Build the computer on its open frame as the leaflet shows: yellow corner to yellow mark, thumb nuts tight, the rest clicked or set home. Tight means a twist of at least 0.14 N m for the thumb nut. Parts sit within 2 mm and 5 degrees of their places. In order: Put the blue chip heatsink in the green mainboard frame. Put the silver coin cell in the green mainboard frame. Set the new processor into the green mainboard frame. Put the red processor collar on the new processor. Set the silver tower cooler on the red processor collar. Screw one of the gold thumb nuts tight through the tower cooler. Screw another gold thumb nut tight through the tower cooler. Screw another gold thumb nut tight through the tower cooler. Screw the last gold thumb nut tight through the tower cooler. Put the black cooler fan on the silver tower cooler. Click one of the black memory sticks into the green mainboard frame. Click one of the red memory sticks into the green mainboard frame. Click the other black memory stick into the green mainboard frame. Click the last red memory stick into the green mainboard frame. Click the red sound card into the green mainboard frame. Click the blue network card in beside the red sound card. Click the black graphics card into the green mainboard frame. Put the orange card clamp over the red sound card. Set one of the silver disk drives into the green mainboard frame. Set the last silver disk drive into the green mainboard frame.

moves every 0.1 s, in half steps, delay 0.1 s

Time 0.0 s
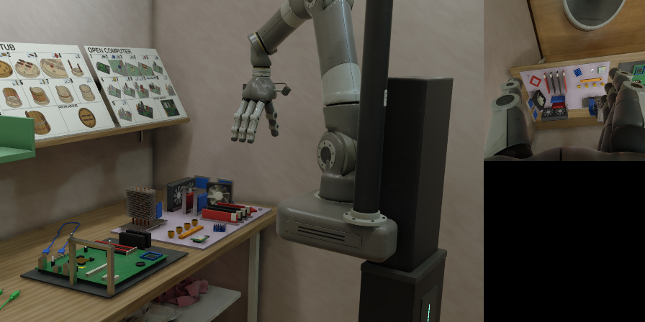C508 R516545700500600500441500419152t500408676i530590678m500590678r470590678e552448612

hold
R495502489500504500500
R488506472500510500500
R475512448500520500500
R461520423500528500500
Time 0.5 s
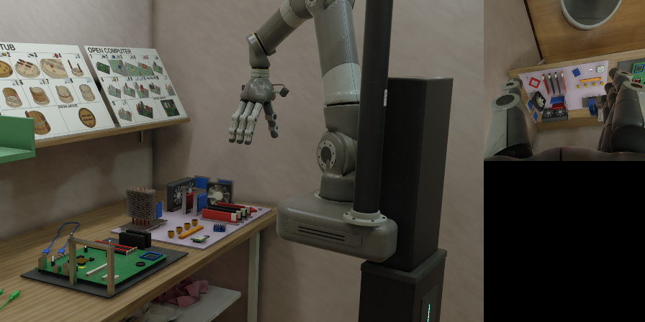C508 R514546696500600500436500423152t500408676i530590678m500590678r470590678e552448611

R455524405500534500500
R455524401500536500500
R454522404500536500500
R453524405498536501500
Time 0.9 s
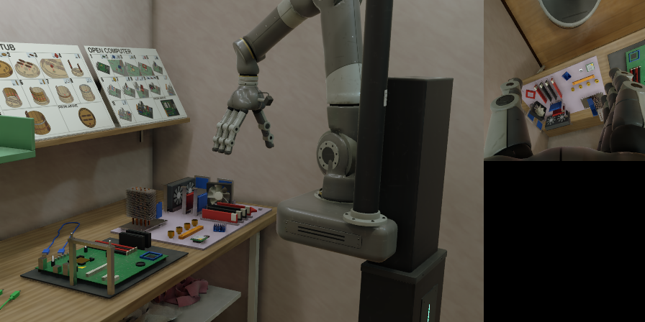C508 R505551676500600501418500442152t500408676i530590678m500590678r470590678e555446600

R453524402498536501500
R454524404498534501500
R455524405498534501500
R456524407498534501500
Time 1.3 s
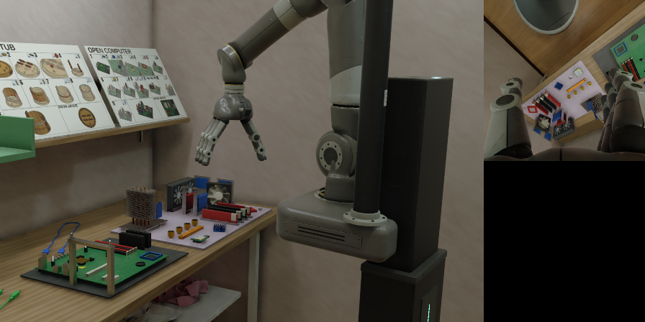C508 R494557654500600501406500466152t500408676i530590678m500590678r470590678e558445593

R464520423498528501500
R475512448498520501500
R487506471498512501500
hold
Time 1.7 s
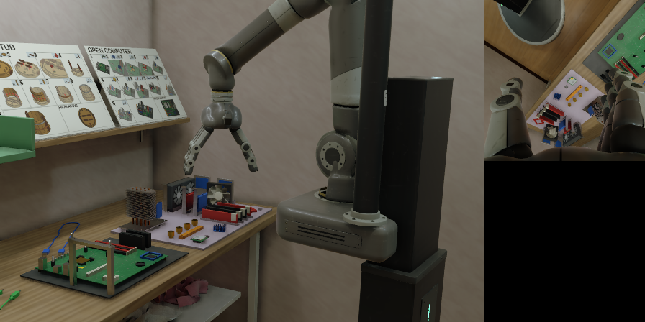C508 R487560640500600501401500484152t500408676i530590678m500590678r470590678e559444590

R499500498
hold
hold
hold
hold
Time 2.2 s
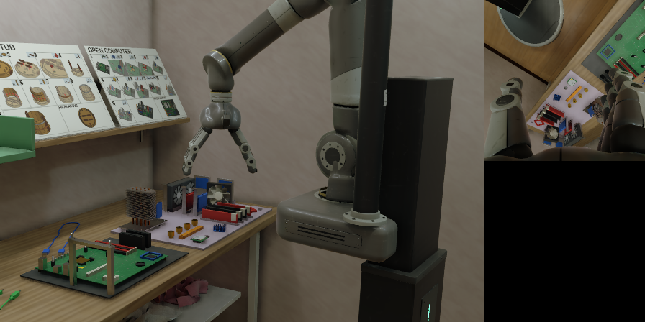C508 R487561639500600500401500486152t500408676i530590678m500590678r470590678e559444590

B500500499
B500500495
B500500486
B500500476
R501500502 B500500467
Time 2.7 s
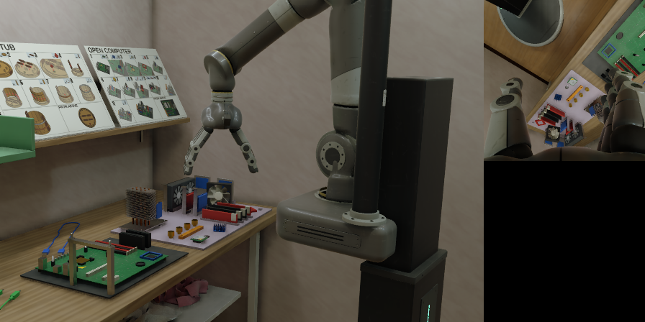C508 R488561641500600500401500488152t500408676i530590678m500590678r470590678e559444590

B500500459
B500500451
R501500502 B500500444
B500500438
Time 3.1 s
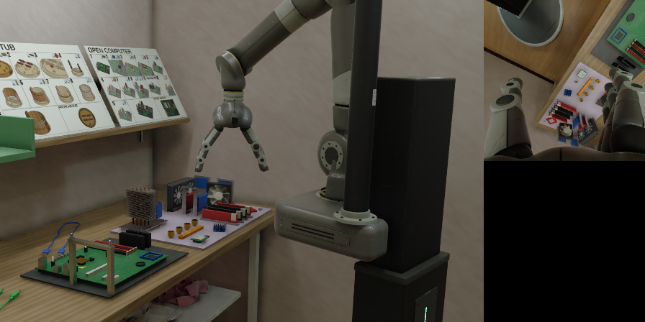C508 R496561651500600500400500500152t500408676i530590678m500590678r470590678e561444592

B500500433
B500500427
B500500423
B500500422
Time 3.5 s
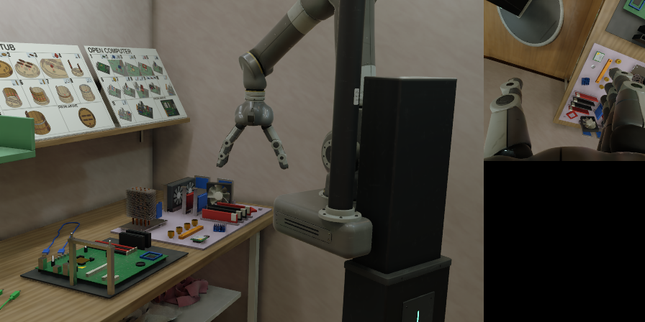C508 R513561666500600500402500520152t500408676i530590678m500590678r470590678e564444595

B500500421
R502500499 B500500420
B500500420
B500500422
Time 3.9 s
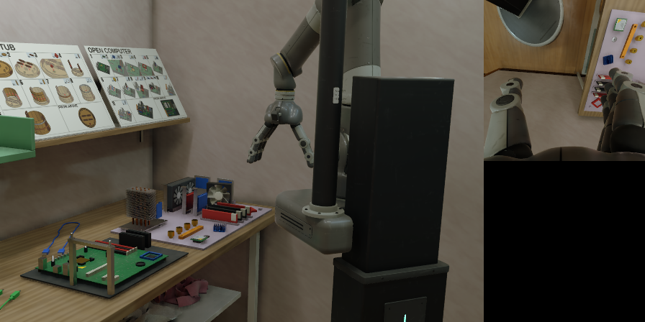C508 R536561679500600500410500544152t500408676i530590678m500590678r470590678e568444598

B500500425
B500500429
B500500435
B500500441
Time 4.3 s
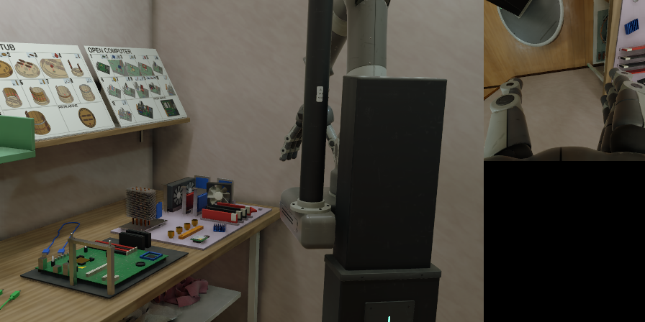C508 R561561685500600500422500563152t500408676i530590678m500590678r470590678e573444599

B500500447
B500500455
R498500501 B500500463
B500500471
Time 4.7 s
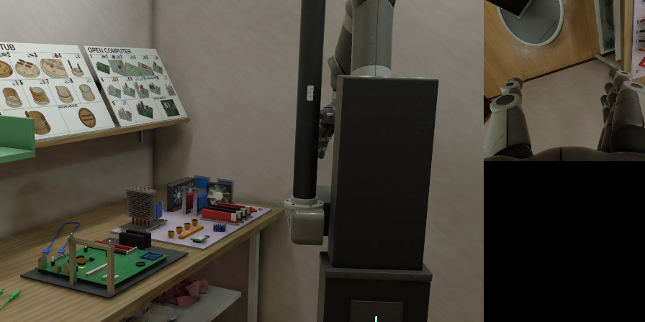C508 R578561686500600500434500575152t500408676i530590678m500590678r470590678e577444599

B500500480
B500500490
R497498499 B501500500
B504500510
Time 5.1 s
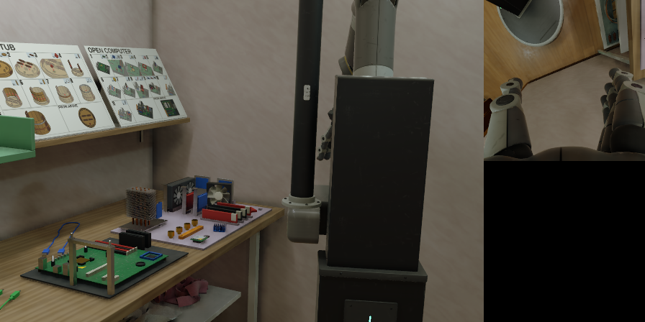C508 R585561686500600500439500579152t500408676i530590678m500590678r470590678e578444599

B508500521
B513500532
R498502501 B517501543
B520501552
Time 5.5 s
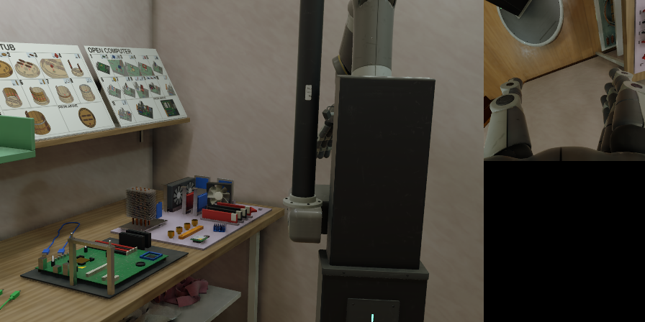C508 R579560690500600500434499576152t500408676i530590678m500590678r470590678e577444602

B523501558
B526502565
B529502571
B530502573
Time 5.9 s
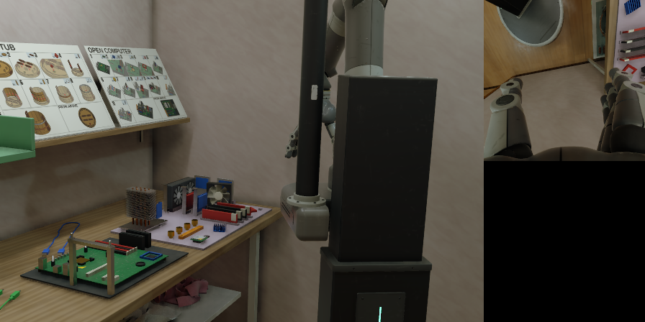C508 R559561698500600500422500563152t500408676i530590678m500590678r470590678e573444612

B531502576
R499500498 B531502578
B531502577
B530502575
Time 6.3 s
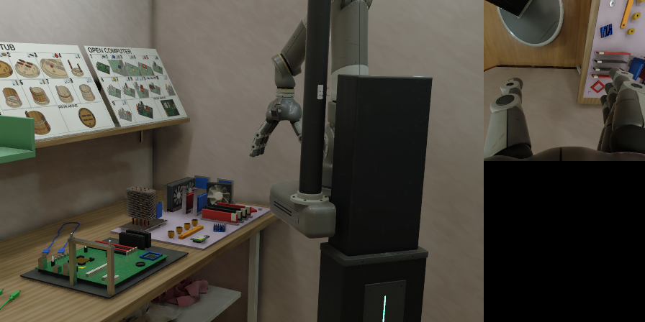C508 R532561705500600500410500543152t500408676i530590678m500590678r470590678e565444624

B529502572
B526502566
B523502558
B520501550
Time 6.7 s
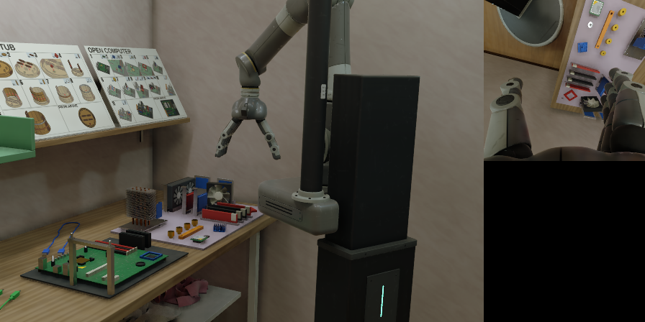C508 R505561704500600500402500522152t500408676i530590678m500590678r470590678e555444633

R503498501 B517501541
B513501532
B509501522
B505501511
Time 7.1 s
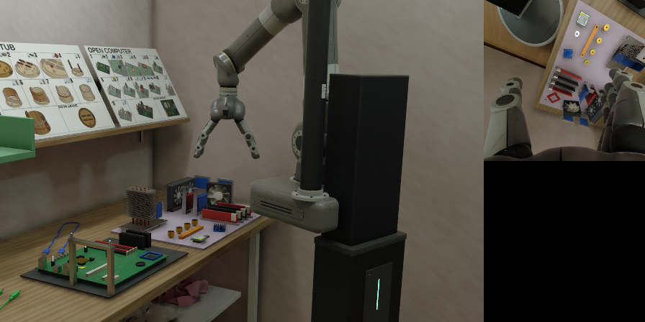C508 R490561702500600500400500509152t500408676i530590678m500590678r470590678e549444638

R501500502
hold
hold
hold
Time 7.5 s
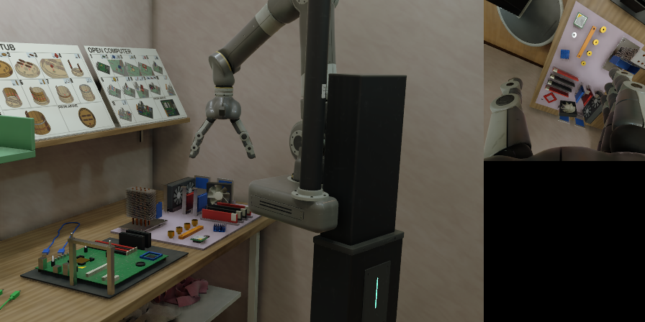C508 R487561702500600500400500507152t500408676i530590678m500590678r470590678e547444638

Ri500501500r500501500 B500500500
Ri500507497r500507497
Ri500517491r500517491
Ri500524487r500524487
Ri500522487r500522487
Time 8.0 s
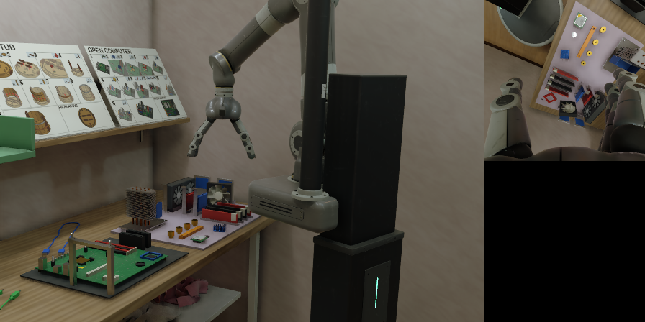C508 R487561702500600500400500507152t500408676i530601673m500590678r470601673e547444638

Ri500517488r500517488
Ri500508493r500508493
Ri500506495r500506495
Ri500504496r500504496
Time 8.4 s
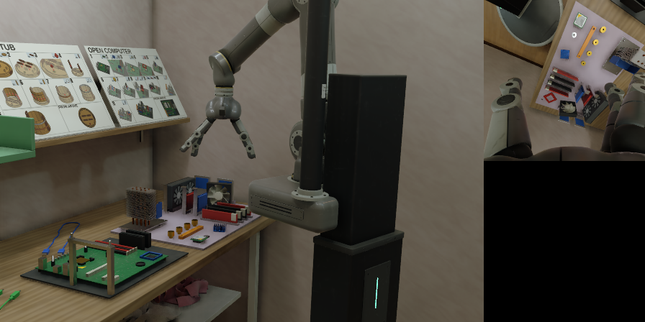C508 R487561702500600500400500507152t500407676i530621660m500590678r470621660e547444638

R500502500500498500500t500505500m500495500
R500510500500490500500t500505502i500500499m500493503r500500499
R501520497500478500500t500513505i500494505m500480506r500494505
R500534496500462500500t500506499i500501499m500495499r500501499
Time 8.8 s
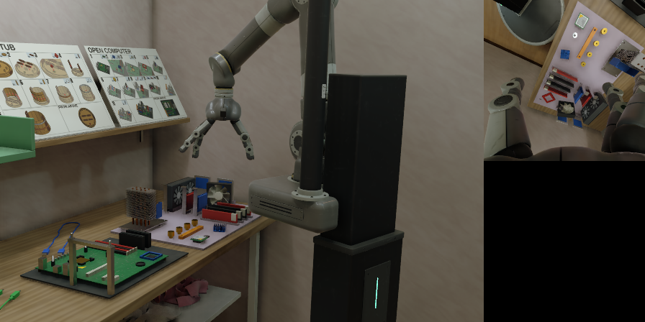C508 R487562701500600500400500501151t500411677i530623658m500585680r470623658e547445639

R499546494500448500500t500508498m500495497
R499554494500442500500t500504497m500500496
R499554494500440500500t500506498m500493498
R501554494500440500500t500508499m500490499
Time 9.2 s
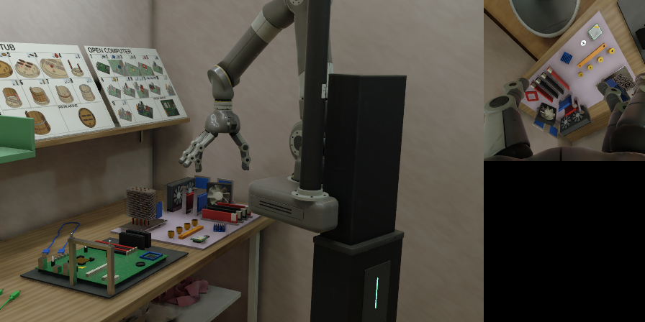C508 R487573700500600500407500462132t500420677i530624657m500576679r470624657e544445643

R501554494501442502500t500509500m500489500
R499554494501442502500t500508500m500488500
R499554494500440500500t500507500m500488500
R499552494500440500500t500507500m500488500
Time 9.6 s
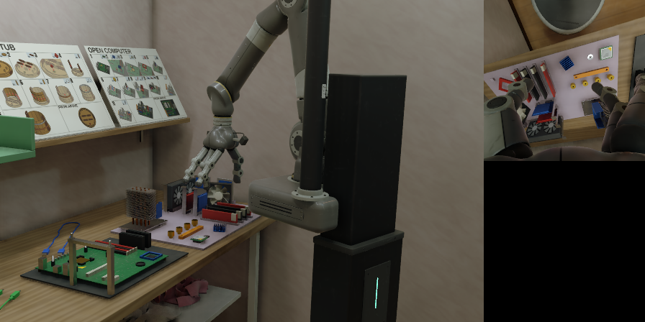C508 R487583699500600500430500429112t500429676i530624657m500564678r470624657e539446650

R500552493501442502500t500508500m500488500
R500554493501442502500t500508500m500488500
R499554494501442502500t500509500m500488500
R499552494500444500500t500509500m500488500
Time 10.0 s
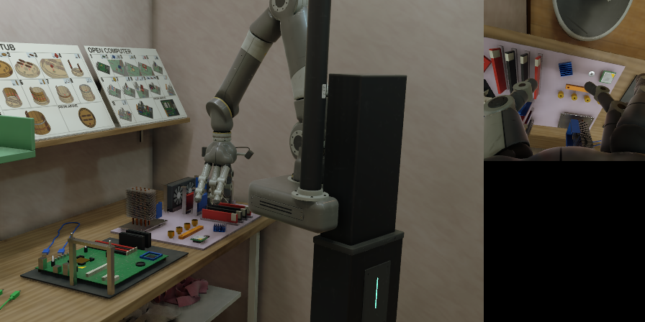C508 R487597697500600500475500403086t500438676i530624657m500547678r470624657e534449658

R501546494500448500500t500510500m500495500
R500532496501462502500t500509500m500495500
R499520498501478502500t500510500m500496500
R502508499500490500500t500511500
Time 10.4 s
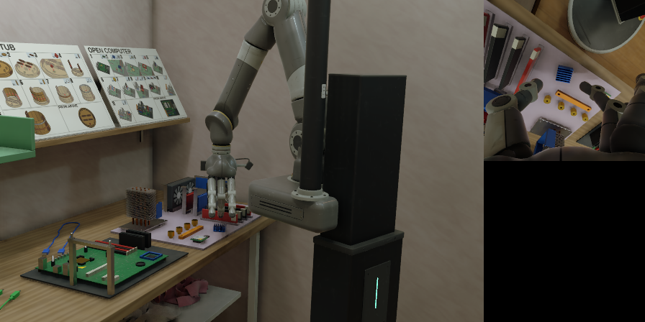C508 R487605696500600500507500400070t500447676i530624657m500540678r470624657e529453666

R502502499t500512500
Rt500504499i500499501m500493499r500499501
Rt500512497i500496504m500479494r500496504
Rt500503499i500500501m500498499r500501500
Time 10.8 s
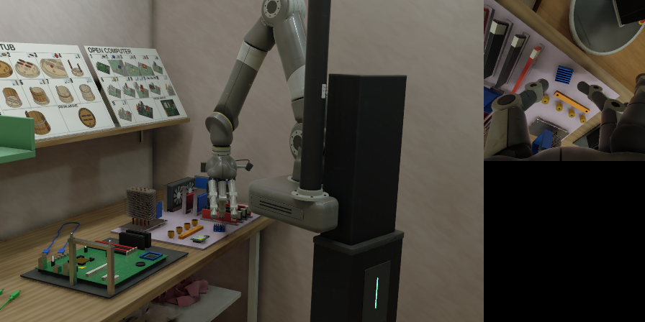C508 R487607696500600500512500401052t500458676i530624657m500533678r470624657e529453667

Rt500503500i500501499m500507501r500501499
hold
Rt500500501i500502498
Ri500503497
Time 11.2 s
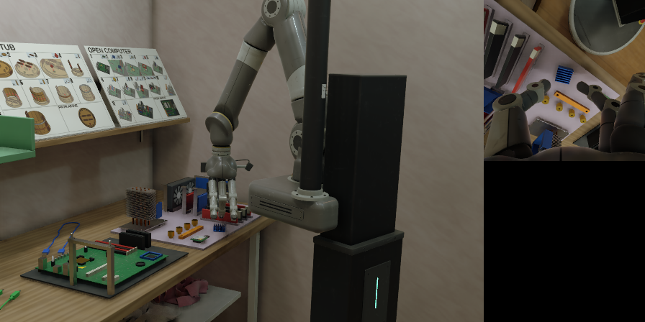C508 R487607696500600500512500401050t500462675i530621660m500535678r470624657e529453667

Ri500503497
R500506500i500504496
R501528502i500503497
R499546503501498502500i500503497
R498546501
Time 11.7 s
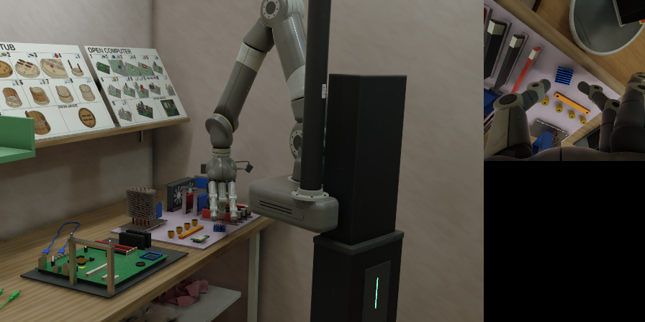C508 R487609696500600500512500401051t500462676i530620661m500536678r470624657e527454669

R500536500
R500524500i500503497
R500516500
Ri500503497
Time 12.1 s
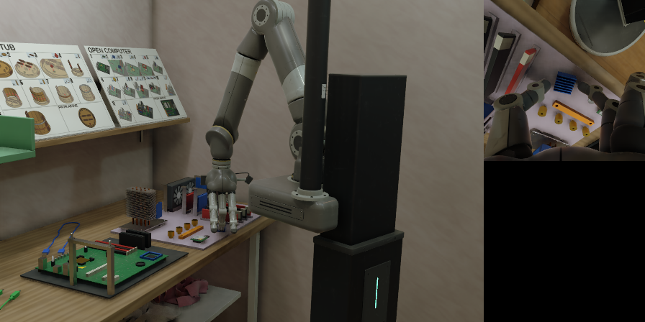C508 R487618697500600500512500401051t500462676i530619662m500536678r470624657e522459675

Ri500503497
Rt500501500i500507494
Rt500505500i500508493m500496500
hold
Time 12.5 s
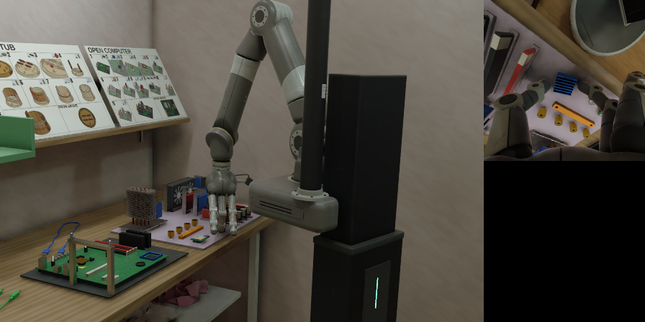C508 R487618697499600500512500401051t500462676i530617664m500536678r470624657e521459675

Rt500505500m500496500
Rt500505500m500496500
Rt500505500m500496500
Rt500505500m500496500
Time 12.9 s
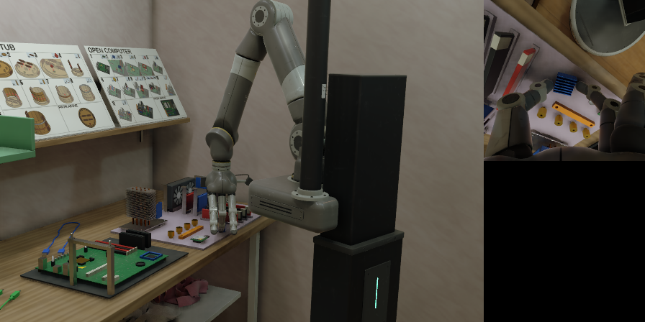C508 R487618697499600500512500401041t500467676i530622660m500532678r470624657e521459675

Rt500505500m500496500
Rt500506498i500502498m500491498r500499501
Rt500516494i500499501m500474491r500495504
Rt500526489i500495504m500460482r500493506
R500496500t500527489i500493506m500458480r500492506
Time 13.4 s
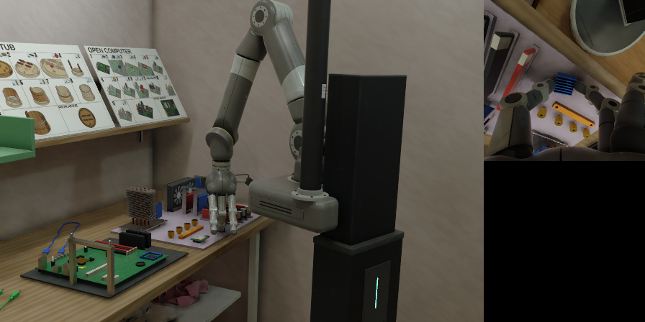C508 R487618697499600500512500401034t500471676i530621661m500529678r470623658e521459675

R500488500t500528488i500492506m500457479r500492506
R502476499t500528489i500492506r500492506
R502462499i500493505r500492505
R500468500i500494504r500492505
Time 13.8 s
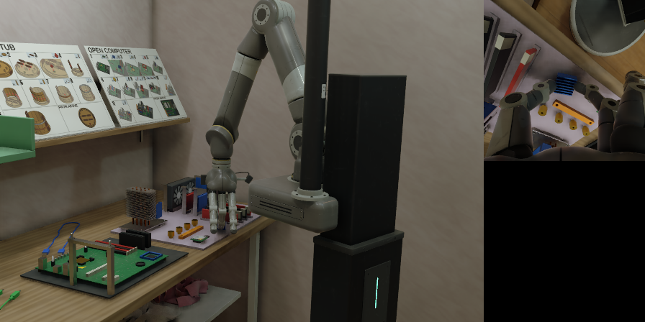C508 R487616697499600500512500401032t500473675i530612667m500528677r470614665e523457674

R500486500t500527489i500497502r500492505
Ri500498501r500492505
Ri500498501r500492504
Rr500492504
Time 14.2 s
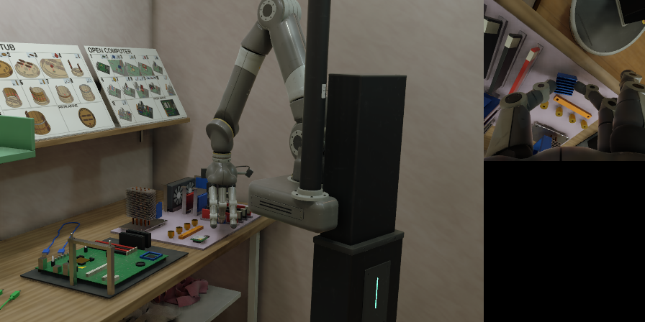C508 R487612697499600500512500401032t500473675i530607671m500528677r470604671e526455671

R495498492500498500500i500497502r500493504
R487498480500492500500
R475496459502482499500
R462492439500472500500
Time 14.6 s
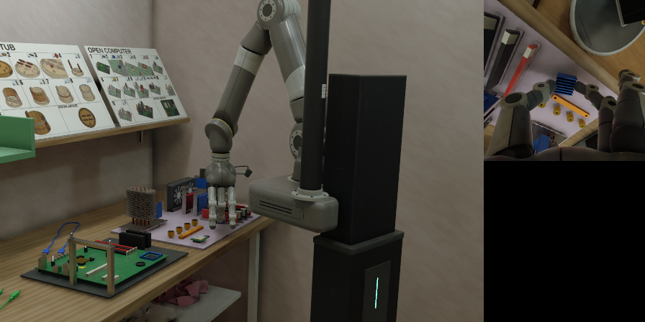C508 R485611694499600500515500401032t500473675i530604673m500528677r470596676e526455670

R455492427500466500500i500501499
R454494422500464500500
R453494421500464500500
R454496422500466500500i500498501
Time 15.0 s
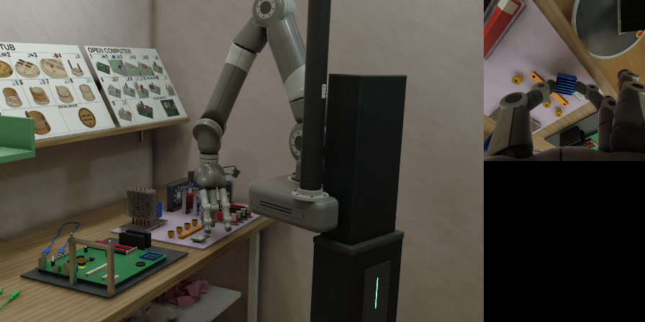C508 R476610679500600501539501408032t500473675i530604673m500528677r470595677e522454664

R453498424498466501500
R452500422497466499500i500496502
R453500421499466498500
R453500421500464500500
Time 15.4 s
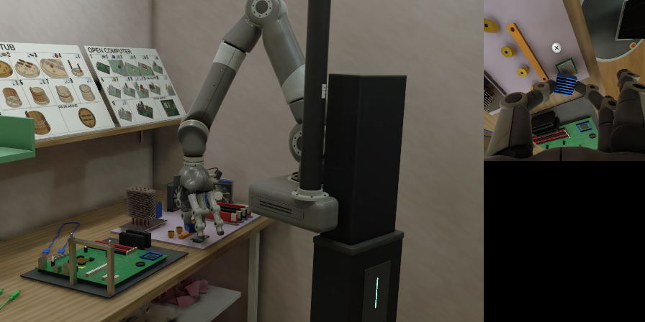C508 R467609664500600501559501419032t500473675i530602673m500528677r470595677e516455660

R453498421498464501500i500497501e468510480
R453498424498466501500
R453500424498466501500
R453502421498464501500i500497501
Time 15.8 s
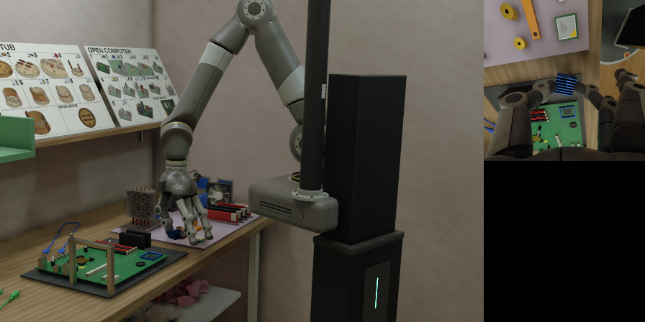C508 R456609647500600501578500438032t500473675i530599675m500528677r470595677e508457655

R455502424498466501500
R456504426498468501500
R463506441500474500500
R474506458500482500500
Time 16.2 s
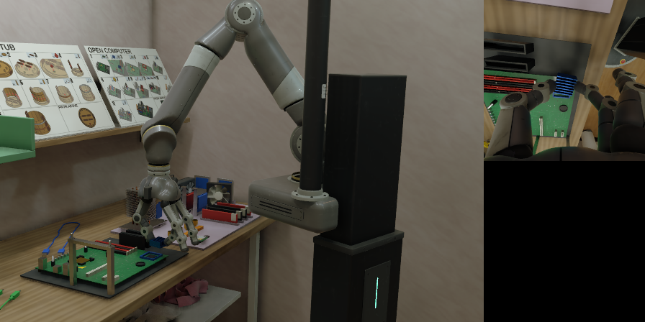C508 R445610628500600500593500464032t500473675i530595676m500528677r470595677e499462652

R486504478499490503500
R497500492499496503500
R500498500
hold
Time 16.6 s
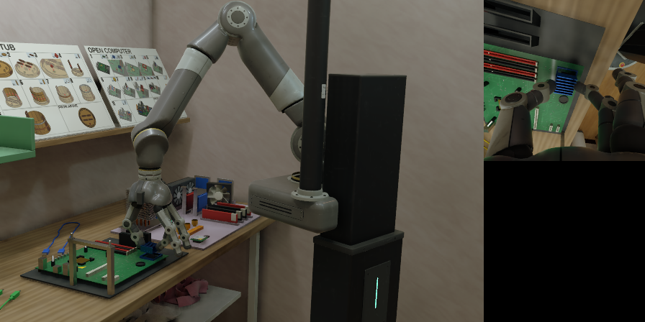C508 R441611622500600500596500472032t500473675i530595676m500528677r470595677e496464651

hold
hold
hold
R503508501499500498500
R506516501501502497500
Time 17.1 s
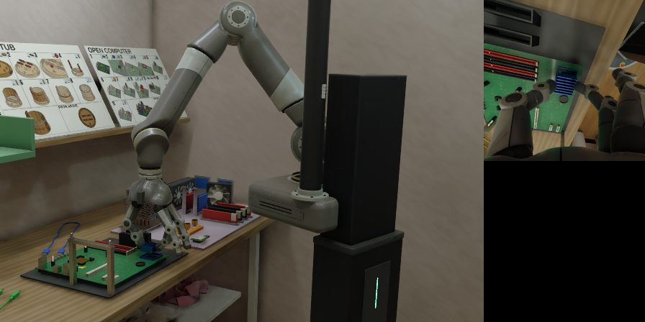C508 R441611622499600500596501472032t500473675i530595676m500528677r470595677e496464651

R503518501
R500514500
R500510500
R501508502
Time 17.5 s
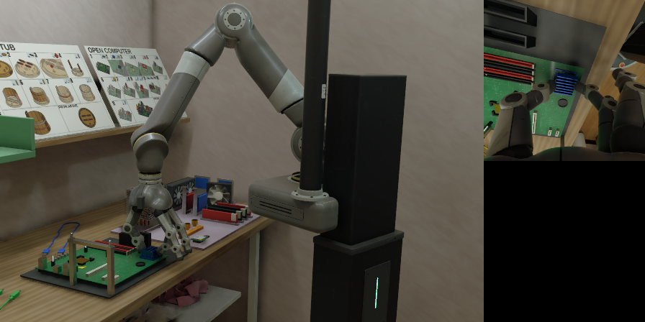C508 R442614622501600500596499472032t500473675i530595676m500528677r470595677e493466651

R501510502
R500512500
hold
hold
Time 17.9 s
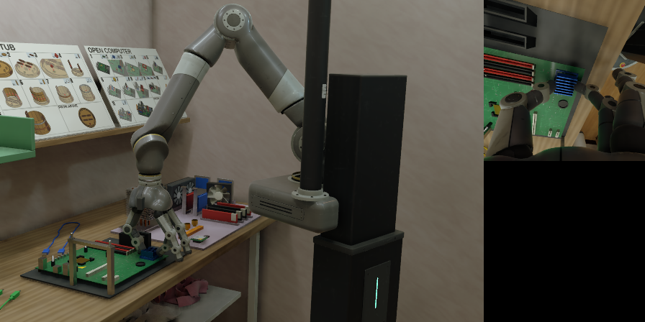C508 R442615622500600500596500472031t500473675i530595676m500528677r470595677e493466651

R503490501
R503472501
R502474499
hold
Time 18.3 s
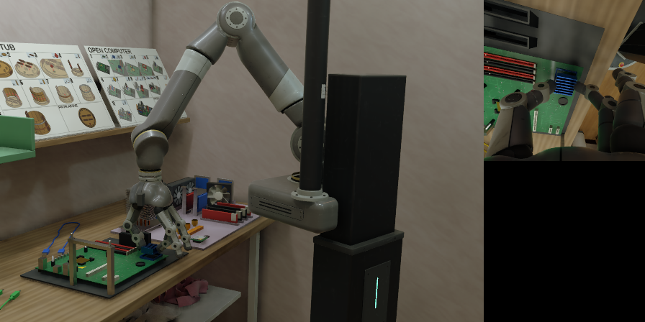C508 R442611622500600500596500472032t500473675i530595676m500528677r470595677e495465651

hold
hold
hold
hold
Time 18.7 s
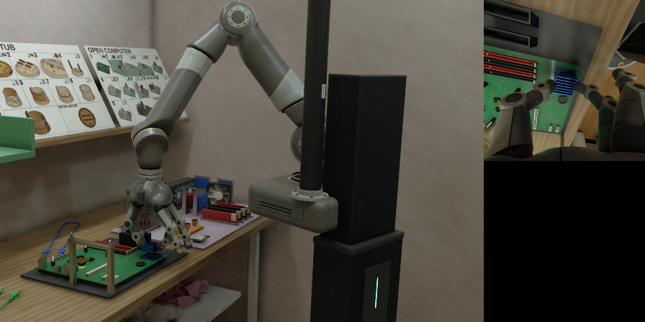C508 R442611622501600500596500472032t500473675i530595676m500528677r470595677e496464651

hold
R498508501
R497516502498500501500
R497516502
R501514502
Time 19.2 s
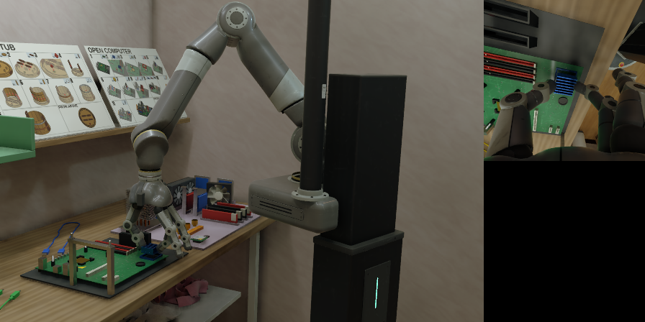C508 R442612622501600500596500472032t500473675i530595676m500528677r470595677e494465651

R502512499
R500508500
R499506498
R499508498
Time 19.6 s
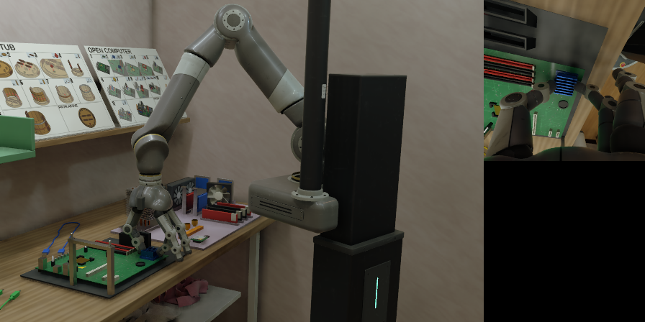C508 R442615622500600500596500472032t500473675i530595676m500528677r470595677e493466651

hold
hold
hold
R498486497
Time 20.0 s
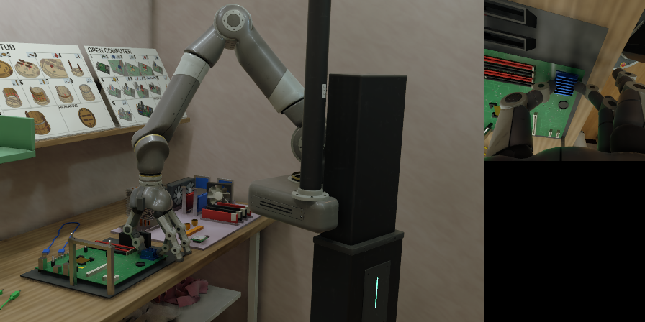C508 R442615623500600499596500471031t500473675i530595676m500528677r470595677e493466651

R498468497
R500472500
hold
hold
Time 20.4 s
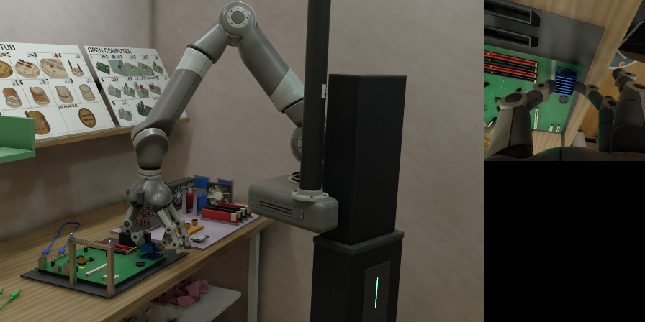C508 R442610622500600500596500472032t500473675i530595676m500528677r470595677e496464652

hold
hold
hold
hold
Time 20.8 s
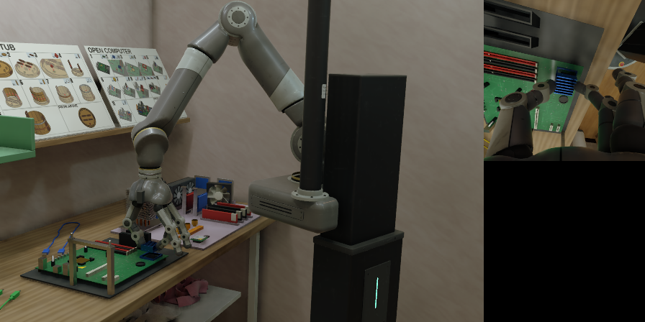C508 R441610622500600499596500472032t500473675i530595676m500528677r470595677e496464652

R500508500e495500489
R503516501503500501500e489504486
R502518499e489506493
R501514502e492508498
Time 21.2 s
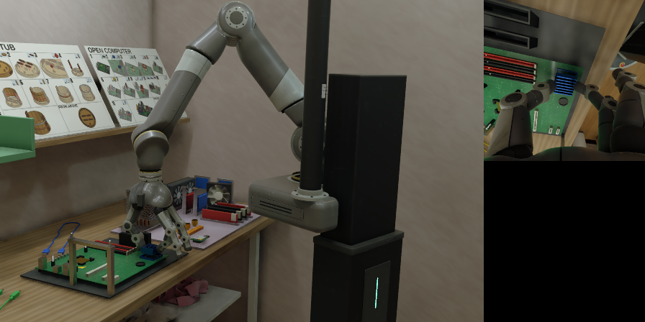C508 R442613622500600501596500472032t500473675i530595676m500528677r470595677e495465650

R501512502e493506500
R500510500e493504500
R499506498e494502499
R500504500e497502499
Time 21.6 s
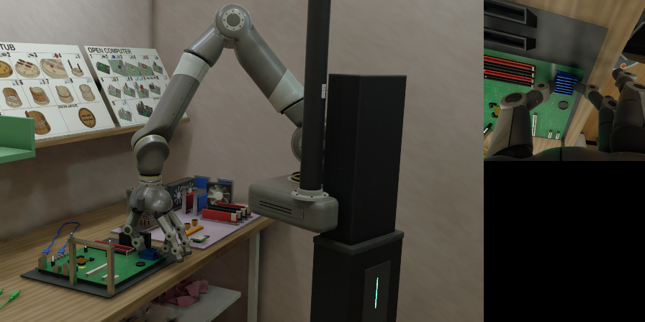C508 R442615622500600501596500471032t500473675i530595676m500528677r470595677e493466650

R500504500e497502499
Re499502498
hold
hold
R500500500
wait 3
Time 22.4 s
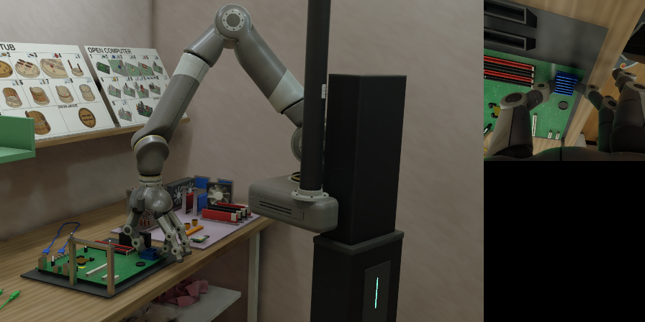C508 R442615622500600501596500472032t500472675i530595676m500528677r470595677e493466650

Rt500523491m500462483
Rt500510497m500483495
Rt500499500m500500501
Rt500498500m500502500
Rt500497500m500503500
Rt500497500m500503500
Rt500492500i500512494m500507500r500512493
Ri500517491m500506500r500517491
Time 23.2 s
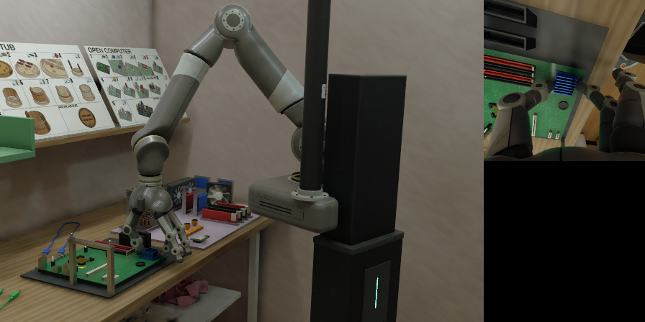C508 R442615622500600501596500472040t500469675i530595676m500532678r470595677e493466650

Ri500517490m500504500r500519489
Ri500516489r500517488
Ri500513490r500512491
R500492500i500510492r500510492
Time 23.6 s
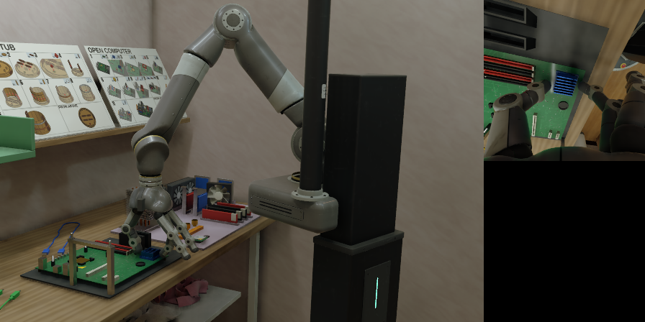C508 R442615622500600501596500472051t500462675i530616664m500537678r470617664e493466650

R500484500i500506495
R500470500
R502458499r500501499
R502468499
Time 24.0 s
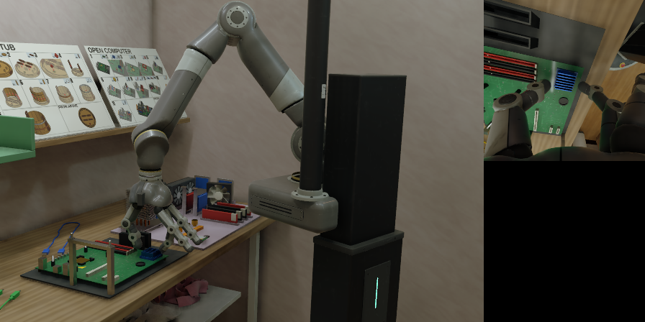C508 R442610622500600501596500472051t500462675i530625657m500537678r470624658e495464650

Rt500499500
R498500501
Rr500502498
hold
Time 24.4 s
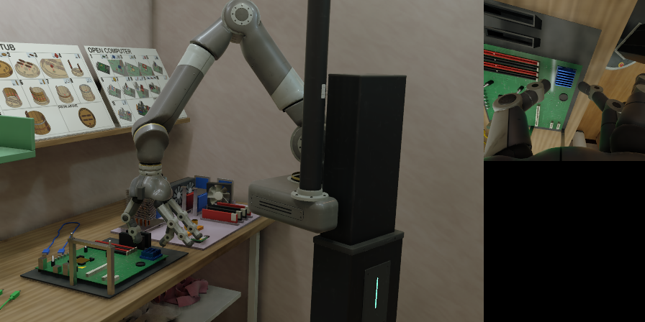C508 R442608622500600501596500472052t500462675i530625657m500537678r470623659e498462650

Rt500494503m500505502
Rt500478506m500521505
Rt500463505m500535504r500503497
Rt500452498m500545499
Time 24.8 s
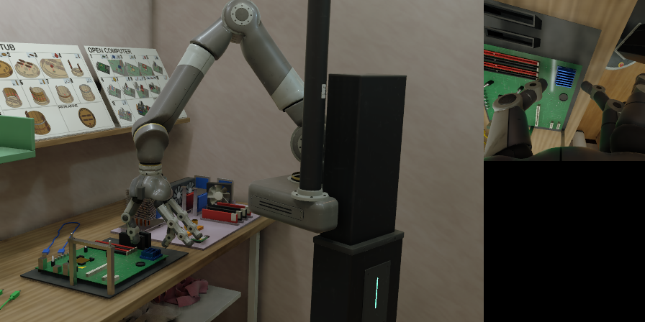C508 R442608622500600501596500472076t500450680i530625657m500549682r470623659e498462650

Rt500465495m500535495
Rt500480495
Rt500491497
hold
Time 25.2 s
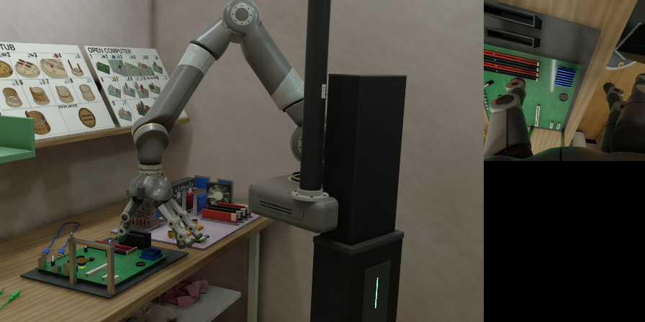C508 R442608622500600501596500472152t500411677i530625657m500589678r470622659e498462650

Rt500500499m500497500r500502498
R512496509500506500500t500504499m500494500
R527494521500512500500t500506499m500492500
R545492543500520500500t500510499m500488500r500503497
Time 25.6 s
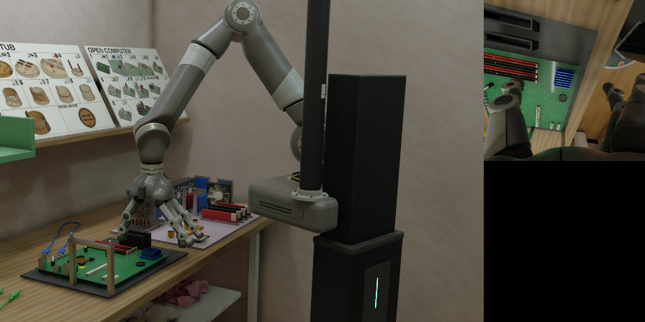C508 R443607624500600501595500469150t500412676i530625657m500585678r470622660e499462650

R559492565499530498500t500511500m500488500
R561500580498536497500t500510500m500489500
R558508589498536497500t500508500m500489500
R552514592498536497500t500506500m500488500
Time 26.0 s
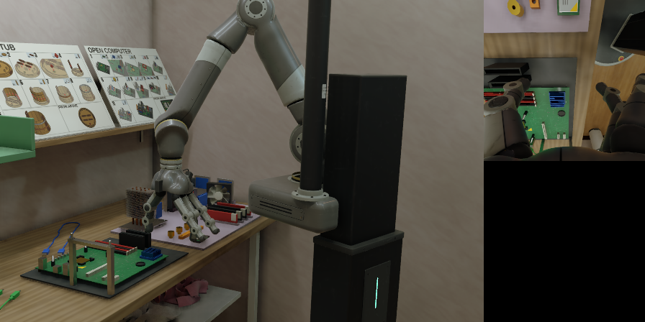C508 R456607638501600500585499447125t500423676i530625657m500571678r470621660e509457653

R548514593498536497500t500506500m500488500
R549514594498536497500t500507500m500488500
R549516594498536497500t500508499m500488500
R547516591499534498500t500509499m500488500
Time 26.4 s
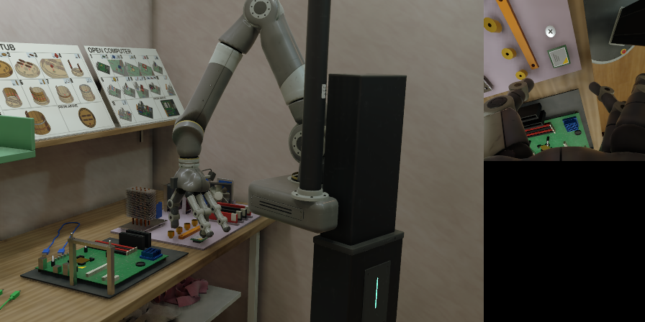C508 R467610659503600497567496426103t500430676i530625657m500557678r470621660e515456661

R545514587499532498500t500509500m500488495
R536510569499526498500t500509500m500488489e515502521
R524506546500518500500t500510500m500487483e508500509
R512502523503510501500t500510500m500489487e502500503
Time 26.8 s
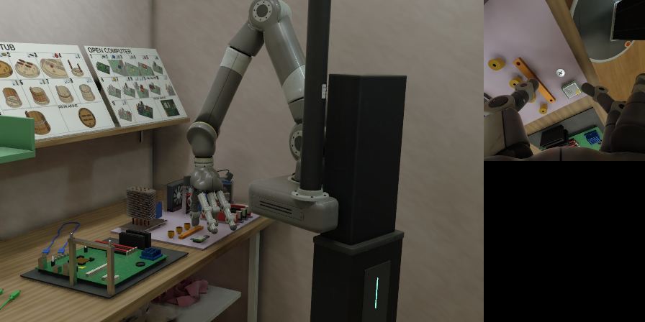C508 R476613676502600494549494413077t500440676i530625657m500540671r470621660e520457668

Rt500510500m500490493
Rt500511493m500490498
Rt500512489m500494499
R500500500t500512484m500494499
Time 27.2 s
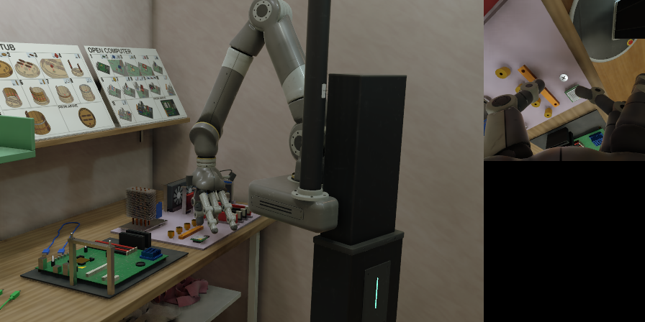C508 R477613678502600496547495412051t500453673i530625657m500527661r470621660e520456669

Rt500513487m500496500
Rt500510492
Rt500507497m500498500
Rt500505500
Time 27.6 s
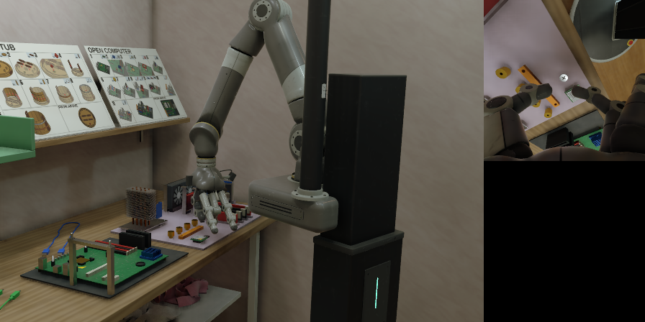C508 R477613678502600496547495412031t500468658i530625657m500523660r470621660e520456669

Rt500505501
R500502500t500503500m500499499
R500520500499500498500t500502500m500499500
R502540499t500502499i500499501m500496499r500503497
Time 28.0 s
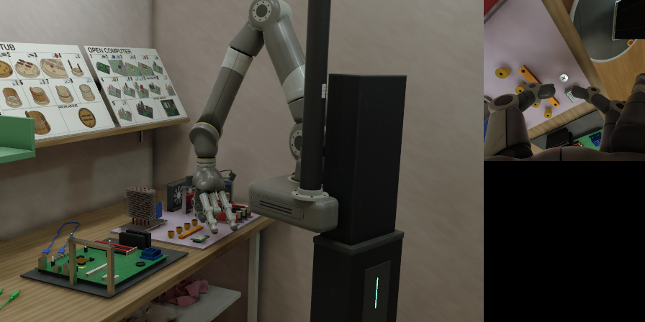C508 R477614678502600496547495412026t500472658i530625657m500522660r470621660e520457669

R500546500t500506497i500495504m500491496r500500499
R500536500t500501500i500500499m500500499r500504496
R501524502t500502500i500501499m500504501r500505496
R500516500t500500501r500505496
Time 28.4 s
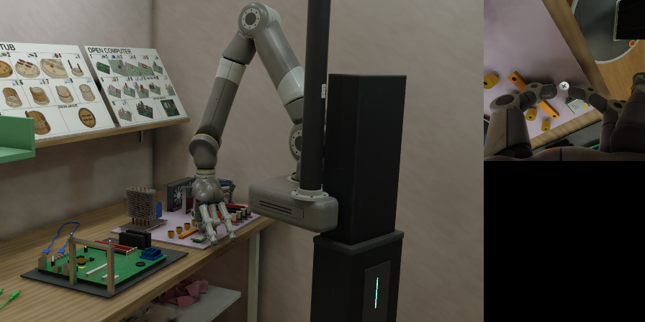C508 R477622678503600495547494412019t500475657i530622659m500517658r470619662e513462674

R500510500i500502499r500505496
hold
Rt500500501
Rr500502498
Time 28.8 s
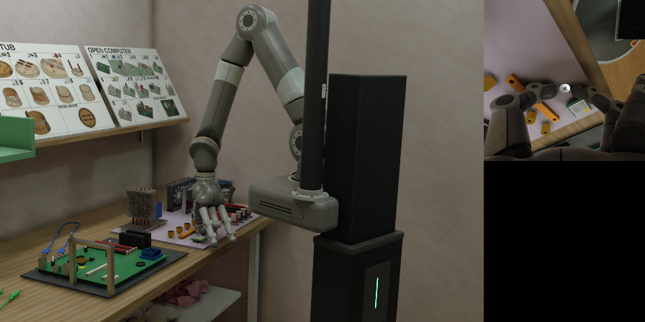C508 R477624678503600495547495412023t500476657i530625656m500522660r470623659e511463674

Rt500502502m500498501r500502498
R502500499t500504501m500496500
Rt500504501m500495500
R502500499t500504501m500495500
Rm500495500
Rt500503500m500495500
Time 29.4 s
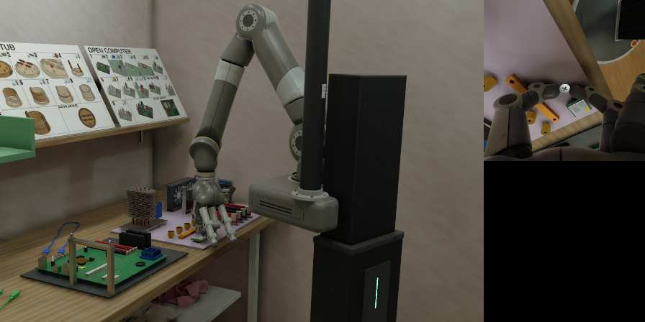C508 R477624678503600495547495412014t500480658i530625657m500518660r470622659e511463674

Rt500499500m500499500
R500500500t500500499i500498501m500497498r500501499
Rt500502498i500494505m500495497r500497503
R500498500i500493506r500494505
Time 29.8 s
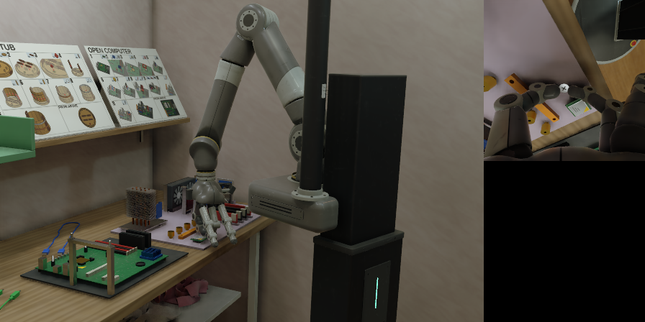C508 R477624678503600495547495412012t500480658i530623658m500516660r470622660e511463674

Rt500503499i500492506m500495498r500493506
Ri500492506r500493505
Ri500492506r500495504
Ri500492505r500497502
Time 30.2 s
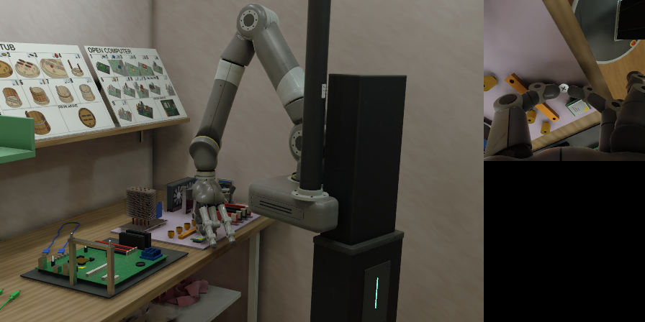C508 R477623678503600495547495412012t500480658i530614665m500515660r470612668e511463674

R500494500i500492505
R500486500
R500482500i500493504
R500482500
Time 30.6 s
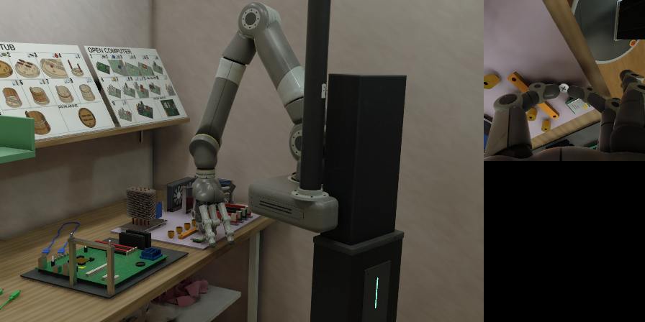C508 R477621678503600495547495412012t500480658i530606671m500515660r470608670e513462674

R500478500
R500472500
R502480499
hold
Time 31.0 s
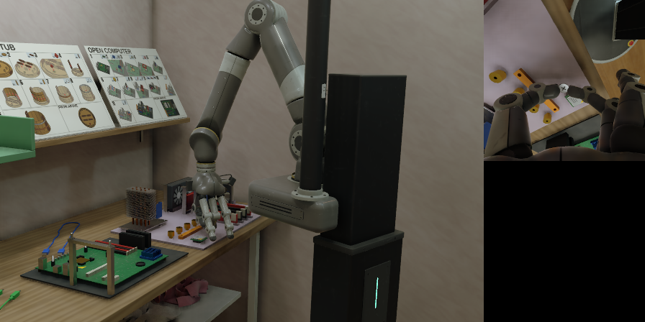C508 R477616678503600496547495412012t500480658i530601673m500515660r470607671e517459672

R500500500
hold
hold
R494498490
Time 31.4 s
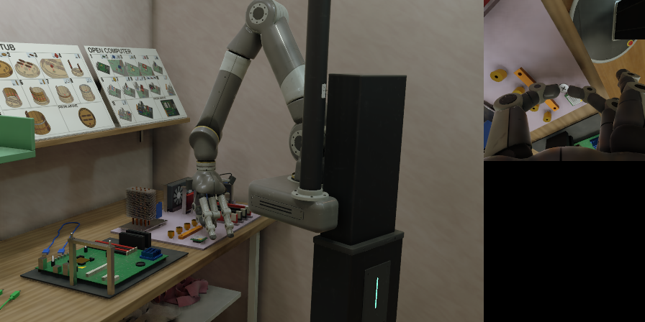C508 R477616678503600495547495412012t500480658i530601673m500515660r470607671e518458671

R485494476500498500500
R472490451
R461486430500496500500
R456486417500494500500
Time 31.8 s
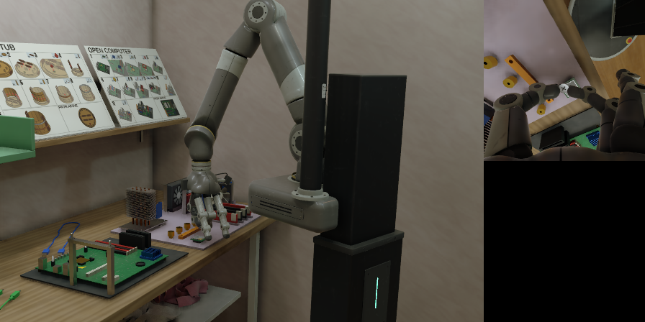C508 R472614670503600495548494412012t500480658i530601674m500515660r470607671e516458668

R453490414501494502500
R453492414501496502500
R452490412501496502500
R453492414501494502500
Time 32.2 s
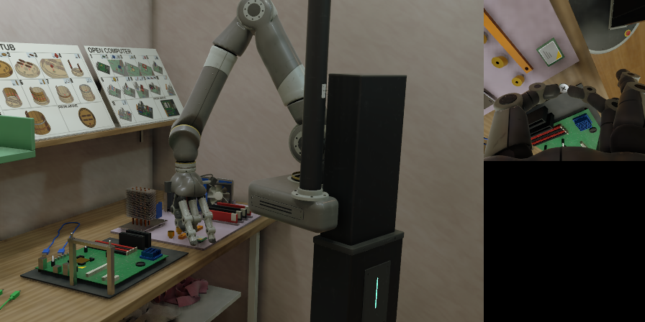C508 R462612651502600497551496414012t500480658i530601674m500515660r470607671e511457659

R452492415501494502500
R452492415502494503500
R453492414e472508451
R453496414501496502500e469514453
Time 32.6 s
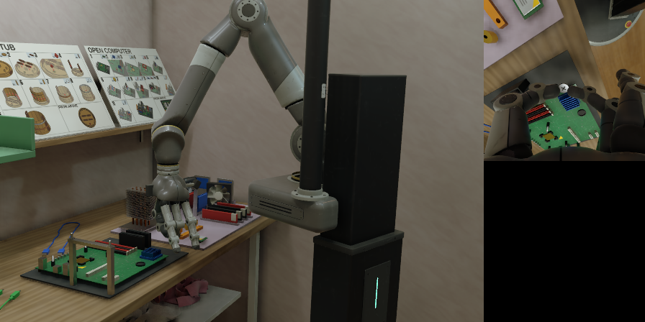C508 R451610632501600499555498416012t500480658i530601674m500515660r470607671e504459650

R453500414501494502500
R455512420501494502500
R459524427
R471528445498496501500
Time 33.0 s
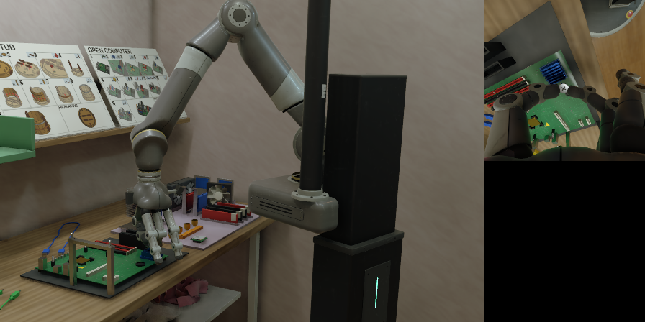C508 R441612613501600500558500418012t500480658i530601674m500515660r470607671e496463641

R483524468
R494514487
R498504497
hold
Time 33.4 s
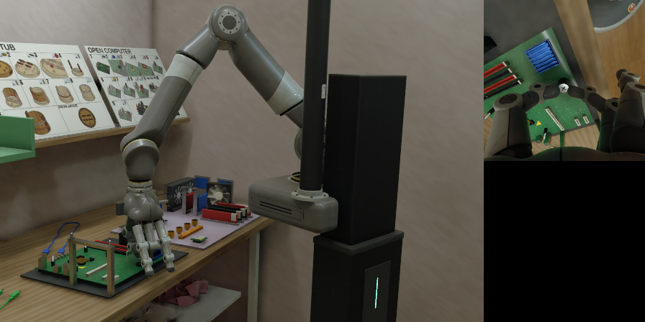C508 R438616607500600499559499419012t500480658i530601674m500515660r470607671e489468637

hold
hold
R500500500
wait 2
R500508500503500501500
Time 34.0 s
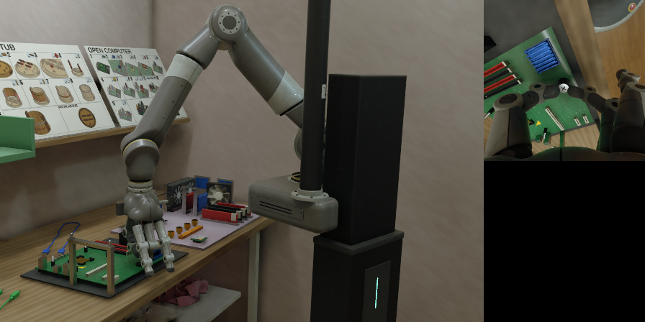C508 R438616607500600499559499419012t500480658i530601674m500515660r470607671e489468637

R502516499
R502518499
R501514502
R501508502
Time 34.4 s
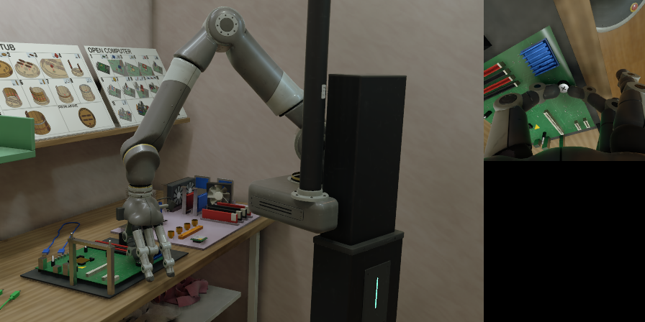C508 R438619607500600500559500419012t500480658i530601674m500515660r470607671e487469636

R500506500m500497498r500503498
R500506500t500501500m500499500r500501499
Rt500499500m500501500r500501500
Rt500497500m500502500
Rt500496500m500504500r500501499
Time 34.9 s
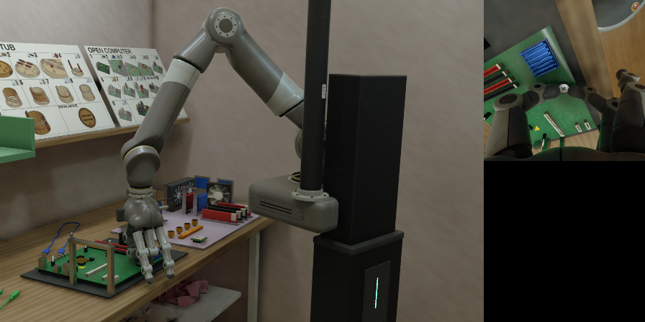C508 R438620607500600500559501419012t500480658i530601674m500516660r470606671e487470635

Rt500494501m500505501
Rt500493501i500512493m500508501r500509494
Ri500516490m500508502r500513491
Rt500498501i500516489m500508502r500512491
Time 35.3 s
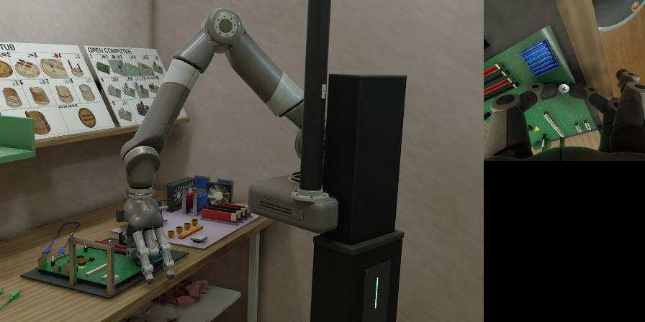C508 R438620607500600500559500419019t500476657i530603672m500518659r470609669e487470635

Rt500501500i500513490m500502500r500508494
R500498500i500509493m500499500r500506495
R500494500i500506495r500504496
R500490500m500498500
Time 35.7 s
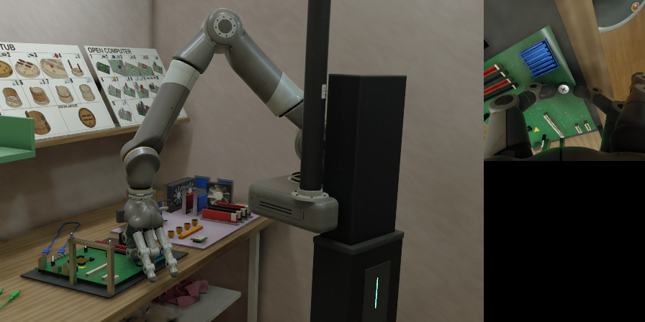C508 R438620607500600500559500419027t500474658i530622660m500525660r470621660e486470635

R502488499r500503497
R500488500i500503497r500505496
R500492500
R501496502r500503497
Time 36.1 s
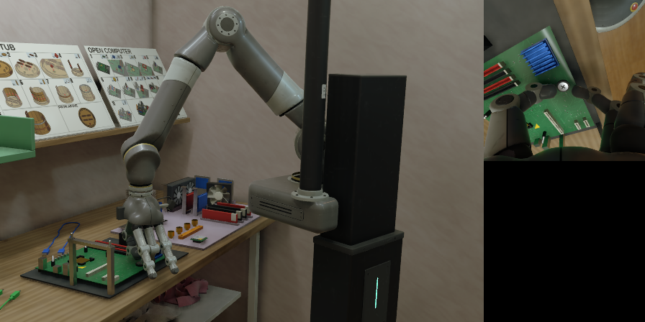C508 R438618607500600500559500419025t500475658i530621660m500523660r470622660e488469636

hold
Ri500504496
Rt500504500i500503497m500496500
Rt500505500m500495500
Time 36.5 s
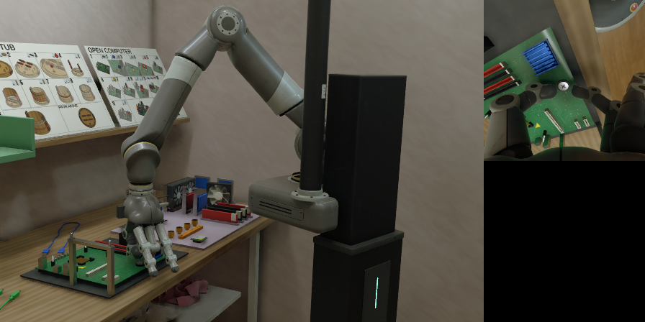C508 R438618607500600500559500419025t500475658i530622660m500523660r470625657e488469636

Rm500495500
Rt500504500m500495500
Rt500503500m500495500
Rt500503500m500495500
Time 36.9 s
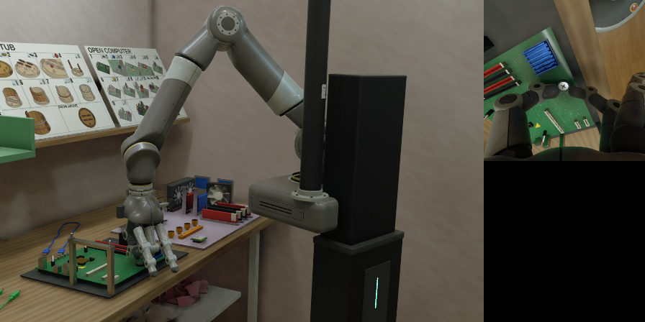C508 R438618607500600500559500419013t500480658i530621660m500517660r470625657e488469636

Rt500504500m500495500
Rt500504500m500495500
Rt500504500m500495500
Rt500504500m500495500
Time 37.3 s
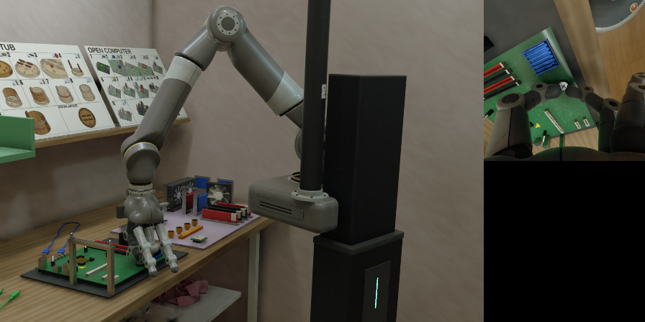C508 R438618607500600500559500419004t500484658i530621660m500511660r470625657e488469636

R500500500t500505500
R498506501t500505500
R498512501t500505500
R498512501t500504497i500502498m500492496r500498502
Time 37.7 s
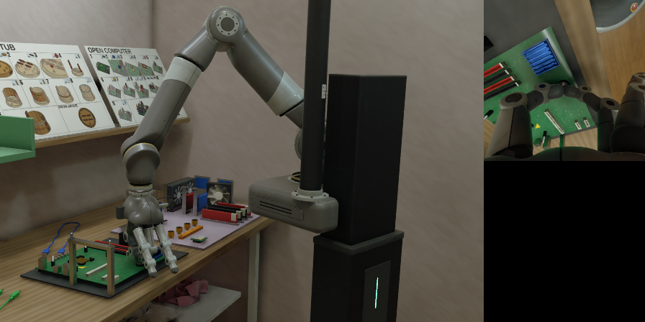C508 R438619607500600500559500419000t500488659i530621660m500508661r470625657e488469636

R500510500t500509493i500499501m500483489r500493506
Rt500515489i500496503m500474481
Rt500516488i500493505m500473480r500492506
Rt500516489i500492506m500474481r500492506
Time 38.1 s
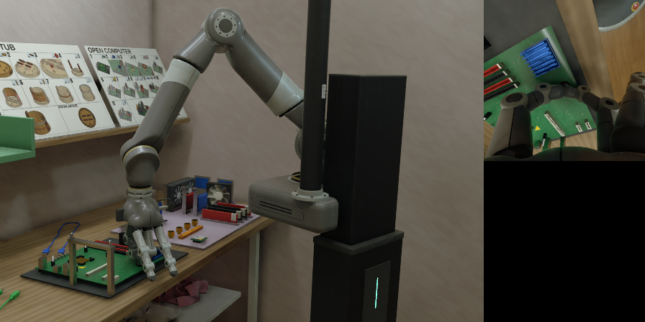C508 R437620607500600500559500419000t500489657i530618663m500506659r470619662e487470636

Ri500492506r500492506
R501502502i500492505r500492505
R503494501i500493504r500492505
R503482501i500495503r500492505
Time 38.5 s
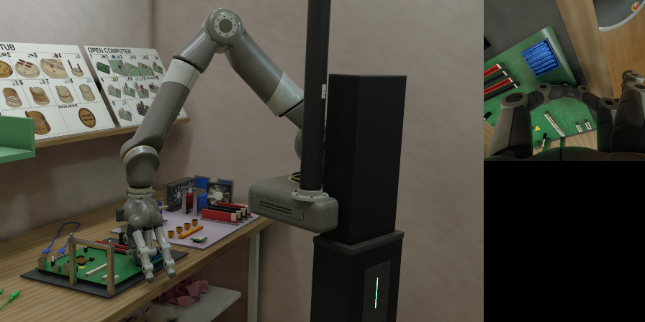C508 R437620607500600500559500419000t500490657i530608670m500506659r470609669e487470636

R500470500i500494503r500492505
R501462502i500494503r500492505
R508464514500498500500r500494503
R517470532500492500500t500515490i500497502m500475482r500497501
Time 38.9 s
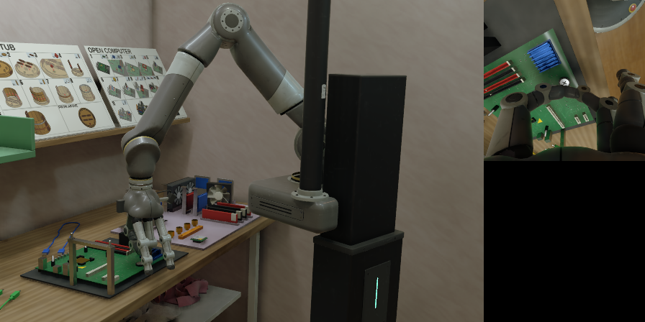C508 R438613608500600500559500419000t500490657i530601674m500506659r470600674e490467637

R532482560499486498500t500510493i500504498m500482488r500506496
R546492582498482497500t500503498i500516490m500495496r500517490
R552498592496480498500t500488502i500521486m500513501r500523485
R554502594495478496500t500496501i500519486m500507501r500518487
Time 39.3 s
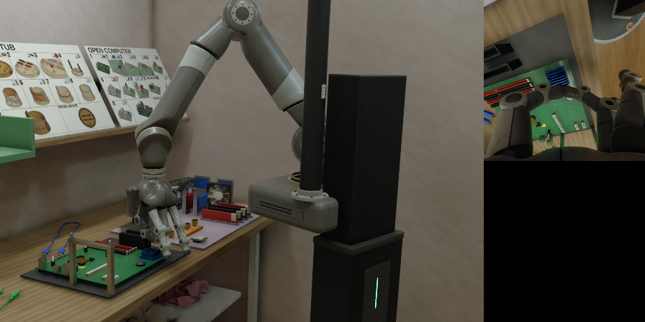C508 R446610622501600499568499427000t500489657i530609669m500507659r470609669e498461644

R555504596496478493500t500489501i500512490m500513501r500512490
R555504596497478495500t500497500i500506495m500504501e535490549
R555502596497478495500t500490500m500511500e537492545
R554504594497478495500t500484500m500516500e536496546
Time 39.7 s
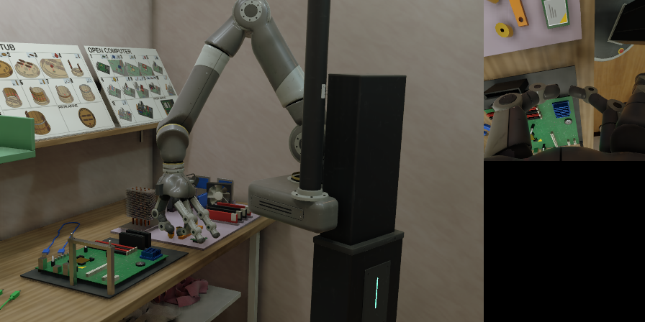C508 R458610643504600496580495440014t500480658i530625657m500518660r470624657e507459657

R551504593498478497500t500484501m500516500
R549504587501480497500
R538502566502486499500t500494501
R524502542502490499500m500501500
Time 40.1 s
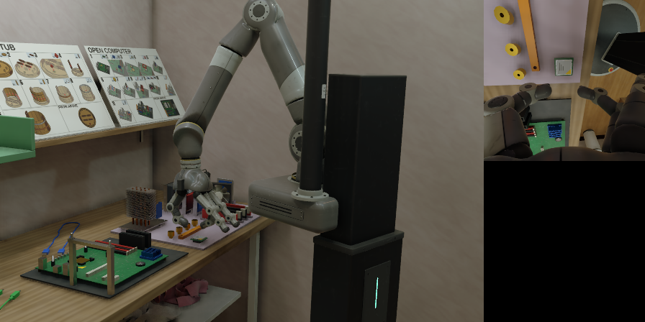C508 R469611663507600496588492453045t500465658i530625657m500534660r470624657e515458666

R510500520t500499500
R503500505
hold
hold
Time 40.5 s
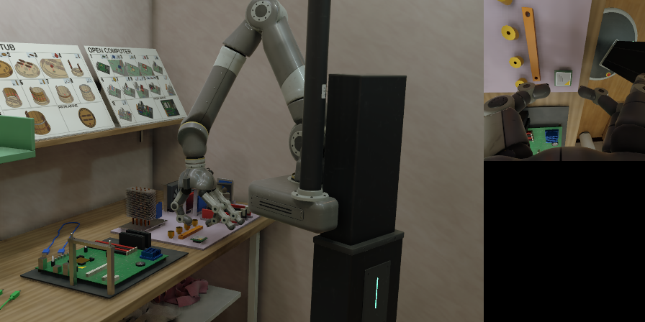C508 R471611666507600496589492456048t500463658i530625657m500534660r470624657e517458669

hold
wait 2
R500522500
R502544499500498500500
R500544500
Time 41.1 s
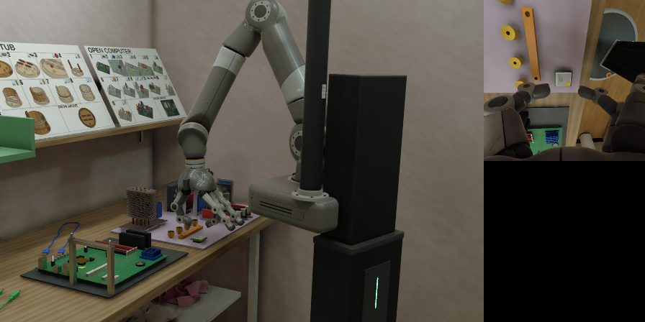C508 R472613666507600497589492456048t500463658i530625657m500534660r470624657e516459669

R500532500
R502520499501500502500
R500514500
R500506500
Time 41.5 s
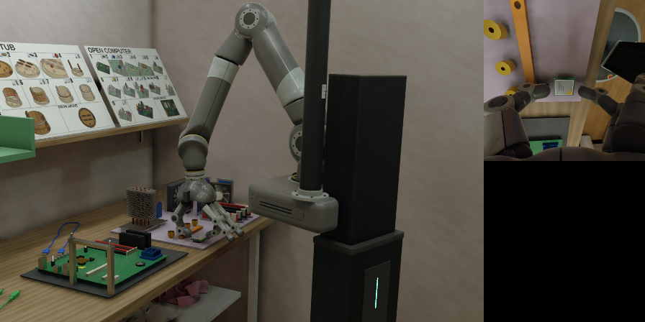C508 R472621666507600497590492457048t500463658i530625657m500534660r470625657e509463672

hold
hold
Rt500503500m500496500
Rt500504500m500495500
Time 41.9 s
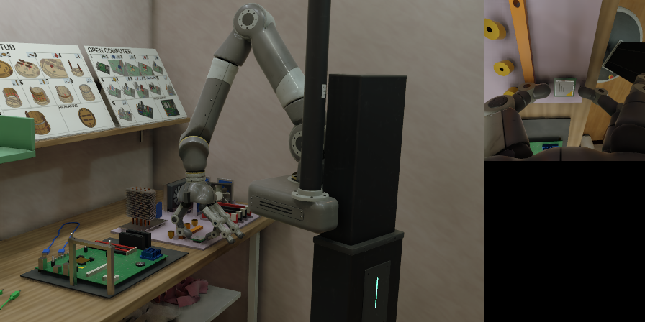C508 R472622666507600497590493457047t500464658i530625657m500534660r470625657e509463672

Rm500495500
Rt500506500m500495500
Rt500506500m500495500
Rm500495500
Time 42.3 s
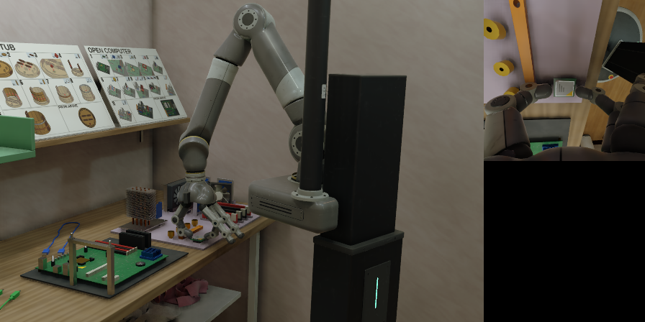C508 R472622666507600497590493457038t500467658i530625657m500529660r470625657e509463672

Rt500504500m500495500
Rt500503500m500495500
Rt500499499i500499501m500497499r500499501
Rt500501498i500495504m500495497r500494505
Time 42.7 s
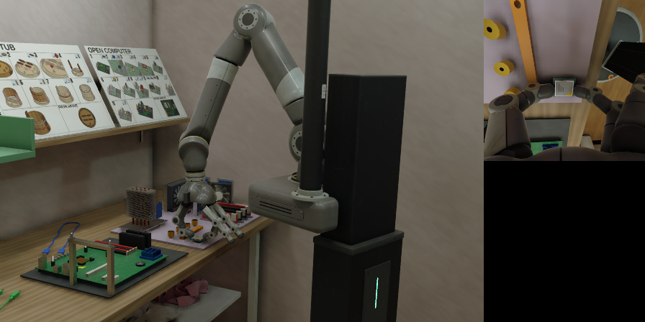C508 R472621666507600497590493457031t500471658i530625657m500525661r470624657e509463672

Ri500492507r500493506
R500496500t500503499i500492507m500494497r500492506
R500490500i500492506r500492506
R500486500i500494505m500495498r500492506
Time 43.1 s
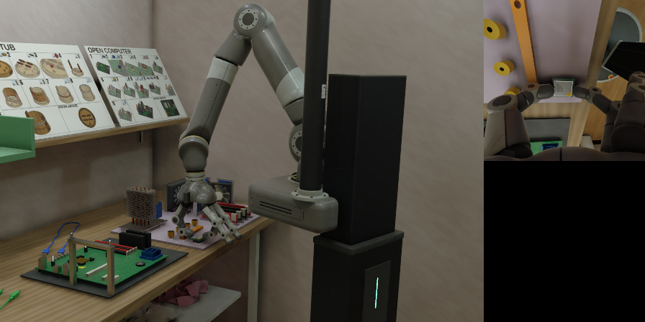C508 R472621666507600497590492457030t500471657i530617664m500524660r470617663e509463672

R500482500i500495504r500492505
R500476500i500495504r500492505
R500474500i500498502r500492505
R500484500
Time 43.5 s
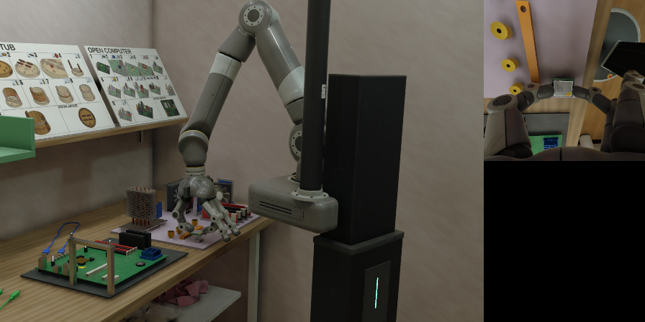C508 R471616666507600497590493457030t500471658i530610669m500524660r470607669e513461671

Rr500494504
hold
hold
R488494489
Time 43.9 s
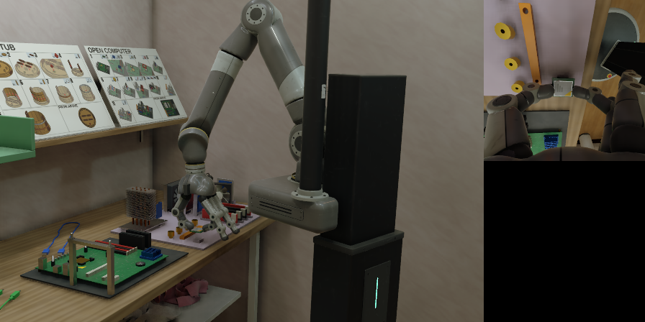C508 R471615666507600497590492457030t500471658i530609670m500524660r470601674e514460670

R472490477
R452484461
R437480447
R427478439500502500500
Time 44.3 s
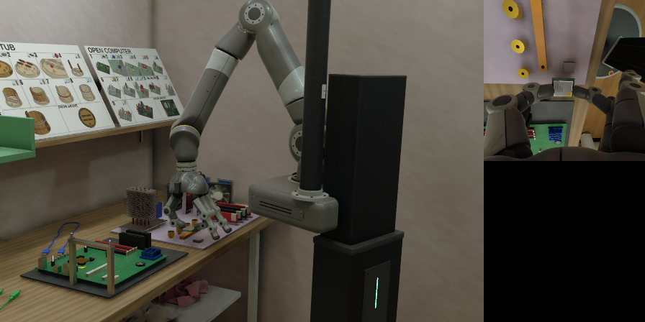C508 R464613660507600497590492457030t500471658i530609670m500524660r470600674e512460668

R423478437e462508472
R423480437
R423484437
R423490437
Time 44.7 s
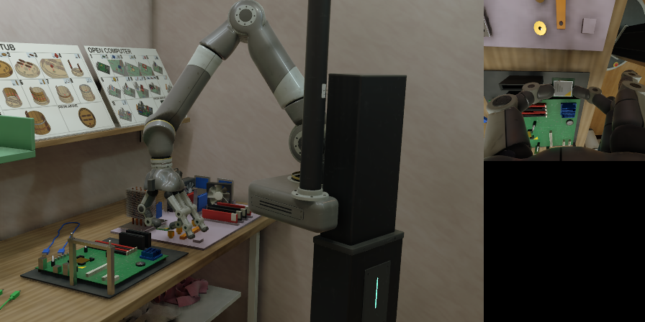C508 R447608646507600497589492456030t500471658i530609670m500524660r470600674e504462663

R422492438501500502500
R421494436
R421494436501500502500
R422496438
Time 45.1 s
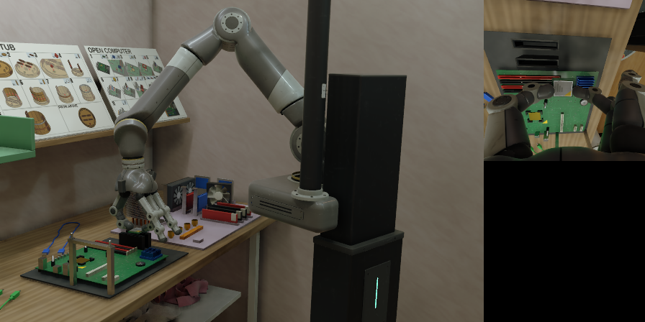C508 R429606632507600498589493456030t500471658i530609670m500524660r470600674e493468658

R422498438501500502500
R420504439
R422514442
R427532454501498502500
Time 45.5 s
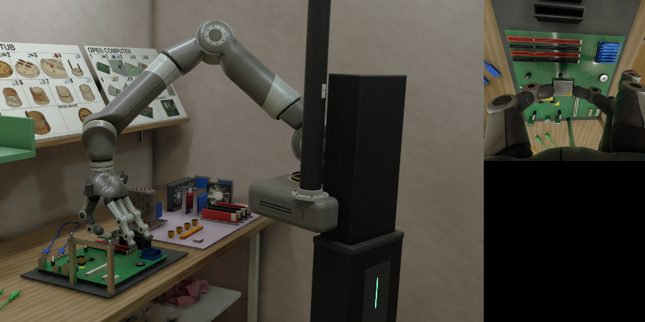C508 R412607618507600498589493456030t500471658i530609670m500524660r470600674e481477651

R434544466
R453540477
R472528489
R489512497
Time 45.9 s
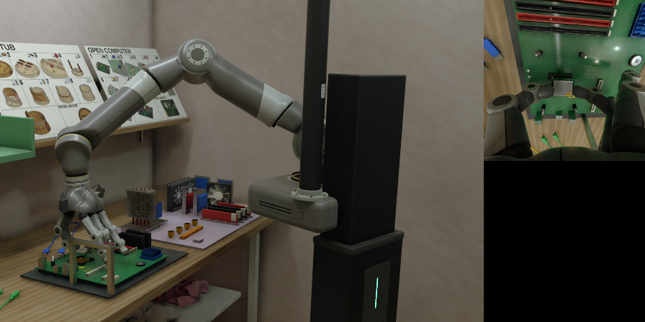C508 R400614612508600499590493456030t500471658i530609670m500524660r470600674e470490645

hold
R500500500
hold
hold
hold
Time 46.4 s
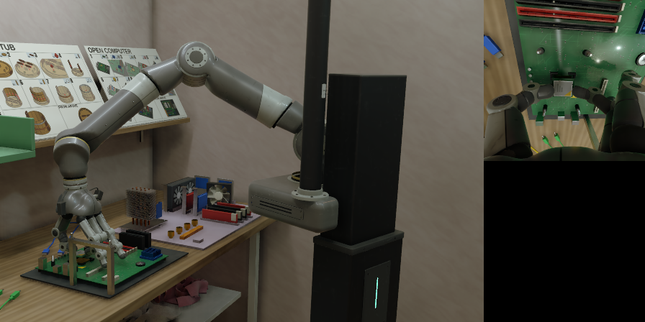C508 R398616611507600499590494456030t500471658i530609670m500524660r470600674e469492645

hold
R501506502
R501512502501500502500
R501512502
R501510502
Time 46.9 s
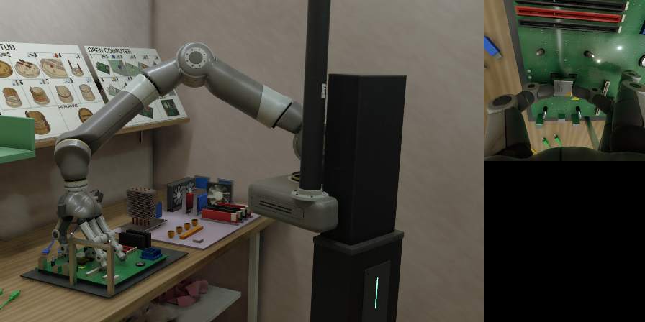C508 R398618611506600499590494456030t500471658i530609670m500524660r470600674e469493645

R501510502
R500508500
R500506500
R502508499
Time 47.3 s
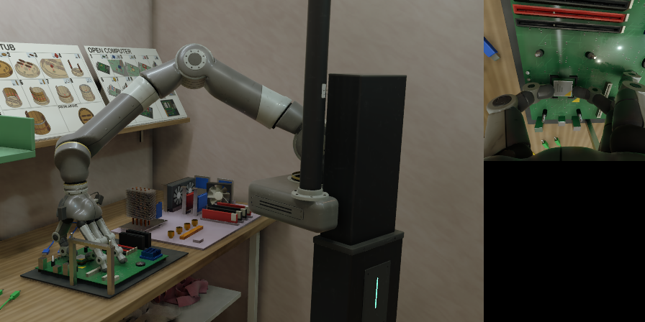C508 R398619611506600499590494456030t500471658i530609670m500524660r470601673e468494645

hold
hold
R502504499
R502502499t500502500m500496499r500499500
Rt500501500i500501500m500499500
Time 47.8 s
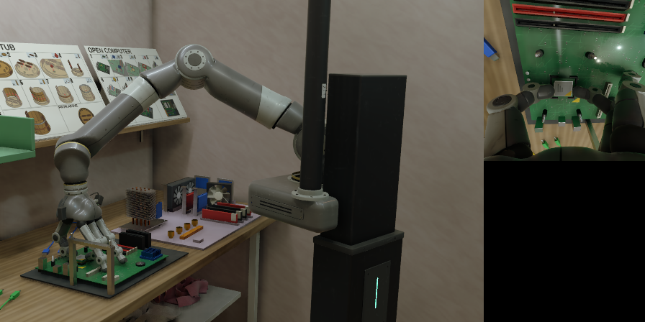C508 R398620611506600498590494456030t500471657i530609670m500524660r470602673e468494645

R502502499t500499500m500501500r500501500
Rt500498500m500503500r500500501
Rt500496500i500501500m500504500
Rt500495501i500498501m500505500r500499501
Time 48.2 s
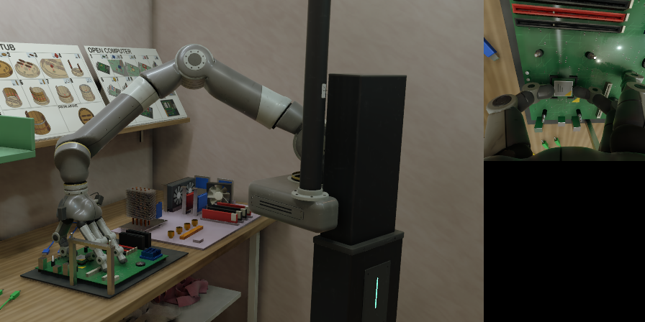C508 R398620611506600499590494456031t500470657i530609670m500525660r470603673e468494645

Rt500494500i500507495m500506500r500509494
Rt500497500i500511492r500512492
Rr500520484
Ri500506495r500513490
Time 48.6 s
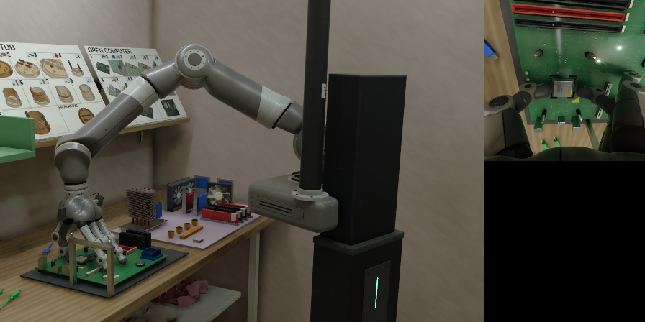C508 R398620611506600499590494456042t500466657i530612667m500531660r470610669e468494645

R498498501i500505496r500510492
R500492500i500505496
R500484500t500500501i500505496
R501470502i500505495
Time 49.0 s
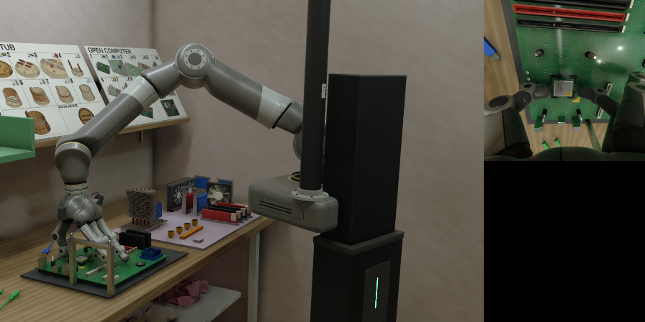C508 R398619611506600499590495456044t500465657i530619662m500532660r470624657e468493644

R501460502i500504496
R500458500i500504496
R502464499
R500480500
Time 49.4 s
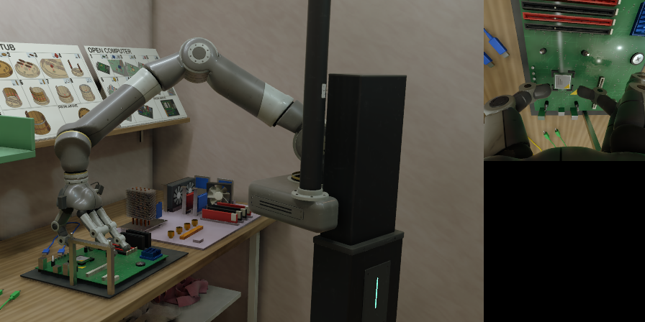C508 R398612612505600499590495456044t500465658i530620661m500532660r470625657e471489645

R500494500
hold
hold
Ri500503497
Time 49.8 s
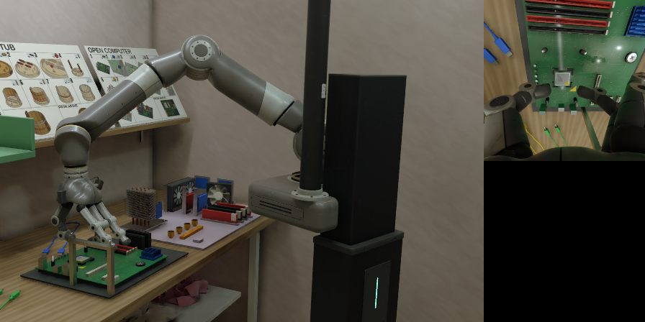C508 R398609611506600499590495456044t500465658i530621661m500532660r470625657e472488645

Rt500494507i500499501m500507506r500495504
Rt500477518i500492506m500525517r500486511
Rt500455519i500482512m500545518r500479515
Rt500453511i500474514m500548510r500474515
Rt500467503i500479511r500478512
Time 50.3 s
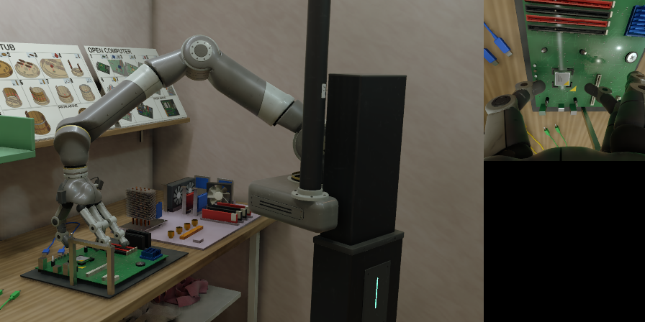C508 R398609611506600499590495456089t500445675i530612667m500557677r470613667e472488645

Rt500481498i500487506
Rt500491497m500505499
Rt500496498m500502500
R502498503t500499499i500498500m500499500r500498500
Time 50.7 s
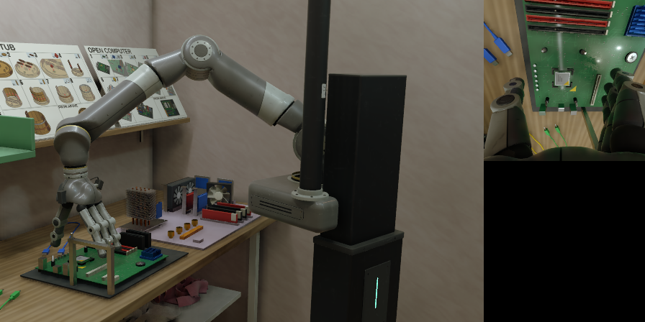C508 R398609611506600499590495456152t500410677i530592678m500590678r470592678e472488645

R511496514t500502501i500497501m500496501r500497500
R523492530500504500500t500503500i500497500m500496500r500497500
R541486555498508501500t500504500i500495500m500495500r500496500e535460526
R557484573500510500500t500507499i500492499m500492499r500492499e547450534
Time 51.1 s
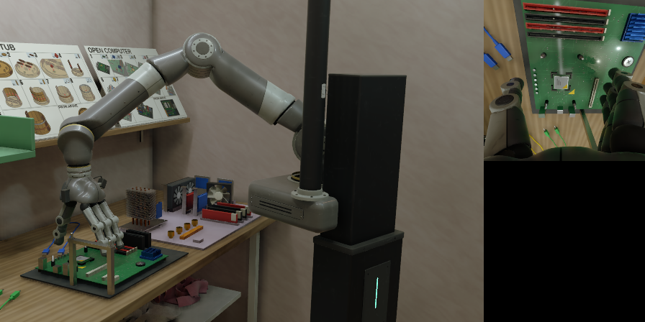C508 R401608615506600499589495455152t500410677i530589678m500587679r470588679e474485647

R565484582500512500500t500510499i500490499m500491499r500489499e551450541
R568484583499512498500t500501500i500501500m500500501r500501500
R569484582499512498500t500499500i500498500m500498500r500499500
R570486579500512500500t500506500i500490500m500490500r500491500
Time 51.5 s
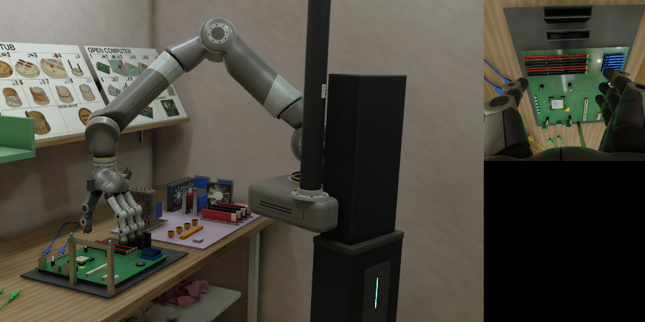C508 R414605632505600498585495448137t500419676i530579678m500579678r470579678e485474655

R572488578502512499500t500511500i500488500m500490500r500489500
R574490577502512499500t500511500i500489500m500489500r500490500
R574492577500512500500t500508499i500488500m500489500r500489500
R572492578500512500500t500505499i500488500m500489500r500489500
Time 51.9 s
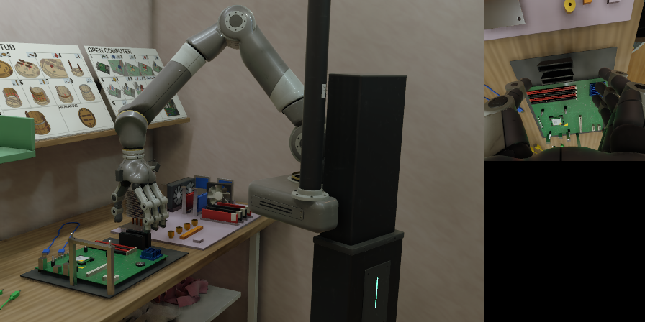C508 R430602649504600498580496440121t500426677i530570678m500570678r470571678e498465661

R573494580500512500500t500506500i500488500m500489500r500489500
R571494581502510499500t500508500i500488500m500489500r500489500
R570494579502510499500t500509500i500488500m500489500r500489500
R568496580500512500500t500510500i500488500m500489500r500489500
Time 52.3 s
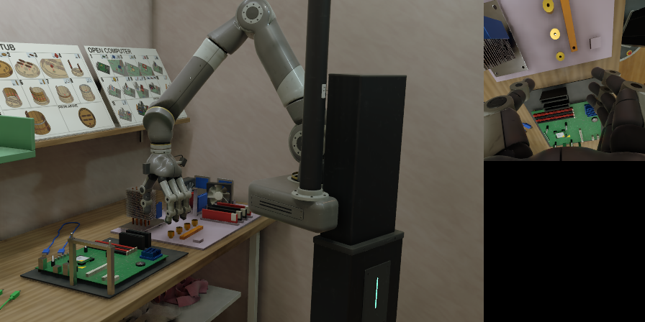C508 R446601667503600498574497433101t500432676i530555678m500556678r470557678e511459666

R569498582500512500500t500510500i500488500m500488500r500488500e544486506
R569498584502512499500t500510500i500489500m500488500r500488500
R568498583502512499500t500510500i500495500m500495500r500489500
R568498583501512502500t500510500i500495500m500495500r500495500
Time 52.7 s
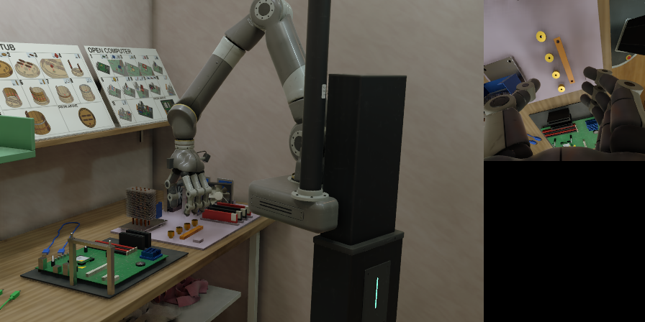C508 R462600685502600498568497427076t500443676i530541678m500542678r470544678e522456668

R566498584501512502500t500511500m500496500r500496500
R566498584502510499500t500512500
R564500585502510499500t500501499
R564500585501512502500t500503499i500497499m500497499r500497499
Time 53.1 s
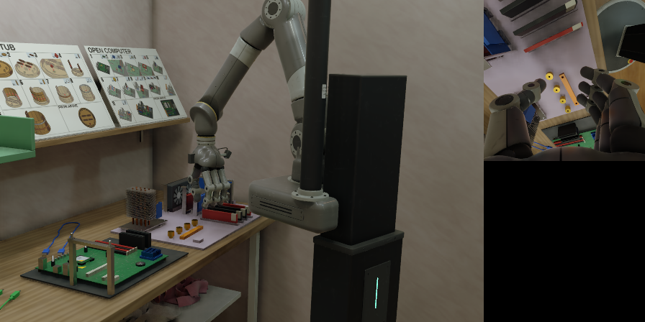C508 R475599701501600499562498422061t500453676i530537678m500538679r470538679e530455671

R562500581501512502500i500499500m500500499r500499500e541508536
R560502578502510499500t500506500i500499500m500499500r500498500e550512547
R558504582502510499500t500506500i500499500m500499500r500498500e555518551
R558504586503512501500t500501500i500501500m500501500r500501500e559524550
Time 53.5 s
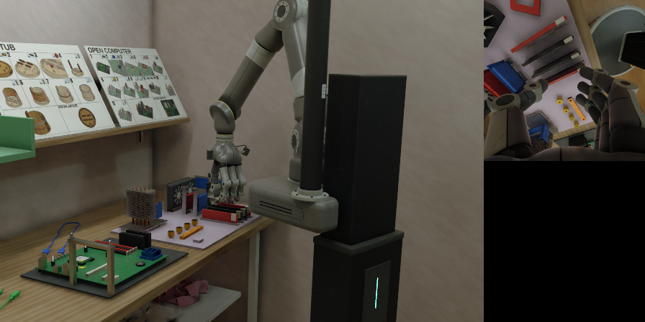C508 R490600721500600499555499416055t500457676i530535678m500536678r470536678e539456679

R559508588501512502500t500502500m500501500e562530554
R556512590500510500500t500501500e558536556
R547518591502508499500e550544558
R536524588502508499500e544548560
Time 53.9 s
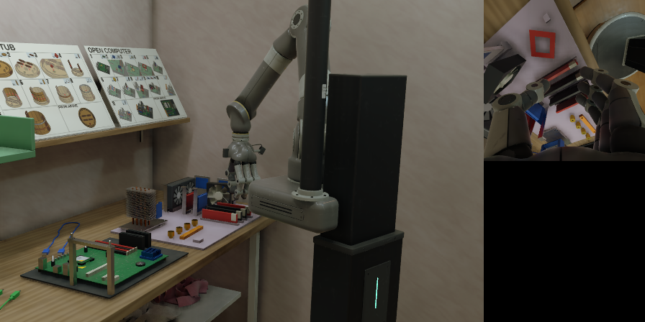C508 R503601741500600499548499412052t500461676i530536678m500536678r470536678e553463691

R524524570e530542548
R512520546500504500500e516532533
R505510523e507516515
Re501502502
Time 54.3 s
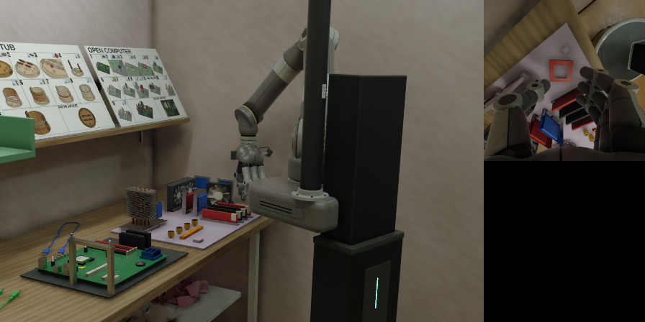C508 R509606756500600499544499410052t500461676i530536678m500536678r470536678e560473702

hold
hold
hold
hold
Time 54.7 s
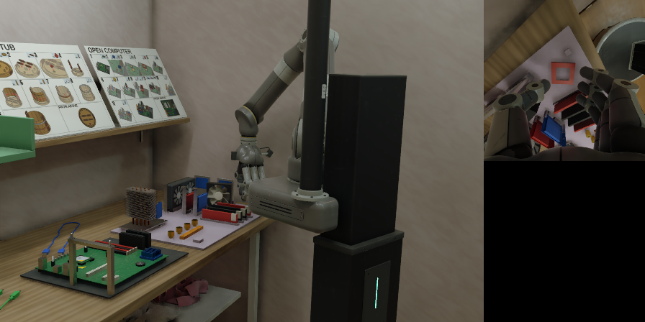C508 R509607757500600499544499410052t500461676i530536678m500536678r470536678e560473703

hold
R500524500502500499500
R502546499503498501500
R501546497
R502534499
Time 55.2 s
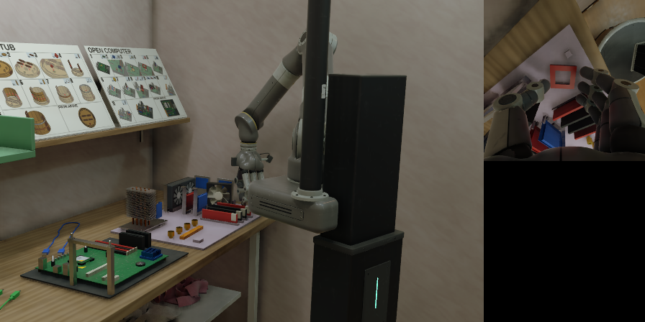C508 R509613757500600500544500410052t500461676i530536678m500536678r470536678e559475705

R500522500
R498514501
hold
hold
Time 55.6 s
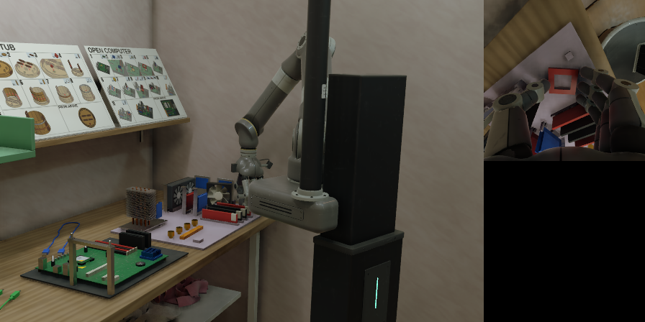C508 R509618757500600500544500410052t500461676i530536678m500536678r470536678e558478707

hold
Rt500505500i500495500m500495500r500495500
hold
Ri500495500r500495500
Rt500505500i500495500m500495500r500495500
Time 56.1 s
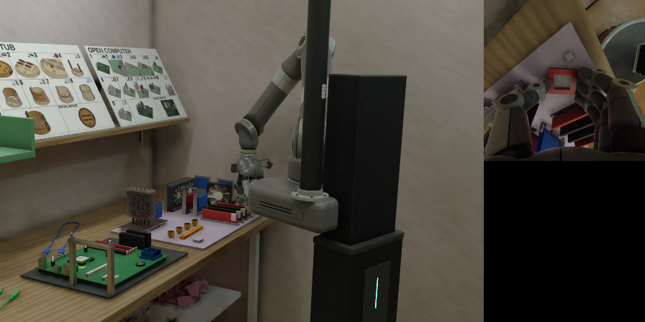C508 R509618757500600500544500410044t500465676i530532678m500532678r470532678e558478707

Rt500505500i500495500m500495500r500495500
Ri500495500r500495500
Rt500505500i500495500m500495500r500495500
Rt500505500i500495500m500496500r500495500
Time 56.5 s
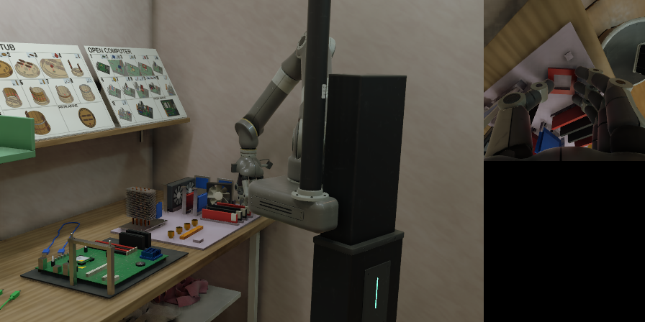C508 R509618757500600500544500410035t500469676i530527678m500527678r470527678e558478707

Rt500499500i500500501m500496500r500495500
Rt500502499i500499499m500499499r500499499
Rt500506498i500497499m500498499r500497499
Rt500511497i500496498m500497499r500496498
Rm500496499
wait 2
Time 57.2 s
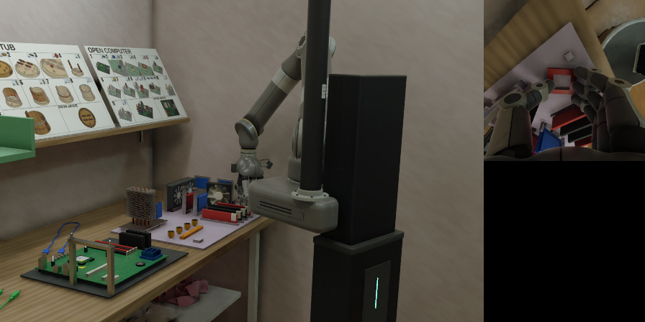C508 R509618757500600500544501410033t500469676i530526678m500526678r470525678e558478707

R502496499i500495499
R502490499
R500484500
R498480501
R498472501
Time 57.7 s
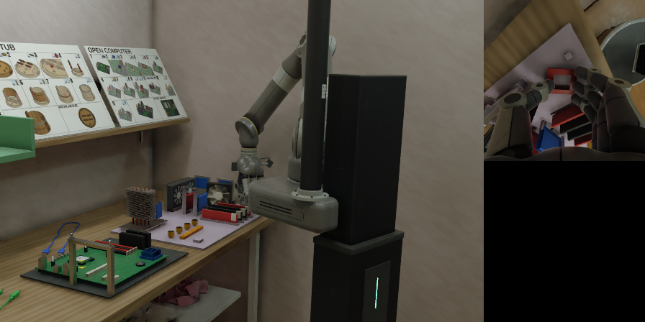C508 R510616757500600500544501410033t500470676i530526678m500526678r470526678e559477706

R500468500
R502480499
R500494500
hold
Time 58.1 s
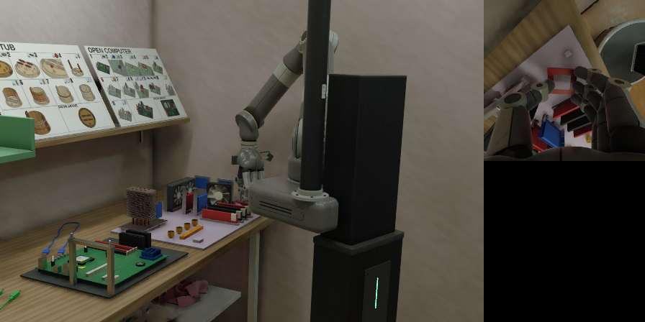C508 R510610757500600501544501410033t500470676i530526678m500526678r470526678e560474704

hold
R496486490
R491470475500498500500
R478456453500494500500
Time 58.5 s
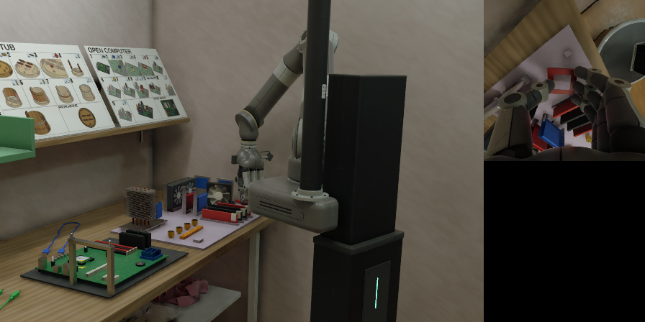C508 R509609756500600500544500410033t500470676i530526678m500526678r470526678e560473703

R466452434499492498500
R454458422499492498500
R447470418500490500500
R441480416500490500500
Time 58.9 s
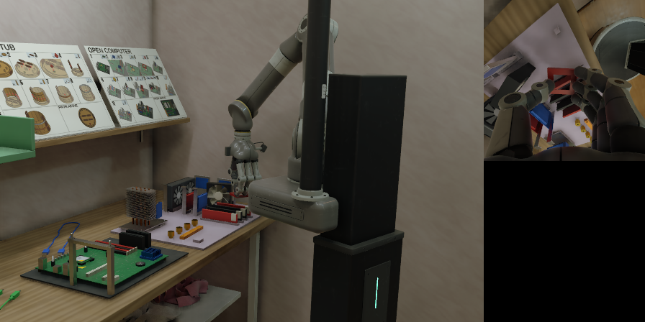C508 R502599743500600501549501413033t500470676i530526678m500526678r470526678e557464693

R438486416497490499500
R438490416497490499500
R438494416498490501500
R437496417498490501500
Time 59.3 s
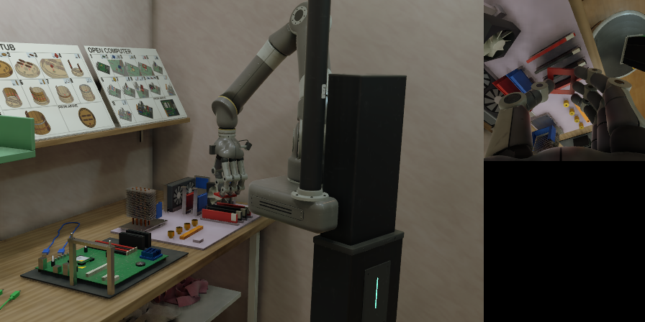C508 R490596727500600501555500416033t500470676i530526678m500526678r470526678e550459686

R437496417498490501500
R437496417500490500500
R437498417500492500500
R437498417498492501500
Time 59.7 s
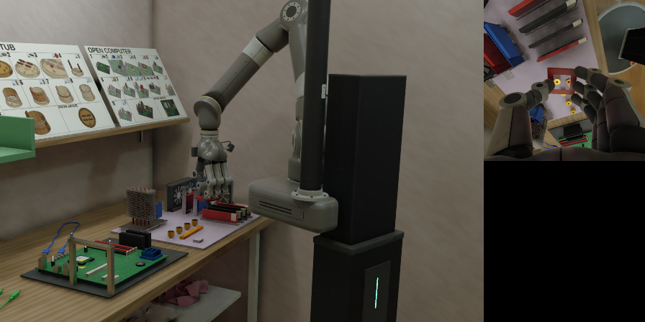C508 R475595706500600501562501421033t500470676i530526678m500526678r470526678e542457682

R437498417498490501500
R437498417498490501500
R435498418498490501500
R435498418498490501500
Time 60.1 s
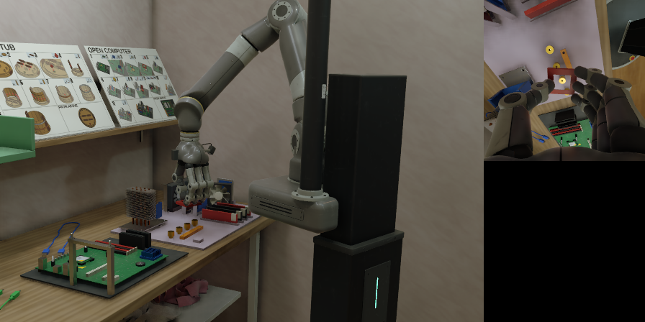C508 R461595687500600500567500426033t500470676i530526678m500526678r470526678e532458680

R437500417500490500500
R437500417500490500500
R435500418498490501500
R436500420498490501500
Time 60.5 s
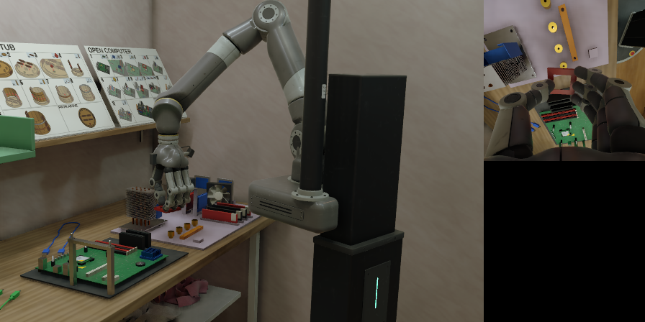C508 R446595669501600501573500431033t500470676i530526678m500526678r470526678e520461678

R437500417498490501500
R437500417498490501500
R437500417500492500500
R435500418501490502500
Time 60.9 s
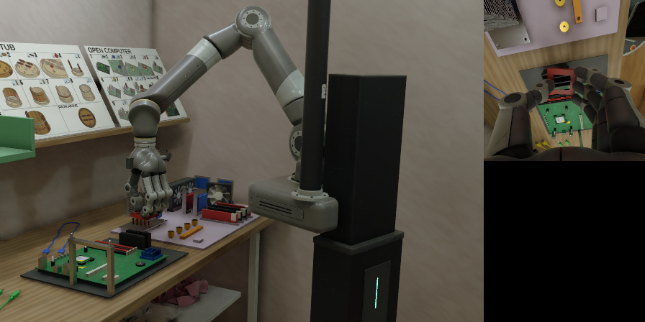C508 R432595651501600500578499437033t500470676i530526678m500526678r470526678e507466675

R435504418499490503500
R436508420498490501500
R436512420498488501500
R436520420501488502500e435548467
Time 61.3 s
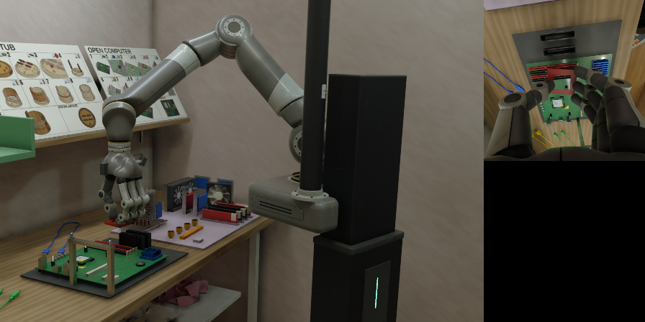C508 R418596632501600500582499443033t500470676i530526678m500526678r470526678e492474669

R438530423501488502500
R443542434499486503500
R450552446499486503500
R466548464499490503500
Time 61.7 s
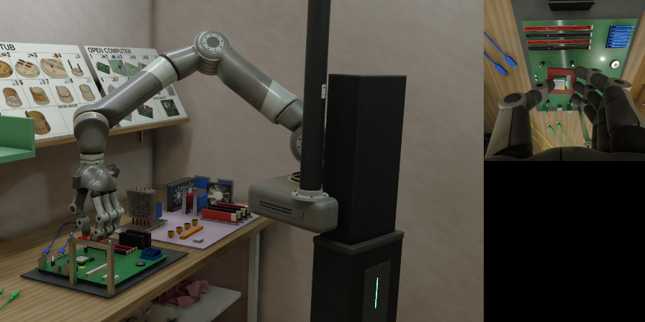C508 R404602616501600500587499451033t500470676i530526678m500526678r470526678e477486661

R481536484499494503500
R492516495499496503500
R498504501
hold
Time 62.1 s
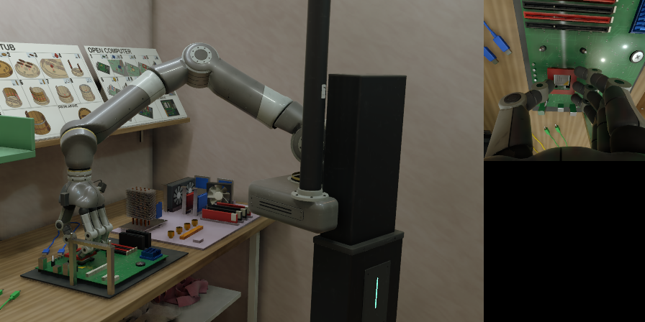C508 R399610610501600500590499456033t500470676i530526678m500526678r470526678e471493657

hold
hold
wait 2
R503506501
R503512501
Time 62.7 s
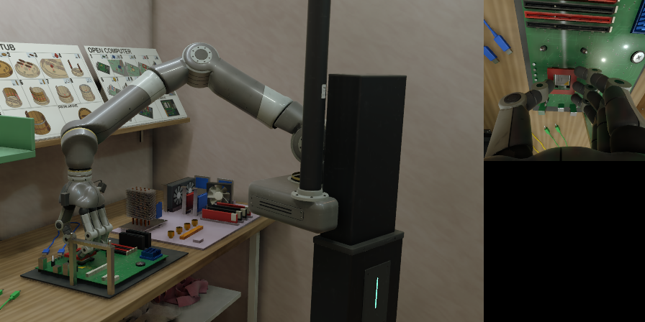C508 R398610611500600500590500456033t500470676i530526678m500526678r470526678e471493657

R503514501
R501512502
R500510500
R500508500
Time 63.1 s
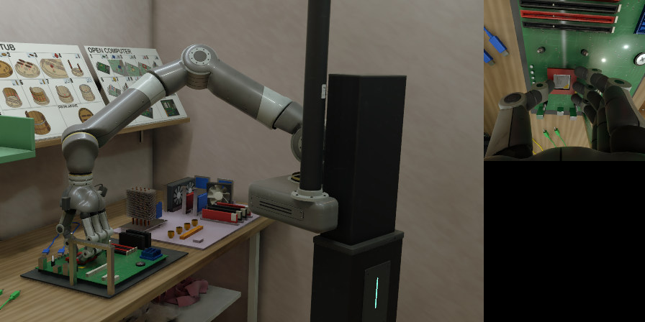C508 R399613611500600500590500456033t500470676i530526678m500526678r470526678e471494657

R500508500
R500506500
hold
hold
Rt500509498i500496499m500497499r500496499
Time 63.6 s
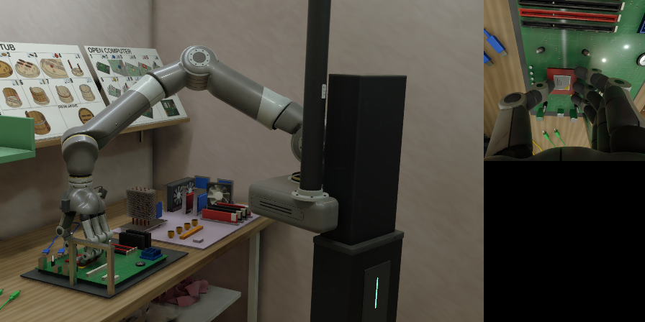C508 R399615611500600500590500456033t500470676i530526678m500526678r470526678e470495657

Rt500503499i500501500m500502500r500501500
Rt500496500i500507500m500507500r500507500
Rt500493500i500509500m500509500r500509500
Rt500492500i500509500m500507500r500509500
Rt500493500i500504500r500504500
Rt500494500
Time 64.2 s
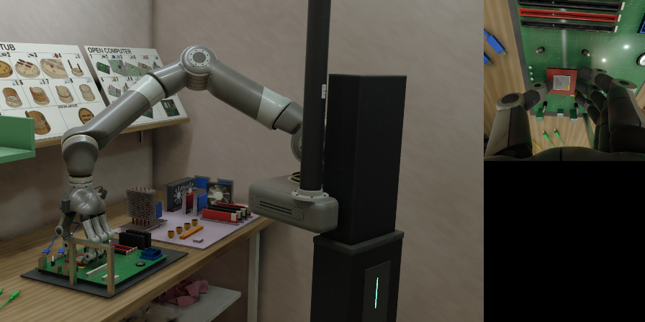C508 R399615611500600500590500456046t500465676i530534678m500534678r470534678e470495657

hold
R500496500
R502486499
R502474499t500502500
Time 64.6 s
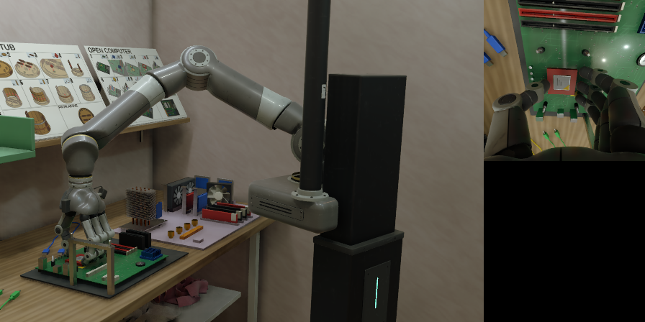C508 R399615611500600500590500456050t500461676i530535678m500534678r470535678e470495657

R501462502
R502454511500506500500
R507450526500514500500
R514450550500526500500m500501500
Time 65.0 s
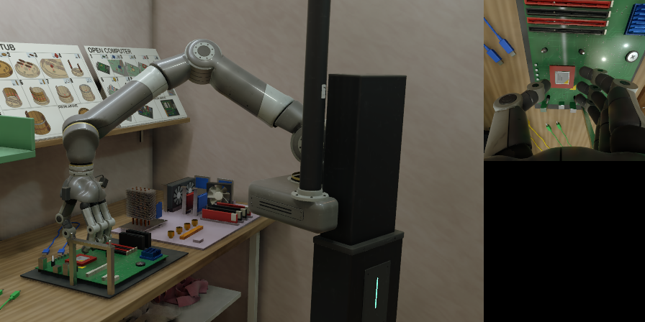C508 R399606612500600500588500453049t500462676i530535678m500534678r470535678e473490658

R521456576500540500500
R526462595499548498500t500499500i500502500m500502500r500501500
R527464601499550498500
R528466602501552497500t500498500i500502500m500502500r500503500
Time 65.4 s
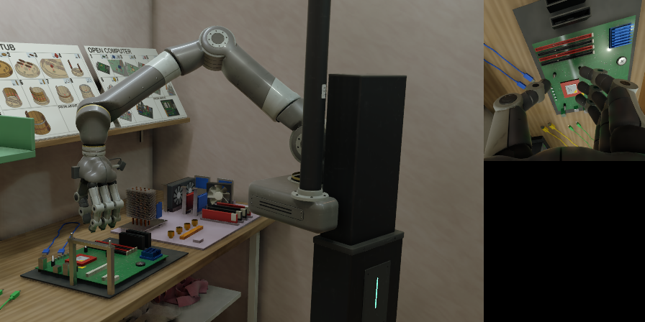C508 R404596630499600500570500428050t500462676i530536678m500536678r470535678e482481664

R528468602501552497500r500502500
R527470604500552500500t500497500i500502500m500502500r500503500
R528470602500552500500e546476528
R527470601499552498500i500503500m500502500r500502500
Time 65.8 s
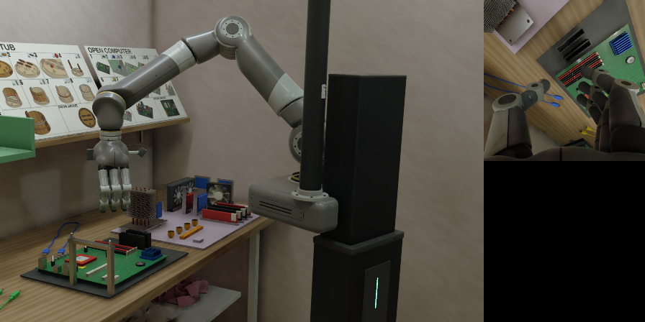C508 R410589652499600500536500407054t500460676i530537678m500537678r470538678e494473671

R527472601501552497500i500502500
R528474602502552499500
R528476602500554500500m500501500
R529484604500554500500
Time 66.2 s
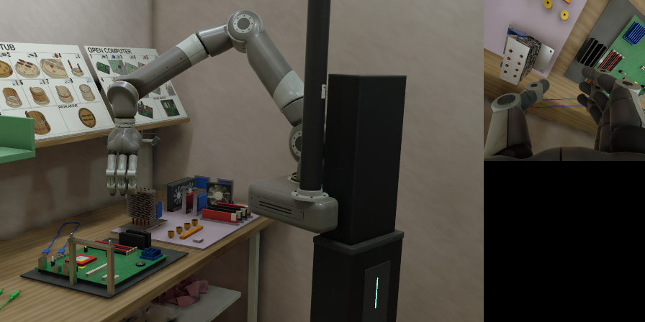C508 R416583675499600500496500400056t500459676i530539678m500539678r470539678e503468675

R527496604500552500500
R522504585502544499500
R516506560501530497500
R508504532500516500500
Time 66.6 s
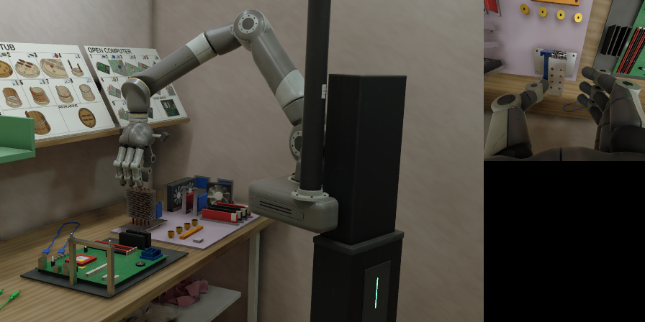C508 R422582695500600500460500408057t500459676i530539678m500539678r470539678e508467679

R503502512500506500500
hold
R499500498
hold
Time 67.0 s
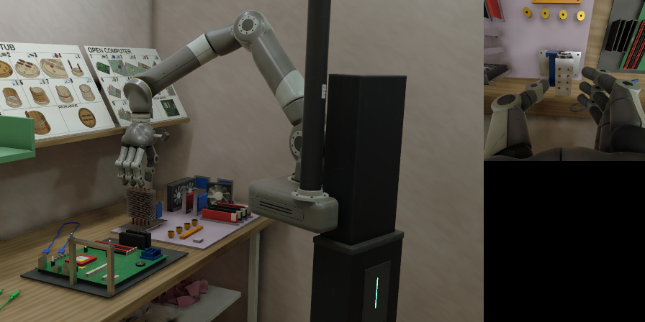C508 R423583698500600499456499410057t500459676i530539678m500539678r470539678e509468680

hold
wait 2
R500528500
R501554502503500501500
R499556503
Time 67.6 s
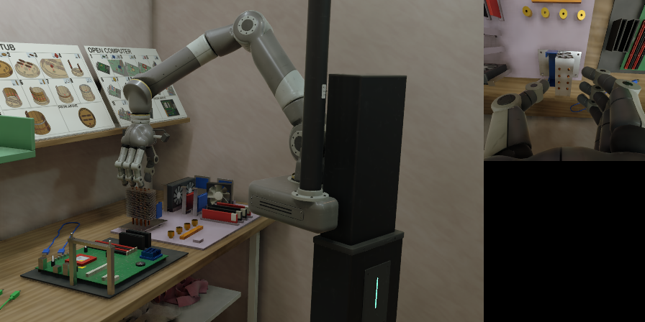C508 R423585698500600500456499410057t500459676i530539678m500539678r470539678e508469681

R500542500500500500500
R502528499
R500518500
R500508500
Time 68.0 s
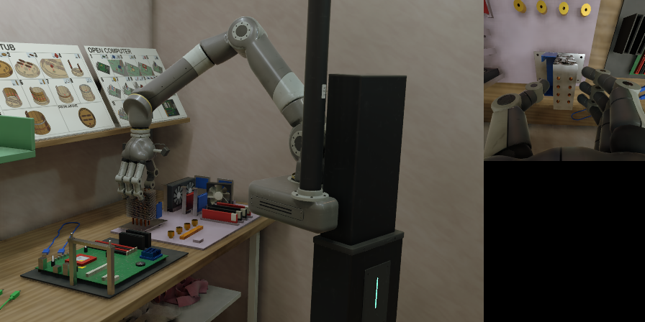C508 R423594698500600500456500410057t500459676i530539678m500539678r470539678e504472683

hold
hold
Rt500504500i500496500m500496500r500496500
Ri500495500m500495500r500495500
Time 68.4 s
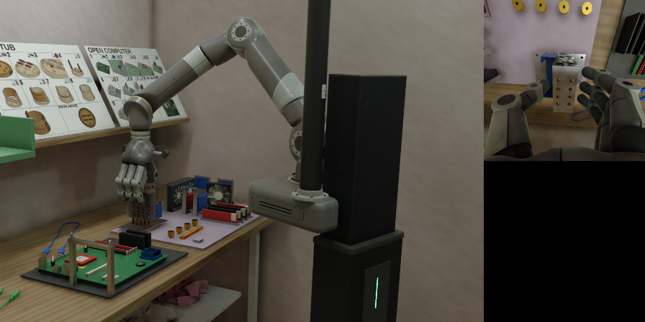C508 R423596698500600500456500410057t500459676i530539678m500539678r470539678e504473683

Rt500505500i500495500m500495500r500495500
Rt500504500i500495500m500495500r500495500
Rt500504500i500495500m500495500r500495500
Rt500504500i500495500m500495500r500495500
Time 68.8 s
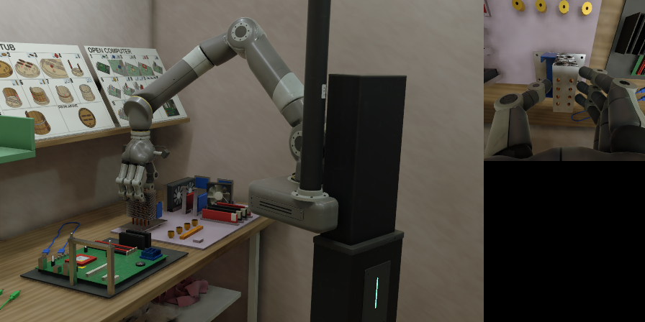C508 R423596698500600500456500410046t500464676i530533678m500533678r470533678e504473683

Rt500504500i500495500m500495500r500495500
Rt500504500i500495500m500495500r500495500
Rt500504500i500495500m500495500r500495500
Rt500504500i500495500m500495500r500499500
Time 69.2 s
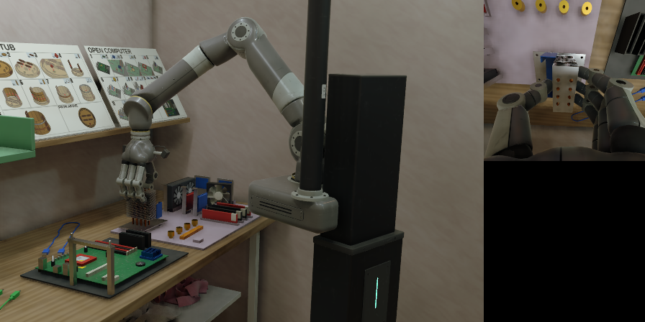C508 R423596698500600500456500410036t500468676i530528678m500528678r470528678e504473683

Rt500504499i500497499m500498499r500497499
Rt500516495i500492497m500493497r500492497
Rt500526490i500487495m500487495r500486495
Rt500528488i500485495m500485495r500484495
R500498500t500528488i500485495r500484495
R500492500t500528489m500485496
R500484500
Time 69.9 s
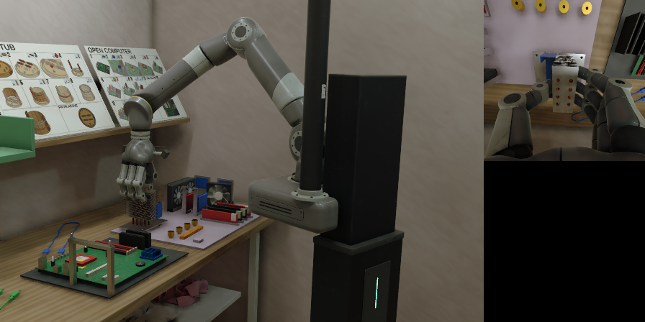C508 R423596698500600500456500410032t500471675i530526678m500526677r470526678e504473683

R500474500
R500464500
R500454500
R502456499
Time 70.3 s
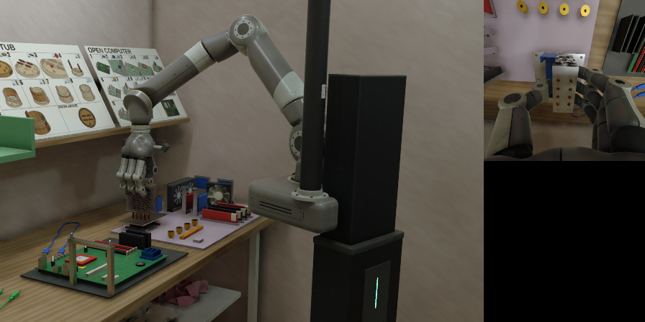C508 R423590698500600500456500410032t500471675i530526678m500526678r470526678e506471682

R500472500
R500490500
hold
hold
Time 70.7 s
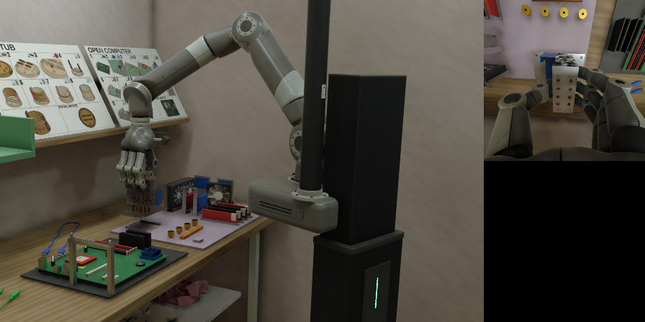C508 R423585698500600500456500410032t500471675i530526678m500526678r470526678e508469681

R498494485
R491490466
R484484440
R479480417
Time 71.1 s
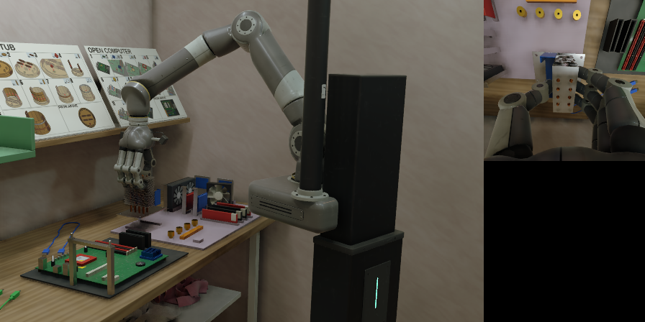C508 R421584693500600500456500410032t500471675i530526678m500526678r470526678e507468679

R475482407
R473484404
R473486404
R473488404
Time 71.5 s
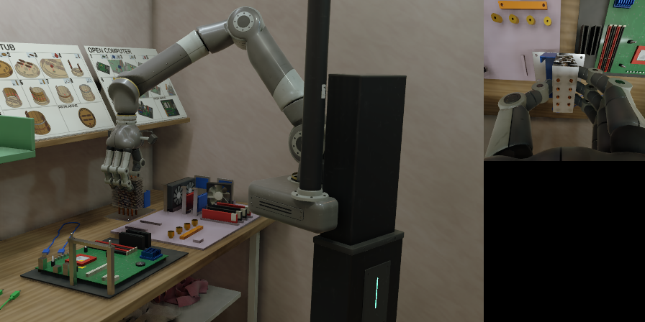C508 R415581673500600500456500410032t500471675i530526678m500526678r470526678e504466672

R473492404498500501500
R473494404
R474494405
R473494404498500501500
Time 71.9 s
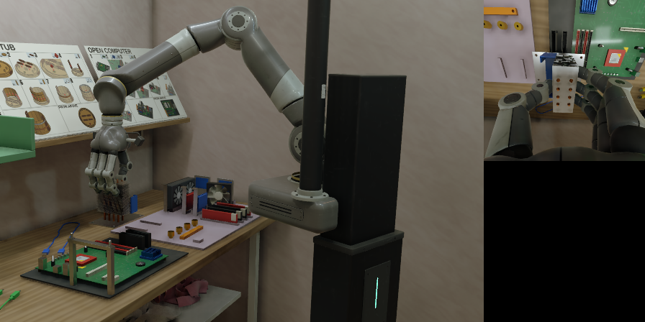C508 R409580651500600500456500410032t500471675i530526678m500526678r470526678e498467664

R473494404
R471494405e466518472
R471496405
R473502406498500501500
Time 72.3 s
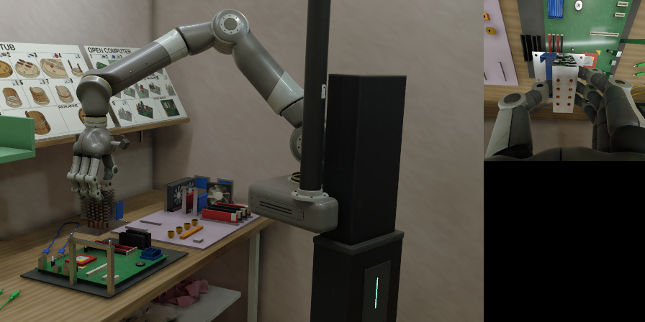C508 R403579630500600499456499410032t500471675i530526678m500526678r470526678e491470657

R472510409
R473516418
R480518442
R490512464
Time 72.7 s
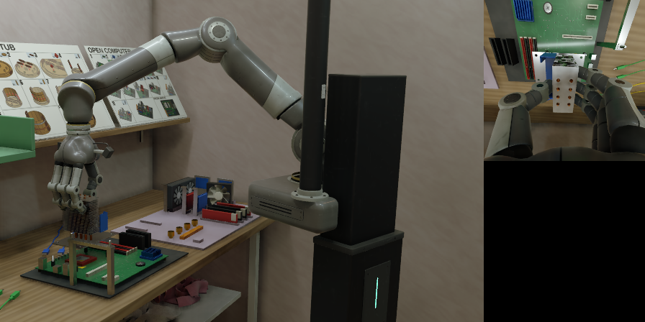C508 R397581613500600499456499410032t500471675i530526678m500526678r470526678e482475649

R495504484
hold
hold
hold
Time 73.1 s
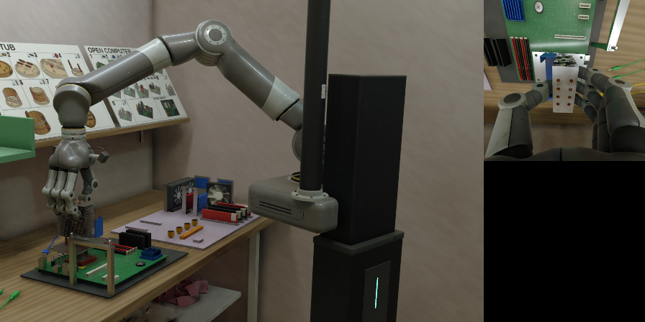C508 R396584608499600499456499410032t500471675i530526678m500526678r470526678e480478646

hold
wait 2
R503500501
R504504500
R503508498501500502500
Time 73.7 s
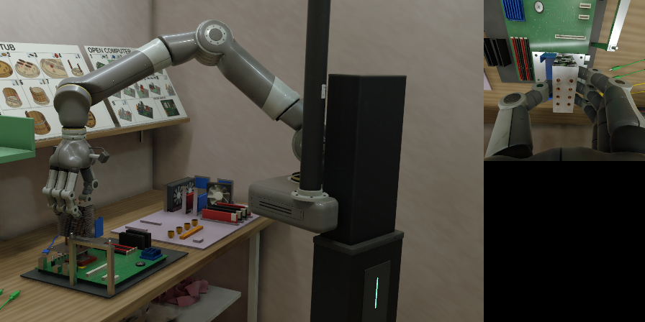C508 R396584608499600499456498410032t500471675i530526678m500526678r470526678e480478646

R503508498
R502508499
R501508502
R501508502
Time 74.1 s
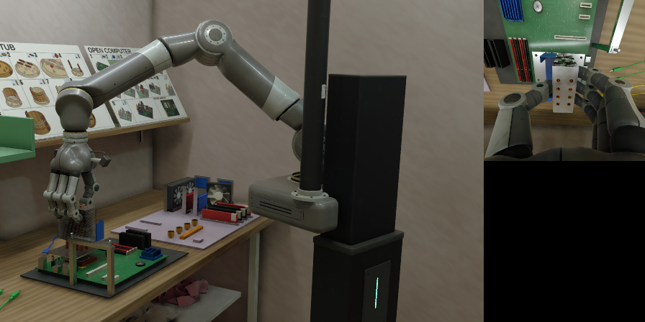C508 R396586607499600499456499410032t500471675i530526678m500526678r470526678e480478646

R501508502
R501508502
R500508500
R502508499
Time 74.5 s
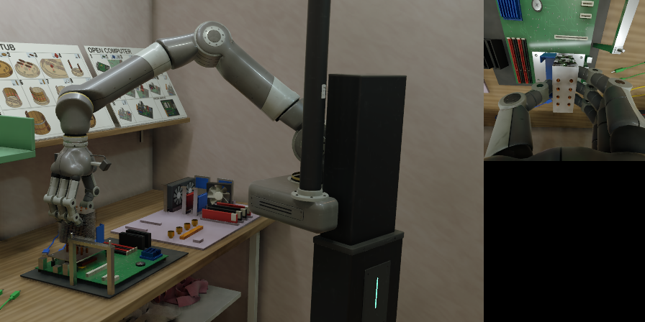C508 R396589608499600499456499410032t500471675i530526678m500526678r470526678e479479646

R502508499
R501508502
R501506502
R500502500
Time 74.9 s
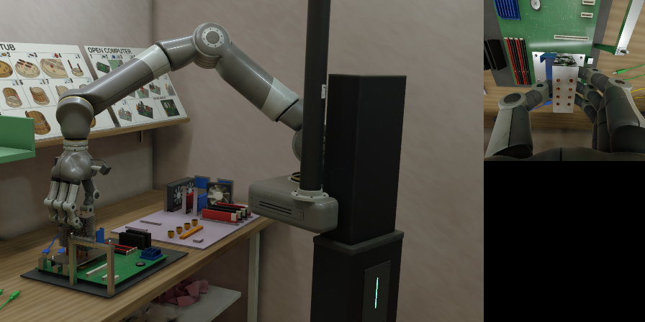C508 R396591608499600499456499410032t500471675i530526678m500526678r470526678e478480646

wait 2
R500500500t500525491i500486496r500486496
Rt500511496i500494498m500493498r500494498
Rt500499500i500501500m500501500r500501500
Rt500498500i500502500m500502500r500502500
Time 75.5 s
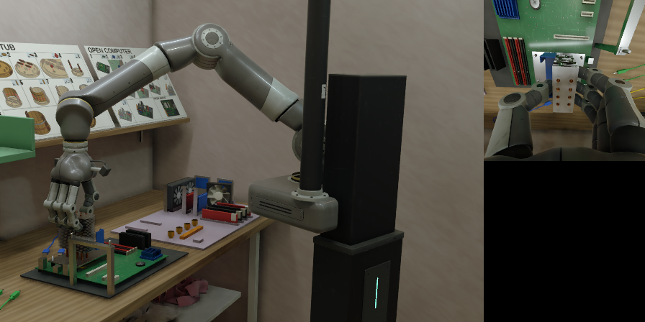C508 R396592608499600499456499410033t500470675i530526678m500526678r470526678e478480646

R503500501t500498500i500503500m500503500r500503500
Rt500497500i500504500m500504500r500504500
Rt500490500i500510500m500510500r500510500
hold
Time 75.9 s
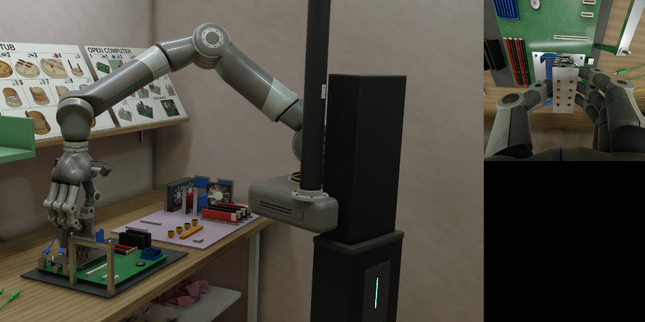C508 R396592608499600499456499410040t500467675i530530678m500530678r470530678e478480646

Rt500494501
hold
hold
R500490500
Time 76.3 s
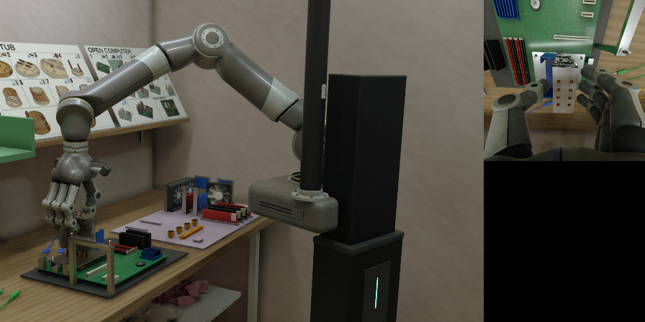C508 R396592608499600499456499410055t500460676i530538678m500538678r470538678e478480646

R500476500
R500456500
R500442500
R500454500
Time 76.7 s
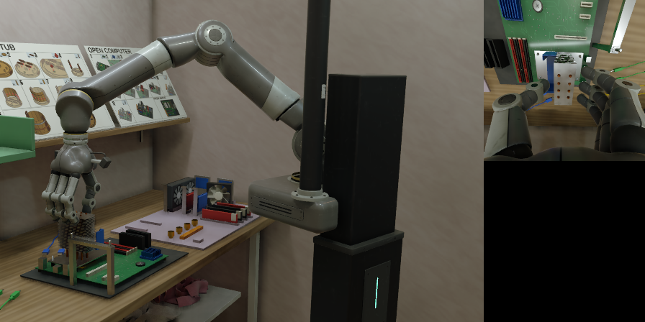C508 R396587608498600499456499410055t500460676i530538678m500538678r470538678e480478646

hold
R500498500
hold
hold
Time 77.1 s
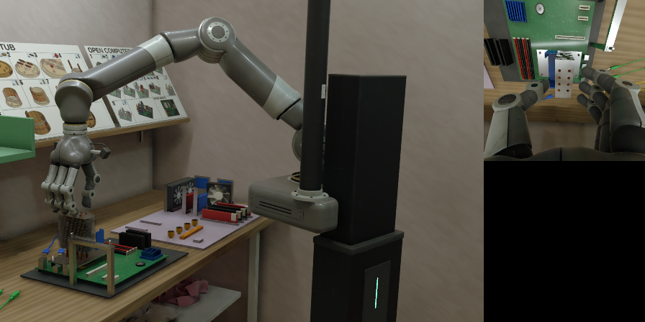C508 R396581608499600499456499410055t500460676i530538678m500538678r470538678e482476646

Rt500495501i500508502m500505501r500508502
Rt500481505i500530503m500519504r500529503
Rt500466504i500561494m500533503r500556496
Rt500456499i500563487m500538500r500567484
Rt500463496i500550481m500535496
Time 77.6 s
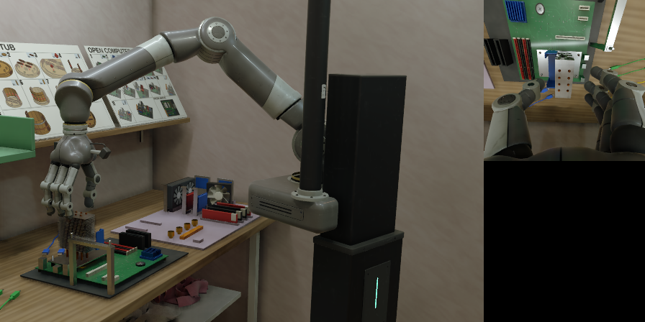C508 R396581608499600499456499410088t500444680i530568681m500556682r470566681e481476646

Rt500475495i500528485r500527486
Rt500490497i500517488r500513491
Rt500496498i500510492r500510492
Rt500500499i500504496m500499500r500508493
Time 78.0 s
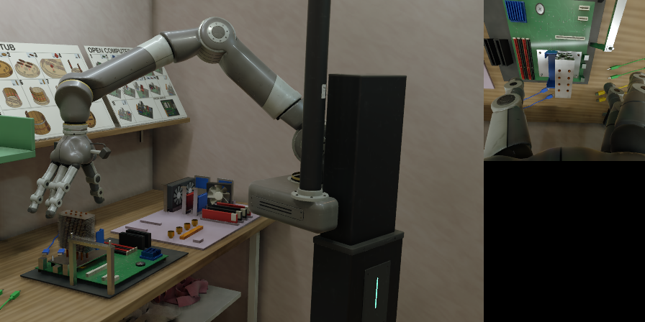C508 R396581608499600499456499410152t500408677i530620661m500590678r470616663e481476646

R509496511500496500500t500503499m500495500
R520490525500490500500t500506500m500493500r500503498
R539486548500484500500t500511500m500489500
R557482568501478502500t500511500m500489500
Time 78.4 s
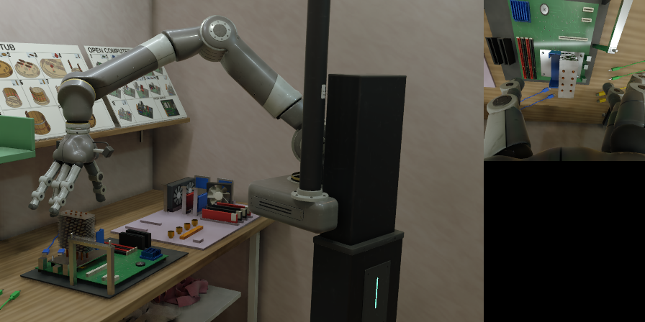C508 R398580610499600499459499409150t500412676i530621661m500585678r470624657e484474647

R564492580502474503500t500510500m500489500
R568508583502472503500t500507499m500489499
R568526583501472506500t500506499m500489499
R566534579501472506500t500506500m500489500
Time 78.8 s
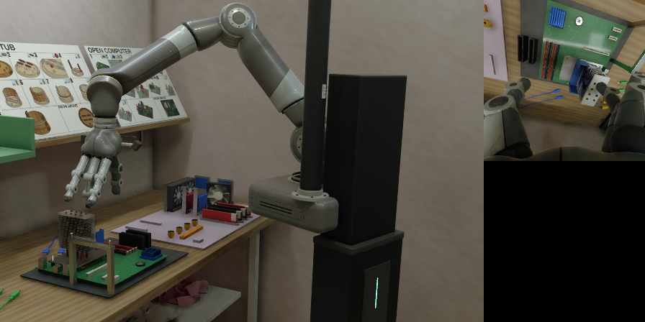C508 R412579627496600500478499403124t500424676i530620661m500571678r470625657e497464656

R565540578503474508500t500507500m500487500
R562546577501474509500t500508500m500487501
R561548575501474509500t500509500m500488500e544492541
R562550577500474507500t500509500m500488500
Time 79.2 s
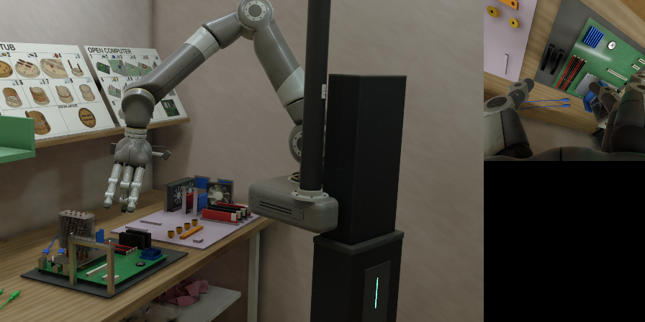C508 R426588644489599499499499400102t500431676i530620661m500556678r470625657e510459663

R562550577500476507500t500509500m500488500
R561548575500476507500t500509500m500488500
R561548572500476504500t500510500m500488500
R559548572501476502500t500510500m500488500
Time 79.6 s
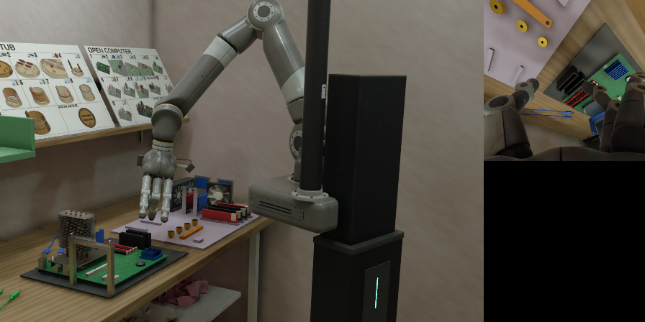C508 R439599661484599496519500402079t500440676i530620661m500542678r470625657e518459673

R546538559500480500500t500510500m500488500
R533526541500486500500t500511500m500495500
R516512523t500512500m500495500
R506504506t500512500
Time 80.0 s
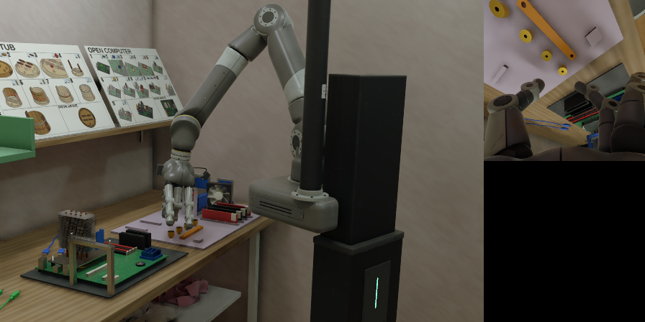C508 R449607673483598494534500406054t500451676i530620661m500529678r470625657e524463683

Rt500512500
Rt500513500
Rt500505499i500504496m500492498r500499501
Ri500505496m500499500r500499500
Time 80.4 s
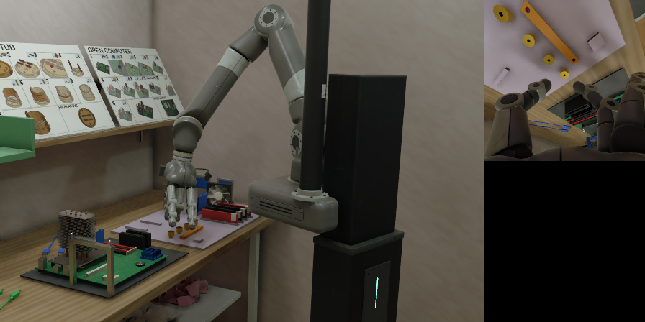C508 R450608674483598494534500406038t500465676i530620661m500527678r470625657e524463684

Rt500505499m500495499
Rt500504500i500503497m500504501r500501499
Ri500504496
hold
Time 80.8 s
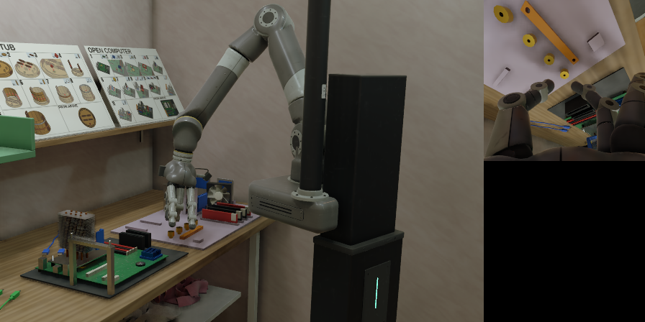C508 R450608674483598494534500406030t500470675i530622660m500523677r470624657e524463684

Ri500503497
R500516500i500503497
R500540500499498498500
R497546499i500503497
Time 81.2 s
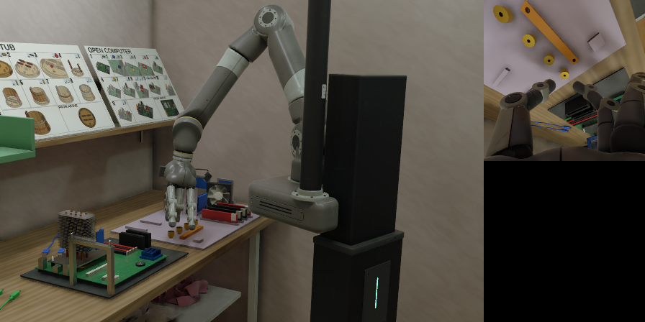C508 R450609674483598494534500406032t500471676i530620661m500526678r470625656e523464684

R498536501
R500522500i500503497
R502514499i500503497
R500508500i500503497
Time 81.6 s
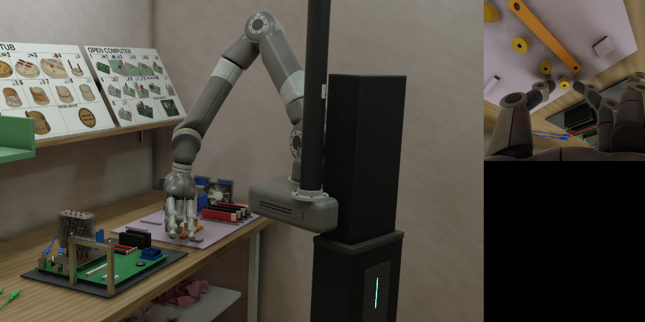C508 R450617674484599493535499406032t500471676i530618662m500526678r470625656e517468687

Ri500503497
hold
Rt500501500i500508493m500498500
Rt500505500m500495500
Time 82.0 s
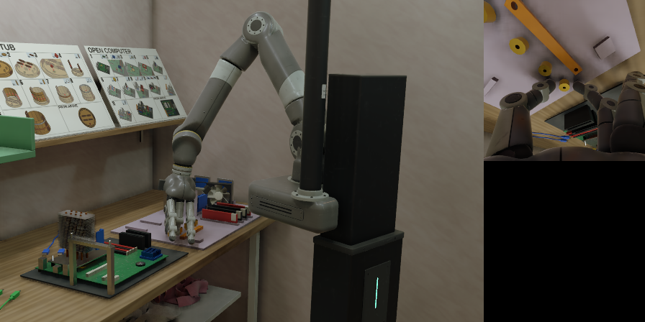C508 R450618674484599493535499406032t500471676i530616665m500526678r470625656e516468687

Rm500495500
Rt500505500m500495500
Rt500505500m500495500
Rt500505500m500495500
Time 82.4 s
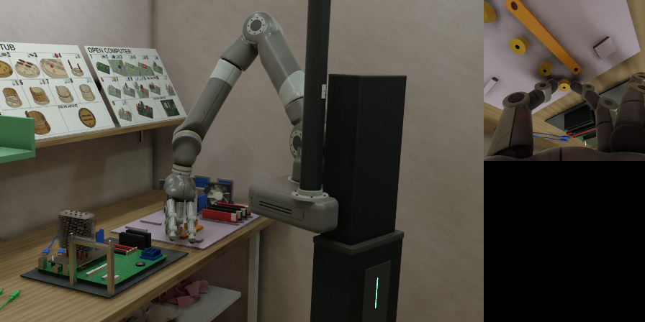C508 R450618674484599493535499406022t500476676i530621660m500521678r470625656e516468687

Rm500495500
Rt500504499i500503497m500492497r500498501
Rt500511495i500499500m500480491r500493506
Rt500519492i500496503m500470485r500493506
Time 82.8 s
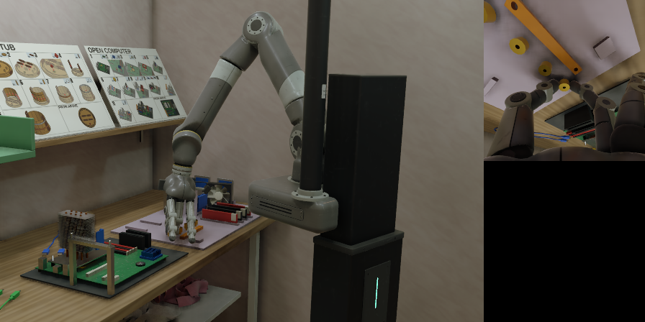C508 R450618674484599493535499406017t500478676i530620661m500519678r470623658e516468687

Rt500520491i500494505m500470485r500492506
R500494500i500495504m500469485r500492506
R500488500i500496503r500492506
R500480500t500519492r500492505
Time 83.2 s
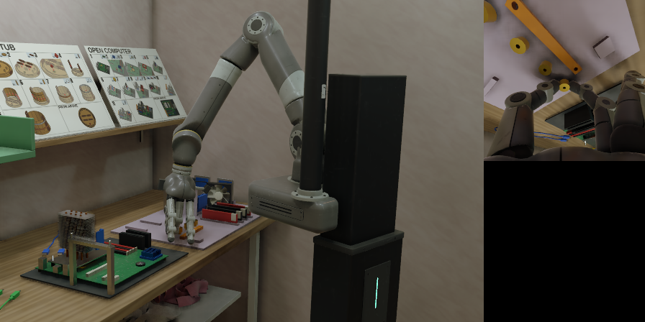C508 R450617674484599493535499406014t500480675i530612667m500518678r470614665e516468686

R500472500i500497502r500492505
R501476502r500492505
Rr500492505
R500498500i500499501r500492504
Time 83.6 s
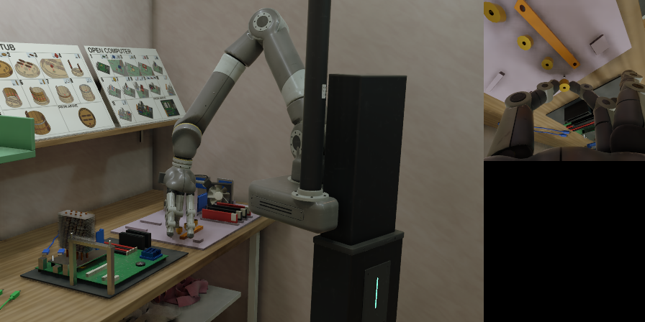C508 R450613674484599494535500406014t500480675i530608670m500518678r470605671e520466686

Ri500498501r500493504
Ri500499500r500494503
R496492490500506500500
R490482476500516500500
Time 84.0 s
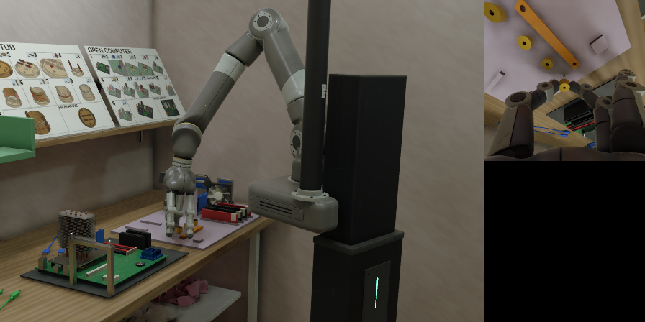C508 R450613674484599493534499406014t500480675i530603673m500518678r470596676e520466686

R482468452500530500500
R474454431500542500500
R468444418502548499500
R466442415500550500500
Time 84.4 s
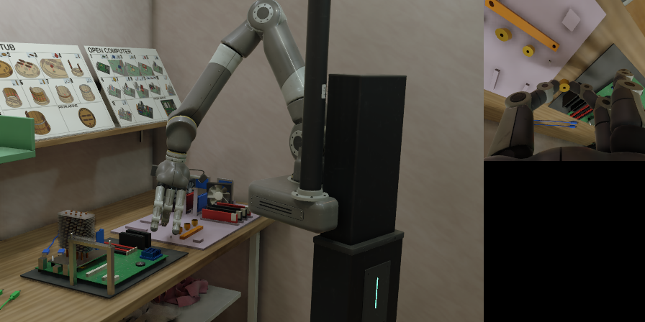C508 R445604662483599498509500400014t500480675i530602674m500518678r470595676e518460674

R466442415500552500500
R467444417500552500500
R466446415500552500500
R466446415500552500500
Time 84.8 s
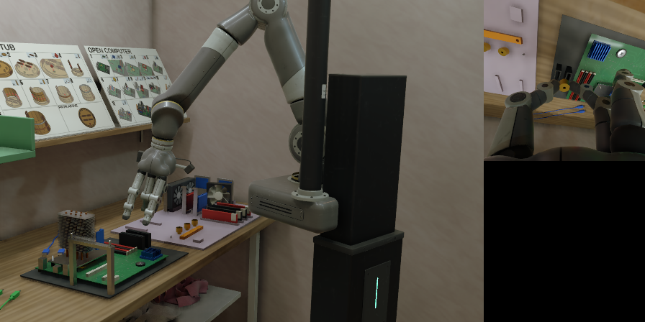C508 R438592644483598506469500405014t500480675i530602674m500518678r470595676e517453655

R462450413500552500500
R463456410500552500500
R461468407499550498500
R459478403498550501500
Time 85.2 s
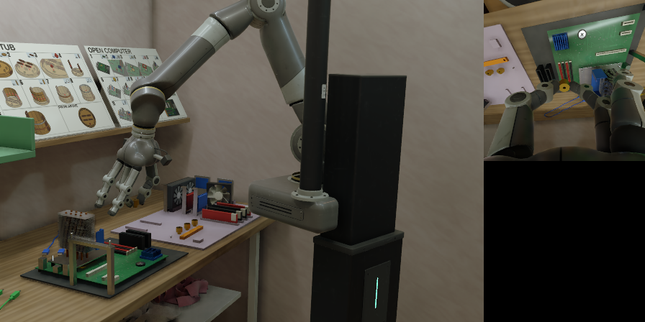C508 R430581624487598512434500425014t500480675i530602674m500517678r470595676e514453644

R457492404500552500500
R456504403500550500500
R450520408500550500500
R446532416501552502500
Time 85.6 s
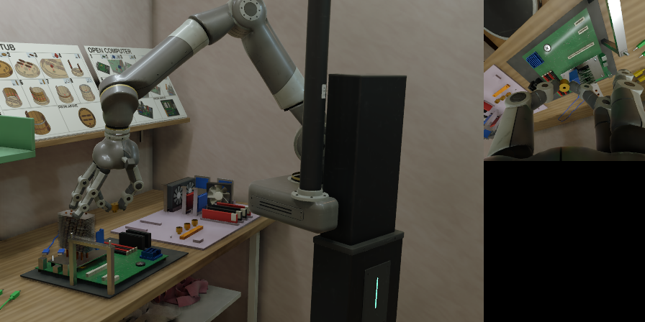C508 R420580603493598516410501456014t500480675i530602674m500517678r470595676e500459635

R440548434499554503500
R435562456499552503500
R437574482498548501500
R444580504498542501500
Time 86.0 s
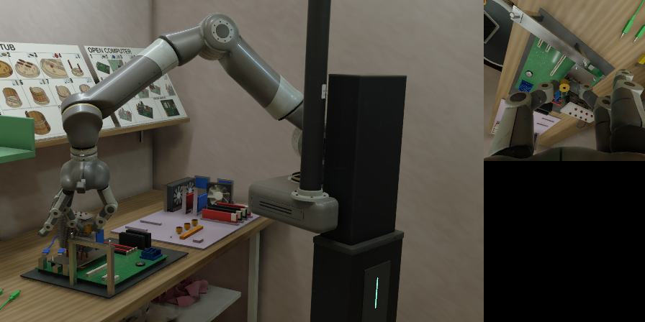C508 R407592590500598518400501495014t500480675i530602674m500517678r470595676e483474624

R458568516499532503500
R476546518499518503500
R490522511498508504500
R497508507
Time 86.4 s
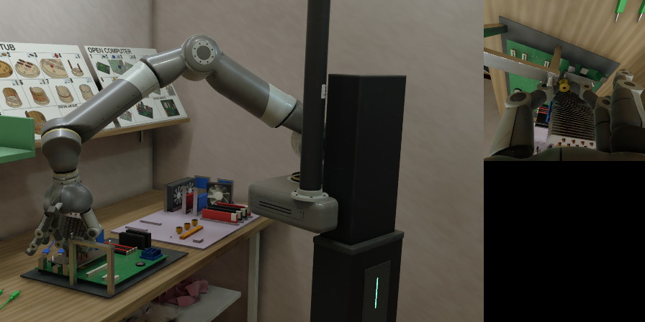C508 R399605592504598518401501517014t500480675i530602674m500517678r470595676e472488621

hold
hold
hold
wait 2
R501500502
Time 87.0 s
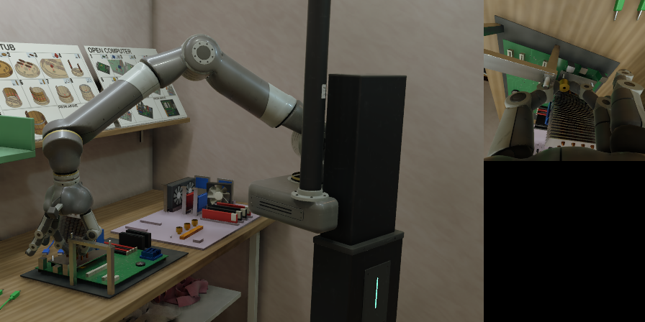C508 R399605593503598517401500517014t500480675i530602674m500517678r470595676e472488621

R502504503
R502508503500502500500
R499512503
R500512500
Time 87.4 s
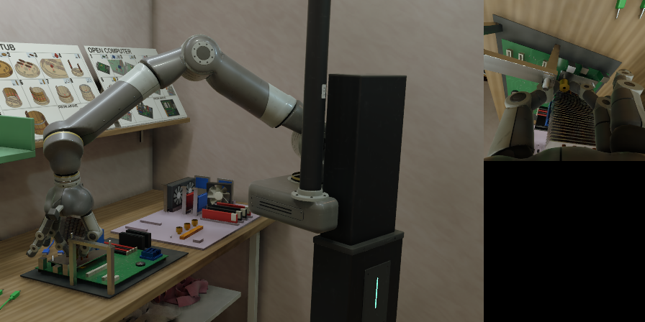C508 R399607593503598517402500518014t500480675i530602674m500517678r470595676e472488621

R500510500
R500510500
R500510500
R500510500
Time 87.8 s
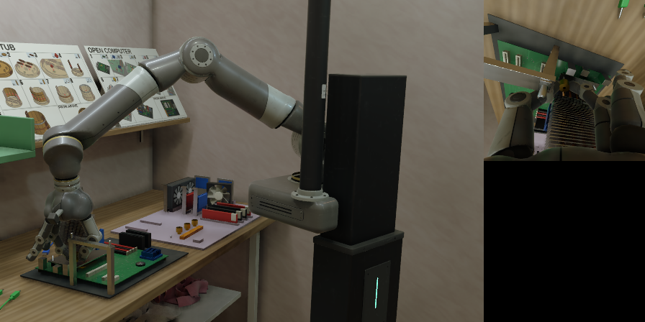C508 R399609593503598517402500518014t500480675i530602674m500517678r470595676e471489621

R500506500
R500502500
hold
R500500500
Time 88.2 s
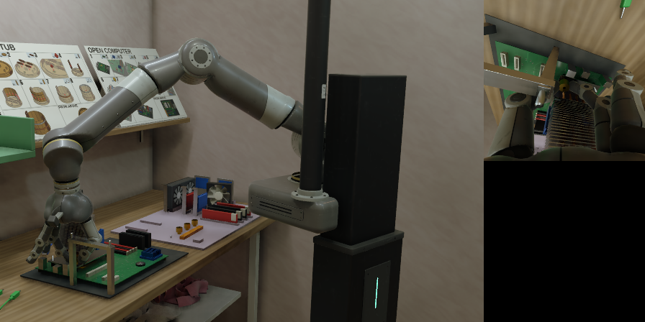C508 R399611593503598517402500518014t500480675i530602674m500517678r470595676e471490621

hold
hold
Rt500517493i500506497m500474488
R500500500t500507498i500502499m500489496
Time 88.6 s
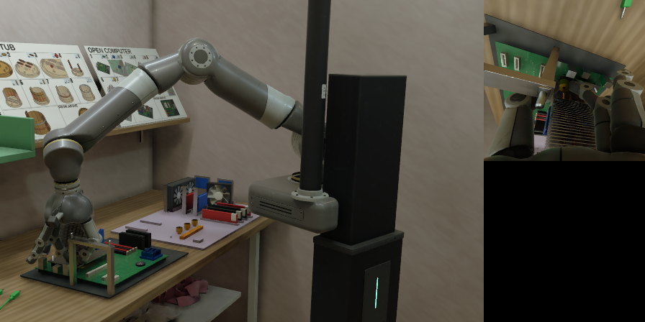C508 R399611593503598517402500518014t500480675i530602674m500517677r470595676e471490621

Rt500499500i500499500m500501500
Rt500498500m500502500
Ri500498501
hold
Ri500505498m500501500r500505497
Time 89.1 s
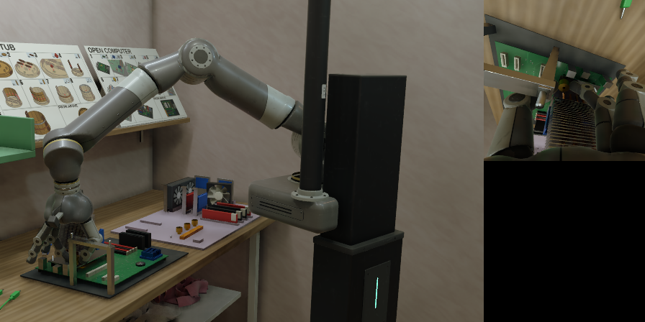C508 R399611593503598517402500518019t500477676i530602674m500520678r470595676e471490621

R494496501
R487494501i500502499
R482496490t500501499i500501500
R480498475500498500500r500501500
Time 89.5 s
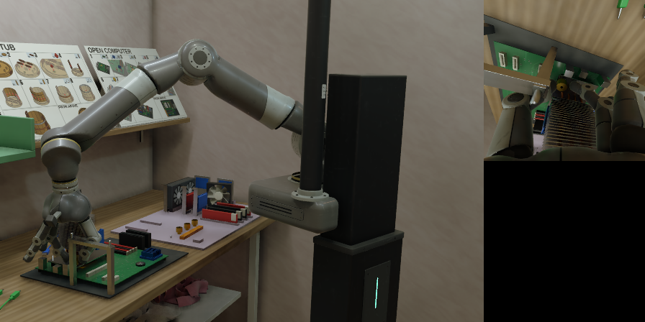C508 R398610593503598517402500518024t500473677i530605672m500520678r470600674e470491621

R502498473t500505498
R534498486t500506498
R542498519i500505497r500505497
R530500552t500501500i500506496r500507496
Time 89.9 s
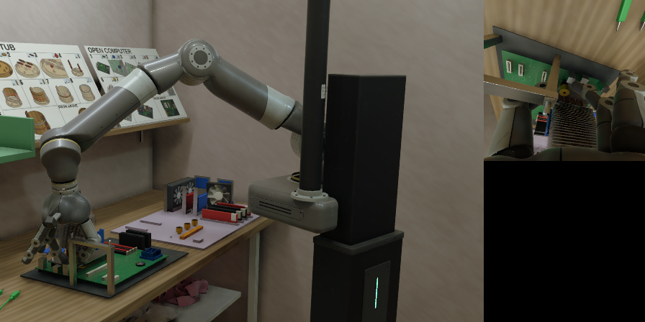C508 R400609589502598517401499517026t500477675i530606672m500526679r470601674e471491619

R494504551i500506496r500507496
R466502528t500500501m500492498
R459500483t500500501i500506495m500497499r500508495
R476502449i500506496m500499500r500508495e483534473
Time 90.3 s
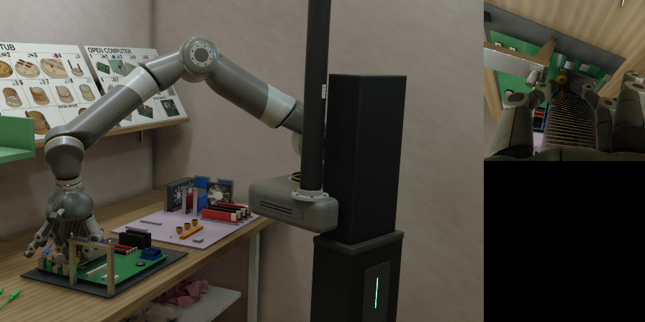C508 R397610597503599517401500517022t500475676i530612668m500521678r470608669e471489623

R506498445m500501500r500506496e498508478
R532498468t500509497e514480492
R541500517t500505498i500504497r500503498
R528500553t500501500i500504497r500503497
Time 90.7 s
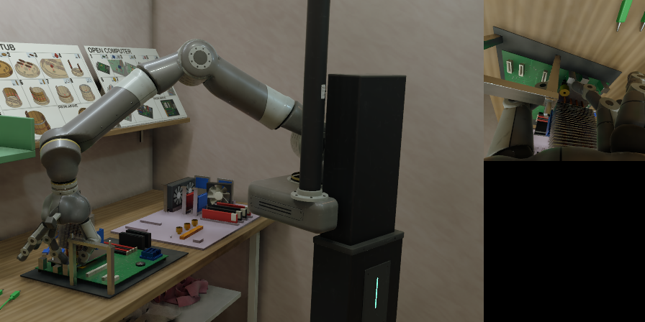C508 R400609589502598517401499517027t500477676i530616664m500527679r470615665e471491619

R494504551m500493499
R465502527m500491498r500502498
R459500483i500502498m500497499r500508493
R476502449r500510492
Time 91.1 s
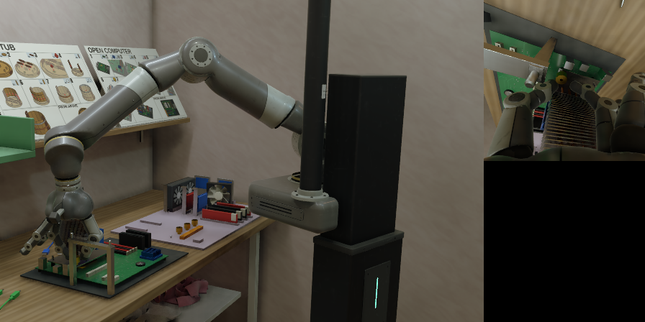C508 R397610597503599517401500517022t500475676i530620661m500520678r470614666e471489624

R506498445m500501501
R532498468t500509498r500505496
R541500517t500505498i500504496r500502498
R529500555t500501499i500505496m500497499
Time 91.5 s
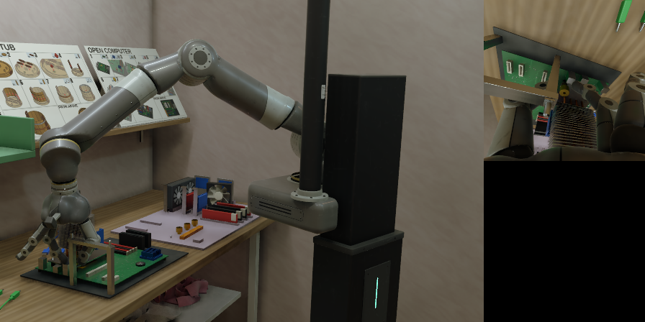C508 R399610588503598518401500517025t500475676i530618663m500524679r470622659e471491619

R495506553m500494498
R465502527m500492497
R461498482m500498499r500501499
R476500449i500502498
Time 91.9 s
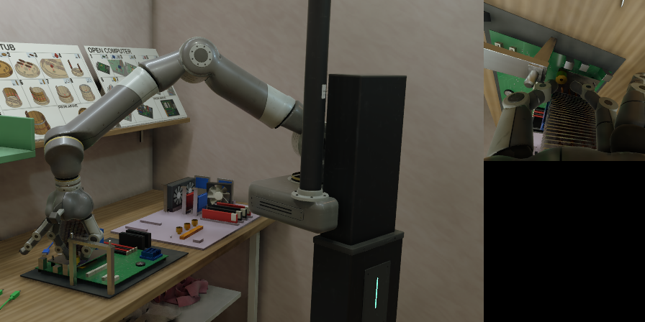C508 R397610597503598517401500517023t500475676i530622660m500521677r470623659e471489623

R506500445i500502498m500501501
R532500468t500509499
R541498517t500505499i500504497
R530498552t500502500
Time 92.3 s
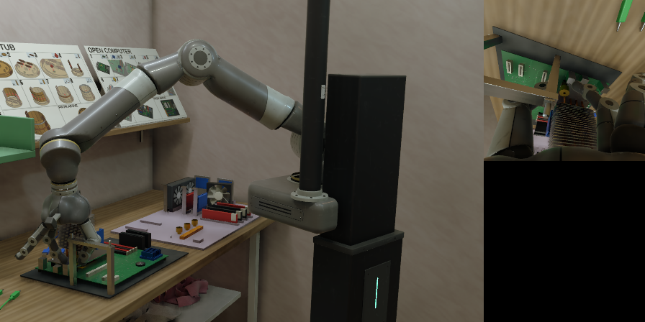C508 R400610589502598517401499517027t500476676i530621660m500526679r470623658e471491619

R494504551i500503498m500494498
R463504528t500499500m500492498
R460500485m500497499r500501499
R477500448m500499500
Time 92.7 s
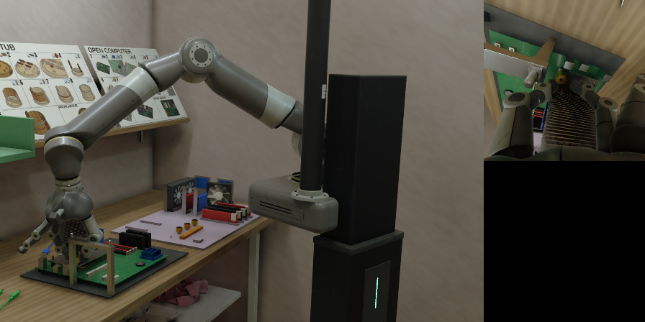C508 R398610597503599517401500517022t500476676i530625657m500521678r470623658e471489623

R506498442t500504499m500501500
R531498467t500509498i500501499e513480494
R541500517t500505499e515468521
R529500555t500502500
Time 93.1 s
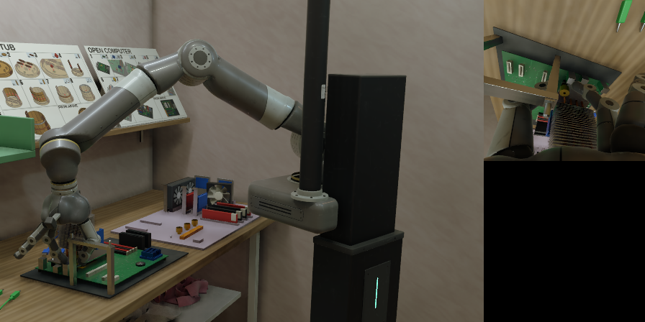C508 R400609589502598517401499517027t500476676i530623658m500526679r470624657e471491619

R495504553i500502498m500494499
R465502527t500499500m500492498
R461500482m500497500
R476500449
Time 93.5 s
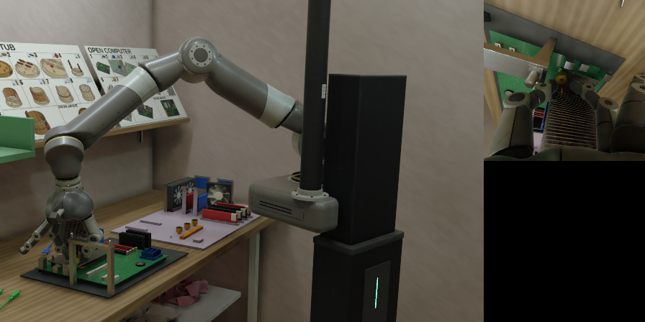C508 R397610597503599517401500517023t500475676i530623659m500521678r470624657e471489624

R506498445t500504499m500501500
R533498470t500508498
R541500517i500503497
R528500553t500502500
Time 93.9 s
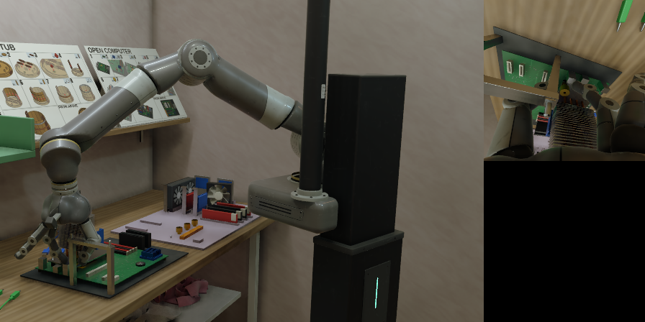C508 R400609589502598517401499517028t500476676i530622659m500527679r470624657e471491619

R494504551m500494499
R463502528m500492498
R460498485m500497500
R477500448
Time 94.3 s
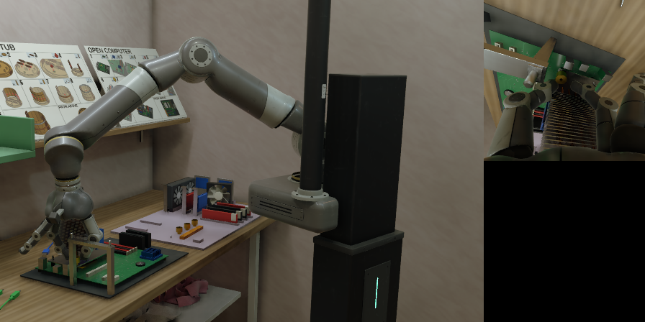C508 R397610597503598517401500517023t500475677i530622659m500521678r470624657e471489623

R506500442m500501500
R532500468t500508497
R540500520t500504498
R529498555t500501499
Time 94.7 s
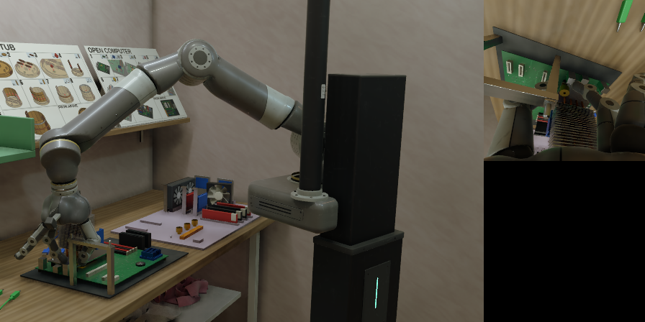C508 R400610589502598517401499517027t500476676i530622659m500526679r470624657e471491619

R494504551m500494499
R464502525m500492499
R461498482m500497500
R477500448t500501500
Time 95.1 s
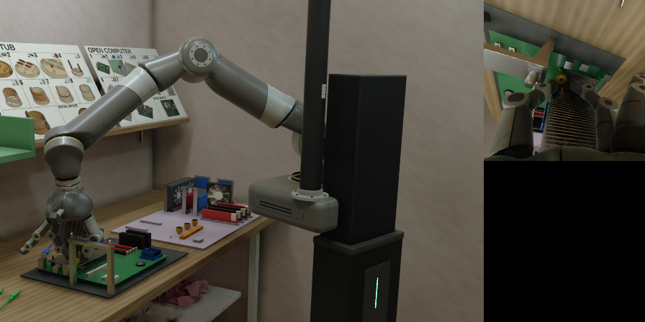C508 R398610597503599517401500517023t500475676i530622659m500522678r470624657e471489623

R505498443m500501500
R532500468t500508499
R541500517e517468520
R531498554t500502500e512472538
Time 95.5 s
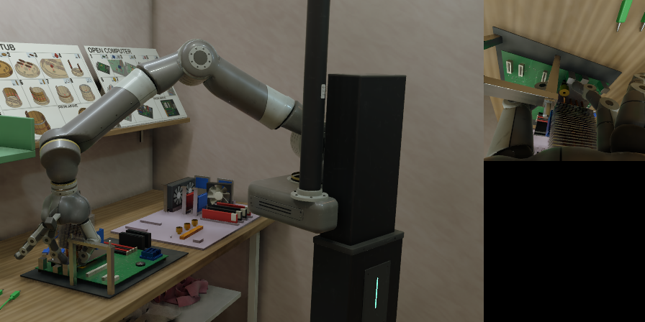C508 R400610589502598517401499517027t500476676i530622659m500526679r470624657e471491618

R495504553m500494499e497496530
R463504528t500499500m500492498
R459500483m500497499
R476500449
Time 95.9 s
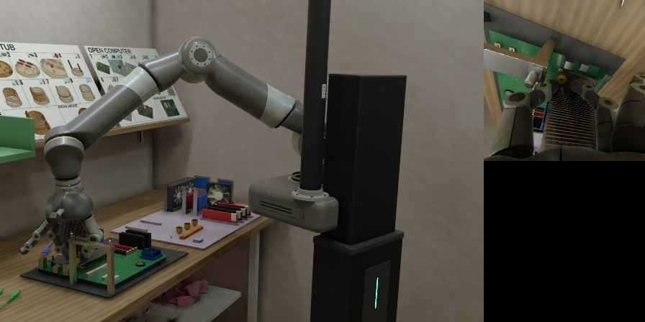C508 R397610597503599517401500517023t500475677i530622659m500521678r470624657e471489624

R507498444m500501500
R532498468t500509497
R541500517t500505498
R528500553t500502500m500497500
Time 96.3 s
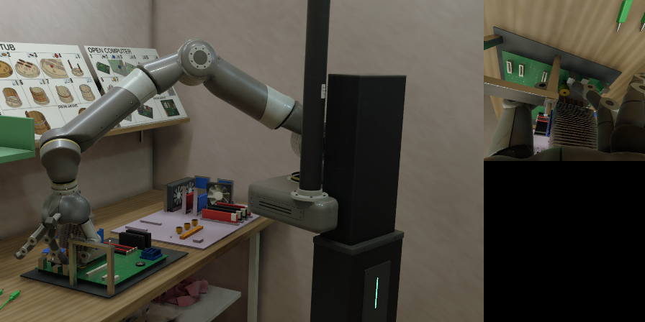C508 R400609589502598517401499517028t500476676i530622659m500527679r470624657e471491619

R495504553m500494499
R464502529m500492499
R459498483m500497499
R476500446
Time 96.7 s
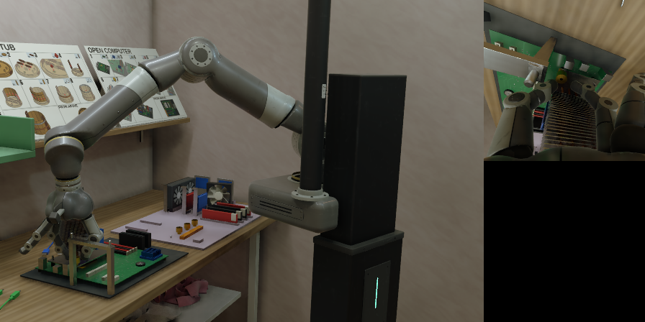C508 R398610597503599517401500517023t500475676i530622659m500522678r470624657e471489623

R506498442t500504498m500501500
R531500467t500508497
R536500494
R522500498t500501500
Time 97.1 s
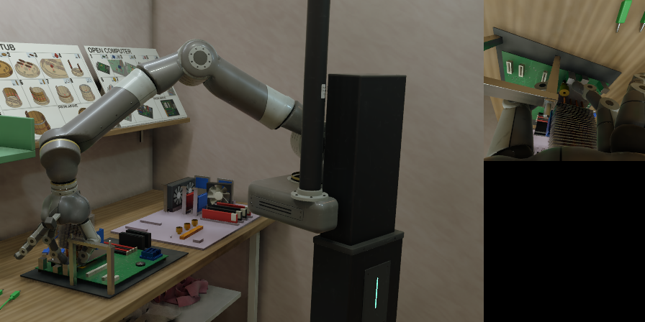C508 R399610588503598518401500517026t500475676i530622659m500525679r470624657e471491619

Rm500492498
Rm500490498
R507504500m500489497
R510504524m500488497
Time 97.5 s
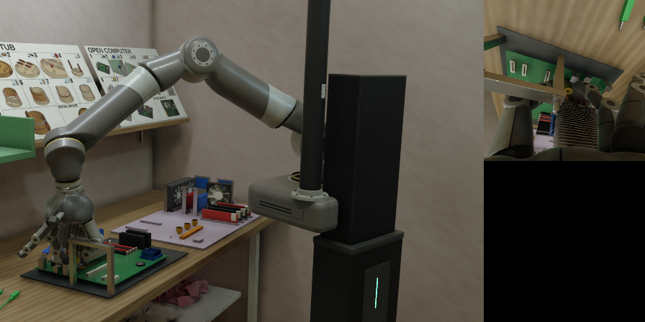C508 R401609589502598517402499517029t500476676i530622659m500529679r470624657e472489619

R514504553m500486497
R495504553
R467502530m500488497
R459500483m500497499
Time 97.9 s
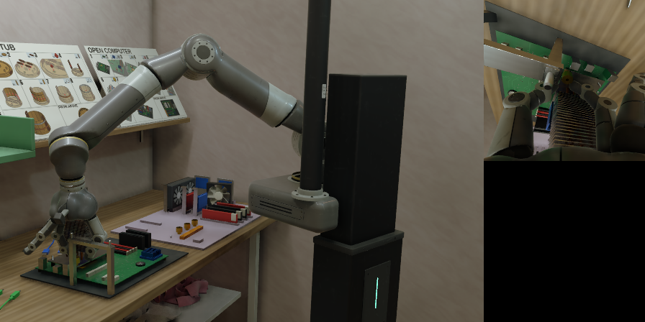C508 R400610597502599517401499517018t500476676i530622659m500518677r470624657e472487623

R476502446m500504501
R507498444t500505499m500506502
R532498468t500509498e513480494
R539500518t500504499e515470521
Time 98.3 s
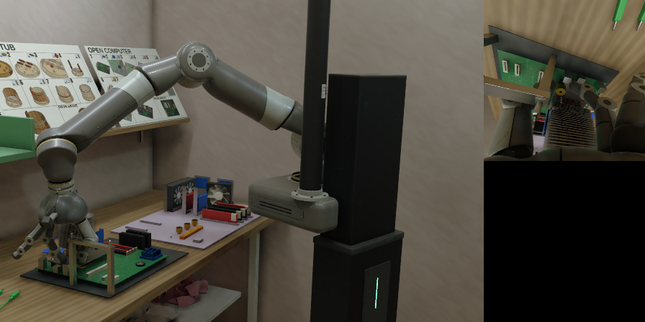C508 R398610589503598518401500517023t500474677i530622659m500521678r470624657e470492619

R528502553
R495504553
R466502528m500493498
R462500484m500497499
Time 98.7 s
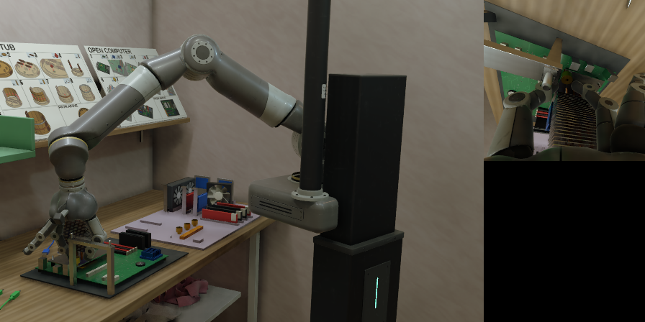C508 R400610597502599517401500517023t500477676i530622659m500523679r470624657e472488624

R476500449m500499500
R505498443
R532498468t500508498
R541500517t500504499
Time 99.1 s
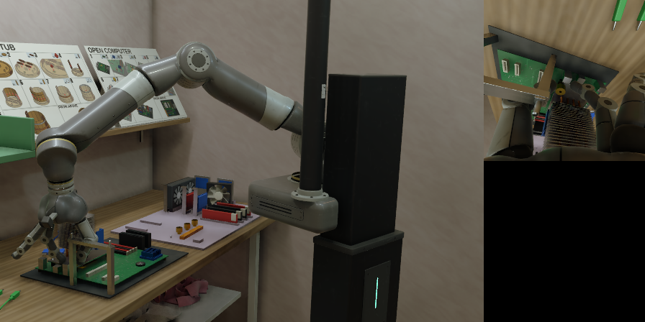C508 R398610588503598517401500517024t500474676i530622659m500522679r470624657e470493619

R529500555t500501500
R495504553m500494498
R465502527m500492497
R459500483m500497499
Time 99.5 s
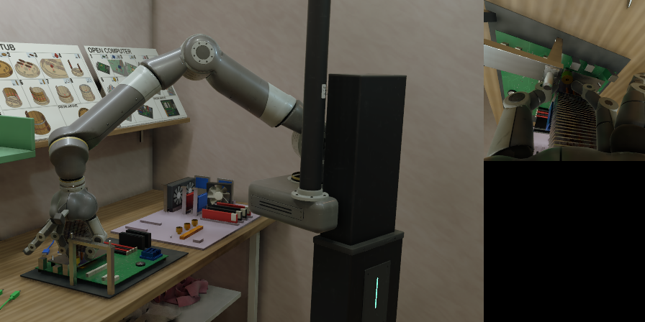C508 R400610597502599517401500517022t500476676i530622659m500522678r470624657e472488623

R476502449m500500501
R506498445m500501501
R532498468t500509497
R541500517t500505498
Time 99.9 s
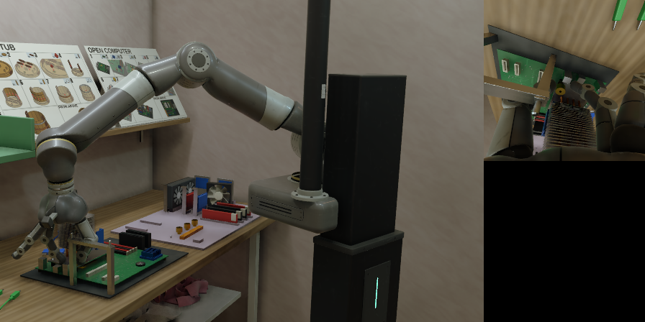C508 R398610589503598517401500517025t500474677i530622659m500522679r470624657e470492619

R528500553t500502500
R494504551m500494498
R466502528t500499500m500492497
R462498484m500498499
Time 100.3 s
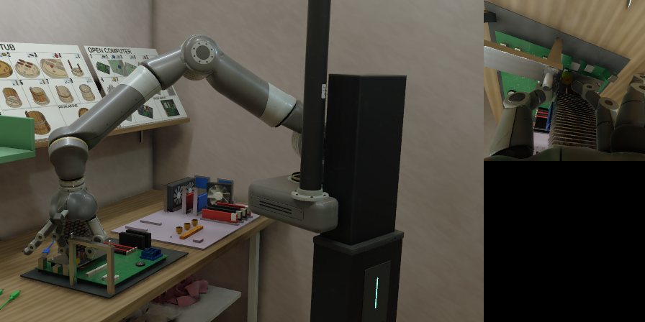C508 R400610597502599517401500517022t500477676i530622659m500522678r470624657e472488623

R476500449
R506498442t500504499
R532500461t500509498e512482493
R540500515
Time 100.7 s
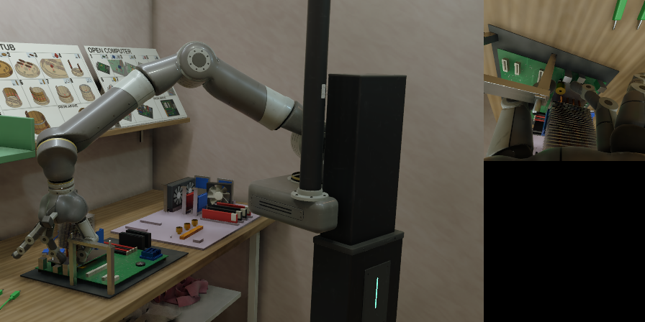C508 R398610589503598517401500517025t500474676i530622659m500522678r470624657e470492619

R529500555t500502500m500497500
R494504551m500494499
R463502528m500492498
R459500483m500497499
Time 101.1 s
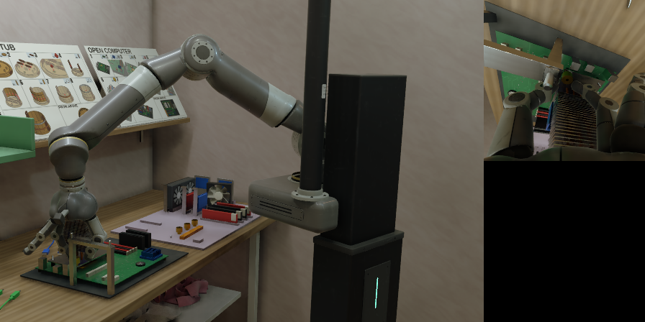C508 R400610597502599517401500517023t500477676i530622659m500523678r470624657e472488624

R476502449
R497498450m500501501
R511498477t500507497m500502500
R518500506501490502500t500504498m500502500
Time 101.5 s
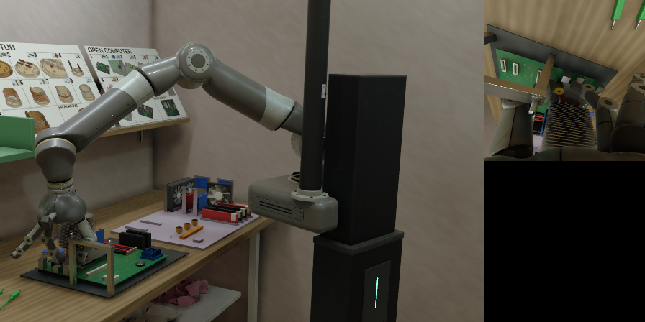C508 R396610590503598517401500517025t500472677i530622659m500521678r470624657e469493619

R511498510500478500500t500500499
R505500504500472500500t500499500
R503502505500472500500
R503498508500472500500
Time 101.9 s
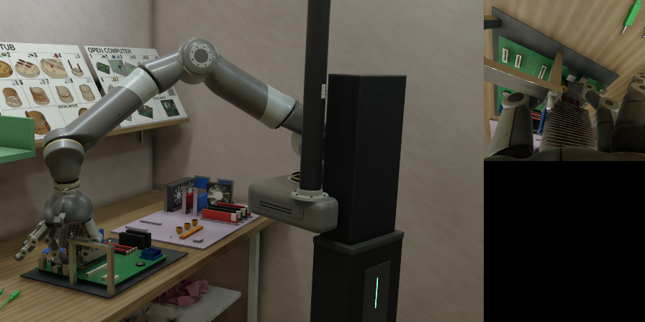C508 R399610591500598518400500500024t500475675i530622659m500523678r470624657e471490621

R503500508500470500500
R501502506500470500500
R501500506500472500500
R502500503500482500500
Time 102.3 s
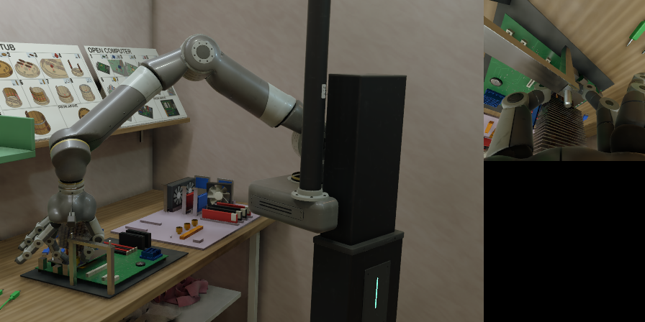C508 R399610592496598517402500478025t500475675i530622659m500523678r470624657e472488623

hold
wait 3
R503500501
Rt500503500i500502498m500496500
Rt500504500m500495500
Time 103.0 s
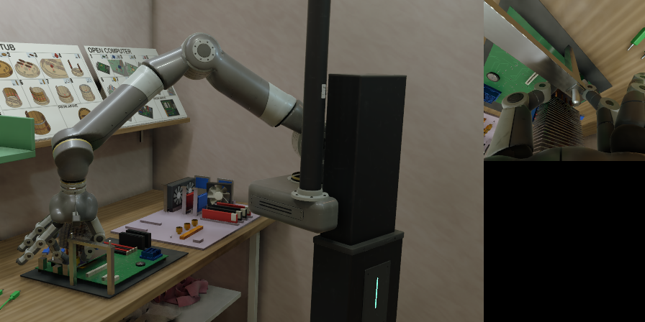C508 R399610593495598517404500473026t500475675i530622659m500524678r470624657e472487624

hold
Rt500504501i500503497m500494500
Rt500499500m500494499
Rm500494500
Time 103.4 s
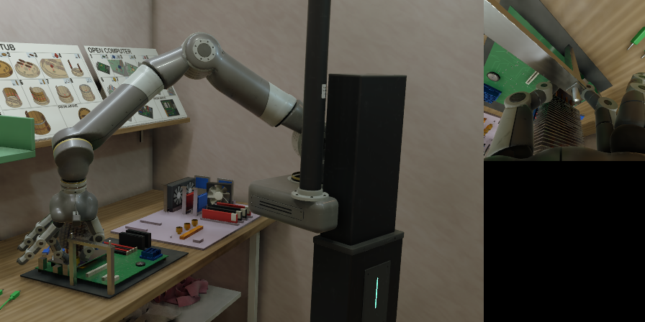C508 R399610593495598517404499473019t500478676i530621660m500520678r470624657e473487624

Rt500501500m500499500
Rt500511496i500502498m500486494r500497503
Rt500521492i500498501m500472486r500493506
Rt500527488i500495504m500462479r500493506
Ri500493505r500492506
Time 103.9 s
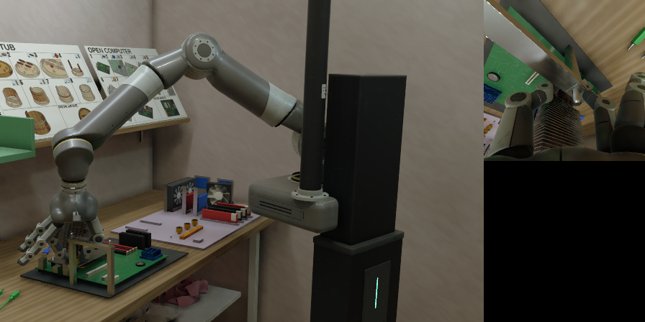C508 R399610593495598517404500473014t500480675i530619662m500517677r470622659e473487624

R500500500500512500500t500523490i500495504m500466482r500492506
R499500498500524500500t500517493i500495503m500473487r500492506
R499500498500530500500t500511496i500497502m500481493r500492505
R499500498500530500500t500513495i500499501m500479491r500492505
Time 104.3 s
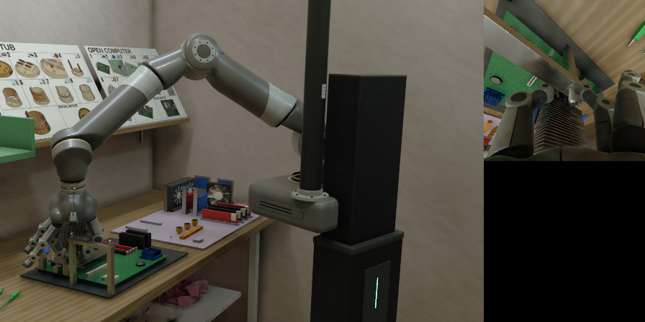C508 R399610593496598518402500481013t500481675i530608670m500517677r470612667e472487623

R499500498500530500500t500516493m500475488r500492505
R500500500500532500500t500519492i500503498m500471486r500492505
R500500500498532501500t500522490m500468483r500493504
R500500500500530500500t500524489m500465481r500496502
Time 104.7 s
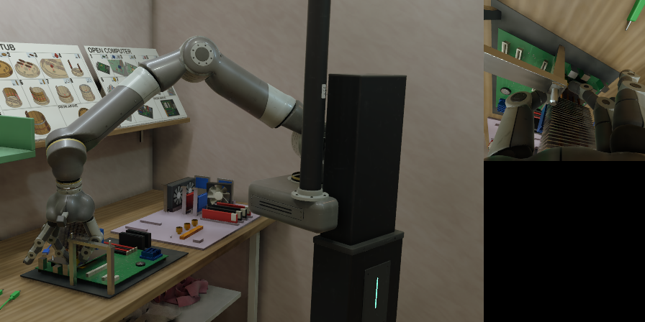C508 R399610593501598518400500504013t500480676i530606671m500517677r470603673e471489621

R500500500500530500500t500525488m500463480
R499500498500528500500r500498500
R500500500500518500500i500499500r500498501e495506503
hold
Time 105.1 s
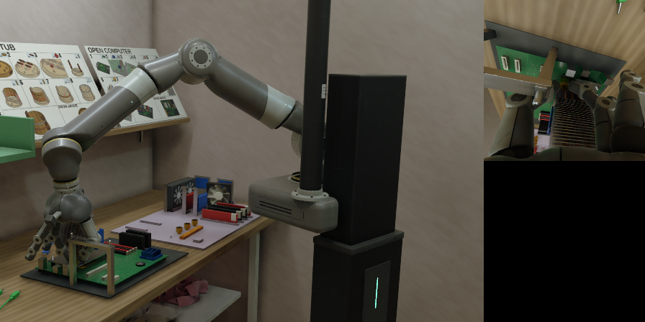C508 R399610593504598517403500526013t500481675i530607671m500517677r470598675e471490620

Ri500498501r500497501
Ri500495502r500498501
Rt500519492i500496502m500471486
Rt500507498i500499500m500490497r500502499
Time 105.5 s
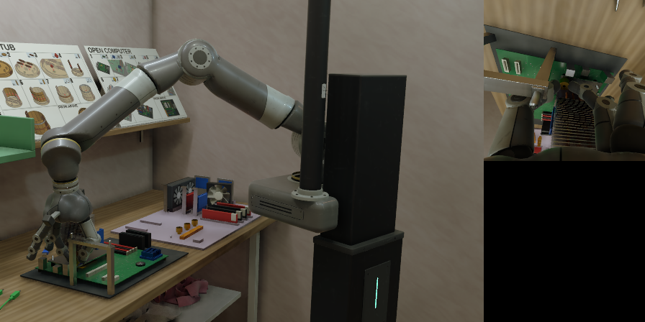C508 R399610593505598517404500528013t500481675i530604672m500517677r470595676e470491621

Rt500499500i500504498m500501500
Rt500498500m500502500
Rt500497500m500503500r500501500
R500500500
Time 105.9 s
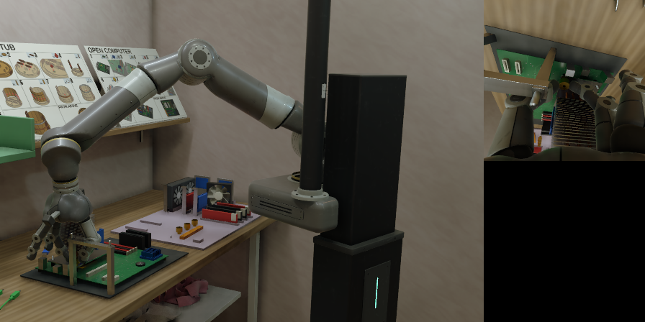C508 R399610593505598517404500529018t500478676i530606671m500519678r470597675e470491621

Rt500498500
hold
Ri500508495m500501500r500512493
Rt500499500i500513491m500502500r500516491
Ri500513490r500516490
Rt500499500i500510492r500513491
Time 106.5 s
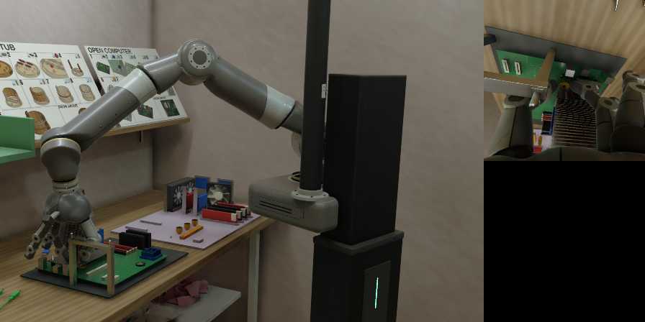C508 R399610593505598517404500529022t500476676i530612667m500521678r470607671e470491621

Ri500507494
R500500500500498500500i500505496r500507494
R500500500500488500500r500505496
R502500499500476500500r500505496
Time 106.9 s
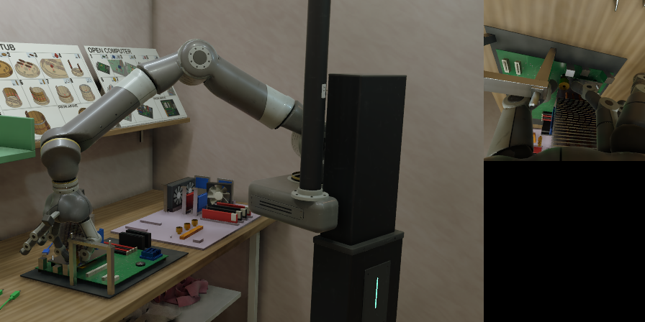C508 R399610593505598517404500529024t500475676i530622659m500523678r470618663e470491621

R503498501500470500500
R501498502500470500500r500505496
R500500500500472500500r500504496
R500500500500470500500i500500499
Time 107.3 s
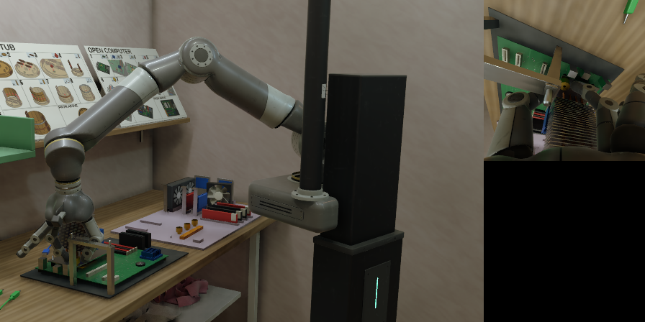C508 R399610593501598518400500508024t500475676i530624657m500523678r470622660e471489622

R503500501500470500500
R501498502500472500500i500501499
R503500501500472500500
R502500499500472500500
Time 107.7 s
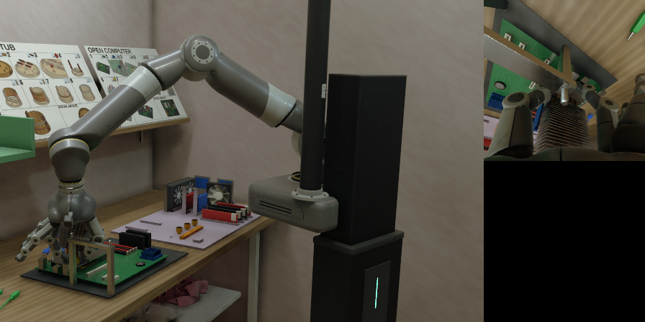C508 R399610593497598518401500486024t500475676i530624657m500523678r470625657e472488623

R500498500500482500500
R502500499
hold
hold
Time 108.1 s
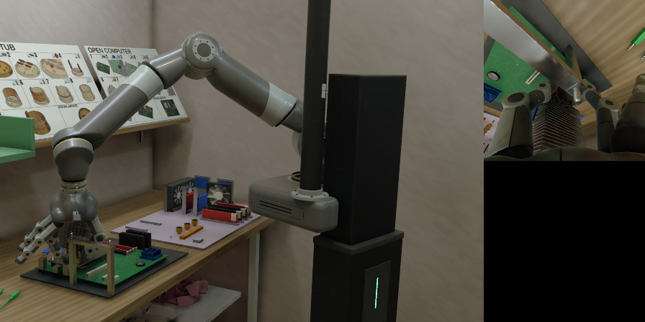C508 R399610593495598517404500472024t500475676i530625657m500523678r470625657e472487624

R501502497
Rt500504500m500497501
Rt500505500m500496501
Rt500505500m500496500
Rt500500499m500494500
Rt500499499m500493499
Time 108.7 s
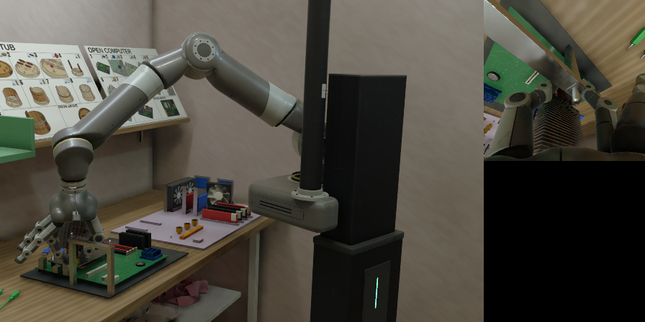C508 R399610593495598517404499473021t500477676i530625657m500522679r470625657e472487624

hold
Rt500501500m500499500
R503504498t500511496i500496503m500486494r500497503
Rt500521492i500493506m500472486r500493506
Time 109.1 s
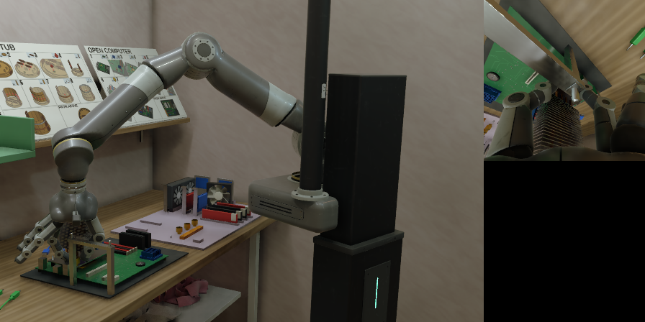C508 R399610593495598517404499473018t500476676i530625657m500518678r470625657e472487624

Rt500527488i500493506m500462479r500493506
R502502499499502498500t500525489i500492506r500492506
R501502497500512500500i500492506r500492506
R501502497500524500500i500492506r500492506
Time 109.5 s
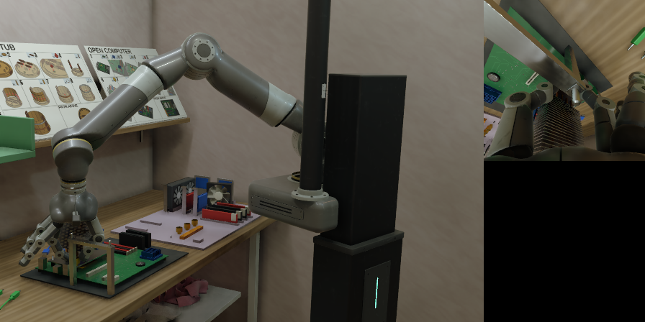C508 R399610593495598517403500474014t500479675i530616664m500517677r470616664e472487624

R501502497500530500500i500492505r500492505
R501502497500530500500i500492505r500492505
R501502497500530500500i500492505r500492505
R501502497500530500500i500492505r500492505
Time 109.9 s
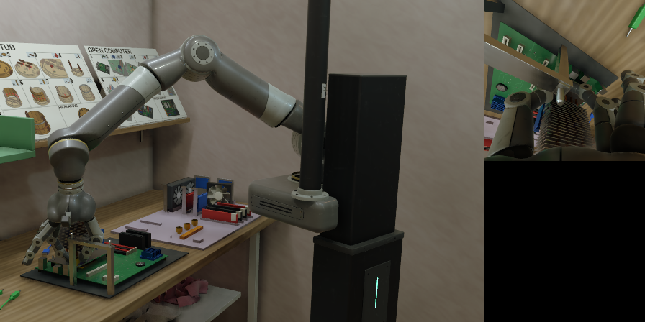C508 R399610593499598518400499496013t500480675i530606671m500516677r470607670e472488622

R500502500500530500500i500493504r500492504
R500502500499532498500
R500502500500532500500
R500500500500528500500i500498501r500496502
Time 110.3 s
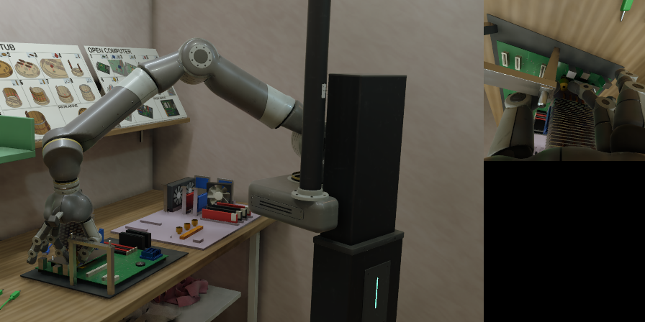C508 R399610593503598517402500519012t500480675i530599675m500516677r470598675e471490621

R500500500500518500500
hold
hold
Rt500518492m500472486
Rt500506498m500490497
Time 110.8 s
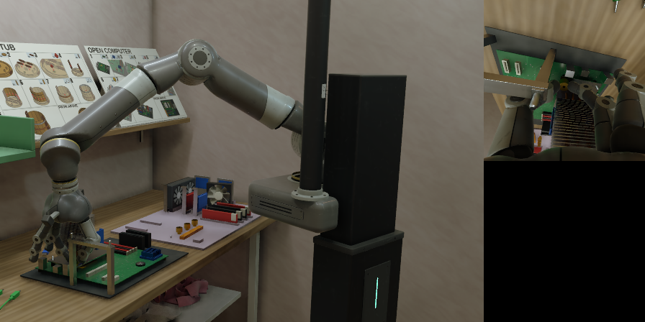C508 R399610593505598517404500528013t500480675i530598676m500516677r470594677e470491620

Rt500499500m500501500r500501500
Rt500498500m500502500
R501502502t500497500m500503500
hold
Rt500498500
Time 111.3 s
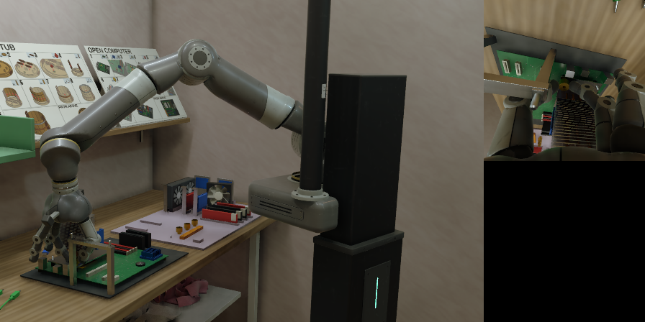C508 R399610592505598517404500529018t500477675i530598676m500519678r470596677e470491620

Rt500500499
Rt500499500i500510494m500502500r500511494
Ri500516490m500503500r500516491
Ri500520487r500517490
Rt500498501i500516489r500515490
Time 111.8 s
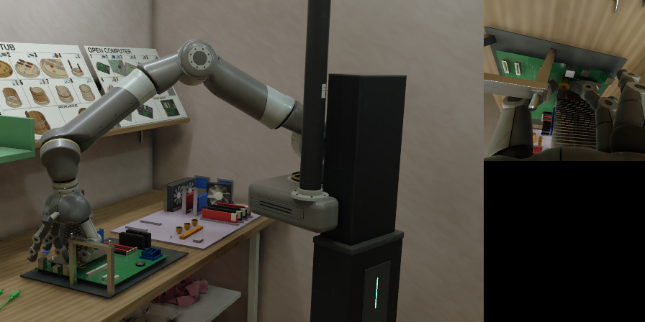C508 R399610593505598517404500529022t500476675i530605671m500521678r470604672e470491620

Ri500512491r500512491
R500498500i500507494r500509493
R500490500r500506495
R500480500i500502498r500504496
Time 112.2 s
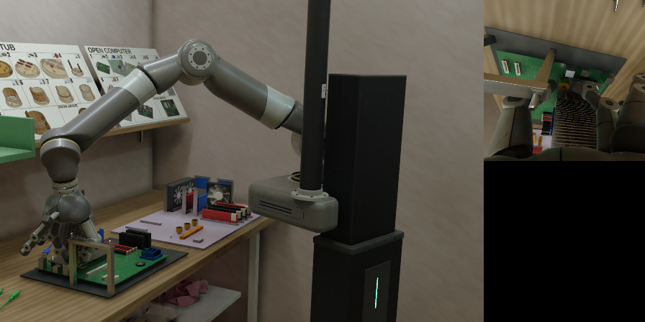C508 R399610593505598517404500529025t500475676i530622659m500523678r470620661e470491620

R502466499r500503497
R502456499
R499440498500502500500r500504496
R500426496500506500500
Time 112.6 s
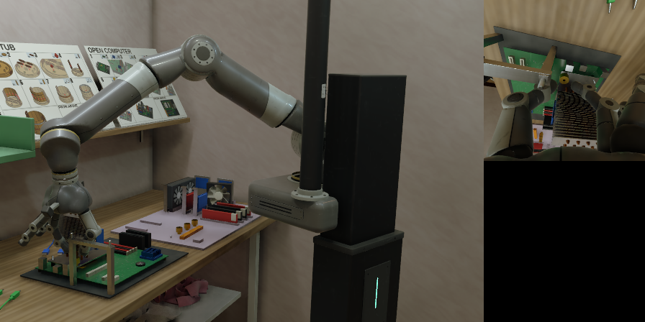C508 R399603592505598517404499529025t500474676i530624657m500523678r470621660e473487620

R503412498497512499500e522468510
R509408506497516499500m500501500r500503497e527464516
R519422526496520500500
R530444545492524503500t500499500m500502500
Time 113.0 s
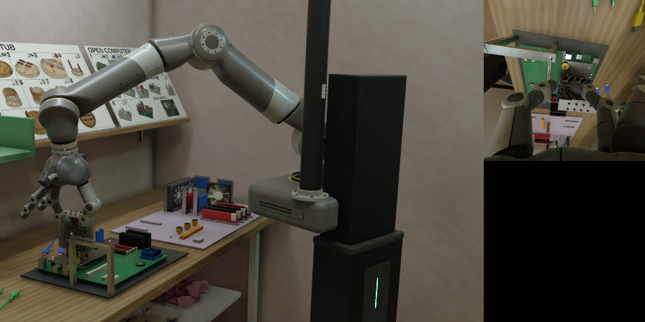C508 R399588592505599516406499535025t500474676i530624657m500523678r470621660e478480622

R542468568490528504500
R550488584489530505500t500498500r500503497
R553508589488530507500t500499500
R554522587488528507500t500499500
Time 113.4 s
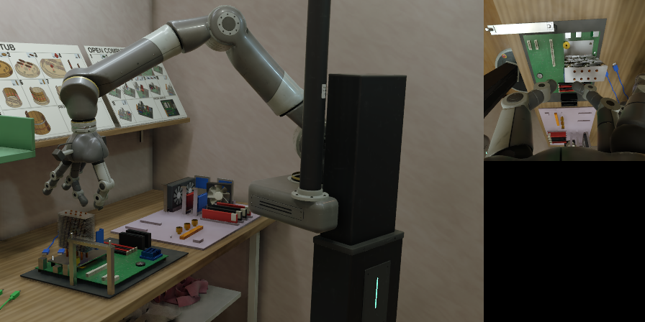C508 R408577606504600507416499555028t500474676i530624657m500525678r470620661e490467632

R553528585489526509500t500499500r500503497
R551532586489526509500m500501500
R551532586489528509500r500503497
R551532586490528511500t500499500r500503497
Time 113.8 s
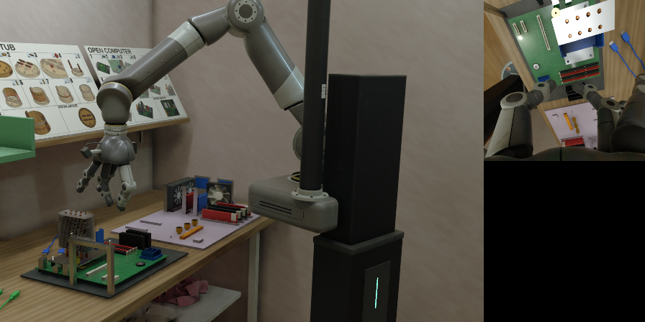C508 R418582623498600499428499569029t500473676i530624657m500525678r470619662e502459642

R553532585492526510500r500503497
R553532585492526510500r500503497
R551534586495526510500
R550534584496526509500r500505496
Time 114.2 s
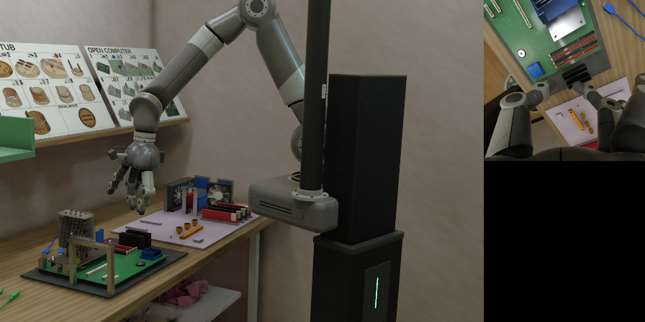C508 R430590641490599493444500583031t500472676i530624657m500526678r470616664e511455649

R552534583495526508500r500506495
R552534583497526507500
R552534583499526506500r500505496
R551534582499526503500r500505496
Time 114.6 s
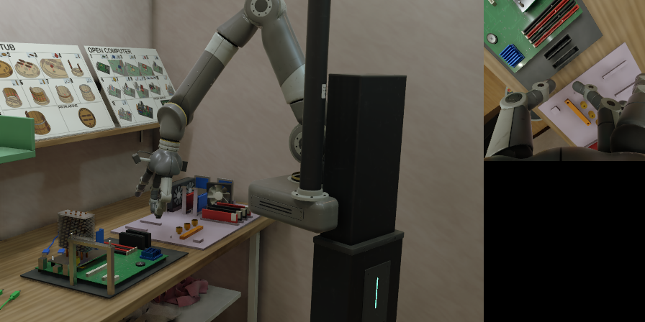C508 R442598662481598493464500593031t500472676i530624657m500526678r470618662e516454656

R548534581501526502500r500505496
R544532574500524500500r500503497
R534524554500518500500
R522514536500510500500
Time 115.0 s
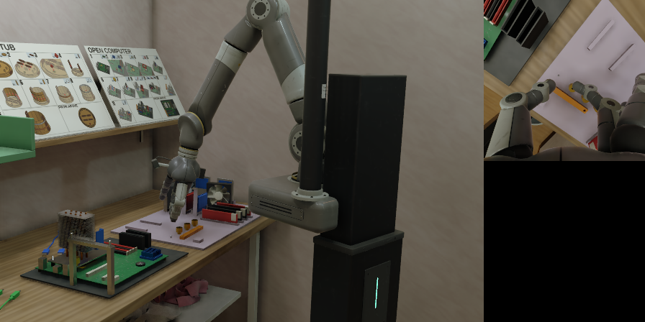C508 R452606680478597496483500599031t500472676i530624657m500526678r470623659e518455664

R511506517502504499500r500501499
hold
hold
hold
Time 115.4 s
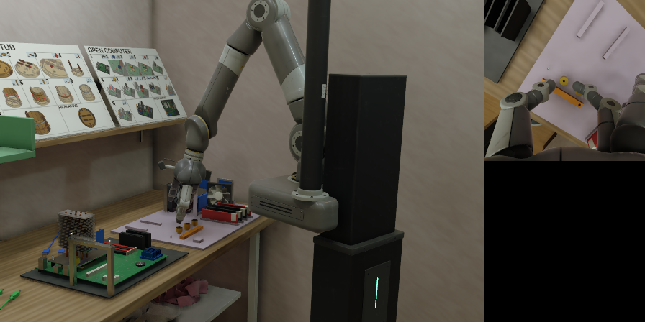C508 R455608685478598497487500599031t500472676i530624657m500526678r470624657e518456666

hold
hold
hold
R503524501498502501500
R503546501
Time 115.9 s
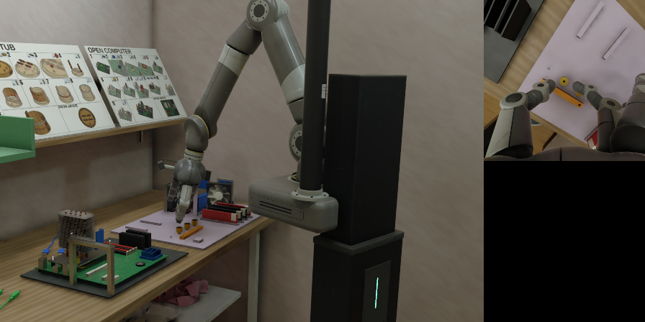C508 R455608685478598498487500599031t500472676i530624657m500526678r470624657e518456666

R500546500
R500532500501500502500
R502520499
R502512499
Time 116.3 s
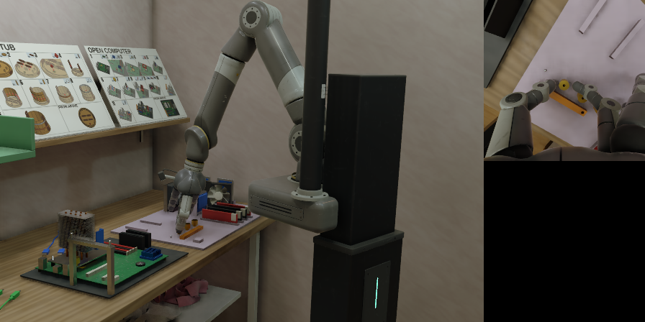C508 R455617685477597497488500599031t500472676i530624657m500526678r470624657e513461672

R500506500
hold
hold
Rt500504500m500496500
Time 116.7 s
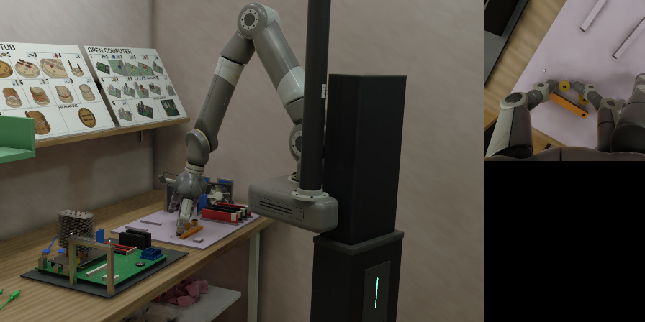C508 R456618685477597497488500599031t500472676i530624657m500526678r470624657e512462673

Rt500505500
Rt500505500m500496500
Rt500505500m500496500
Rt500505500m500496500
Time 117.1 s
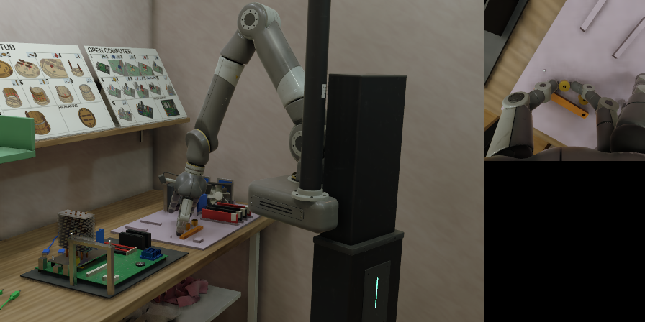C508 R456618685477597497488500599023t500476676i530624657m500522678r470624657e512462673

Rt500505500m500496500
Rt500502500m500496500
Rt500504499i500499500m500494498r500499501
Rt500511495i500494505m500482492r500494505
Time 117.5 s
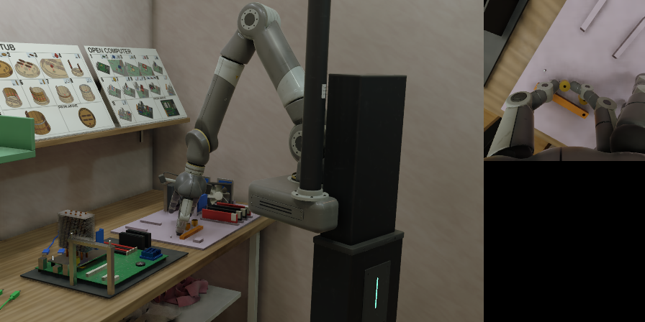C508 R456618685477597497488500599017t500479676i530624657m500520678r470624657e512462673

Rt500519491i500493506m500472486r500493506
R500498500t500520491i500492506m500471486r500492506
R500494500i500492506m500470486r500492506
R500488500i500492506r500492506
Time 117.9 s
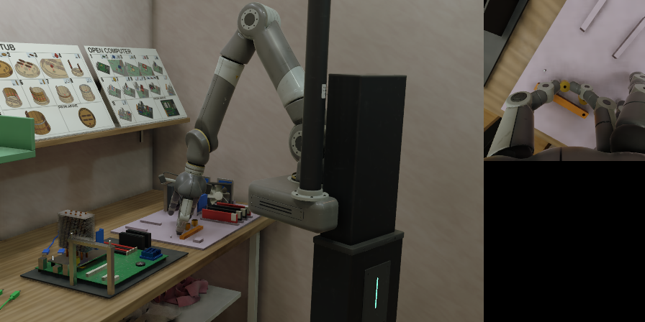C508 R456618685477597497488500599013t500481675i530616664m500518677r470617663e512462673

R500476500i500492505r500492505
R500470500i500492505r500492505
R500480500i500492505r500492505
Ri500492505r500492505
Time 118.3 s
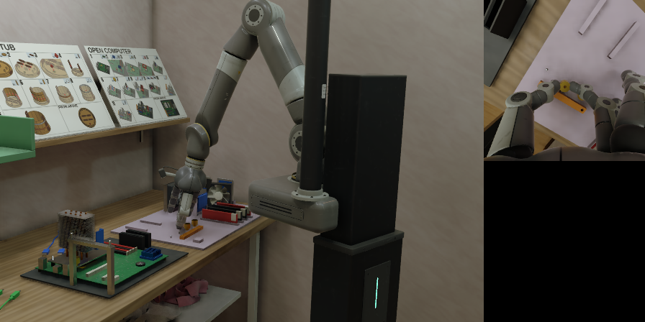C508 R456613685477597498488500599013t500481675i530607670m500518677r470607670e515459670

Ri500492504r500492505
Ri500493503r500493503
R499498498
R489492490500494500500i500497502
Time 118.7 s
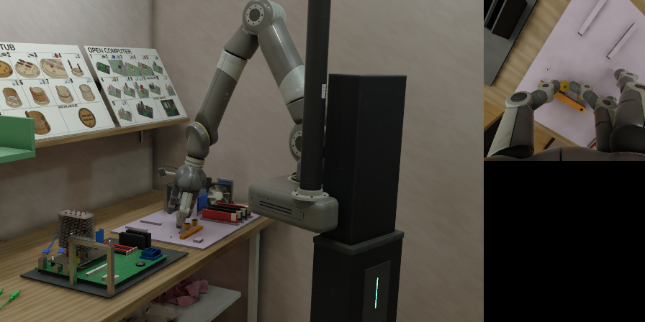C508 R456613685477597497488500599013t500481675i530597675m500518677r470598675e516459670

R475486478500486500500i500498501r500498501
R457478461500478500500
R441472447500470500500
R431472442500466500500
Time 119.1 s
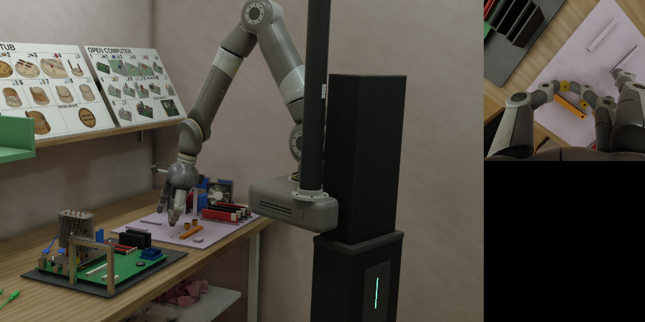C508 R448609678478597494475500597013t500481675i530595676m500518677r470595676e514458667

R429474438500464500500e478506490
R430476437500464500500e475510494
R430478437500464500500
R428484437500464500500
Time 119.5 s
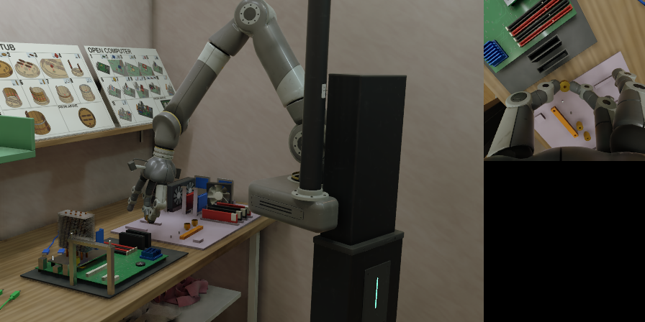C508 R433604665480597489450500587013t500481675i530595676m500518677r470595676e509459664

R428492437500464500500
R429498436498466501500
R428500434498466501500
R428502434500464500500
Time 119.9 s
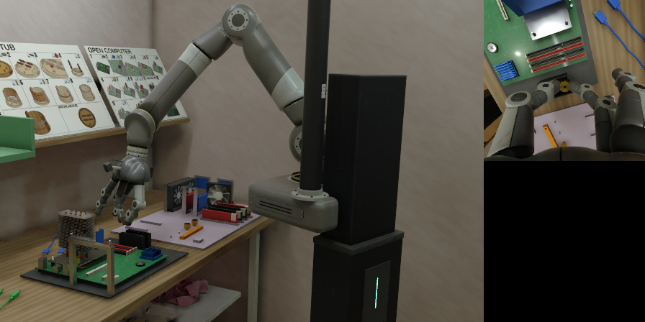C508 R417602650484597484429500570013t500481675i530595676m500518677r470595676e500465663

R428504434500464500500
R431508434499466503500
R439512439499470503500
R454512453501478502500
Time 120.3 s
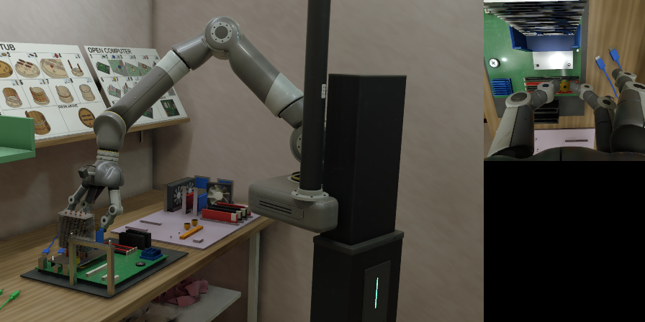C508 R402604635489597480412500548013t500481675i530595676m500518677r470595676e487474660

R469508470501484502500
R487504487
hold
hold
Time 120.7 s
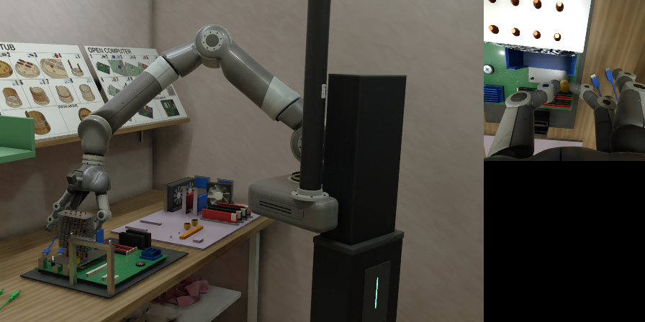C508 R396605630491598480408500539013t500481675i530595676m500518677r470595676e481480658

hold
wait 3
R500502500
R502506499499500498500
R502510499
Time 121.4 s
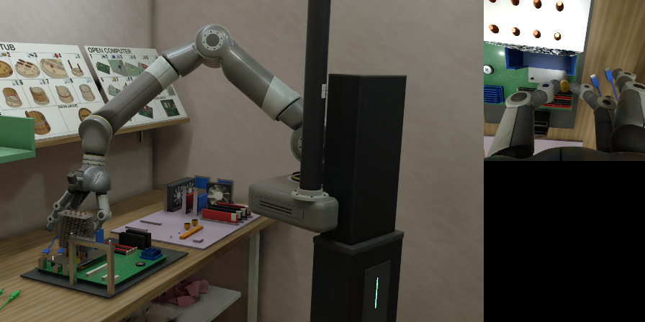C508 R396605630491597480408499539013t500481675i530595676m500518677r470595676e481480658

R500510500
R500510500
R500512500
R501512502
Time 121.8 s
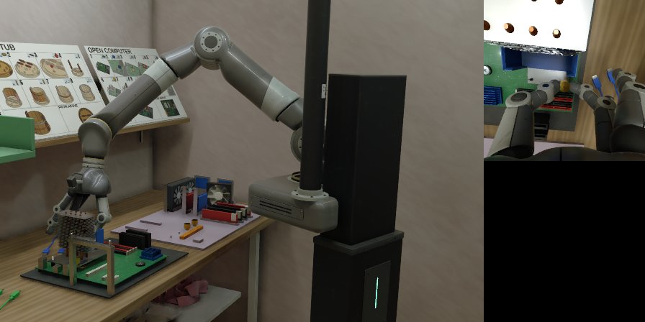C508 R396608630491597479408500539013t500481675i530595676m500518677r470595676e480481659

R501510502
R500508500
R500506500
R500504500
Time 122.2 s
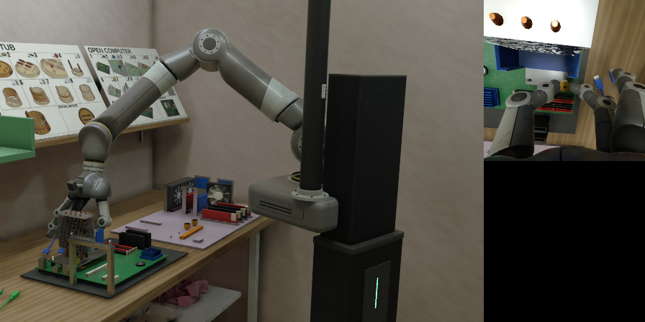C508 R396610630491597479408500539013t500481675i530595676m500518677r470595676e479482659

hold
hold
Rt500516493m500474488
Rt500507498m500489496
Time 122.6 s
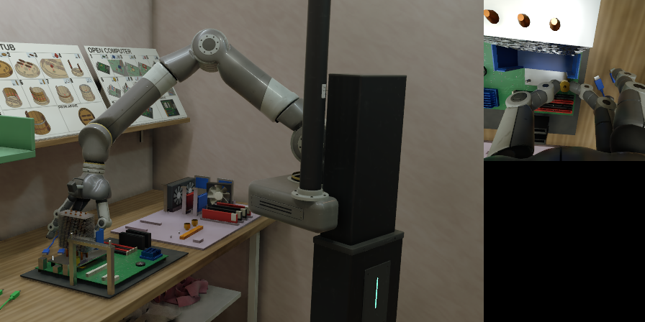C508 R396611630491597479408500539013t500481675i530595676m500517677r470595676e479483659

Rt500499500m500501500
Rt500499500m500502500
Rt500499499
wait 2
R495498503
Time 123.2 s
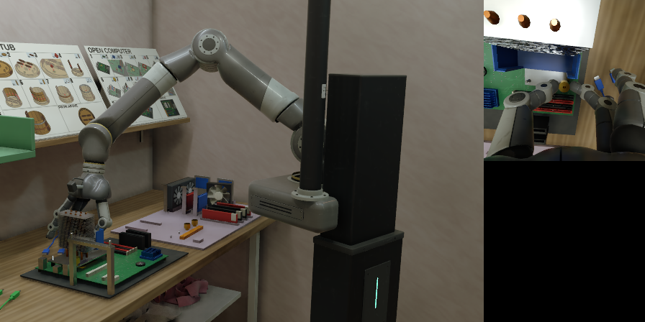C508 R396611630491597479408500539018t500478675i530595676m500520677r470595676e479483659

R487494506
R479496497t500502500
R474498481t500504499
R496498474501500502500t500507498
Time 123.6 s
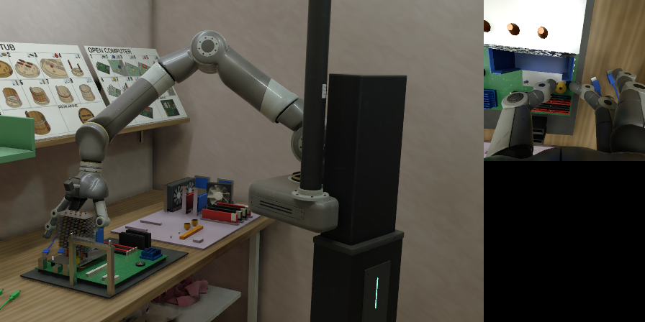C508 R394610629492597479408501539023t500473676i530595676m500520677r470595676e478484658

R530498479t500508498
R544498510
R536498546t500501500i500505497r500505497
R505502558t500498500i500510495m500497499r500510495
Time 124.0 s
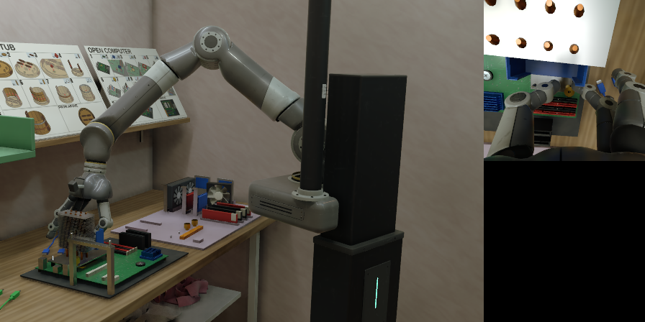C508 R398610627490597480408499539022t500481675i530595676m500526679r470595676e480481657

R475502539t500497501m500492498
R458500493i500511494r500511494
R465502451t500498501i500513492m500499500r500514491
R491500440t500502500i500512492m500501501r500512492
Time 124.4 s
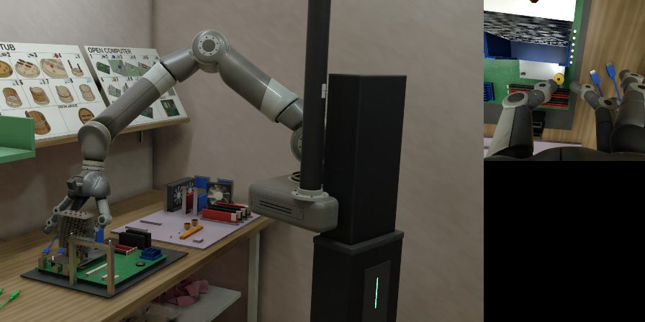C508 R395610633492598480408501539024t500472677i530607670m500520677r470607670e479483660

R520500460t500507498
R543500509t500504499i500505496m500501500r500505496e524478516
R538496550i500504497
R504500556t500501500i500504497r500503497
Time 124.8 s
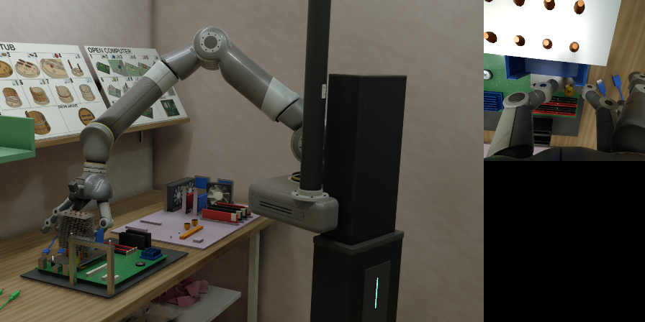C508 R398610628490597480408499539027t500477676i530617663m500528680r470618663e480481657

R472502534t500499500m500492498
R457500491t500499500i500503498m500497499r500503498
R464500454i500503497m500499500r500504497
R492498441
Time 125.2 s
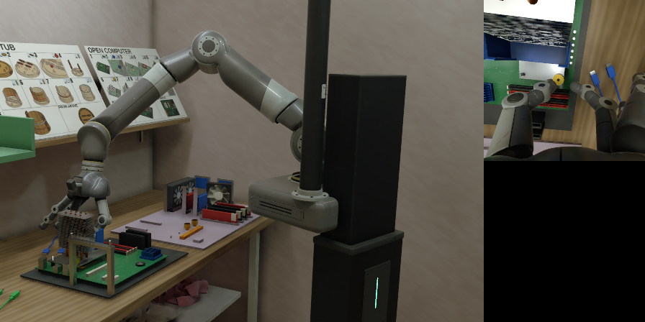C508 R394610633492598480408501539026t500471677i530622660m500521678r470621660e479484661

R522500460t500508498m500501500
R543500509i500502499
R537496548t500502500
R505500553r500501499
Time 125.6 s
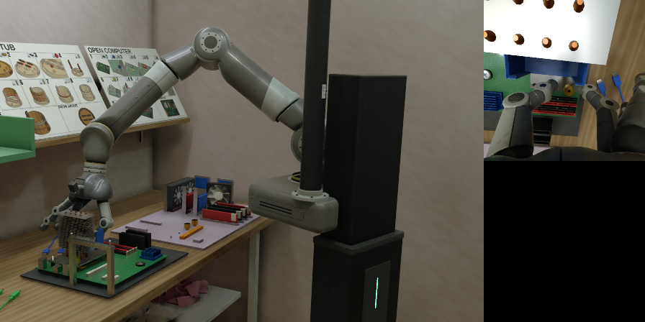C508 R398610628490598480408499539028t500477675i530624657m500527679r470623658e480481658

R472502534m500493498
R457500491t500499500m500497500
R466500453m500499500
R493498443t500503499i500500499
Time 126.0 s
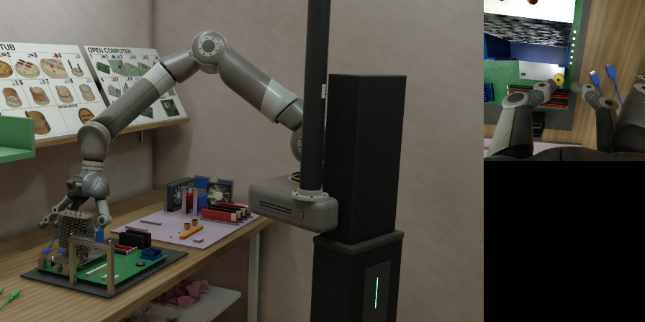C508 R394610632492598479408501539027t500471677i530624658m500521678r470624657e479484661

R523498462t500507498
R543500509t500504499i500501499r500501500
R537498548i500503497
R503502554i500503497
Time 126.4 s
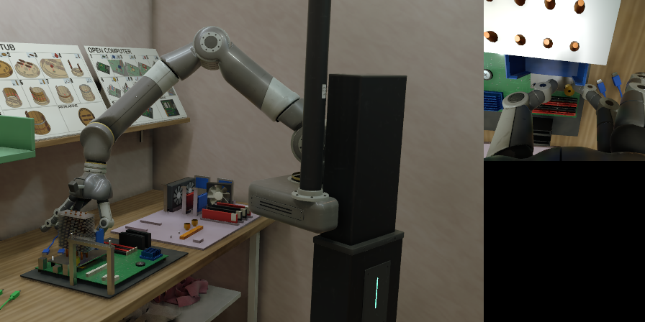C508 R398610628490598480408499539028t500476676i530621661m500528679r470625657e480481657

R473502536i500505496m500492498
R457498491m500497499
R465500451i500505496m500499500
R492498441t500503500i500504497
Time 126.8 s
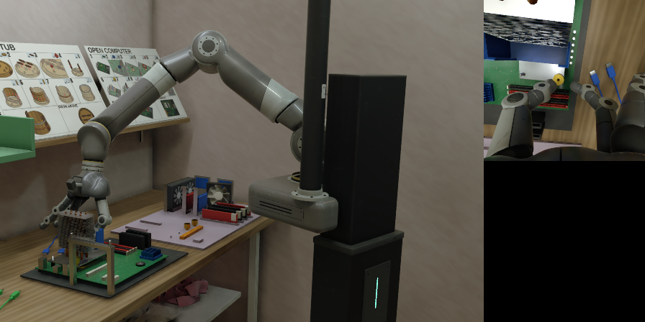C508 R394610632492598479408501539027t500471677i530622659m500521678r470625657e479484660

R522500463t500507499i500502498
R544500510
R537496548
R505500553i500502498m500497499
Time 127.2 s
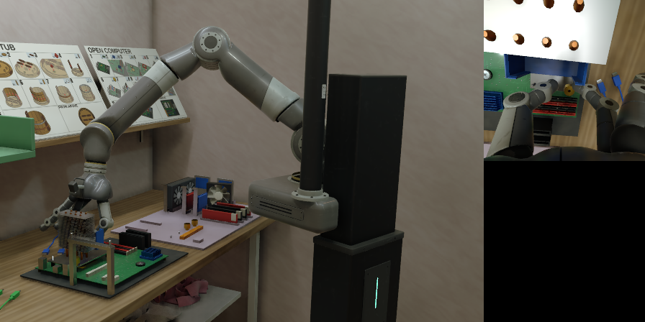C508 R398610628490597480408499539028t500476676i530623658m500527680r470625657e480481657

R473502536t500499500m500493498
R458500493
R465500451m500499500
R492498441t500503499
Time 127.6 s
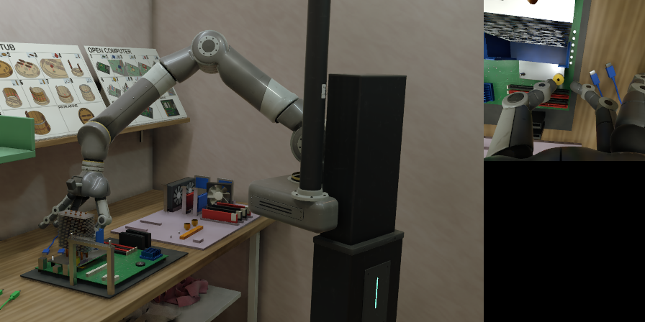C508 R394610633492598479408501539027t500471677i530623659m500521678r470625657e479484660

R523500462t500508498
R544500510t500504499
R537496548
R503500554
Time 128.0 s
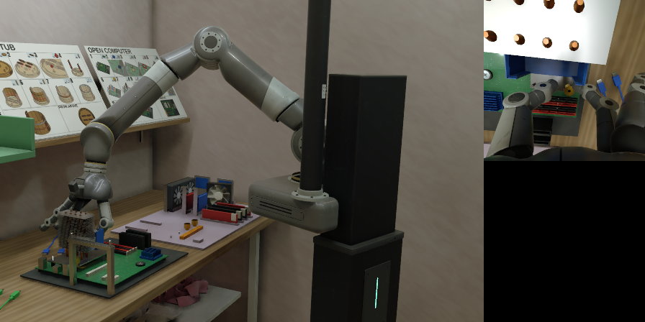C508 R398610628490597480408499539028t500476676i530623659m500527680r470625657e480481657

R473502536m500493498e489524523
R458500493
R466502453m500499500
R492498441
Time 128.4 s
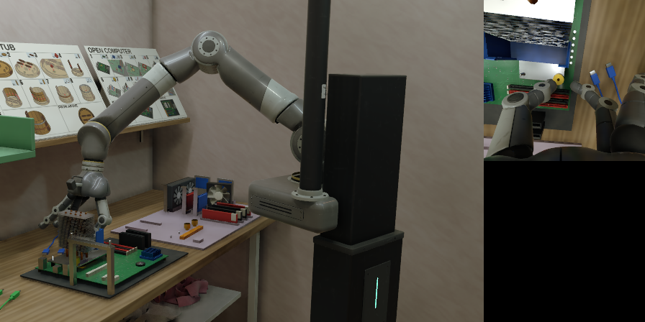C508 R394610633492598480408501539027t500471677i530623659m500521678r470625657e479484661

R522498460t500507498
R543498509t500504499
R537496548
R503502554t500501500
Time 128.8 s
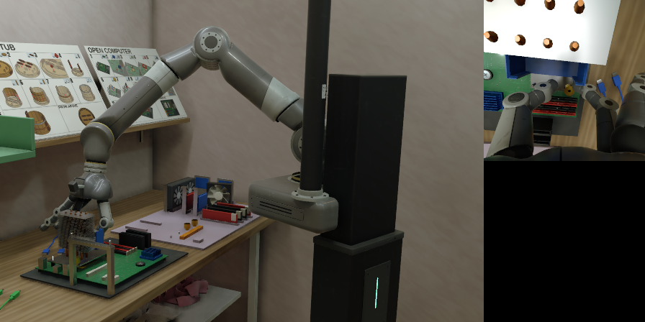C508 R398609628490597480408499539028t500476676i530623659m500528680r470625657e480481658

R473502536t500499500m500493497
R458500493t500499500m500497499
R464500454m500500499
R492498441t500503500m500500501
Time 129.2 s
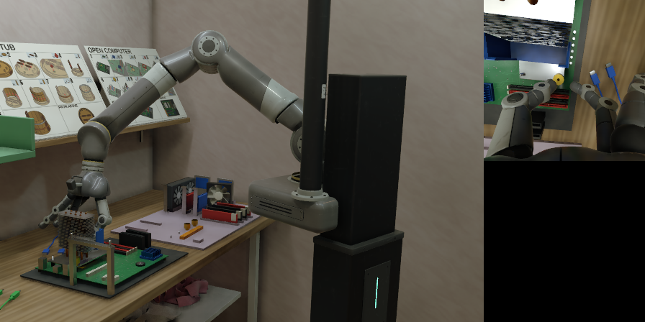C508 R394610633492598479408501539027t500471677i530623659m500521678r470625657e479484661

R522500460t500508499
R543500509
R537496548
R505500553t500500499
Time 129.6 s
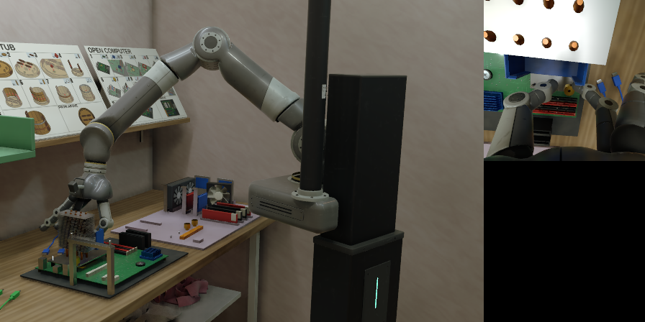C508 R398610628490598480408499539027t500477676i530623659m500527680r470625657e480481657

R473502536t500499500m500493497
R457500491
R466502453m500500499
R492498441
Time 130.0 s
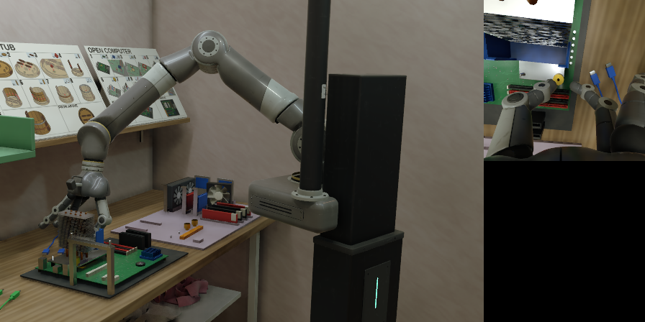C508 R394610632492598479408501539026t500471677i530623659m500520678r470625657e479484661

R523498462t500507498
R543500509
R537498548
R503500554t500501500
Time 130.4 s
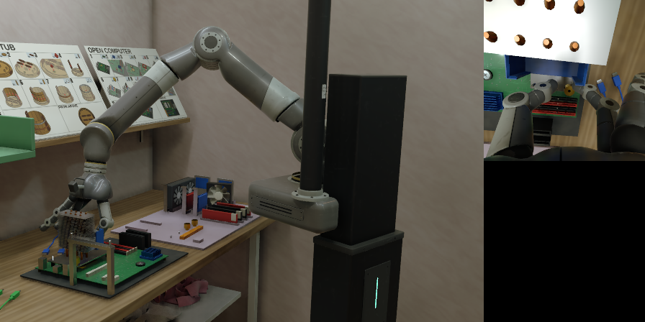C508 R398610628490597480408499539028t500476676i530623659m500528679r470625657e480481657

R473502536m500492498
R458500493m500497500
R466500453m500499500
R492498441
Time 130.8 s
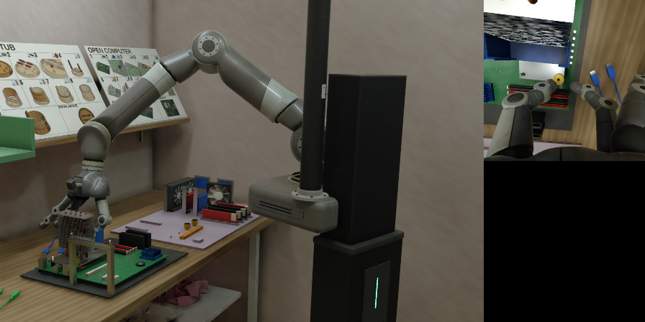C508 R394610633492598479408501539027t500471677i530623659m500521678r470625657e479484660

R521500459
R533500484
R517496497
hold
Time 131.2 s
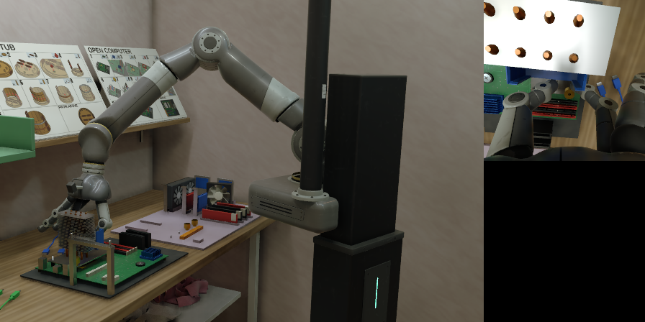C508 R397610625491598480408499539023t500476676i530623659m500522678r470625657e479482656

hold
hold
hold
R513500529
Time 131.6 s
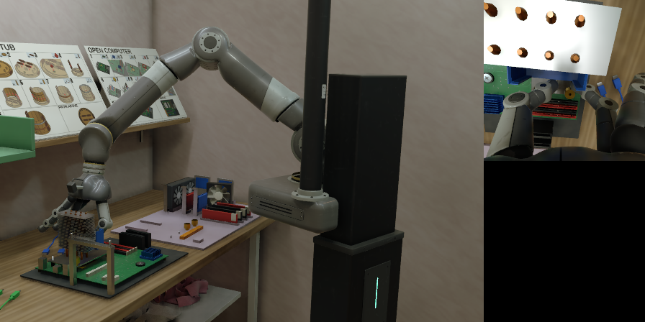C508 R397610625491598480408500539023t500476676i530623659m500522678r470625657e479481656

R521500557
R499500559m500496499e506508536
R468500532m500492498e487526520
R456502482m500498500
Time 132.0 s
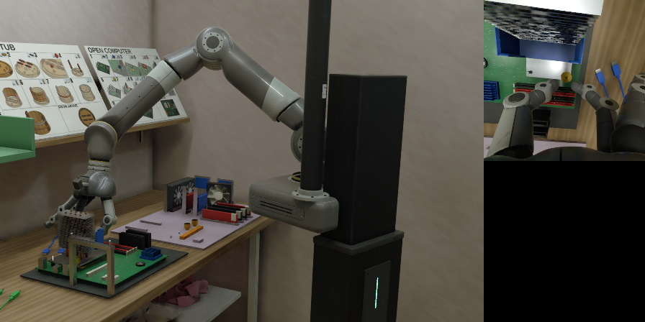C508 R399610634491597480408499539024t500476676i530623659m500523678r470625657e481481661

R470502448
R497496443
R528498469t500507498
R544498518
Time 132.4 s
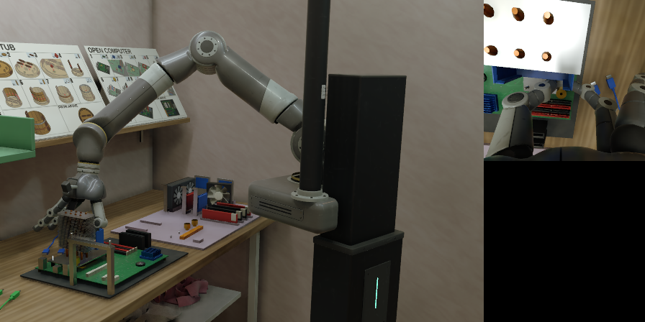C508 R394610626492598480408500539023t500475676i530623659m500521678r470625657e477484658

R533498553t500501500
R498502553
R467502527m500493497
R456500482m500498499
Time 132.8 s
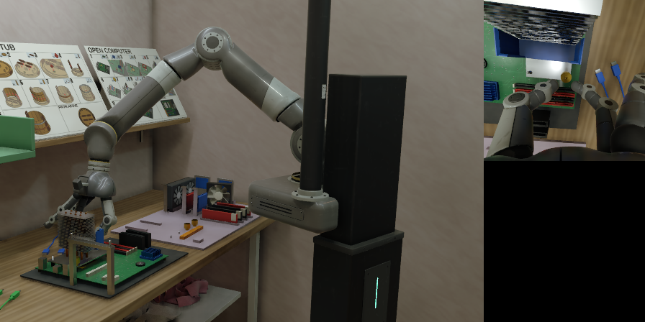C508 R397610634491597479408499539023t500476676i530623659m500522679r470625657e481481661

R469500451
R497498443
R528500469t500508498
R544498518t500504499
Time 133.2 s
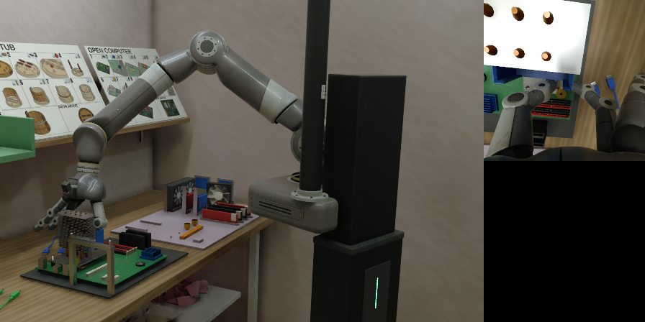C508 R394610626492598480408500539023t500474676i530623659m500521678r470625657e477484657

R532496551
R498502553t500500499
R467502527t500499500m500493498
R456500482m500498500
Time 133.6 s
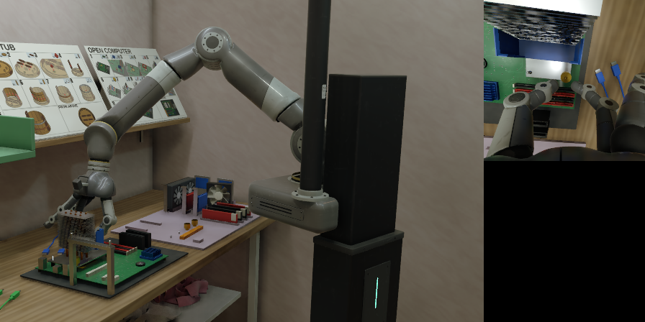C508 R397610634491597480408499539022t500477676i530623659m500522678r470625657e481481661

R471500450
R499498442t500504499m500501500
R526502465t500508498
R543500516t500504499
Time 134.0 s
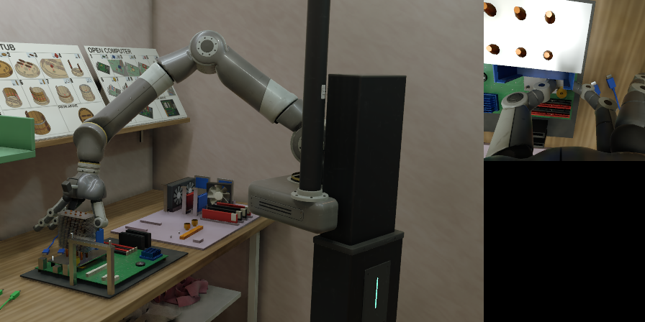C508 R395610626492598480408500539024t500474676i530623659m500521678r470625657e478484657

R532496551
R498500553m500495499
R466502528t500500501m500493498
R456500482m500497500
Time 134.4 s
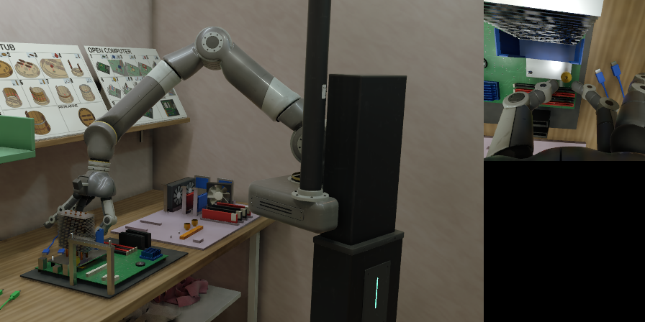C508 R397610634491597480408499539023t500477675i530623659m500523678r470625657e481481661

R470500448m500499500
R498498440t500504499
R528500469t500508498
R544500518t500503499
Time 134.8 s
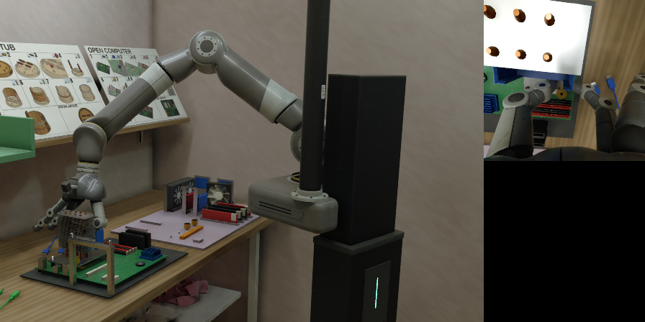C508 R394610626492598480408500539023t500475677i530623659m500521678r470625657e477484657

R532498551
R499502555
R467500530m500493498
R457500484e475526494
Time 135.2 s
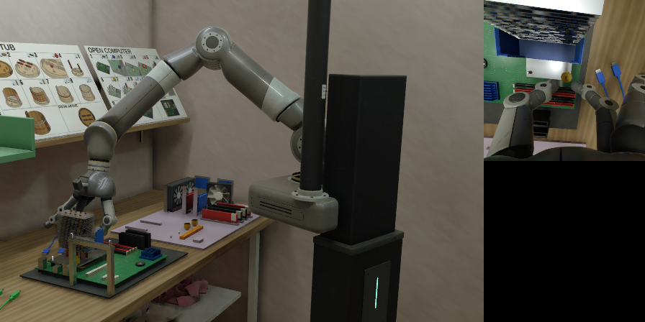C508 R397610634491597480408499539023t500476676i530623658m500522678r470625657e481481661

R468500449m500499500
R487498449
R506500475501498502500t500506498m500502500
R518500503500488500500
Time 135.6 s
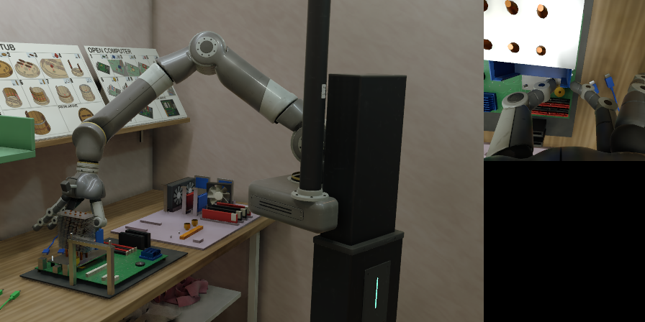C508 R393610627492598480408500539023t500474677i530623658m500521678r470625657e477484658

R511496510498478501500t500500499
R503502508498474501500t500499500
R500502507500472500500
R504500510500470500500
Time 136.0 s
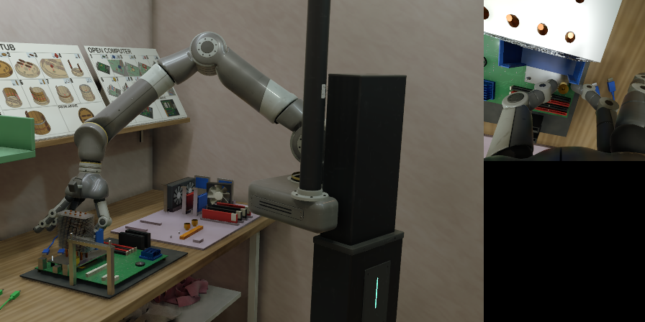C508 R395610629495597478403500523024t500475676i530623658m500523678r470625657e478485661

R505500508500472500500
R500500504500484500500
hold
hold
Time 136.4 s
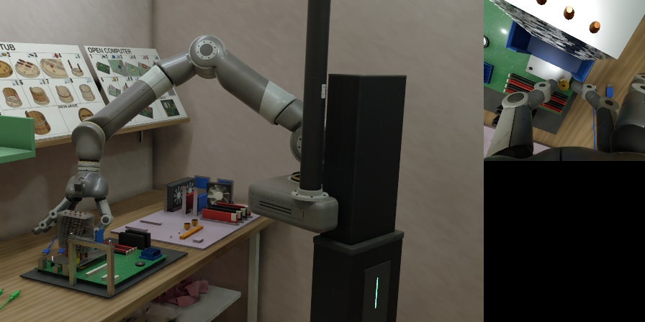C508 R396610630498597478400500507024t500475676i530623658m500523678r470625657e477487663

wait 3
R502502499t500504500i500502498m500496500
Rt500505500
R500500500m500495500
Rt500505500i500502498m500495500
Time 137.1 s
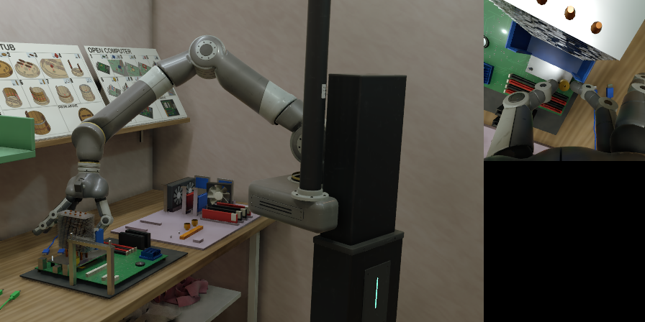C508 R396610630498597478400500507020t500477676i530623659m500520678r470625657e477487663

R500500500500502500500t500499500m500495500
R500500500500514500500t500509497i500501499m500487495r500498502
R500500500500526500500t500519492i500498502m500473487r500494505
R503500501500530500500t500527487i500494505m500463479r500493506
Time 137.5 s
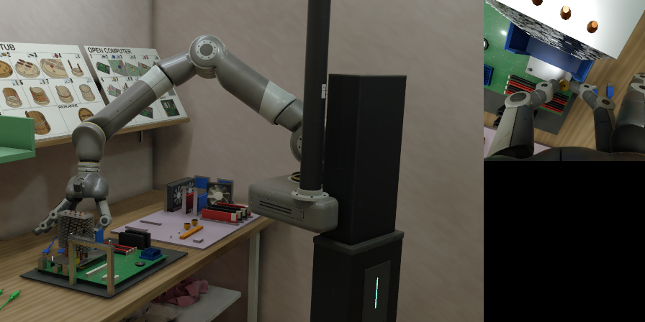C508 R396610630497597478401500512016t500478676i530622660m500517678r470624657e477487662

R503498501500532500500i500491507r500492506
R502498499500532500500t500526488i500491506m500463479r500492506
R502498499500532500500i500494504r500492506
R501498502500532500500i500498501r500492505
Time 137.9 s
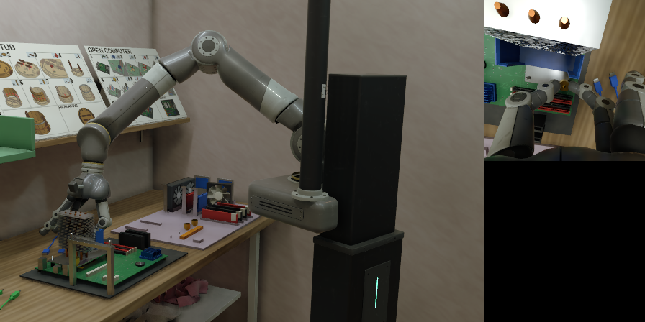C508 R396611630493597479405500532013t500481675i530613667m500517678r470617664e479483660

R500498500500532500500i500501499r500492505
R500498500500532500500r500492505
R500498500500530500500r500492505
R500498500500518500500r500492504
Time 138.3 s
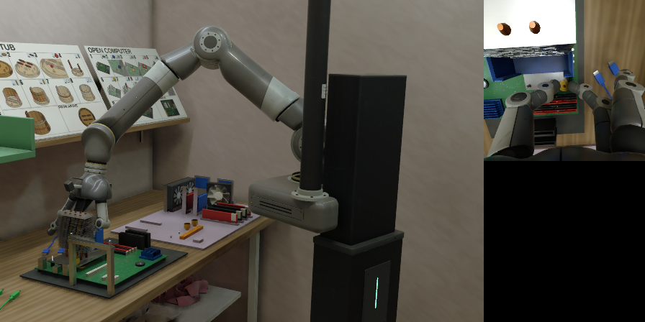C508 R396611630487597481417500556013t500481675i530603673m500517678r470606671e480480656

hold
R500498500500502500500
Rr500496501
hold
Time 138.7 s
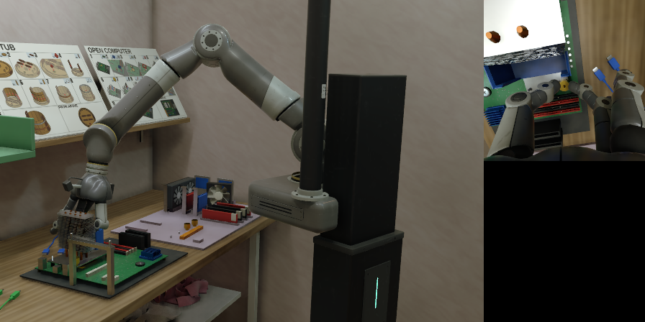C508 R396611630486597483422500562013t500481675i530603674m500517678r470598675e480479655

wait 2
Rt500513495i500503498m500480491
Rt500499500i500501500m500499500
Rt500498500m500501500
Rt500498500m500502500
Rt500497500m500503500
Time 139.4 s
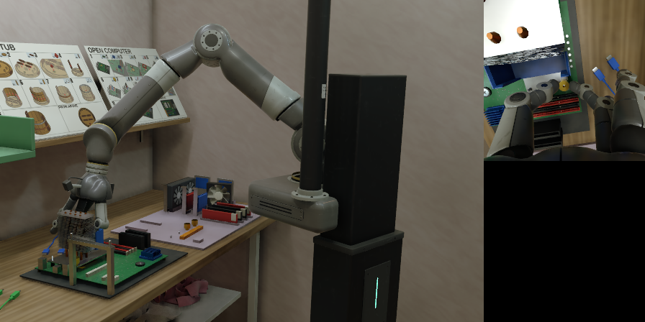C508 R396610630486597483422500563018t500478676i530602674m500519678r470594676e480479655

R501500502m500503500r500503499
Ri500503498m500503500r500506497
Ri500510494r500513494
Ri500513491r500516491
Ri500512491r500516490
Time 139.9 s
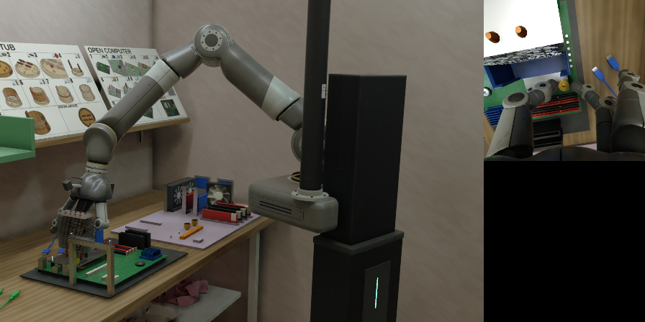C508 R396610630486597483422500563023t500476676i530606671m500522678r470600673e480479655

Ri500511491r500515489
Rt500499500i500509492r500512491
Ri500507494r500508494
R500500500500492500500r500505496
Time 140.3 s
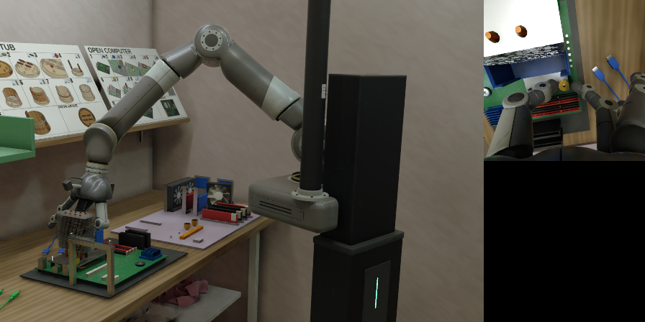C508 R396610630486597483422500563024t500475676i530619662m500523678r470617663e480479655

R500500500500480500500i500502498
R498500501500472500500i500501499
R498498501500468500500r500501499
R500500500500468500500
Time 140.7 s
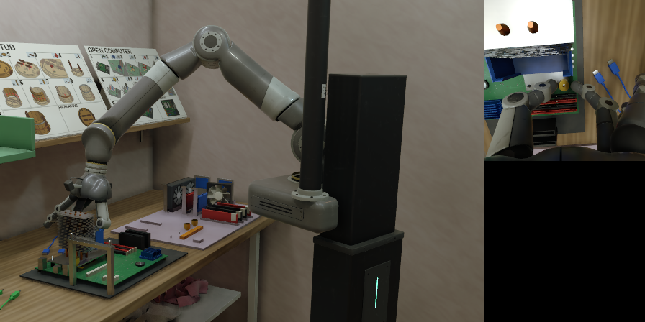C508 R396610630488597481415500552025t500475676i530624657m500523678r470624657e480481657

R500500500500468500500
R500500500500470500500
R498500501500470500500
R498500501500468500500
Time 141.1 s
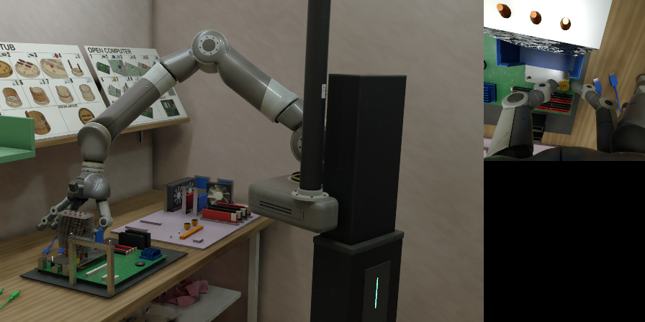C508 R396610630493597479404499530025t500475676i530624657m500523678r470624657e478484660

R497498499500468500500
R500500500499476498500
hold
hold
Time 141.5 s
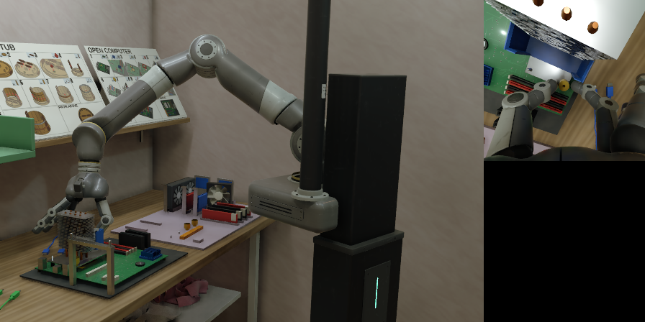C508 R396610630498597478400500508025t500475676i530624657m500523678r470625657e477487663

hold
R500500500500498500500
R500498500t500504500m500495500
Rt500505500
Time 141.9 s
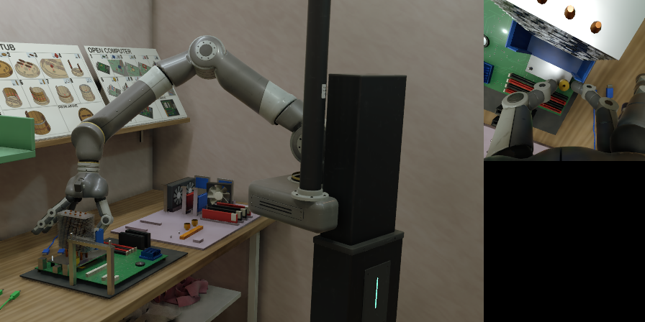C508 R396610630499597477400500506025t500475676i530624657m500523678r470625657e477487663

Rm500495500
R500500500t500501500m500498500
Rt500509497i500497503m500485494r500497503
Rt500518492i500494505m500471486r500493506
R500500500500502500500t500526487i500493506m500461478r500493506
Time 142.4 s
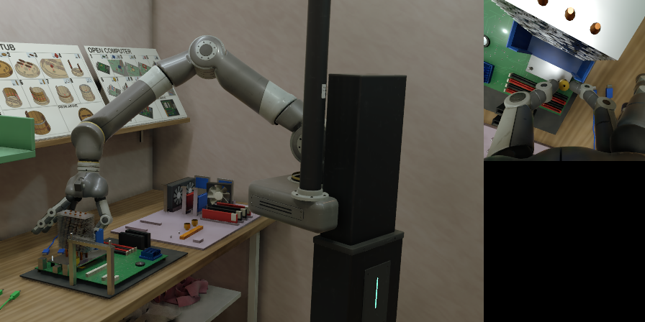C508 R396610630499597477400500506017t500478676i530624657m500518678r470624657e477487663

R500500500500514500500t500525488i500492506m500463479r500492506
R502498499500526500500t500525488i500492506m500462479r500492506
R502498499501530502500t500525489i500492506m500463480r500492506e510486496
R500498500500532500500i500492505r500492505
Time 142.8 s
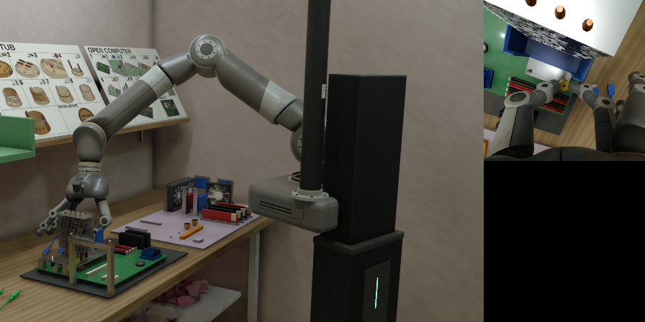C508 R396610630496597478401500516014t500480675i530615664m500517677r470615665e477486662

R500498500500532500500t500522490i500492505m500466482r500492505
R501498497500532500500t500524489i500492505m500463480r500492505
R501498497500532500500i500492505r500492505
R501498497500532500500i500492504r500492504
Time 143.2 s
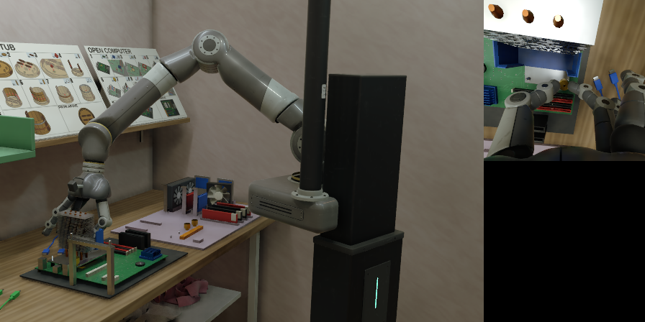C508 R396610630491597480408500539013t500480675i530606671m500516677r470605671e479483660

R502498499500532500500i500493503
R502498499500530500500
R500498500500518500500i500496502r500496501
hold
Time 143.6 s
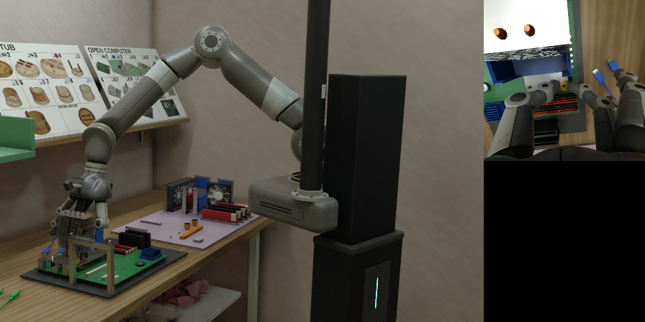C508 R396610630487597482420500560013t500480675i530597675m500516677r470597675e480480656

hold
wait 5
Rt500512495m500480491
Rt500501500m500499500
Rt500498500m500501500
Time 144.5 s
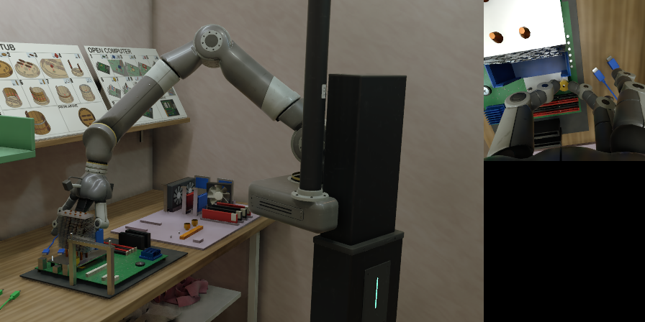C508 R396610630486597482421500561013t500480675i530594677m500517678r470594676e480480656

Rt500498500m500502500
Rt500497499m500503499
Rt500498500i500502499m500503500r500502499
Rt500498500i500504498m500504500r500504498
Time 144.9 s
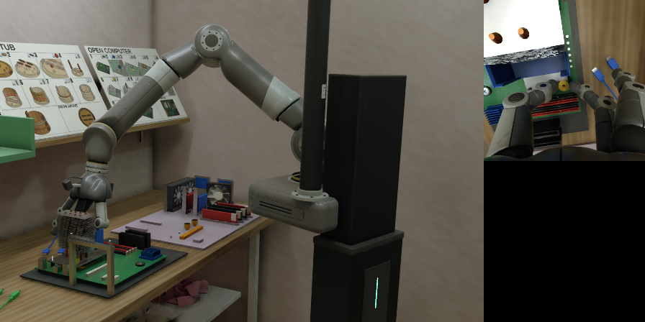C508 R396610630486597482421500562020t500476675i530594677m500519677r470594676e480480656

Ri500505497r500505498
Ri500515492r500516492
Ri500517490r500519489
Ri500516490m500501500r500516490
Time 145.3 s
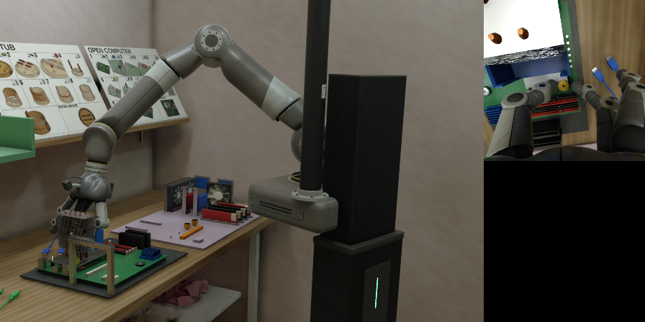C508 R396610630486597482421500562024t500475675i530604671m500523678r470605671e480480655

Ri500514490r500514490
Rt500499501i500511492r500510492
Ri500508494r500507494
R501498502
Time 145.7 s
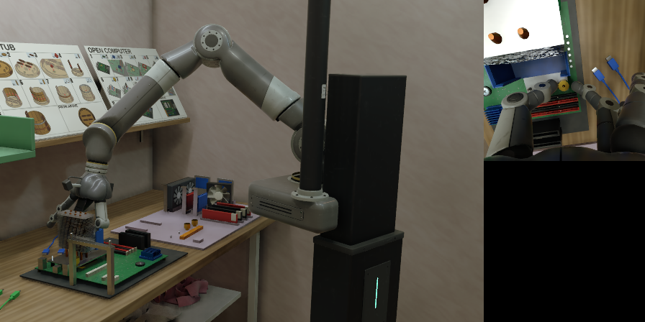C508 R396610630486597482421500562025t500475675i530622659m500523678r470622659e480480655

R501490502i500501498r500502498
R500478500
R500466500i500501499
R503460501i500503497
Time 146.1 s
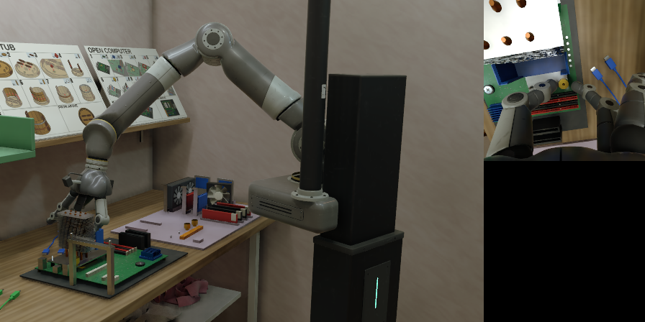C508 R396607630486597482421500562026t500474676i530620661m500523678r470624657e481478655

R510460508500504500500i500503497
R519466519500508500500i500505496
R539480540503514498500
R556494560506522494500t500499500i500505496m500501500
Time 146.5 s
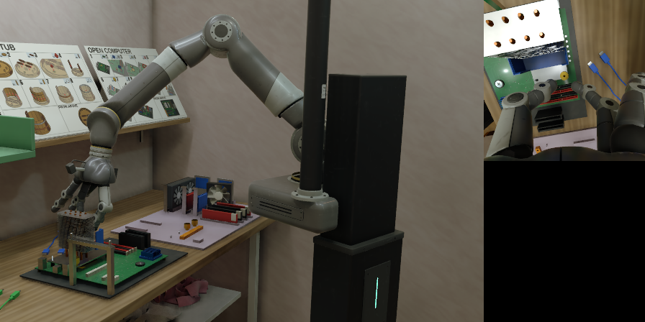C508 R399599633485597484424499565026t500474676i530621660m500523678r470624657e487473655

R564502566507526493500i500504497
R568506568513526490500i500502498m500502500
R568508568515524486500t500499500m500501500
R564510566516524483500t500499500m500501500
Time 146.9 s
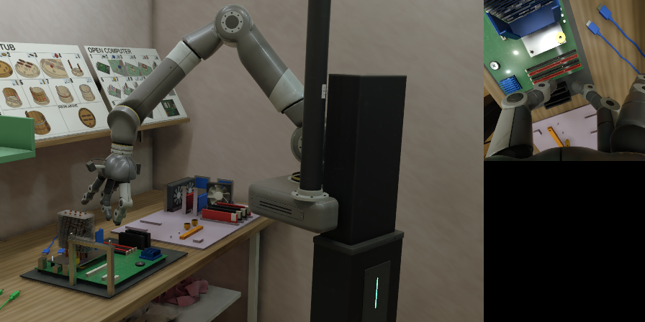C508 R414599648489599493438498578028t500473676i530624657m500525678r470624657e495466654

R564512566516526483500
R565512568516526481500t500499500m500501500
R563510567515526479500t500499500
R563512567513526480500
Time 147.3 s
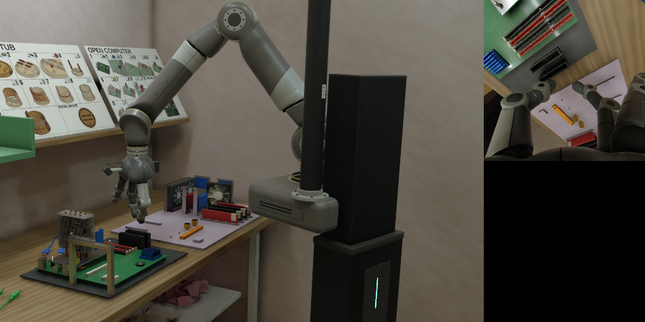C508 R428602663501600505454496589030t500473676i530623659m500525678r470624657e497463651

R564514569512524481500
R568512571510524482500
R568512571508526483500
R568514571506526487500
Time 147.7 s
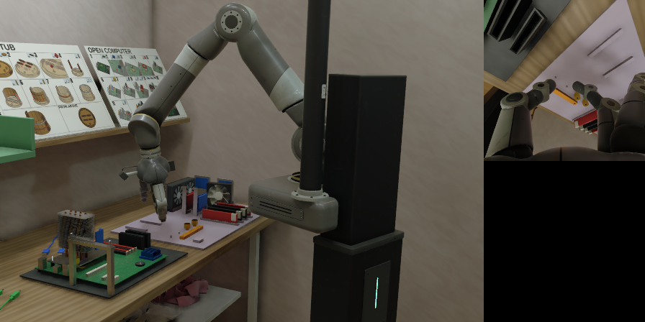C508 R443605678516598511472494596030t500472676i530623659m500526678r470624657e496464651

R564514569505526492500
R561510564502522496500
R546506547501516497500
R528504530500510500500
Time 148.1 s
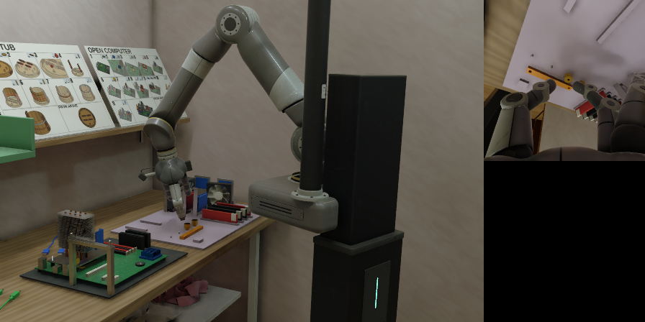C508 R457607693523597509490493599031t500472676i530623659m500526678r470624657e497465656

R511504514
R503500505502502499500
R500500500
R499500498500500500500
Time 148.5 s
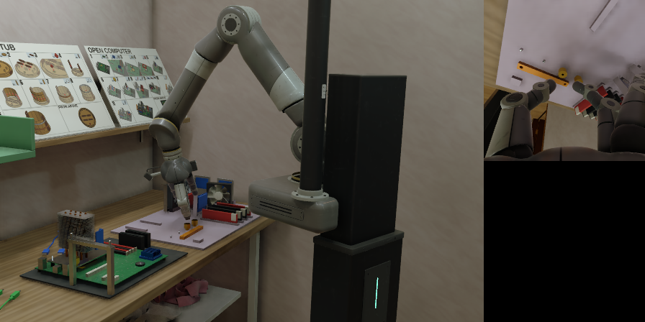C508 R459608696523597509493493599031t500472676i530623659m500526678r470624657e498465658

hold
hold
hold
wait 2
R502522499e490510514
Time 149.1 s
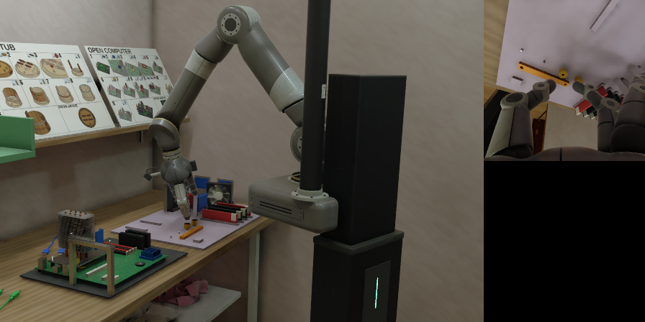C508 R459608695523597509493493600031t500472676i530623659m500526678r470624657e498465658

R503544498
R503546501
R500534500
R500520500
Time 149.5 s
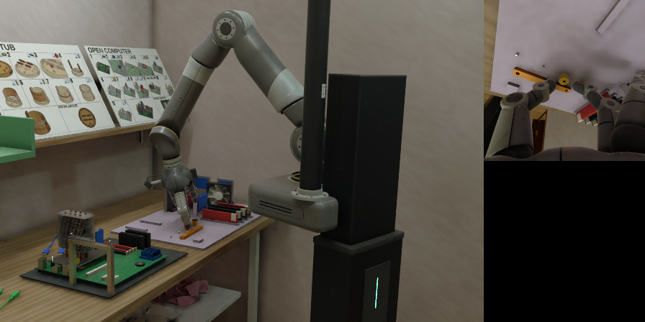C508 R460615695524597508493493600031t500472676i530623659m500526678r470624657e494468661

R500512500
hold
hold
Rt500504500i500502498m500496500
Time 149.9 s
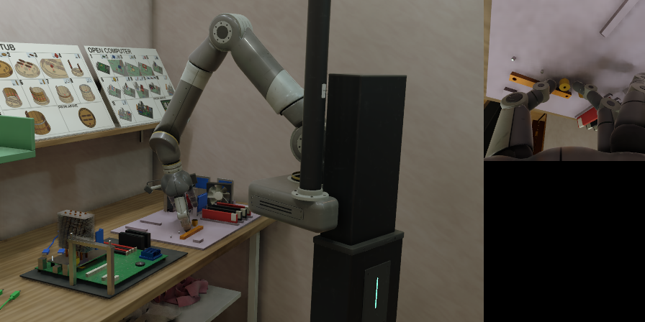C508 R460618695523597508493493600030t500472676i530623659m500526678r470624657e492470661

Rt500505500m500495500
Rt500505500
Rt500505500m500495500
Rt500505500m500495500
Rt500505500m500495500
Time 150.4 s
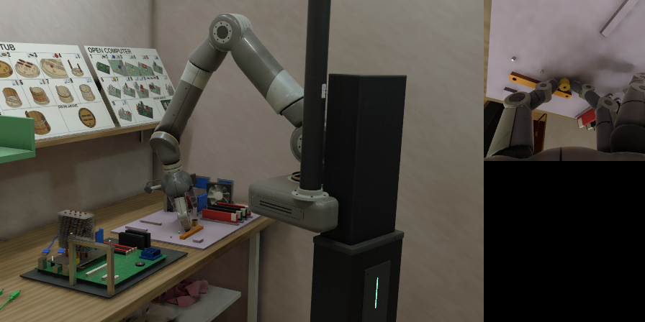C508 R460618695523597508493493600020t500477676i530622659m500521678r470624657e492470661

Rt500501500m500499500
Rt500507497i500501499m500488495r500498503
Rt500515493i500497502m500476489r500495504
Rt500520491i500494505m500469485r500493506
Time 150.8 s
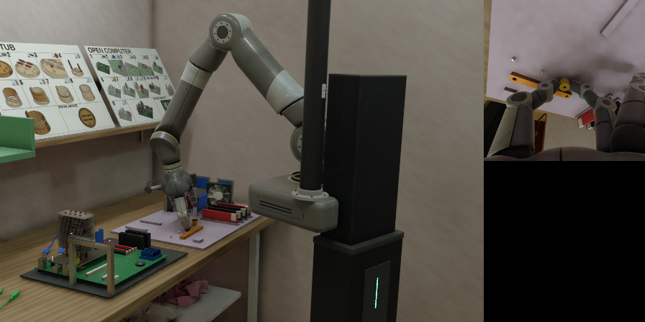C508 R460618695523597509493493600016t500479676i530622660m500519678r470624657e492470661

Ri500492506r500492506
R500494500t500519492i500494504r500492506
R500488500i500496503r500492506
R500476500i500499501r500492505
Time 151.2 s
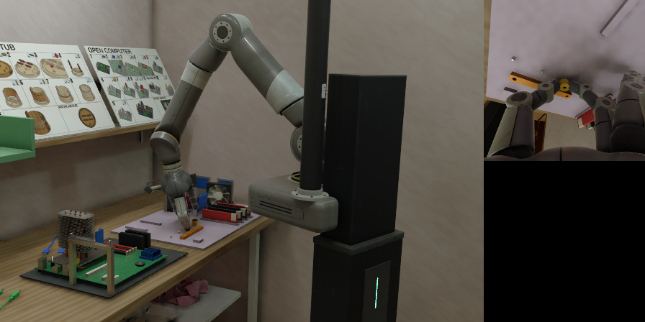C508 R460618695523597509493493600013t500481675i530610669m500517677r470615664e493469661

R500470500r500492505
R501478502r500492505
Rr500492505
R500500500r500492504
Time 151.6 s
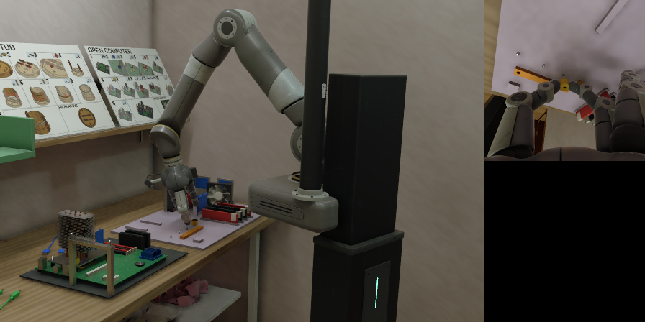C508 R460613695523597509493493599013t500481675i530608670m500517677r470606670e496467660

Ri500499500r500492504
hold
hold
R492492486500496500500i500495503r500498501
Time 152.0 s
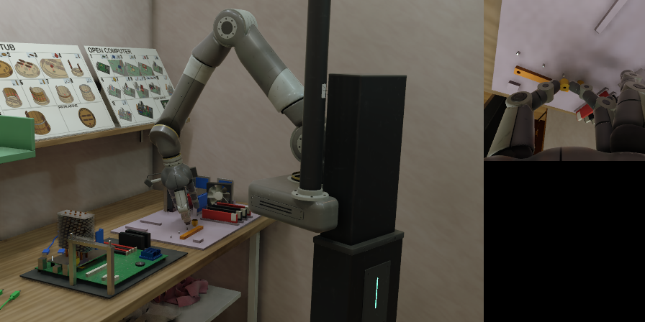C508 R460613695523597509493493600013t500481675i530607671m500517677r470597675e496467660

R481484469500490500500i500493504
R466476446500484500500
R453468428500480500500
R448464419500476500500i500497501
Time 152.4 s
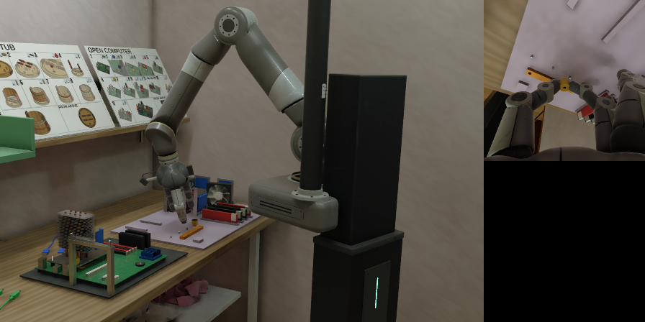C508 R456610689522597510486493599013t500481675i530601674m500517677r470595676e496465656

R448462417500476500500
R449464418499476498500
R448464417499476498500i500497501
R447464418500474500500
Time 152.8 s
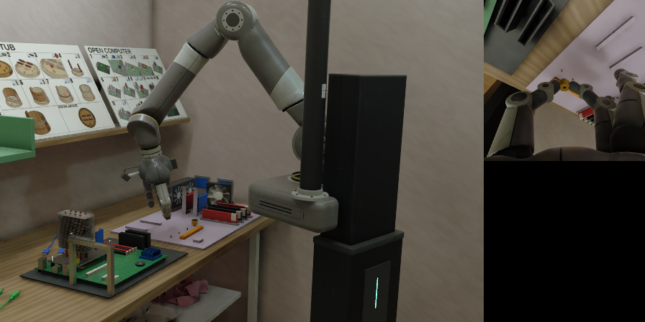C508 R444601671520597514468493595013t500481675i530598675m500517677r470595676e497463647

R448464417500474500500
R448464417500476500500
R448466417500476500500
R448466417500476500500
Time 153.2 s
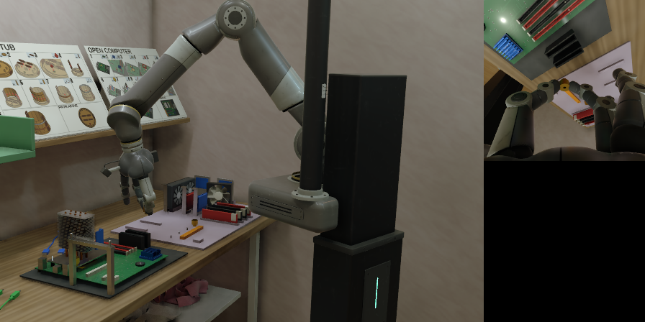C508 R432593652517597518451493587013t500481675i530596676m500517677r470595676e496462640

R448464417501476502500
R448464417501474502500
R448466417500474500500
R448466417500476500500
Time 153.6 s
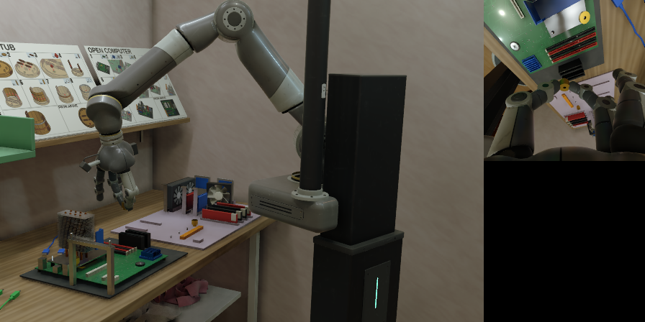C508 R420585634513597522435492575013t500481675i530596676m500517677r470595676e493464633

R447466418501476502500
R447470418501474502500
R446476416501472502500
R443488415501470502500
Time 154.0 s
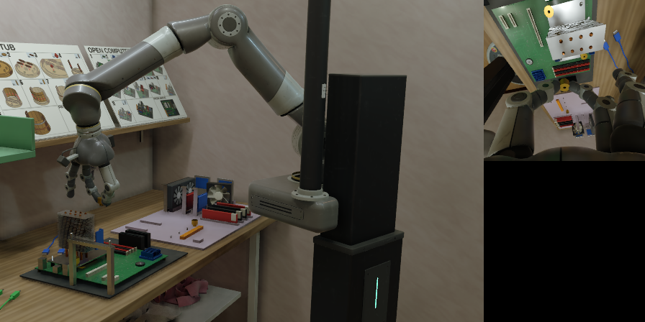C508 R409578615508597524422491562013t500481675i530596676m500517677r470595676e488469625

R444502417499470503500
R445524430498468501500
R448544450500466500500
R453568477501468502500
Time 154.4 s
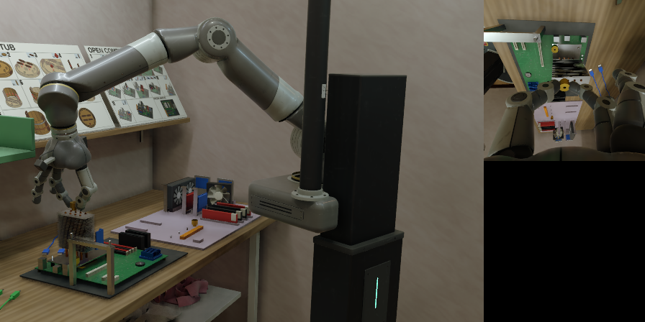C508 R396578598502597526409491541013t500481675i530596676m500517677r470595676e480478617

R460586499499470503500
R465590519499472503500
R468582532499474503500
R477560531497482502500
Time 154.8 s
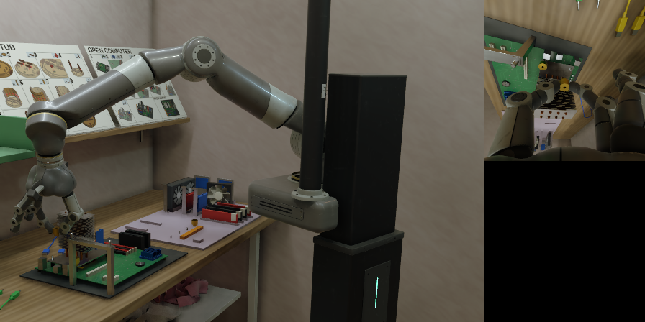C508 R386595596496596526402491519013t500481675i530596676m500517677r470595676e472490615

R487538525497488502500
R494518513
hold
R501500502
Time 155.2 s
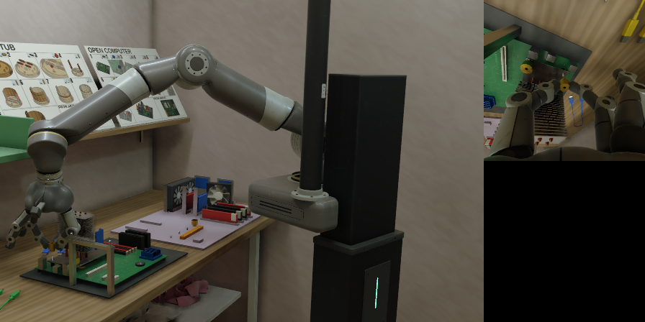C508 R383605601493597525401490509013t500481675i530596676m500517677r470595676e469494618

hold
hold
hold
hold
R500502500
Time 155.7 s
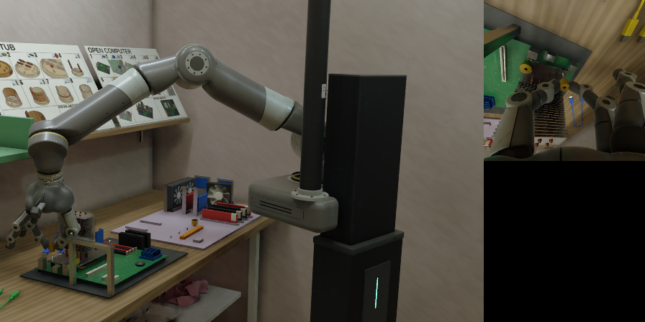C508 R383605601492597524401490509013t500481675i530596676m500517677r470595676e469494618

R500506500
R500510500e496508505
R501510502e496506505
R501510502e497506502
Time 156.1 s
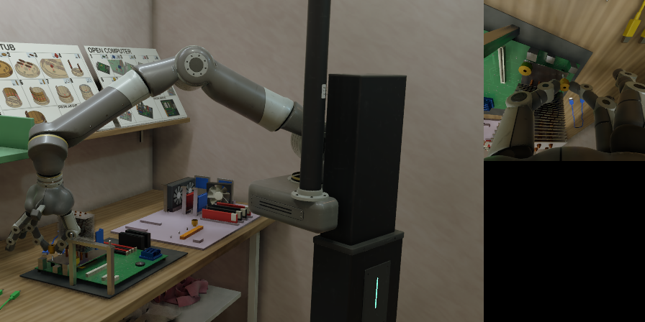C508 R383607601492597524401490509013t500481675i530596676m500517677r470595676e469494619

R502510499e497504499
R502512499e496506498
R500510500e496506500
R500508500
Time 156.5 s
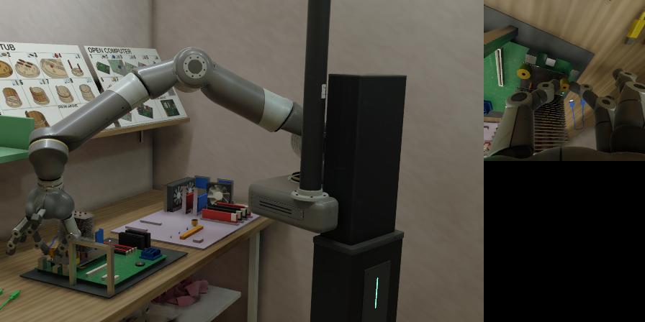C508 R383609601493597525401490509013t500481675i530596676m500517677r470595676e468496619

R500506500
R500506500
hold
hold
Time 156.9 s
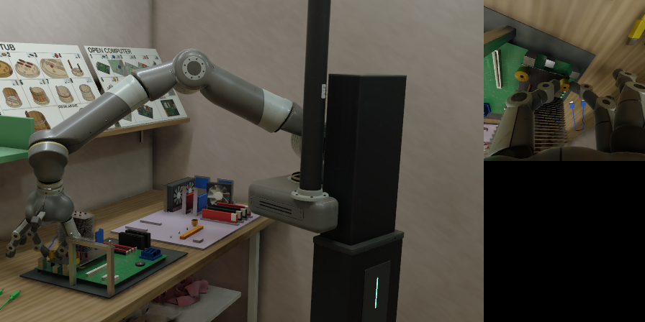C508 R383611601492597524401490510013t500481675i530596676m500517677r470595676e467497619

Rt500510496m500484494
Rt500499500m500499500
Rt500498500m500501500
Rt500498500m500502500
hold
Rt500499500
R498498501501504502500
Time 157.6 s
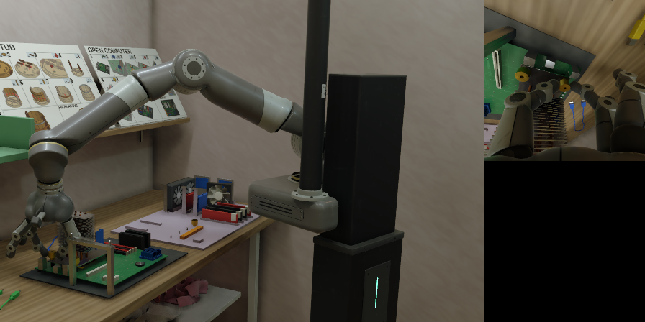C508 R383611601492597524401490509018t500479675i530596676m500520678r470595676e467497619

R494496501499512503500
R490496504499518506500
R489496505499520506500
R484494493498514504500t500502499
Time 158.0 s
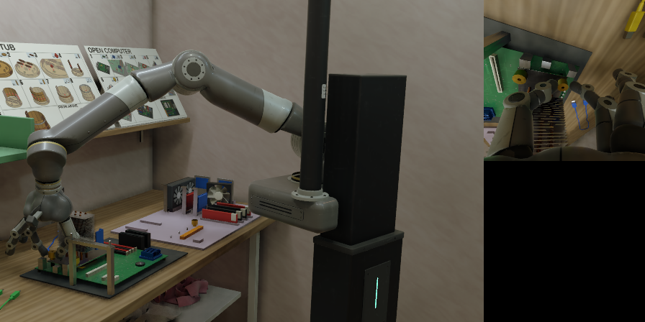C508 R381610601492597525403487519021t500476676i530596676m500520678r470595676e467497618

R477496479499506503500t500504499
R490498473t500506498
R522500479t500508498
R543498504t500507498
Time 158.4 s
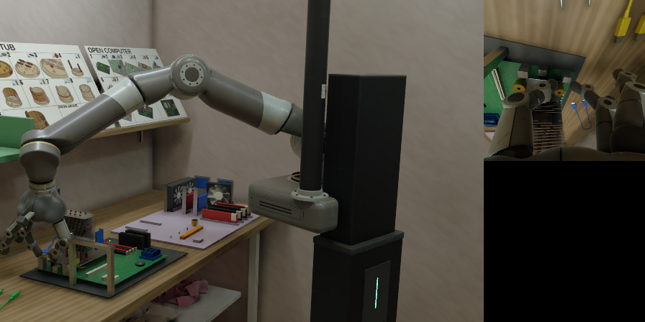C508 R380610597493597525404486524021t500476676i530596676m500520678r470595676e466500615

R537498541t500501500i500510495r500510495
R509500553t500499500
R476502541t500497501i500510494m500492498r500511494
R459500502i500506496r500507496
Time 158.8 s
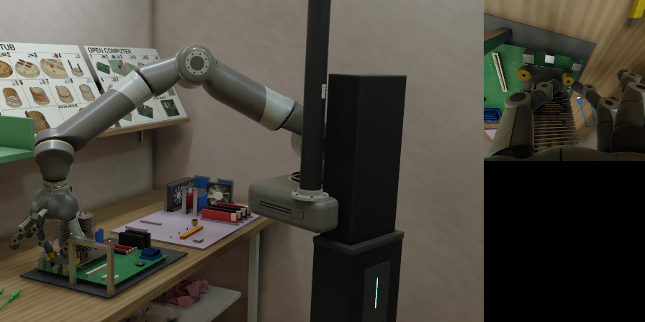C508 R384610604492597524404486524020t500479675i530604672m500522678r470603672e469493619

R464502466m500499500
R490498445r500502499
R519500451t500508498
R538500497t500508498i500501500
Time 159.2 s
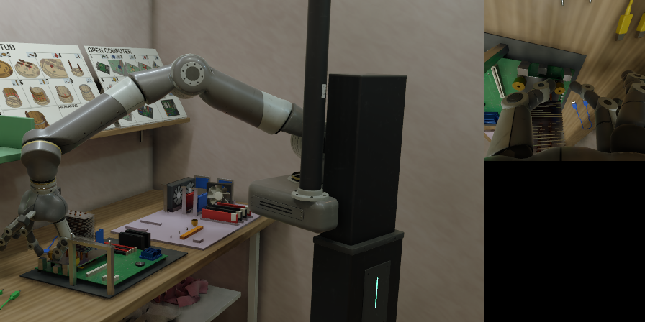C508 R380610597493597525404486524024t500473677i530608669m500520678r470609669e466500616

R538498542t500503499i500507496m500499499r500506496
R510500555t500501500m500493498
R475500539t500499500m500492497
R457500503
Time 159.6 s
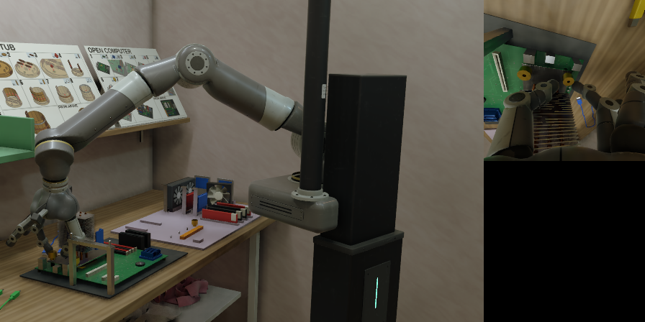C508 R385610603492597525404486524023t500478675i530613666m500524679r470613666e469493619

R466502464m500499500r500501499
R491500444
R520498452t500508498
R538500497t500507498i500501499r500501499
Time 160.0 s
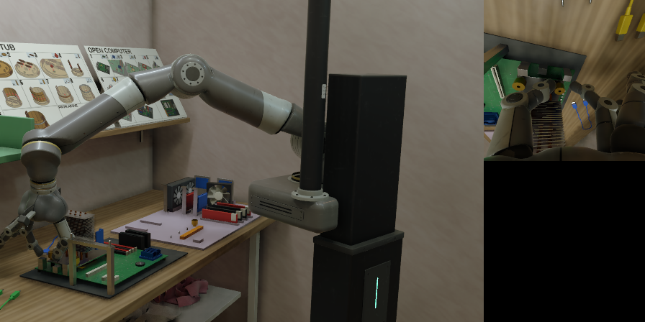C508 R380610597493597525404487524024t500473676i530615665m500521678r470615665e467500615

R536498543t500503500i500504497m500499500r500504497
R510500555t500501500m500493498
R475500539m500492498
R459498502t500499500
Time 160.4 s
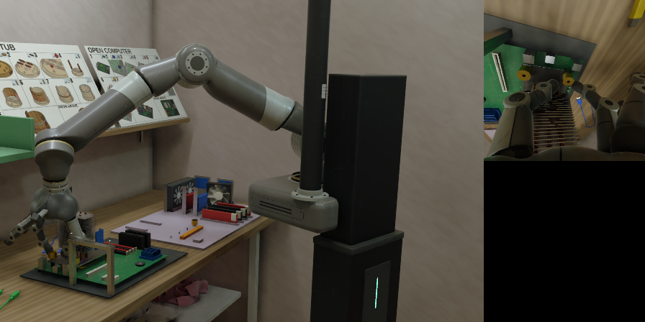C508 R384610604492597524404486524022t500477676i530618663m500523678r470618662e469493618

R466500464i500501499m500499499
R491500444m500501500e492524476
R519500451t500508498
R538500497t500507499r500501499
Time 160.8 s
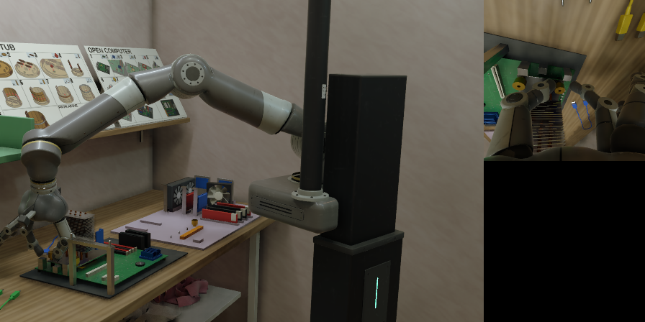C508 R380610597493597525404487524024t500473676i530619662m500521678r470618662e466500616

R538496542t500502500i500502498r500503498
R510500555m500493498
R475502539i500502498m500492498
R457500503m500496499
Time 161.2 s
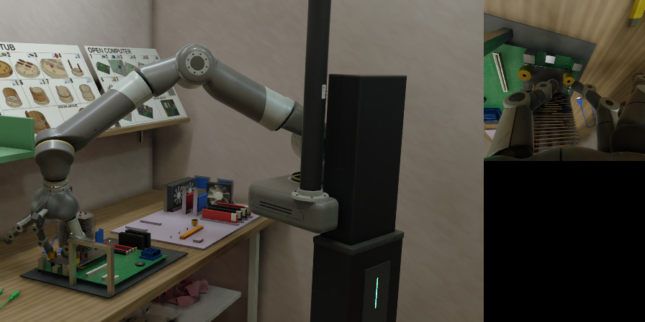C508 R384610603492597524404486524023t500477676i530620660m500523678r470622660e469493619

R464500466m500499500
R491498444r500501499
R519500451t500508498m500501500
R538500497t500507498
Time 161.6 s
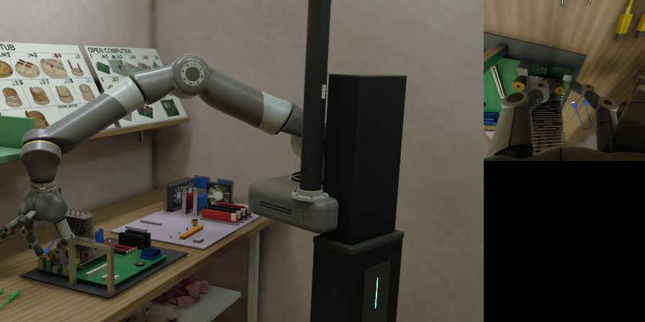C508 R380610597493597525404487524024t500473677i530621659m500521678r470621660e466500616

R538496542t500503499i500501499r500503497
R510500555t500501500m500493498
R475502539m500492498
R457500503i500501500r500504496
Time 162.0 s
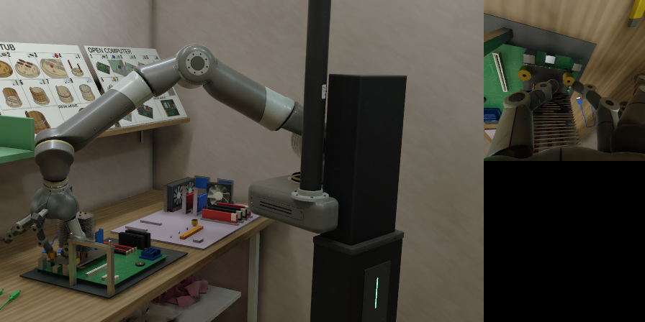C508 R384610603492597524404486524023t500477676i530622659m500523678r470620661e469493619

R464500466i500501500m500499500
R491498444t500502499
R519500451t500508498r500505496
R538500497t500507498m500501500
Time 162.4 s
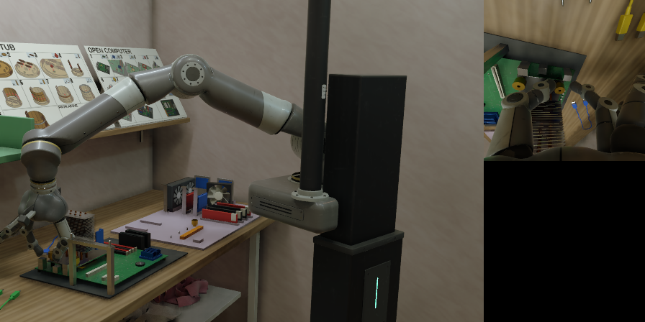C508 R380610597493597525404487524024t500473677i530623658m500521678r470620661e467500616

R539496544t500502499
R510500555i500500499m500493498r500500499
R475502539m500492498
R457500503i500502498
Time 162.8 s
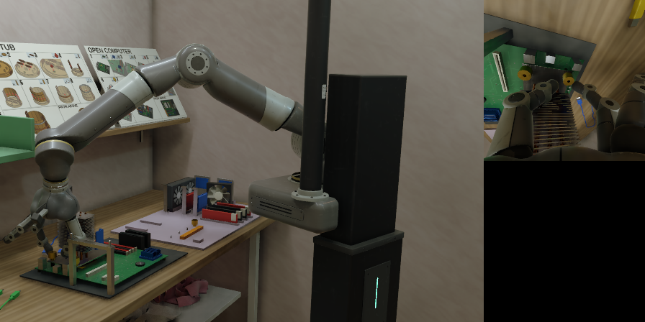C508 R384610603492597524404486524023t500476675i530622660m500523678r470623658e469493619

R464500466t500500501i500503498m500499500r500501500
R491498444t500502500i500503498
R519500451t500508499i500504497e509488488
R538500497t500507498i500502498m500501500
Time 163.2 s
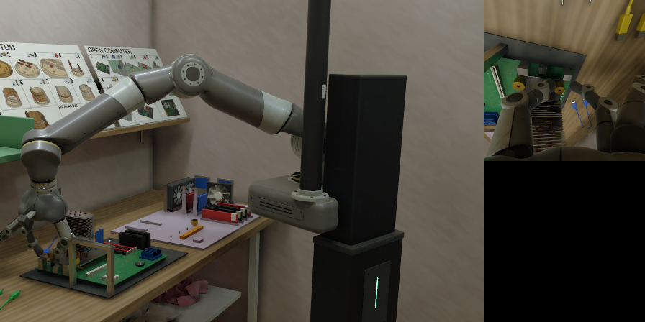C508 R380610597493597525404486524025t500473677i530622659m500521678r470625657e467500615

R537496545t500503499m500499500
R511500552t500501500r500501499
R475502539m500493498
R457500503m500496499
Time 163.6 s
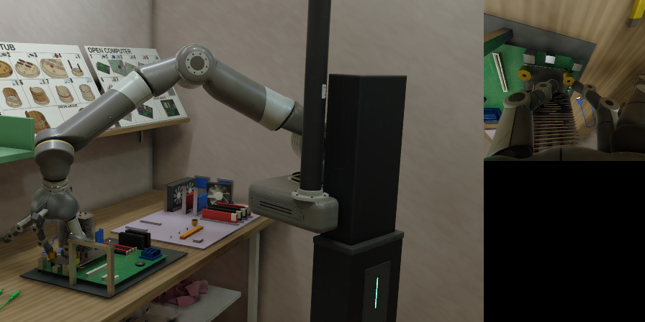C508 R384610603492597524404486524023t500477676i530624658m500523678r470623659e469493619

R464500466m500499500r500502498
R491498444t500502499
R521500450t500508497
R537500496t500507498
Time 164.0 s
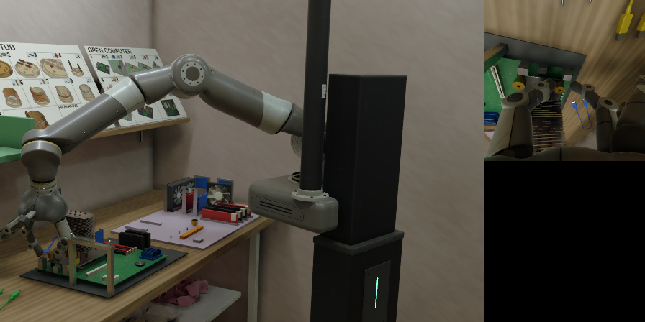C508 R380610597493597525404487524025t500473677i530624658m500521678r470622659e466500616

R538496542t500502499r500503497
R510500555m500493498
R473502540m500492498
R457500503
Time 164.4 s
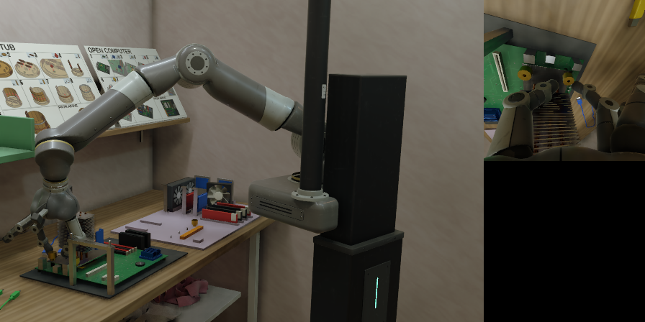C508 R384610603492597524404486524023t500476675i530624658m500523678r470622659e469493619

R466500464t500500501m500499500
R491498444m500501500
R520500452t500508499
R538500497t500507498
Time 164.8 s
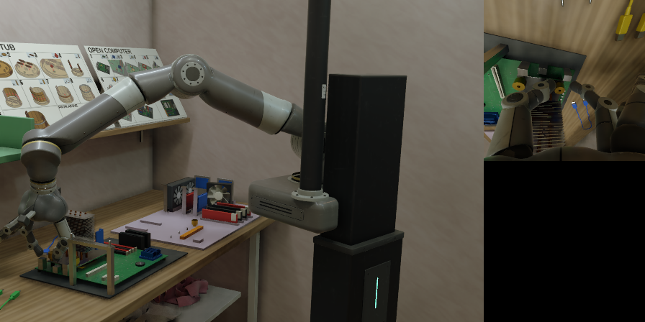C508 R380610597493597525404487524025t500473677i530624658m500521678r470622659e466500616

R536496543t500502499
R510500555m500493498
R475502539m500492498
R457500503m500496499
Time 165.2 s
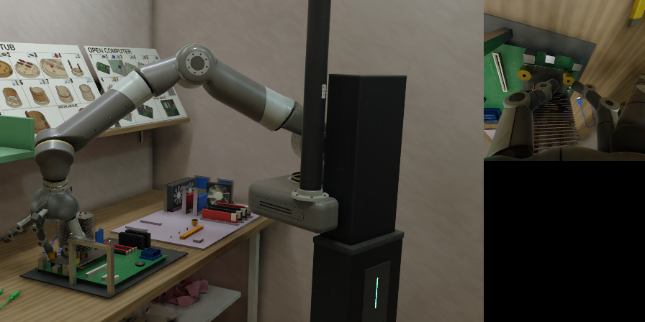C508 R385610603492597525404486524024t500477676i530624658m500524679r470622659e469493619

R464500466m500499500
R477498448m500501500
R483500461t500508498
Rt500509498
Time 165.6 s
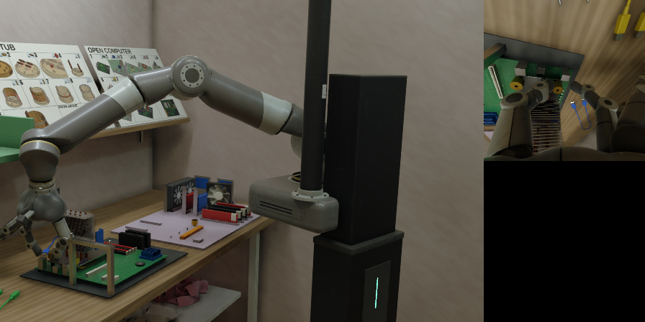C508 R378610597493597525404487524027t500471677i530624658m500521678r470622659e466501615

Rt500507498
hold
R513498499
R536498494t500505499
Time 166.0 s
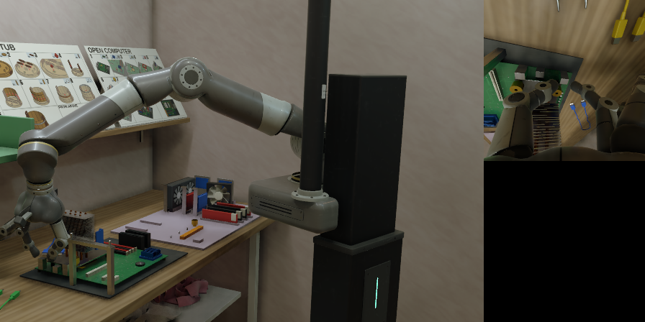C508 R378610597492597525404486524022t500477676i530624658m500522678r470622659e466502614

R545496508
R536498539t500499500e513462532
R509502553t500497501m500493499
R474502542t500496501m500493499
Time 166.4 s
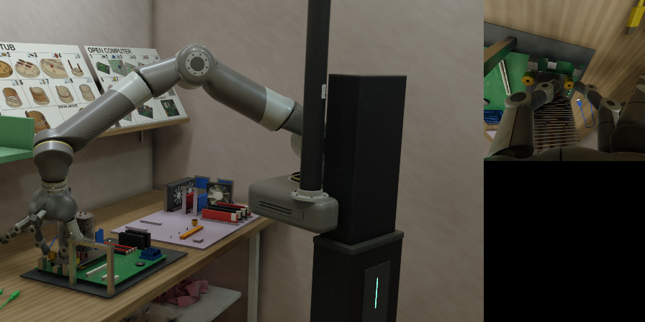C508 R385610602492596525404485524024t500480675i530624658m500527679r470622659e469494618

R459500502i500501499
R466502464t500498501m500499500
R491498444
R519498451t500507499m500501500
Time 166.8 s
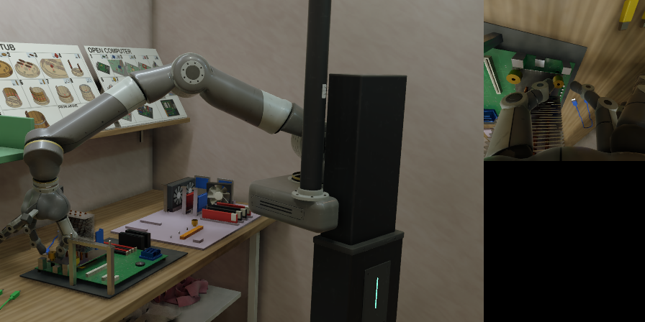C508 R380610601493597525404487524029t500469678i530625657m500521678r470622659e466499618

R537500496t500507498
R538498542t500503499
R510500555m500494498
R473502540m500492498
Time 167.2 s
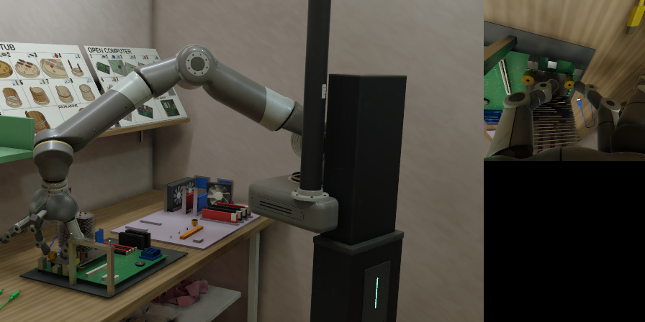C508 R385610602492596525404486524027t500476676i530625657m500527679r470622659e469494618

R457500503
R466500464m500499500
R491498444
R519500451
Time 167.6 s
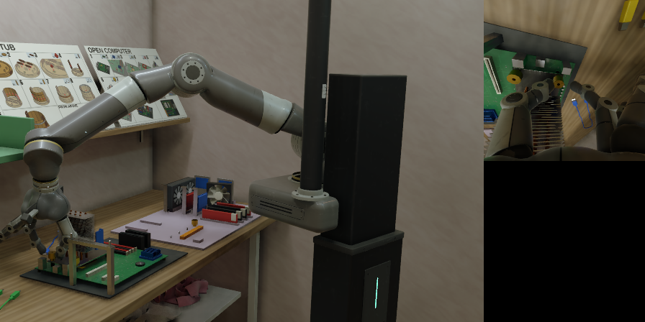C508 R380610600493597525404487524028t500470677i530625657m500521678r470622659e466499617

R538500497t500506498
R536496543t500502499
R510500555m500493498
R475502539m500492498
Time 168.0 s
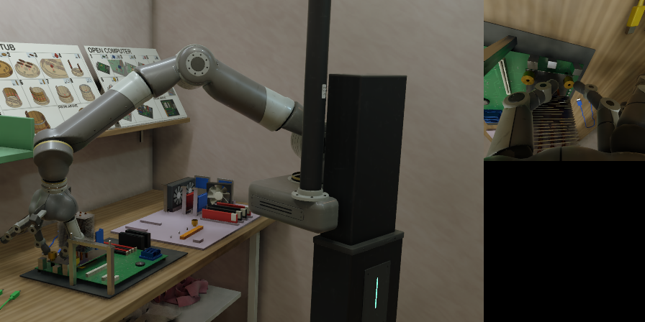C508 R385610602492596525404485524026t500477675i530625657m500526679r470622659e469494617

R457500503m500496499
R464500466t500500501m500499500
R491498444t500502500m500501500
R519500451t500508499
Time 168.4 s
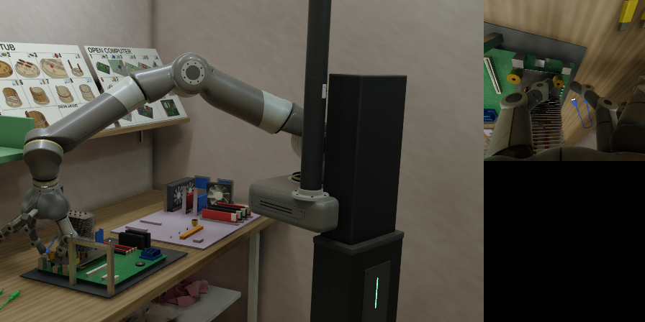C508 R380610600493597525404487524028t500469677i530625657m500521678r470622659e466499617

R538502497t500507498
R537496545t500502499
R510500555m500493498
R474502537m500492498
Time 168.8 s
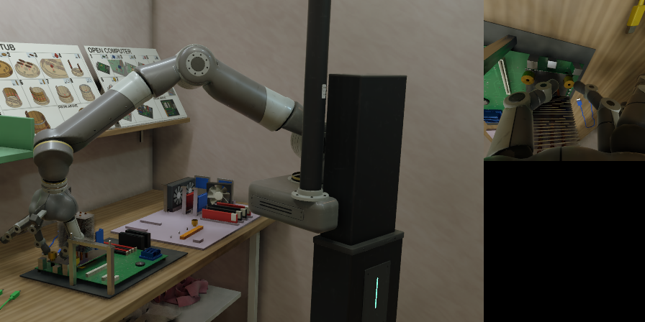C508 R385610602492596525404485524026t500477676i530625657m500526679r470622659e469494617

R457500503m500497499
R466500464
R491498444e492522476
R519500451t500508499m500501501
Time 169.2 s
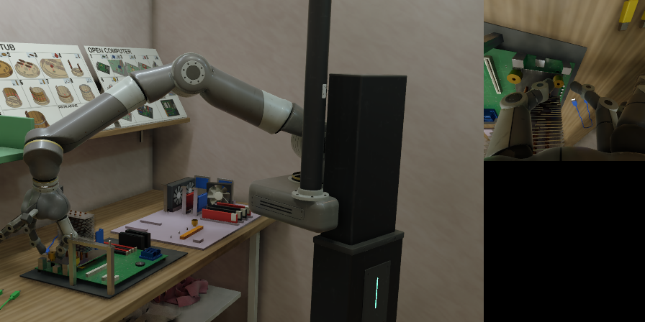C508 R380610600493597525404487524029t500469677i530625657m500521677r470622659e467499617

R538500497
R538496542t500502499
R510500555m500494498
R475502539m500492498
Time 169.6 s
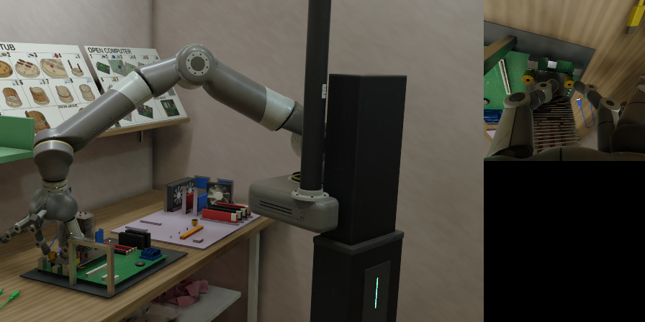C508 R385609602492596525404485524026t500477676i530625657m500526680r470622659e469494618

R457500503m500496499
R464500466t500500501m500499500
R490498445
R519500451t500508499m500501500
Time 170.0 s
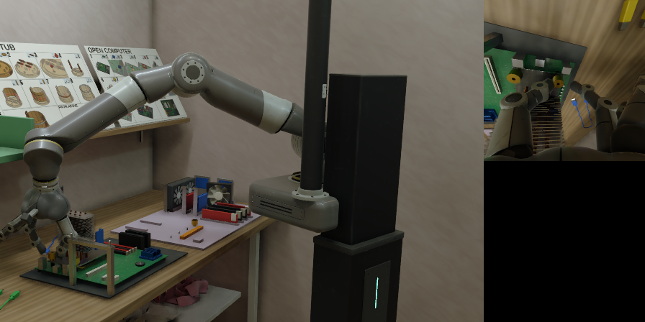C508 R380610600493597525404487524029t500469677i530625657m500521678r470622659e466499618

R538500497
R538498542t500502499
R510500555m500493498
R475502539m500492498
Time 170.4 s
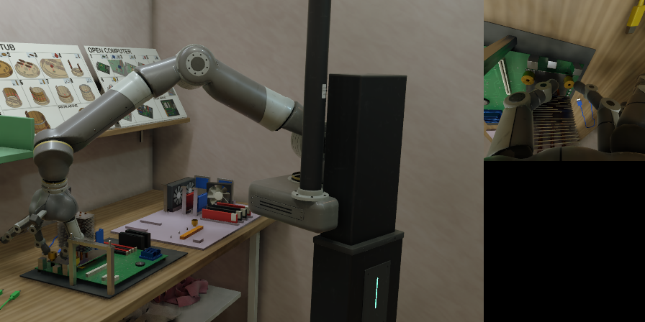C508 R385610602492596525404485524027t500476676i530625657m500527679r470622659e469494617

R457500503m500496499
R464500466m500499500
R490498445m500501500
R521500450t500508498
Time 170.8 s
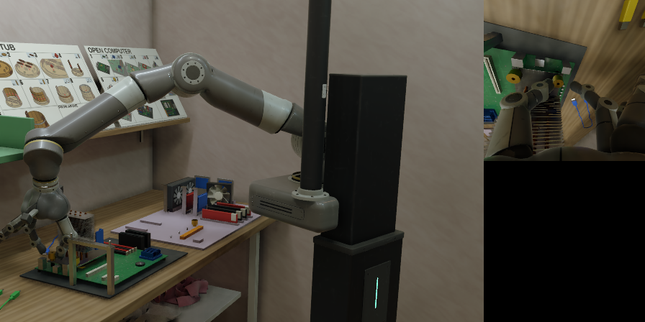C508 R380610601493597525404487524029t500469677i530625657m500521678r470622659e466499617

R537500496t500507498
R536496543t500503499m500499500
R510500555t500501500m500493498
R475502539m500493499
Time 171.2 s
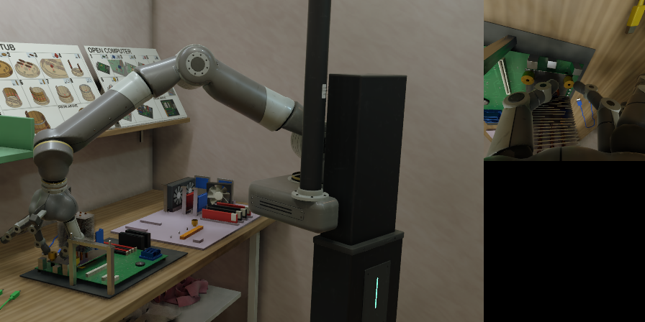C508 R385610602492596525404485524026t500477675i530625657m500526679r470622659e469494617

R457500503
R466500464m500499500
R484498448t500502500
R502500458t500508498m500501500
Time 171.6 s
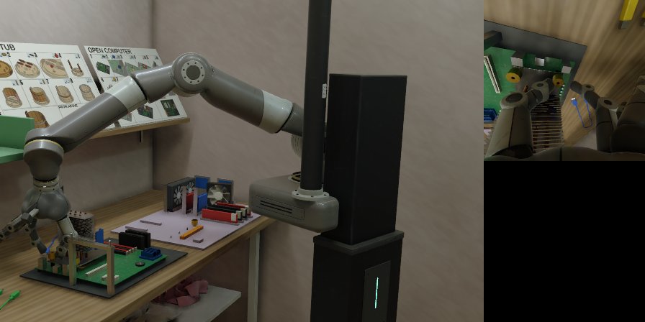C508 R380610601493597525404487524029t500469678i530625657m500521678r470622659e467499617

R515500493500496500500t500507498m500502500
R515498512501486497500t500502499e503488517
R507500515501478494500t500499500
R502502511501476494500
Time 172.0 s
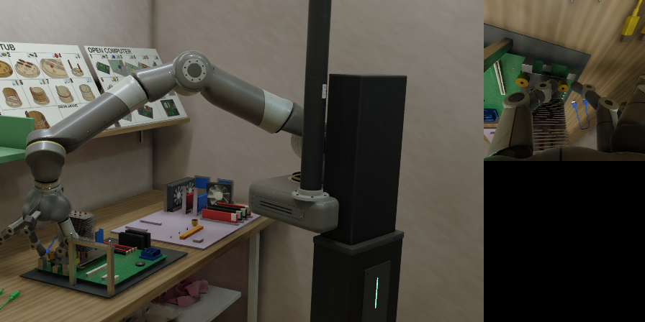C508 R382610599492597525402488517023t500476676i530625657m500522678r470622659e467498616

R502500511501482494500
R503498505501492497500
hold
hold
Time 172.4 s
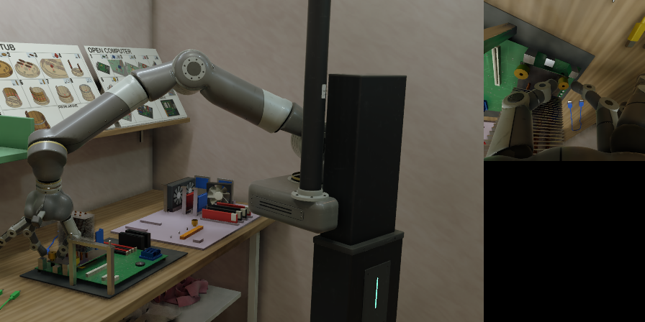C508 R382610601492597525401491506024t500475676i530625657m500523678r470622659e467497619

hold
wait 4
R501500502t500504500m500496500r500503497
Rt500505500m500495500
Rt500505500m500495500
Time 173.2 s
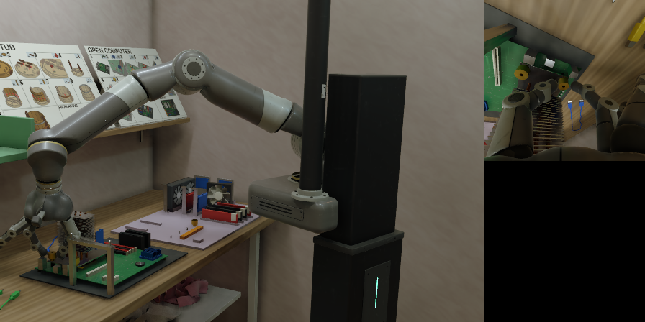C508 R382610601492597525401491506022t500476676i530625657m500521678r470622659e467497619

Rt500499500m500495500r500503497
Rt500499500m500495500
Rt500506498i500499501m500492497r500503498
Rt500517494i500493506m500479490r500499500
Rt500526488m500467481r500496504
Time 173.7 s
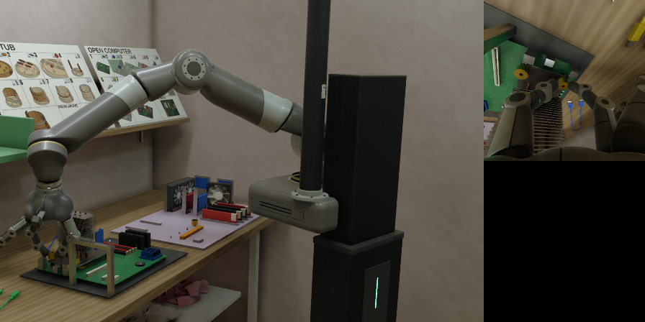C508 R382610601492597525401491506015t500478676i530624657m500516678r470622659e467497619

R502498499500502500500t500527487i500493506m500464479r500492506
R502498499499512503500i500492506m500463479r500492506
R500498500497522507500t500526488i500492506r500492506
R500498500498528508500i500492506r500492505
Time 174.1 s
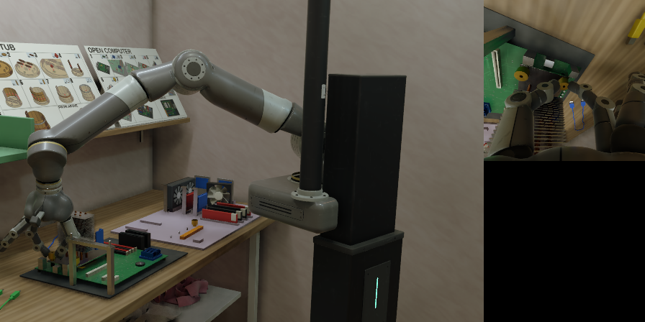C508 R382610601493597525401489512012t500480675i530615665m500516677r470614665e467497618

R500498500498530508500i500492505r500492505
R500498500498530508500i500492505r500492505
R500498500498528508500i500493504r500492505
R500498500498528508500i500493504r500492505
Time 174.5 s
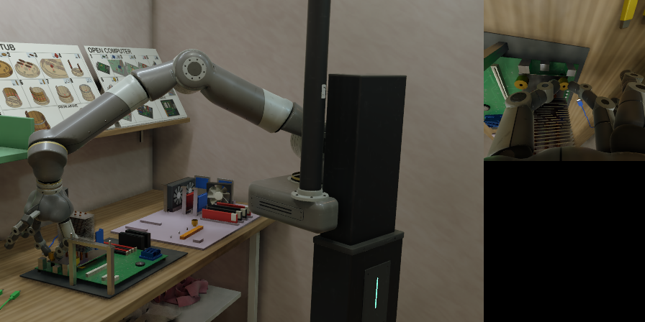C508 R382610601493597525407484534013t500480675i530605671m500516678r470605671e468497617

R500498500498530508500
R500498500498530508500
R500498500498528508500i500497501r500499500
R500498500499516506500
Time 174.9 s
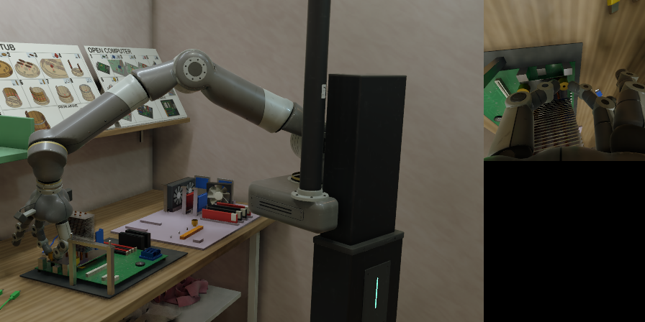C508 R382610601493597525418480553013t500480675i530600674m500516678r470598675e468496616

R500498500499506503500
Ri500497501r500498501
hold
Rt500519492m500471485
Rt500507498i500501500m500489496r500501500
Rt500499500i500502499m500501500r500502499
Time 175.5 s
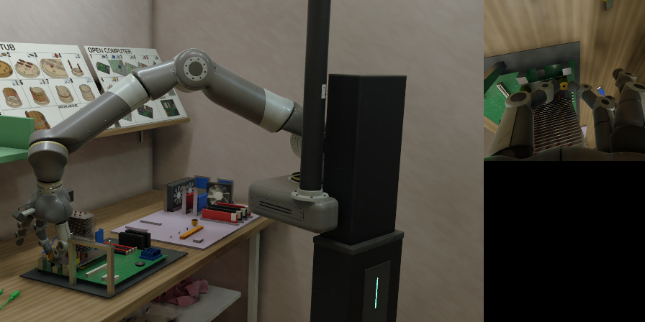C508 R382610601492597525420479557013t500480675i530595676m500516678r470596676e468496615

Rt500498500m500502500
Rt500497500m500503500
Rt500497500
hold
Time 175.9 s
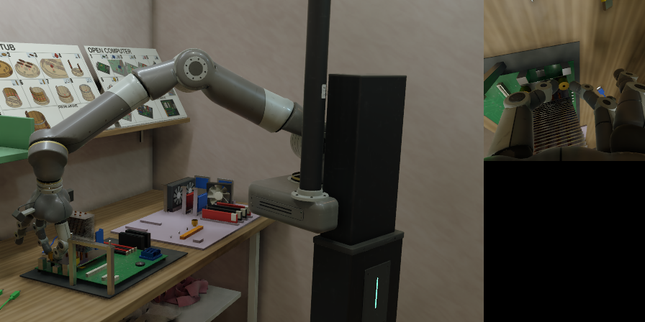C508 R382610601492597525421479557020t500476676i530597675m500520678r470598675e469496615

hold
Ri500510495m500502500r500510494
Ri500516491r500516490
Ri500516490m500502500r500519488
Ri500516489r500517488
Ri500513490r500511491
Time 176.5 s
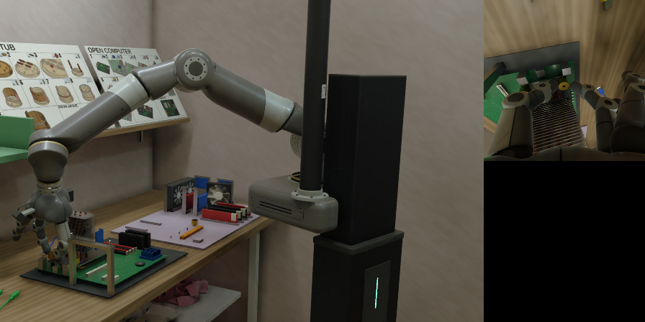C508 R382610601492597525421479557024t500475676i530611668m500522678r470612667e469496615

Rr500507494
Ri500504496
Ri500502498
R500490500
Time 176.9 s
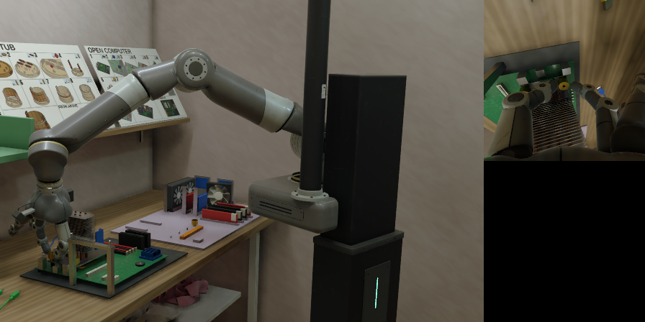C508 R382610601492597525421479557024t500475676i530623658m500523678r470624658e469496615

R500480500i500501499
R500466500
R502456499
R510442489500498500500
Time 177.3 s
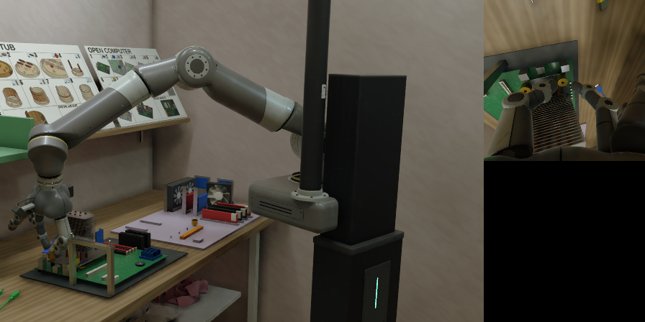C508 R382606601492597525421479557024t500475676i530624657m500523678r470624657e470494616

R520430478500494500500
R534420472499490498500
R548418475499488498500t500499500m500501499
R561424495494488499500
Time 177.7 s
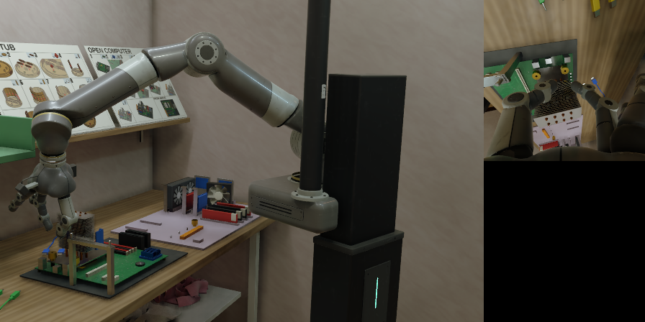C508 R385594598491597524419479555024t500475676i530624657m500523678r470624657e476484616

R568436519492488498500t500498500m500502500
R571454550490488499500t500499500
R570474572489488497500t500499500
R568494583486490497500
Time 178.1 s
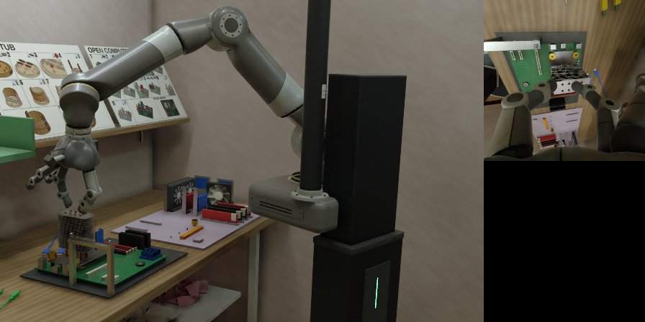C508 R401577600488598518414481547027t500474676i530624657m500524678r470624657e491467623

R562508589486490497500t500499500m500501500
R557520592486490497500
R554526591487490498500t500499500
R551528590489490497500
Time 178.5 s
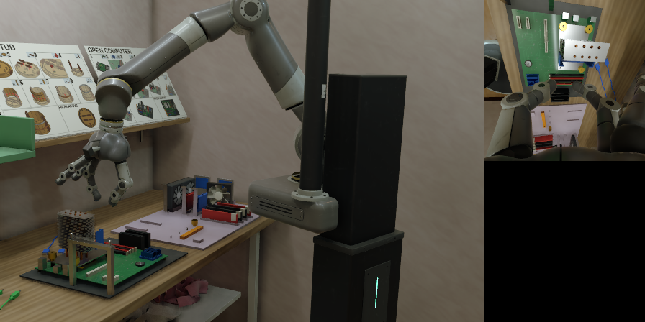C508 R415578619488599507410486540028t500473676i530624657m500525678r470624657e504458636

R551528590488488496500t500499500m500501500
R551528590486490497500
R552528592486490497500t500499500m500501500
R551528590488490496500
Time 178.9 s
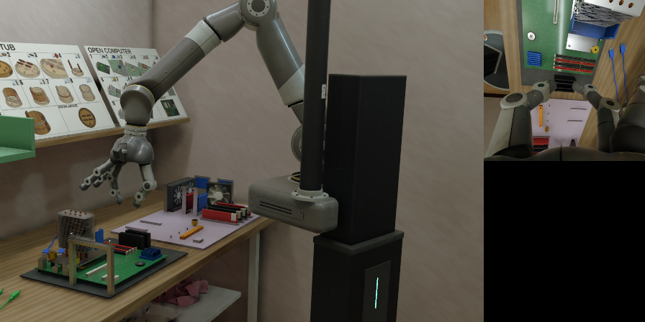C508 R426585638489599497406491534030t500472676i530624657m500526678r470624657e511455646

R551530590491490496500e515504559
R551530590491490496500e515506559
R550528592491490496500
R550530589491490496500
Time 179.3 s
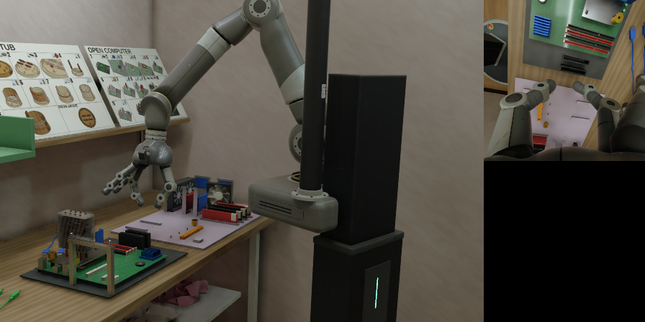C508 R437591658492599488404495526031t500472676i530624657m500526678r470624657e515455659

R550530589492490498500
R551530590494490499500
R550530589496490498500
R549530590498490497500
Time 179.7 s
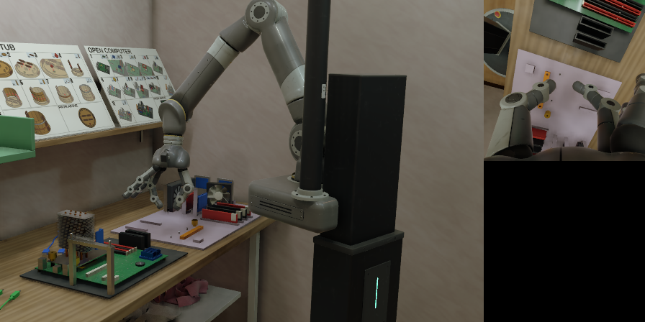C508 R449598678495598481402498518031t500472676i530624657m500526678r470624657e518458671

R550530589499490498500
R549528587500490500500
R545526580500492500500
R535520561502494499500
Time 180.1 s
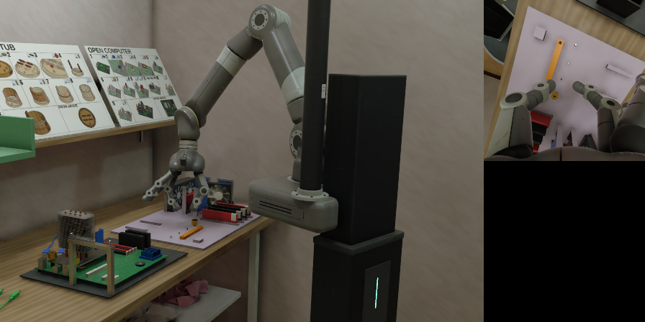C508 R460604697497598479401499510031t500472676i530624657m500526678r470624657e521463682

R521514538502496499500
R511506517
hold
hold
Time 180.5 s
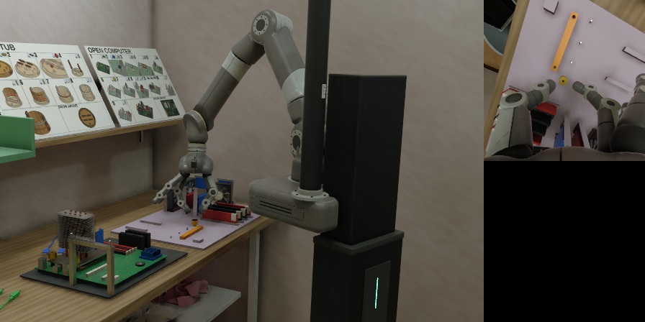C508 R465608707498598479400499507031t500472676i530624657m500526678r470624657e523466687

hold
hold
hold
hold
R500524500
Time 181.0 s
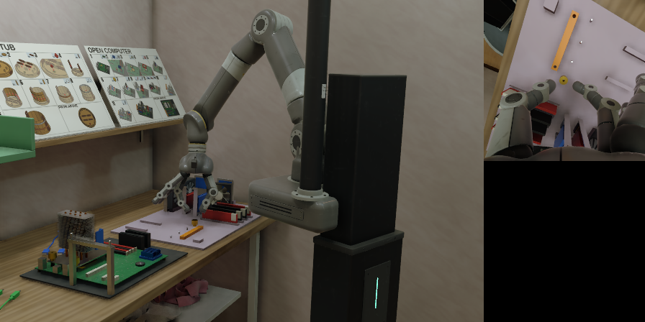C508 R465608707498598480400500507031t500472676i530624657m500526678r470624657e522466687

R501546502499498498500
R501546502
R500532500
R501520497
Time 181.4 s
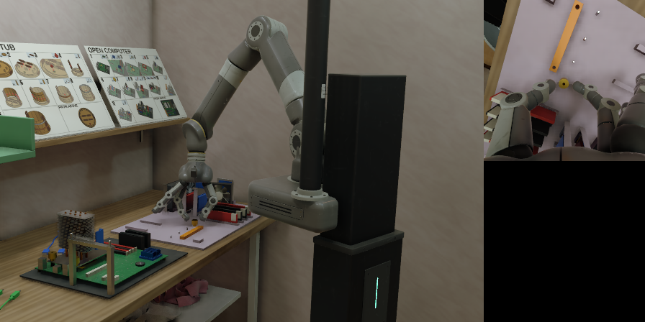C508 R465616707499598479400501506031t500472676i530624657m500526678r470624657e519470691

R500512500
R500506500
hold
hold
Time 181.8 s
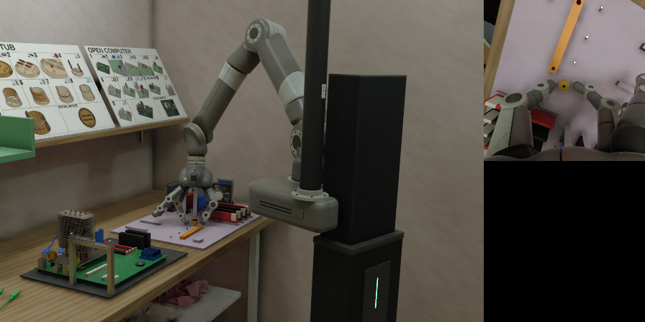C508 R465618707499598479400500506031t500472676i530624657m500526678r470624657e518472693

Rt500504500m500495500
Rt500505500
Rt500505500m500495500
Rt500505500m500495500
Rt500505500m500495500
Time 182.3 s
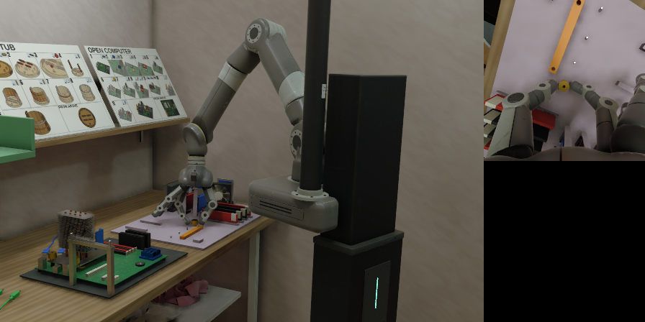C508 R465618707499598479400500506023t500476676i530624657m500522678r470624657e518472693

Rt500505500m500495500
Rt500501500m500499500
Rt500507497i500497503m500488495r500497502
Rt500514494i500494505m500476489r500493506
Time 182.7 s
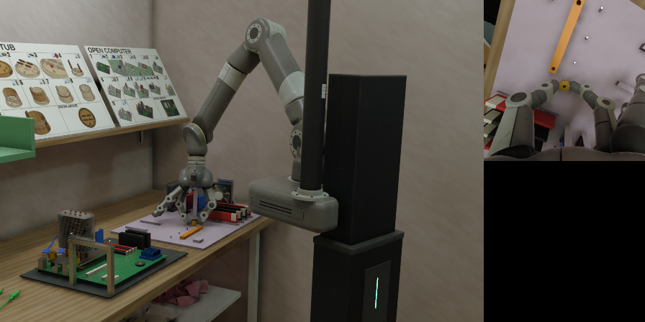C508 R465618707499598479400500506017t500479676i530624657m500519679r470624657e518472693

Rt500520491i500493506m500468484r500492506
Ri500492506m500470485r500492506
R500494500t500520492i500492506m500470485r500492506
R500486500i500492506r500492505
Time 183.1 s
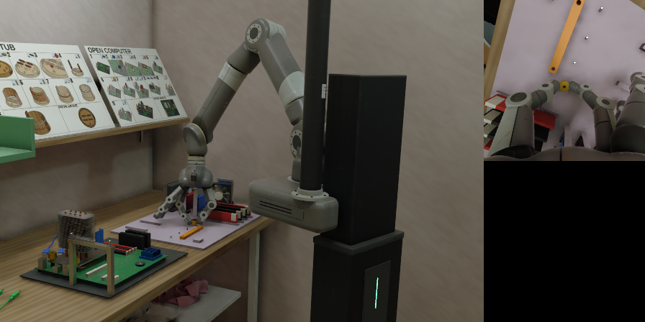C508 R465618707499598479400500506013t500480675i530618663m500517678r470616663e518472693

R502476499i500492505r500492505
R502470499t500519492i500492505m500469485r500492505
R500480500i500492505r500492505
Ri500492505r500492504
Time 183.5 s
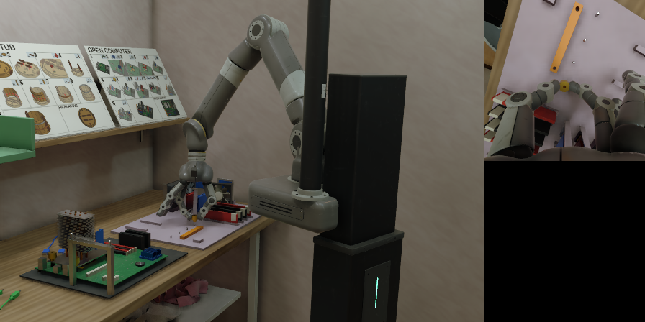C508 R466614707499598479400500506013t500481675i530609669m500517678r470608669e520469690

R499500503i500492504r500492504
Ri500493503r500493504
R499498498500502500500i500495502
R492492486500504500500i500496502
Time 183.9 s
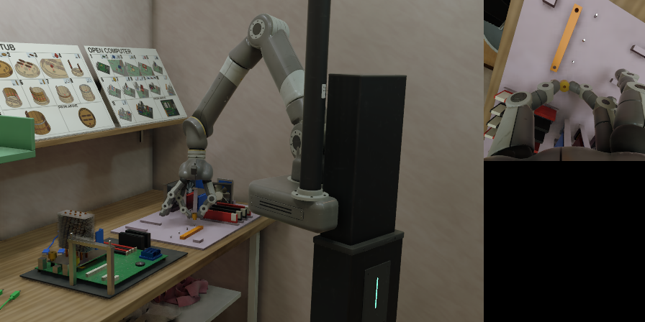C508 R465613707499598479400500506013t500481675i530598675m500517678r470598675e520469690

R481486469500508500500
R465482444500512500500
R453478424500518500500
R446478413500520500500
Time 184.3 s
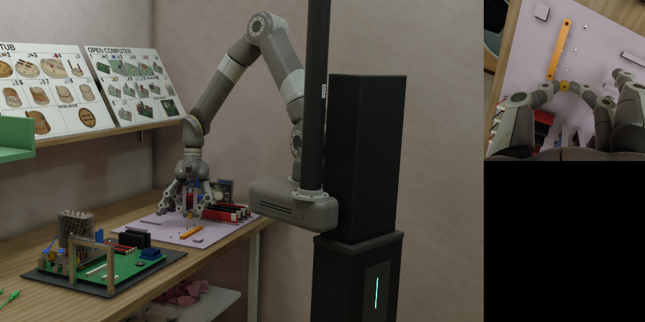C508 R461610700498598479401500513013t500481675i530594676m500517678r470595676e519466686

R445480412500520500500
R447482411500520500500
R447482411500520500500
R444484410499520503500
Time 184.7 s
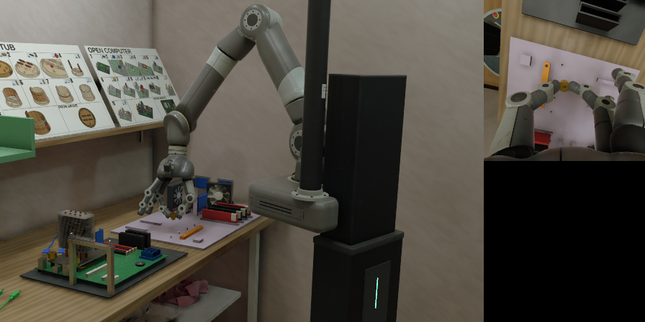C508 R449606681495598480404501528013t500481675i530594676m500517678r470595676e513462675

R444486410499522503500
R447488411500522500500
R447490411500520500500
R446494409499520503500
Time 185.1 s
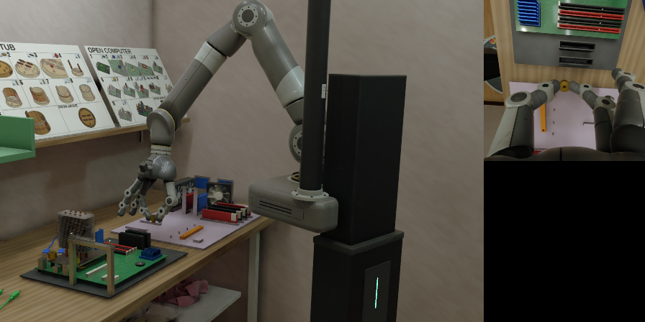C508 R437603661491598482410500544013t500481675i530594676m500517678r470595676e507461665

R444498410499520503500
R447502411500520500500
R447504411500520500500
R448508412499520503500
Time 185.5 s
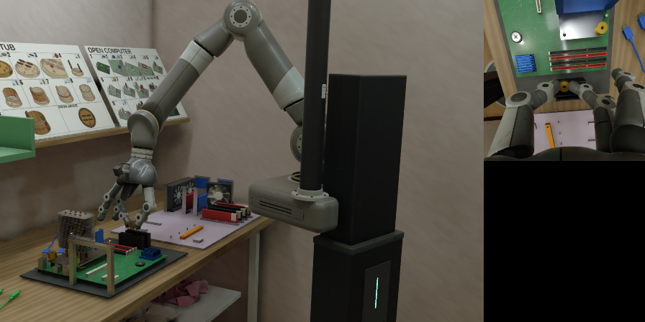C508 R424602641489598483418500557013t500481675i530594676m500517678r470595676e500462654

R451510417499518503500
R462510439500514500500
R477508463500510500500
R489504483
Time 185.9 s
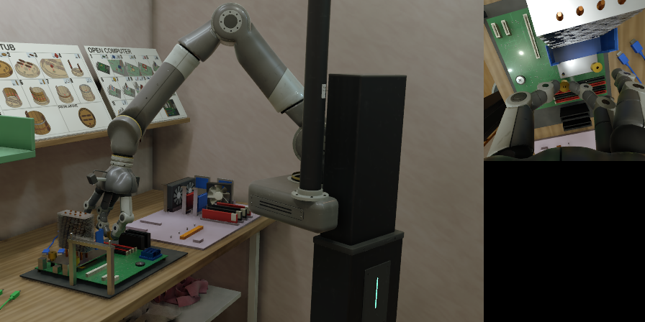C508 R415604625487598485426500567013t500481675i530594677m500517678r470595676e492466643

hold
hold
hold
hold
hold
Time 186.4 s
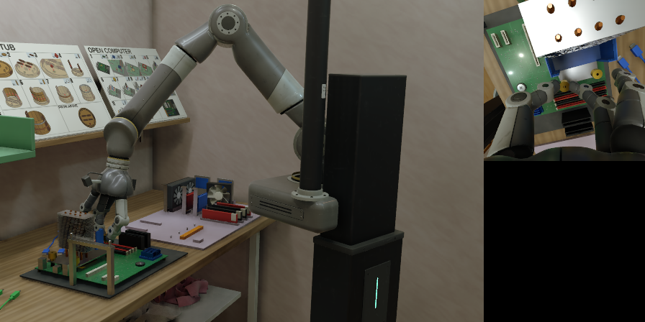C508 R413605622486598485428500569013t500481675i530594677m500517678r470595676e491467642

hold
R502502499
R502506499499500503500
R502510499
R503510501
R500510500
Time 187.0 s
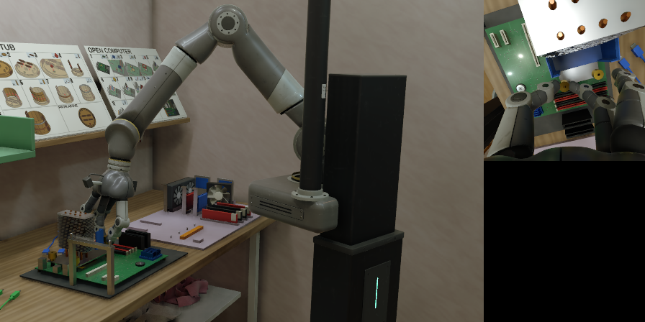C508 R413606621485598485428500569013t500481675i530594677m500517678r470595676e490467642

R500512500
R500512500
R501510502
R501508502
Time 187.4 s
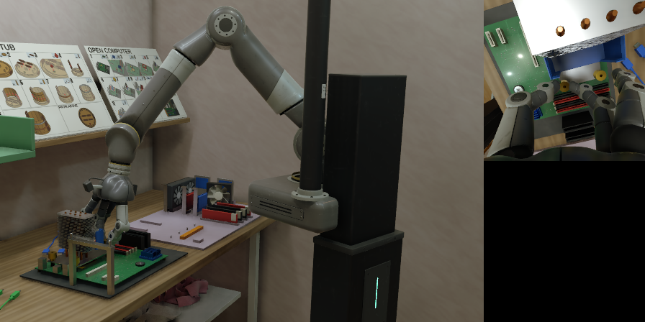C508 R413609621485598485428500569013t500481675i530594677m500517678r470595676e489468642

R500508500
R500506500
R500502500
hold
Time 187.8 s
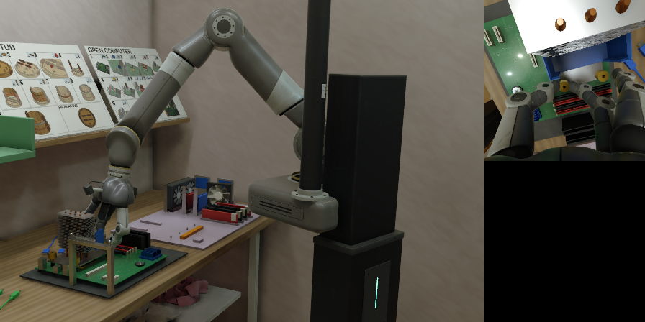C508 R413611621485598485428500569013t500481675i530594677m500517677r470595676e488469642

hold
Rt500512495m500481492
Rt500502499m500496499
Rt500499500m500501500
Rt500498500m500502500
Rt500498500m500502500
hold
R498500501
R493496507
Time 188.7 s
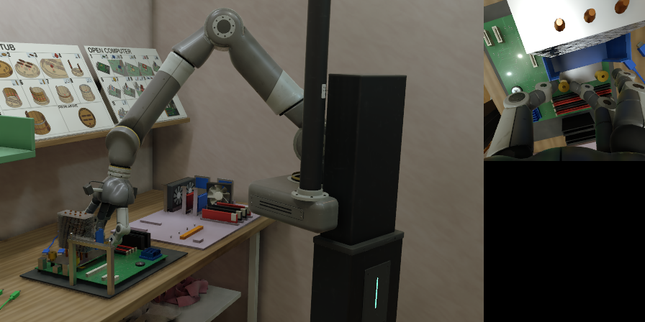C508 R413611621485598485428499569019t500477676i530594677m500519678r470595676e488469642

R484492508502500499500
R473494498
R475498483500500500500t500505499
R501500471t500507498
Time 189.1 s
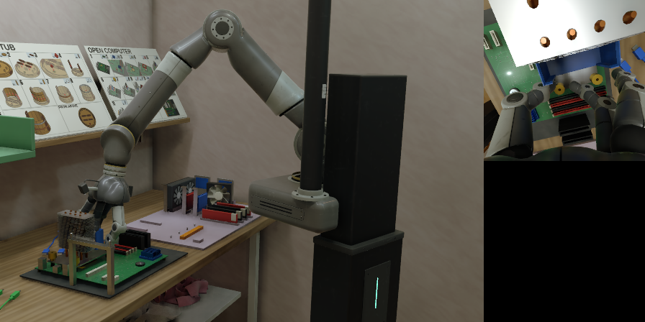C508 R409610621485598485428500569024t500472677i530594677m500520678r470595676e487470642

R532498476t500506498
R547498504t500503499
R539500537
R507502550t500499500m500493498
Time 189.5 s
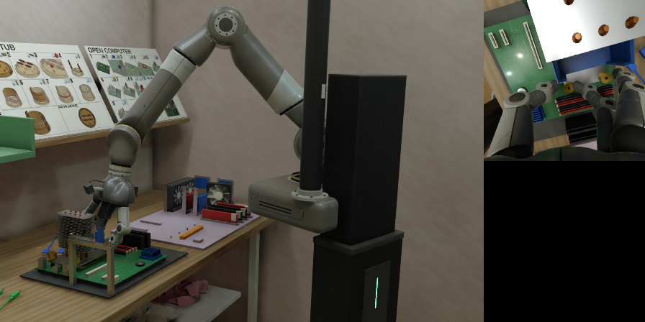C508 R415610620485598486428499569024t500479675i530594677m500526680r470595676e489468641

R471500530
R452502487t500498501i500515492m500499500r500514492
R458500458i500517491m500501500r500517491
R484498451i500515491r500516491
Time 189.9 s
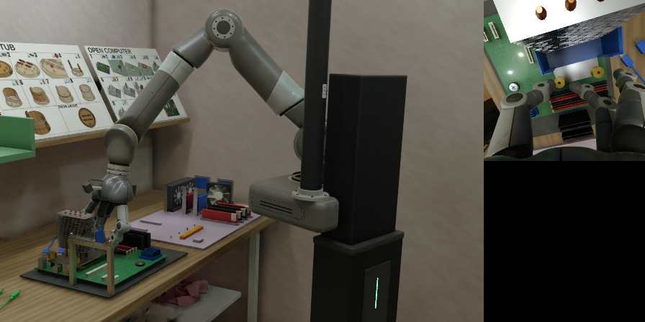C508 R411610622486598485427500569026t500471677i530601673m500520678r470601673e487470643

R528502473t500507499i500508495
R547498504
R538500538t500501500i500504498r500503498
R507502550t500499500
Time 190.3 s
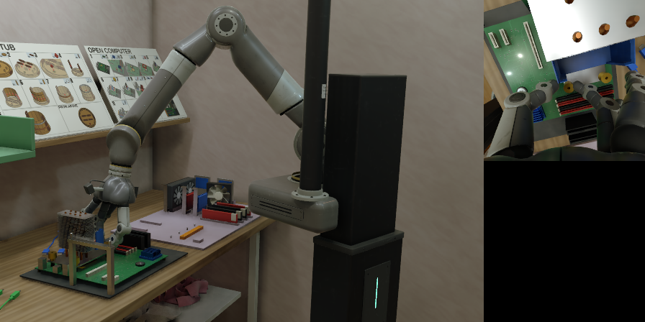C508 R415610620485598486428499569025t500478676i530613666m500527679r470613667e489468640

R471500530i500502499m500495498r500502498
R452500487i500505496m500499500r500505496
R459500457i500506495r500506495
R486498450
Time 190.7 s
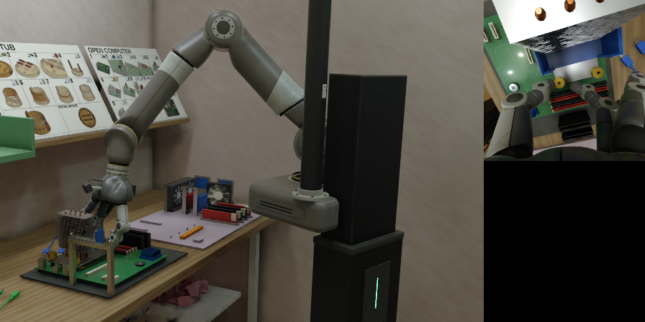C508 R411610622486598485427500569027t500470677i530618663m500521678r470617663e487470643

R528502473t500507498i500505496
R546496507
R539498540t500501500r500501499
R507502550t500499500i500500499r500501499
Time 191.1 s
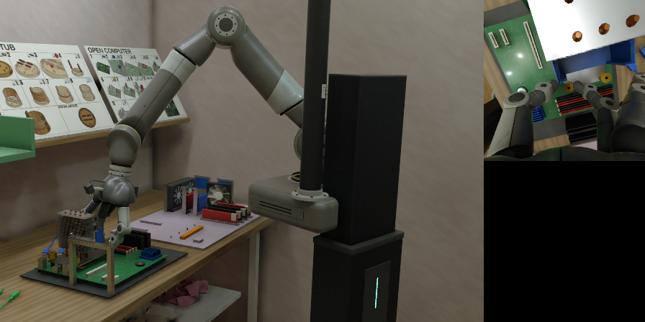C508 R415610621485598486428499569026t500478675i530622660m500527680r470621660e489468640

R470500528m500495498
R451502486i500501499m500499499r500502498
R459500457i500503498r500502498
R487498452t500506499
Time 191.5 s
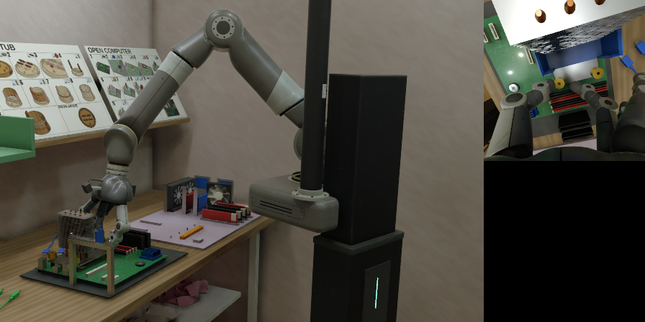C508 R411610622486598485427500569027t500470677i530622659m500521678r470622659e487470643

R531502474t500507499
R548498505
R538500538t500501500
R506502548t500499500m500494499
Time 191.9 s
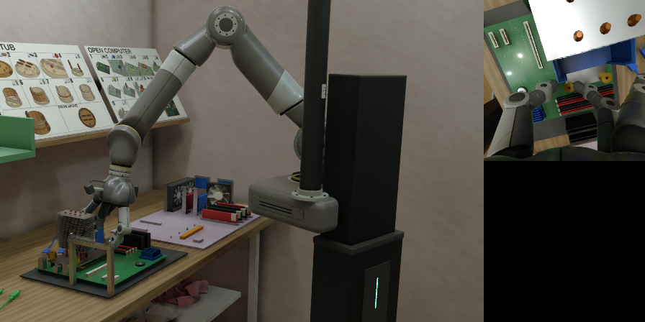C508 R415610621485598486428499569026t500478676i530624658m500527679r470623658e489468640

R470498531m500494499
R450500488m500498500r500501499
R460500459i500500499
R487498452t500506499m500501500
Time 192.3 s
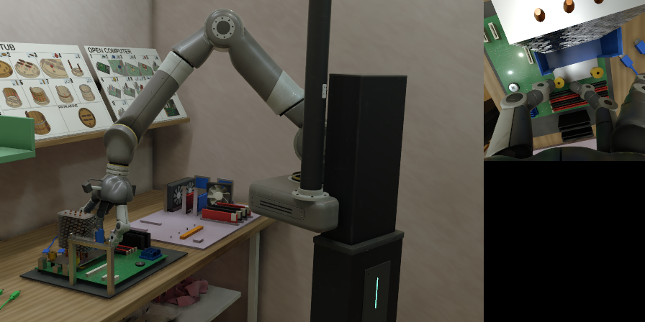C508 R411610622486598485427501569027t500470677i530624658m500521678r470624657e487470643

R530502472t500507499i500501499
R547498504t500503500i500503497
R538500538t500501500i500503497
R506502551t500499500i500505496m500494499e503500536
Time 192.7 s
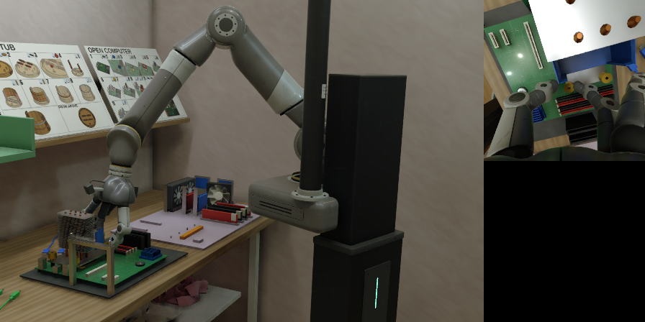C508 R415610620485598486428499569026t500478676i530621660m500527679r470624657e489468640

R470498531i500503497m500494499
R452500487m500498500
R461500456i500505496
R486498450t500506499i500503497m500501500
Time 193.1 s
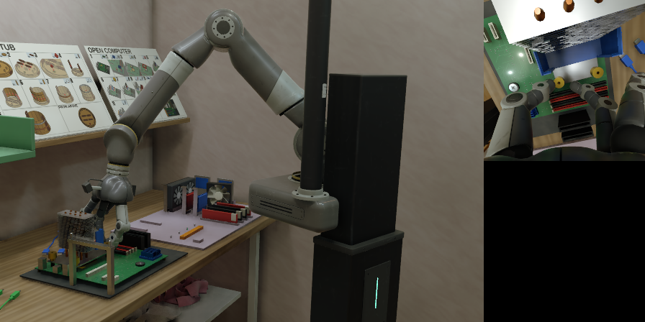C508 R411610622486598485428500569027t500470677i530620661m500521678r470624657e487470644

R528502473t500507499
R546496507i500505496
R539500540t500501500i500503497
R507502550t500499500m500494499
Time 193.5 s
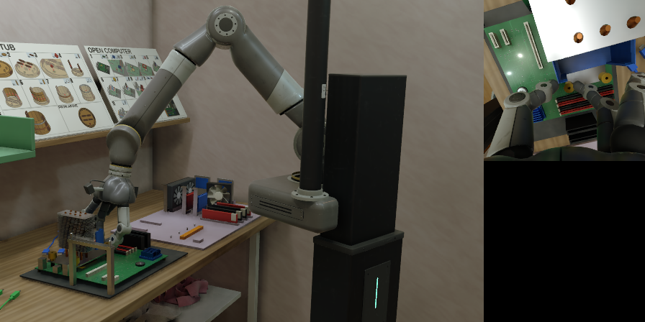C508 R415610620485598486428499569026t500478676i530621661m500527680r470624657e489468641

R470500528i500505496m500495499
R451500486i500503497m500498500
R460500459
R487498452i500505496
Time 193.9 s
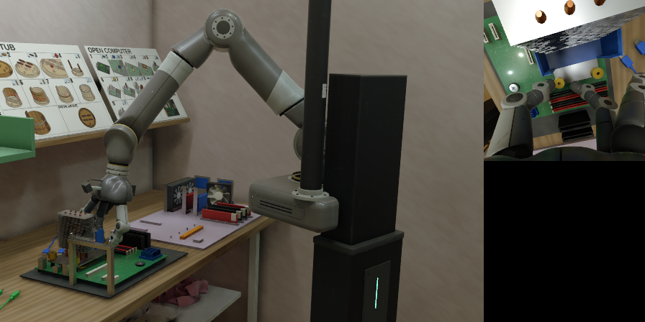C508 R411610622486598485428500569028t500470677i530621661m500521678r470624657e487470644

R528502473t500507499i500503497
R546496507t500503499
R539500540t500501500i500505496
R507502550i500503497m500495498
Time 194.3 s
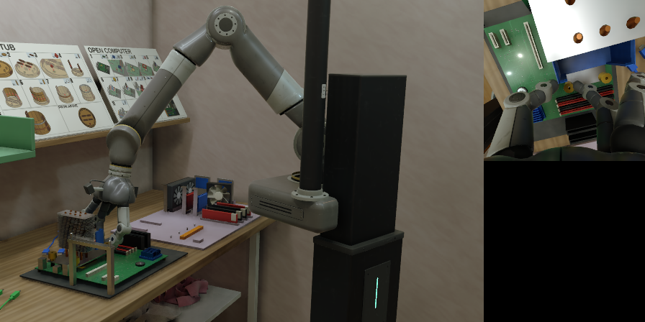C508 R415610620485598486428499569026t500477676i530619662m500527680r470624657e489468641

R471500530t500499500m500495498
R452500487t500499500i500505496m500499499
R459500457i500503497
R486498450
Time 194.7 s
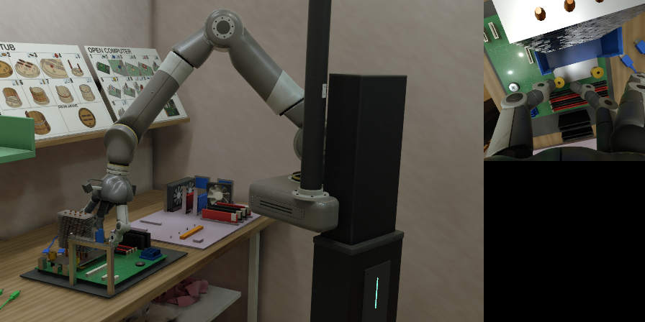C508 R411610623486598485428501569027t500470677i530620661m500521678r470624657e487470644

R528502473t500506498i500505496
R546496507t500503499i500503497
R539500540t500501500
R507502550i500505496
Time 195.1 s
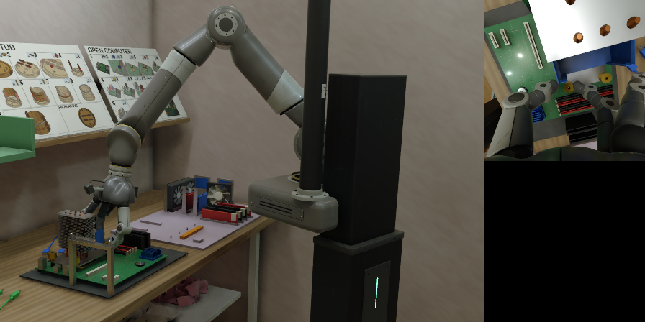C508 R415610620485598486428499569027t500477675i530620661m500527679r470624657e489468641

R471500530t500499501i500503497m500495499
R452500487m500499500
R459500457i500505496
R486498450i500505496
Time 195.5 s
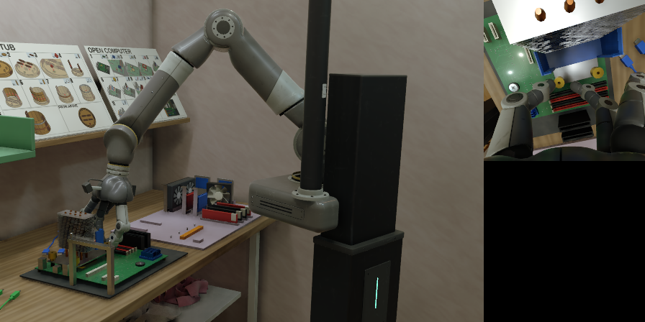C508 R411610622486598485428500569028t500470677i530619662m500521678r470624657e487470644

R528502473t500507498
R546496507i500504497
R539498540t500502499
R507502550t500499500m500494499
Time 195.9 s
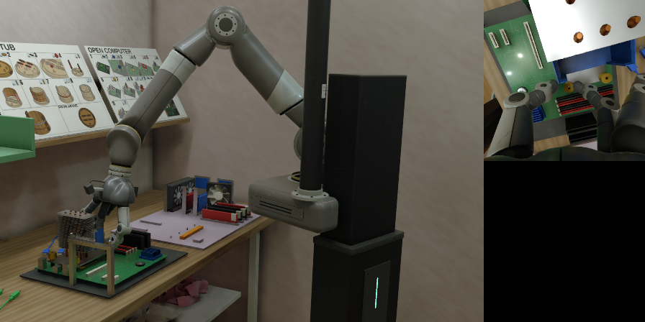C508 R415610620485598486428499569027t500477676i530624657m500527680r470624657e489468641

R471500530m500495499
R452502487
R459500457m500500499
R486498450t500506499
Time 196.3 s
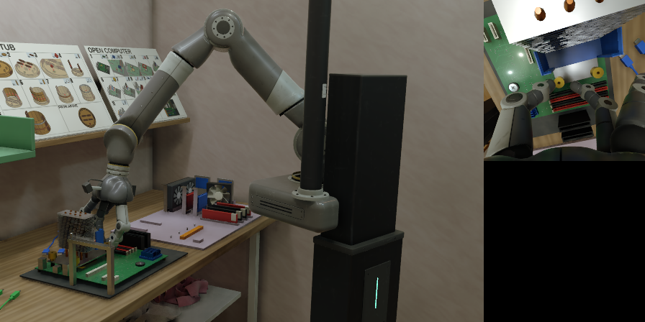C508 R411610622486598485427501569028t500470677i530624658m500521678r470624657e487470644

R520502464t500507499m500501500
R517496475
hold
Rt500499500
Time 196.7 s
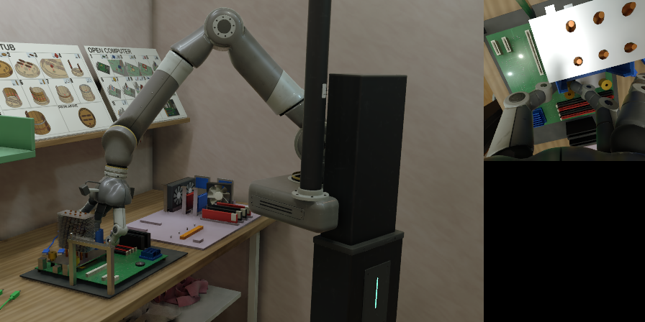C508 R412610616485598485428499569021t500477676i530624658m500522678r470624657e487469639

hold
hold
hold
R502500499
hold
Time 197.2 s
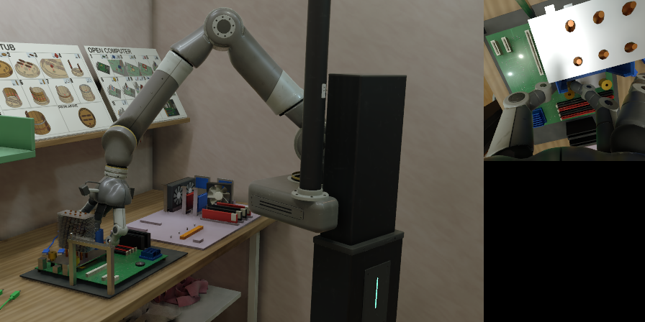C508 R412610616485598485428500569022t500476676i530624658m500522678r470624657e487469639

hold
Rm500499500
hold
R501500502
R519500519
R538500542
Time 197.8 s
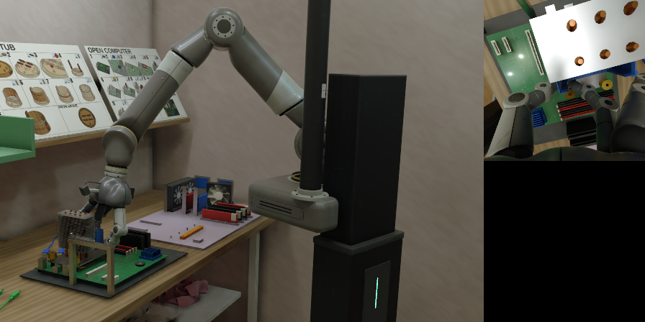C508 R412610616485598485428500569022t500476676i530624658m500522678r470624657e487469639

R524502554m500496499
R488502545m500492498
R456500509m500497499
R452500468
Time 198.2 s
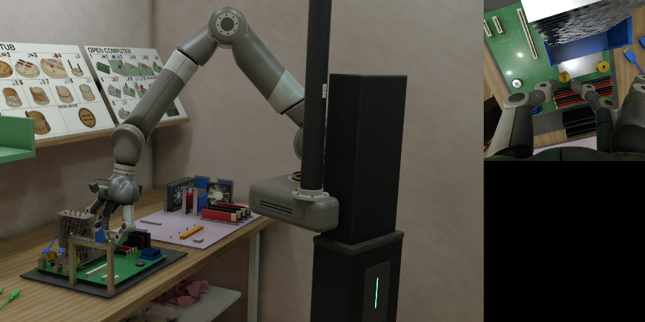C508 R415610626485598485428499569022t500476676i530624658m500522678r470624657e489468644

R472496451m500501500
R509500457t500507498
R540500489t500505499
R549498526
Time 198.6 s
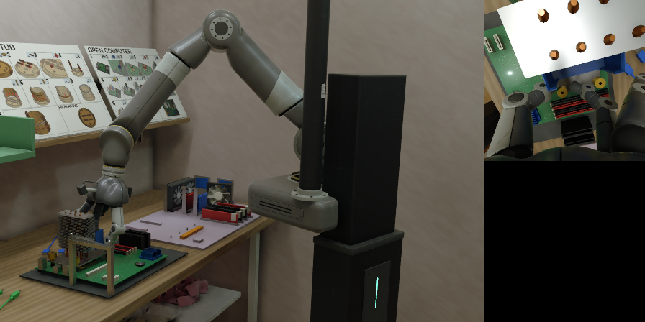C508 R411610618486598485428500569022t500475676i530624658m500521678r470624657e487470640

R523500549t500501500
R488500545t500499500m500493498
R458500507
R451502467m500499500
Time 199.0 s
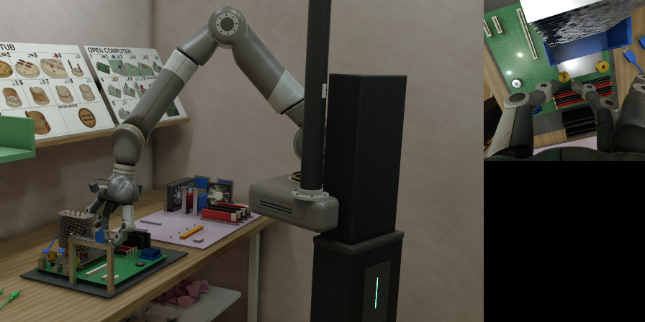C508 R415610626485598485428499569022t500478675i530624658m500523678r470624657e489468644

R472498451t500502500
R510500459t500506499
R540498489t500504499
R548498524t500502500
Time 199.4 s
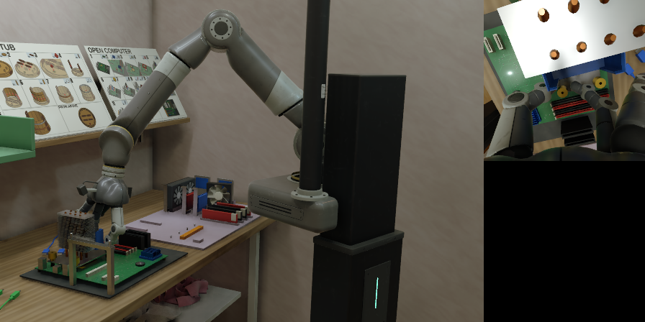C508 R411610618486598485428500569023t500476676i530624658m500522678r470624657e487470640

R522502547t500501500
R488502545t500499500m500492498
R459500509m500497499
R452500468
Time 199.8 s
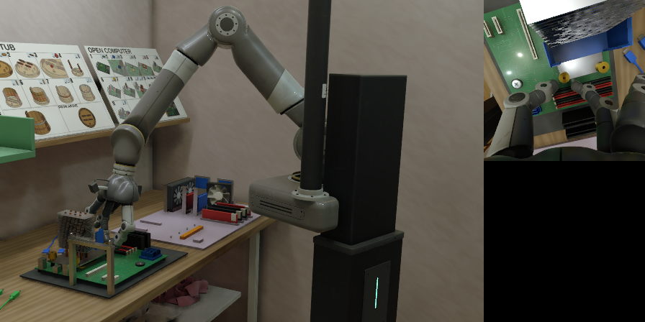C508 R415610625485598485428499569022t500477676i530624658m500522678r470624657e489468644

R472498451
R510500459t500507499
R540498489t500505499
R548496524t500503500
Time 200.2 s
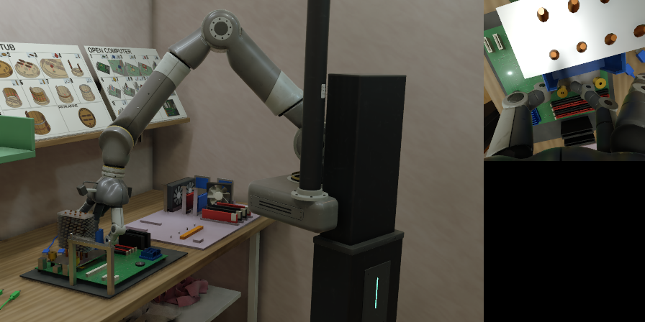C508 R411610618486598485428500569022t500475676i530624658m500521678r470624657e487470640

R524500546t500501500
R488502545t500499500m500493498
R459500509
R452502468m500499500e474524488
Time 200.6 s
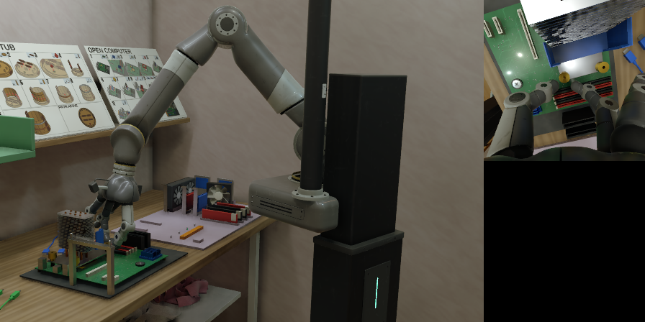C508 R415610625485598485428499569021t500478676i530624658m500522678r470624657e489468644

R471498450
R506500456t500507499
R542498488t500504499
R549496526t500502500
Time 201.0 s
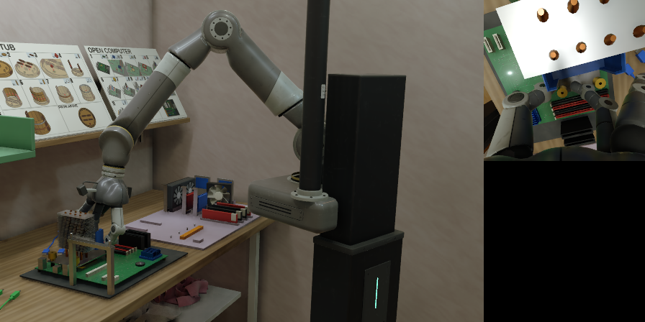C508 R411610618486598485428500569022t500476676i530624658m500521678r470624657e487470641

R525502548t500500501m500497499
R488502545t500499500m500492498
R459500509t500499500m500497499
R450502470m500499500
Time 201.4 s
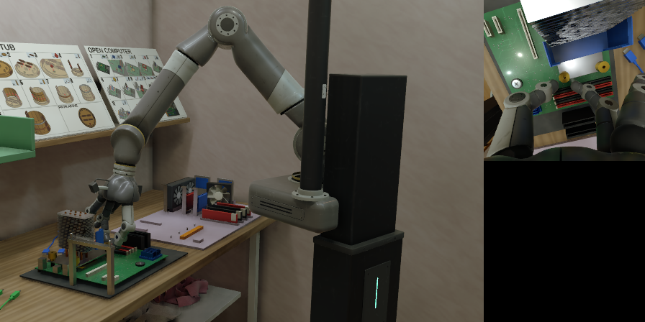C508 R415610625485598485428499569022t500477676i530624658m500522678r470624657e489468645

R465498458
R494500475m500502500
R516498492501492502500
R514498500500482500500
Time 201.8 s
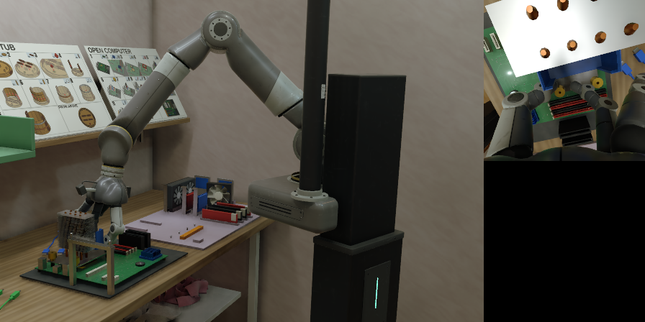C508 R409610620486598485428500569023t500475676i530624658m500521678r470624657e486470642

R510502508500476500500t500499500
R509502511500476500500
R509500506500484500500
R502500503
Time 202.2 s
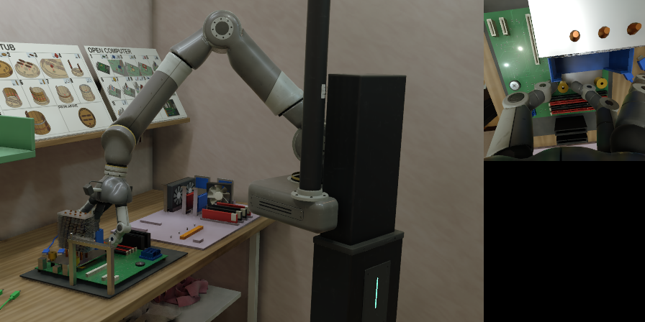C508 R412610621488598484417499556024t500475676i530624658m500523678r470624657e487470645

hold
hold
hold
hold
R501500502t500504500m500496500
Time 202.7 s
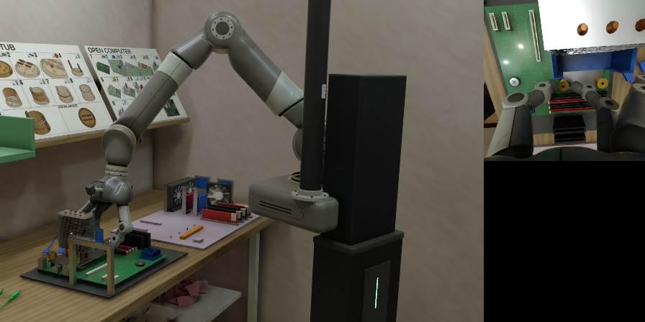C508 R413610622489598483416499554024t500475676i530624658m500523678r470624657e487471646

Rt500505500
Rm500495500
Rt500499500m500495500
R500498500t500499500m500495500
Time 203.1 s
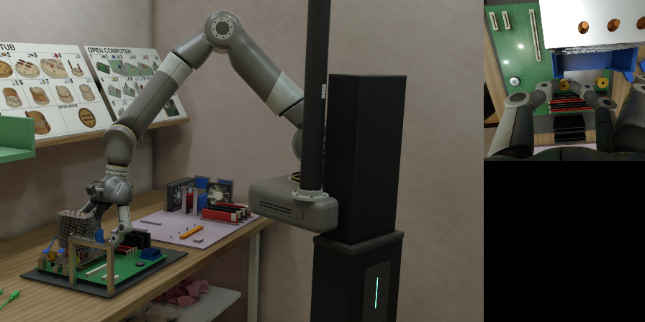C508 R413610622489598483416499554017t500478676i530624658m500518678r470624657e487470646

Rt500505498m500494498r500500501
Rt500517494i500498502m500480491r500496504
Rt500526489i500494505m500468482r500493506
R500500500500502500500t500527487i500490508m500464479r500493506
R500498500498514501500t500526488i500491507m500463479r500492506
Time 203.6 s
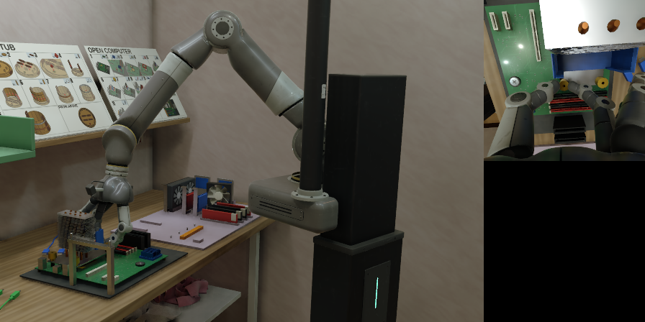C508 R413610622489598483416500554013t500480675i530622660m500516678r470621660e487470646

R500498500498526501500i500492506r500492506
R500498500500532500500i500492505r500492506
R500498500500532500500i500492505r500492505
R500498500500532500500i500493505r500492505
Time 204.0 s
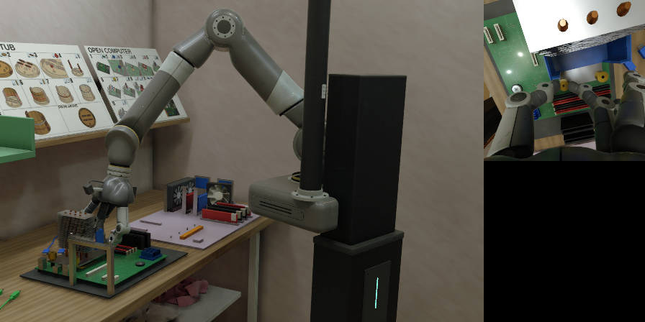C508 R413610622485598485428500569013t500480675i530609669m500516677r470611668e488469643

R500498500500532500500i500492504r500492505
R500498500500532500500i500495503r500492505
R500498500500532500500i500499500
R500498500502532499500i500497501
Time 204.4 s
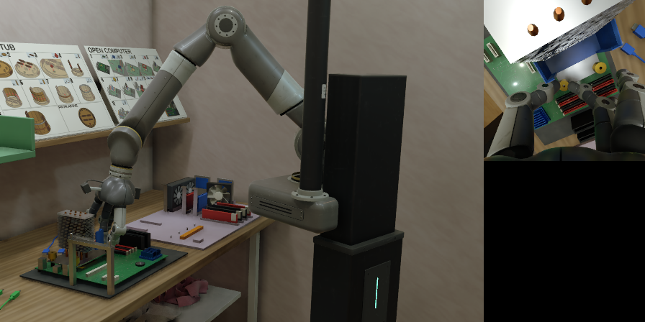C508 R413610622482598489447500585013t500480675i530601674m500516677r470601674e489468638

R500498500502530499500
R500498500500520500500
Ri500496502
hold
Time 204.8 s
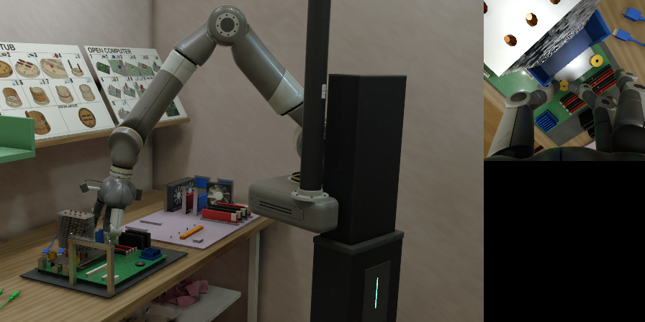C508 R413610621481598492462500592013t500480675i530598675m500516677r470599675e490467632

hold
Rt500513495i500499500m500480492
Rt500499500i500502499m500499500
Rt500498500m500501500
Rt500498500m500502500
Rt500498499m500503499
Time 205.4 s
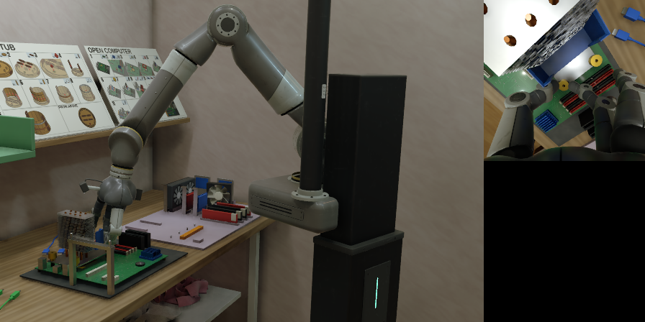C508 R413610622481598492462500593017t500478676i530597676m500518678r470599675e490467632

hold
Rt500499500
Rt500499500m500501500
hold
Rt500501500i500509495m500502500r500508495
Rt500500501i500517490r500514491
Ri500518489m500502501r500519487
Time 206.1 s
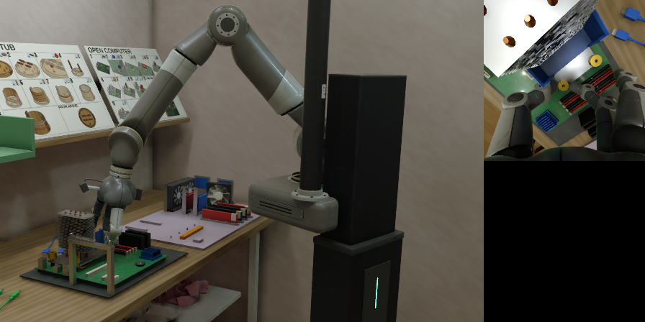C508 R413610622481598492462500593022t500475675i530599675m500521677r470600674e490467632

Ri500516489r500515489
R500500500500492500500i500512491r500512491
R501500502500480500500i500508493r500507494
R499500503500472500500r500504496
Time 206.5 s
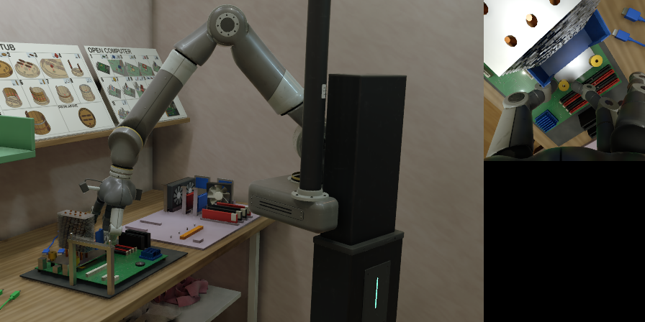C508 R413610621481598492462500592024t500475676i530618663m500523678r470618662e490467633

R498500501500468500500r500501499
R498500501500468500500r500505496
R501500502500470500500i500501499r500505496
R501500502500470500500
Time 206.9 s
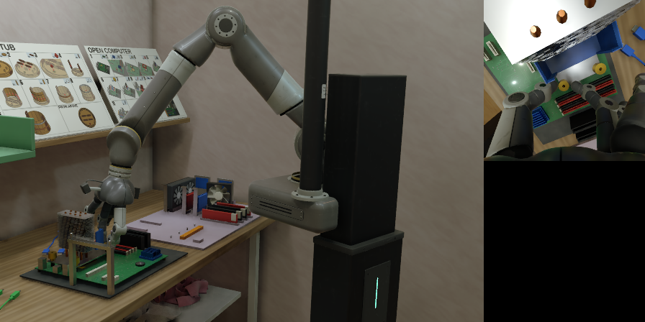C508 R413610622483598488440499580024t500475676i530624657m500523678r470622660e489468638

R500500500500468500500
R498500501497468499500
R498498501497468499500
R499498503500476500500
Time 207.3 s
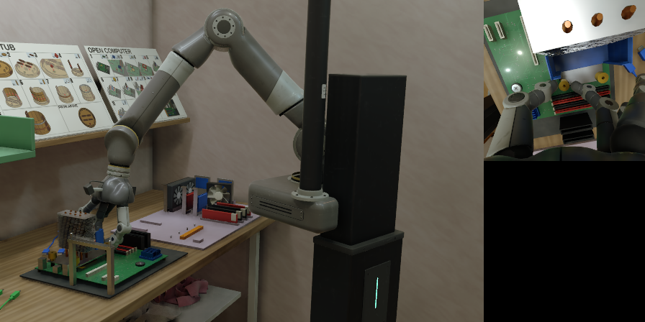C508 R413610622487598484422500563024t500475676i530624657m500523678r470623658e488470644

R500500500
hold
R500500500
hold
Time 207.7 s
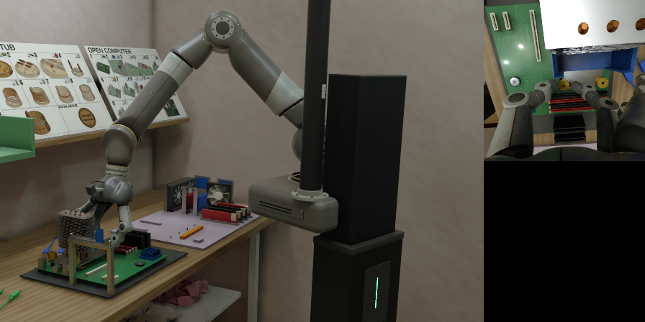C508 R413610622489598483416500554024t500475676i530624657m500523678r470623658e487470646

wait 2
Rt500505500m500495500
Rt500506500
Rt500506500m500495500
R500500500t500500499m500494500
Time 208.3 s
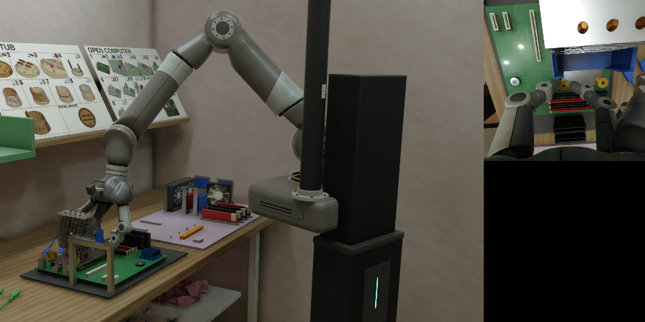C508 R413610622489598483416500554018t500478677i530624657m500520678r470623658e487470646

Rt500507497i500499501m500491497r500501499
Rt500517493i500495504m500477489r500498502
Rt500526488i500493506m500465481r500494505
R500500500t500528487i500492506m500463479r500491507
R500500500500502500500i500492506m500463479r500491507
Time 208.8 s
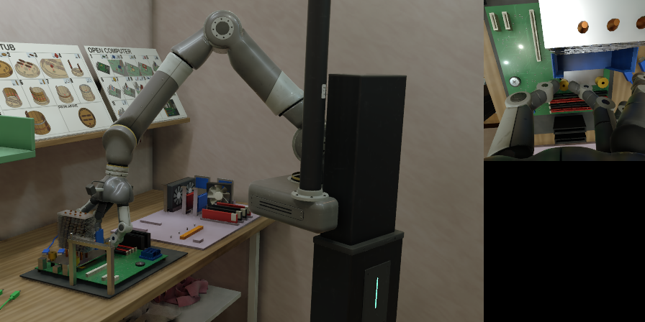C508 R413610622489598483416500554014t500479676i530619661m500517678r470619662e487470646

R500498500500514500500i500492506r500494505
R500498500500526500500i500492505r500497502
R500498500500530500500i500492505
R500498500500532500500i500492505r500498501
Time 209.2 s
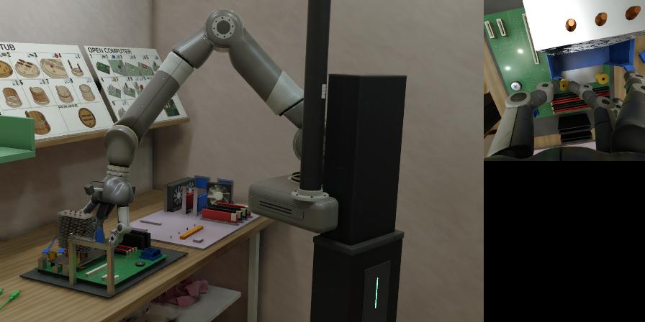C508 R413610622487598484422500563014t500480676i530611667m500517678r470609669e488470644

R499498498500532500500i500492505r500497502
R499498498500532500500i500492504r500497502
R499498498500532500500i500491504r500496502
R499498498500532500500i500493503r500499501
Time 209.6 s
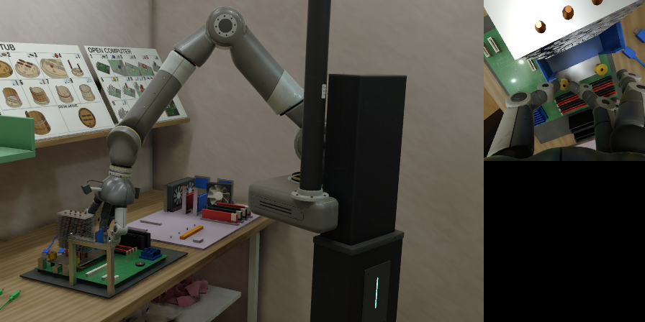C508 R413610622484598488442500581013t500480675i530600673m500516677r470606671e489468639

R500498500501532502500r500499500
R500498500501530502500r500499501
R501498502500520500500i500499501r500502499
hold
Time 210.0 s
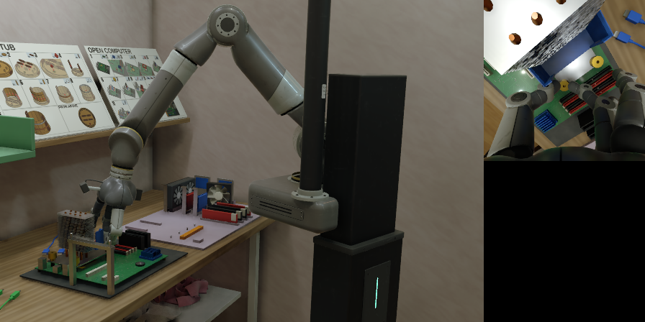C508 R413610621481598492461499592013t500481675i530595676m500517677r470602674e490467633

hold
Rt500520492m500471486r500502499
Rt500507497m500490496r500499500
Rt500499500m500501500r500498501
Rt500498500m500502500
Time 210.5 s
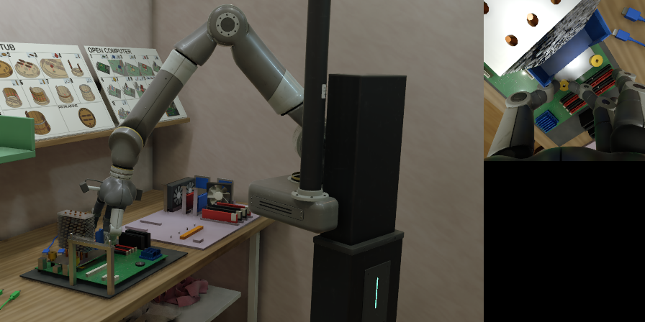C508 R413610621481598492462500592014t500480676i530595676m500517678r470605672e490467632

R500500500t500497500m500503500r500498502
Rt500497500m500503500
Ri500502499m500503500r500501499
Rr500502499
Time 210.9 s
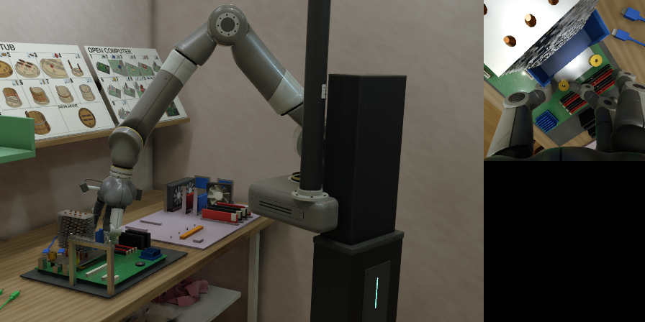C508 R413610621481598492462500593021t500476676i530595676m500521678r470602674e490467632

Ri500513493m500502500r500508495
Rt500499500i500519489r500515490
Ri500520488r500512492
Ri500517488m500501500r500514489
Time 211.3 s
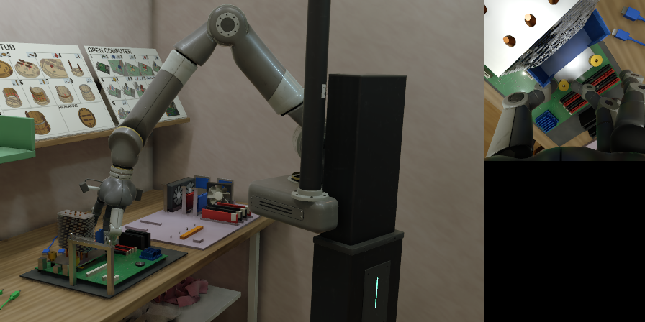C508 R413610621481598492462500593024t500475676i530609669m500523678r470611668e490467632

Ri500511491
Ri500507494
Rr500505495
R500498500i500502498
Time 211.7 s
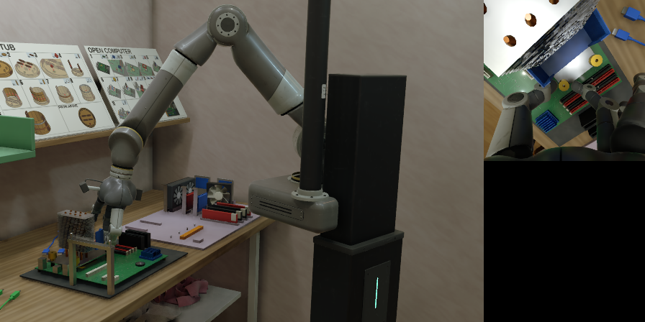C508 R413610621481598492462500593025t500475676i530623658m500523678r470621660e490467632

R500490500
R500480500r500502499
R501468502
R503460505i500501500
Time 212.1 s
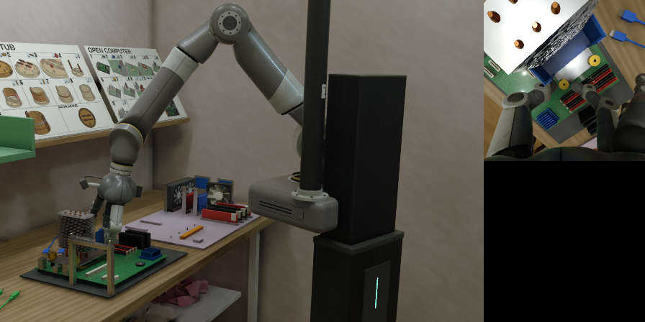C508 R413608621481598492462500593025t500475676i530624657m500523678r470624657e491466632

R510456520500508500500
R520460539500516500500t500499500m500501500
R532468563500524500500
R540476583501532497500t500496500m500504500
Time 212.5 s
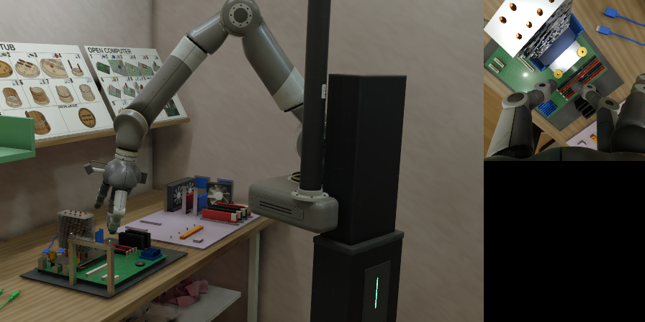C508 R416598628480598494470500596026t500474676i530625657m500524678r470625657e498461633

R544484593501538497500t500494500m500506500
R544486593501538497500t500496500m500504500
R543488589500536496500t500492500m500508500
R543488589501536494500t500496500m500503500
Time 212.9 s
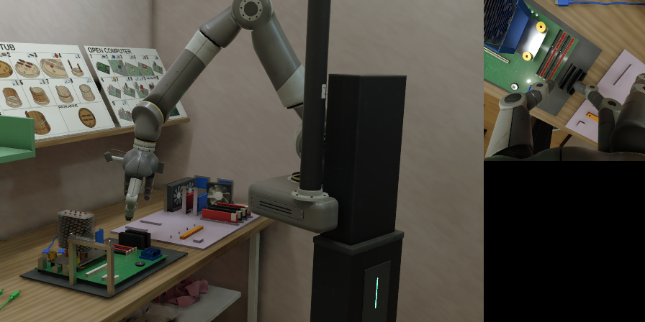C508 R426594648480598499498500600036t500470676i530625657m500529678r470625657e506456636

R540490588501538494500t500489500m500510500
R542490587500538493500t500496500m500503500
R540490588499536494500t500490500m500510500
R540490588499536494500t500497500m500503500
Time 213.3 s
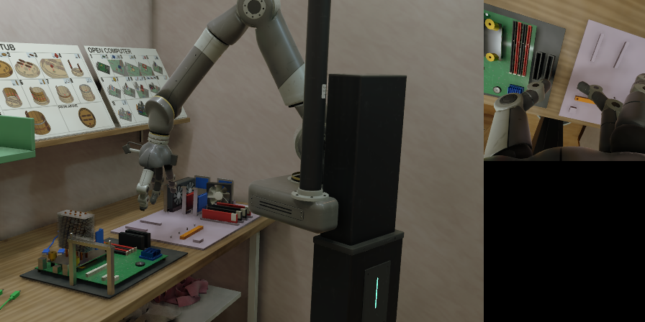C508 R435592667485599504527500596051t500462676i530625657m500536678r470625657e511454639

R541490590499536494500t500489500m500510500
R540492588499536494500t500497500m500503500
R541492590499538494500t500489500m500510500
R541492590499538494500t500497500m500503500
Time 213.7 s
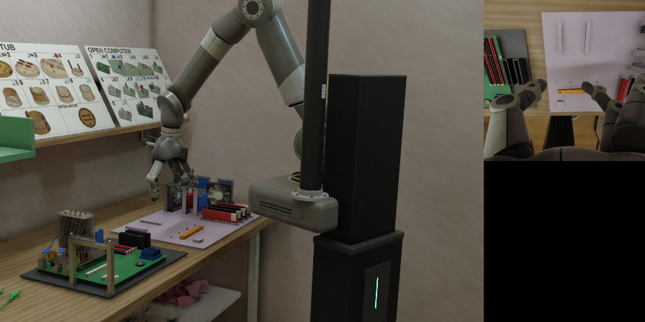C508 R445590687490599505553501585066t500455676i530625657m500543678r470625657e512454643

R540492588497536495500t500489500m500511500
R540492588497536495500t500496500m500503500
R541492590497536495500t500489500m500510500
R541492590497536495500t500496500m500503500
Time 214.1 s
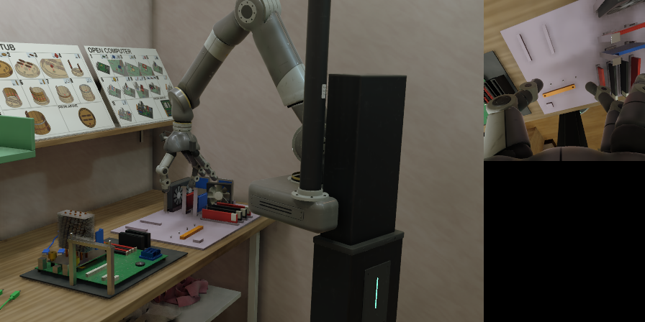C508 R454588707496600505575500567081t500447676i530625657m500551678r470625657e510455649

R541494590497536495500t500489500m500511500
R541494590496536498500t500488500m500512500
R541496590497536499500
R541498590497538499500
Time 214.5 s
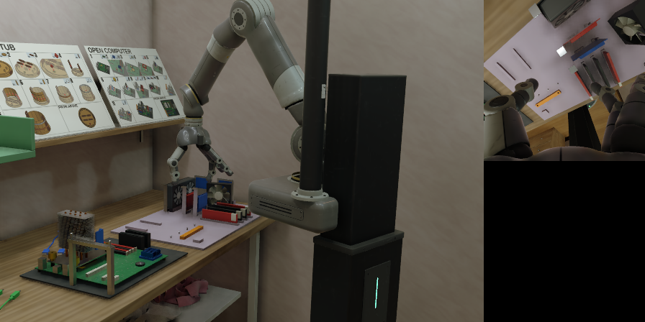C508 R463587726499600502590500543104t500436677i530625657m500563679r470625657e507459657

R543502591499538498500t500497499
R543504591499536498500
R544508590499536498500
R543512589500536500500
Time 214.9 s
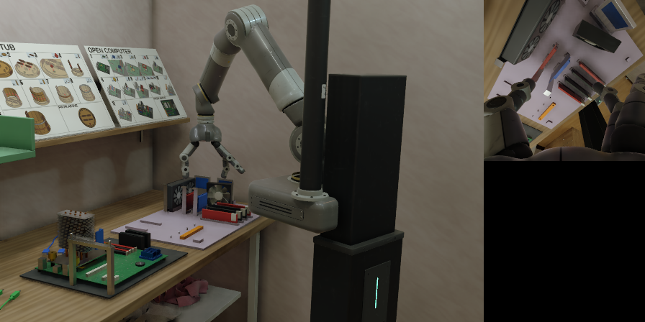C508 R472587744500600500598500519111t500432676i530625657m500567678r470625657e503464667

R542514587501536502500
R539514582501534502500
R530510564500526500500
R520506539502516499500
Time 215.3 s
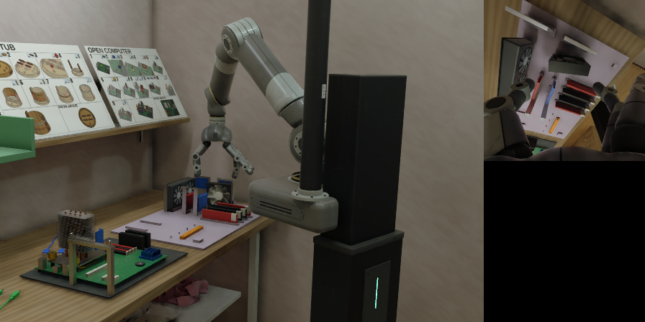C508 R482590765500600499599500489112t500431676i530625657m500567678r470625657e500473679

R509502518503508501500
hold
hold
hold
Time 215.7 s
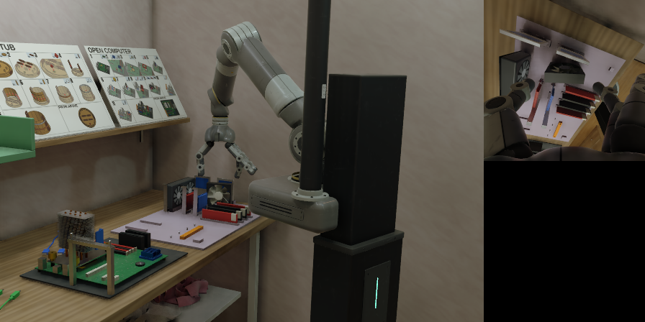C508 R483591769500600500599500484112t500431676i530625657m500567678r470625657e500476683

R500500500
hold
hold
R502526499
R503550498
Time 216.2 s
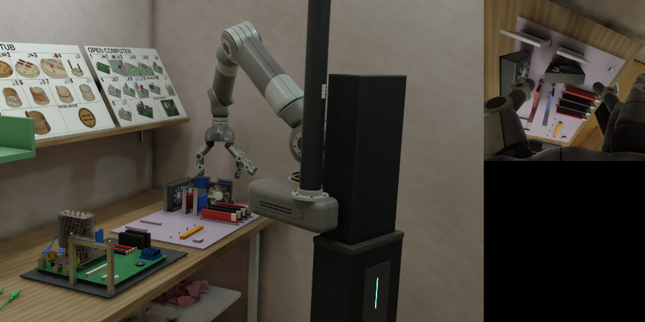C508 R483591769500600500599500484112t500431676i530625657m500567678r470625657e500476683

R502552499
R500538500
R502524499
R500516500
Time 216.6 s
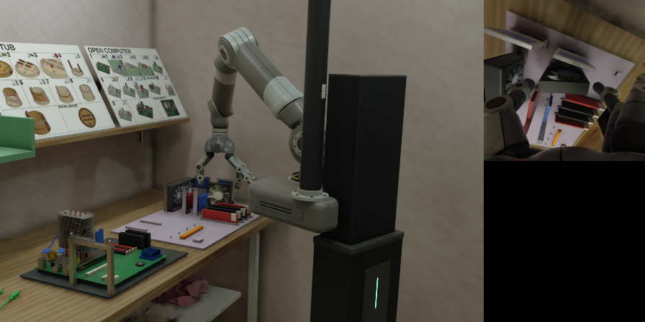C508 R484602768500600500599500484112t500431676i530625657m500567678r470625657e498480686

R500508500
hold
hold
Rt500506500m500497499
Rt500507500m500496499
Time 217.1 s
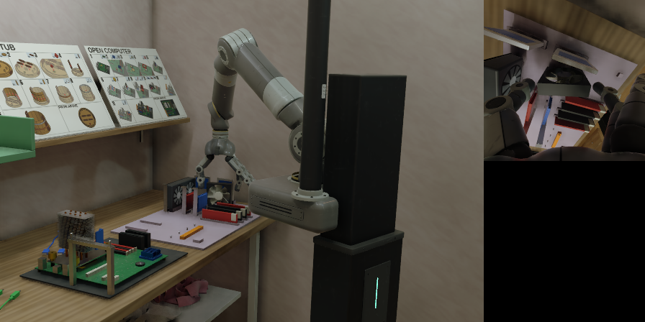C508 R484603768500600500599500484112t500431676i530625657m500567678r470625657e497481686

Rm500496500
Rt500502500m500494500
Rt500501500m500494500
Rt500501500m500495500
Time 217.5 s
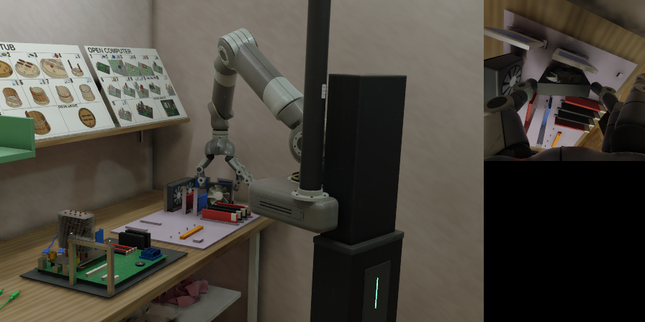C508 R484603768500600500599500484100t500437676i530625657m500561678r470625657e497480686

Rt500503500m500494500
Rt500504500m500494500
Rt500504500m500495500
Rt500504500m500495500
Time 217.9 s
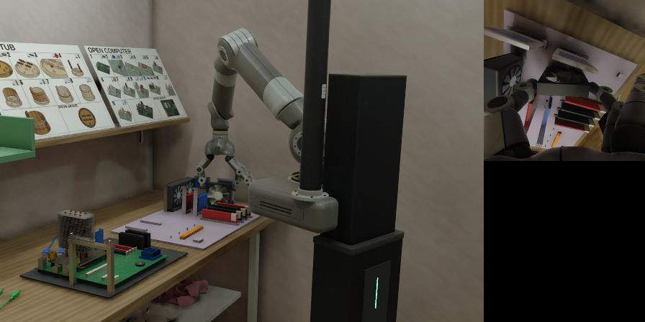C508 R484603768500600500599500484091t500439676i530625657m500554678r470625657e497480686

Rt500499500m500499500
Rt500510501i500498502m500483499r500498502
Rt500522499i500495505m500465494r500495504
Rt500533496i500491508m500452488r500492507
Ri500491507r500493506
R500492500t500534495i500492506m500452487r500492506
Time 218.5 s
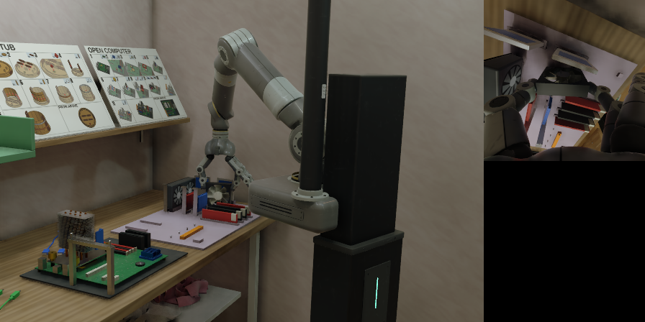C508 R484603768500600500599500484085t500442676i530620661m500550678r470620661e497480686

R500482500i500492506m500452486r500492506
R500468500i500492505r500493505
R500458500i500492505r500492505
R500470500
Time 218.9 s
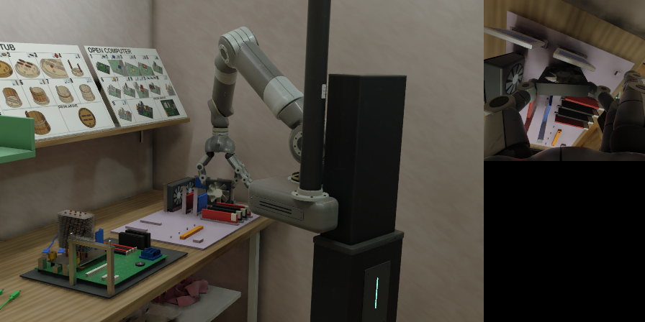C508 R484599768500600500599500484085t500442676i530610669m500550678r470611668e498479685

Ri500494503r500495503
R500500500i500494503r500495503
hold
R499496498i500494503
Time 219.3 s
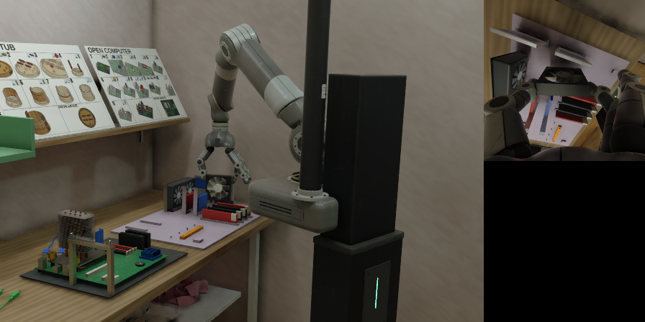C508 R484596768500600500599500484085t500442676i530602673m500550678r470604672e499477684

R496484493500494500500
R491466485500484500500
R480442468500470500500i500497501r500499500
R470426452500460500500
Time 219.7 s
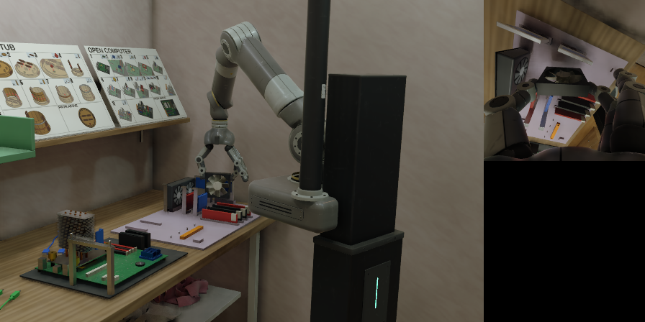C508 R483592767500600500599500490085t500442676i530597676m500550678r470602674e500475682

R464426438500454500500
R460434428499452498500r500497501
R455448420499450498500
R451462413499450498500r500496502
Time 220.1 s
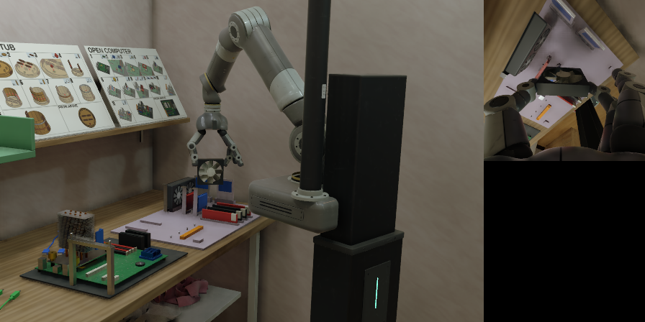C508 R475577754500600501597500523085t500442676i530594676m500550678r470600674e506464670

R449474410497450499500r500496502
R449482410497452499500
R450490408497452499500
R449494407498452501500
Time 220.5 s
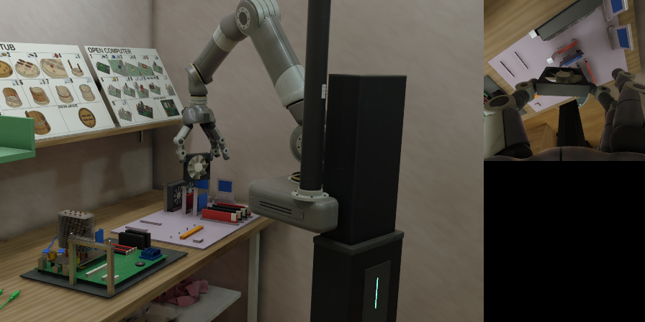C508 R464570734500600501582499558085t500442676i530594676m500550678r470595676e511457659

R449496407500452500500
R449498407499454498500
R448500405497454499500
R446502406498452501500
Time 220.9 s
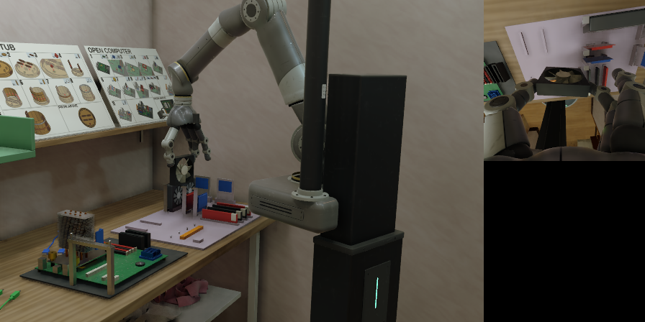C508 R453569714500600501555499583085t500442676i530594676m500550678r470595677e514454652

R450502408500452500500
R450502408499454498500
R449504407497454499500
R449504407498454501500
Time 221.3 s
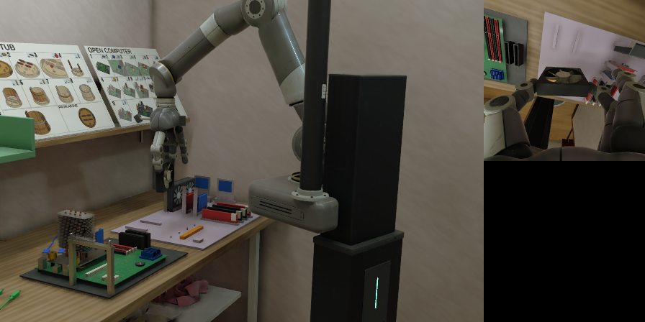C508 R441570693501600501522499598085t500442676i530594676m500550678r470595677e514453647

R449504407498454501500
R449502407498454501500
R450504408500454500500
R450504408500454500500
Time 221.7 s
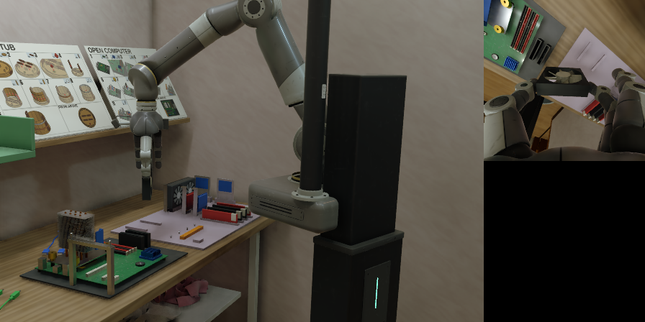C508 R430571672501600500486500599085t500442676i530594676m500550678r470595677e511454643

R449504407498454501500
R449504407498454501500
R449504407498454501500
R449506407498454501500
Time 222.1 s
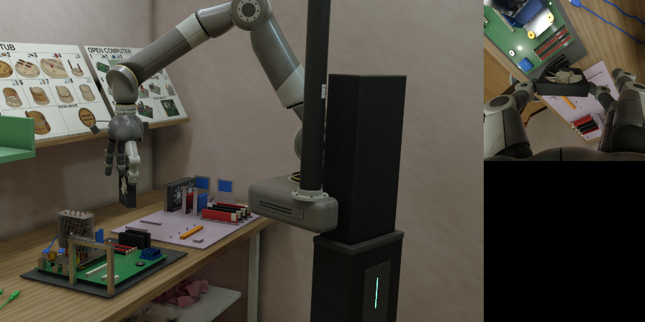C508 R419572652501600500452500588085t500442676i530594676m500550678r470595677e505457639

R450508408498454501500
R450508408501454502500
R451508410501456502500
R456510417498460501500
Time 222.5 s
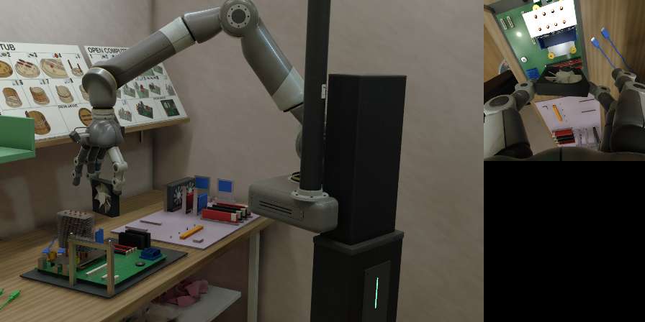C508 R407574631501600501424500565085t500442676i530594676m500550678r470595677e496462634

R466510438498470501500
R479506462498480501500
R490502480498490501500
hold
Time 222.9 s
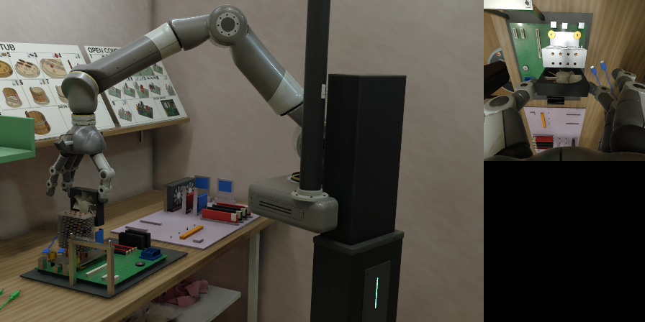C508 R400576617501600500410500544085t500442676i530594676m500550678r470595677e489468631

hold
hold
hold
hold
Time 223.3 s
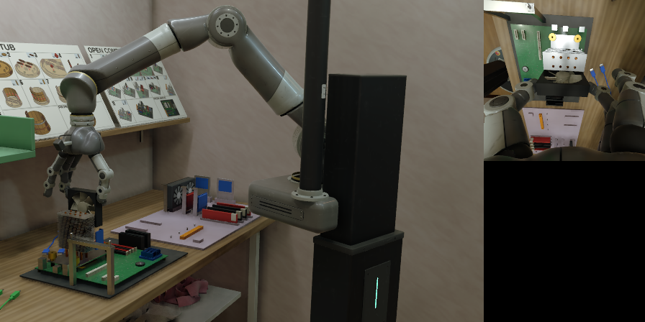C508 R399576616500600500410500543085t500442676i530594676m500550678r470595677e489468631

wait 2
R501504497499500503500
R500508496496500505500
R501512497
R500516500
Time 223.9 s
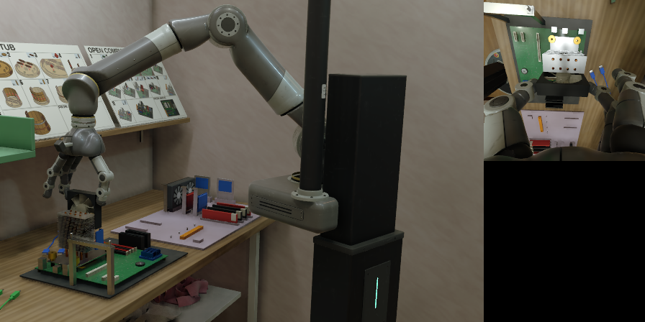C508 R399577616498600498410499544085t500442676i530594676m500550678r470595677e489468631

R500524500502500499500
R499528498503500498500
R498532497503500498500
R499532494504500500500
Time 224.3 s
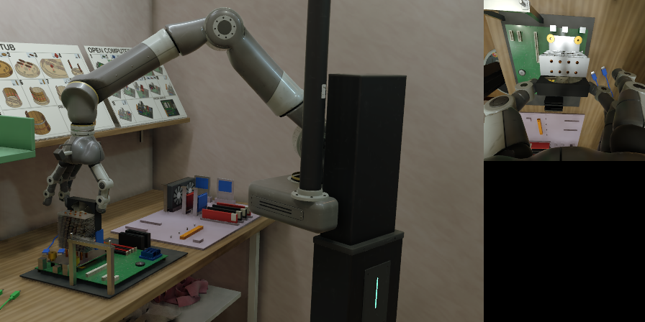C508 R399583616499600500410499544085t500442676i530594676m500550678r470595677e487469631

R501528497
R501520497500500500500
R499516498
R499514498
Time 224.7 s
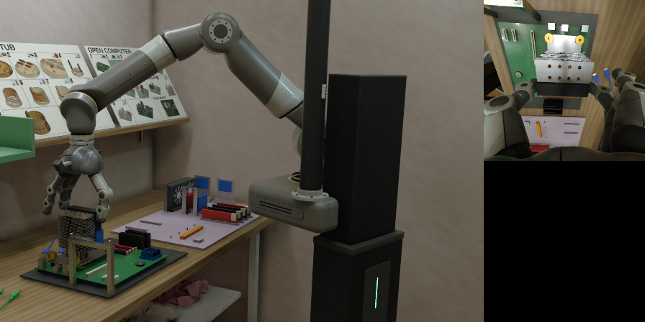C508 R399589615499600501410499543085t500442676i530594676m500550678r470595677e485472629

hold
R501502497
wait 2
R501500497
Rt500525497m500463492
Rt500509500m500487499
Rt500499500m500501500
Rt500498500m500502500
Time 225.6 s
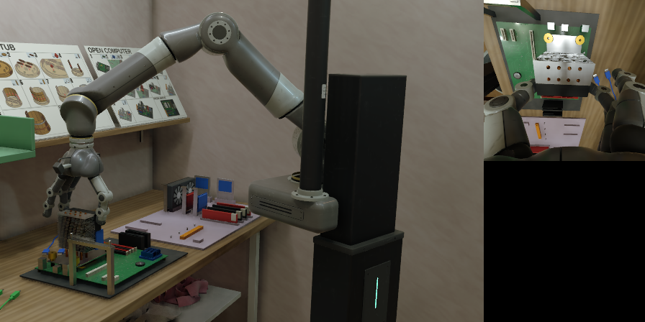C508 R399590615499600501410499543086t500442676i530594676m500551678r470595677e484472630

Rt500497500m500502500
Rt500496500m500503500
Rt500490500i500515492m500512500r500515492
Rt500490500i500517491m500512500r500520488
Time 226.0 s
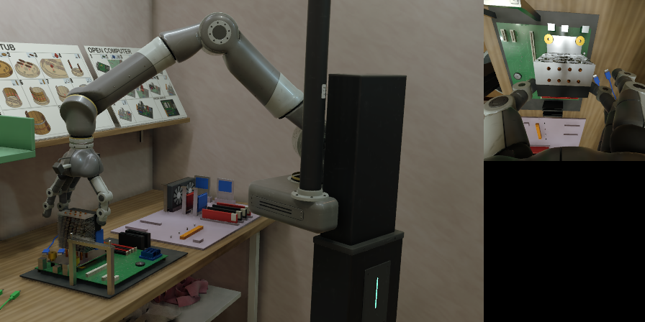C508 R399590615499600501410499544092t500439676i530594676m500554678r470595677e484473629

R500498500t500493500i500517490m500508500r500521487
R500488500t500499500i500516489m500502500r500516489
R501474502t500502500i500514490r500511491
R501456502t500503500i500510492r500507494
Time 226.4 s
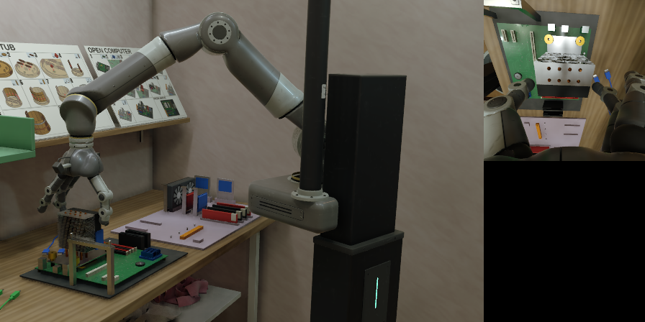C508 R398589615499600501410499544111t500430676i530614665m500565678r470617663e484472629

R502444503500502500500
R513452513500512500500i500502498r500503497
R530468529500524500500t500500499i500504496r500505496
R549488552499542498500t500499500
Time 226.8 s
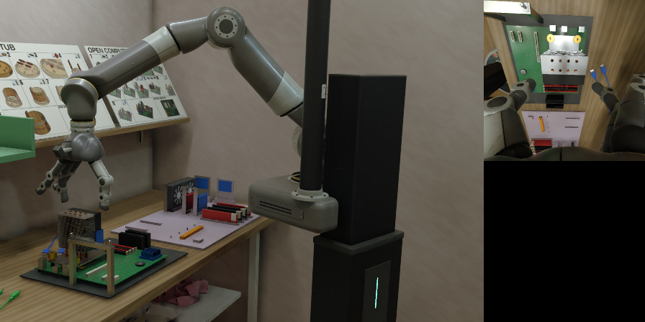C508 R400579616499600501412499547108t500433676i530621660m500565678r470620661e489468630

R565504570499556498500t500497500m500503500
R572512575500562500500t500497500i500503497
R575514576502564499500t500497500m500504500
R575518576501564497500t500496500m500504500
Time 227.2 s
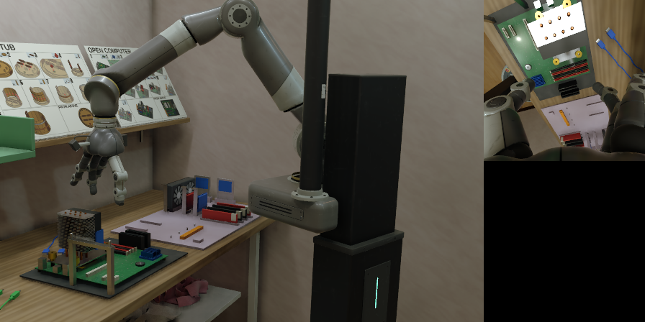C508 R413579630499600501437499577112t500431676i530621660m500567678r470623659e499460633

R572520575499562498500
R571518576500562500500t500495500i500503497m500505500
R574518577500562500500t500497500m500503500
R575520576500562500500t500494500m500505500
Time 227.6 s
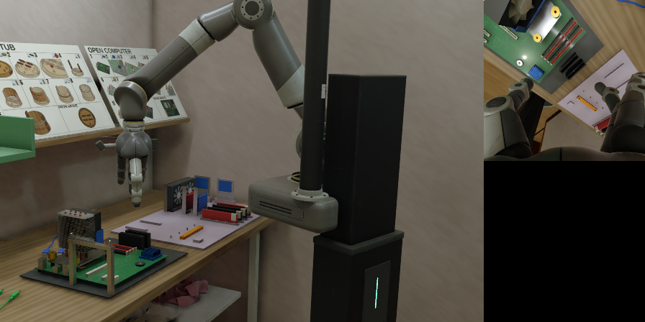C508 R429583647500600501481499598120t500428676i530620661m500571678r470623659e508455636

R572520575502562499500t500497500i500503497m500503500
R571520573502562499500t500494500m500506500
R572520575500564500500t500497500i500503497m500503500
R574522577500562500500t500494500i500503497m500506500
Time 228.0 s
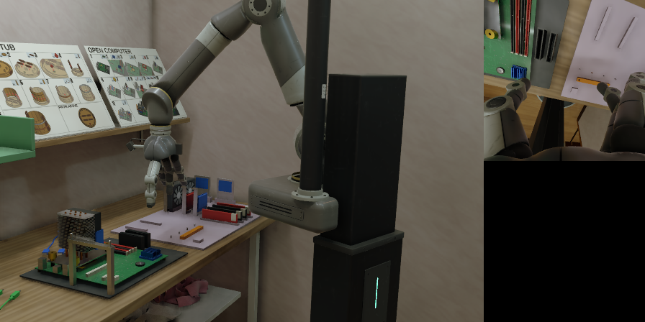C508 R445587663500600500529500596130t500423676i530619662m500576678r470623659e515452639

R574522577502562499500t500497500i500506494m500502500
R572520575502562499500t500494500m500505500
R572520575500562500500t500497500m500502500
R572520578500564500500t500496500m500504500
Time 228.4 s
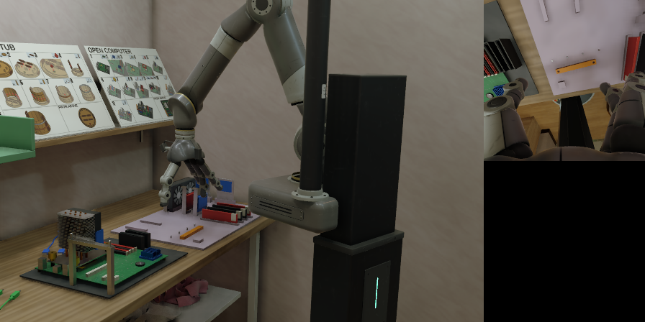C508 R462592680500600500571500570140t500417676i530618663m500581678r470623659e518451643

R572522578502564499500
R569522577502564499500
R567522578502564499500
R565524582502562499500
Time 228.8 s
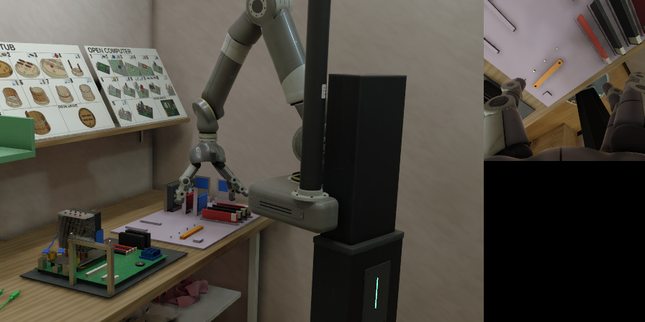C508 R477597697500600499596500528148t500413676i530619662m500585678r470623659e517452648

R561526582502562499500
R549526583500562500500
R534526578500558500500
R520522563502544499500
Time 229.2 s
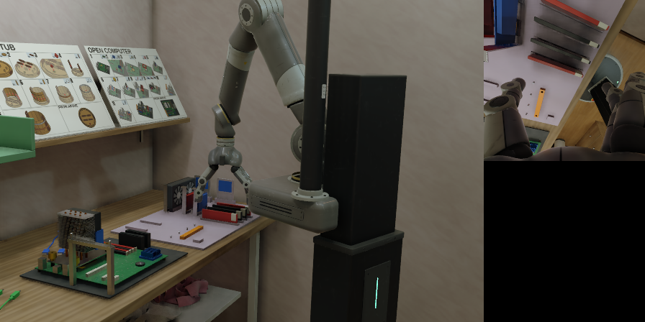C508 R490602715500600499598500479149t500413676i530619662m500585678r470623658e512456657

R509514541502528499500
R503506520502514499500
hold
hold
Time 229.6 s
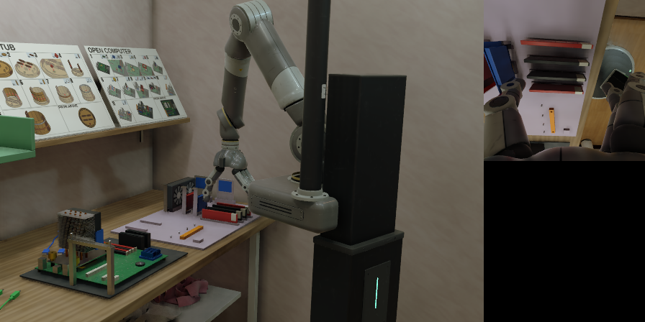C508 R493606725500600499590499456149t500413676i530619662m500585678r470623658e506461663

hold
R500500500
hold
hold
R495514503
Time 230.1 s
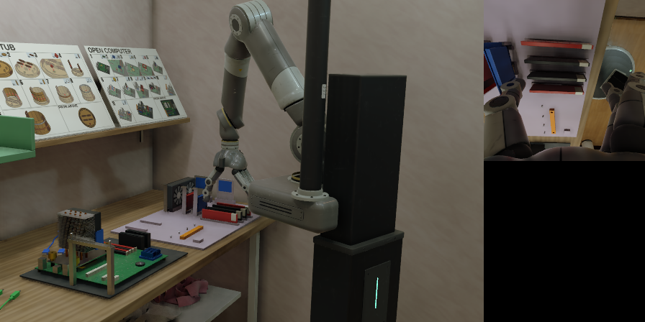C508 R493606725500600500590500456149t500413676i530619662m500585678r470623658e506461663

R492528505
R490530506
R492526505501500502500t500505500m500496500
R492522503m500495500
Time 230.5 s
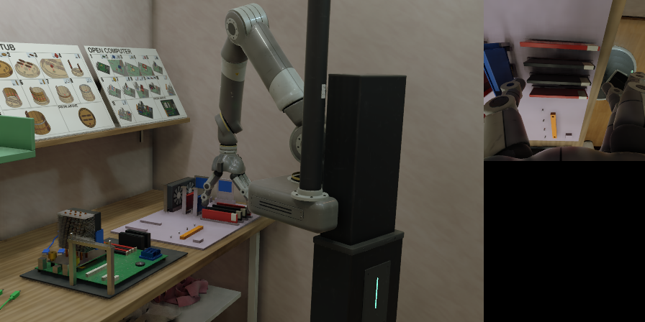C508 R492611726501600500590499456149t500413676i530619662m500585678r470623658e503464666

R492516505t500502500m500499500
R494510501t500507502i500504496m500489503r500500499
Rt500516503i500501499m500476504r500496503
Rt500500499i500506495m500500499r500502498
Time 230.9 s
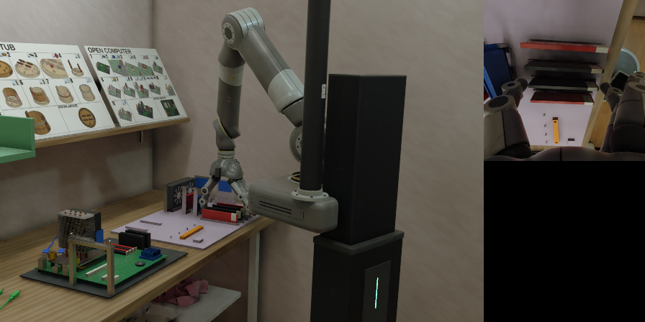C508 R490615727500600500590500456139t500418676i530619662m500580679r470623659e501466668

Rt500505501i500505495m500492501r500504497
Rt500517503i500502498m500471502r500503498
Rt500532503i500495504m500450499r500497503
Ri500492506m500453499r500491507
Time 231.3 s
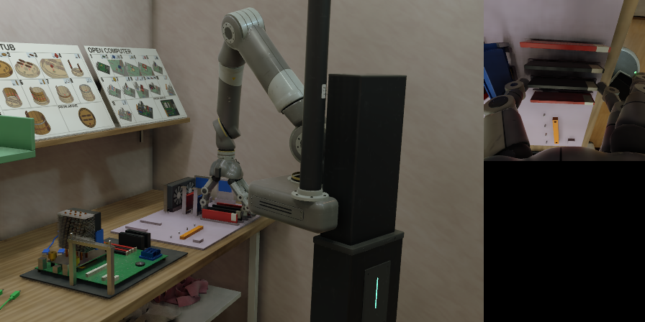C508 R490614727500600500590500456128t500421677i530621660m500573680r470621660e501466668

Rt500534501i500492506m500450496r500491507
R501494502i500492506r500492506
R501488502i500492505r500493505
R500484500i500492505r500496502
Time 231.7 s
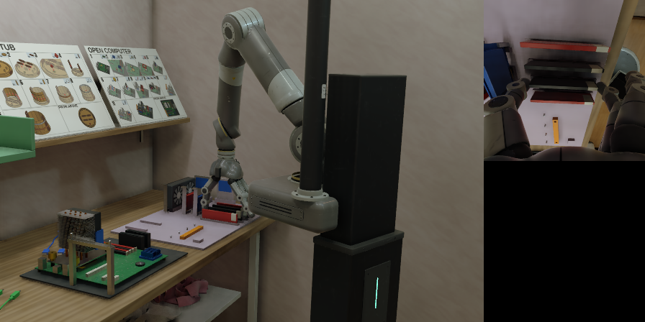C508 R490614727500600500590500456126t500423677i530613666m500572680r470613667e501466668

R502482499i500492505r500498501
R505478497i500492505r500499501
R508476497i500493504r500495503
R505484497i500496502r500496502
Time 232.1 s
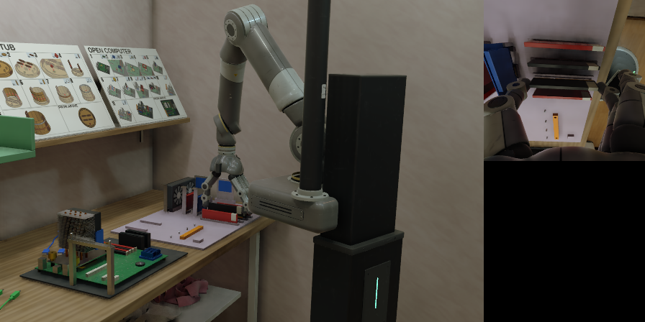C508 R490610727500600500590500456126t500424677i530603673m500573680r470608670e503464666

Rr500499501
Ri500499500m500448497r500498501
hold
R500496500t500531502i500498501r500502499
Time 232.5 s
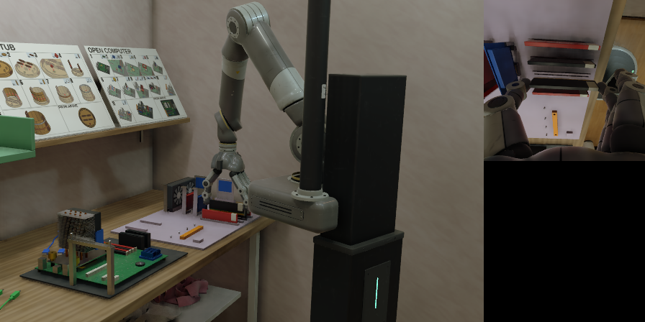C508 R491608726500600500590500456126t500424677i530598675m500573680r470606672e504463665

R502484492i500497501
R502470480
R493456458
R478452438
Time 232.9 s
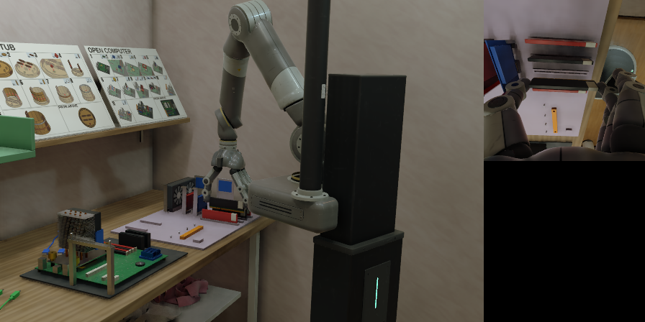C508 R491605724500600500590500456126t500424677i530595676m500573680r470605672e506460662

R459462427
R444476422499502498500
R435490422
R431496423
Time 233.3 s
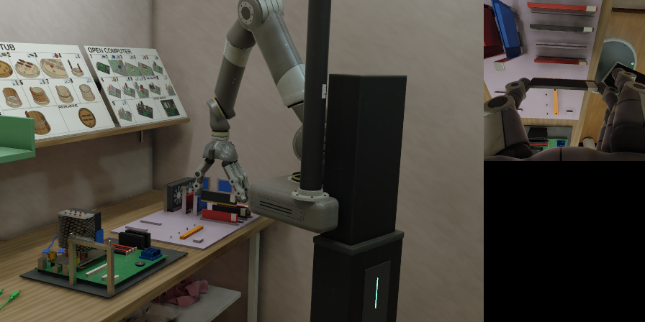C508 R485597711499600500590501456126t500424677i530595676m500572680r470606672e512454648

R429498424
R429500424500498500500
R429502424
R429500424
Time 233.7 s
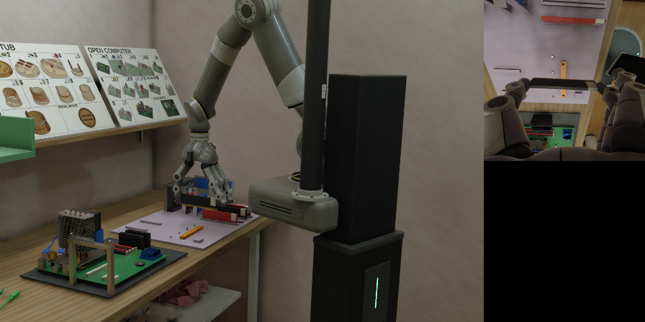C508 R468596692500600500590500456126t500424677i530595676m500572680r470606672e510454639

R428500425
R430500426
R429502427
R429502427
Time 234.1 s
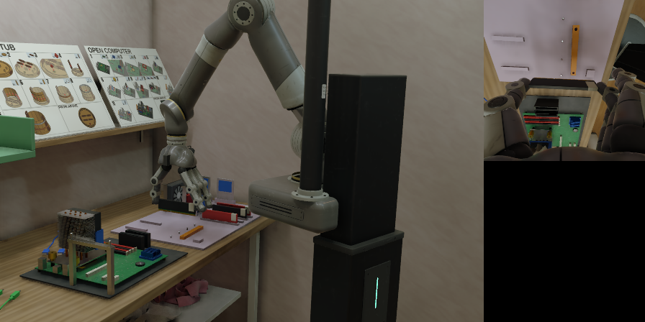C508 R452596675501600501590500456126t500424677i530595676m500572680r470606672e505457631

R428502425500500500500
R430504426
R430506426e466530446
R429508427e463542429
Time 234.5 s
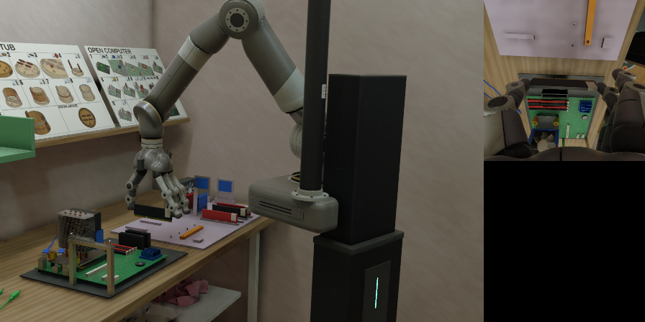C508 R436597659501600501590499456126t500424677i530595676m500572680r470606672e499461622

R427516428e462550427
R429524431500498500500e461556433
R432530436e460562435
R440534441e467558450
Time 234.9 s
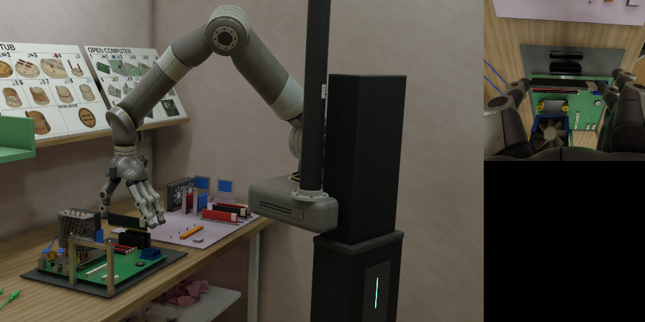C508 R420600643502600501590499456126t500424677i530595676m500572680r470606672e490472606

R455528457e476540473
R473518475
R486508490
hold
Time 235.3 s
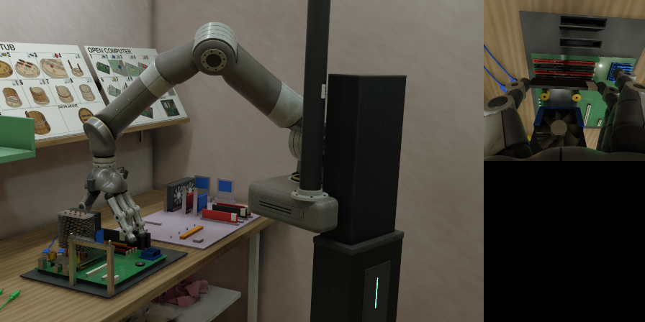C508 R409606633502600501590499456126t500424677i530595676m500572680r470606672e484483599

R500498500499500503500
hold
hold
hold
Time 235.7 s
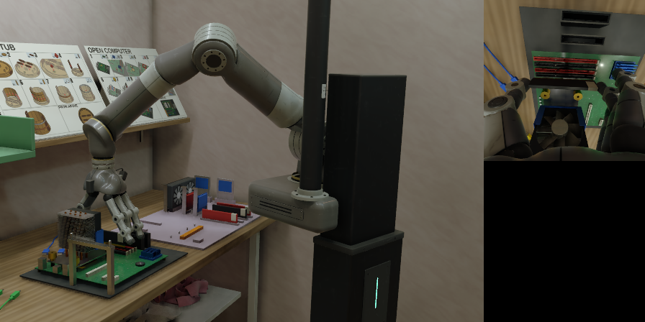C508 R409606632501600501590500456126t500424677i530595676m500573680r470606672e484482599

hold
hold
R501506502498498501500
R504514502496498500500
R504514502
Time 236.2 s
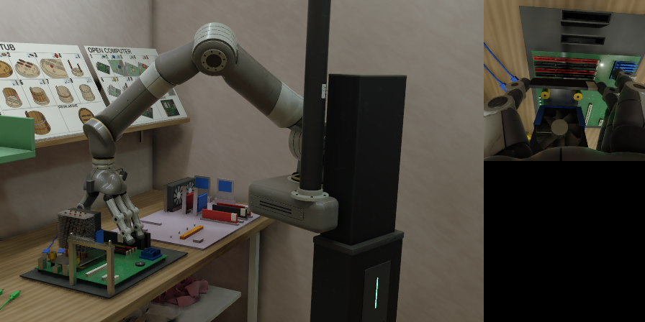C508 R409607632500600500590500457126t500423677i530595676m500573680r470606672e484482599

R501512502
R500510500
R500510500
R501512502
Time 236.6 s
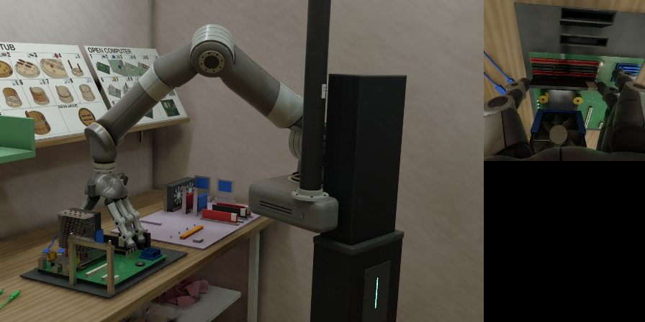C508 R409610633501600499590499457126t500423677i530595676m500573679r470606672e482483600

R501514502
R500518500
R500522500
hold
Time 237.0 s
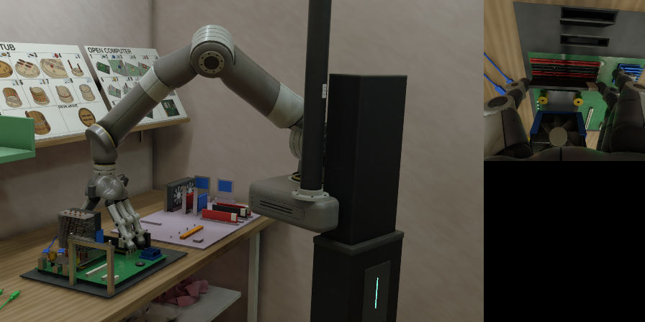C508 R409611633500600499590500457126t500424677i530595676m500573679r470606672e482484600

Rt500532502m500450498
hold
hold
R501506502
R501502502t500524502m500462500
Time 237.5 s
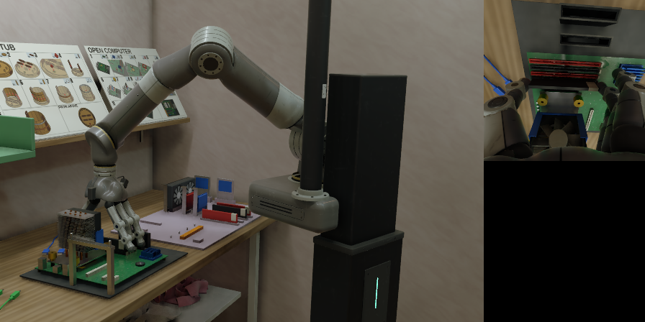C508 R409612633500600499590499457126t500424677i530595676m500573679r470606672e481484600

Rt500508502m500487502r500501500
Rt500499500m500501500
Rt500498500m500502500
Rt500497500m500503500r500500501
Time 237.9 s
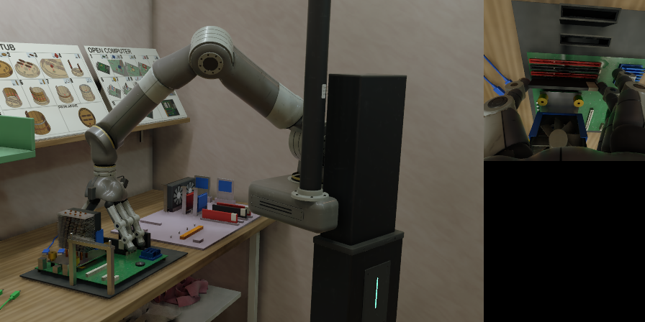C508 R409612633500600499590499457129t500422676i530595676m500574679r470606672e482484600

Rr500498502
Rr500499501
Rt500498500i500512494m500502500r500508494
R500498500t500497500i500517491m500503500r500513491
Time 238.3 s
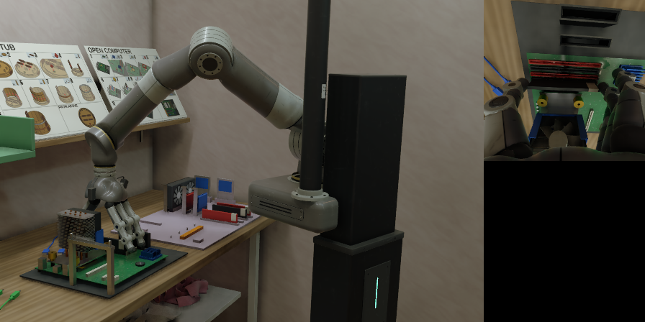C508 R409612633501600499590499457135t500419676i530595676m500577679r470604673e481485600

R500490500i500517490m500504499r500510493
R500478500i500516489r500515488
R502466499i500514490r500509492
R504460502t500499500i500510492r500509492
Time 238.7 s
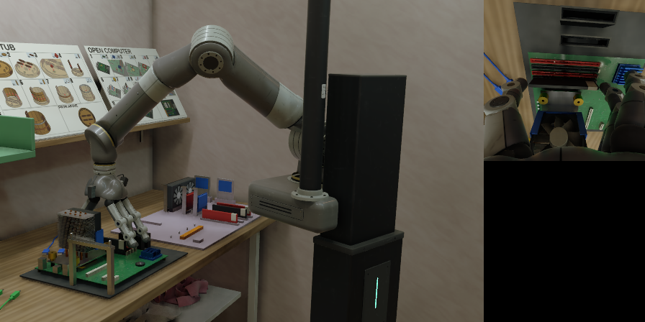C508 R409610633500600499590499457141t500417676i530614666m500581678r470615665e482483600

R512460511i500506495r500508493
R526464526r500509492
R548476548r500505496
R569490566m500501500r500503497
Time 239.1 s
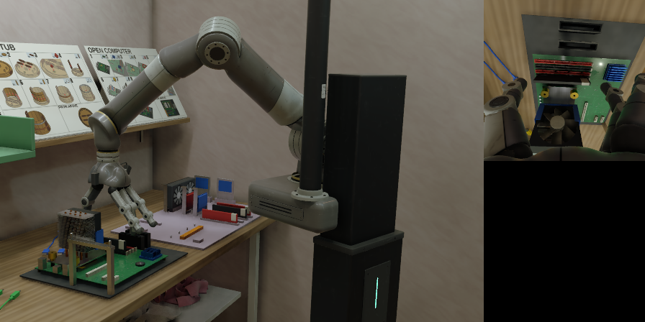C508 R411602634500600499590499457143t500416676i530624658m500582678r470621660e487478601

R577498575r500501499
R581502577t500499500
R580504575m500501500
R580504575
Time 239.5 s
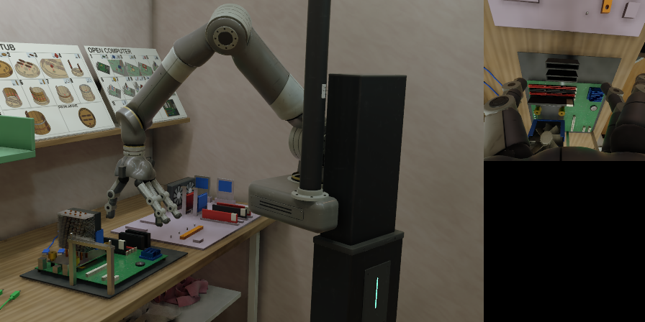C508 R428600651500600499590500457144t500416676i530625657m500583678r470625657e492469609

R580506575t500499500
R580506575502500499500m500501500
R578506576
R578506576t500499500
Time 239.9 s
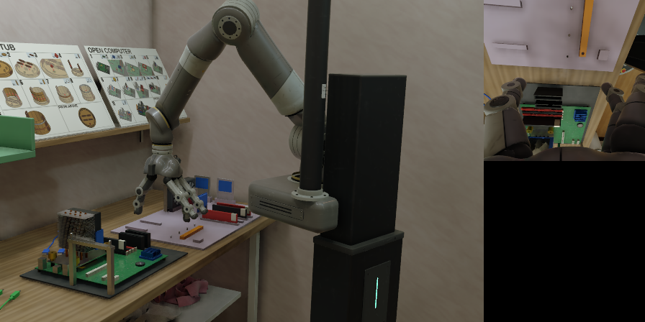C508 R446602668500600499590500457146t500414676i530625657m500584678r470625657e496463618

R578508576
R578508576
R578506576502500499500
R576506577
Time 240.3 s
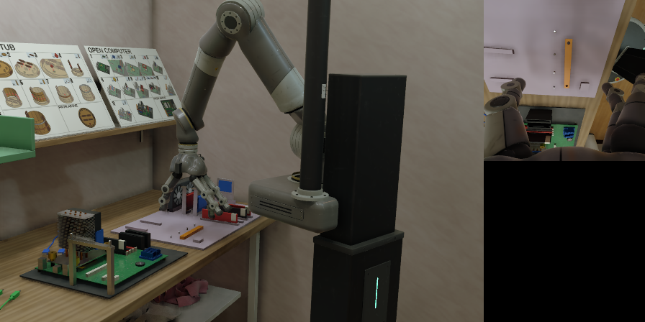C508 R463603685500600499591500458148t500413676i530625657m500584678r470625657e499460630

R575506578
R571506581
R563506583
R555506581502502499500
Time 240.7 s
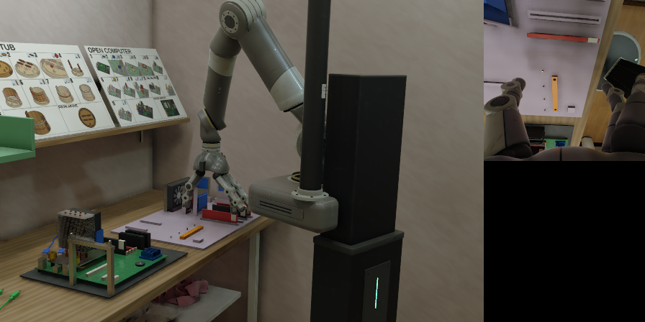C508 R480605702500600499591500458148t500413676i530625657m500584678r470625657e500460642

R538506566
R520504544500502500500
R508502521500502500500
hold
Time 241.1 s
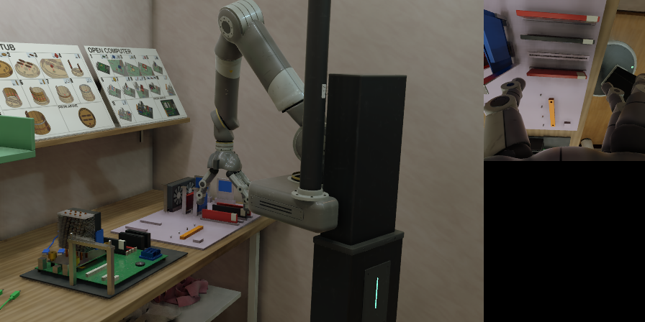C508 R489606716500600499590500457148t500413676i530625657m500584678r470625657e499462652

hold
hold
hold
hold
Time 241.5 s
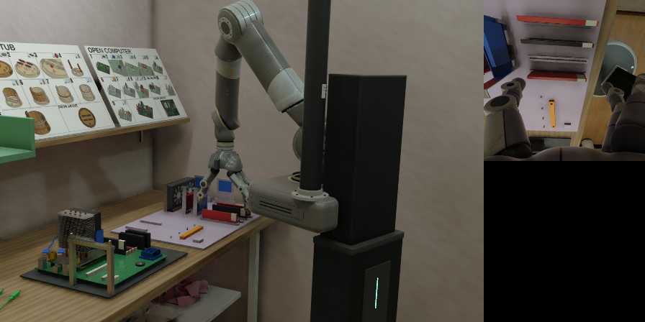C508 R489606717500600499590500456148t500413676i530625657m500584678r470625657e498463653

hold
R495514503
R490528506502500499500
R490530506
R493524504t500505500m500496500
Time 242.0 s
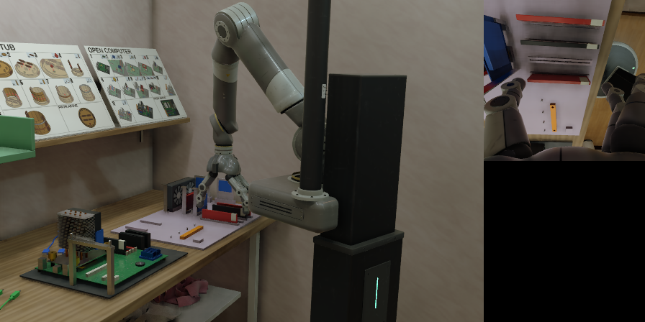C508 R488610718501600500590499456148t500413676i530625657m500584678r470625657e496465654

R493520504501500502500t500508502i500498502m500488503r500498502
R490518504t500503500i500500499m500497500r500499500
R494510501t500508502i500499501m500487503r500498501
R498502501t500517503i500496504m500472503r500496504
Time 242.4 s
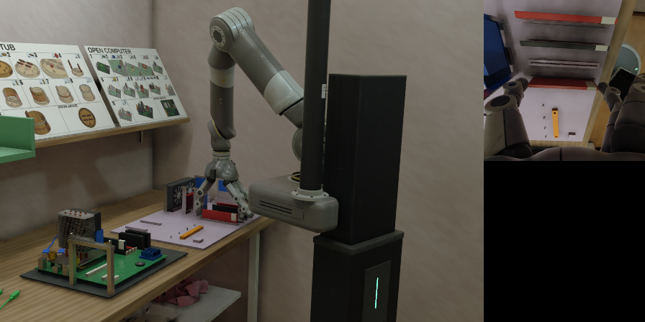C508 R486614719500600500590500456136t500418677i530623659m500577679r470623659e493468657

Rt500524503i500493505m500463502r500495504
Rt500525503i500491507m500462500r500494505
Rt500531502i500492506m500452498r500493505
Ri500492505r500492506
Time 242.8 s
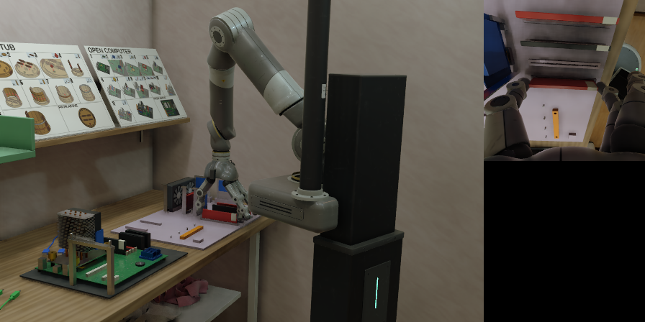C508 R486614719500600500590500456126t500423678i530615665m500572680r470615665e493468657

R500496500t500532501i500492505m500450496r500493505
R500490500i500492505r500494504
R500484500i500492505m500449496r500498501
R502482499i500492505
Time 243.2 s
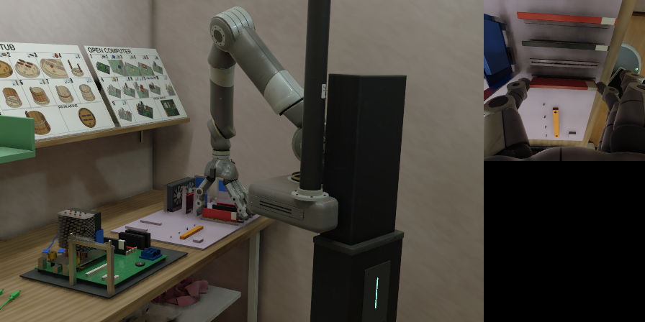C508 R486613719500600500590500456126t500423677i530606671m500573680r470607671e493468656

R505478497i500494503r500498501
R507476496r500496502
R505482497
Ri500498501r500496502
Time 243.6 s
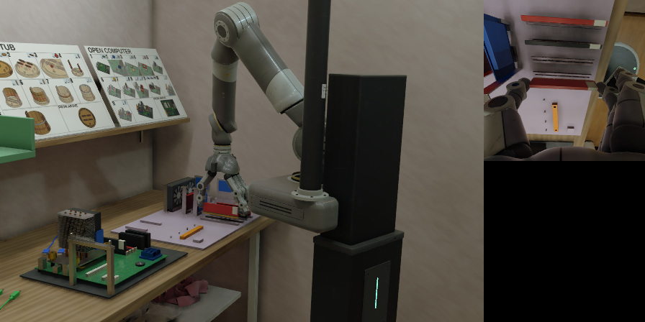C508 R487608718500600501590500456126t500424677i530598675m500573680r470604672e496465654

Ri500497501r500496502
hold
R501500497r500496502
R497498483
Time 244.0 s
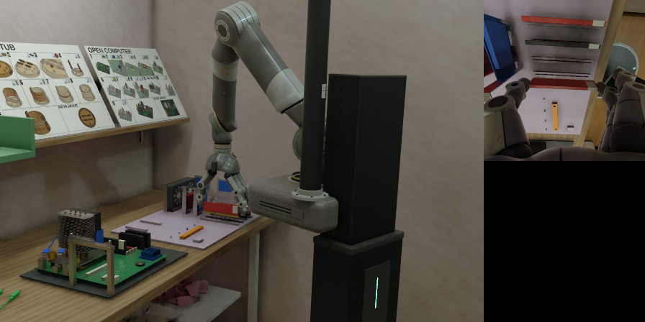C508 R487608718500600500590500456126t500423677i530595676m500572680r470600674e496464653

R490494461500498500500
R476488435i500499500m500450497r500497501
R458486418500498500500
R443486413
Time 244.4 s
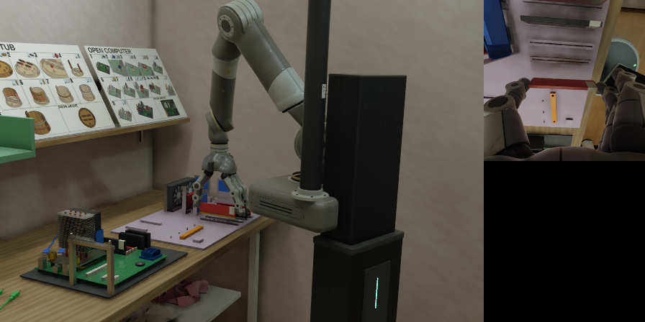C508 R483606708500600501590500457126t500423677i530594676m500572680r470597676e498462647

R433486415r500498500
R429486419
R425488422
R424488423e499504453
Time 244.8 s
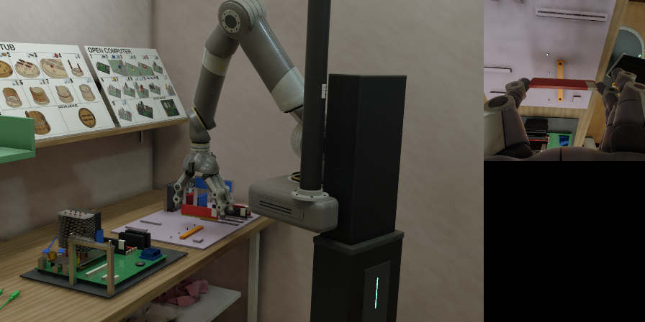C508 R468603689500600501591500457126t500423677i530594676m500572680r470594676e500460633

R425488424497500499500
R423486425
R423488425
R423490425
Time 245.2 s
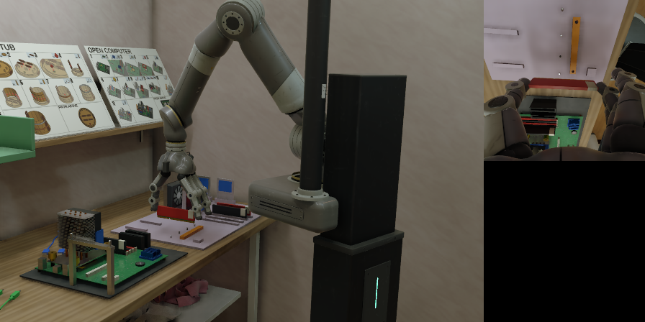C508 R453600674501600500590499457126t500423677i530594676m500572680r470594676e499461622

R423490425
R422490424
R423492425
R421500426498502501500
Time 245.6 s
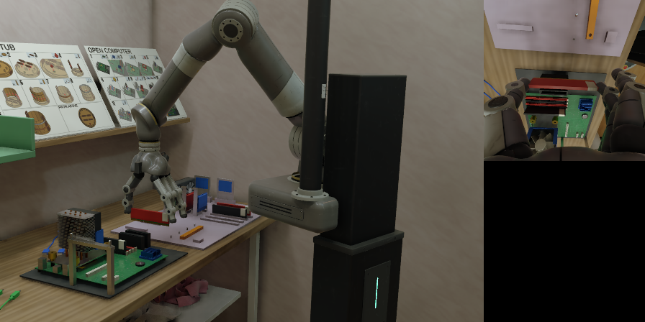C508 R434598655501600500590499457126t500423677i530594676m500572680r470594676e496466611

R421512429
R424526434
R432536443
R449534459
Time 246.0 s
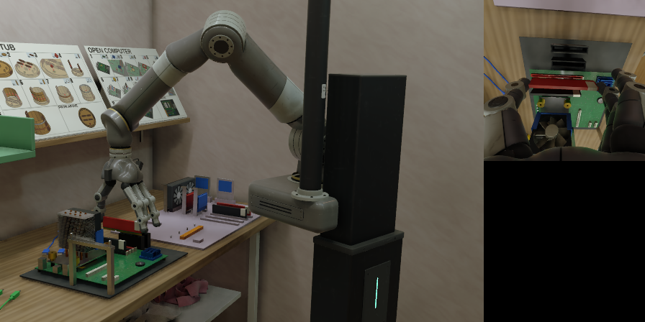C508 R417602640501600500590499456126t500423677i530594676m500572680r470594676e489475603

R468524475
R486512490
hold
hold
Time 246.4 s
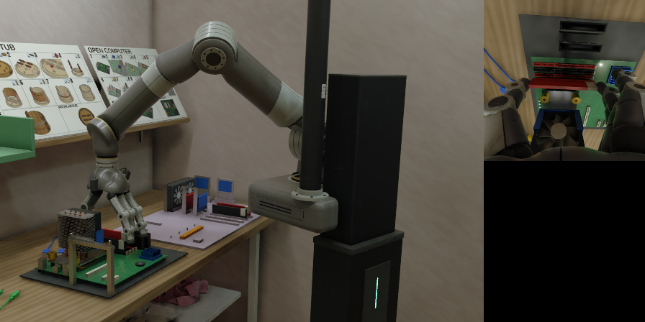C508 R411606635501600499590499456126t500423677i530594676m500572680r470594676e484481600

hold
hold
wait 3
R501506502
R501512502499500503500
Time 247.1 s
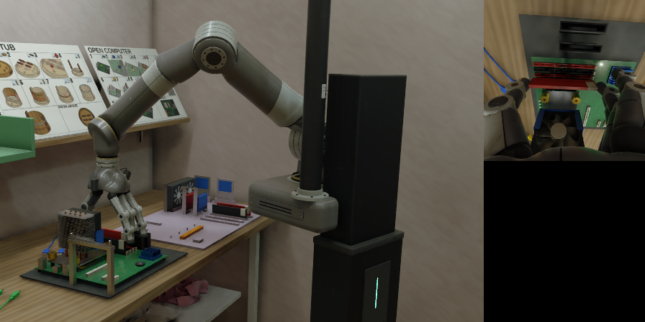C508 R411606635500600499590499457126t500423677i530594676m500572680r470594676e484481600

R501514502
R501512502
R500510500
R500510500
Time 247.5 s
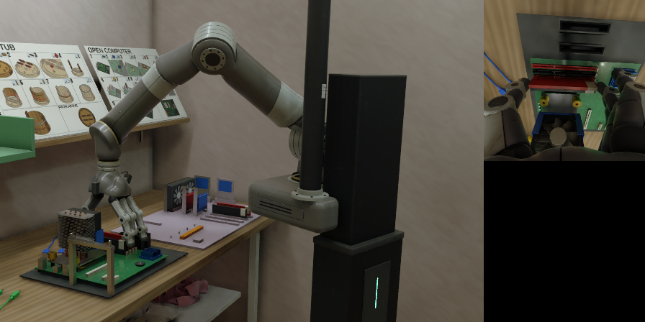C508 R411609636499600499590500456126t500423677i530594676m500572680r470594676e483482601

R500512500
R500514500
R500518500
R500520500
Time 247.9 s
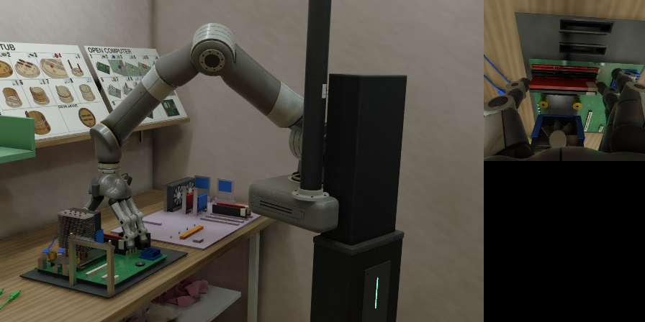C508 R411610636499600499590500456126t500423677i530594676m500573679r470594676e482483601

hold
R499516498
hold
hold
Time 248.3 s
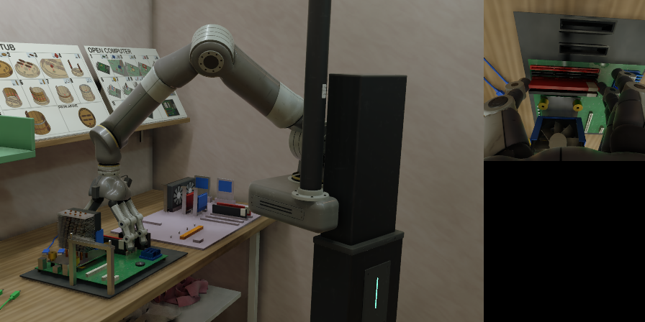C508 R411612635499600499590500457126t500424677i530594676m500573679r470594676e482483601

R502506499
R502502499t500523502m500461500
Rt500508502m500487502
Rt500499500m500501500
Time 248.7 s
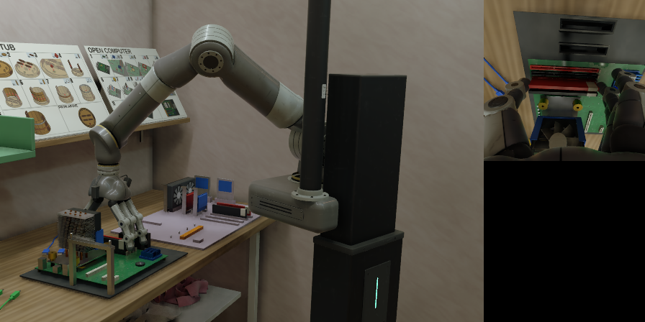C508 R411611635500600499590500457126t500423677i530594676m500573679r470594676e482483601

Rt500498500m500502500
R500502500t500497500m500503500
hold
Ri500504498m500503500r500504498
Rt500498500i500514493m500503500r500513493
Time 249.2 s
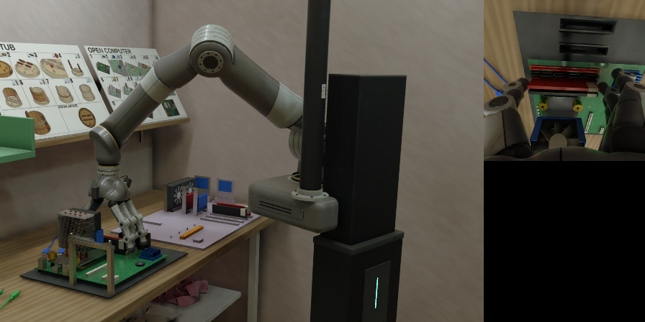C508 R411612635499600499590500457134t500420676i530594676m500577679r470594676e482483601

R500498500t500498500i500520489m500504500r500522488
R500490500t500498499i500517490m500503499r500519489
R500480500i500514490r500513492
R502468499t500498499i500511491r500510492
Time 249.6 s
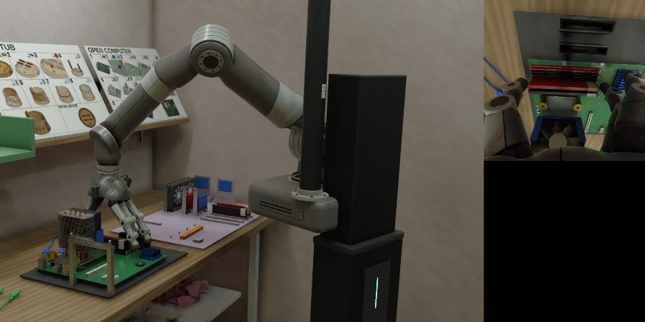C508 R411611635499600499590500457140t500418676i530612667m500581679r470613666e482483601

R504460502i500509493r500508494
R513460513t500499500
R525464525i500503498r500503498
R545478545
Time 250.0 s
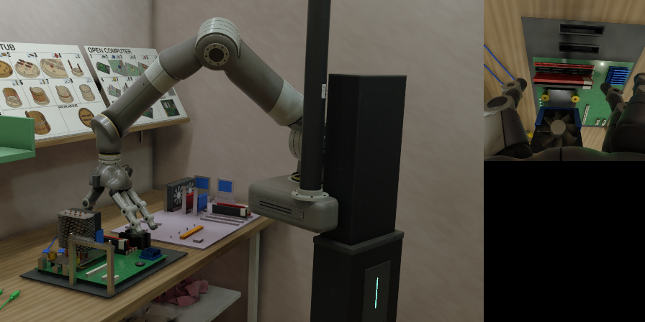C508 R412603636499600499590500457143t500416676i530623658m500582678r470624658e486478601

R562490563m500501500
R572496571r500501499
R575500571
R575502571
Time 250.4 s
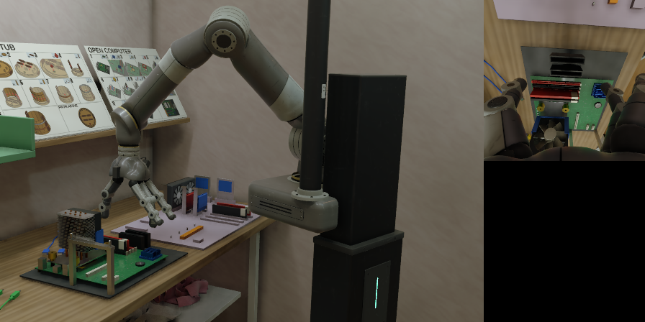C508 R425600649499600499590501457144t500416676i530624657m500582678r470623658e491471607

R575502571t500499500m500501500
R575504571
R574504570
R572504571
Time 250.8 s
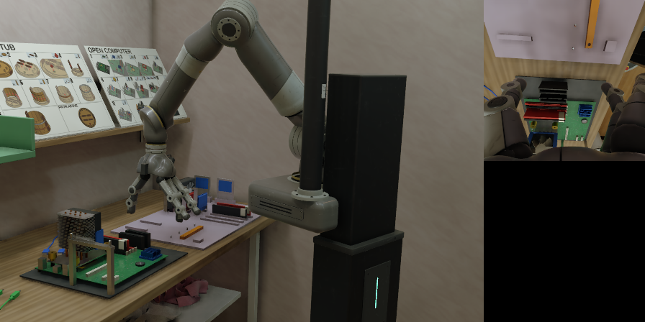C508 R441601664499600499590501457145t500415676i530624657m500584678r470623658e496465616

R573506572t500499500
R576506573
R575506571
R572506571
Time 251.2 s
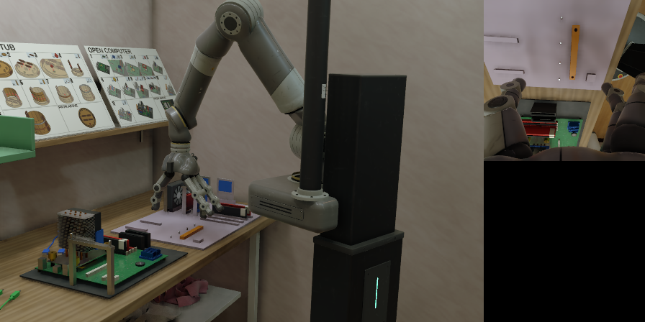C508 R455602678499600499590500457146t500414675i530624657m500584678r470623658e498461626

R572506571m500501500
R573504572502500496500
R571504573
R570506574
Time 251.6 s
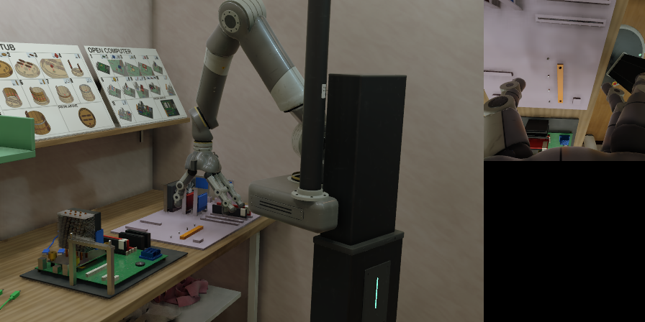C508 R474603696500600499590500457148t500413675i530624657m500585678r470623658e500460637

R567506578
R561506582
R553506585
R543506589
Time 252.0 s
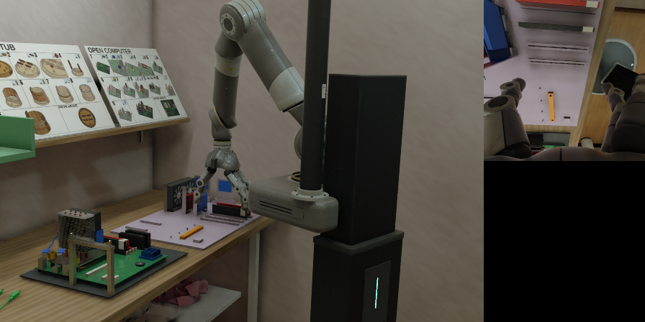C508 R489604713500600499590499457148t500413675i530624657m500585678r470623658e500461650

R534506585
R523504563
R514502541
R505502520503502501500
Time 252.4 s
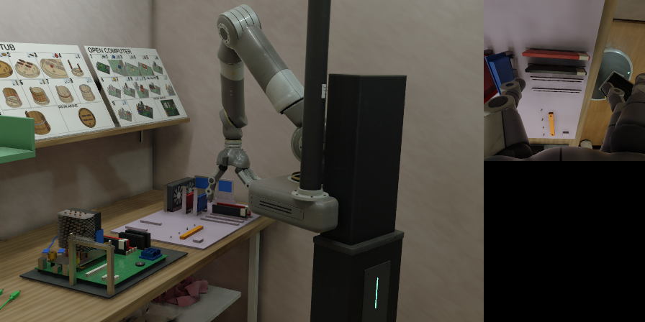C508 R496606731501600499590499457148t500413675i530624657m500585678r470623658e498466662

hold
hold
R499498498500500500500
hold
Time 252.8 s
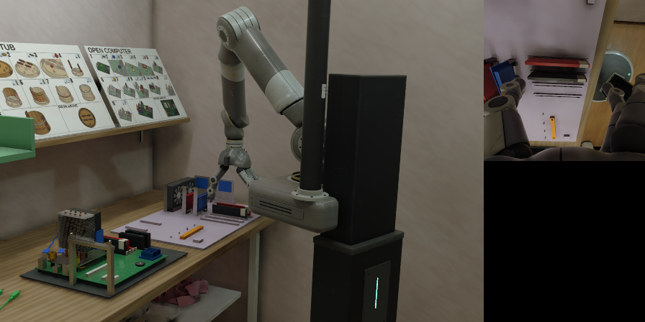C508 R497606734500600500590500456148t500413675i530624657m500585678r470623658e497467664

hold
hold
R497514502
R492528505
R492532505501498502500
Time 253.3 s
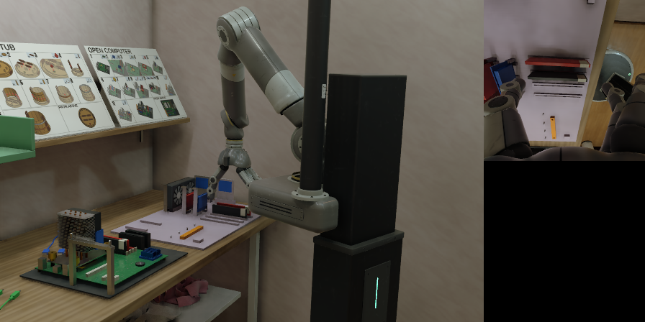C508 R497607733500600500590500456148t500413675i530624657m500585678r470623658e497467664

R493526504t500504500m500495500
R493520504t500508502i500498501m500488503r500500499
R490518504t500504500i500500499m500497500r500502498
Rt500508503i500499501m500487503r500501499
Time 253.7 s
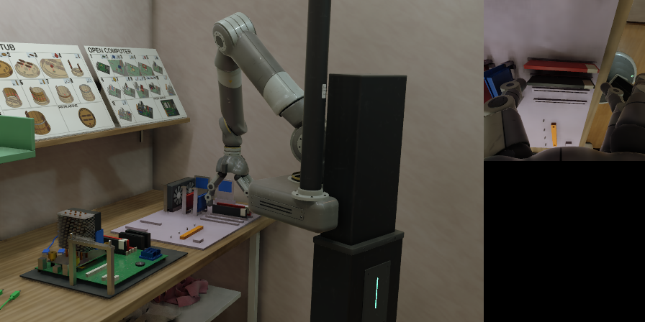C508 R495613735500600500590500457140t500417676i530624658m500580678r470623659e494471668

R498502501t500517504i500496504m500474503r500499501
Rt500501500i500501500m500497500r500503497
Rt500509501i500496503m500486501r500501499
Rt500522503i500495504m500465501r500498501
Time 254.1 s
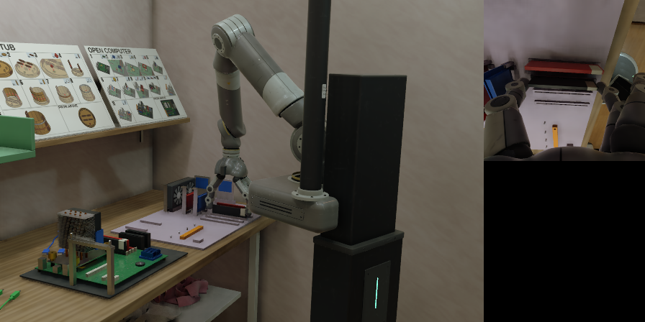C508 R494614735500600500590501457128t500421678i530622660m500573680r470620661e493472668

Rt500532503i500492506m500451498r500494504
Ri500492506r500493505
R500498500t500534501i500492506m500449496r500496503
R500492500i500492505r500499501
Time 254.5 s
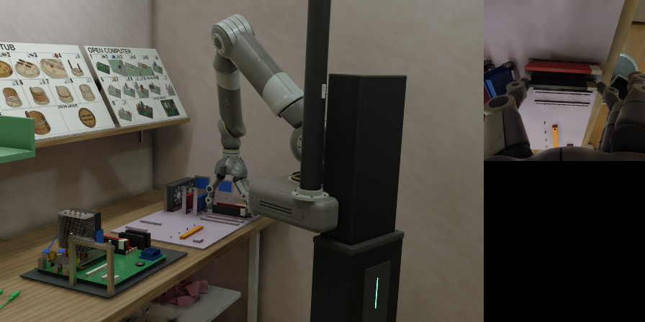C508 R494614735499600500590501457126t500422677i530615665m500572680r470610668e493472669

R502486499i500492505r500501500
R502484499i500492505m500448496
R503480498i500492505
R506474499i500492504r500497501
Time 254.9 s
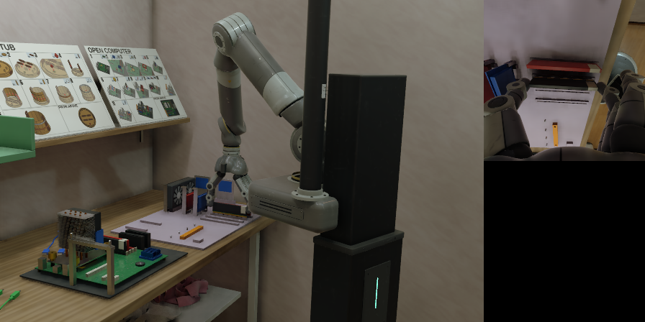C508 R494612735499600500590501457126t500423677i530606671m500573680r470608670e494471667

R506478499r500496502
R503490498r500495503
Ri500496501r500493503
hold
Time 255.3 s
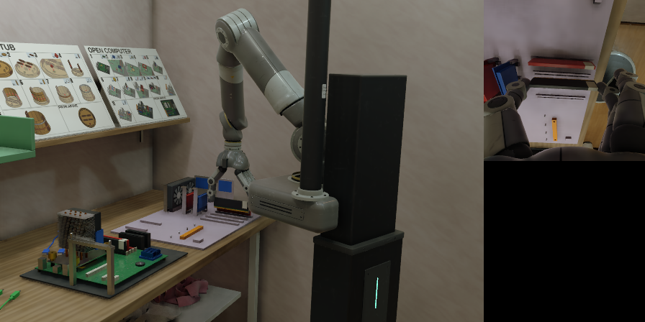C508 R495608734499600500590501457126t500424677i530598675m500573679r470605672e496468665

hold
R497496483r500495502
R491494463
R483490438
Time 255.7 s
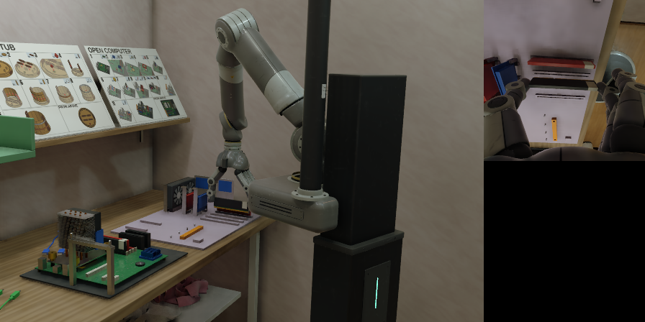C508 R495608733500600500590500457126t500424677i530594676m500573679r470598675e496468664

R473486418e515472441
R461486411499500498500e515472434
R452486412
R441488416
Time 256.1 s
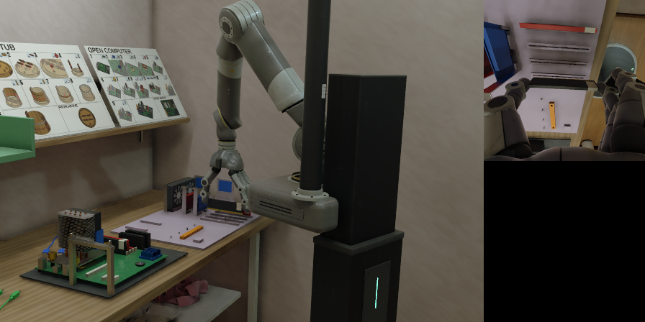C508 R489605717500600500590501457126t500424677i530594676m500573679r470595676e499462652

R434488421
R432488425
R431488427
R430490426
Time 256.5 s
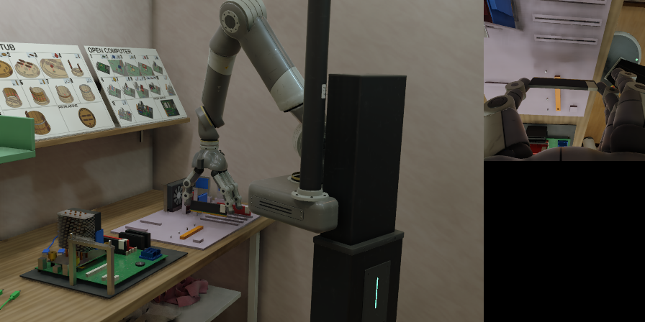C508 R475602699500600500590500457126t500424677i530594676m500573679r470595676e500460638

R429490427
R429488427
R430488428
R428490429
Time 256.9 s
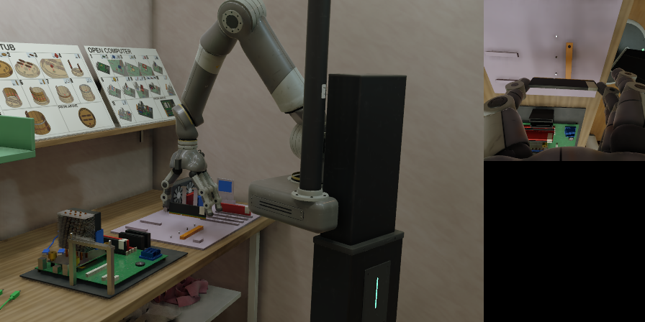C508 R459600682500600500590500457126t500424677i530594676m500573679r470595676e500460626

R428492429
R429490427
R429490427
R428492429
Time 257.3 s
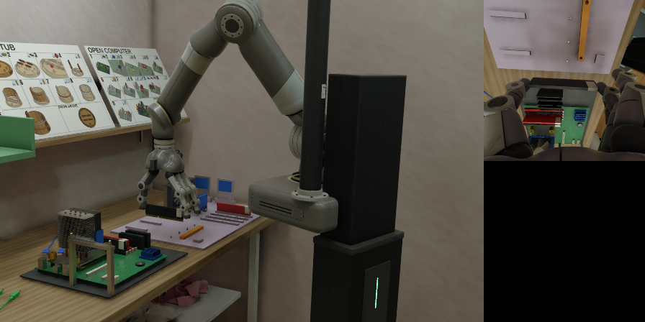C508 R443598666501600500590500457126t500424677i530594676m500573679r470595676e498463616

R426498430
R426506430
R427516432
R430530437
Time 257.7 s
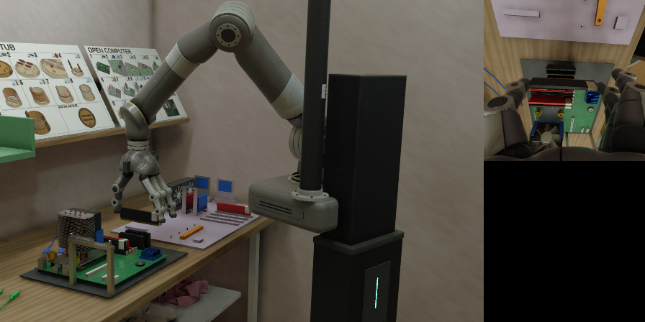C508 R427597651501600500590499457126t500424677i530594676m500573679r470595676e493469607

R438540449498498501500
R456536466
R473524479
R489510493
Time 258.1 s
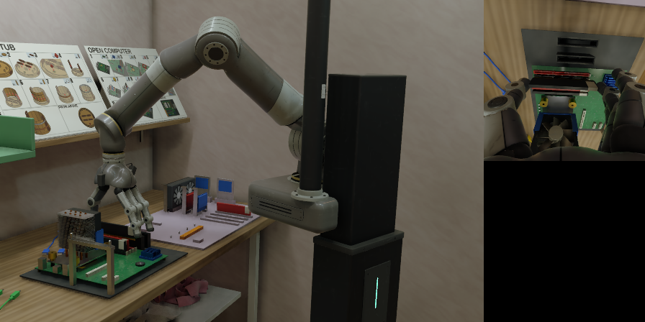C508 R414605639501600500590499457126t500424677i530594676m500573679r470595676e485479602

R497504499
hold
hold
R500498500
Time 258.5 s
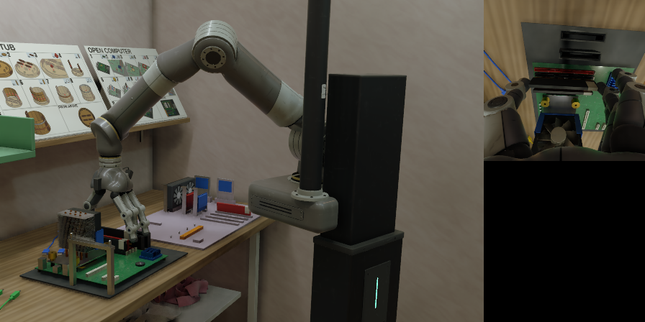C508 R412606638501600499590499457126t500424677i530594676m500573679r470595676e484481601

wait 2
R502506499503500501500
R502514499504502500500
R502514499
R500512500
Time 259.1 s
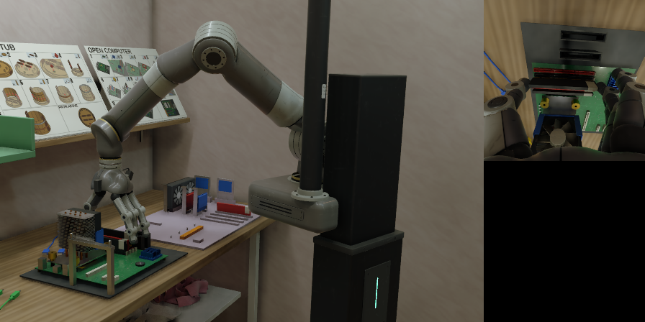C508 R412607638500600501590500457126t500424677i530594676m500573679r470595676e484482600

R501510502
R501510502
R500512500
R500514500
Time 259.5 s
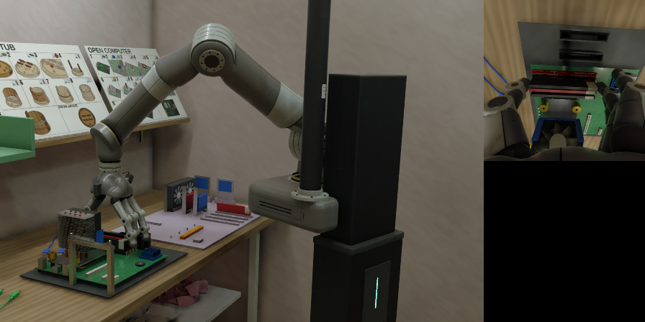C508 R412610638501600501590500457126t500424677i530594676m500572679r470595676e483483600

R500516500
R501520502
R501518502
hold
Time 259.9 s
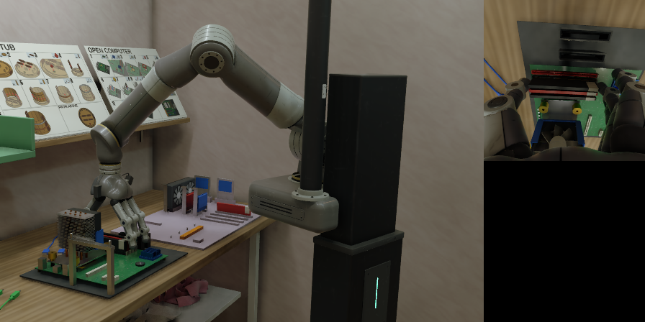C508 R412611638500600501590501457126t500424677i530594676m500573679r470595676e482484600

hold
hold
R501506502
R501502502t500524502m500461500
Rt500508502m500487502
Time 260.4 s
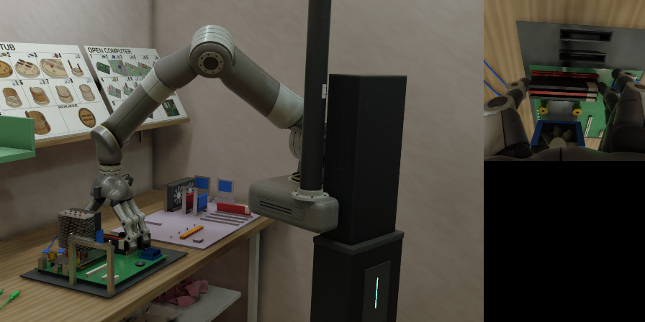C508 R412612638500600501590500457126t500424677i530594676m500573679r470595676e482484600

Rt500499500m500501500
Rt500498500m500502500
Rt500497500m500503500
Rt500497501m500503501
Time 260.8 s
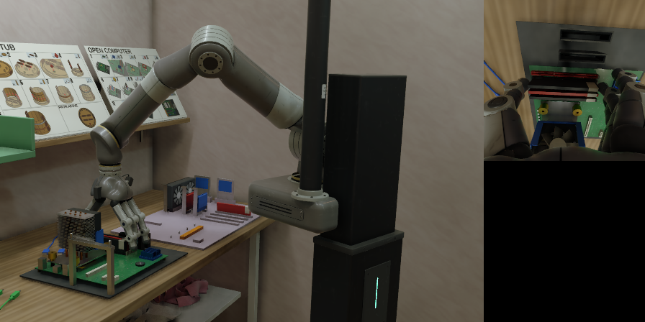C508 R412612638501600501590500457131t500421676i530594676m500576679r470595676e482484600

R502500499t500497501i500504498m500503501r500504498
Rt500498500i500514493m500503500r500514493
R500498500t500498499i500517491m500502499r500517491
R500490500i500520488m500502499r500516490
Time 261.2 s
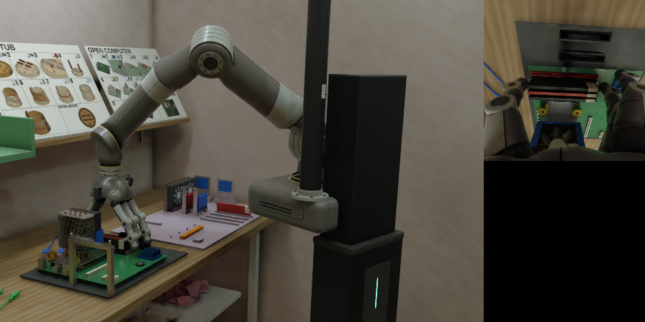C508 R412612638501600501590500457138t500418677i530602672m500580679r470603672e482484600

R500478500t500498499i500514491m500502499r500515489
R500466500i500511492r500513490
R502458503i500508494r500509494
R511458514r500505496
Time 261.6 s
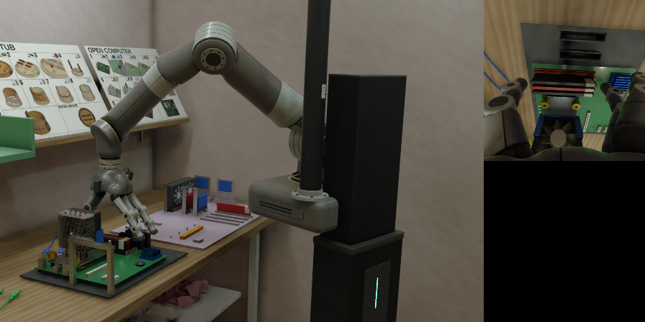C508 R412606638500600501590500457142t500416676i530620661m500582678r470621660e484482600

R524460527i500503497r500502498
R542464549i500501499
R558470567500502500500t500499500m500501500r500501499
R565476578
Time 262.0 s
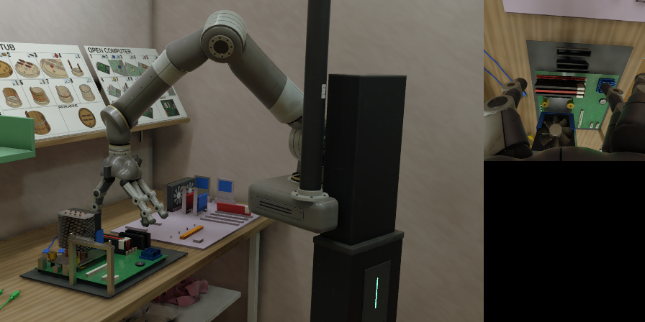C508 R419598646500600501590501457142t500416676i530624657m500582678r470624657e489475603

R565480578
R565482578501502497500
R566482577501504497500
R567482578
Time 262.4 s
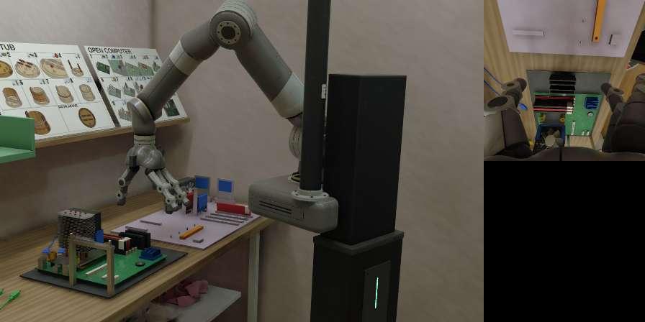C508 R434594663500600501589500455145t500415676i530625657m500583678r470624657e495467612

R566484577500502500500
R565484578
R565486578499502498500t500499500m500501500
R567486578
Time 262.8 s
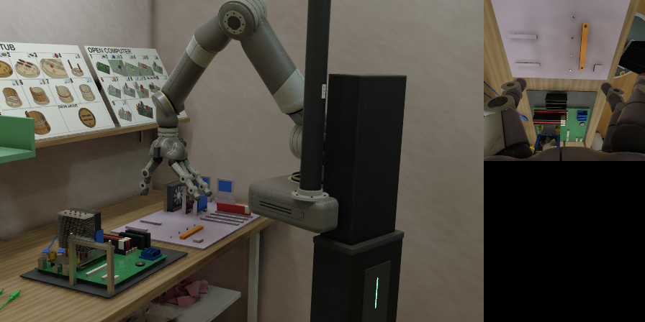C508 R448590681500600501589501454145t500415676i530625657m500583678r470624657e500461621

R567486578500504500500
R566484577
R565486578
R565490578499502498500
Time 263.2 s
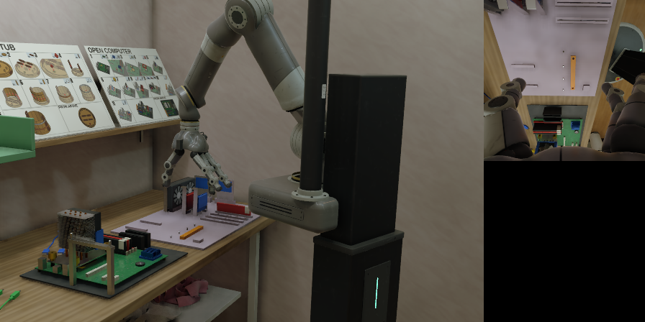C508 R461587696500600500588501452147t500414676i530625657m500584678r470624657e504457630

R567492578t500499500m500501500
R567496578
R566504577
R564516576
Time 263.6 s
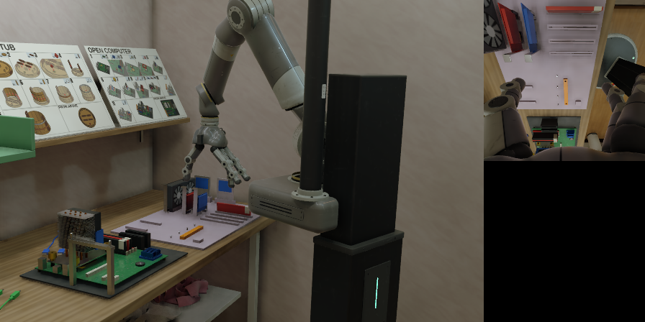C508 R476585713500600499588500452148t500413675i530625657m500585678r470624657e505457640

R564528573
R562542570502498499500
R556554564500496500500
R550560558501496502500
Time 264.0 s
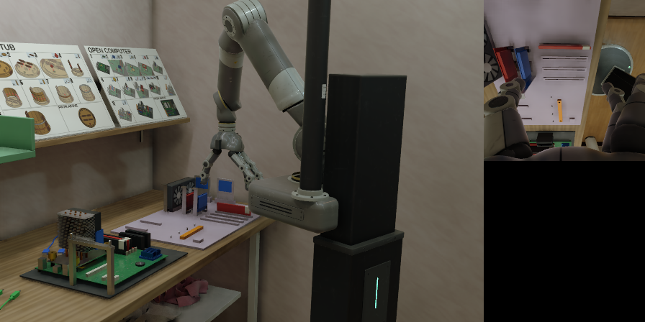C508 R492593731501600499588499453149t500413675i530625657m500585678r470624657e501461653

R545560550503496501500
R532546537503496501500
R519530523
R509514511
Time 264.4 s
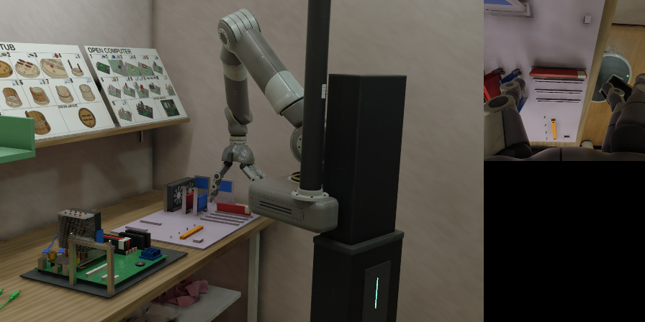C508 R500605741500600499590500456149t500413675i530625657m500585678r470624657e498468668

hold
hold
hold
hold
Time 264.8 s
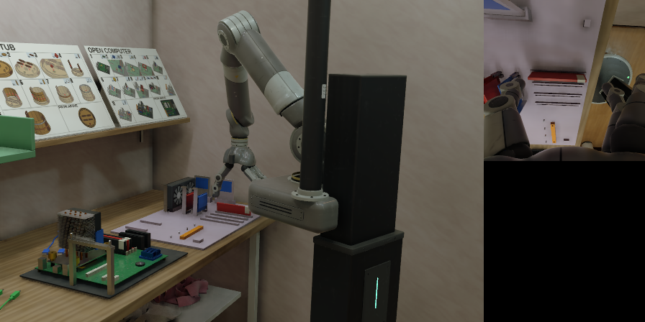C508 R501606741500600500590500456149t500413675i530625657m500585678r470624657e498469669

hold
R500500500
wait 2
R496516500499498498500
R489530502
R489532505500498500500
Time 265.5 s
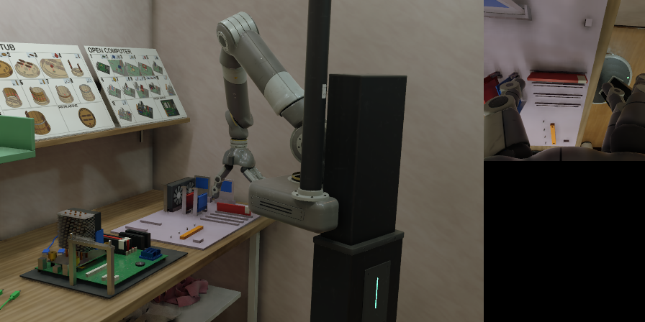C508 R500608741501600499590499456149t500413675i530625657m500585678r470624657e497470670

R492526503t500505500m500495500
R494520501t500509502i500498502m500488503r500498502
R492518505t500504500i500500499m500497500r500501500
R493510504t500508503i500498501m500488503r500498502
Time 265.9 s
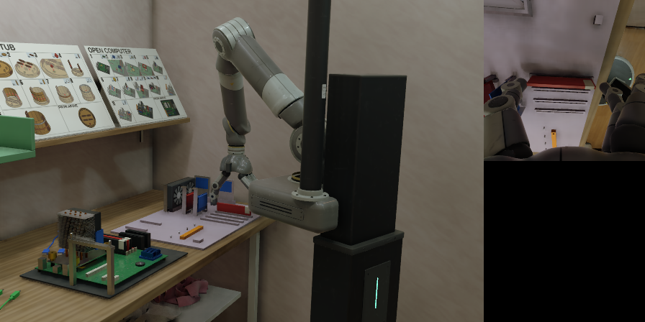C508 R498614742500600499590499457137t500418676i530624657m500578679r470624658e494474673

Rt500517504i500495504m500473503r500493506
Rt500522503i500494505m500465502
Rt500522503i500494504m500466501r500492506
Rt500531502i500496503m500452498r500492506
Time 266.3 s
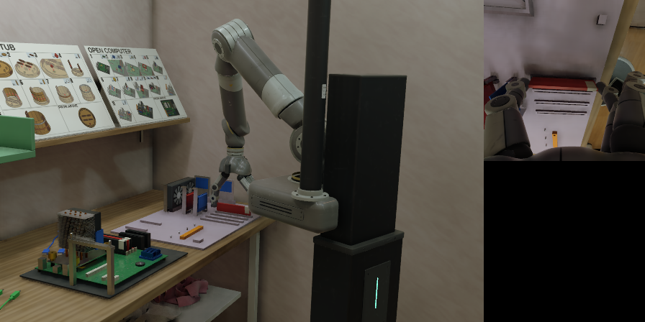C508 R498614743500600500590500457127t500422678i530615666m500572680r470618662e493475674

R500498500i500497502r500492506
R500494500t500533501i500499500m500450497r500492505
R500488500r500492505
R502484499i500501499r500492505
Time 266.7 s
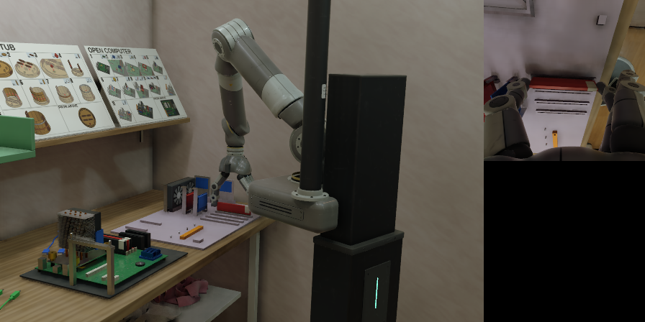C508 R498614743500600500590500457126t500423677i530606672m500573680r470608669e494475673

R503478498m500449496r500492505
R505474497
R507478496
R503490498
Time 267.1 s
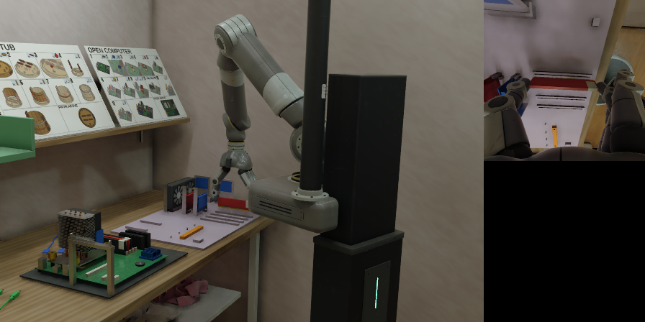C508 R498609742500600500590500457126t500424677i530603673m500573680r470601674e495472671

hold
hold
hold
R496496482
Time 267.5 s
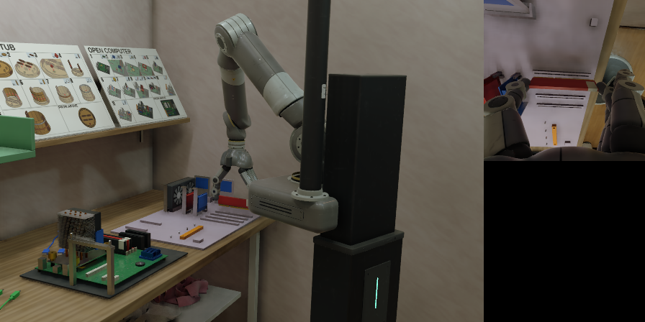C508 R499608742500600500590500457126t500424677i530603673m500573680r470600675e496471670

R489492460
R481488434
R472486414
R464486404499498498500
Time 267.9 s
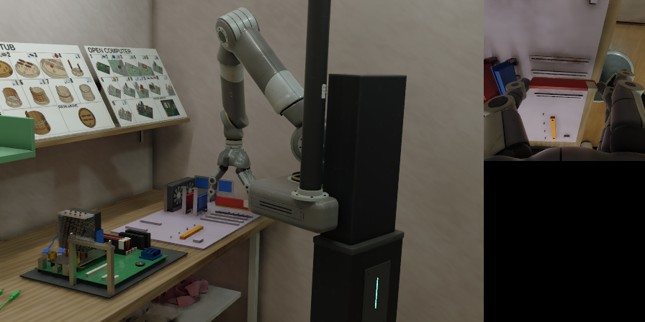C508 R496606731500600500590500457126t500424677i530603673m500573680r470599675e497468664

R454486404497498499500e515470434
R446488409
R442488414496500500500
R435488418
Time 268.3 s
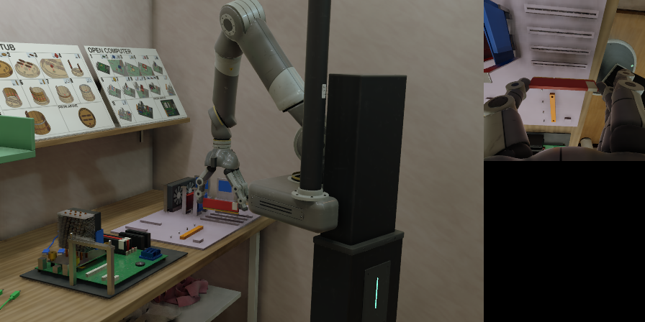C508 R487604713500600499591500458126t500424677i530603673m500573680r470599675e500461649

R430488421497500502500
R428488422495500503500
R428488422495500503500
R426488426495500503500
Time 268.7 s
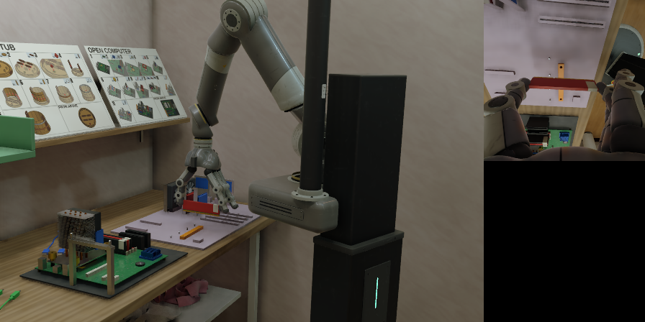C508 R469601693499600496591500457126t500424677i530603673m500573680r470599675e501459637

R426490426494500501500
R426490426494500501500
R425490424495500503500
R425490424495500503500
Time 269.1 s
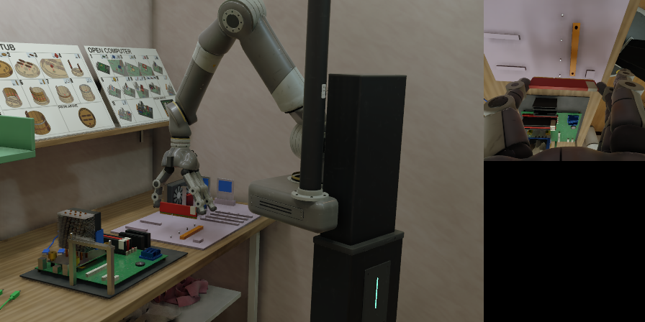C508 R453598676498600493590499457126t500424677i530603673m500573680r470599675e500460628

R425490424495500503500
R424490427495500503500
R424492427
R424502427497500502500
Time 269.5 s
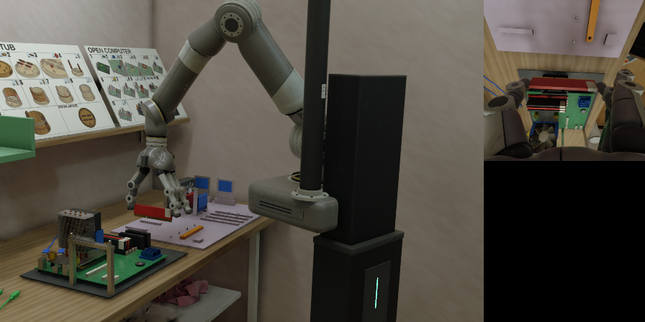C508 R436596660496599490590499457126t500424677i530603673m500573680r470599675e497463620

R423512430
R425530440
R433542450499500503500
R452542468
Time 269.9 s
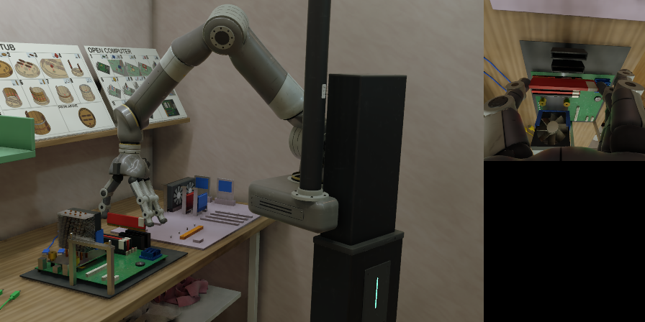C508 R419601645496599489590499457126t500424677i530603673m500573680r470599675e490470613

R473532484
R491516496
R497504499
hold
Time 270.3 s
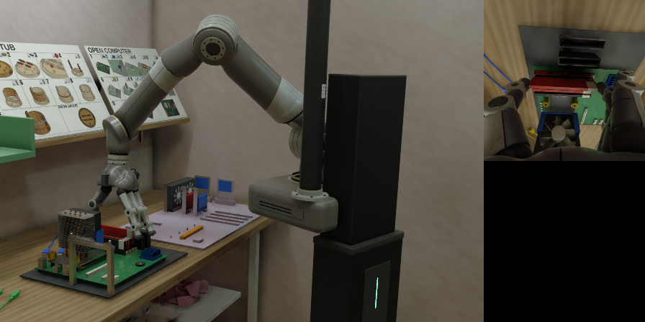C508 R414606641495599489590499457126t500424677i530603674m500573680r470599675e484476610

hold
hold
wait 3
R501506502502498499500
R499514503505498497500
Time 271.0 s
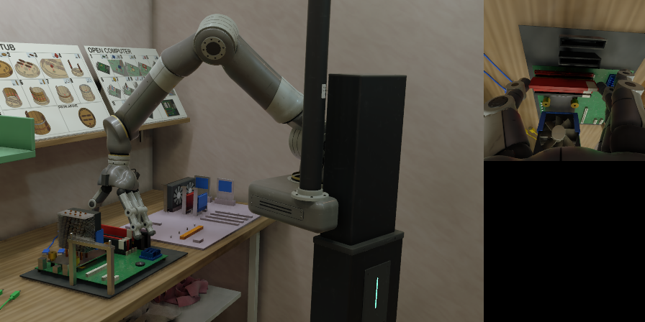C508 R414606641495599489590500457126t500424677i530603674m500573680r470599675e484476610

R498516501
R500514500502500499500
R503510501
R503510501
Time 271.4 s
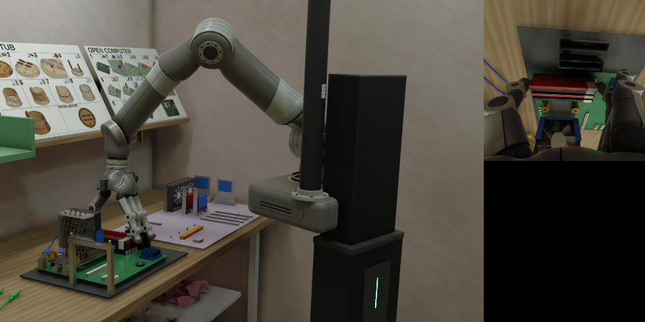C508 R414609642497600491591499458126t500424677i530603674m500573680r470599675e482479609

R500512500
R500514500
R500518500
R500520500
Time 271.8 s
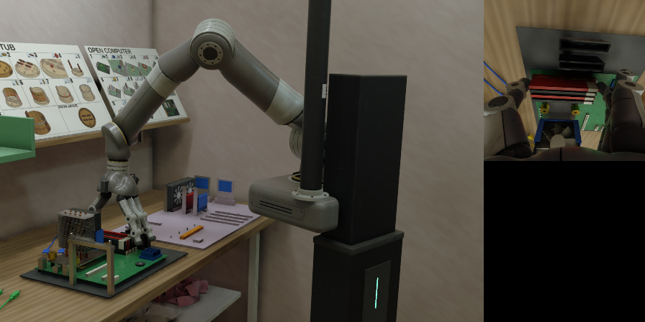C508 R414611642496600491591500458126t500424677i530603674m500573679r470599675e482479609

R500518500
hold
hold
hold
R501506502
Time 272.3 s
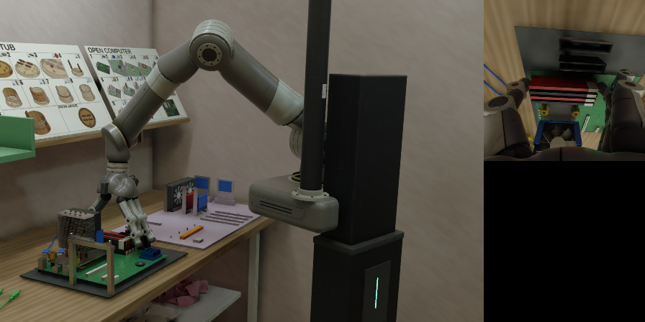C508 R414612642496600491591500458126t500424677i530603674m500573679r470599675e481480609

R501502502t500524502i500504497m500461501
Rt500508501i500502499m500487502
Rt500499500i500501500m500501500
Rt500498500m500502500
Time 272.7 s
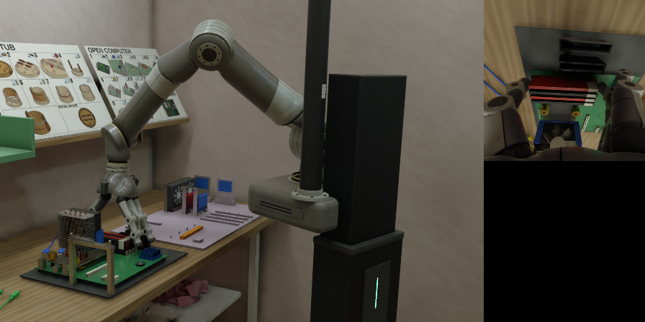C508 R414612642496600491591500458128t500423677i530602674m500574679r470599675e482480609

Rt500497501m500503501
Rt500497501i500499500
R502500499t500497500i500504498m500503500r500505497
Ri500512492r500513492
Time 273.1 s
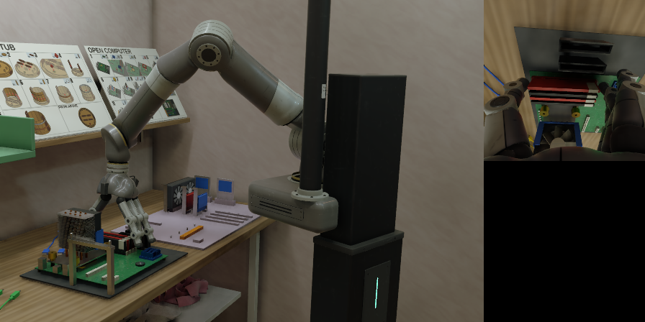C508 R414612642497600491591499458134t500420677i530602674m500578679r470599675e481480609

R500498500t500498499i500515490m500503499r500515491
R500490500t500497499r500515490
R500480500i500509493m500502499r500512491
R500466500i500507494
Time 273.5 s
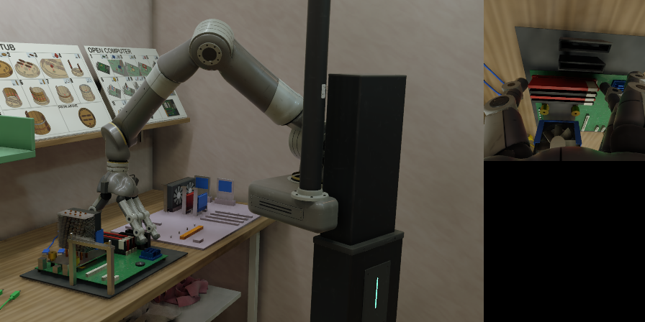C508 R414611642497600491591499458139t500418676i530616665m500580679r470614666e482479609

R500460500r500506495
R500474500i500505496r500504496
Ri500505496
Rr500503497
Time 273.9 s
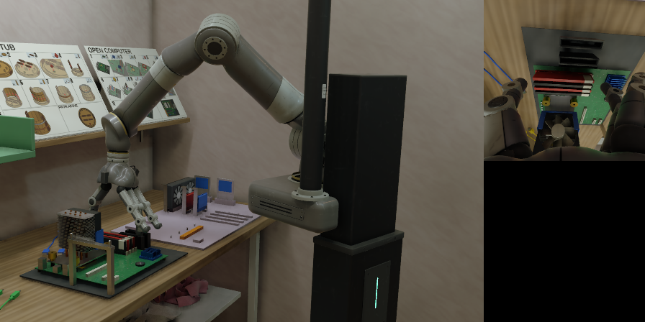C508 R414604642496600491591500458142t500416676i530621661m500582678r470623659e485476609

Rr500503497
Rr500505496
Rt500498500i500497502m500502500r500499500
Rt500495500i500486510m500505500r500490507
Rt500493500i500481513m500507500r500477515
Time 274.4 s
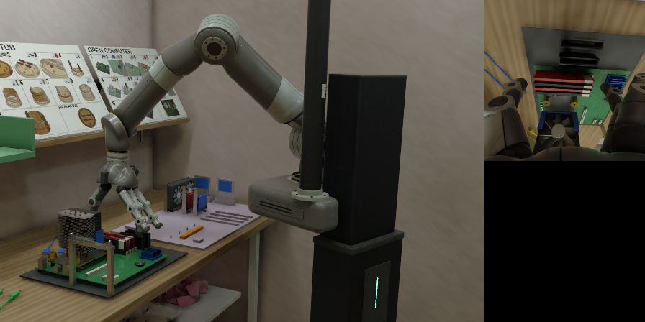C508 R414605642497600491591499458143t500416676i530622660m500582678r470623659e485476609

Rt500493500i500477513m500506500r500472517
Ri500487506m500504500r500478512
Ri500496501
Ri500503497
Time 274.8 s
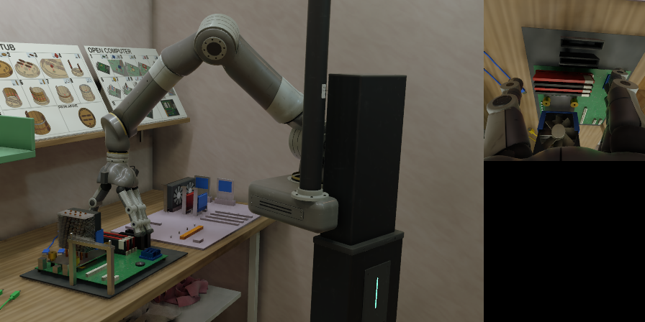C508 R414605642497600491591499458152t500408676i530592679m500590678r470595676e485476609

Ri500505496
R501498502500498500500t500504500i500498497m500496500r500495500
R507494515500490500500t500508503i500498499m500496502r500496502
R513490532500478500500t500503500i500498497m500497500r500498500
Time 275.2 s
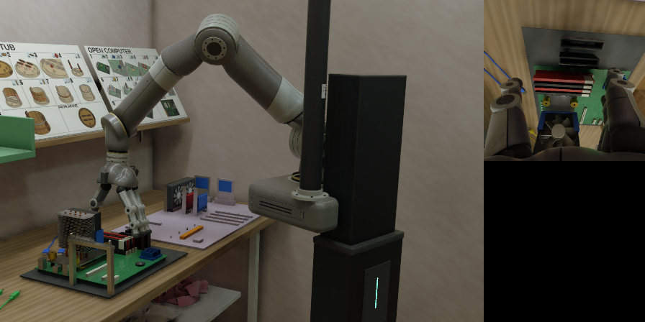C508 R414604642497600491591499458152t500408676i530589681m500590678r470589678e485476609

R520484556500460500500t500508499i500493497m500491499r500491499
R529478574500444500500t500509498i500492498m500490499r500490499
R533476580499438498500t500509499i500490499m500490499r500490499
R534478582501436497500t500508500i500489500m500488500r500489500
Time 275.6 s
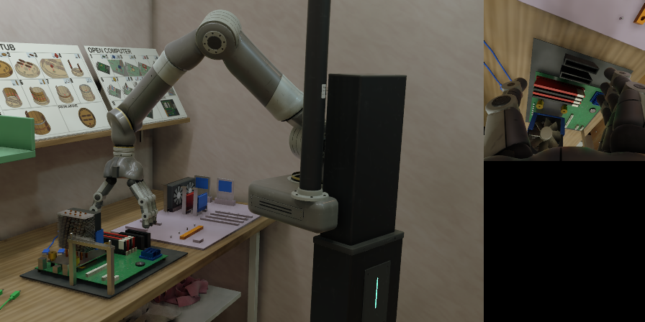C508 R418601653499600491599500486139t500418676i530579678m500580678r470579678e486472618

R533480583502436496500t500507500i500488500m500488500r500488500
R534482582502438496500t500506500i500488500m500488500r500488500
R536482581504436495500t500507499i500488500m500488500r500489500
R536482581506436494500t500507499i500488500m500488500r500488500
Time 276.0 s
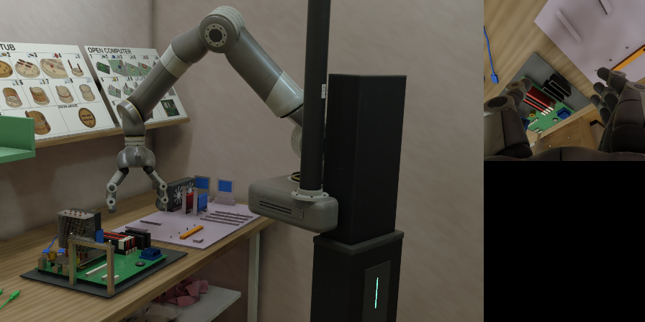C508 R426597671505600493594498535116t500426676i530566678m500566678r470566678e488469631

R535482579507438496500t500508500i500488500m500488500r500488500
R535484579506438499500t500509500i500488500m500488500r500488500
R536484581508436497500t500510500i500488500m500488500r500488500
R535482579508436497500t500511500i500488500m500488500r500488500
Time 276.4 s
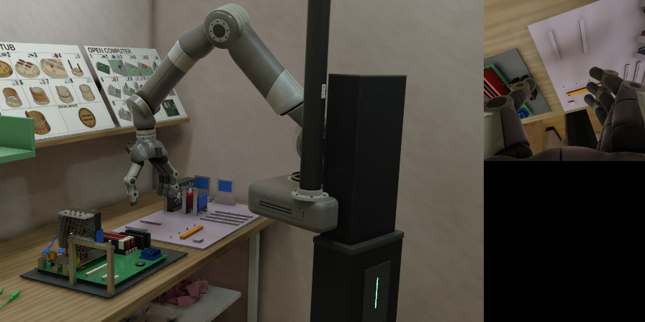C508 R434593689509600501566493575094t500434676i530552678m500552678r470552678e491466639

R534482578509436499500t500511500i500488500m500488500r500488500
R537484578510438501500t500511500i500488500m500488500r500488500
R540484579508438502500t500511500i500488500m500488500r500488500
R536484581507436503500t500512500i500488500m500488500r500488500
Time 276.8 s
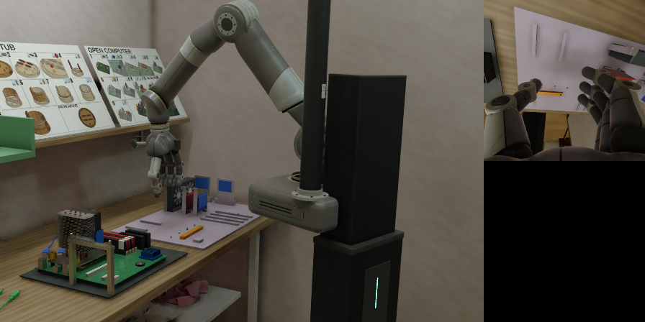C508 R442589707506599512522487597068t500446676i530538678m500538678r470538678e497462646

R536486581507436503500t500512500i500488500m500489500r500488500
R537486578507436503500t500512500i500495500m500495500r500495500
R536490577505436504500t500512500i500495500m500495500r500495500
R534498578502436503500t500512500i500498500
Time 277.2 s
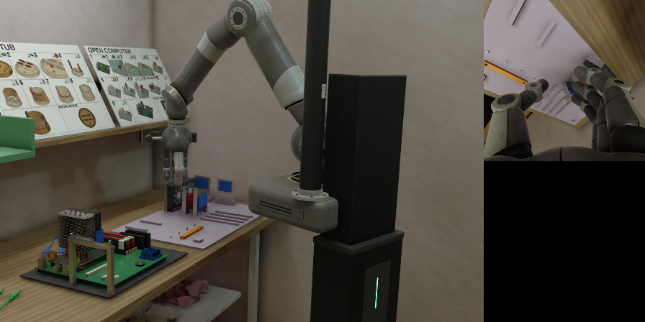C508 R450586725497598517474483595043t500459676i530525678m500525678r470525678e506459656

R530510575502436503500t500513500m500498500
R526522569502438503500t500505498i500497499m500497499r500496499
R522534559501438502500t500512496i500493498m500493498r500492498
R517542551500442500500t500502500i500499500m500499500r500499500
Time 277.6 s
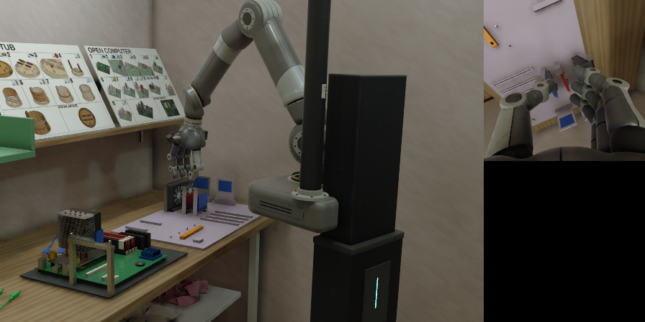C508 R456588741487598515433480571027t500472676i530523678m500522678r470522678e514460670

R512540535498456501500t500509498i500497499m500497499r500497499
R505528520499472503500t500499502i500504501m500504501r500504501
R503514508501486502500
hold
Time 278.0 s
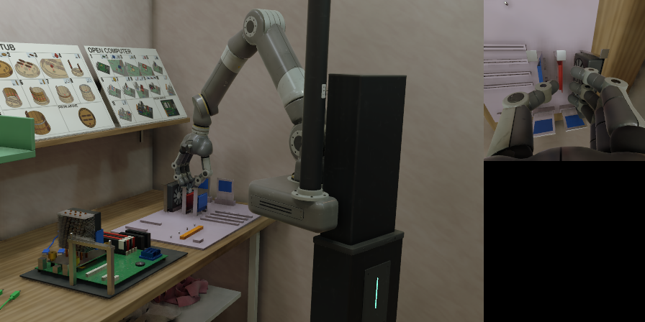C508 R459596750482598509413480545018t500478674i530519677m500519677r470519677e517465682

hold
Rr500501500
hold
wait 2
R501520502
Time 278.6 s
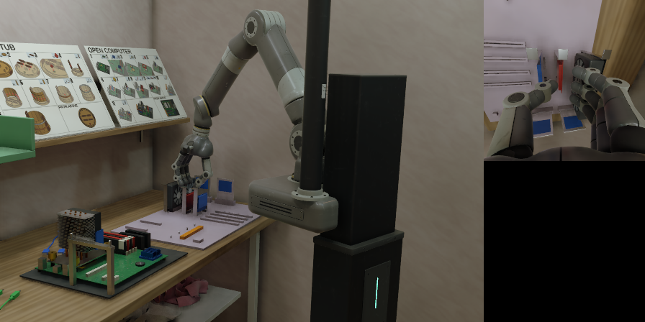C508 R459597750482598509412480543023t500476676i530522678m500522678r470522678e517465683

R501538502
R500538500
R500528500
R502518499
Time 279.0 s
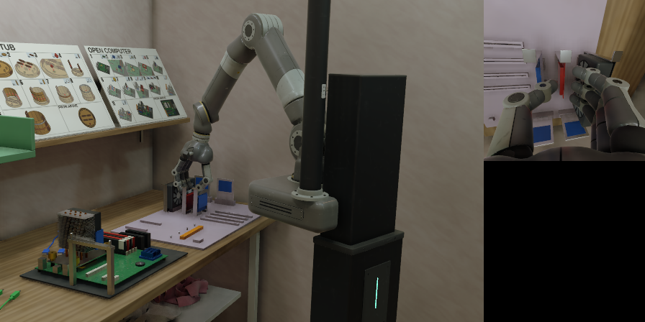C508 R459603750482598509412480543023t500476676i530522678m500522678r470522678e515468686

R500514500
hold
hold
hold
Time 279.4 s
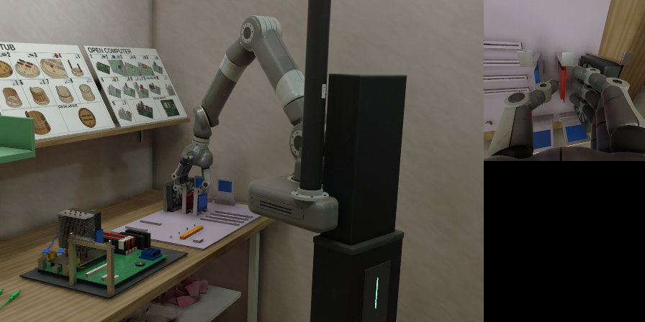C508 R459605750482598509412480543022t500477675i530522678m500522678r470522678e514469687

Rt500504500i500495500m500496500r500495500
hold
Rm500496500
Rt500504500i500495500m500496500r500495500
Ri500495500m500496500r500495500
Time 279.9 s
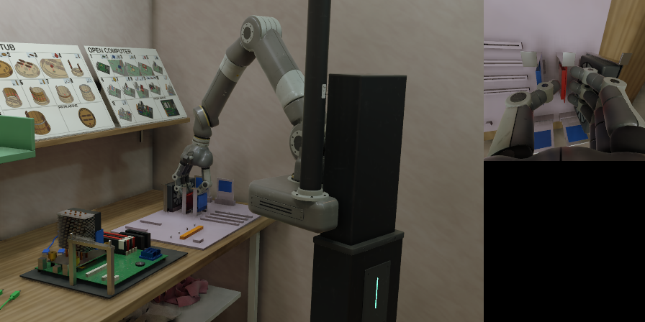C508 R459605750482598509412480543015t500480675i530519678m500519678r470518678e514469687

Rt500504500i500495500m500496500r500495500
R501500502t500504500i500495500m500496500r500495500
Rt500501500i500495500m500496500r500495500
R500496500t500499500i500500499m500496500r500500499
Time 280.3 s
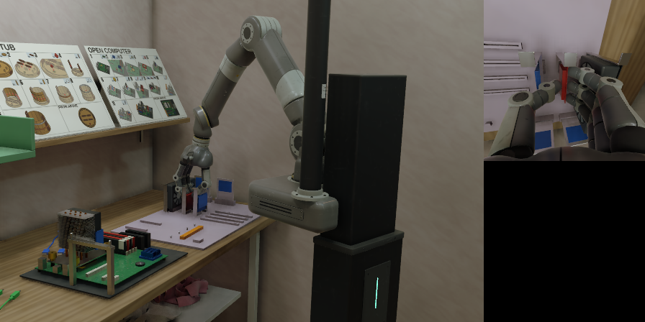C508 R459606750482598509412480543007t500483676i530513678m500514678r470513678e514469687

R500492500i500501499m500495500r500501499
R500484500t500507498i500497499m500498499r500496499
R500472500t500518493i500490497m500494497r500490497
R500466500t500528486i500485494m500488494r500485494
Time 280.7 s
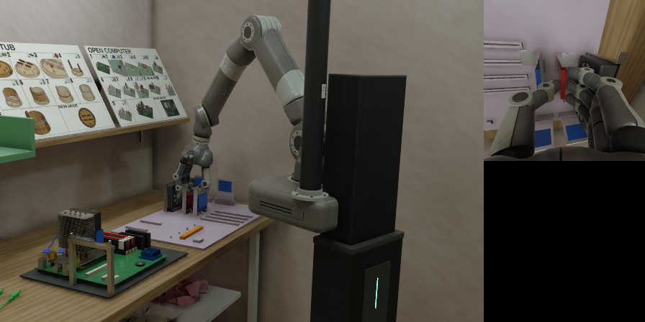C508 R459604750482598509412480543006t500482676i530513678m500511679r470512678e515468686

R500464500t500528485i500484493m500486493r500485493
R500472500r500484493
hold
Rr500485494
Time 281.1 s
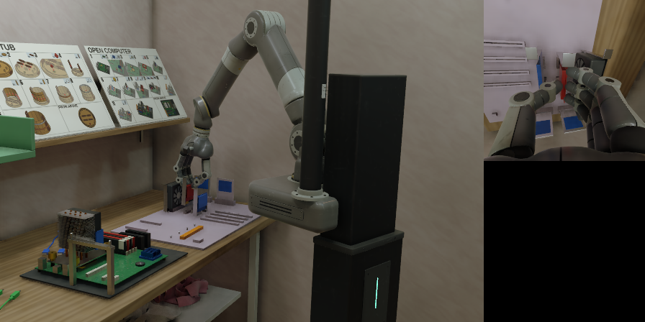C508 R459597750482598509412480543003t500485675i530511677m500511677r470511677e517465683

R500500500
hold
R496494493
R487488480
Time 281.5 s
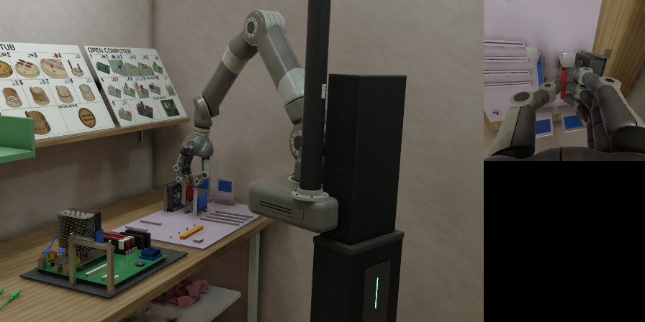C508 R459597750482598509412480543003t500485675i530511677m500511677r470511678e517465683

R476478458500498500500
R468470433
R465470413
R467474405
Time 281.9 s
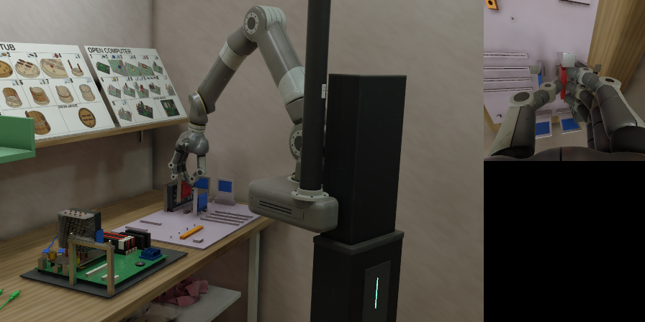C508 R454592741482598509412480542003t500485675i530511677m500511677r470511678e517462677

R472482402
R477490399499498498500
R481494397
R485498396
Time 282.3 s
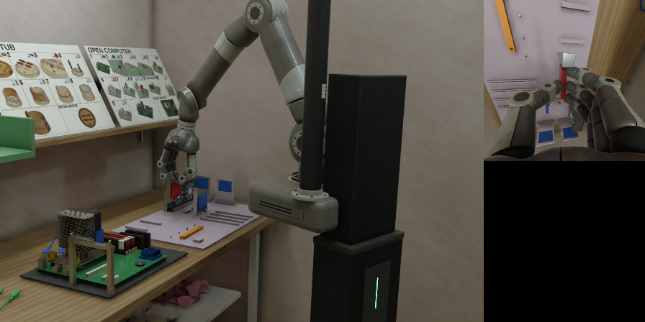C508 R448588719482598509411480542003t500485675i530511677m500511677r470511678e517456664

R488500397
R488502397499500498500
R488502397
R487502395
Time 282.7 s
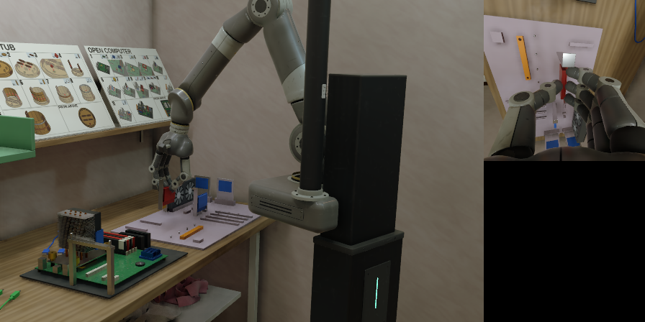C508 R445588696483598509411480542003t500485675i530511677m500511677r470511678e519452654

R490502396496498498500
R488500397
R486502398
R487504395499500498500
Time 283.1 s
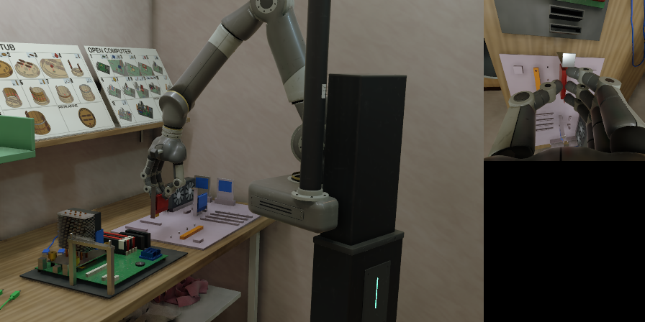C508 R443588676484598508411482541003t500485675i530511677m500511677r470511678e520451645

R487504395
R485504396
R485504396
R483506397
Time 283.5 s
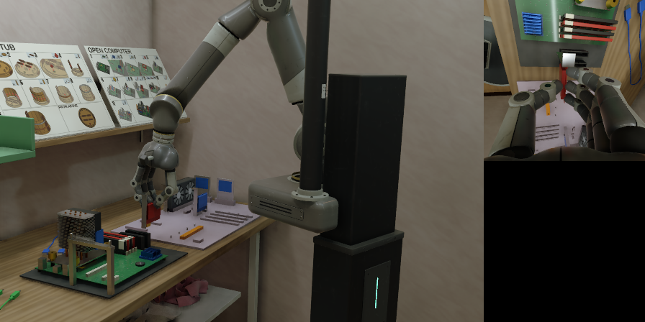C508 R439589650484598508411483541003t500485675i530511677m500511677r470511678e518450638

R479508398499500498500
R477510399
R477512399
R477512399
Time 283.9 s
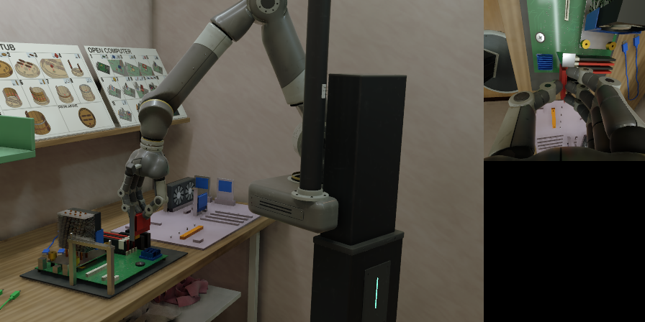C508 R434591627485599508411483542003t500485675i530511677m500511677r470511678e513452631

R474512398
R474514398t500526486i500484493m500487494r500484493e468524449
R475516403498502501500
R477518406
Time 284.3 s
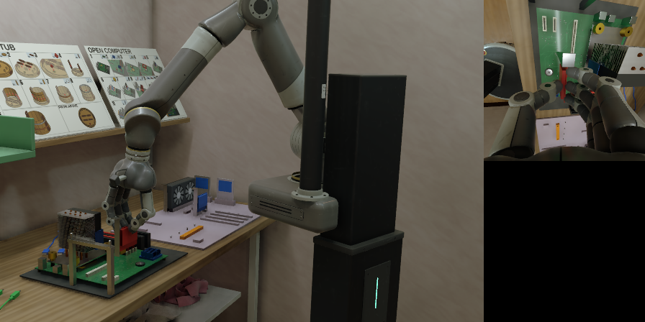C508 R429594605485599508411484542003t500485675i530511677m500511677r470511678e506457621

R479516421
R485512446
R491506470
hold
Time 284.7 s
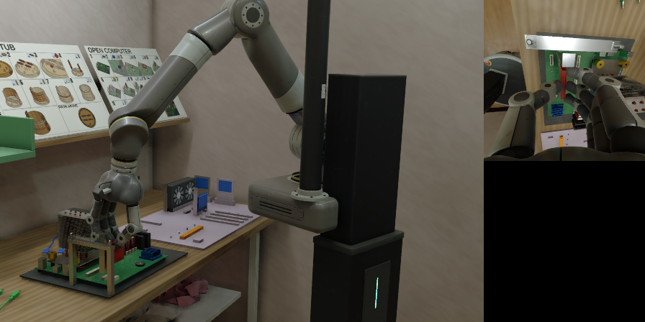C508 R424598588486599508411484543003t500485675i530511677m500511677r470511678e500462612

hold
hold
hold
hold
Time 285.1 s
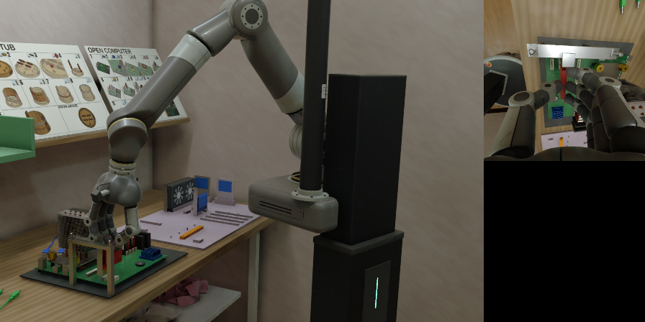C508 R424598586485599507411483542003t500485675i530511677m500511677r470511678e500463612

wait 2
R500504496501502497500
R499508494
R498510497
R500508500
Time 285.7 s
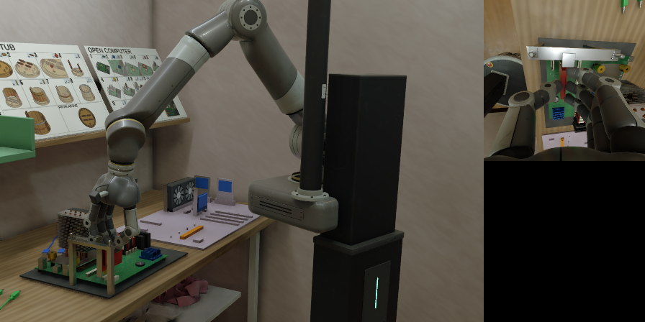C508 R424599586486599508411484543003t500485675i530511677m500511677r470511678e499464611

R501508502
R500510500
R500512500
R502510499
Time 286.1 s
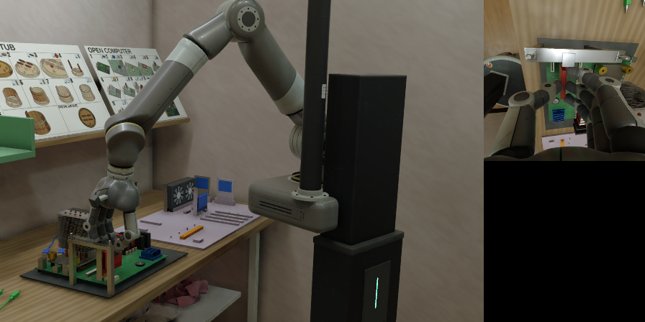C508 R424601586486599508411484543003t500485675i530511677m500511677r470511678e498465611

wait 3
R502500499t500520491i500487495m500490496r500487495
Rt500507498i500496499m500497499r500496499
Rt500499500i500501500m500501500r500501500
Rt500498500i500502500m500502500r500502500
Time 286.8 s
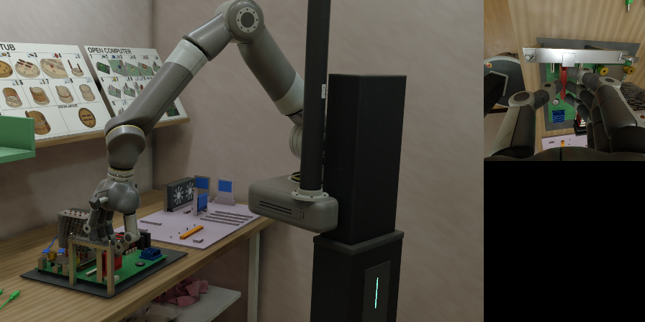C508 R424602586486599508411484543004t500484676i530512678m500512678r470511678e497465610

Rt500497499i500503499m500503499r500503499
R500500500t500496499i500504499m500504499r500504499
Rt500492500i500508500m500508500r500509500
Rt500495501
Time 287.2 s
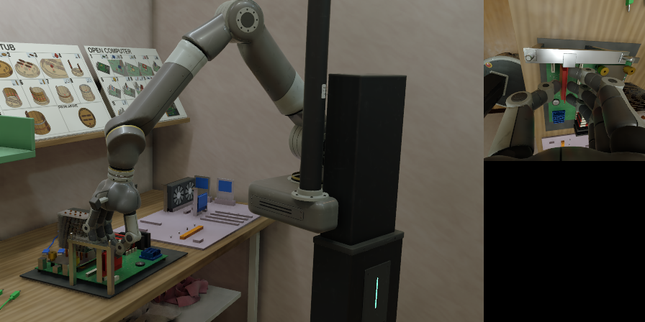C508 R424602586486599508411484543011t500481675i530516677m500516677r470515677e497465610

Rr500505501
hold
R500498500
R500490500
R500480500
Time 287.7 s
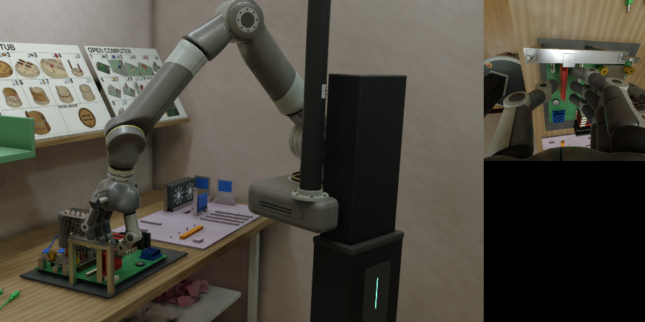C508 R424602586486599508411484543022t500477676i530522678m500522678r470522678e497465610

R500466500
R502456503
R505454520
R511462540
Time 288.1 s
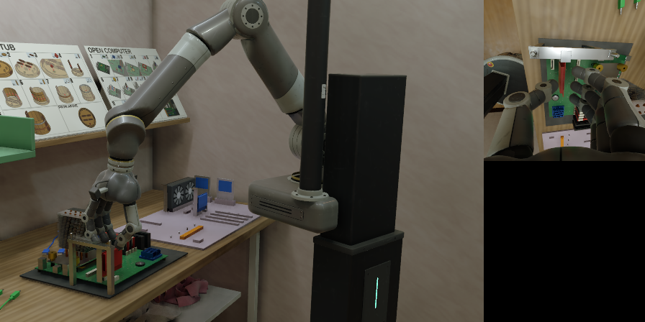C508 R424595586486599507411484543022t500477676i530522678m500522678r470522678e501462612

R518472567
R524480588
R529486600
R529490600
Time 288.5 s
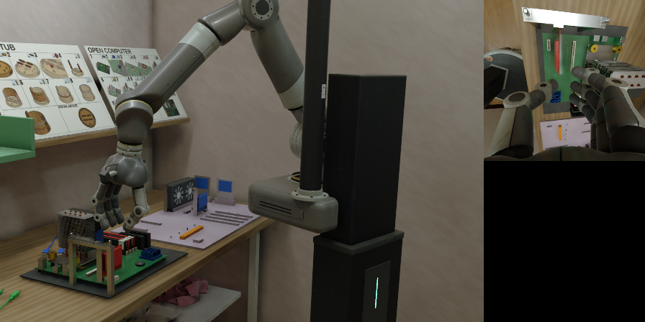C508 R428589599486599507411484543022t500477676i530522678m500522678r470522678e508456620

R527492601502502499500
R527492601
R529492600501500502500
R529494600
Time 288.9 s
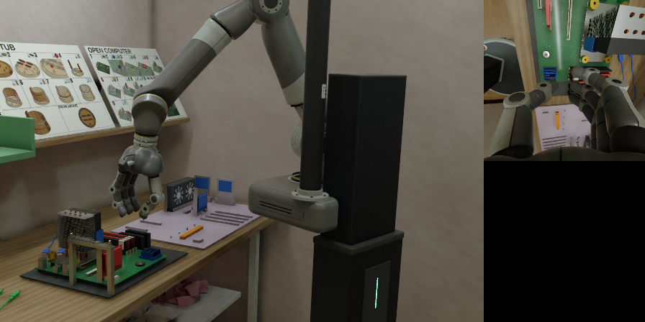C508 R433587619486599508411484544022t500477676i530522678m500522678r470522678e516452629

R529494600
R527494601503502501500t500499500
R529494600
R529494600
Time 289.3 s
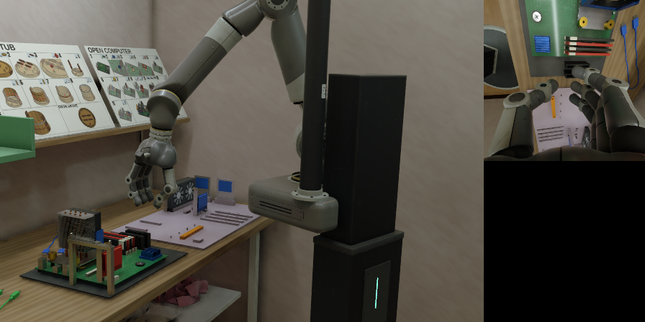C508 R439585641485599508412483543022t500477676i530522678m500522678r470522678e522449635

R527496601501500502500
R527496601
R529496600501502502500
R529496600
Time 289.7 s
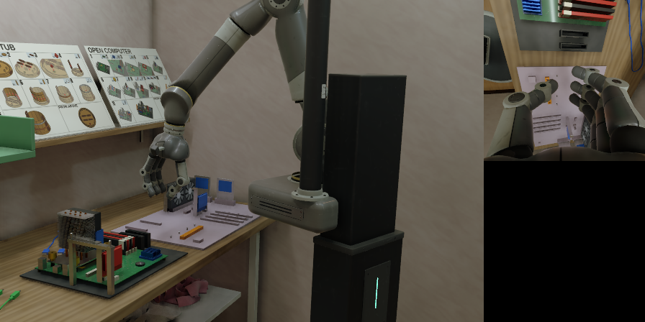C508 R446584666483598509412481544022t500476676i530522678m500522678r470522678e527448640

R527496601
R527496601i500501500m500501500r500501500
R530496601501500502500
R530498601
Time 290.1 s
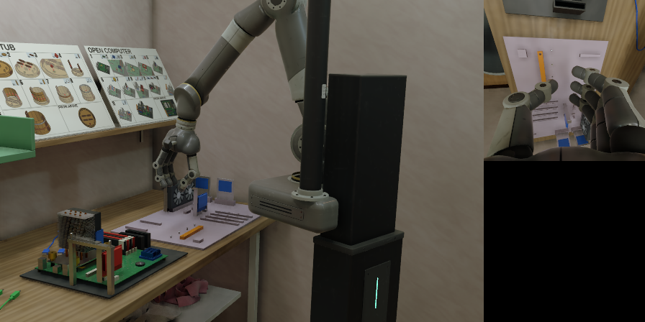C508 R453583688483598509412481544023t500476676i530522678m500522678r470522678e527448646

R529498600
R528500598503502501500
R527504601
R527510601501500502500
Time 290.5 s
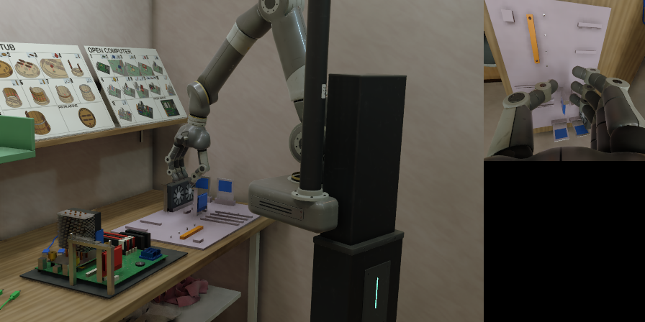C508 R459583711482598509413480545023t500476676i530523678m500523678r470523678e526450654

R526518599
R524528596
R525540586
R525550574503498501500e476532557
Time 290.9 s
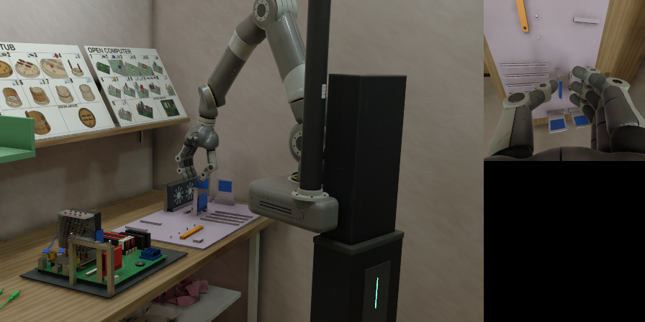C508 R465587733481598509413479544023t500476676i530523678m500523678r470523678e522455666

R520544551
R512530528
R506514510500500500500
hold
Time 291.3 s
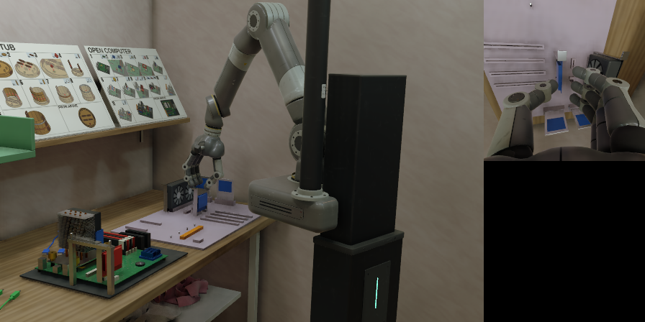C508 R469596745481598509412479543023t500476676i530523678m500523678r470523678e519460676

hold
hold
hold
hold
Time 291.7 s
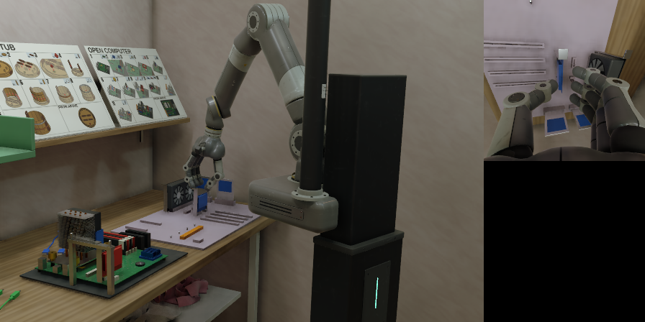C508 R469597745481598509412479543023t500476676i530523678m500523678r470523678e519461677

hold
R500520500500498500500
R500538500502496499500
R500540500
R500528500
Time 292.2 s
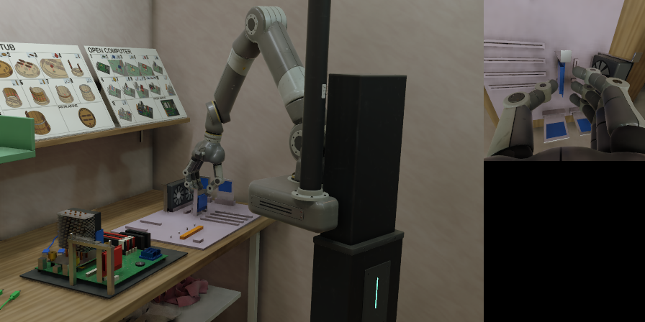C508 R469602745482598509411479542023t500476676i530523678m500523678r470523678e517463679

R503518501
R500512500
R500506500
hold
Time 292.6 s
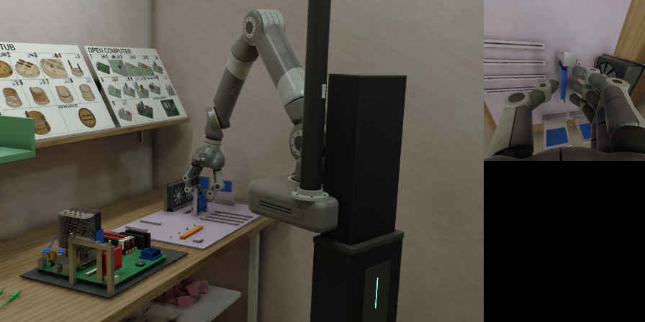C508 R469606745482598509411479542023t500476676i530523678m500523678r470523678e516465682

Rt500504500i500496500m500496500r500495500
Rt500505500i500495500r500494500
Rt500505500m500495500
Rt500505500i500495500m500495500r500494500
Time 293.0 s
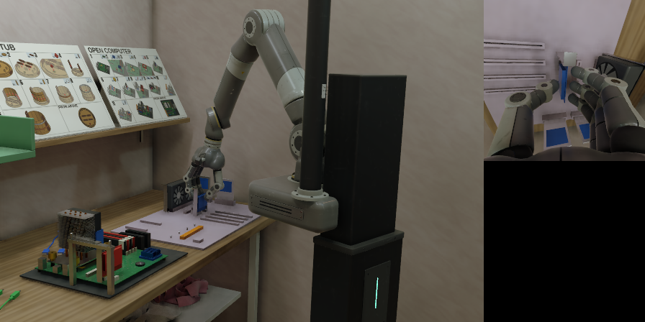C508 R469606745482598509411479542017t500479676i530519678m500519678r470518678e516465682

Rt500505500i500495500m500495500r500494500
Rt500505500i500495500m500495500r500494500
Rt500505500i500495500m500495500r500494500
Rt500501500i500495500m500495500r500499499
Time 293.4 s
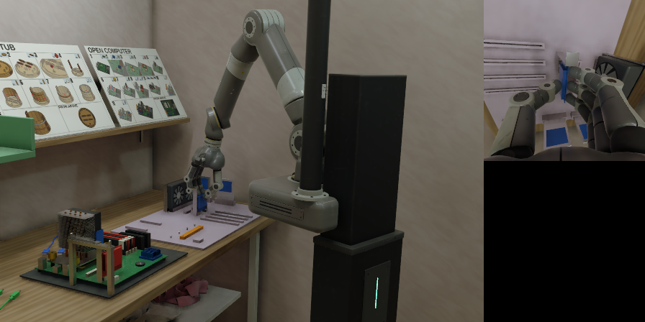C508 R469606745482598510411479542007t500484676i530514678m500514678r470513679e516465682

Rt500502499i500499500m500499500r500498499
R500496500t500512495i500495498m500496498r500493497
R500488500t500523489i500490495m500491495r500487495
R500478500t500530484i500485493m500486493r500484493
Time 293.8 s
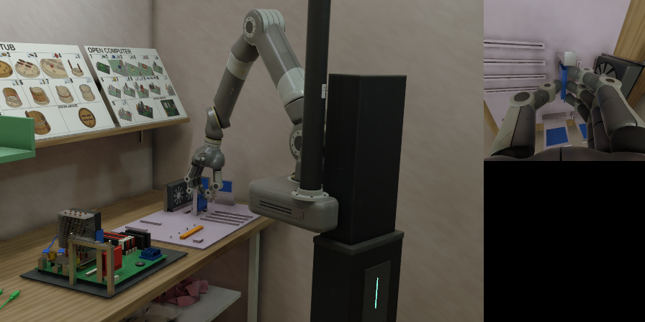C508 R469605745482598509411479542005t500484676i530513678m500512678r470511678e516464681

R500470500r500484493
R500466500
R500466500
R500480500
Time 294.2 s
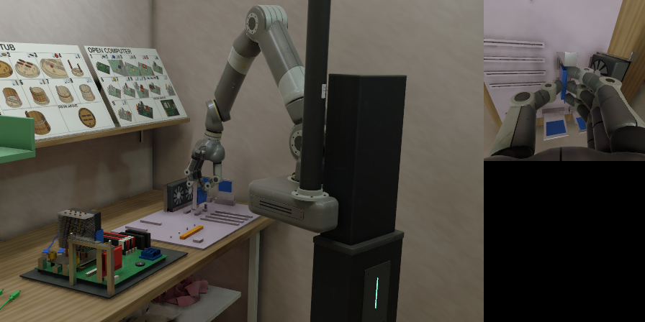C508 R469598745482598510412479542003t500486676i530512678m500512677r470511678e518462678

hold
R500500500
hold
R500498496
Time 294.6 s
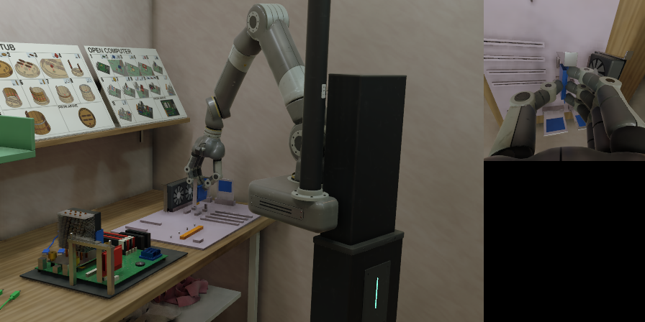C508 R469597745482598510412479542003t500486676i530512678m500512677r470511678e519461677

R497498483
R494496464
R488492435
R484490413
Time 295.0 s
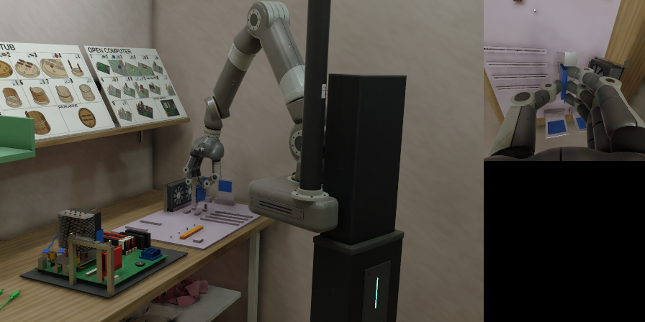C508 R468596739482598510412479542003t500486676i530512678m500512677r470511678e519460675

R483492400500498500500
R482494398
R483494400
R483494397498500501500
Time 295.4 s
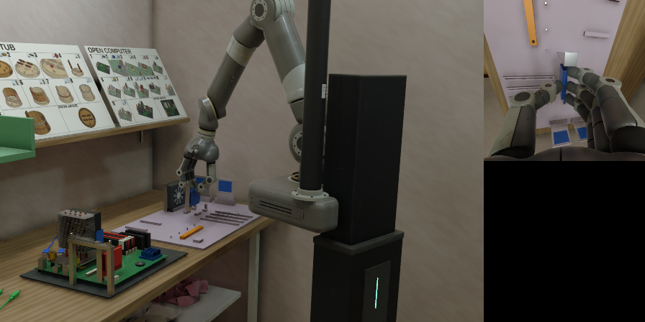C508 R464595717481598510411479541003t500486675i530512678m500512677r470511678e521454663

R483496397
R482496398
R482496398500498500500
R482496398
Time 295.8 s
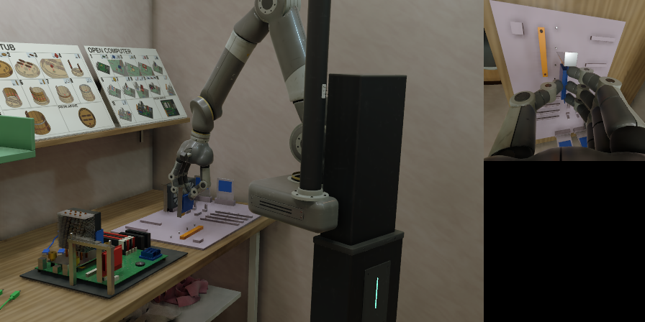C508 R460594695481598510411478541003t500486675i530512678m500512677r470511678e524450651

R483496397
R482496398498498501500
R483498400
R483496400498500501500
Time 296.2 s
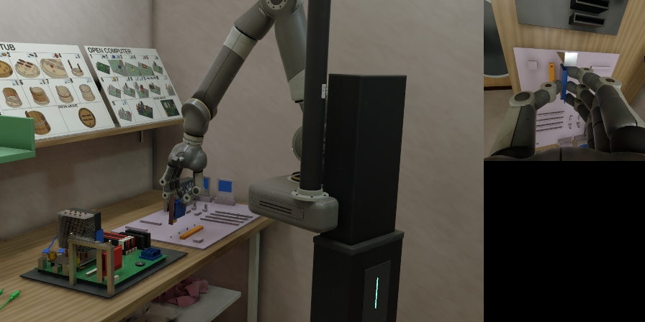C508 R456593672480597510411478540003t500486675i530512678m500512677r470511678e526448642

R482496398
R481496397501500502500
R482498398
R483498397498498501500
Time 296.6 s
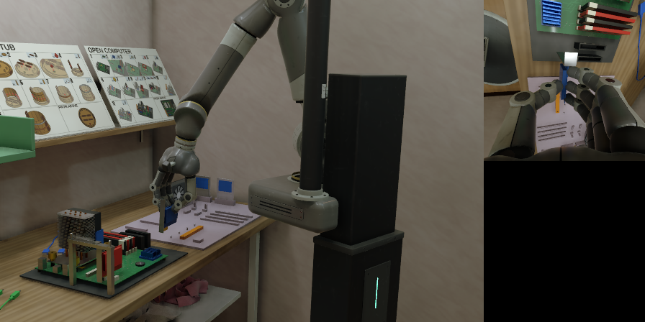C508 R452592650479597511411477540003t500486675i530512678m500512677r470511678e527447635

R482498398
R480500399
R479502398498500501500
R479504398
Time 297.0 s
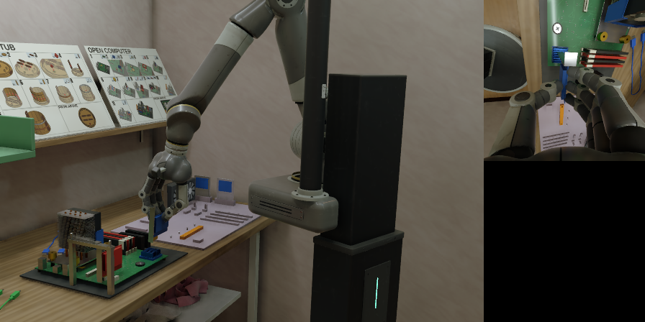C508 R448592627479597510411477539003t500486675i530512678m500512677r470511678e525448629

R478506400
R474508401e473516449
R469512401e469522446
R466514403501500502500e464526449
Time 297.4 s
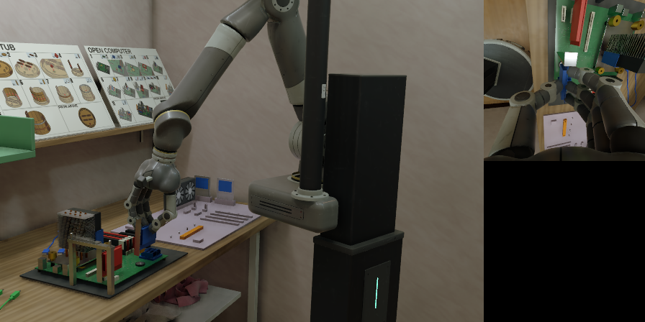C508 R442594605479597510411476539003t500486675i530512678m500512677r470511678e520451619

R461516414
R457518423498502501500
R462514443
R472508466498502501500
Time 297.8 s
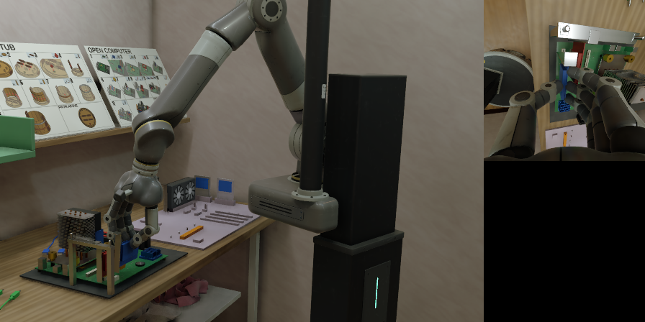C508 R433598586479597511412476540003t500486675i530512678m500512677r470511678e511458608

R486502485
hold
hold
hold
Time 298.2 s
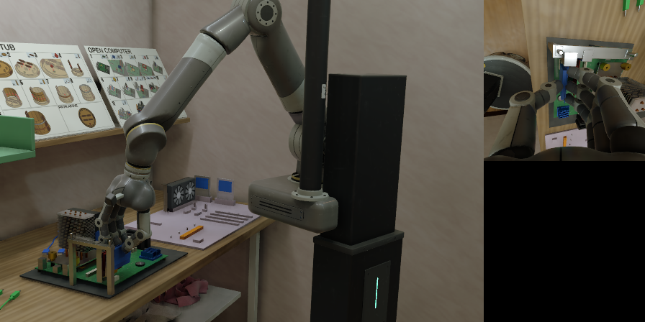C508 R431598583478597511412476541003t500486675i530512678m500512677r470511678e508460605

hold
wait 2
R499504498
R500510496i500485493
R501510497
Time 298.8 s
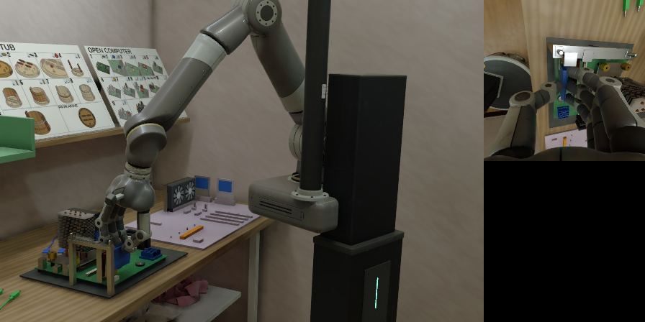C508 R430599583478597510412476541003t500486675i530512678m500512677r470511678e508460605

R500508500
R500506500
R500506500
hold
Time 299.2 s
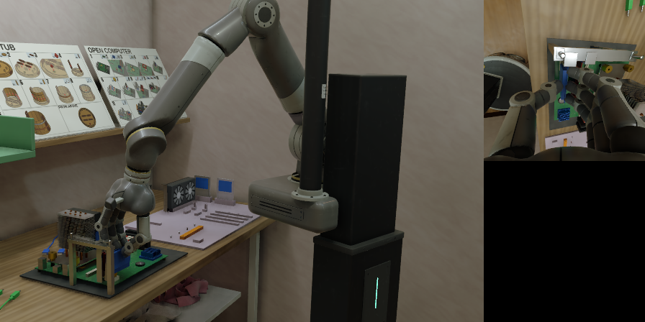C508 R430601583478597510412476541003t500486675i530512678m500512677r470511678e506461604

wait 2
R500500500t500514494i500492497m500493498r500492497
Rt500501500i500499500m500499500r500499500
Rt500499500i500501500m500501500r500501500
Rt500498500i500503500m500503500r500503500
Rt500498499
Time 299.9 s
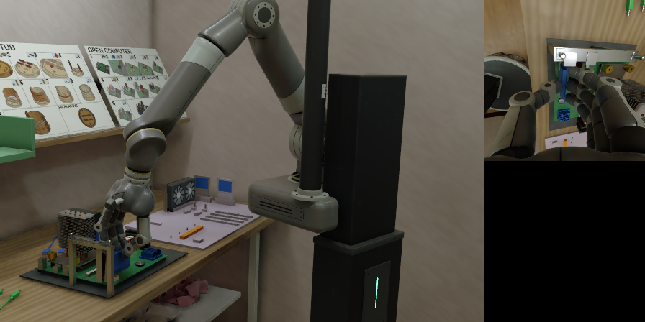C508 R430601583478597510412476541006t500484676i530513678m500513678r470512679e506461604

hold
Rr500502500
hold
R500498500i500502500m500501500r500503500
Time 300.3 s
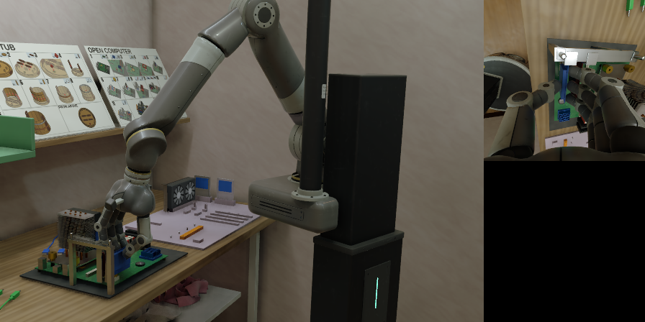C508 R430601583478597510412476541009t500482675i530515678m500515678r470514678e506461604

R500494500
R500488500499500498500r500503500
R502484499497502495500r500501500
R503484498497502495500
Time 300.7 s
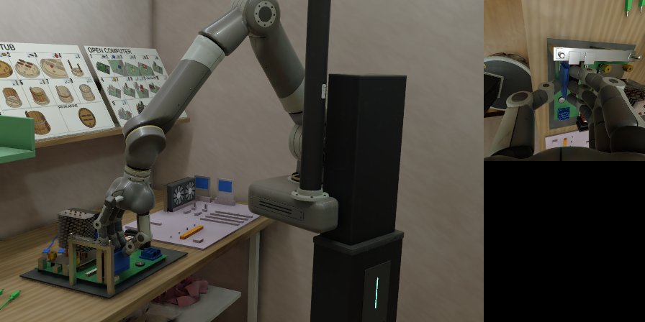C508 R430599583479597510412477541010t500482675i530517678m500516678r470516678e507461605

R508488497t500499500m500501500r500501500
R511494495
Rm500502500
hold
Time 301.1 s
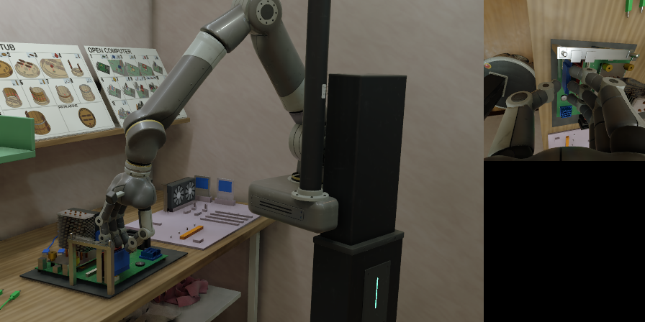C508 R432597582481598509412479542012t500481675i530517678m500516678r470517678e508460607

hold
hold
R502502499502502499500
R503504501
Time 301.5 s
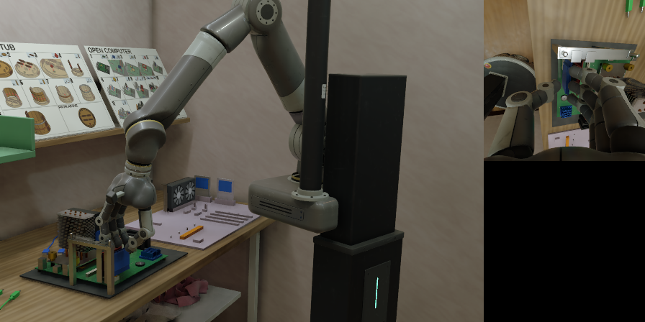C508 R432597582481598509412479542013t500481675i530517678m500517678r470517678e508460607

R500508500
R499508503
R500508500
R500508500
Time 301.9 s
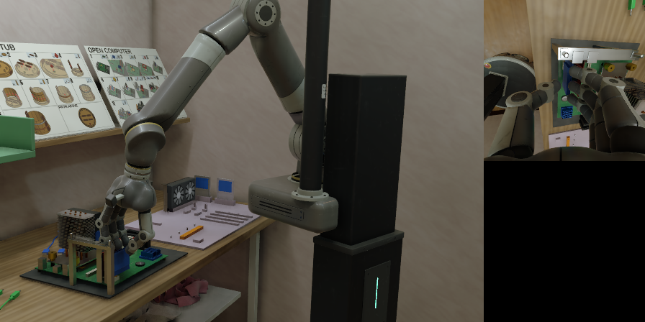C508 R432599582481598510412479543013t500481675i530517678m500518678r470517678e507460606

hold
hold
R500492500
R503480501i500501500
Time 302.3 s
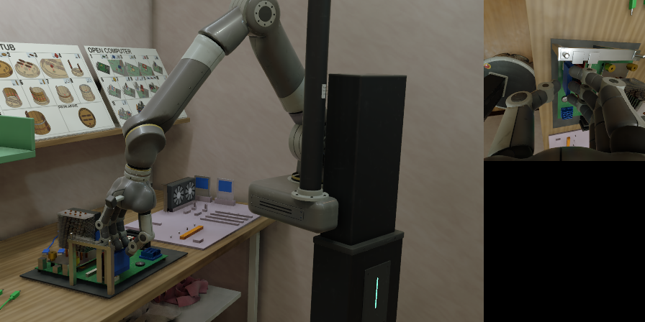C508 R432599582481598510412479543013t500481675i530517678m500518678r470517678e507461605

R501468502i500501500
R500460504
R502460518
R504464540
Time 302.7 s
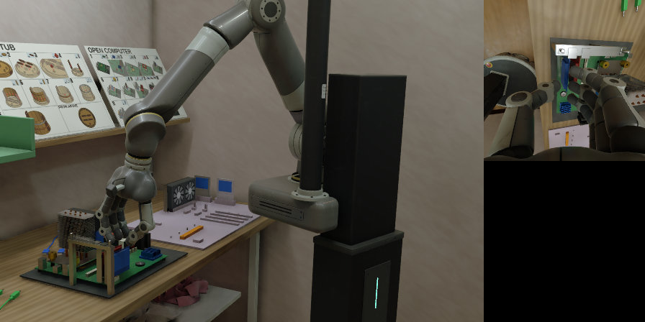C508 R432592583481598510412479543013t500481675i530518678m500518678r470517678e510458608

R507476571
R508486592t500497500i500501500m500502500r500502500
R509492602
R509496605t500496500i500503500m500503500r500504500
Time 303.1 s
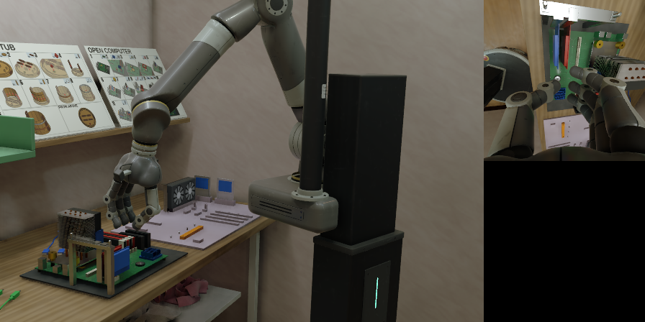C508 R434588596481598510412479543014t500481675i530518678m500518678r470518678e515454616

R509498605
R509498605t500496500i500504500m500504500r500504500
R510498604
R510500604501500502500t500496500i500504500m500504500r500503500
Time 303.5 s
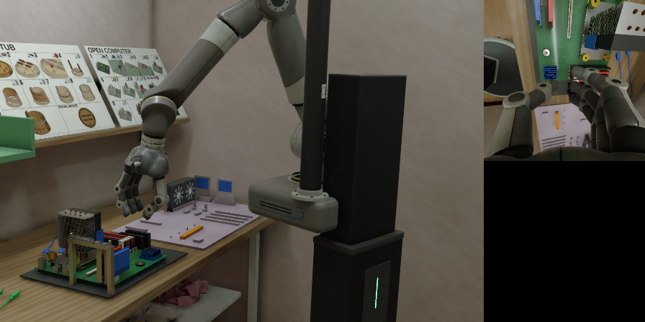C508 R436587622481598509412479543022t500476675i530521678m500522678r470522678e519451625

R509500605
R509500605t500497500i500504500m500503500r500503500
R509500605
R510500604t500497500i500503500m500503500r500504500
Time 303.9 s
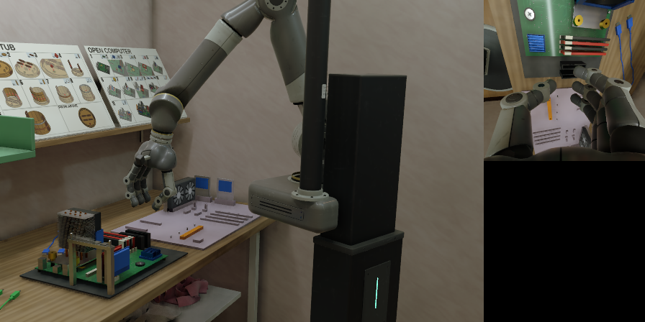C508 R438587646480598509412478543029t500473675i530525678m500525678r470525678e521450632

R510500604501502502500
R509502605t500496500i500503500m500504500r500504500
R509502605503500501500
R508502603503500501500t500496500i500504500m500504500r500503500
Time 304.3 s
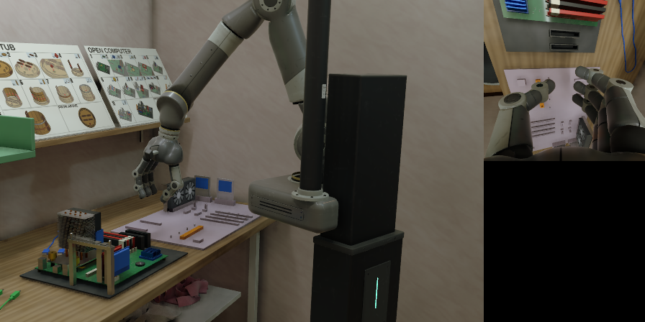C508 R440587669480597510413477543035t500470675i530528678m500529678r470529678e521450640

R508500603501500502500
R510500604501500502500t500496500i500504500m500503500r500503500
R510500604
R510502604501500502500
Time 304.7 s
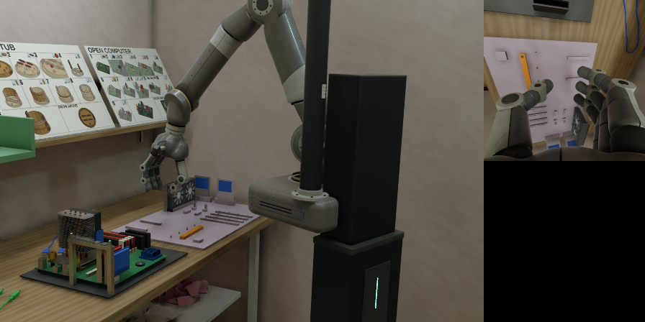C508 R442588692479597510413477543043t500466676i530532678m500532678r470532678e518451648

R509502605
R509500605
R509500605501502502500
R510502604
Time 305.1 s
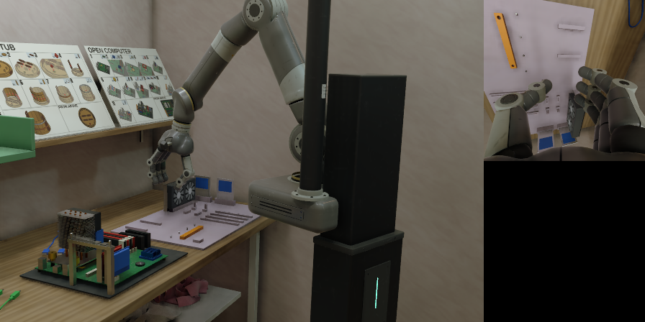C508 R444588715478597510413476543045t500465676i530533678m500533678r470533678e516455659

R510502604e486522546
R508500603501500502500
R508500603
R510502604
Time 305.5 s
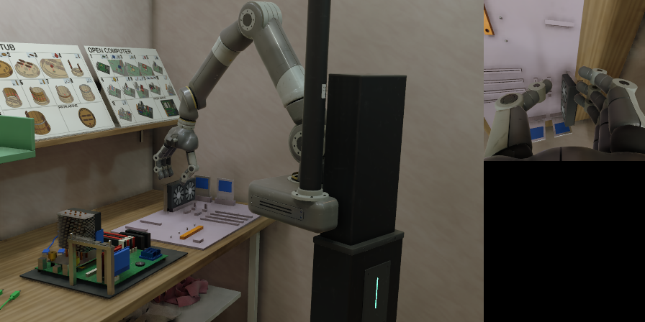C508 R446588735478597510413476543045t500464676i530533678m500533678r470533678e513460670

R510502600
R508500592503500501500
R507500571
R503500547
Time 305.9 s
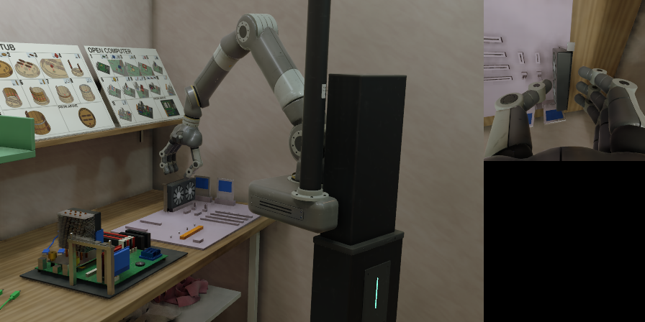C508 R448588760478597511413475543045t500464676i530534678m500533678r470533678e511468682

R501500521
hold
R500500500
hold
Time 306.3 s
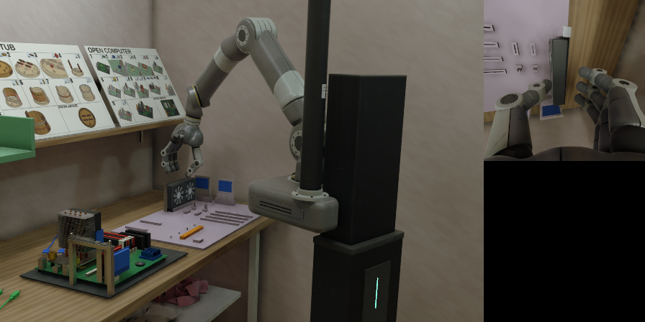C508 R448588764478597511413475543045t500464676i530534678m500533678r470533678e511470686

hold
hold
hold
R502524499
R502548499498500501500
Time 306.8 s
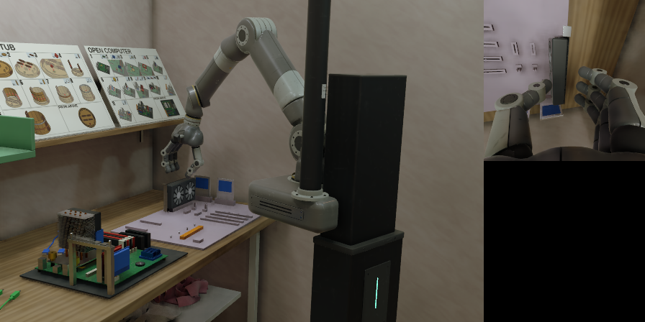C508 R448589764477597512413475542045t500464676i530534678m500533678r470533678e511470686

R500552500
R501540502
R502526499
R500514500
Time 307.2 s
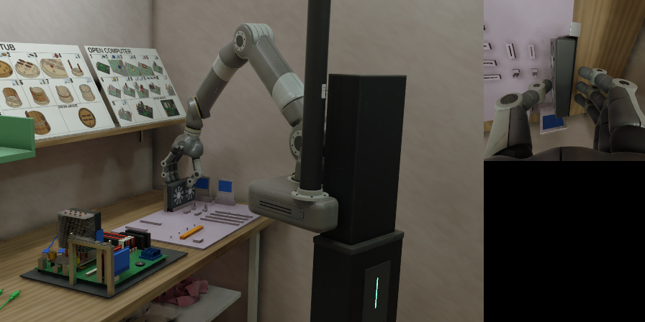C508 R448598764477597510413475543045t500464676i530534678m500533678r470533678e509474690

R500506500
hold
hold
Rt500503500i500496500m500496500r500496500
Rt500504500i500495500m500495500r500495500
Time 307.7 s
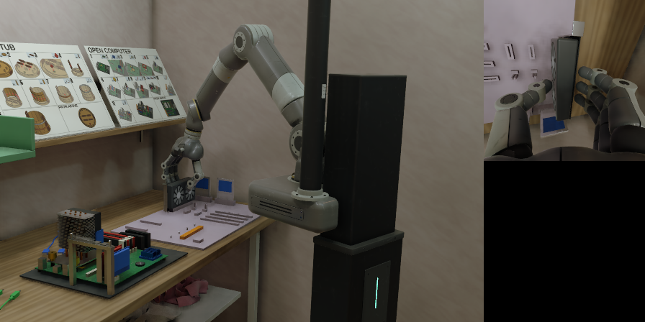C508 R449600764477597511413475543045t500464676i530534678m500533678r470533678e509475690

Rt500504500i500495500r500495500
Rt500504500i500495500m500495500r500495500
Rt500504500i500495500m500495500r500495500
Rt500504500i500495500m500495500r500495500
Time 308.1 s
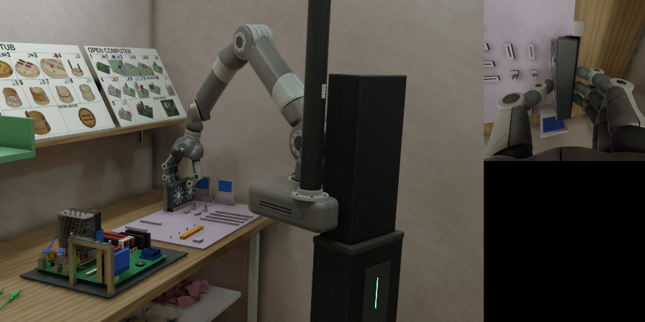C508 R449600764477597511413475543036t500468675i530528678m500528678r470528678e509475690

Rt500504500i500495500m500495500r500495500
Rt500499500i500499500m500499500r500499500
Rt500510497i500495498m500495498r500495498
Rt500521492i500490496m500490496r500489496
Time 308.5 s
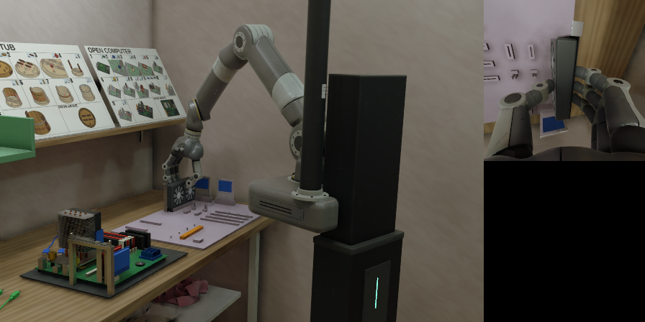C508 R448600764477597511413475543031t500470676i530525678m500524678r470524679e509475690

Rt500530488i500486495m500485495r500485495
R500494500t500528488
R500486500i500486495r500485495
R498476501
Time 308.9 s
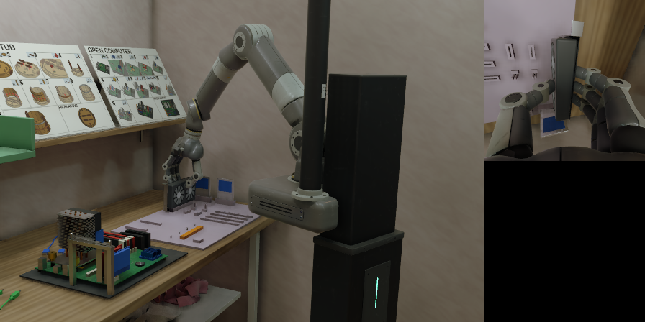C508 R449600764477597511413475543028t500472675i530523677m500523677r470523678e509475690

R500468500
R500460500
R500458500
R502474499
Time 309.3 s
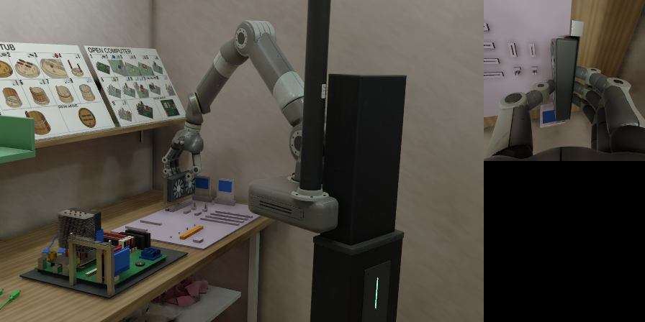C508 R448593764477597511413475543027t500472675i530523677m500523677r470523678e510472688

R502492499
hold
hold
R498496482
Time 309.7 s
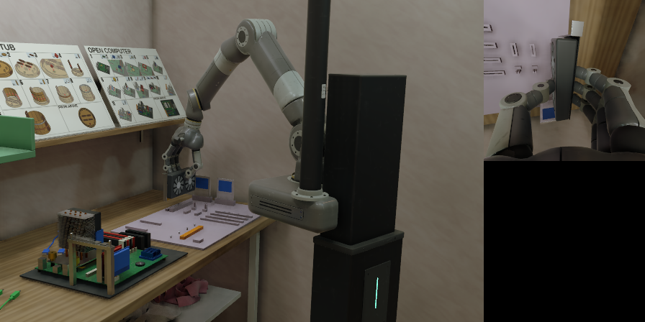C508 R448591764477597511413475543027t500472675i530523677m500523677r470523678e511471687

R495494458
R492488430500502500500
R491486406
R490486396502504499500
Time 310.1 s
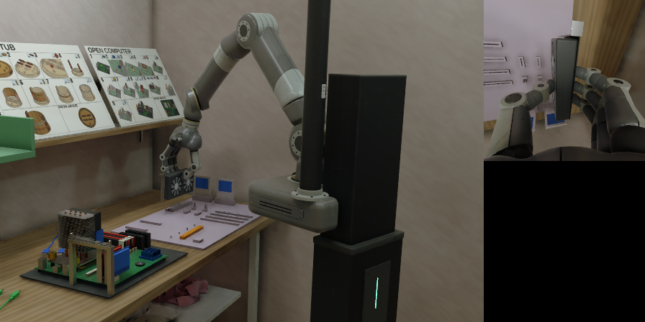C508 R447590753477597511414475544027t500472675i530523677m500523677r470523678e511467682

R488486394
R487486392499502498500
R488488394497502499500
R490488396
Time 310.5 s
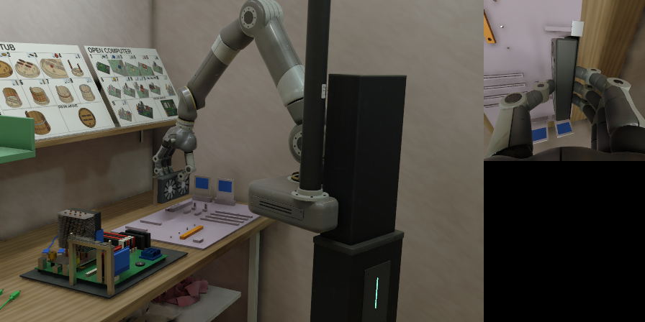C508 R444587729478597512415475545027t500472675i530523677m500523677r470523678e513459667

R488486394499502498500
R487486392499504498500
R487486392
R488486394499502498500
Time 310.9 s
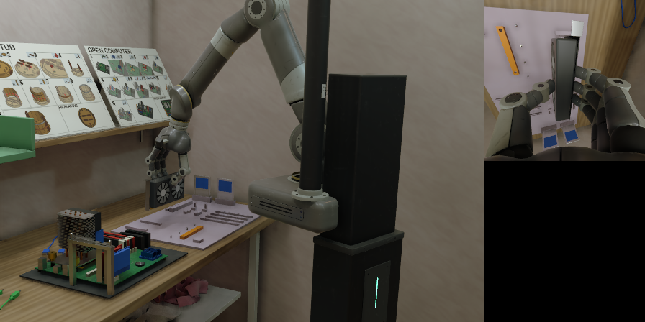C508 R442585708478597512416475547027t500472675i530523677m500523677r470523678e517453655

R490486396499502498500
R488488394499502498500
R488488394
R488488394499502498500
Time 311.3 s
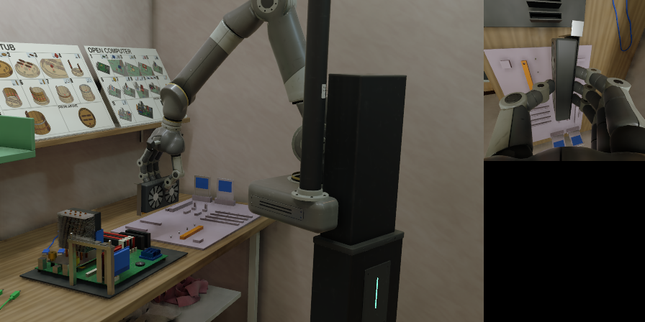C508 R439582682479597513416476549027t500472675i530523677m500523677r470523678e521450644

R488488394499504498500
R487488395
R487488395498502501500
R486490394
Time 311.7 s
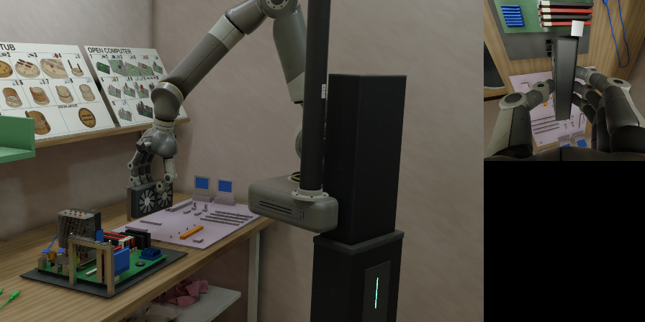C508 R436580659480597513417476551027t500472675i530523677m500523677r470523678e524449637

R486490394499502498500
R484492395
R481496394
R478502396e477510463
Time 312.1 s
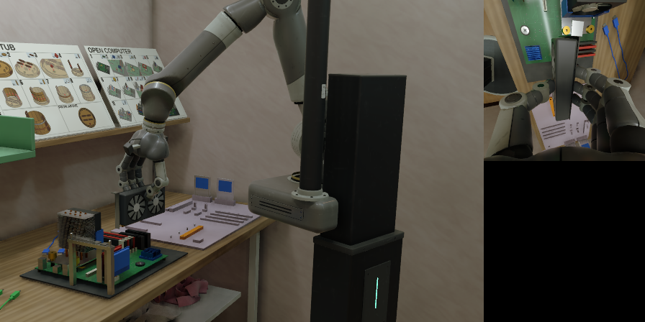C508 R433579638481597513418477552027t500472675i530523677m500523677r470523678e523449631

R474510398
R469522401498496501500
R466532408498494501500
R466542418498490501500
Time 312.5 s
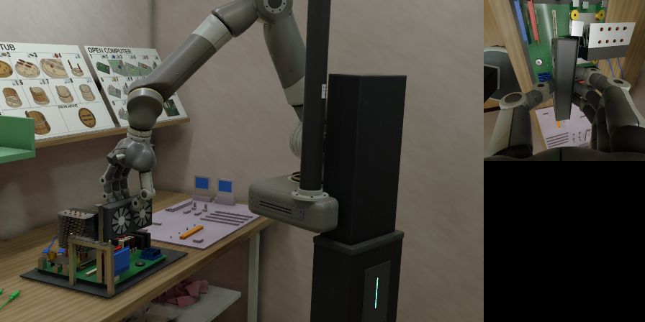C508 R427582613480597512417477551027t500472675i530523677m500523677r470523678e516452623

R467546431498486501500
R474540450498488501500
R483528468498490501500
R493514485
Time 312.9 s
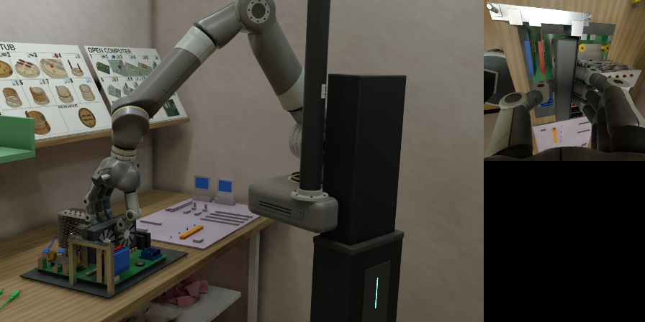C508 R420592599480597511413477544027t500472675i530523677m500523677r470523678e505459615

hold
hold
hold
hold
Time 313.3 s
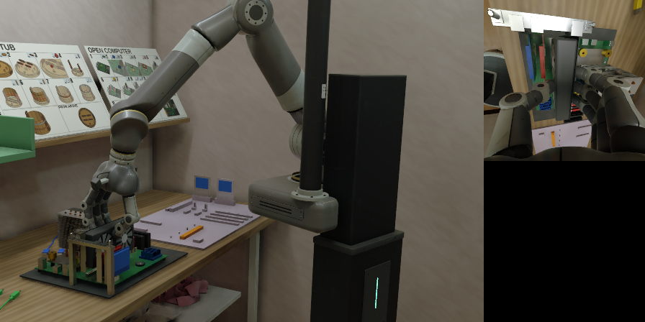C508 R419593598479597510412477542027t500472675i530523677m500523677r470523678e503460614

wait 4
R499498503
hold
hold
hold
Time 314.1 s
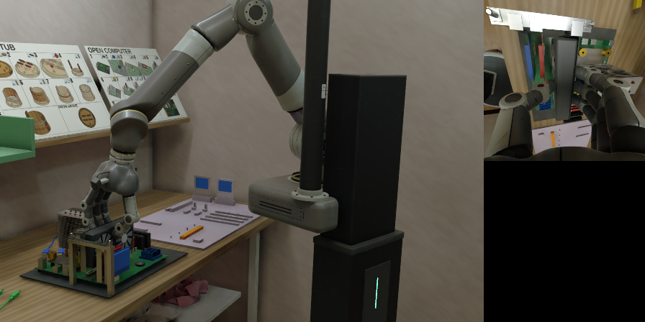C508 R419593598479597510412477542027t500472675i530523677m500523677r470523678e503460615

R501502497
R501506494502500499500
R501508494
R501508497
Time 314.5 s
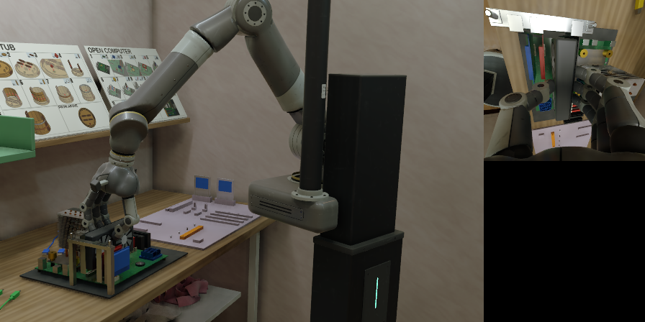C508 R419594597480597510412477542027t500472675i530523677m500523677r470523678e503460614

R501508502
R501508502
R502510499
R500514500
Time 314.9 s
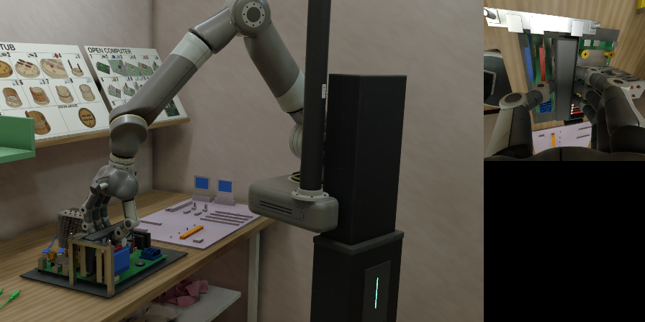C508 R419596597479597510412477542027t500473675i530523677m500523677r470523678e502461613

hold
R500504500
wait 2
R502500499
R500500500t500521492i500490497m500489496r500488496
Rt500507498i500496499m500496499r500496499
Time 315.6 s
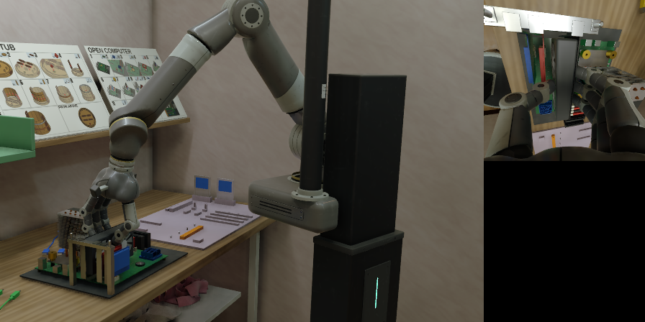C508 R419597597480597510412477542027t500473675i530523677m500523678r470523678e501462613

Rt500499500i500501500m500501500r500501500
Rt500498500i500502500m500502500r500502500
Rt500498500i500502500m500502500r500502500
hold
R502498499
R503490498
R505480497
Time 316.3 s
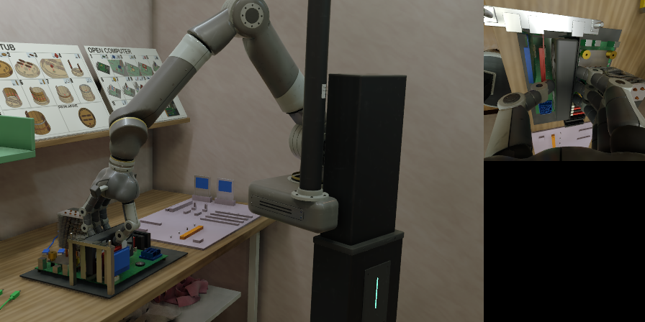C508 R419597597480597510412477542033t500470675i530526677m500526678r470526678e501462613

R508464497t500501500
R508454497
R503446498i500501500m500501500r500502500
R500450500t500499501i500502500m500502500
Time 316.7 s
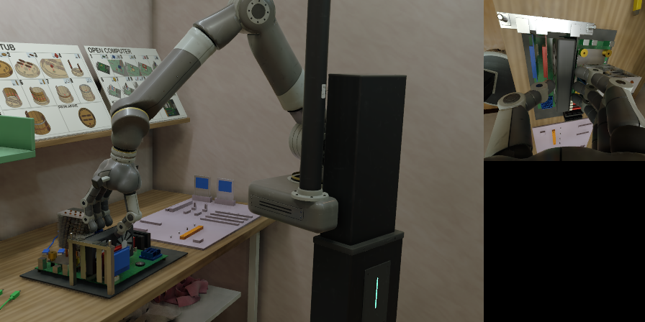C508 R421590597479597510412477542033t500470675i530527678m500527678r470527678e506459615

R500470500
Rt500498501m500502500
R500500500r500501500
hold
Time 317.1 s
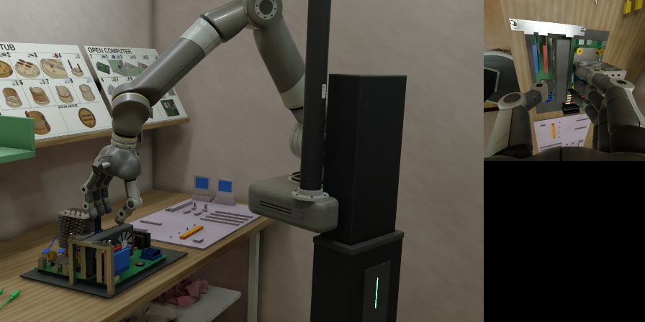C508 R421583597479597510412477542036t500469676i530529678m500529678r470529678e509456616

Rt500499500i500502501r500501500
Rt500491503i500515504m500509503r500514503
Rt500471506i500544504m500529505r500545503
Rt500451503i500568495m500543503r500568495
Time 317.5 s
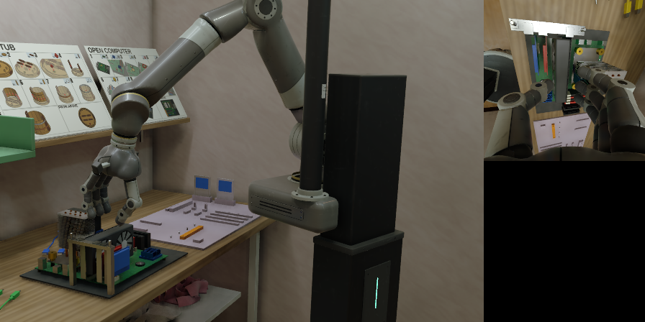C508 R421583597480597510412477542046t500465677i530537680m500534680r470537680e509456616

Rt500448498i500570482m500550497r500570483
Rt500464495i500547481m500536495r500547481
Ri500521488r500521488
Rt500490496i500514490r500515488
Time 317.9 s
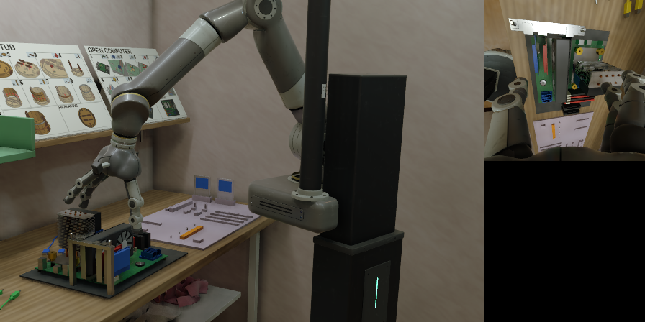C508 R421583597480597510412477542150t500414678i530612667m500587679r470612667e509456616

Rt500494498i500511491r500511491
R502498503t500500499m500497500
R508494516t500504500m500495500
R517490534t500508500m500492500
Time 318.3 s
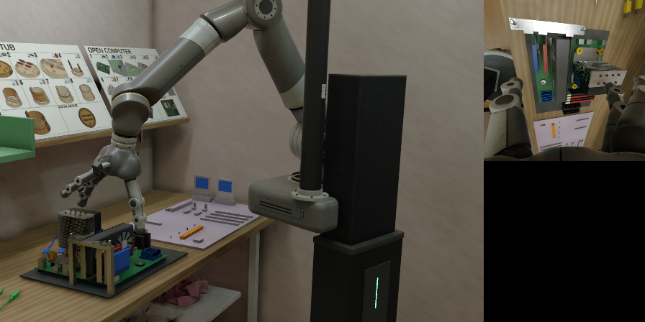C508 R421583597480597510412477542152t500409676i530623658m500588679r470624657e509456616

R532492563t500510499m500489499
R543498584499498498500t500510499m500490499
R546510594t500509499m500489499
R546524596498500497500t500507500m500488500
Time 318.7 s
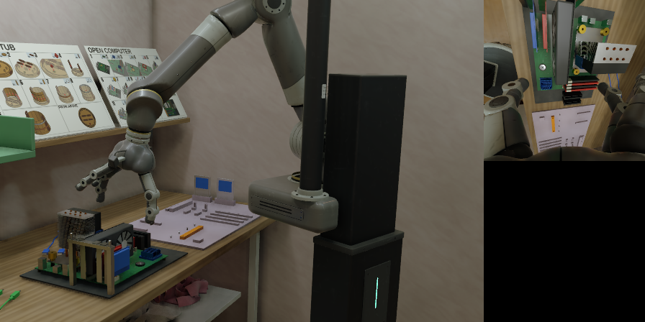C508 R428582612480597510412477541131t500421676i530624657m500575678r470624657e515452622

R546532594497500495500t500506500m500488500
R545536592t500507500m500487500
R545536592500500496500t500507500m500488500
R545536592499500494500t500508499m500488500
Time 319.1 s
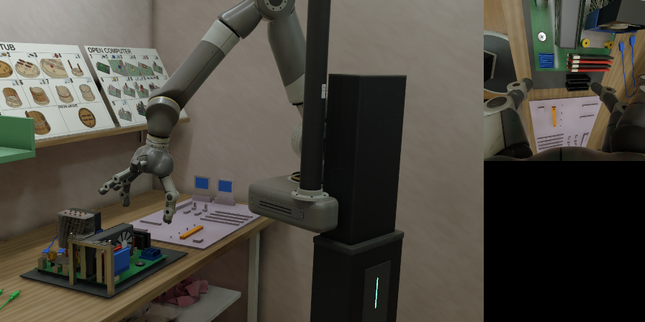C508 R439590633482598508411480541108t500429676i530624657m500560678r470624657e519450630

R545538592497498492500t500508500m500488500
R545538592499498494500t500509500m500488495
R545538592500500496500t500510500m500488490
R545538592500500496500t500510500m500486483
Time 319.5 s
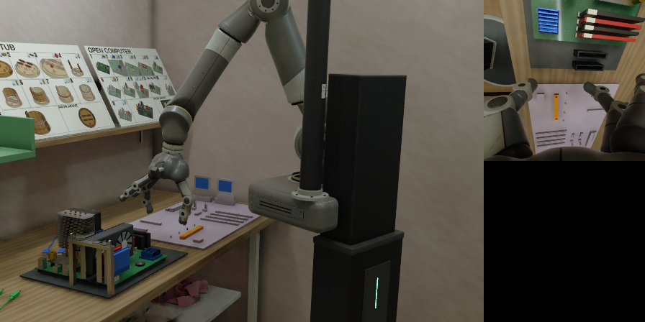C508 R449598653487599506410485541084t500437676i530624657m500545675r470624657e517451638

R545538592498500497500t500510500m500489487
R545538592498500497500t500509500m500490492
R543536589t500511494m500490498
R542534582t500512489m500494499
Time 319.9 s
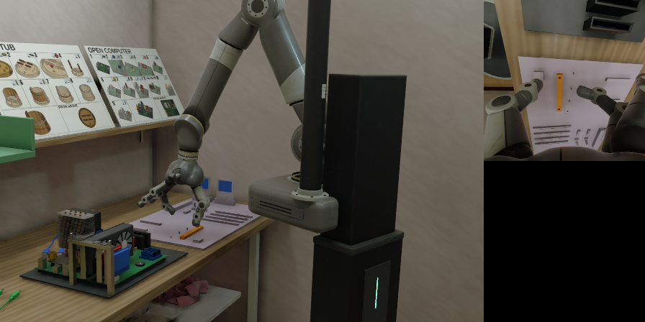C508 R459607673489599504409488540059t500448676i530624657m500530660r470624657e514453649

R532526563502500499500t500512485m500495500
R520516539t500513486m500497500
R509506518t500510491
R503502505t500508496
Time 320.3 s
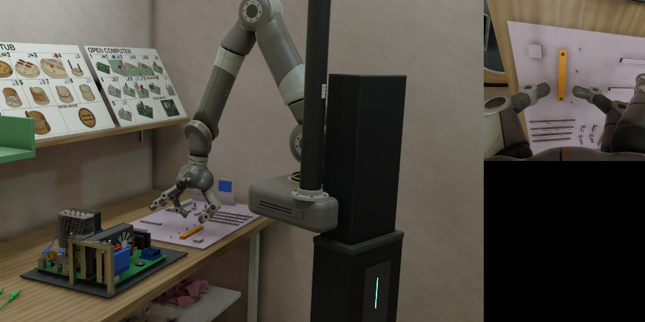C508 R465612685490599504409489540036t500465660i530624657m500524660r470624657e513456658

Rt500505500
Rt500505501
Rm500499500
Rt500505499i500497503m500494498r500497502
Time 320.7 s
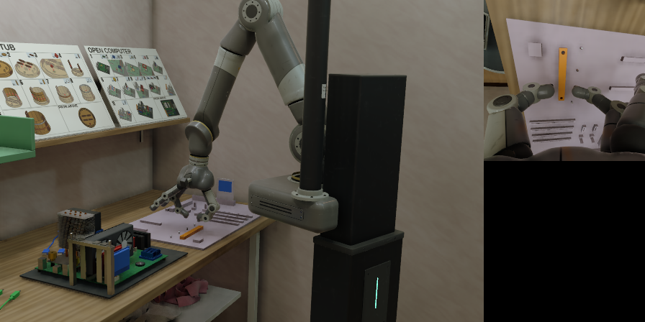C508 R465612685490599505409489540028t500472658i530624657m500523660r470624657e513456658

Rt500501499i500501500m500498499r500501500
Rt500504498i500497503m500494497r500497503
Rt500501500i500501499m500503501r500502499
hold
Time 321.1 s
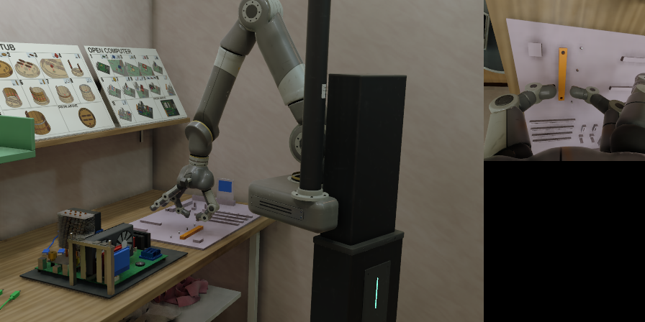C508 R465612685490599505409489540022t500474657i530624658m500520659r470624658e513456658

R500504500
R500526500500498500500
R500548500
R500550500498498501500
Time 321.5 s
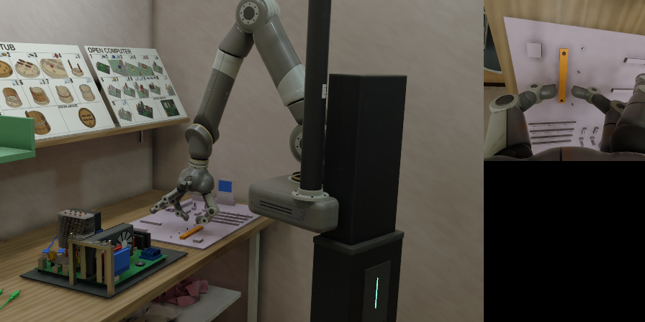C508 R465616685490599505409489539024t500475657i530624657m500523660r470625657e511457660

R502538499
R503524501
R500514500
R500508500
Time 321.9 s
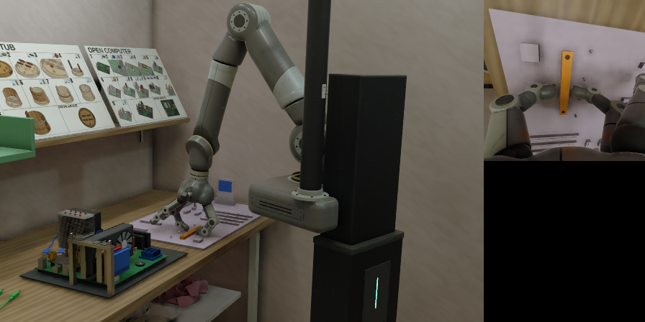C508 R465623685489599504409489539024t500475657i530624657m500523660r470625657e505462665

R500504500t500499501
hold
Rt500498502
Rt500503502m500496500
R500500500m500495500
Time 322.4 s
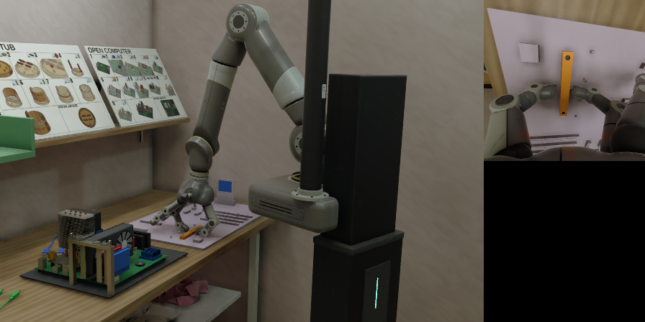C508 R465624685490599504409489539023t500476656i530624657m500523660r470625657e504463665

Rt500504501
Rt500503500m500495500
Rt500503500m500495500
Rm500495500
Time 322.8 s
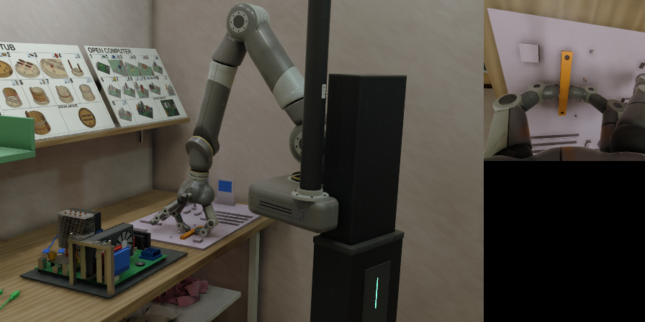C508 R465623685489599504409489539014t500480657i530624657m500517660r470625657e504463665

R500500500t500498501m500499500
Rt500500499i500498502m500497498r500498501
Rt500503498i500493506m500493496r500495505
Rt500505497m500492495r500493506
Ri500492506r500492506
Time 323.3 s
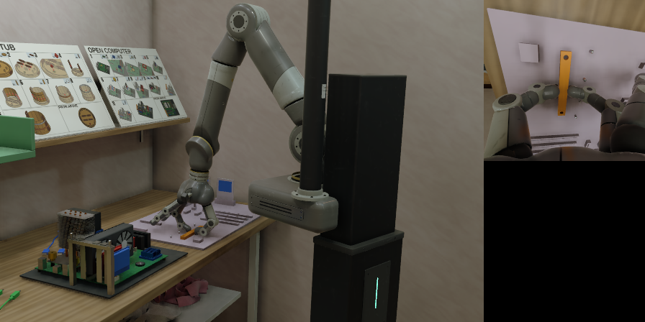C508 R465623685489599504409489539011t500480657i530622659m500515659r470622659e504463665

R500498500t500506498i500492506m500492496r500492506
R500494500i500492506m500492497r500492506
R500488500i500492505r500492505
R500484500i500492505r500492505
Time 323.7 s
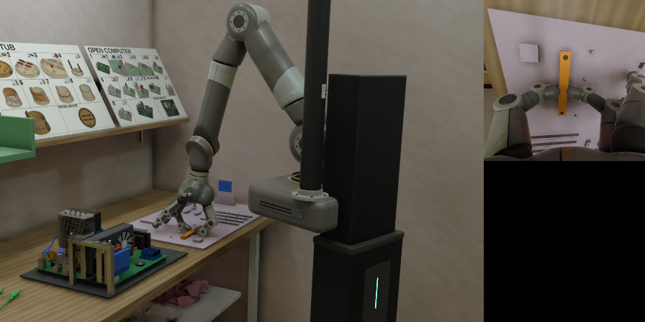C508 R465623685489599504409488539010t500481657i530613666m500514659r470613666e505462665

R500482500t500506498i500492505m500491496r500492505
R500474500i500492505r500492505
R500470500i500492504r500492504
R500478500
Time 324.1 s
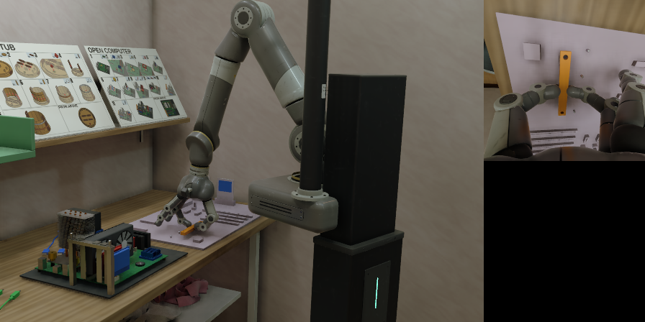C508 R465619685489599504409488539010t500481658i530603672m500514660r470603672e508460663

hold
Rt500506497i500496502m500490495r500496501
hold
R499498498
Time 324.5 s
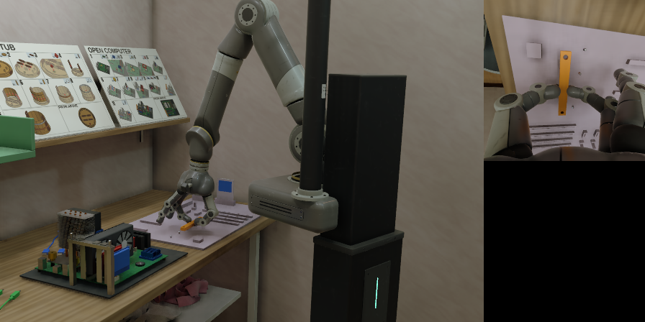C508 R465616685489599504409488539009t500481658i530597675m500514660r470597675e510458661

R494492487500494500500
R487482471500488500500
R476468446500480500500
R469456427502472499500
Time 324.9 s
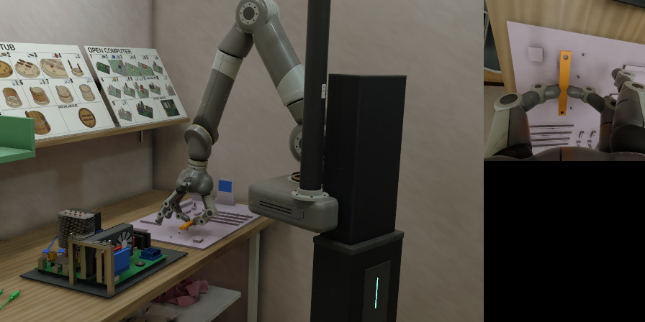C508 R463614682489599504407488535009t500481658i530594677m500514660r470594676e511457659

R464450419501468497500
R463450417499468498500
R461450418499468498500
R463450417498468497500
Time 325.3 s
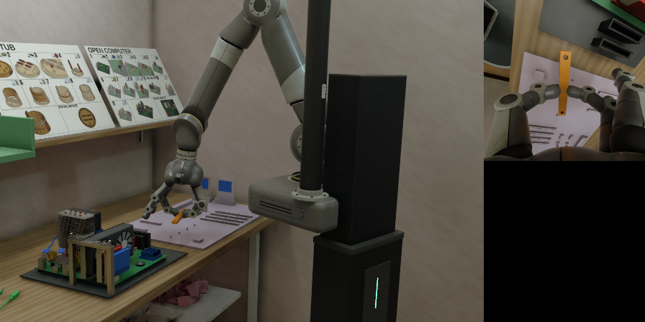C508 R456604665489599502401489513009t500481658i530594677m500514660r470594676e516452649

R462450415498468497500
R461450418498468497500
R461450418500466496500
R460452417500466496500
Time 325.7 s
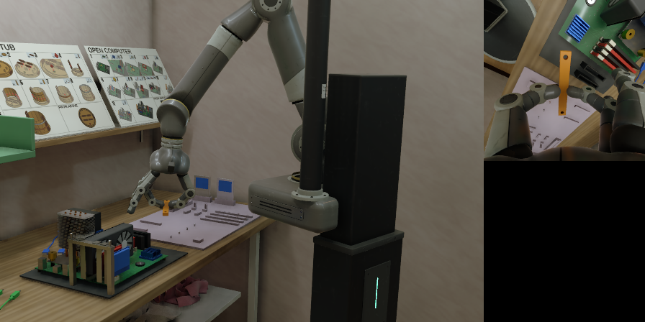C508 R448592647491600499401491488009t500481658i530594677m500514660r470594676e520450643

R461456414500468496500
R460460412500466496500
R459466410500466496500
R459474410500466496500m500491496
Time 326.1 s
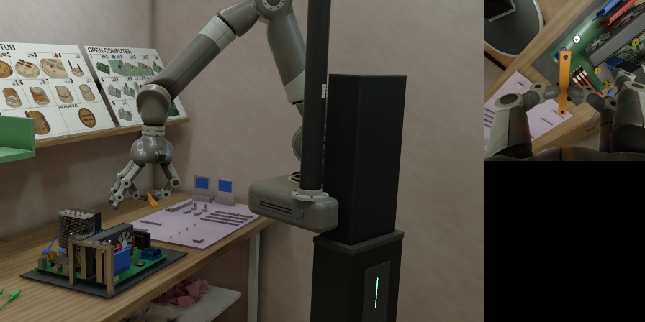C508 R439582628495600498408495462009t500481658i530594677m500514660r470594676e518451639

R457484409500464496500
R457494409502464496500
R457506409502466499500
R459514408501466497500
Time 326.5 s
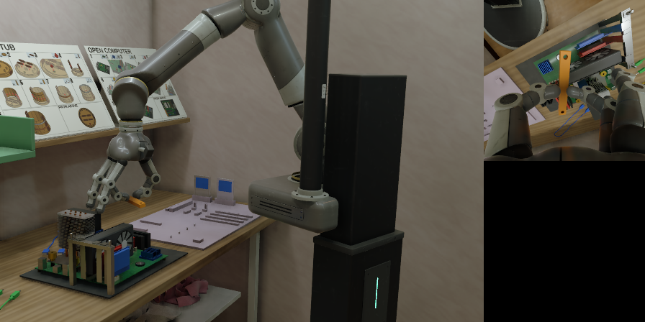C508 R429578607499600498421499439009t500481658i530594677m500513660r470594676e508455636

R460520409502464499500
R457526409500464500500
R460528409498466501500
R464528419498470501500
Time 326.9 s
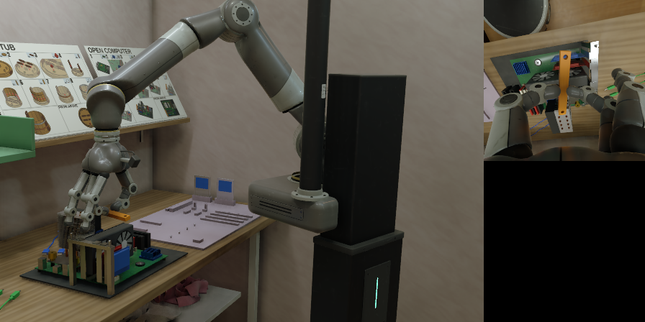C508 R422582589502600500438501422009t500481658i530594677m500513660r470594676e494464630

R472522440499476503500
R483514461499484503500
R492506484
hold
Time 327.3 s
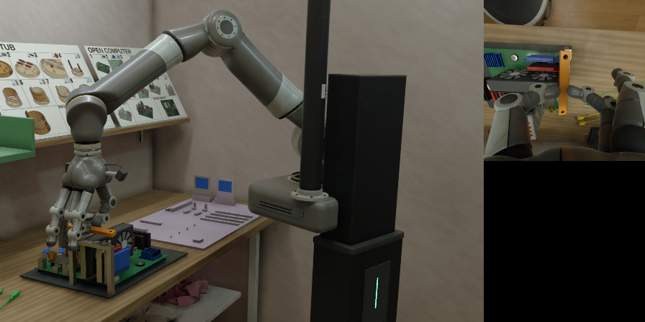C508 R414588573502600500456501410009t500481658i530594677m500514660r470594676e485473623

R500498500
R500498500498500501500
hold
hold
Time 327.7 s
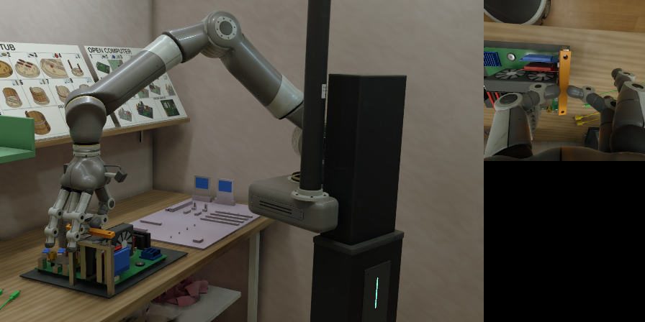C508 R414588572501600499457500410009t500481658i530594677m500514660r470594676e484473623

hold
R501502502
R501506502
R501510502503502501500
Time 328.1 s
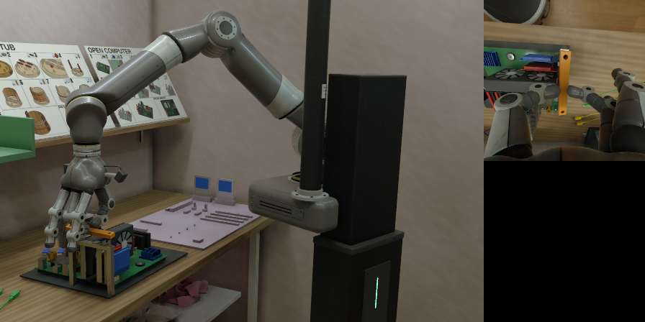C508 R414588572501600499457500410009t500481658i530594677m500514660r470594676e484473623

R501512502
R502512499500500500500
R501510502
R501514502
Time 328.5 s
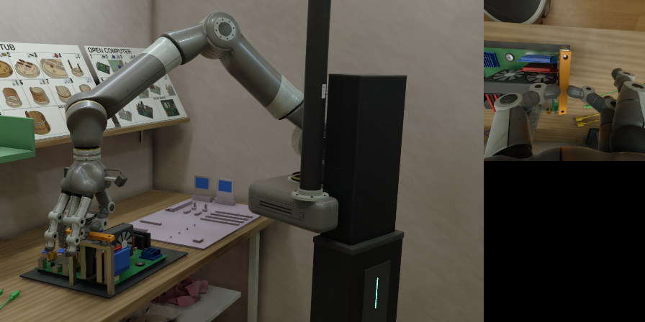C508 R414590572501600500456500410009t500481658i530594677m500514660r470594676e484473623

R501514502
R501510502
R501508502
R501512502
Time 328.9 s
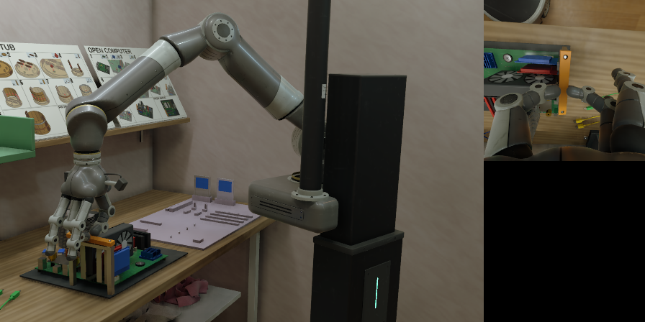C508 R414593572501600500456500410009t500482658i530594677m500514660r470594676e483474623

R501514502
Rt500506496m500492497
hold
hold
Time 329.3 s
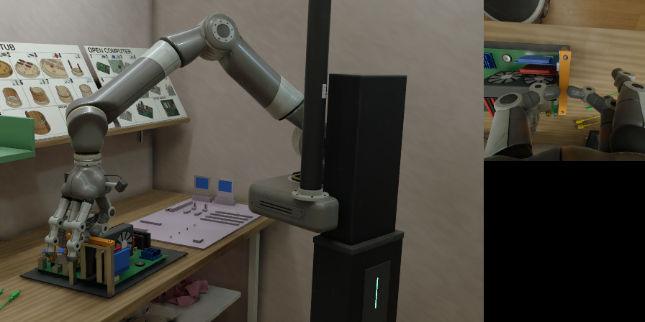C508 R414593572500600500456500410009t500481657i530594677m500514659r470594676e483475623

hold
R499506503
R499502503t500505498m500494499
Rt500502499m500498499
Rt500499500m500501500
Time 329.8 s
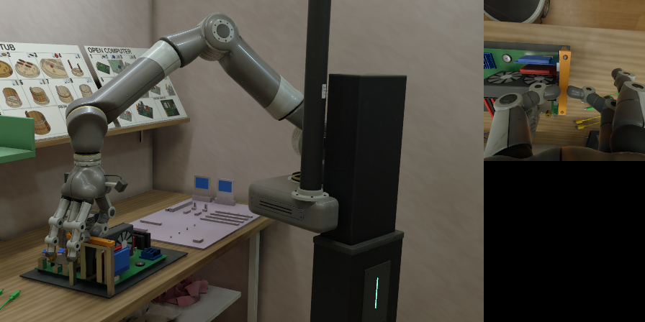C508 R414593572501600500456500410009t500481657i530594677m500514659r470594676e483475623

Rt500497500m500502500
Rt500496500m500503500
Rt500495500m500505500
Rt500494501i500515492m500510501r500514493
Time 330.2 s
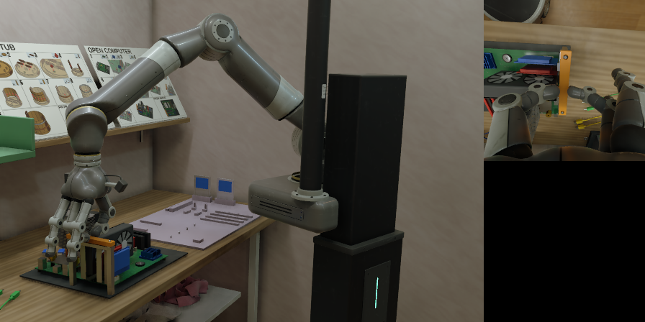C508 R414593573501600500456500410012t500480657i530594677m500515659r470594676e483475623

Ri500522487m500509501r500517491
Ri500523486m500505501r500521488
Ri500516489r500515490
R500496500i500510492r500512491
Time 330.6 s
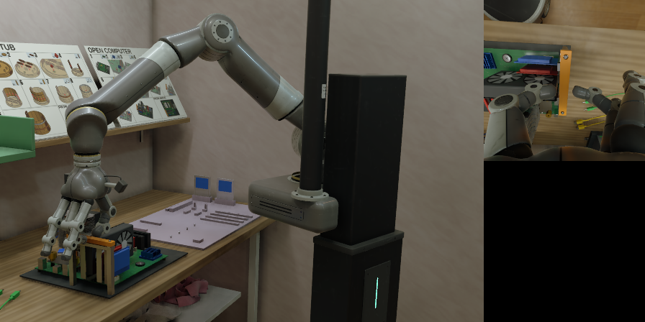C508 R414594573501600500456500410027t500474658i530614666m500525660r470610668e482475623

R500488500r500508493
R502478499i500503497r500506495
R503466501i500504496
R502458503
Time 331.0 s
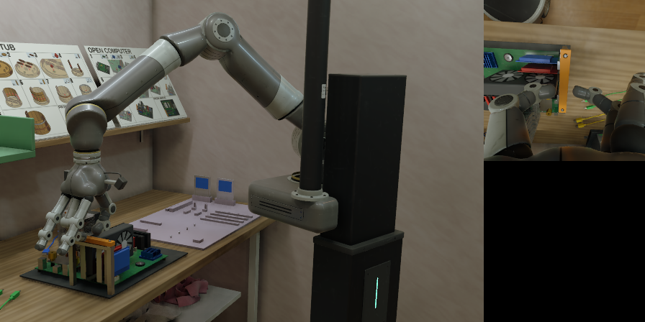C508 R414591573501600500456500410028t500473658i530621660m500525660r470623658e483474623

R506458522500504500500
R516466544500510500500i500505496
R527478570500516500500
R534488589500520500500t500498500i500503497m500502500
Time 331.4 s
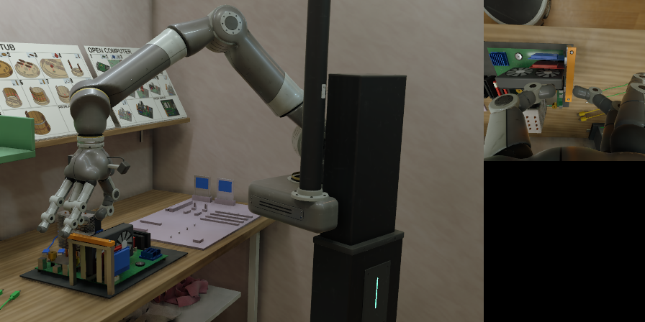C508 R415583577500600500453500412028t500473658i530622659m500525660r470625657e489468626

R536496600501520497500
R536500600501522497500t500496500m500504500
R535502598500522500500
R536502600500522500500t500496500m500503500
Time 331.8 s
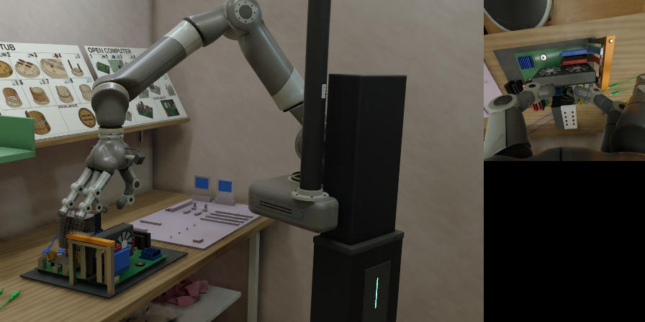C508 R423581598500600499440500420032t500472658i530625656m500527660r470625657e499460634

R537502602502522499500t500496500m500504500
R536502600502522499500m500503500
R537502597501522497500t500495500m500505500
R536502600501520497500t500497500m500503500
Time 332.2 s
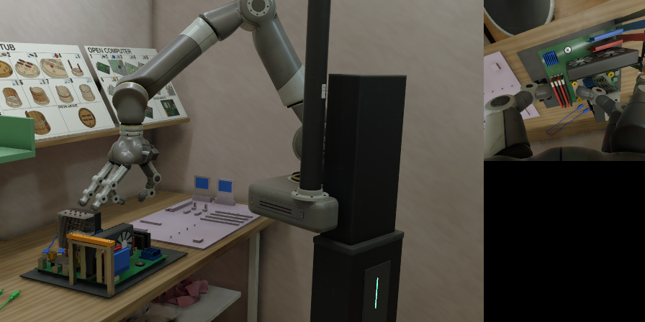C508 R430582618500600499429499430039t500468658i530625656m500530660r470625657e509455641

R537504602502520499500t500495503m500505503
R536504600500522500500t500498501m500502501
R536504600500522500500t500494506m500505506
R536504600502522499500t500497504m500504506
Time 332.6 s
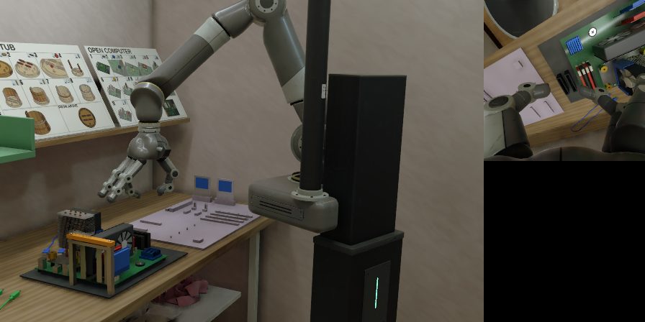C508 R439583643500600499417500444049t500463659i530625656m500535662r470625657e516452645

R536504600502522499500t500494508m500505508
R537504597502522499500t500498503m500502503
R538506599502522499500t500495508m500504506
R536504600502522499500t500498503m500502503
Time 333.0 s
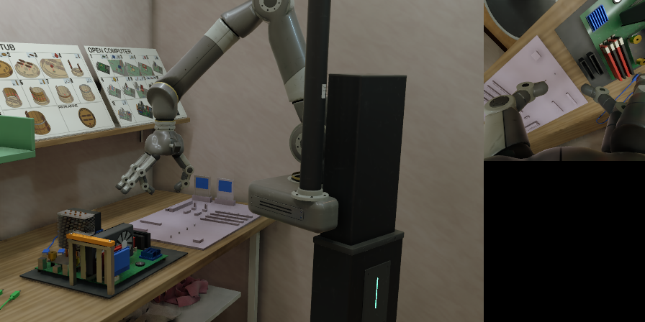C508 R447583664500600499409500459060t500458666i530625656m500541669r470625657e521451649

R536504600500520500500t500496507m500505508
R536504600500522500500t500500501m500501503
R536504600502522499500t500495504m500504504
R535504598503522501500t500498503m500501502e497506521
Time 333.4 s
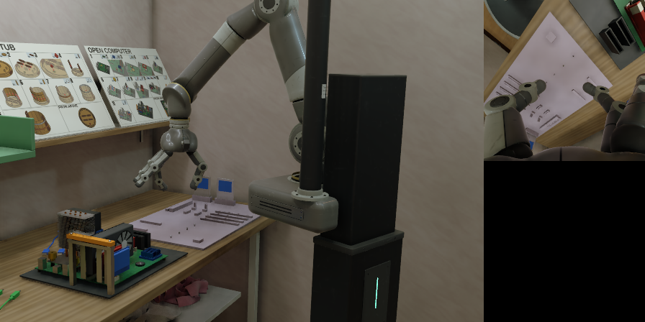C508 R455584687500600499403500475070t500453673i530625656m500546676r470625657e523451655

R535504598503522501500t500494503m500505502
R538504599502520499500t500497501m500502501
R539506601502522499500t500497500m500503500
R536506600500522500500t500498500
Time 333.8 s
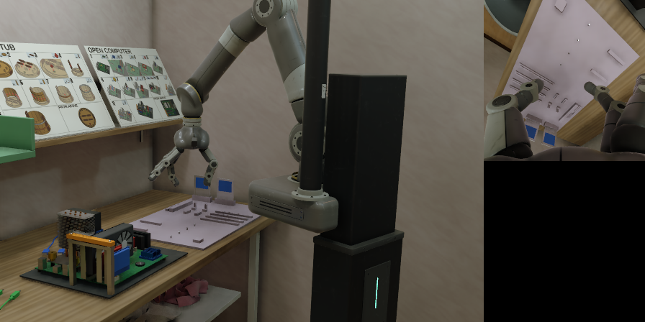C508 R462585706500600500401500490077t500449676i530625656m500549678r470625657e522453661

R535504598500522500500
R536504600503522501500
R536504600503522501500
R538504599502520499500
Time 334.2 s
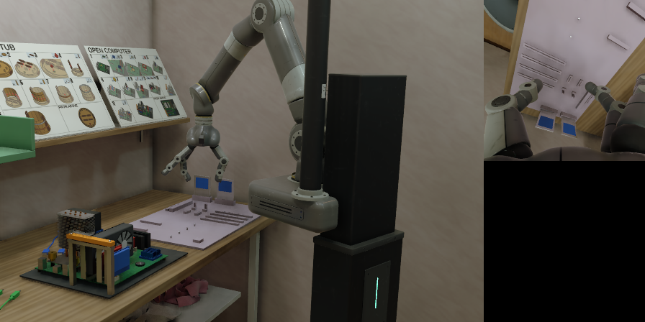C508 R472587731500600500400500509081t500447676i530625656m500551678r470625657e521457671

R535506598502520499500
R535506598501522502500
R537504597501522502500
R538504599502522499500
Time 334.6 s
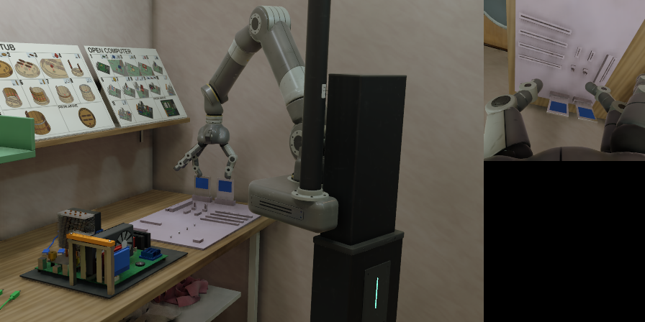C508 R480588753500600500403500525081t500447676i530625656m500551678r470625657e520463682

R535504594502520499500
R529504585501518502500
R525502567501514502500
R519502545502510499500
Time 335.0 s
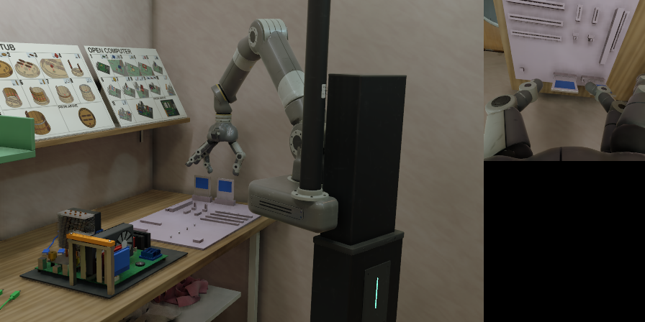C508 R487589773500600499408500540081t500447676i530625656m500551678r470625657e520472694

R506502522
R501500506
hold
hold
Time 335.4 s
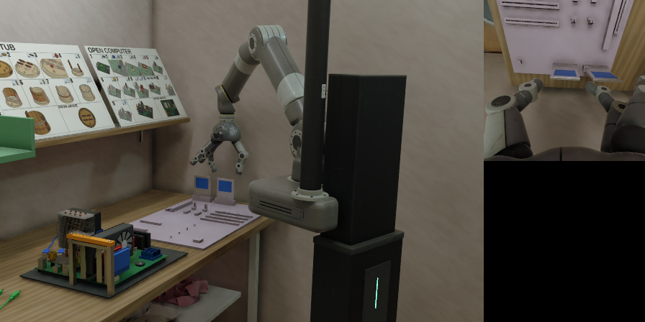C508 R490589780501600500410501544081t500447676i530625656m500551678r470625657e520475697

hold
hold
R500500500
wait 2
R502524499
R502544499501500502500
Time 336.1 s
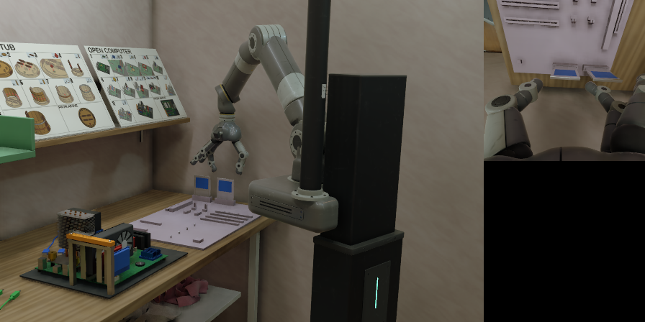C508 R490589780500600500410500544081t500447676i530625656m500551678r470625657e520475697

R502546499i500499501
R502532499
R500520500
R500512500500500500500
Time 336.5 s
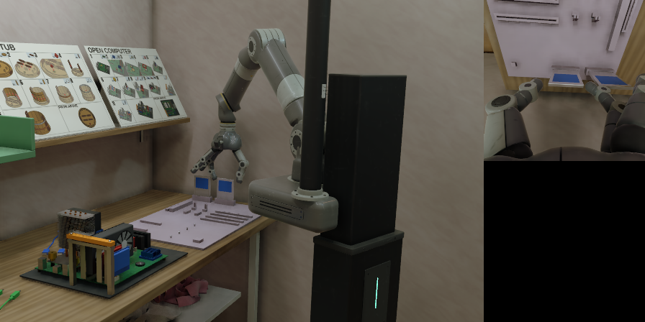C508 R490598780500600500410500544081t500447676i530625657m500551678r470625657e519478700

R500506500
hold
Rm500501500
Rt500505499m500495499
hold
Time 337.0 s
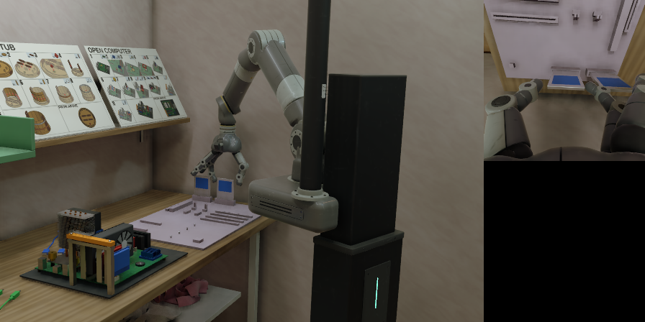C508 R490599780500600500410500544081t500447676i530624657m500551678r470625657e519478700

Rt500505499m500495499
Rt500506495m500493493
Rt500506493m500494493
Rt500505493m500495493
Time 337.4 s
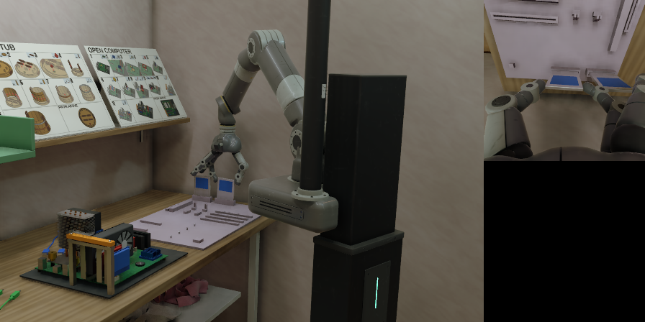C508 R490599780500600500410500544069t500452674i530624657m500545676r470625657e519478700

Rt500509500i500497502m500486500r500497503
Rt500519500i500493506m500470496r500493506
Rt500528497i500493506m500458490r500493506
Rt500529494i500492506m500459487r500492506
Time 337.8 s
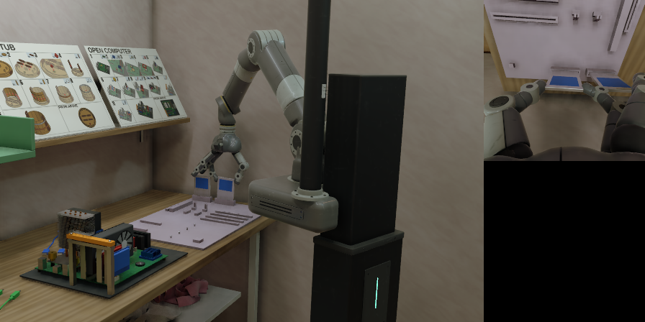C508 R490599780500600500410500544064t500455672i530620661m500542673r470621661e519478700

R500496500t500529490i500492506m500459484r500492506
R500488500t500529490i500492506r500492506
R500478500i500492505r500492505
R500468500i500492505r500492505
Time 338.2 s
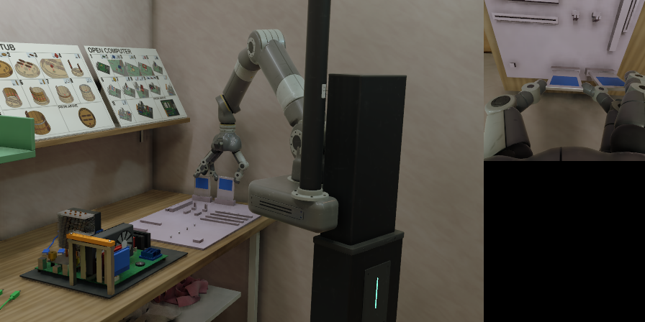C508 R490598780500600500410500544063t500456672i530612667m500542674r470613667e519478700

R500462500t500528491i500492505r500492505
R500458500i500492505r500492505
R500466500
R500482500
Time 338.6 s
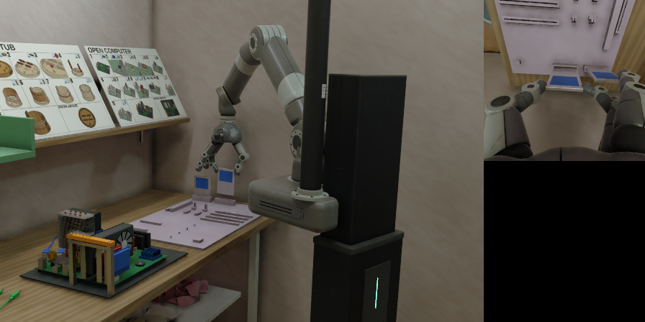C508 R490589780500600501410499544063t500456672i530601674m500542674r470602673e520475698

hold
hold
hold
hold
R492500484
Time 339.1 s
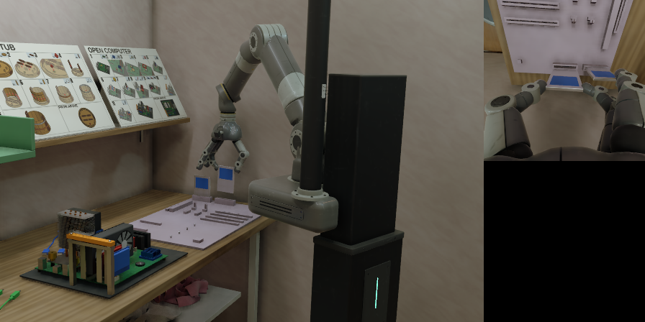C508 R490588780500600500410500544063t500456672i530599675m500542674r470600675e521474697

R482498464
R468492437
R458490418
R454492406
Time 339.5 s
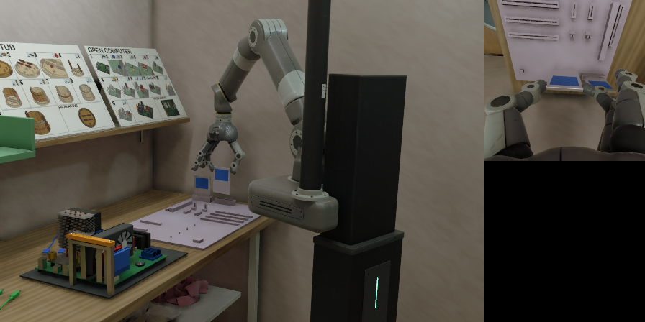C508 R485588770500600500410499544063t500456672i530599675m500542674r470600675e520470692

R453492405
R454492406
R454492406
R453492405
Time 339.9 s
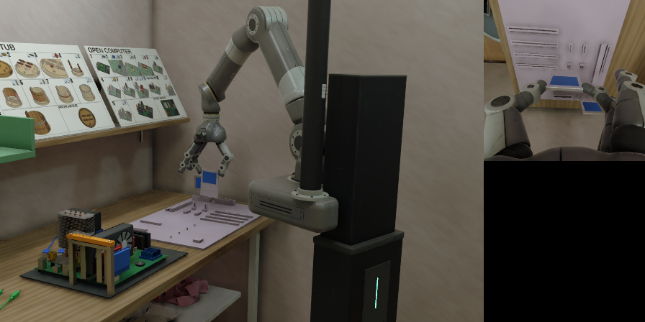C508 R474586749500600501410499544063t500456672i530599675m500542674r470600675e518463680

R453494405
R454494406
R454494406499500498500
R453492405
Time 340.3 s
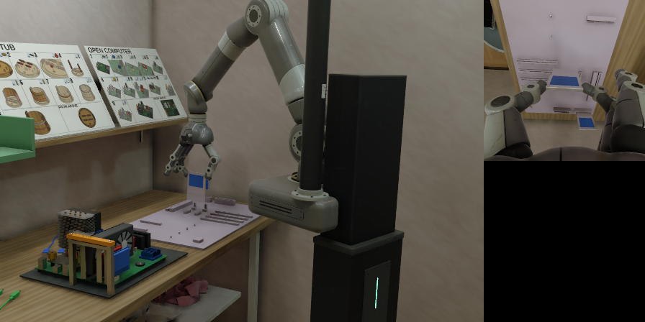C508 R464585728500600501410499544063t500456672i530599675m500542674r470600675e517458669

R453494405
R454494406497498499500
R454494406
R453494405499500498500
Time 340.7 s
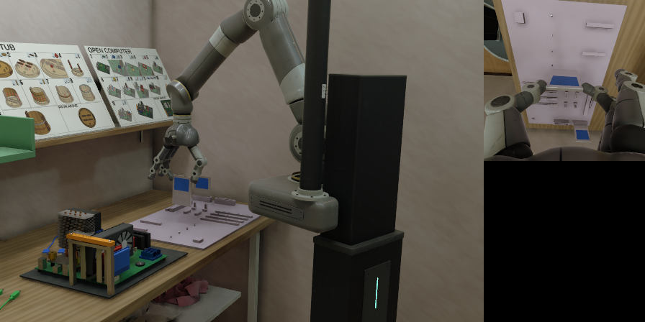C508 R453583707501600500410500543063t500456672i530599675m500542674r470600675e516455660

R454494404
R453494405
R452494407
R452496407
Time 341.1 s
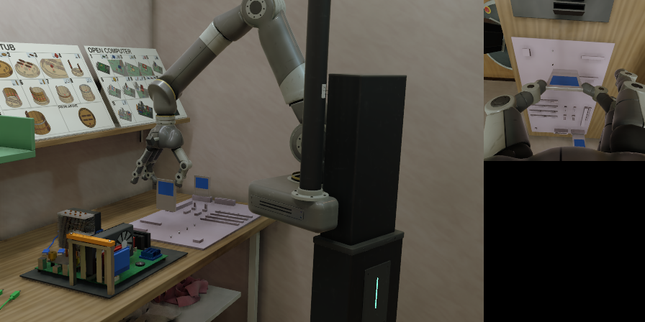C508 R443582686502600500410501544063t500456672i530599675m500542674r470600675e514454653

R453498405497498499500
R453502405
R454506406
R456512410e468512468
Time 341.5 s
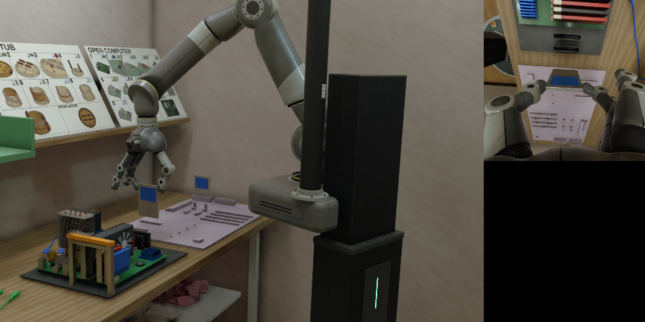C508 R432582665502600500410502543063t500456672i530599675m500542674r470600675e510455648

R459518419e467516469
R469522439e472514482
R481518462
R492508484
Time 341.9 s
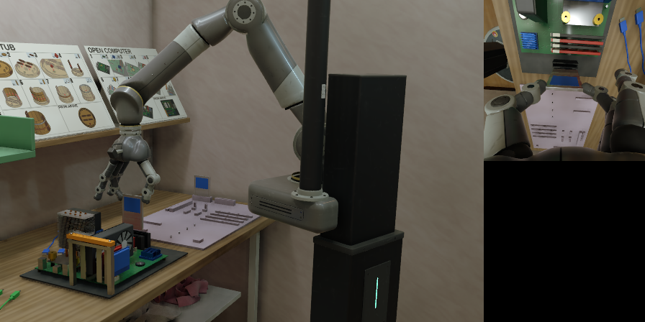C508 R424586649502600500410502543063t500456672i530599675m500542674r470600675e503458642

hold
hold
R501500502
hold
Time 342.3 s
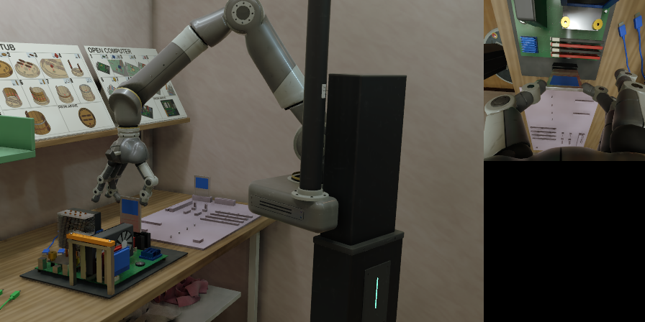C508 R424587648502600499410502543063t500456672i530599675m500542674r470600675e501459641

hold
hold
R503506501501500502500
R503512498
R502514499
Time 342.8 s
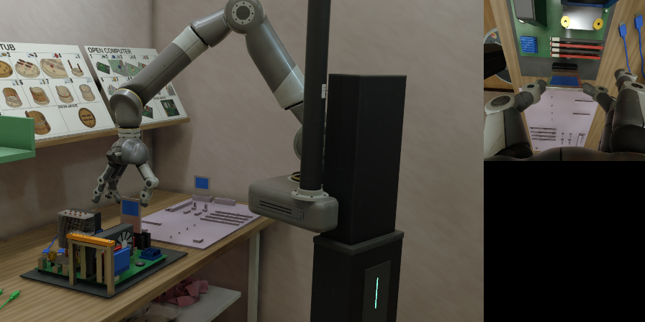C508 R424588648501600500410501543063t500456672i530599675m500542674r470600675e502459641

R500516500
R500524500
R500532500
R500534500
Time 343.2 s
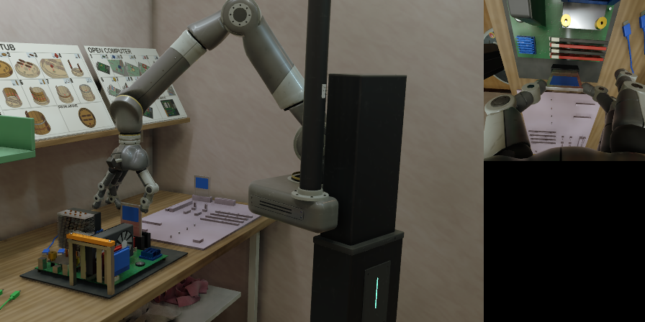C508 R424593647501600500410501543063t500456672i530599675m500542674r470600675e499460641

R501530502
R501520502
R500514500
R500512500
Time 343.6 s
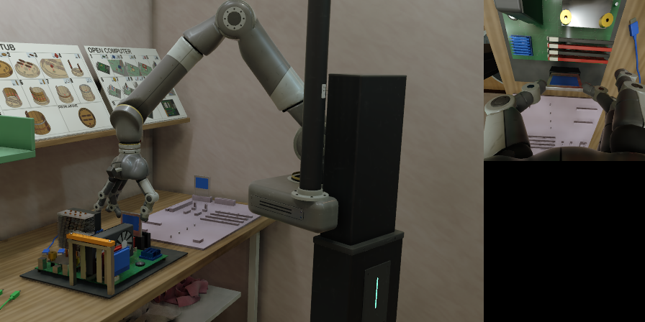C508 R424599647501600500410501543063t500456672i530599675m500542674r470600675e496462642

R500510500
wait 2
R502504499
R502502499t500522495m500468490
Rt500507499m500488498
R500502500t500499501m500500501
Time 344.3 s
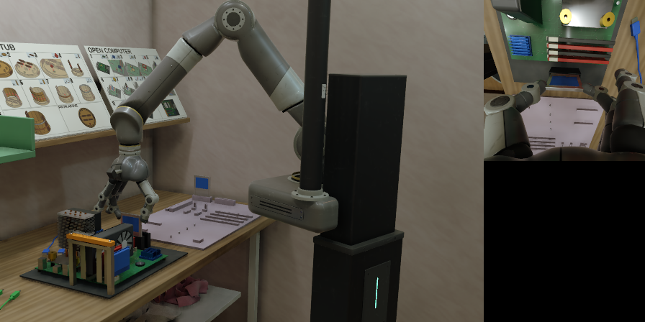C508 R424599648501600500410501543064t500455672i530599675m500543674r470600675e495463642

Rt500498504m500501504
Rt500497503m500502504
Rt500496502m500503503
Rt500493502i500512492m500507502r500512493
Rt500494501i500519488r500515491
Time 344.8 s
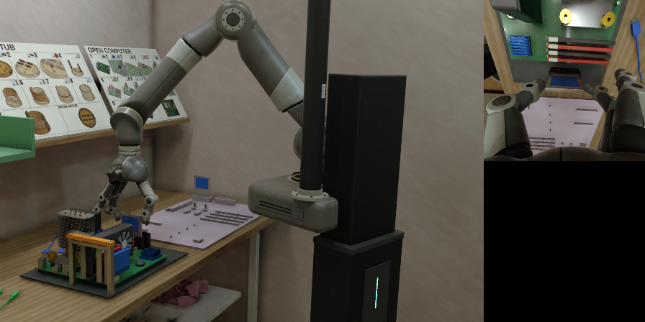C508 R424600647501600500410501543072t500451675i530599675m500546678r470600675e495463642

R500498500i500519487m500505500r500514491
Ri500514489r500509493
R500498500r500506495
R500488500t500499500i500503497r500505496
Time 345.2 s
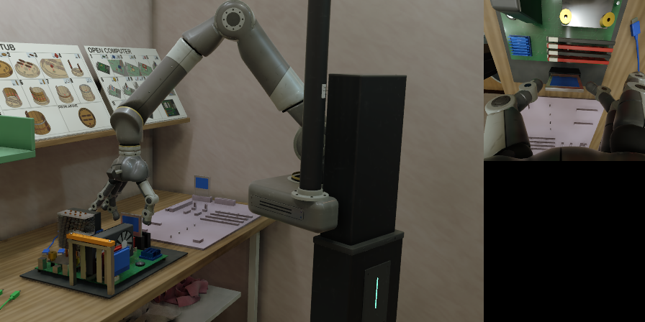C508 R424600647501600500410501543082t500446676i530617663m500552678r470615665e495463642

R500476500r500507495
R502460499
R502452503i500505496r500505496
R505454520502500499500i500506495r500505496
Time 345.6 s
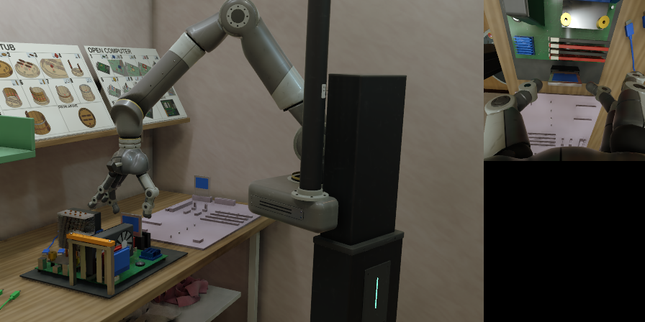C508 R424593647501600500410501543083t500446676i530615665m500552678r470620662e498461642

R511464540r500504496
R519478566i500505496
R527488589i500505496r500503497
R530496601i500505496
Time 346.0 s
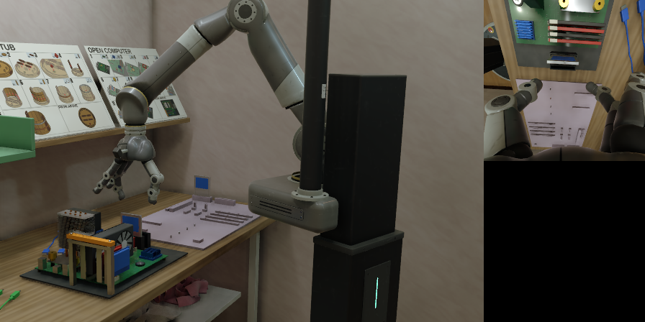C508 R427586659501600501410501543083t500446676i530619662m500552678r470621661e504458644

R531500603t500499500i500505496m500501500
R530502601500502500500r500505496
R530502601
R531502603r500503498
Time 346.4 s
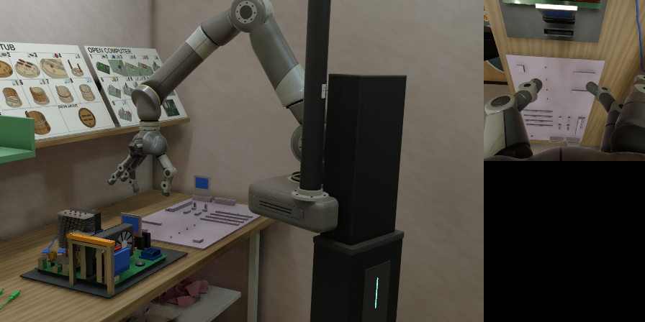C508 R434586681501600500410501544084t500445676i530624658m500553678r470624658e507457651

R531502603t500499500m500501500
R530502601
R530502601501500502500t500499500
R530504601
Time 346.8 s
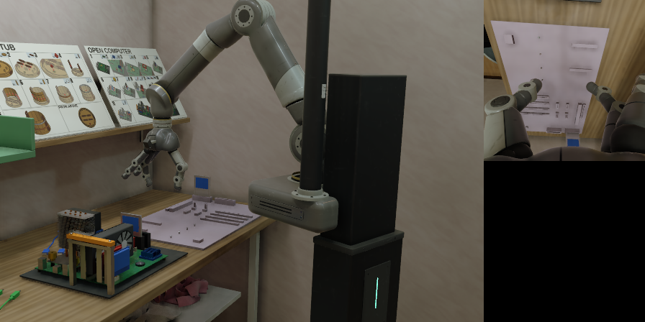C508 R441587704501600500410501543085t500445676i530625657m500553678r470624658e508459660

R530504601t500499500
R530504601
R530504601
R531504603
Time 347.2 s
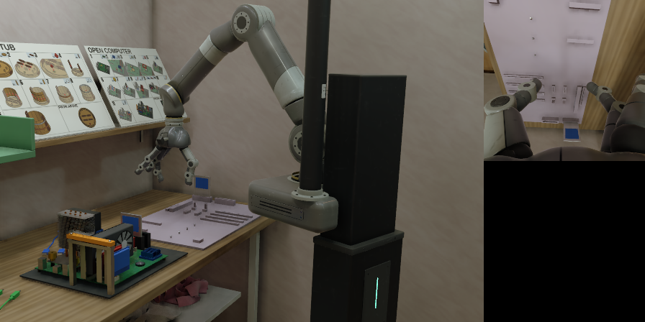C508 R448587726501600500410501543086t500444676i530625657m500553678r470624658e508463670

R531504603
R530504601
R530504601
R530504601
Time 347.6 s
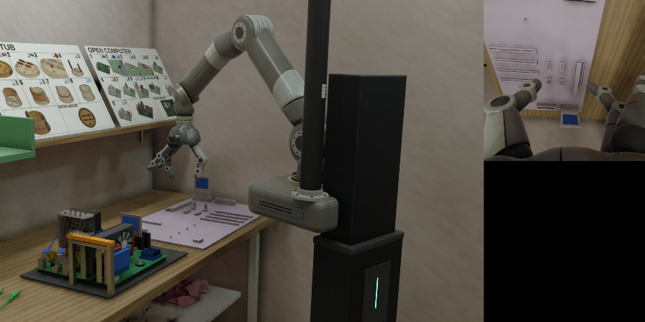C508 R454588749501600500410501543086t500444676i530625657m500553678r470624658e508469681

R530504601501502502500
R530504601
R530504601
R529504600
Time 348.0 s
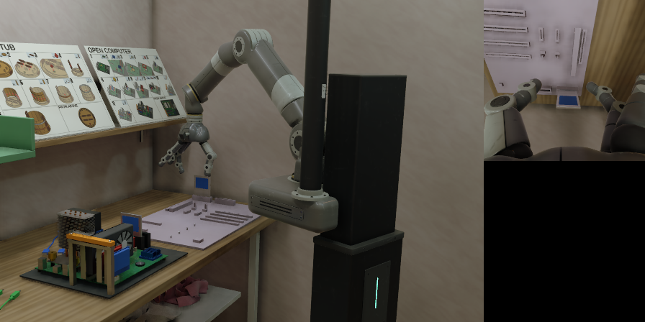C508 R461589772500600500410500544086t500444676i530625657m500554678r470624658e509478694

R526504592
R522504569
R513502544
R505500520
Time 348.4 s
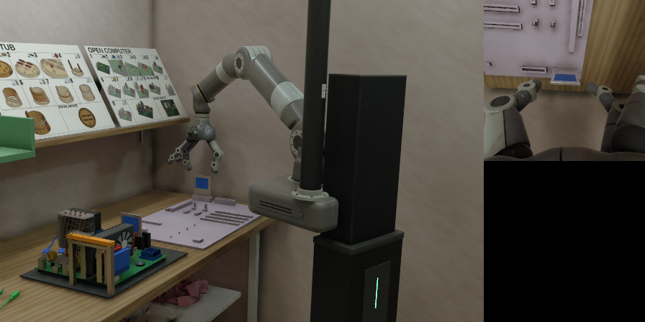C508 R466590789500600500410500544086t500444676i530625657m500554678r470624658e510490705

R501500506
hold
hold
hold
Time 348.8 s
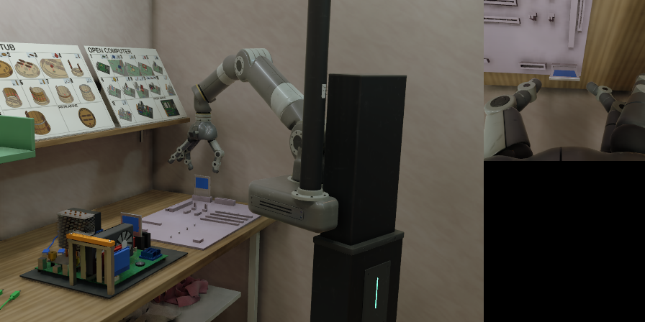C508 R467590791500600500410500544086t500444676i530625657m500554678r470624658e510492707

hold
hold
R500524500
R499544498
R499546498
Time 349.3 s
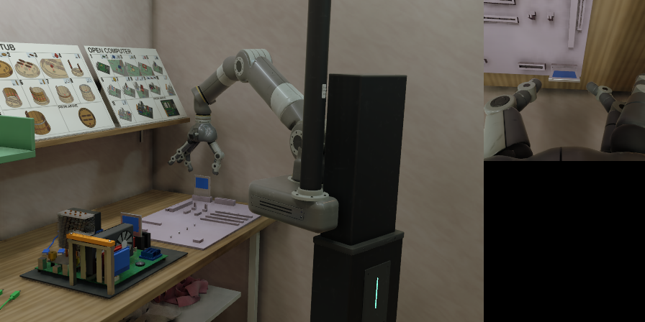C508 R467593791500600500410500544086t500444676i530625657m500554678r470624658e510493707

R500532500
R500522500
R500514500
hold
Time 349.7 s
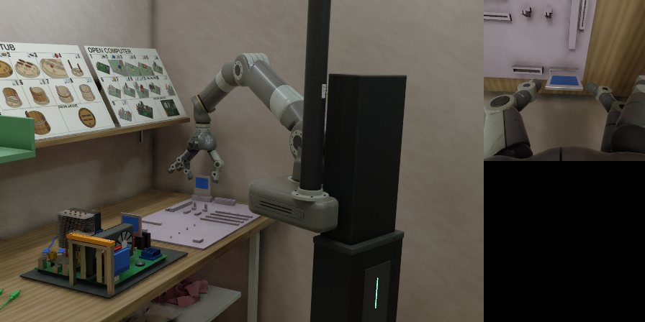C508 R467600791500600500410500544086t500444676i530625657m500554678r470624658e509496709

hold
hold
Rt500505500m500495500r500501499
hold
Rm500495500
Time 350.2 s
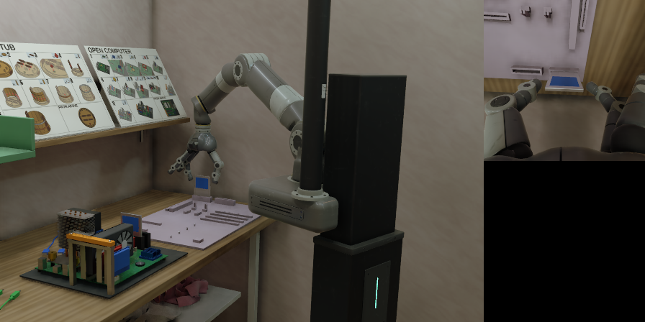C508 R467601791500600500410500544082t500446676i530625657m500552678r470624658e509496709

Rt500505499m500495498
Rt500505498m500495497
Rt500505496m500494494
Rt500506493m500495493
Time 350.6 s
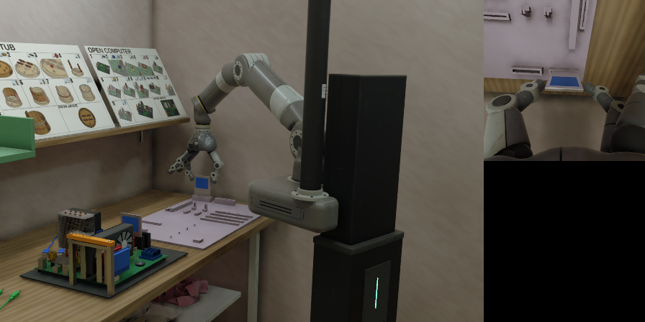C508 R467601791500600500410500544070t500452675i530625657m500545676r470623659e509496709

Rt500504496m500499500
Rt500510501i500497503m500485500r500499500
Rt500520500i500493506m500468495r500496503
R500500500t500528496i500493506m500456486r500493506
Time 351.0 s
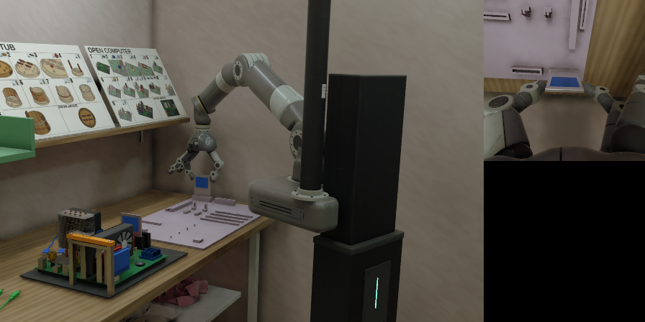C508 R467601791500600500410500544065t500455672i530624658m500543674r470621661e509496709

Rt500529493i500492506r500494505
R500496500i500492506m500459485r500495504
R500488500i500492506m500460485r500495503
R500478500i500492505r500496503
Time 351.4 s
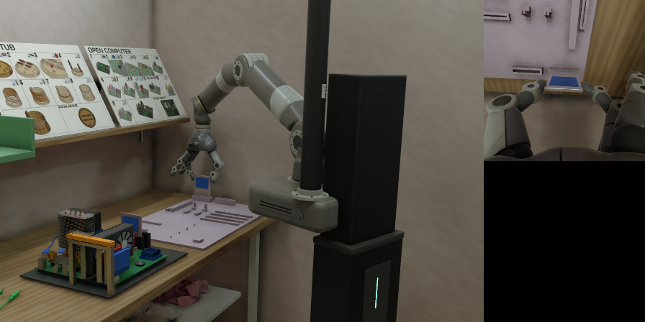C508 R467600791500600500410500544063t500455674i530614666m500541674r470612667e509496709

R500468500t500529492i500492505r500497502
R500460500i500492505r500495503
R500456500i500492505r500498501
R500466500r500498501
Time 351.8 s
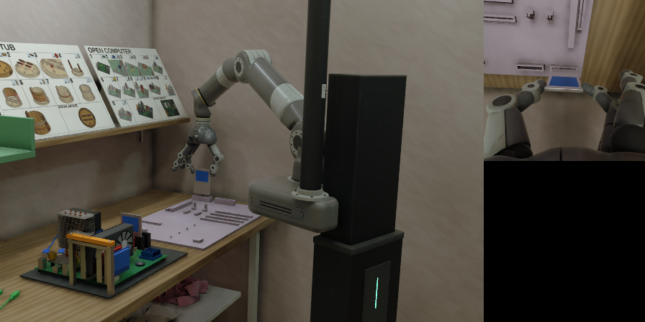C508 R466593791500600501410500544063t500455674i530604672m500541674r470606671e510493707

R500484500i500497501r500497502
hold
Ri500499500
Ri500497501r500499500
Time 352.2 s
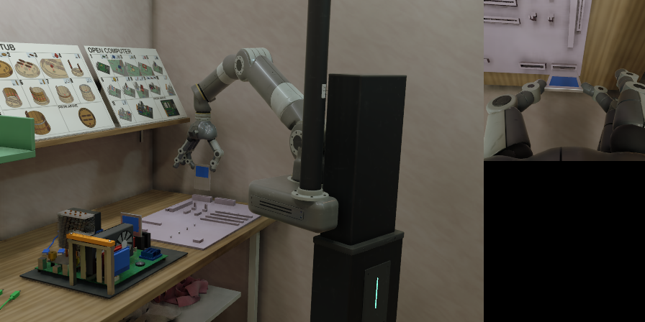C508 R466590791500600500410500544063t500455674i530599674m500541674r470604673e510492707

R498498489i500496502r500501499
R492496472i500496502r500500499
R485492446r500497501
R475490419500498500500
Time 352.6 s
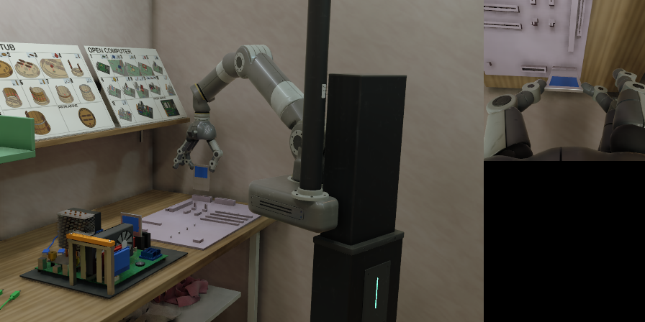C508 R465589787500600500410500544063t500455674i530596676m500541674r470603673e510490705

R472490402r500494503
R470492394
R470496394
R471496396r500497501
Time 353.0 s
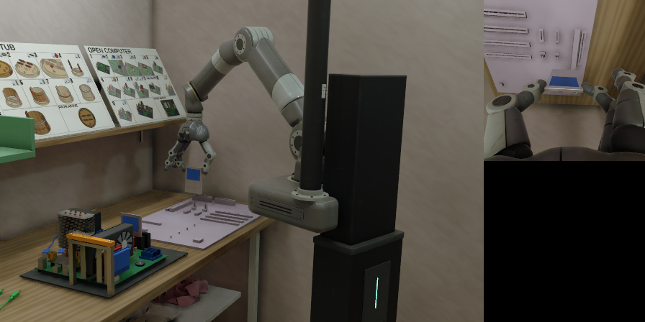C508 R459588765500600501410499543063t500455674i530595676m500541674r470597675e509477693

R471496396
R470496394
R470498394
R471498396
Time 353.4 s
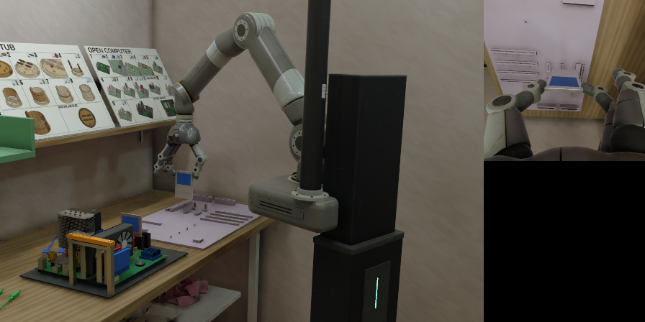C508 R452587742500600501410499543063t500455674i530595676m500541674r470595676e509467680

R471498396
R471496396
R470496394
R470498394499500498500
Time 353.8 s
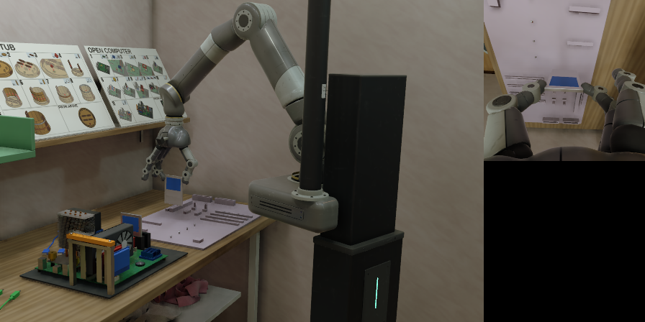C508 R446587719500600501410499543063t500455674i530595676m500541674r470595676e509461669

R471498396
R471498396
R470498394
R470498394
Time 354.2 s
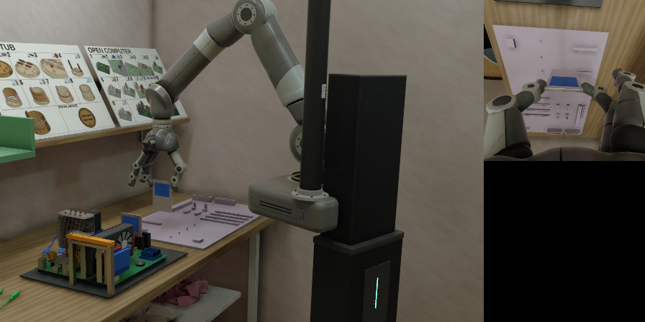C508 R439586695500600501410500544063t500455674i530595676m500541674r470595676e509458659

R470500394
R471500396
R472502398
R473504399
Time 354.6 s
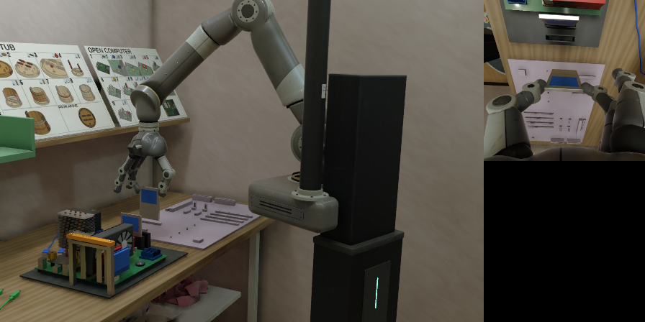C508 R432586672501600501410500544063t500455674i530595676m500541674r470595676e507457651

R476506416e484504467
R482504441
R491502466
R497502488
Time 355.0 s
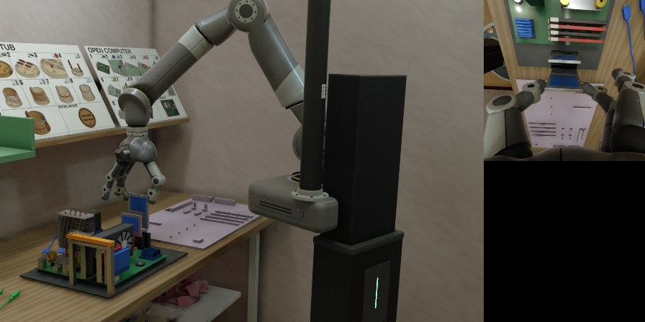C508 R428587655501600501410500544063t500455674i530595676m500541674r470595676e504457644

hold
hold
R500498500
hold
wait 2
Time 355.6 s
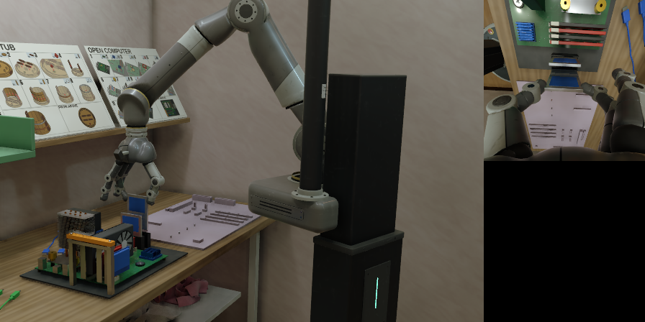C508 R427588655501600500410500543063t500455674i530595676m500541674r470595676e504457643

R501508502
R501514502
R501516502
R501516502498500501500
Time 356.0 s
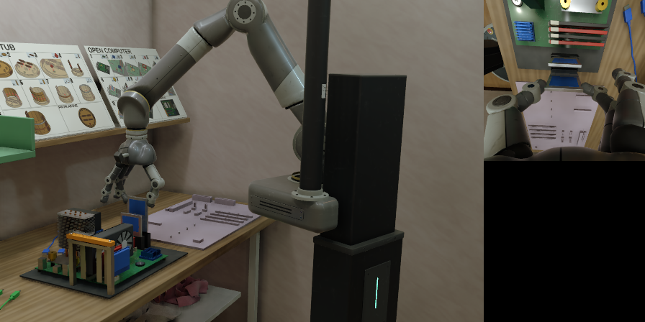C508 R427590655501600500410500543063t500455674i530595676m500541674r470595676e503458644

R500524500
R500534500
R500536500
R500528500
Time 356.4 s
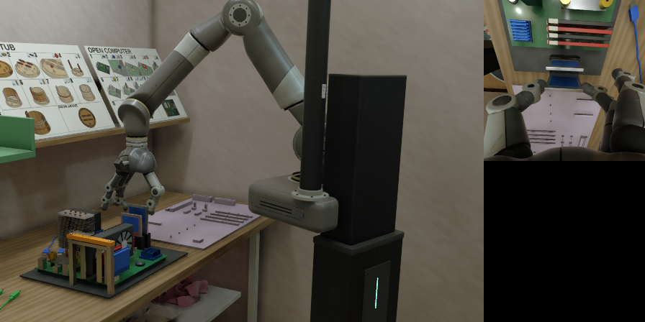C508 R427596655500600500410501543063t500455674i530595676m500541674r470595676e500460645

R501520502
R501514502
R500512500
R500510500
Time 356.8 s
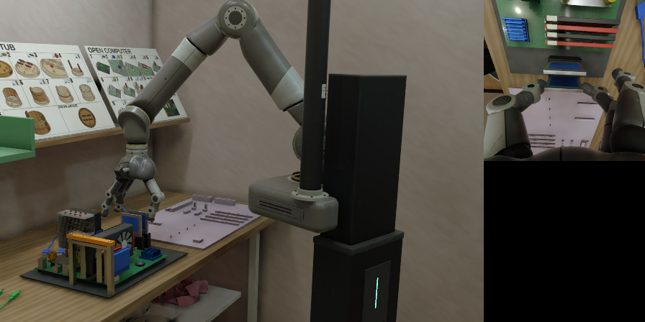C508 R427600655500600500410500544063t500455674i530595676m500541674r470595676e497462645

R500510500
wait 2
R501506502
R501502502t500522495m500468491
Rt500508499m500489498
Rt500499501m500500501
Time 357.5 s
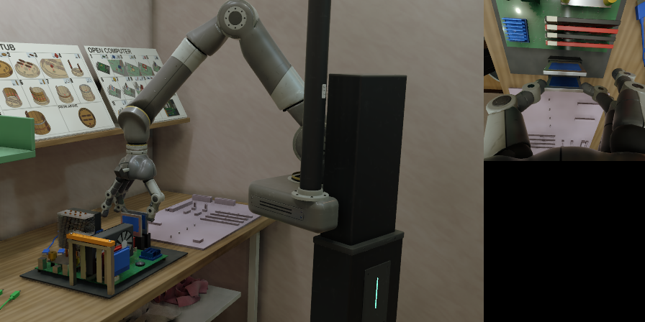C508 R427600655500600499410501544063t500455674i530595676m500541674r470595676e497462645

Rt500498503m500501504
Rt500497502m500502504
Rt500496502m500503503
Rt500493501i500514492m500507501r500514492
Rt500494500i500520488r500520489
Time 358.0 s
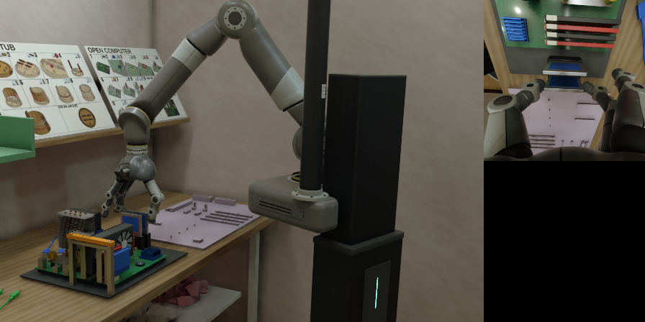C508 R427600655500600500410500544070t500451676i530595676m500545678r470595676e497462645

R500498500i500520487m500505500r500520488
Ri500515490r500517488
Ri500510492m500502500r500511491
Ri500508494r500508494
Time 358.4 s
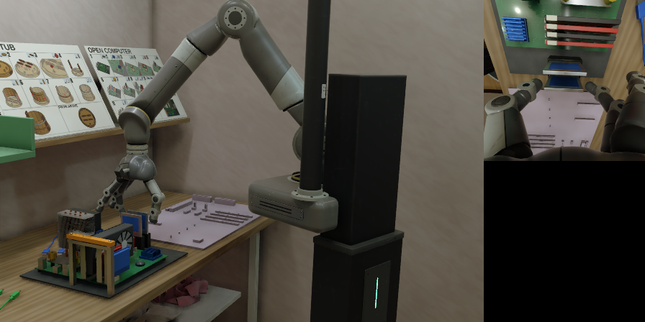C508 R427600655500600500410500543082t500445676i530616664m500551679r470616664e497462645

Ri500505496
Rr500502499
R500498500
R500488500
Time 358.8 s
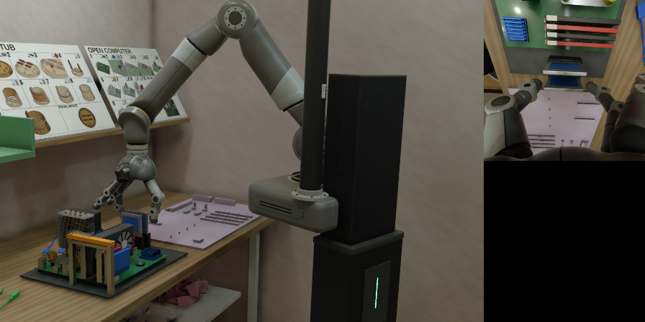C508 R427600655500600500410500543083t500445676i530625657m500552679r470624657e497462645

R500476500
R500462500
R499450498
R494444487
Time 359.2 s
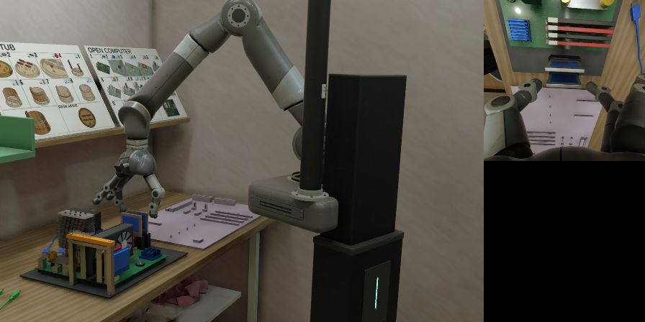C508 R427595655500600500410500543083t500445676i530625657m500552679r470624657e500460645

R488442472
R478440457
R471438442
R470438436
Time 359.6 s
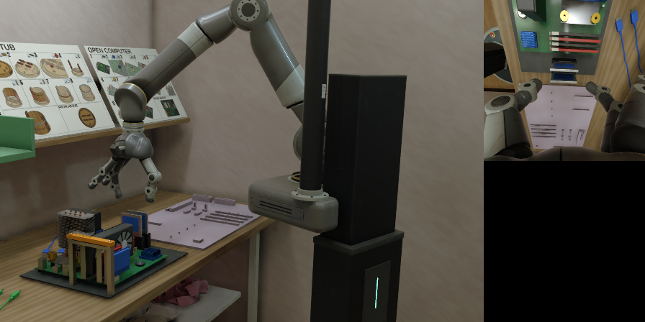C508 R425584651500600500410500544083t500445676i530625657m500552679r470624657e505457642

R473440437
R473444441
R473448446
R480462461
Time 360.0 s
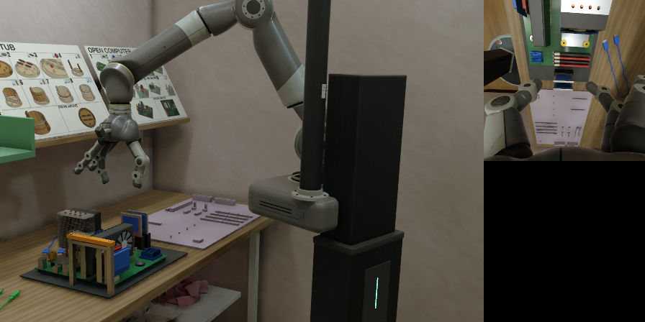C508 R418569636500600500410500544083t500445676i530625657m500552679r470624657e507456637

R490478476
R495490489
hold
hold
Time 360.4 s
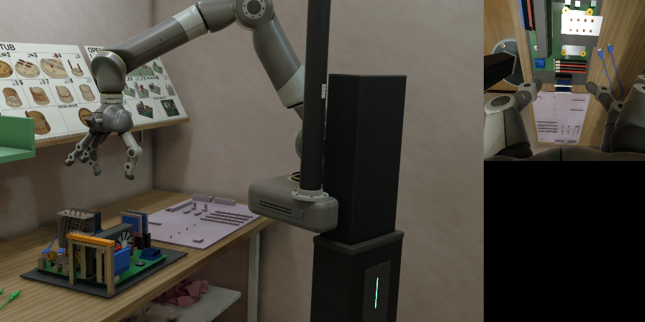C508 R415563629500600500410500544083t500445676i530625657m500552679r470624657e506456635

hold
hold
hold
hold
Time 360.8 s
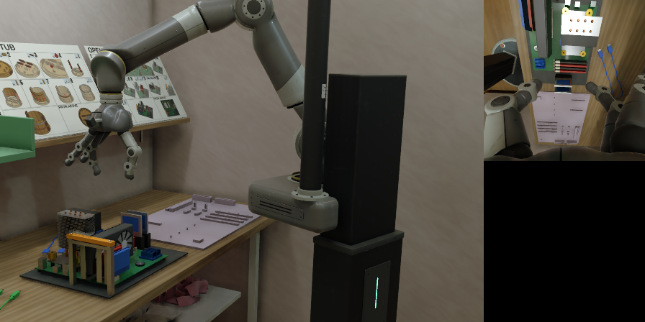C508 R415563629500600500410500543083t500445676i530625657m500552679r470624657e506456635

hold
hold
hold
hold
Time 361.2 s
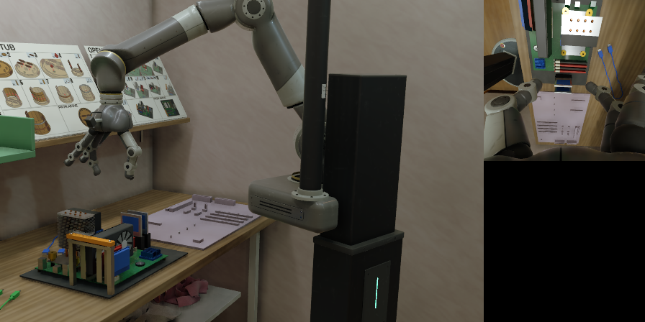C508 R415563629500600500410500543083t500445676i530625657m500552679r470624657e506456635

done
